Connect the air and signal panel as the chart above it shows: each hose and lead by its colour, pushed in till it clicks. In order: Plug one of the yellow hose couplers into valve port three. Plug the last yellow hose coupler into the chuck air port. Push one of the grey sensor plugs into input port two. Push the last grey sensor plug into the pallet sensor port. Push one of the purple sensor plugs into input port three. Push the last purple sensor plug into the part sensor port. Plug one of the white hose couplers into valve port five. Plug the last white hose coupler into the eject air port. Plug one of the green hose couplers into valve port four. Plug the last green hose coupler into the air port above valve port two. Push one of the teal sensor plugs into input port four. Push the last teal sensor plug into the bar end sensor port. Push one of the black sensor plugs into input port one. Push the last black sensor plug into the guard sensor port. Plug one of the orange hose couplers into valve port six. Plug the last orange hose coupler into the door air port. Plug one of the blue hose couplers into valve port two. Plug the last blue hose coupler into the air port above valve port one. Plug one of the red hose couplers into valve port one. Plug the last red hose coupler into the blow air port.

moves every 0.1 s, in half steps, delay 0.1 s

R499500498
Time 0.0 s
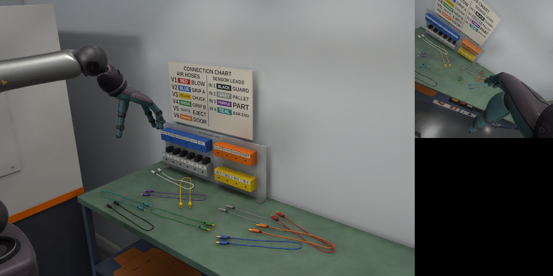C520 R449587513500600500575500566096t515488623i521606624m504606625r487607622l472604602e345544471

B503502500
B511507500
B521515500
B531522499
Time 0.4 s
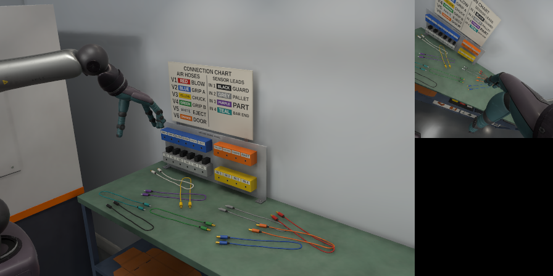C520 R449587516500600500575500566096t515488623i521606624m504606625r487607622l472604602e346544473

B540528499
R502500507 B546532499
B550535499
B552536499
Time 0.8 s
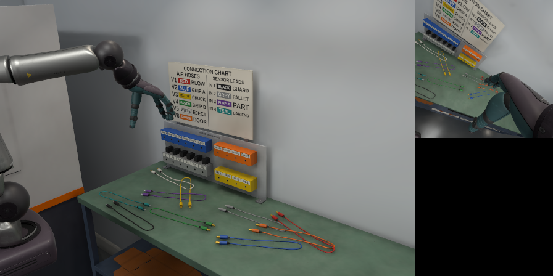C520 R455587538500600500576500565096t515488623i521606624m504606625r487607622l472604602e350544493

B551535499
B548533499
B543530499
B536525500
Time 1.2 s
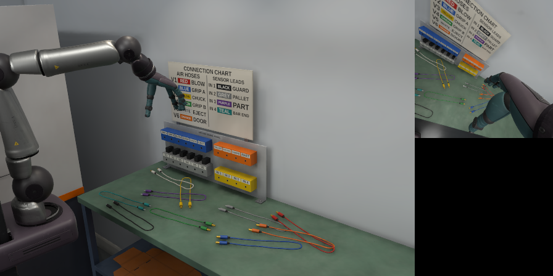C520 R462587564500600500576500565096t515488623i521606624m504606625r487607622l472604602e357544519

B527519500
B517512500
hold
hold
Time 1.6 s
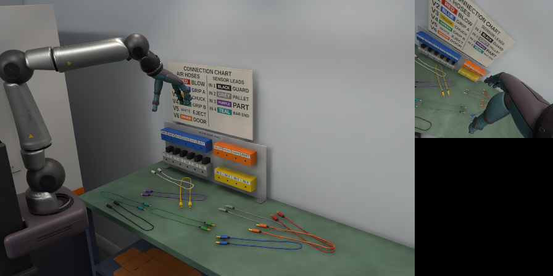C520 R465587576500600500576500565096t515488623i521606624m504606625r487607622l472604602e361544534

hold
hold
hold
hold
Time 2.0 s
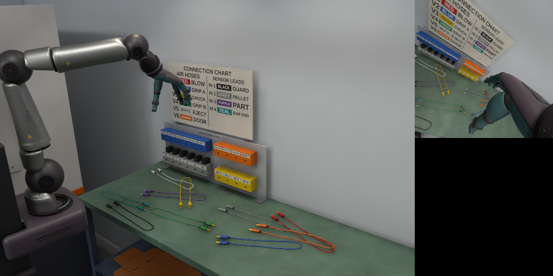C520 R465587575500600500576500565096t515488623i521606624m504606625r487607622l472604602e361544534

hold
hold
Rm500499500
Ri498500500m500485500r500492501l500499501
Ri496500500m500453485r500462496l502480507
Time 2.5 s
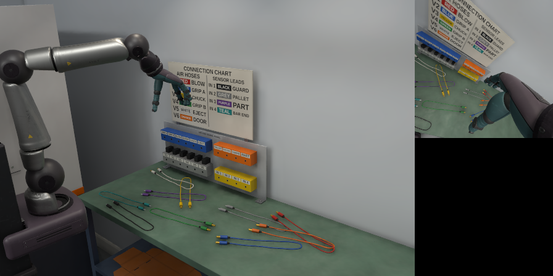C520 R465587575500600500576500565096t515488623i521606624m504605625r487607622l472604602e361544534

Ri495500500m501445465r502437471l505448498
Rm502458453r502446450l507437471
Ri498500500m502482464r502473451l505458452
Rr501495473l502486464
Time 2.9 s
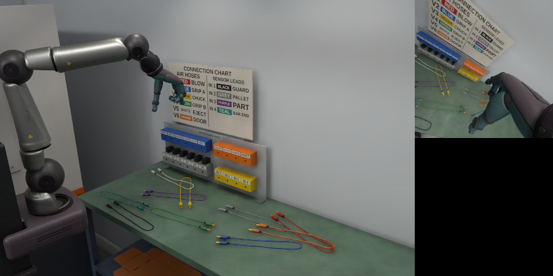C520 R465587575500600500576500565073t515488623i516604624m505546585r489541584l478543589e361544534

Rl500500482
Rr500501497l500501495
R499506502500494500500t500511501i500489501l501501496
R500520508502486501500
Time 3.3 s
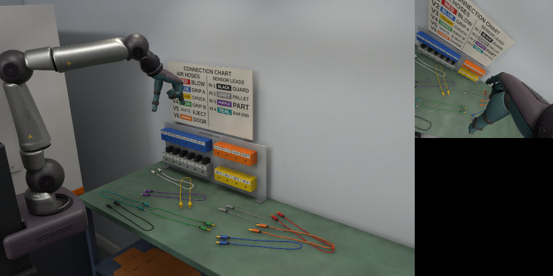C520 R465587575500600500576500565072t515488623i516605624m506543575r490540567l478538561e361544534

R501546519501470502500t500513501i500487500
R501578535503450505500t500510497i499487489
R501608548503434505500t500512490i500486484
R501628558505422505500t501513483i501489484
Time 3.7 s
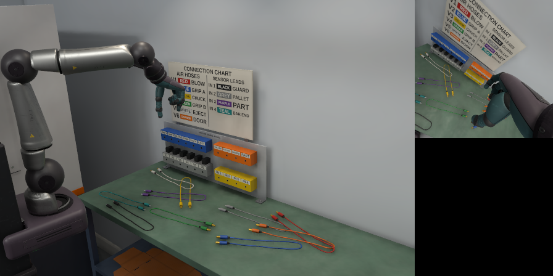C520 R465595579498600500562501578044t515505623i515584620m506543575r490541566l479539560e364544535

R502640563504416507500i502490492
R501644565504412507500t501510491i502490498
R501648566504412509500t500510497i501489500
R501648566502412509500t501510499i500495500
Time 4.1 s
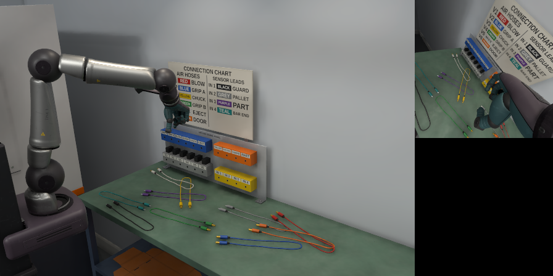C520 R465618590494600500520501598024t517518607i517571608m506543575r490541566l479539560e380545543

R501646566502412509500t501505500i500499500
R501646566502412509500t500504498i501494497m500500498r500500499l500500499
R499646566500412508500t499498500i500498500m500500499r500499500l500499500
R498646568498412508500t500502500l500500501
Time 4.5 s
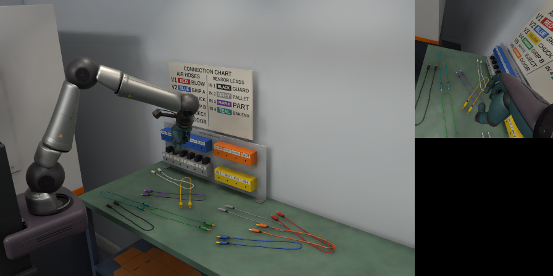C520 R465642601489599496471501596013t517527606i518565607m506543574r490541566l479539559e403553552

R496646567498412506500t500502500i500499500l500500501
R496646567496412505500t501513495i502488494m500500498r500501498l500501498
R497642563496416505500t501502500i500501500m500500501r500501500l500500499
R497634555495422505500i499503502e566630591
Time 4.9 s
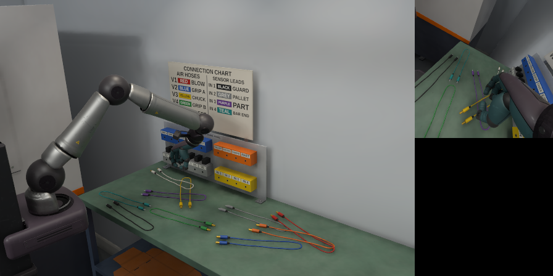C520 R465665611489599489429500570004t517533604i519559605m506543573r490540565l478539559e422570564

R497622543495432503500r500500501l501500501
R495610532495440503500
R496598524496448501500i500501500
R497590518496454501500
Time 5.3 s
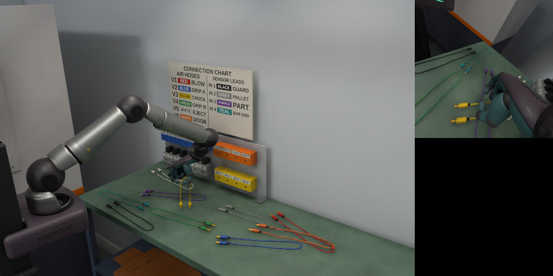C520 R465685618493598482408500538010t518529606i517564608m506543574r490540566l479539559e432589577

R498576514498462501500
R497558510498470499500
R498538506498480499500
hold
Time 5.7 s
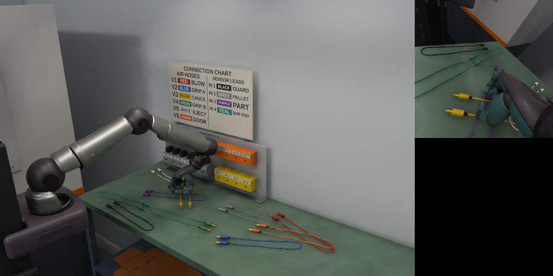C520 R465697621496598480402500518010t518529606i518565608m506543574r490540566l479539559e434603584

hold
hold
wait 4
R497498495
hold
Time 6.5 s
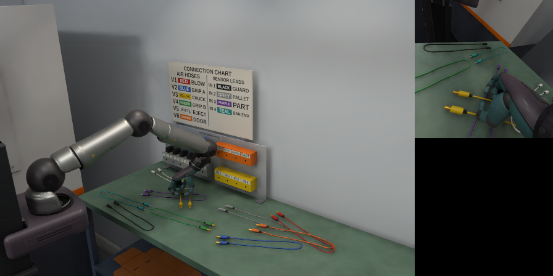C520 R465699621497598479401500515010t518529606i518565608m506543574r490540566l479539559e434605586

hold
hold
hold
R494506484502500501500t500505500i501495500
R487514472
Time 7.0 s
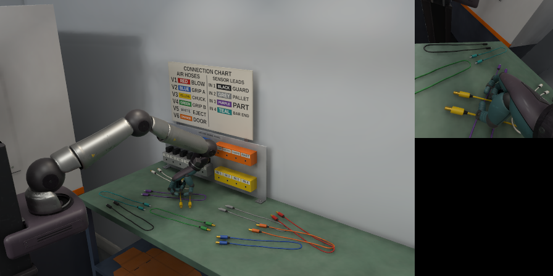C520 R465699621497598479401500515010t518529606i518565608m506543574r490540566l479539559e434605585

R484528467502502501500i501495500
R487534472i500495500
R490532483i500495500
R494522490t499497500i500495500
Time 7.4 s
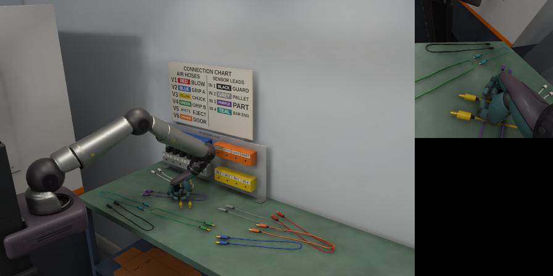C520 R463703617497598480401500515003t518534607i519559608m506543574r490540566l479539559e435603584

Rt500496500i501495500
Ri501496500
Ri500496500
Ri500497500
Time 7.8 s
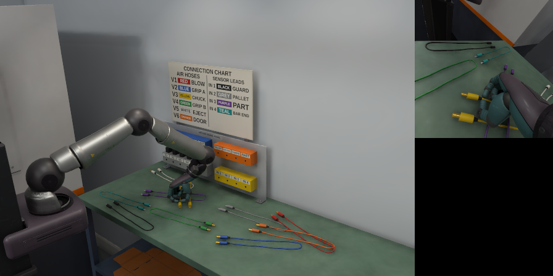C520 R462705616497598480401500516001t518532605i519553607m506543574r490540566l479539559e435604584

Ri500497501
R501506496i501497501
R501504496t500499501i500501501
R501500496t500502500i500499499m500500499r500500499l500500499
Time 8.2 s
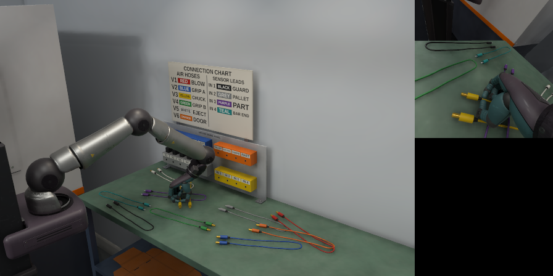C520 R462705616497598480401500515000t518532605i520549607m506543574r490540566l479539559e435604584

R502478494t500505499i500497498m500500497r500500497l500500497
R499454496t500506499i501495498
R499438498t500504499m500500497r500500497e486464498
R499440498t499502499i500496498m500500497r500500497l501501498
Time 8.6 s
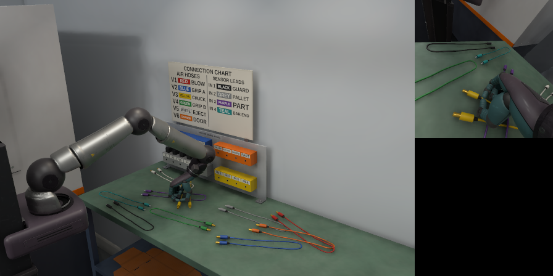C520 R463702616497598480401500516000t518535605i520549607m506543572r490540564l479539557e435602583

R499458498t500502499m500500497l501501498
Rm500500497r500500497l500501498
Rt500502499m500500497r500501498
Rm500501498l500500499
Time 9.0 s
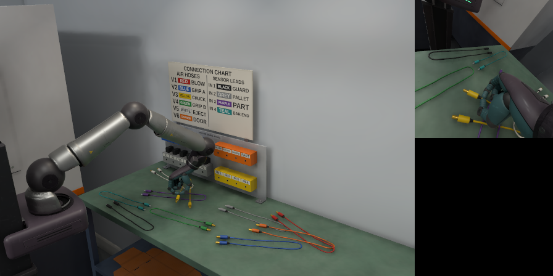C520 R463695616497598480401500516000t518535606i519549607m506543569r490540561l479540555e433597583

hold
hold
R498480501500506500500t500505498i501494496
R498458508500514500500t500508496i502491494r500501499
R495420517500528500500t501510495i502490493m500500498r500501498l500501498
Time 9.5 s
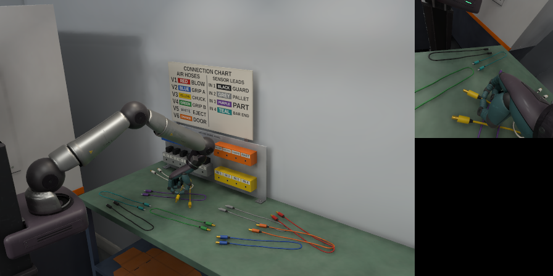C520 R463694616496598480401500516000t518535606i520549607m507544566r490541559l478540554e432596583

R493388525500540500500m500500497
R492360529500550500500r500501498
R489344532502554501500l500501499
R489338534502556501500m500501499r500501498e453418466
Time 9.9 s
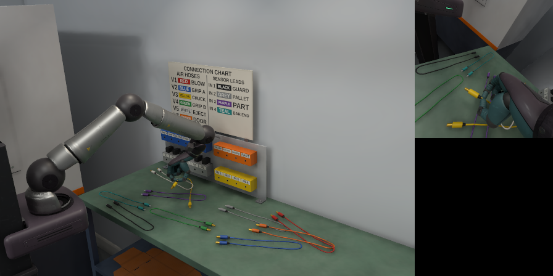C520 R462678620493598481406500535000t518535606i520548607m507544564r490542557l478541552e429587579

R489336534500558500500
R489336534500558500500
R489334534500558500500
R489334534502558501500
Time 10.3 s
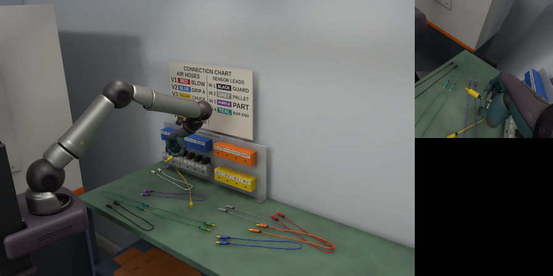C520 R460652626488598484422500562000t518535606i520548607m507545563r490543556l478542551e421574573

R489334534502560501500
R488338536502560501500
R488342538502560501500
R487350540500562500500
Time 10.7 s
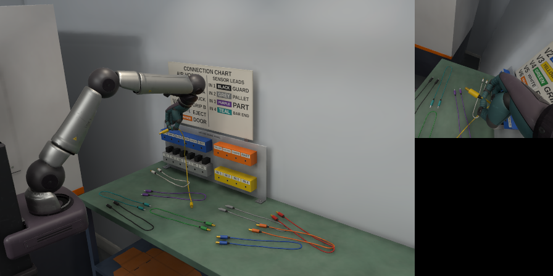C520 R458626632483598489447500585000t518535606i520548607m507545563r490543556l478542551e412564568

R484360543500564500500e442464491
R483368547502568501500e439468496
R482374549502568501500e442472499
R482376551502570501500
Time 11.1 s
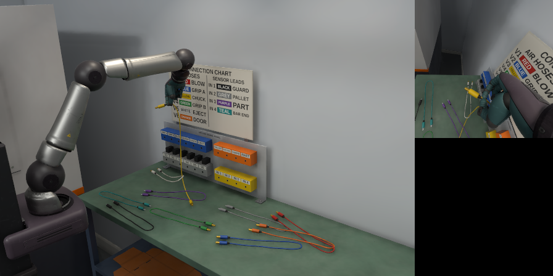C520 R456603640480598495479500598000t518535606i520548607m507545563r490543556l478542551e403557565

R482378551502570501500
R482378551502570501500
R482378549502570501500
R482382549500568500500
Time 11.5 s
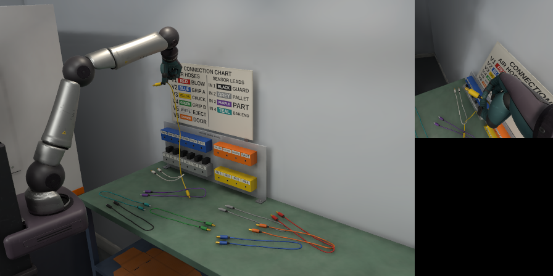C520 R454583649480598503518500598000t518536606i520548607m507545563r490543556l478542551e395554566

R483390545501564498500t501511495i502489493
R486410538501552498500t501513493i503488491
R489434526502538499500t501515492i503486489
R494460513502522501500t502518490i504484487
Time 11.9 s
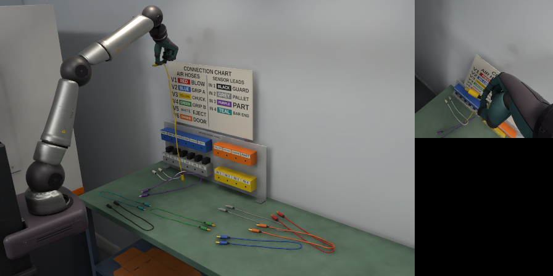C520 R451565657483598510551500586000t518536606i520548607m507545563r490543556l478542551e392555571

R497480503t502519489i504483486
Rt503521487i505482484
hold
hold
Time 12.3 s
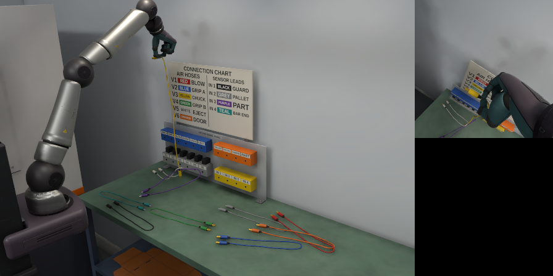C520 R451560659484598512559500580000t517537606i520548607m507545563r490543556l478542551e393557574

hold
hold
hold
R502498494
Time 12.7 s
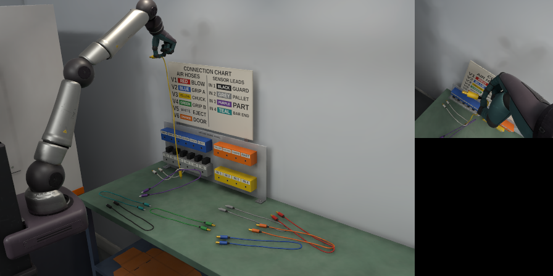C520 R450560659484598512559500580000t517537606i520548607m507545563r490543556l478542551e393557574

hold
Rt503521486
hold
hold
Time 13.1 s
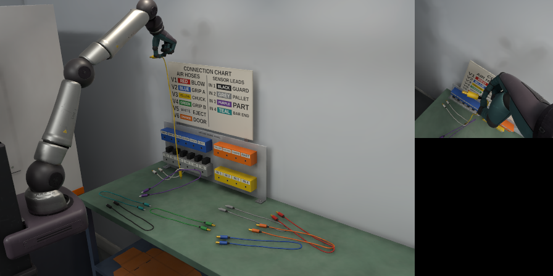C520 R451560659484598512559500580000t517537606i520548607m507545563r490543556l478542551e393557574

hold
hold
hold
hold
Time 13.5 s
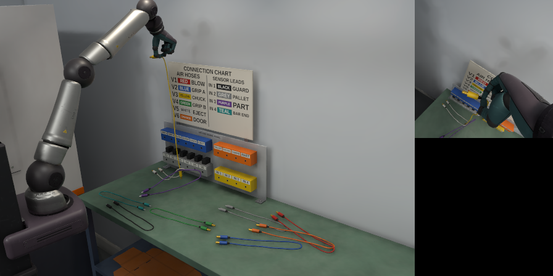C520 R451560659484598512559500580000t517537606i520548607m507545563r490543556l478542551e393557574

hold
hold
R499500496
R498512491
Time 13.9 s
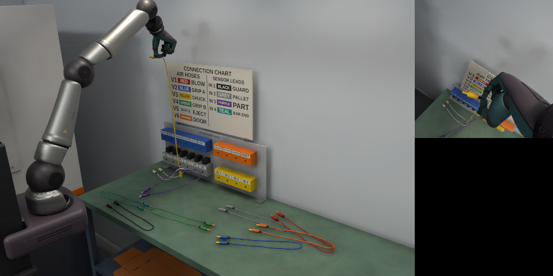C520 R451560659484598512559500580000t517537606i520548607m507545563r490543556l478542551e393557574

R499526489
R500552484
R502576478
R502598471
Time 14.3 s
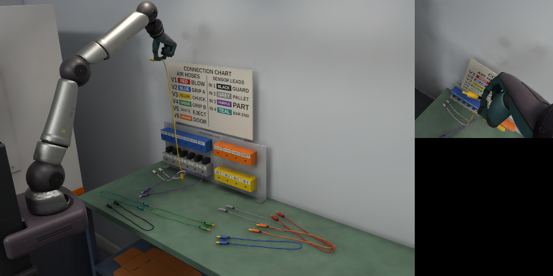C520 R451564658483598512559500581000t517537606i520548607m507545563r490543556l478542551e390555571

R501610467t503519488i504483486
R502614463t503521486i504482484
R503610459t503519488i504483486l500500499
R503602451t503518489i504484487m500500499
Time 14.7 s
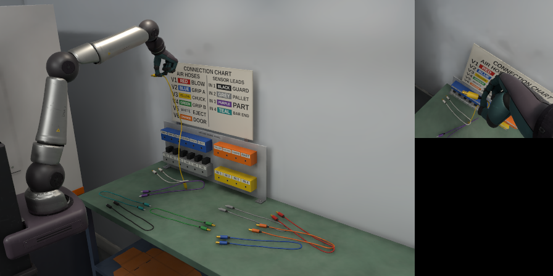C520 R451581654483598512559500580000t517537606i520548607m507545563r490543556l478542551e383550564

R505594443t502516491i503486489
R507586436t501511494i502490492
R510580434t501510494i502491493
R509574436
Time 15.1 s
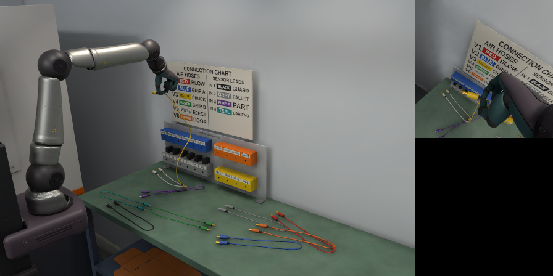C520 R452597646483598512559500580000t517536607i520548608m507545562r490543555l478542550e380547557

R510568441
R507554450
R504538462
R502522478
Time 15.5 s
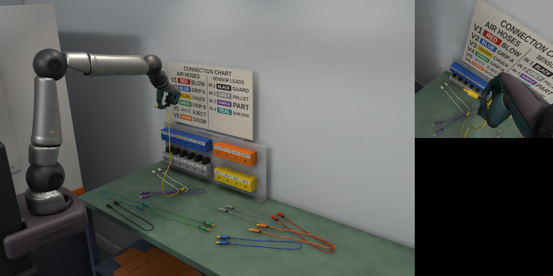C520 R454609637483598513560500580000t517535607i520548608m507545562r490543555l478542550e379546553

R499510487
hold
hold
hold
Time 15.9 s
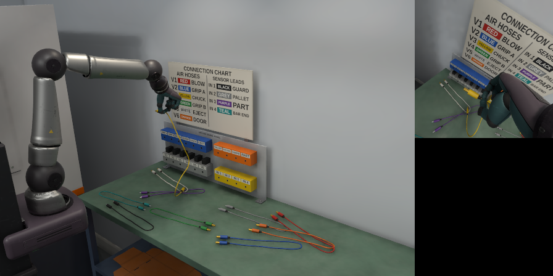C520 R454612634483598512559500580000t517535607i520548608m507545562r490543555l478542550e379546552

hold
hold
hold
hold
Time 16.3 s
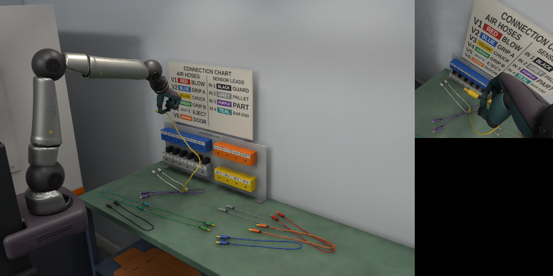C520 R454612634484598512560500580000t517535607i520548608m507545562r490543555l478542550e378546552

hold
hold
hold
hold
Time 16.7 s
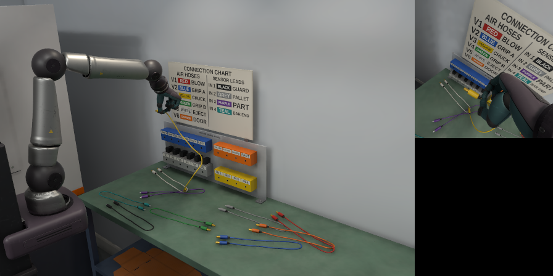C520 R454612634484598512559500580000t517535607i520548608m507545562r490543555l478542550e378546552

hold
hold
R501484496500502500500
R502466494500504500500
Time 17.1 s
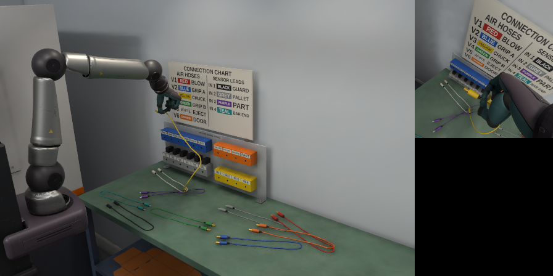C520 R454612634484598512560500580000t517535607i520548608m507545562r490543555l478542550e378546552

R504430493500508500500
R506398491500514500500
R508366488500518500500
R508348486499522502500
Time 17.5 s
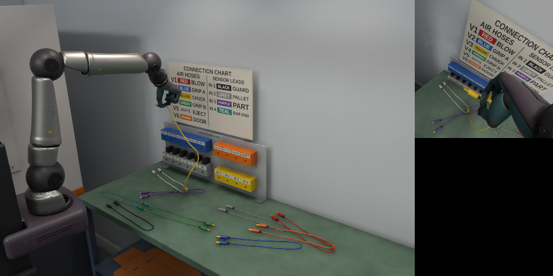C520 R455603634484598513563500578000t517535607i520548608m507545562r490543555l478542550e377546551

R511340484501524502500
R516340479501526502500e507504521
R532360467501526502500t502514492i503488491m500500501
R552388454499526502500t502513493i503489492
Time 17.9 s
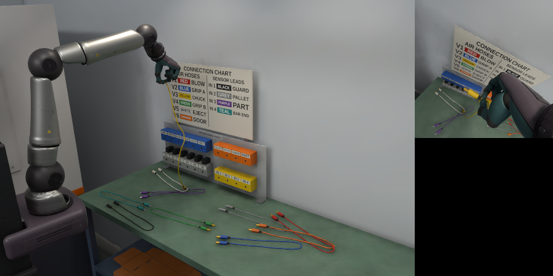C520 R457578632485598515572500569000t517535607i520548608m507545562r490543555l478542550e377546551

R582430433499524502500t502515491i503487490
R609466414501524502500t501512494i502490493
R629492398501524502500
R638504390502524501500
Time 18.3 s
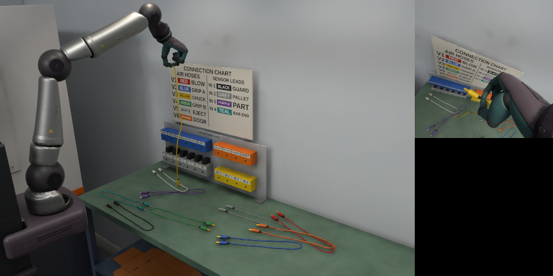C520 R468564623486598517581501558000t517536607i520548607m507545563r490543555l478542550e383548556

R640508389502524501500
R640510389502524501500
R642512391502526501500t502512493
R637516394502526501500
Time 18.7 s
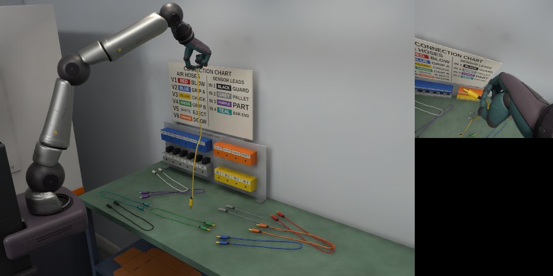C520 R491565606488597520588501547000t517535607i520548608m507545563r490543555l478542550e397552558

R616530409502524501500t502513493i502489492
R587546431502524501500t502512493i502490492
R544572467502524501500t502513493i503489492
R506596500500526500500t502512493i502490492
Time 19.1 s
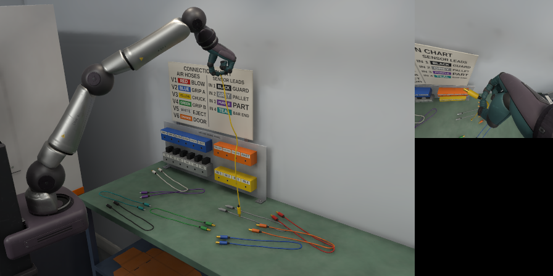C520 R511569591490597523594502534000t517535607i520548608m507545563r490543555l478542550e413560556

R474618528500526500500t502514492i503488491e409460535
R450632546500526500500t502516490i503487489
R437642557500526500500t503518489i504485488
R431646564500524500500t503520487i504483486
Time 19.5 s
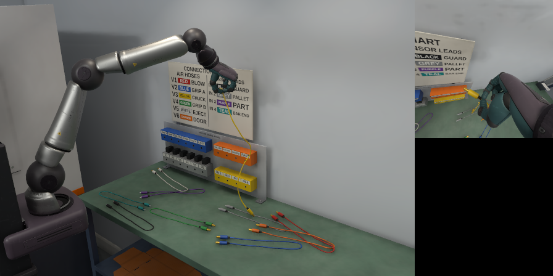C520 R511587594492597525598502520000t517536607i520548607m507545563r490543555l478542550e402555560

R428646567500524500500t503522486i504482485
R425644571500524500500t504522485i505481484
R420636573502524501500
R413630576502524501500t503521486i504483485
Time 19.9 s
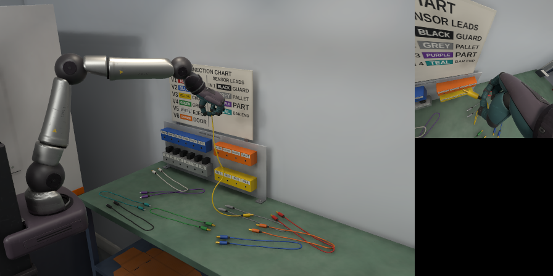C520 R500610605496597526600503506000t517536607i520548607m507545563r490543555l478542550e390551564

R409620577502524501500t503517489i504486488m500500499
R406614578502524501500t502515491i503487490e441520571
R406610580502524501500t502511493i502490493
R403608581502524501500
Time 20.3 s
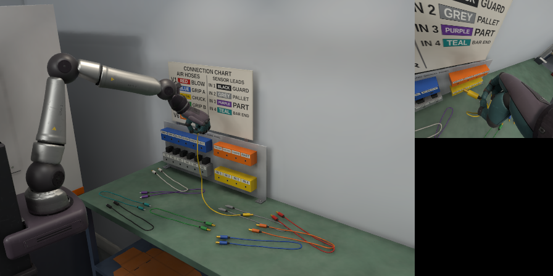C520 R486631618499596527600503493000t517536607i520548607m507545562r490543555l478542550e381552572

R403608581502524501500
R404608579502524501500
R404608579502524501500
R406608580502524501500
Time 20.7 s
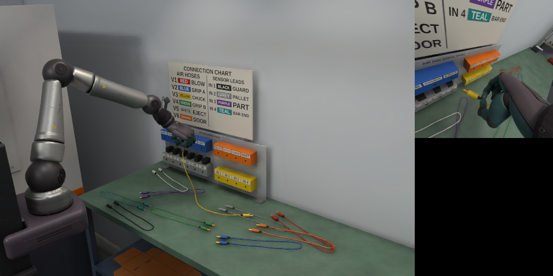C520 R471649631502596528598504479000t517535607i520548607m507545562r490543555l478542550e370560587

R406608580502524501500m500500501
R406606580502526501500
R408606579502524501500
R415602576502524501500
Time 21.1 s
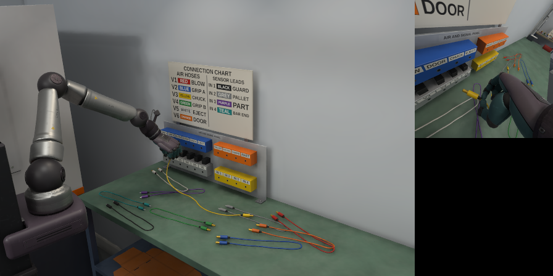C520 R456667645506596528594504466000t517535607i520548607m507545563r490543555l478542550e357574602

R437594570502522501500
R464580563502518501500
R493564554502516501500
R515550545502512501500
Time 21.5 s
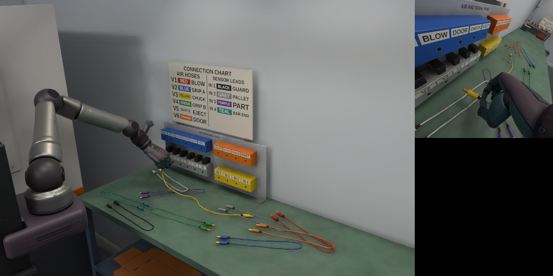C520 R445682657510595528589504454000t517535607i520548607m507545563r490543555l478542550e347591612

R522536535502510501500
R519524522
R511512511500504500500
hold
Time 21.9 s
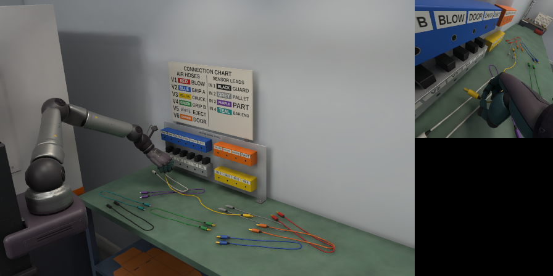C520 R447690664511595528586505449000t517535607i520548607m507545563r490543555l478542550e351600617

hold
hold
hold
R501498496
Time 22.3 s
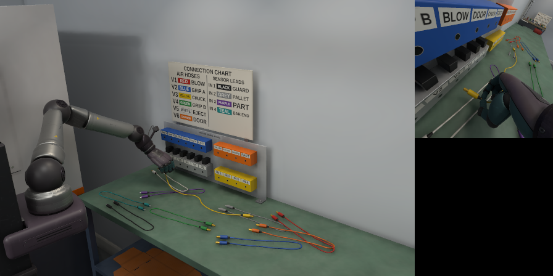C520 R448690665511595528585505448000t517535607i520548607m507545563r490543555l478542550e351601617

hold
R502496499
hold
hold
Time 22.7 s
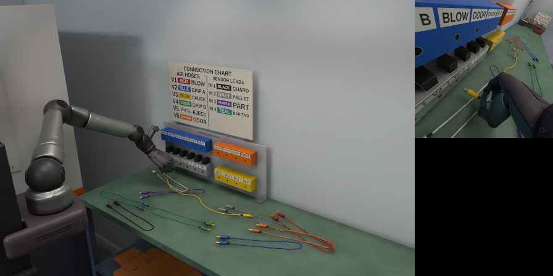C520 R448690665511595528585505448000t517535607i520548607m507545563r490543555l478542550e352601617

hold
hold
R507498504502506499500
R513498512504512499500
R520498518504516499500
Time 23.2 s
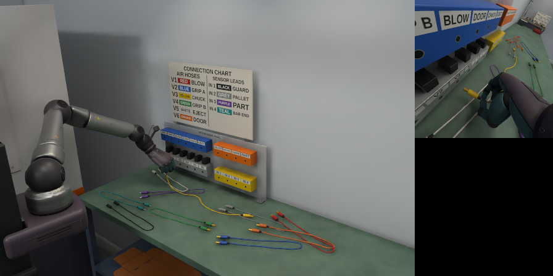C520 R449690666512595528585505447000t517535607i520548607m507545563r490543555l478542550e352601617

R523498523502514499500
R521498520
R520498518
R518498517
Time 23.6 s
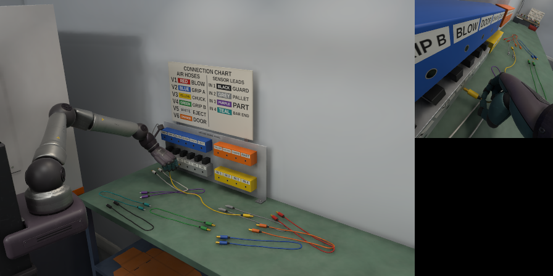C520 R452690669515595528581505441000t517535607i520548607m507545563r490543555l478542550e355605619

R518498517
R519496520502500499500t502513493i502490492
R522496525t502515491i503488490
R523498523t502518490i503486489
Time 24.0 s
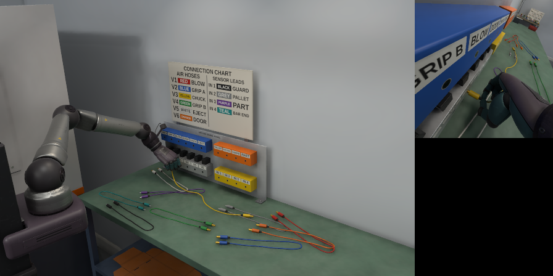C520 R455690672515595528580505441000t517535607i520548607m507545563r490543555l478542550e358608620

R523496523t503519488i504485487
R517496521t503521487i504483486
Rt504523485i505482484
hold
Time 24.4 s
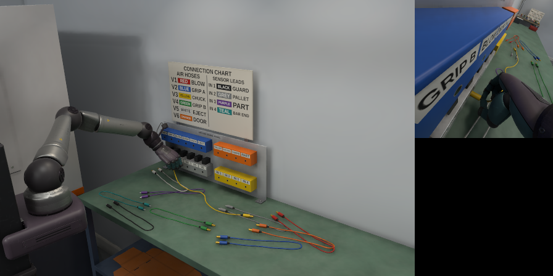C520 R456690674515595528580505441000t517536607i520548607m507545563r490543555l478542550e361609621

R511496511
R505496505
R499496498
R495496495
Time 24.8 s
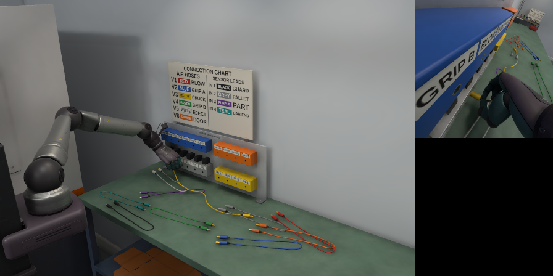C520 R456690673515595529580505441000t517536607i520548607m507545563r490543555l478542550e361609621

R495496495
hold
hold
hold
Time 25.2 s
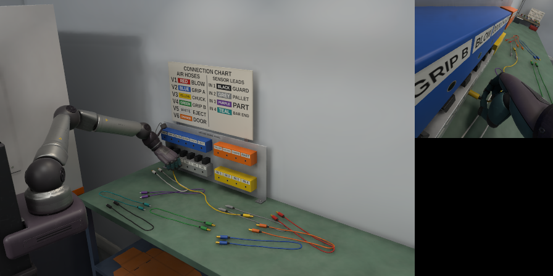C520 R455690673515595529581505441000t517536607i520548607m507545563r490543555l478542550e359608621

hold
Rt503520487i504484486r500500501l501499501
Rt502510494i501496495m500500503r499500503
Rt501498500i499511500m500497507r500498508l501497505
R501498498t501493500i498516501m500497509r500498506l501498508
Rt501491500i497517501m499499508
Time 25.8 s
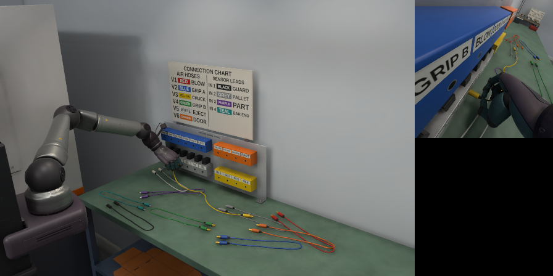C520 R455690673515595529581505441000t517536606i520553606m507543568r490542561l478540554e359608621

Rt501492500i498509501r500500502
R499498496t500498500i499502500r500500502l500500502
Rr500500502
Rr500500502
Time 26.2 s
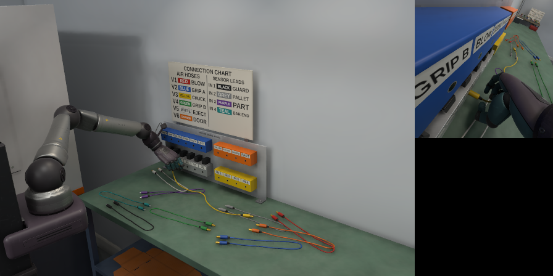C520 R455690673515595529581505441012t518528606i518566608m506543574r490541564l479539559e359608621

Rr500499501
Rr500499501
hold
hold
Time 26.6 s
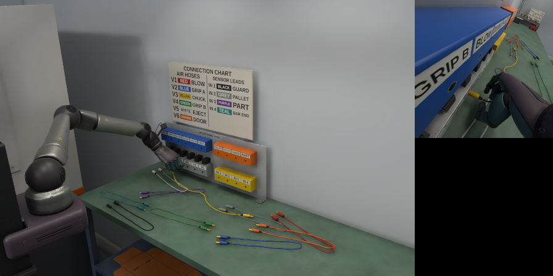C520 R455690673515595529581505441011t518529606i517565608m506543574r490540566l479539560e359608621

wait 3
R499498498
hold
hold
Re508494500
Re522478496
Re536462491
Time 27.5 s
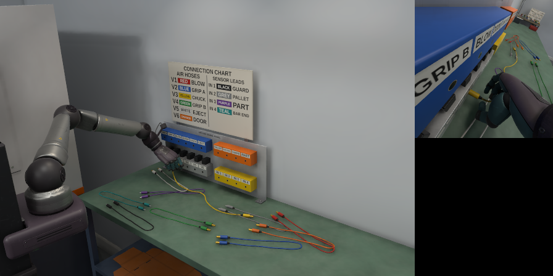C520 R455690673515595529581505441011t518529606i517565608m506543574r490540566l479539560e359608620

Re545454487
Re550452485
Re554454484
Re557458482
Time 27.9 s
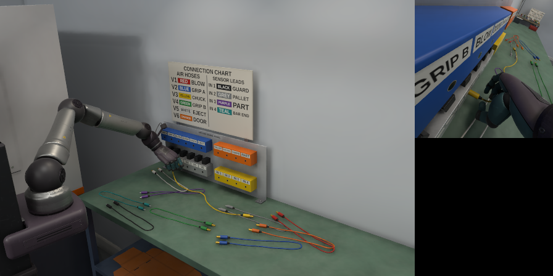C520 R455690673515595529580505441011t518529606i517565608m506543574r490540566l479539560e365601618

Re557462480
Re555468480
hold
hold
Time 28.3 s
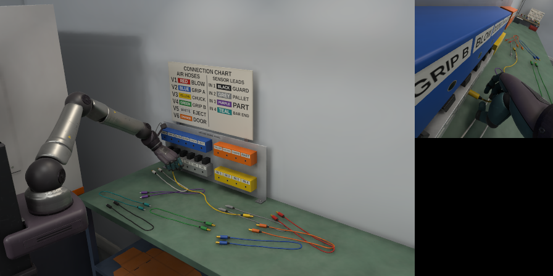C520 R455690673515595529581505441011t518529606i517565608m506543574r490540566l479539560e374594615

hold
hold
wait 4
R499496496
R494488492
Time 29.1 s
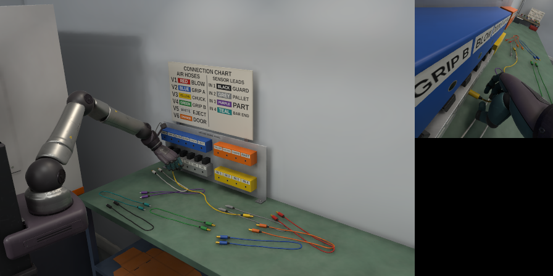C520 R455690673515595529581505441011t518529606i517565608m506543574r490540566l479539560e376593614

R488478484500502500500
R474464468500508500500
R462454448500516500500
R465454424501528498500
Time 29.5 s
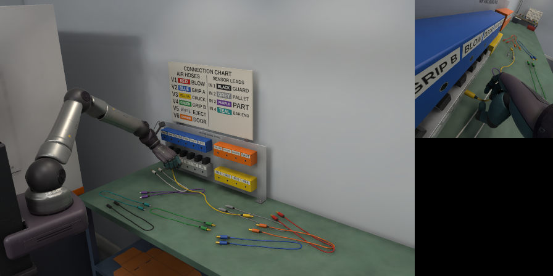C520 R453687670516595528579505439011t518529606i517565608m506543574r490540566l479539560e374590613

R482460406501536498500
R523472392501542496500
R563484384501544496500
R595492381501544496500e547494494
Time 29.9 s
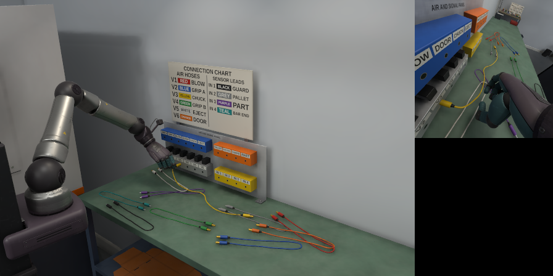C520 R452681655523594525566504425011t518529606i517565608m506543574r490540566l479539560e369582609

R610496379501544496500e563502497
R614498378499544498500e573510497
R617500376499544498500e577518498
R619500377499544496500e582522497
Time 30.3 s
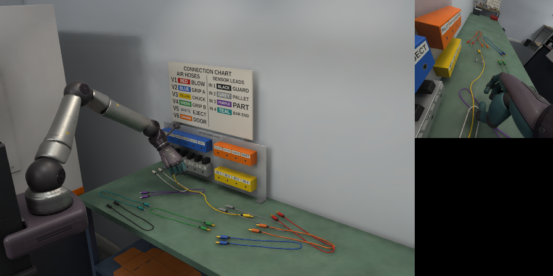C520 R469680636530594519546503411011t518529606i517565608m506543574r490540566l479539560e377582608

R621498377499544496500
R619498377499544496500
R620498379499544496500
R621500377499544496500
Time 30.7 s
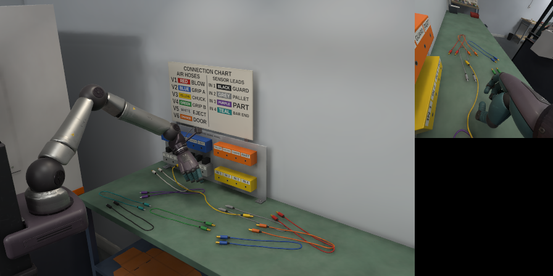C520 R489680616535593510522502403011t518529606i517565608m506543574r490540566l479539560e391586607

R618500379499544496500
R613506384499542498500
R604514394499540498500
R583534415499536498500
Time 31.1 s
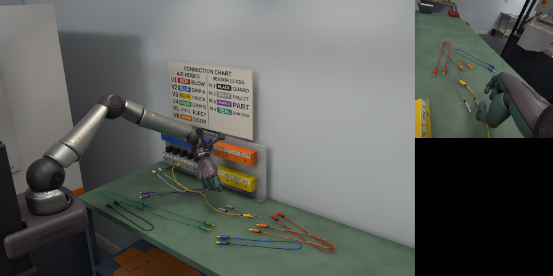C520 R508681597538592500498501400011t518529606i517565608m506543574r490540566l479539560e408593604

R560554440499530498500
R537570462499526498500
R523576475499522498500
R514566485499518498500
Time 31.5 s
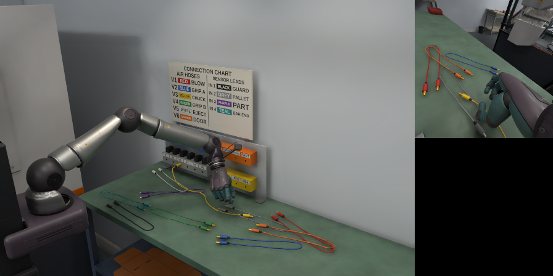C520 R518689587539592492481500402011t518529606i517565608m506543574r490540566l479539560e421606600

R509550490501512498500
R504530495
hold
hold
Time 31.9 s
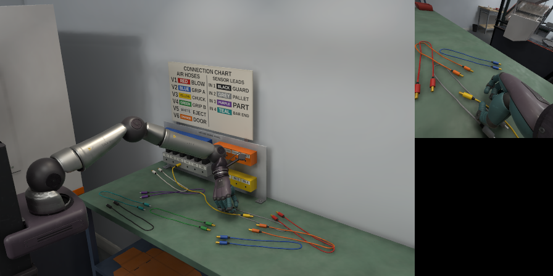C520 R520697586539592490474500403011t518529606i517565608m506543574r490540566l479539560e426615598

hold
R499498498
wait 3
R512508495498502499500t500505500i501495500
R524518490498504499500
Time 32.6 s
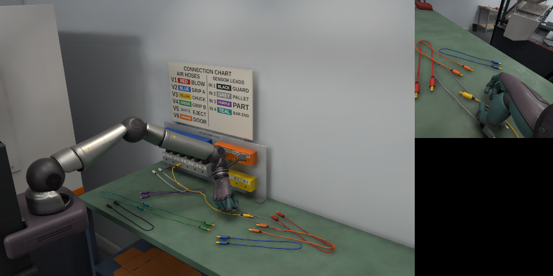C520 R520698586539592490474500403011t518529606i517565608m506543574r490540566l479539560e427615598

R526532488i501495500
R520538489501504498500i500495500
R510532492i500495500
Rt500497500i500495500
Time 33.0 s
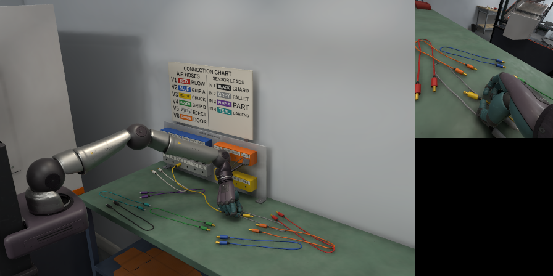C520 R524703584539591488472499404003t518534606i518559608m506543574r490540566l479539560e430621596

R501508498t500496500i501495500
Ri501495500
Ri501495499
Ri500495499
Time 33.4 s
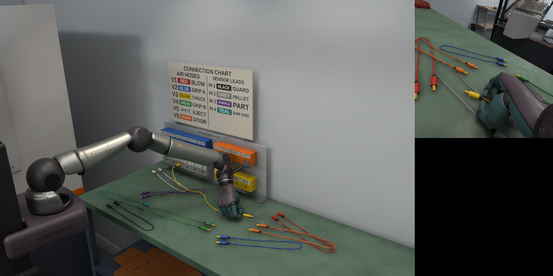C520 R524704584539591488471500404003t518531606i519553608m506543574r490540566l479539560e431623595

Ri500495498
Rt500501500i500499500
R499496498t500504499i501498498m500500499r500500499l500500499
R499490498t500506498i501496497m500500497r500500497l501500497
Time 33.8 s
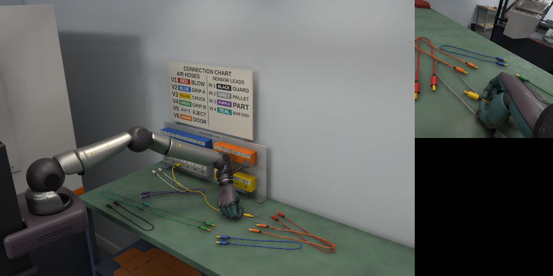C520 R524704584539591488472500404000t518531606i519550607m506543574r490540566l479539560e431623595

R499470498t500504499i501497498
R499448498i500497499m500500497r500500497
R499438498t499502500m501500497r500500497l500500497
R498442499i500496498m501500497
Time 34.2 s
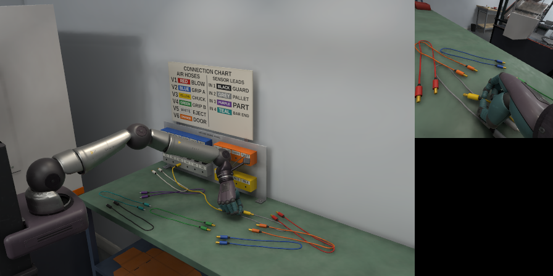C520 R524699584539591488472500404000t518535606i520549607m506543570r490540562l479539557e431621595

R499458498t500503499m500500497r500501498
Rm500501498l500501499
R499490498i501495497m500501498r500501499l500501499
Rr499501498l500501499
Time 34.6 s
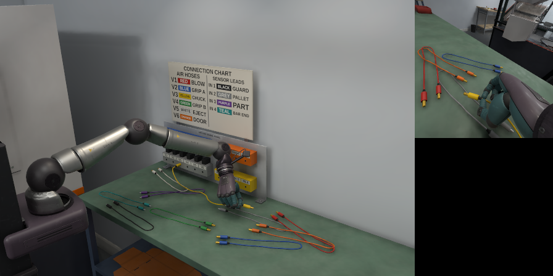C520 R524693584539591488472500404000t518535606i519549608m507544567r490541560l479540554e430616595

Rt500504498l500501499
Rm500500499l500501499
Rr500501499
Rm500500499l501500499
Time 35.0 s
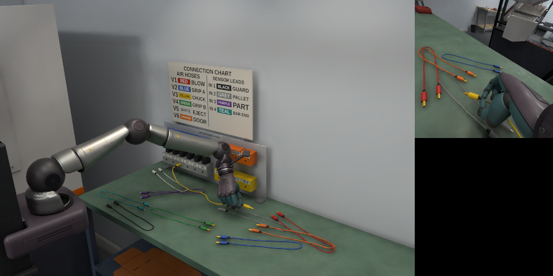C520 R524693584539591488472500404000t518535606i519549608m507544566r490541558l478541553e429616595

R498500499i501495497r500501499
Rm500500499l500500499
Rt500505498r500501499
Ri501494496m500500499
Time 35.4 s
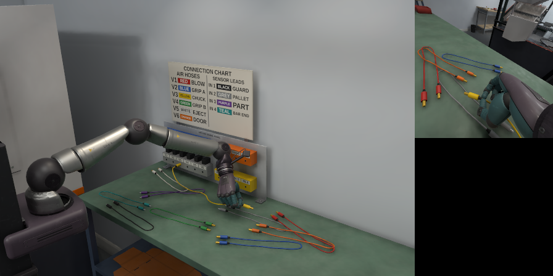C520 R524693584539591488472500404000t518535606i519549608m507544565r490542557l478541552e430616595

Rm500501499r500500499l500501499
Rr500500499
Rm500500499
Rt500506497
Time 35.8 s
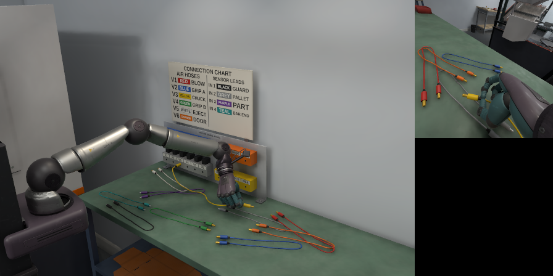C520 R524693584539591488472500404000t518535606i522548608m507545563r490543556l478542551e429616595

hold
Ri499494496
hold
hold
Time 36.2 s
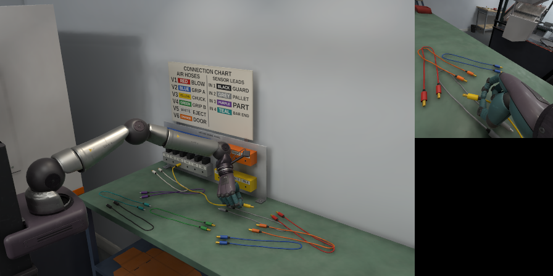C520 R524693584539591488472500404000t518535606i520549608m507545563r490543556l478542551e429616595

hold
hold
Rt500507497
hold
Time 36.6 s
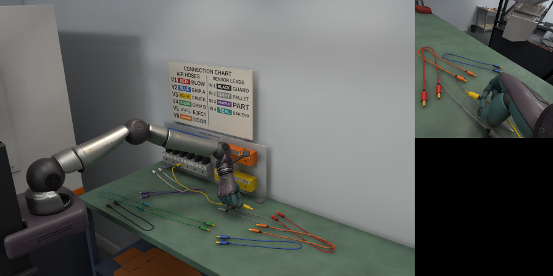C520 R524693584539591488472500404000t518535606i520549608m507545563r490543556l478542551e429616595

Ri501493495
hold
Ri501493495
hold
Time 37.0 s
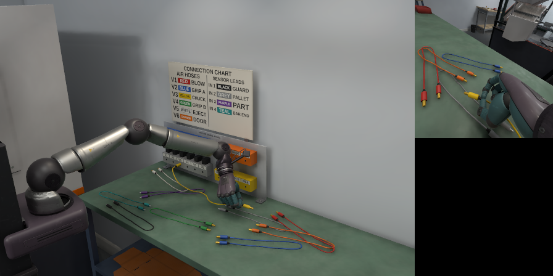C520 R524693584539591488472500404000t518535606i521549608m507545563r490543556l478542551e429616595

hold
hold
hold
hold
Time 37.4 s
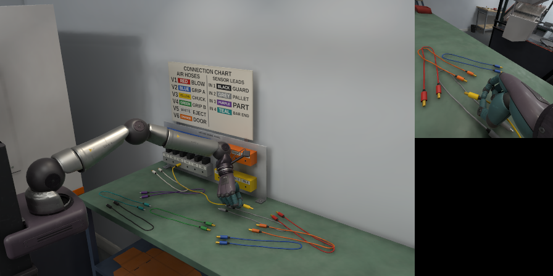C520 R524693584539591488472500404000t518535606i520549608m507545563r490543556l478542551e429616595

hold
hold
hold
hold
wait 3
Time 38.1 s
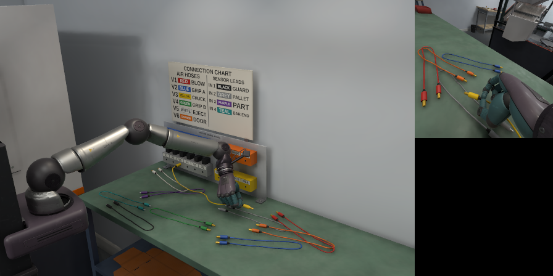C520 R524693584539591488472500404000t518535606i520549608m507545563r490543556l478542551e429616595

hold
hold
R496486501500496500500t501512494i502489492m500500501r500500501l501499501
R491470504500494500500t502519489i503483486
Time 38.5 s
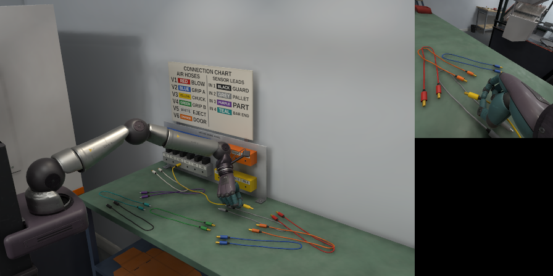C520 R524693584539591488472500404000t518535606i520549608m507545563r490543556l478542551e429616595

R485442508501488498500t502522486i504481483l501500500
R477418515501482496500r500500499
R466404524500476494500m500500499
R454400533500470494500
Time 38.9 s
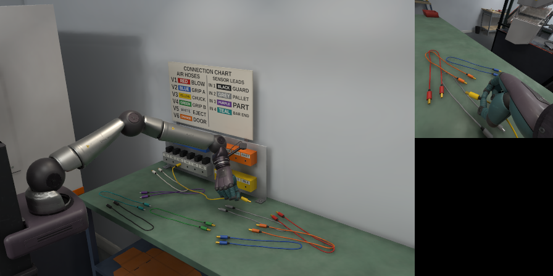C520 R522684586541591491479500402000t518537606i520547607m507545564r490543557l479542551e425609598

R434412550500464494500
R418428567500458492500e387400521
R399446582503454490500
R388456592503450490500
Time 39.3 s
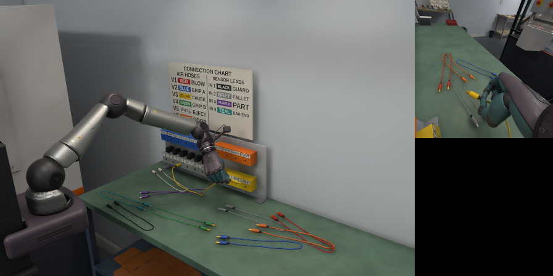C520 R512670595546589501499501400000t518537606i520547607m507545563r490543556l479542551e410592602

R382462596505448491500
R380464598505448491500
R381466596505448491500
R381466596506448491500
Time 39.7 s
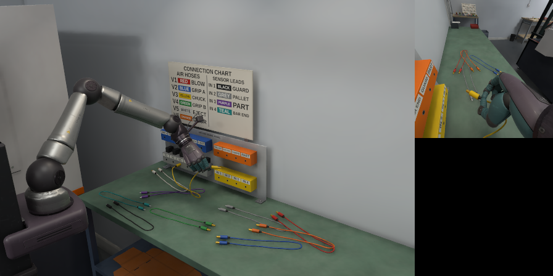C520 R493664612549586516528502404000t518537606i520547607m507545563r490543556l479542551e388579603

R382466596506448491500
R384466597508448492500i504482485
R391468595508448494500e415460460
R401474591508450494500e431466463
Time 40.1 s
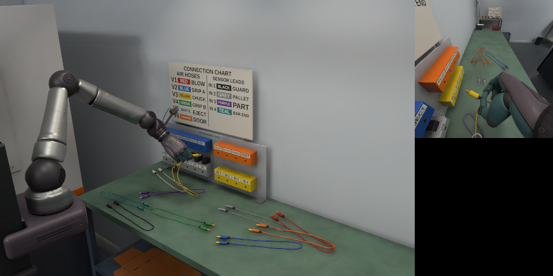C520 R474658629545583533555503416000t518537606i520547607m507545563r490543556l479542551e369571599

R428488580507454496500
R458502569507460496500
R493518556507466498500
R513528545507472498500
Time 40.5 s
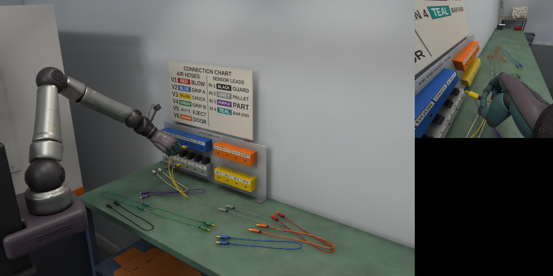C520 R463657643538580547574505433000t518537606i520547607m507545563r490543556l479542551e360566595

R523526531505478497500
R519518520504484499500
R511510511
hold
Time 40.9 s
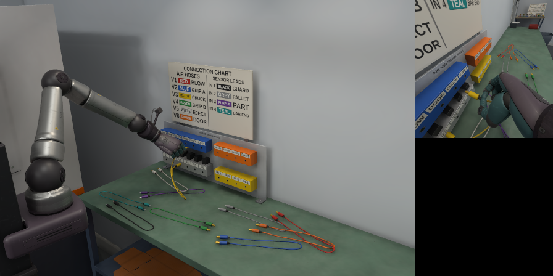C520 R466661649532578553582505442000t518537606i520547607m507545563r490543556l479542551e363569598

hold
hold
hold
hold
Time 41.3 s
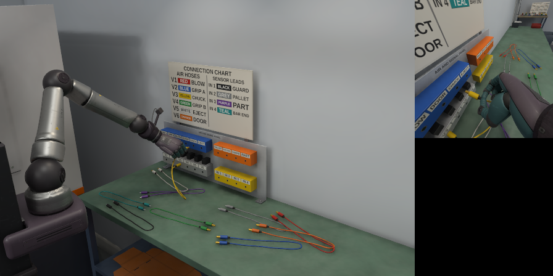C520 R466661649531578554582506443000t518537606i520547607m507545563r490543556l479542551e364570599

hold
R502498494
hold
hold
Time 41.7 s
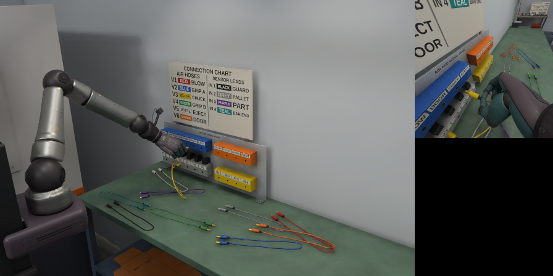C520 R466661649531578554582506443000t518537606i520547607m507545563r490543556l479542551e364570599

hold
hold
hold
R507498506501498498500
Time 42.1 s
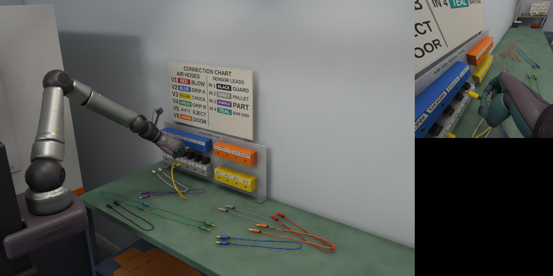C520 R467661649532578554582506443000t518537606i520547607m507545563r490543556l479542551e364570599

R515500512501496498500
R523502521501494496500
R527502524503494497500
R525500523
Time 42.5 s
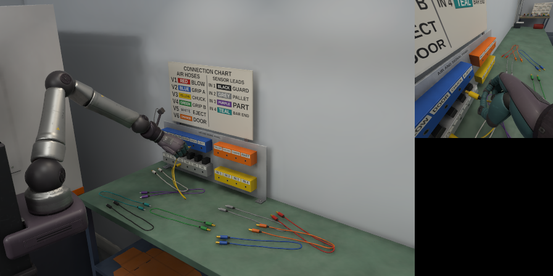C520 R469661652531578555583505445000t518537606i520547607m507545563r490543556l479542551e365571600

R521498520
R518498517
R518498517
R520498518
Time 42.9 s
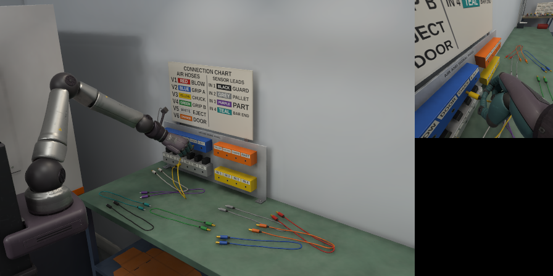C520 R472662656531577556584505446000t518537606i520547607m507545563r490543556l479542551e369573602

R521498520
R520498524
R519498522
R517496521
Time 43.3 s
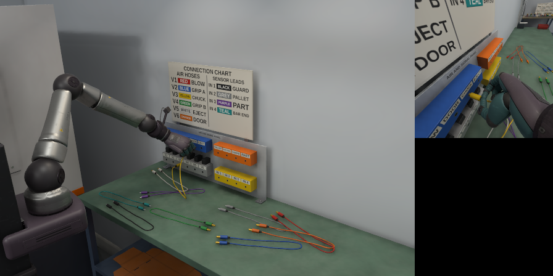C520 R475662657531577555584505446000t518537606i520547606m507545563r490543556l479542551e371574603

hold
Ri504483486
R513498520
R506498514
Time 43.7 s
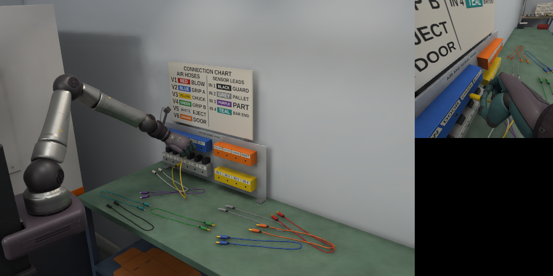C520 R475662657532577556584504446000t518537605i520547606m507545563r490543556l479542551e372575603

R498498508
R495498503
R494498500
R498498499
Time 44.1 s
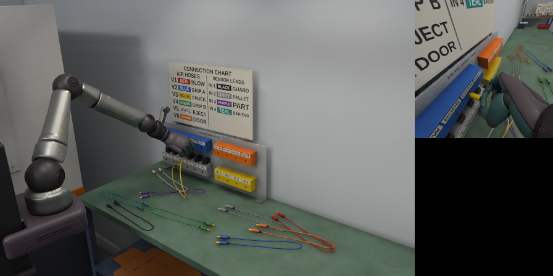C520 R474661657531577556584505446000t518537605i520547606m507545563r490543556l479542551e371574603

hold
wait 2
R505498505
R509498511
R514500516
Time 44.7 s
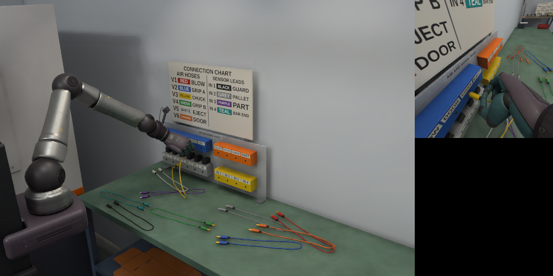C520 R474661657531577556584505446000t518537605i520547606m507545563r490543556l479542551e370574603

R517500521
R517500521
R516498523
R514500516
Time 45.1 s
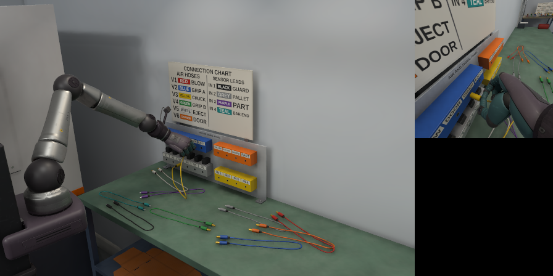C520 R475662658531577556584505446000t518537605i520547606m507545563r490543556l479542551e372575603

hold
hold
hold
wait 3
R506496508
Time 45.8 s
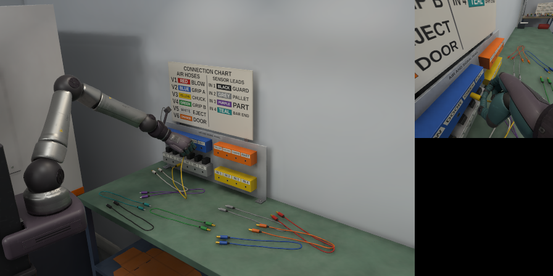C520 R475662658532577556584504446000t518537605i520547606m507545563r490543556l479542551e372575604

R500496500
R497496497
R495496495
R497496495
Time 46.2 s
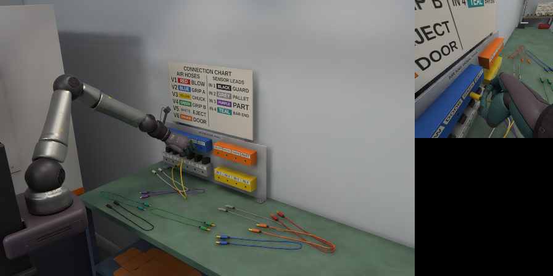C520 R475662658531577556584505446000t518537605i520547606m507545563r490543556l479542551e371575603

hold
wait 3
R501498498t502518489i504486488m500500501
Rt501509495i501498495m499499505r500500503l500500502
Rt500497500i499512501m499499510r500497505l501497505
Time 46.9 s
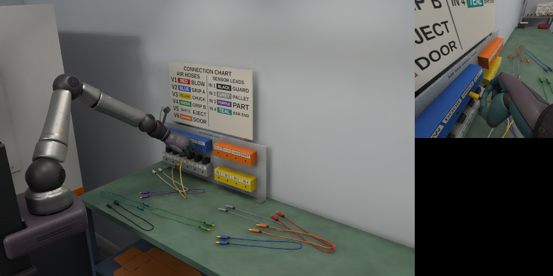C520 R474662658531577556584505446000t518537606i520547606m507545563r490543556l479542551e371574603

Rt500491502i498517501m499500507r500498505l501498505
Rt500489503i498518502m500500503r500499503l500499503
Rt500491501i498510501m500500502r500500502l500500502
Rt499497500i499502501m500500502r500500502l500500502
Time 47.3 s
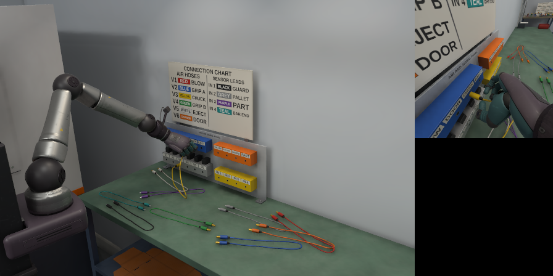C520 R474662658531577556584505446011t518529607i518565607m506544571r490541562l479540556e371574603

Rt500501499m500500503r500500502
Rr500500502l500500502
Rr500500502
R496492493r500500502
R491482487
R480468474500498500500e489466470
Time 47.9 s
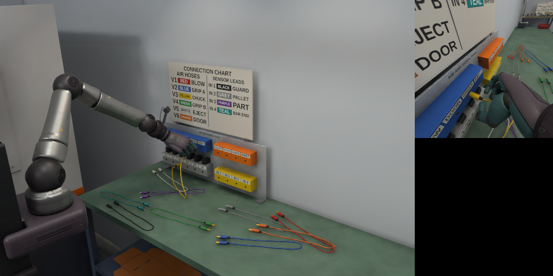C520 R474661658531577556584505446011t518529606i517565608m506543574r490541565l478539559e371574603

R465456455498494501500e478450451
R457448430496488501500e474434429
R457448401493480502500e478422407
R475456379491470504500
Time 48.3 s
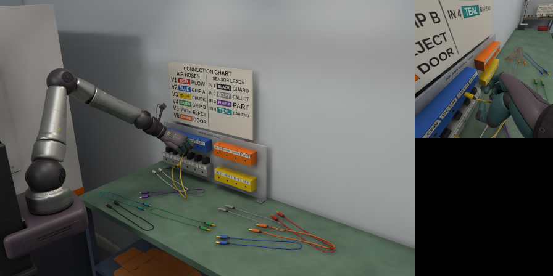C520 R470655652529577556586504449011t518529606i517565608m506543574r490541566l478539559e367567596

R504470364488460505500
R526482368488458505500
R537490394489464503500
R538494423492470500500
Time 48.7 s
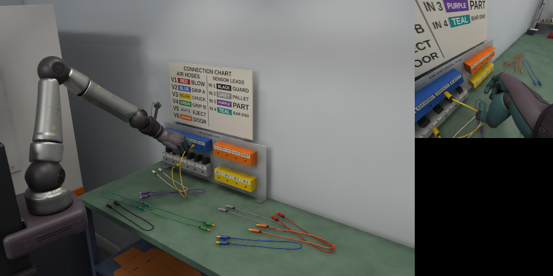C520 R468650632517581556594504465011t518529606i517565608m506543574r490541566l478539559e372554577

R537496442492476498500
R537500448494478500500
R539500448494480500500
R541500447494480500500e569496421
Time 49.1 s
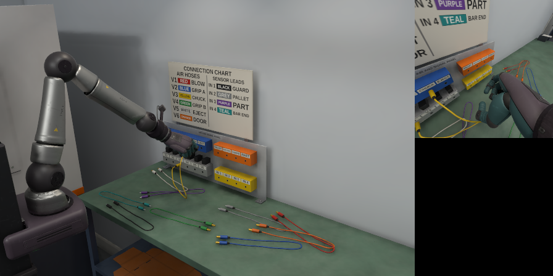C520 R474650621508584553598503480011t518529606i517565608m506543574r490541566l478539559e384550564

R543502448494480498500e567502421
R545504450494480498500e570508418
R546504452494480498500e569512413
R545504450494480498500e568518411
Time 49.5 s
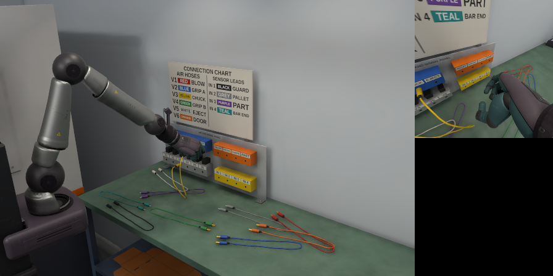C520 R480651613502586551600502491011t518529606i517565608m506543574r490541566l478539559e395550551

R550504445494478498500e571526401
R561506436492474498500e579538385
R572508426492468498500e585554372
R587514424490462497500e594576362
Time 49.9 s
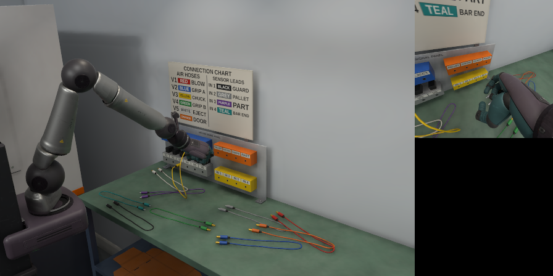C520 R488653605497588547600502504011t518529606i517565608m506543574r490541566l478539559e406553536

R604522429489456495500e608608364
R613538442488454492500
R608556461489458493500
R585572478491466494500
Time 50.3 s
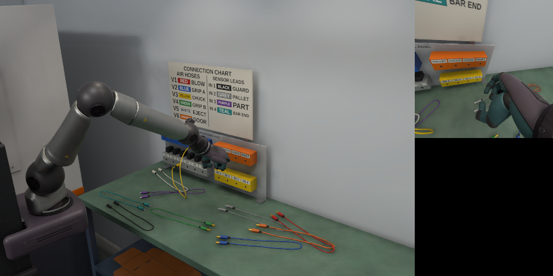C520 R504656594488591539596501526011t518529606i517565608m506543574r490541566l478539559e423568515

R555586488493476496500
R529592493495484496500
R514596494497488497500
R508596494499492498500
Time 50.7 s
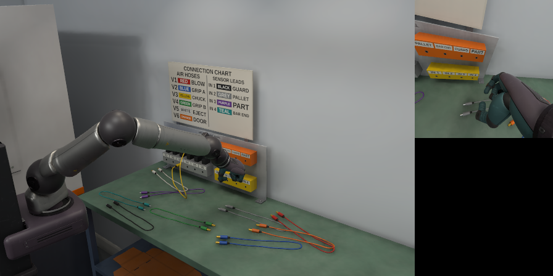C520 R515669591484593533591501542011t518529606i517565608m506543574r490541566l478539559e436586509

R504598493499492498500
R504596493499492498500
R504594493499492498500
R504582495499494498500
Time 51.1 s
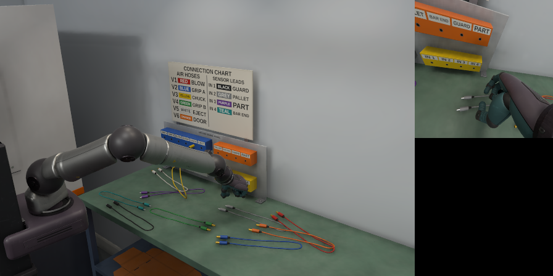C520 R517685589483593531589500546011t518529606i517565608m506543574r490541566l478539559e442597508

R503564497499496498500
R501542498
hold
R498508499
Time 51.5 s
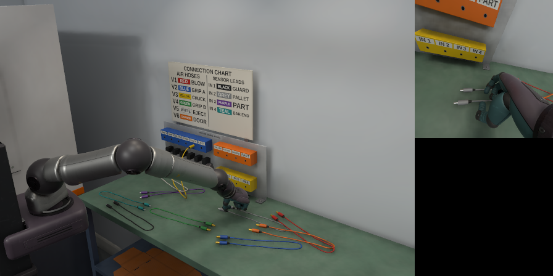C520 R518697589483594530587500549011t518529606i517565608m506543574r490541566l478539559e445605507

R498502499
hold
hold
hold
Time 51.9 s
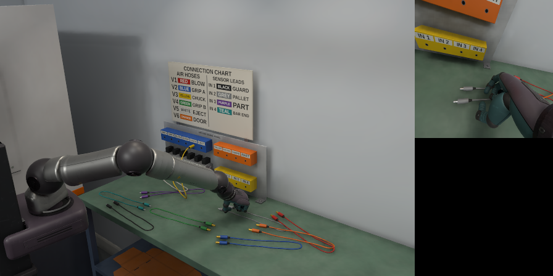C520 R518698589484594530587500549011t518529606i517565608m506543574r490541566l478539559e445606507

hold
hold
R495496503
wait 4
R489508511t500504500i501494499
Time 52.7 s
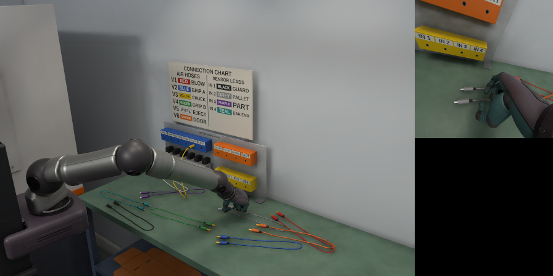C520 R517698589484594530587499549011t518529606i517565608m506543574r490541566l478539559e445606508

R480518519500504500500
R477532525t500504500i501495500
R480540521500504500500i501495500
R486534515t500502500i500495500
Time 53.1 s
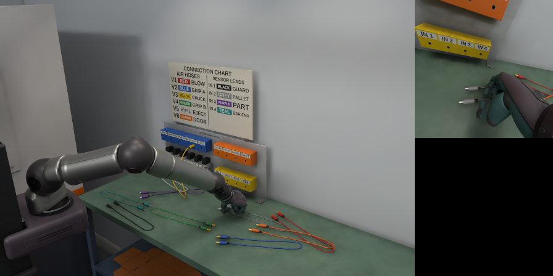C520 R515701592484594530588500548004t518533606i518560608m506543574r490541566l478539559e446605510

R492522506t500502500i500495500
Rt500503500i500495500
Ri501495500
Rt500503501
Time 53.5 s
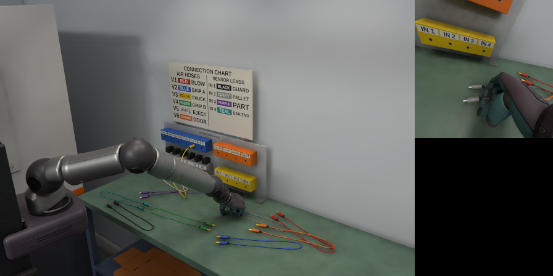C520 R514704593484594531588499547000t518535606i519554608m506543574r490541566l478539559e447606512

Rt499503500i500496499
Rt499504500i500496499
hold
Rt499500500i500499500
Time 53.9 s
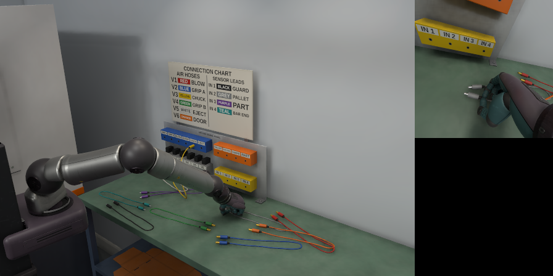C520 R514704593484594531588499547000t518537606i519552608m506543574r490541566l478539559e447606512

R496500501t500503498i501496498m500500498r500500499l500500499
R496480499t500506497i501494496m500500497r500500497l501500497
R496456499m500500497
R496438499t500505498i501495497m500500497r500500497e485462494
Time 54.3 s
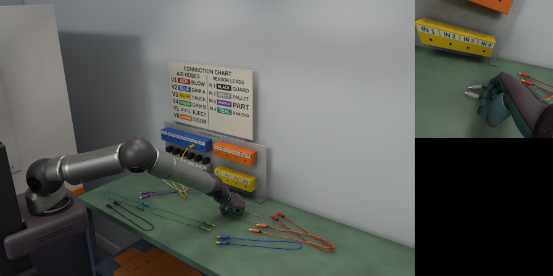C520 R514703593484594530588500547000t519537606i519551607m506544572r490541564l479539557e447606512

R496438499t499503499i500497499m500500497r500500497l500500498e485464494
R496456501t499502499m500500497l500500498e490476497
Rm500500497r500500497e494488498
R498490499r500501498l500501499
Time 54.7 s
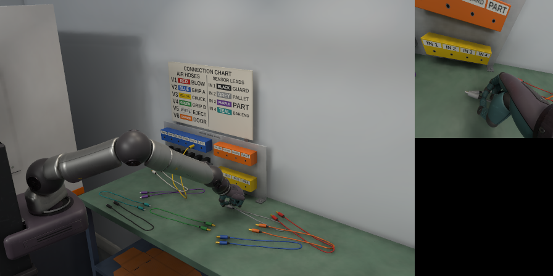C520 R514695593484594530588500547000t518537606i519551608m506544568r490540561l479539555e444600511

Ri501497498
hold
hold
Rt499503498
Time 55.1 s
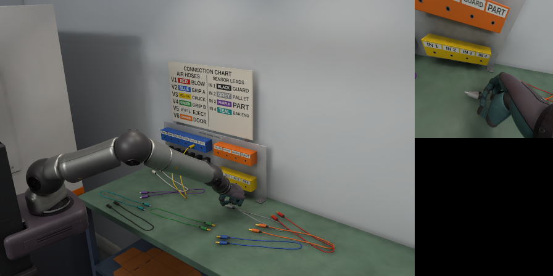C520 R514694593484594531588500547000t519537606i520551608m506544567r490541559l479540554e444600511

hold
hold
hold
R493488504499508502500t499504498i500496498
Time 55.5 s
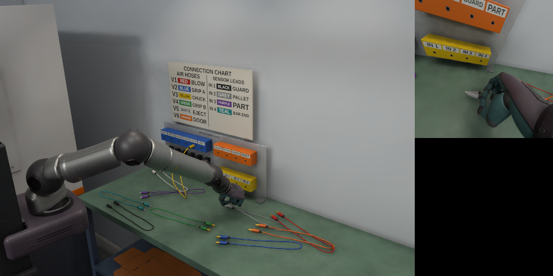C520 R514694593484594531588500547000t519537606i520551608m506544567r490541559l479540554e444600511

R487476511499518502500t500507497i501493496
R473464524501536502500t500510495i502490494m500501499r499501499l500501499
R457458536501550502500m500501498r499501498l500501498
R449460542503558503500t500511494i502490493m500501497
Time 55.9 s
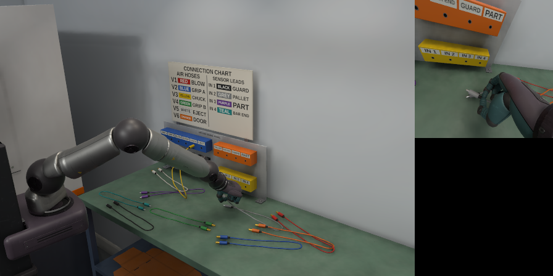C520 R512691595486594532593501536000t519537606i519550607m506544566r490542559l478541553e442592516

R449466542503560503500t501514493i503488492r500501498l500500498
R452472541504560501500t501516491i503486490
R454476541504560501500t502517489i504485488m500500499
R455480544504558499500t502519487i504483486
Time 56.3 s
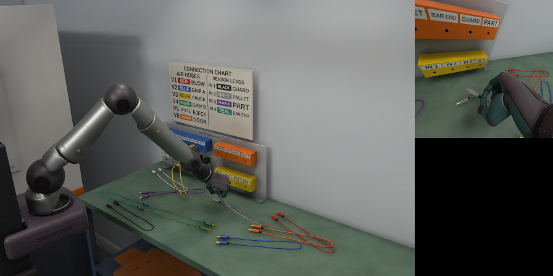C520 R504687603495593537600503504000t518539606i519550607m506545564r490543557l478541551e431573547

R459484545504558499500t503521486i505481485r500500499
R471494546504562499500
R486506550504566499500l500501500
R505516551504566499500i505481484
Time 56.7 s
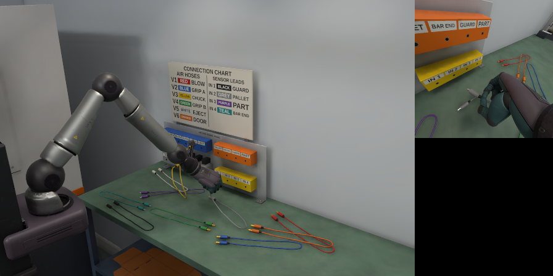C520 R498686609508592539596504471000t518539606i519550608m506545563r490543556l478541551e413570578

R515522550505560497500
R518522540505548497500t503522485
R515518529502534499500
R510512515t502520486i504482485
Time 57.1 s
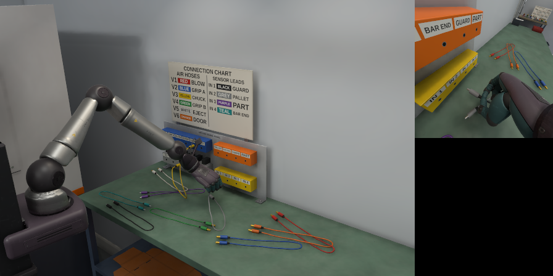C520 R501689617521590537582505443000t518539607i519550608m506545563r490543556l478542551e398586604

R505506505t502516490i504485489m500501499r500501499l500500499
R500502500500504500500t501511493i502489492m500501498
R501500498t501511494i502490493m500500499
Rl501500500
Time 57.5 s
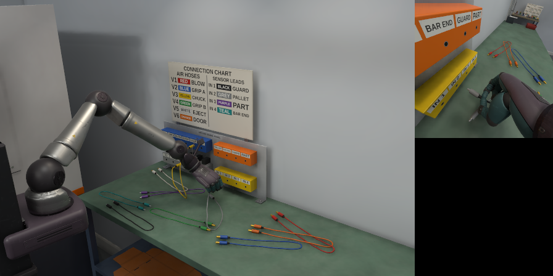C520 R502690618523590536578505438000t518538607i520550608m506546562r490543555l477542550e395592609

hold
Rm500500501
hold
Rr500500501
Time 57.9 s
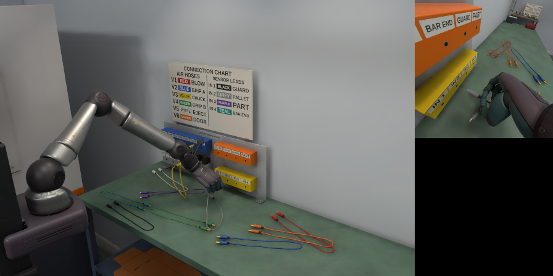C520 R502690618523590536578505438000t518538607i520550608m506545562r490544555l478542550e395592609

hold
R502500494
hold
hold
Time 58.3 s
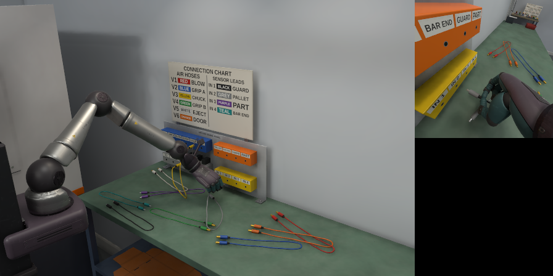C520 R502690618523590536578505438000t518538607i520550608m506545563r490543556l478542550e395592609

hold
hold
R507498504505492495500
R515496512510484492500
R524496519510482492500
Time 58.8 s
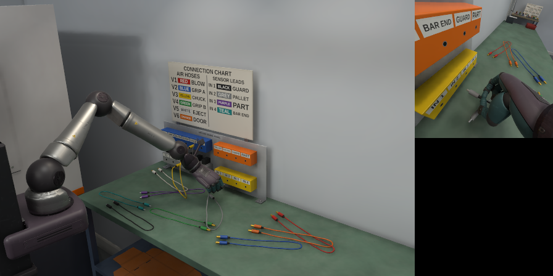C520 R503691618523590537579505438000t518538607i520550608m506545563r490543556l478542550e396592609

R525494523510484492500
R523496523507488496500
R519496522
R519498520
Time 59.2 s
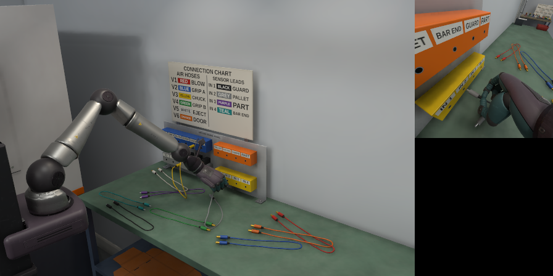C520 R506690622523587544584505446000t518538607i520550608m506545563r490543556l478542550e402589605

R519500522
R521498522t501512493i502488492
R518498524t502515491i503486490
R515496521t502517489i503485488
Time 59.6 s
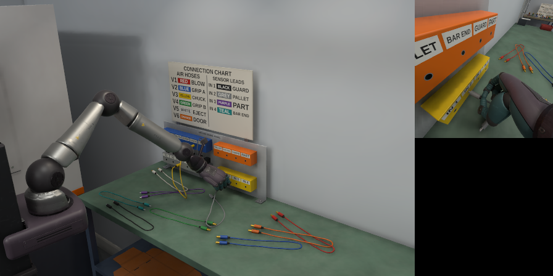C520 R509690625522587544585505447000t518538607i520550608m506545563r490543556l478542550e404591605

Rt502518488i504483487
Rt503520486i505482485
R506496510t503522485i505480484
R501496502
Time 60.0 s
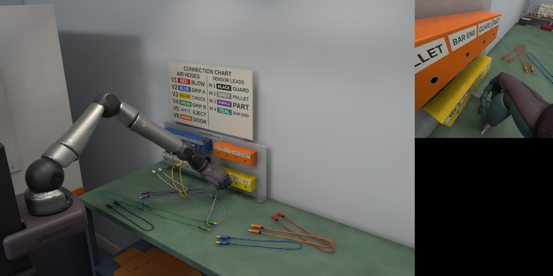C520 R510690626522587544585505447000t518538606i519550608m506545563r490543556l478542550e404592605

R495496496
R492496492
R492498492
hold
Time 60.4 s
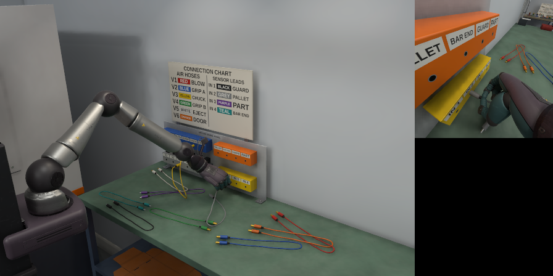C520 R509690625522587545585505447000t518538607i519550608m506545563r490543556l478542550e404591605

R495498495
Rt503520486i505482485
Rt502516490i504485489m500500499r499500499
Rt501512493i502489492
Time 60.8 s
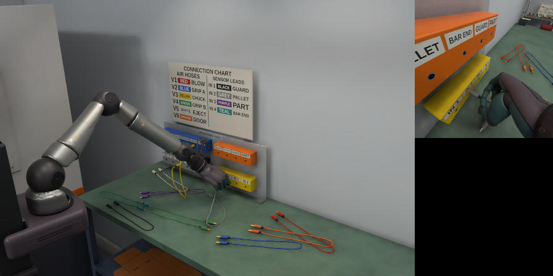C520 R509690625522587545585505447000t518538607i519550608m506545563r490543556l478542550e403590604

Rt501511494i502490493
hold
Ri502489492m500500501
hold
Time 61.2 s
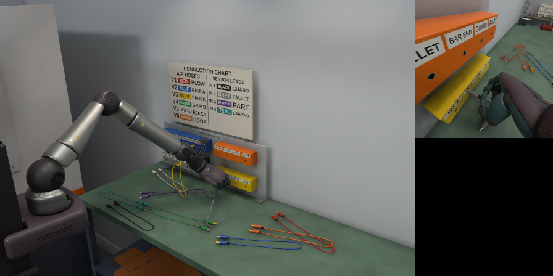C520 R508690625522587545585505447000t518538607i520550609m507545562r489543555l478542550e403590604

Rt501513492i502487491
Rt502516490i503486489
Rt502518488i504484487l500500501
Rt502520487i504482485
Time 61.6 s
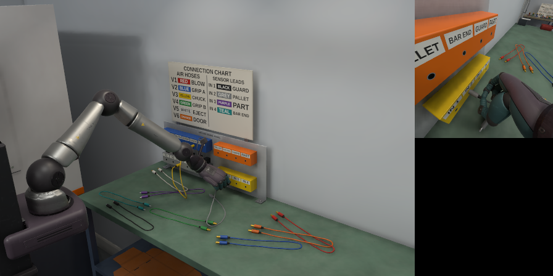C520 R509690625522587545585505447000t518538607i520550609m506545563r489543555l478542550e403590604

Rt503521486
Rt503521485i505481484r501500500
Rt502514490i503488489m500500502r500499502l501499502
Rt500501496i500503496m500499506r500498506
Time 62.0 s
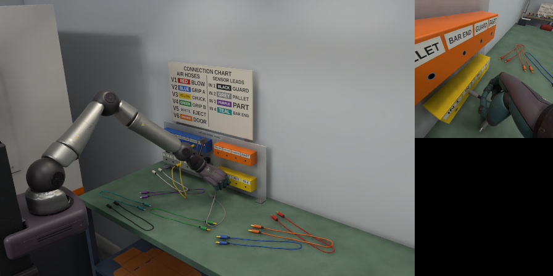C520 R509690625522587545585505447000t518539607i519550608m507545563r490543555l478542551e403590604

Rt500492499i499513499m500497508r500499506l501497507
Rt500489501i498515500m500499508r500498508l500498504
Rt499489502i498513502
Rt500495501i499505501m500501504l500500502
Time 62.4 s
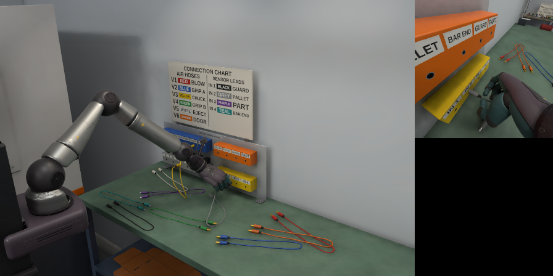C520 R508690625522587544585505447005t518533606i518561607m507543570r490541562l478539556e403590604

Rt500499500i500500501l501500502
Rt500501500i500498500
Rl501500502
hold
R498492493
R491482487
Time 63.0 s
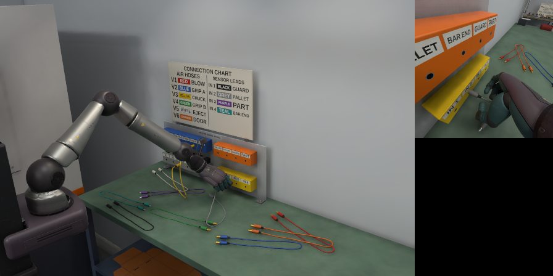C520 R508690625522587545585505447011t517528607i517565608m507544574r490540566l479539559e403590604

R480468474498494499500
R467458460496486501500
R464456434491472502500
R467458414487460503500
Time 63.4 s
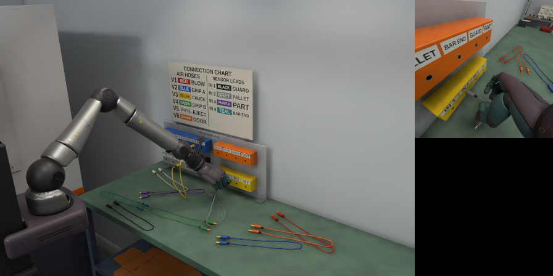C520 R506686622521587544586505449011t517529607i517565608m507544574r490540566l479539560e402585601

R488468399487454503500
R510476395485452502500
R533490395485452500500
R546504401486452498500
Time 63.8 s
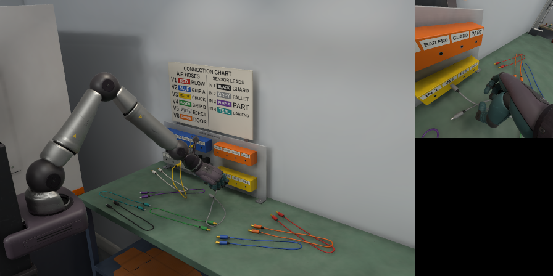C520 R502681607510591541595503470011t517529607i517565608m507544574r490540566l479539560e412570578

R546524415488456497500
R535544439490462497500
R523564463492466498500
R512572478492472498500
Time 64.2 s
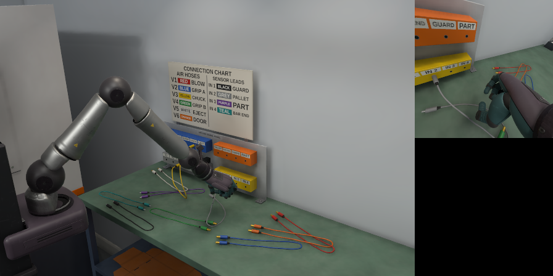C520 R509685593501594535600501494011t517529607i517565608m507544574r490540566l479539560e427570552

R508568488495478496500
R504552493497484497500
R499534496499490498500
R499516498
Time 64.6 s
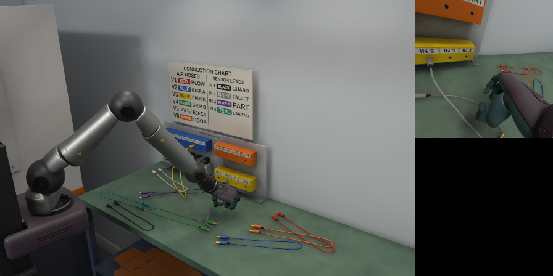C520 R511696590497595531600500508011t517529607i517565608m507544574r490540566l479539560e436579543

R499506498500498500500
hold
hold
hold
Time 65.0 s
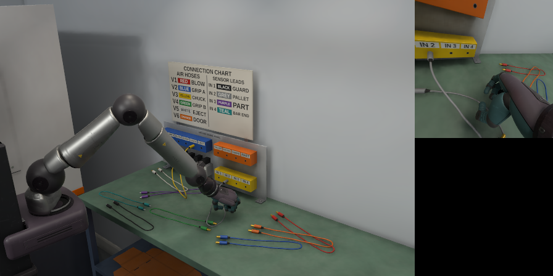C520 R511698590497595531599500511011t517529607i517565608m507544574r490540566l479539560e437580541

hold
hold
R496498501
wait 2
R498498501
hold
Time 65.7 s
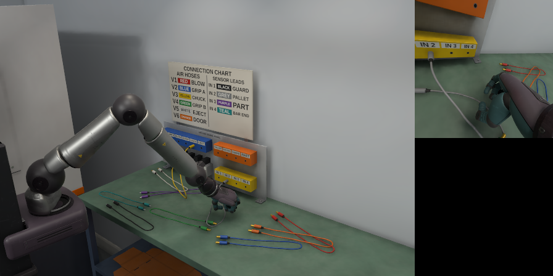C520 R510698590497595531599500511011t517529607i517565608m507544574r490540566l479539560e437580541

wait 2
R498510514t500504500i501495500
R497520526
R496534530i501495500
R496540524498500499500t500503500i500495500
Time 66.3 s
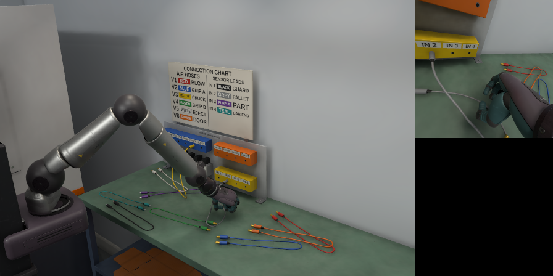C520 R511699592497595531599500511007t517531607i518561608m507544574r490540566l479539560e438581544

R498532514i500495500
R498518506t500502500i500495500
Rt500503499i501495499
Rt500503500i501495500
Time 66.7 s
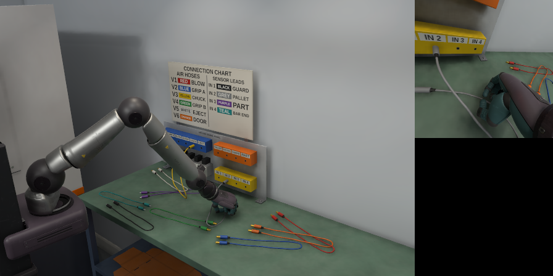C520 R510704595497595531599500511000t518534606i519556608m507544574r490540566l479539560e439585548

Rt500503500
Rt500503501i500498500
Ri500496499
Rt499504501
R497494497t500504500
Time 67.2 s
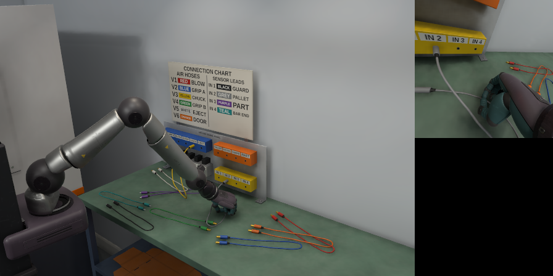C520 R510704595497595530599499511000t518538606i519551608m507544574r490540566l479539560e439585549

R497480497t500502499i501498498
R498464499t500504497i501495496m500500498r500500498l500500498
R498450499t501506496i502493495m500500497r500500497
R498458499t500504498i501495497m500500497l501500497
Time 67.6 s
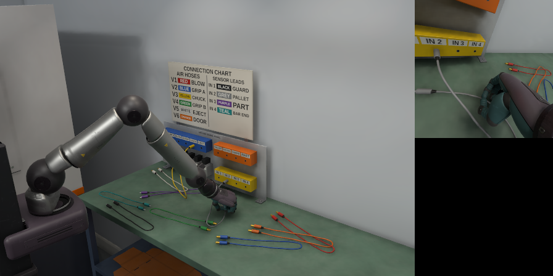C520 R510701595497595530599500511000t518538606i519551608m507544573r490540565l479539559e438583548

Rt500503498m500500497r500500497
Rm500500497r500500497l501500498
Rm500500497l500500498
Rm500500497r500501498l500501498
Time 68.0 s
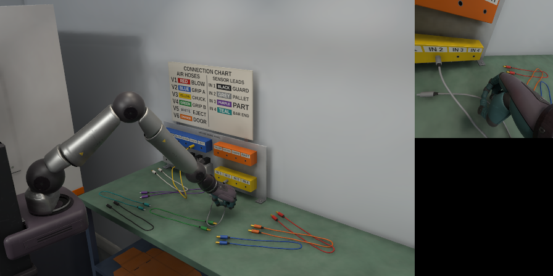C520 R510697595497595530599500511000t518538606i520551608m507544569r490540561l479539556e436580547

hold
hold
Rr500501499
R502498494500496500500t500505498i501495497l500500499
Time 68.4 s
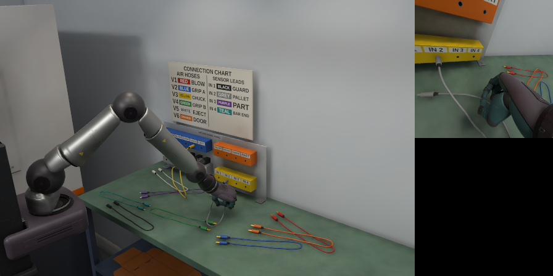C520 R510697595497595530599500511000t518538606i520551608m507544567r490541560l479540554e436580547

R513500483500490500500t500506497i501494496m500501498r500501498l500501498
R527500468500480500500m500500497r500501498
R545502450501468502500m500500497r500501498l500501498
R557500435502460501500t500506497m500500498r500501498e542608302
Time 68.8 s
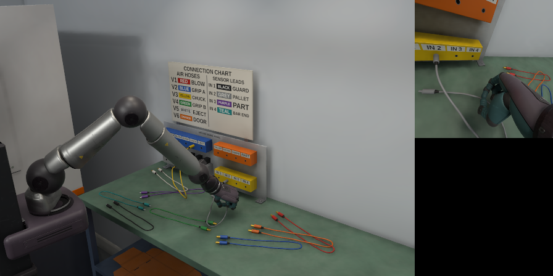C520 R513698593494595530598500518000t518538606i520551608m507544565r490542558l478541553e438582541

R566498427502458501500t500508496i501493495e531634303
R564502426502462499500i501491494m500501499
R552516440502470499500i501492495l500500499
R534530458502478499500t500506497i501494496r500501499
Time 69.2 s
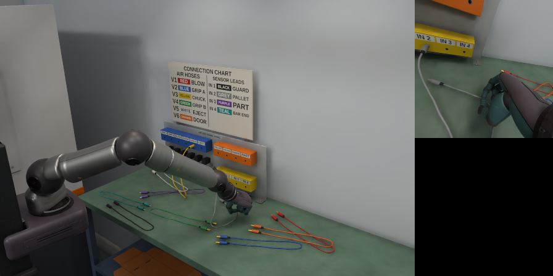C520 R522699582487595528592501539000t518538606i520551608m507545563r490543557l478542551e444600512

R519534474502486499500
R510528486
R504518493501496498500
hold
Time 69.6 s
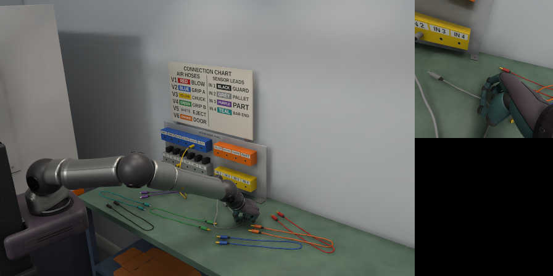C520 R526704578485595528588500547000t519538607i522551608m507545563r490543556l478541551e446614504

hold
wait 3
Rt499505497i499495496l500500501
Rt499500499i498500498m500499504r500498503l501499502
Rt499494499i498509499m500498507r500498507l501498505
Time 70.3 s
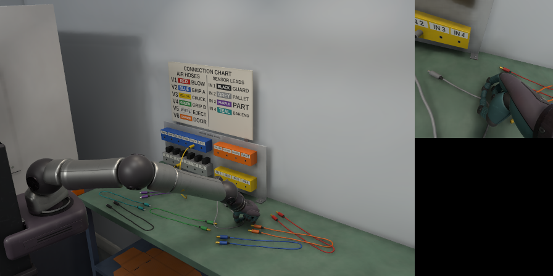C520 R526704577485595528588500547000t519538606i521551608m507545563r490543556l478541551e446615503

Rt499491502i498514500m500499506r500498506l501498507
Rt499490503i497513501m500500506
Rt499492502m499500505r500500502l500500504
Rt499494500i499502500r500500502
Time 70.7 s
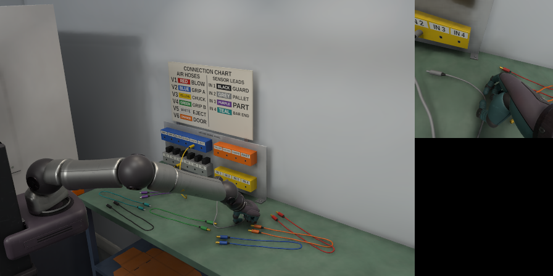C520 R526704577486595528588500547007t518532607i518563608m507544570r490541562l479539557e446615503

Rm500500502
Rt499497500r500500502
R496496499t500501500i501497499r500499502
R496488499t500506498i501493497m500500498r500500499l501500498
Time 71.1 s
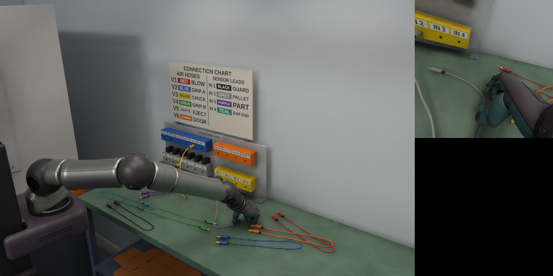C520 R526704577485595528588500547013t517527606i518565608m506543574r490541565l478539559e446615503

R496468499500500500500t501511497i502490496m500500497r500500497
R498444501t500500501i499503501m500500501r500500501l500500501
R498422501
R498416501
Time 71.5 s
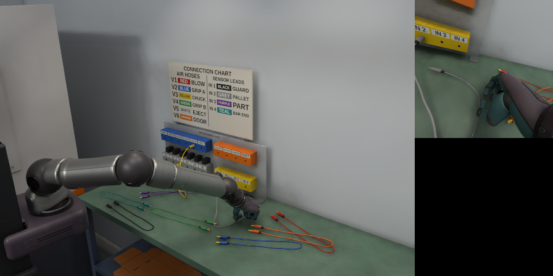C520 R526699577485595527588500547005t518533605i518561606m507543573r490540565l479539559e445612503

R498424499
R498444499
R498466499
R498484501
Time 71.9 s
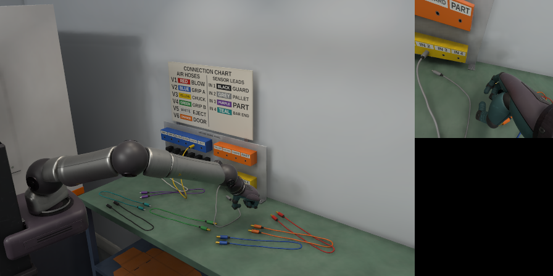C520 R526688577485595528588500547011t517529607i517565608m506543574r490541566l478539560e443605503

hold
hold
hold
R498486499500502500500
R498472501500506500500
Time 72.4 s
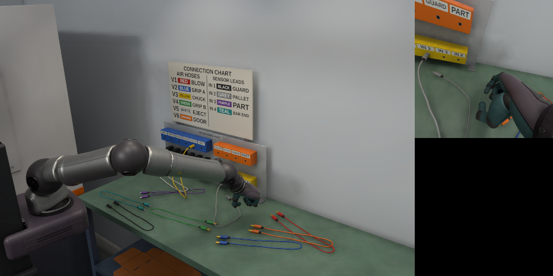C520 R526687578485595528588500547011t517529607i517565608m506543574r490541566l478539560e443604503

R493452511500514500500e488456513
R488440528500520500500e483434531
R479446563502528501500e483412570
R470460593502536501500e483398616
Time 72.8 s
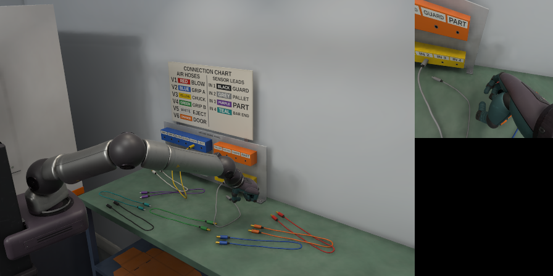C520 R526681579487595529591500542011t517529607i517565608m506543574r490541566l478539560e441598505

R463482620502540501500
R461496628502542501500
R465516613502540499500
R472534588502538499500
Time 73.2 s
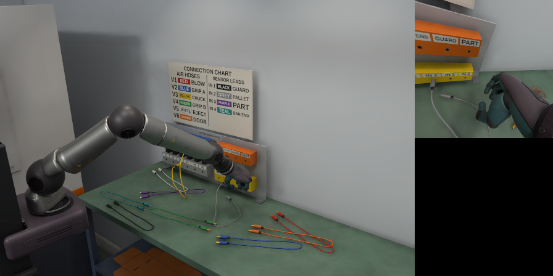C520 R521677596492595531597501522011t517529607i517565608m506543574r490541566l478539560e438582527

R481554555502532499500
R490570530502528499500
R494576515501524498500
R495576509501522498500
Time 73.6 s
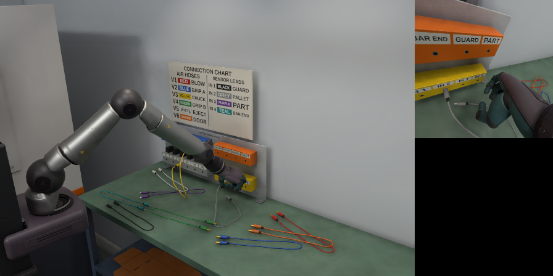C520 R518685608498594534600501503011t517529607i517565608m506543574r490541566l478539560e434579554

R496564507501516498500
R496546505501512498500
R498526501
R498512499500504500500
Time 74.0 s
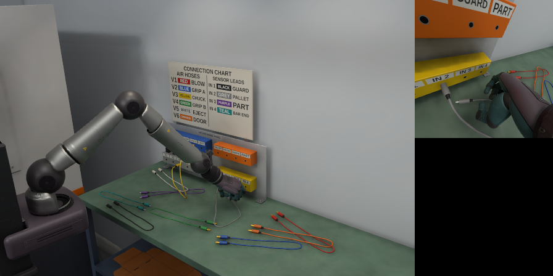C520 R518696609502594534600500493011t517529607i517565608m506543574r490541566l478539560e433584568

hold
hold
hold
R499508512t500505500i501495500
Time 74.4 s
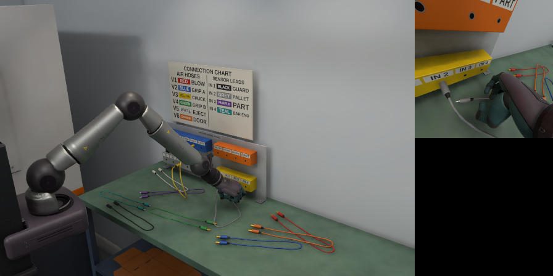C520 R518698610503594534600500491011t517529607i517565608m506543574r490541566l478539560e432585571

R501520525500498500500
R500534531i501495500
R501540525498496499500i500495500
R500532515t500501500i500495500
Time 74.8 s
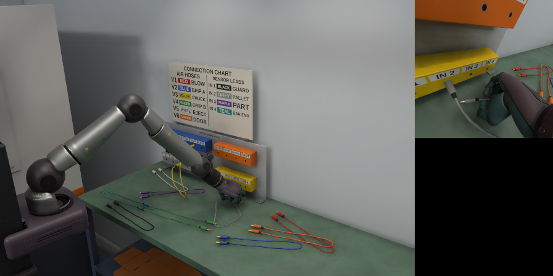C520 R518702613502594534600500492004t517533607i518560608m506543574r490541566l478539560e433588573

R498520506t500497500i500495500
Ri501495500
R498508499i501495500
Rt500501500i500499499
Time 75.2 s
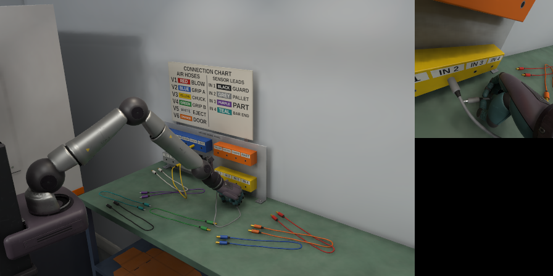C520 R518704615503594534600500493001t518533606i519554608m507543574r490541566l478539560e434591575

Rt500504499i500498498m500500498r500500498l501500498
R496506499t500507498i500497497m500500497r500500497
Ri501496498m500500497l501500497
R499502498t500505499i501496499m500500497r500500497
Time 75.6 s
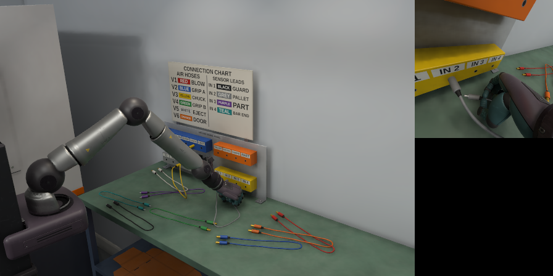C520 R518705615502594534600500493000t518536604i519552606m507544572r490541564l479539558e434592576

R499496498m500500497r500500497l500500497
R498476499m500500497
R498452499t500505498i500496498m500500497r500500497l500500498
R498436499t500504498i500496498m500500497l500501498
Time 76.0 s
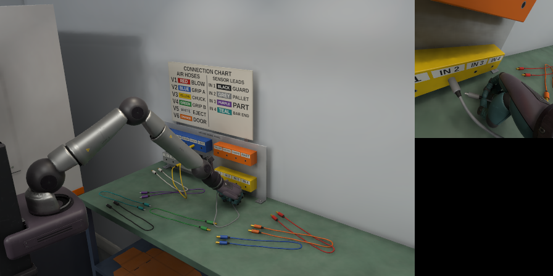C520 R518703615502594533600500493000t518537605i520551607m507544569r491540561l479539555e434591575

R497438497t500502499i500497499m500500497r499500497l500501498
R497458497t499502500i500498500m500501498r499501498
Rr499502499
Rt500503499m500500501r500501501
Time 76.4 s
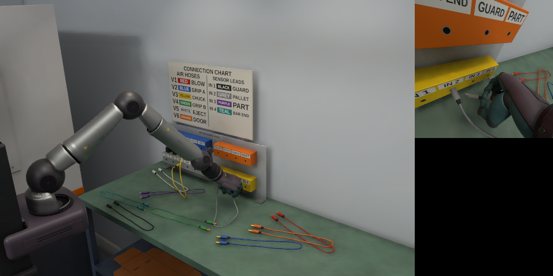C520 R518695615502594534600500493000t518536606i519551607m507544565r490541558l478541553e431585572

Ri501497499l500500501
hold
hold
hold
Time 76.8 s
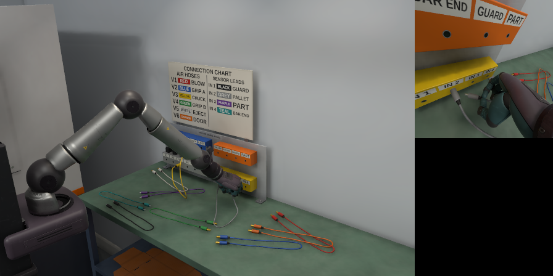C520 R518694615502594533600500493000t518536606i520551608m507544566r490541559l478541554e431584572

hold
Rt500504499
hold
hold
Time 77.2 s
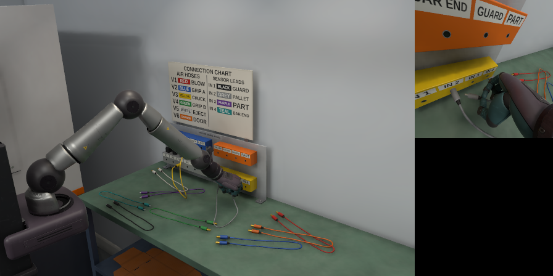C520 R518694615502594534600500493000t518537606i520551608m507544566r490541559l478541554e431584572

Ri500497498
Rt500504498i500496498m500500501
R494498492502502501500t500507496i501494496
R486498484502506501500t501511494i502491493m500500499r500501499l501500499
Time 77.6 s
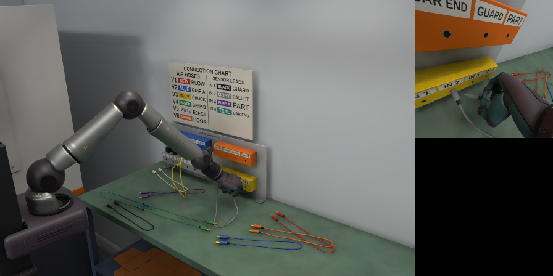C520 R518694615502594534600500493000t518537607i519551608m507544567r490541559l478541554e431584572

R474490472504510501500i502490493m500501498r500501498l501501498
R464480465506516500500m500500497
R464454465508524500500m500501497r500501498l500501498
R466428474510530501500
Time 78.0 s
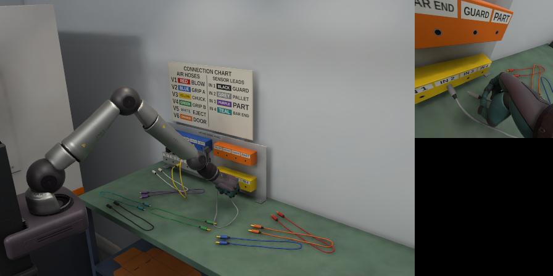C520 R514693611504593536599500487000t518538606i519551607m507544565r490542557l479541552e428581573

R468402487513536499500t501511494
R465388501513538499500t501513492i502488492
R446384514513540499500t502516490i503486490
R424388527515542500500t502518489i504484489
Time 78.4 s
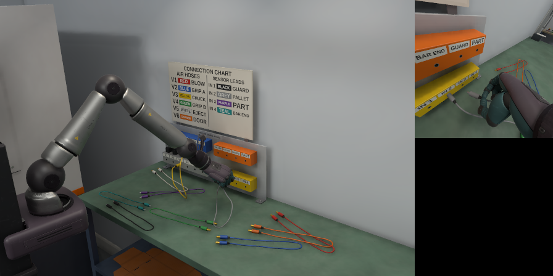C520 R509677609512591540595502468000t518538606i520550607m507545563r490543556l478542551e416572578

R404396540515542498500t503519488i504483487e347460560
R396406548513540497500t503521486i505481485
R412430550511538497500t503522485
R439458550509534496500
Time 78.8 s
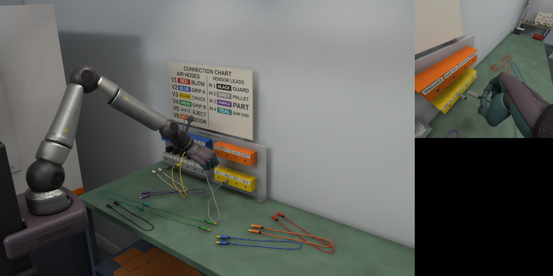C520 R495661616522587543585504448000t518538606i519550608m507545563r490543556l478542551e392564587

R475488547509528496500i505481484
R504512545507524496500
R517522536505518497500t503519487i504483486r499500499
R520522526503512497500t502515491i503486490m500500499r499501498l500501499
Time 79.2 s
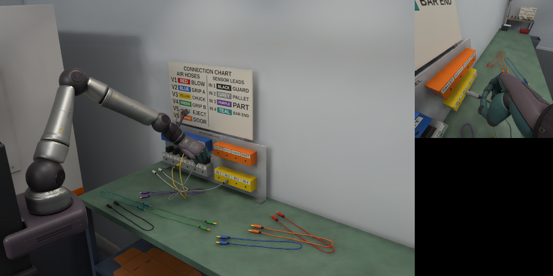C520 R491659623531585543576505435000t518538607i519550608m507545563r490543556l478542551e380568595

R513514514502508499500t502512493i503489492
Rt501511494i502490493
Rr500500501l500499500
hold
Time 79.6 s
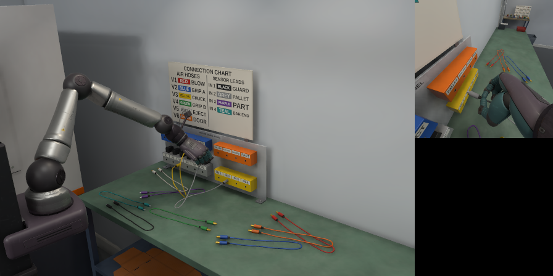C520 R493661626534584543573505432000t517538607i519550608m507545562r489544555l478543550e380573601

hold
Rm500500501
hold
R501498496
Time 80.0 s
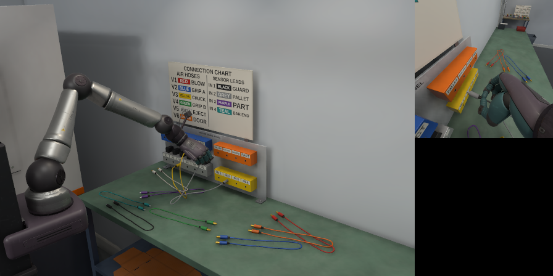C520 R493662626534584543573506431000t518538607i520550608m507545562r490544556l477542550e381573601

R502498494
hold
hold
hold
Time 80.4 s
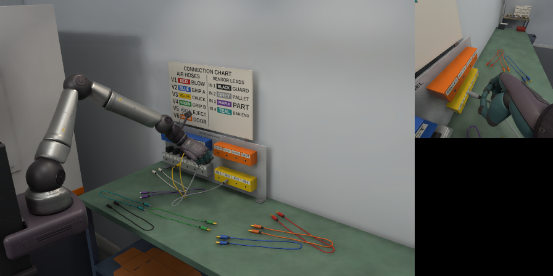C520 R494661626534584543573506431000t518538607i520550608m507545563r490544556l477542550e381573601

hold
hold
hold
R509496506503490497500
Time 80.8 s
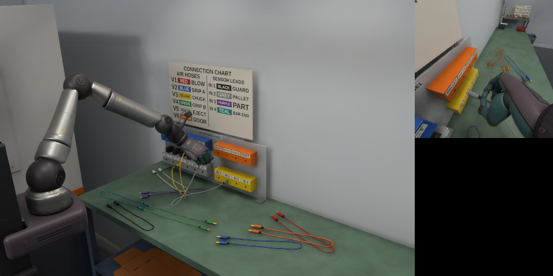C520 R494661626534584543573506431000t518538607i520550608m507545563r490544556l477542550e381573601

R517496515504480495500
R523496521505476495500
R524496525505478497500
R523496523503486497500
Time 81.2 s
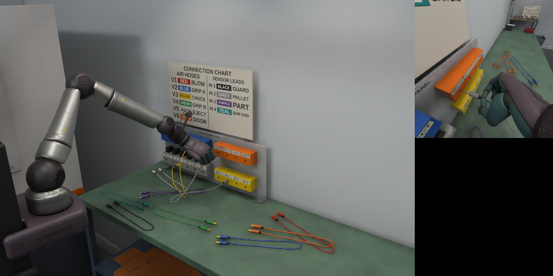C520 R496661629531582547579505439000t518538607i520550608m507545563r490544556l477542550e384572599

R519496520
R519498520
R519498520
R519498522t501513493i502489492
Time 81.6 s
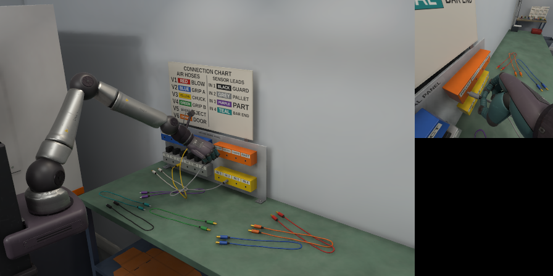C520 R500661632530582549582505442000t518538607i520550608m507545563r490544556l477542550e388573598

R516498523t502515491i503487490
R513498520t502517490i503485489
R510498517502498501500t503518489i504484488
Rt503520487i504482486
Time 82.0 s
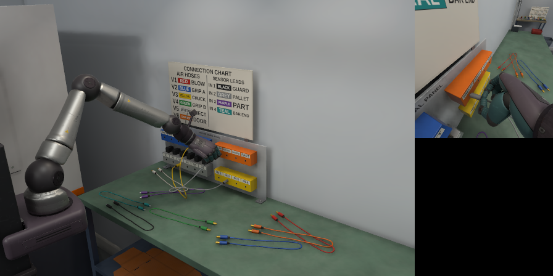C520 R501661634530582549581505442000t517538606i519550608m507545563r490544556l477542550e389575599

Rt504522485i505480484
R501496502
R495496496
R491496494
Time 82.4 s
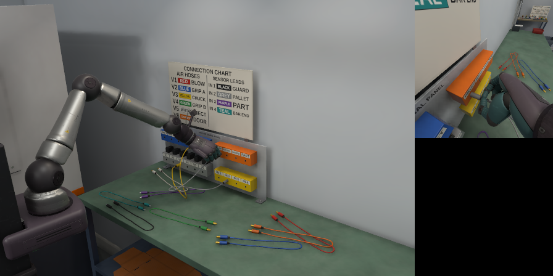C520 R501661634530582549582505443000t517538606i519550608m507545563r490544556l477542550e390574599

R492498492
R494498492
hold
Rt503520486i504482485
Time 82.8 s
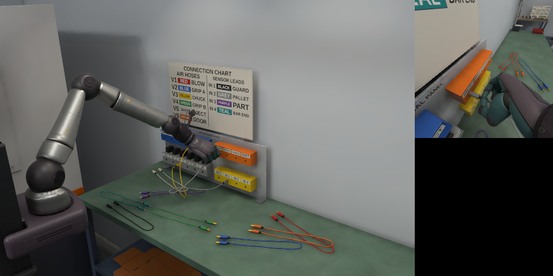C520 R500661634529582550582505443000t517538607i519550608m507545563r490544556l477542550e389573598

Rt502516490i503485489m500500499r500500499
Rt502512493i503489492l500501500
hold
Ri502489492l501500500
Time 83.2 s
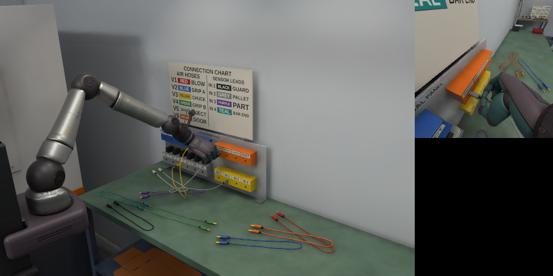C520 R500661633529582550582505443000t517538607i519550608m507545562r490543555l477542550e388573598

hold
Rt501511494i502491493m500500501r500499501l501499501
Rt501503497i500500497m500499505r500498504l501498503
Rt500494500i498511499m499498510r500498508l501497505
Rt500491500i498514500m499500508r500499506l501498508
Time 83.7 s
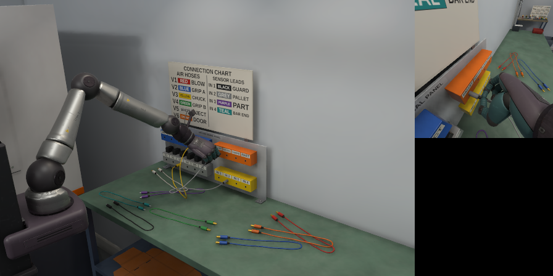C520 R500661633529582550582505443000t517538607i519551608m507545563r490542557l478541551e388573598

Rt500489500i498513500m500500506r500499503
Rt500494500i499506500m500500503r500500502
Rt500498500m500500502r500500502
Rm500500502r500500502l500500501
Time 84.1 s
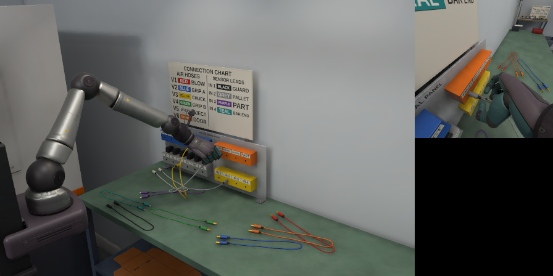C520 R500661633530582550582505443012t518528606i517565608m506544573r490541563l479539559e388573598

Rt500501500r500500502
hold
R497494495r500499501
R494486490
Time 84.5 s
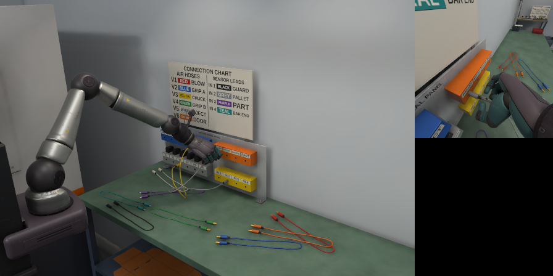C520 R500661633529582550582505443011t518529607i517566608m506544574r490541565l478539560e388573598

R486474482500492500500
R476464466498480499500
R467460456498466501500
R458464449496452501500
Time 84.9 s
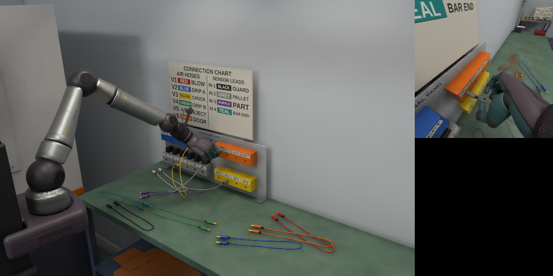C520 R497657630527582551585505448011t518529607i517566608m506544574r490540566l478539560e388569594

R453470452496444501500
R447478467496440501500
R441484482496440499500
R437490495496440499500
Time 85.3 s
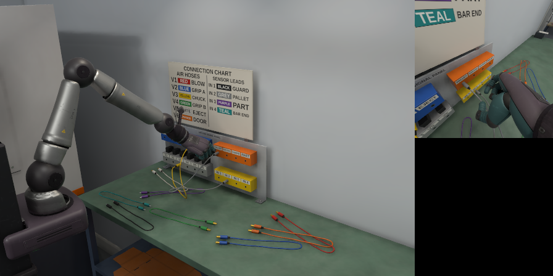C520 R489654624510584554597505475011t518529607i517566608m506544574r490540566l478539560e394556573

R429496508497440497500
R422504518497436497500e558500379
R414510528496432499500
R401514535494424498500
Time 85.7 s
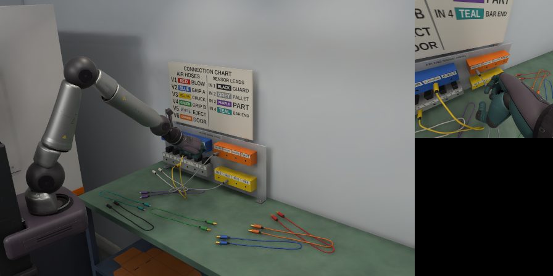C520 R477654625493585552600503508011t518529607i517566608m506544574r490540566l478539560e402553552

R391516541495416496500
R386514544497412495500
R384516545499410496500
R385518543499410496500
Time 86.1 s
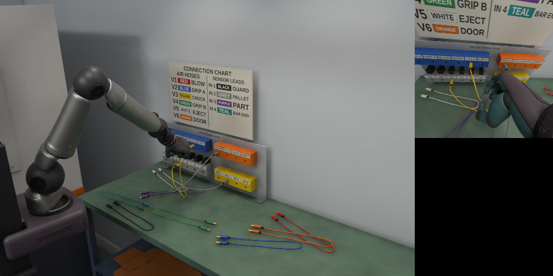C520 R459657631473588540586503551011t518529607i517566608m506544574r490540566l478539560e414558535

R391524541499412496500
R410538533499418496500
R431554527499426498500
R454572518499434498500
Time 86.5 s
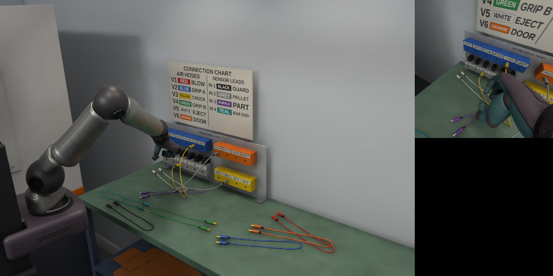C520 R442662637461589523552501585011t518529607i517566608m506544574r490540566l478539560e429571526

R470584512501438498500
R481592509501442496500
R486594506501444496500
R486594506501444496500e556622532
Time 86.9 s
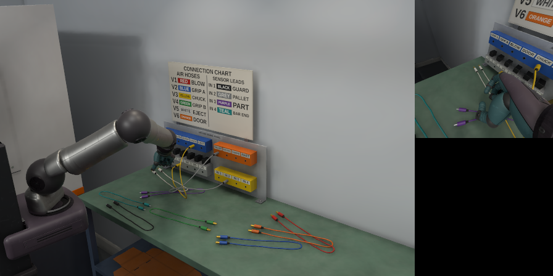C520 R437675639457590508520501598011t518529607i517566608m506544574r490540566l478539560e443589528

R486592506501444496500e546618537
R486590506501446496500e536610543
R488584505501450496500e525594546
R489568503501460496500e516572542
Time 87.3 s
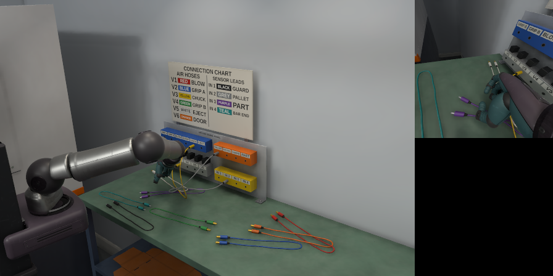C520 R435690640458591495489500599011t518529607i517566608m506544574r490540566l478539560e451609533

R492548500501472496500e509550529
R494526498501484498500
R496512499
hold
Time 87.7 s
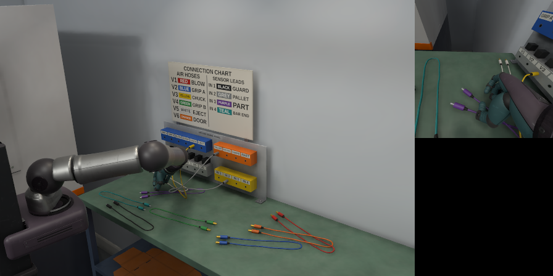C520 R434698640461591489473500596011t518529607i517566608m506544574r490540566l478539560e453618538

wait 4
R498498499
hold
hold
R485506496501502498500t500505500i501495500
R473516493501504498500
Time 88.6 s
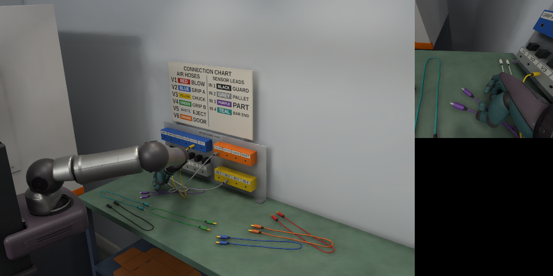C520 R434698640461591489473500596011t518529607i517565608m506544574r490540566l478539560e453619539

R469530492i501495500
R473536493500504500500i500495500
R483532495i500495500
R490520497t500501500i500495500
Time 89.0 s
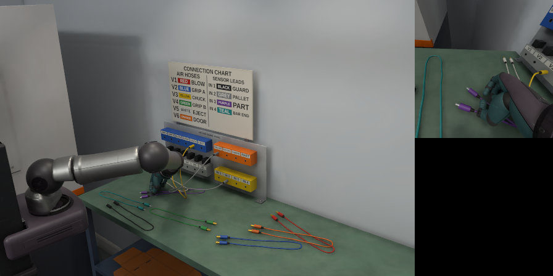C520 R430703639461592490475500597003t518534607i518559608m506544574r490540566l478539560e453619539

Rt500503500i501495500
Ri501495500
R499506498t500503500i501496500
Rt499503500i500496499
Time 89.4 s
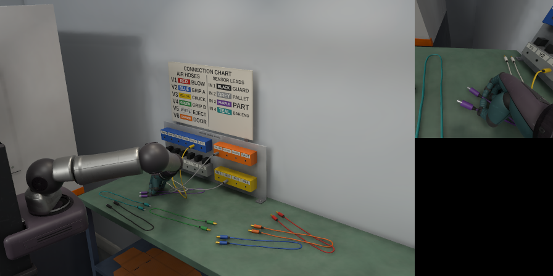C520 R430704639461591490475500597000t518536606i519553608m506544574r490540566l478539560e453620539

Ri500496499
Rt499503500i500496499
R498504499t500499500i500499500
R498498499t500502499i501497499m500500499r500500499l501500499
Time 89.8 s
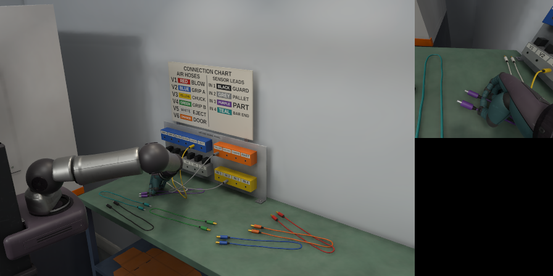C520 R430704639461591490475500597000t518537606i519552608m506544574r490540566l478539560e453620539

R498476499t500505498i501495497m500500497r500500497l501500497
R499454498t500506498i501494497
R499438498i501495497m500500497r500500497l501500497
R497440497t500504499i501497498m500500497r500500497l501500497
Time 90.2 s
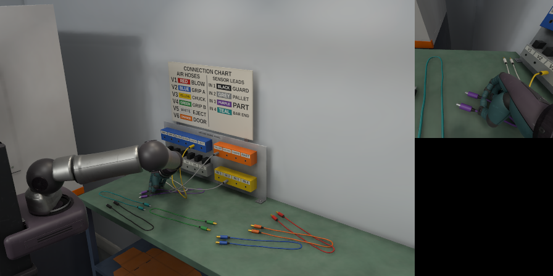C520 R430700639461592490475500597000t518537606i519551608m507544572r490540563l479539557e453618538

R498458499t500503499m500500497
R498476499m500500497r500501498l500501498
Ri500497498m500500497
hold
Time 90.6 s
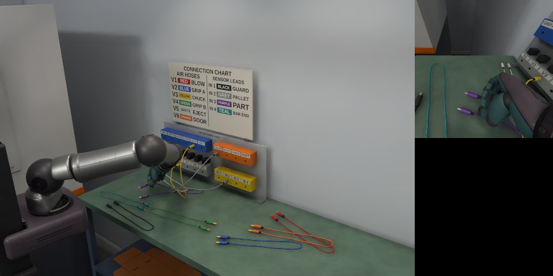C520 R429694639461592490475500597000t518537606i520551608m507544568r490540560l479540554e452613537

Rr500501499l500501500
hold
R501496498t500504498i501496498m500500501r500501500
R510488494500502500500t501507497i502493496m500501500r500501500
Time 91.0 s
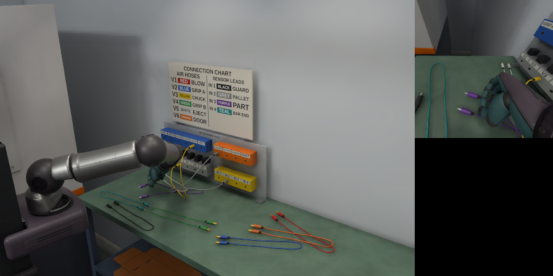C520 R429694639461591490475500597000t518537606i519551608m507544566r490541559l479541554e452613537

R519476484500506500500t501510495i502490494m500501499r500501498l500500499
R526460466499518502500m500500497l500501498e492472452
R528444441499532502500t500510494m500500497r499501497e482450421
R521434415499552504500l500501498e463420386
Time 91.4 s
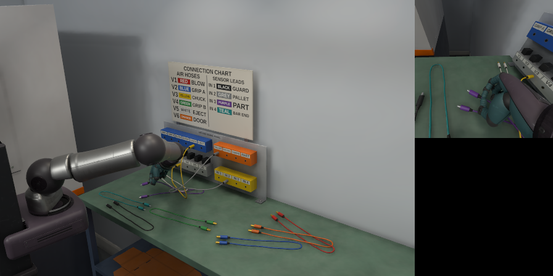C520 R432690636460591492481500598000t518538606i520550608m507544565r490542558l478541553e451611534

R512430394499568504500
R507434382498578506500m500501499
R512442379500584508500t501510495
R537456388500586508500t501511494i502490493
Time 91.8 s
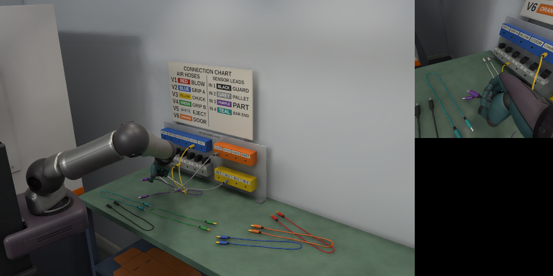C520 R435679620458590507518501598000t517538606i519550608m507545563r490543556l478542551e443595514

R563468399500588508500t501510495i502491494
R591480411500588506500t501511494i502490493
R608486417503588505500t502513492i503488491
R617490420503586505500t502512493i503489492r500501499
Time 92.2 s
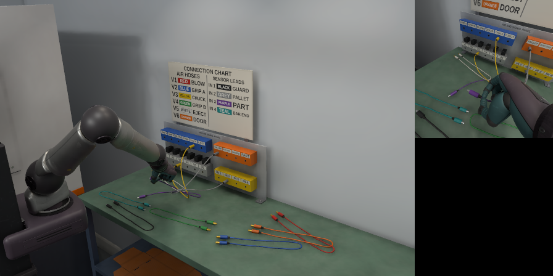C520 R446673605463589527562502578000t517538606i520550607m507545563r490543556l478542551e426579501

R619492421503586505500t502511494i502490493
R620494425503588505500t502513493i503488492
R619496435505588504500t502515491i503486490
R615504459506586502500t503517489i504484488
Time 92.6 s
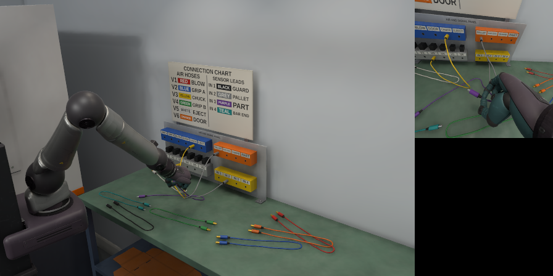C520 R466673593477587544592504540000t517538606i519550607m507545563r490543556l478542551e418569503

R611512483504584501500t503520487i504482486
R604522514504580499500t504521486i505481485e518472677
R596528535504578499500e522492684
R592534550503576497500e525514689
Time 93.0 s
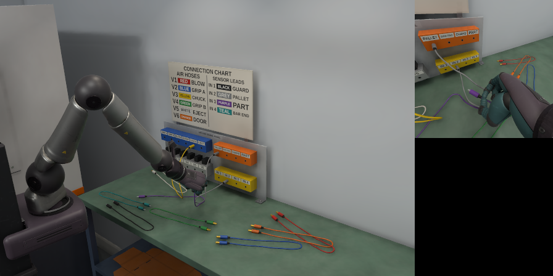C520 R485675591498585553600506494000t517538606i519550607m507545563r490543556l478542551e418562522

R590540558502576499500
R584544564501570498500
R575544566501560496500
R563544565501546496500
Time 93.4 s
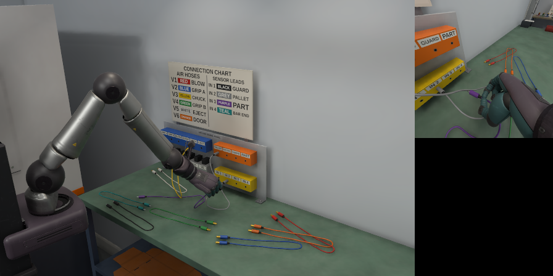C520 R501682599520584551589506455000t517538606i519550608m507545563r490543556l478542551e422565552

R549542557501532498500t504521486
R535538547500520500500
R523530535500512500500i504482486
R515520523500508500500t503516490i504485489m500500499l500500499
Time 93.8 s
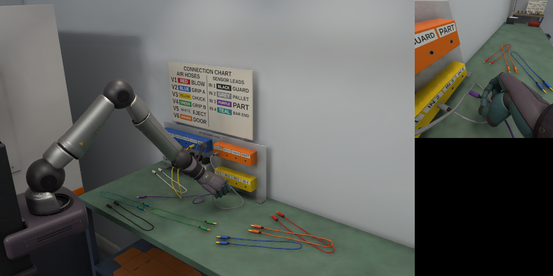C520 R510688608530583547579506439000t517538606i519550608m507545563r490543556l478542551e424575570

R509510513t502512494i502489493r500500499
R503504505t502511494i502490493
hold
R498500499501500498500
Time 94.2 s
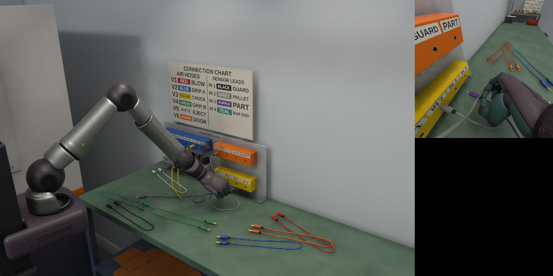C520 R511690610531583546578506437000t517538607i520550608m507545562r490543555l478542550e425578573

Rm500500501r500500501l501500501
hold
hold
hold
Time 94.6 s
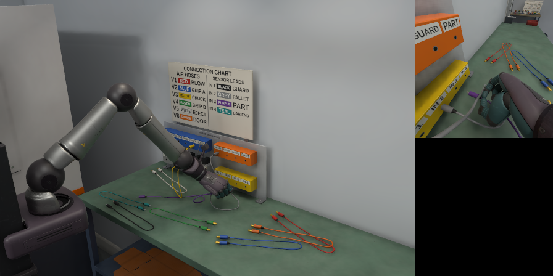C520 R511691610532583546578505437000t517538607i520551608m507545563r490543556l478542551e425578573

hold
hold
hold
R503498503507498496500e508504492
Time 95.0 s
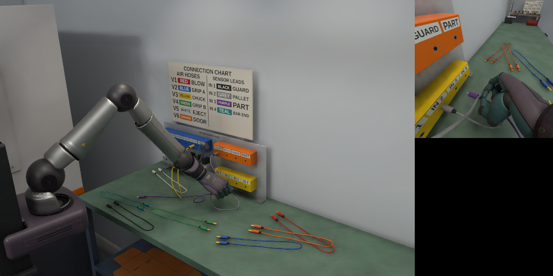C520 R511691610532583546578505437000t517538607i520551608m507545563r490543556l478542551e425578574

R510500509513494489500
R515502514521492483500
R517502521526490480500
R518498524523492484500
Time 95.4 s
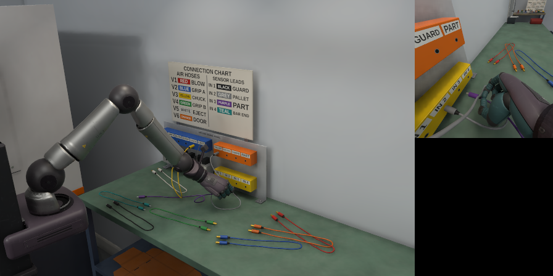C520 R513691612535577553580505440000t517538607i520551608m507545563r490543556l478542551e428579572

R518496524517494490500
R517496521
R516498519
R516498519
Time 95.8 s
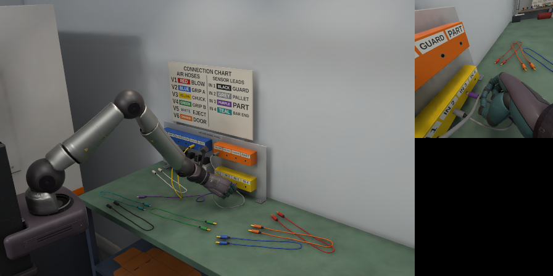C520 R516690616537570560582505443000t517538607i520551608m507545563r490543556l478542551e432583567

R516498523t502512493i502489492
R518498524t502514492i502487491
R516498523t503516491i503485490
R513498520t503518490i503484489
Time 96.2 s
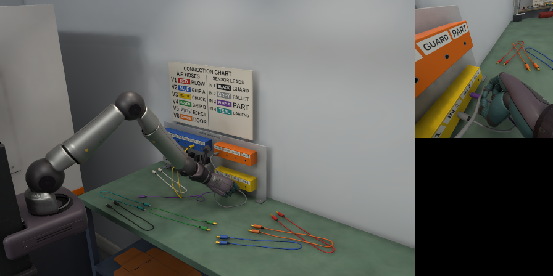C520 R519690618538570561582506443000t517538606i520550607m507545563r490543556l478542551e433585569

Rt504520488i504482487
Rt504522486i505481485
R506496510
R499496502
R493496494
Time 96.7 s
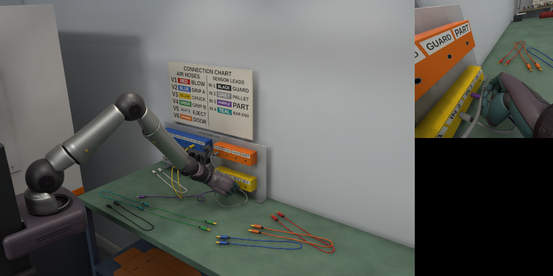C520 R519690619538570561582506443000t517538605i519550607m507545563r490543556l478542551e433585570

R492498492
R492498492
R493498494
hold
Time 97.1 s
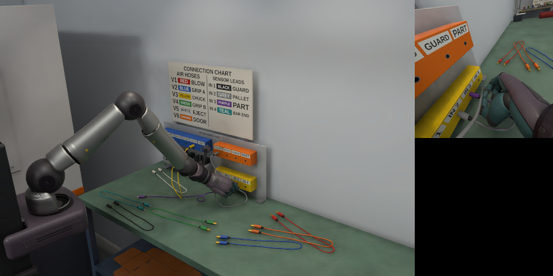C520 R518690618537570561582506443000t517538606i519550607m507545563r490543556l478542551e433584569

Rt503520487i504482486
Rt503516491i503485490m500500499r500500499l500500499
Rt502511494i502489493
Rt502511494i502490493
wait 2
Rm500500501l500500501
hold
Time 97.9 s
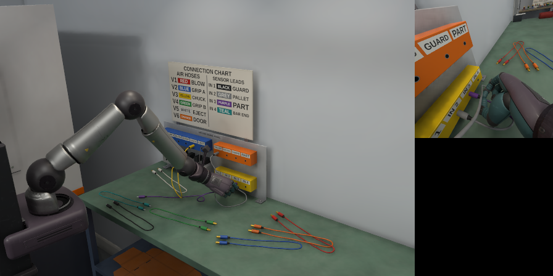C520 R518690618537570561582506443000t517538607i519550608m507545562r490543555l478542551e433584569

R497498497
hold
Rl501500500
Rt502512493i502489492
Rt503514491i503487490
Rt503516490i503485489
Rt504518488i504483487
Rt503516490i503486489m500499501r500500501l500499501
Rt502506495i501497495m500499505r500499502l501498502
Rt501495500i499510499m500499508r500498506l500499505
Rt501491500i498514500m499499509r500498509l501498505
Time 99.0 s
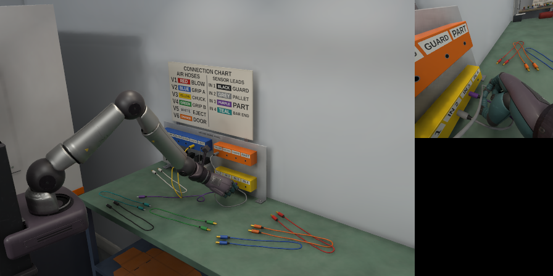C520 R517690618537570561582506443000t517538606i519552608m507544566r490542557l478541552e433584569

Rt500489501i498514500
Ri499507500m500499503l500500502
Rt500498500i500502500m500500502r500500502l500500502
hold
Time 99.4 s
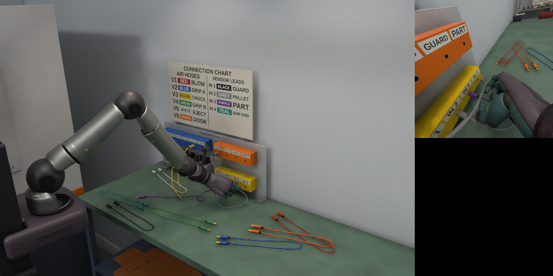C520 R517690617537570561582506443012t517528607i518566607m506543573r490541565l478540557e433584568

Rl501499502
R499498498
R497494495
R492486490
R483472479500498500500
R469460462498494499500
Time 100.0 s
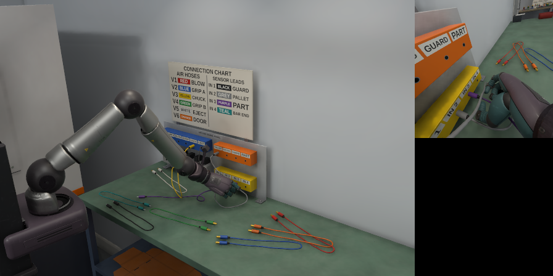C520 R517689617537570561582506443011t518529606i518566608m506543574r490541566l479539559e432583568

R449450445498484499500
R426446428496470501500
R408444419493454502500
R393444421491440504500
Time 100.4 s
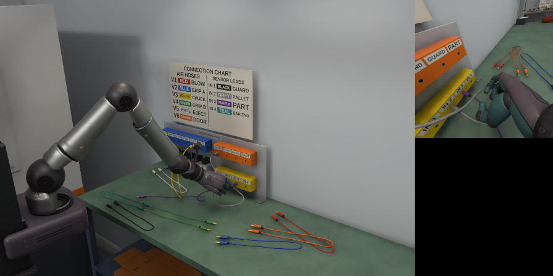C520 R508682608531571563587505451011t518529606i518566608m506543574r490541566l479539559e429574559

R387448428489430503500
R389450436489426501500
R391454443487426501500
R387458459488422499500
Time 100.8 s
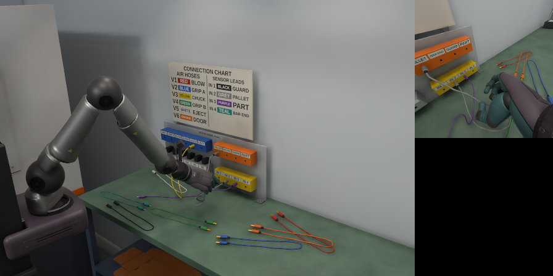C520 R490674597506575565599504486011t518529606i518566608m506543574r490541566l479539559e423565532

R378462475486418496500
R371468502487414494500
R367476530488412491500
R364484556488410491500
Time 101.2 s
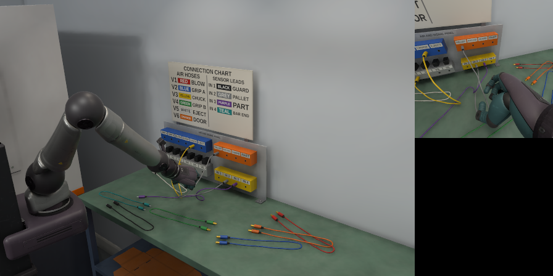C520 R469669594479580556595504530011t518529606i518566608m506543574r490541566l479539559e417569502

R363490570489408489500
R366496580491408489500
R373504586493410488500
R403520596495410488500
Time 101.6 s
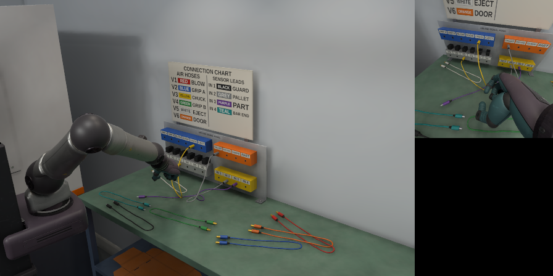C520 R446668604461585535569502572011t518529606i518566608m506543574r490541566l479539559e422581491

R438540605495410486500
R472560609497416487500e621640604
R493576602497424487500e604640613
R495586579499442489500
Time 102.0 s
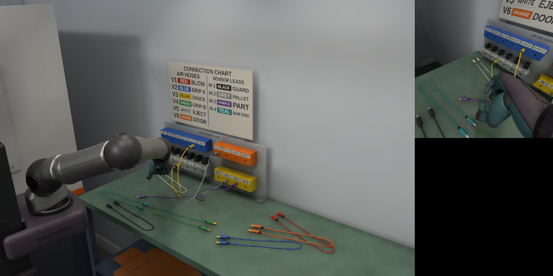C520 R437675620456589512527501596011t518529606i518566608m506543574r490541566l479539559e440599501

R490590553500458494500
R482588528501472496500
R477584515501480496500
R479570507501488496500
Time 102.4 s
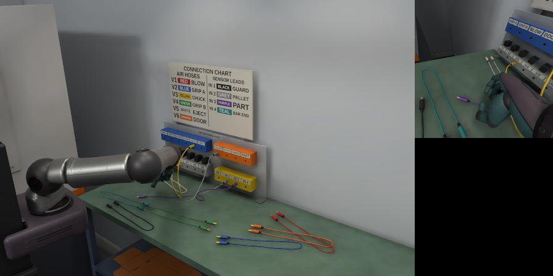C520 R436689629458591501503501600011t518529606i518566608m506543574r490541566l479539559e450617516

R482552504501492496500
R489532501501496498500
hold
hold
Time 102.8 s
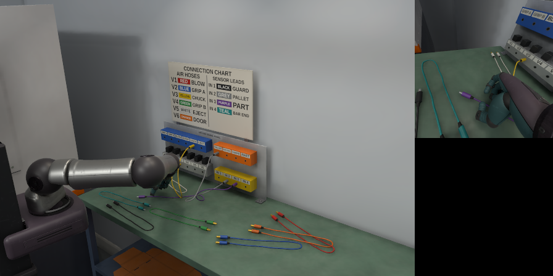C520 R433698629459591499498500600011t518529606i518566608m506543574r490541566l479539559e452622519

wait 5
R500498500
hold
hold
R498498499
hold
hold
R484508500500502500500t500505500i500495500
R471518500500504500500e501506502
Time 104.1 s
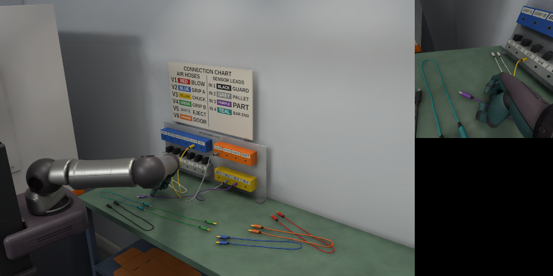C520 R433698629459591499498500600011t518529606i518566608m506543574r490541566l479539559e452623519

R467532499t500504500i500495500e502510507
R471540498i501495500e503514505
R484534500500502500500t500501500i501495500e503512505
R490520499t500501500i501495500
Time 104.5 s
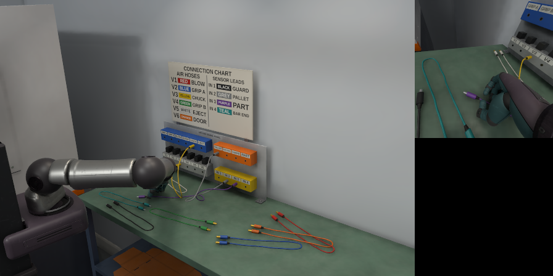C520 R429702630459591500500500600004t518533607i518560608m506543574r490541566l479539559e452624520

R496510499t500503500i500495500
Ri500495500
Rt499503500i500496500
Rt499503501i500496500
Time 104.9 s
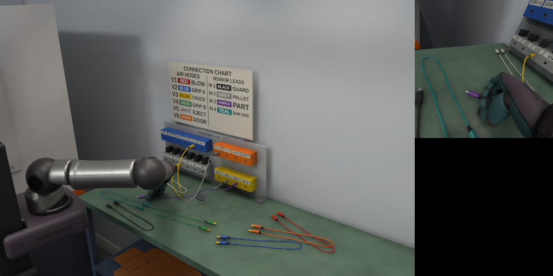C520 R428704630459591500500500600000t518536606i519554608m506543574r490541566l479539559e452624521

Ri500496500
Rt500503500i501496499
R497504497t500504500i501495499
R497498497t500502499i501498499
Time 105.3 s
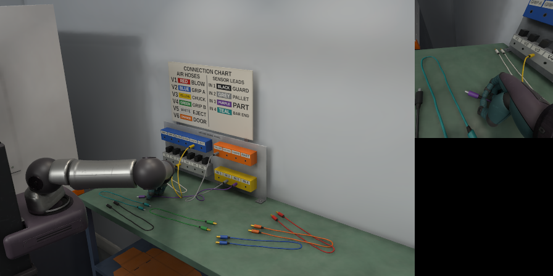C520 R428704630459591500500500600000t518537606i519552608m506543574r490541566l479539559e452624521

R497478497t500504498i501496498m500500497r500500498l500501498
R496454499t500507497i501493496r500500497l501500497
R498438499t500506497i501494496m500500497l501500497
R499440498t500504498i500496498m500500497r500500497l501500498
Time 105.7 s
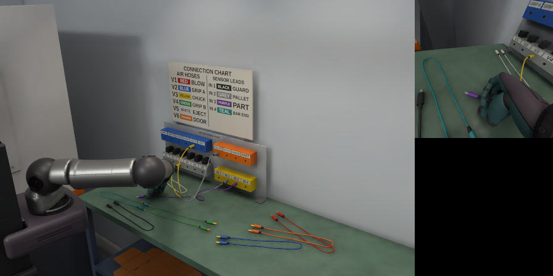C520 R428702630459591500500500600000t518537607i520551608m506543572r490541564l479539557e452623520

R499458498t499503498m500500497r500500497l500500498
Ri499497498m500500497l500501498
Rm500500497r500501498
Rm500501498l500501499
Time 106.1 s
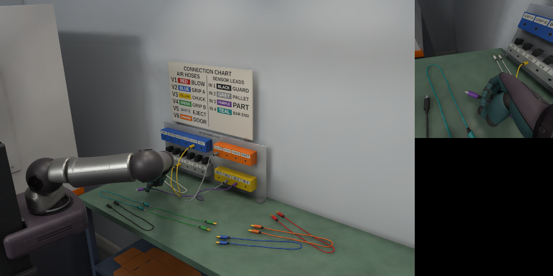C520 R428694629459591500500500600000t518537607i519551608m506543569r490540561l479539555e451618519

R498498499
hold
hold
hold
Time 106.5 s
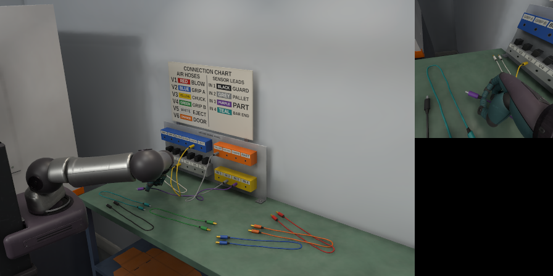C520 R428694630459591500500500600000t518537607i519551608m506544567r490541560l479540554e451617519

R503486497500506500500t500505498i501496498m500500501
R508468494500512500500t500508496i501493495r499500499
R517438490500522500500t501511494i502490493m500500499r499501498l500501499e483448472
R526414487501532502500m500500497r500501497
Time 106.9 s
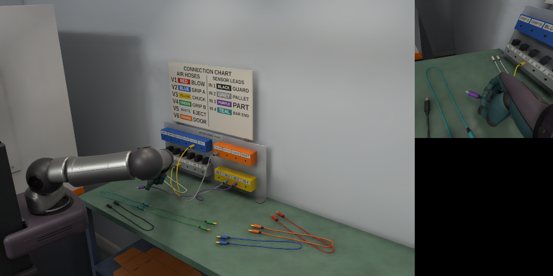C520 R429691629459591501504500600000t518538606i519551608m506544567r490541560l479540554e451615518

R539400478501542502500l500501498
R555400472501552504500m500501497r500501498
R579414460499562504500
R604430452500572506500
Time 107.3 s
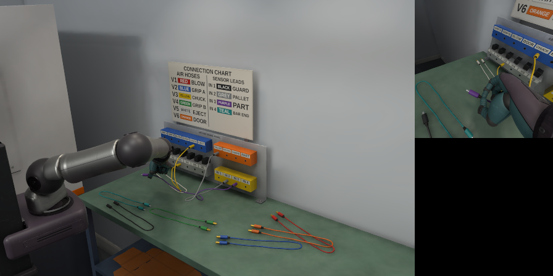C520 R436676626459591512528500596000t518538606i520551608m506545563r490543557l478541552e445602511

R626448441500582506500r500500499
R638458436503586505500
R643462433503588505500
R643464433503590505500t501512493i502489492
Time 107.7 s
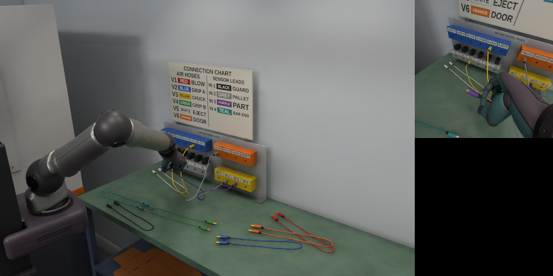C520 R457667618465589529567502574000t518538606i520551608m506545563r490543556l478542551e433584506

R645464434503590503500t501514492i502487491
R645464434503590503500t502516490i503485489
R645462434504590501500t502518489i503484488
R645460434506590502500t503520487i504482486
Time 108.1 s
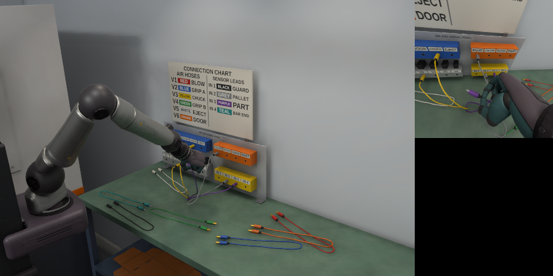C520 R481663608481588544594504532000t518539606i520550607m506545563r490543556l478542551e422567516

R641460439506590500500t503521486i504481485
R636464444504588499500e463474660
R618476464504582499500t503521485e473494667
R599490486502574499500
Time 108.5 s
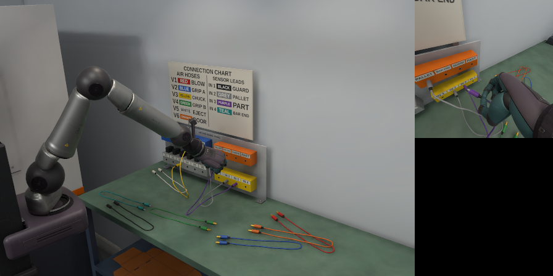C520 R505658598503586551598506484000t518539606i519551608m506545563r490543556l478542551e415558537

R574508510503562497500
R552520529501552496500
R533522532499538496500
R519520528499526498500
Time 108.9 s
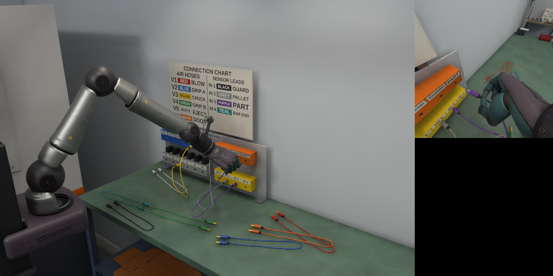C520 R518659599521585549587506451000t518539606i519551608m506545563r490543556l478542551e413562562

Rt503519487i504482486l500500499
R504508507498508499500t502515490i503485489m500500499r500501499l500501499
Rt501511494i502489493r500501498
Rt501510494i502490493r500501499
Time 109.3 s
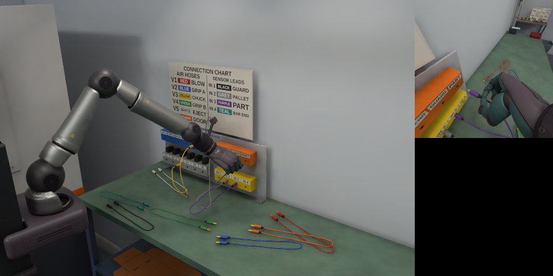C520 R520661602526585546583505444000t518539607i519551608m506545562r490543556l478542550e412566573

hold
hold
hold
Rm500500501
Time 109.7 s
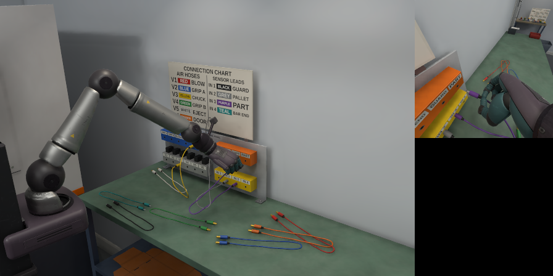C520 R520661602526585546582505443000t517539607i519551608m506545562r490544555l478542550e412567574

Rr499500500
hold
hold
R504498507510500494500
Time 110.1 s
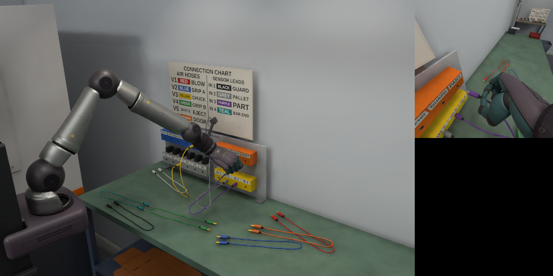C520 R520661602526585546582505443000t517539607i519551608m506545563r489543555l478542550e412567574

R512500516517502490500
R518500524520502487500l500499501
R522500527518502488500
R522498525
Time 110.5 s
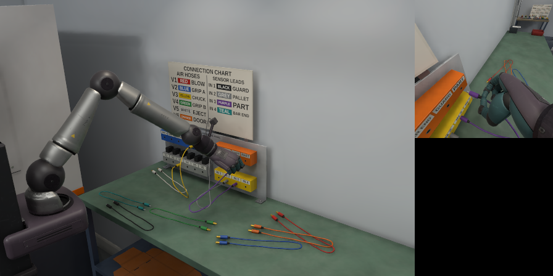C520 R522661605531580552582505443000t517539607i519551608m506545563r489543555l478542551e412568576

R521500522
R521498522
R519498522502500499500
R518496524t501512493i502489492
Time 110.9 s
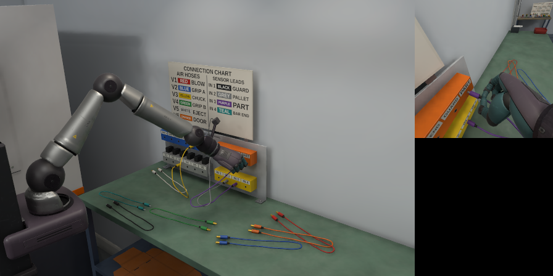C520 R526661609533577554582506443000t517539606i519551608m506545563r489543555l477542551e414571578

R518496524t502514492i503487491
Rt502516490i503485489
R509498519t503518489i504483488
Rt503519487i504482486
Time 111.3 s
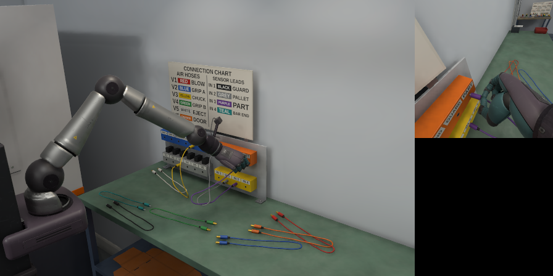C520 R528661610533577555582506443000t518539606i519551607m506545563r489543555l477542551e416573579

R505500514t503521486i504481485
R498496506
R492496498
R489498495i504481485
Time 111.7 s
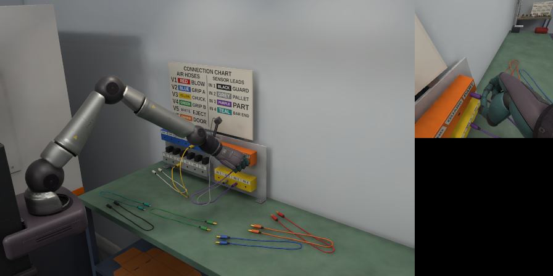C520 R528661610533577555582506443000t518539606i520551607m506545563r489543555l477542551e416573579

R489498493
hold
hold
Rt503519487i504482486
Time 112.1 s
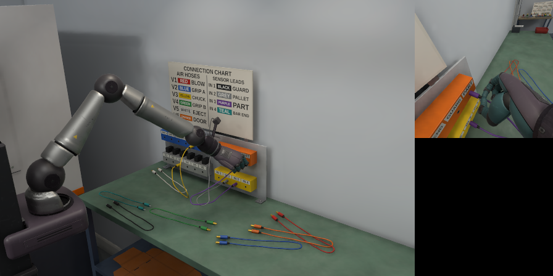C520 R527661610533576555582506443000t518539606i519551608m506545563r489543555l477542551e415572579

Rt502515490i503485489m500500499l501501499
Rt501511494i502489493
Rt501510494
hold
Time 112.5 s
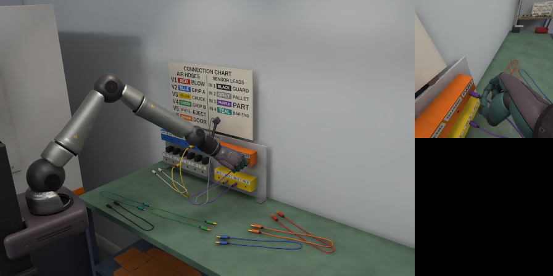C520 R526661610533577555582506443000t518539607i519551608m506545562r489543555l478542550e414571579

hold
Rl500499501
Rm500500501
hold
Ri502490493
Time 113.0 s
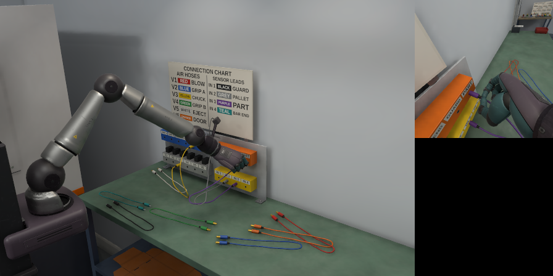C520 R526661610533577555582506443000t518539607i519551608m506545563r489543555l477542551e414571579

Rt501506496i501495495m500499503r500499502l501500501
Rt500497498i499506498m500499507r501498506l501499503
Rt500491500i498513500m500499509r500499506l502497506
Rt500490501i498513500m500499507r500498508l501498507
Rt500492501m500500505
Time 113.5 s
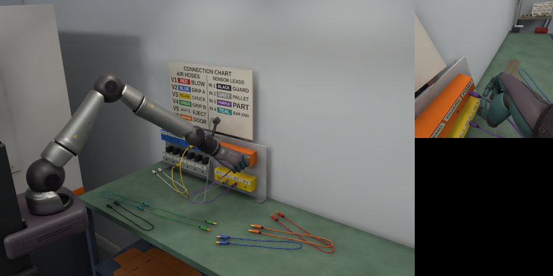C520 R526661609533577555582506443004t518534606i518560607m506544570r490542561l479539555e414571579

Rt500497500
Rl500500501
Ri500499500r500500501
Ri500499500
R497496497
R494488492
R487478486
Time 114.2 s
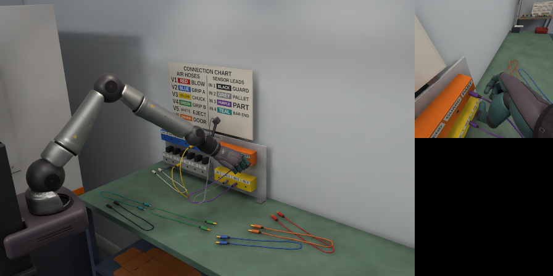C520 R526661609533577555582506443011t518529606i517565608m506544574r490540566l478539559e414571579

R473464470500498500500
R457454453498496501500
R430446444498492501500
R405444445495486503500
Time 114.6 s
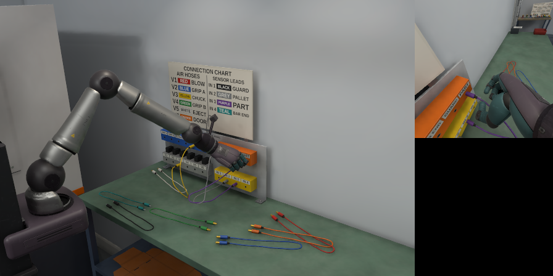C520 R523657606533577555582505444011t518529606i517565608m506544574r490540566l478539559e411566575

R381442463493480502500
R365440484491474504500
R356446512489470503500
R354454533489468503500
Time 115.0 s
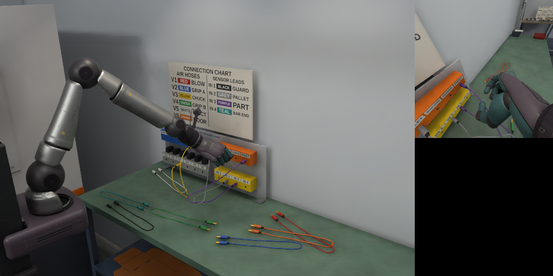C520 R506647599527579555587505451011t518529606i517565608m506544574r490540566l478539559e398554563

R359470561489468503500e416466452
R367486584489468503500e433478471
R375498603489468503500e448488494
R378506614489468503500e456496509
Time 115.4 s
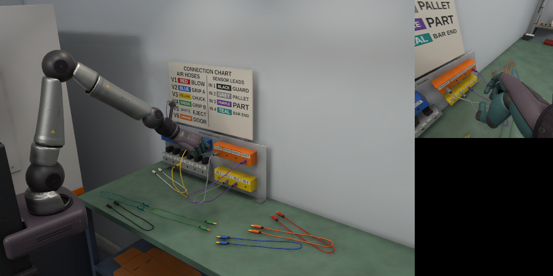C520 R483642607516583554594503467011t518529606i517565608m506544574r490540566l478539559e383547555

R380510619489468501500e464500517
R380512619489468501500e469502521
R382512619490468499500e475504524
R382512619490468499500e479506530
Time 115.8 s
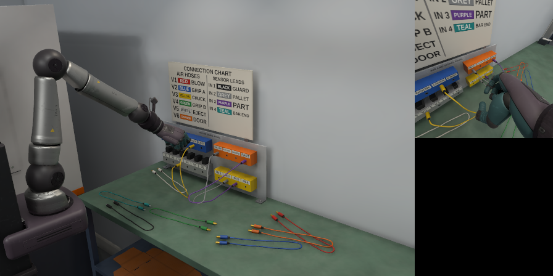C520 R463643626506586551599503484011t518529606i517565608m506544574r490540566l478539559e377547557

R382512619490468499500
R386514620488468499500
R404524623488468499500
R428536627488468497500
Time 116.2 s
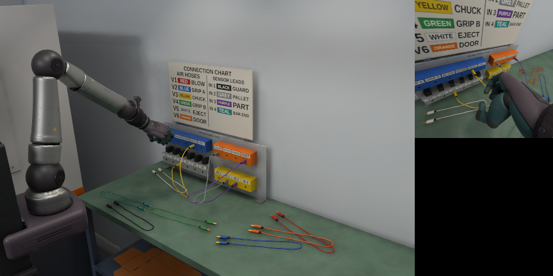C520 R444645646498589545600502501011t518529606i517565608m506544574r490540566l478539559e374548563

R460554632490470497500
R485568631490470497500
R499580612492474498500
R503588588494478498500
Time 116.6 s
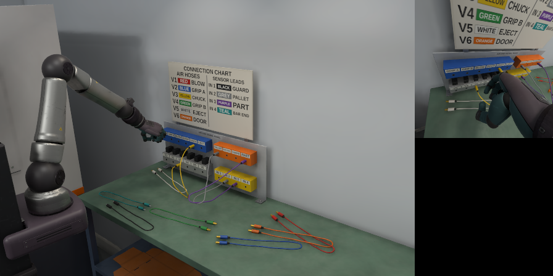C520 R435653667492592538598501519011t518529606i517565608m506544574r490540566l478539559e377555577

R499590556497486497500
R496592530499490498500
R494594513501494498500
R494594507501494498500
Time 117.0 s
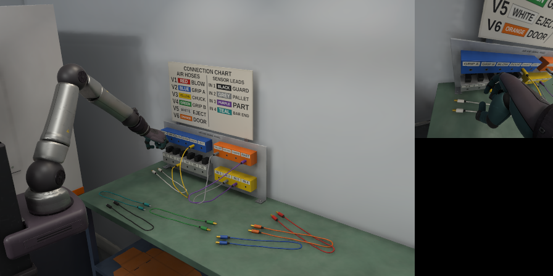C520 R435668679489593534596501528011t518529606i517565608m506544574r490540566l478539559e381564591

R493594504
R493594504500496500500
R493590504500496500500
R493586502498496499500
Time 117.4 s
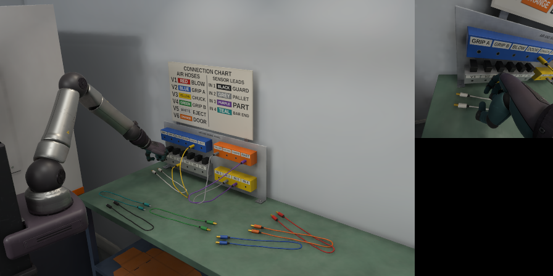C520 R434684681489594534595500531011t518529606i517565608m506544574r490540566l478539559e376574602

R493568502
R496550501
R498528499501498498500
hold
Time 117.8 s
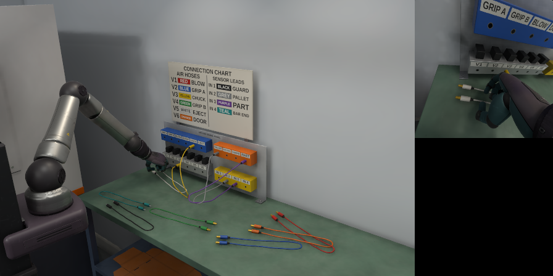C520 R433696681488594532594500533011t518529606i517565608m506544574r490540566l478539559e373583609

hold
hold
hold
hold
hold
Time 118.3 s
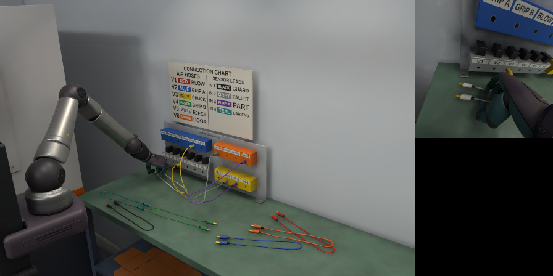C520 R433698681489594532594500534011t518529606i517565608m506544574r490540566l478539559e371585611

hold
R501498496
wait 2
R495508509t500505500i501495500
R492518521499502502500
R491534526i501495500
R494540521t500502500i500495500
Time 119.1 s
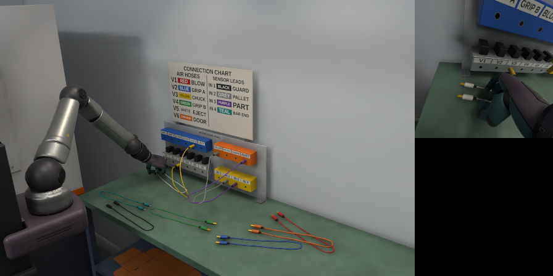C520 R432700683488594532594500533005t518533606i518561608m506544574r490540566l478539559e372586611

R497532512i500495500
R497520503t500498500i500495500
Rt500496500i501495500
Ri501495500
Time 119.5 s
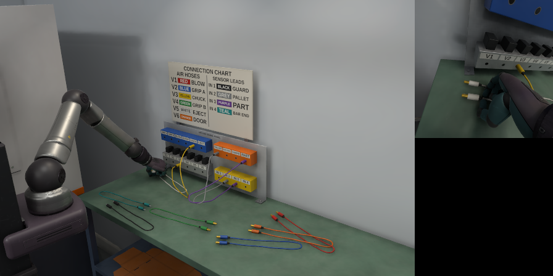C520 R432704686488594532594501533001t518533606i519555608m507544574r490540566l478539559e372591614

R499504498
Ri500496500
Ri500496499
Rt500501501i500499500
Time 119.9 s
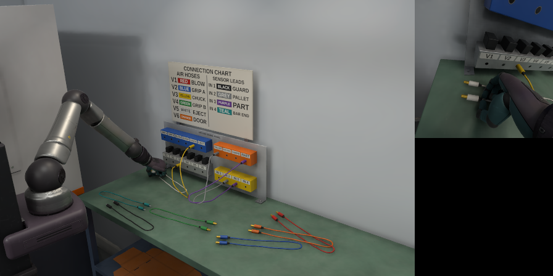C520 R432704686488594532595501533000t518532605i520550607m507544574r490540566l478539559e372591614

R499502498t500504499i500497498m500500498r500500498l501500498
R499496498t500507499i501496497m500500497r500500497
R499474498i501495497m500500497l501501497
R499450498t500505499i501494497m500500497r500500497
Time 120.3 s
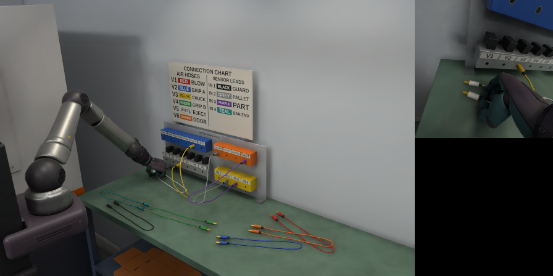C520 R432704686488594532594501533000t518535605i520549607m507544572r490540564l479539558e372591614

R501436496i501494497m500500497r500500497l501500498
R499438496t500503499i501496497m500500497l500500498
R501458496i500496497m500500497r500500497l500500498
Rm500500497r500501498
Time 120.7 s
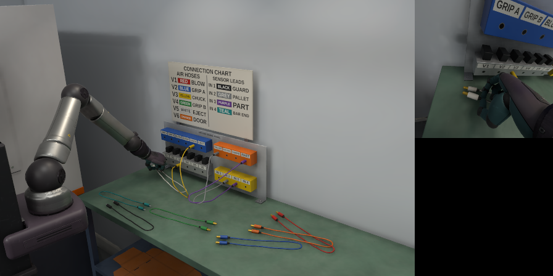C520 R432696686488594532594500533000t518535606i521549608m507544568r490540561l479540555e374585610

R501490498m500500499l500501499
Rr500502499
hold
hold
R496482493t500505498i500494496e500486492
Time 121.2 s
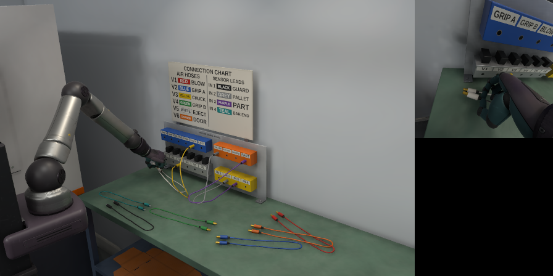C520 R432694686488594532594501533000t518535606i521549608m507544566r490542559l478541554e375583609

R489462487t500509496i501491494e499470479
R482428476502502501500t500510495i501490493m500501498r500500498l500500499e498442456
R474398468r500501498l500501498e495422434
R467372460500504500500t501510495i502490493m500500497r500501498e497406414
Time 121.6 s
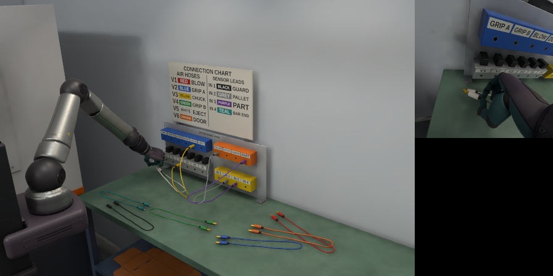C520 R430689685488594532595501533000t518536606i520549607m507544566r490542559l478541553e374578606

R462358456500504500500t501511494i502489492m500500498e499402398
R461352454t501513493i503487490r500500499l500500499e500406388
R461350452500504500500t501515492i503486489e499414384
R462348450t502517490i504484487e495424381
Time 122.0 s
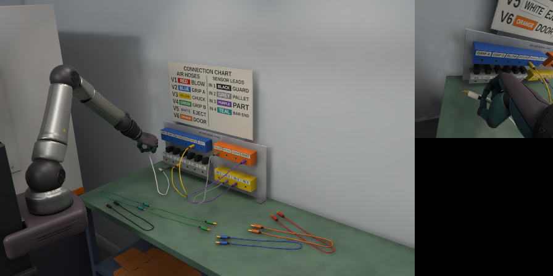C520 R425668679489594533595500531000t518536606i520548607m507545563r490543557l478542551e373563591

R460348450498504499500t502519489i504483486e491434381
R457350447498504499500t503521487i505482484e487444382
R451354443
R447360438500504500500
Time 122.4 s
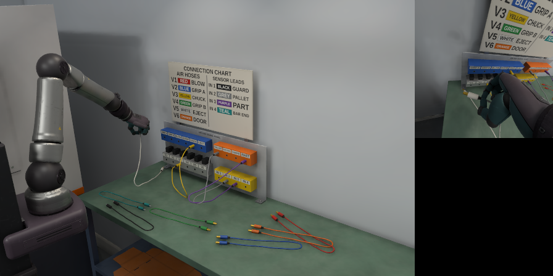C520 R419643671490594533596500528000t518537606i520547607m507545563r490543556l478542551e372551571

R440364432500504500500
R437368427500506500500t502519488i504483486
R436370422t502520487i504483485
R436376424498504501500t503521486i505482484
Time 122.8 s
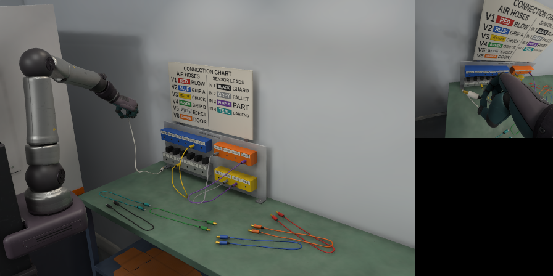C520 R409621661491594534597499526000t518537606i520548607m507545563r490543556l478542551e368545552

R440384430498504501500i505482483
R451406443
R466432458500504500500
R480460474500502500500
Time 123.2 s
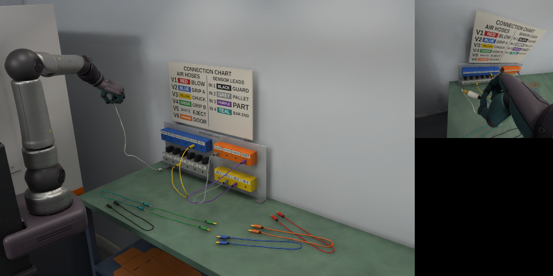C520 R400603650492594534597500524000t518537606i520548607m507545563r490543556l478542551e367544536

hold
Rt502517489i504485487m500501499r499501499
Rt501513492i503488490m500501498r499501498l500501499
Rt501510495i502491493
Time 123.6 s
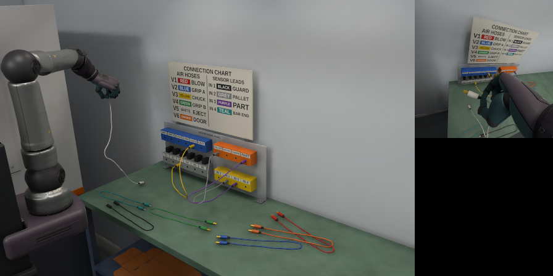C520 R397598647492594534597500523000t518537606i520548608m507545563r490543556l478542551e366544532

Rt501511494m500499500r500500499
Rr500500501
Rm500500501l501499501
hold
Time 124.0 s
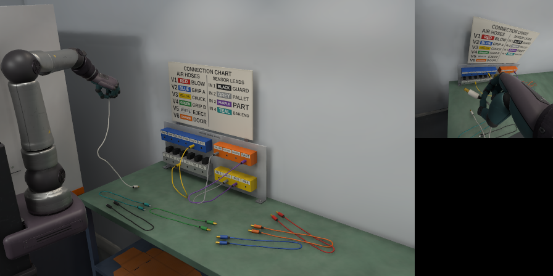C520 R397598647492594534597500523000t518536607i520548608m507545562r490543555l477542550e366544532

hold
hold
hold
hold
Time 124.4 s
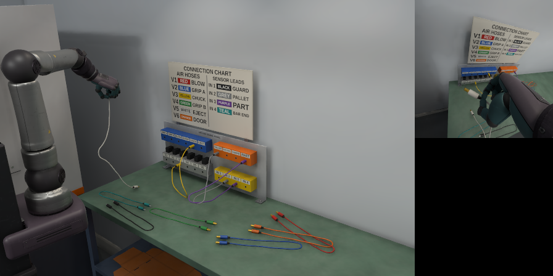C520 R397598647492594534597500523000t518536607i520548608m507545562r490543556l478542551e366544532

hold
R510490494
R519484491500502500500
R535492478500508500500
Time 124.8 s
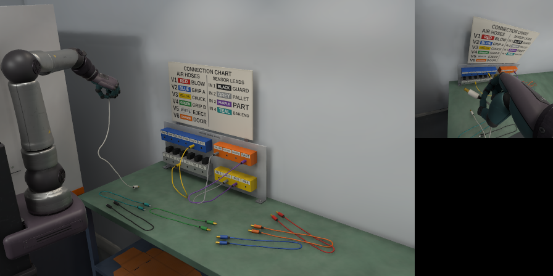C520 R397598647492594534597500523000t518536607i520548608m507545562r490543556l478542551e366544532

R547514463501514502500
R559556452501522502500
R566594448501526502500
R572624455501530502500
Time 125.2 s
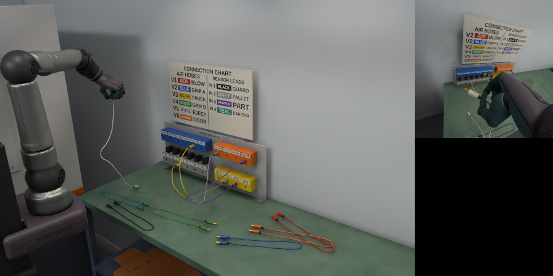C520 R404599643494594534599500516000t518536607i520548608m507545562r490543556l478542551e366544530

R579638468501530502500
R586644480502532501500
R589646485502532501500t501513492i502488491
R591646487504532501500t501515491i503486489
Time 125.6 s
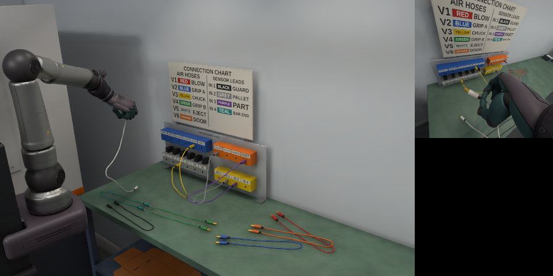C520 R417620637499593536600502500000t518536607i520548608m507545562r490543556l478542551e366544536

R591646487503532503500t502517489i504485487
R591648487503530503500t502519488i504483486
R591648487503530503500t503521486i505482484
R591646492502532501500t503522485i505481483
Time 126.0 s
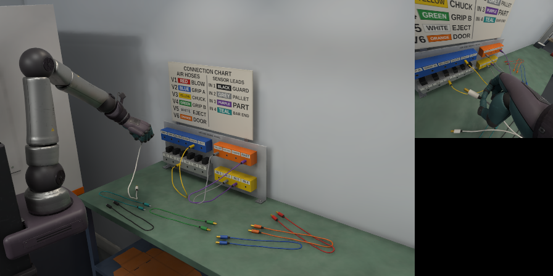C520 R432644636504593537598503482000t518536607i520548608m507545562r490543556l478542551e371546554

R591642500502532501500
R596636514502532501500
R596626528504530501500
R591612537504528499500
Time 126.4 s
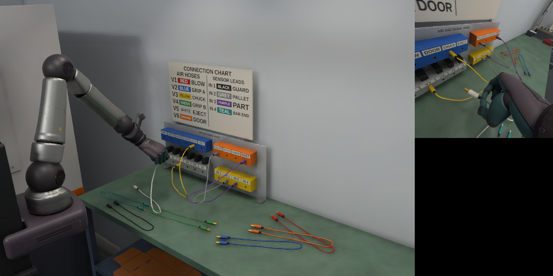C520 R447668636509593536594504465000t518537607i520548607m507545562r490543556l478542551e377555578

R579594544502522499500
R566574545502516499500
R552556543
R538538535502506501500
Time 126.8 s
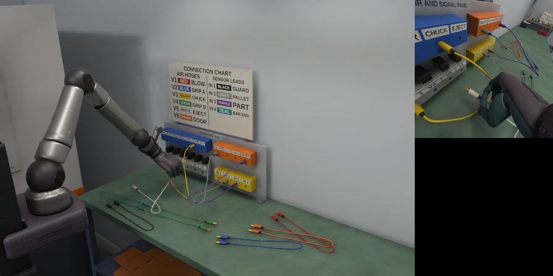C520 R461685643514592536588505453000t518537607i520548607m507545562r490543556l478542551e386570595

R524524525t503520487i505483485
R513512514t502516490i503486489r500500499l500501499
Rt501511493i502490492m500500499
R502500501t501511494i502490493
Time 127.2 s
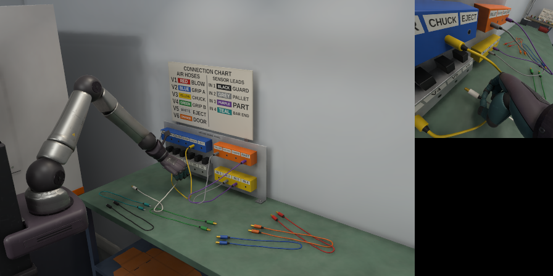C520 R466690648515592536587506451000t518537607i520548608m507545562r490543556l478542551e390576600

hold
Rm500500501l501500501
hold
hold
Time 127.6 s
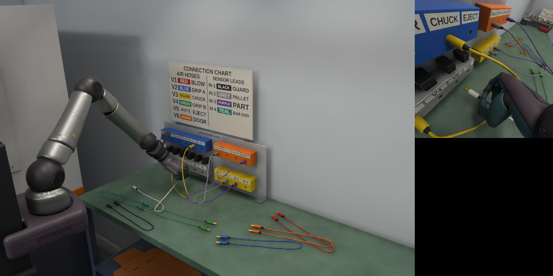C520 R466690649515592536587505451000t518536607i520549608m507545562r490543555l478542550e390576600

hold
hold
R504498501500502500500l500499500
R509498506500504500500
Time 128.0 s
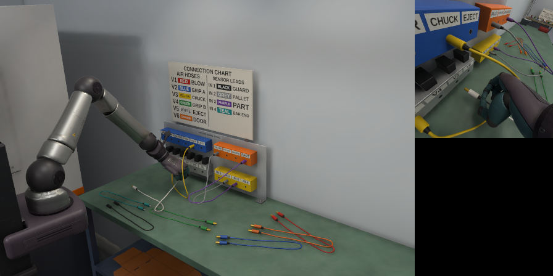C520 R466690649515592536587505451000t518536607i520549608m507545562r490543555l478542551e390576600

R515498514498506499500
R518498519498508501500
R518496519498508501500
R515496514499508502500
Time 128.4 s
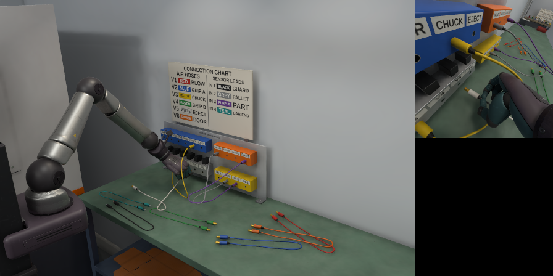C520 R468690651516592535585505448000t518536607i520549608m507545562r490543555l478542551e392578601

R510496509
R503498503
hold
hold
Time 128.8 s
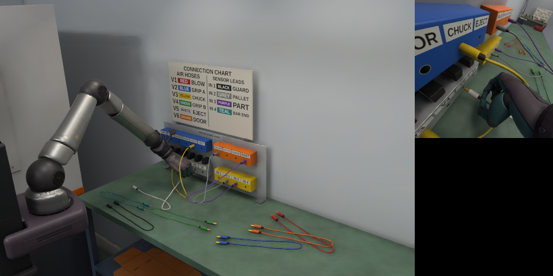C520 R470690653516593534584505445000t518536607i520549608m507545562r490543555l478542551e394580601

hold
hold
R502498501498500499500
R505498504498502499500
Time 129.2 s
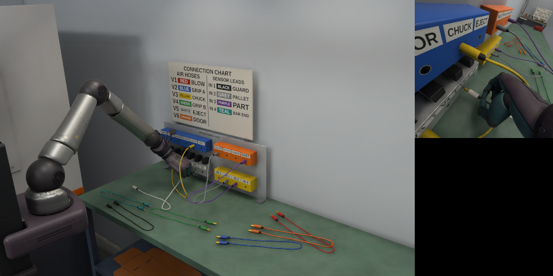C520 R470690653516593534583506445000t518536607i520549608m507545562r490543555l478542551e394580602

R510498509
R513498512
R515498514
R517498515
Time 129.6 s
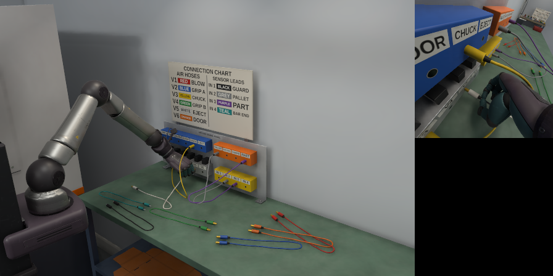C520 R471690654517593533583505444000t518536607i520549608m507545562r490543555l478542551e395581602

R519496520t501513492i502488491
R522496525t502515491i503486489
R520498524t502517489i503485487
R518496524t503519488i504483486
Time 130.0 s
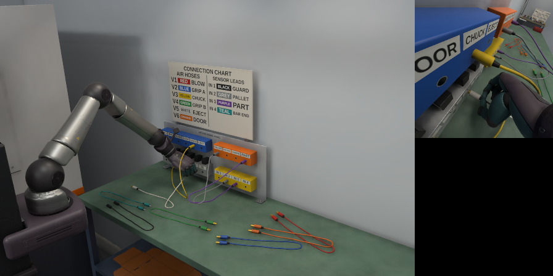C520 R473690656517593532583505444000t518536607i520548607m507545562r490543555l478542551e397583603

Rt503521486i505482484
R513496514t503522486i505481484
hold
R511496511
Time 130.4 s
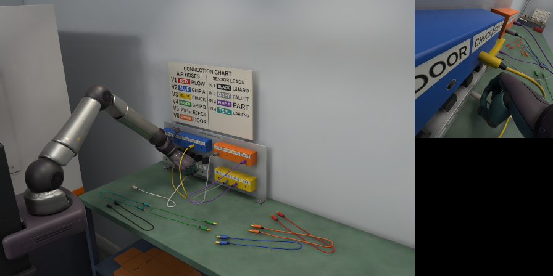C520 R474690658517593532583505444000t518536606i520548607m507545562r490543555l478542551e398585603

R505496504
R499496498
R495496495
R496496493
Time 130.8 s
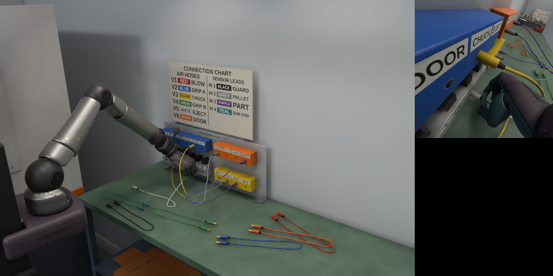C520 R474690657517593533583505444000t518536606i520548607m507545562r490543555l478542551e397584603

R497496495
hold
hold
Ri505481483
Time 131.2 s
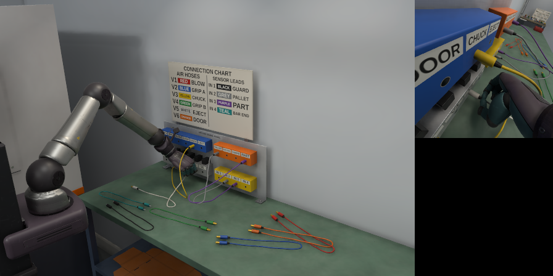C520 R473690657517593533583505444000t518536607i520548608m507545562r490543555l478542551e397583603

Rt503522485
hold
hold
Rt503519487i504484485m500499501r500500501l500500501
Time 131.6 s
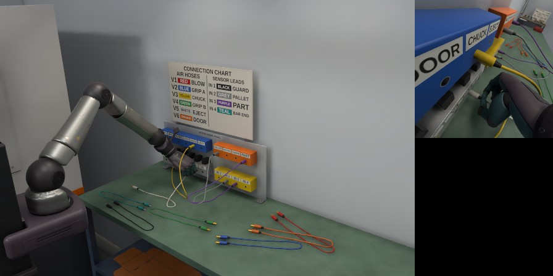C520 R473690657517593533583505444000t518536607i520548608m507545562r490543555l478542551e397583603

Rt501509494i501496494m500498504r500497503
Rt500497499i499511499m500500506r500497506l501498505
Rt500492501i498516501m499501508r500498509l501498508
Rt499490502i495517501m499500506
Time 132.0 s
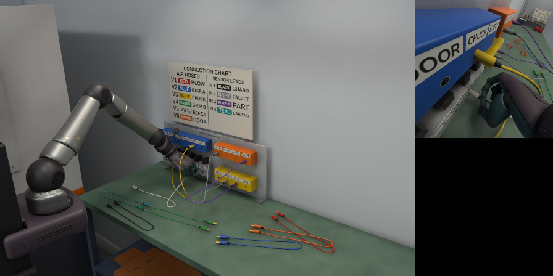C520 R473690657517593533583505444000t518537605i522551606m507544566r490541558l478541552e397583603

Rt500492501i497509501m500499505
Rt500498500i499502500m500499503r500500502
hold
Rm500500501
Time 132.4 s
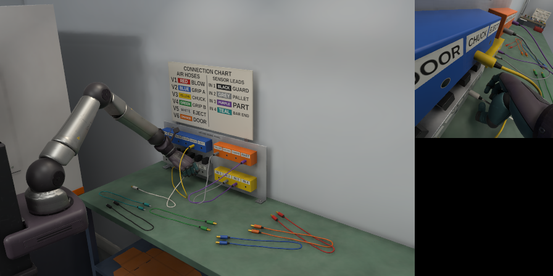C520 R473690657517593533583505444013t517528607i517566608m506544573r490540566l478540559e397583603

Rt500501500
R495492495
R492484490
R482472476501496498500
R465458459501492498500
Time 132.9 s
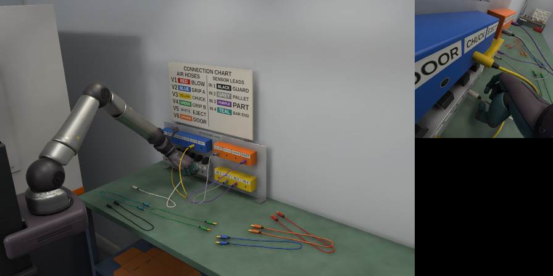C520 R473689656517593533583505444011t518529607i518565608m506544574r490540566l478540559e396582602

R446448440501484498500e457424451
R426440422500472500500
R408434413501454498500
R394430409501438498500
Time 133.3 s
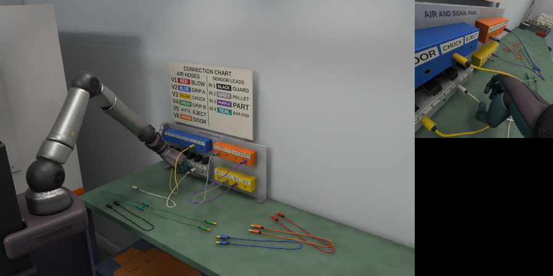C520 R464680647514593535589504454011t518529607i518565608m506544574r490540566l478540559e390571596

R394438419501434498500
R407454439500442500500
R424472459500452500500e445460443
R435480472500460500500e448476463
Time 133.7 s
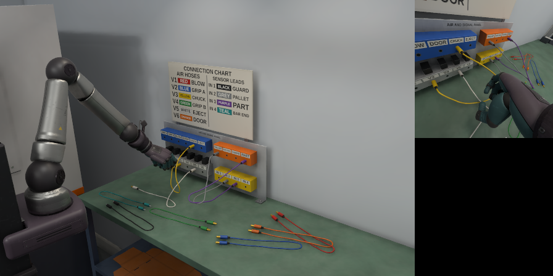C520 R447671636503592538599502486011t518529607i518565608m506544574r490540566l478540559e376557581

R439484473499464502500e473474453
R436488476499464502500
R434492484500462500500
R430496491502460499500
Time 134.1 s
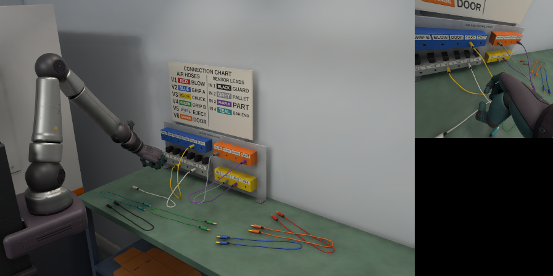C520 R437669632495593538600503507011t518529607i518565608m506544574r490540566l478540559e371552573

R426496496502458499500
R433498502502458499500
R448504509502458499500
R464512517502460499500
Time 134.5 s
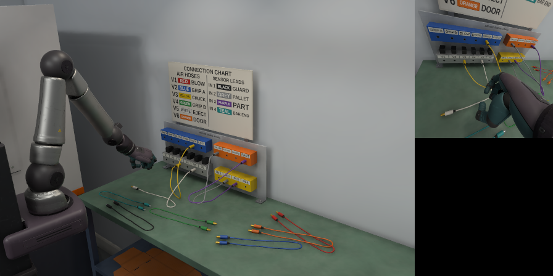C520 R426669632487592536596502529011t518529607i518565608m506544574r490540566l478540559e381548561

R473516522502460501500
R477516525504462501500
R489534534504456501500e626548480
R507560552504446501500e675586483
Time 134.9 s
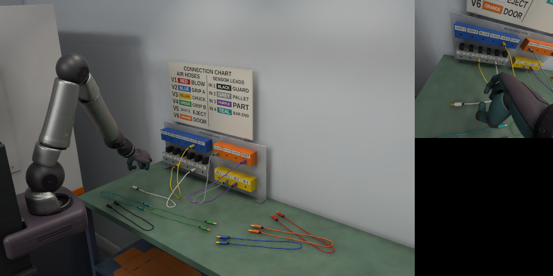C520 R421672635480592533587501550011t518529607i518565608m506544574r490540566l478540559e395551556

R518580555504446501500e692616486
R516590546504456499500e677630488
R505592528504468499500e647630486
R492590512504478499500e620626485
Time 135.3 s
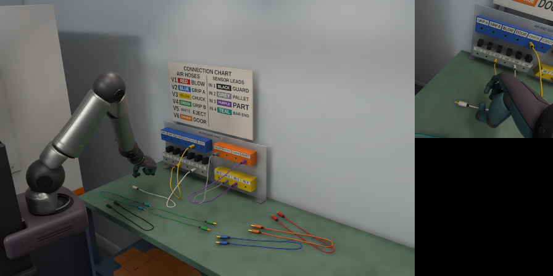C520 R422685643471592527570501572011t518529607i518565608m506544574r490540566l478540559e421565554

R489578503502486501500e593610486
R490560499502492501500e565586489
R492538498e541558493
hold
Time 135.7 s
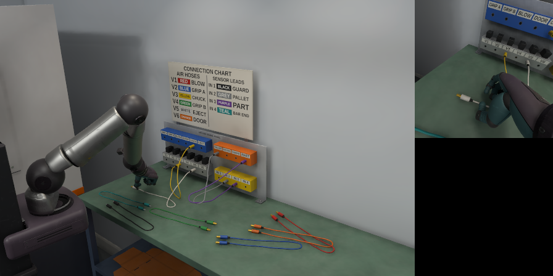C520 R421697644469592525563500577011t518529607i518565608m506544574r490540566l478540559e438583552

hold
hold
hold
R498500499i500499500
R488508507500498500500t500504499i501495500e509518506
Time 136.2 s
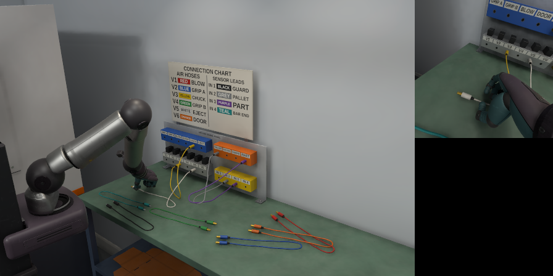C520 R420698644469592526563500577011t518529607i518565608m506544574r490540566l478540559e441587552

R477518515500496500500e518536509
R475530516t500504500i500495500e529558508
R480538513i500495500e535570501
R488532507t500502500i500495500e530562498
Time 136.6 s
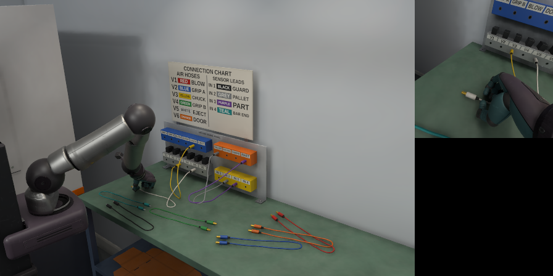C520 R417702647468592525562500579005t518533606i518560608m506544574r490540566l478540559e443592553

R495522503t500497500i501495500e521544493
Ri501495500
Ri501496500
Rt500499501i500501500
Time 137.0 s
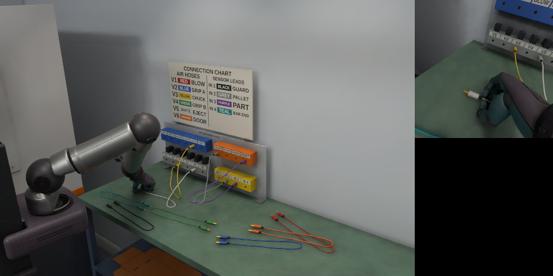C520 R417704648469592525562500579002t518532605i519554607m506544574r490540566l478540559e446599552

Rt500502500i500499499m500500499r500500499
Rt500504499i500497498m500500497r500500497l501500498
R497504497t500505499i500496498
R499502498t500505499i501496499m500500497r500500497l501501497
R499494498i501496499m500500497r500500497e504504493
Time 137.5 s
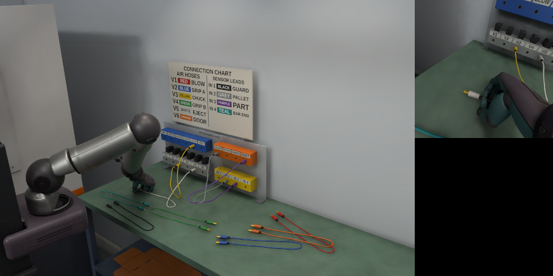C520 R417705648468592525562500579000t519536604i519551605m506544572r490540564l479540558e447600552

R499474498m500500497l500500498e494482490
R499452498t499505499i500495499m500500497r500500497l500500498e482454489
R499438498t499503499i500497499m500500497l500500498e471434492
R496440499t499502500i500498500m500500497r500501497l500501498e468432497
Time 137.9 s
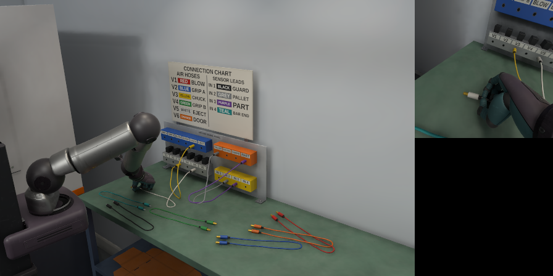C520 R417702647468592525562500579000t519536605i520551607m506544568r490540561l479540555e446598551

R498458499m500501498r500501499
Rr500502499
Rt499503499i500497498m500500501r500501500
hold
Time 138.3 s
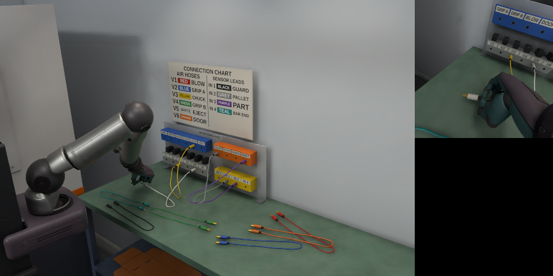C520 R416694648468592525562500579000t518536606i520551608m506544565r490541559l478541553e442589551

Rt500503499r500500501l501499501
Rm500500501
hold
hold
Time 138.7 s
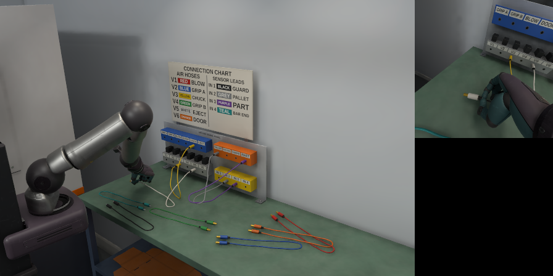C520 R416694648468592525562500579000t518536606i519551608m507544566r490541559l479540554e442588551

hold
hold
R501486496501504502500t500504498i501496498
R505468495501510502500t500507497i501493496
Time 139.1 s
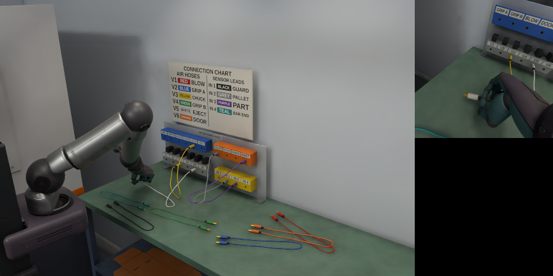C520 R417694648468592525562500579000t518536606i519551608m507544567r490542559l479540554e442588550

R510440492503522503500t501510495i502491494m500500499r500501498l500501499
R515414492503532505500t501510495i502491494m500501498l500501498e449420480
R528400489505544505500t501510495i502491494m500500497r500501498e434406476
R540396484504552507500m500501498r499501498l500501498
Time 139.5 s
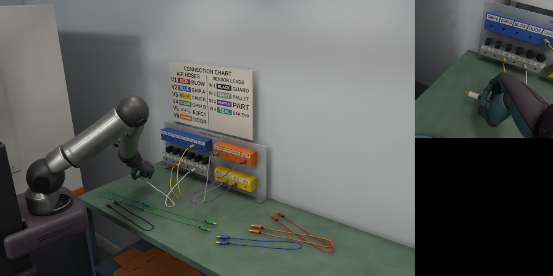C520 R418686647469591529569500572000t518537606i519550607m507544566r490542558l479541553e438582548

R566406477506562508500t501512494i503489493m500500498
R586420472508570508500t501514492i503487491
R609434465511578507500t502516490i504485489m500500499
R620442462512582508500t501515492i503487491r500500499
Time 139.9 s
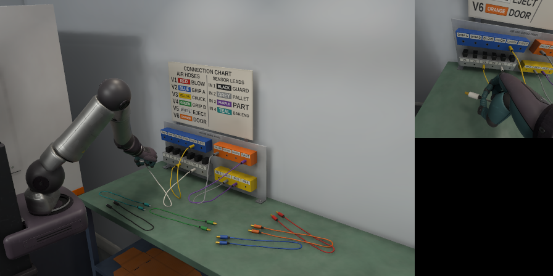C520 R428671644477588541589502546000t518538606i519550607m507545563r490543556l478542551e427568543

R627448460513586506500t502517490i504486489
R629450461515586504500t502519488i504484487
R626454464514586502500t503520486i505482485
R621458469515584500500t503521486i505481485
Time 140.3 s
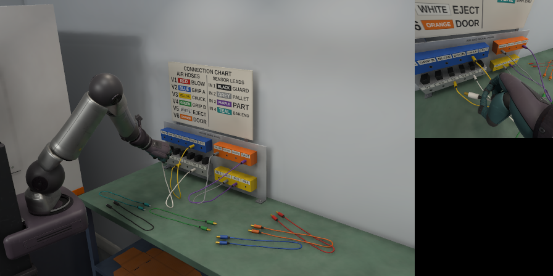C520 R448662639496584554600504501000t518539606i520549607m507545563r490543556l478542551e422564540

R604474485513578497500t503522485i505481484
R584492502511570497500
R563512519509560496500
R546524529507550498500
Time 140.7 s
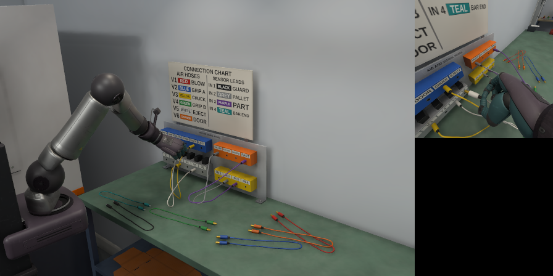C520 R467657636521580556591505458000t518538607i519549608m507545563r490543556l478542551e423565545

R529526529505538497500
R518522524503528497500t503520486i504482485
Rt502516490i503485489r500501499l500500499
R503506505t501512493i502489492m500501499
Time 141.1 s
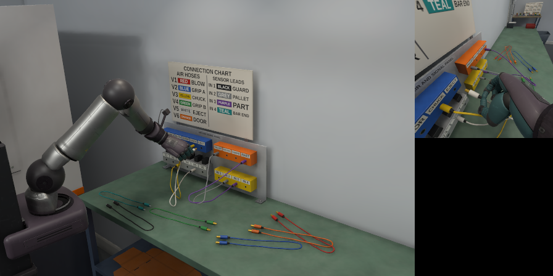C520 R475661641535578552578506438000t518538607i519549608m507545563r490543556l478542551e428572556

Rt501511494i502490493
Rt501512493i502489492
Ri502490492
Rm500499501l500500501
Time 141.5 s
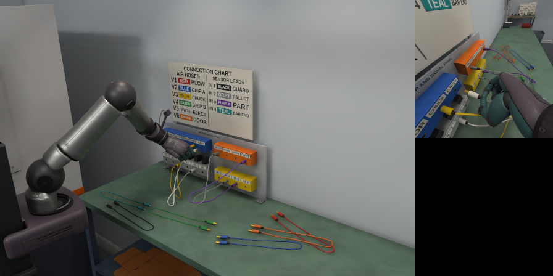C520 R475662641538577551576506435000t518538607i520549608m507546562r490544555l478542550e429574558

Rr500500501
hold
Rt501511494l501500500
hold
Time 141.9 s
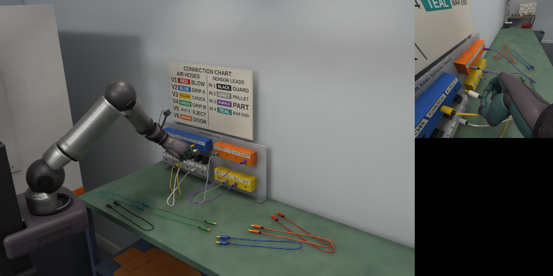C520 R475662642538578551576506435000t518538607i519550608m507545563r490543556l477542551e429574558

hold
hold
R509496506497494503500e509510496
R517496515492488506500
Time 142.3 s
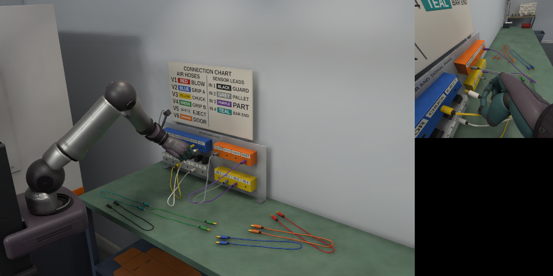C520 R475662642538578551576506435000t518538607i519550608m507545563r490543556l478542551e429574558

R523496521490486508500
R525496523490486506500
R523496523495490505500
R519496520
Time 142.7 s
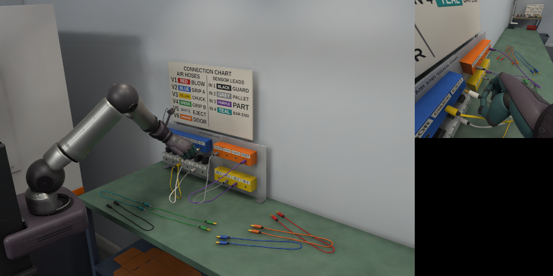C520 R478661645531581549580505440000t518538607i519550608m507545563r490543556l478542551e430576558

R518498519
R518498519
R519498520
R523496523t502514492i503488491
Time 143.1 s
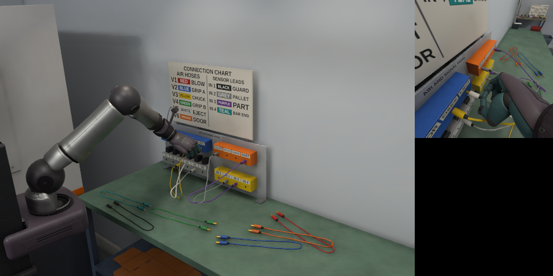C520 R481661648529582549581506442000t518538607i519550608m507545563r490543556l478542551e431578560

R523498523t502516491i503486490
R519498522t503517489i504484488
R516498519t503519488i504483487
Rt503521486i504481485
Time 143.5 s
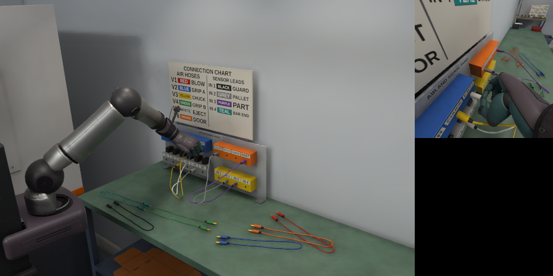C520 R483661650529582549581506442000t517538606i519550607m507545563r490543556l478542551e432579562

Rt504522486i505481485
hold
R505498505e504506499
R499498498e504500495
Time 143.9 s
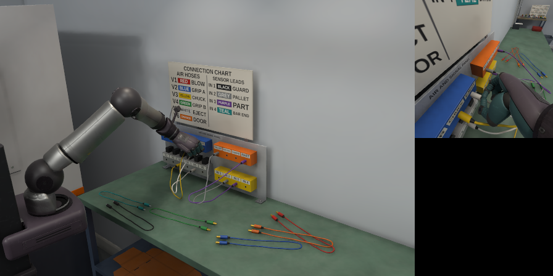C520 R483661650529582549581506442000t517538606i519550607m507545563r490543556l478542551e432580562

R496498493
R496498493
R497498495
Ri505480484
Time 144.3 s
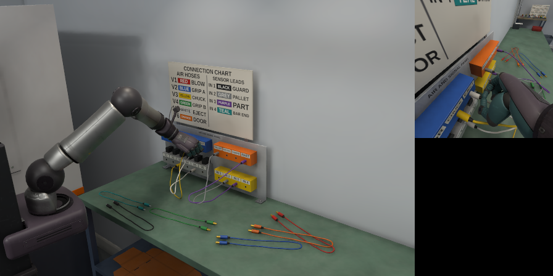C520 R482661650529582549581506442000t517538606i519550607m507545563r490543556l478542551e432579561

R499498498
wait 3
Rt503520487i504483486m500500501r500499500l500499501
Rt502509494i502495494m500499505r500500503l501498502
Rt501496500i499510499m500499510r500496506l500499505
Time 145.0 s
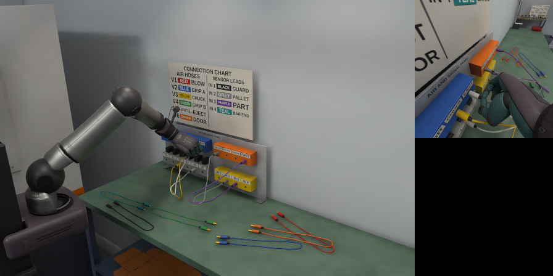C520 R482661650529582549581506442000t517538607i519550608m507545563r490543556l478542551e432579561

Rt500490500i498515500m500500507r500498505l500498505
Rt500489501i498515501m500500503r500499503
Rt500491500i499509501m499500502r500500502l500500502
Rt500497500i500502500m499500503r500500502l501500502
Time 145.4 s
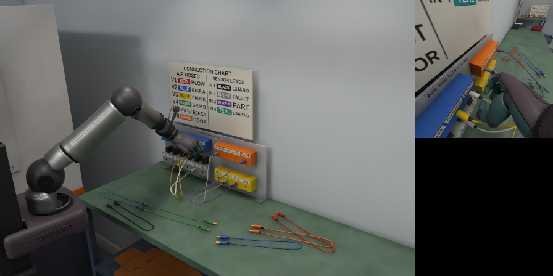C520 R482661650529582549581506442011t518529607i518565608m507544571r490541562l478539556e432579561

Rt500501500i500499500r500500502
Rm500500502r500500502l501500502
Rr500500502
R497494495r500500502l500500501
R494486492
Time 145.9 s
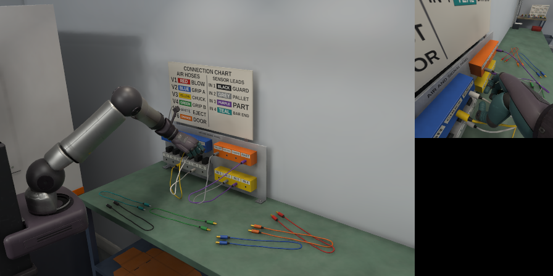C520 R482661649529582549581506442011t518529606i517565608m506543574r490540565l479540559e432579561

R484474481498504499500
R470462467498512499500
R457458447496524501500
R448466426495538503500e469462485
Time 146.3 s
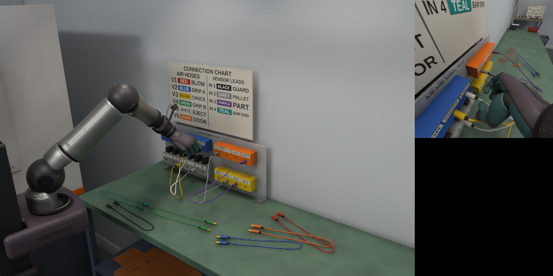C520 R479657646531582547579505439010t518529606i517565608m506543574r490540566l478539559e430576559

R454486402493548504500e477472485
R471514386493554504500e489486487
R487532387493552504500e499496487
R497538406495542505500e497496497
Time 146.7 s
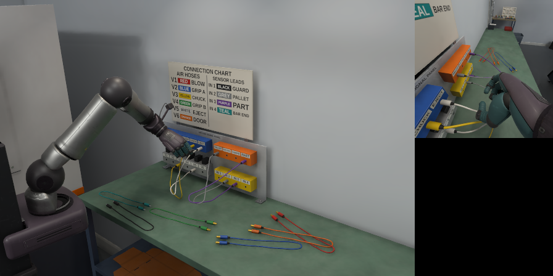C520 R473656631540584536561504421010t518529606i517565608m506543574r490540566l478539559e426570557

R502536426495532505500e469478521
R504530441497526503500e433458548
R504526447497522503500e415452562
R505524443497524503500e414462564
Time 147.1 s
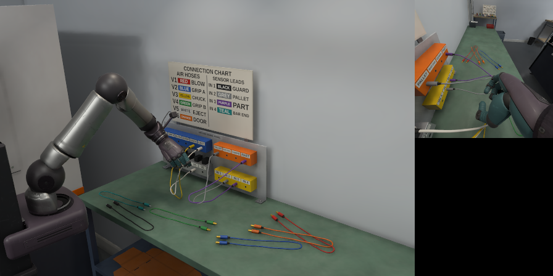C520 R474662618544586526546503411010t518529606i517565608m506543574r490540566l478539559e422567559

R510534426497530503500e421476570
R513544406497538503500e431490572
R516554388496548505500e447506573
R518560372496554507500e471520567
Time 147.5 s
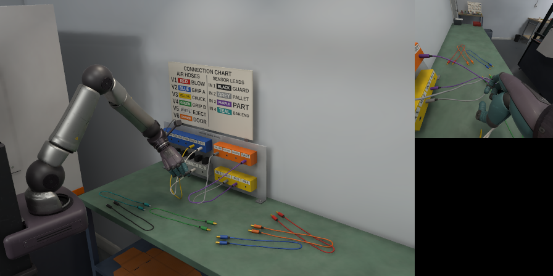C520 R475669606546587516530502405010t518529606i517565608m506543574r490540566l478539559e409562570

R518568364496556507500e493532562
R519572362498558508500e506544562
R518574374498556508500e513556566
R515576390498550508500e519566567
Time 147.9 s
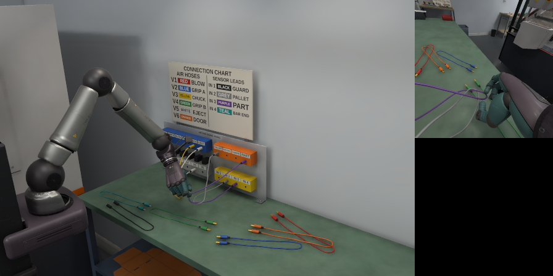C520 R478680585545589501498502400010t518529606i517565608m506543574r490540566l478539559e405566580

R511576414498544506500e523572566
R507574438499536504500e522576562
R503564459499528504500e519568551
R501550473499520504500e515556537
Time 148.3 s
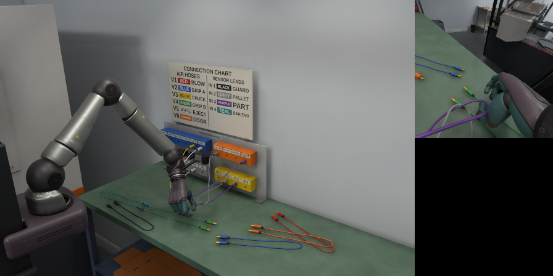C520 R480693571540591490474500403010t518529606i517565608m506543574r490540566l478539559e409577591

R500532484501512502500e510536524
R501516490
hold
hold
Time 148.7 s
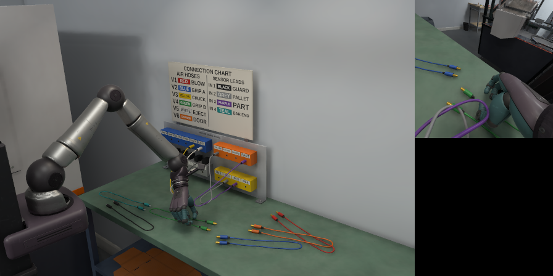C520 R480698568538591487468500405010t518529606i517565608m506543574r490540566l478539559e410584596

hold
R512508493t500504500i501495500e504518509
R524518488498498499500e507532519
R528532487t500504500i501495500e509548527
R524540490498496499500i500495500e509552529
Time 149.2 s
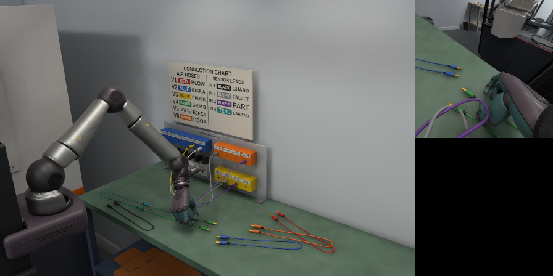C520 R481699568539591487468500405006t518532607i518562608m506543574r490540566l478539559e411586597

R514534494t500502500i500495500e504542524
Rt500502500i500495500e503526513
R503508497t500503500i501495500
Ri501495500
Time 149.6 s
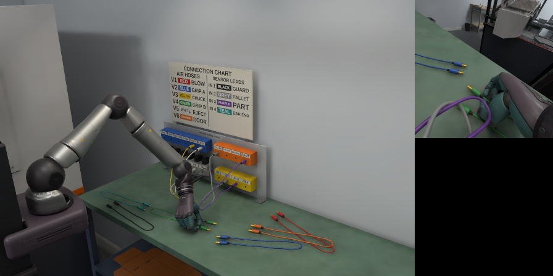C520 R485704567539591487469499405000t518535606i519556608m506543574r490540566l478539559e412593601

R501506498t499503500i500495500
Ri500496499
Rt499503500i500496499
R499506498t500504500i501496499
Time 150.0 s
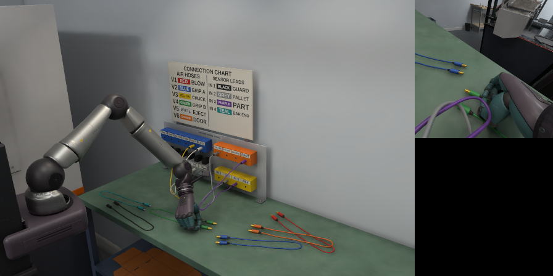C520 R485704566539591487469499405000t518537606i519552608m506543574r490540566l478539559e412593601

R499504498
R499498498t499501499i500498499
R499478496t500504498i501496497m500500498r500500498l501500499
R499456498t500506497i501493496m500500497r500500497l501500497
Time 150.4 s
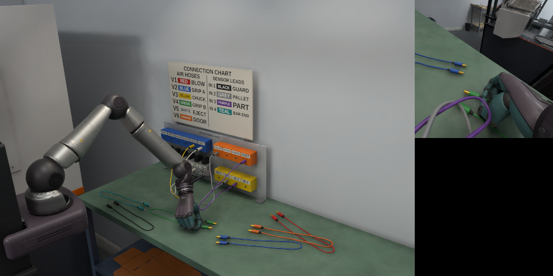C520 R485704567539591487469499405000t518537606i519552608m506543574r490540566l478539559e412593601

R499440498i501494497m500500497
R499440498t500503498i500496498m500500497r500500497
R499458498t500503499m500500497r500500497l500500498
Ri501497498m500500497l500500498
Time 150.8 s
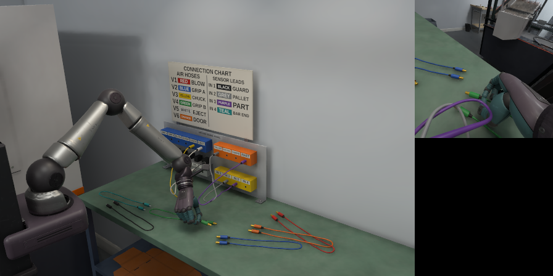C520 R485697566539591487469500405000t518537606i519551608m506544571r490540563l479539556e409588599

Rm500500497r500501498l500501498
hold
hold
hold
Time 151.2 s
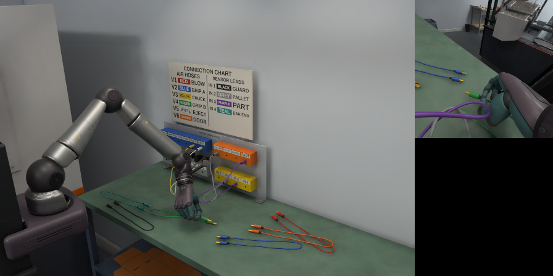C520 R485694567539591487469499405000t518537606i520552608m506544567r490541560l479540554e408586599

hold
R499496498500496500500t500504498i500496498
R499494498500490500500t500507496i501493496
R499488498502478501500t501510495i502490494m500501498r499501498l500500499
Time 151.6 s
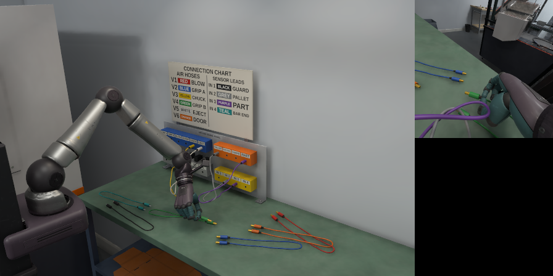C520 R485694567539591487470499405000t518537606i519552608m506544567r490541560l479541554e408586599

R499484496502468501500t501511494l500501498
R499480496500460500500m500500497r500501497
R497480495500456500500m500501498l500501498
R499480496500454500500r500501498
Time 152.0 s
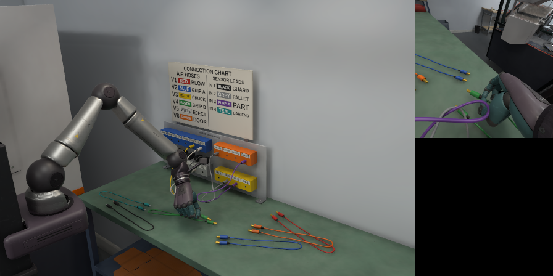C520 R485692566540591493485500401000t518538606i519551608m506544565r490542558l478541552e405582598

R499480496500452500500m500501499
R500480494500454500500
R497480495500456500500
R497484495500466500500
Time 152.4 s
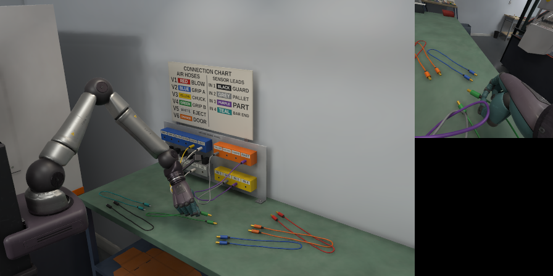C520 R485689566540591504511500401000t518538606i519551608m506545563r490543556l478542551e400577597

R497488497500474500500
hold
hold
hold
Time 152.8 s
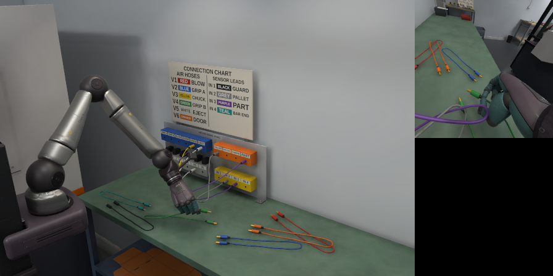C520 R485687566539591511527500404000t518538606i519551608m506545563r490543556l478542551e396575596

hold
hold
Re509490488
Re520482472
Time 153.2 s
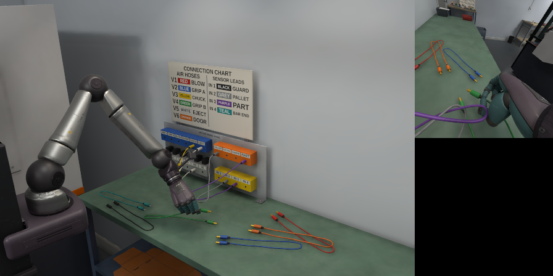C520 R485686566539591511528500404000t518538606i519551608m506545563r490543556l478542551e396575596

Re528474458
Re532472451
Re536472445
Re536474444
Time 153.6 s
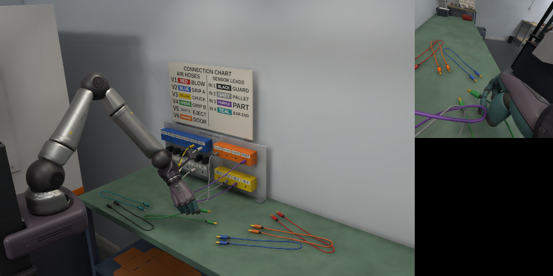C520 R484687566539591511528499404000t518538606i519551608m506545563r490543556l478542551e400571591

R501498498
hold
R501498498e508496488
Re504498493
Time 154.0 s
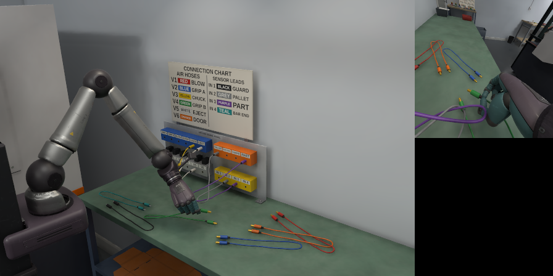C520 R485686566539591511528499404000t518538606i519551608m506545563r490543556l478542551e404568584

hold
hold
hold
R499496498500494500500
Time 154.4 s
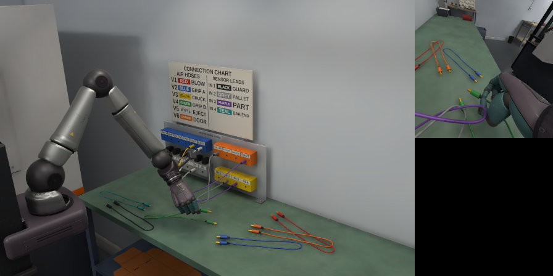C520 R485686566539591511528499404000t518538606i519551608m506545563r490543556l478542551e405568583

R499494498500488500500e487498509
R499490498500476500500e475498516
R499486496501468498500e464500525
R501482496501460498500e458504534
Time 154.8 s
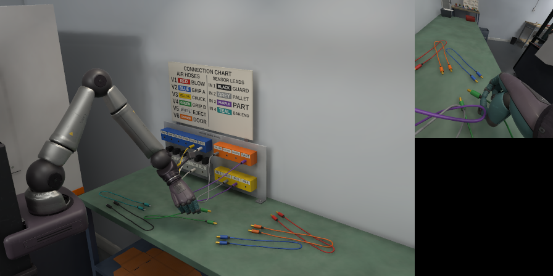C520 R485686566538591513533499406000t518538606i519551608m506545563r490543556l478542551e403567584

R499480496500456500500e451514549
R499480496500454500500e447530566
R497478495500452500500e444552584
R497478495502454501500e450566586
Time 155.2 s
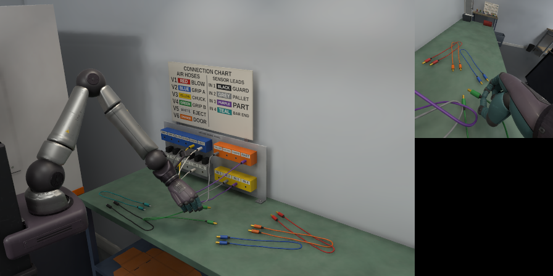C520 R485683566535591522555499416000t518538606i519551608m506545563r490543556l478542551e396569591

R501476496501456498500e463568575
R502478499501464498500e479554552
R502484499501474498500e491538535
Re497522518
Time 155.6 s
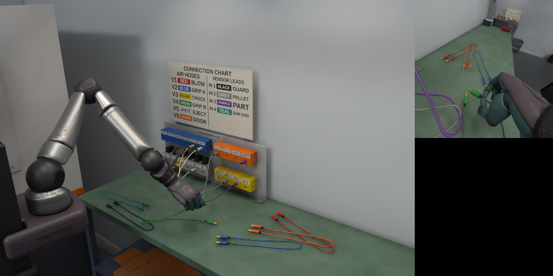C520 R485680566528591530573499432000t518538606i519551608m506545563r490543556l478542551e389579603

hold
hold
hold
hold
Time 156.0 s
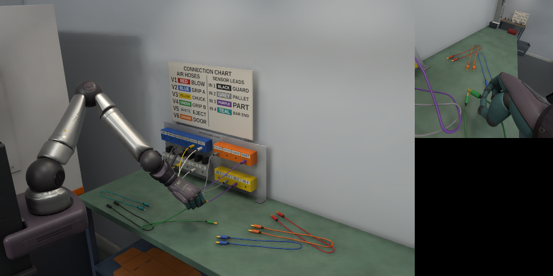C520 R485679566527591531577499437000t518538606i519551608m506545563r490543556l478542551e389581605

hold
Re512470472
Re520446449
Re526436435
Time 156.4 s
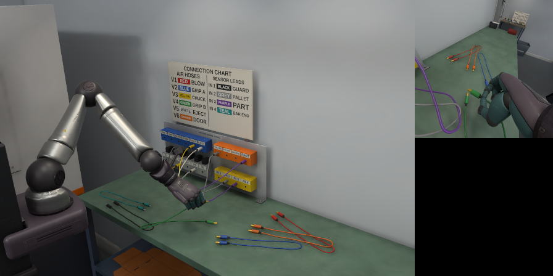C520 R485679566527591531577499437000t518538606i519551608m506545563r490543556l478542551e389580604

Re524442436
Re522452442
Re518460449
Re517468455
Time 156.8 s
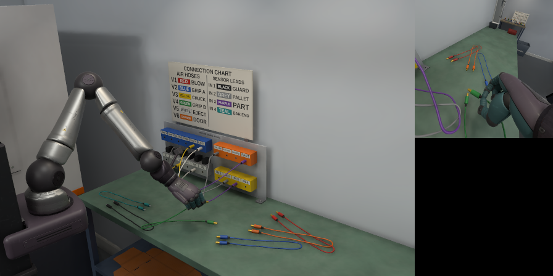C520 R485679566527591531577499436000t518538606i519551608m506545563r490543556l478542551e393571594

R499498498e515474461
Re514476462
R501498498500498500500e513480466
Re513482468
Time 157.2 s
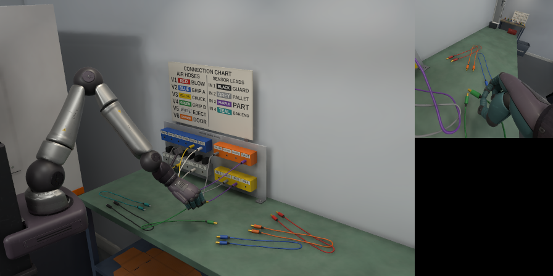C520 R485679566527591532577499436000t518538606i519551608m506545563r490543556l478542551e395566588

Re511484468
Re511484468
R499498498e511484468
Re511484468
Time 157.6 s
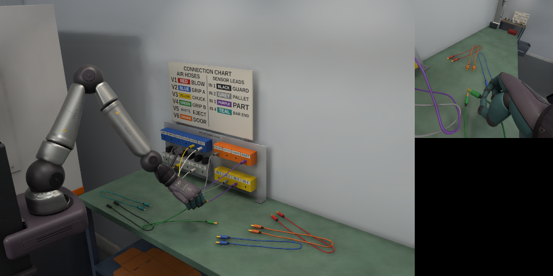C520 R485679566526591532578499437000t518538606i519551608m506545563r490543556l478542551e397564582

Re513484466
Re514484464
Re513486466
hold
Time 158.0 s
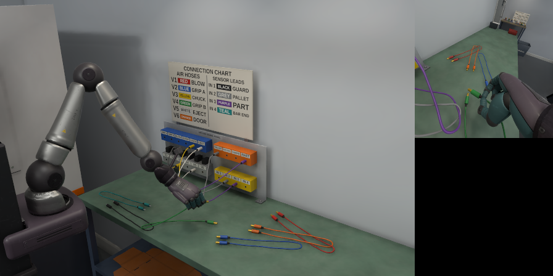C520 R485679566526591532578500437000t518538606i519551608m506545563r490543556l478542551e399561577

hold
hold
hold
hold
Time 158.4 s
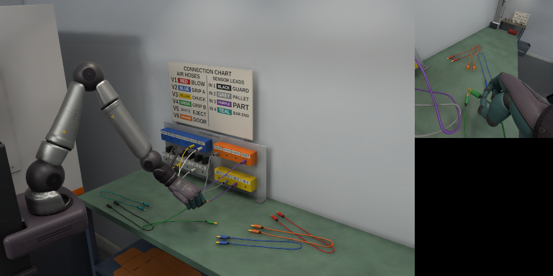C520 R485679566526591532578500437000t518538606i519551608m506545563r490543556l478542551e400560574

hold
hold
hold
R494490507
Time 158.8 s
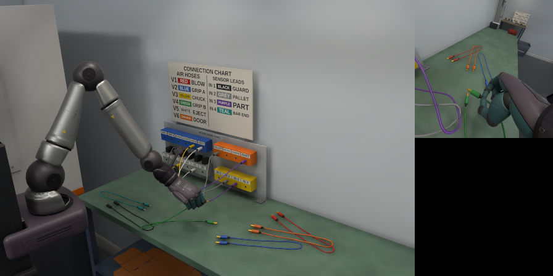C520 R485679566526591532578500437000t518538606i519551608m506545563r490543556l478542551e400560574

R489478518
R472458536501500498500
R453442551501500496500
R434436559502500492500
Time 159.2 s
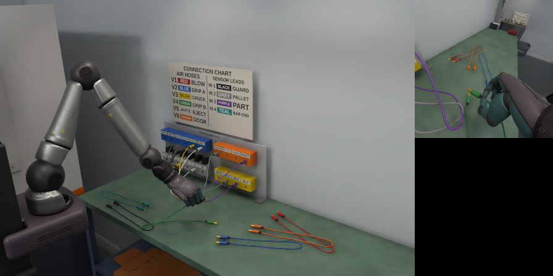C520 R483676569526591532578499437000t518538606i519551608m506545563r490543556l478542551e396559577

R422438559500498492500t501512494i502490493
R418450567501498490500t501515492i503487491
R414466586501498488500t502517490i504485489
R413482607504498486500t502519488i504483487e311600593
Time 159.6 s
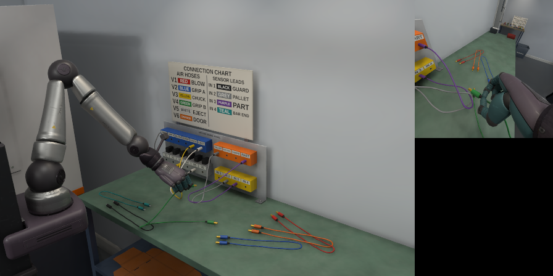C520 R472667578530590532578496437000t518538607i519551608m506545563r490543556l478542551e372560587

R416498626504496486500t502520486i504481485e301642597
R419508637504496486500t503521485i505481484e303676583
R422516642504494486500t502519487i504482486m500500499e312698559
R424520643504496486500t503521485i505481484e334702529
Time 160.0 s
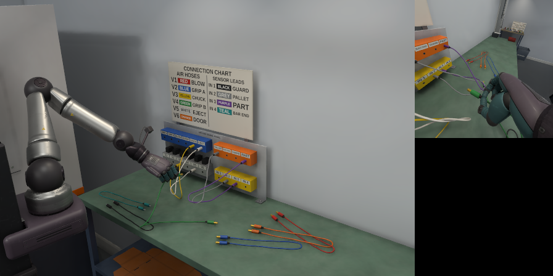C520 R459665598536587534578492438000t518539606i519551608m506545563r490543556l478542551e341580603

R429524640504496486500e364692506
R497498497500500500500
R493498502
hold
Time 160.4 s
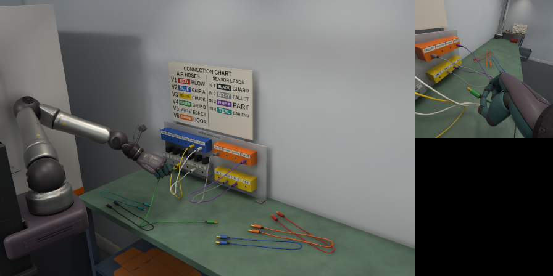C520 R454667608538586535578490439000t518539606i519551608m506545562r490543556l478542551e329595606

R498498501502500501500
hold
Rt503520486i505481485
Rt502517489i504484488
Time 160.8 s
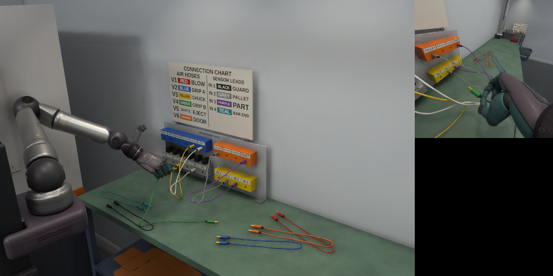C520 R454667608538585535578490439000t518539606i519551608m506545562r490543556l478542551e328594606

Rt501513492i503488491r500501499l500500499
Rt501510494i502490494 B500498500
B503488499
B506473499
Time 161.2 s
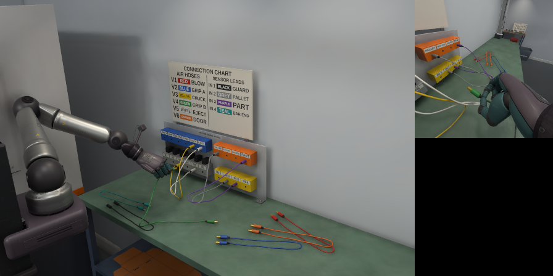C520 R454666608538585536578490439000t518539607i519551608m506545562r490543555l478542550e328594606

Ri502490493 B508460499
B509456499
R501500496l501500501 B508463500
B505479500
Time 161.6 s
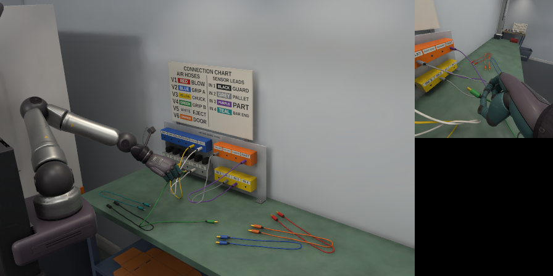C520 R466666598538585536578491438000t518538607i519551608m506545562r490544555l478542550e342593597

hold
hold
hold
hold
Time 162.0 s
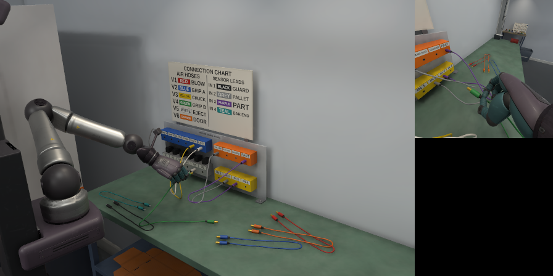C520 R470667596538585535578490439000t518538607i519551608m506545562r490544555l478542551e345594593

hold
hold
hold
hold
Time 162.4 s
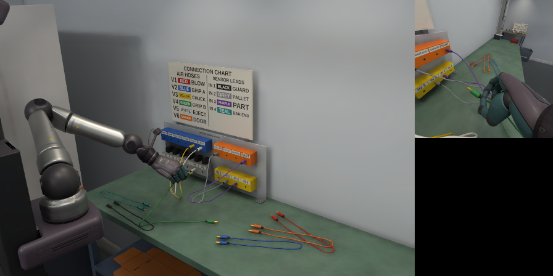C520 R470667596538585535578490438000t518538607i519551608m506545562r490544555l478542551e345594594

R496488505
R488478513500498500500
R467468528498496499500
R445468543496492499500
R426484565494488498500
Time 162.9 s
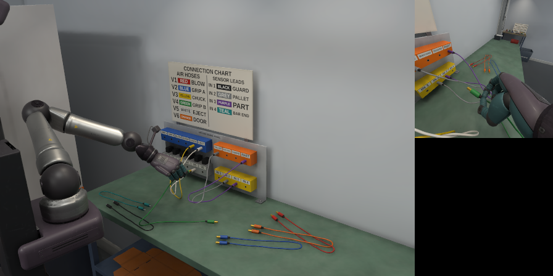C520 R468664598538585536579490439000t518538607i519551608m506545562r490544555l478542551e342596593

R418508587492486498500
R424534610492484498500
R437550626492482498500
R448560637492482498500e474592503
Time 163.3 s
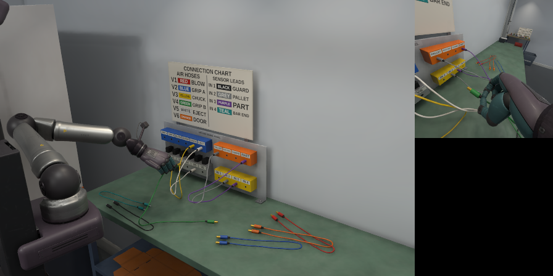C520 R456664611536586535583487445000t518538607i519551608m506545562r490544555l478542551e328608588

R460566640492482498500t501513492i503488491e494592515
R479570637492482498500t501515491i503486490e513586526
R499570632492482498500t502517489i504485488
R520568615494484498500t502519488i504483487
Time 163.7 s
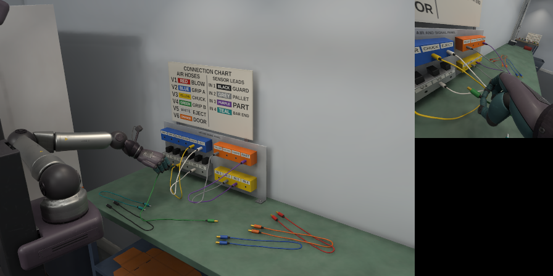C520 R449674634535587534587483454000t518538607i519551608m506545562r490544555l478542551e326623590

R533562598496486499500t503521486i505481485
R538554573t503521485i505481484
R539544554500494500500
R531532538501496498500
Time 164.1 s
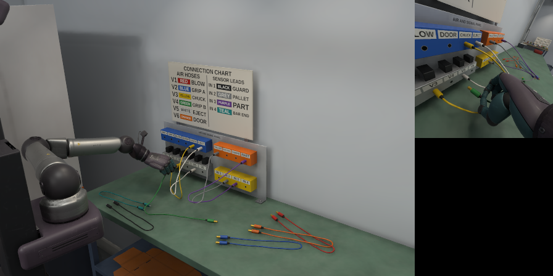C520 R453685651533588534590481462000t518539607i519551608m506545562r490544555l478542551e335632597

R522522525
R513512514t502518488i504484487
Rt501513492i503487491m500500499l500500499
R502500499t501510494i502490493
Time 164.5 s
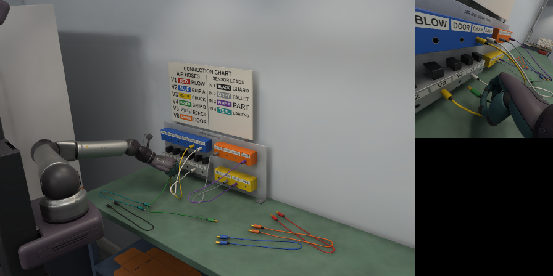C520 R457690657533588534591480463000t518539607i519551608m506545562r490544555l478542551e340636600

hold
Rm500500501
Rl500500501
hold
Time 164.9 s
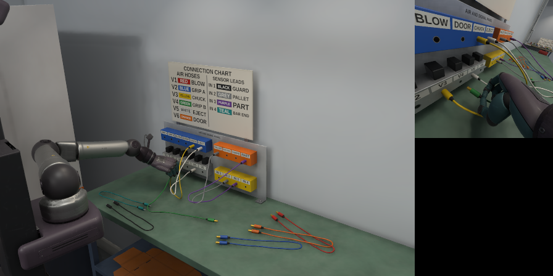C520 R458690657533588534591480463000t518538607i520551608m506545561r490544555l478542550e341636600

hold
R504498501499502502500
R508498508498506501500
R514498516496510501500
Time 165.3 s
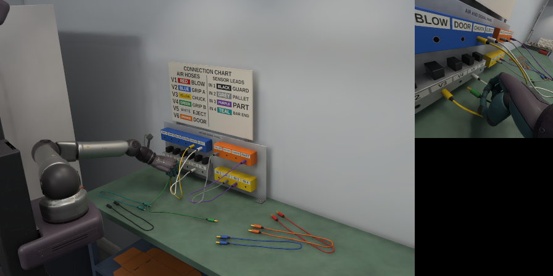C520 R458690657533588534591480463000t518538607i520551608m506545562r490544555l478542551e341636601

R517498521496512501500
R517498521496512501500
R514498516496510501500
R508498508
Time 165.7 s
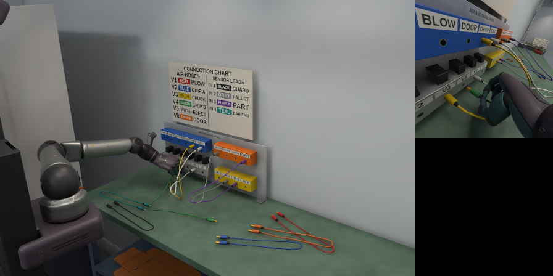C520 R460690660534589530589480458000t518538607i520551608m506545562r490544555l478542551e346638603

hold
hold
hold
hold
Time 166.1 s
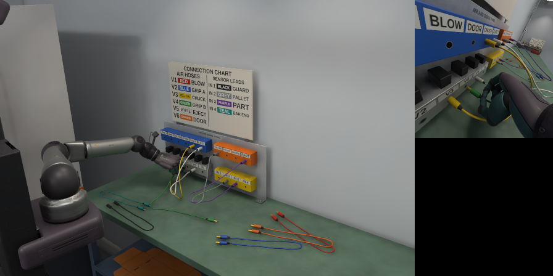C520 R461690662535590528588480456000t518538607i520551608m506545562r490544555l478542551e348639604

hold
R503498503499502502500
R507498506
R511498511
R515498514e523510508
R518498519
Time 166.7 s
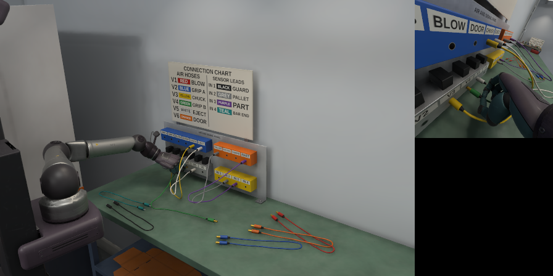C520 R462690663534590527587480456000t518538607i520551608m506545562r490544555l478542551e350639605

R521498522500500500500
R525496523t501513492i502488491
R523498523t501515491i503486490
Rt501517490i503485489
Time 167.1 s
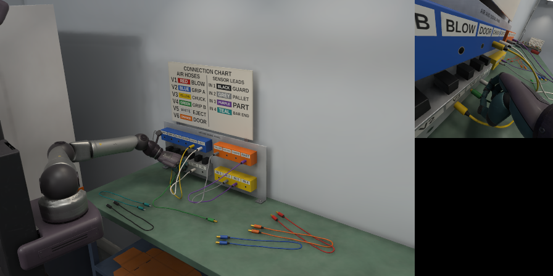C520 R465690665534590526587480455000t518538606i520550607m506545562r490544555l478542551e354640606

Rt502519488i504483487
R511498513t502521487i504482486
R509498513t503522486i505481485
R505498505
R496498499
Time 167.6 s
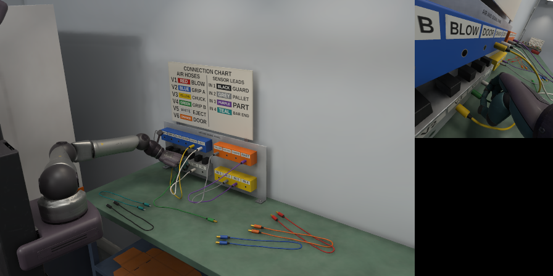C520 R466690666534590527587480455000t518539606i519550607m506545562r490544555l478542551e355641606

R493498494
R494498492
R496496493
hold
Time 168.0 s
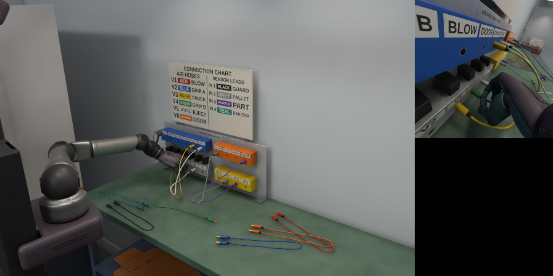C520 R465690666534590527587480456000t518539606i519551608m506545562r490544555l478542551e353640606

Rt503521485
Rt502518489i504484488
Rt501513492i503487491m500500499l500500499
Rt501510494i502490493
Rl501500500
Rm500500501
R499498498
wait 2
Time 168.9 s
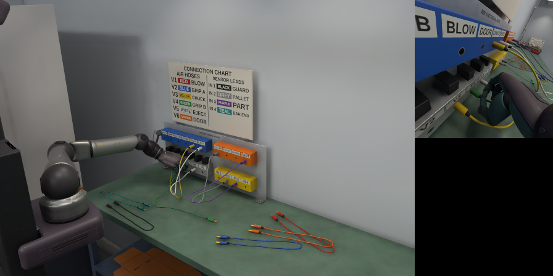C520 R464690665534590527587480456000t518539607i520551608m506545563r490544555l478542550e353640606

hold
R499498498t500509494i501492494m500499501r500499501l500500501
Rt500502497i500500497m500499505r500500503l501498502
Rt499493499i498510499m500501507r500497508l501497505
Rt499490501i498514500m500499509r500498506l501498508
Rt499489502i498513500m500499507
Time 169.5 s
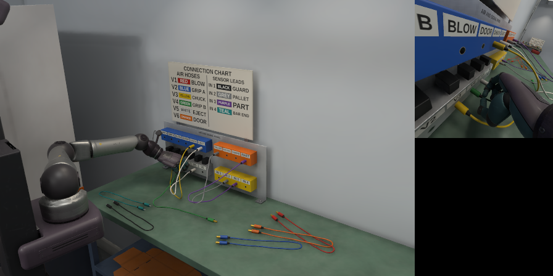C520 R464690665534590527587480456000t518536606i519556607m506545568r490541561l479539554e353640606

Rt500495501i499506501r500500502
R499498498i499501500r500500502
Rt500500499r500500502
Rr500500502
hold
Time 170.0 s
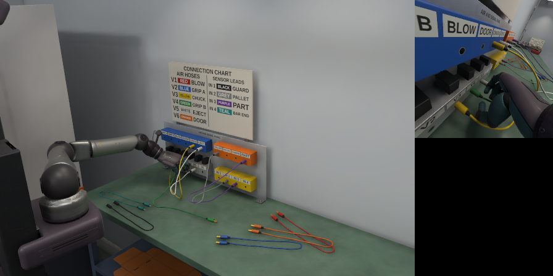C520 R464690665534590527587480456011t518529606i517565608m506543574r490541565l479539559e353640606

R497492495t499500500r500499501
R494484490
R481470478500502500500
R467458460500504500500
R451450437499512502500e437478472
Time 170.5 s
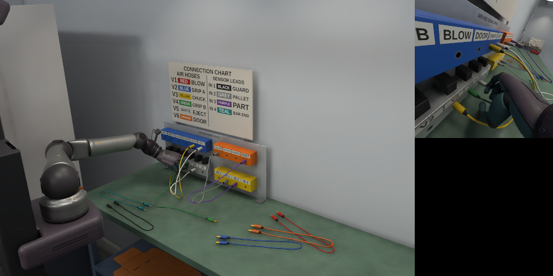C520 R463687664534590527587480455011t517529606i517565608m506543574r490540566l479539559e351638605

R437446412501518502500
R431446390501528502500
R431446371503536503500
R435446358503544505500
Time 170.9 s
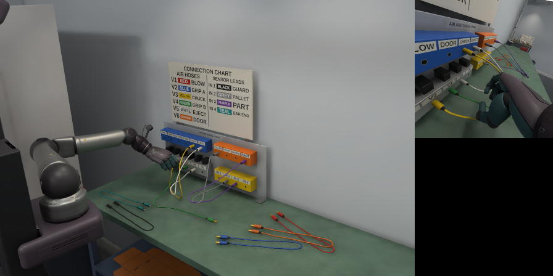C520 R453679650536590524582482446011t517529606i517565608m506543574r490540566l479539559e340634600

R437446352503548505500e431482450
R442450349503550505500
R448452349503550503500
R469460348503550503500
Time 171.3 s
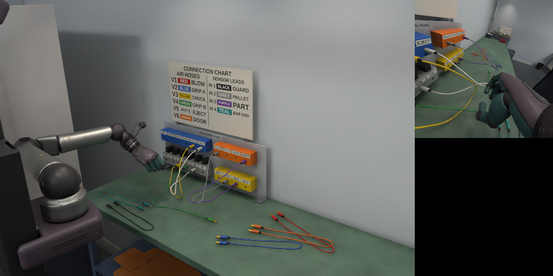C520 R443670626539591516566485427011t517529606i517565608m506543574r490540566l479539559e328630592

R498472348503552503500
R528486350503552503500e517492515
R555498351505552504500e544494537
R572506352505550504500e566498553
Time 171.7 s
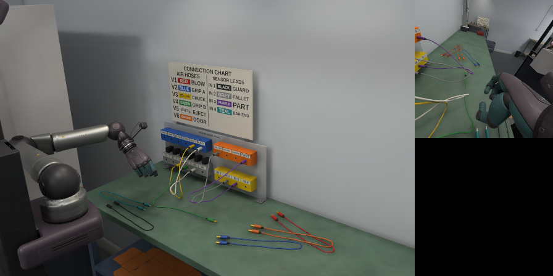C520 R443666602541591507544488411011t517529606i517565608m506543574r490540566l479539559e324627589

R580508352505550504500e588496564
R588512360504550501500
R597522371504550501500
R611530389504550499500
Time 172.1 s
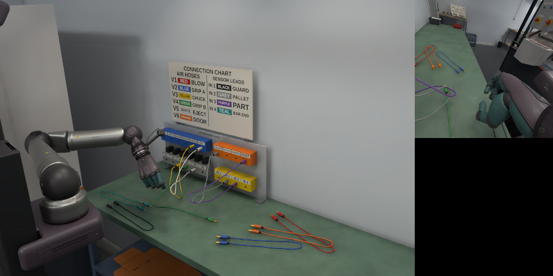C520 R456668579540592499517491402011t517529606i517565608m506543574r490540566l479539559e337626598

R625540406504550499500e683518567
R634546420505550497500e693530553
R638552428507550498500e702532534
R633556445507548498500
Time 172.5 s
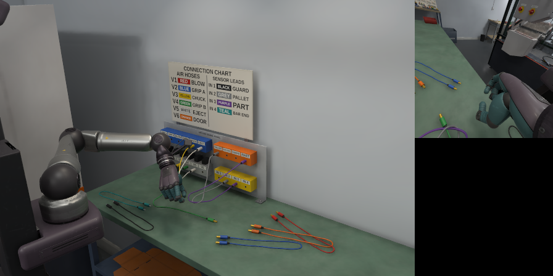C520 R476674564539591490489493401011t517529606i517565608m506543574r490540566l479539559e365628610

R622558469507548498500
R608558500505548497500
R593560530505548497500
R574560549505546497500
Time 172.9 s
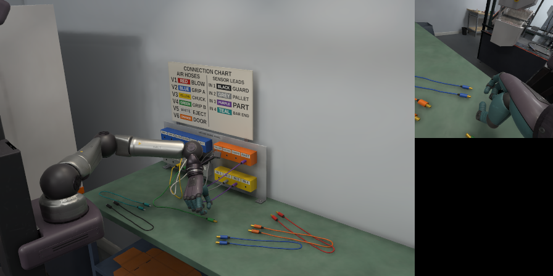C520 R496684560536592482462497407011t517529606i517565608m506543574r490540566l479539559e395633611

R553556556505540497500
R525550554505530497500e560528479
R494540552504518499500
R470532550502510499500
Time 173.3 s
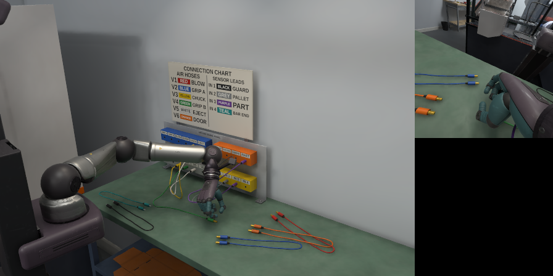C520 R504693569533591476443499418011t517529606i517565608m506543574r490540566l479539559e412638606

R452528547
R447526543
R445524541
R453522535
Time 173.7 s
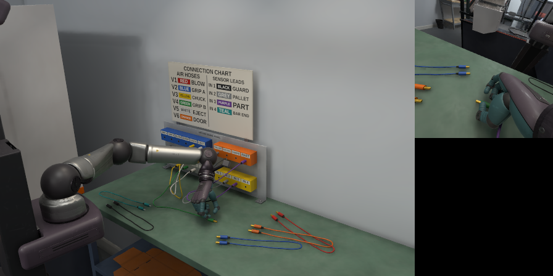C520 R497698577533591476441500419011t517529606i517565608m506543574r490540566l479539559e408640607

R462516527
R475510516
hold
hold
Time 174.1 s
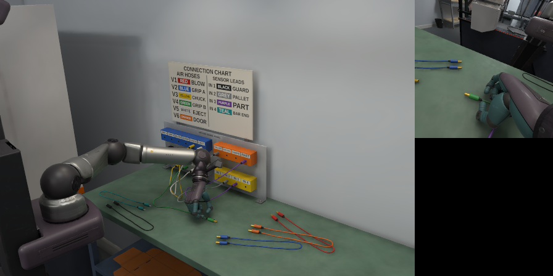C520 R491700581533591476441500419011t517529606i517565608m506543574r490540566l479539559e402641609

hold
hold
R501510498500496500500t501505500i501495500
R501522496500492500500e490516499
R501528496t500504500i500495500e494522498
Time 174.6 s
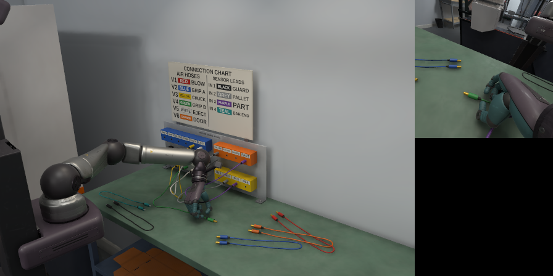C520 R490701582533591476442500419008t517531606i518563608m506543574r490540566l479539559e401641609

R501524496t500502500i500495500e499520498
R501516498502498499500i501495500
Rt500497500i501495500
Ri500496501
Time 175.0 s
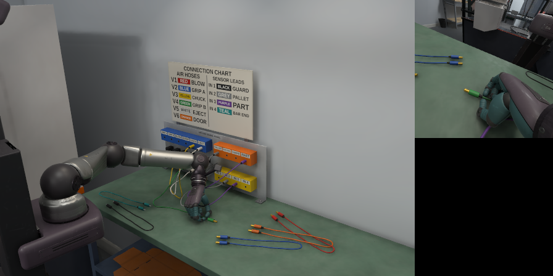C520 R491704581534591477444500417001t518534606i519557607m507543574r490540566l479539559e401643609

Rt499496501i500496501
R501506498i500496501
Ri500496500
Ri500496500
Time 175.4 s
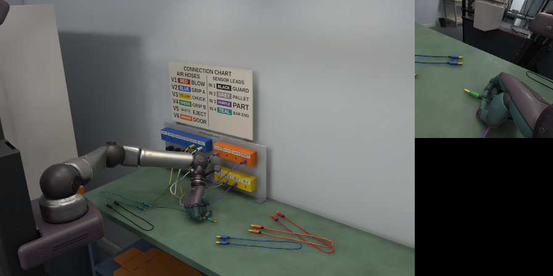C520 R490704581534591478444501417000t518532605i519551607m507543574r490540566l479539559e400644609

R501500498i500499500
R501480498t499501501i500499500
R501456498t500504499i501497498m500500497r500500497l500500498
R501438498t500507498i501495497
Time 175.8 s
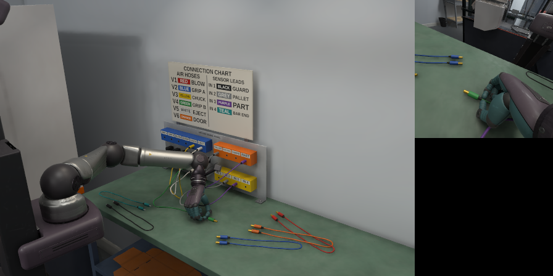C520 R491703581534591478444501417000t518532606i520549607m507543574r490540566l479539559e400643609

R499438498t501506498i501495497m500500497r500500497l501500497
R499456496t501506499i501495498m500500497r500500497
Rt500506498m500500497r500500497l501501498
Ri501495497m500500497r500500497l500500498
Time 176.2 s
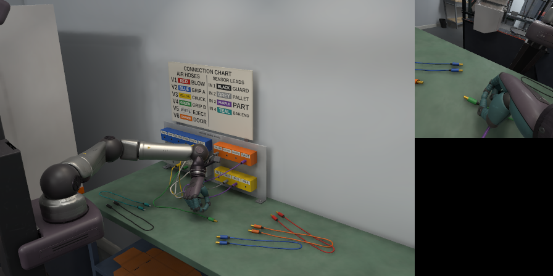C520 R491695581534591478444501417000t518536605i520547606m507544569r490540562l479539556e399638610

R501496498m500500497r500500497l500500498
Rm500500497l500500498
Rt501506498m500500497r500501497l500501498
R499502498t501505498i501496497r500501499l500500499
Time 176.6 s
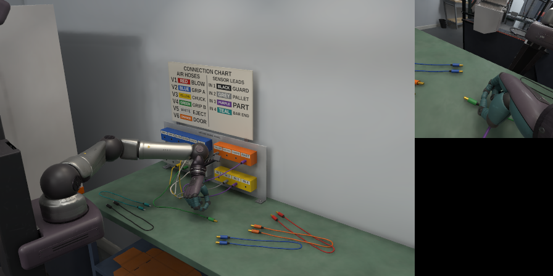C520 R491694581534591478444501417000t517537605i520547607m507544566r490540559l479540553e399637610

R496506499t501501499i500503499m500500502r500500502l501500501
R494510500t500495502i498513501m500500505r500499506l501498503
R491516504t500492502i498517501l500499505
R488520505m500498505
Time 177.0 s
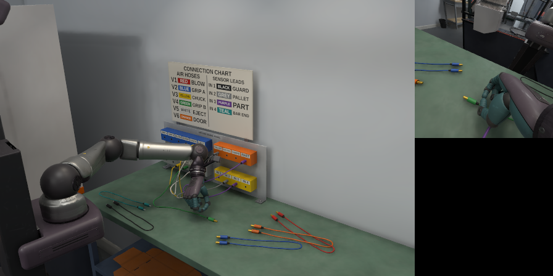C520 R490695582534591478444501417000t518535606i519555607m507544568r491540562l479539555e399638610

R488520505t500496500m500499504r500500502l500500503
R491516504m499500504r500500502
Rl500500502
hold
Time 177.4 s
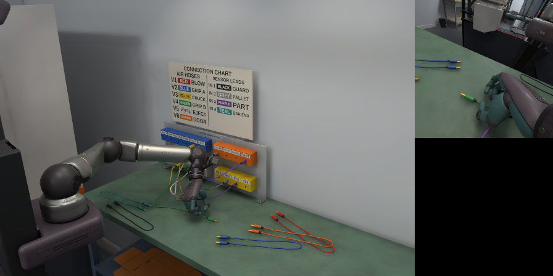C520 R488698583534591478444501417010t518529607i518565607m506543573r491539565l479539559e398639610

Rm500501501r499501501
R499500498
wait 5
R501500496
hold
hold
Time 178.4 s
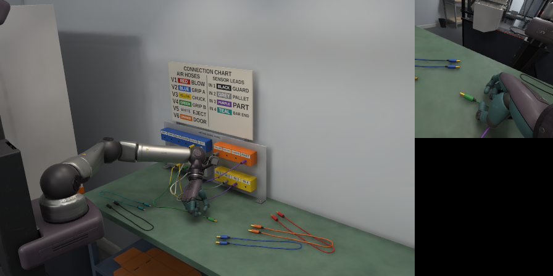C520 R488699583534591478444501417011t518529607i518565607m506544574r490540566l479539560e397639610

hold
R512508495498506501500t500503499i500497500
R521518493498510501500t500505499i500495500
R523532492498512501500t500505500
R518536495i501495500
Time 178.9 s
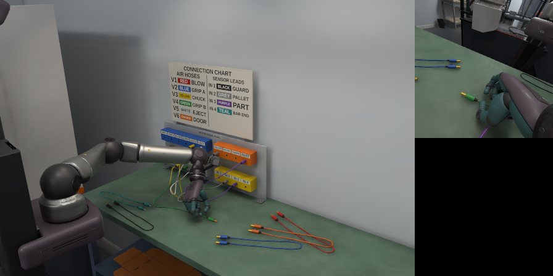C520 R490700583533591476442500419007t518531606i518563608m506544574r490540566l479539560e400640609

R509530496i501495500
Rt500501500i501495500
Rt499501500i500495500
Rt499502500i500495500
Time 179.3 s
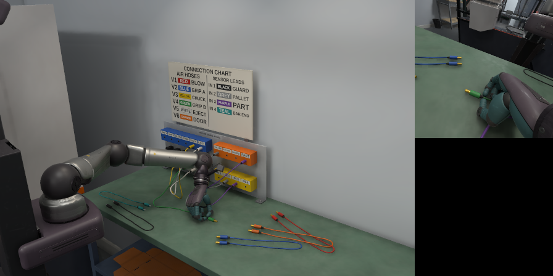C520 R492704582532591474439499421000t518535606i519557608m506544574r490540566l479539560e404642608

Rt499502501i500496500
Rt499503501i500496500
Rt499503501i500496500
hold
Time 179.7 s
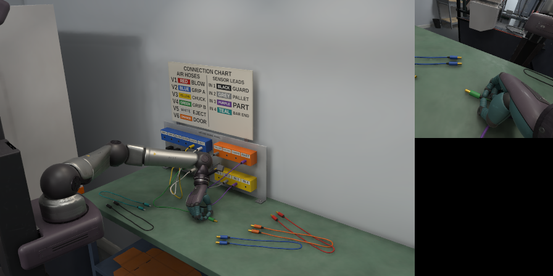C520 R492704582532591474439499421000t518537606i519553608m506544574r490540566l479539560e405642608

R499504496t500504500i501495499
R499498496t499501499i500498499
R499478496t500504498i501496498m500500498r500500498l500500498
R499454496t500507497i501494496m500500497r500500497l501500497e497484503
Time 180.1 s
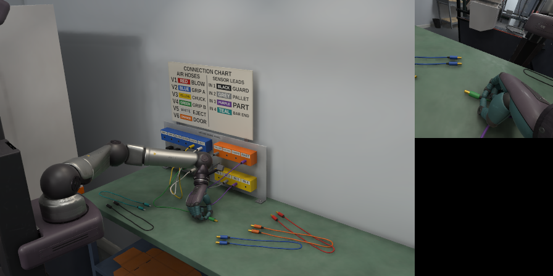C520 R492704582532591474439499421000t518537607i519552608m506544574r490540566l478539560e405642608

R501438498t500506497m500500497
R499440498t500504498i501496498m500500497r500500497l501501497
R499460498t500503498i501497498m500500497r500500497
R499478498m500500497l500500498
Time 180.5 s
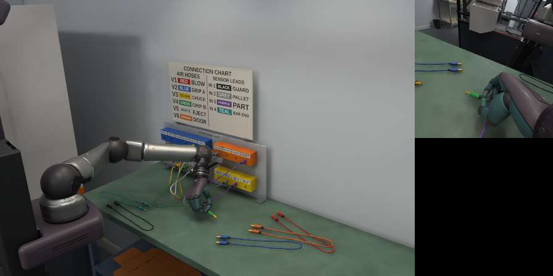C520 R492696582532591475439499421000t518537607i519552608m506544570r490540562l479540556e404639609

Rm500500497r500501498l500501498
R501496498
hold
hold
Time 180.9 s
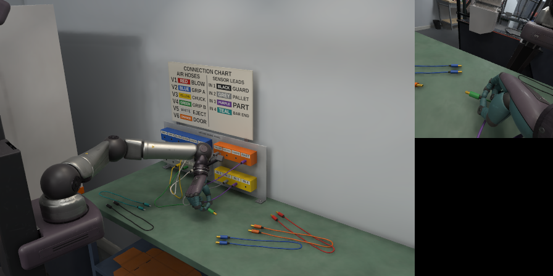C520 R492694582532591474439499421000t518537606i520552608m506544567r490541560l479541554e403637609

hold
hold
hold
hold
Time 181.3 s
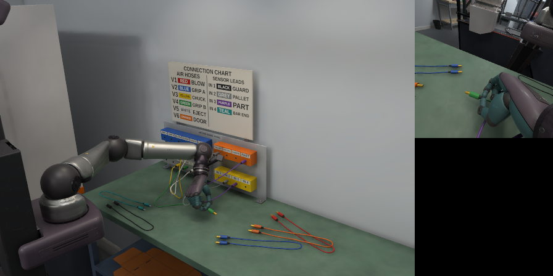C520 R492694582532591474439499421000t518537606i520552608m506544567r490541560l479541554e404637609

hold
R491492489500498500500t500504498i501496498
R479486480501494498500t500507496i501493496
R457472461501488498500t500511495i501490494m500501498r500501498l500500499
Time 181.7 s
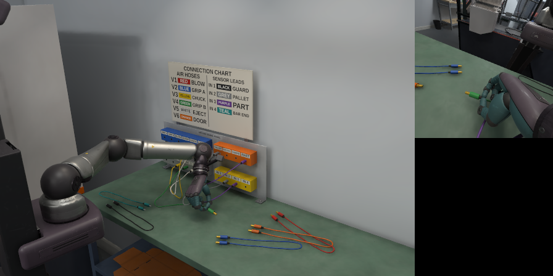C520 R491694582532591475440499420000t518537606i520551608m506544567r490541560l479541554e403637609

R438460448501484498500l500501498e407488514
R422446445499478498500t500511494m500500497r500501498
R413436455499472496500t500512493i501489492m500500498r500501498l500501498
R405422482497464495500t501514492i502487491
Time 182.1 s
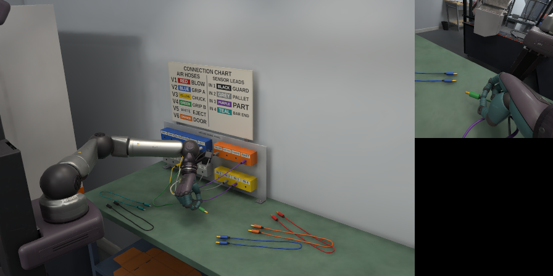C520 R482687575536591478448500415000t518538607i520551608m506544564r490542558l478542552e390635611

R402412510497460495500t501516490i502485489m500501499
R399402537498454493500t502518488i503484487e338464470
R400400556498452493500t502520487i504482486e337464458
R401406573500450494500t503521485i505481484e343470447
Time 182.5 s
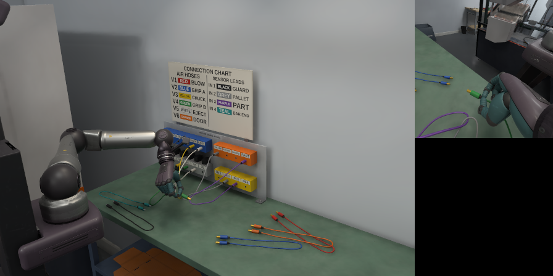C520 R466673577543589487469501405000t518538607i519551608m506545563r490543556l478542551e365628610

R406414586500450494500
R414432603500450492500r500501499
R420446617502450492500t502520487i504482486
R425456629502450492500t502518488i504483488m500500499
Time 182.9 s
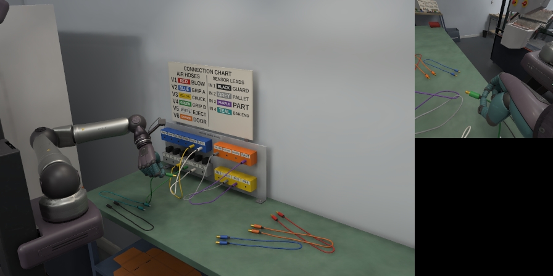C520 R451659593549587500497502400000t518539607i519551608m506545563r490543556l478542551e342624601

R426462633504450495500t501514491i503487491r499501499l500500499e429498449
R428464636504450495500t500511494i502490493e442498455
R430466636504450495500t501512493i503489492
R437472638504450493500t500511493i502489493
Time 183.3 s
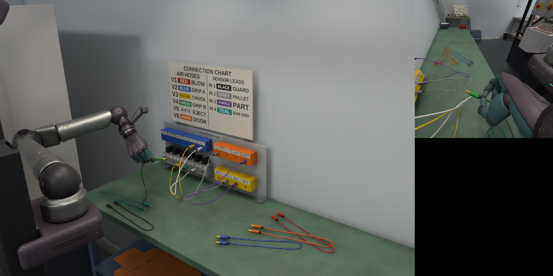C520 R440653615550586515525503403000t518538607i519551608m506545562r489544555l478542550e329622592

R449480640506450493500t501513492i503487492r500499500l501500501
R469494645505448495500t501512493i503488493
R487506648505448495500t501514491i503486490e513502512
R503516648507450496500t501516490i503485489e530508527
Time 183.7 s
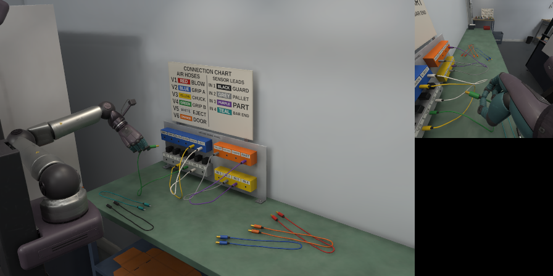C520 R432650639546583530551503414000t519538607i519551608m506545562r490543555l478542551e325621589

R512524644507450496500t502518488i504483487m500500501e535510530
R522530626507454498500t502520486i504482485e536510528
R528534603507460498500t502522485i504480484
R535536576507466498500i505480484
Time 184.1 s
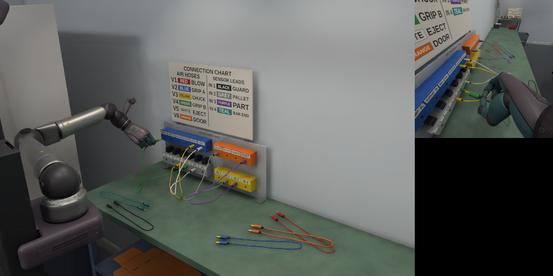C520 R434654663538581544572504431000t519538607i519551608m506545563r490543555l478542551e330622593

R537536554504472499500
R532528534504480499500
R526522519502486499500
R514512510502492499500
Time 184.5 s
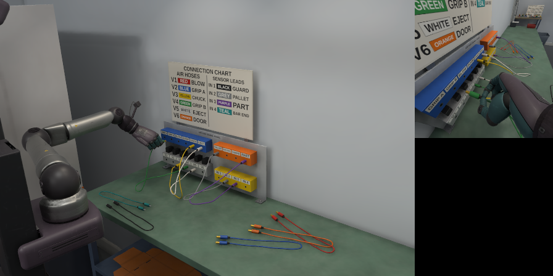C520 R439660672531580551581505442000t518539607i519551608m506545563r490543555l478542551e336623597

Rt502518488i504483487m500500499
R502500499t501514491i503487491r500501499l500500499
Rt500511493i502489493
hold
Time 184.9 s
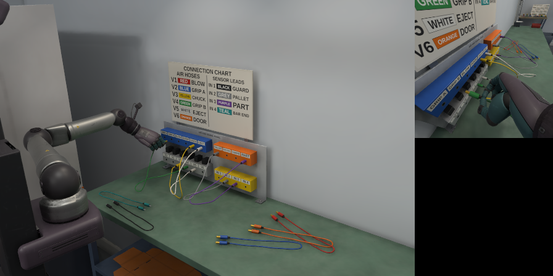C520 R440661674530580552583505444000t518538607i519551608m506545562r490543555l478542550e337623598

hold
Rr500500501l501500501
hold
Rm500500501
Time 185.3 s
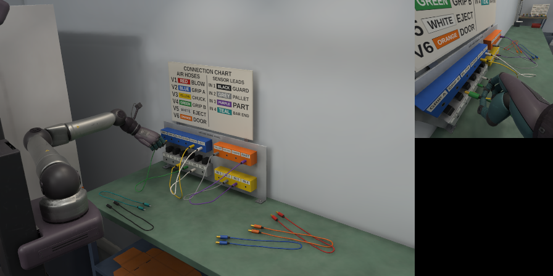C520 R440661674530580552583505444000t519538607i520551609m506545562r490544555l478542550e337623598

hold
R503498503499502502500
R509496511497506503500
R517496521497508503500
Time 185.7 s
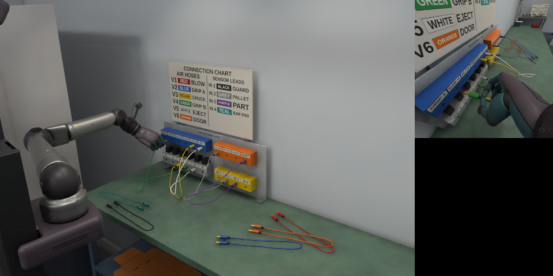C520 R440661674530580552583505444000t519538607i520551609m506545563r490544556l478542551e337623598

R520496526495510503500
R522498525
R519498520
R518498517
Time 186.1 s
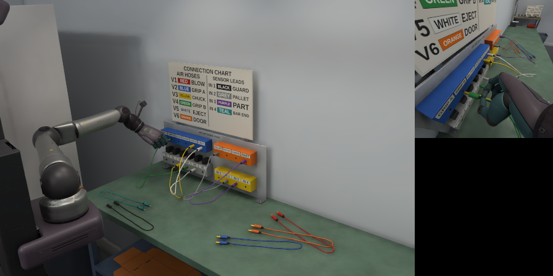C520 R443661678531582548580505440000t519538607i520551609m506545563r490544556l478542551e344623602

R516498517
R518498517
R521498520t500513492i502488491
R521498520t501515491i503486490
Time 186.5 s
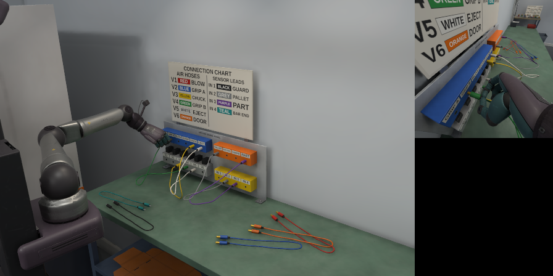C520 R446661681531582548580505440000t519538607i520551609m506545563r490544556l478542551e348624604

R521498520t501517489i503484488
Rt502519488i504483487
R517500515t502521486i504481485
Rt503522485i505480484
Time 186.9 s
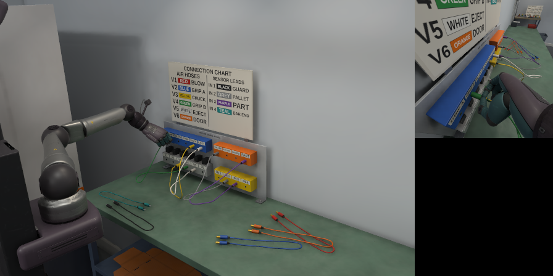C520 R447661683531582548579505440000t518539606i519551608m506545563r490544556l478542551e351624605

hold
R509498505
R501498496e496506501
R498498491
R495500488
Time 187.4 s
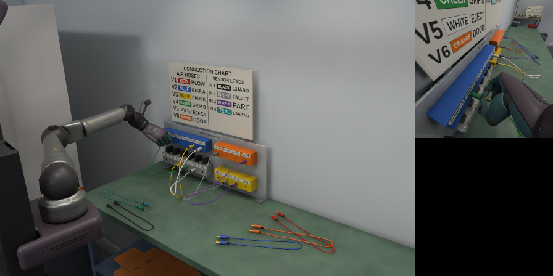C520 R447661683532582548580505440000t519539606i519551608m506545563r490544556l478542551e351624605

hold
R498498493
R500498494
Rt502521485
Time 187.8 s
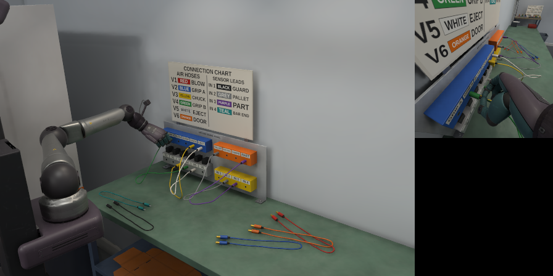C520 R446661682531582548580505440000t519539606i519551608m506545563r490544556l478542551e349624604

Rt502517489i504484488m500500499r500500499
Rt501513493i503488492m500500498l500500499
Rt500511494i502489493m500500499
hold
Rt500511494i502490493m500500501l500500501
Rt500505496i501497495m500499504r500499502l501498502
Rt499496499i499507498m500500507r500499505l501499504
Rt499491500i498513500m500499508r500497507l501498505
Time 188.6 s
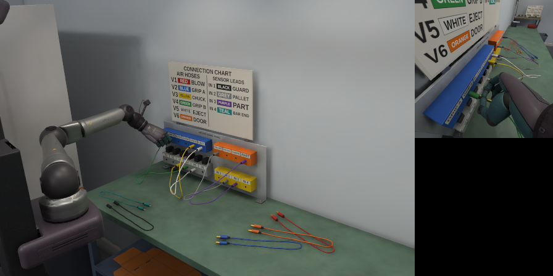C520 R446661682531582548580505440000t519538607i520552608m506545563r490543555l478542551e349624604

Rt498489501i497514501m500500506r500498506l501498507
Ri498508501m500500505r500499503
Rt500498500m500499504r500500502l500500504
Rm500499503r500500502
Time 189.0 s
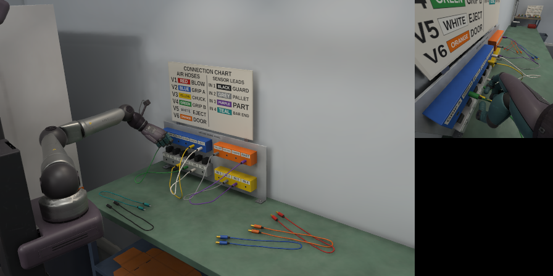C520 R446661681531582548580505440012t517528607i517565608m506544571r490541563l479539558e349624604

Rr500500502l500500501
Ri500499500r500500502
R499496496
R496488493
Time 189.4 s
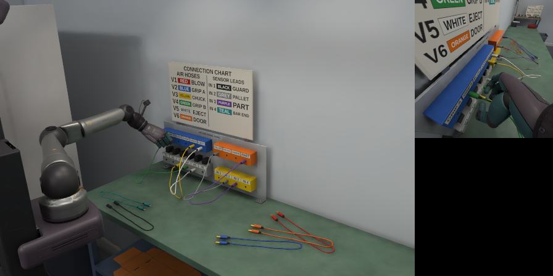C520 R446661682531582548580505440011t518529607i517566608m506543574r490541565l478539560e349624604

R490478485500504500500
R475464470499514502500
R459458454497528503500
R444462433495546505500
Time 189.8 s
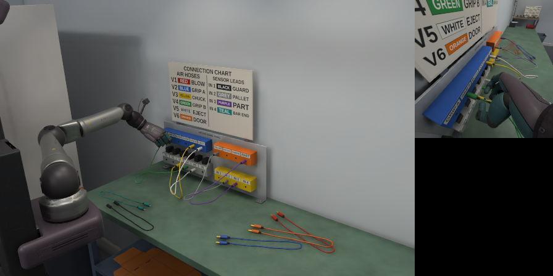C520 R445659680532582547578505438011t518529607i517565608m506543574r490541566l478539560e347623603

R438480415492562506500e485504494
R441514399489574509500e491516495
R448544388489580511500e499526502
R456568380491582512500e499534502
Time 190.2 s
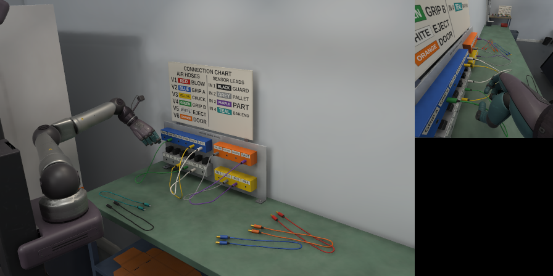C520 R436655667541585534556505418011t518529607i517565608m506543574r490541566l478539560e344622602

R461582375492582512500
R464590372494584513500
R464592372494584515500
R466592373496582515500
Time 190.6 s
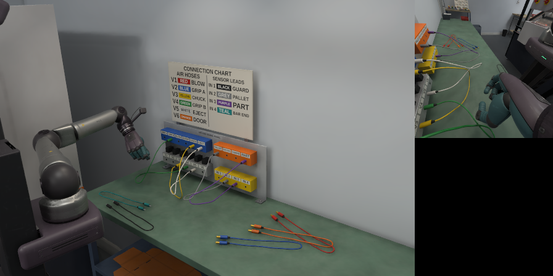C520 R430667647546588510514504401011t518529607i517565608m506543574r490541566l478539560e343627602

R469592378498580516500
R474590391500574515500e516508509
R479590409501568513500e522502510
R485584434501556511500
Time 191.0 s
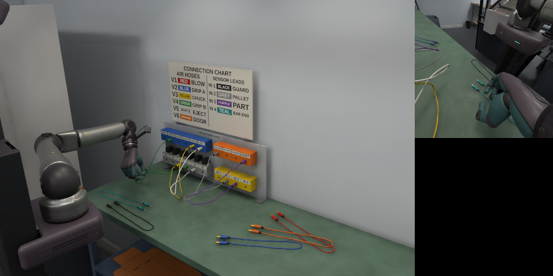C520 R424682628538592490470502405011t518529607i517565608m506543574r490541566l478539560e344630602

R490576454502546509500
R493558471500532506500
R495542482501522504500
R497522489
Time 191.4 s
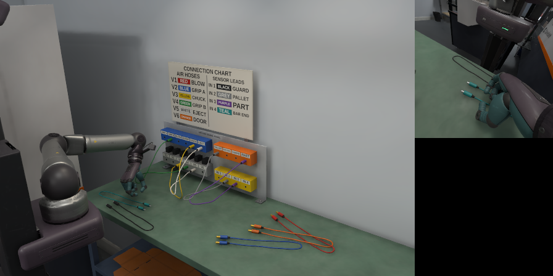C520 R422695619530594481445501417011t518529607i517565608m506543574r490541566l478539560e348631604

hold
hold
hold
R511508489t500502500i500497500
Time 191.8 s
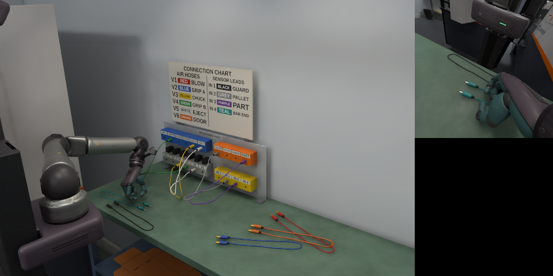C520 R421698617528594480441500419011t518529607i517565608m506543574r490541566l478539560e350632605

R520518481500498500500t500505500i501495500
R523532477i501495500
R517538482500496500500i501495500
R511532489t500502500i501495500e508526502
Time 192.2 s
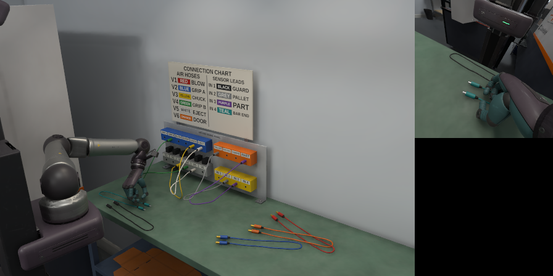C520 R424701616528594480441500419005t518533607i518561608m506543574r490541566l478539560e351633605

R506520493i500495500
Rt500502500i500495500
Rt500502500i500495500
Rt500503500i501495500
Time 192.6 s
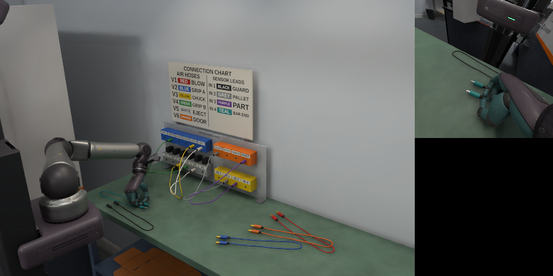C520 R425704614528594480442500418000t518535606i519555608m506543574r490541566l478539560e351636605

Rt500503501i501496500
Rt499503500i500496499
Rt499503500i500496499
R499504496t499501499i500498499
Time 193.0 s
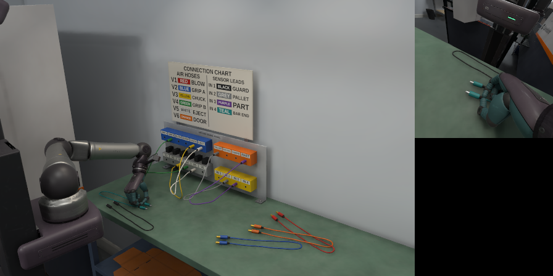C520 R425704615528594480442500418000t518537606i519552608m507543574r490541566l478539560e351636605

R499498496t500503498i501496498m500500498r500500498l501501498
R499478496t500506497i501494496m500500497r500500497
R501454498i501494497m500500497l501500497
R501438498t500505498m500500497r500500497l501500497
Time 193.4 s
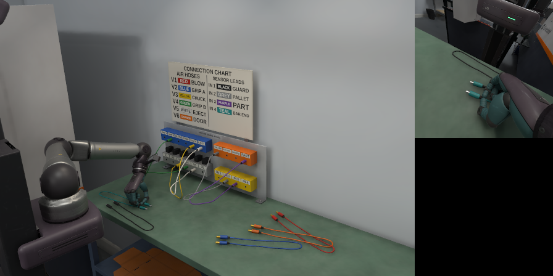C520 R425704614528594480442500418000t518537606i519551607m507543573r490541564l479540558e351636605

R501440498t500503499i501497499m500500497r500500497
R499458498m500500497l500500498
R499476498m500500497r500501498l500500498
Rl500501498
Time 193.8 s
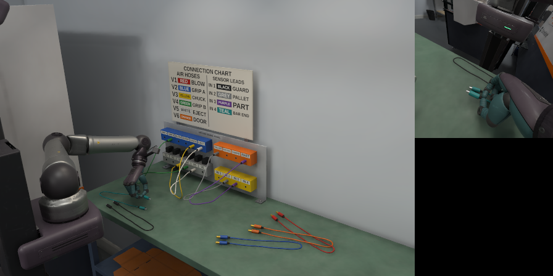C520 R425695614528594481442500418000t518537606i520551608m507543569r490541561l479540555e350631605

R501496496m500501499l500501499
hold
hold
R505490489500498500500t500506497i501495497e494504500
R510476480500494500500t500509495i501492494m500500499r500501499
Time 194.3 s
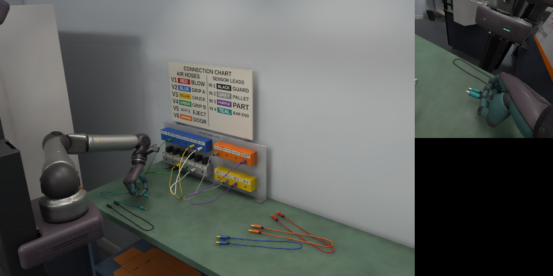C520 R425694614528594480442500418000t518537606i520551608m507544567r490541559l479540554e350630605

R521454462500488500500t500510495i501490494m500500498r500501498l500501498
R534438445500482500500m500500497
R552432425501474498500r499501498e482476491
R568434409501466498500t501511495m500501498r499501498l500500499
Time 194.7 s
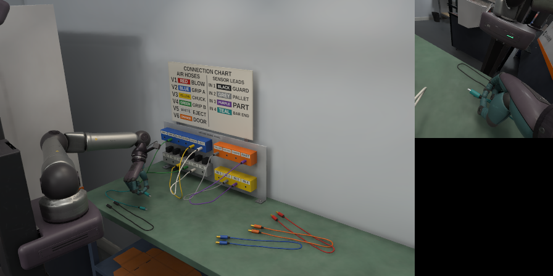C520 R428688610529594482447500415000t518537606i520550607m507544565r490542558l478541552e348628604

R584444397499458498500t501513493i502489492
R595452387499454496500t501515491i503487490
R604460379499450496500t502517489i504485488e502486501
R608464376499450496500t502519488i504483487
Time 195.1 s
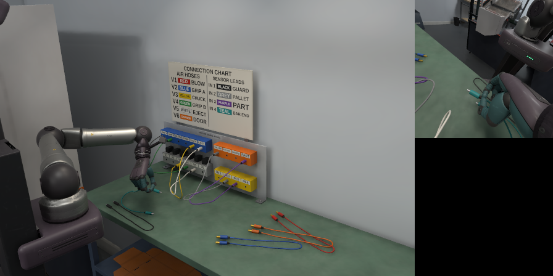C520 R441679595533594489466501406000t518538607i520550608m507545563r490543556l478541551e347623603

R613466382499448496500t502521486i504482485
R619472390499448496500i505481485
R629482407501448496500
R639490424501448496500e602456522
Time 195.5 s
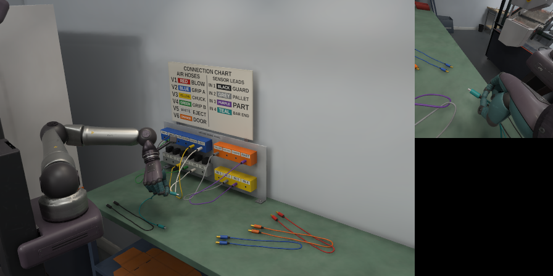C520 R459674577536593500494502400000t518538606i519550607m507545563r490543556l478541551e352619605

R648500443502448494500t503521485
R654506459502448494500i505481484
R651510487502448494500
R641516516504448495500
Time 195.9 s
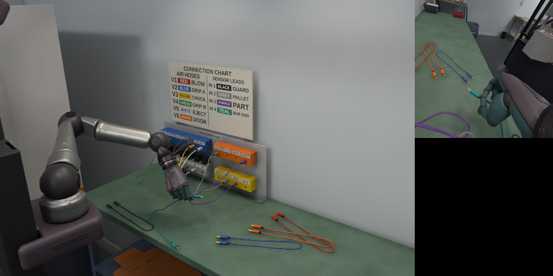C520 R482673567535593511523503403000t518538606i519550607m507545563r490543556l478541551e370610608

R624522555504448495500
R606528589504448495500e584472488
R589536614504448495500e572484488
R576544622505448497500e565490489
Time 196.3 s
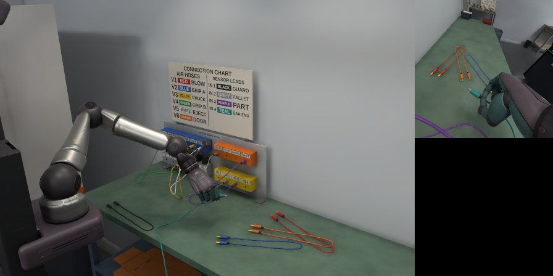C520 R503677574532592522550504413000t518538607i519550607m507545563r490543556l478541551e389602606

R565548613505452497500t503522485
R556548598505458497500
R548544575505466497500
R542540557504472499500
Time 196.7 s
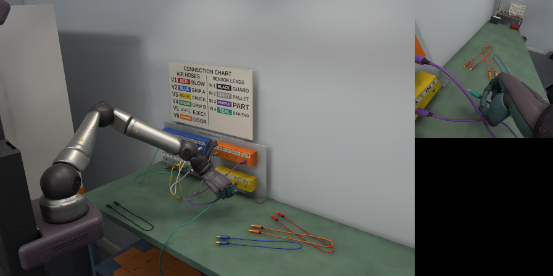C520 R514684592525592531571504430000t518538607i519550607m507545563r490543556l478541551e399601604

R533530540504480499500
R524522525504486499500t502520487i504482486m500500499l500501499
R513512514502492499500t502518488i504484487
Rt501514492i503487491r500501499
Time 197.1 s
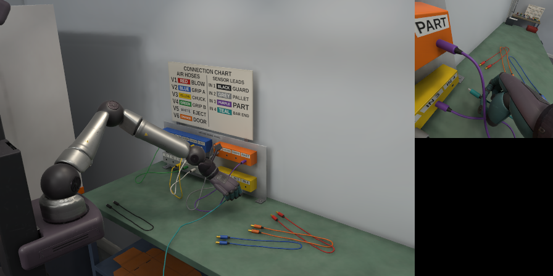C520 R520690600521591536580505440000t518538607i519550608m507545563r490543556l478542551e408600602

Rt501511494i502490493
hold
hold
hold
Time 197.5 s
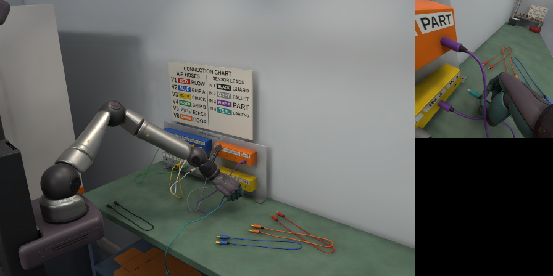C520 R520691601521591536581505441000t518538607i520550608m507545562r490544555l478542550e409600601

Rr500499500
R501498498
R503498503502496501500
R510496509502494499500
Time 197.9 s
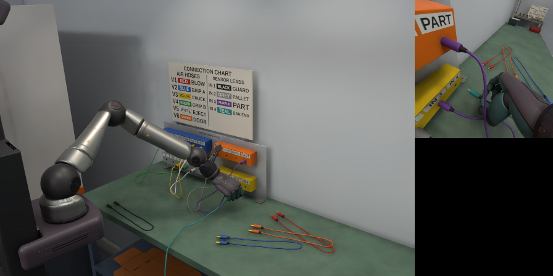C520 R520691601521591537581505441000t518538607i520550608m507545562r490543556l478542550e409600601

R516496517505490497500
R519496522507488496500
R519496522507488496500
R516496519505490497500
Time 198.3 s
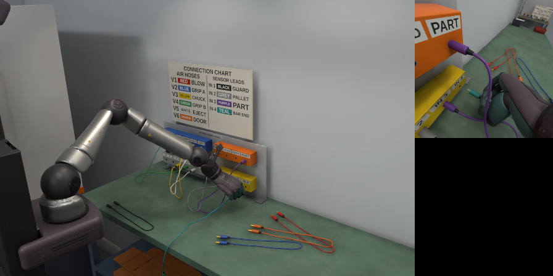C520 R522691604520590539583505445000t518538607i520550608m507545562r490543556l478542550e412597599

hold
hold
hold
hold
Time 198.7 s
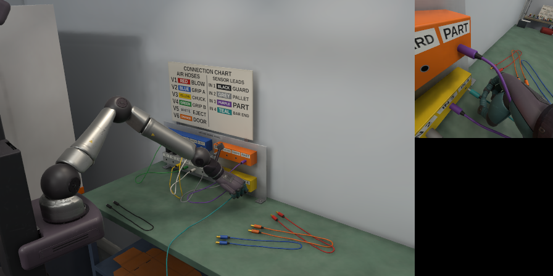C520 R524690607520589542586505449000t518538607i520550608m507545562r490543556l478542550e416595596

hold
hold
hold
R502498501500496500500
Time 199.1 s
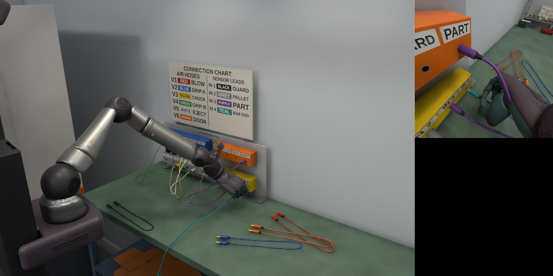C520 R524690607520589542586505449000t518538607i520550608m507545562r490543556l478542550e416595596

R505498504500494500500
R511498507
R511498511
R515498514
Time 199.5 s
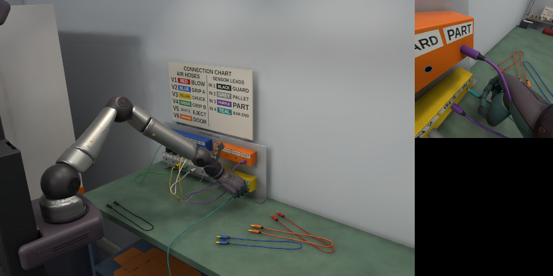C520 R525690608519589542587505451000t518538607i520550608m507545562r490543556l478542550e417594595

R518498519
R517498521t501514492i503488491
R517498521t501516491i503486490
Rt502518489i504484488
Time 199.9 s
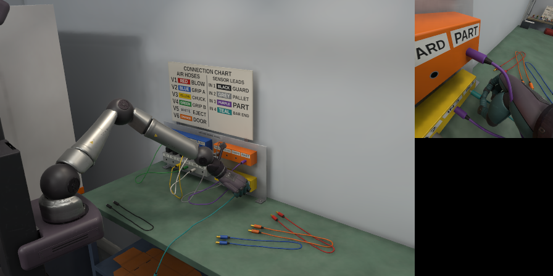C520 R527690609518589542587505451000t518538607i519550608m507545562r490543556l478542550e417598597

Rt502519487i504483486
Rt502521486i504482485
Rt503522485i505481484
R503498505
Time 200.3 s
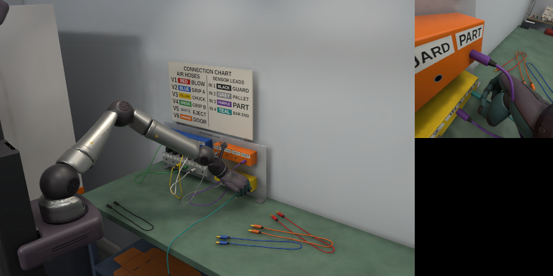C520 R528690610518589542587505451000t518538606i519550607m507545562r490543556l478542550e418599597

R498498499
R495498496
R493498494
R495498495
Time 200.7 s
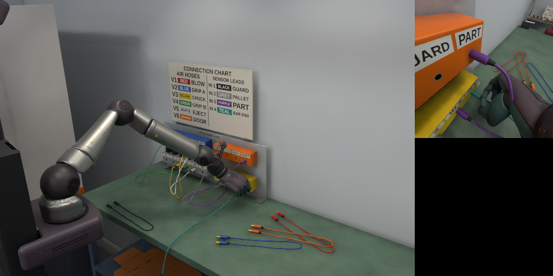C520 R527690610519589543587505451000t518538606i519550607m507545562r490543556l478542550e418598597

hold
hold
hold
Ri505481485
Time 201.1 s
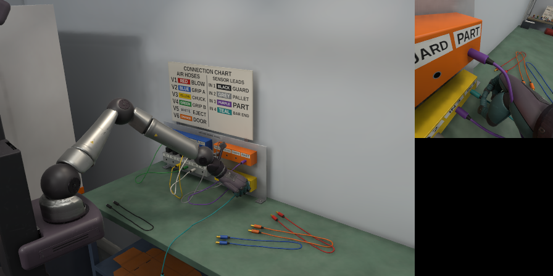C520 R527690610518589543587505451000t518538607i519550607m507545562r490543556l478542550e418597597

Rt502517489i504484488r500501500
Rt501513493i503488492m500500499r500501499
Rt500511494i502490493
Rm499500500
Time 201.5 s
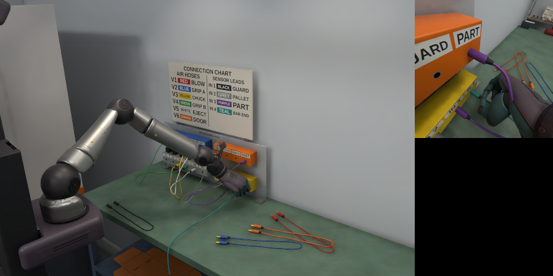C520 R527690610518589542587505451000t518538607i519550608m507545562r490544555l478542550e417597597

Rm500500501
Rr500500501
hold
hold
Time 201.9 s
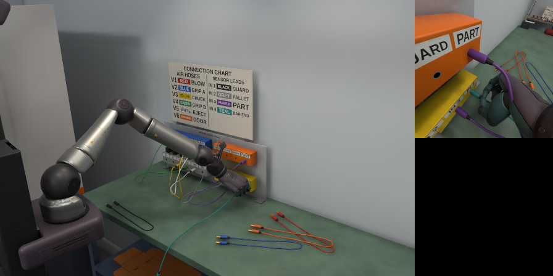C520 R527690610518589542587505451000t518538607i520550608m507545562r490544555l478542550e417597596

hold
hold
hold
hold
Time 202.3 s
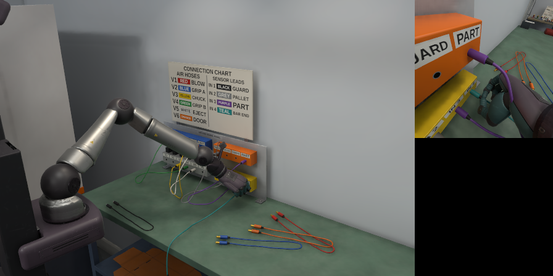C520 R527690610518589542587505451000t518538607i520550608m507545562r490544556l478542550e417597597

hold
hold
hold
hold
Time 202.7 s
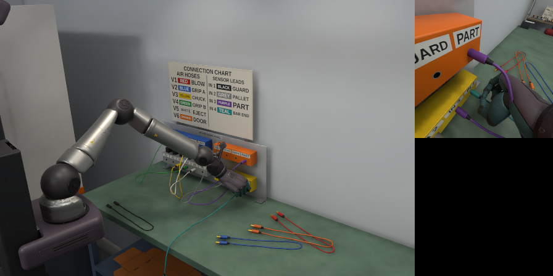C520 R527690610518589542587505451000t518538607i520550608m507545562r490544556l478542550e417597597

hold
hold
hold
hold
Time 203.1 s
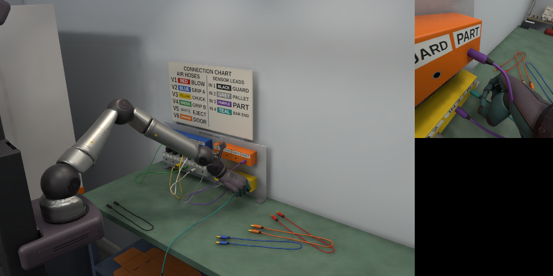C520 R527690610518589542587505451000t518538607i520550608m507545562r490544556l478542550e417597597

hold
hold
hold
hold
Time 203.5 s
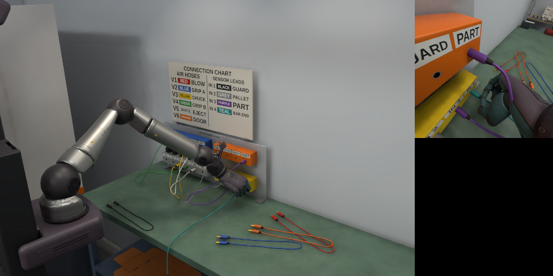C520 R527690610518589542587505451000t518538607i520550608m507545562r490544556l478542550e417597597

hold
hold
hold
hold
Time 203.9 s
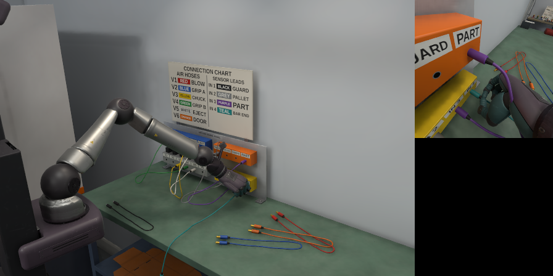C520 R527690610518589542587505451000t518538607i520550608m507545562r490544556l478542550e417597597

hold
hold
hold
hold
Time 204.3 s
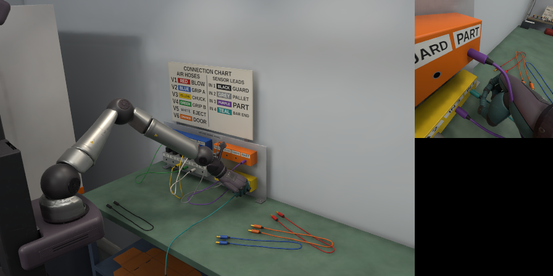C520 R527690610518589542587505451000t518538607i520550608m507545562r490544556l478542550e417597597

hold
hold
hold
hold
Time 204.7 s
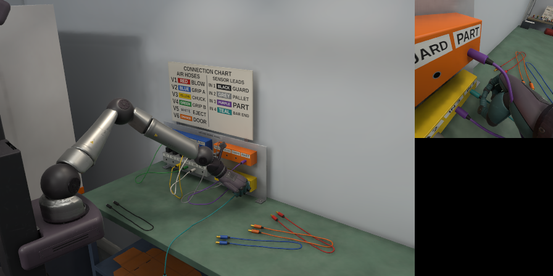C520 R527690610518589542587505451000t518538607i520550608m507545562r490544556l478542550e417597597

hold
hold
hold
hold
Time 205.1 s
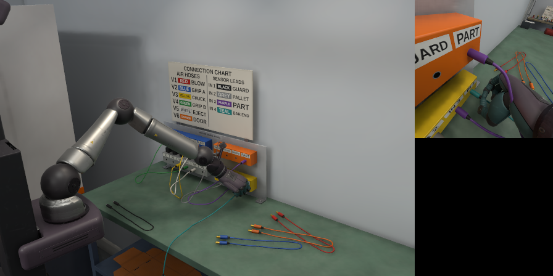C520 R527690610518589542587505451000t518538607i520550608m507545562r490544556l478542550e417597597

hold
hold
hold
hold
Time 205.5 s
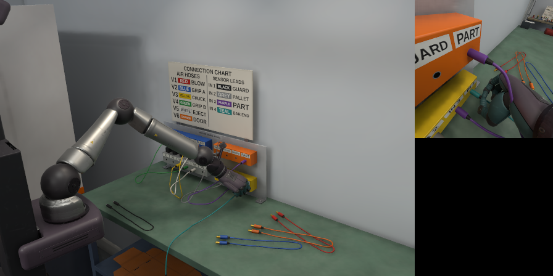C520 R527690610518589542587505451000t518538607i520550608m507545562r490544556l478542550e417597597

hold
hold
hold
hold
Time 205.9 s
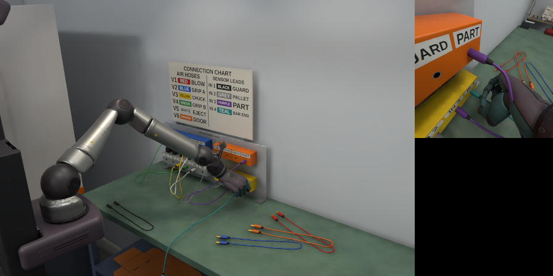C520 R527690610518589542587505451000t518538607i520550608m507545562r490544556l478542550e417597597

hold
hold
hold
hold
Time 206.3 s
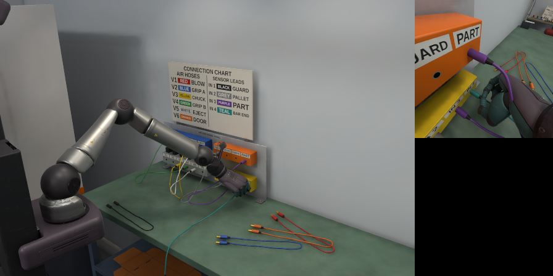C520 R527690610518589542587505451000t518538607i520550608m507545562r490544556l478542550e417597597

hold
hold
hold
hold
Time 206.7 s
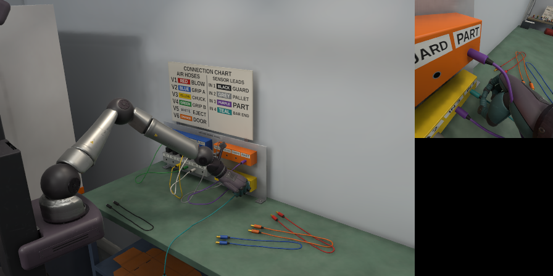C520 R527690610518589542587505451000t518538607i520550608m507545562r490544556l478542550e417597597

hold
hold
hold
hold
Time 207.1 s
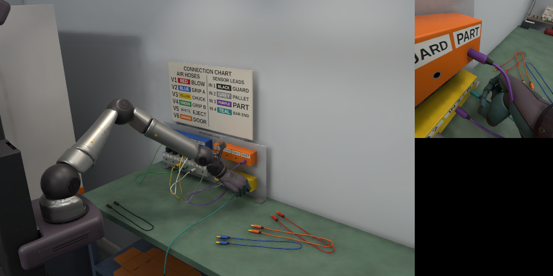C520 R527690610518589542587505451000t518538607i520550608m507545562r490544556l478542550e417597597

hold
hold
hold
hold
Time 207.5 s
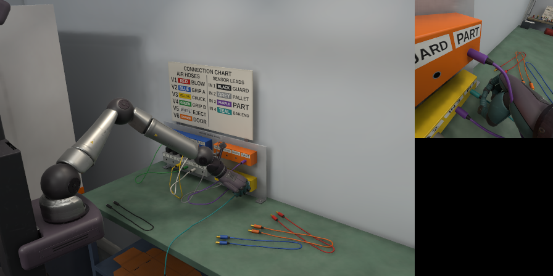C520 R527690610518589542587505451000t518538607i520550608m507545562r490544556l478542550e417597597

hold
hold
hold
hold
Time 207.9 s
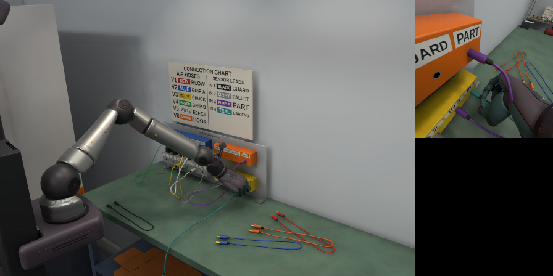C520 R527690610518589542587505451000t518538607i520550608m507545562r490544556l478542550e417597597

hold
hold
hold
hold
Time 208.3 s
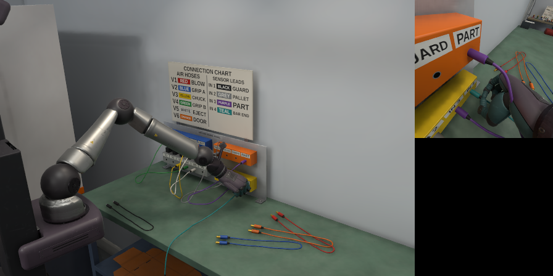C520 R527690610518589542587505451000t518538607i520550608m507545562r490544556l478542550e417597597

hold
hold
hold
hold
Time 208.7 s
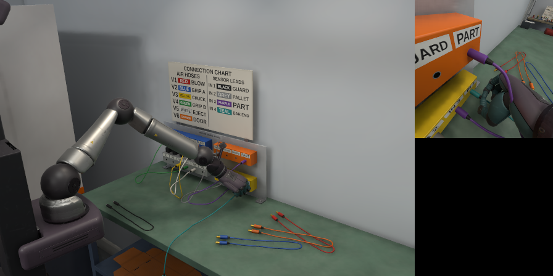C520 R527690610518589542587505451000t518538607i520550608m507545562r490544556l478542550e417597597

hold
hold
hold
hold
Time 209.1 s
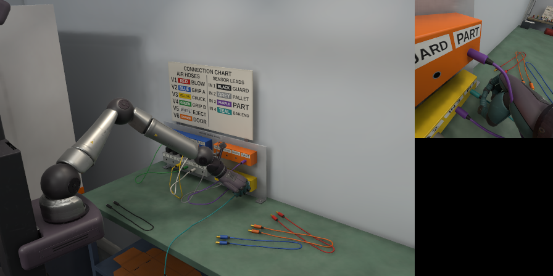C520 R527690610518589542587505451000t518538607i520550608m507545562r490544556l478542550e417597597

hold
hold
hold
hold
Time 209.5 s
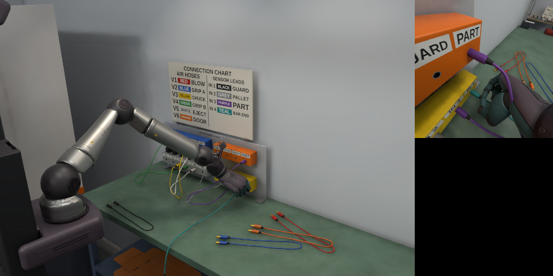C520 R527690610518589542587505451000t518538607i520550608m507545562r490544556l478542550e417597597

hold
hold
hold
hold
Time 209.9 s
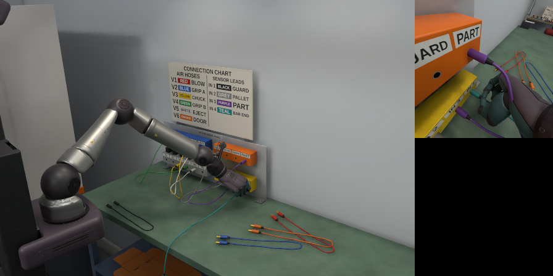C520 R527690610518589542587505451000t518538607i520550608m507545562r490544556l478542550e417597597

hold
hold
hold
hold
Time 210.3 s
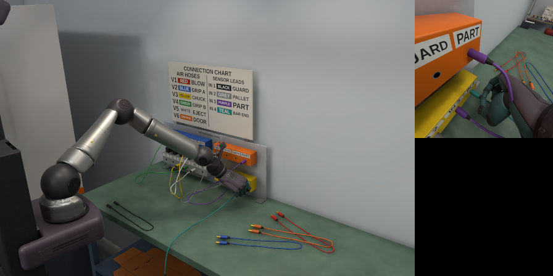C520 R527690610518589542587505451000t518538607i520550608m507545562r490544556l478542550e417597597

hold
hold
hold
hold
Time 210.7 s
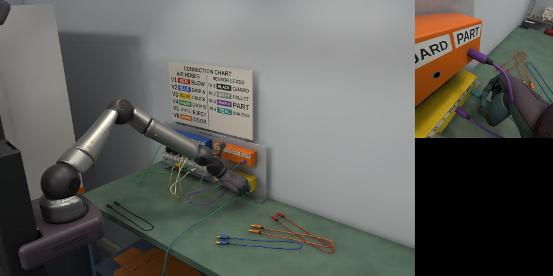C520 R527690610518589542587505451000t518538607i520550608m507545562r490544556l478542550e417597597

hold
hold
hold
hold
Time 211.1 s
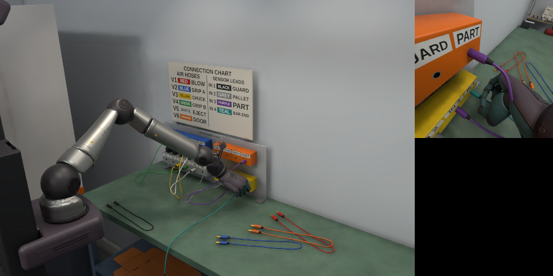C520 R527690610518589542587505451000t518538607i520550608m507545562r490544556l478542550e417597597

hold
hold
hold
hold
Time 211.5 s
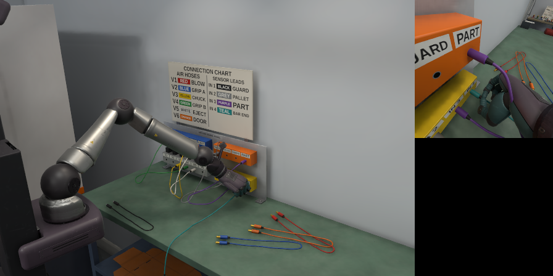C520 R527690610518589542587505451000t518538607i520550608m507545562r490544556l478542550e417597597

hold
hold
hold
hold
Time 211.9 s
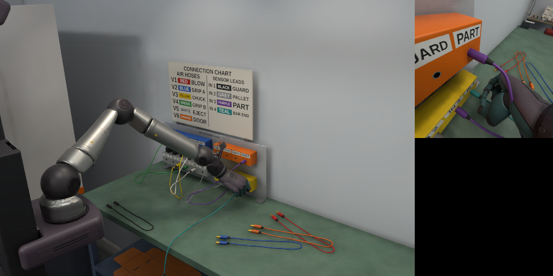C520 R527690610518589542587505451000t518538607i520550608m507545562r490544556l478542550e417597597

hold
hold
hold
hold
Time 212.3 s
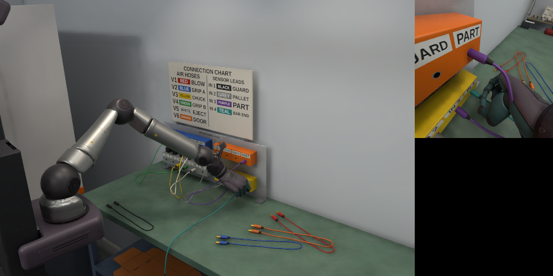C520 R527690610518589542587505451000t518538607i520550608m507545562r490544556l478542550e417597597

hold
hold
hold
Rt500509495i501492494m500499501r500499501l501499501
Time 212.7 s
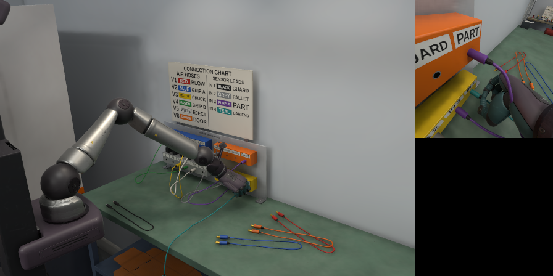C520 R527690610518589542587505451000t518538607i520550608m507545562r490544556l478542550e417597597

Rt500501497i500502497m500499505r500499502l501497503
Rt499494499i498511499m499500508r500496506l501498504
Rt499491501i497514500m499501508r500498505l501498507
R499498496t499490502i497513501m500500506
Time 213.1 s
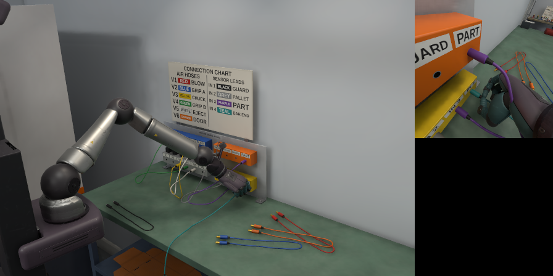C520 R527690610518589542587505451000t518537606i520554607m507544567r490542559l478540553e417597597

Rt500495500i499506500m500500502r500500502
Ri500501500m500500502r500500502l500500502
Rt500501499m500500501r500500502
Rr500500502
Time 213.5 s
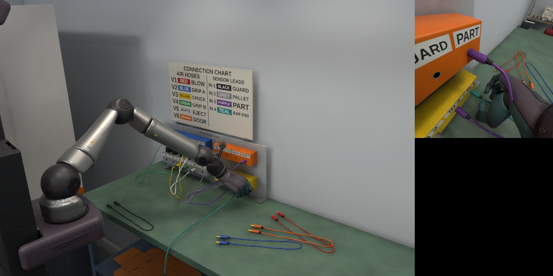C520 R527690610518589542587505451012t518528606i517566607m506545572r490540563l479539558e417596596

Rm500499501r500500502
R497494495r500500502e495504505
R494486490
R484472477500496500500
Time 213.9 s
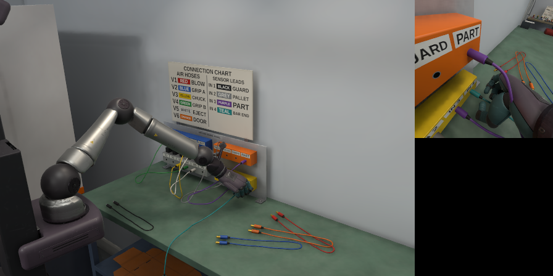C520 R527690610518589542587505451011t518529606i518565608m506544574r490540565l479539559e417596597

R469460461500492500500
R460456448499486502500
R456462442499478502500
R458468443498472501500
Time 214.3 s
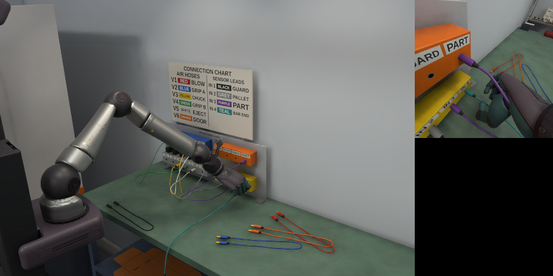C520 R523685605517589543589505454010t518529606i518565608m506544574r490540566l479539559e418586590

R461470446498468499500
R469470452498464499500e580418300
R476468460499460498500e568446311
R481468464499456498500e552468332
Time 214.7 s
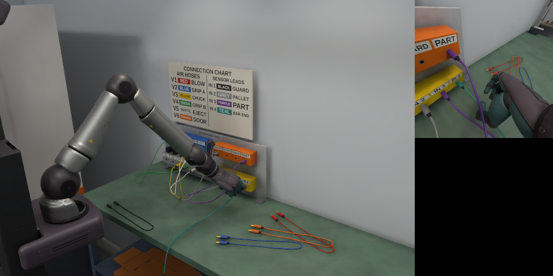C520 R516681596509589544595506469010t518529606i518565608m506544574r490540566l479539559e429568562

R481470464498452499500e541484341
R481470457498444499500
R482468452498436499500e531504334
R480466443499426498500e522514336
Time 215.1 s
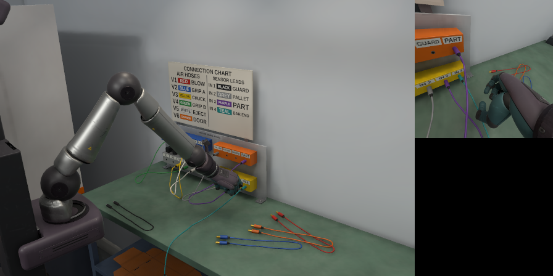C520 R513677590498590543600505494010t518529606i518565608m506544574r490540566l479539559e437563536

R476466437499416498500
R471468430497410497500
R464474434499410498500
R456488440499410498500
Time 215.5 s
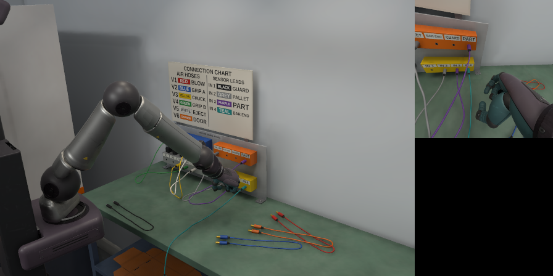C520 R509672581482591537593503537010t518529606i518565608m506544574r490540566l479539559e439566511

R446502446499410498500
R441510449499410496500
R437516452499410496500
R436518453499410496500
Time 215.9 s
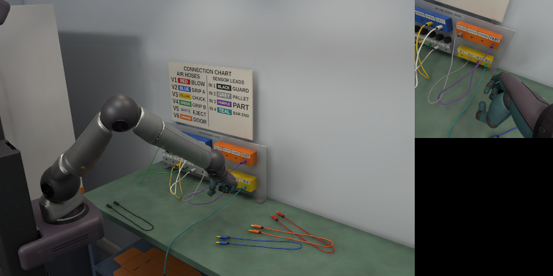C520 R501671571469592523564502577010t518529606i518565608m506544574r490540566l479539559e441572498

R434520455501410498500
R435522457501410498500
R436528460501410498500
R439542467501410498500
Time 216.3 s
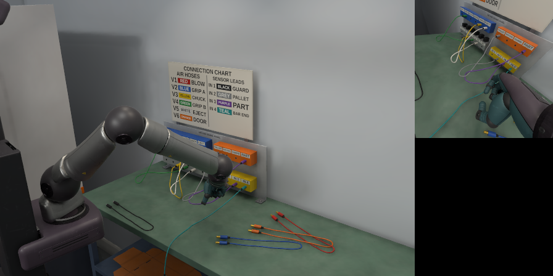C520 R491674563465593506519501598010t518529606i518565608m506544574r490540566l479539559e445578492

R443556474501410498500
R445568481501410496500
R448574486503412497500
R449576488503414497500
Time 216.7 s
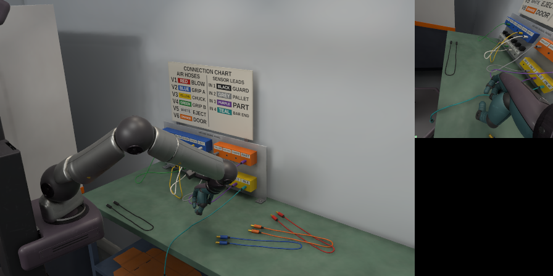C520 R482682558469594490470500595010t518529606i518565608m506544574r490540566l479539559e451585494

R453572489502418499500
R463560492502434499500
R472544495501450498500
R482526497501470498500
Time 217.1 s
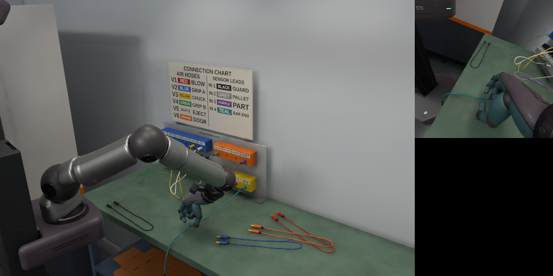C520 R475694555477595479431500572010t518529606i518565608m506544574r490540566l479539559e458593500

hold
hold
R496500499
hold
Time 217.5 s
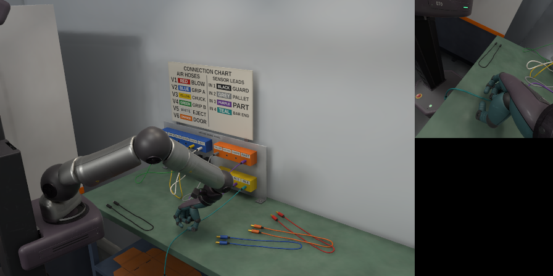C520 R473697555481595476422500562010t518529606i518565608m506544574r490540566l479539559e460595502

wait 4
R498498501
hold
hold
R485502488t500505500i501495500
R473506476
R466516464i500495500
R464522463499502502500i500495500
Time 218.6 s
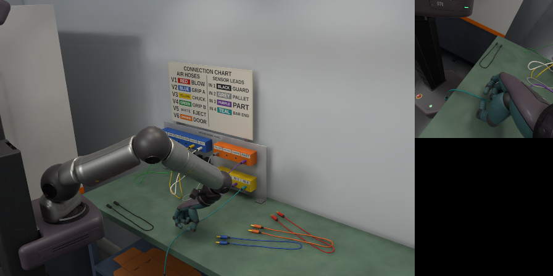C520 R471698554481595476422500562006t518532606i518562608m506544574r490540566l479539559e459594501

R474526474t500501500i500495500
R485524486t500501500i501495500
Rt500502500i501495500
R497508497t500503500i501495500
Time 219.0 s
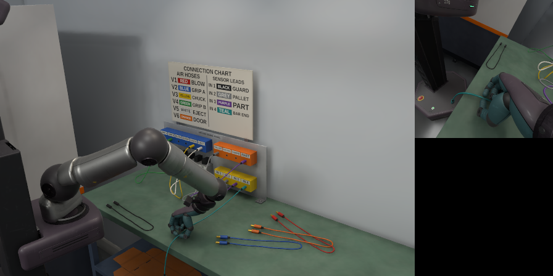C520 R467701549480595476422499563000t518535606i519556608m506543574r490540566l479539559e458595498

Rt500503500
Rt500503500i500495499
Rt500504500
Rt500505500i501495498
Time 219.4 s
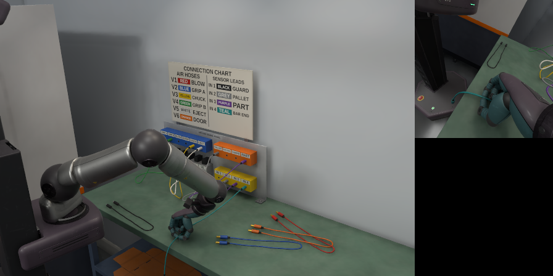C520 R467703549480595476422499563000t518537607i519552609m506543574r490540566l479539559e458596498

Rt500502499i501497498
R498496501t500504497i501494496m500500499r500500498l500500499
R498482501t501507495i501492494m500500497r500500497l501500497
R498466501
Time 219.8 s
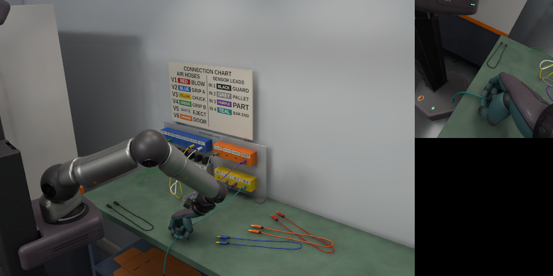C520 R467703549480595476422499563000t518537607i519552609m506543574r490540566l479539559e458595498

R498452499m500500497r500500497l501501497
R498450499m500500497r500500497l501500497
R498462499m500500497l500500498
Rm500500497r500500497l500500498
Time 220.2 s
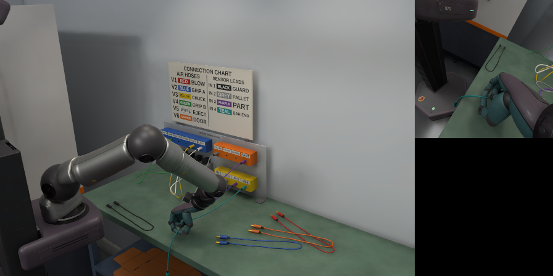C520 R467696549480595476422499563000t518538606i519551608m506544570r490540562l479540555e456591497

Rm500500497l500500498
R498496499m500500497r500501497l500501498
Rm500500497l500501498
Rm500500497
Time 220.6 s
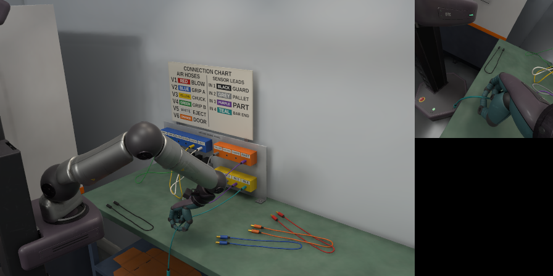C520 R467694549480595476422499563000t518538606i519551608m506544566r490540559l479540553e455590497

Rm500501498r499501498l500501499
hold
R500498500t501508496i502491495r500501499
R505490504t501511494i502489493r500502500l500501500
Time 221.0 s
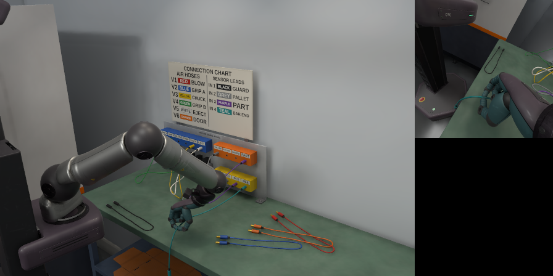C520 R467694549480595476422499563000t518538606i519551608m507544563r490542556l478541551e455590497

R516478511499502498500
R530462519499506498500r500501499
R545452527499510498500t501511494i502489493
R561460533500514500500
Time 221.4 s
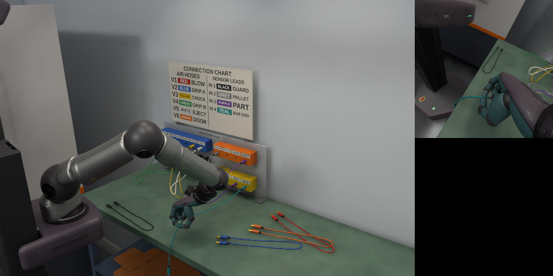C520 R469691550480595476423500564000t518538606i520551608m507545563r490543556l478542551e455589498

R575474537500518500500
R586492540500522500500
R593502540500524500500
R591514539500522500500
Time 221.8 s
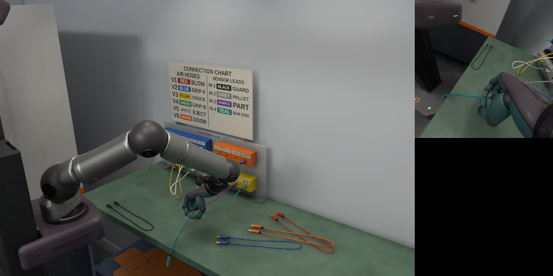C520 R481686556478595478429500571000t518538606i519551608m507545563r490543556l478542551e458591502

R586522536501522498500
R576534531501520498500
R569544529501520498500
R561550527501518498500
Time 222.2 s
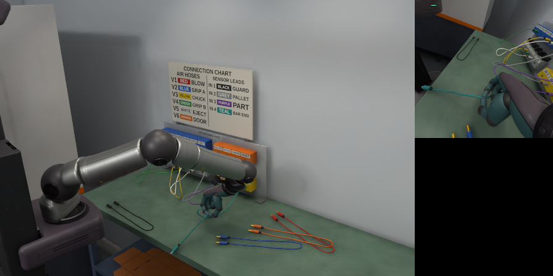C520 R495689562476595481439500579000t518538606i519551608m507545563r490543556l478542551e463600508

R557552526501516498500
R556552524501516498500
R554550523501516498500
R545542518501514498500
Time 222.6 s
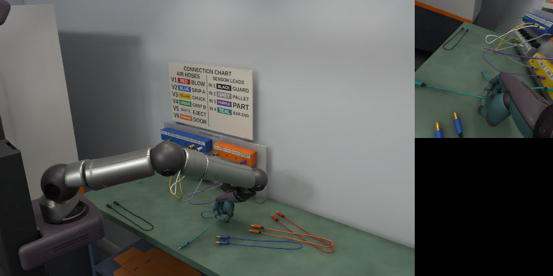C520 R505698567474595483447500585000t518538606i519551608m507545563r490543556l478542551e468612514

R532532513
R517518507
R505508504498502499500
hold
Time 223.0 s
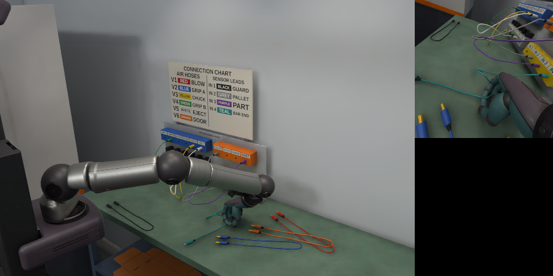C520 R512704569473595485452500588000t518538606i519551608m507545563r490543556l478542551e470620519

hold
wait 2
R498498499t500506497i501496496m500500502r500499502l500499501
Rt499497500i499507499m500499507r500498506l501498505
Rt499491501i498513500m500500507r500496507l501498507
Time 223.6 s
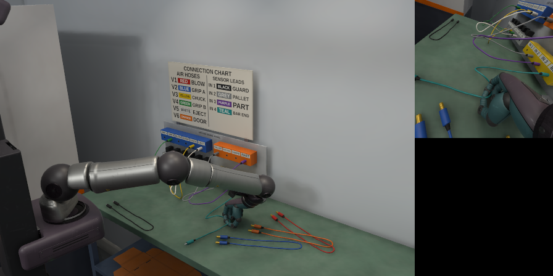C520 R512704569473595485452501588000t518538606i519551608m507545563r490543556l478542551e470620520

Rt499489502i498513501m500500505r500498507l500499504
Rt500492501i499510501m500500502l500500502
Rt500497500i499503500m500500502r500501503l500500502
Rm500499504
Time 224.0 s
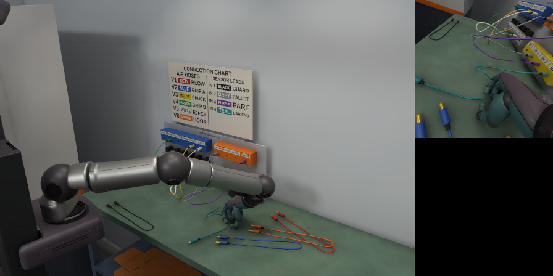C520 R512704569473595485452501588011t517529607i517565608m507544570r490540564l478540557e470620520

Ri500499500
R498496499l500499501
R498492499t500501500
R494478498
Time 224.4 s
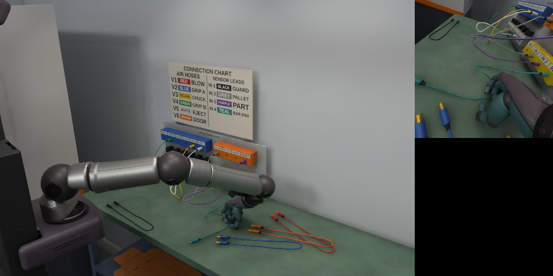C520 R512704569473595485452501588011t517528606i517565608m507543574r490540566l478540559e470620520

R487464494l501500500
R469458485
R455460475
R452468472e482448445
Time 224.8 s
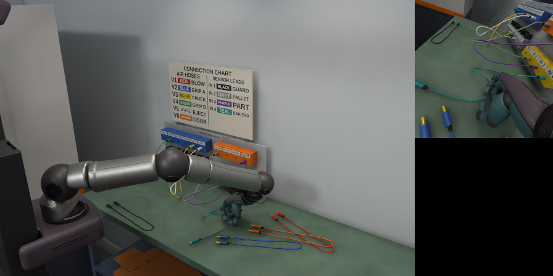C520 R511700569473595484452501588010t517529606i517565608m507543574r490540566l479539560e469616517

R458476478e485462456
R473486486e489478472
hold
R492496498
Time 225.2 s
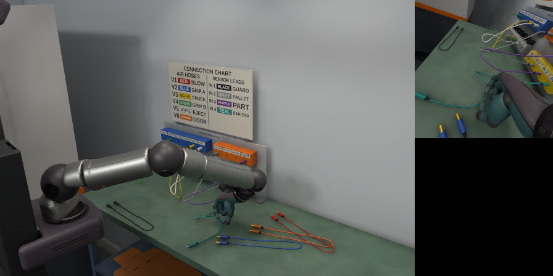C520 R504696565473595484452501588010t517529606i517565608m507543574r490540566l479539560e466608510

hold
hold
R498496499
R498488499500498500500
R497476497500496500500
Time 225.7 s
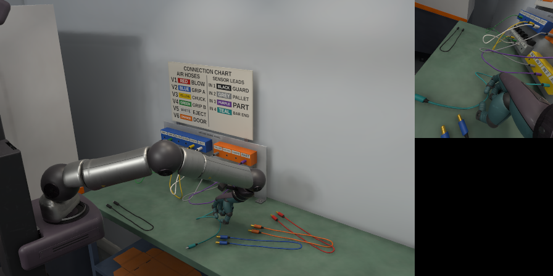C520 R503695565473595484452501588010t517529606i517565608m507543574r490540566l479539560e466608509

R487462486499490502500
R473454470498484506500
R453460446496476507500
R434474424495470509500
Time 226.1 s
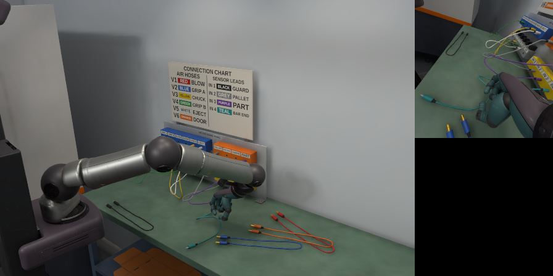C520 R501690562473595482447500585010t517529606i517565608m507543574r490540566l479539560e465605509

R428496414494468509500
R433518419494468509500
R450540441496472507500
R465552461496478505500
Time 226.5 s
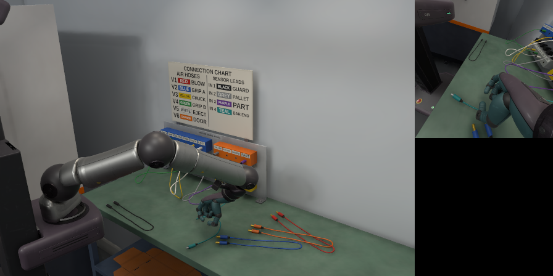C520 R491689549472593475433500574010t517529606i517565608m507543574r490540566l479539560e462599503

R479550478496484505500
R489540489497490503500
R493524494498494501500
R497512497
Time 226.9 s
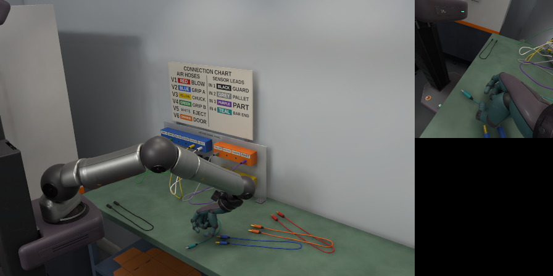C520 R487697545472592471427499568010t517529606i517565608m507543574r490540566l479539560e463602503

hold
hold
hold
R491508489500502500500t500504500i500495500
R483516479500504500500
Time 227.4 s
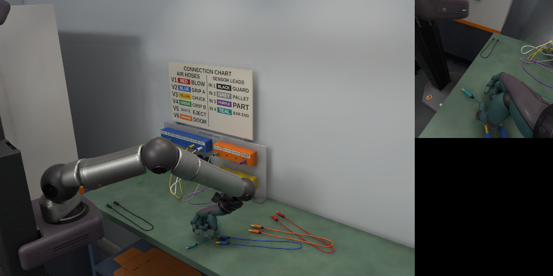C520 R487698544472591470426500567010t517529606i517565608m507543574r490540566l479539560e463603504

R480530476500506500500t500504500i500495500
R483536479i501495500
R489532489t500502500i501495500
R493520494t500502500i501495500
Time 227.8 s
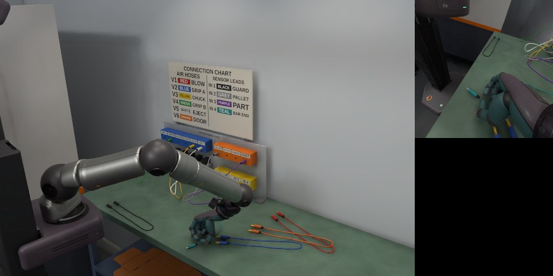C520 R485702541472591471428500569003t517533606i518560608m507543574r490540566l479539560e463604501

Rt500503500i500495500
Ri500495500
Rt500503501i501496500
Ri501496499
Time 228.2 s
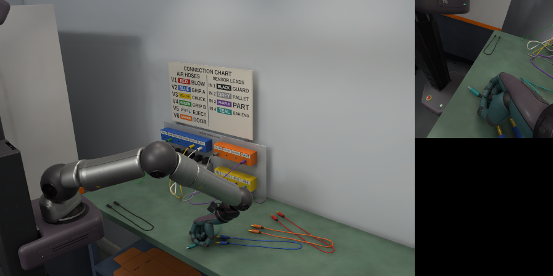C520 R484704541472591471428500569000t518536606i519553608m507543574r490540566l479539560e463605501

Rt500503500i501496499
Rt499504500i500495499
R496504499t500500499i500499499
R496498499t500503499i500496498m500500498r500500499l500500499
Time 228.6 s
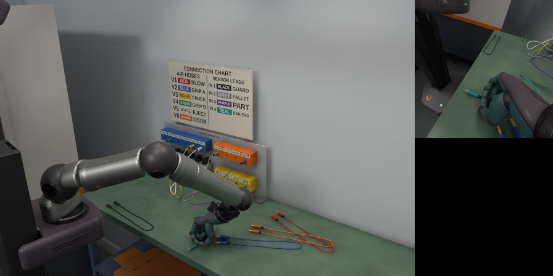C520 R485704541472591471428500569000t518537606i520552608m507543574r490540566l479539560e463605501

R496478499t500506497i501494496m500500497r500500497l500500497
R499454498t500507497m500500497
R498438499t500506498i501495497m500500497r500500497l501500497
R498440499t500504499i501496498m500500497r500500497l501501498
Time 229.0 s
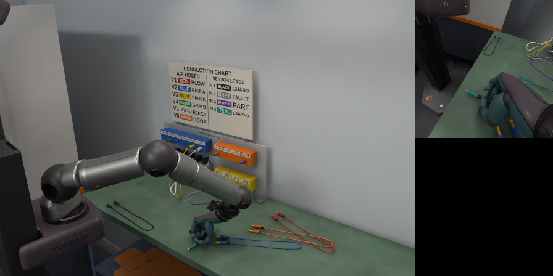C520 R485702541472591471428500569000t518537606i519551608m507543572r490540564l479539557e462603500

R496458501t500503499i501497498m500500497l500501498
Rm500500497r500501497l500501498
R498490499m500501498
hold
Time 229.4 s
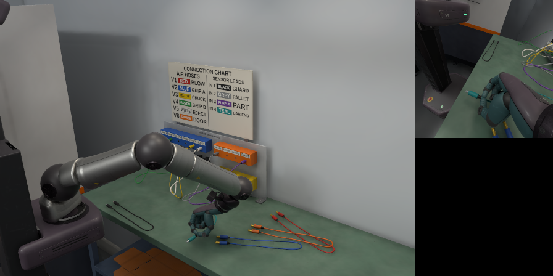C520 R484694541472591471428500569000t518537607i520552608m507543568r490541560l479540555e460599500

Rr499501500
hold
R498496501500502500500t500504498i500495497
R499484504498510499500t500508496i501492495
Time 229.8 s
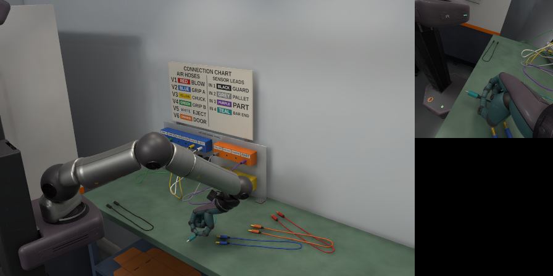C520 R485694541472591471428500569000t518537607i520552608m507544567r490542560l479540554e460598500

R500466508498520499500t501510494i502490493m500500498r500501498l500501499
R501438513498536501500m500500497l500501498e475466477
R503414519498552501500r500501497
R505402528498564501500t501510495m500501498l500500498
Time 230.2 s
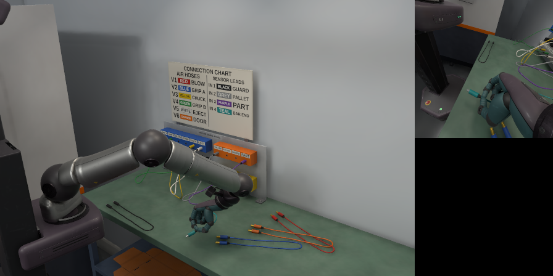C520 R485689542469591473435500576000t518538606i520551608m507544565r490542558l478541553e459595499

R508402539497572503500
R508418554499578504500t501511494i502490493
R513436568498584506500
R512454578498586506500t501513493i502488492
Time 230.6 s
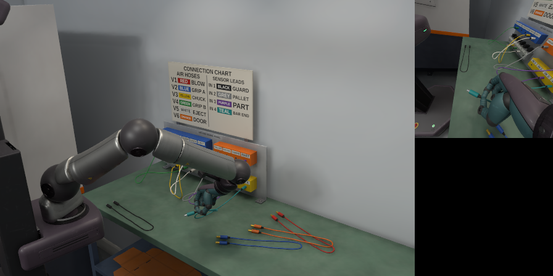C520 R486674548460590485468501595000t518538606i519551608m507545563r490543556l478541551e451585494

R514464585500588506500t502515491i503486490
R513470589501590504500t502517489i503484488
R513472589501590504500t503519487i504482486
R511472588501590504500t503521485i505481484
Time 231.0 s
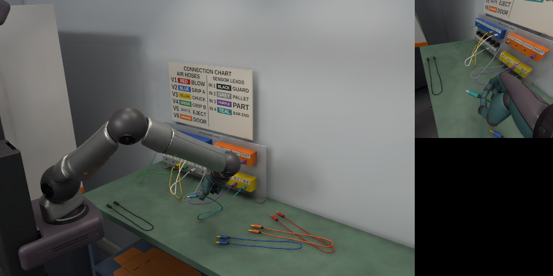C520 R488668562454589506516502599000t518538606i519551608m507545563r490543556l478541551e445577495

R509474588503590505500l500501500
R509474588503590505500
R509474588503590503500t503521486
R509474589503590503500
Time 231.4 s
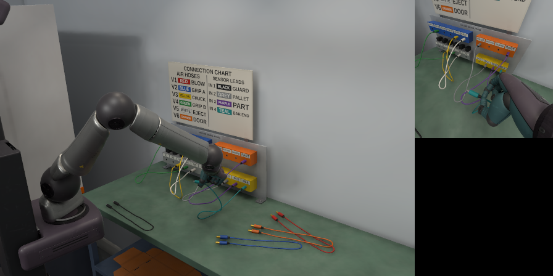C520 R491663578460587528561503579000t518539606i519551608m507545563r490543556l478542551e438568499

R507474589503588503500
R504476584503582503500
R503478580504578501500
R502480567504566499500
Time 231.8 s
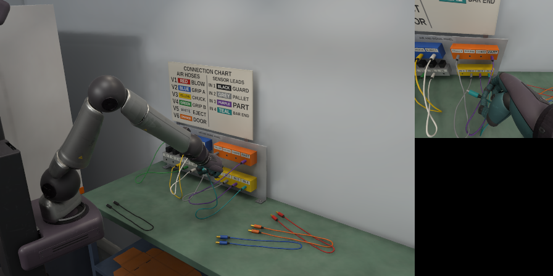C520 R493659593475586545591504541000t517539606i519551608m507545563r490543556l478542551e430559511

R502482552504552499500
R503486540502540499500
R502490532502534499500t503519487i504482486m500500499r500501499
R502492530502532499500t502515491i503486490l500500499
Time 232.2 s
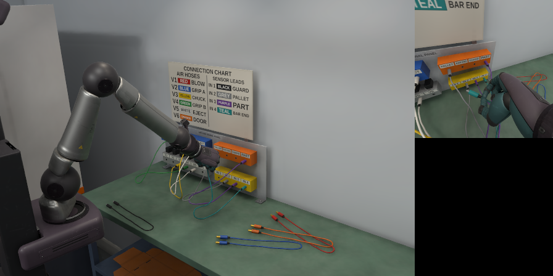C520 R494657603491584553599505510000t517539606i519551608m507545563r490543556l478542551e423553528

R502492530502530499500t501510494i502489493m500500498r500501498
R505494528502532501500i502490493m500500499r500500499
R507498529502532501500l501500500
R507502527502534501500t502511493i502489492m500500501r500500501
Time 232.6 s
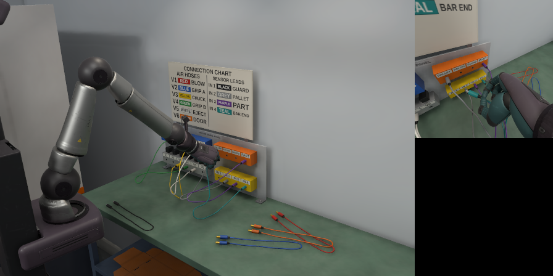C520 R496656608500584555600505492000t517538606i520551608m507545561r490544555l477542550e414552544

R509504527501534498500e418536641
R511508528501538498500t501511494i502490493e408558653
R519514530503546497500t502512493i503488492e393596678
R522518533503550497500t501511494i502490493e385632686
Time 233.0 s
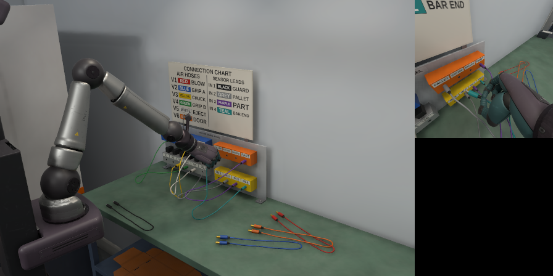C520 R498658612510583554596506473000t517538607i519551608m507545562r490544556l478542550e402557566

R520514532504546495500t502513492i503488491e399636657
R515508527504536495500t502515491i503486490e426616610
Rt502514492i503487491
Rt501510494i502490493
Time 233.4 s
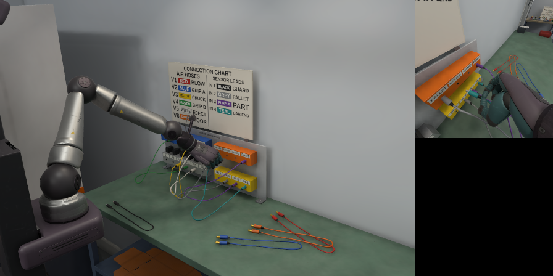C520 R501661618524583551587505450000t517538607i519551608m507545562r490544556l478542550e387576592

R502500499500504500500
hold
hold
hold
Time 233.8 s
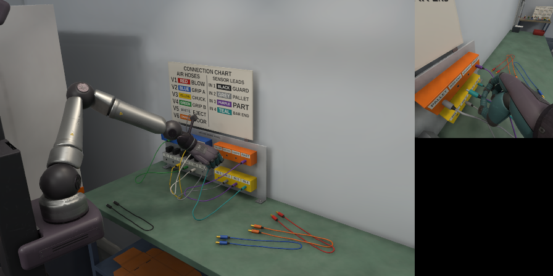C520 R502661618527582550584505446000t517538607i520551608m507545562r490544556l478542550e384581595

hold
hold
hold
R502498494
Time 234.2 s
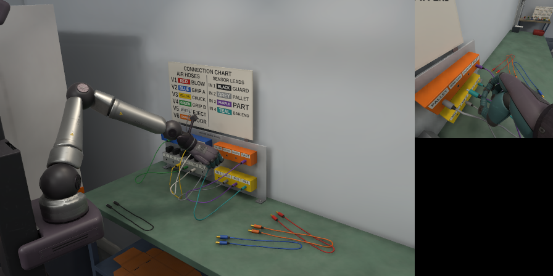C520 R502661618527582550584505446000t517538607i520551608m507545562r490544556l478542550e384581595

hold
hold
hold
hold
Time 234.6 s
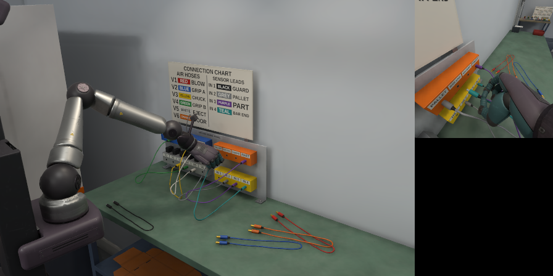C520 R502661618527582550584505446000t517538607i520551608m507545562r490544556l478542550e384581595

R509498506495498503500
R517496515492496506500
R525496523490496506500
R526494526492498506500
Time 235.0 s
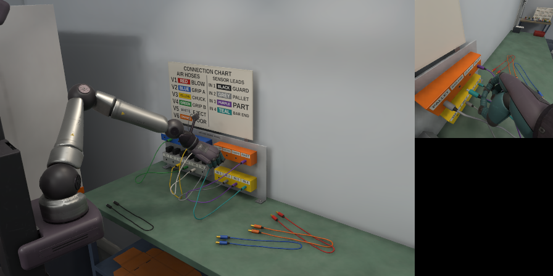C520 R504661620525584548585505447000t517538607i520551608m507545562r490544556l478542550e385582596

R523496523495498503500
R519496520
R519498520
R521498520
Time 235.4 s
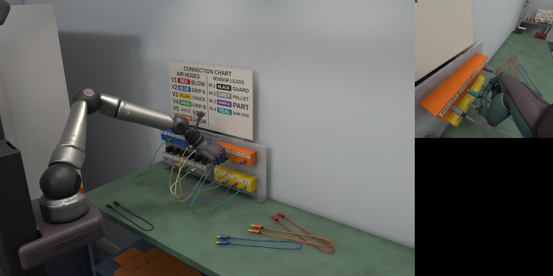C520 R507661624523586546585505448000t517538607i520551608m507545562r490544556l478542550e388587599

R521498522t502512493i502489492
R519498522t502514492i503487491
R515498521t502516490i503485489
Rt503518489i504484488
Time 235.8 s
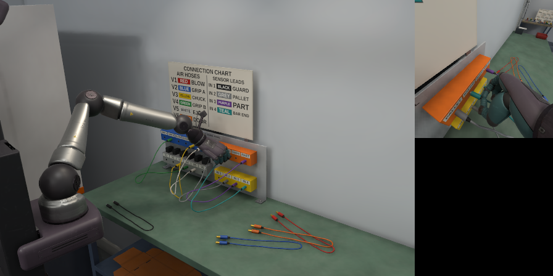C520 R510661626523586546585505448000t517538606i519551608m507545562r490544556l478542550e390589600

Rt503519488i504482486
R506496508t504521486i505481484
R502498501
R495498495
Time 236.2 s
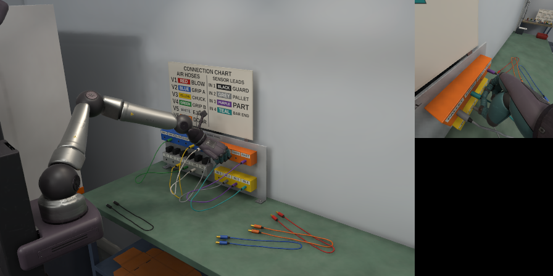C520 R510661626523586546585505448000t517539606i519550608m507545562r490544556l478542550e391590600

R492498492
R492498492
hold
hold
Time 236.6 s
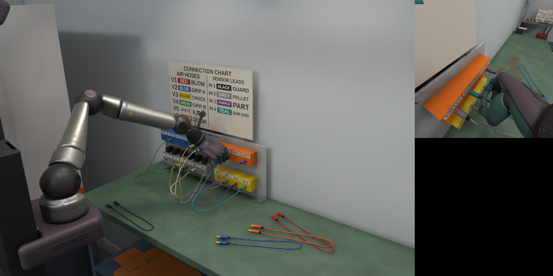C520 R509661625523586546585505448000t517539606i519551608m507545562r490544556l478542550e389588600

R497498495
Rt503517489i504484488
Rt502513492i503487491m500500499r500500499
Rt501510494i502490493
hold
Rm500500501
hold
Ri502490493r499500500
Rt501506496i501495495m500499503r500499502l501499502
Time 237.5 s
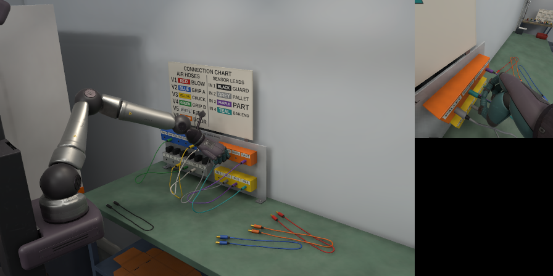C520 R508661625523586546585505448000t517538606i520551608m507545562r490543555l478542550e389588599

Rt500498499i499506499m500498507r500498506l501497504
Rt500491502i498513500m499499509r500497509l501497509
Rt500490501i498514500r500499505
Rt500491501m500500505
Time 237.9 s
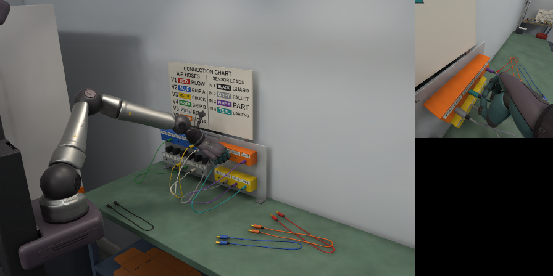C520 R508661625523586546585505448000t518536606i519556607m507543569r490541561l479539555e389588599

Rt500497499i500503500m500500502r500500502
Rm500500502r500499503
Rt500501500r500500502
Rt500501500r500500501
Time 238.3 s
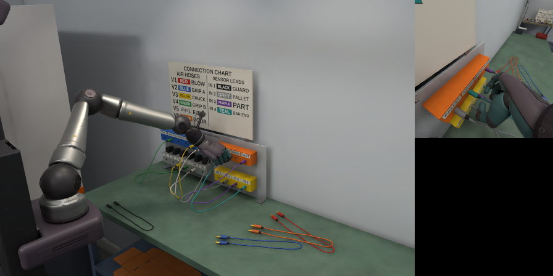C520 R508661625523586546585505448012t518528606i518565608m506543573r490540565l479539559e389588599

R499496496
R496488491
R490478485500498500500
R475464468500490500500
R459456452498482499500
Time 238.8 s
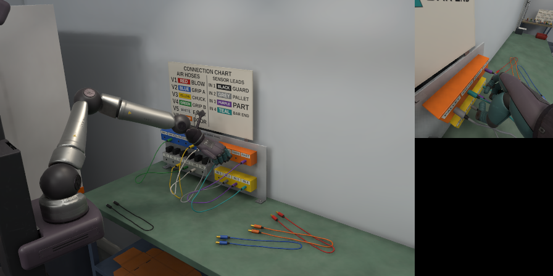C520 R508660624523586546585505448011t518529607i518565608m506544574r490540566l479539560e388586599

R434462438498470501500
R408478435496458501500
R384506448496450501500
R367530464494448500500
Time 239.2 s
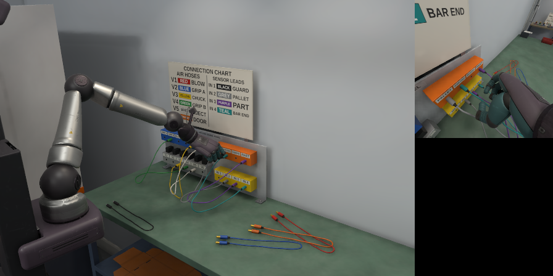C520 R499654616516586548592505460011t518529607i518565608m506544574r490540566l479539560e386569585

R361544479494448498500
R360548489494450498500
R361548493497450497500
R356548496497450497500e554470403
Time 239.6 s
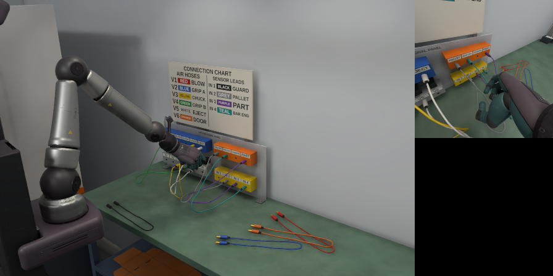C520 R477661611503588547599504488011t518529606i518565608m506544574r490540566l479539560e393552560

R352548497499448498500e542484431
R345552497499446498500
R343556497498446499500
R341560496498446499500
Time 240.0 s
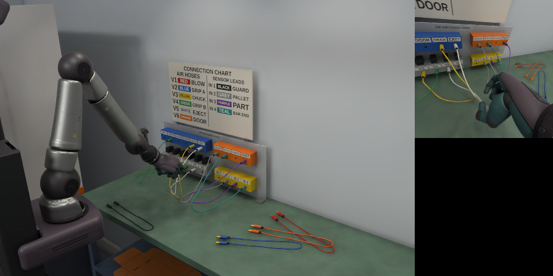C520 R453669610492589544599502515011t518529606i518565608m506544574r490540566l479539560e400549547

R342560494496446499500
R344562493497446497500
R357564494499448498500
R375568495499452498500
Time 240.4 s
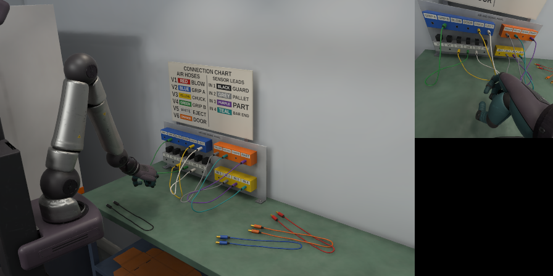C520 R427679610481590538590501544011t518529607i518565608m506544574r490540566l479539560e404550550

R401572498498458499500
R428574499498466499500
R452566499500474500500
R469552498501482498500
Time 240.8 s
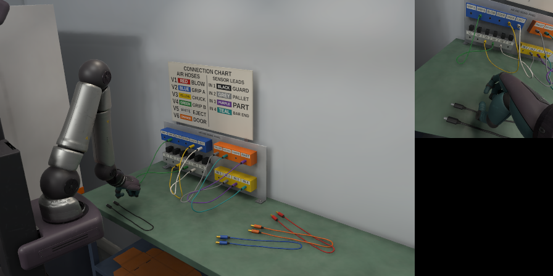C520 R409691609473591531576500565011t518529607i518565608m506544574r490540566l479539560e411558563

R482534497
R490518497500494500500
hold
hold
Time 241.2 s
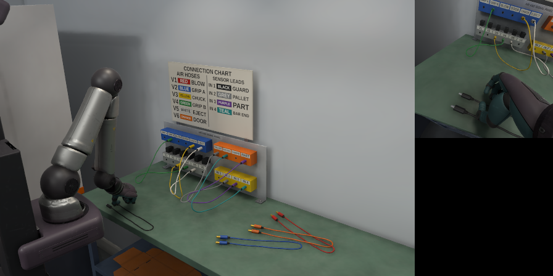C520 R405698610472592529571500571011t518529606i518565608m506544574r490540566l479539560e415566572

hold
R500500500t500501500i500499500
R492508506t500504500i500495500
R483516516
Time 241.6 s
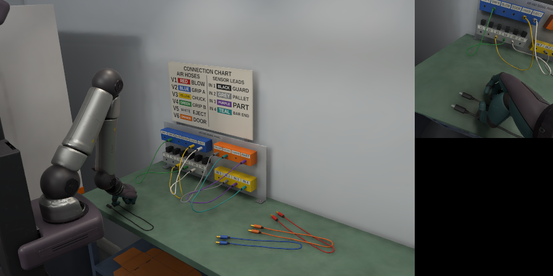C520 R405698610471591528570500571010t518529607i518565608m506544574r490540566l479539560e416566572

R479530517502502501500t500504500i501495500
R482538514i501495500
R490532508t500502500i501495500
R495520503t500497500i500495500
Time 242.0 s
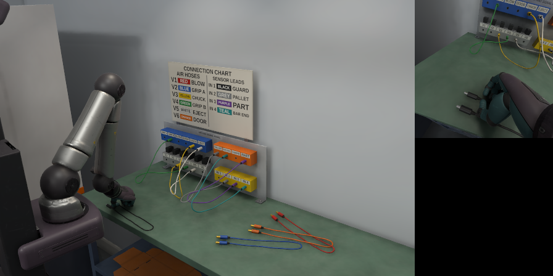C520 R402703613471591529571500570002t518534607i519558608m506544574r490540566l479539560e416571578

R498508499501500498500i500495500
Ri500495500
Ri501495500
Ri501496500
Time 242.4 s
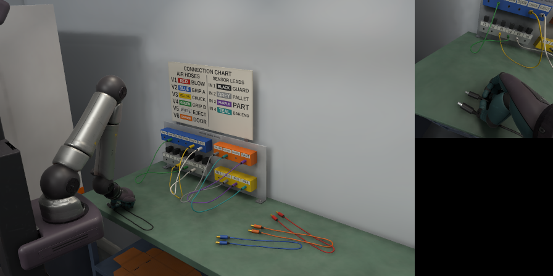C520 R402704613472591529571499570000t518533605i519552608m506543574r490540566l479539560e416573580

Ri501496499
Rt500501500i500499499
R497500495t500504500i500497498m500500498r500500498l500500498
R497494495t500506499i501495497m500500497r500500497
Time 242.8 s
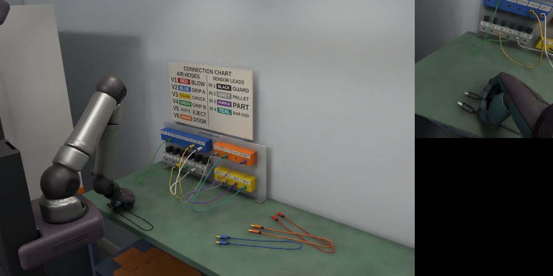C520 R402705613472591529571500570000t518533605i520549607m506544574r490540566l479539560e416573580

R499474498t500506499m500500497l501500497
R501452498m500500497r500500497l501501497
R501438496t499503499i498496498m500500497r500500497
R499440496i497497498m500500497l500500498
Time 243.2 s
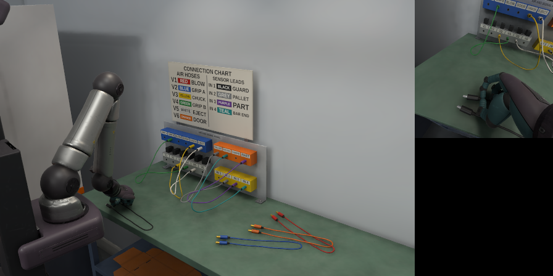C520 R402700613472591529571500570000t519535606i523548608m506544570r490540562l479540556e414570578

R499458496m500500497r500501498l500500498
Rl500501498
Rl500501499
hold
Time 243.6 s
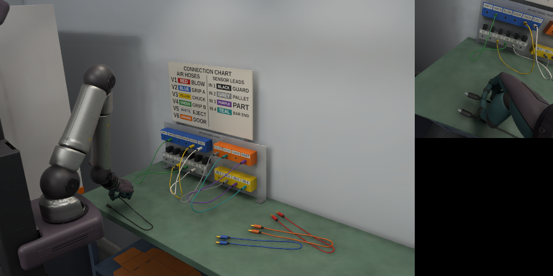C520 R402694613472591529571499570000t518535606i520549608m506544567r490541559l479540554e410562570

hold
Rt500504499i501495497
Rt500507497i501492495e523504492
Rt501510495i502490492m500501499r499501499l500500499e548510482
Rt500511495i501490492m500501498r499501498l500501498e569516473
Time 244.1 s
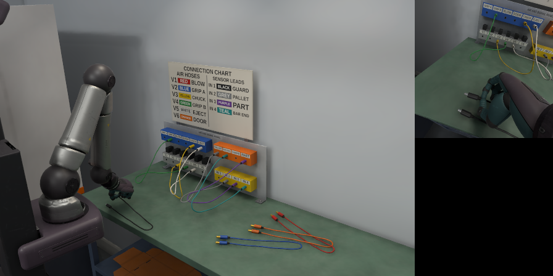C520 R402694613472591529571500570000t518535606i521549608m506544567r490541559l479540554e411562569

Rm500500497e579520470
R501498498m500500497r500501498e582526466
Re585530463
Rm500501499l500500499e585536461
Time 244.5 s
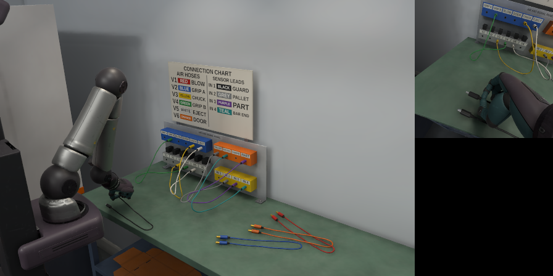C520 R402694613472591529571500570000t518536606i520549608m506544564r490542557l478541552e422565565

Re586542457
Re589550456
Re589556454
Rr500500499e588564451
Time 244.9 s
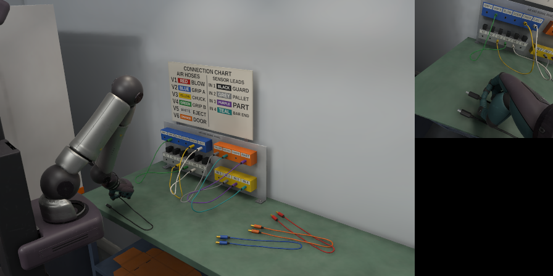C520 R402694613472591529571500570000t518536606i520549608m506545563r490543556l478541551e436571558

Re586572449
Re585580447
Re582590444
R502492499e567576446
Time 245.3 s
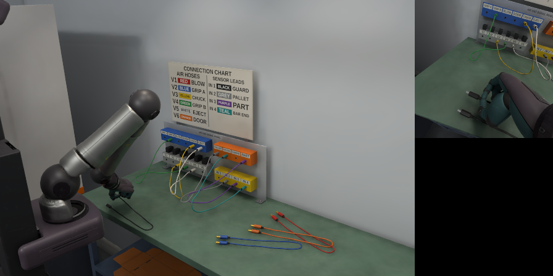C520 R402694613472591529571500571000t518536606i520549608m506545563r490543556l478541551e450581550

R507478498502502501500e535534449
R516456496502504501500e498476446
R526426495502508501500e462418427
R541398495502510501500e427376401
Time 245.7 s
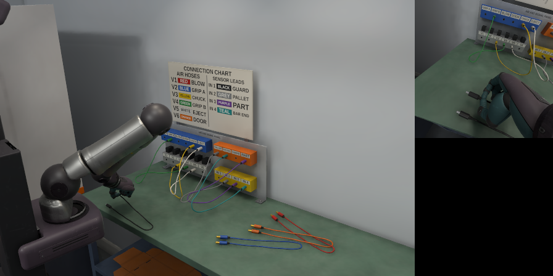C520 R403691613472591530571500570000t518536606i520549608m506545563r490543556l478541551e457588542

R557376497502514499500e386350380
R568364500502516499500t501511494i502489492e344342372
R576358502502518499500t501514493i503487490e308352383
R578360505502520501500t501513494i503488491r500501500e283372407
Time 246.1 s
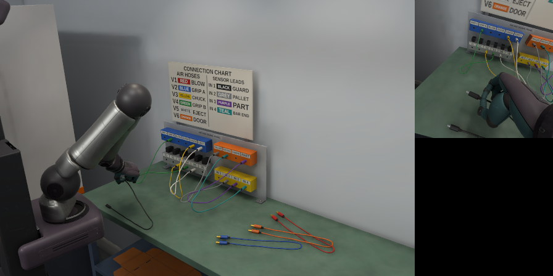C520 R412673613474591533576498564000t518536606i520549608m506545563r490543556l478541551e442566524

R573370507502518501500t501510495i502490493e311412432
R567380512502516501500t501512494i503489492e393464436
R569382513502516501500t501510494e484510423
R580370511504518501500t501511494
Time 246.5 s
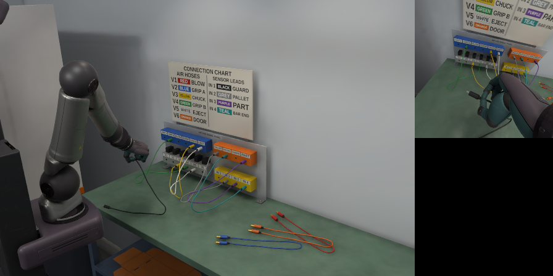C520 R424651614479591536583497556000t518536606i519549608m506545563r490543556l478541551e412550510

R594362505504520501500
R605358504502522501500t501514493i503487490e551542441
R615364504502522501500t502516491i504485488e538530467
R621370504502522499500t502518489i504484486
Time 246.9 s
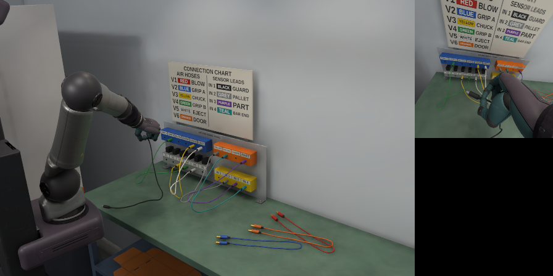C520 R439630616483590540588496546000t518536606i519549608m506545563r490543556l478541551e419556497

R622392502502524499500t502519488i504482485
R610434499502524499500
R586492497501524498500t502515491i504486489m500500499r500500499l500501500
R558564491501524496500t502513492i503488490e480476536
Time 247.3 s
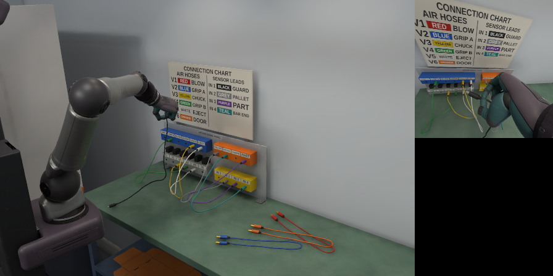C520 R458612617488590542594496535000t518537606i520548608m506545563r490543556l478541551e424559497

R534620489503524497500i503487490e464464555
R517658484503524497500e463462575
R510674480503522497500t502516491i504486488e486474588
R506678477503522497500t502518489i504484486m500500501e534502582
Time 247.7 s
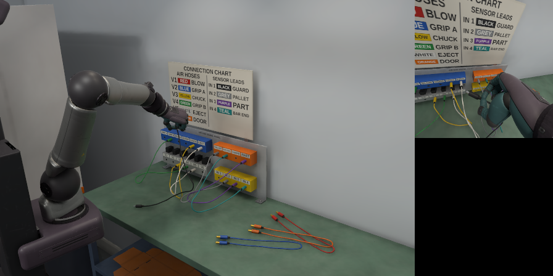C520 R467627616496590544597494522000t518537606i520548608m506545562r490543555l478542551e421555504

R504672472502526499500t502520488i504483485e577532569
R499652465503536497500t503521486i505481483e598552558
R505630466504548495500e603566563
R525610476505560491500e606578583
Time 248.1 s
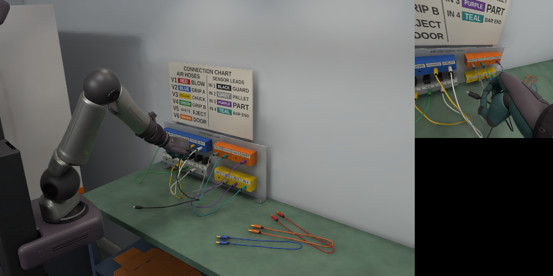C520 R469655612503589545600493507000t517537606i520549608m506545563r490543555l478542551e429557516

R551602497505570491500e607594608
R574600526503576490500e602614636
R584598548501574490500e586626648
R581590561498564491500e563624642
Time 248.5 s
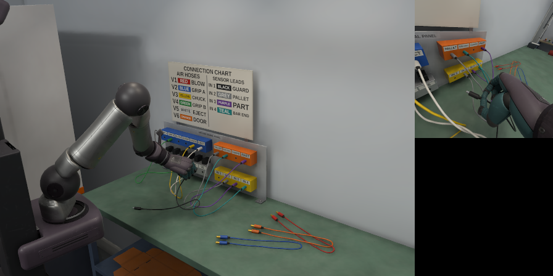C520 R477672611522588543595490471000t517537606i520549608m506545563r490543555l478542551e447571530

R570578563498550493500
R555562557499534496500
R543548547499522496500
R530534533501514498500t503520487
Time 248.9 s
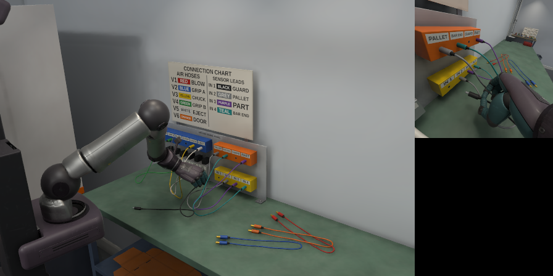C520 R490685620538587533582486444000t517538606i520549608m506545563r490543555l478542551e455589550

R521520522501508498500t503516490i504485487m500500499
R509510511t502511494i503488491l500500499
Rt501510494i502490492
Rl501500500
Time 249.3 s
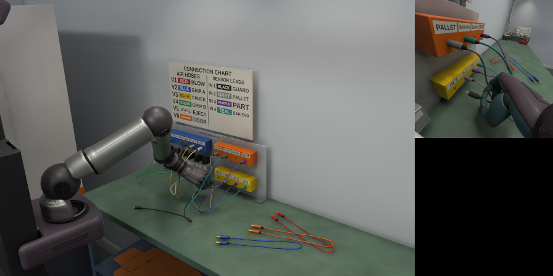C520 R494690625541586530578485439000t517537606i520549608m506545562r490543555l478542550e456596556

R500500500
Rm500500501
Rt501511494
hold
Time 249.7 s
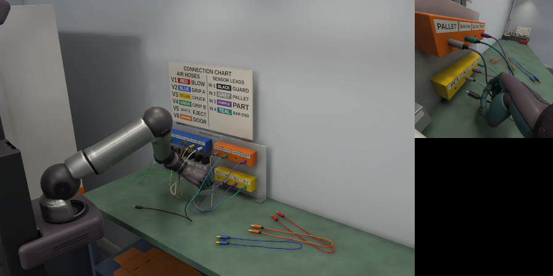C520 R494690625541586530578485439000t517537607i520549608m506545562r490543555l478542550e456596557

R499498498
Rr500500501
hold
R498496499
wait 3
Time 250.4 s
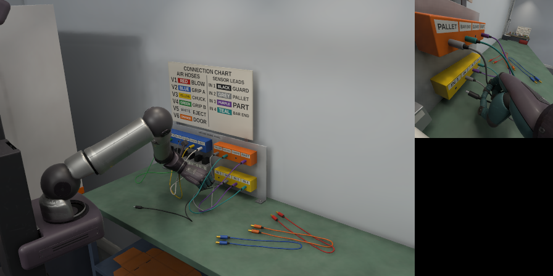C520 R494690626541586530578485439000t517537607i520549608m506545563r490543556l478542550e456596557

R503498503498500501500
R509498506
R513498514495500505500
R518498519492498506500
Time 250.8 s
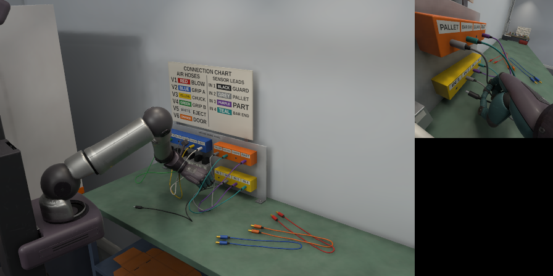C520 R494690626540587529578485439000t517537607i520549608m506545563r490543556l478542550e456596557

R518496519492498506500
R514496516493500504500
hold
R503498503
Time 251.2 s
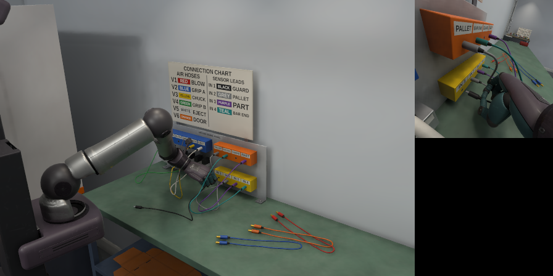C520 R497690629537589526579485440000t517537607i520549608m506545563r490543556l478542550e456598559

hold
hold
hold
hold
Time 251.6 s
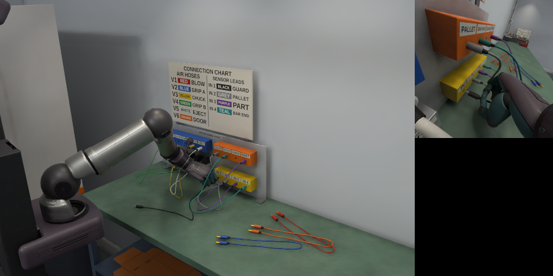C520 R498690630537589525579484440000t517537607i520549608m506545563r490543556l478542550e456598560

R502500501502498499500
R505502504505498497500
R510502509505498497500
R513500512
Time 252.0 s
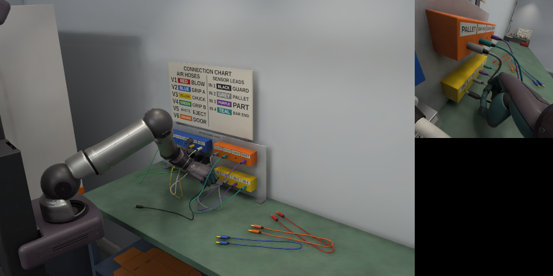C520 R498690630538589526579484440000t517537607i520549608m506545563r490543556l478542550e456598560

R516498517
R518496519
R519498522t502513493i503488491
R519498522t502515491i503486489
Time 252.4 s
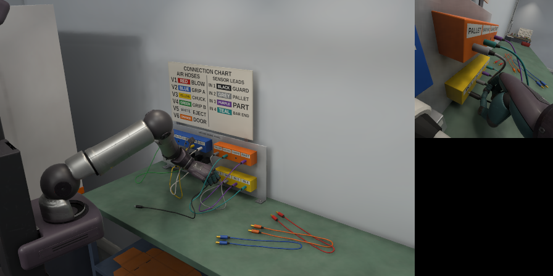C520 R500690633538589527579484441000t517537606i520549607m506545563r490543556l478542550e456600561

R516498517t502517490i503485488
Rt503519488i504483486
Rt503521487i504481485
R508498508i504481484
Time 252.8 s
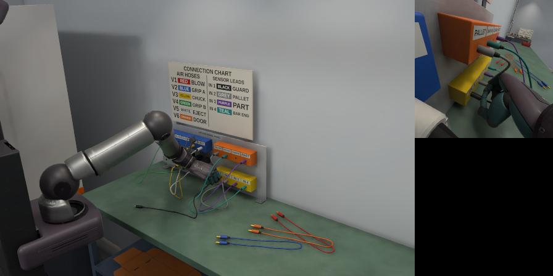C520 R501690634538588527579485441000t517537606i520549607m506545563r490543556l478542550e456601562

R503498503
R499498496
R496498493
R494498492
Rt503521486
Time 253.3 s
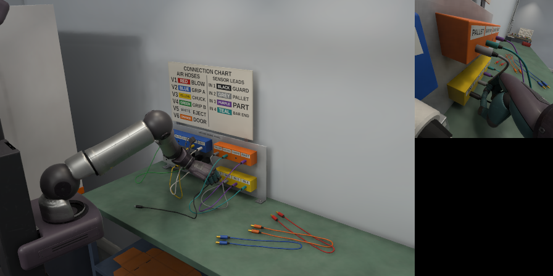C520 R501690633538588528579485441000t517537606i520549607m506545563r490543556l478542550e456600561

R497498495
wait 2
Rt503520488i504482485
Rt502516491i503485489m500500499r499500499
Rt501511494i502489492
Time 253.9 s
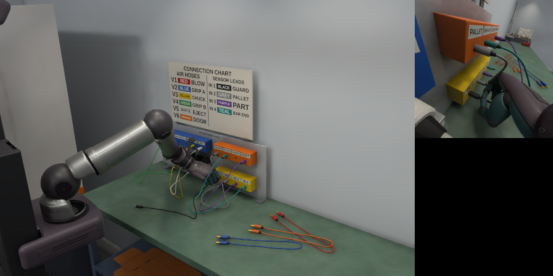C520 R500690633538588527579484441000t517537606i520549608m506545562r490543556l478542550e456599561

hold
Rt502509495i502492493m500500501r500500501
Rt501502497i500501497m500499505l501498502
Rt500495499i498512499m500498510r501496506l501498506
Rt500492501i498515500m500499510r500497509
Rt500491502i498514501l500499504
Rt500495501i499507501r500500504
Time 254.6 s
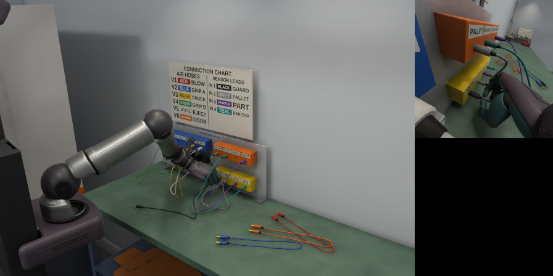C520 R500690633538588527579484441003t518533606i518559607m507543571r490540561l479540555e456599561

Rt500499500i500502500m500500502r500500502l500500502
Rl500500502
hold
Rl500500501
R497494495
R492484490
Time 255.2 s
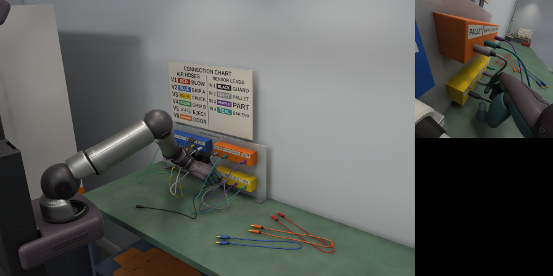C520 R500690633538588527579484441011t517529607i518566607m507543574r490540566l478540558e456599561

R483472479500496500500e501476475
R467458460502492501500l501499501e499456456
R449450443501480502500e496434431
R433446426501468502500e486414407
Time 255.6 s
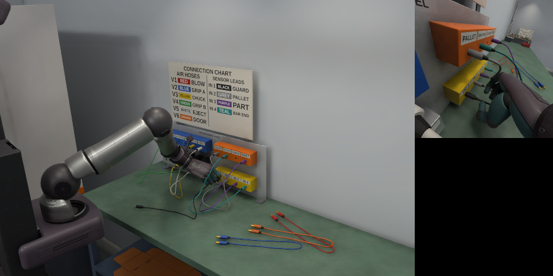C520 R498687630537588528580485442011t517529607i518566607m507543575r490540566l478540559e456596558

R421446416501450504500e475402385
R415448415500436506500e464398366
R411450418500422506500e451400354
R408452421498416508500e436406348
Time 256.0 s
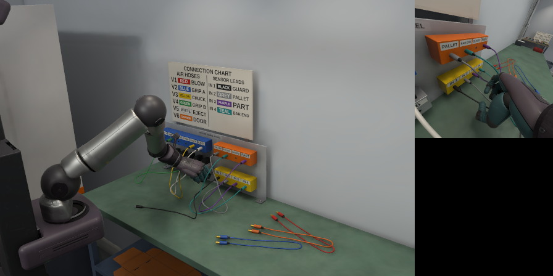C520 R486678619528589537592487462011t517529607i518566607m507543575r490540566l479539560e452581541

R403458430498412508500
R400468442496410507500
R391482458496408507500
R387496473494408507500
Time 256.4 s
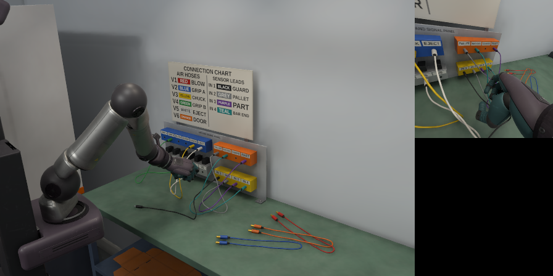C520 R471671608505589544599490508011t517529607i518566607m507543575r490540566l479539560e442567517

R383510487494408507500
R385520496494408507500
R398534503495410505500
R417554508495410505500
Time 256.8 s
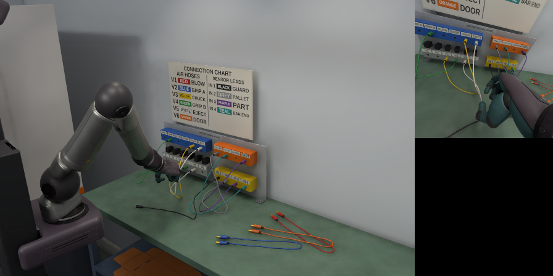C520 R451672604481591537583494556011t517529607i518566607m507543575r490540566l479539560e436564506

R439574512495416503500
R455590513495426503500
R465596507495442503500
R468592502498458501500
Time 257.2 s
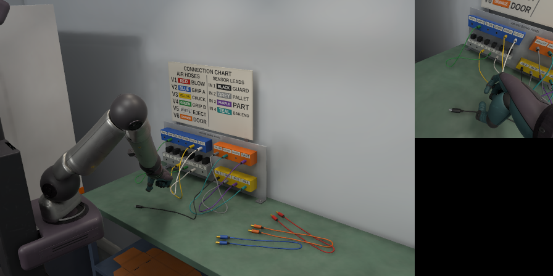C520 R439682606465591521548498588011t517529607i518566607m507543575r490540566l479539560e447574507

R472578496498472499500
R478560496498484499500
R486538496498492499500
R492520498500496500500
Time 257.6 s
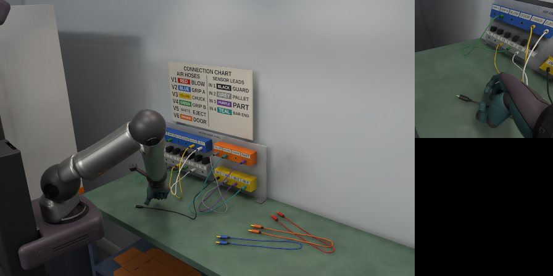C520 R435695605461591513530500595011t517529607i518566607m507543575r490540566l479539560e457586511

hold
hold
hold
hold
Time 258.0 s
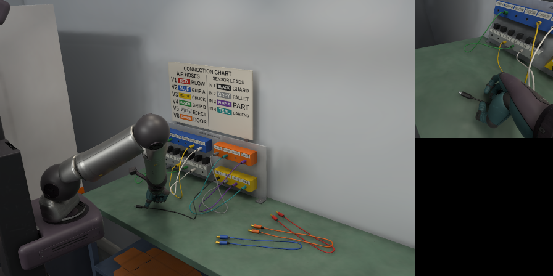C520 R434698605461591512528500596011t517529607i518566607m507543575r490540566l479539560e458589511

hold
hold
R498500501
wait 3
R485506502t500505500i500495500
R474516505499502498500
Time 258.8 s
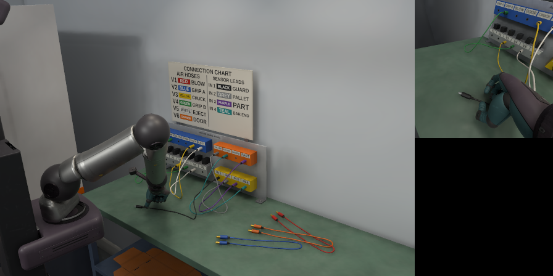C520 R434698606461591512528500596011t517529607i518566607m507543575r490540566l479539560e459589512

R467530506
R474538505i501495500
R482532504t500501500
R491522502t500501500i501495500
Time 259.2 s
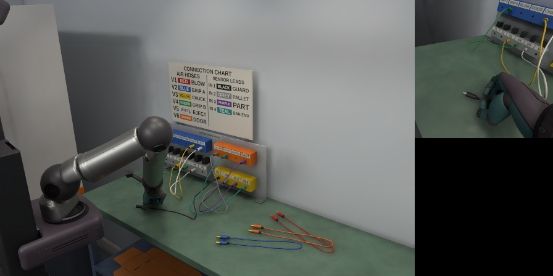C520 R430702607461592511529500596003t518534607i518560608m507543575r490540566l479539560e461593515

Rt500503500i500495500
Ri500495500
Rt499503501i500496501
Ri500496500
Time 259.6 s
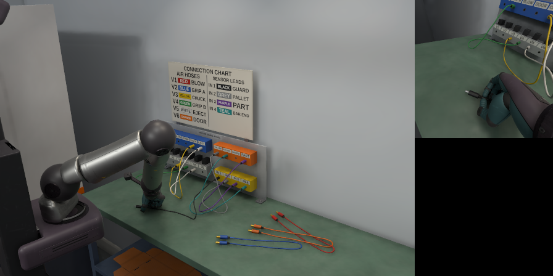C520 R429704607462592511529500596000t518536606i519554607m507543575r490540566l479539560e462595516

Rt499503501i500496500
hold
R499504498t499504500i500498500
R498498499t499502499i500498499m500500499
R498478499t500504498i501495498m500500497r500501498l500501498
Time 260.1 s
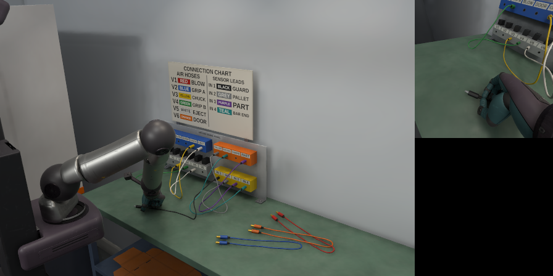C520 R429704607462592511529500596000t518537606i519552608m507543575r490540566l479539560e462595516

R498454499t500506497i501493496r500500497l501500497
R498440499t500506497i501494497m500500497l501500497
R497440497t500504498i501496498m500500497r500500497l501500498
R499458498t500503498i501497498m500500497r500500497l500500498
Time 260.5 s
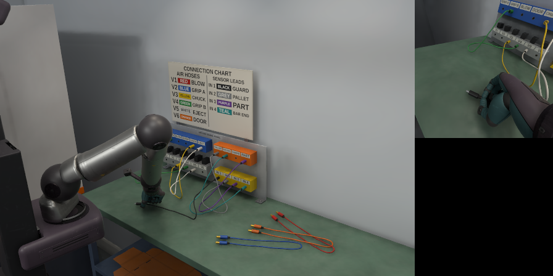C520 R429699607462592511529500596000t518537607i519551608m507544571r490540564l479539557e459589515

Rm500500497l500500498
Rm500500497r500501498l500501498
hold
R498498499
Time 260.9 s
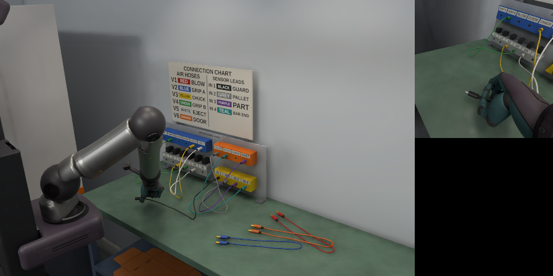C520 R429694607462592511529500596000t518537607i520551608m507544568r490540561l479540555e456584514

Rr500501499
hold
hold
hold
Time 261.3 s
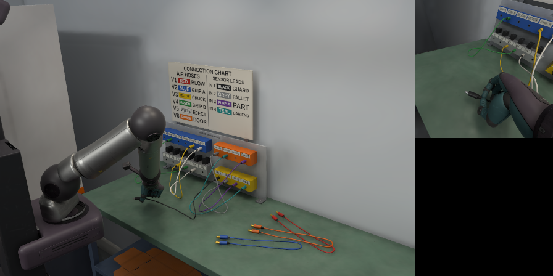C520 R429694607462592511529500596000t518537606i520551608m507544567r490541560l479540554e456584514

hold
R502486499502506501500t499505498i500496498m500500501
R507468498502512501500t500508496i501493496m500501500
R516440496504522501500t501511495i502490494m500501499r499501499l500501499
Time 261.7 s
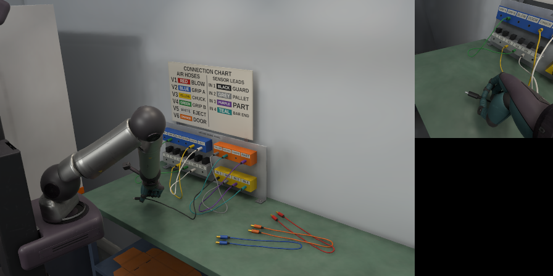C520 R429693607462592512530500596000t518537606i519551608m507544567r490541559l479540554e456584514

R524416494504530501500t501511494m500501498r499501498l500501498
R538400492506542502500m500500497
R553398489506550502500m500500497r500501498l500500498
R580412489508562500500t501512494i502490493r500501498
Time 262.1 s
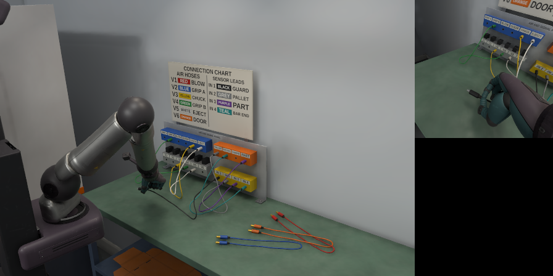C520 R433682607464591520544498590000t518538606i519550608m507545565r490542558l478541552e447574509

R607428488509572498500t501514492i503488491e438454469
R630442486511580497500t501516491i503486490e458472478
R645452484511584497500t502517489i504484488e472478496
R650456483512586495500t502519487i504482486e481480518
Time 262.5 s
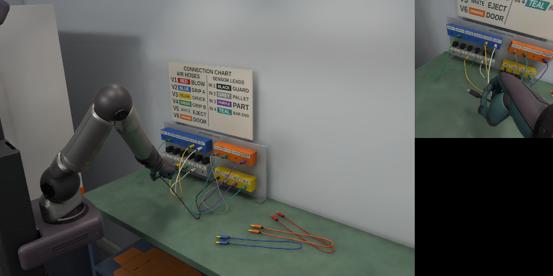C520 R449669606475590536574494567000t518539606i519550608m507545563r490543556l478541551e436564503

R653460486510588494500t503521485i505481484e486480538
R653458488508588492500e494484552
R652460490507588489500e505490564
R648460491505588489500e518502569
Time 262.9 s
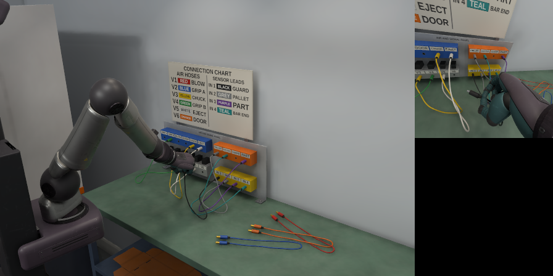C520 R474662604497588548596490524000t518539606i519550608m507545563r490543556l478541551e433561507

R642466495505586489500
R623480505503580490500
R600496515503570490500
R573514528500560492500
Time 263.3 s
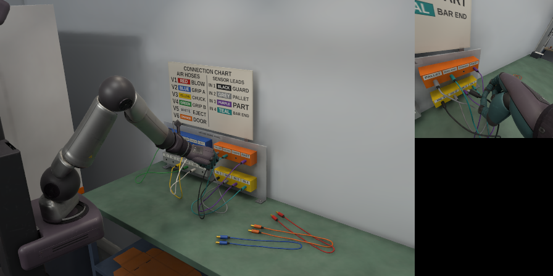C520 R499656603525586545596484477000t518539606i519551608m507545563r490543556l478541551e437563518

R551526535500550492500
R532528534498536493500
R518524526499526496500t503519487i504482486m500501500
R508514515t502515490i503485489m500501499r500501499l500501499
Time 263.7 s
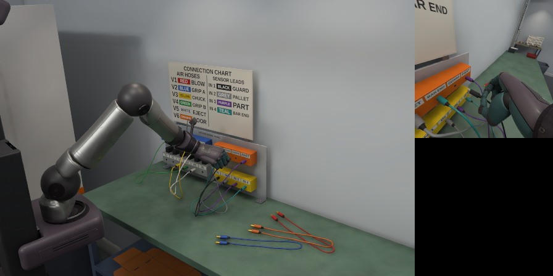C520 R510659608540584536584481450000t518539606i519551608m507545563r490543556l478541551e446571532

Rt501511494i502489493r500501498
Rt501510494i502490493r500501499
R500500500
Rl501500501
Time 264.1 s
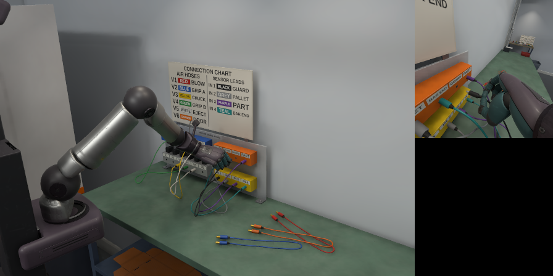C520 R512661609543584533581480445000t518539607i520551608m507546562r490544555l478542550e448574536

hold
Rm500500501
Rr500499500
hold
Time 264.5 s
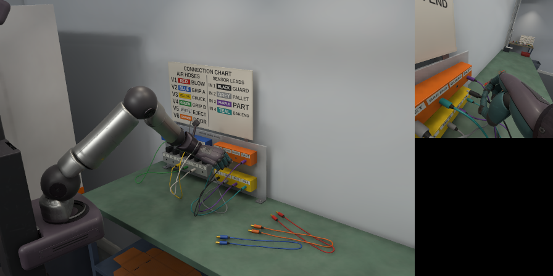C520 R512661610543584533581480445000t518539607i519551608m507545562r490544555l478542551e448574536

hold
R503498505507500504500
R509498513515498506500
R516498519522496510500
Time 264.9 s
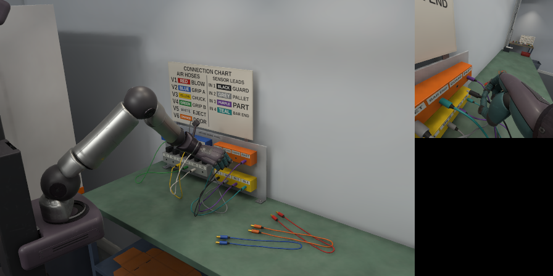C520 R512661610543584534581481445000t518539607i519551608m507545563r490543556l478542551e448574536

R520498524525496513500
R520498524520498510500
R519498522
R516498519
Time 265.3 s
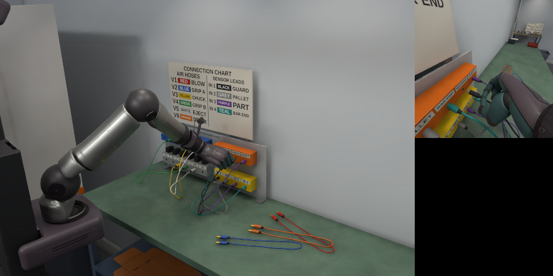C520 R515661614537582544583493444000t518539607i519551608m507545563r490543556l478542551e450576533

R514498518e513518506
R514498518e514518508
R517496521t501512493i502489492e513518512
R517496521t502514492i503487491
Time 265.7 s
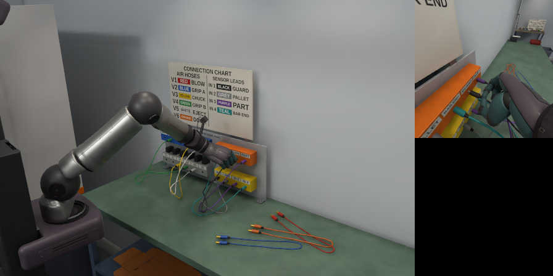C520 R517661617537581546583494444000t518539606i519551608m507545563r490543556l478542551e452578534

R517498521t502516490i503485489
Rt503518489i504484488
Rt503519488i504482486
Rt503521486i504481485
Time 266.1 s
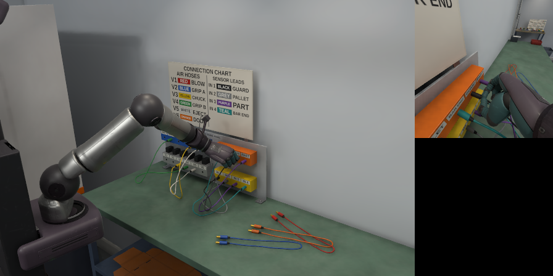C520 R519661619537581546583494444000t517539606i519550607m507545563r490543556l478542551e453580536

R506498510
R499498502
R493498496
R492498492
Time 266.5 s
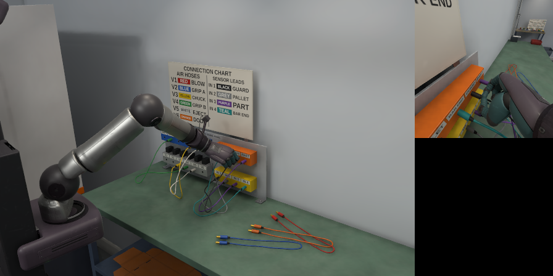C520 R519661619537581546583494444000t517539606i520550607m507545563r490543556l478542551e453580536

R492498492
R493498494
hold
Rt503519487i504482486
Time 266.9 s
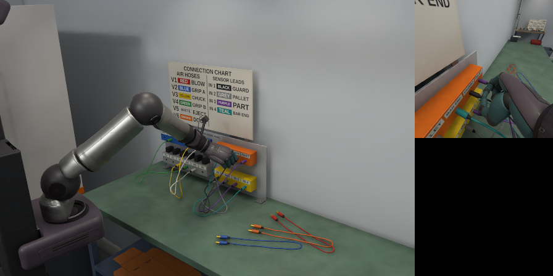C520 R518661618537581546583494444000t517539606i520550608m507545563r490543556l478542551e452578535

Rt502515491i503485490m500500499r500501499l500500499
Rt501511494i502489493
Rt501510494i502490493
hold
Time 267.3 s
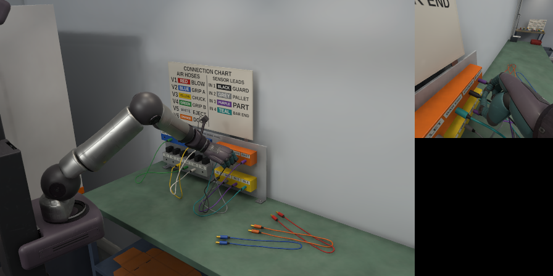C520 R517661618537581546583494444000t517538607i519551609m507545562r490544555l478542550e452578535

Rt502514492i503487491r500500501l500500501
Rt502511493i502489492
Rt502513492m500500501
Rt502512493
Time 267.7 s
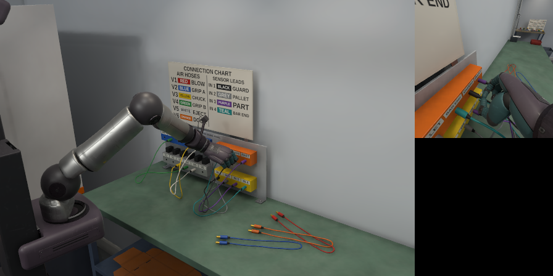C520 R517661617537581546583494444000t517538607i519550608m507545562r490544556l478542551e452578534

Rt502510494i502491493r500499500l501499501
Rt501503496i500499496m500499504r500499502l501498502
Rt501494499i499510499m499498508r500499505l501498506
Rt500490501i498514500m499499506r500498506
Rt499489502i498513500l500499504
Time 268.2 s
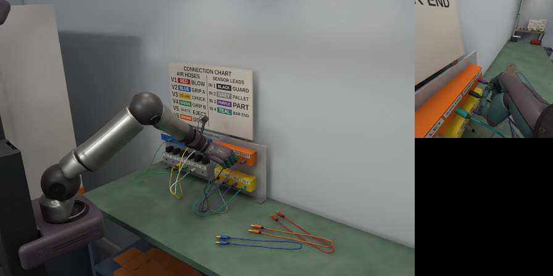C520 R517661618537581546583494444000t518538606i519554607m507544566r490542558l478540553e452578534

Rt499494500i499507500m500500502r500500502
Rt500499499i500502500m500500502r500500502l500500502
Rm500500505
Rr500500502
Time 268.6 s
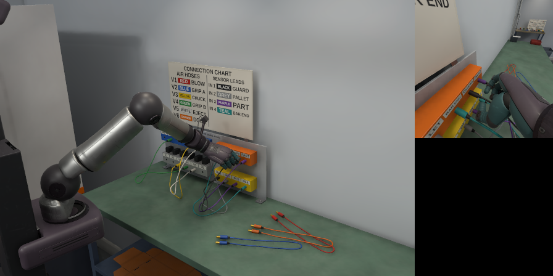C520 R517661617537581546583494444012t517528606i517566607m506544571r490541563l478540557e452578534

Ri500499500m500500502r500500502l501500501
R495492496
R492484492r500499501
R482472481r500499501l500499501
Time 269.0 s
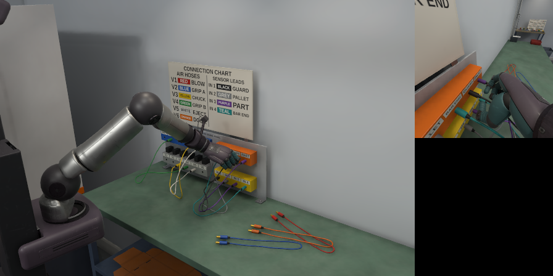C520 R517661617537581546583494444011t517529606i518565608m506544574r490541565l479540559e452578534

R469460462
R447454442
R427456418
R411464401e420426428
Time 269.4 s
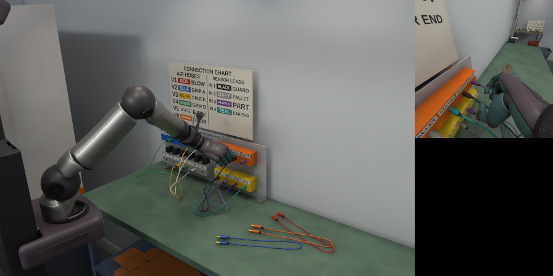C520 R512655611537581546583494444011t517529606i518565608m506544574r490540566l479539560e447572530

R399478385e408424427
R393488382e396426432
R393494382e383428443
R405500393
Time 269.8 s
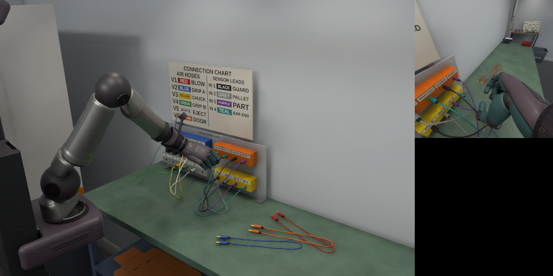C520 R496651594537580546583494444011t517529606i518565608m506544574r490540566l479539560e433560519

R424502415499500502500
R447502442
R472502467
hold
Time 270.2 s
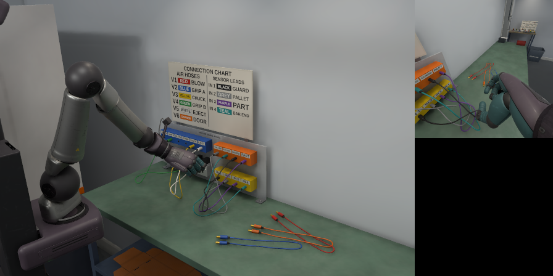C520 R484651581537581546583494444011t517529606i518565608m506544574r490540566l479539560e416551514

R496500493
hold
hold
hold
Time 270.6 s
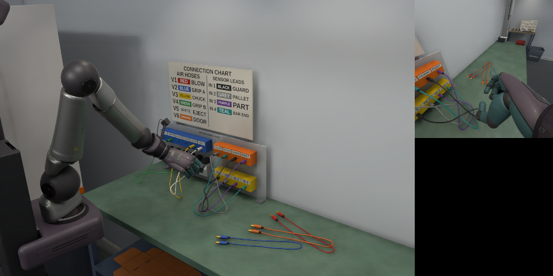C520 R483651579536581546583495444011t517529606i518565608m506544574r490540566l479539560e414550513

B500496500
B501488500
B503479500
R504500495 B504470500
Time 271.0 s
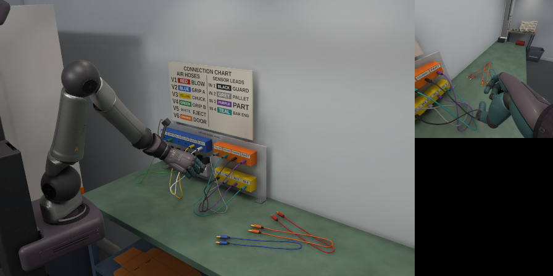C520 R485651578537581546583494444011t517529606i518565608m506544574r490540566l479539560e415550512

B504462500
B505455500
B506449500
B507443500
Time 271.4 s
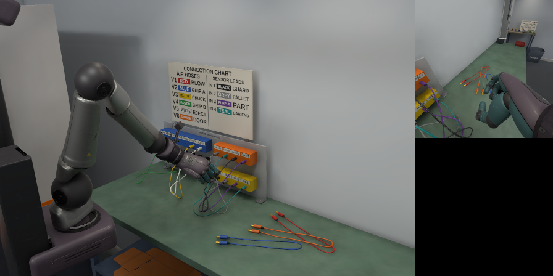C520 R498651565537581546583494444011t517529606i518565608m506544574r490540566l479539560e427550501

B507438500
B507435501
B507432501
B508431500
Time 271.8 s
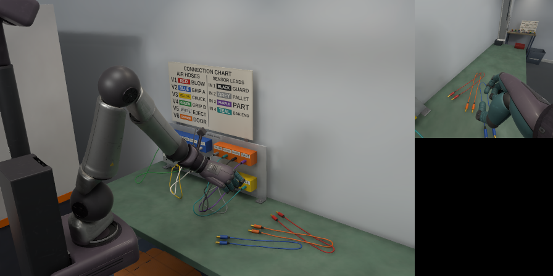C520 R519651547536581546583495444011t517529606i518565608m506544574r490540566l479539560e446550483

B508432500
B508433500
B507435500
B507439500
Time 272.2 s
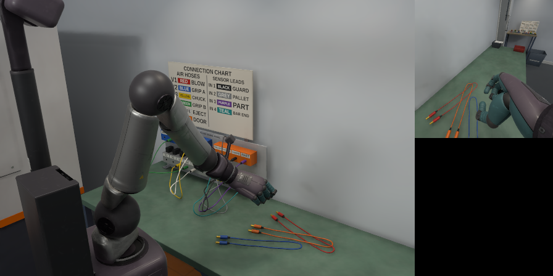C520 R541651526536581546583495444011t517529606i518565608m506544574r490540566l479539560e469550463

B506444500
B506449500
B505456500
B504464500
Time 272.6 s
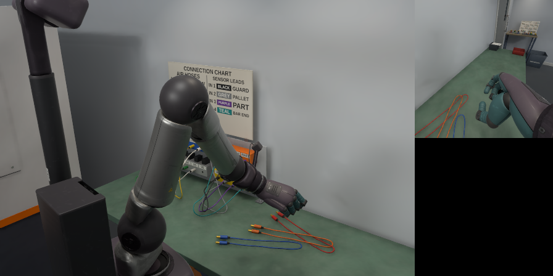C520 R559651510536581546583495444011t517529606i518565608m506544574r490540566l479539560e487550445

B503472500
B502480500
B501489500
hold
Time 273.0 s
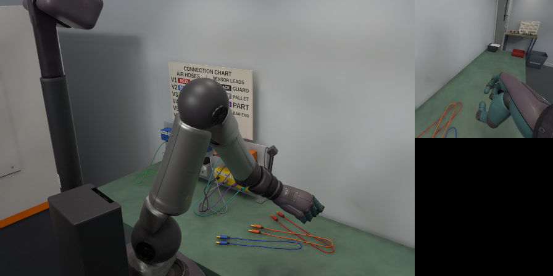C520 R567651502536581546583495444011t517529606i518565608m506544574r490540566l479539560e496550436

hold
hold
hold
hold
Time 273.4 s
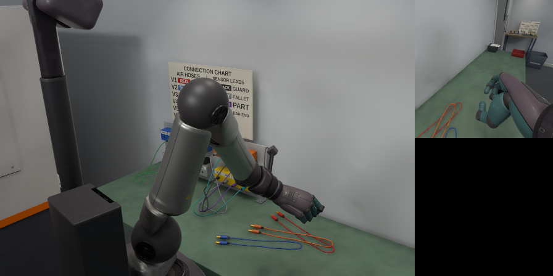C520 R566651502536581546583495444011t517529606i518565608m506544574r490540566l479539560e497550436

R495500509500492500500
R491502525498480501500
R486506552497460503500
R481512578495444505500
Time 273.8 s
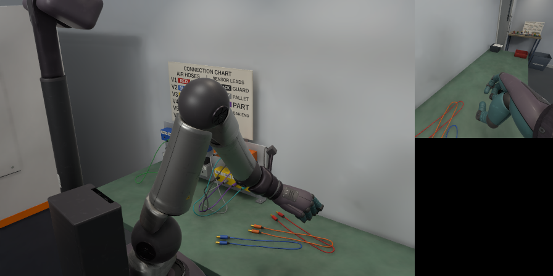C520 R566651504533581548586495450011t517529606i518565608m506544574r490540566l479539560e497550436

R475516599495430505500
R471518614493422504500e563532490
R467518622493416502500e571536497
R466518625493414502500e573538512
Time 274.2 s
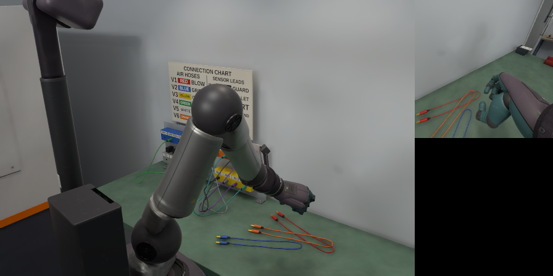C520 R561654521511584553599496486011t517529606i518565608m506544574r490540566l479539560e504553435

R465520627491414502500e567534537
R466522625492414500500e545522570
R471522612492422500500e514504601
R476520597494432498500
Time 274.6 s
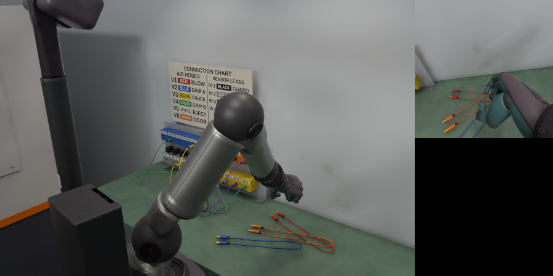C520 R555658541485587548594498533011t517529606i518565608m506544574r490540566l479539560e514558439

R479516583497442497500e474492626
R483524570497444495500e499512601
R488544553495444496500e534536572
R492568535495444496500e560554552
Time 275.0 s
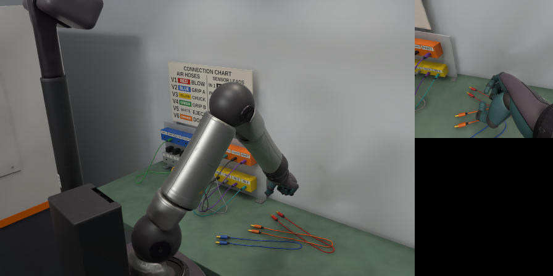C520 R551663554472588538578498563011t517529606i518565608m506544574r490540566l479539560e512558459

R496582522497446497500
R498588516497448497500
R497590512497450497500
R497590512497450497500
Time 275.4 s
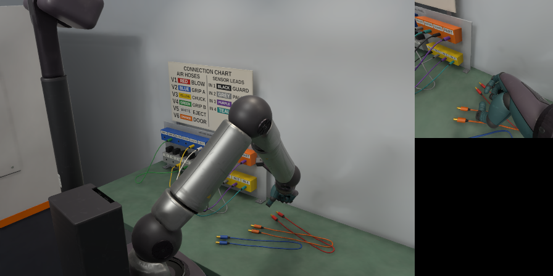C520 R550676558463589525555499584011t517529606i518565608m506544574r490540566l479539560e522567467

R497590512497450495500
R497586512497452495500
R497580510497454495500
R496564507499464498500
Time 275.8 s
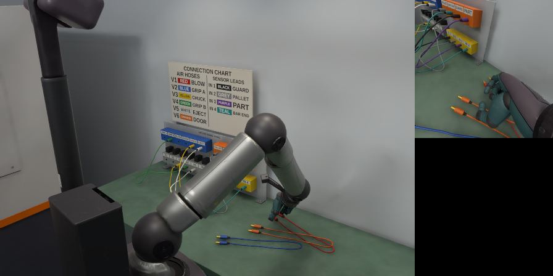C520 R550690560460591513530500596011t517529606i518565608m506544574r490540566l479539560e532580473

R497546503499474498500
R498526501501486498500
R498512499501492498500
hold
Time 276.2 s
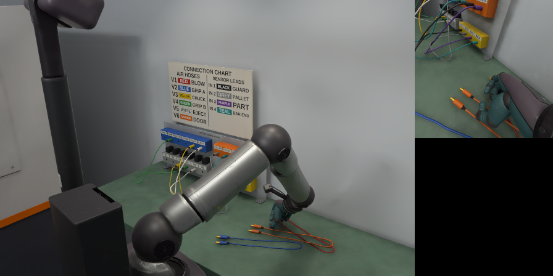C520 R550698561460591506515500599011t517529606i518565608m506544574r490540566l479539560e536588478

hold
hold
R487506503t500505500i500495500
R474516505
R469530506500498500500i501495500
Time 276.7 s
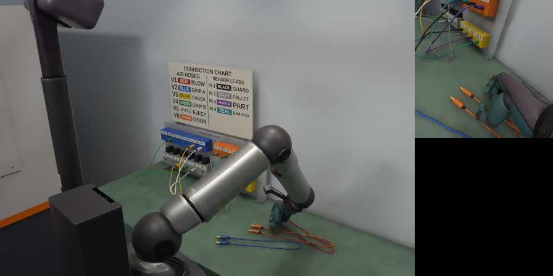C520 R549699561460591506515500599010t517530606i518564608m506544574r490540566l479539560e536589478

R474536503i501495500
R485532500t500501500i501495500
Rt500501500i500495500
R498508499t500502500i500495500
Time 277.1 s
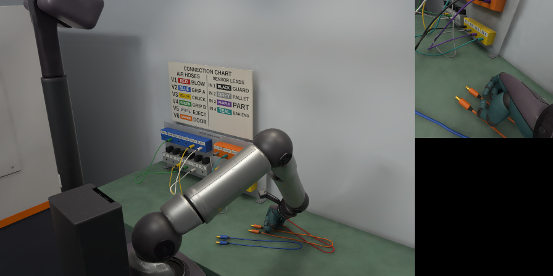C520 R545704562460591505514500599002t517534606i519558608m506544574r490540566l479539560e537592479

Rt500503500i500495500
Rt500503500i501496500
Rt500503501i501496500
Rt500504500i501496499
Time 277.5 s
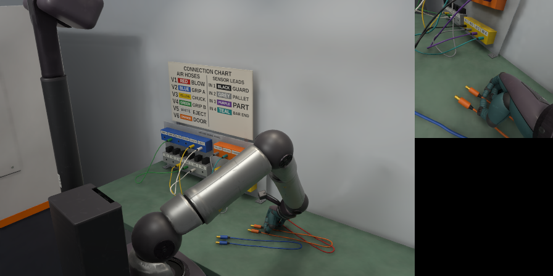C520 R545704562460591506514500599000t518536606i519553608m506543574r490540566l479539560e538593479

R497504497i500496499
R497502497t499500500i499499500
R497496497t499502499i500497498m500500499r500500499l500500499
R497476497t500505498i501495497m500500497r500500497l501500497e487480503
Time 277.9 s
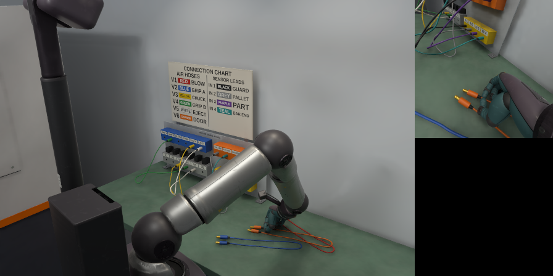C520 R545704562460591506514500599000t518537606i519551608m506544574r490540566l479539560e538593479

R497454497t500507497i501494496
R499438498t500506497i501494497m500500497r500500497l501501497
R499440498t500503498i501496498m500500497r500500497l501500497
R499458498i501497498m500500497
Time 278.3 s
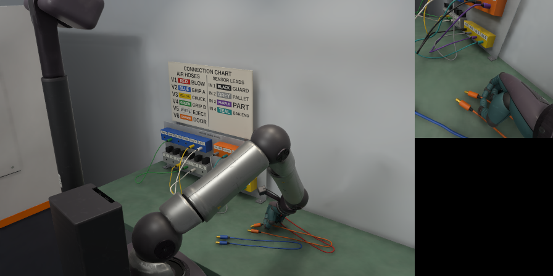C520 R545699562460591506514500599000t518537606i519551608m506544571r490540563l479539557e535588479

Rm500500497r500501497l500500498
Rt500503499
Rr499501499l500501499
R501496498l500501500
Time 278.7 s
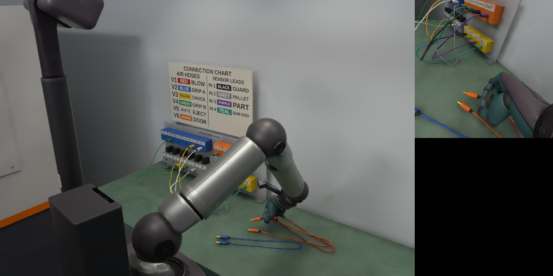C520 R545694562460591505514500599000t518537606i520551608m506544567r491541560l479539554e533585478

hold
Rr500501500
hold
Rt500504498i500496498
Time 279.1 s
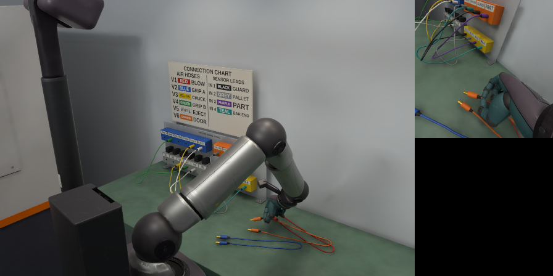C520 R545694562460591505514500599000t518537606i520551608m506544567r490541560l479540554e533584478

R504484495500502500500t500507497i501493496
R511466491500506500500t501510495i502490494m500501498r500501498l500501499
R522434479500512500500l500501498
R533404470500518500500t501510494m500500497r500501497
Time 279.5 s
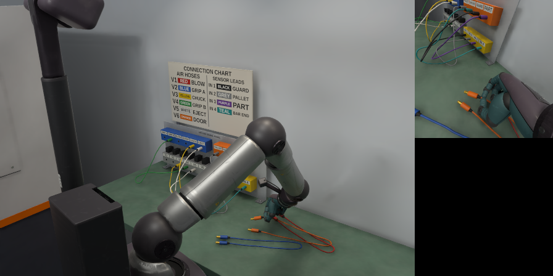C520 R545692562460591506515500599000t518537606i520551608m506544566r490542559l479540554e532583478

R544376462500524500500t501511494m500500498l500501498
R548360459500526500500
R551354458500526500500m500501499
R553352457500526500500
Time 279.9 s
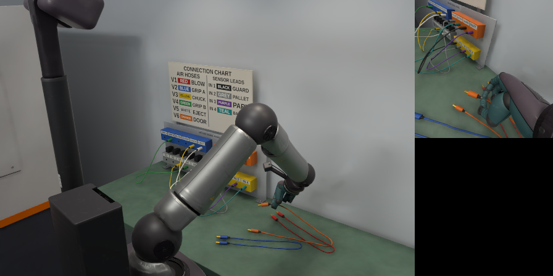C520 R552674557461592511526500596000t518537606i519551608m506544564r490543557l478542551e525571471

R561356452500528500500
R566360450500528500500r499501499
R573364445500530500500
R580368443502530501500
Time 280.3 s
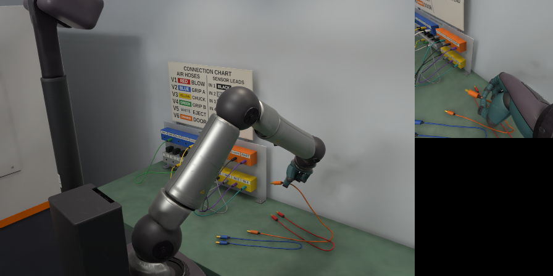C520 R562651550463592516541500591000t518537606i519551608m506545563r490543556l478542551e514561465

R583372440500530500500
R585374438500528500500
R585374438499528502500
R583374440500530500500
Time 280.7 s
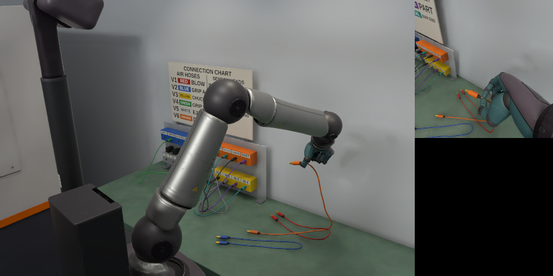C520 R575630541467591523555500583000t518537606i519551608m506545563r489543556l478542551e508556461

R573376445500528500500
R563378451500528500500
R548380459500524500500
R539382465500524500500
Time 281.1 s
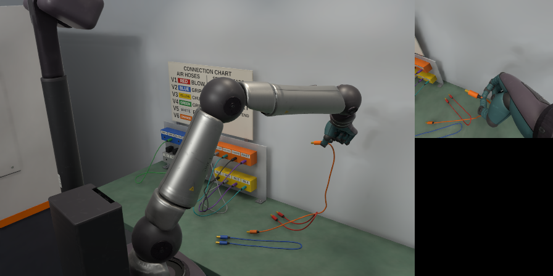C520 R588610532470591528568500573000t518537606i519551608m506545563r489543556l478542551e507555459

R529384471500522500500
R524386473500522500500
R521392477500520500500
R521398477500520500500
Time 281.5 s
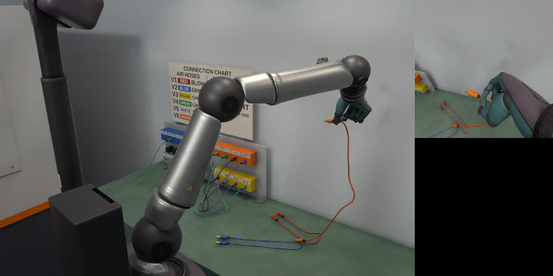C520 R594591528474591531577500564000t518537606i519551608m506545563r489543556l478542551e506554459

R515416481500516500500
R510438486500512500500
R505462491
hold
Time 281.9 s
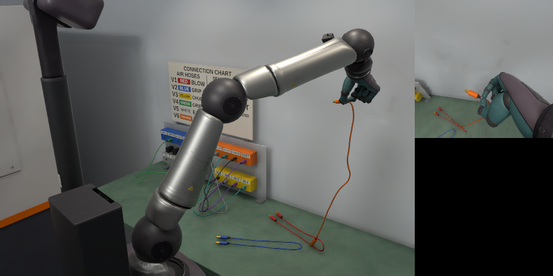C520 R597577525477591533583500556000t518537606i519551608m506545563r489543556l478542551e508555460

hold
hold
hold
hold
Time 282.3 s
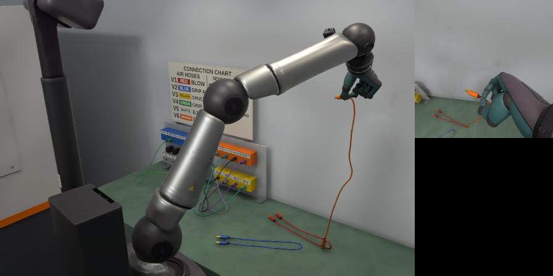C520 R598575524477591534584500555000t518537606i519551608m506545563r489543556l478542551e508556461

hold
hold
hold
hold
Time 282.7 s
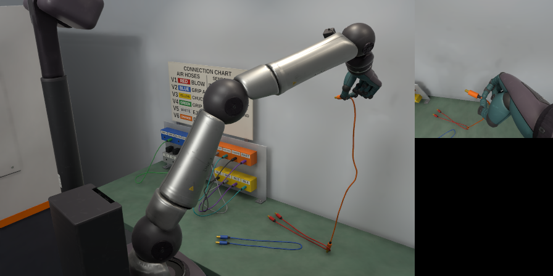C520 R598575524477591534583500555000t518537606i519551608m506545563r489543556l478542551e508556461

hold
hold
hold
R492488498
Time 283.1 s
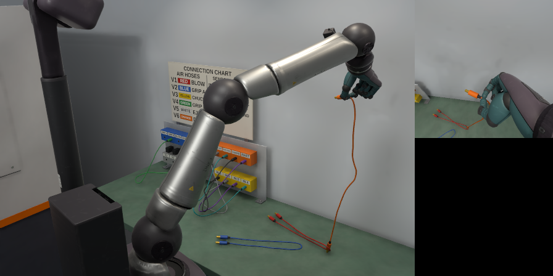C520 R598575524477591534583500555000t518537606i519551608m506545563r489543556l478542551e508556461

R488476497
R479454494
R471436492
R459424483501502498500
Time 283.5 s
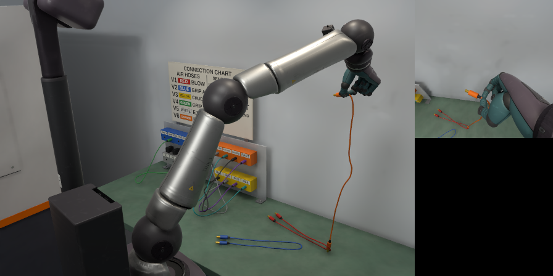C520 R596572524477591534583500555000t518537606i519551608m506545563r489543556l478542551e508556461

R446424471
R430436454502504501500
R416454436502504501500
R407472423500506500500
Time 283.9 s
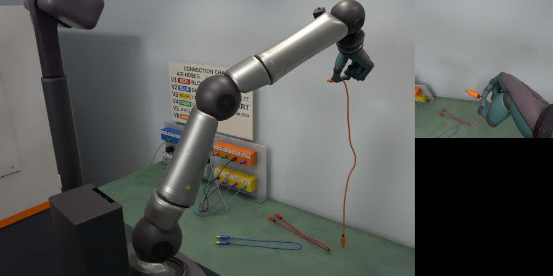C520 R589560520478591534584500554000t518537606i519551608m506545563r489543556l478542551e503553459

R401486413500506500500t501512494i502489493
R399492408500508500500t502514492i503487491
R399496408500508500500t502516490i503486489
R405496414t502518489i503484488
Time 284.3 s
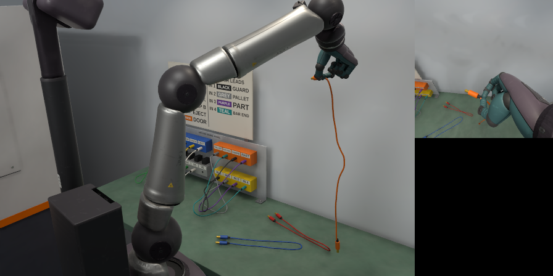C520 R574557508480591536586499551000t518537607i519551608m506545563r489543556l478542551e483546451

R415498423498506501500t502520487i504482486
R433498440t503521485i505481484
R454498456
R474498474
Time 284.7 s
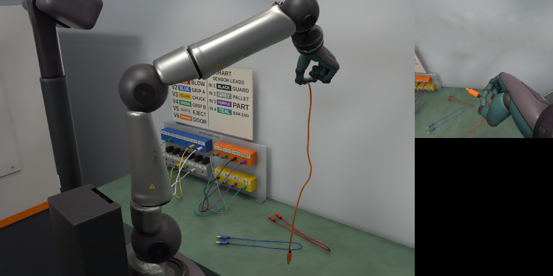C520 R560557495481591536588499548000t518538606i519551608m506545563r489543556l478542551e466544446

Rt502517489i504484488m500500499l500500499
R495500495500500500500t502513492i503487491m500500498r500500499
R499500498t501510494i502490493m500500499
hold
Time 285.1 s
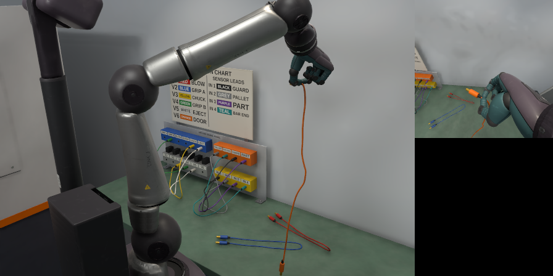C520 R556556492481591536588500547000t518538606i519551608m506545562r489543556l478542550e462544445

hold
Rm500500501
hold
R501500498
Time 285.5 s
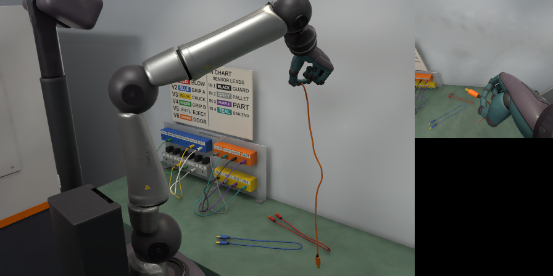C520 R556557492481591536588500547000t518538607i520551608m506545562r490543555l478542550e462544445

Rr500500501
Rl501500501
R501498498
hold
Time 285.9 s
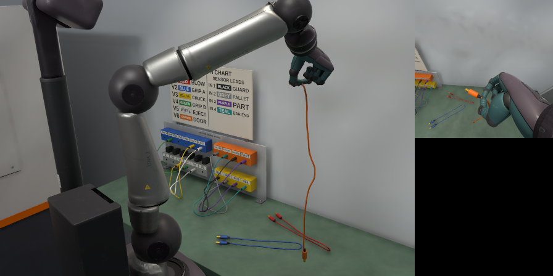C520 R556557492481591536588500547000t518538607i520551608m506545563r490543556l478542550e462544445

hold
hold
hold
hold
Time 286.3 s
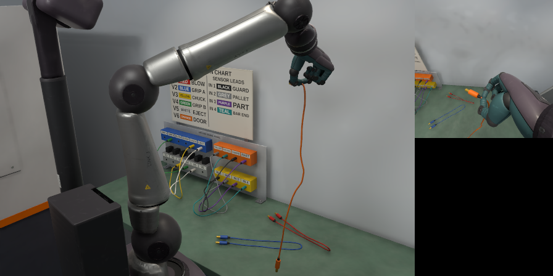C520 R557556492481591536588500547000t518538607i520551608m506545563r490543556l478542551e463544445

hold
B500501500
B500502500
hold
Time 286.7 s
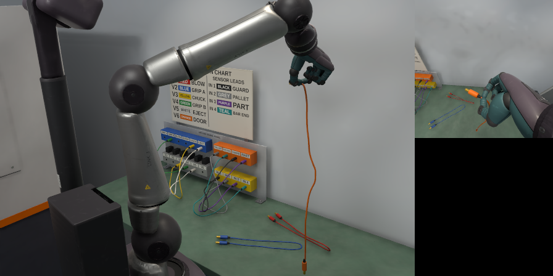C520 R557556492481591536588500547000t518538607i520551608m506545563r490543556l478542551e463544446

B500502500
B499503500
B499503500
B500503500
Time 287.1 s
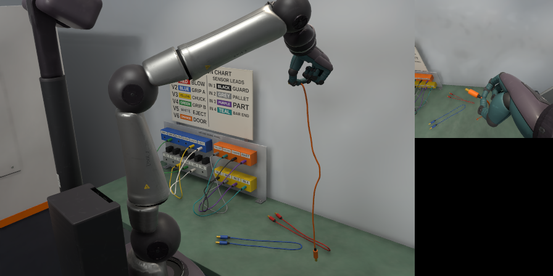C520 R556557493481591536588500547000t518538607i520551608m506545563r490543556l478542551e462544446

B500504500
B500504500
B499504500
B499504500
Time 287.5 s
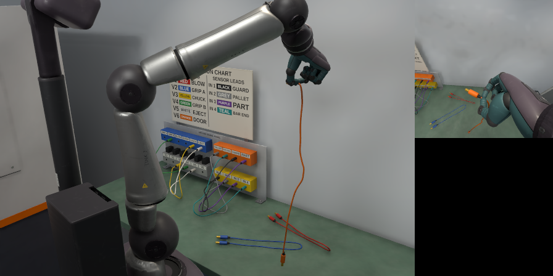C520 R555556494481591536588500547000t518538607i520551608m506545563r490543556l478542551e461544447

B499505500
B500505500
B500505500
B499505500
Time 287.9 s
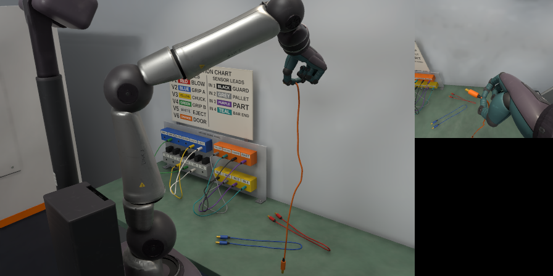C520 R553556495481591536588500547000t518538607i520551608m506545563r490543556l478542551e459544449

B499505499
B499505499
B500506500
B500506500
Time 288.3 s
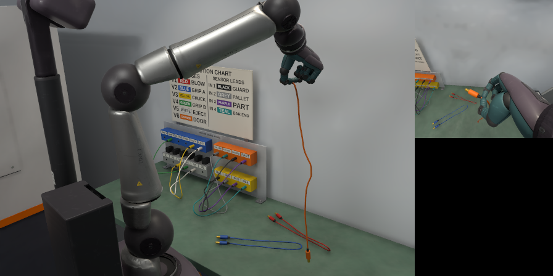C520 R551556496481591536588500547000t518538607i520551608m506545563r490543556l478542551e457544450

B499505500
B499505500
B499505500
B500505500
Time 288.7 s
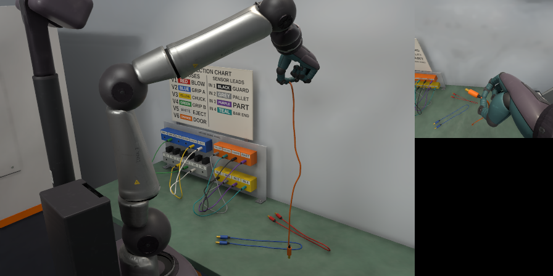C520 R550556498481591536588500547000t518538607i520551608m506545563r490543556l478542551e456544452

B500505500
B500505500
B499504500
B499504500
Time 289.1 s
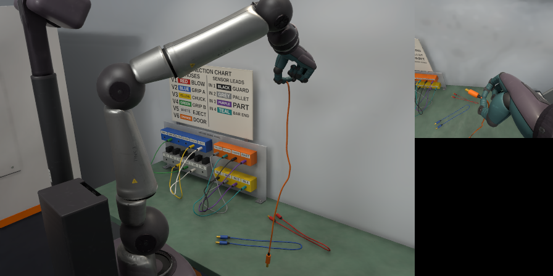C520 R548556500481591536588500547000t518538607i520551608m506545563r490543556l478542551e454544453

B499504500
B500504500
B500503500
B500503500
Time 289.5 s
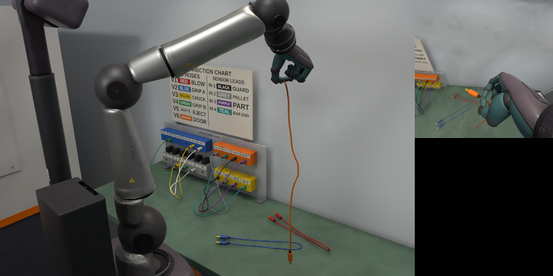C520 R547556501481591536588500547000t518538607i520551608m506545563r490543556l478542551e453544454

B499503500
hold
B500502500
hold
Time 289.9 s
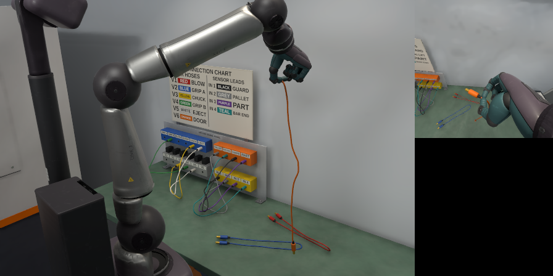C520 R546556502481591536588500547000t518538607i520551608m506545563r490543556l478542551e452544455

hold
hold
hold
B500501500
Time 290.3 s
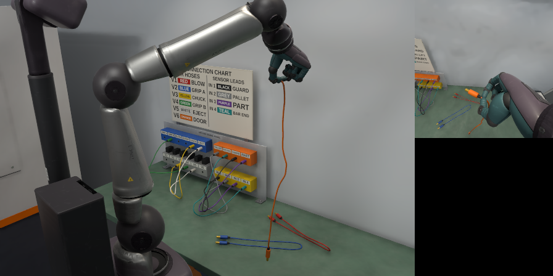C520 R546556502481591536588500547000t518538607i520551608m506545563r490543556l478542551e452544456

hold
B500501500
B499502500
hold
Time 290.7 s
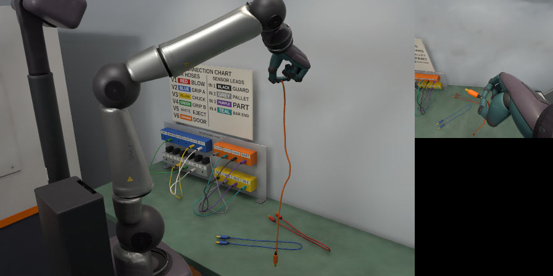C520 R546556502481591536588500547000t518538607i520551608m506545563r490543556l478542551e452544456

B500502500
B500503500
B500504499
B500504499
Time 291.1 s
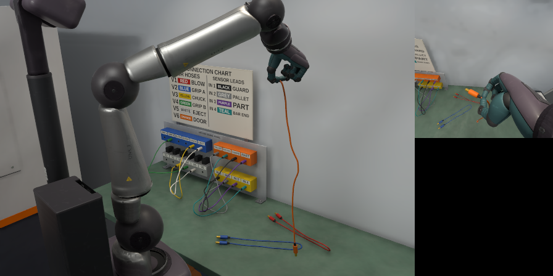C520 R545556503481591536588500547000t518538607i520551608m506545563r490543556l478542551e451544456

B499504500
B499504500
B499504500
B500504500
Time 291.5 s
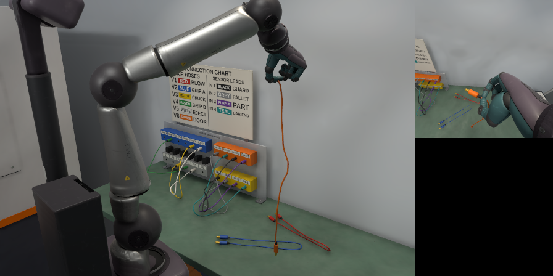C520 R543556504481591536588500547000t518538607i520551608m506545563r490543556l478542551e449544458

B500505500
B500505500
B499505500
B499505500
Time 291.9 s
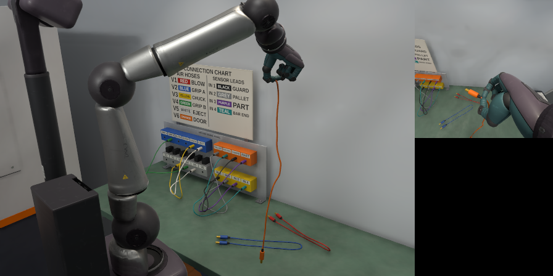C520 R542556505481591536588500547000t518538607i520551608m506545563r490543556l478542551e448544459

B499505500
B499505500
B499506500
B500506500
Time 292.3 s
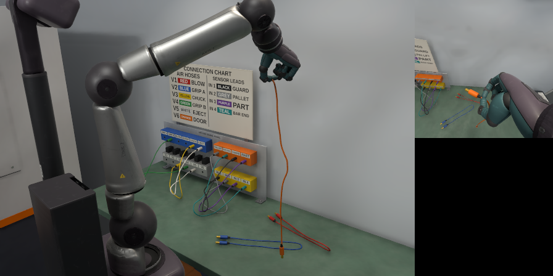C520 R540556507481591536588500547000t518538607i520551608m506545563r490543556l478542551e446544460

B500505500
B499505500
B499505500
B500505500
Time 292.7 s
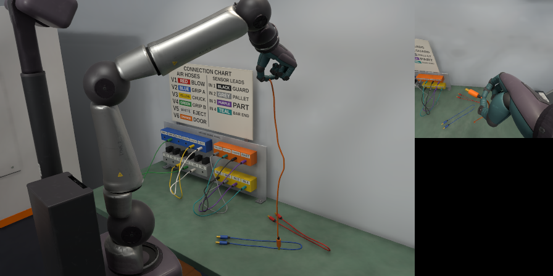C520 R539557509481591536588500547000t518538607i520551608m506545563r490543556l478542551e445544462

B500505500
B499505500
B499504500
B500504499
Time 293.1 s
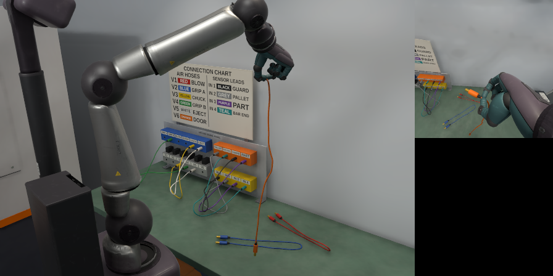C520 R537557510481591536588500547000t518538607i520551608m506545563r490543556l478542551e443544464

B500504499
B499503500
B499503500
B500503500
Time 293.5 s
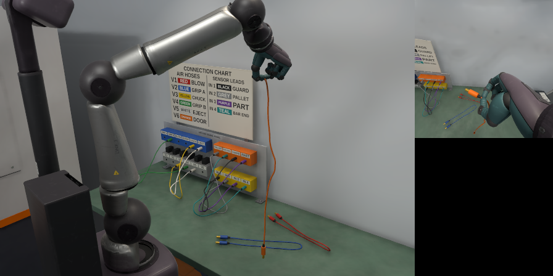C520 R536556511481591536588500547000t518538607i520551608m506545563r490543556l478542551e442544465

hold
B500502500
hold
hold
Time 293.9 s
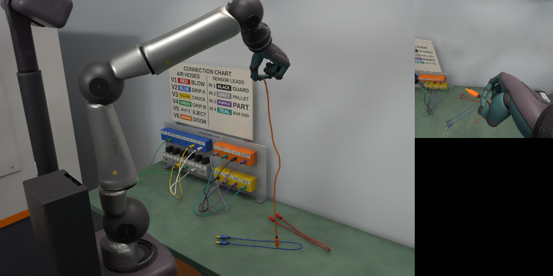C520 R535556512481591536588500547000t518538607i520551608m506545563r490543556l478542551e441544465

B500501500
hold
hold
hold
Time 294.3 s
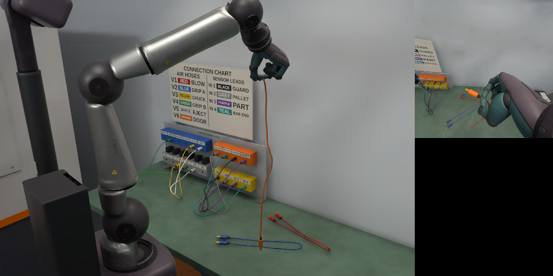C520 R535556512481591536588500547000t518538607i520551608m506545563r490543556l478542551e441544466

B500501500
hold
B499502500
B499502500
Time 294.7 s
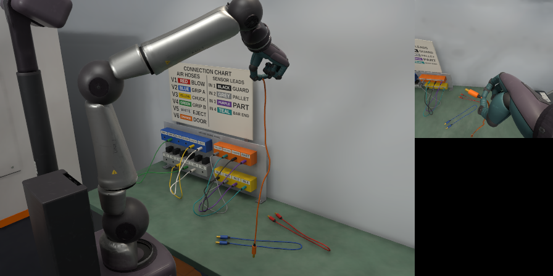C520 R535556512481591536588500547000t518538607i520551608m506545563r490543556l478542551e441544466

B500503500
B500503500
B500504500
B499504500
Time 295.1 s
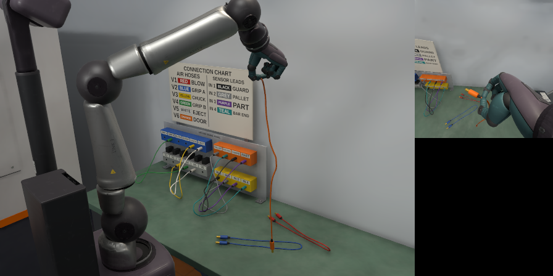C520 R534556513481591536588500547000t518538607i520551608m506545563r490543556l478542551e440544467

B499504500
B500504500
B500504500
B499505500
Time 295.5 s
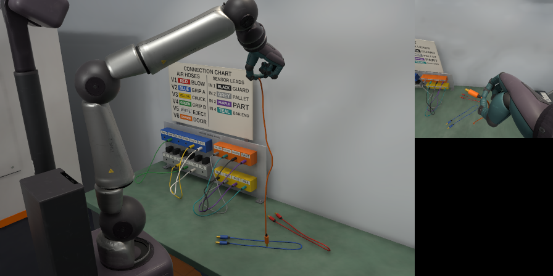C520 R532556514481591536588499547000t518538607i520551608m506545563r490543556l478542551e438544468

B499505500
B500505500
B500505500
B499505500
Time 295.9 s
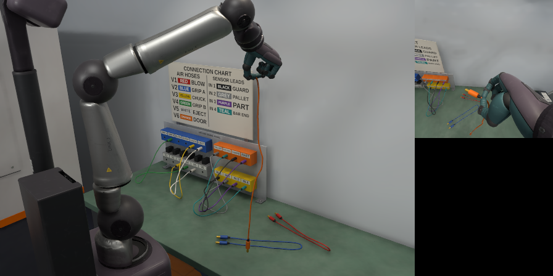C520 R531556515481591536588499547000t518538607i520551608m506545563r490543556l478542551e437544469

B499505500
B499505500
B499506500
B500506500
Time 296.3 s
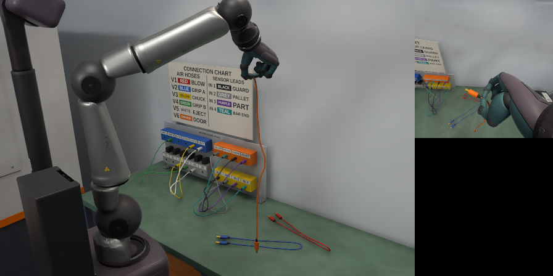C520 R529556517481591536588500547000t518538607i520551608m506545563r490543556l478542551e435544471

B500505499
B499505499
B499505500
B500505500
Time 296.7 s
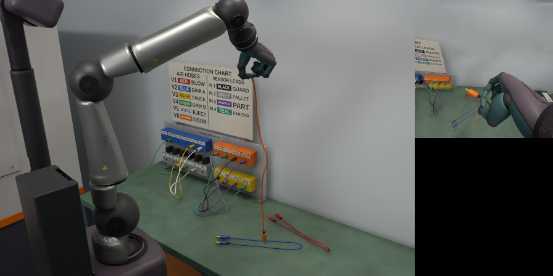C520 R528557519481591536588500547000t518538607i520551608m506545563r490543556l478542551e433544473

B500504500
B499504500
B499504500
B500504500
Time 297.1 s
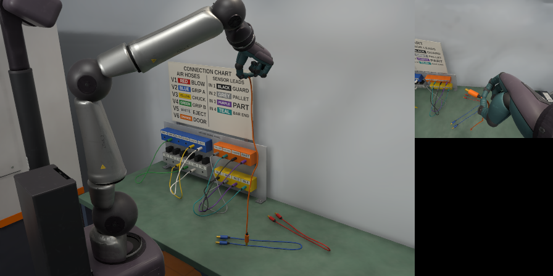C520 R526557520481591536588500547000t518538607i520551608m506545563r490543556l478542551e432544474

B500504500
B499503500
B499503500
hold
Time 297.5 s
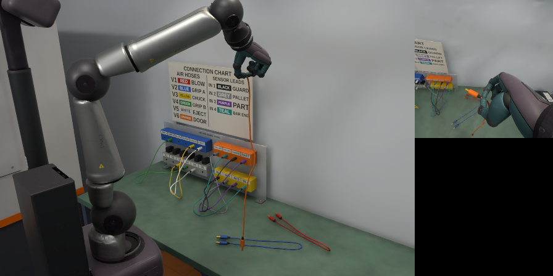C520 R525557521481591536588500547000t518538607i520551608m506545563r490543556l478542551e431544475

B500502500
hold
B500502500
hold
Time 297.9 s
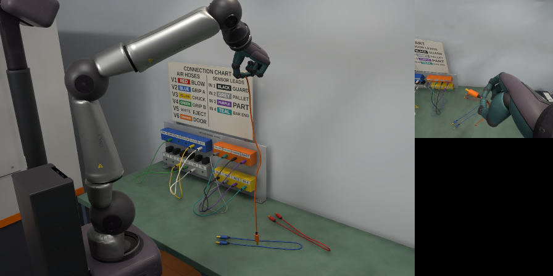C520 R524556522481591536588500547000t518538607i520551608m506545563r490543556l478542551e430544476

hold
hold
hold
B500501500
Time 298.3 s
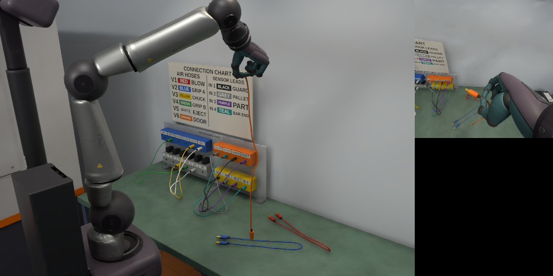C520 R524556522481591536588500547000t518538607i520551608m506545563r490543556l478542551e430544476

hold
B500502500
B500502500
B500503500
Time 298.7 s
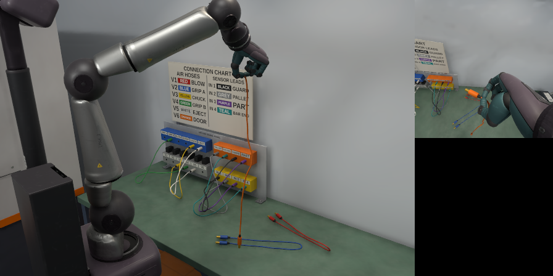C520 R524556522481591536588500547000t518538607i520551608m506545563r490543556l478542551e430544476

B499503500
B499503500
B500504500
B500504500
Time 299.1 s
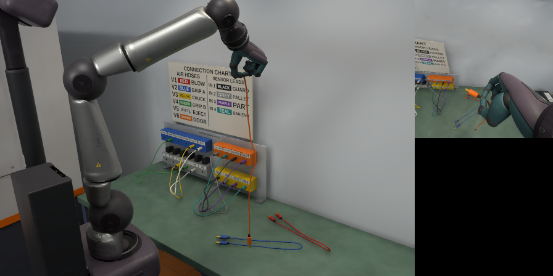C520 R523556523481591536588500547000t518538607i520551608m506545563r490543556l478542551e429544477

R500500500 B499504500
B499504500
B500505499
B500505499
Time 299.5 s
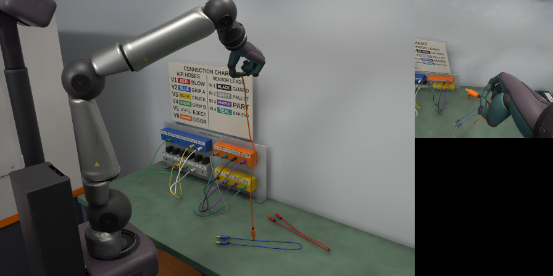C520 R522556524481591536588500547000t518538607i520551608m506545563r490543556l478542551e427544478

B499505500
B499505500
B499505500
B500506500
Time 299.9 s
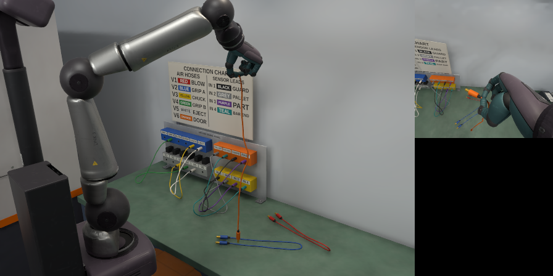C520 R520557526481591536588500547000t518538607i520551608m506545563r490543556l478542551e426544480

B500506500
B499505500
B499505500
B499505500
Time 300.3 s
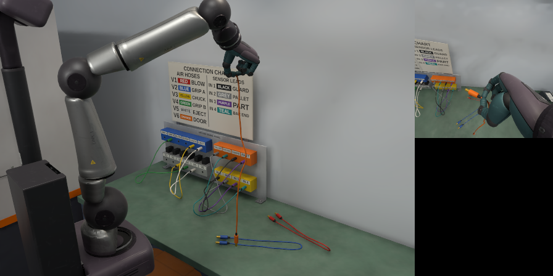C520 R518557528481591536588500547000t518538607i520551608m506545563r490543556l478542551e424544481

B500505500
B500505500
B499505500
B499505500
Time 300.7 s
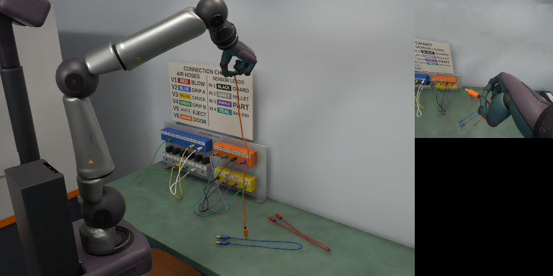C520 R517557529481591536588500547000t518538607i520551608m506545563r490543556l478542551e422544483

B500505500
B500504500
B499504500
B499503500
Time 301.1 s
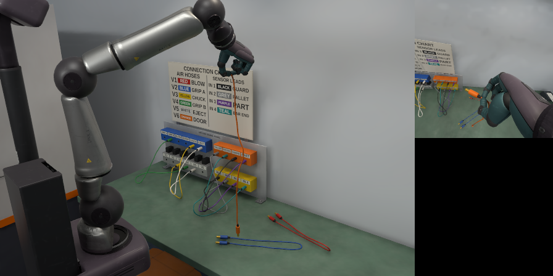C520 R515557530481591536588500547000t518538607i520551608m506545563r490543556l478542551e421544484

B500503500
B500503500
B500503499
hold
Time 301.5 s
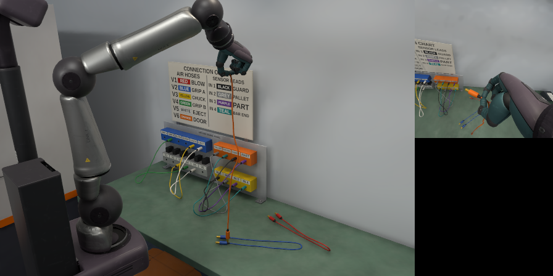C520 R514557531481591536588500547000t518538607i520551608m506545563r490543556l478542551e420544485

B500501500
B500501501
hold
hold
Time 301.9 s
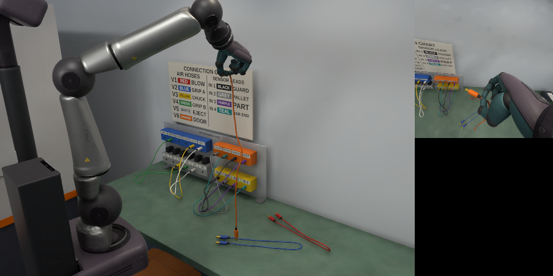C520 R514557532481591536588500547000t518538607i520551608m506545563r490543556l478542551e419544486

B499501500
hold
hold
B500501500
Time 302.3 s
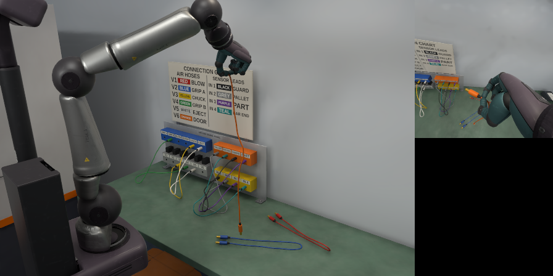C520 R513557532481591536588500547000t518538607i520551608m506545563r490543556l478542551e419544486

B500502499
B500502499
B500503500
B500503500
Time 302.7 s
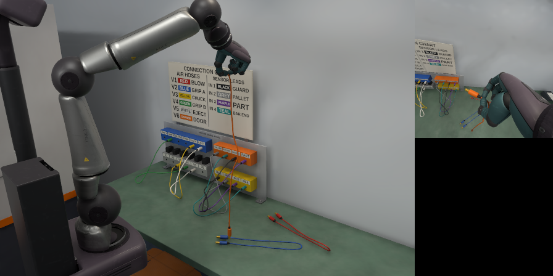C520 R513557532481591536589500546000t518538607i520551608m506545563r490543556l478542551e419544486

B500503500
B500504500
B499504500
B499504500
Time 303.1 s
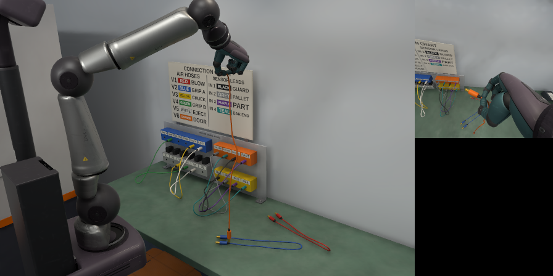C520 R512557533481591536589500547000t518538607i520551608m506545563r490543556l478542551e418544487

B499504500
B500505500
B500505500
B499505500
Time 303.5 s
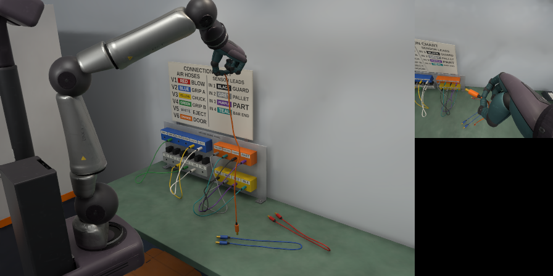C520 R511556534481591536589500547000t518538607i520551608m506545563r490543556l478542551e416544489

B499505500
B499505500
B500505500
B500506500
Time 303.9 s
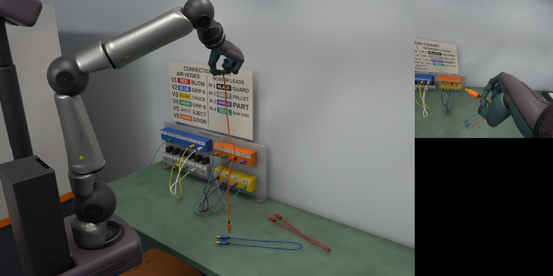C520 R509557536481591536589500547000t518538607i520551608m506545563r490543556l478542551e415544490

B499506500
B499505500
B499505500
B500505500
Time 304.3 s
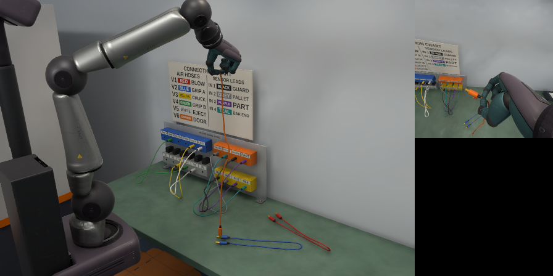C520 R507557538481591536589500547000t518538607i520551608m506545563r490543556l478542551e413544492

B500505499
B500505499
B499505500
B499504500
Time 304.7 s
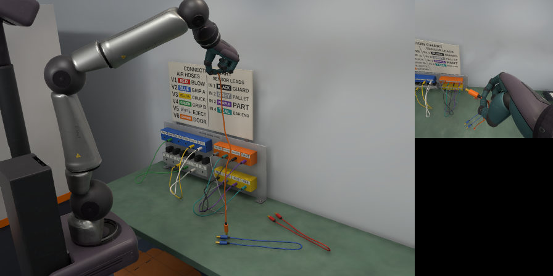C520 R506557539481591536589500546000t518538607i520551608m506545563r490543556l478542551e411544493

B499504500
B500504500
B500504500
B500503500
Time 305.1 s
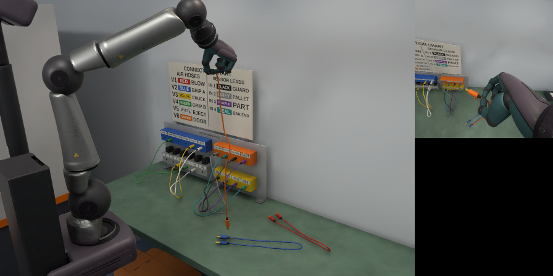C520 R504556540482591536589500546000t518538607i520551608m506545563r490543556l478542551e410544495

B499503500
B499503500
hold
B500502500
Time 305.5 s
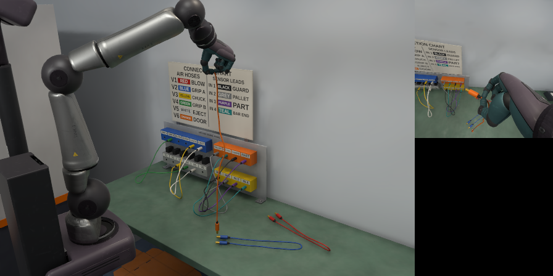C520 R503557541481591536589500546000t518538607i520551608m506545563r490543556l478542551e409544496

hold
hold
hold
hold
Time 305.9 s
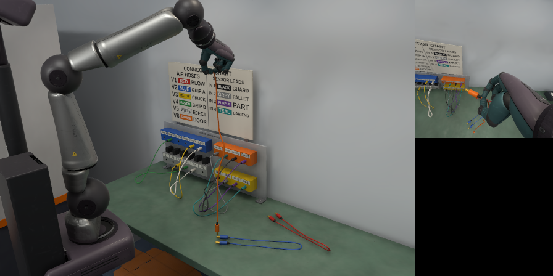C520 R503557542482591536589500546000t518538607i520551608m506545563r490543556l478542551e408544496

B500501500
hold
hold
B500501500
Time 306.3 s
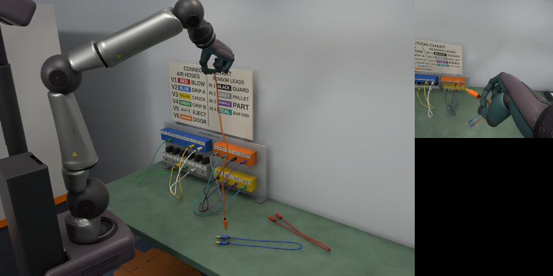C520 R503557542481591536589500546000t518538607i520551608m506545563r490543556l478542551e408544496

B500502500
B500503500
B499503500
B499503500
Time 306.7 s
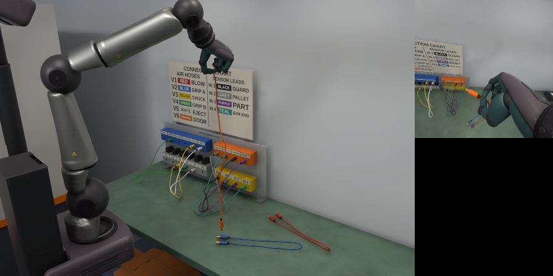C520 R502557542481591536589500546000t518538607i520551608m506545563r490543556l478542551e408544497

B500504500
B500504500
B499504500
B499504500
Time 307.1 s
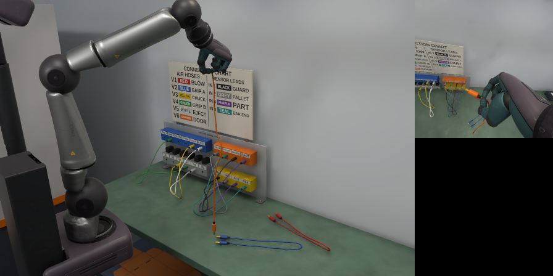C520 R501557543481591536589500546000t518538607i520551608m506545563r490543556l478542551e407544498

B500505500
B500505500
B499505500
B499505500
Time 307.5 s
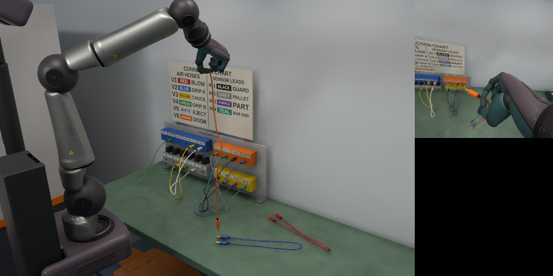C520 R500557545481591536589500546000t518538607i520551608m506545563r490543556l478542551e405544499

B500505500
B500505500
B499505499
B499505499
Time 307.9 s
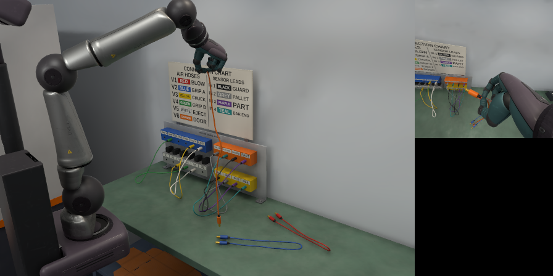C520 R498557546481591536589500546000t518538607i520551608m506545563r490543556l478542551e404544501

B499506500
B499506500
B500505500
B500505500
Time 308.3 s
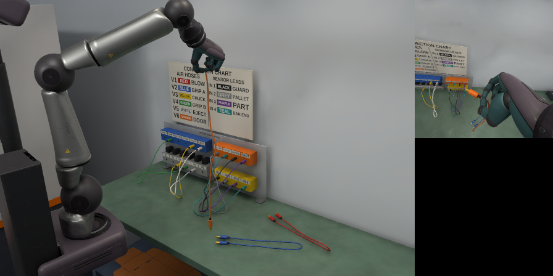C520 R496557548482591536589500546000t518538607i520551608m506545563r490543556l478542551e402544502

B499505500
B499505500
B500505500
B500504500
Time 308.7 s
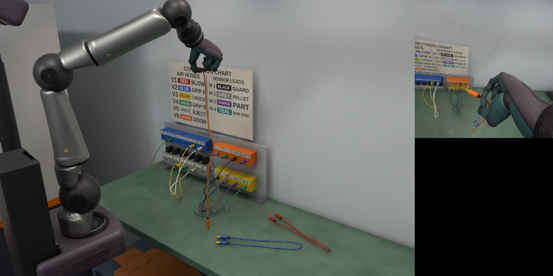C520 R495557549482591536589500546000t518538607i520551608m506545563r490543556l478542551e400544504

B499504500
B499504500
B500504500
B500503500
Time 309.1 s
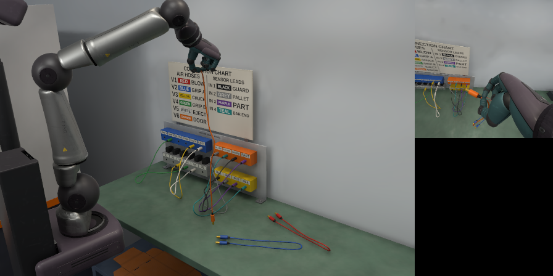C520 R493557550482591536589500546000t518538607i520551608m506545563r490543556l478542551e399544505

B500503500
hold
B499502500
hold
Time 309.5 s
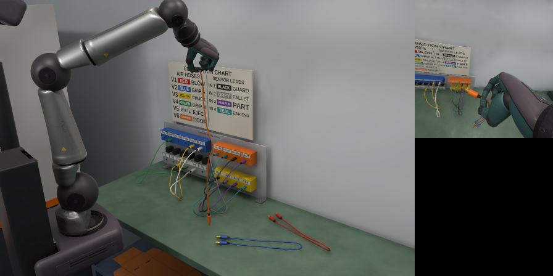C520 R493557552482591536589500546000t518538607i520551608m506545563r490543556l478542551e398544506

B500502500
hold
hold
hold
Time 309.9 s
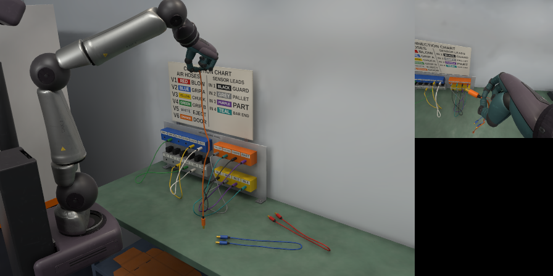C520 R492556552482591536589500546000t518538607i520551608m506545563r490543556l478542551e398544506

hold
B500501500
hold
B499502500
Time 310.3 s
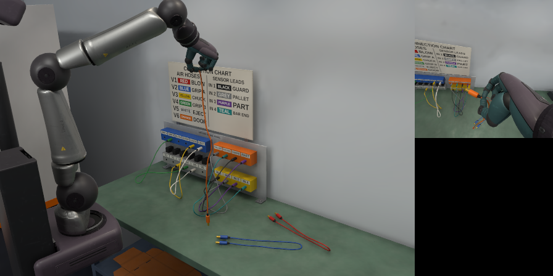C520 R492557552482591536589500546000t518538607i520551608m506545563r490543556l478542551e397544507

hold
B500502500
B500503500
B500504499
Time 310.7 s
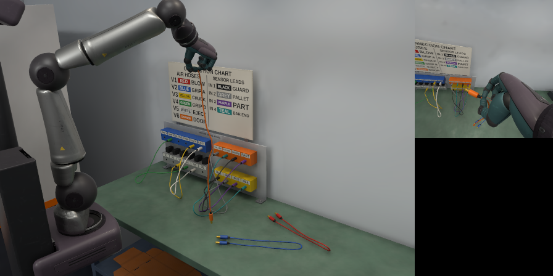C520 R491556552482591536589500546000t518538607i520551608m506545563r490543556l478542551e397544507

B500504499
B499504500
B499504500
B500504500
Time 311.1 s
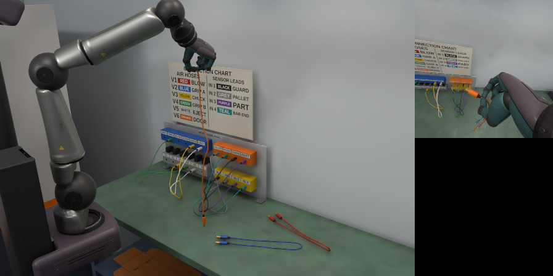C520 R490557554482591536589500546000t518538607i520551608m506545563r490543556l478542551e396544508

B500504500
B499505500
B499505500
B499505500
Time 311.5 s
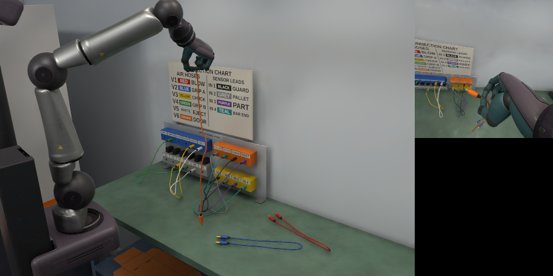C520 R489557555482591536589500546000t518538607i520551608m506545563r490543556l478542551e394544509

B500505500
B500505500
B499505500
B499506500
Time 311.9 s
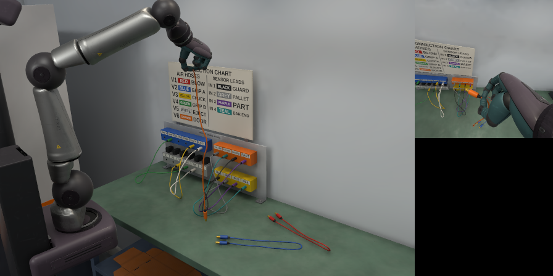C520 R487557556482591536589500546000t518538607i520551608m506545563r490543556l478542551e393544511

B499506500
B500505500
B500505500
B499505500
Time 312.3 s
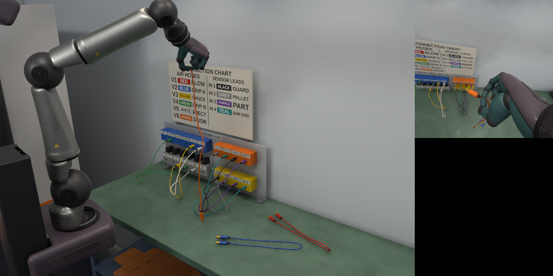C520 R485556558482591536589500546000t518538607i520551608m506545563r490543556l478542551e391544513

B499505500
B499505500
B500505500
B500504499
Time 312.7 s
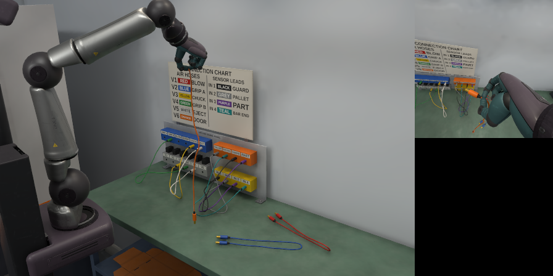C520 R484557559482591536589500546000t518538607i520551608m506545563r490543556l478542551e389544514

B500504499
B499504500
B499503500
B499503500
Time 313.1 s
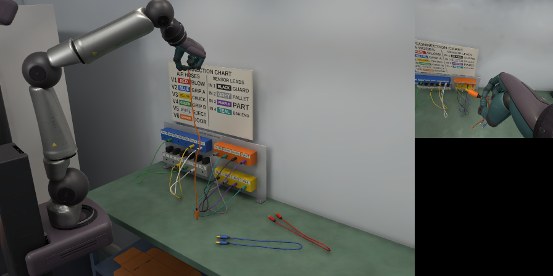C520 R483557561482591536589500546000t518538607i520551608m506545563r490543556l478542551e388544516

B500503500
hold
B500502500
hold
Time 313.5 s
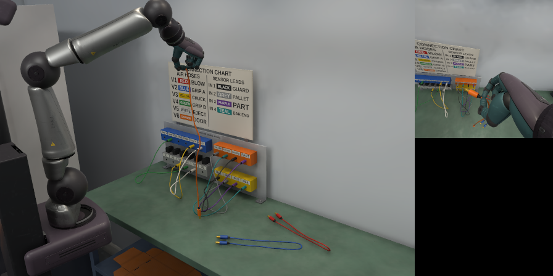C520 R482556562482591536589500546000t518538607i520551608m506545563r490543556l478542551e387544516

hold
B500501500
hold
hold
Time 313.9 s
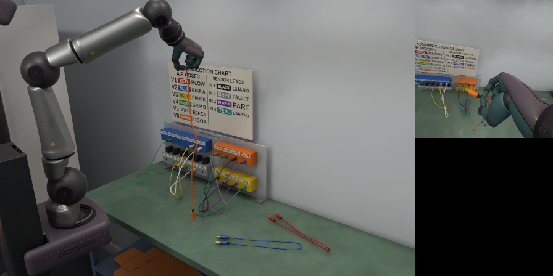C520 R481557562482591536589500546000t518538607i520551608m506545563r490543556l478542551e387544517

hold
B500501500
B500502500
B499503500
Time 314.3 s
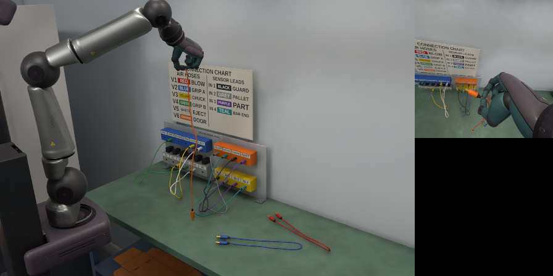C520 R481557562482591536589500546000t518538607i520551608m506545563r490543556l478542551e387544517

B499503500
B500503500
B500504500
B499505500
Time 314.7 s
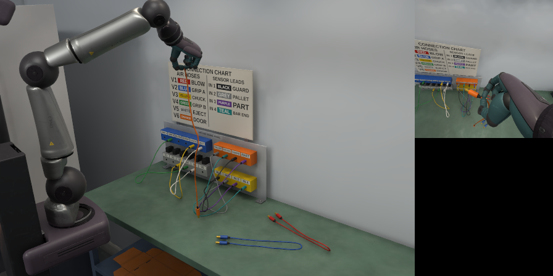C520 R480556563482591536589499546000t518538607i520551608m506545563r490543556l478542551e386544518

B499505500
B500505500
B500505500
B499505500
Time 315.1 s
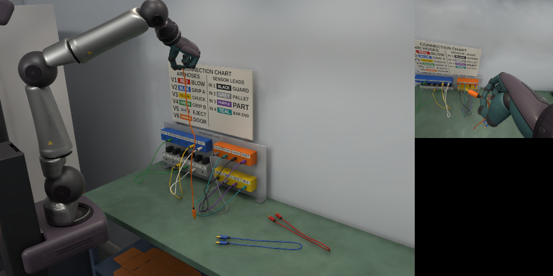C520 R479556564482591536589500546000t518538607i520551608m506545563r490543556l478542551e384544519

B499505500
B499505500
B500505500
B500505500
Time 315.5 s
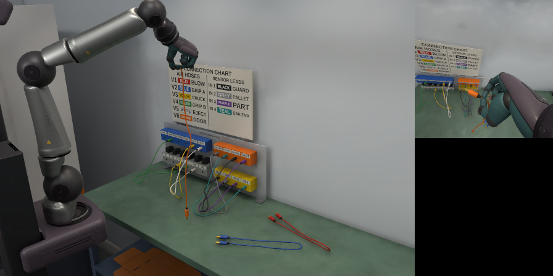C520 R477557566482591536589500546000t518538607i520551608m506545563r490543556l478542551e382544521

B499505500
B499505499
B500504499
B500504500
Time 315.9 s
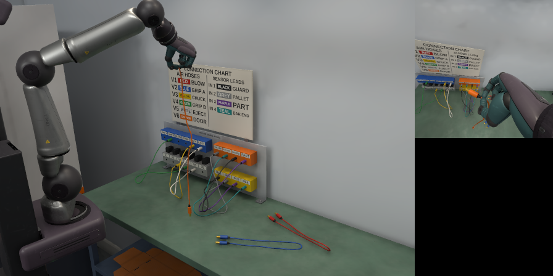C520 R476557567482591536589500546000t518538607i520551608m506545563r490543556l478542551e381544522

B499504500
B499503500
B500503500
hold
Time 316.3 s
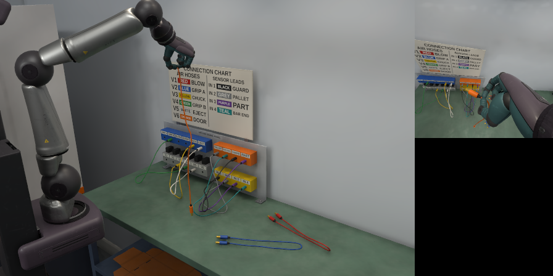C520 R474557568482591536589500546000t518538607i520551608m506545563r490543556l478542551e380544523

B500502500
hold
hold
hold
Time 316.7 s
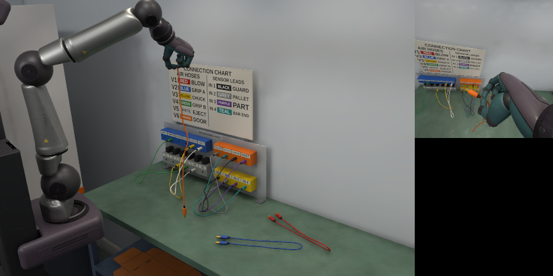C520 R474557569482591536589500546000t518538607i520551608m506545563r490543556l478542551e379544524

hold
hold
hold
hold
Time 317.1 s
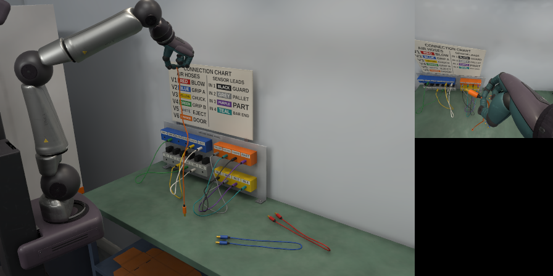C520 R474557569482591536589500546000t518538607i520551608m506545563r490543556l478542551e379544524

hold
hold
hold
hold
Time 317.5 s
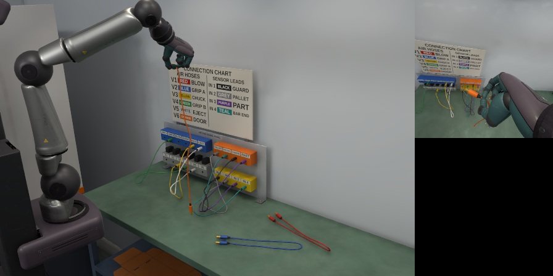C520 R474557569482591536589500546000t518538607i520551608m506545563r490543556l478542551e379544524

hold
hold
hold
hold
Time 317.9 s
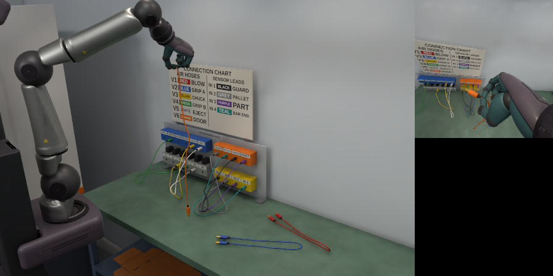C520 R474557569482591536589500546000t518538607i520551608m506545563r490543556l478542551e379544524

hold
hold
hold
hold
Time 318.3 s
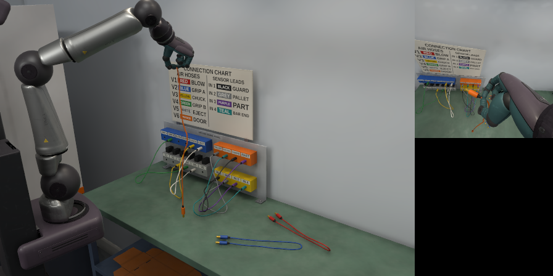C520 R474557569482591536589500546000t518538607i520551608m506545563r490543556l478542551e379544524

hold
hold
hold
hold
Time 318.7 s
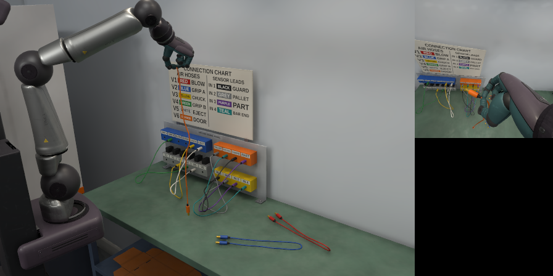C520 R474557569482591536589500546000t518538607i520551608m506545563r490543556l478542551e379544524

hold
hold
hold
hold
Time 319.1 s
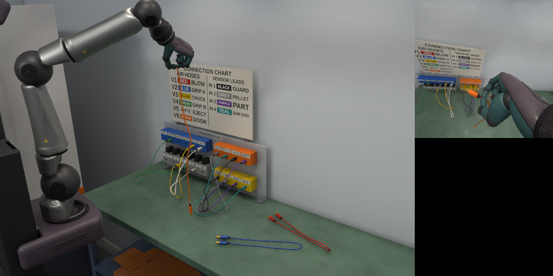C520 R474557569482591536589500546000t518538607i520551608m506545563r490543556l478542551e379544524

hold
hold
hold
hold
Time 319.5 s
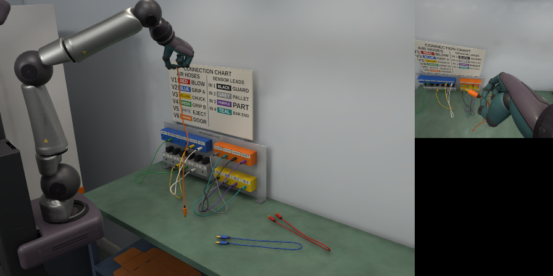C520 R474557569482591536589500546000t518538607i520551608m506545563r490543556l478542551e379544524

hold
hold
hold
hold
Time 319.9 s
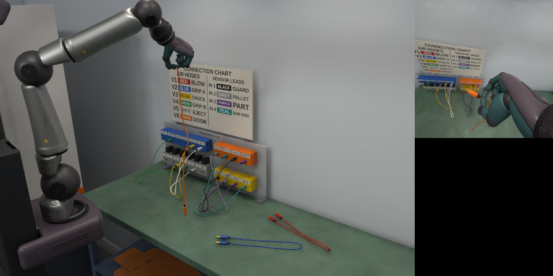C520 R474557569482591536589500546000t518538607i520551608m506545563r490543556l478542551e379544524

hold
hold
hold
hold
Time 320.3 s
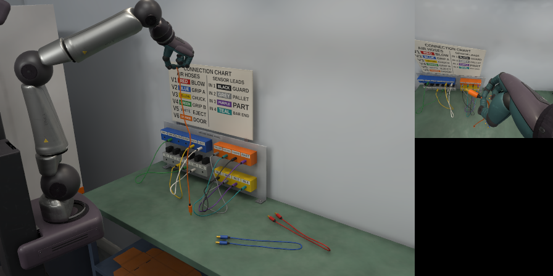C520 R474557569482591536589500546000t518538607i520551608m506545563r490543556l478542551e379544524

hold
hold
hold
hold
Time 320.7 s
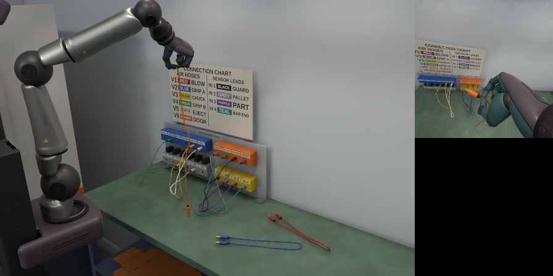C520 R474557569482591536589500546000t518538607i520551608m506545563r490543556l478542551e379544524

hold
hold
hold
hold
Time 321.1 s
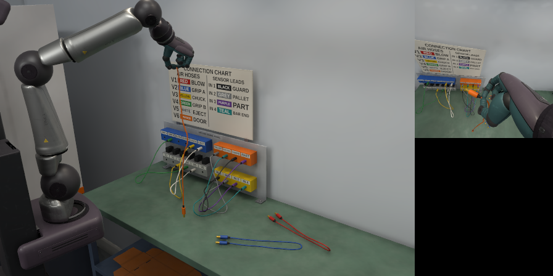C520 R474557569482591536589500546000t518538607i520551608m506545563r490543556l478542551e379544524

hold
hold
hold
hold
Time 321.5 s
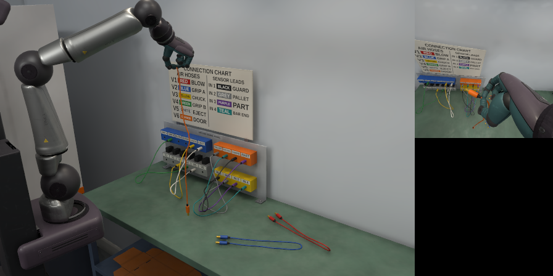C520 R474557569482591536589500546000t518538607i520551608m506545563r490543556l478542551e379544524

hold
hold
hold
hold
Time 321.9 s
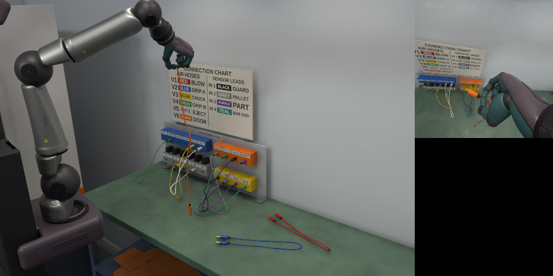C520 R474557569482591536589500546000t518538607i520551608m506545563r490543556l478542551e379544524

hold
hold
hold
hold
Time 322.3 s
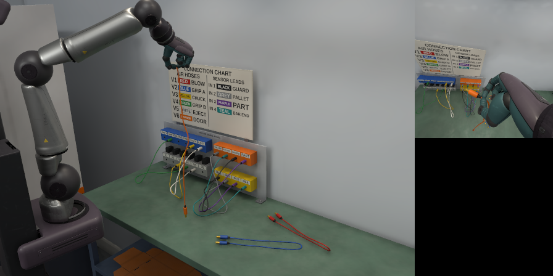C520 R474557569482591536589500546000t518538607i520551608m506545563r490543556l478542551e379544524

hold
hold
hold
hold
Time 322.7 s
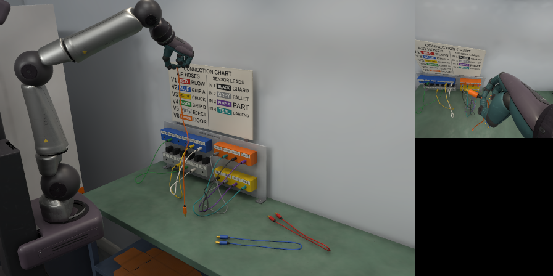C520 R474557569482591536589500546000t518538607i520551608m506545563r490543556l478542551e379544524

hold
hold
hold
hold
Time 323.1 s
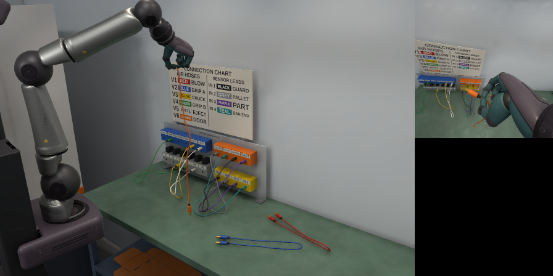C520 R474557569482591536589500546000t518538607i520551608m506545563r490543556l478542551e379544524

hold
hold
hold
hold
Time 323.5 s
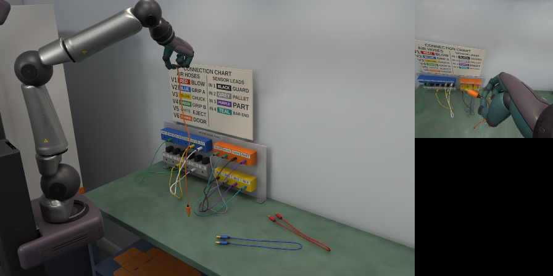C520 R474557569482591536589500546000t518538607i520551608m506545563r490543556l478542551e379544524

hold
hold
hold
R500512494
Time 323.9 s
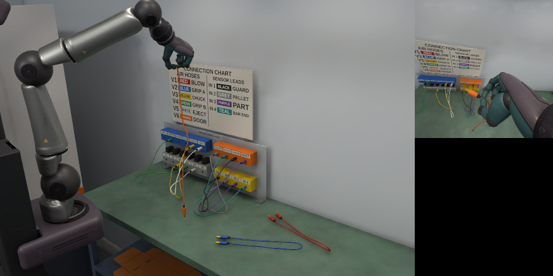C520 R474557569482591536589500546000t518538607i520551608m506545563r490543556l478542551e379544524

R500528485500502500500
R499554475502504501500
R499576465501506502500
R495596464501508502500
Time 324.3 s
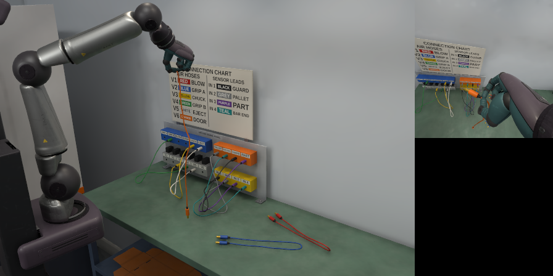C520 R474560567482591537589500545000t518538607i520551608m506545563r490543556l478542551e377544524

R491608471501510502500
R480614490501512502500t501512493i502489492
R470618512503514503500t502514492i503487491
R463628536503514503500t502516490i503485489
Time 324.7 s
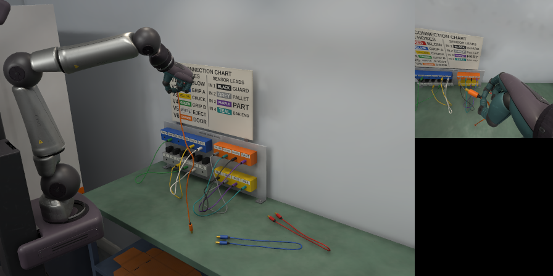C520 R473577563482590539591501541000t518538607i520551608m506545563r490543556l478542551e371545523

R461640552503516503500t502518489i504483488
R462652562503516505500t503520487i505482486
R463658569503516505500t503522485i505481484
R468662570503516503500
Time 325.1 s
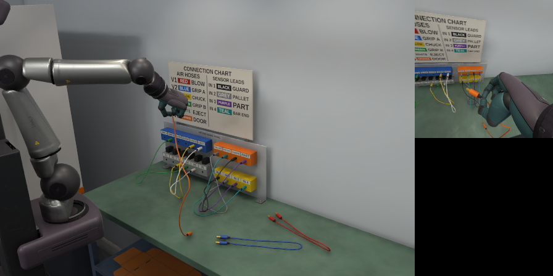C520 R467599571484589542594502533000t518538607i519550608m506545563r490543556l478542551e364546521

R474662574503516503500i505480484
R483658576503516503500
R493652577503516503500
R500630568503514503500
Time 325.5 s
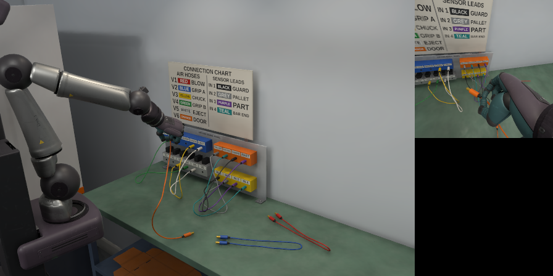C520 R463625583485588545597504524000t518538606i519550608m506545563r490543556l478542551e369545521

R505608557504512501500
R508588548504512501500
R507576541502510501500
R504558532502508501500i505481484
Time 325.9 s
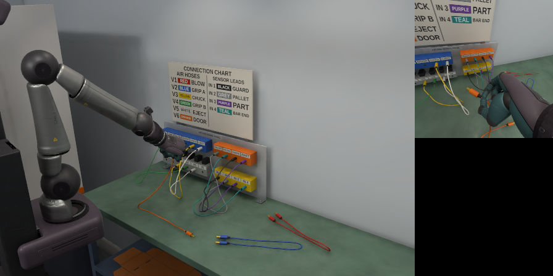C520 R464644594487587548598504518000t518538607i519550608m506545563r490543556l478542551e385544525

R501542521502506501500t503517489i504484488r500500499l500500499
R496532514501506502500t502513492i503488491m500500499r500501498
R495528511t501511494i502490493e524504519
R497526512502504501500r500500499
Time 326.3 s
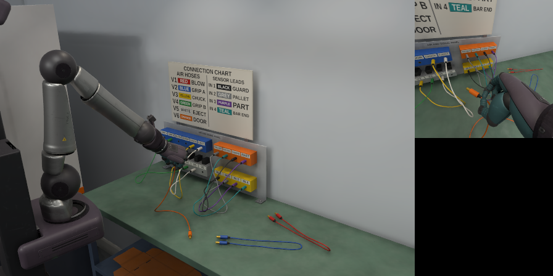C520 R464653598488587549599506514000t518538607i519550608m506545562r490543555l478542550e395545528

R499524512502504499500r500500501
R501524513502506499500m500500501
R501524513
R501522511502506499500
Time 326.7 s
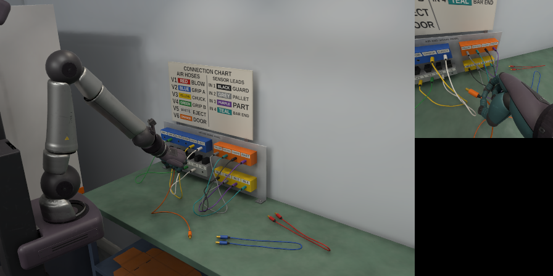C520 R463657601488586550599507512000t518538607i520551608m506545562r490544555l478542550e397546534

R499524510l501500501
R493528519504510501500
R486534527505518504500
R480540534507524504500
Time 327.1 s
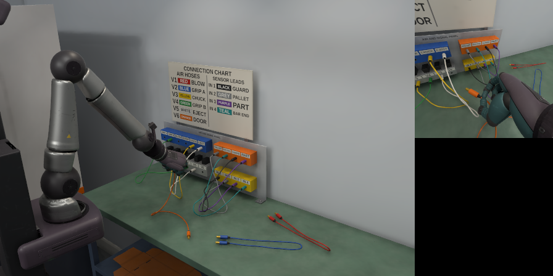C520 R464661603490585551599506509000t518538607i520551608m506545563r490544556l478542551e397547542

R480544542507528504500
R487548556510532503500
R493550573512536503500
R504556592514540502500
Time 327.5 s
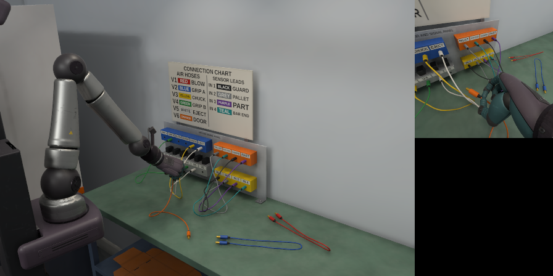C520 R461669610495583555599510494000t518538607i520551608m506545563r490544556l478542551e391552560

R519566607516546502500t501512493i502488492
R534572611516546502500t501511494i502489493
R545570601515542500500t501512493i502488492
R548564584513534499500t502514491i503486490
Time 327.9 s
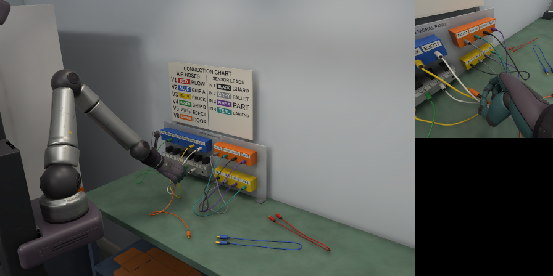C520 R464679627508579561595513472000t517538607i519551608m506545563r490544556l478542551e376570587

R545554564508524500500t502517490i503485489
R537542547506514500500t503518488i504483487
R529530531504508501500t502514491i503486490r500500499
R518518517t501511494i502489493m500500499
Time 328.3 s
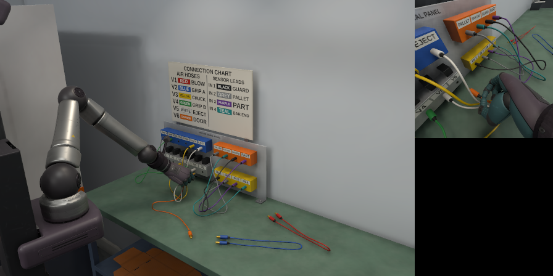C520 R472688639517575563590515458000t517538607i519551608m506545563r490544556l478542551e376586599

R508510508
hold
Ri502489492m500500501
R501498498
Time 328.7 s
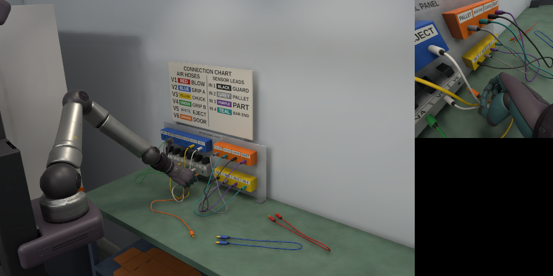C520 R474691642518575564589515457000t517538607i519551609m507545562r490544556l478542551e378589601

R501498498
hold
hold
hold
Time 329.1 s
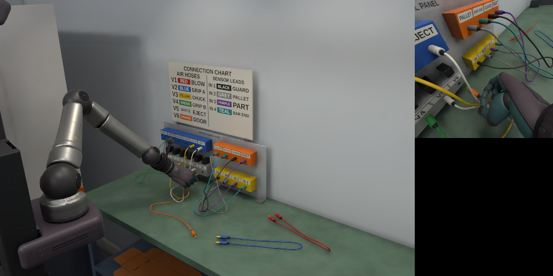C520 R474691642518575564589515457000t517538607i520551609m506545563r490544556l478542551e378589601

hold
R504498501498500499500
R509496506496500501500
R515496512491498504500
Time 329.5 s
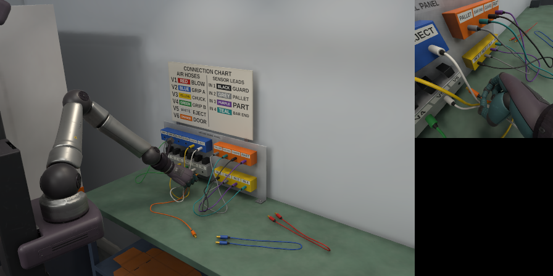C520 R474691642518575564589515457000t517538607i520551609m506545563r490544556l478542551e378589601

R522494518488496505500
R522492518490496506500
R519492515493498504500e547480486
Re532486490
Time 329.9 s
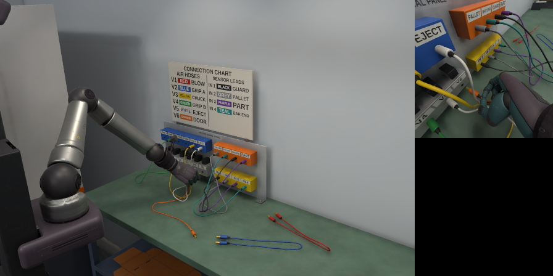C520 R477690645516579560589515457000t517538607i520551609m506545563r490544556l478542551e385586599

R505494504
hold
hold
hold
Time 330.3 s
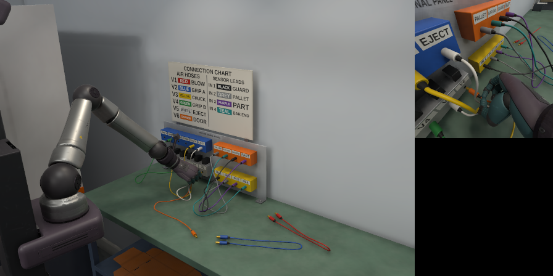C520 R478690646514580558589515457000t517538607i520551609m506545563r490544556l478542551e389584598

hold
hold
hold
hold
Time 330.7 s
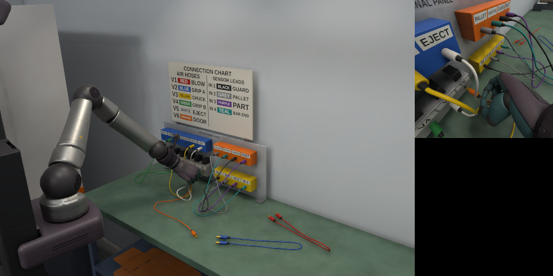C520 R478690646514580558589515457000t517538607i520551609m506545563r490544556l478542551e389584598

R502500499502498499500
R504502501505498497500
R509504506
R511502511
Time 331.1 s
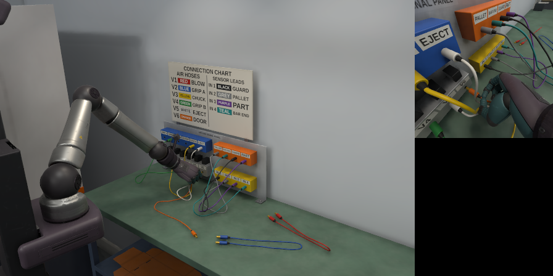C520 R479690646515579559590515458000t517538607i520551609m506545563r490544556l478542551e388584598

R516498517
R518498517
R521498520t501512493e532502496
R522498525t502514491i503486490e536502495
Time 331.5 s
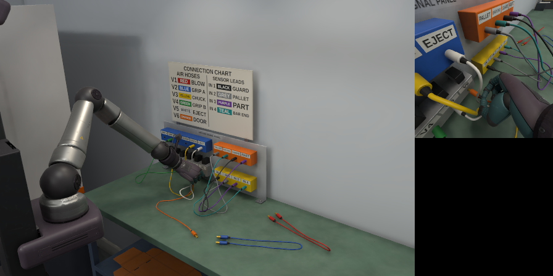C520 R481690648515579560590515458000t517538607i520551608m506545563r490544556l478542551e390586599

R522498525t502516490i503485489e536502495
R520496524t503519489i504483487e532500496
R517496521t503520487i504482486
Rt504522485i505481484
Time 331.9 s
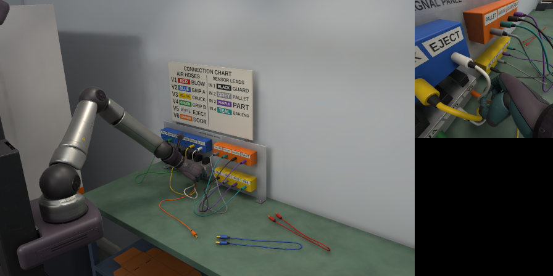C520 R483691651515579560590515458000t517538606i519550608m507545563r490544556l478542551e394586599

Rt503522486
R511496513
R504496507
R498496499
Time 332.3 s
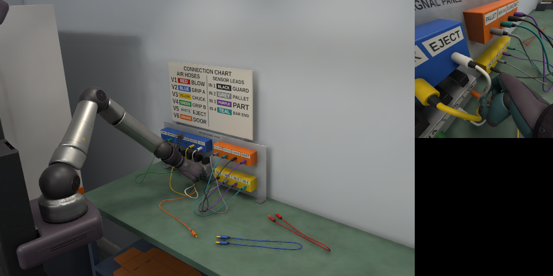C520 R483690651515579560590514458000t518538606i519550607m507545563r490544556l478542551e395586599

R495498495
R495498495
hold
hold
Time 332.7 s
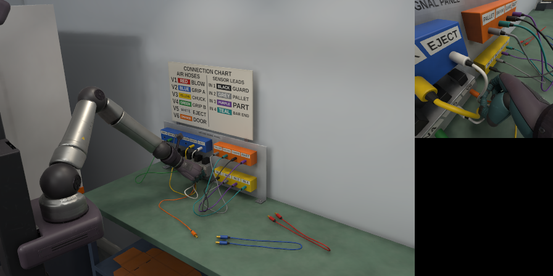C520 R482690650515578560590515458000t518538606i519550607m507545563r490544556l478542551e393586599

R501498498
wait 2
Rr500499500
Rt502515491i503488490m500500502r500498502l500499501
Rt501502498i500503497m500499504r500499504l500499503
Rt500492500i498514500m500499510r500498508l501497506
Rt500490501i498515500m500499505r500499505l501498507
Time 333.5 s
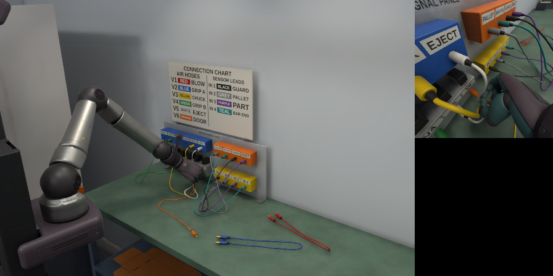C520 R482690650515579560590515458000t518538606i519551607m507545565r490542558l478541552e393585598

Rt500489502
Rt500493501i499504501m500500502r500500502
Rt501495500m500500504l500500501
Rt501498500i500499500r500500502l500500501
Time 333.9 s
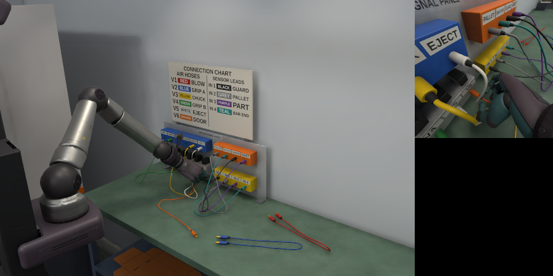C520 R482690650515579560590515458013t517527607i517566608m507544570r490541563l479539559e393585598

Rr500500502
R499496498t500501500
R494488492r500499501
R488478484t500502500
R472462465500506500500
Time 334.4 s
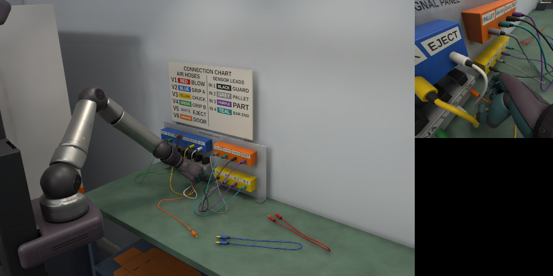C520 R482690650515579560590515458014t517526606i517565608m507544574r490541566l479539560e393585598

R455452446498512499500t501502500
R438446423496528499500e439438456
R429444404494542500500t500501500e436434447
R431442390492560500500e446434440
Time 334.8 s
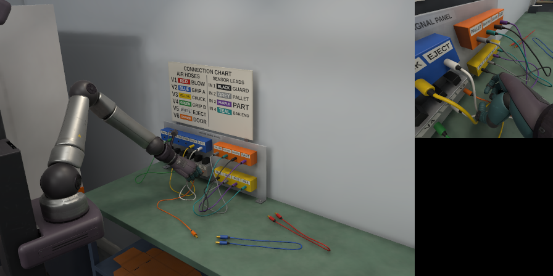C520 R476683643519579558587514453012t518528606i517565608m507544574r490540566l479539560e386578594

R435444381489574501500e470436436
R443446376489584503500e498440437
R451450375488590505500e522448444
R471462372488592507500e545464458
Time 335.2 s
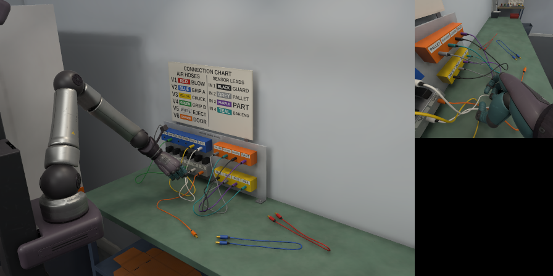C520 R466675624537582544564512424011t518529606i517565608m507544574r490540566l479539560e379567584

R492476371488592507500e565480474
R517492368489592509500e590494483
R534502366491592510500e611502487
R545512365492592512500e627510483
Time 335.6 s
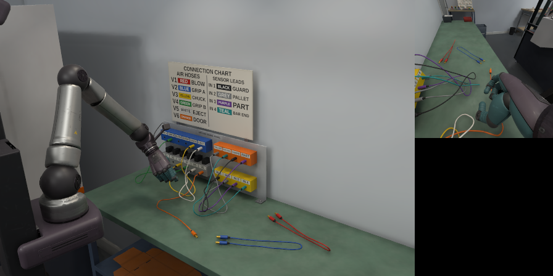C520 R464670603550585516519508402011t518529606i517565608m507544574r490540566l479539560e388562578

R548520370494592513500e639518478
R547540382496592514500e647536478
R540560399496590514500e654552476
R531582417499580512500e653564471
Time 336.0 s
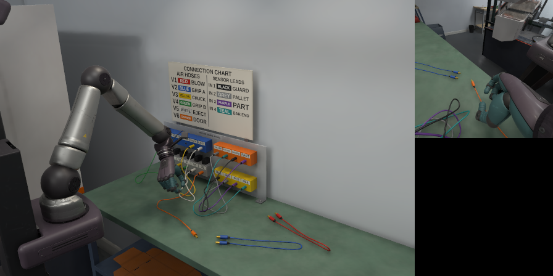C520 R471673581545589488468504406011t518529606i517565608m507544574r490540566l479539560e409564575

R522596434499566510500e645570463
R513596445502548507500e625566460
R506588456503534505500e603558458
R501568467501520502500e574546466
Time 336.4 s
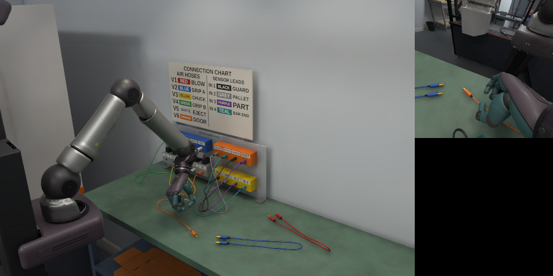C520 R475688569532591472433500426011t518529606i517565608m507544574r490540566l479539560e432575570

R498550477501512502500e551534474
R499528487e529520485
hold
R499504496
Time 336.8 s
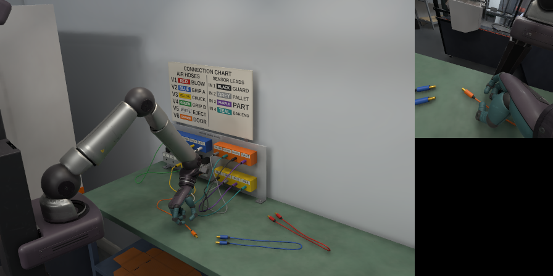C520 R475697565527591469426499432011t518529606i517565608m507544574r490540566l479539560e442581565

hold
hold
hold
R508508488t500505500i501495500e513508489
R514520479501500498500e527518476
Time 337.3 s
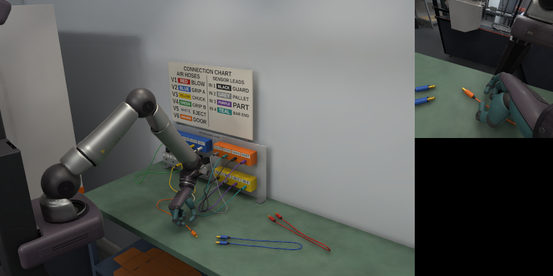C520 R475698564527591470426499433011t518529606i517565608m507544574r490540566l479539560e443581565

R517534476i501495500e539528469
R514540481i500495500e541534470
R508532488t500501500i500495500
R504520495t500502500i500495500
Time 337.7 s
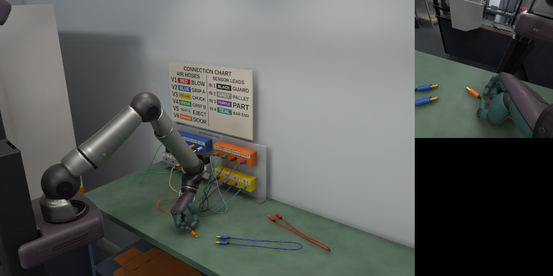C520 R477702561528591470426500433003t518533607i518559608m507544574r490540566l479539560e448585561

Rt500503500i501495500
Rt500503500i501495500
Rt499503500i500496500
Rt499503500i500496499
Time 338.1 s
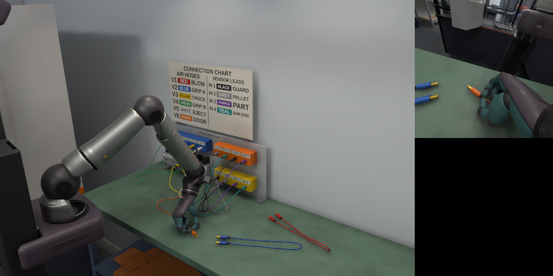C520 R478704561528591470426500433000t518536606i519553608m507544574r490540566l479539560e450587560

Rt499503500i500496499
hold
R499502498t499500500i500499500
R499496498t500503499i501497499m500500499r500500499l500500499
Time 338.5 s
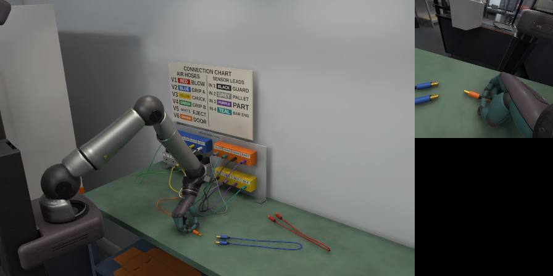C520 R478704561528591470426500433000t518537606i519551608m507544574r490540566l479539560e450587560

R499476498t500505497i501495497m500500497r500500497l501500497
R499452498t500507497i501494496
R499438498t500506497i501495497m500500497r500500497
R499442498t500504498i501497498m500500497r500500497l501500498
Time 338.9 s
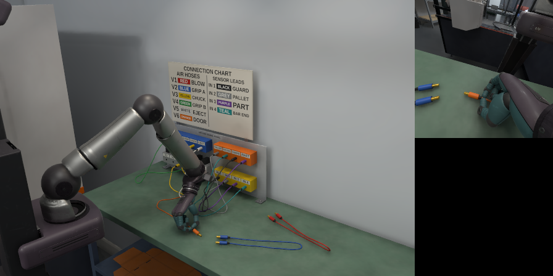C520 R478702561528591470426500433000t518537606i519551608m507544572r490540564l479539557e449585559

R499460498t500503499i501497499m500500497l500500498
Rm500500497r500501497l500500498
Rl500501499
Rl500501499
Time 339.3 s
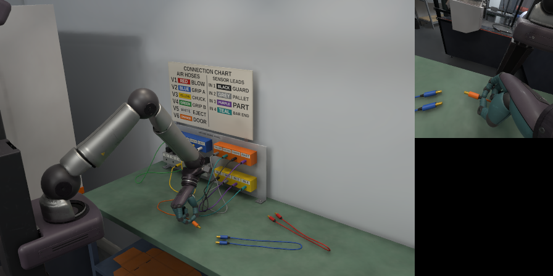C520 R478694561528591470426500433000t518537606i520551608m507544568r490540561l479539555e446580557

Rr499501499
hold
Rr500501500
hold
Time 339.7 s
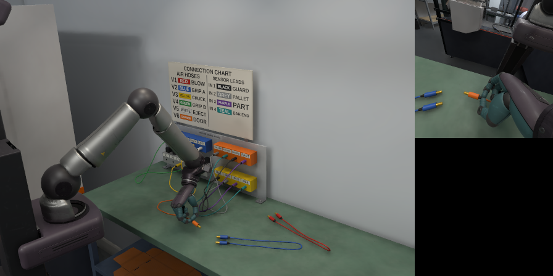C520 R478694561528591470426500433000t518537607i520551608m507544567r490541559l479540554e446580557

hold
R497484503500496500500t500505498i500496498
R496468507500492500500t500508496i501493495
R491438516498484499500t500511494i501490493m500500498r499500499l500501499
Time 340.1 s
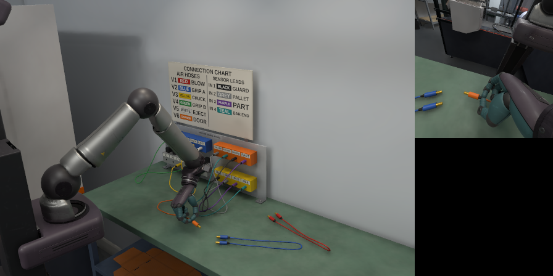C520 R478694561528591470426500432000t518537607i520551608m507544567r490542559l479540554e446579557

R489416526498474499500m500500497r499501498l500501498
R485400541496466499500i501490494r500501497
R478398556494458500500m500501498l500501498
R469412583492450500500
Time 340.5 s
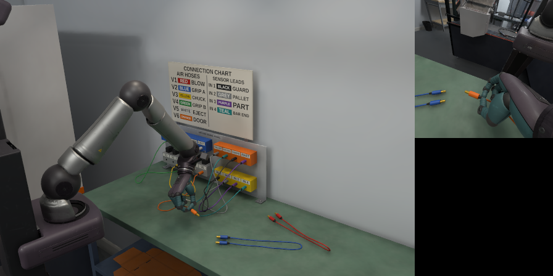C520 R477682565532591473435500424000t518538606i520551608m507544564r490542558l478541552e439572556

R462430608492442498500m500501499
R456448629493434496500t501513493i502488492
R453456643493430496500t501512493i502489493m500500499r499501499
R449462648491428495500t501511494i502490494
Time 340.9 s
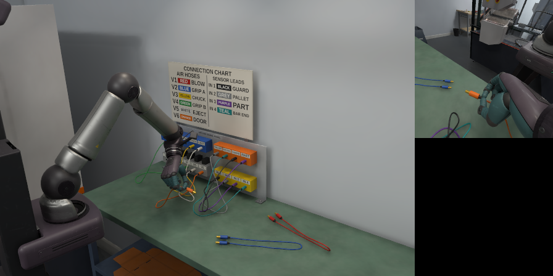C520 R472669581540590480462497408000t518538607i520550608m507545563r490543556l478542551e430567560

R449464650491428494500
R448464652494428492500
R449464650496426493500t501512493i503489493
R449464650496426493500t501511494i502490493
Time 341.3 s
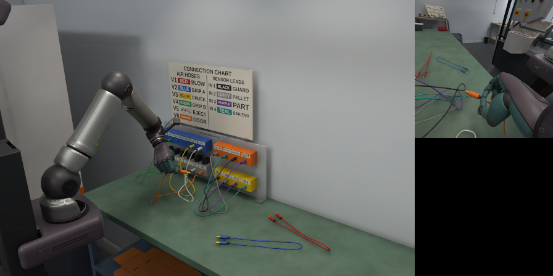C520 R464663606547588494501492400000t518538607i519550608m507545562r489543556l478542551e423568569

R451464648496426493500t501513492i503488492
R452466646496428491500t501515491i503487490
R457470642498430491500t502517489i504485488
R473482623498434491500t502519488i504483487
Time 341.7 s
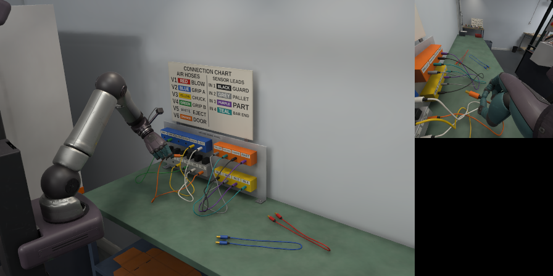C520 R456658632550586511540489409000t518538607i519550608m507545562r489543556l478542551e417570577

R490498603500440492500t502521486i504482486
R512516578500450492500t503522485i505481485
R524526556502458494500
R528526535501468496500
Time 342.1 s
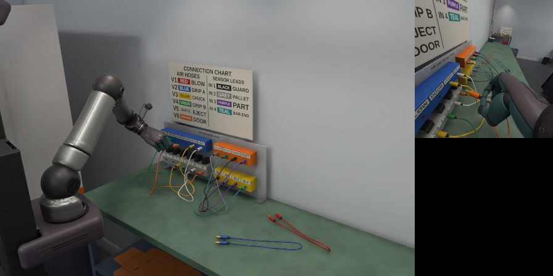C520 R454657651547584527568485428000t518539607i519550608m507545562r489543556l478542551e414572581

R523522521501478498500
hold
R507506504502494499500t502518488i504484488
Rt501514492i503488492m500501499r500501499l500500499
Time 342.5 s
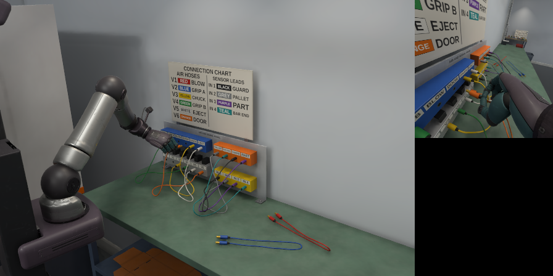C520 R457661657544583534577484439000t518539607i519550608m507545562r489543556l478542551e415574582

Rt501511494i502490494r500500499
R501498496
Ri502490493m500499501l501500500
hold
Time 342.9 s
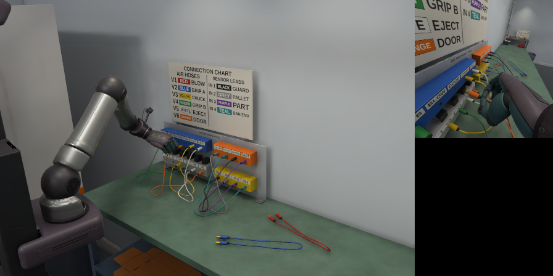C520 R458661657544583535578484440000t518538607i519550608m507546562r490543555l477542550e416574582

Rr500500501
hold
hold
R499498496
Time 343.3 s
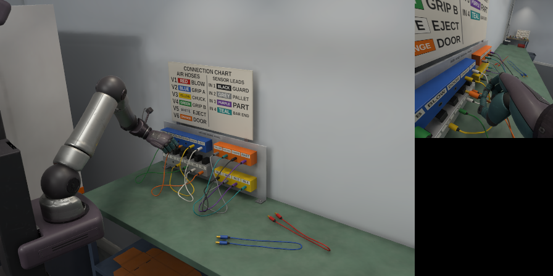C520 R458661657544583535578484439000t518538607i520550608m507545563r490543556l478542550e416574582

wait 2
R507498504502496499500
R513498512505492497500
R521500520505490495500
R525500523505490495500
R523500523505492497500
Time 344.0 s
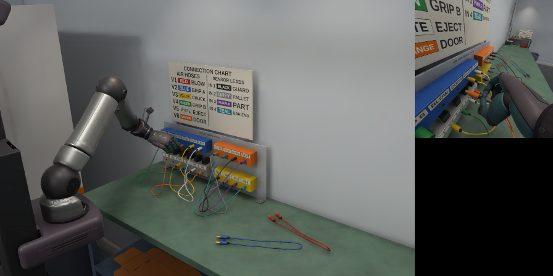C520 R459661659544582538580484442000t518538607i520550608m507545563r490543556l478542550e416574582

R519500520
R518500517
R518498517
R520496518
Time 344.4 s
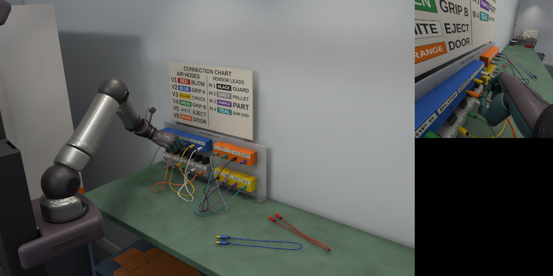C520 R463661663543581541581485444000t518538607i520550608m507545563r490543556l478542550e417576583

R521496520t501512493i502489492
R523498523t501514491i502487490
R519500520t501516490i503485489
R518496517t502518489i504484488
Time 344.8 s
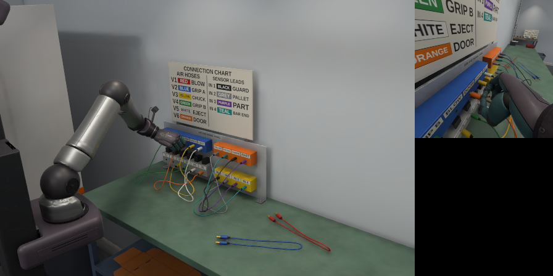C520 R465661665543581541582485444000t518538606i520550607m507545563r490543556l478542550e418578584

Rt502520488i504482487
Rt503522485i505481485
R512498508
R506498502t503522486
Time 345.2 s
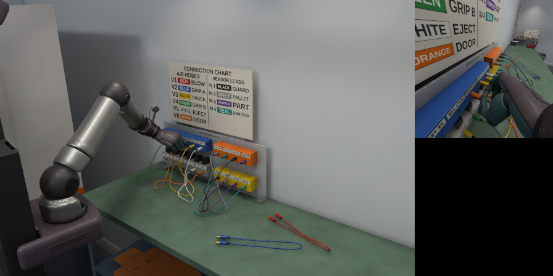C520 R466661666543580541582484444000t518539606i519550607m507545563r490543556l478542550e418579585

R500496494
R494498490
R494498490
R496498491
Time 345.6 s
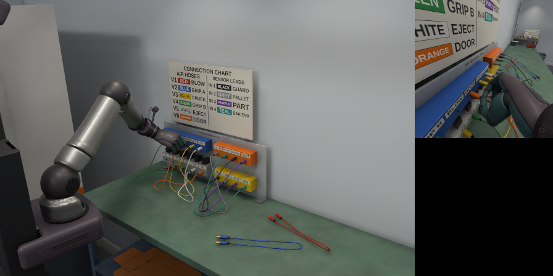C520 R465661666543580541582484444000t518539606i519550607m507545563r490543556l478542550e418578584

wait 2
Rt502520486i504482486
Rt501516490i503486490m500501499r500500499
Rt501511493i502489493r500501499
Rt501511494i502490494r500500499
Ri502490493
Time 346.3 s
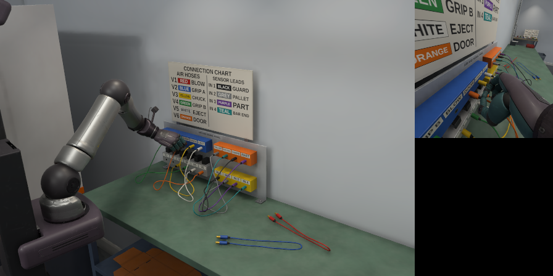C520 R465661665543580541582485444000t518538607i519550608m507546562r490544555l478542550e418577584

Rt500509494i501492494m500499501r500499501l500500501
Rt500502497i500501497m500499505r500498504l501499503
Rt499494500i498511499m499498510r500497508l501499505
Rt499491500i497514500m499499507r500498509l501497507
Rt499490500i498513501
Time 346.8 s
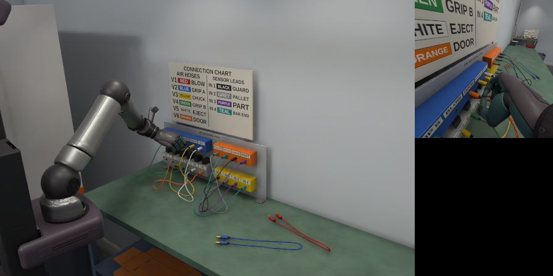C520 R465661665543580541582484444000t518535606i519556607m506544569r490540561l479541554e418577584

Ri499506501m500500502l500499504
Rt500498500m500500502l500500502
Rt500501500m500500502r500500501
Rm500500502
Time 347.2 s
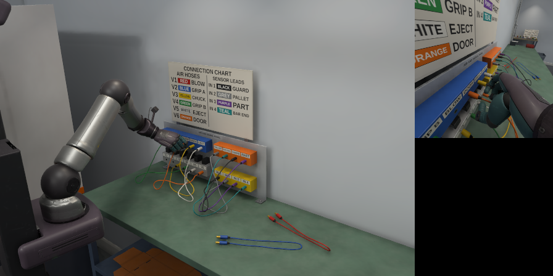C520 R465661665543580541582485444012t517528606i517566608m506544572r490540566l479539559e418577584

R499496498m500500502
R497492495m500500502
R492482490
R482470476499492502500
R468458458499480502500
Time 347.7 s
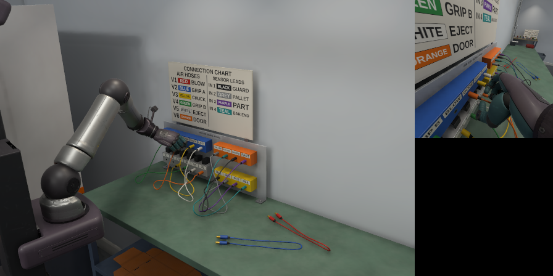C520 R464660665543580541582485444011t518529606i517566608m506543574r490540566l479539559e418577583

R464454434499464504500e480414414
R471462407498448506500
R496482387496438505500
R529508371494432507500
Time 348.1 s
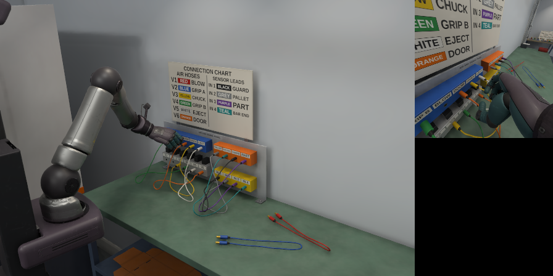C520 R459653655532581549592486463011t518529606i517566608m506543574r490540566l479539559e415565571

R552526369494432507500
R563534374494436507500
R563536384494442507500
R559538392492448506500
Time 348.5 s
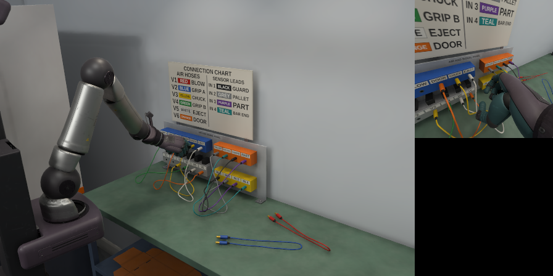C520 R467657635511583555599488499011t518529606i517566608m506543574r490540566l479539559e415554551

R557536399493452504500
R553532405493454504500
R554530409495454503500
R558528408496452501500
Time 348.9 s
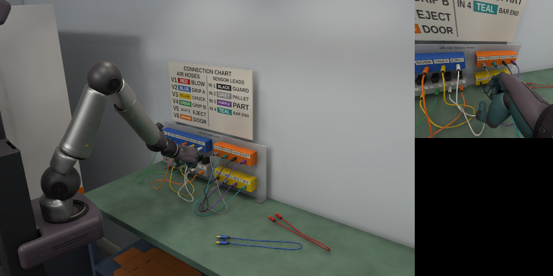C520 R475663620494585552596491526011t518529606i517566608m506543574r490540566l479539559e424555535

R563528405496450501500
R572528397496446499500
R582532383496440499500
R592536370496434499500
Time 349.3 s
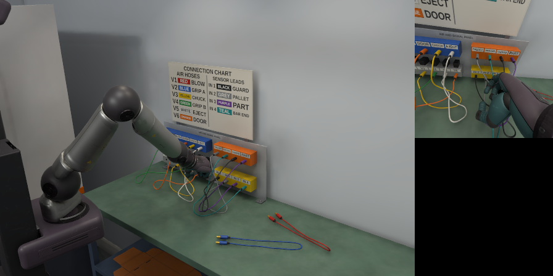C520 R484668605479587544585494553011t518529606i517566608m506543574r490540566l479539559e440567509

R596540360494430498500e550680346
R595544358494428498500e541666397
R590548361492428498500e539644447
R585548364494426498500
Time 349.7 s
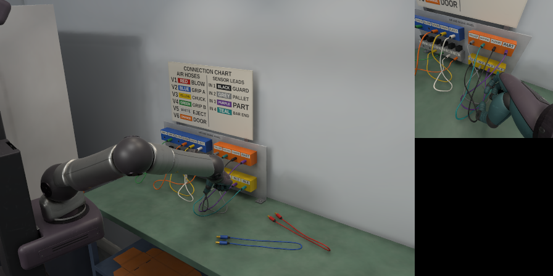C520 R499675582465589530558496581011t518529606i517566608m506543574r490540566l479539559e450594482

R582548365493426496500
R576552374495428496500
R563556391495434496500
R547564413495442496500
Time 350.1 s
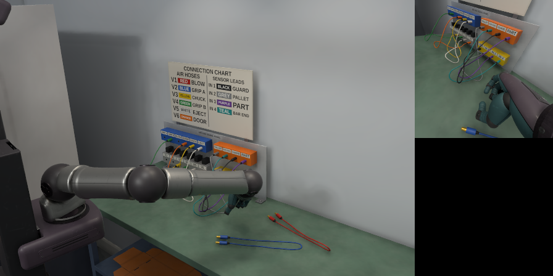C520 R513683560458590512522497598011t518529606i517566608m506543574r490540566l479539559e457614482

R529570439495450496500
R514566462495460496500
R506554479496470499500
R503534490496480499500
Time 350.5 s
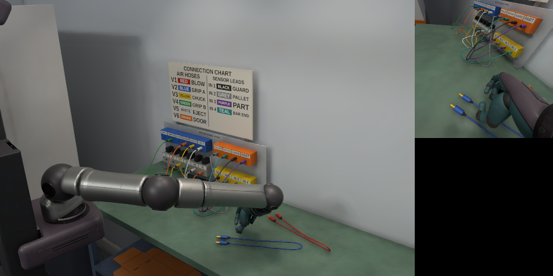C520 R518695549459591499495499600011t518529606i517566608m506543574r490540566l479539559e464625491

R501518496498490499500
hold
hold
hold
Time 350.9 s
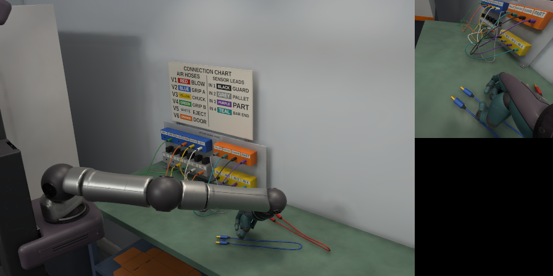C520 R519698548459591496489500599011t518529606i517566608m506543574r490540566l479539559e466629496

hold
hold
R495498503
hold
R495498503
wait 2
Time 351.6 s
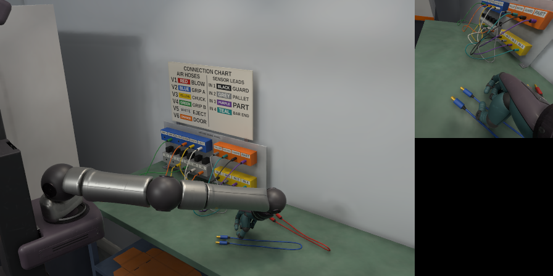C520 R518698548459591495489500599011t518529606i517566608m506543574r490540566l479539559e466629496

R484506500501500498500t500504500i501495500
R471516500
R465530499t500504500i501495500
R469536498501502498500i500495500
R480532499i500495500e495516482
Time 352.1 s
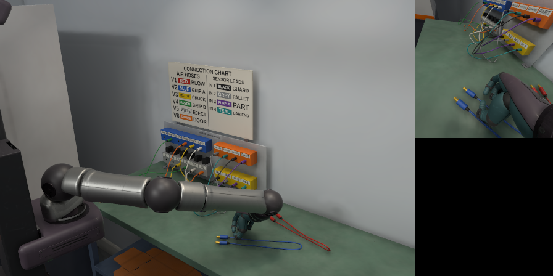C520 R515700548460591496489500599005t518533606i518561608m506543574r490540566l479539559e464628493

R490522499t500499500i500495500e496514491
R496510501500500500500t500496500i501494499e499514498
Re498510499
Ri501496500
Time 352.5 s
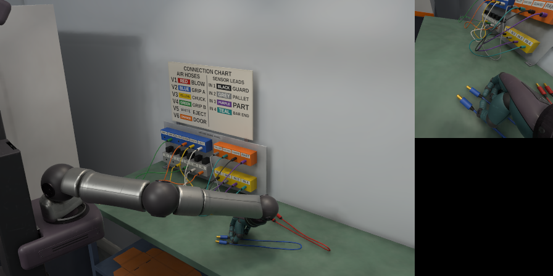C520 R513704548460592496490500599002t518533606i519555608m506543574r490540566l479539559e464630490

Ri500496500
hold
Ri500496499
R497502497t500500501i500499500
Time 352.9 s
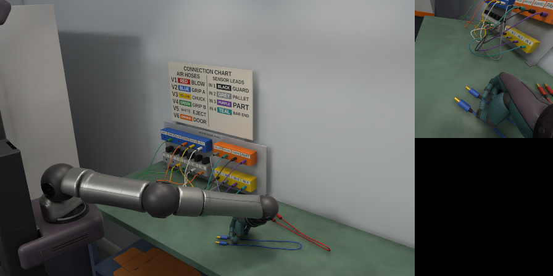C520 R513704549460592496490500599000t518531605i519550607m506543574r490540566l479539559e464630491

R497496497t500503500i501498499m500500498r500500498l500500499
R497476497t500506499i501496497m500500497r500500497l501500497
R496452499i501495497m500500497
R496438501m500500497r500500497l501501497
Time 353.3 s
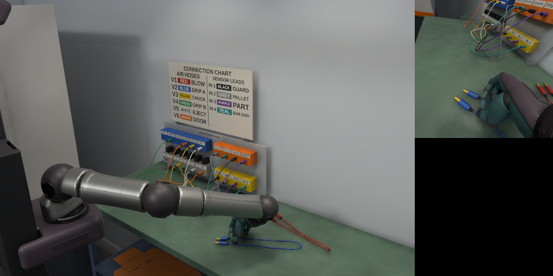C520 R513704548460591496490500599000t518534605i520549607m506543572r490540565l479539558e463630490

R496438501t500502499i500496498m500500497r500500497l501500498
R496458501t500502499m500500497l500500498
R498476501m500500497r500501497l500500498
Rt500502499r500501498l500501499
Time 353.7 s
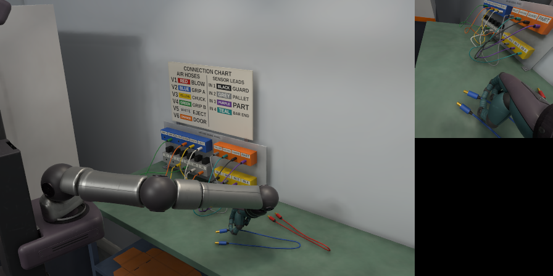C520 R513695548460592496490500599000t518535606i519549607m506543569r490540561l479539555e463624489

Rl500501499
hold
hold
hold
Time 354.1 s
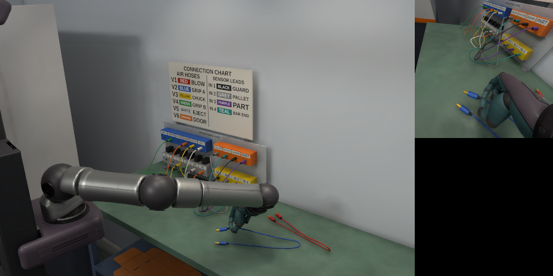C520 R513694548460591496490500599000t518535606i519549608m506544567r490541559l479540554e463624489

hold
hold
hold
hold
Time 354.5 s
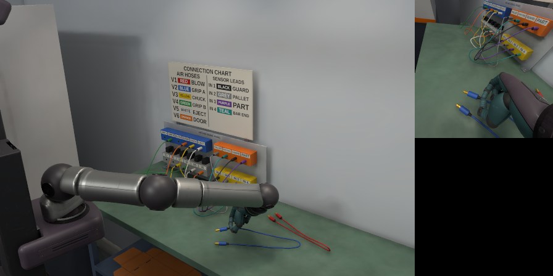C520 R513694548460591496490500599000t518535606i519549608m506544567r490541559l479541554e463624489

Rt500504498i501494496l500500501e501510498
Rt501507496i502491494r500501499l501500500e495528488
Rt501509495i502490493m500501498r500501498l500501499e494546484
Rt501510495i501490493l500501498
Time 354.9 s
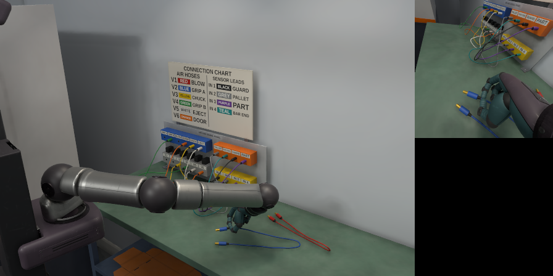C520 R513694548460591496490500599000t518535606i521549607m506544567r490542559l479541554e462625488

Rm500501497r499501498
Rl500500498
Rr500501498
Rm500500499
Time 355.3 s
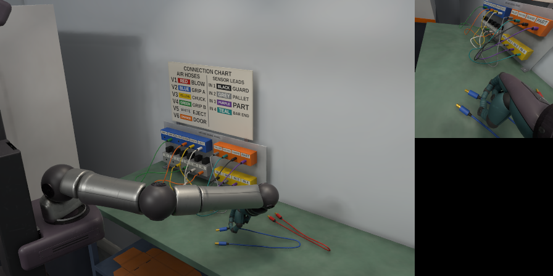C520 R513694548460591496490500599000t518535606i520548607m506545564r490542557l478541551e462630487

hold
hold
R492484498500502500500
R486468496500506500500
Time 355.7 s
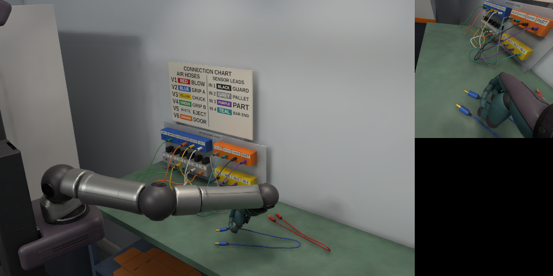C520 R513694548460591496490500599000t518535606i520548607m506545563r490543556l478541551e462630487

R475440493502512501500
R465416491502518501500
R452396495502524501500e449536414
R441384503504530501500
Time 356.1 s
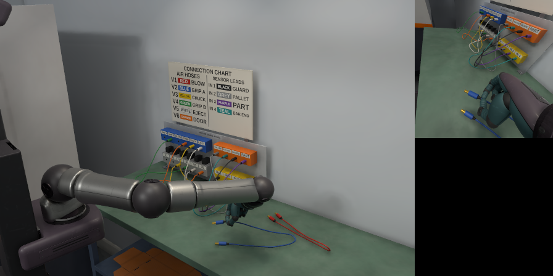C520 R509684547459591499496500600000t518535606i520548607m506545563r490543556l478541551e459625481

R429378516504538501500t501512494i502489492
R417370531504544499500t501511495i502490493
R401374550506548502500
R392376562506550502500t501512494i502489492
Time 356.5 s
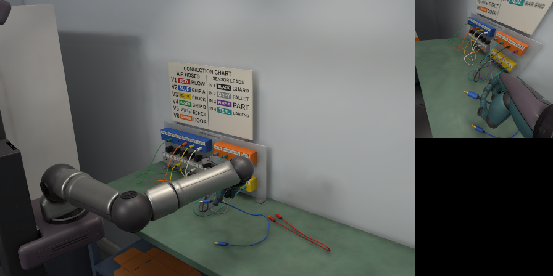C520 R498665551460591509517498599000t518535606i520549608m506545563r490543556l478541551e449626467

R388378567508552502500t502514492i503487490e442512445
R385382570508552502500t502516491i503485488
R385394579508552500500t502518489i504484486e496602484
R383408586506552500500t502520488i504483485e504548499
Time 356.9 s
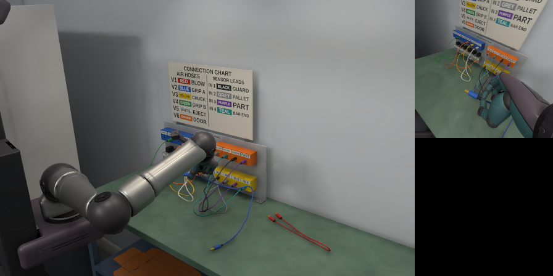C520 R481646562464591523544495590000t517536606i520548608m506545563r490543556l478541551e438621457

R381432602508554500500t503522486i505481483e508496508
R378448612508554500500t503521486e498404516
R372462620508552500500e495350532
R369468624508550500500t503520488i505482485l500501500e494314561
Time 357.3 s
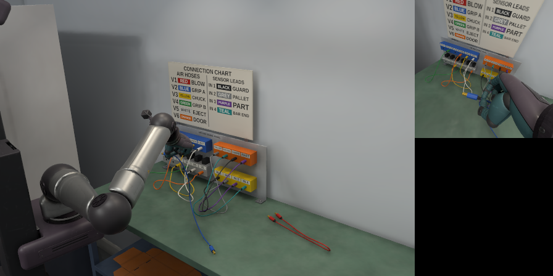C520 R462634579474590534568492573000t517536606i520548608m506545563r490543556l478541551e438621457

R370472626508550500500t503520487i505482484e491292595
R372478627506550500500t503521486i505481483e480282633
R385500626507550498500e484298674
R400524622507550498500e471318704
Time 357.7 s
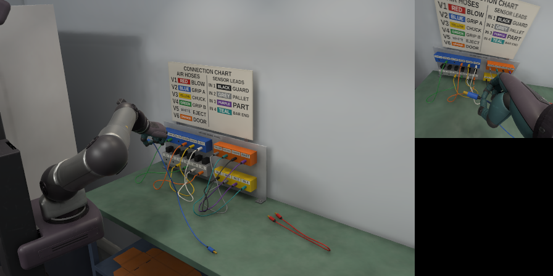C520 R443630600485589542586490550000t517536606i520548608m506545563r490543556l478542551e437589471

R426544604507544498500e460354700
R450552586507538498500e447386685
R465556569507532498500e446418668
R472556563505530497500e456444660
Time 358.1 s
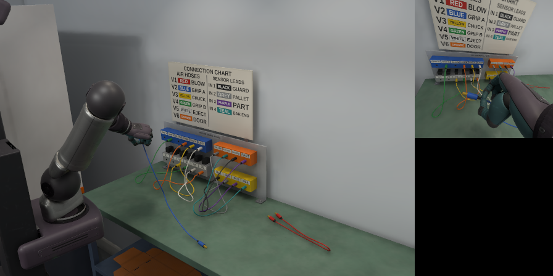C520 R432638617497589546595488529000t517536606i520548608m506545563r490543556l478542551e432563502

R475556560505528497500e485478655
R477554560503528497500e524516654
R477556560503526497500e556552652
R478564565502528499500e563578662
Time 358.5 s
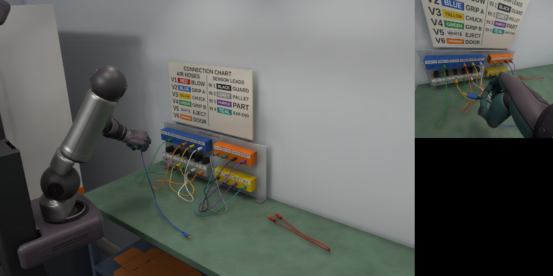C520 R428647627506587548598486513000t517536606i520548608m506545563r490543556l478542551e429557528

R479580577501534496500t503517490i504485487m500501499e547594685
R481596592501540496500t502512493i503488491m500501498r499501499l500500499e520606700
R492606606502546494500t502511494i503489492m500501499e495618700
R507610610502550494500t502510494i503490492e477626684
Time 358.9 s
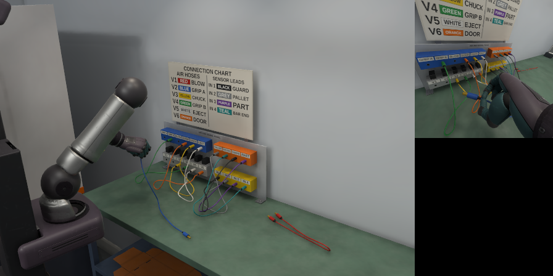C520 R426660641516587547599485493000t517536606i519549608m506546561r490543555l478542550e438571556

R523608612502550492500t502513493i503488491m500500501l501500501e466630661
R535604607500550492500t502515491i503486489r500500501e451622640
R540592596500544494500t503517490i504485487m500499501e448610614
R539578583502540494500t503519488i504483485
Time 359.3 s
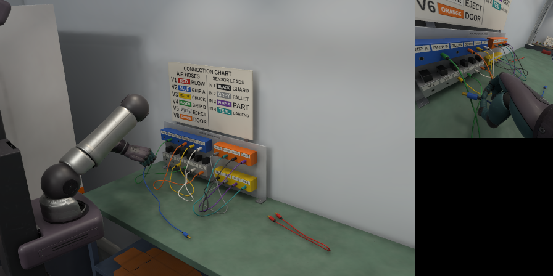C520 R431677659532586540592481466000t517536606i520548608m506546562r490544556l478542551e434591583

R538562566501534496500t503521487i504482484
R538548552501528498500t504522486i505481483
R531532538501520498500
R522522525502514499500t503520487i504482484
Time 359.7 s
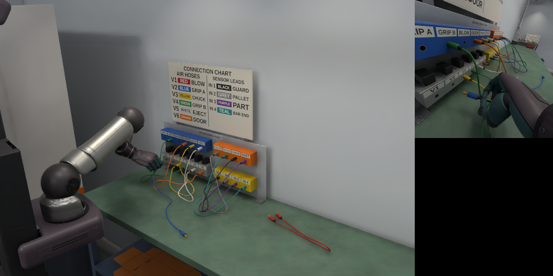C520 R437688670541585533584479449000t517537606i520548608m506545563r490544556l478542551e426605596

R511512511t502515491i503486488m500501499r500500499l500500499
Rt502511494i503489492
Rt502510495i502490493
R501498498500500500500i502490492
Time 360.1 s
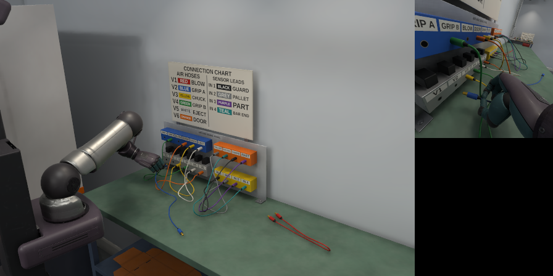C520 R439690672543585531581479445000t517536606i519549608m506546562r490544555l478542550e424610599

R501498498m500499501l501500501
hold
hold
hold
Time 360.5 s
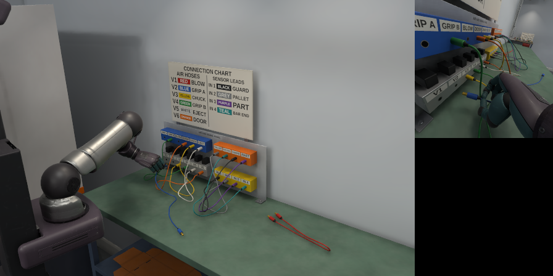C520 R439690673543585531581479446000t517536607i520549608m506545563r490544555l478542551e424610599

hold
R501498496
R502498494
hold
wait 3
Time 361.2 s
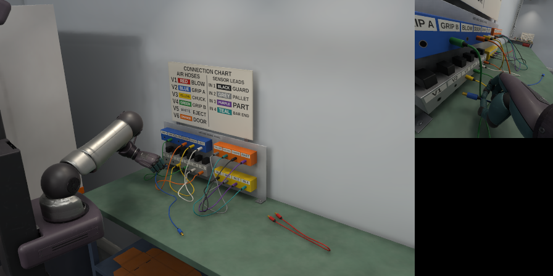C520 R440690672543585531581479446000t517536607i520549608m506545563r490544555l478542551e424610599

R503498503503504503500
R509498506509510506500
R513498514516518511500
R516498517520524512500
R516498517520524512500
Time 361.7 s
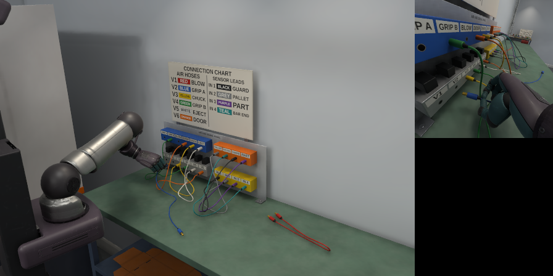C520 R441690674542585533579483441000t517536607i520549608m506545563r490544555l478542551e424611599

R513498514516520511500e503520503
R508496508511512507500e503516503
hold
R502498499
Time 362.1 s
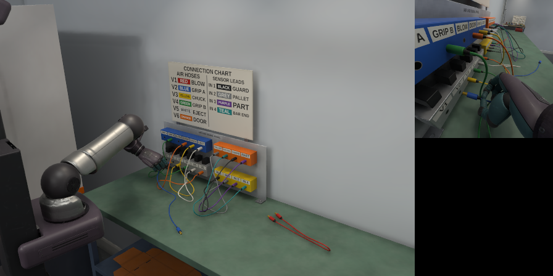C520 R443690677541584535572494431000t517536607i520549608m506545563r490544555l478542551e425613599

hold
hold
hold
R502498501500498500500
R505498504500496500500
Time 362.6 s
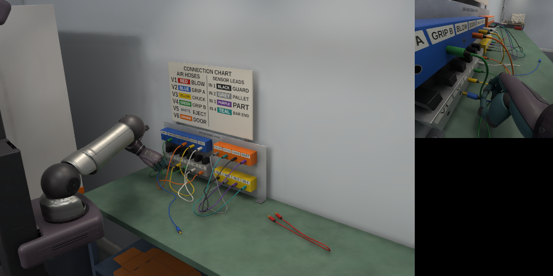C520 R443690677541584536572495431000t517536607i520549608m506545563r490544555l478542551e425614599

R510498509
R513498512
R517496515
R516496517
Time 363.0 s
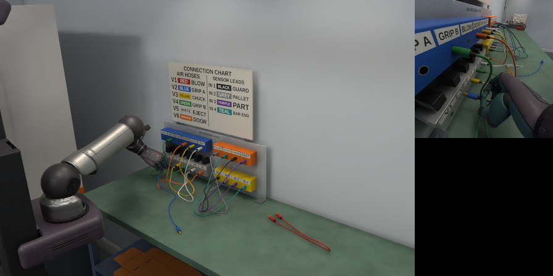C520 R445690679540584536573495432000t517536607i520549608m506545563r490544555l478542551e425614600

R521496520t502512494i502488492
R525496523t502514492i503487490
R525498521t502516491i503485488
R526496519t503517490i504483487
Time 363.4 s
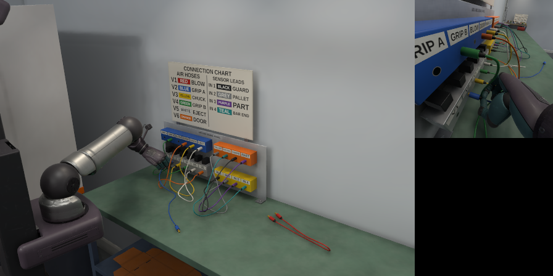C520 R446690681540584536573495432000t517536606i520549607m506545563r490544555l478542551e423616601

R524498517t503519489i504482486
Rt504521487i505481484
hold
R516496511
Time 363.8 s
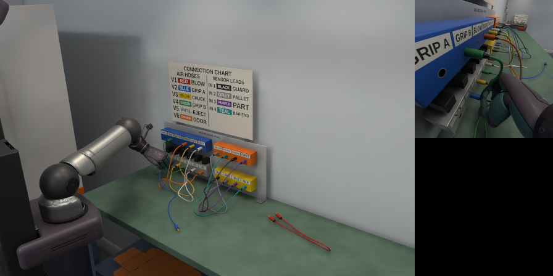C520 R447690682540584536573495432000t517537605i520549607m506545563r490544555l478542551e422617601

R512496503
R505496497
R502496492
R500496492
R500496494
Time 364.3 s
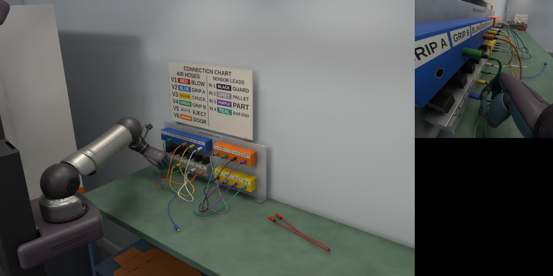C520 R447690682540584537573495432000t517537606i520549607m506545563r490544555l478542551e423616601

hold
R503496497
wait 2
Rl500499500
Rt503514491i503488490m500500502r500498502l500499502
Rt501502498i500503497m500499507r500499503l501499503
Rt500493500i498515500m500500507r500498509l501498507
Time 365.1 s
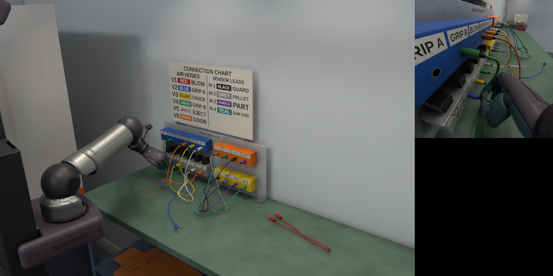C520 R446690681540584536573495432000t517537606i520549607m506545563r490543556l478542551e423615601

Rt501491502i498516501m500499509r500499505l500498504
Rt501491502i498513502l500499502
Rt500496501i499505501r500500502l500500502
Rt500499500i500501500
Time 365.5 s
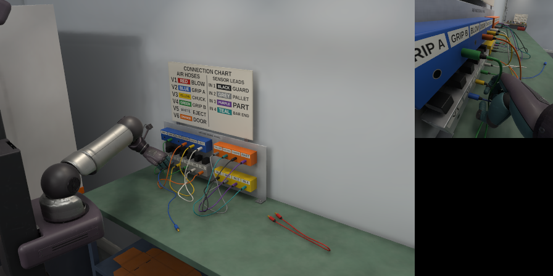C520 R447690681540584536573495432010t518529607i518565608m507543573r490541563l478539556e423615601

Rt500501500i500499500
Rr500500502l501500501e488492505
Rl501500501e471472507
R499498498r500499501e454458510
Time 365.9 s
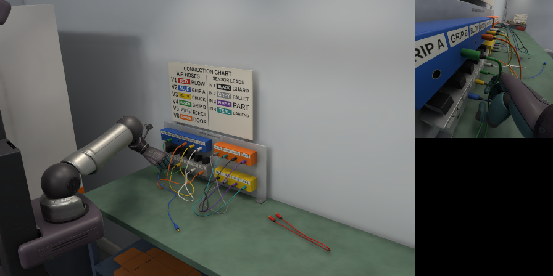C520 R447690681540584536573495432011t518529607i517565608m506543574r490541565l479539559e423615601

Re440454515
Re436456514
Re434462513
Re432468513
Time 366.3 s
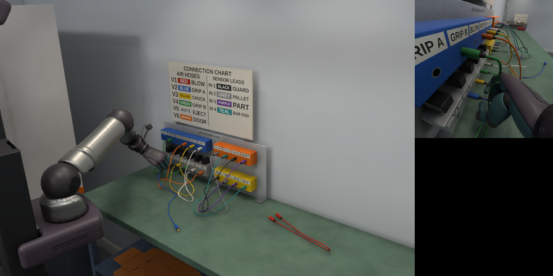C520 R447690681540584537573495432011t518529607i517565608m506543574r490540566l479539559e415608603

Re430474512
Re428482513
Re426486511
Re426492511
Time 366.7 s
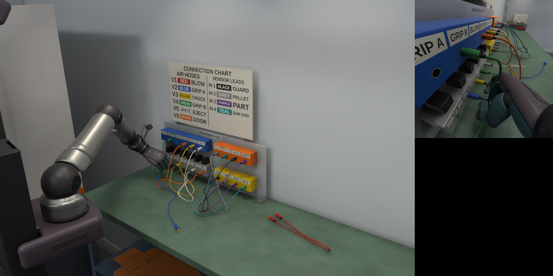C520 R447690681540584537573495432011t518529607i517565608m506543574r490540566l479539559e404603605

Re427496509
Re427502509
Re429508510
Re429514508
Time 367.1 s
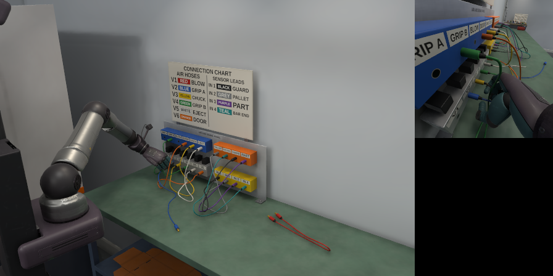C520 R447690681540584537573495432011t518529607i517565608m506543574r490540566l479539559e392601606

Re431520508
Re432524506
Re432530506
Re436534505
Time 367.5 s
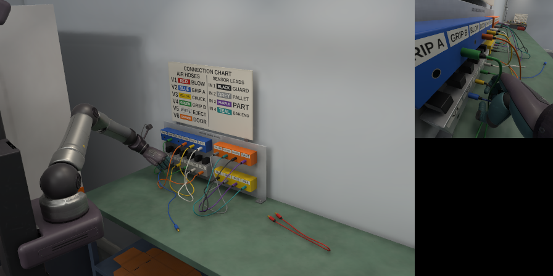C520 R447690681540584537573495432011t518529607i517565608m506543574r490540566l479539559e381603607

Re439538504
Re443542503
Re447546504
R501498496e449550503
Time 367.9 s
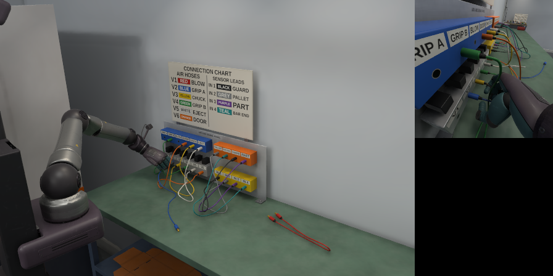C520 R447690681540584537573495432011t518529607i517565608m506543574r490540566l479539559e371609608

Re452554501
Re454558500
R499496498e465548499
Re480530499
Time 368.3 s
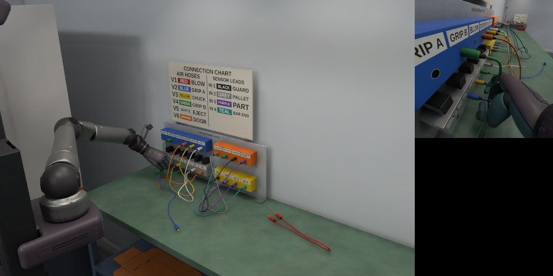C520 R447690681540584537573495432011t518529607i517565608m506543574r490540566l479539559e362617608

R497492495
R494484490
R483472479500502500500
R469460462500504500500
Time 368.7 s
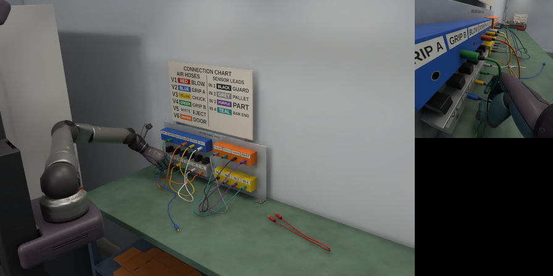C520 R446689680540584537573495432011t518529607i517565608m506543574r490540566l479539559e359620608

R452450439500512500500
R442446416499524502500
R438444392499538504500
R445444373498552506500
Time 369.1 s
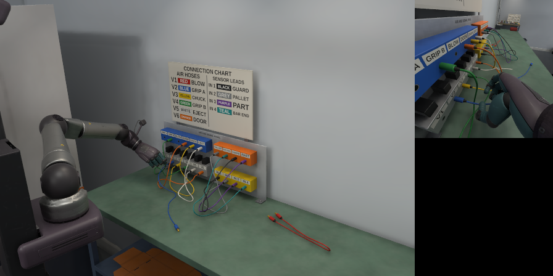C520 R439681671542584534567495426011t518529607i517565608m506543574r490540566l479539559e351612604

R455444361498564506500
R465446354498572506500e472466474
R482456352498576508500e488476484
R505468352500576508500
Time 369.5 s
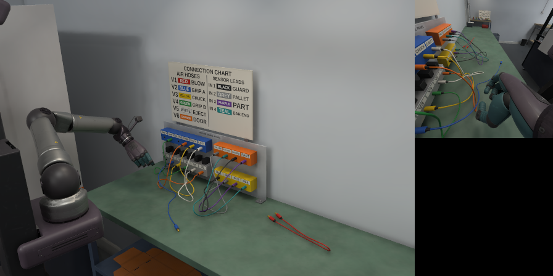C520 R432673648548586518539497408011t518529607i517565608m507543574r490540566l479539559e344604598

R532482353500576508500
R557496354500578508500
R572504356500578508500
R581510356502576507500
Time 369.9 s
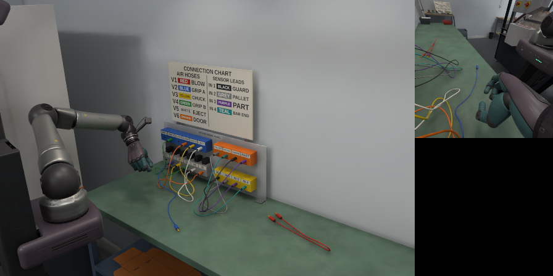C520 R437670624548588497498498400011t518529607i517565608m506543574r490540566l479539559e346600597

R583512357505576505500
R582516359505574505500
R575530363505576505500
R566552373505574505500
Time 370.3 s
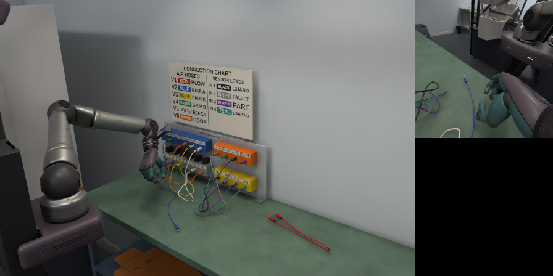C520 R450673601540590481457500410011t518529607i517565608m506543574r490540566l479539559e361599603

R553574388505570505500
R538592407505560504500
R524596426504546501500e583558521
R511592443502532501500
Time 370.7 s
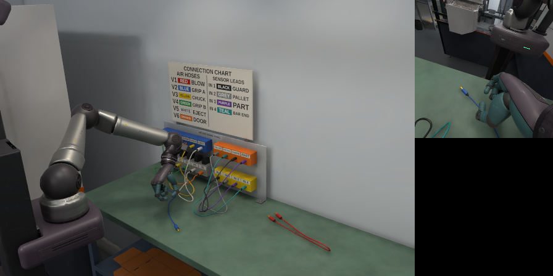C520 R458685584528591470426500432011t518529607i517565608m506543574r490540566l479539559e381604608

R505576458502518501500
R502556471502510501500
R501536482502506501500
hold
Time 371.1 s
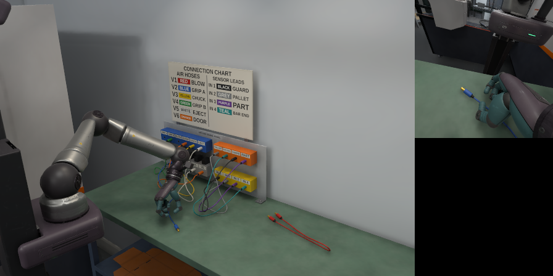C520 R459697577524591467419500441011t518529607i517565608m506543574r490540566l479539559e389611610

hold
hold
hold
R508508486t500505500i501495500
R515516475500498500500
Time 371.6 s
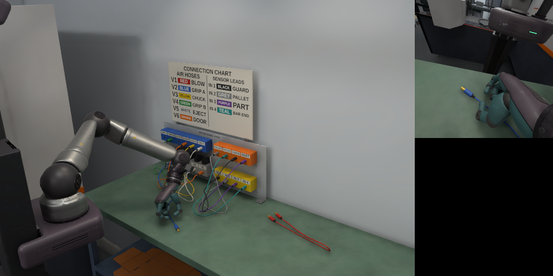C520 R459698577524591467419500442011t518529607i517565608m506543574r490540566l479539559e390613610

R516530471i501495500
R513536476i500495500
R508532486i500495500
R505520491t500501500i500495500
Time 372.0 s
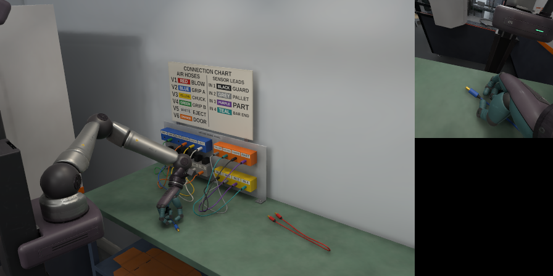C520 R461702573524591467419500441003t518534607i518559608m507543574r490540566l479539559e393615610

Rt500503500i501495500
Rt500503500i501495500
Rt500503500i501496500
Rt499503500i500496499
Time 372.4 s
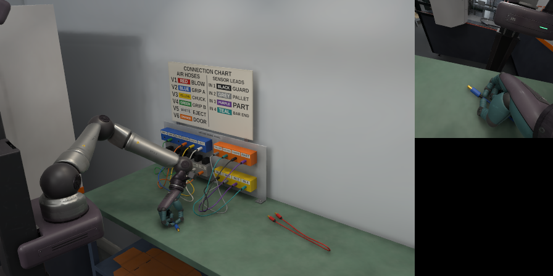C520 R462704572524591467419500441000t518536606i519553608m507543574r490540566l479539559e394616610

Ri500496499
Rt499503500i500496499
R499504498t500501499i501498499
R499498498t500504498i501496498m500500498r500500498l500500499
R499478498t500506497i501494497m500500497r500500497l500500497
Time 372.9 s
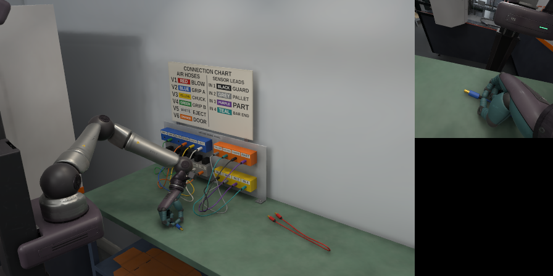C520 R462704572524591467419500441000t518537606i520551607m507543574r490540566l479539559e394616610

R499454498m500500497
R499438498i501495497m500500497r500500497
R499440498t500504498i501497498m500500497r500500497l501501498
R501458496t500503499m500500497l501501498
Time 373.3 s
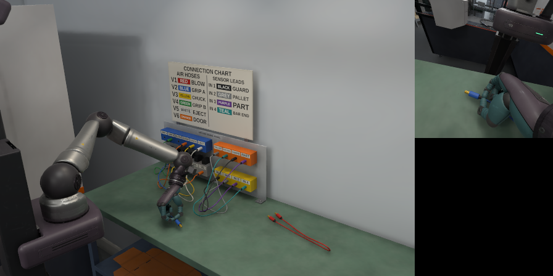C520 R462698572524591467419500441000t518537606i520551608m507543570r490540562l479540556e392613610

Rm500500497r500501498l500501498
Rm500501498
Rr500501499
R499498498
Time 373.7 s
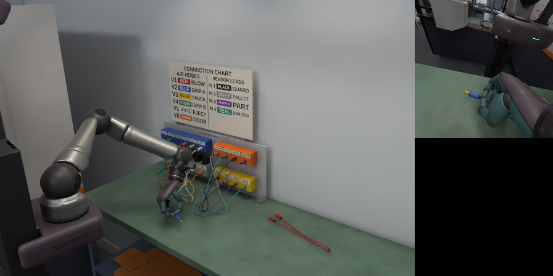C520 R462694572524591467419500441000t518537606i520551608m507544566r490541560l478541554e392610609

hold
hold
hold
hold
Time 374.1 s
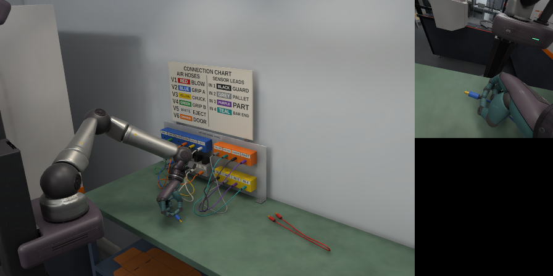C520 R462694572524591467419500441000t518537606i520551608m507544566r490541560l478541554e392610609

hold
hold
R498486501498496499500
R495468509498492499500t500506497i501495497m500500501e475492499
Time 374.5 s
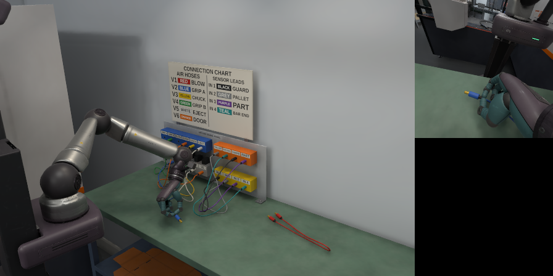C520 R462694572524591467419500441000t518537606i520551608m507544566r490541560l478541554e392610609

R490440520498482501500t500509495i501492495m500500499r500501499
R488416530498474501500t500510495i501491494m500500498r500501498l500500498
R482402543495466503500m500500497l500501498
R473400559493460502500i501491494m500501498r500501498l500501498
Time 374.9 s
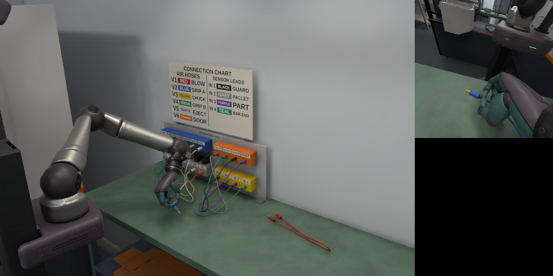C520 R461684576527591469426499433000t518538606i520551607m507544565r490542558l478541553e386606608

R465416584492452500500t501511494i502490494m500501498r500501498
R456434608490444499500t501513493i502488492
R448452629488436499500t502515491i503486490
R443462642488432499500i503487491l500500499
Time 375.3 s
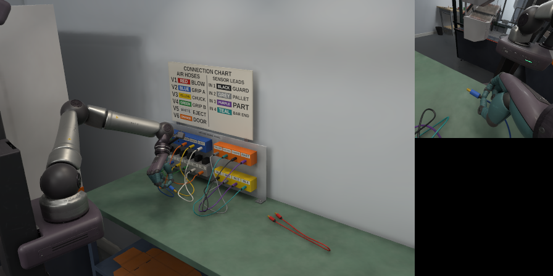C520 R455671591535590473447495416000t518538606i519550607m507545563r490543556l478542552e372599605

R439468647488430497500t501510494i502491494m500500499r499501499
R439470649488428497500
R439470649489428495500
R439470649491428495500
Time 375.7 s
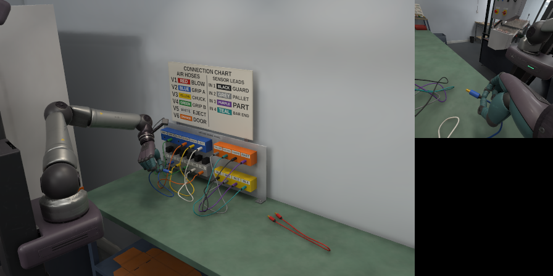C520 R446666615544588483483489402000t518538606i519550607m507545562r490544556l478542551e358600602

R439470649491428494500m500500501
R439470649492428492500t501512494i502490494
R439470649492428492500e457528490
R439470647494428490500t501514492i503488492
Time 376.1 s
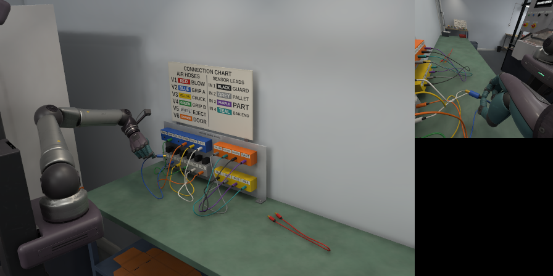C520 R437661640552586497523484404000t518538606i519550608m507545563r489544556l478542551e350602600

R442472644494428490500t501516490i503486489
R447476639496430491500t502518489i504484488
R464486623496434491500t502520487i504483486
R484500603498442491500t503521485i505481485
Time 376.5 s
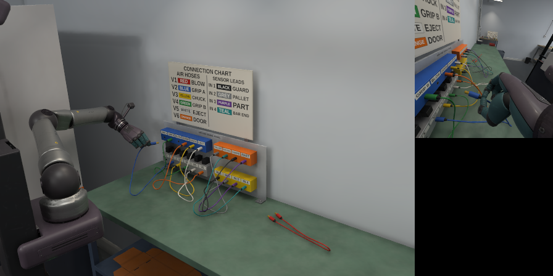C520 R428657665553583515557478421000t518539606i519550607m507545563r489544556l478542551e345606599

R506516576500450492500
R522526556500458494500
R525528536501468496500
R523522521501478496500t503521485
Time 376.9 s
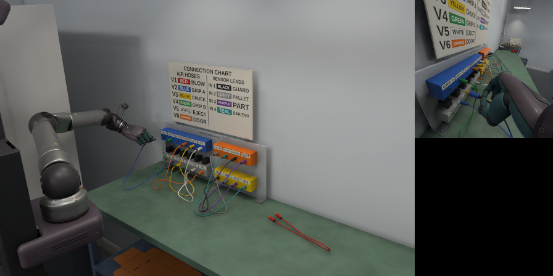C520 R428659679551581529575474439000t518539606i519550607m507545563r489544556l478542551e344608599

R516514509
Rt502518488i504484488m500500499
Rt501513492i503488492r500500499l500501499
Rt501510494i502490494
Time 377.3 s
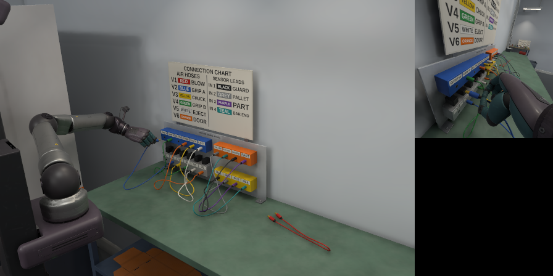C520 R431662681549581533579474445000t518539607i519550607m507545562r489544556l478542551e344610600

Rl501500500
hold
Rr500500501
hold
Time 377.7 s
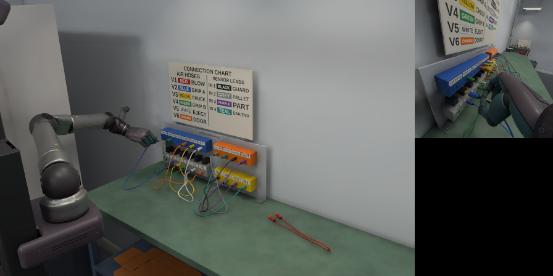C520 R431662681549581533579474445000t518538607i519550608m507545562r490544555l478542550e344610600

Rm500500501
hold
R501498498502500501500
R505496504509502506500
R511494511515504512500
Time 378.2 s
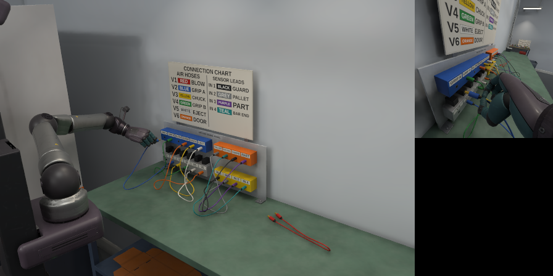C520 R431662681549580533579474445000t518538607i519550608m507545563r490543556l478542550e344610600

R518494517521506516500
R523494523522506516500
R523496523
R519496520
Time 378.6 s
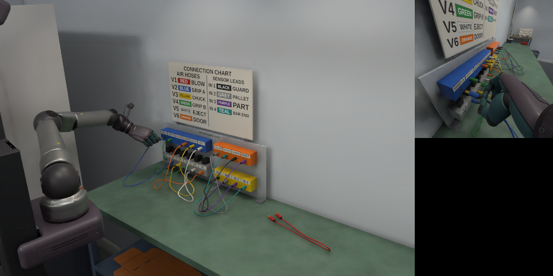C520 R434661685544580540579487440000t518538607i519550608m507545563r490543556l478542550e348608601

R518496517
R516498517502500501500
R519498520
R521498520t501512493i502489492
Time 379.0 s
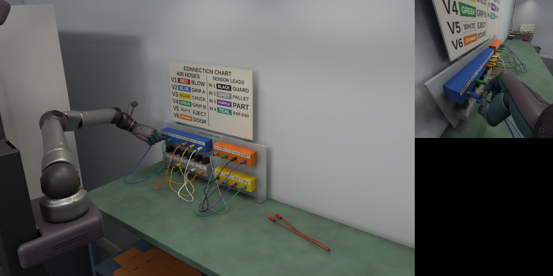C520 R436661688543580542579489439000t518538607i519550608m507545563r490543556l478542550e352608603

R523498521t501514492i502487491
R524498519t502516490i503486489
R520498518t502518489i503484488
Rt502520487i504483487
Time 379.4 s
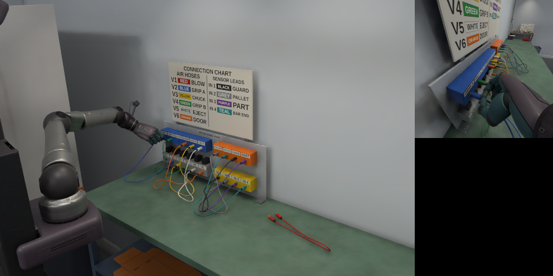C520 R438661690543580542579489439000t518539606i520550607m507545563r490543556l478542550e356610605

Rt503521486i505481486
R511498507
R506498502
R500498494
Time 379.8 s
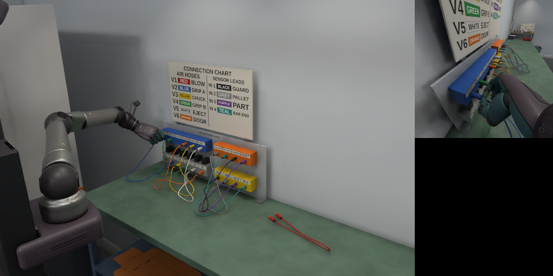C520 R439661691543580542579490439000t518539606i520550606m507545563r490543556l478542550e357610605

R496498491
R494496490
hold
hold
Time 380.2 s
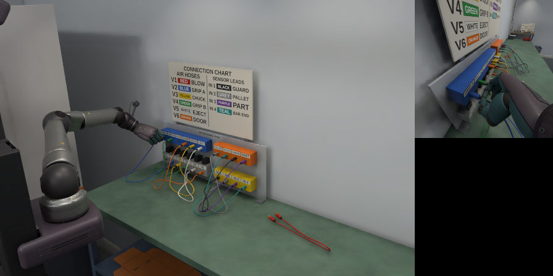C520 R438661690543580542579490439000t518539606i519550607m507545563r490543556l478542550e355609604

hold
hold
Rt503522485
Rt502518489i504485489m500500499
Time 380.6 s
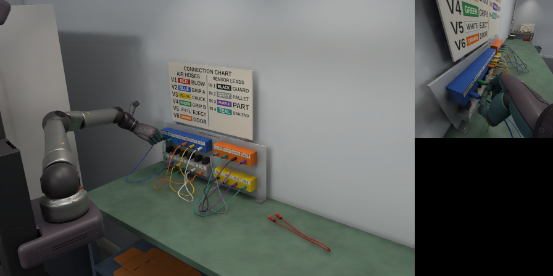C520 R438661690543580542579489439000t518539607i519550607m507545563r490543556l478542550e354609604

Rt501513492i502488492r500500499
R499498496t501511494i502490494
hold
Ri502490493
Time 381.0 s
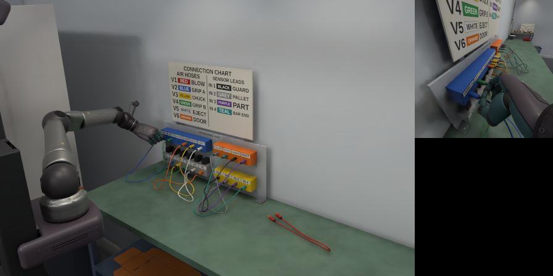C520 R438661689543580542579489439000t518538607i520550608m507545562r490543555l478542550e354609604

hold
Rt501510494i502492494m500500501r500500501l500500501
Rt500503496i500500497m500500503r500500503l500500503
Rt500495498i499511499m500500506r500498507l501498506
Rt499491501i498514500m499498511l501498505
Rt499490502i498514501l500499503
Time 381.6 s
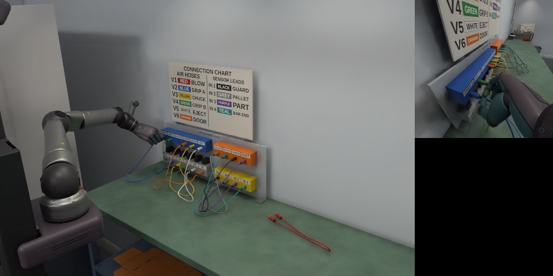C520 R438661690543580542579489439000t518536605i519556607m507545566r490542560l478541555e354609604

Rt499494501i499507501r500500502l500500502
Rt500498499i500502500r500500502
Ri500499500r500500502l500500502
Rr500500502
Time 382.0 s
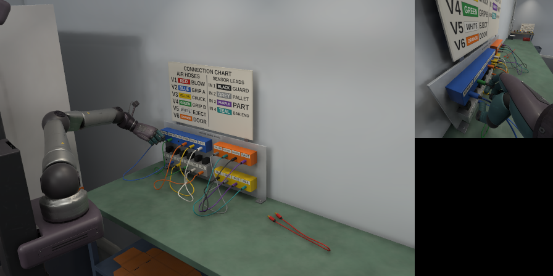C520 R438661689543580542579489439012t517528607i518566608m506543574r490541563l478540557e354609604

hold
R497492495r500499501
R494484490r500499501l501499501
R485472479
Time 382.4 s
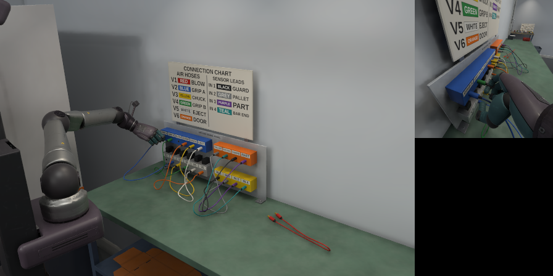C520 R437661689543580542579489439011t517528606i517565608m506543574r490541565l478540558e354609604

R469460461500498500500
R461452439499494502500
R463452415499490502500
R486458392499486504500
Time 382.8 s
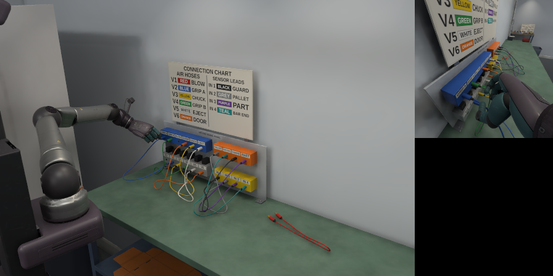C520 R433655683542580543580490441011t517528606i517565608m506543574r490540566l479539559e348603600

R522466373497480503500
R554474363495476505500
R578482358494474507500
R592488359494472507500
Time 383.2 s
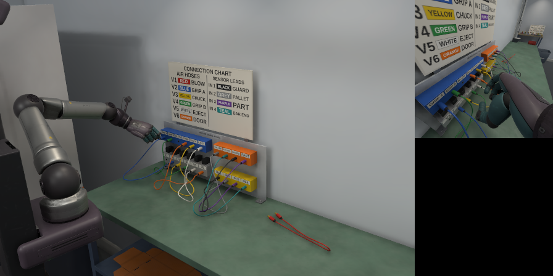C520 R436649664535582546586491451011t517528606i517565608m506543574r490540566l479539559e340588587

R603494364494472507500
R611498373495470505500
R620502379495472505500
R625506383493472504500
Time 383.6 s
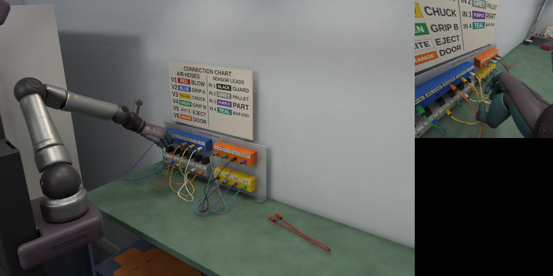C520 R453648643524584548594493466011t517528606i517565608m506543574r490540566l479539559e348572578

R629508386493472504500
R621506392495472503500
R604504406495476503500
R588500420498480501500
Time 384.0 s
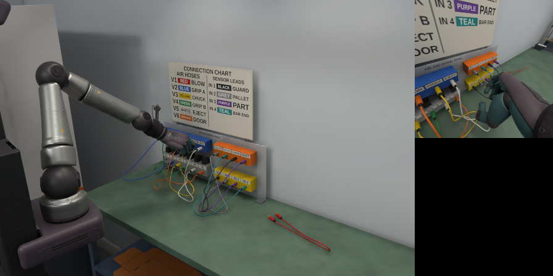C520 R473650625514587548598494481011t517528606i517565608m506543574r490540566l479539559e371558571

R579500432498482501500
R571500438498484501500
R568498442498486501500
R563498445498488499500
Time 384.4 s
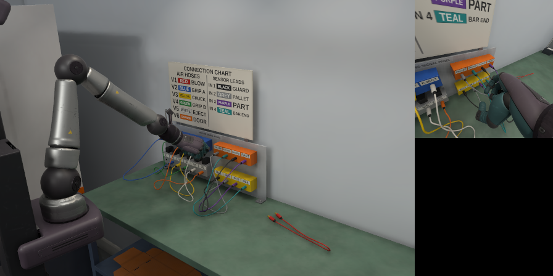C520 R485651615508588547600495491011t517528606i517565608m506543574r490540566l479539559e392552560

R561500444498488499500
R560500446496486501500
R563500445498486501500
R563500445498486501500
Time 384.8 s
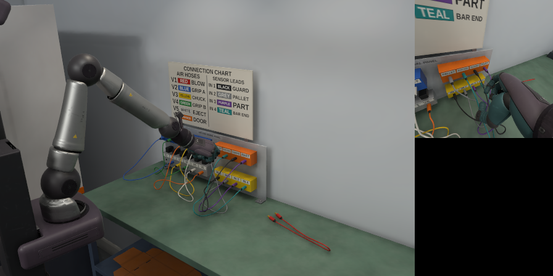C520 R495652607504589546600496499011t517528606i517565608m506543574r490540566l479539559e406550548

R563500445498488501500e575514415
R566500441498486499500e574522412
R579502432496482501500e581532402
R592504420496480501500e589546385
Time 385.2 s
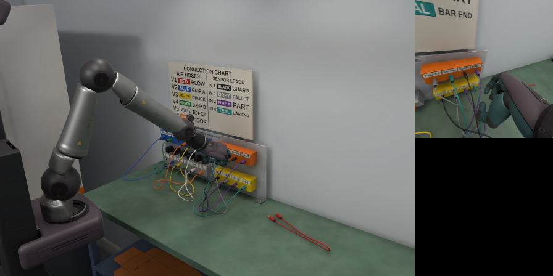C520 R505653598500590544600497507011t517528606i517565608m506543574r490540566l479539559e419552534

R608504407496476501500e595562373
R619504398496474501500e596580369
R629508398494472500500e597596379
R636514404494470500500e599612403
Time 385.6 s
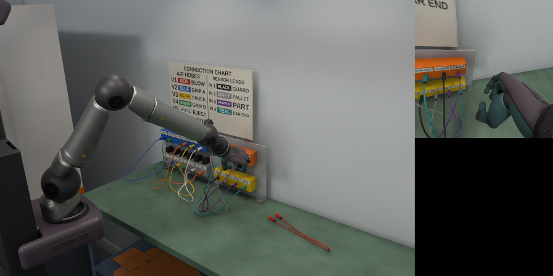C520 R522654584493591540598498521011t517528606i517565608m506543574r490540566l479539559e434561515

R642524421494470498500e601626434
R642534437494472498500e602636468
R624548455494476498500e593634494
R600560467494480498500
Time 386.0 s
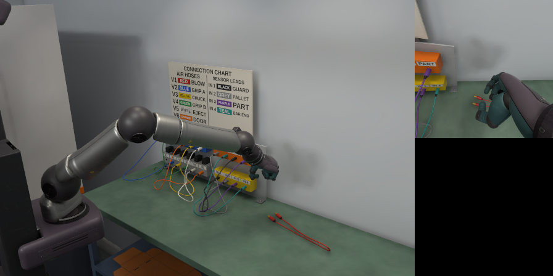C520 R545658571487593535593499537011t517528606i517565608m506543574r490540566l479539559e450580503

R566574479496486499500
R539584486496490499500
R519590493
R511592497499496498500
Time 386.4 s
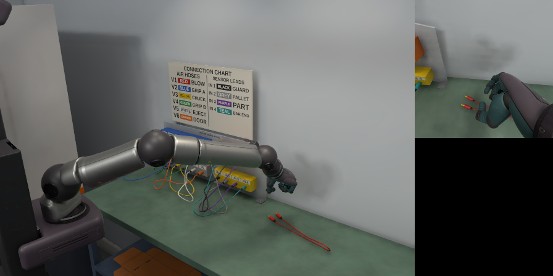C520 R557670567484593532589500545011t517528606i517565608m506543574r490540566l479539559e461598504

R509594498499496498500
R509594496
R507592496498496499500
R507586496
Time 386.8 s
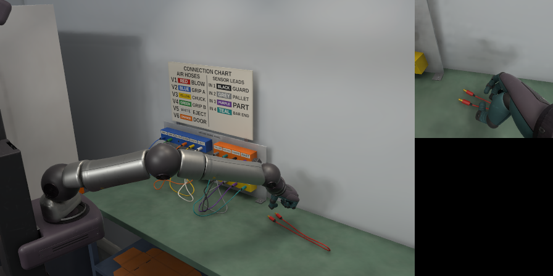C520 R559685567484594531588500547011t517528606i517565608m506543574r490540566l479539559e465609505

R505572497498496499500
R502554499
R500532500
hold
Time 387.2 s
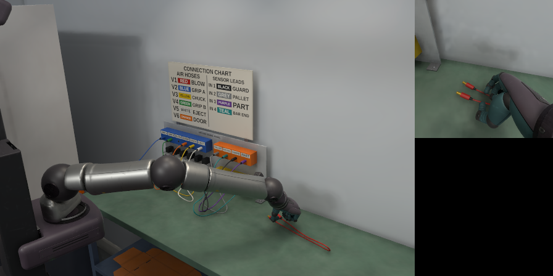C520 R560697566483594530587501548011t517528606i517565608m506543574r490540566l479539559e468618507

R498504499
hold
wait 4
R496496501
R495496503
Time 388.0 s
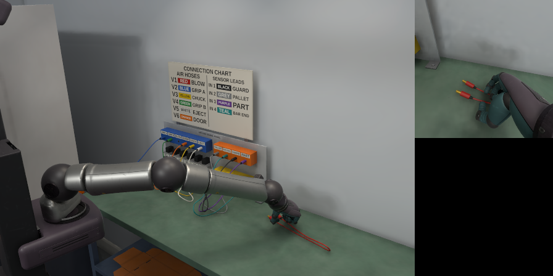C520 R560698566483594530588500548011t517528606i517565608m506543574r490540566l479539559e468620507

hold
hold
hold
R491506512t500505500i501495500
R483516524501500498500
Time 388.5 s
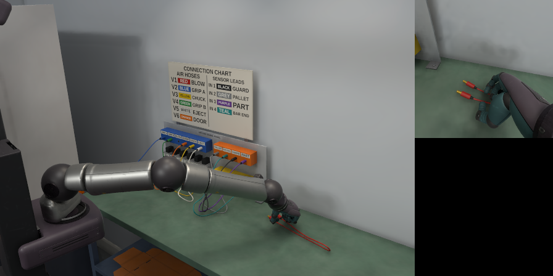C520 R560698567483594530588501548011t517528606i517565608m506543574r490540566l479539559e468619507

R480528528i501495500
R481536524i500495500
R488532515t500501500i500495500
R492520508t500501500i500495500
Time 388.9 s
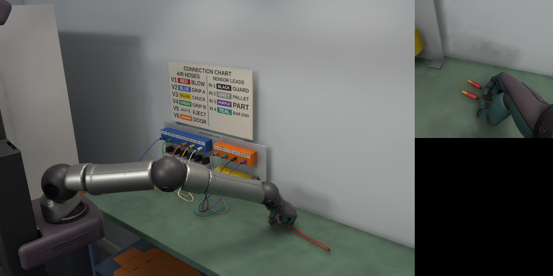C520 R557702570484594530588500548003t517533606i518560608m506543574r490540566l479539559e468620507

R495508503t500503500i501495500
Rt500503500i501495500
Rt500503500i501495499
Rt500503500i500495499
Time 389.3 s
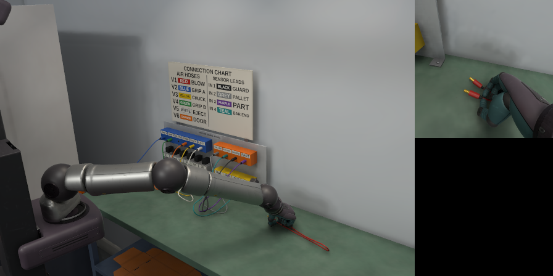C520 R557704571484594530588499548000t518536606i519554608m506543574r490540566l479539559e468621508

Rt500503500i500495499
R496504501t500503500
Rt500504500i500500499
R496498501t500500499i501498499
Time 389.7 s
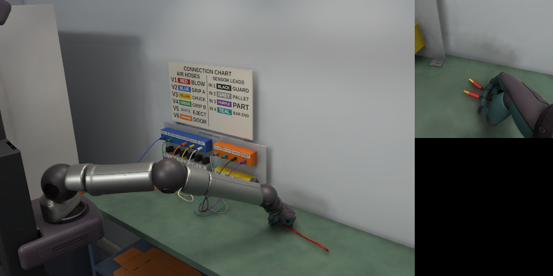C520 R557704571484594530588499548000t518537607i519552609m506543574r490540566l479539559e468621508

R496478501t500503498i501496497m500501500r500500499
R496454501t500505497i501493496m500500497r500500497l500500497
R496438501l501500497
R496436499t500503498i501496498m500500497r500500497
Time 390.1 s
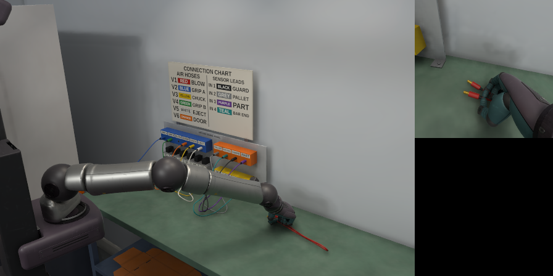C520 R557702571484594530587500548000t518538606i519552608m506543573r490540565l479539559e468619508

R498456499t500502499m500500497r500500497l501501498
Rm500500497l500501498
R498490499m500500497r500501498
Rm500501498r500501498l500501499
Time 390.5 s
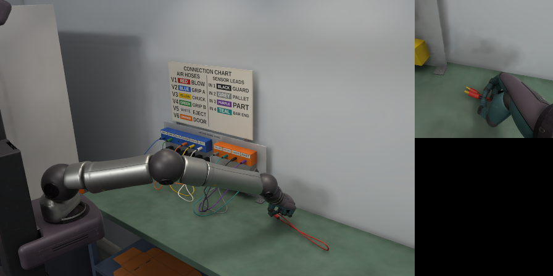C520 R557694571484594530588500548000t518537606i520552608m506543569r490540561l479540555e467614507

hold
hold
hold
hold
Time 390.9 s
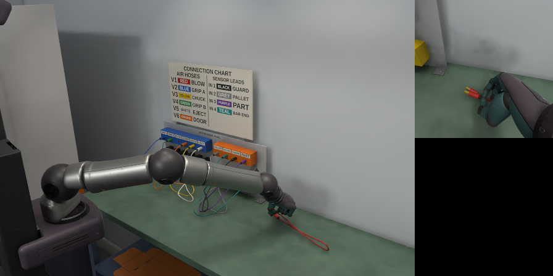C520 R557694571484594530588500548000t518537606i520552608m506544567r490541560l479541554e467613507

hold
hold
hold
hold
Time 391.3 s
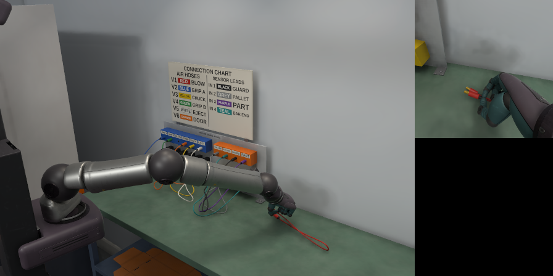C520 R557694571484594530588500548000t518537606i520552608m506544567r490541559l479541554e467613507

hold
Rt500506497i501494496
Rt500509495i501491494m500500499r500501499l500500499e502488517
Rt501510495m500500498r500501498l500500498e500478529
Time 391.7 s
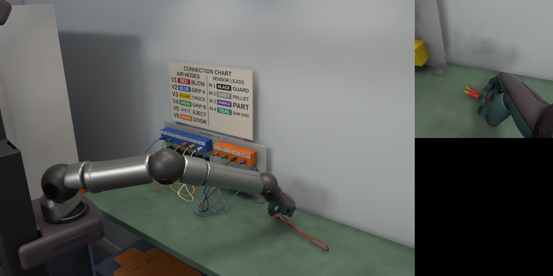C520 R557694571484594530588500548000t518537606i520552608m506544567r490541559l479541554e467613507

Ri501491494m500500497e503472542
Rr500501498l500501498e500472546
Rm500501498e499474548
Rr499501498e499476549
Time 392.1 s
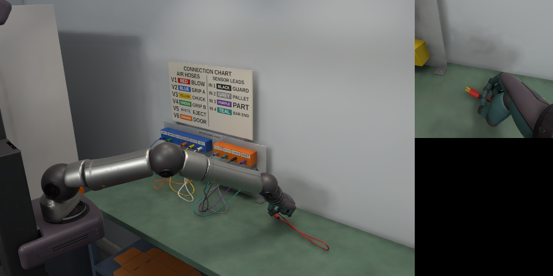C520 R557694571483594530587500548000t518538606i520551607m506544564r490542557l478541552e467609512

Re498478551
Re500482554
Re497484555
Re499490556
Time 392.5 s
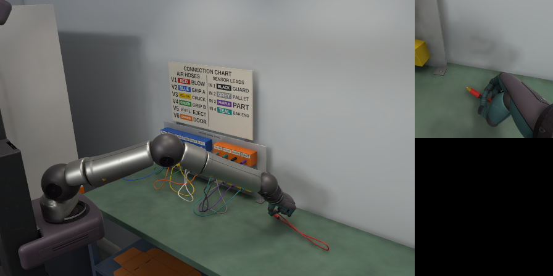C520 R557694571484594530587500548000t518538606i519551607m506545563r490543556l478542551e466605520

Re497492557
Re496496559
R498498499500500500500e496500561
Re494504561
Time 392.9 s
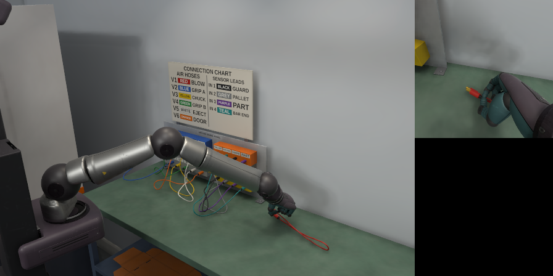C520 R557694571484594530588500548000t518538606i519551607m506545563r489543556l478542551e466603529

Re495510563
Re493514564
Re493518564
Re493522562
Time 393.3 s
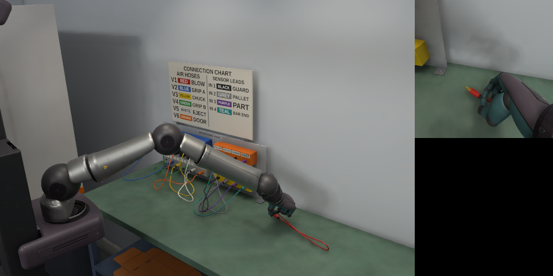C520 R557694571483594530588500548000t518538606i519551607m506545563r489543556l478542551e465604539

Re491526562
Re492532560
Re492538558
Re491544558
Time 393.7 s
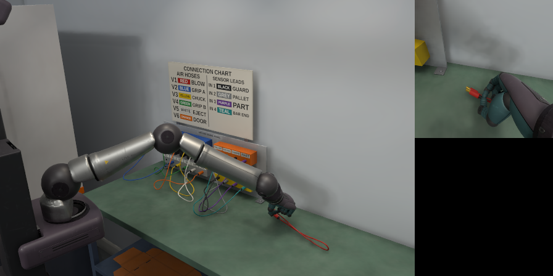C520 R557694571483594530587500548000t518538606i519551607m506545563r489543556l478542551e464608549

Re492548554
R494488498
R489476493
R481452485502504499500
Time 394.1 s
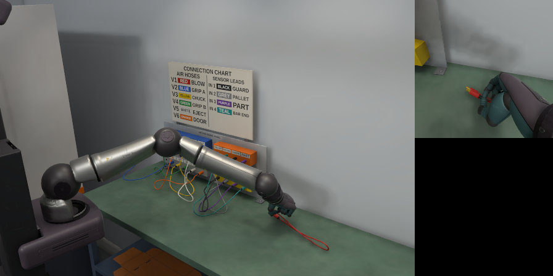C520 R557694571483594530587500549000t518538606i519551607m506545563r489543556l478542551e462614557

R471428476502506501500e477444516
R462404471502508499500e465424522
R456390465502508501500
R448378463502508501500
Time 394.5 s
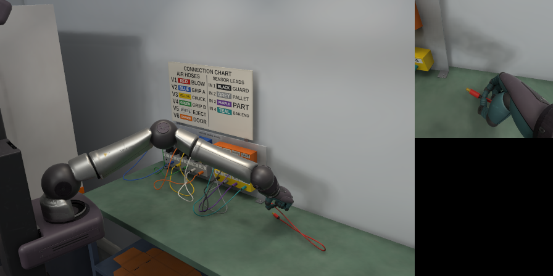C520 R553684568485594531589499546000t518538606i519551607m506545563r489543556l478542551e459606560

R443370458502510501500t501512493i502489493
R435362455502512499500t501514492i503487491e435398511
R428354451502514499500t501516491i503485490e425398509
R424348450502516499500t502518489i503484488e418398505
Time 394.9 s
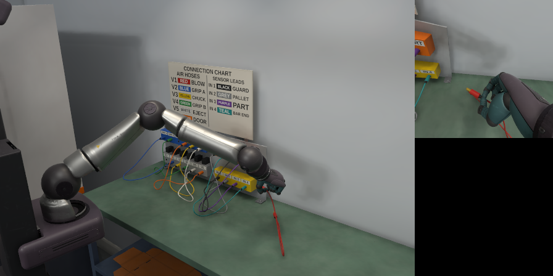C520 R545664562487593533591498541000t518538606i520551607m506545563r489543556l478542551e450589562

R421344449504516499500t502520487i504482486e412400497
R421342447504516499500t503521486i505481485e407404491
R419344447504516501500e405412484
R419344447502516501500e403418482
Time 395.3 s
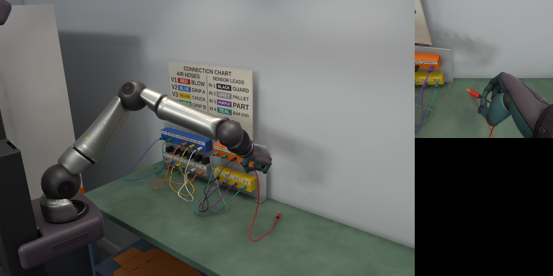C520 R533639554492593536595496532000t518539606i519551607m506545563r489543556l478542551e436573562

R419344447502518499500e401426477
R419342447502518499500e402432473
R419342447504518499500e403440469
R419344447504516499500e406446466
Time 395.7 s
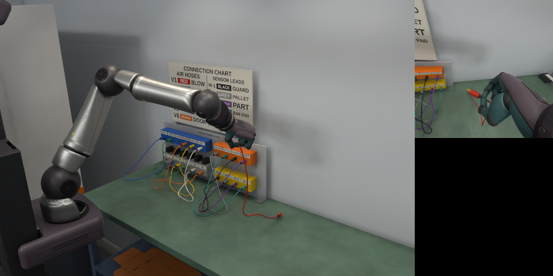C520 R521614546497592538597494523000t518539606i519551607m506545563r489543556l478542551e419560559

R421348449502516499500e408454465
R419374463502516499500e402462471
R414414487502516499500e395472488
R415470516502516499500e396488517
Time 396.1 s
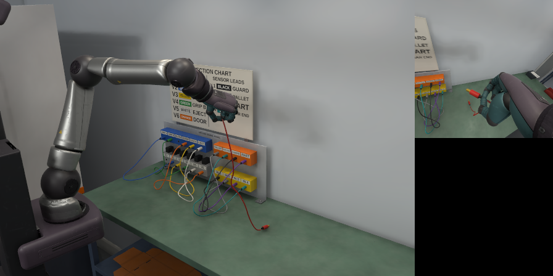C520 R508590539502592540599492513000t518539606i519551607m506545563r489543556l478542551e404552554

R418520542502514499500e404510555
R420554559502514499500
R415576574502514499500
R406590586503514497500t503519487i504482486
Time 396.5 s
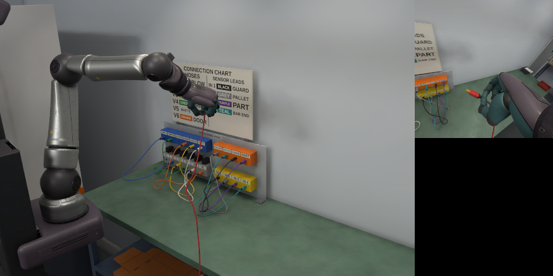C520 R495589543506591541600491504000t518540606i519550607m506545563r489543556l478542551e388552560

R398600594503516497500t502515491i503486490m500500499l500500499
R395602598503516497500t501511494i502489493
R392598601503516497500t501509495i502491494e368626605
R391590605503516497500t501510494
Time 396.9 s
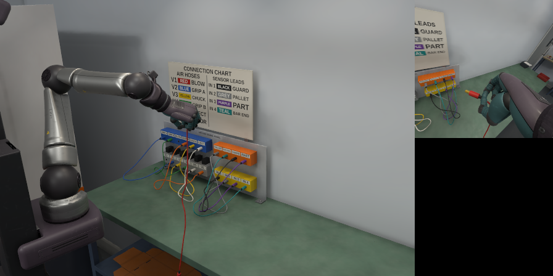C520 R480605559511590542599490495000t518540606i520550608m506545562r489543556l478542550e371565580

R389580611503516497500i502490493
R388574615503518497500t502512493i503489492m500500501
R387570616503518497500t502514491i503487490
R387568616503516497500t502516490i503485489l501500501e354700487
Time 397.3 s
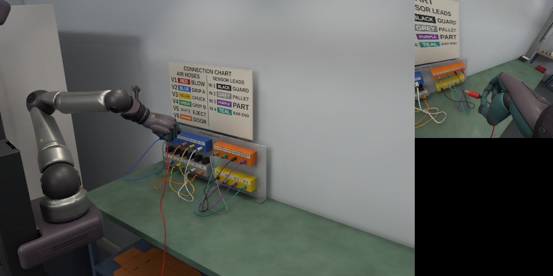C520 R462619577517589542598488486000t518540606i519550608m506545562r489543556l478542550e346590592

R387566618503516497500t503518488i504483487e369702462
R387568618502516499500t503519486i504482485
R395572620503516497500t503520485i504481484e418690436
R402576623503516497500t503521485e452688441
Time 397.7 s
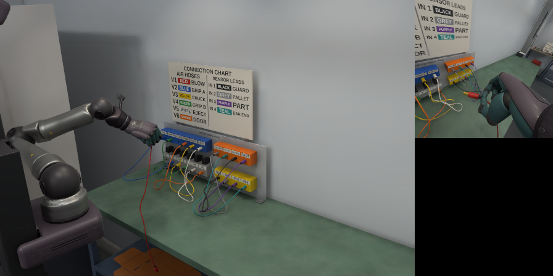C520 R444630597523588541596486476000t518540607i519550608m506545563r489543556l478542551e324622588

R417584629501518496500e478668451
R431592632501518498500e491624458
R442600636502518499500e489572464
R448602637503516497500e490534475
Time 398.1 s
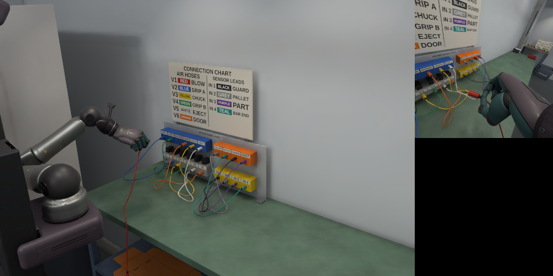C520 R430643618529588539593484467000t518540607i520550608m506545563r489543556l478542551e317650579

R452602638503516497500e496512491
R456602639503516497500e510506509
R471600637503516497500e528504533
R487598638503516497500e548506552
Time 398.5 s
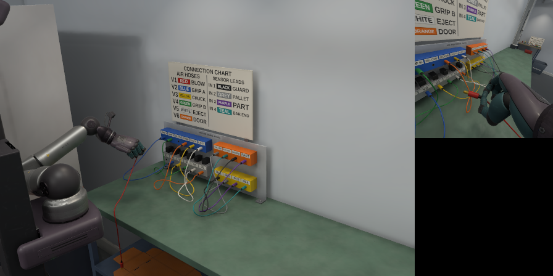C520 R422660641534587536589482458000t518540607i520550608m506545563r489543556l478542551e317654577

R507596635503516497500e564496569
R520590630503516497500e576490577
R529582616502514499500e585496575
R533572598502512499500
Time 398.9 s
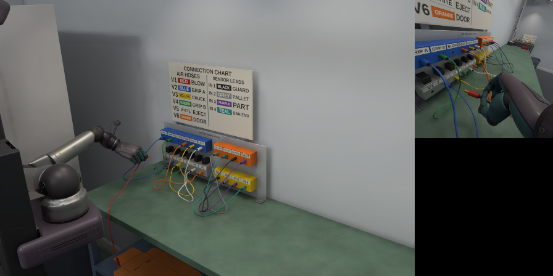C520 R422675663540586533584480449000t518540607i520550608m506545563r489543556l478542551e326654587

R535560576502510499500
R536548558501508498500
R529536539501506498500e555494534
R522524527t503520486i504482485e539486525
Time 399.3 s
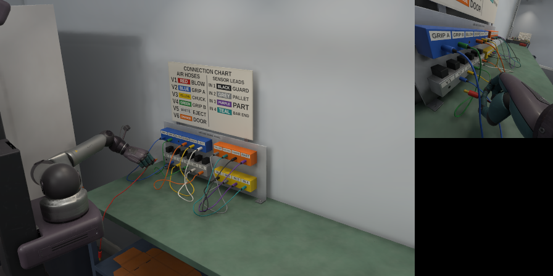C520 R427686677543585531580480443000t518540607i520550608m506545563r489543556l478542551e340655597

R513512514t502516489i503485488m500500499l500500499e521486516
R507504506502500501500t501512493i502489492r500501499
Rt501511494i502490493
Rt501513493i502488492
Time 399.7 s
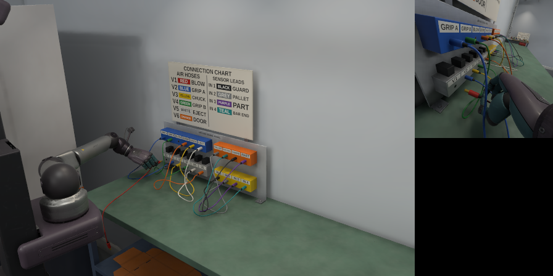C520 R430690681544585530579479442000t518539607i519551608m506545562r489543556l478542550e344653600

Rt502515491i503486490
Rr500499500
Rt501512493i502489492
hold
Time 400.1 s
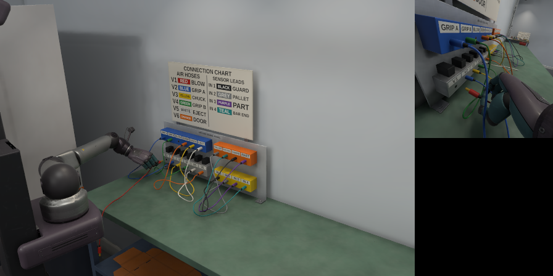C520 R430690681544585530579480442000t517539608i519551609m506545562r490544555l478542550e344653600

Rm500500501l501500501
hold
R501498496
R502498494
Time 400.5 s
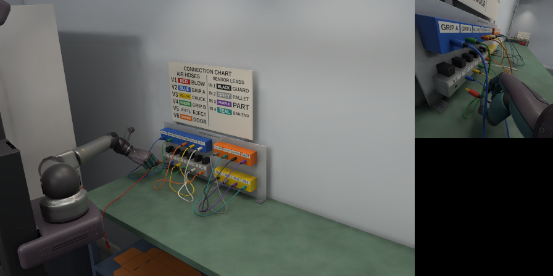C520 R430690681544585530579480442000t517539608i519551609m506545562r490543555l478542551e344653600

hold
hold
hold
hold
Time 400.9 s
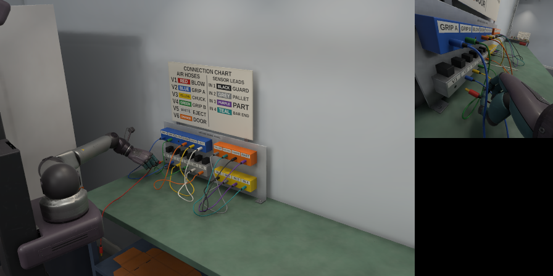C520 R430690681544585530579480442000t517539608i519551609m506545563r490543555l478542551e344653600

hold
hold
R504498501501498502500
R509498506503496505500
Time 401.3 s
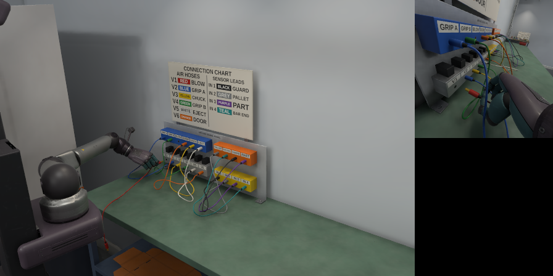C520 R431690681544585530579480442000t517539608i519551609m506545563r490543555l478542551e344653600

R515498514503494511500
R518496519505492514500
R518496519505490514500
R515496514503492511500
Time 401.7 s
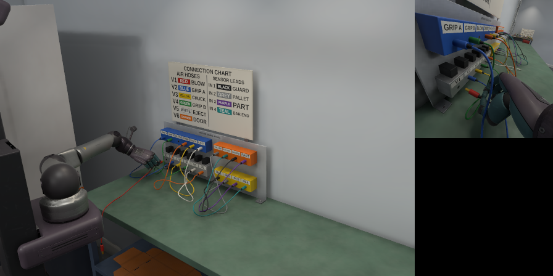C520 R432690683539586533581484444000t517539608i519551609m506545563r490543555l478542551e346651601

hold
hold
hold
R501498498
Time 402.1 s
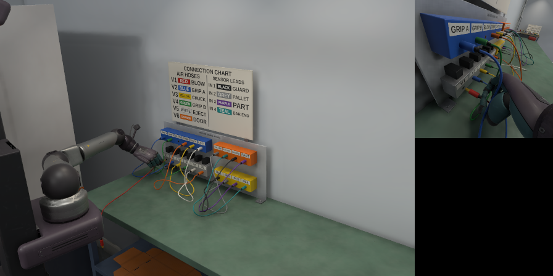C520 R434690685534587535584489447000t517539608i519551609m506545563r490543555l478542551e347648603

R501498498502500501500
hold
hold
hold
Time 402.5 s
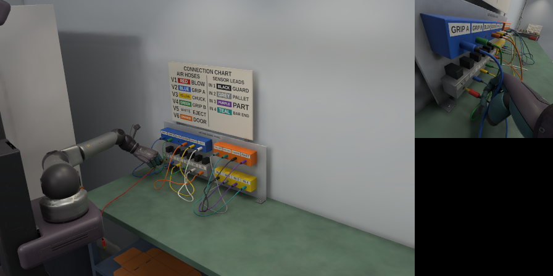C520 R434690685534587535584489447000t517539608i519551609m506545563r490543555l478542551e347648603

hold
hold
hold
R502498499497498497500
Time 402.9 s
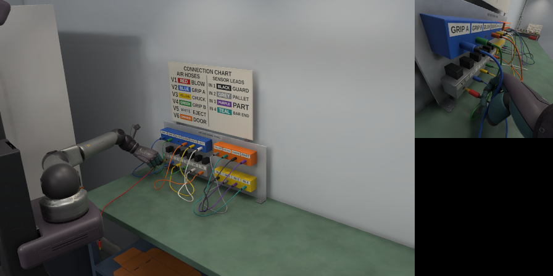C520 R434690685533587536584489447000t517539608i519551609m506545563r490543555l478542551e347648603

R504498501496496493500
R509498505496494493500
R512498509497496495500
R517498513
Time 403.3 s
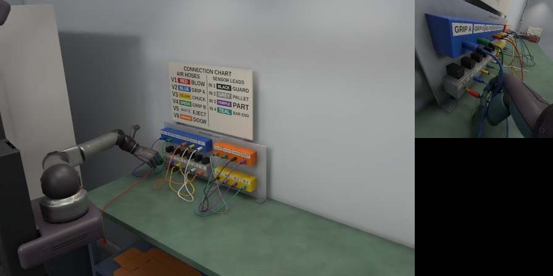C520 R434690686535587535585486449000t517539608i519551609m506545563r490543555l478542551e348649603

R519498515
R519498520
R523496523t502514491i503487490
R523498523t502516490i503485489
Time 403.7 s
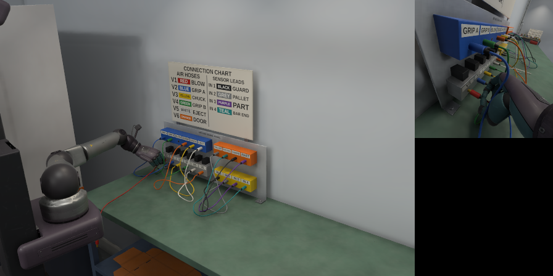C520 R437690688536587534585485449000t517539608i519551609m506545563r490543555l478542551e352649604

R521498520t503518488i504483487
Rt503520487i504482486
R516498511t504522485i505481484
Rt504522484i505480483
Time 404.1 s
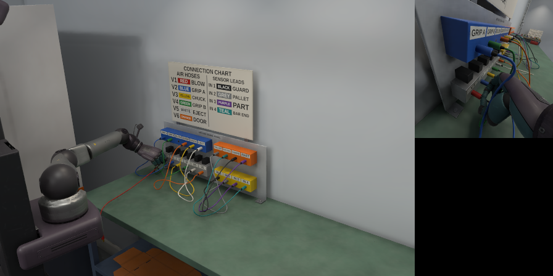C520 R438690690536587534585485449000t517539607i519551608m506545563r490543555l478542551e355648606

R512498509i505480484
R506498502
R499498496
R498498491
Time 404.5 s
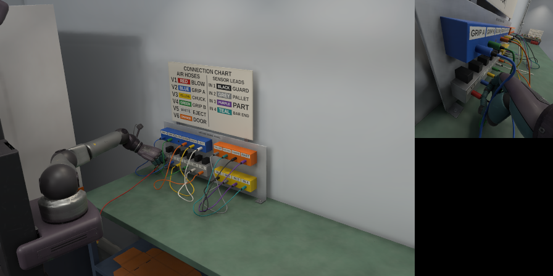C520 R438690690536587534585485449000t517539607i519550608m506545563r490543555l478542551e355648606

R496498491
Re497510495
hold
hold
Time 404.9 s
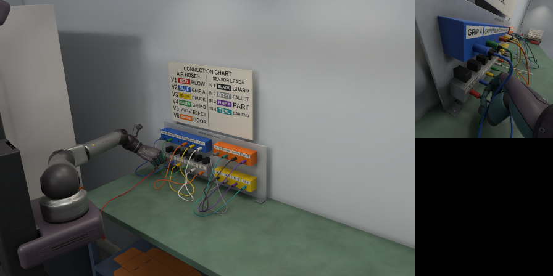C520 R438690689536587534585485449000t517539607i519550608m506545563r490543555l478542551e353649605

hold
hold
hold
hold
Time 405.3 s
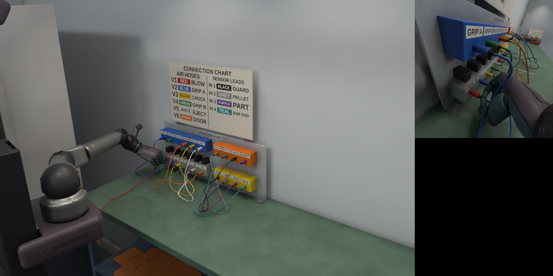C520 R437690689536587534585485449000t517539607i519550608m506545563r490543555l478542551e353650605

hold
hold
hold
hold
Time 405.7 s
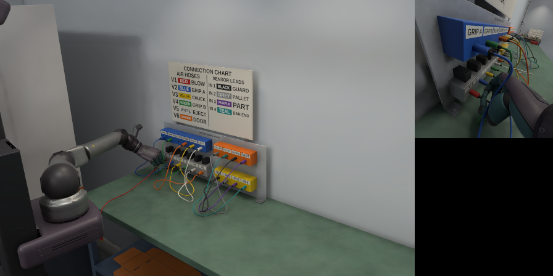C520 R437690689536587534585485449000t517539607i519550608m506545563r490543555l478542551e353650605

hold
hold
hold
hold
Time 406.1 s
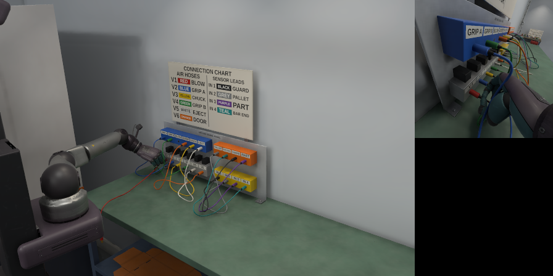C520 R437690689536587534585485449000t517539607i519550608m506545563r490543555l478542551e353650605

hold
hold
hold
hold
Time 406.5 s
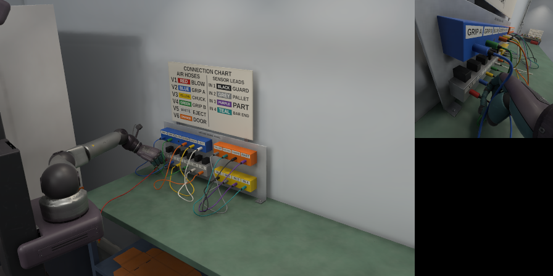C520 R437690689536587534585485449000t517539607i519550608m506545563r490543555l478542551e353650605

hold
hold
hold
hold
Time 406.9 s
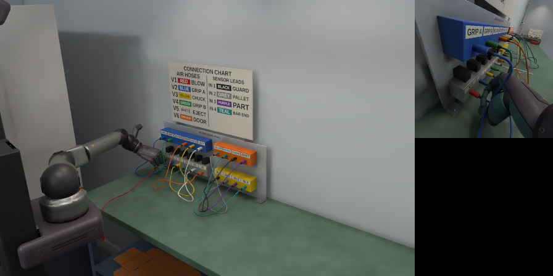C520 R437690689536587534585485449000t517539607i519550608m506545563r490543555l478542551e353650605

hold
hold
hold
hold
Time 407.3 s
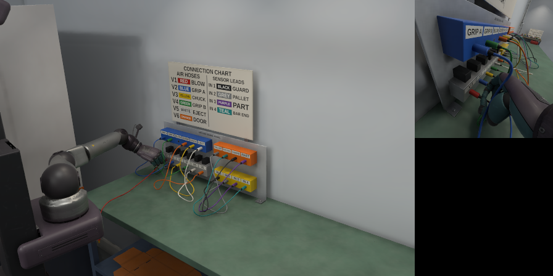C520 R437690689536587534585485449000t517539607i519551608m506545563r490543555l478542551e353650605

hold
hold
hold
hold
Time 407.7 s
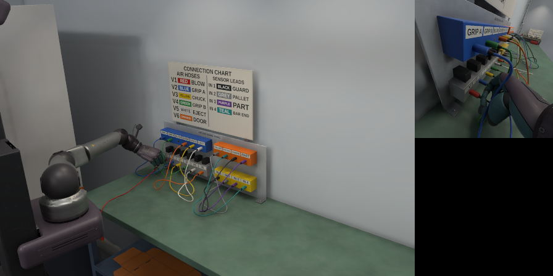C520 R437690689536587534585485449000t517539607i519551608m506545563r490543555l478542551e353650605

hold
hold
hold
hold
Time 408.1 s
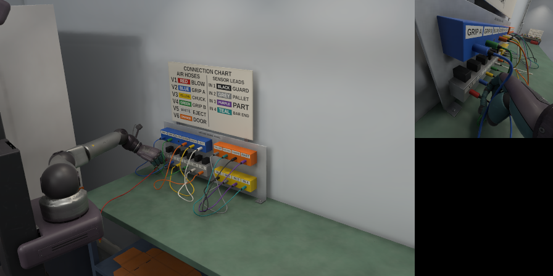C520 R437690689536587534585485449000t517539607i519551608m506545563r490543555l478542551e353650605

hold
hold
hold
hold
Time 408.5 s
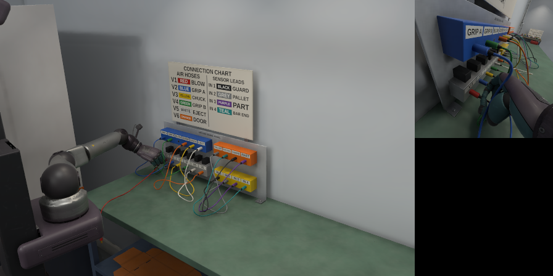C520 R437690689536587534585485449000t517539607i519551608m506545563r490543555l478542551e353650605

hold
hold
hold
hold
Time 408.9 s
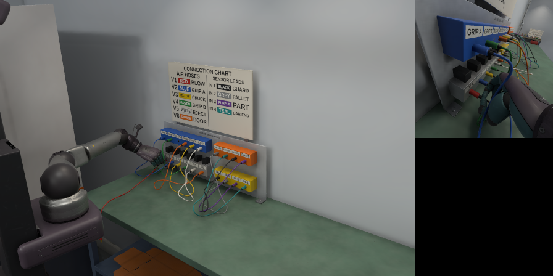C520 R437690689536587534585485449000t517539607i519551608m506545563r490543555l478542551e353650605

hold
hold
hold
hold
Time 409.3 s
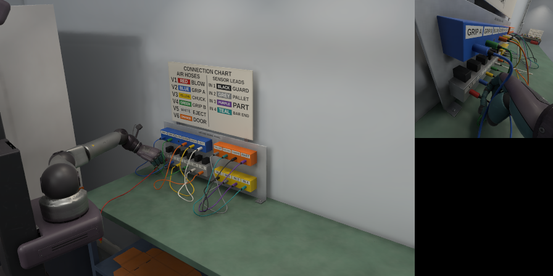C520 R437690689536587534585485449000t517539607i519551608m506545563r490543555l478542551e353650605

hold
Ri505480483
hold
hold
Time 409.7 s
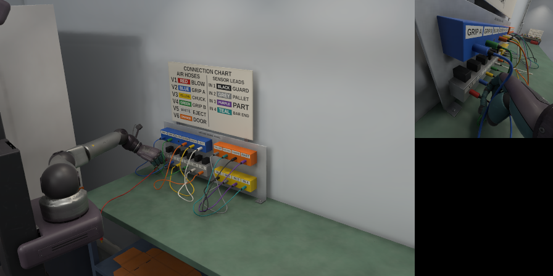C520 R437690689536587534585485449000t517539607i519551608m506545563r490543555l478542551e353650605

hold
hold
hold
hold
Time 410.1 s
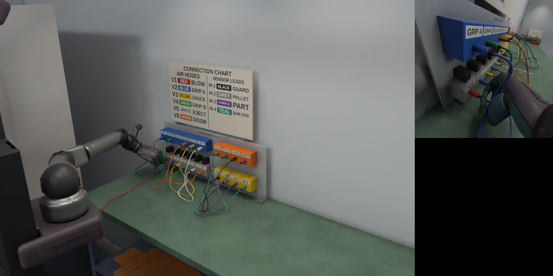C520 R437690689536587534585485449000t517539607i519551608m506545563r490543555l478542551e353650605

hold
hold
hold
hold
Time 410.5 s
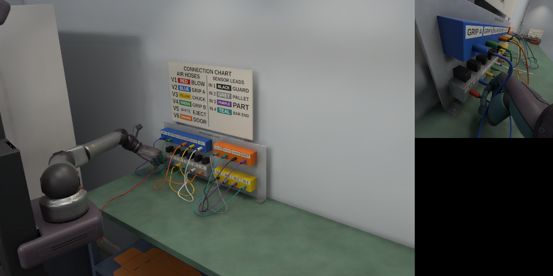C520 R437690689536587534585485449000t518539607i519551608m506545563r490543555l478542551e353650605

hold
hold
hold
hold
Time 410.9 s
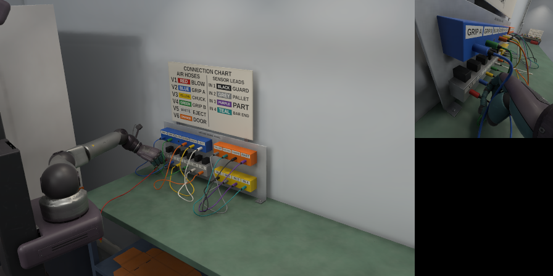C520 R437690689536587534585485449000t518539607i519551608m506545563r490543555l478542551e353650605

hold
hold
hold
hold
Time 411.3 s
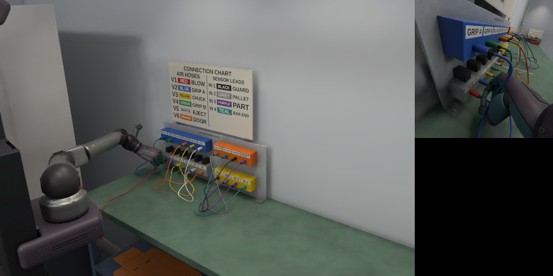C520 R437690689536587534585485449000t518539607i519551608m506545563r490543555l478542551e353650605

hold
hold
hold
hold
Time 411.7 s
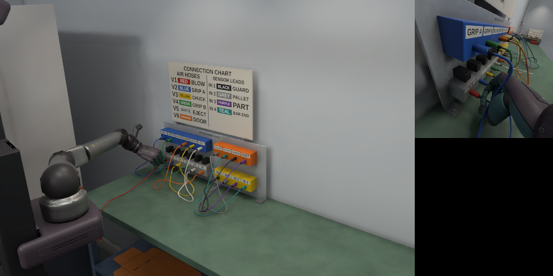C520 R437690689536587534585485449000t518539607i519551608m506545563r490543555l478542551e353650605

hold
hold
hold
hold
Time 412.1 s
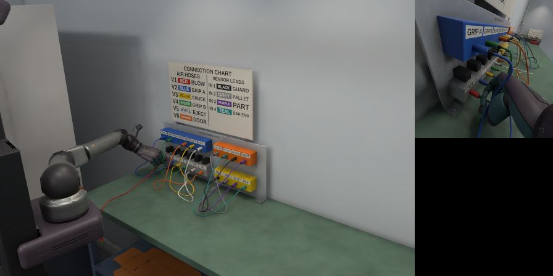C520 R437690689536587534585485449000t518539607i519551608m506545563r490543555l478542551e353650605

hold
hold
hold
hold
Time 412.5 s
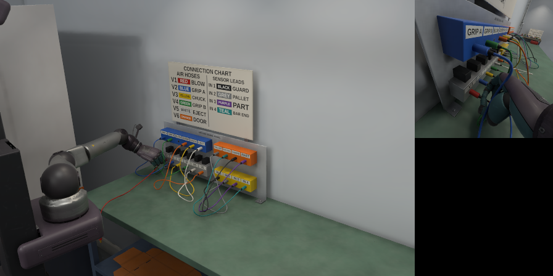C520 R437690689536587534585485449000t518539606i519551608m506545563r490543555l478542551e353650605

hold
hold
hold
hold
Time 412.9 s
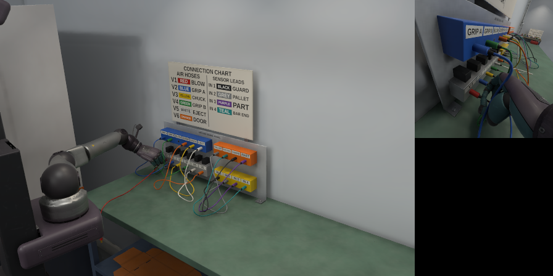C520 R437690689536587534585485449000t518539606i519551608m506545563r490543555l478542551e353650605

hold
hold
hold
hold
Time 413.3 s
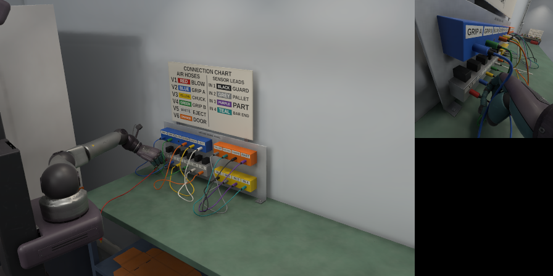C520 R437690689536587534585485449000t518539606i519551608m506545563r490543555l478542551e353650605

hold
hold
hold
hold
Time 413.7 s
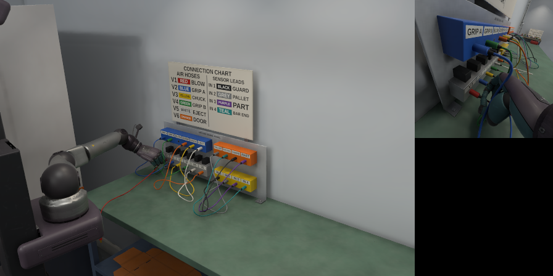C520 R437690689536587534585485449000t518539606i519551608m506545563r490543555l478542551e353650605

hold
hold
hold
hold
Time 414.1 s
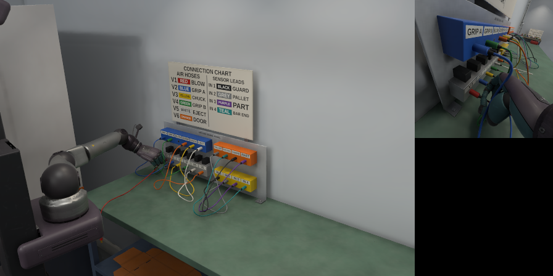C520 R437690689536587534585485449000t518539606i519551608m506545563r490543555l478542551e353650605

hold
hold
hold
hold
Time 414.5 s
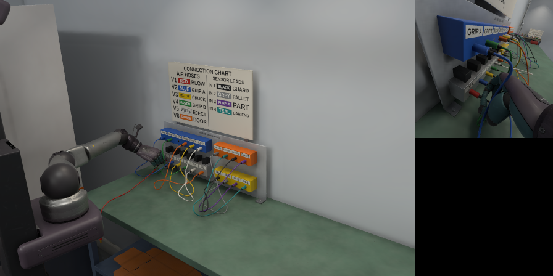C520 R437690689536587534585485449000t518539607i519551608m506545563r490543555l478542551e353650605

hold
hold
hold
hold
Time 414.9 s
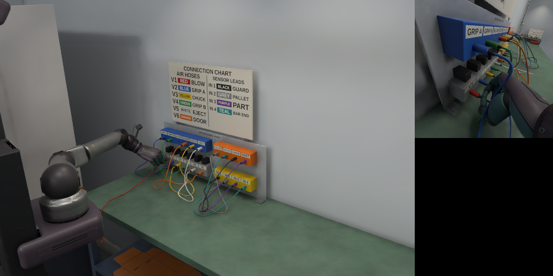C520 R437690689536587534585485449000t518539606i519551608m506545563r490543555l478542551e353650605

hold
hold
hold
Rt503519487i504482486m500500501r500500501
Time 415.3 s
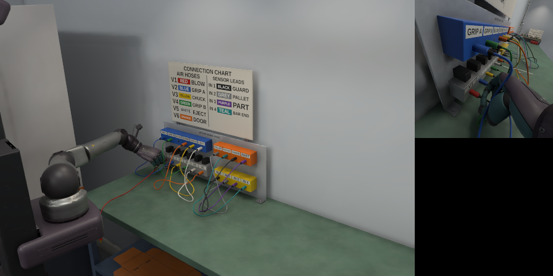C520 R437690689536587534585485449000t518539607i519551608m506545563r490543555l478542551e353650605

Rt501508493i501494493m500500502r500499502l501498502
Rt500495500i499509499m500500506r500498506l501498505
Rt499490500i497514499m500500508r500498509l501498508
Rt498489502i493516501
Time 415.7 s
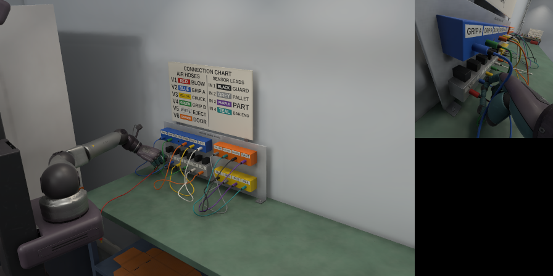C520 R437690689536587534585485449000t519538605i524552607m506545565r490542558l479540553e353650605

Rt499490501i496509501m500499505
Rt500497500i499502500m500499504r500500502
Ri500499500m500500502
Rt500502500m500500501
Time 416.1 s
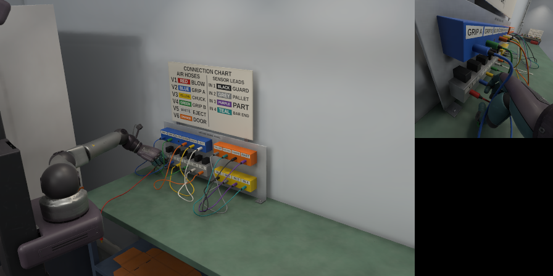C520 R438690689536587534585485449014t517527607i517566608m506544573r490541565l479539559e353650605

hold
R498492493
R494484490
R483472479500498500500
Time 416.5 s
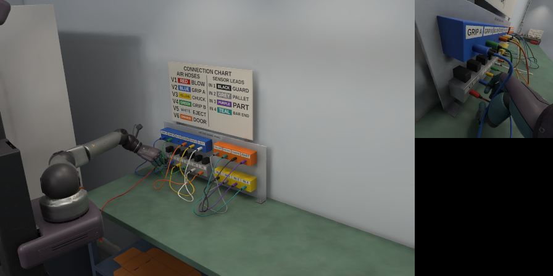C520 R438690689536587534585485449011t517529607i517566608m506544574r490541566l479539559e353650605

R469460462500492500500
R455452444499482502500
R448448426499470502500
R450450416497454503500
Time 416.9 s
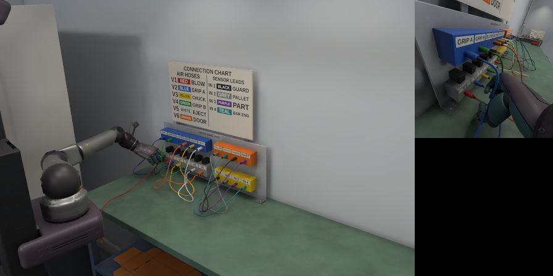C520 R434685685534587536587485453011t517529607i517566608m506544574r490541566l479539559e344648601

R464452411497438503500e387432428
R478456415497432503500e411398438
R490460423498432501500e442370453
R494466432496436501500e476338466
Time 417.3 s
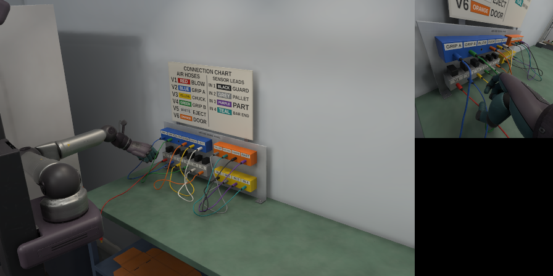C520 R426677673519588543598488482011t517529607i517565608m506544574r490541566l479539559e326637591

R496470439496440499500i500499500e507324475
R497472443496444499500e524342480
R498474446496446499500e528386487
R499474444494442500500e526432497
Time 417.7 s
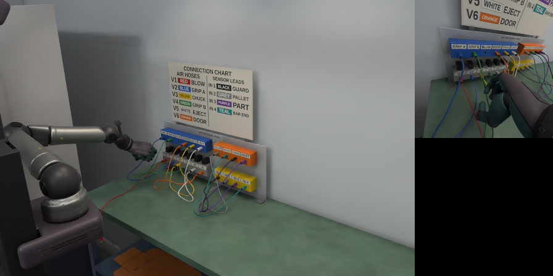C520 R424672663502589546598489517011t517529607i517565608m506544574r490541566l479539559e324610586

R495472441494430500500e528462510
R490472437494420500500e538476521
R482480435496412499500e547482532
R474492435498410499500e558484539
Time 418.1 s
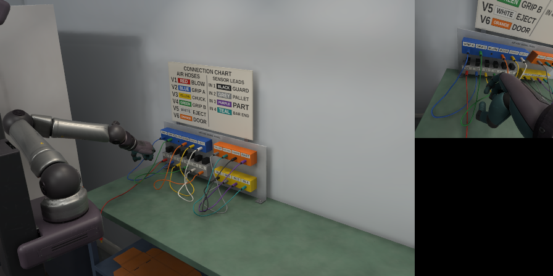C520 R423668654486591540586492550011t517529607i517565608m506544574r490541566l479539559e329601586

R466506435496408499500e565486543
R460516435496408499500e569492544
R458522435496410499500e571494542
R455524436496410499500e566504541
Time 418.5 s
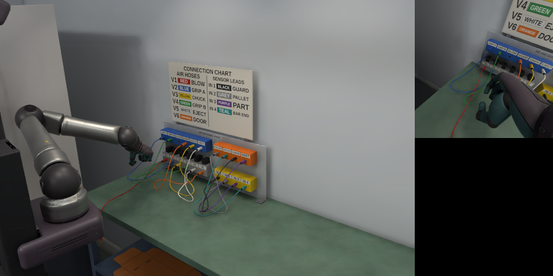C520 R417669643470592526552492585011t517529607i517565608m506544574r490541566l479539559e338599592

R453524435494410498500e560512537
R453528437495408496500
R452534441495410496500e552496522
R450542447495410496500e550482514
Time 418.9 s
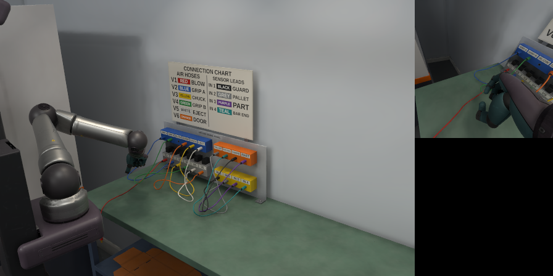C520 R410673633464593508505494600011t517529607i517565608m506544574r490541566l479539559e347600598

R448552455495410496500e547474509
R446560462497410495500e540480507
R446566469497412495500e527492507
R445568473500414494500
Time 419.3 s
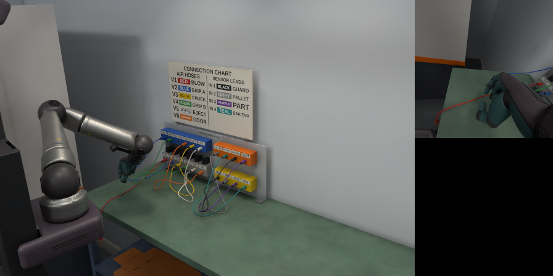C520 R402681625468594488456497590011t517529607i517565608m506544574r490541566l479539559e355597600

R447568473500418494500
R452560477501426496500e477542508
R464546482501444496500e474540505
R475530485501462498500
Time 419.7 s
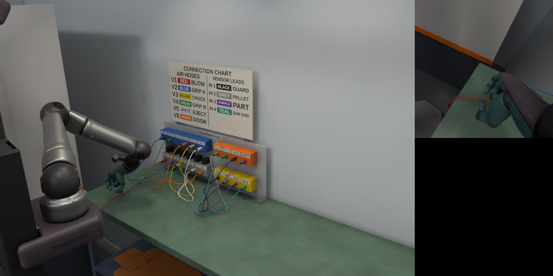C520 R394692620480595475421499561011t517529607i517565608m506544574r490541566l479539559e355600601

R488516491
R493508494500490500500
hold
hold
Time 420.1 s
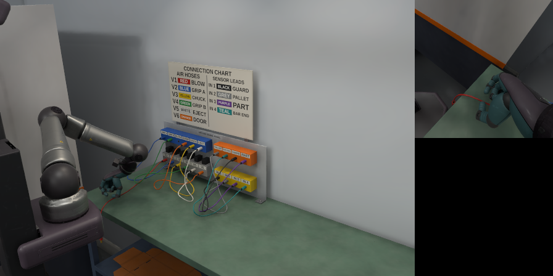C520 R391696619485595473412500547011t517529607i517565608m506544574r490541566l479539559e352604602

hold
R495502482500502500500t500504500i500495500
R490508468500504500500t500505500
R489520464501506498500i500495500
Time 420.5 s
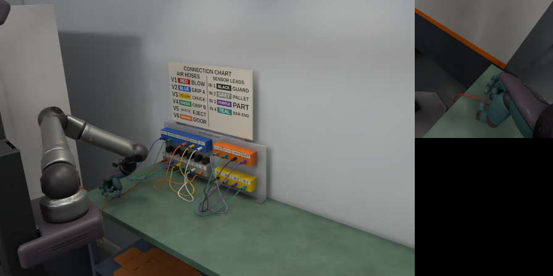C520 R391696618485595473411500546010t517529607i518564608m506544574r490541566l479539559e352604602

R493528473i500495500
R496526482t500502500i501495500
Ri501495500
Rt500502500i501495500
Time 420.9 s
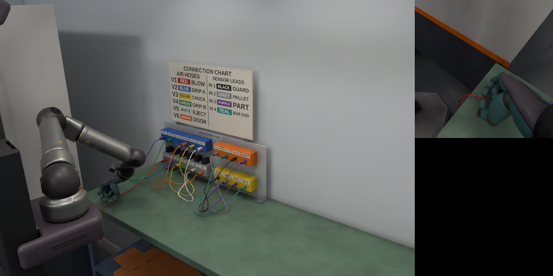C520 R389700614485595473412500548002t517534607i518557608m506544574r490541566l479539559e351605602

Rt500503500i500495500
Rt500503500i500495499
Rt500504499i500495498
Rt500505499i501495498
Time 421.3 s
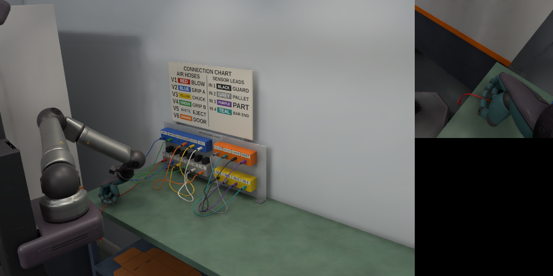C520 R389701613485595473413500549000t517536607i519553609m506544574r490541566l479539559e351605602

R501496498t500505499
R501484498t501502498i501497498e495498496
R501468498t501505497i501495497m500500498r500500498l500500499e492488492
R499454498t501507495i501492495m500500497r500500497l500500497
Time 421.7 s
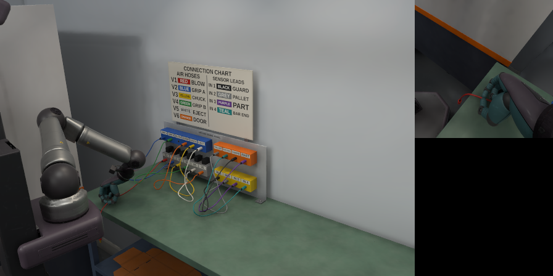C520 R389701614485595473413500549000t517537608i519552609m506544574r490541566l479539559e351605602

R499448498t501508496m500500497e496458482
R499460498m500500497r500500497e504460485
R499476498m500500497r500500497l501501498
Rm500500497l501501498
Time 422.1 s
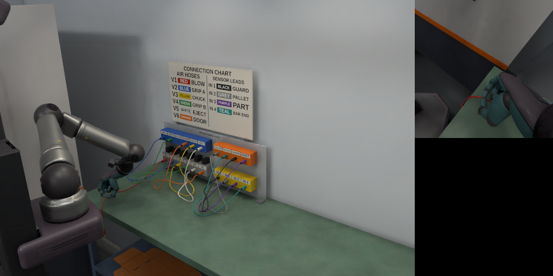C520 R389693614486595473413500549000t517537607i519551608m506544571r490540563l479540557e350600599

Rm500500497r500500497l500501498
Rm500500497l500500498
Rm500500497r500501497l500500498
Rm500500497r500501497l500501498
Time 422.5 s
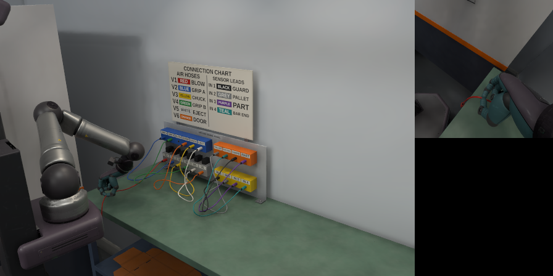C520 R389692614486595473413500549000t517537607i519551608m507544567r490540560l479541554e351598599

Rm500500497l500501498
R502496499t501509495i502492495m500501498r500501498
R508488500500502500500t501512493i502490493
R517478505500506500500t502512493i503489493r500501499
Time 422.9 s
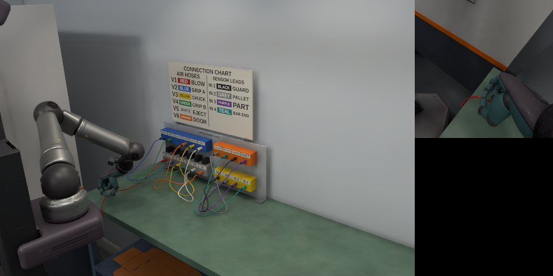C520 R389692614486595473413500548000t517537607i519551608m507544563r490541557l478541551e351598599

R528462512499510502500r499501499
R543452518499516502500e547456496
R559456518500522500500t502512493
R574470518500530500500
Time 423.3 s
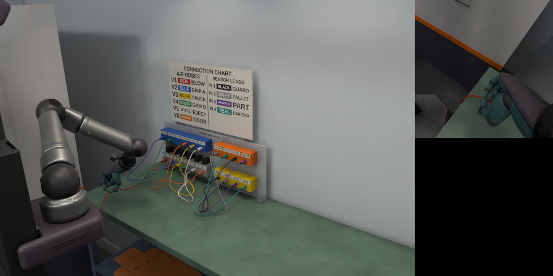C520 R393687616484595473415500553000t517538607i519550608m507545563r490543556l478541551e354595599

R588490514500536500500
R596504512502542501500e574512526
R599514508500546500500e573524528
R599520508501546498500
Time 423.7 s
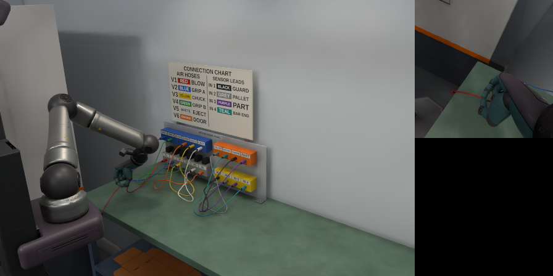C520 R406685619479595477426500567000t517538607i519550608m507545563r489543556l478542551e366592601

R593528507501544498500
R586534505501540498500
R576540502502536501500e561536519
R570546502502532501500
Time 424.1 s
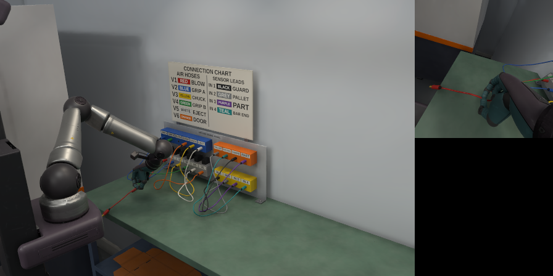C520 R421689621474595483445500584000t517538607i519550608m507545563r489543556l478542551e377596605

R565548503502530501500
R563550503501530498500
R562550502501530498500
R558546501501528498500
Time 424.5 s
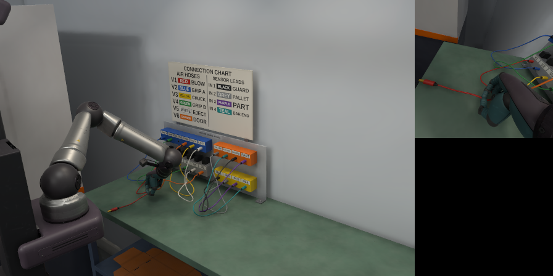C520 R432697622471595488461500592000t517538607i519550608m507545563r489543556l478542551e387602607

R548538501500522500500e538532506
R535526501500516500500e526526505
R521516499
hold
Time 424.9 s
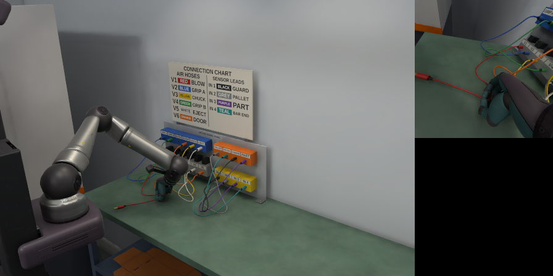C520 R440703622470595491473500596000t517538607i519550608m507545563r489543556l478542551e394607608

hold
hold
Ri502490493
Rt501506496i501496496m500500502r500499502l500500501
Rt500497500i499507499m500499507r500499504l500499503
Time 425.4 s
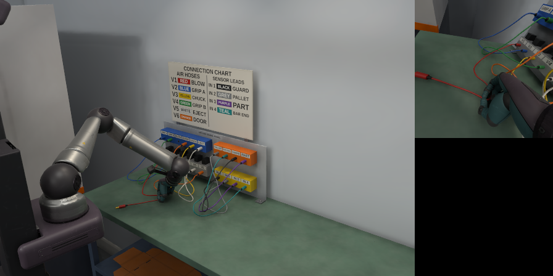C520 R441704623470595492475500597000t517538606i519550607m507545563r490543556l478541551e395608608

Rt500491501i498514500r501498508l501498505
Rt500490503i498514501l500499504
Rt500489503m500500502
Rt500492501i500503500m500500505r500500502l500500502
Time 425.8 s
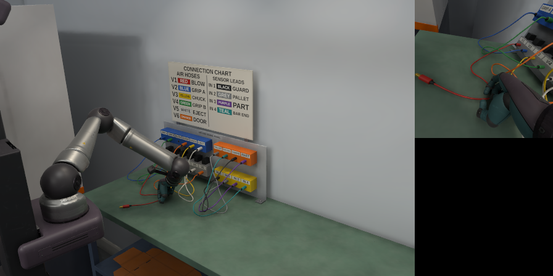C520 R442704623470595492475500597007t518532606i518564607m507544570r490540563l478540556e395608608

Rt500493500r500500502
R499500496i500499500l501499503
R499496496t499503499i500497499m499500500l501499502
R497490497t500509498i501493498m500500497r500500497l501500499
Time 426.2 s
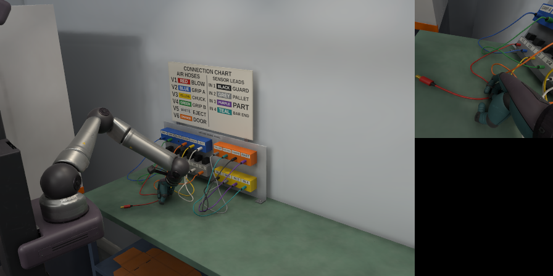C520 R442704623470595492475500597014t518526606i518565607m507544574r491540566l479539559e395608608

R489474495t501513496i502490496
R475462491t501510497m500500497l501500497
R452458485t500495502i499506502m500500502r500500502l500500502e452462493
R435466480l500500502e440462492
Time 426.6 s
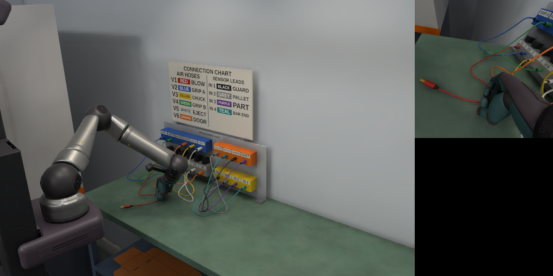C520 R439700622470595492475500597000t518538603i519556604m506544571r491540563l479539557e393606608

R432474482t499492503l500500502e440468492
R445484483m500500502r499500501l500500501
R466490489
hold
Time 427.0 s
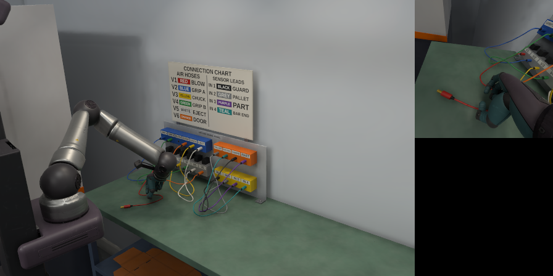C520 R429696620470595492475500597011t518529606i518565607m506544574r490540565l479539559e384600606

hold
hold
R499496498
R495490495500498500500
R492484492499494502500
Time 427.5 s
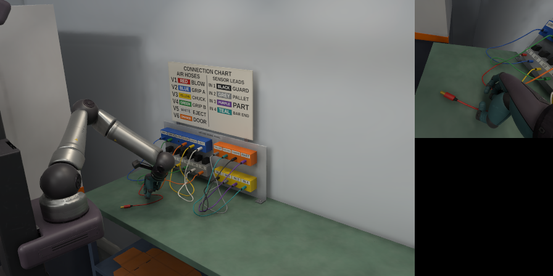C520 R428696619470595492475500597011t517529606i518565607m506544575r490540566l479539559e382599606

R480482482498484506500
R468484475497476510500
R460500471496470514500e501510504
R460514471496470514500e502522509
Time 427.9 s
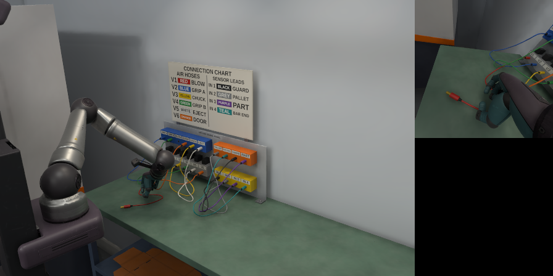C520 R425694617468594489468500595011t517529606i518565607m506544575r490540566l479539559e382597605

R471524478495476511500
R483524485498484508500
R492516492
R497510495499496502500
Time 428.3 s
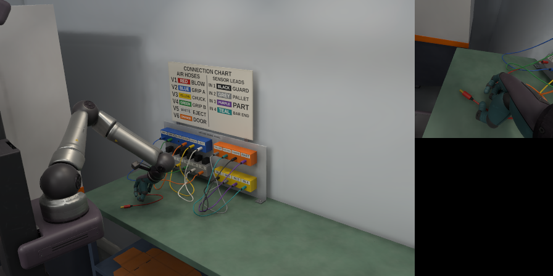C520 R420697613464592482455500589011t517529606i518565607m506544575r490540566l479539559e383601607

hold
hold
hold
R490508491t500505500i500496500
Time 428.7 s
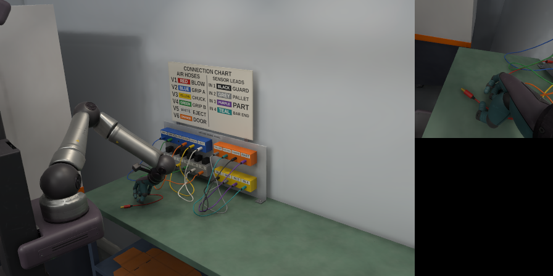C520 R420698613464591481454500589011t517529606i518565607m506544575r490540566l479539559e383602607

R479518484
R476532481i500495500
R481538485i500495500e494526509
R488532491t500501500e498524508
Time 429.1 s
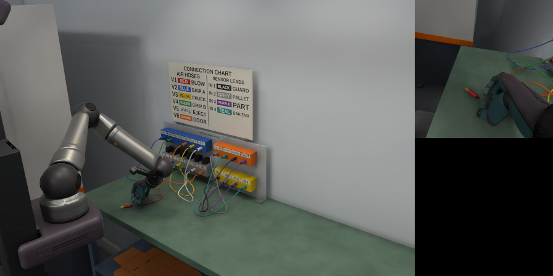C520 R417701611464591481454500589004t517534606i518561608m506544575r490540566l479539559e383603607

R495520495t500501500i501495500
Rt500502500i501495500
R499506496t500503501
Ri500496501
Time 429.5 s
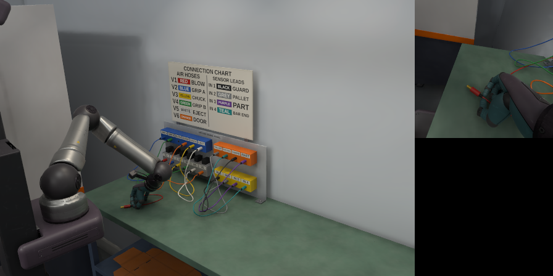C520 R416704611464591481454500589000t518536606i519555607m507544575r490540566l479539559e382605608

Rt499503501i500496500
Ri500496500
Rt499503500i500496499
R499504496t500504500i501496499
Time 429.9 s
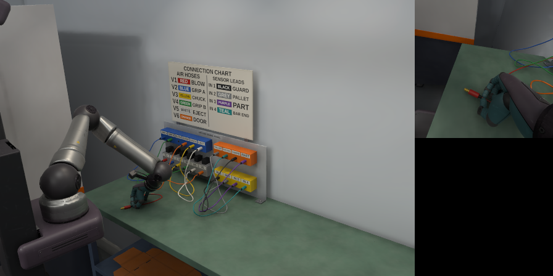C520 R416704611464591482454500589000t518537606i519552608m507544575r490540566l479539559e382605608

R499498498t499500500i500499500
R499478498t500503498i501497498m500500498r500500499l500500499
R499454498t500505497i501494497m500500497r500500497l500500497
R499438496m500500497l501500497e481460486
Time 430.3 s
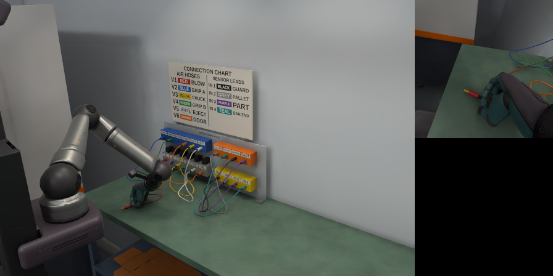C520 R416703611464591481454500589000t518537606i519552608m507544574r490540565l479539559e382605608

R499440496t500503498i501497498m500500497r500500497
R499458498i500497499m500500497r500500497l501501498
Rt500503499m500500497l500500498
Rm500500497r500501498l500501498
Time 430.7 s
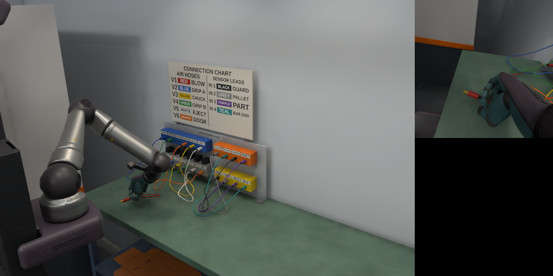C520 R416694611464591481454500589000t518537606i519551608m507544570r490540561l479540556e380599606

hold
Rt500504498i501497498
Rr500501499
R501492498500504500500t500507497i501495496
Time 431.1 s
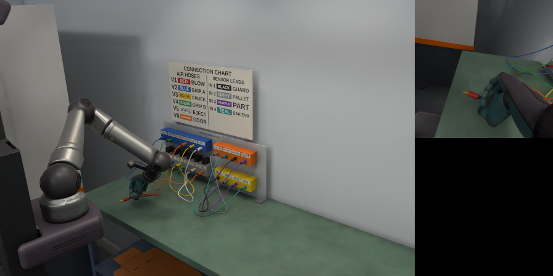C520 R416694611464591481454500589000t518537607i519551608m507544567r490541560l479541554e379598605

R502480499500512500500t500510495i501492494m500500499r500501499l500500499
R504456501502526501500t501511494i502490493m500501498r500501498l500501498
R507428506501544502500m500500497e479442469
R511408511503560503500m500500497r500501498l500501498e466426458
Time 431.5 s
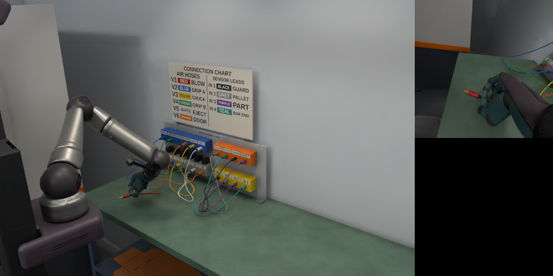C520 R416690611462591485461500592000t518538606i520551608m507544566r490542558l478541553e379595604

R514398518503572503500m500501498r500501498e452420448
R520406526505578504500t501511494e444424445
R525422536505582504500m500501499e438438448
R531440548506584502500t502513492i503488492e433454451
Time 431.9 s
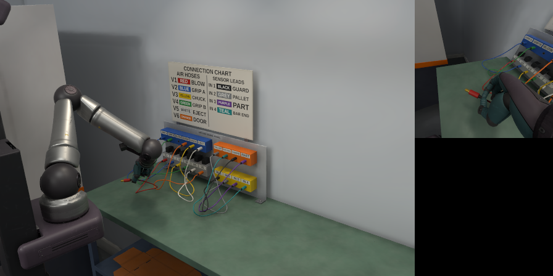C520 R419675616458591502500498600000t518538606i519551607m507545563r490543556l478542551e372583597

R534454557506586502500t502515491i503486490e425468455
R535462561506586500500t502517489i503485489e417480456
R536466564507586498500t503519488i504483487e410492459
R536468564507586498500t503521486i504481485e406500458
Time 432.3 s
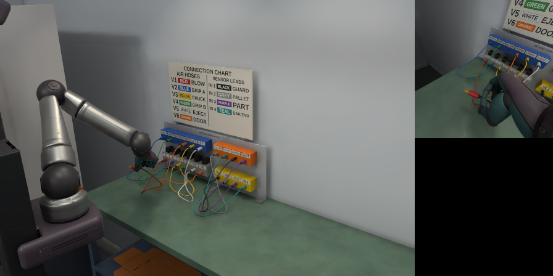C520 R425667626464590524546495589000t518539606i520550607m507545563r490543556l478542551e361577589

R536468566507586498500e406506458
R533468567507588496500e415508456
R533468569505588495500e433500457
R529472562505578495500e461486460
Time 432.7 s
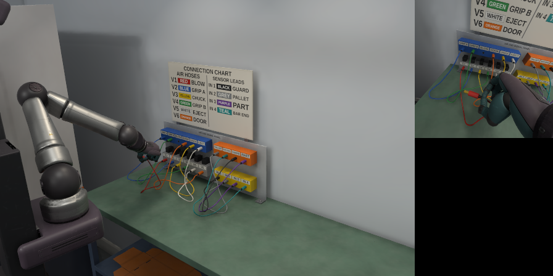C520 R431662637480589540582493557000t518539606i520550607m507545563r490543556l478542551e347577583

R522476548506560493500e490476468
R517480536504544493500e514466473
R512482530504534495500e512478485
R513484528503530497500t503520486i504482485
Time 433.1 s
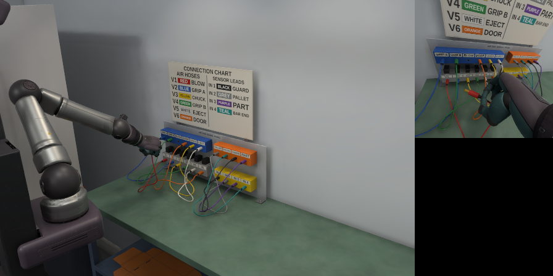C520 R435659645496589546596491526000t517539607i519551608m507545563r490543556l478542551e344573577

R513484528503530497500t503518488i504483487l500500499
R514486531503536497500t502514492i503487491m500500498r499501498e414628549
R517486536501546496500t501510494i502490493m500500499e407670560
R520484541501554496500r500500499e429680562
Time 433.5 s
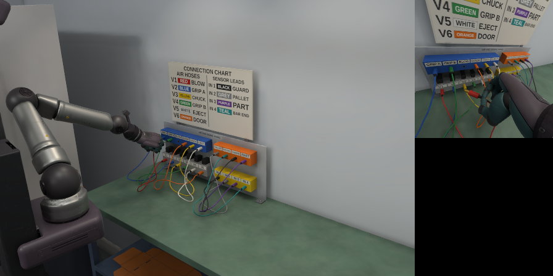C520 R438657651505588547599489509000t517539607i519551608m507545562r490543555l478542550e338580580

R527490547502564494500t502511493i503489492e457692565
R531502548504574495500t502514491i503487490m500500501r500500501
R532518548502578492500t503516490i504485489
R532528544502576492500t503518488i504483487
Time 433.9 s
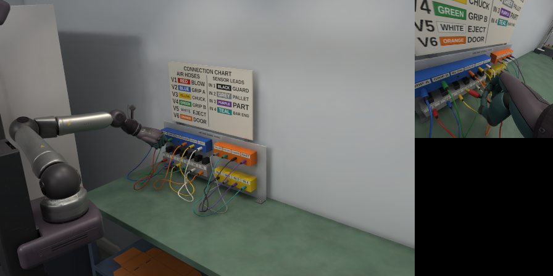C520 R443656659523588542596487474000t517539607i519551608m507545562r490543555l478542550e330610591

R528528535502562494500t503520487i504482485
R523522523501546496500t504521485i505480483
R513514512501528498500
hold
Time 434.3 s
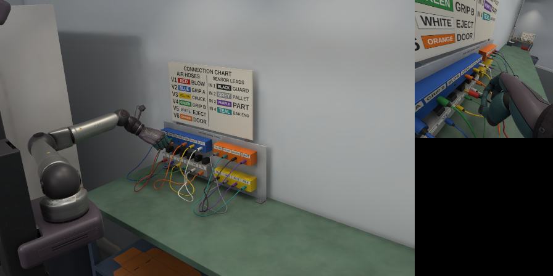C520 R448660664539587531581484444000t517539607i519551608m507545562r490543556l478542550e339629600

Ri505481484
Rt503517489i504484488m500500499r500500499
Rt502512493i503488492
Rt502510494i503490493
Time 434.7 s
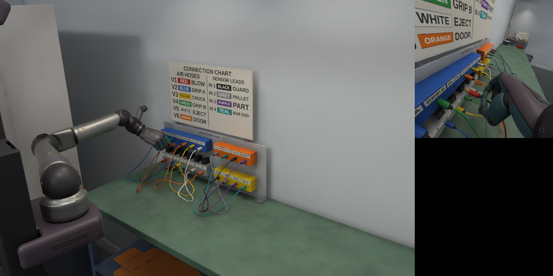C520 R448661665540587530579484441000t517539607i519551608m507545562r490543555l478542550e341630601

hold
Rm500500501
hold
hold
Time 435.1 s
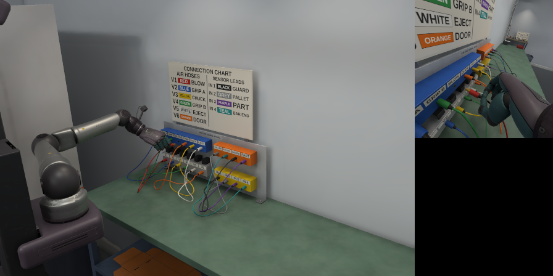C520 R448661665540587530579484441000t517539607i519551609m507545562r490543555l478542550e341630601

Rr500500501
hold
R504498501502498499500
R510496509505492497500
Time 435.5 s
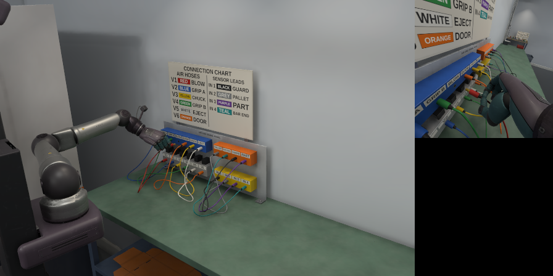C520 R448661665540587530579484441000t517539607i519551609m507545562r490543556l478542550e341630601

R516496517507488498500
R522496525507484498500
R522496525505486497500
R521498522
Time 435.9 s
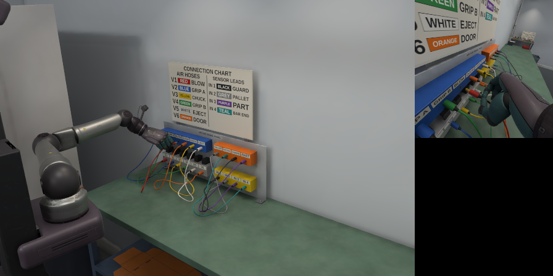C520 R451661668539585535583485446000t517539607i519551609m507545562r490543556l478542550e342630602

R519498520
R518498519502498501500
R519498520e529508514
R521496520t502512493i503488492e529506516
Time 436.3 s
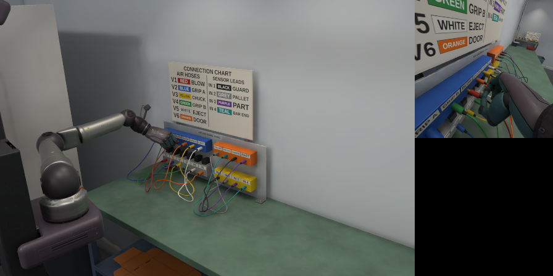C520 R454661672538585537584485448000t517539607i519551608m507545562r490543556l478542550e345630604

R523496523t502514491i503487490l501500501
R523498521t503516490i504485488
R519500520t503518489i504483487
R518500519t503520488i504482486
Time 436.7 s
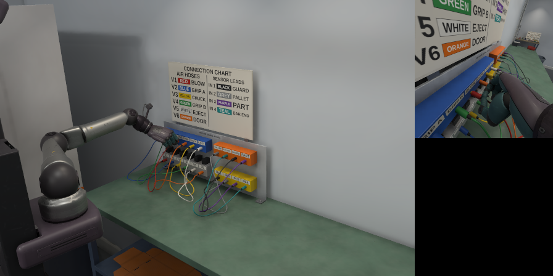C520 R456660674538585537584485448000t517539606i519550607m507545562r490543556l478542551e349630605

Rt504521486i505481485
hold
R513502514
R505502505
R500502500
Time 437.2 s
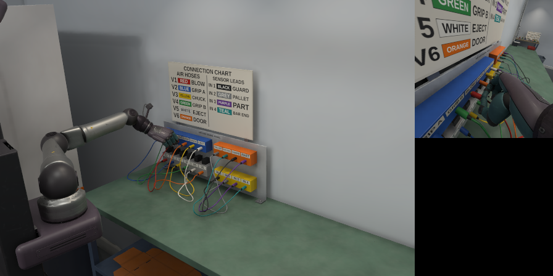C520 R456660674538585537584485448000t517539606i519550607m507545562r490543556l478542551e350630605

R499502498
R499500496
hold
hold
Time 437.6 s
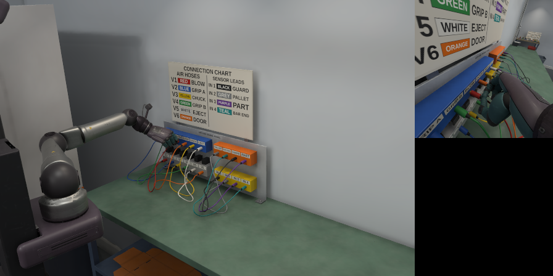C520 R455661673538584537584485448000t517539606i519550607m507545562r490543556l478542551e348630605

hold
R507500506
R511500511
R516502517
R519502520
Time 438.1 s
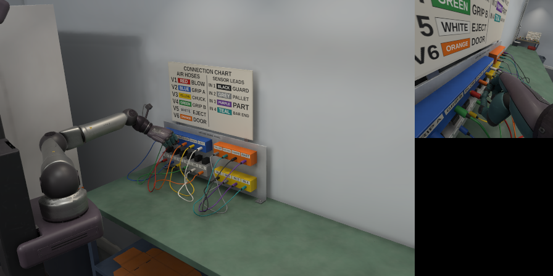C520 R455661673538585537584485448000t517539606i519550607m507545562r490543556l478542551e348630605

R519502520
R518502517
R515500514
hold
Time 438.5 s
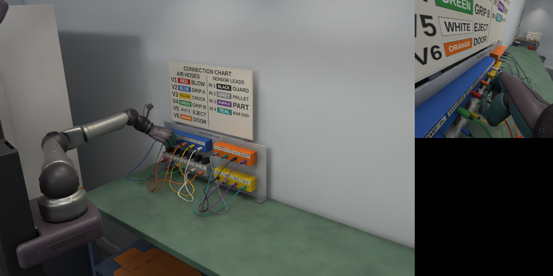C520 R456661675538585537584485448000t517539606i519550607m507545562r490543556l478542551e350630606

hold
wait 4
R509498506
R502498499
R499496496
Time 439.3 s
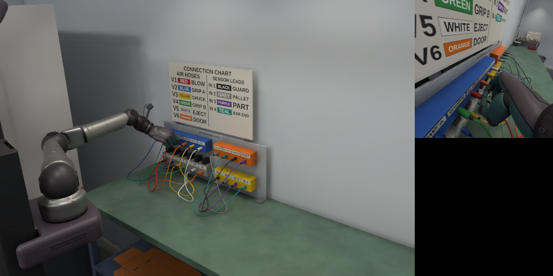C520 R456661674538584537584485448000t517539606i519550607m507545562r490543556l478542551e350630606

R496496493
hold
hold
hold
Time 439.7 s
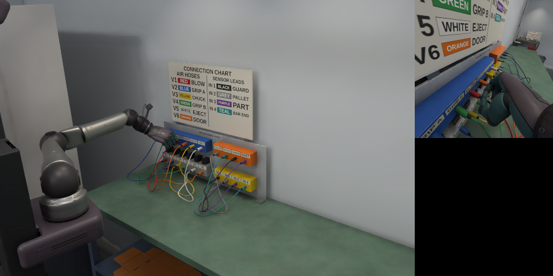C520 R456661674538585537584485448000t517539606i519550607m507545562r490543556l478542551e348630605

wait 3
Rt502515490i503488490m500500502r500499501l500499501
Rt501501498i500503497m500499506r500499504l500499503
Rt500491501i498513500m500497508r500498505l501498507
Rt500489502i498515501m499499508r500498508l501499505
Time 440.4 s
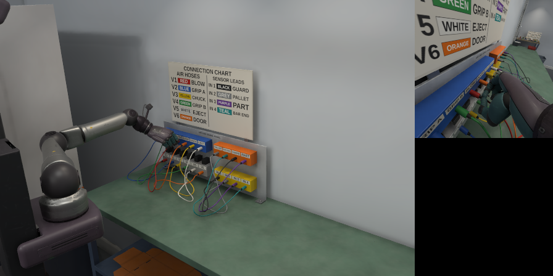C520 R455661674538585537584485448000t517539605i519553607m507544566r490542559l478541553e348629605

Rt500488503i498512502l500499502
Rt500495500i499504501m500501503r500499503l500500502
Rt500500499m500500502r500500502
Ri500499500m500500502r500500501
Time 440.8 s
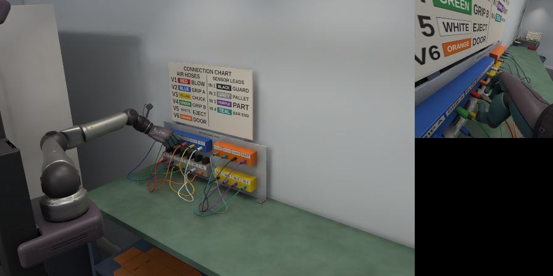C520 R456661674538585537584485448012t517528607i517566608m506544573r490540565l478540558e348629605

Rl500500501
R499496496
R496490493
R490480485
R475466470e469492485
R462454450
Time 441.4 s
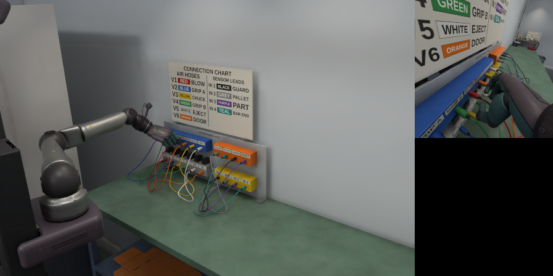C520 R455659673538585537584485448011t517529607i517565608m506544574r490540566l478539559e347629605

R450446424500492500500
R449440399501484502500
R461438375503468505500
R476436359504454509500
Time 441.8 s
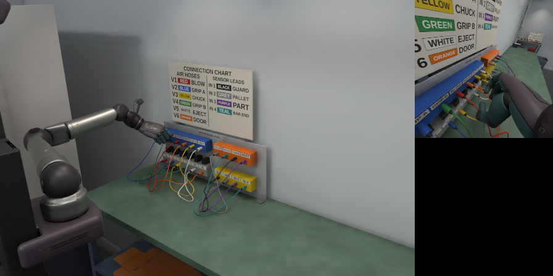C520 R447650661535585540587486453011t517529607i517565608m506544574r490540566l478539559e336623598

R491440350502446509500e460320398
R499444351502442509500e490314394
R505446354500442508500e516326395
R506446357500442508500e538342400
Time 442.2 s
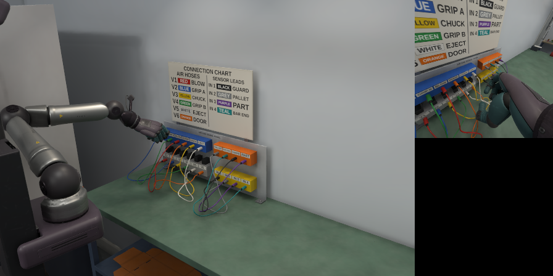C520 R444640639517585550598492481011t517529607i517565608m506544574r490540566l478539559e327596583

R507446359497442510500e549368412
R507444361497440510500e562378411
R506450373498444508500e565398422
R503460399498454506500e553430450
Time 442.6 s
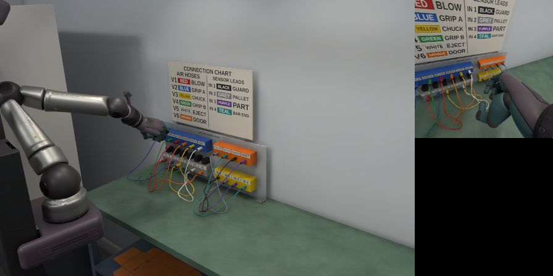C520 R445631617495586551599498513011t517529607i517565608m506544574r490540566l478539559e334572567

R502474430499468504500e534466480
R500484463499482502500e519488499
R501492482
hold
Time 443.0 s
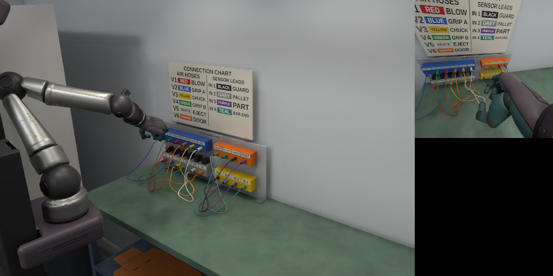C520 R444627606485586549595500530011t517529607i517565608m506544574r490540566l478539559e341564561

hold
hold
R501500498
hold
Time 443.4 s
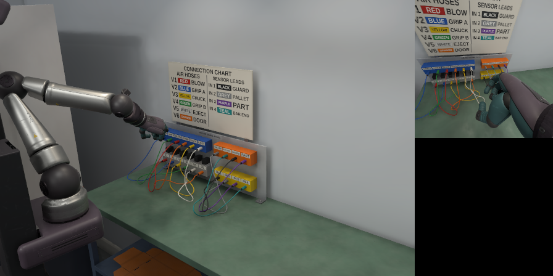C520 R444626605484586549595500531011t517529607i517565608m506544574r490540566l478539559e342563561

hold
hold
hold
R501500498
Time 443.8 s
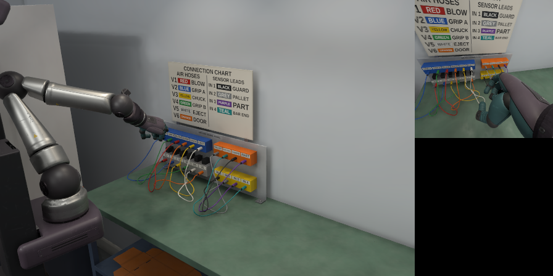C520 R444626605484586549595500531011t517529607i517565608m506544574r490540566l478539559e342563561

hold
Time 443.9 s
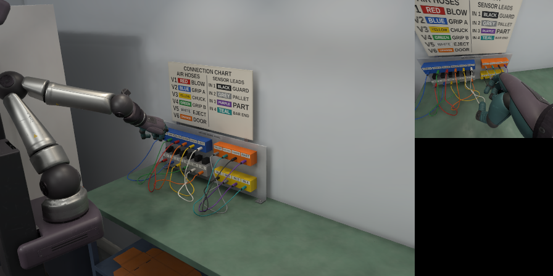C520 R444626605484586549595500531011t517529607i517565608m506544574r490540566l478539559e342563561

hold
hold
hold
hold
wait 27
done
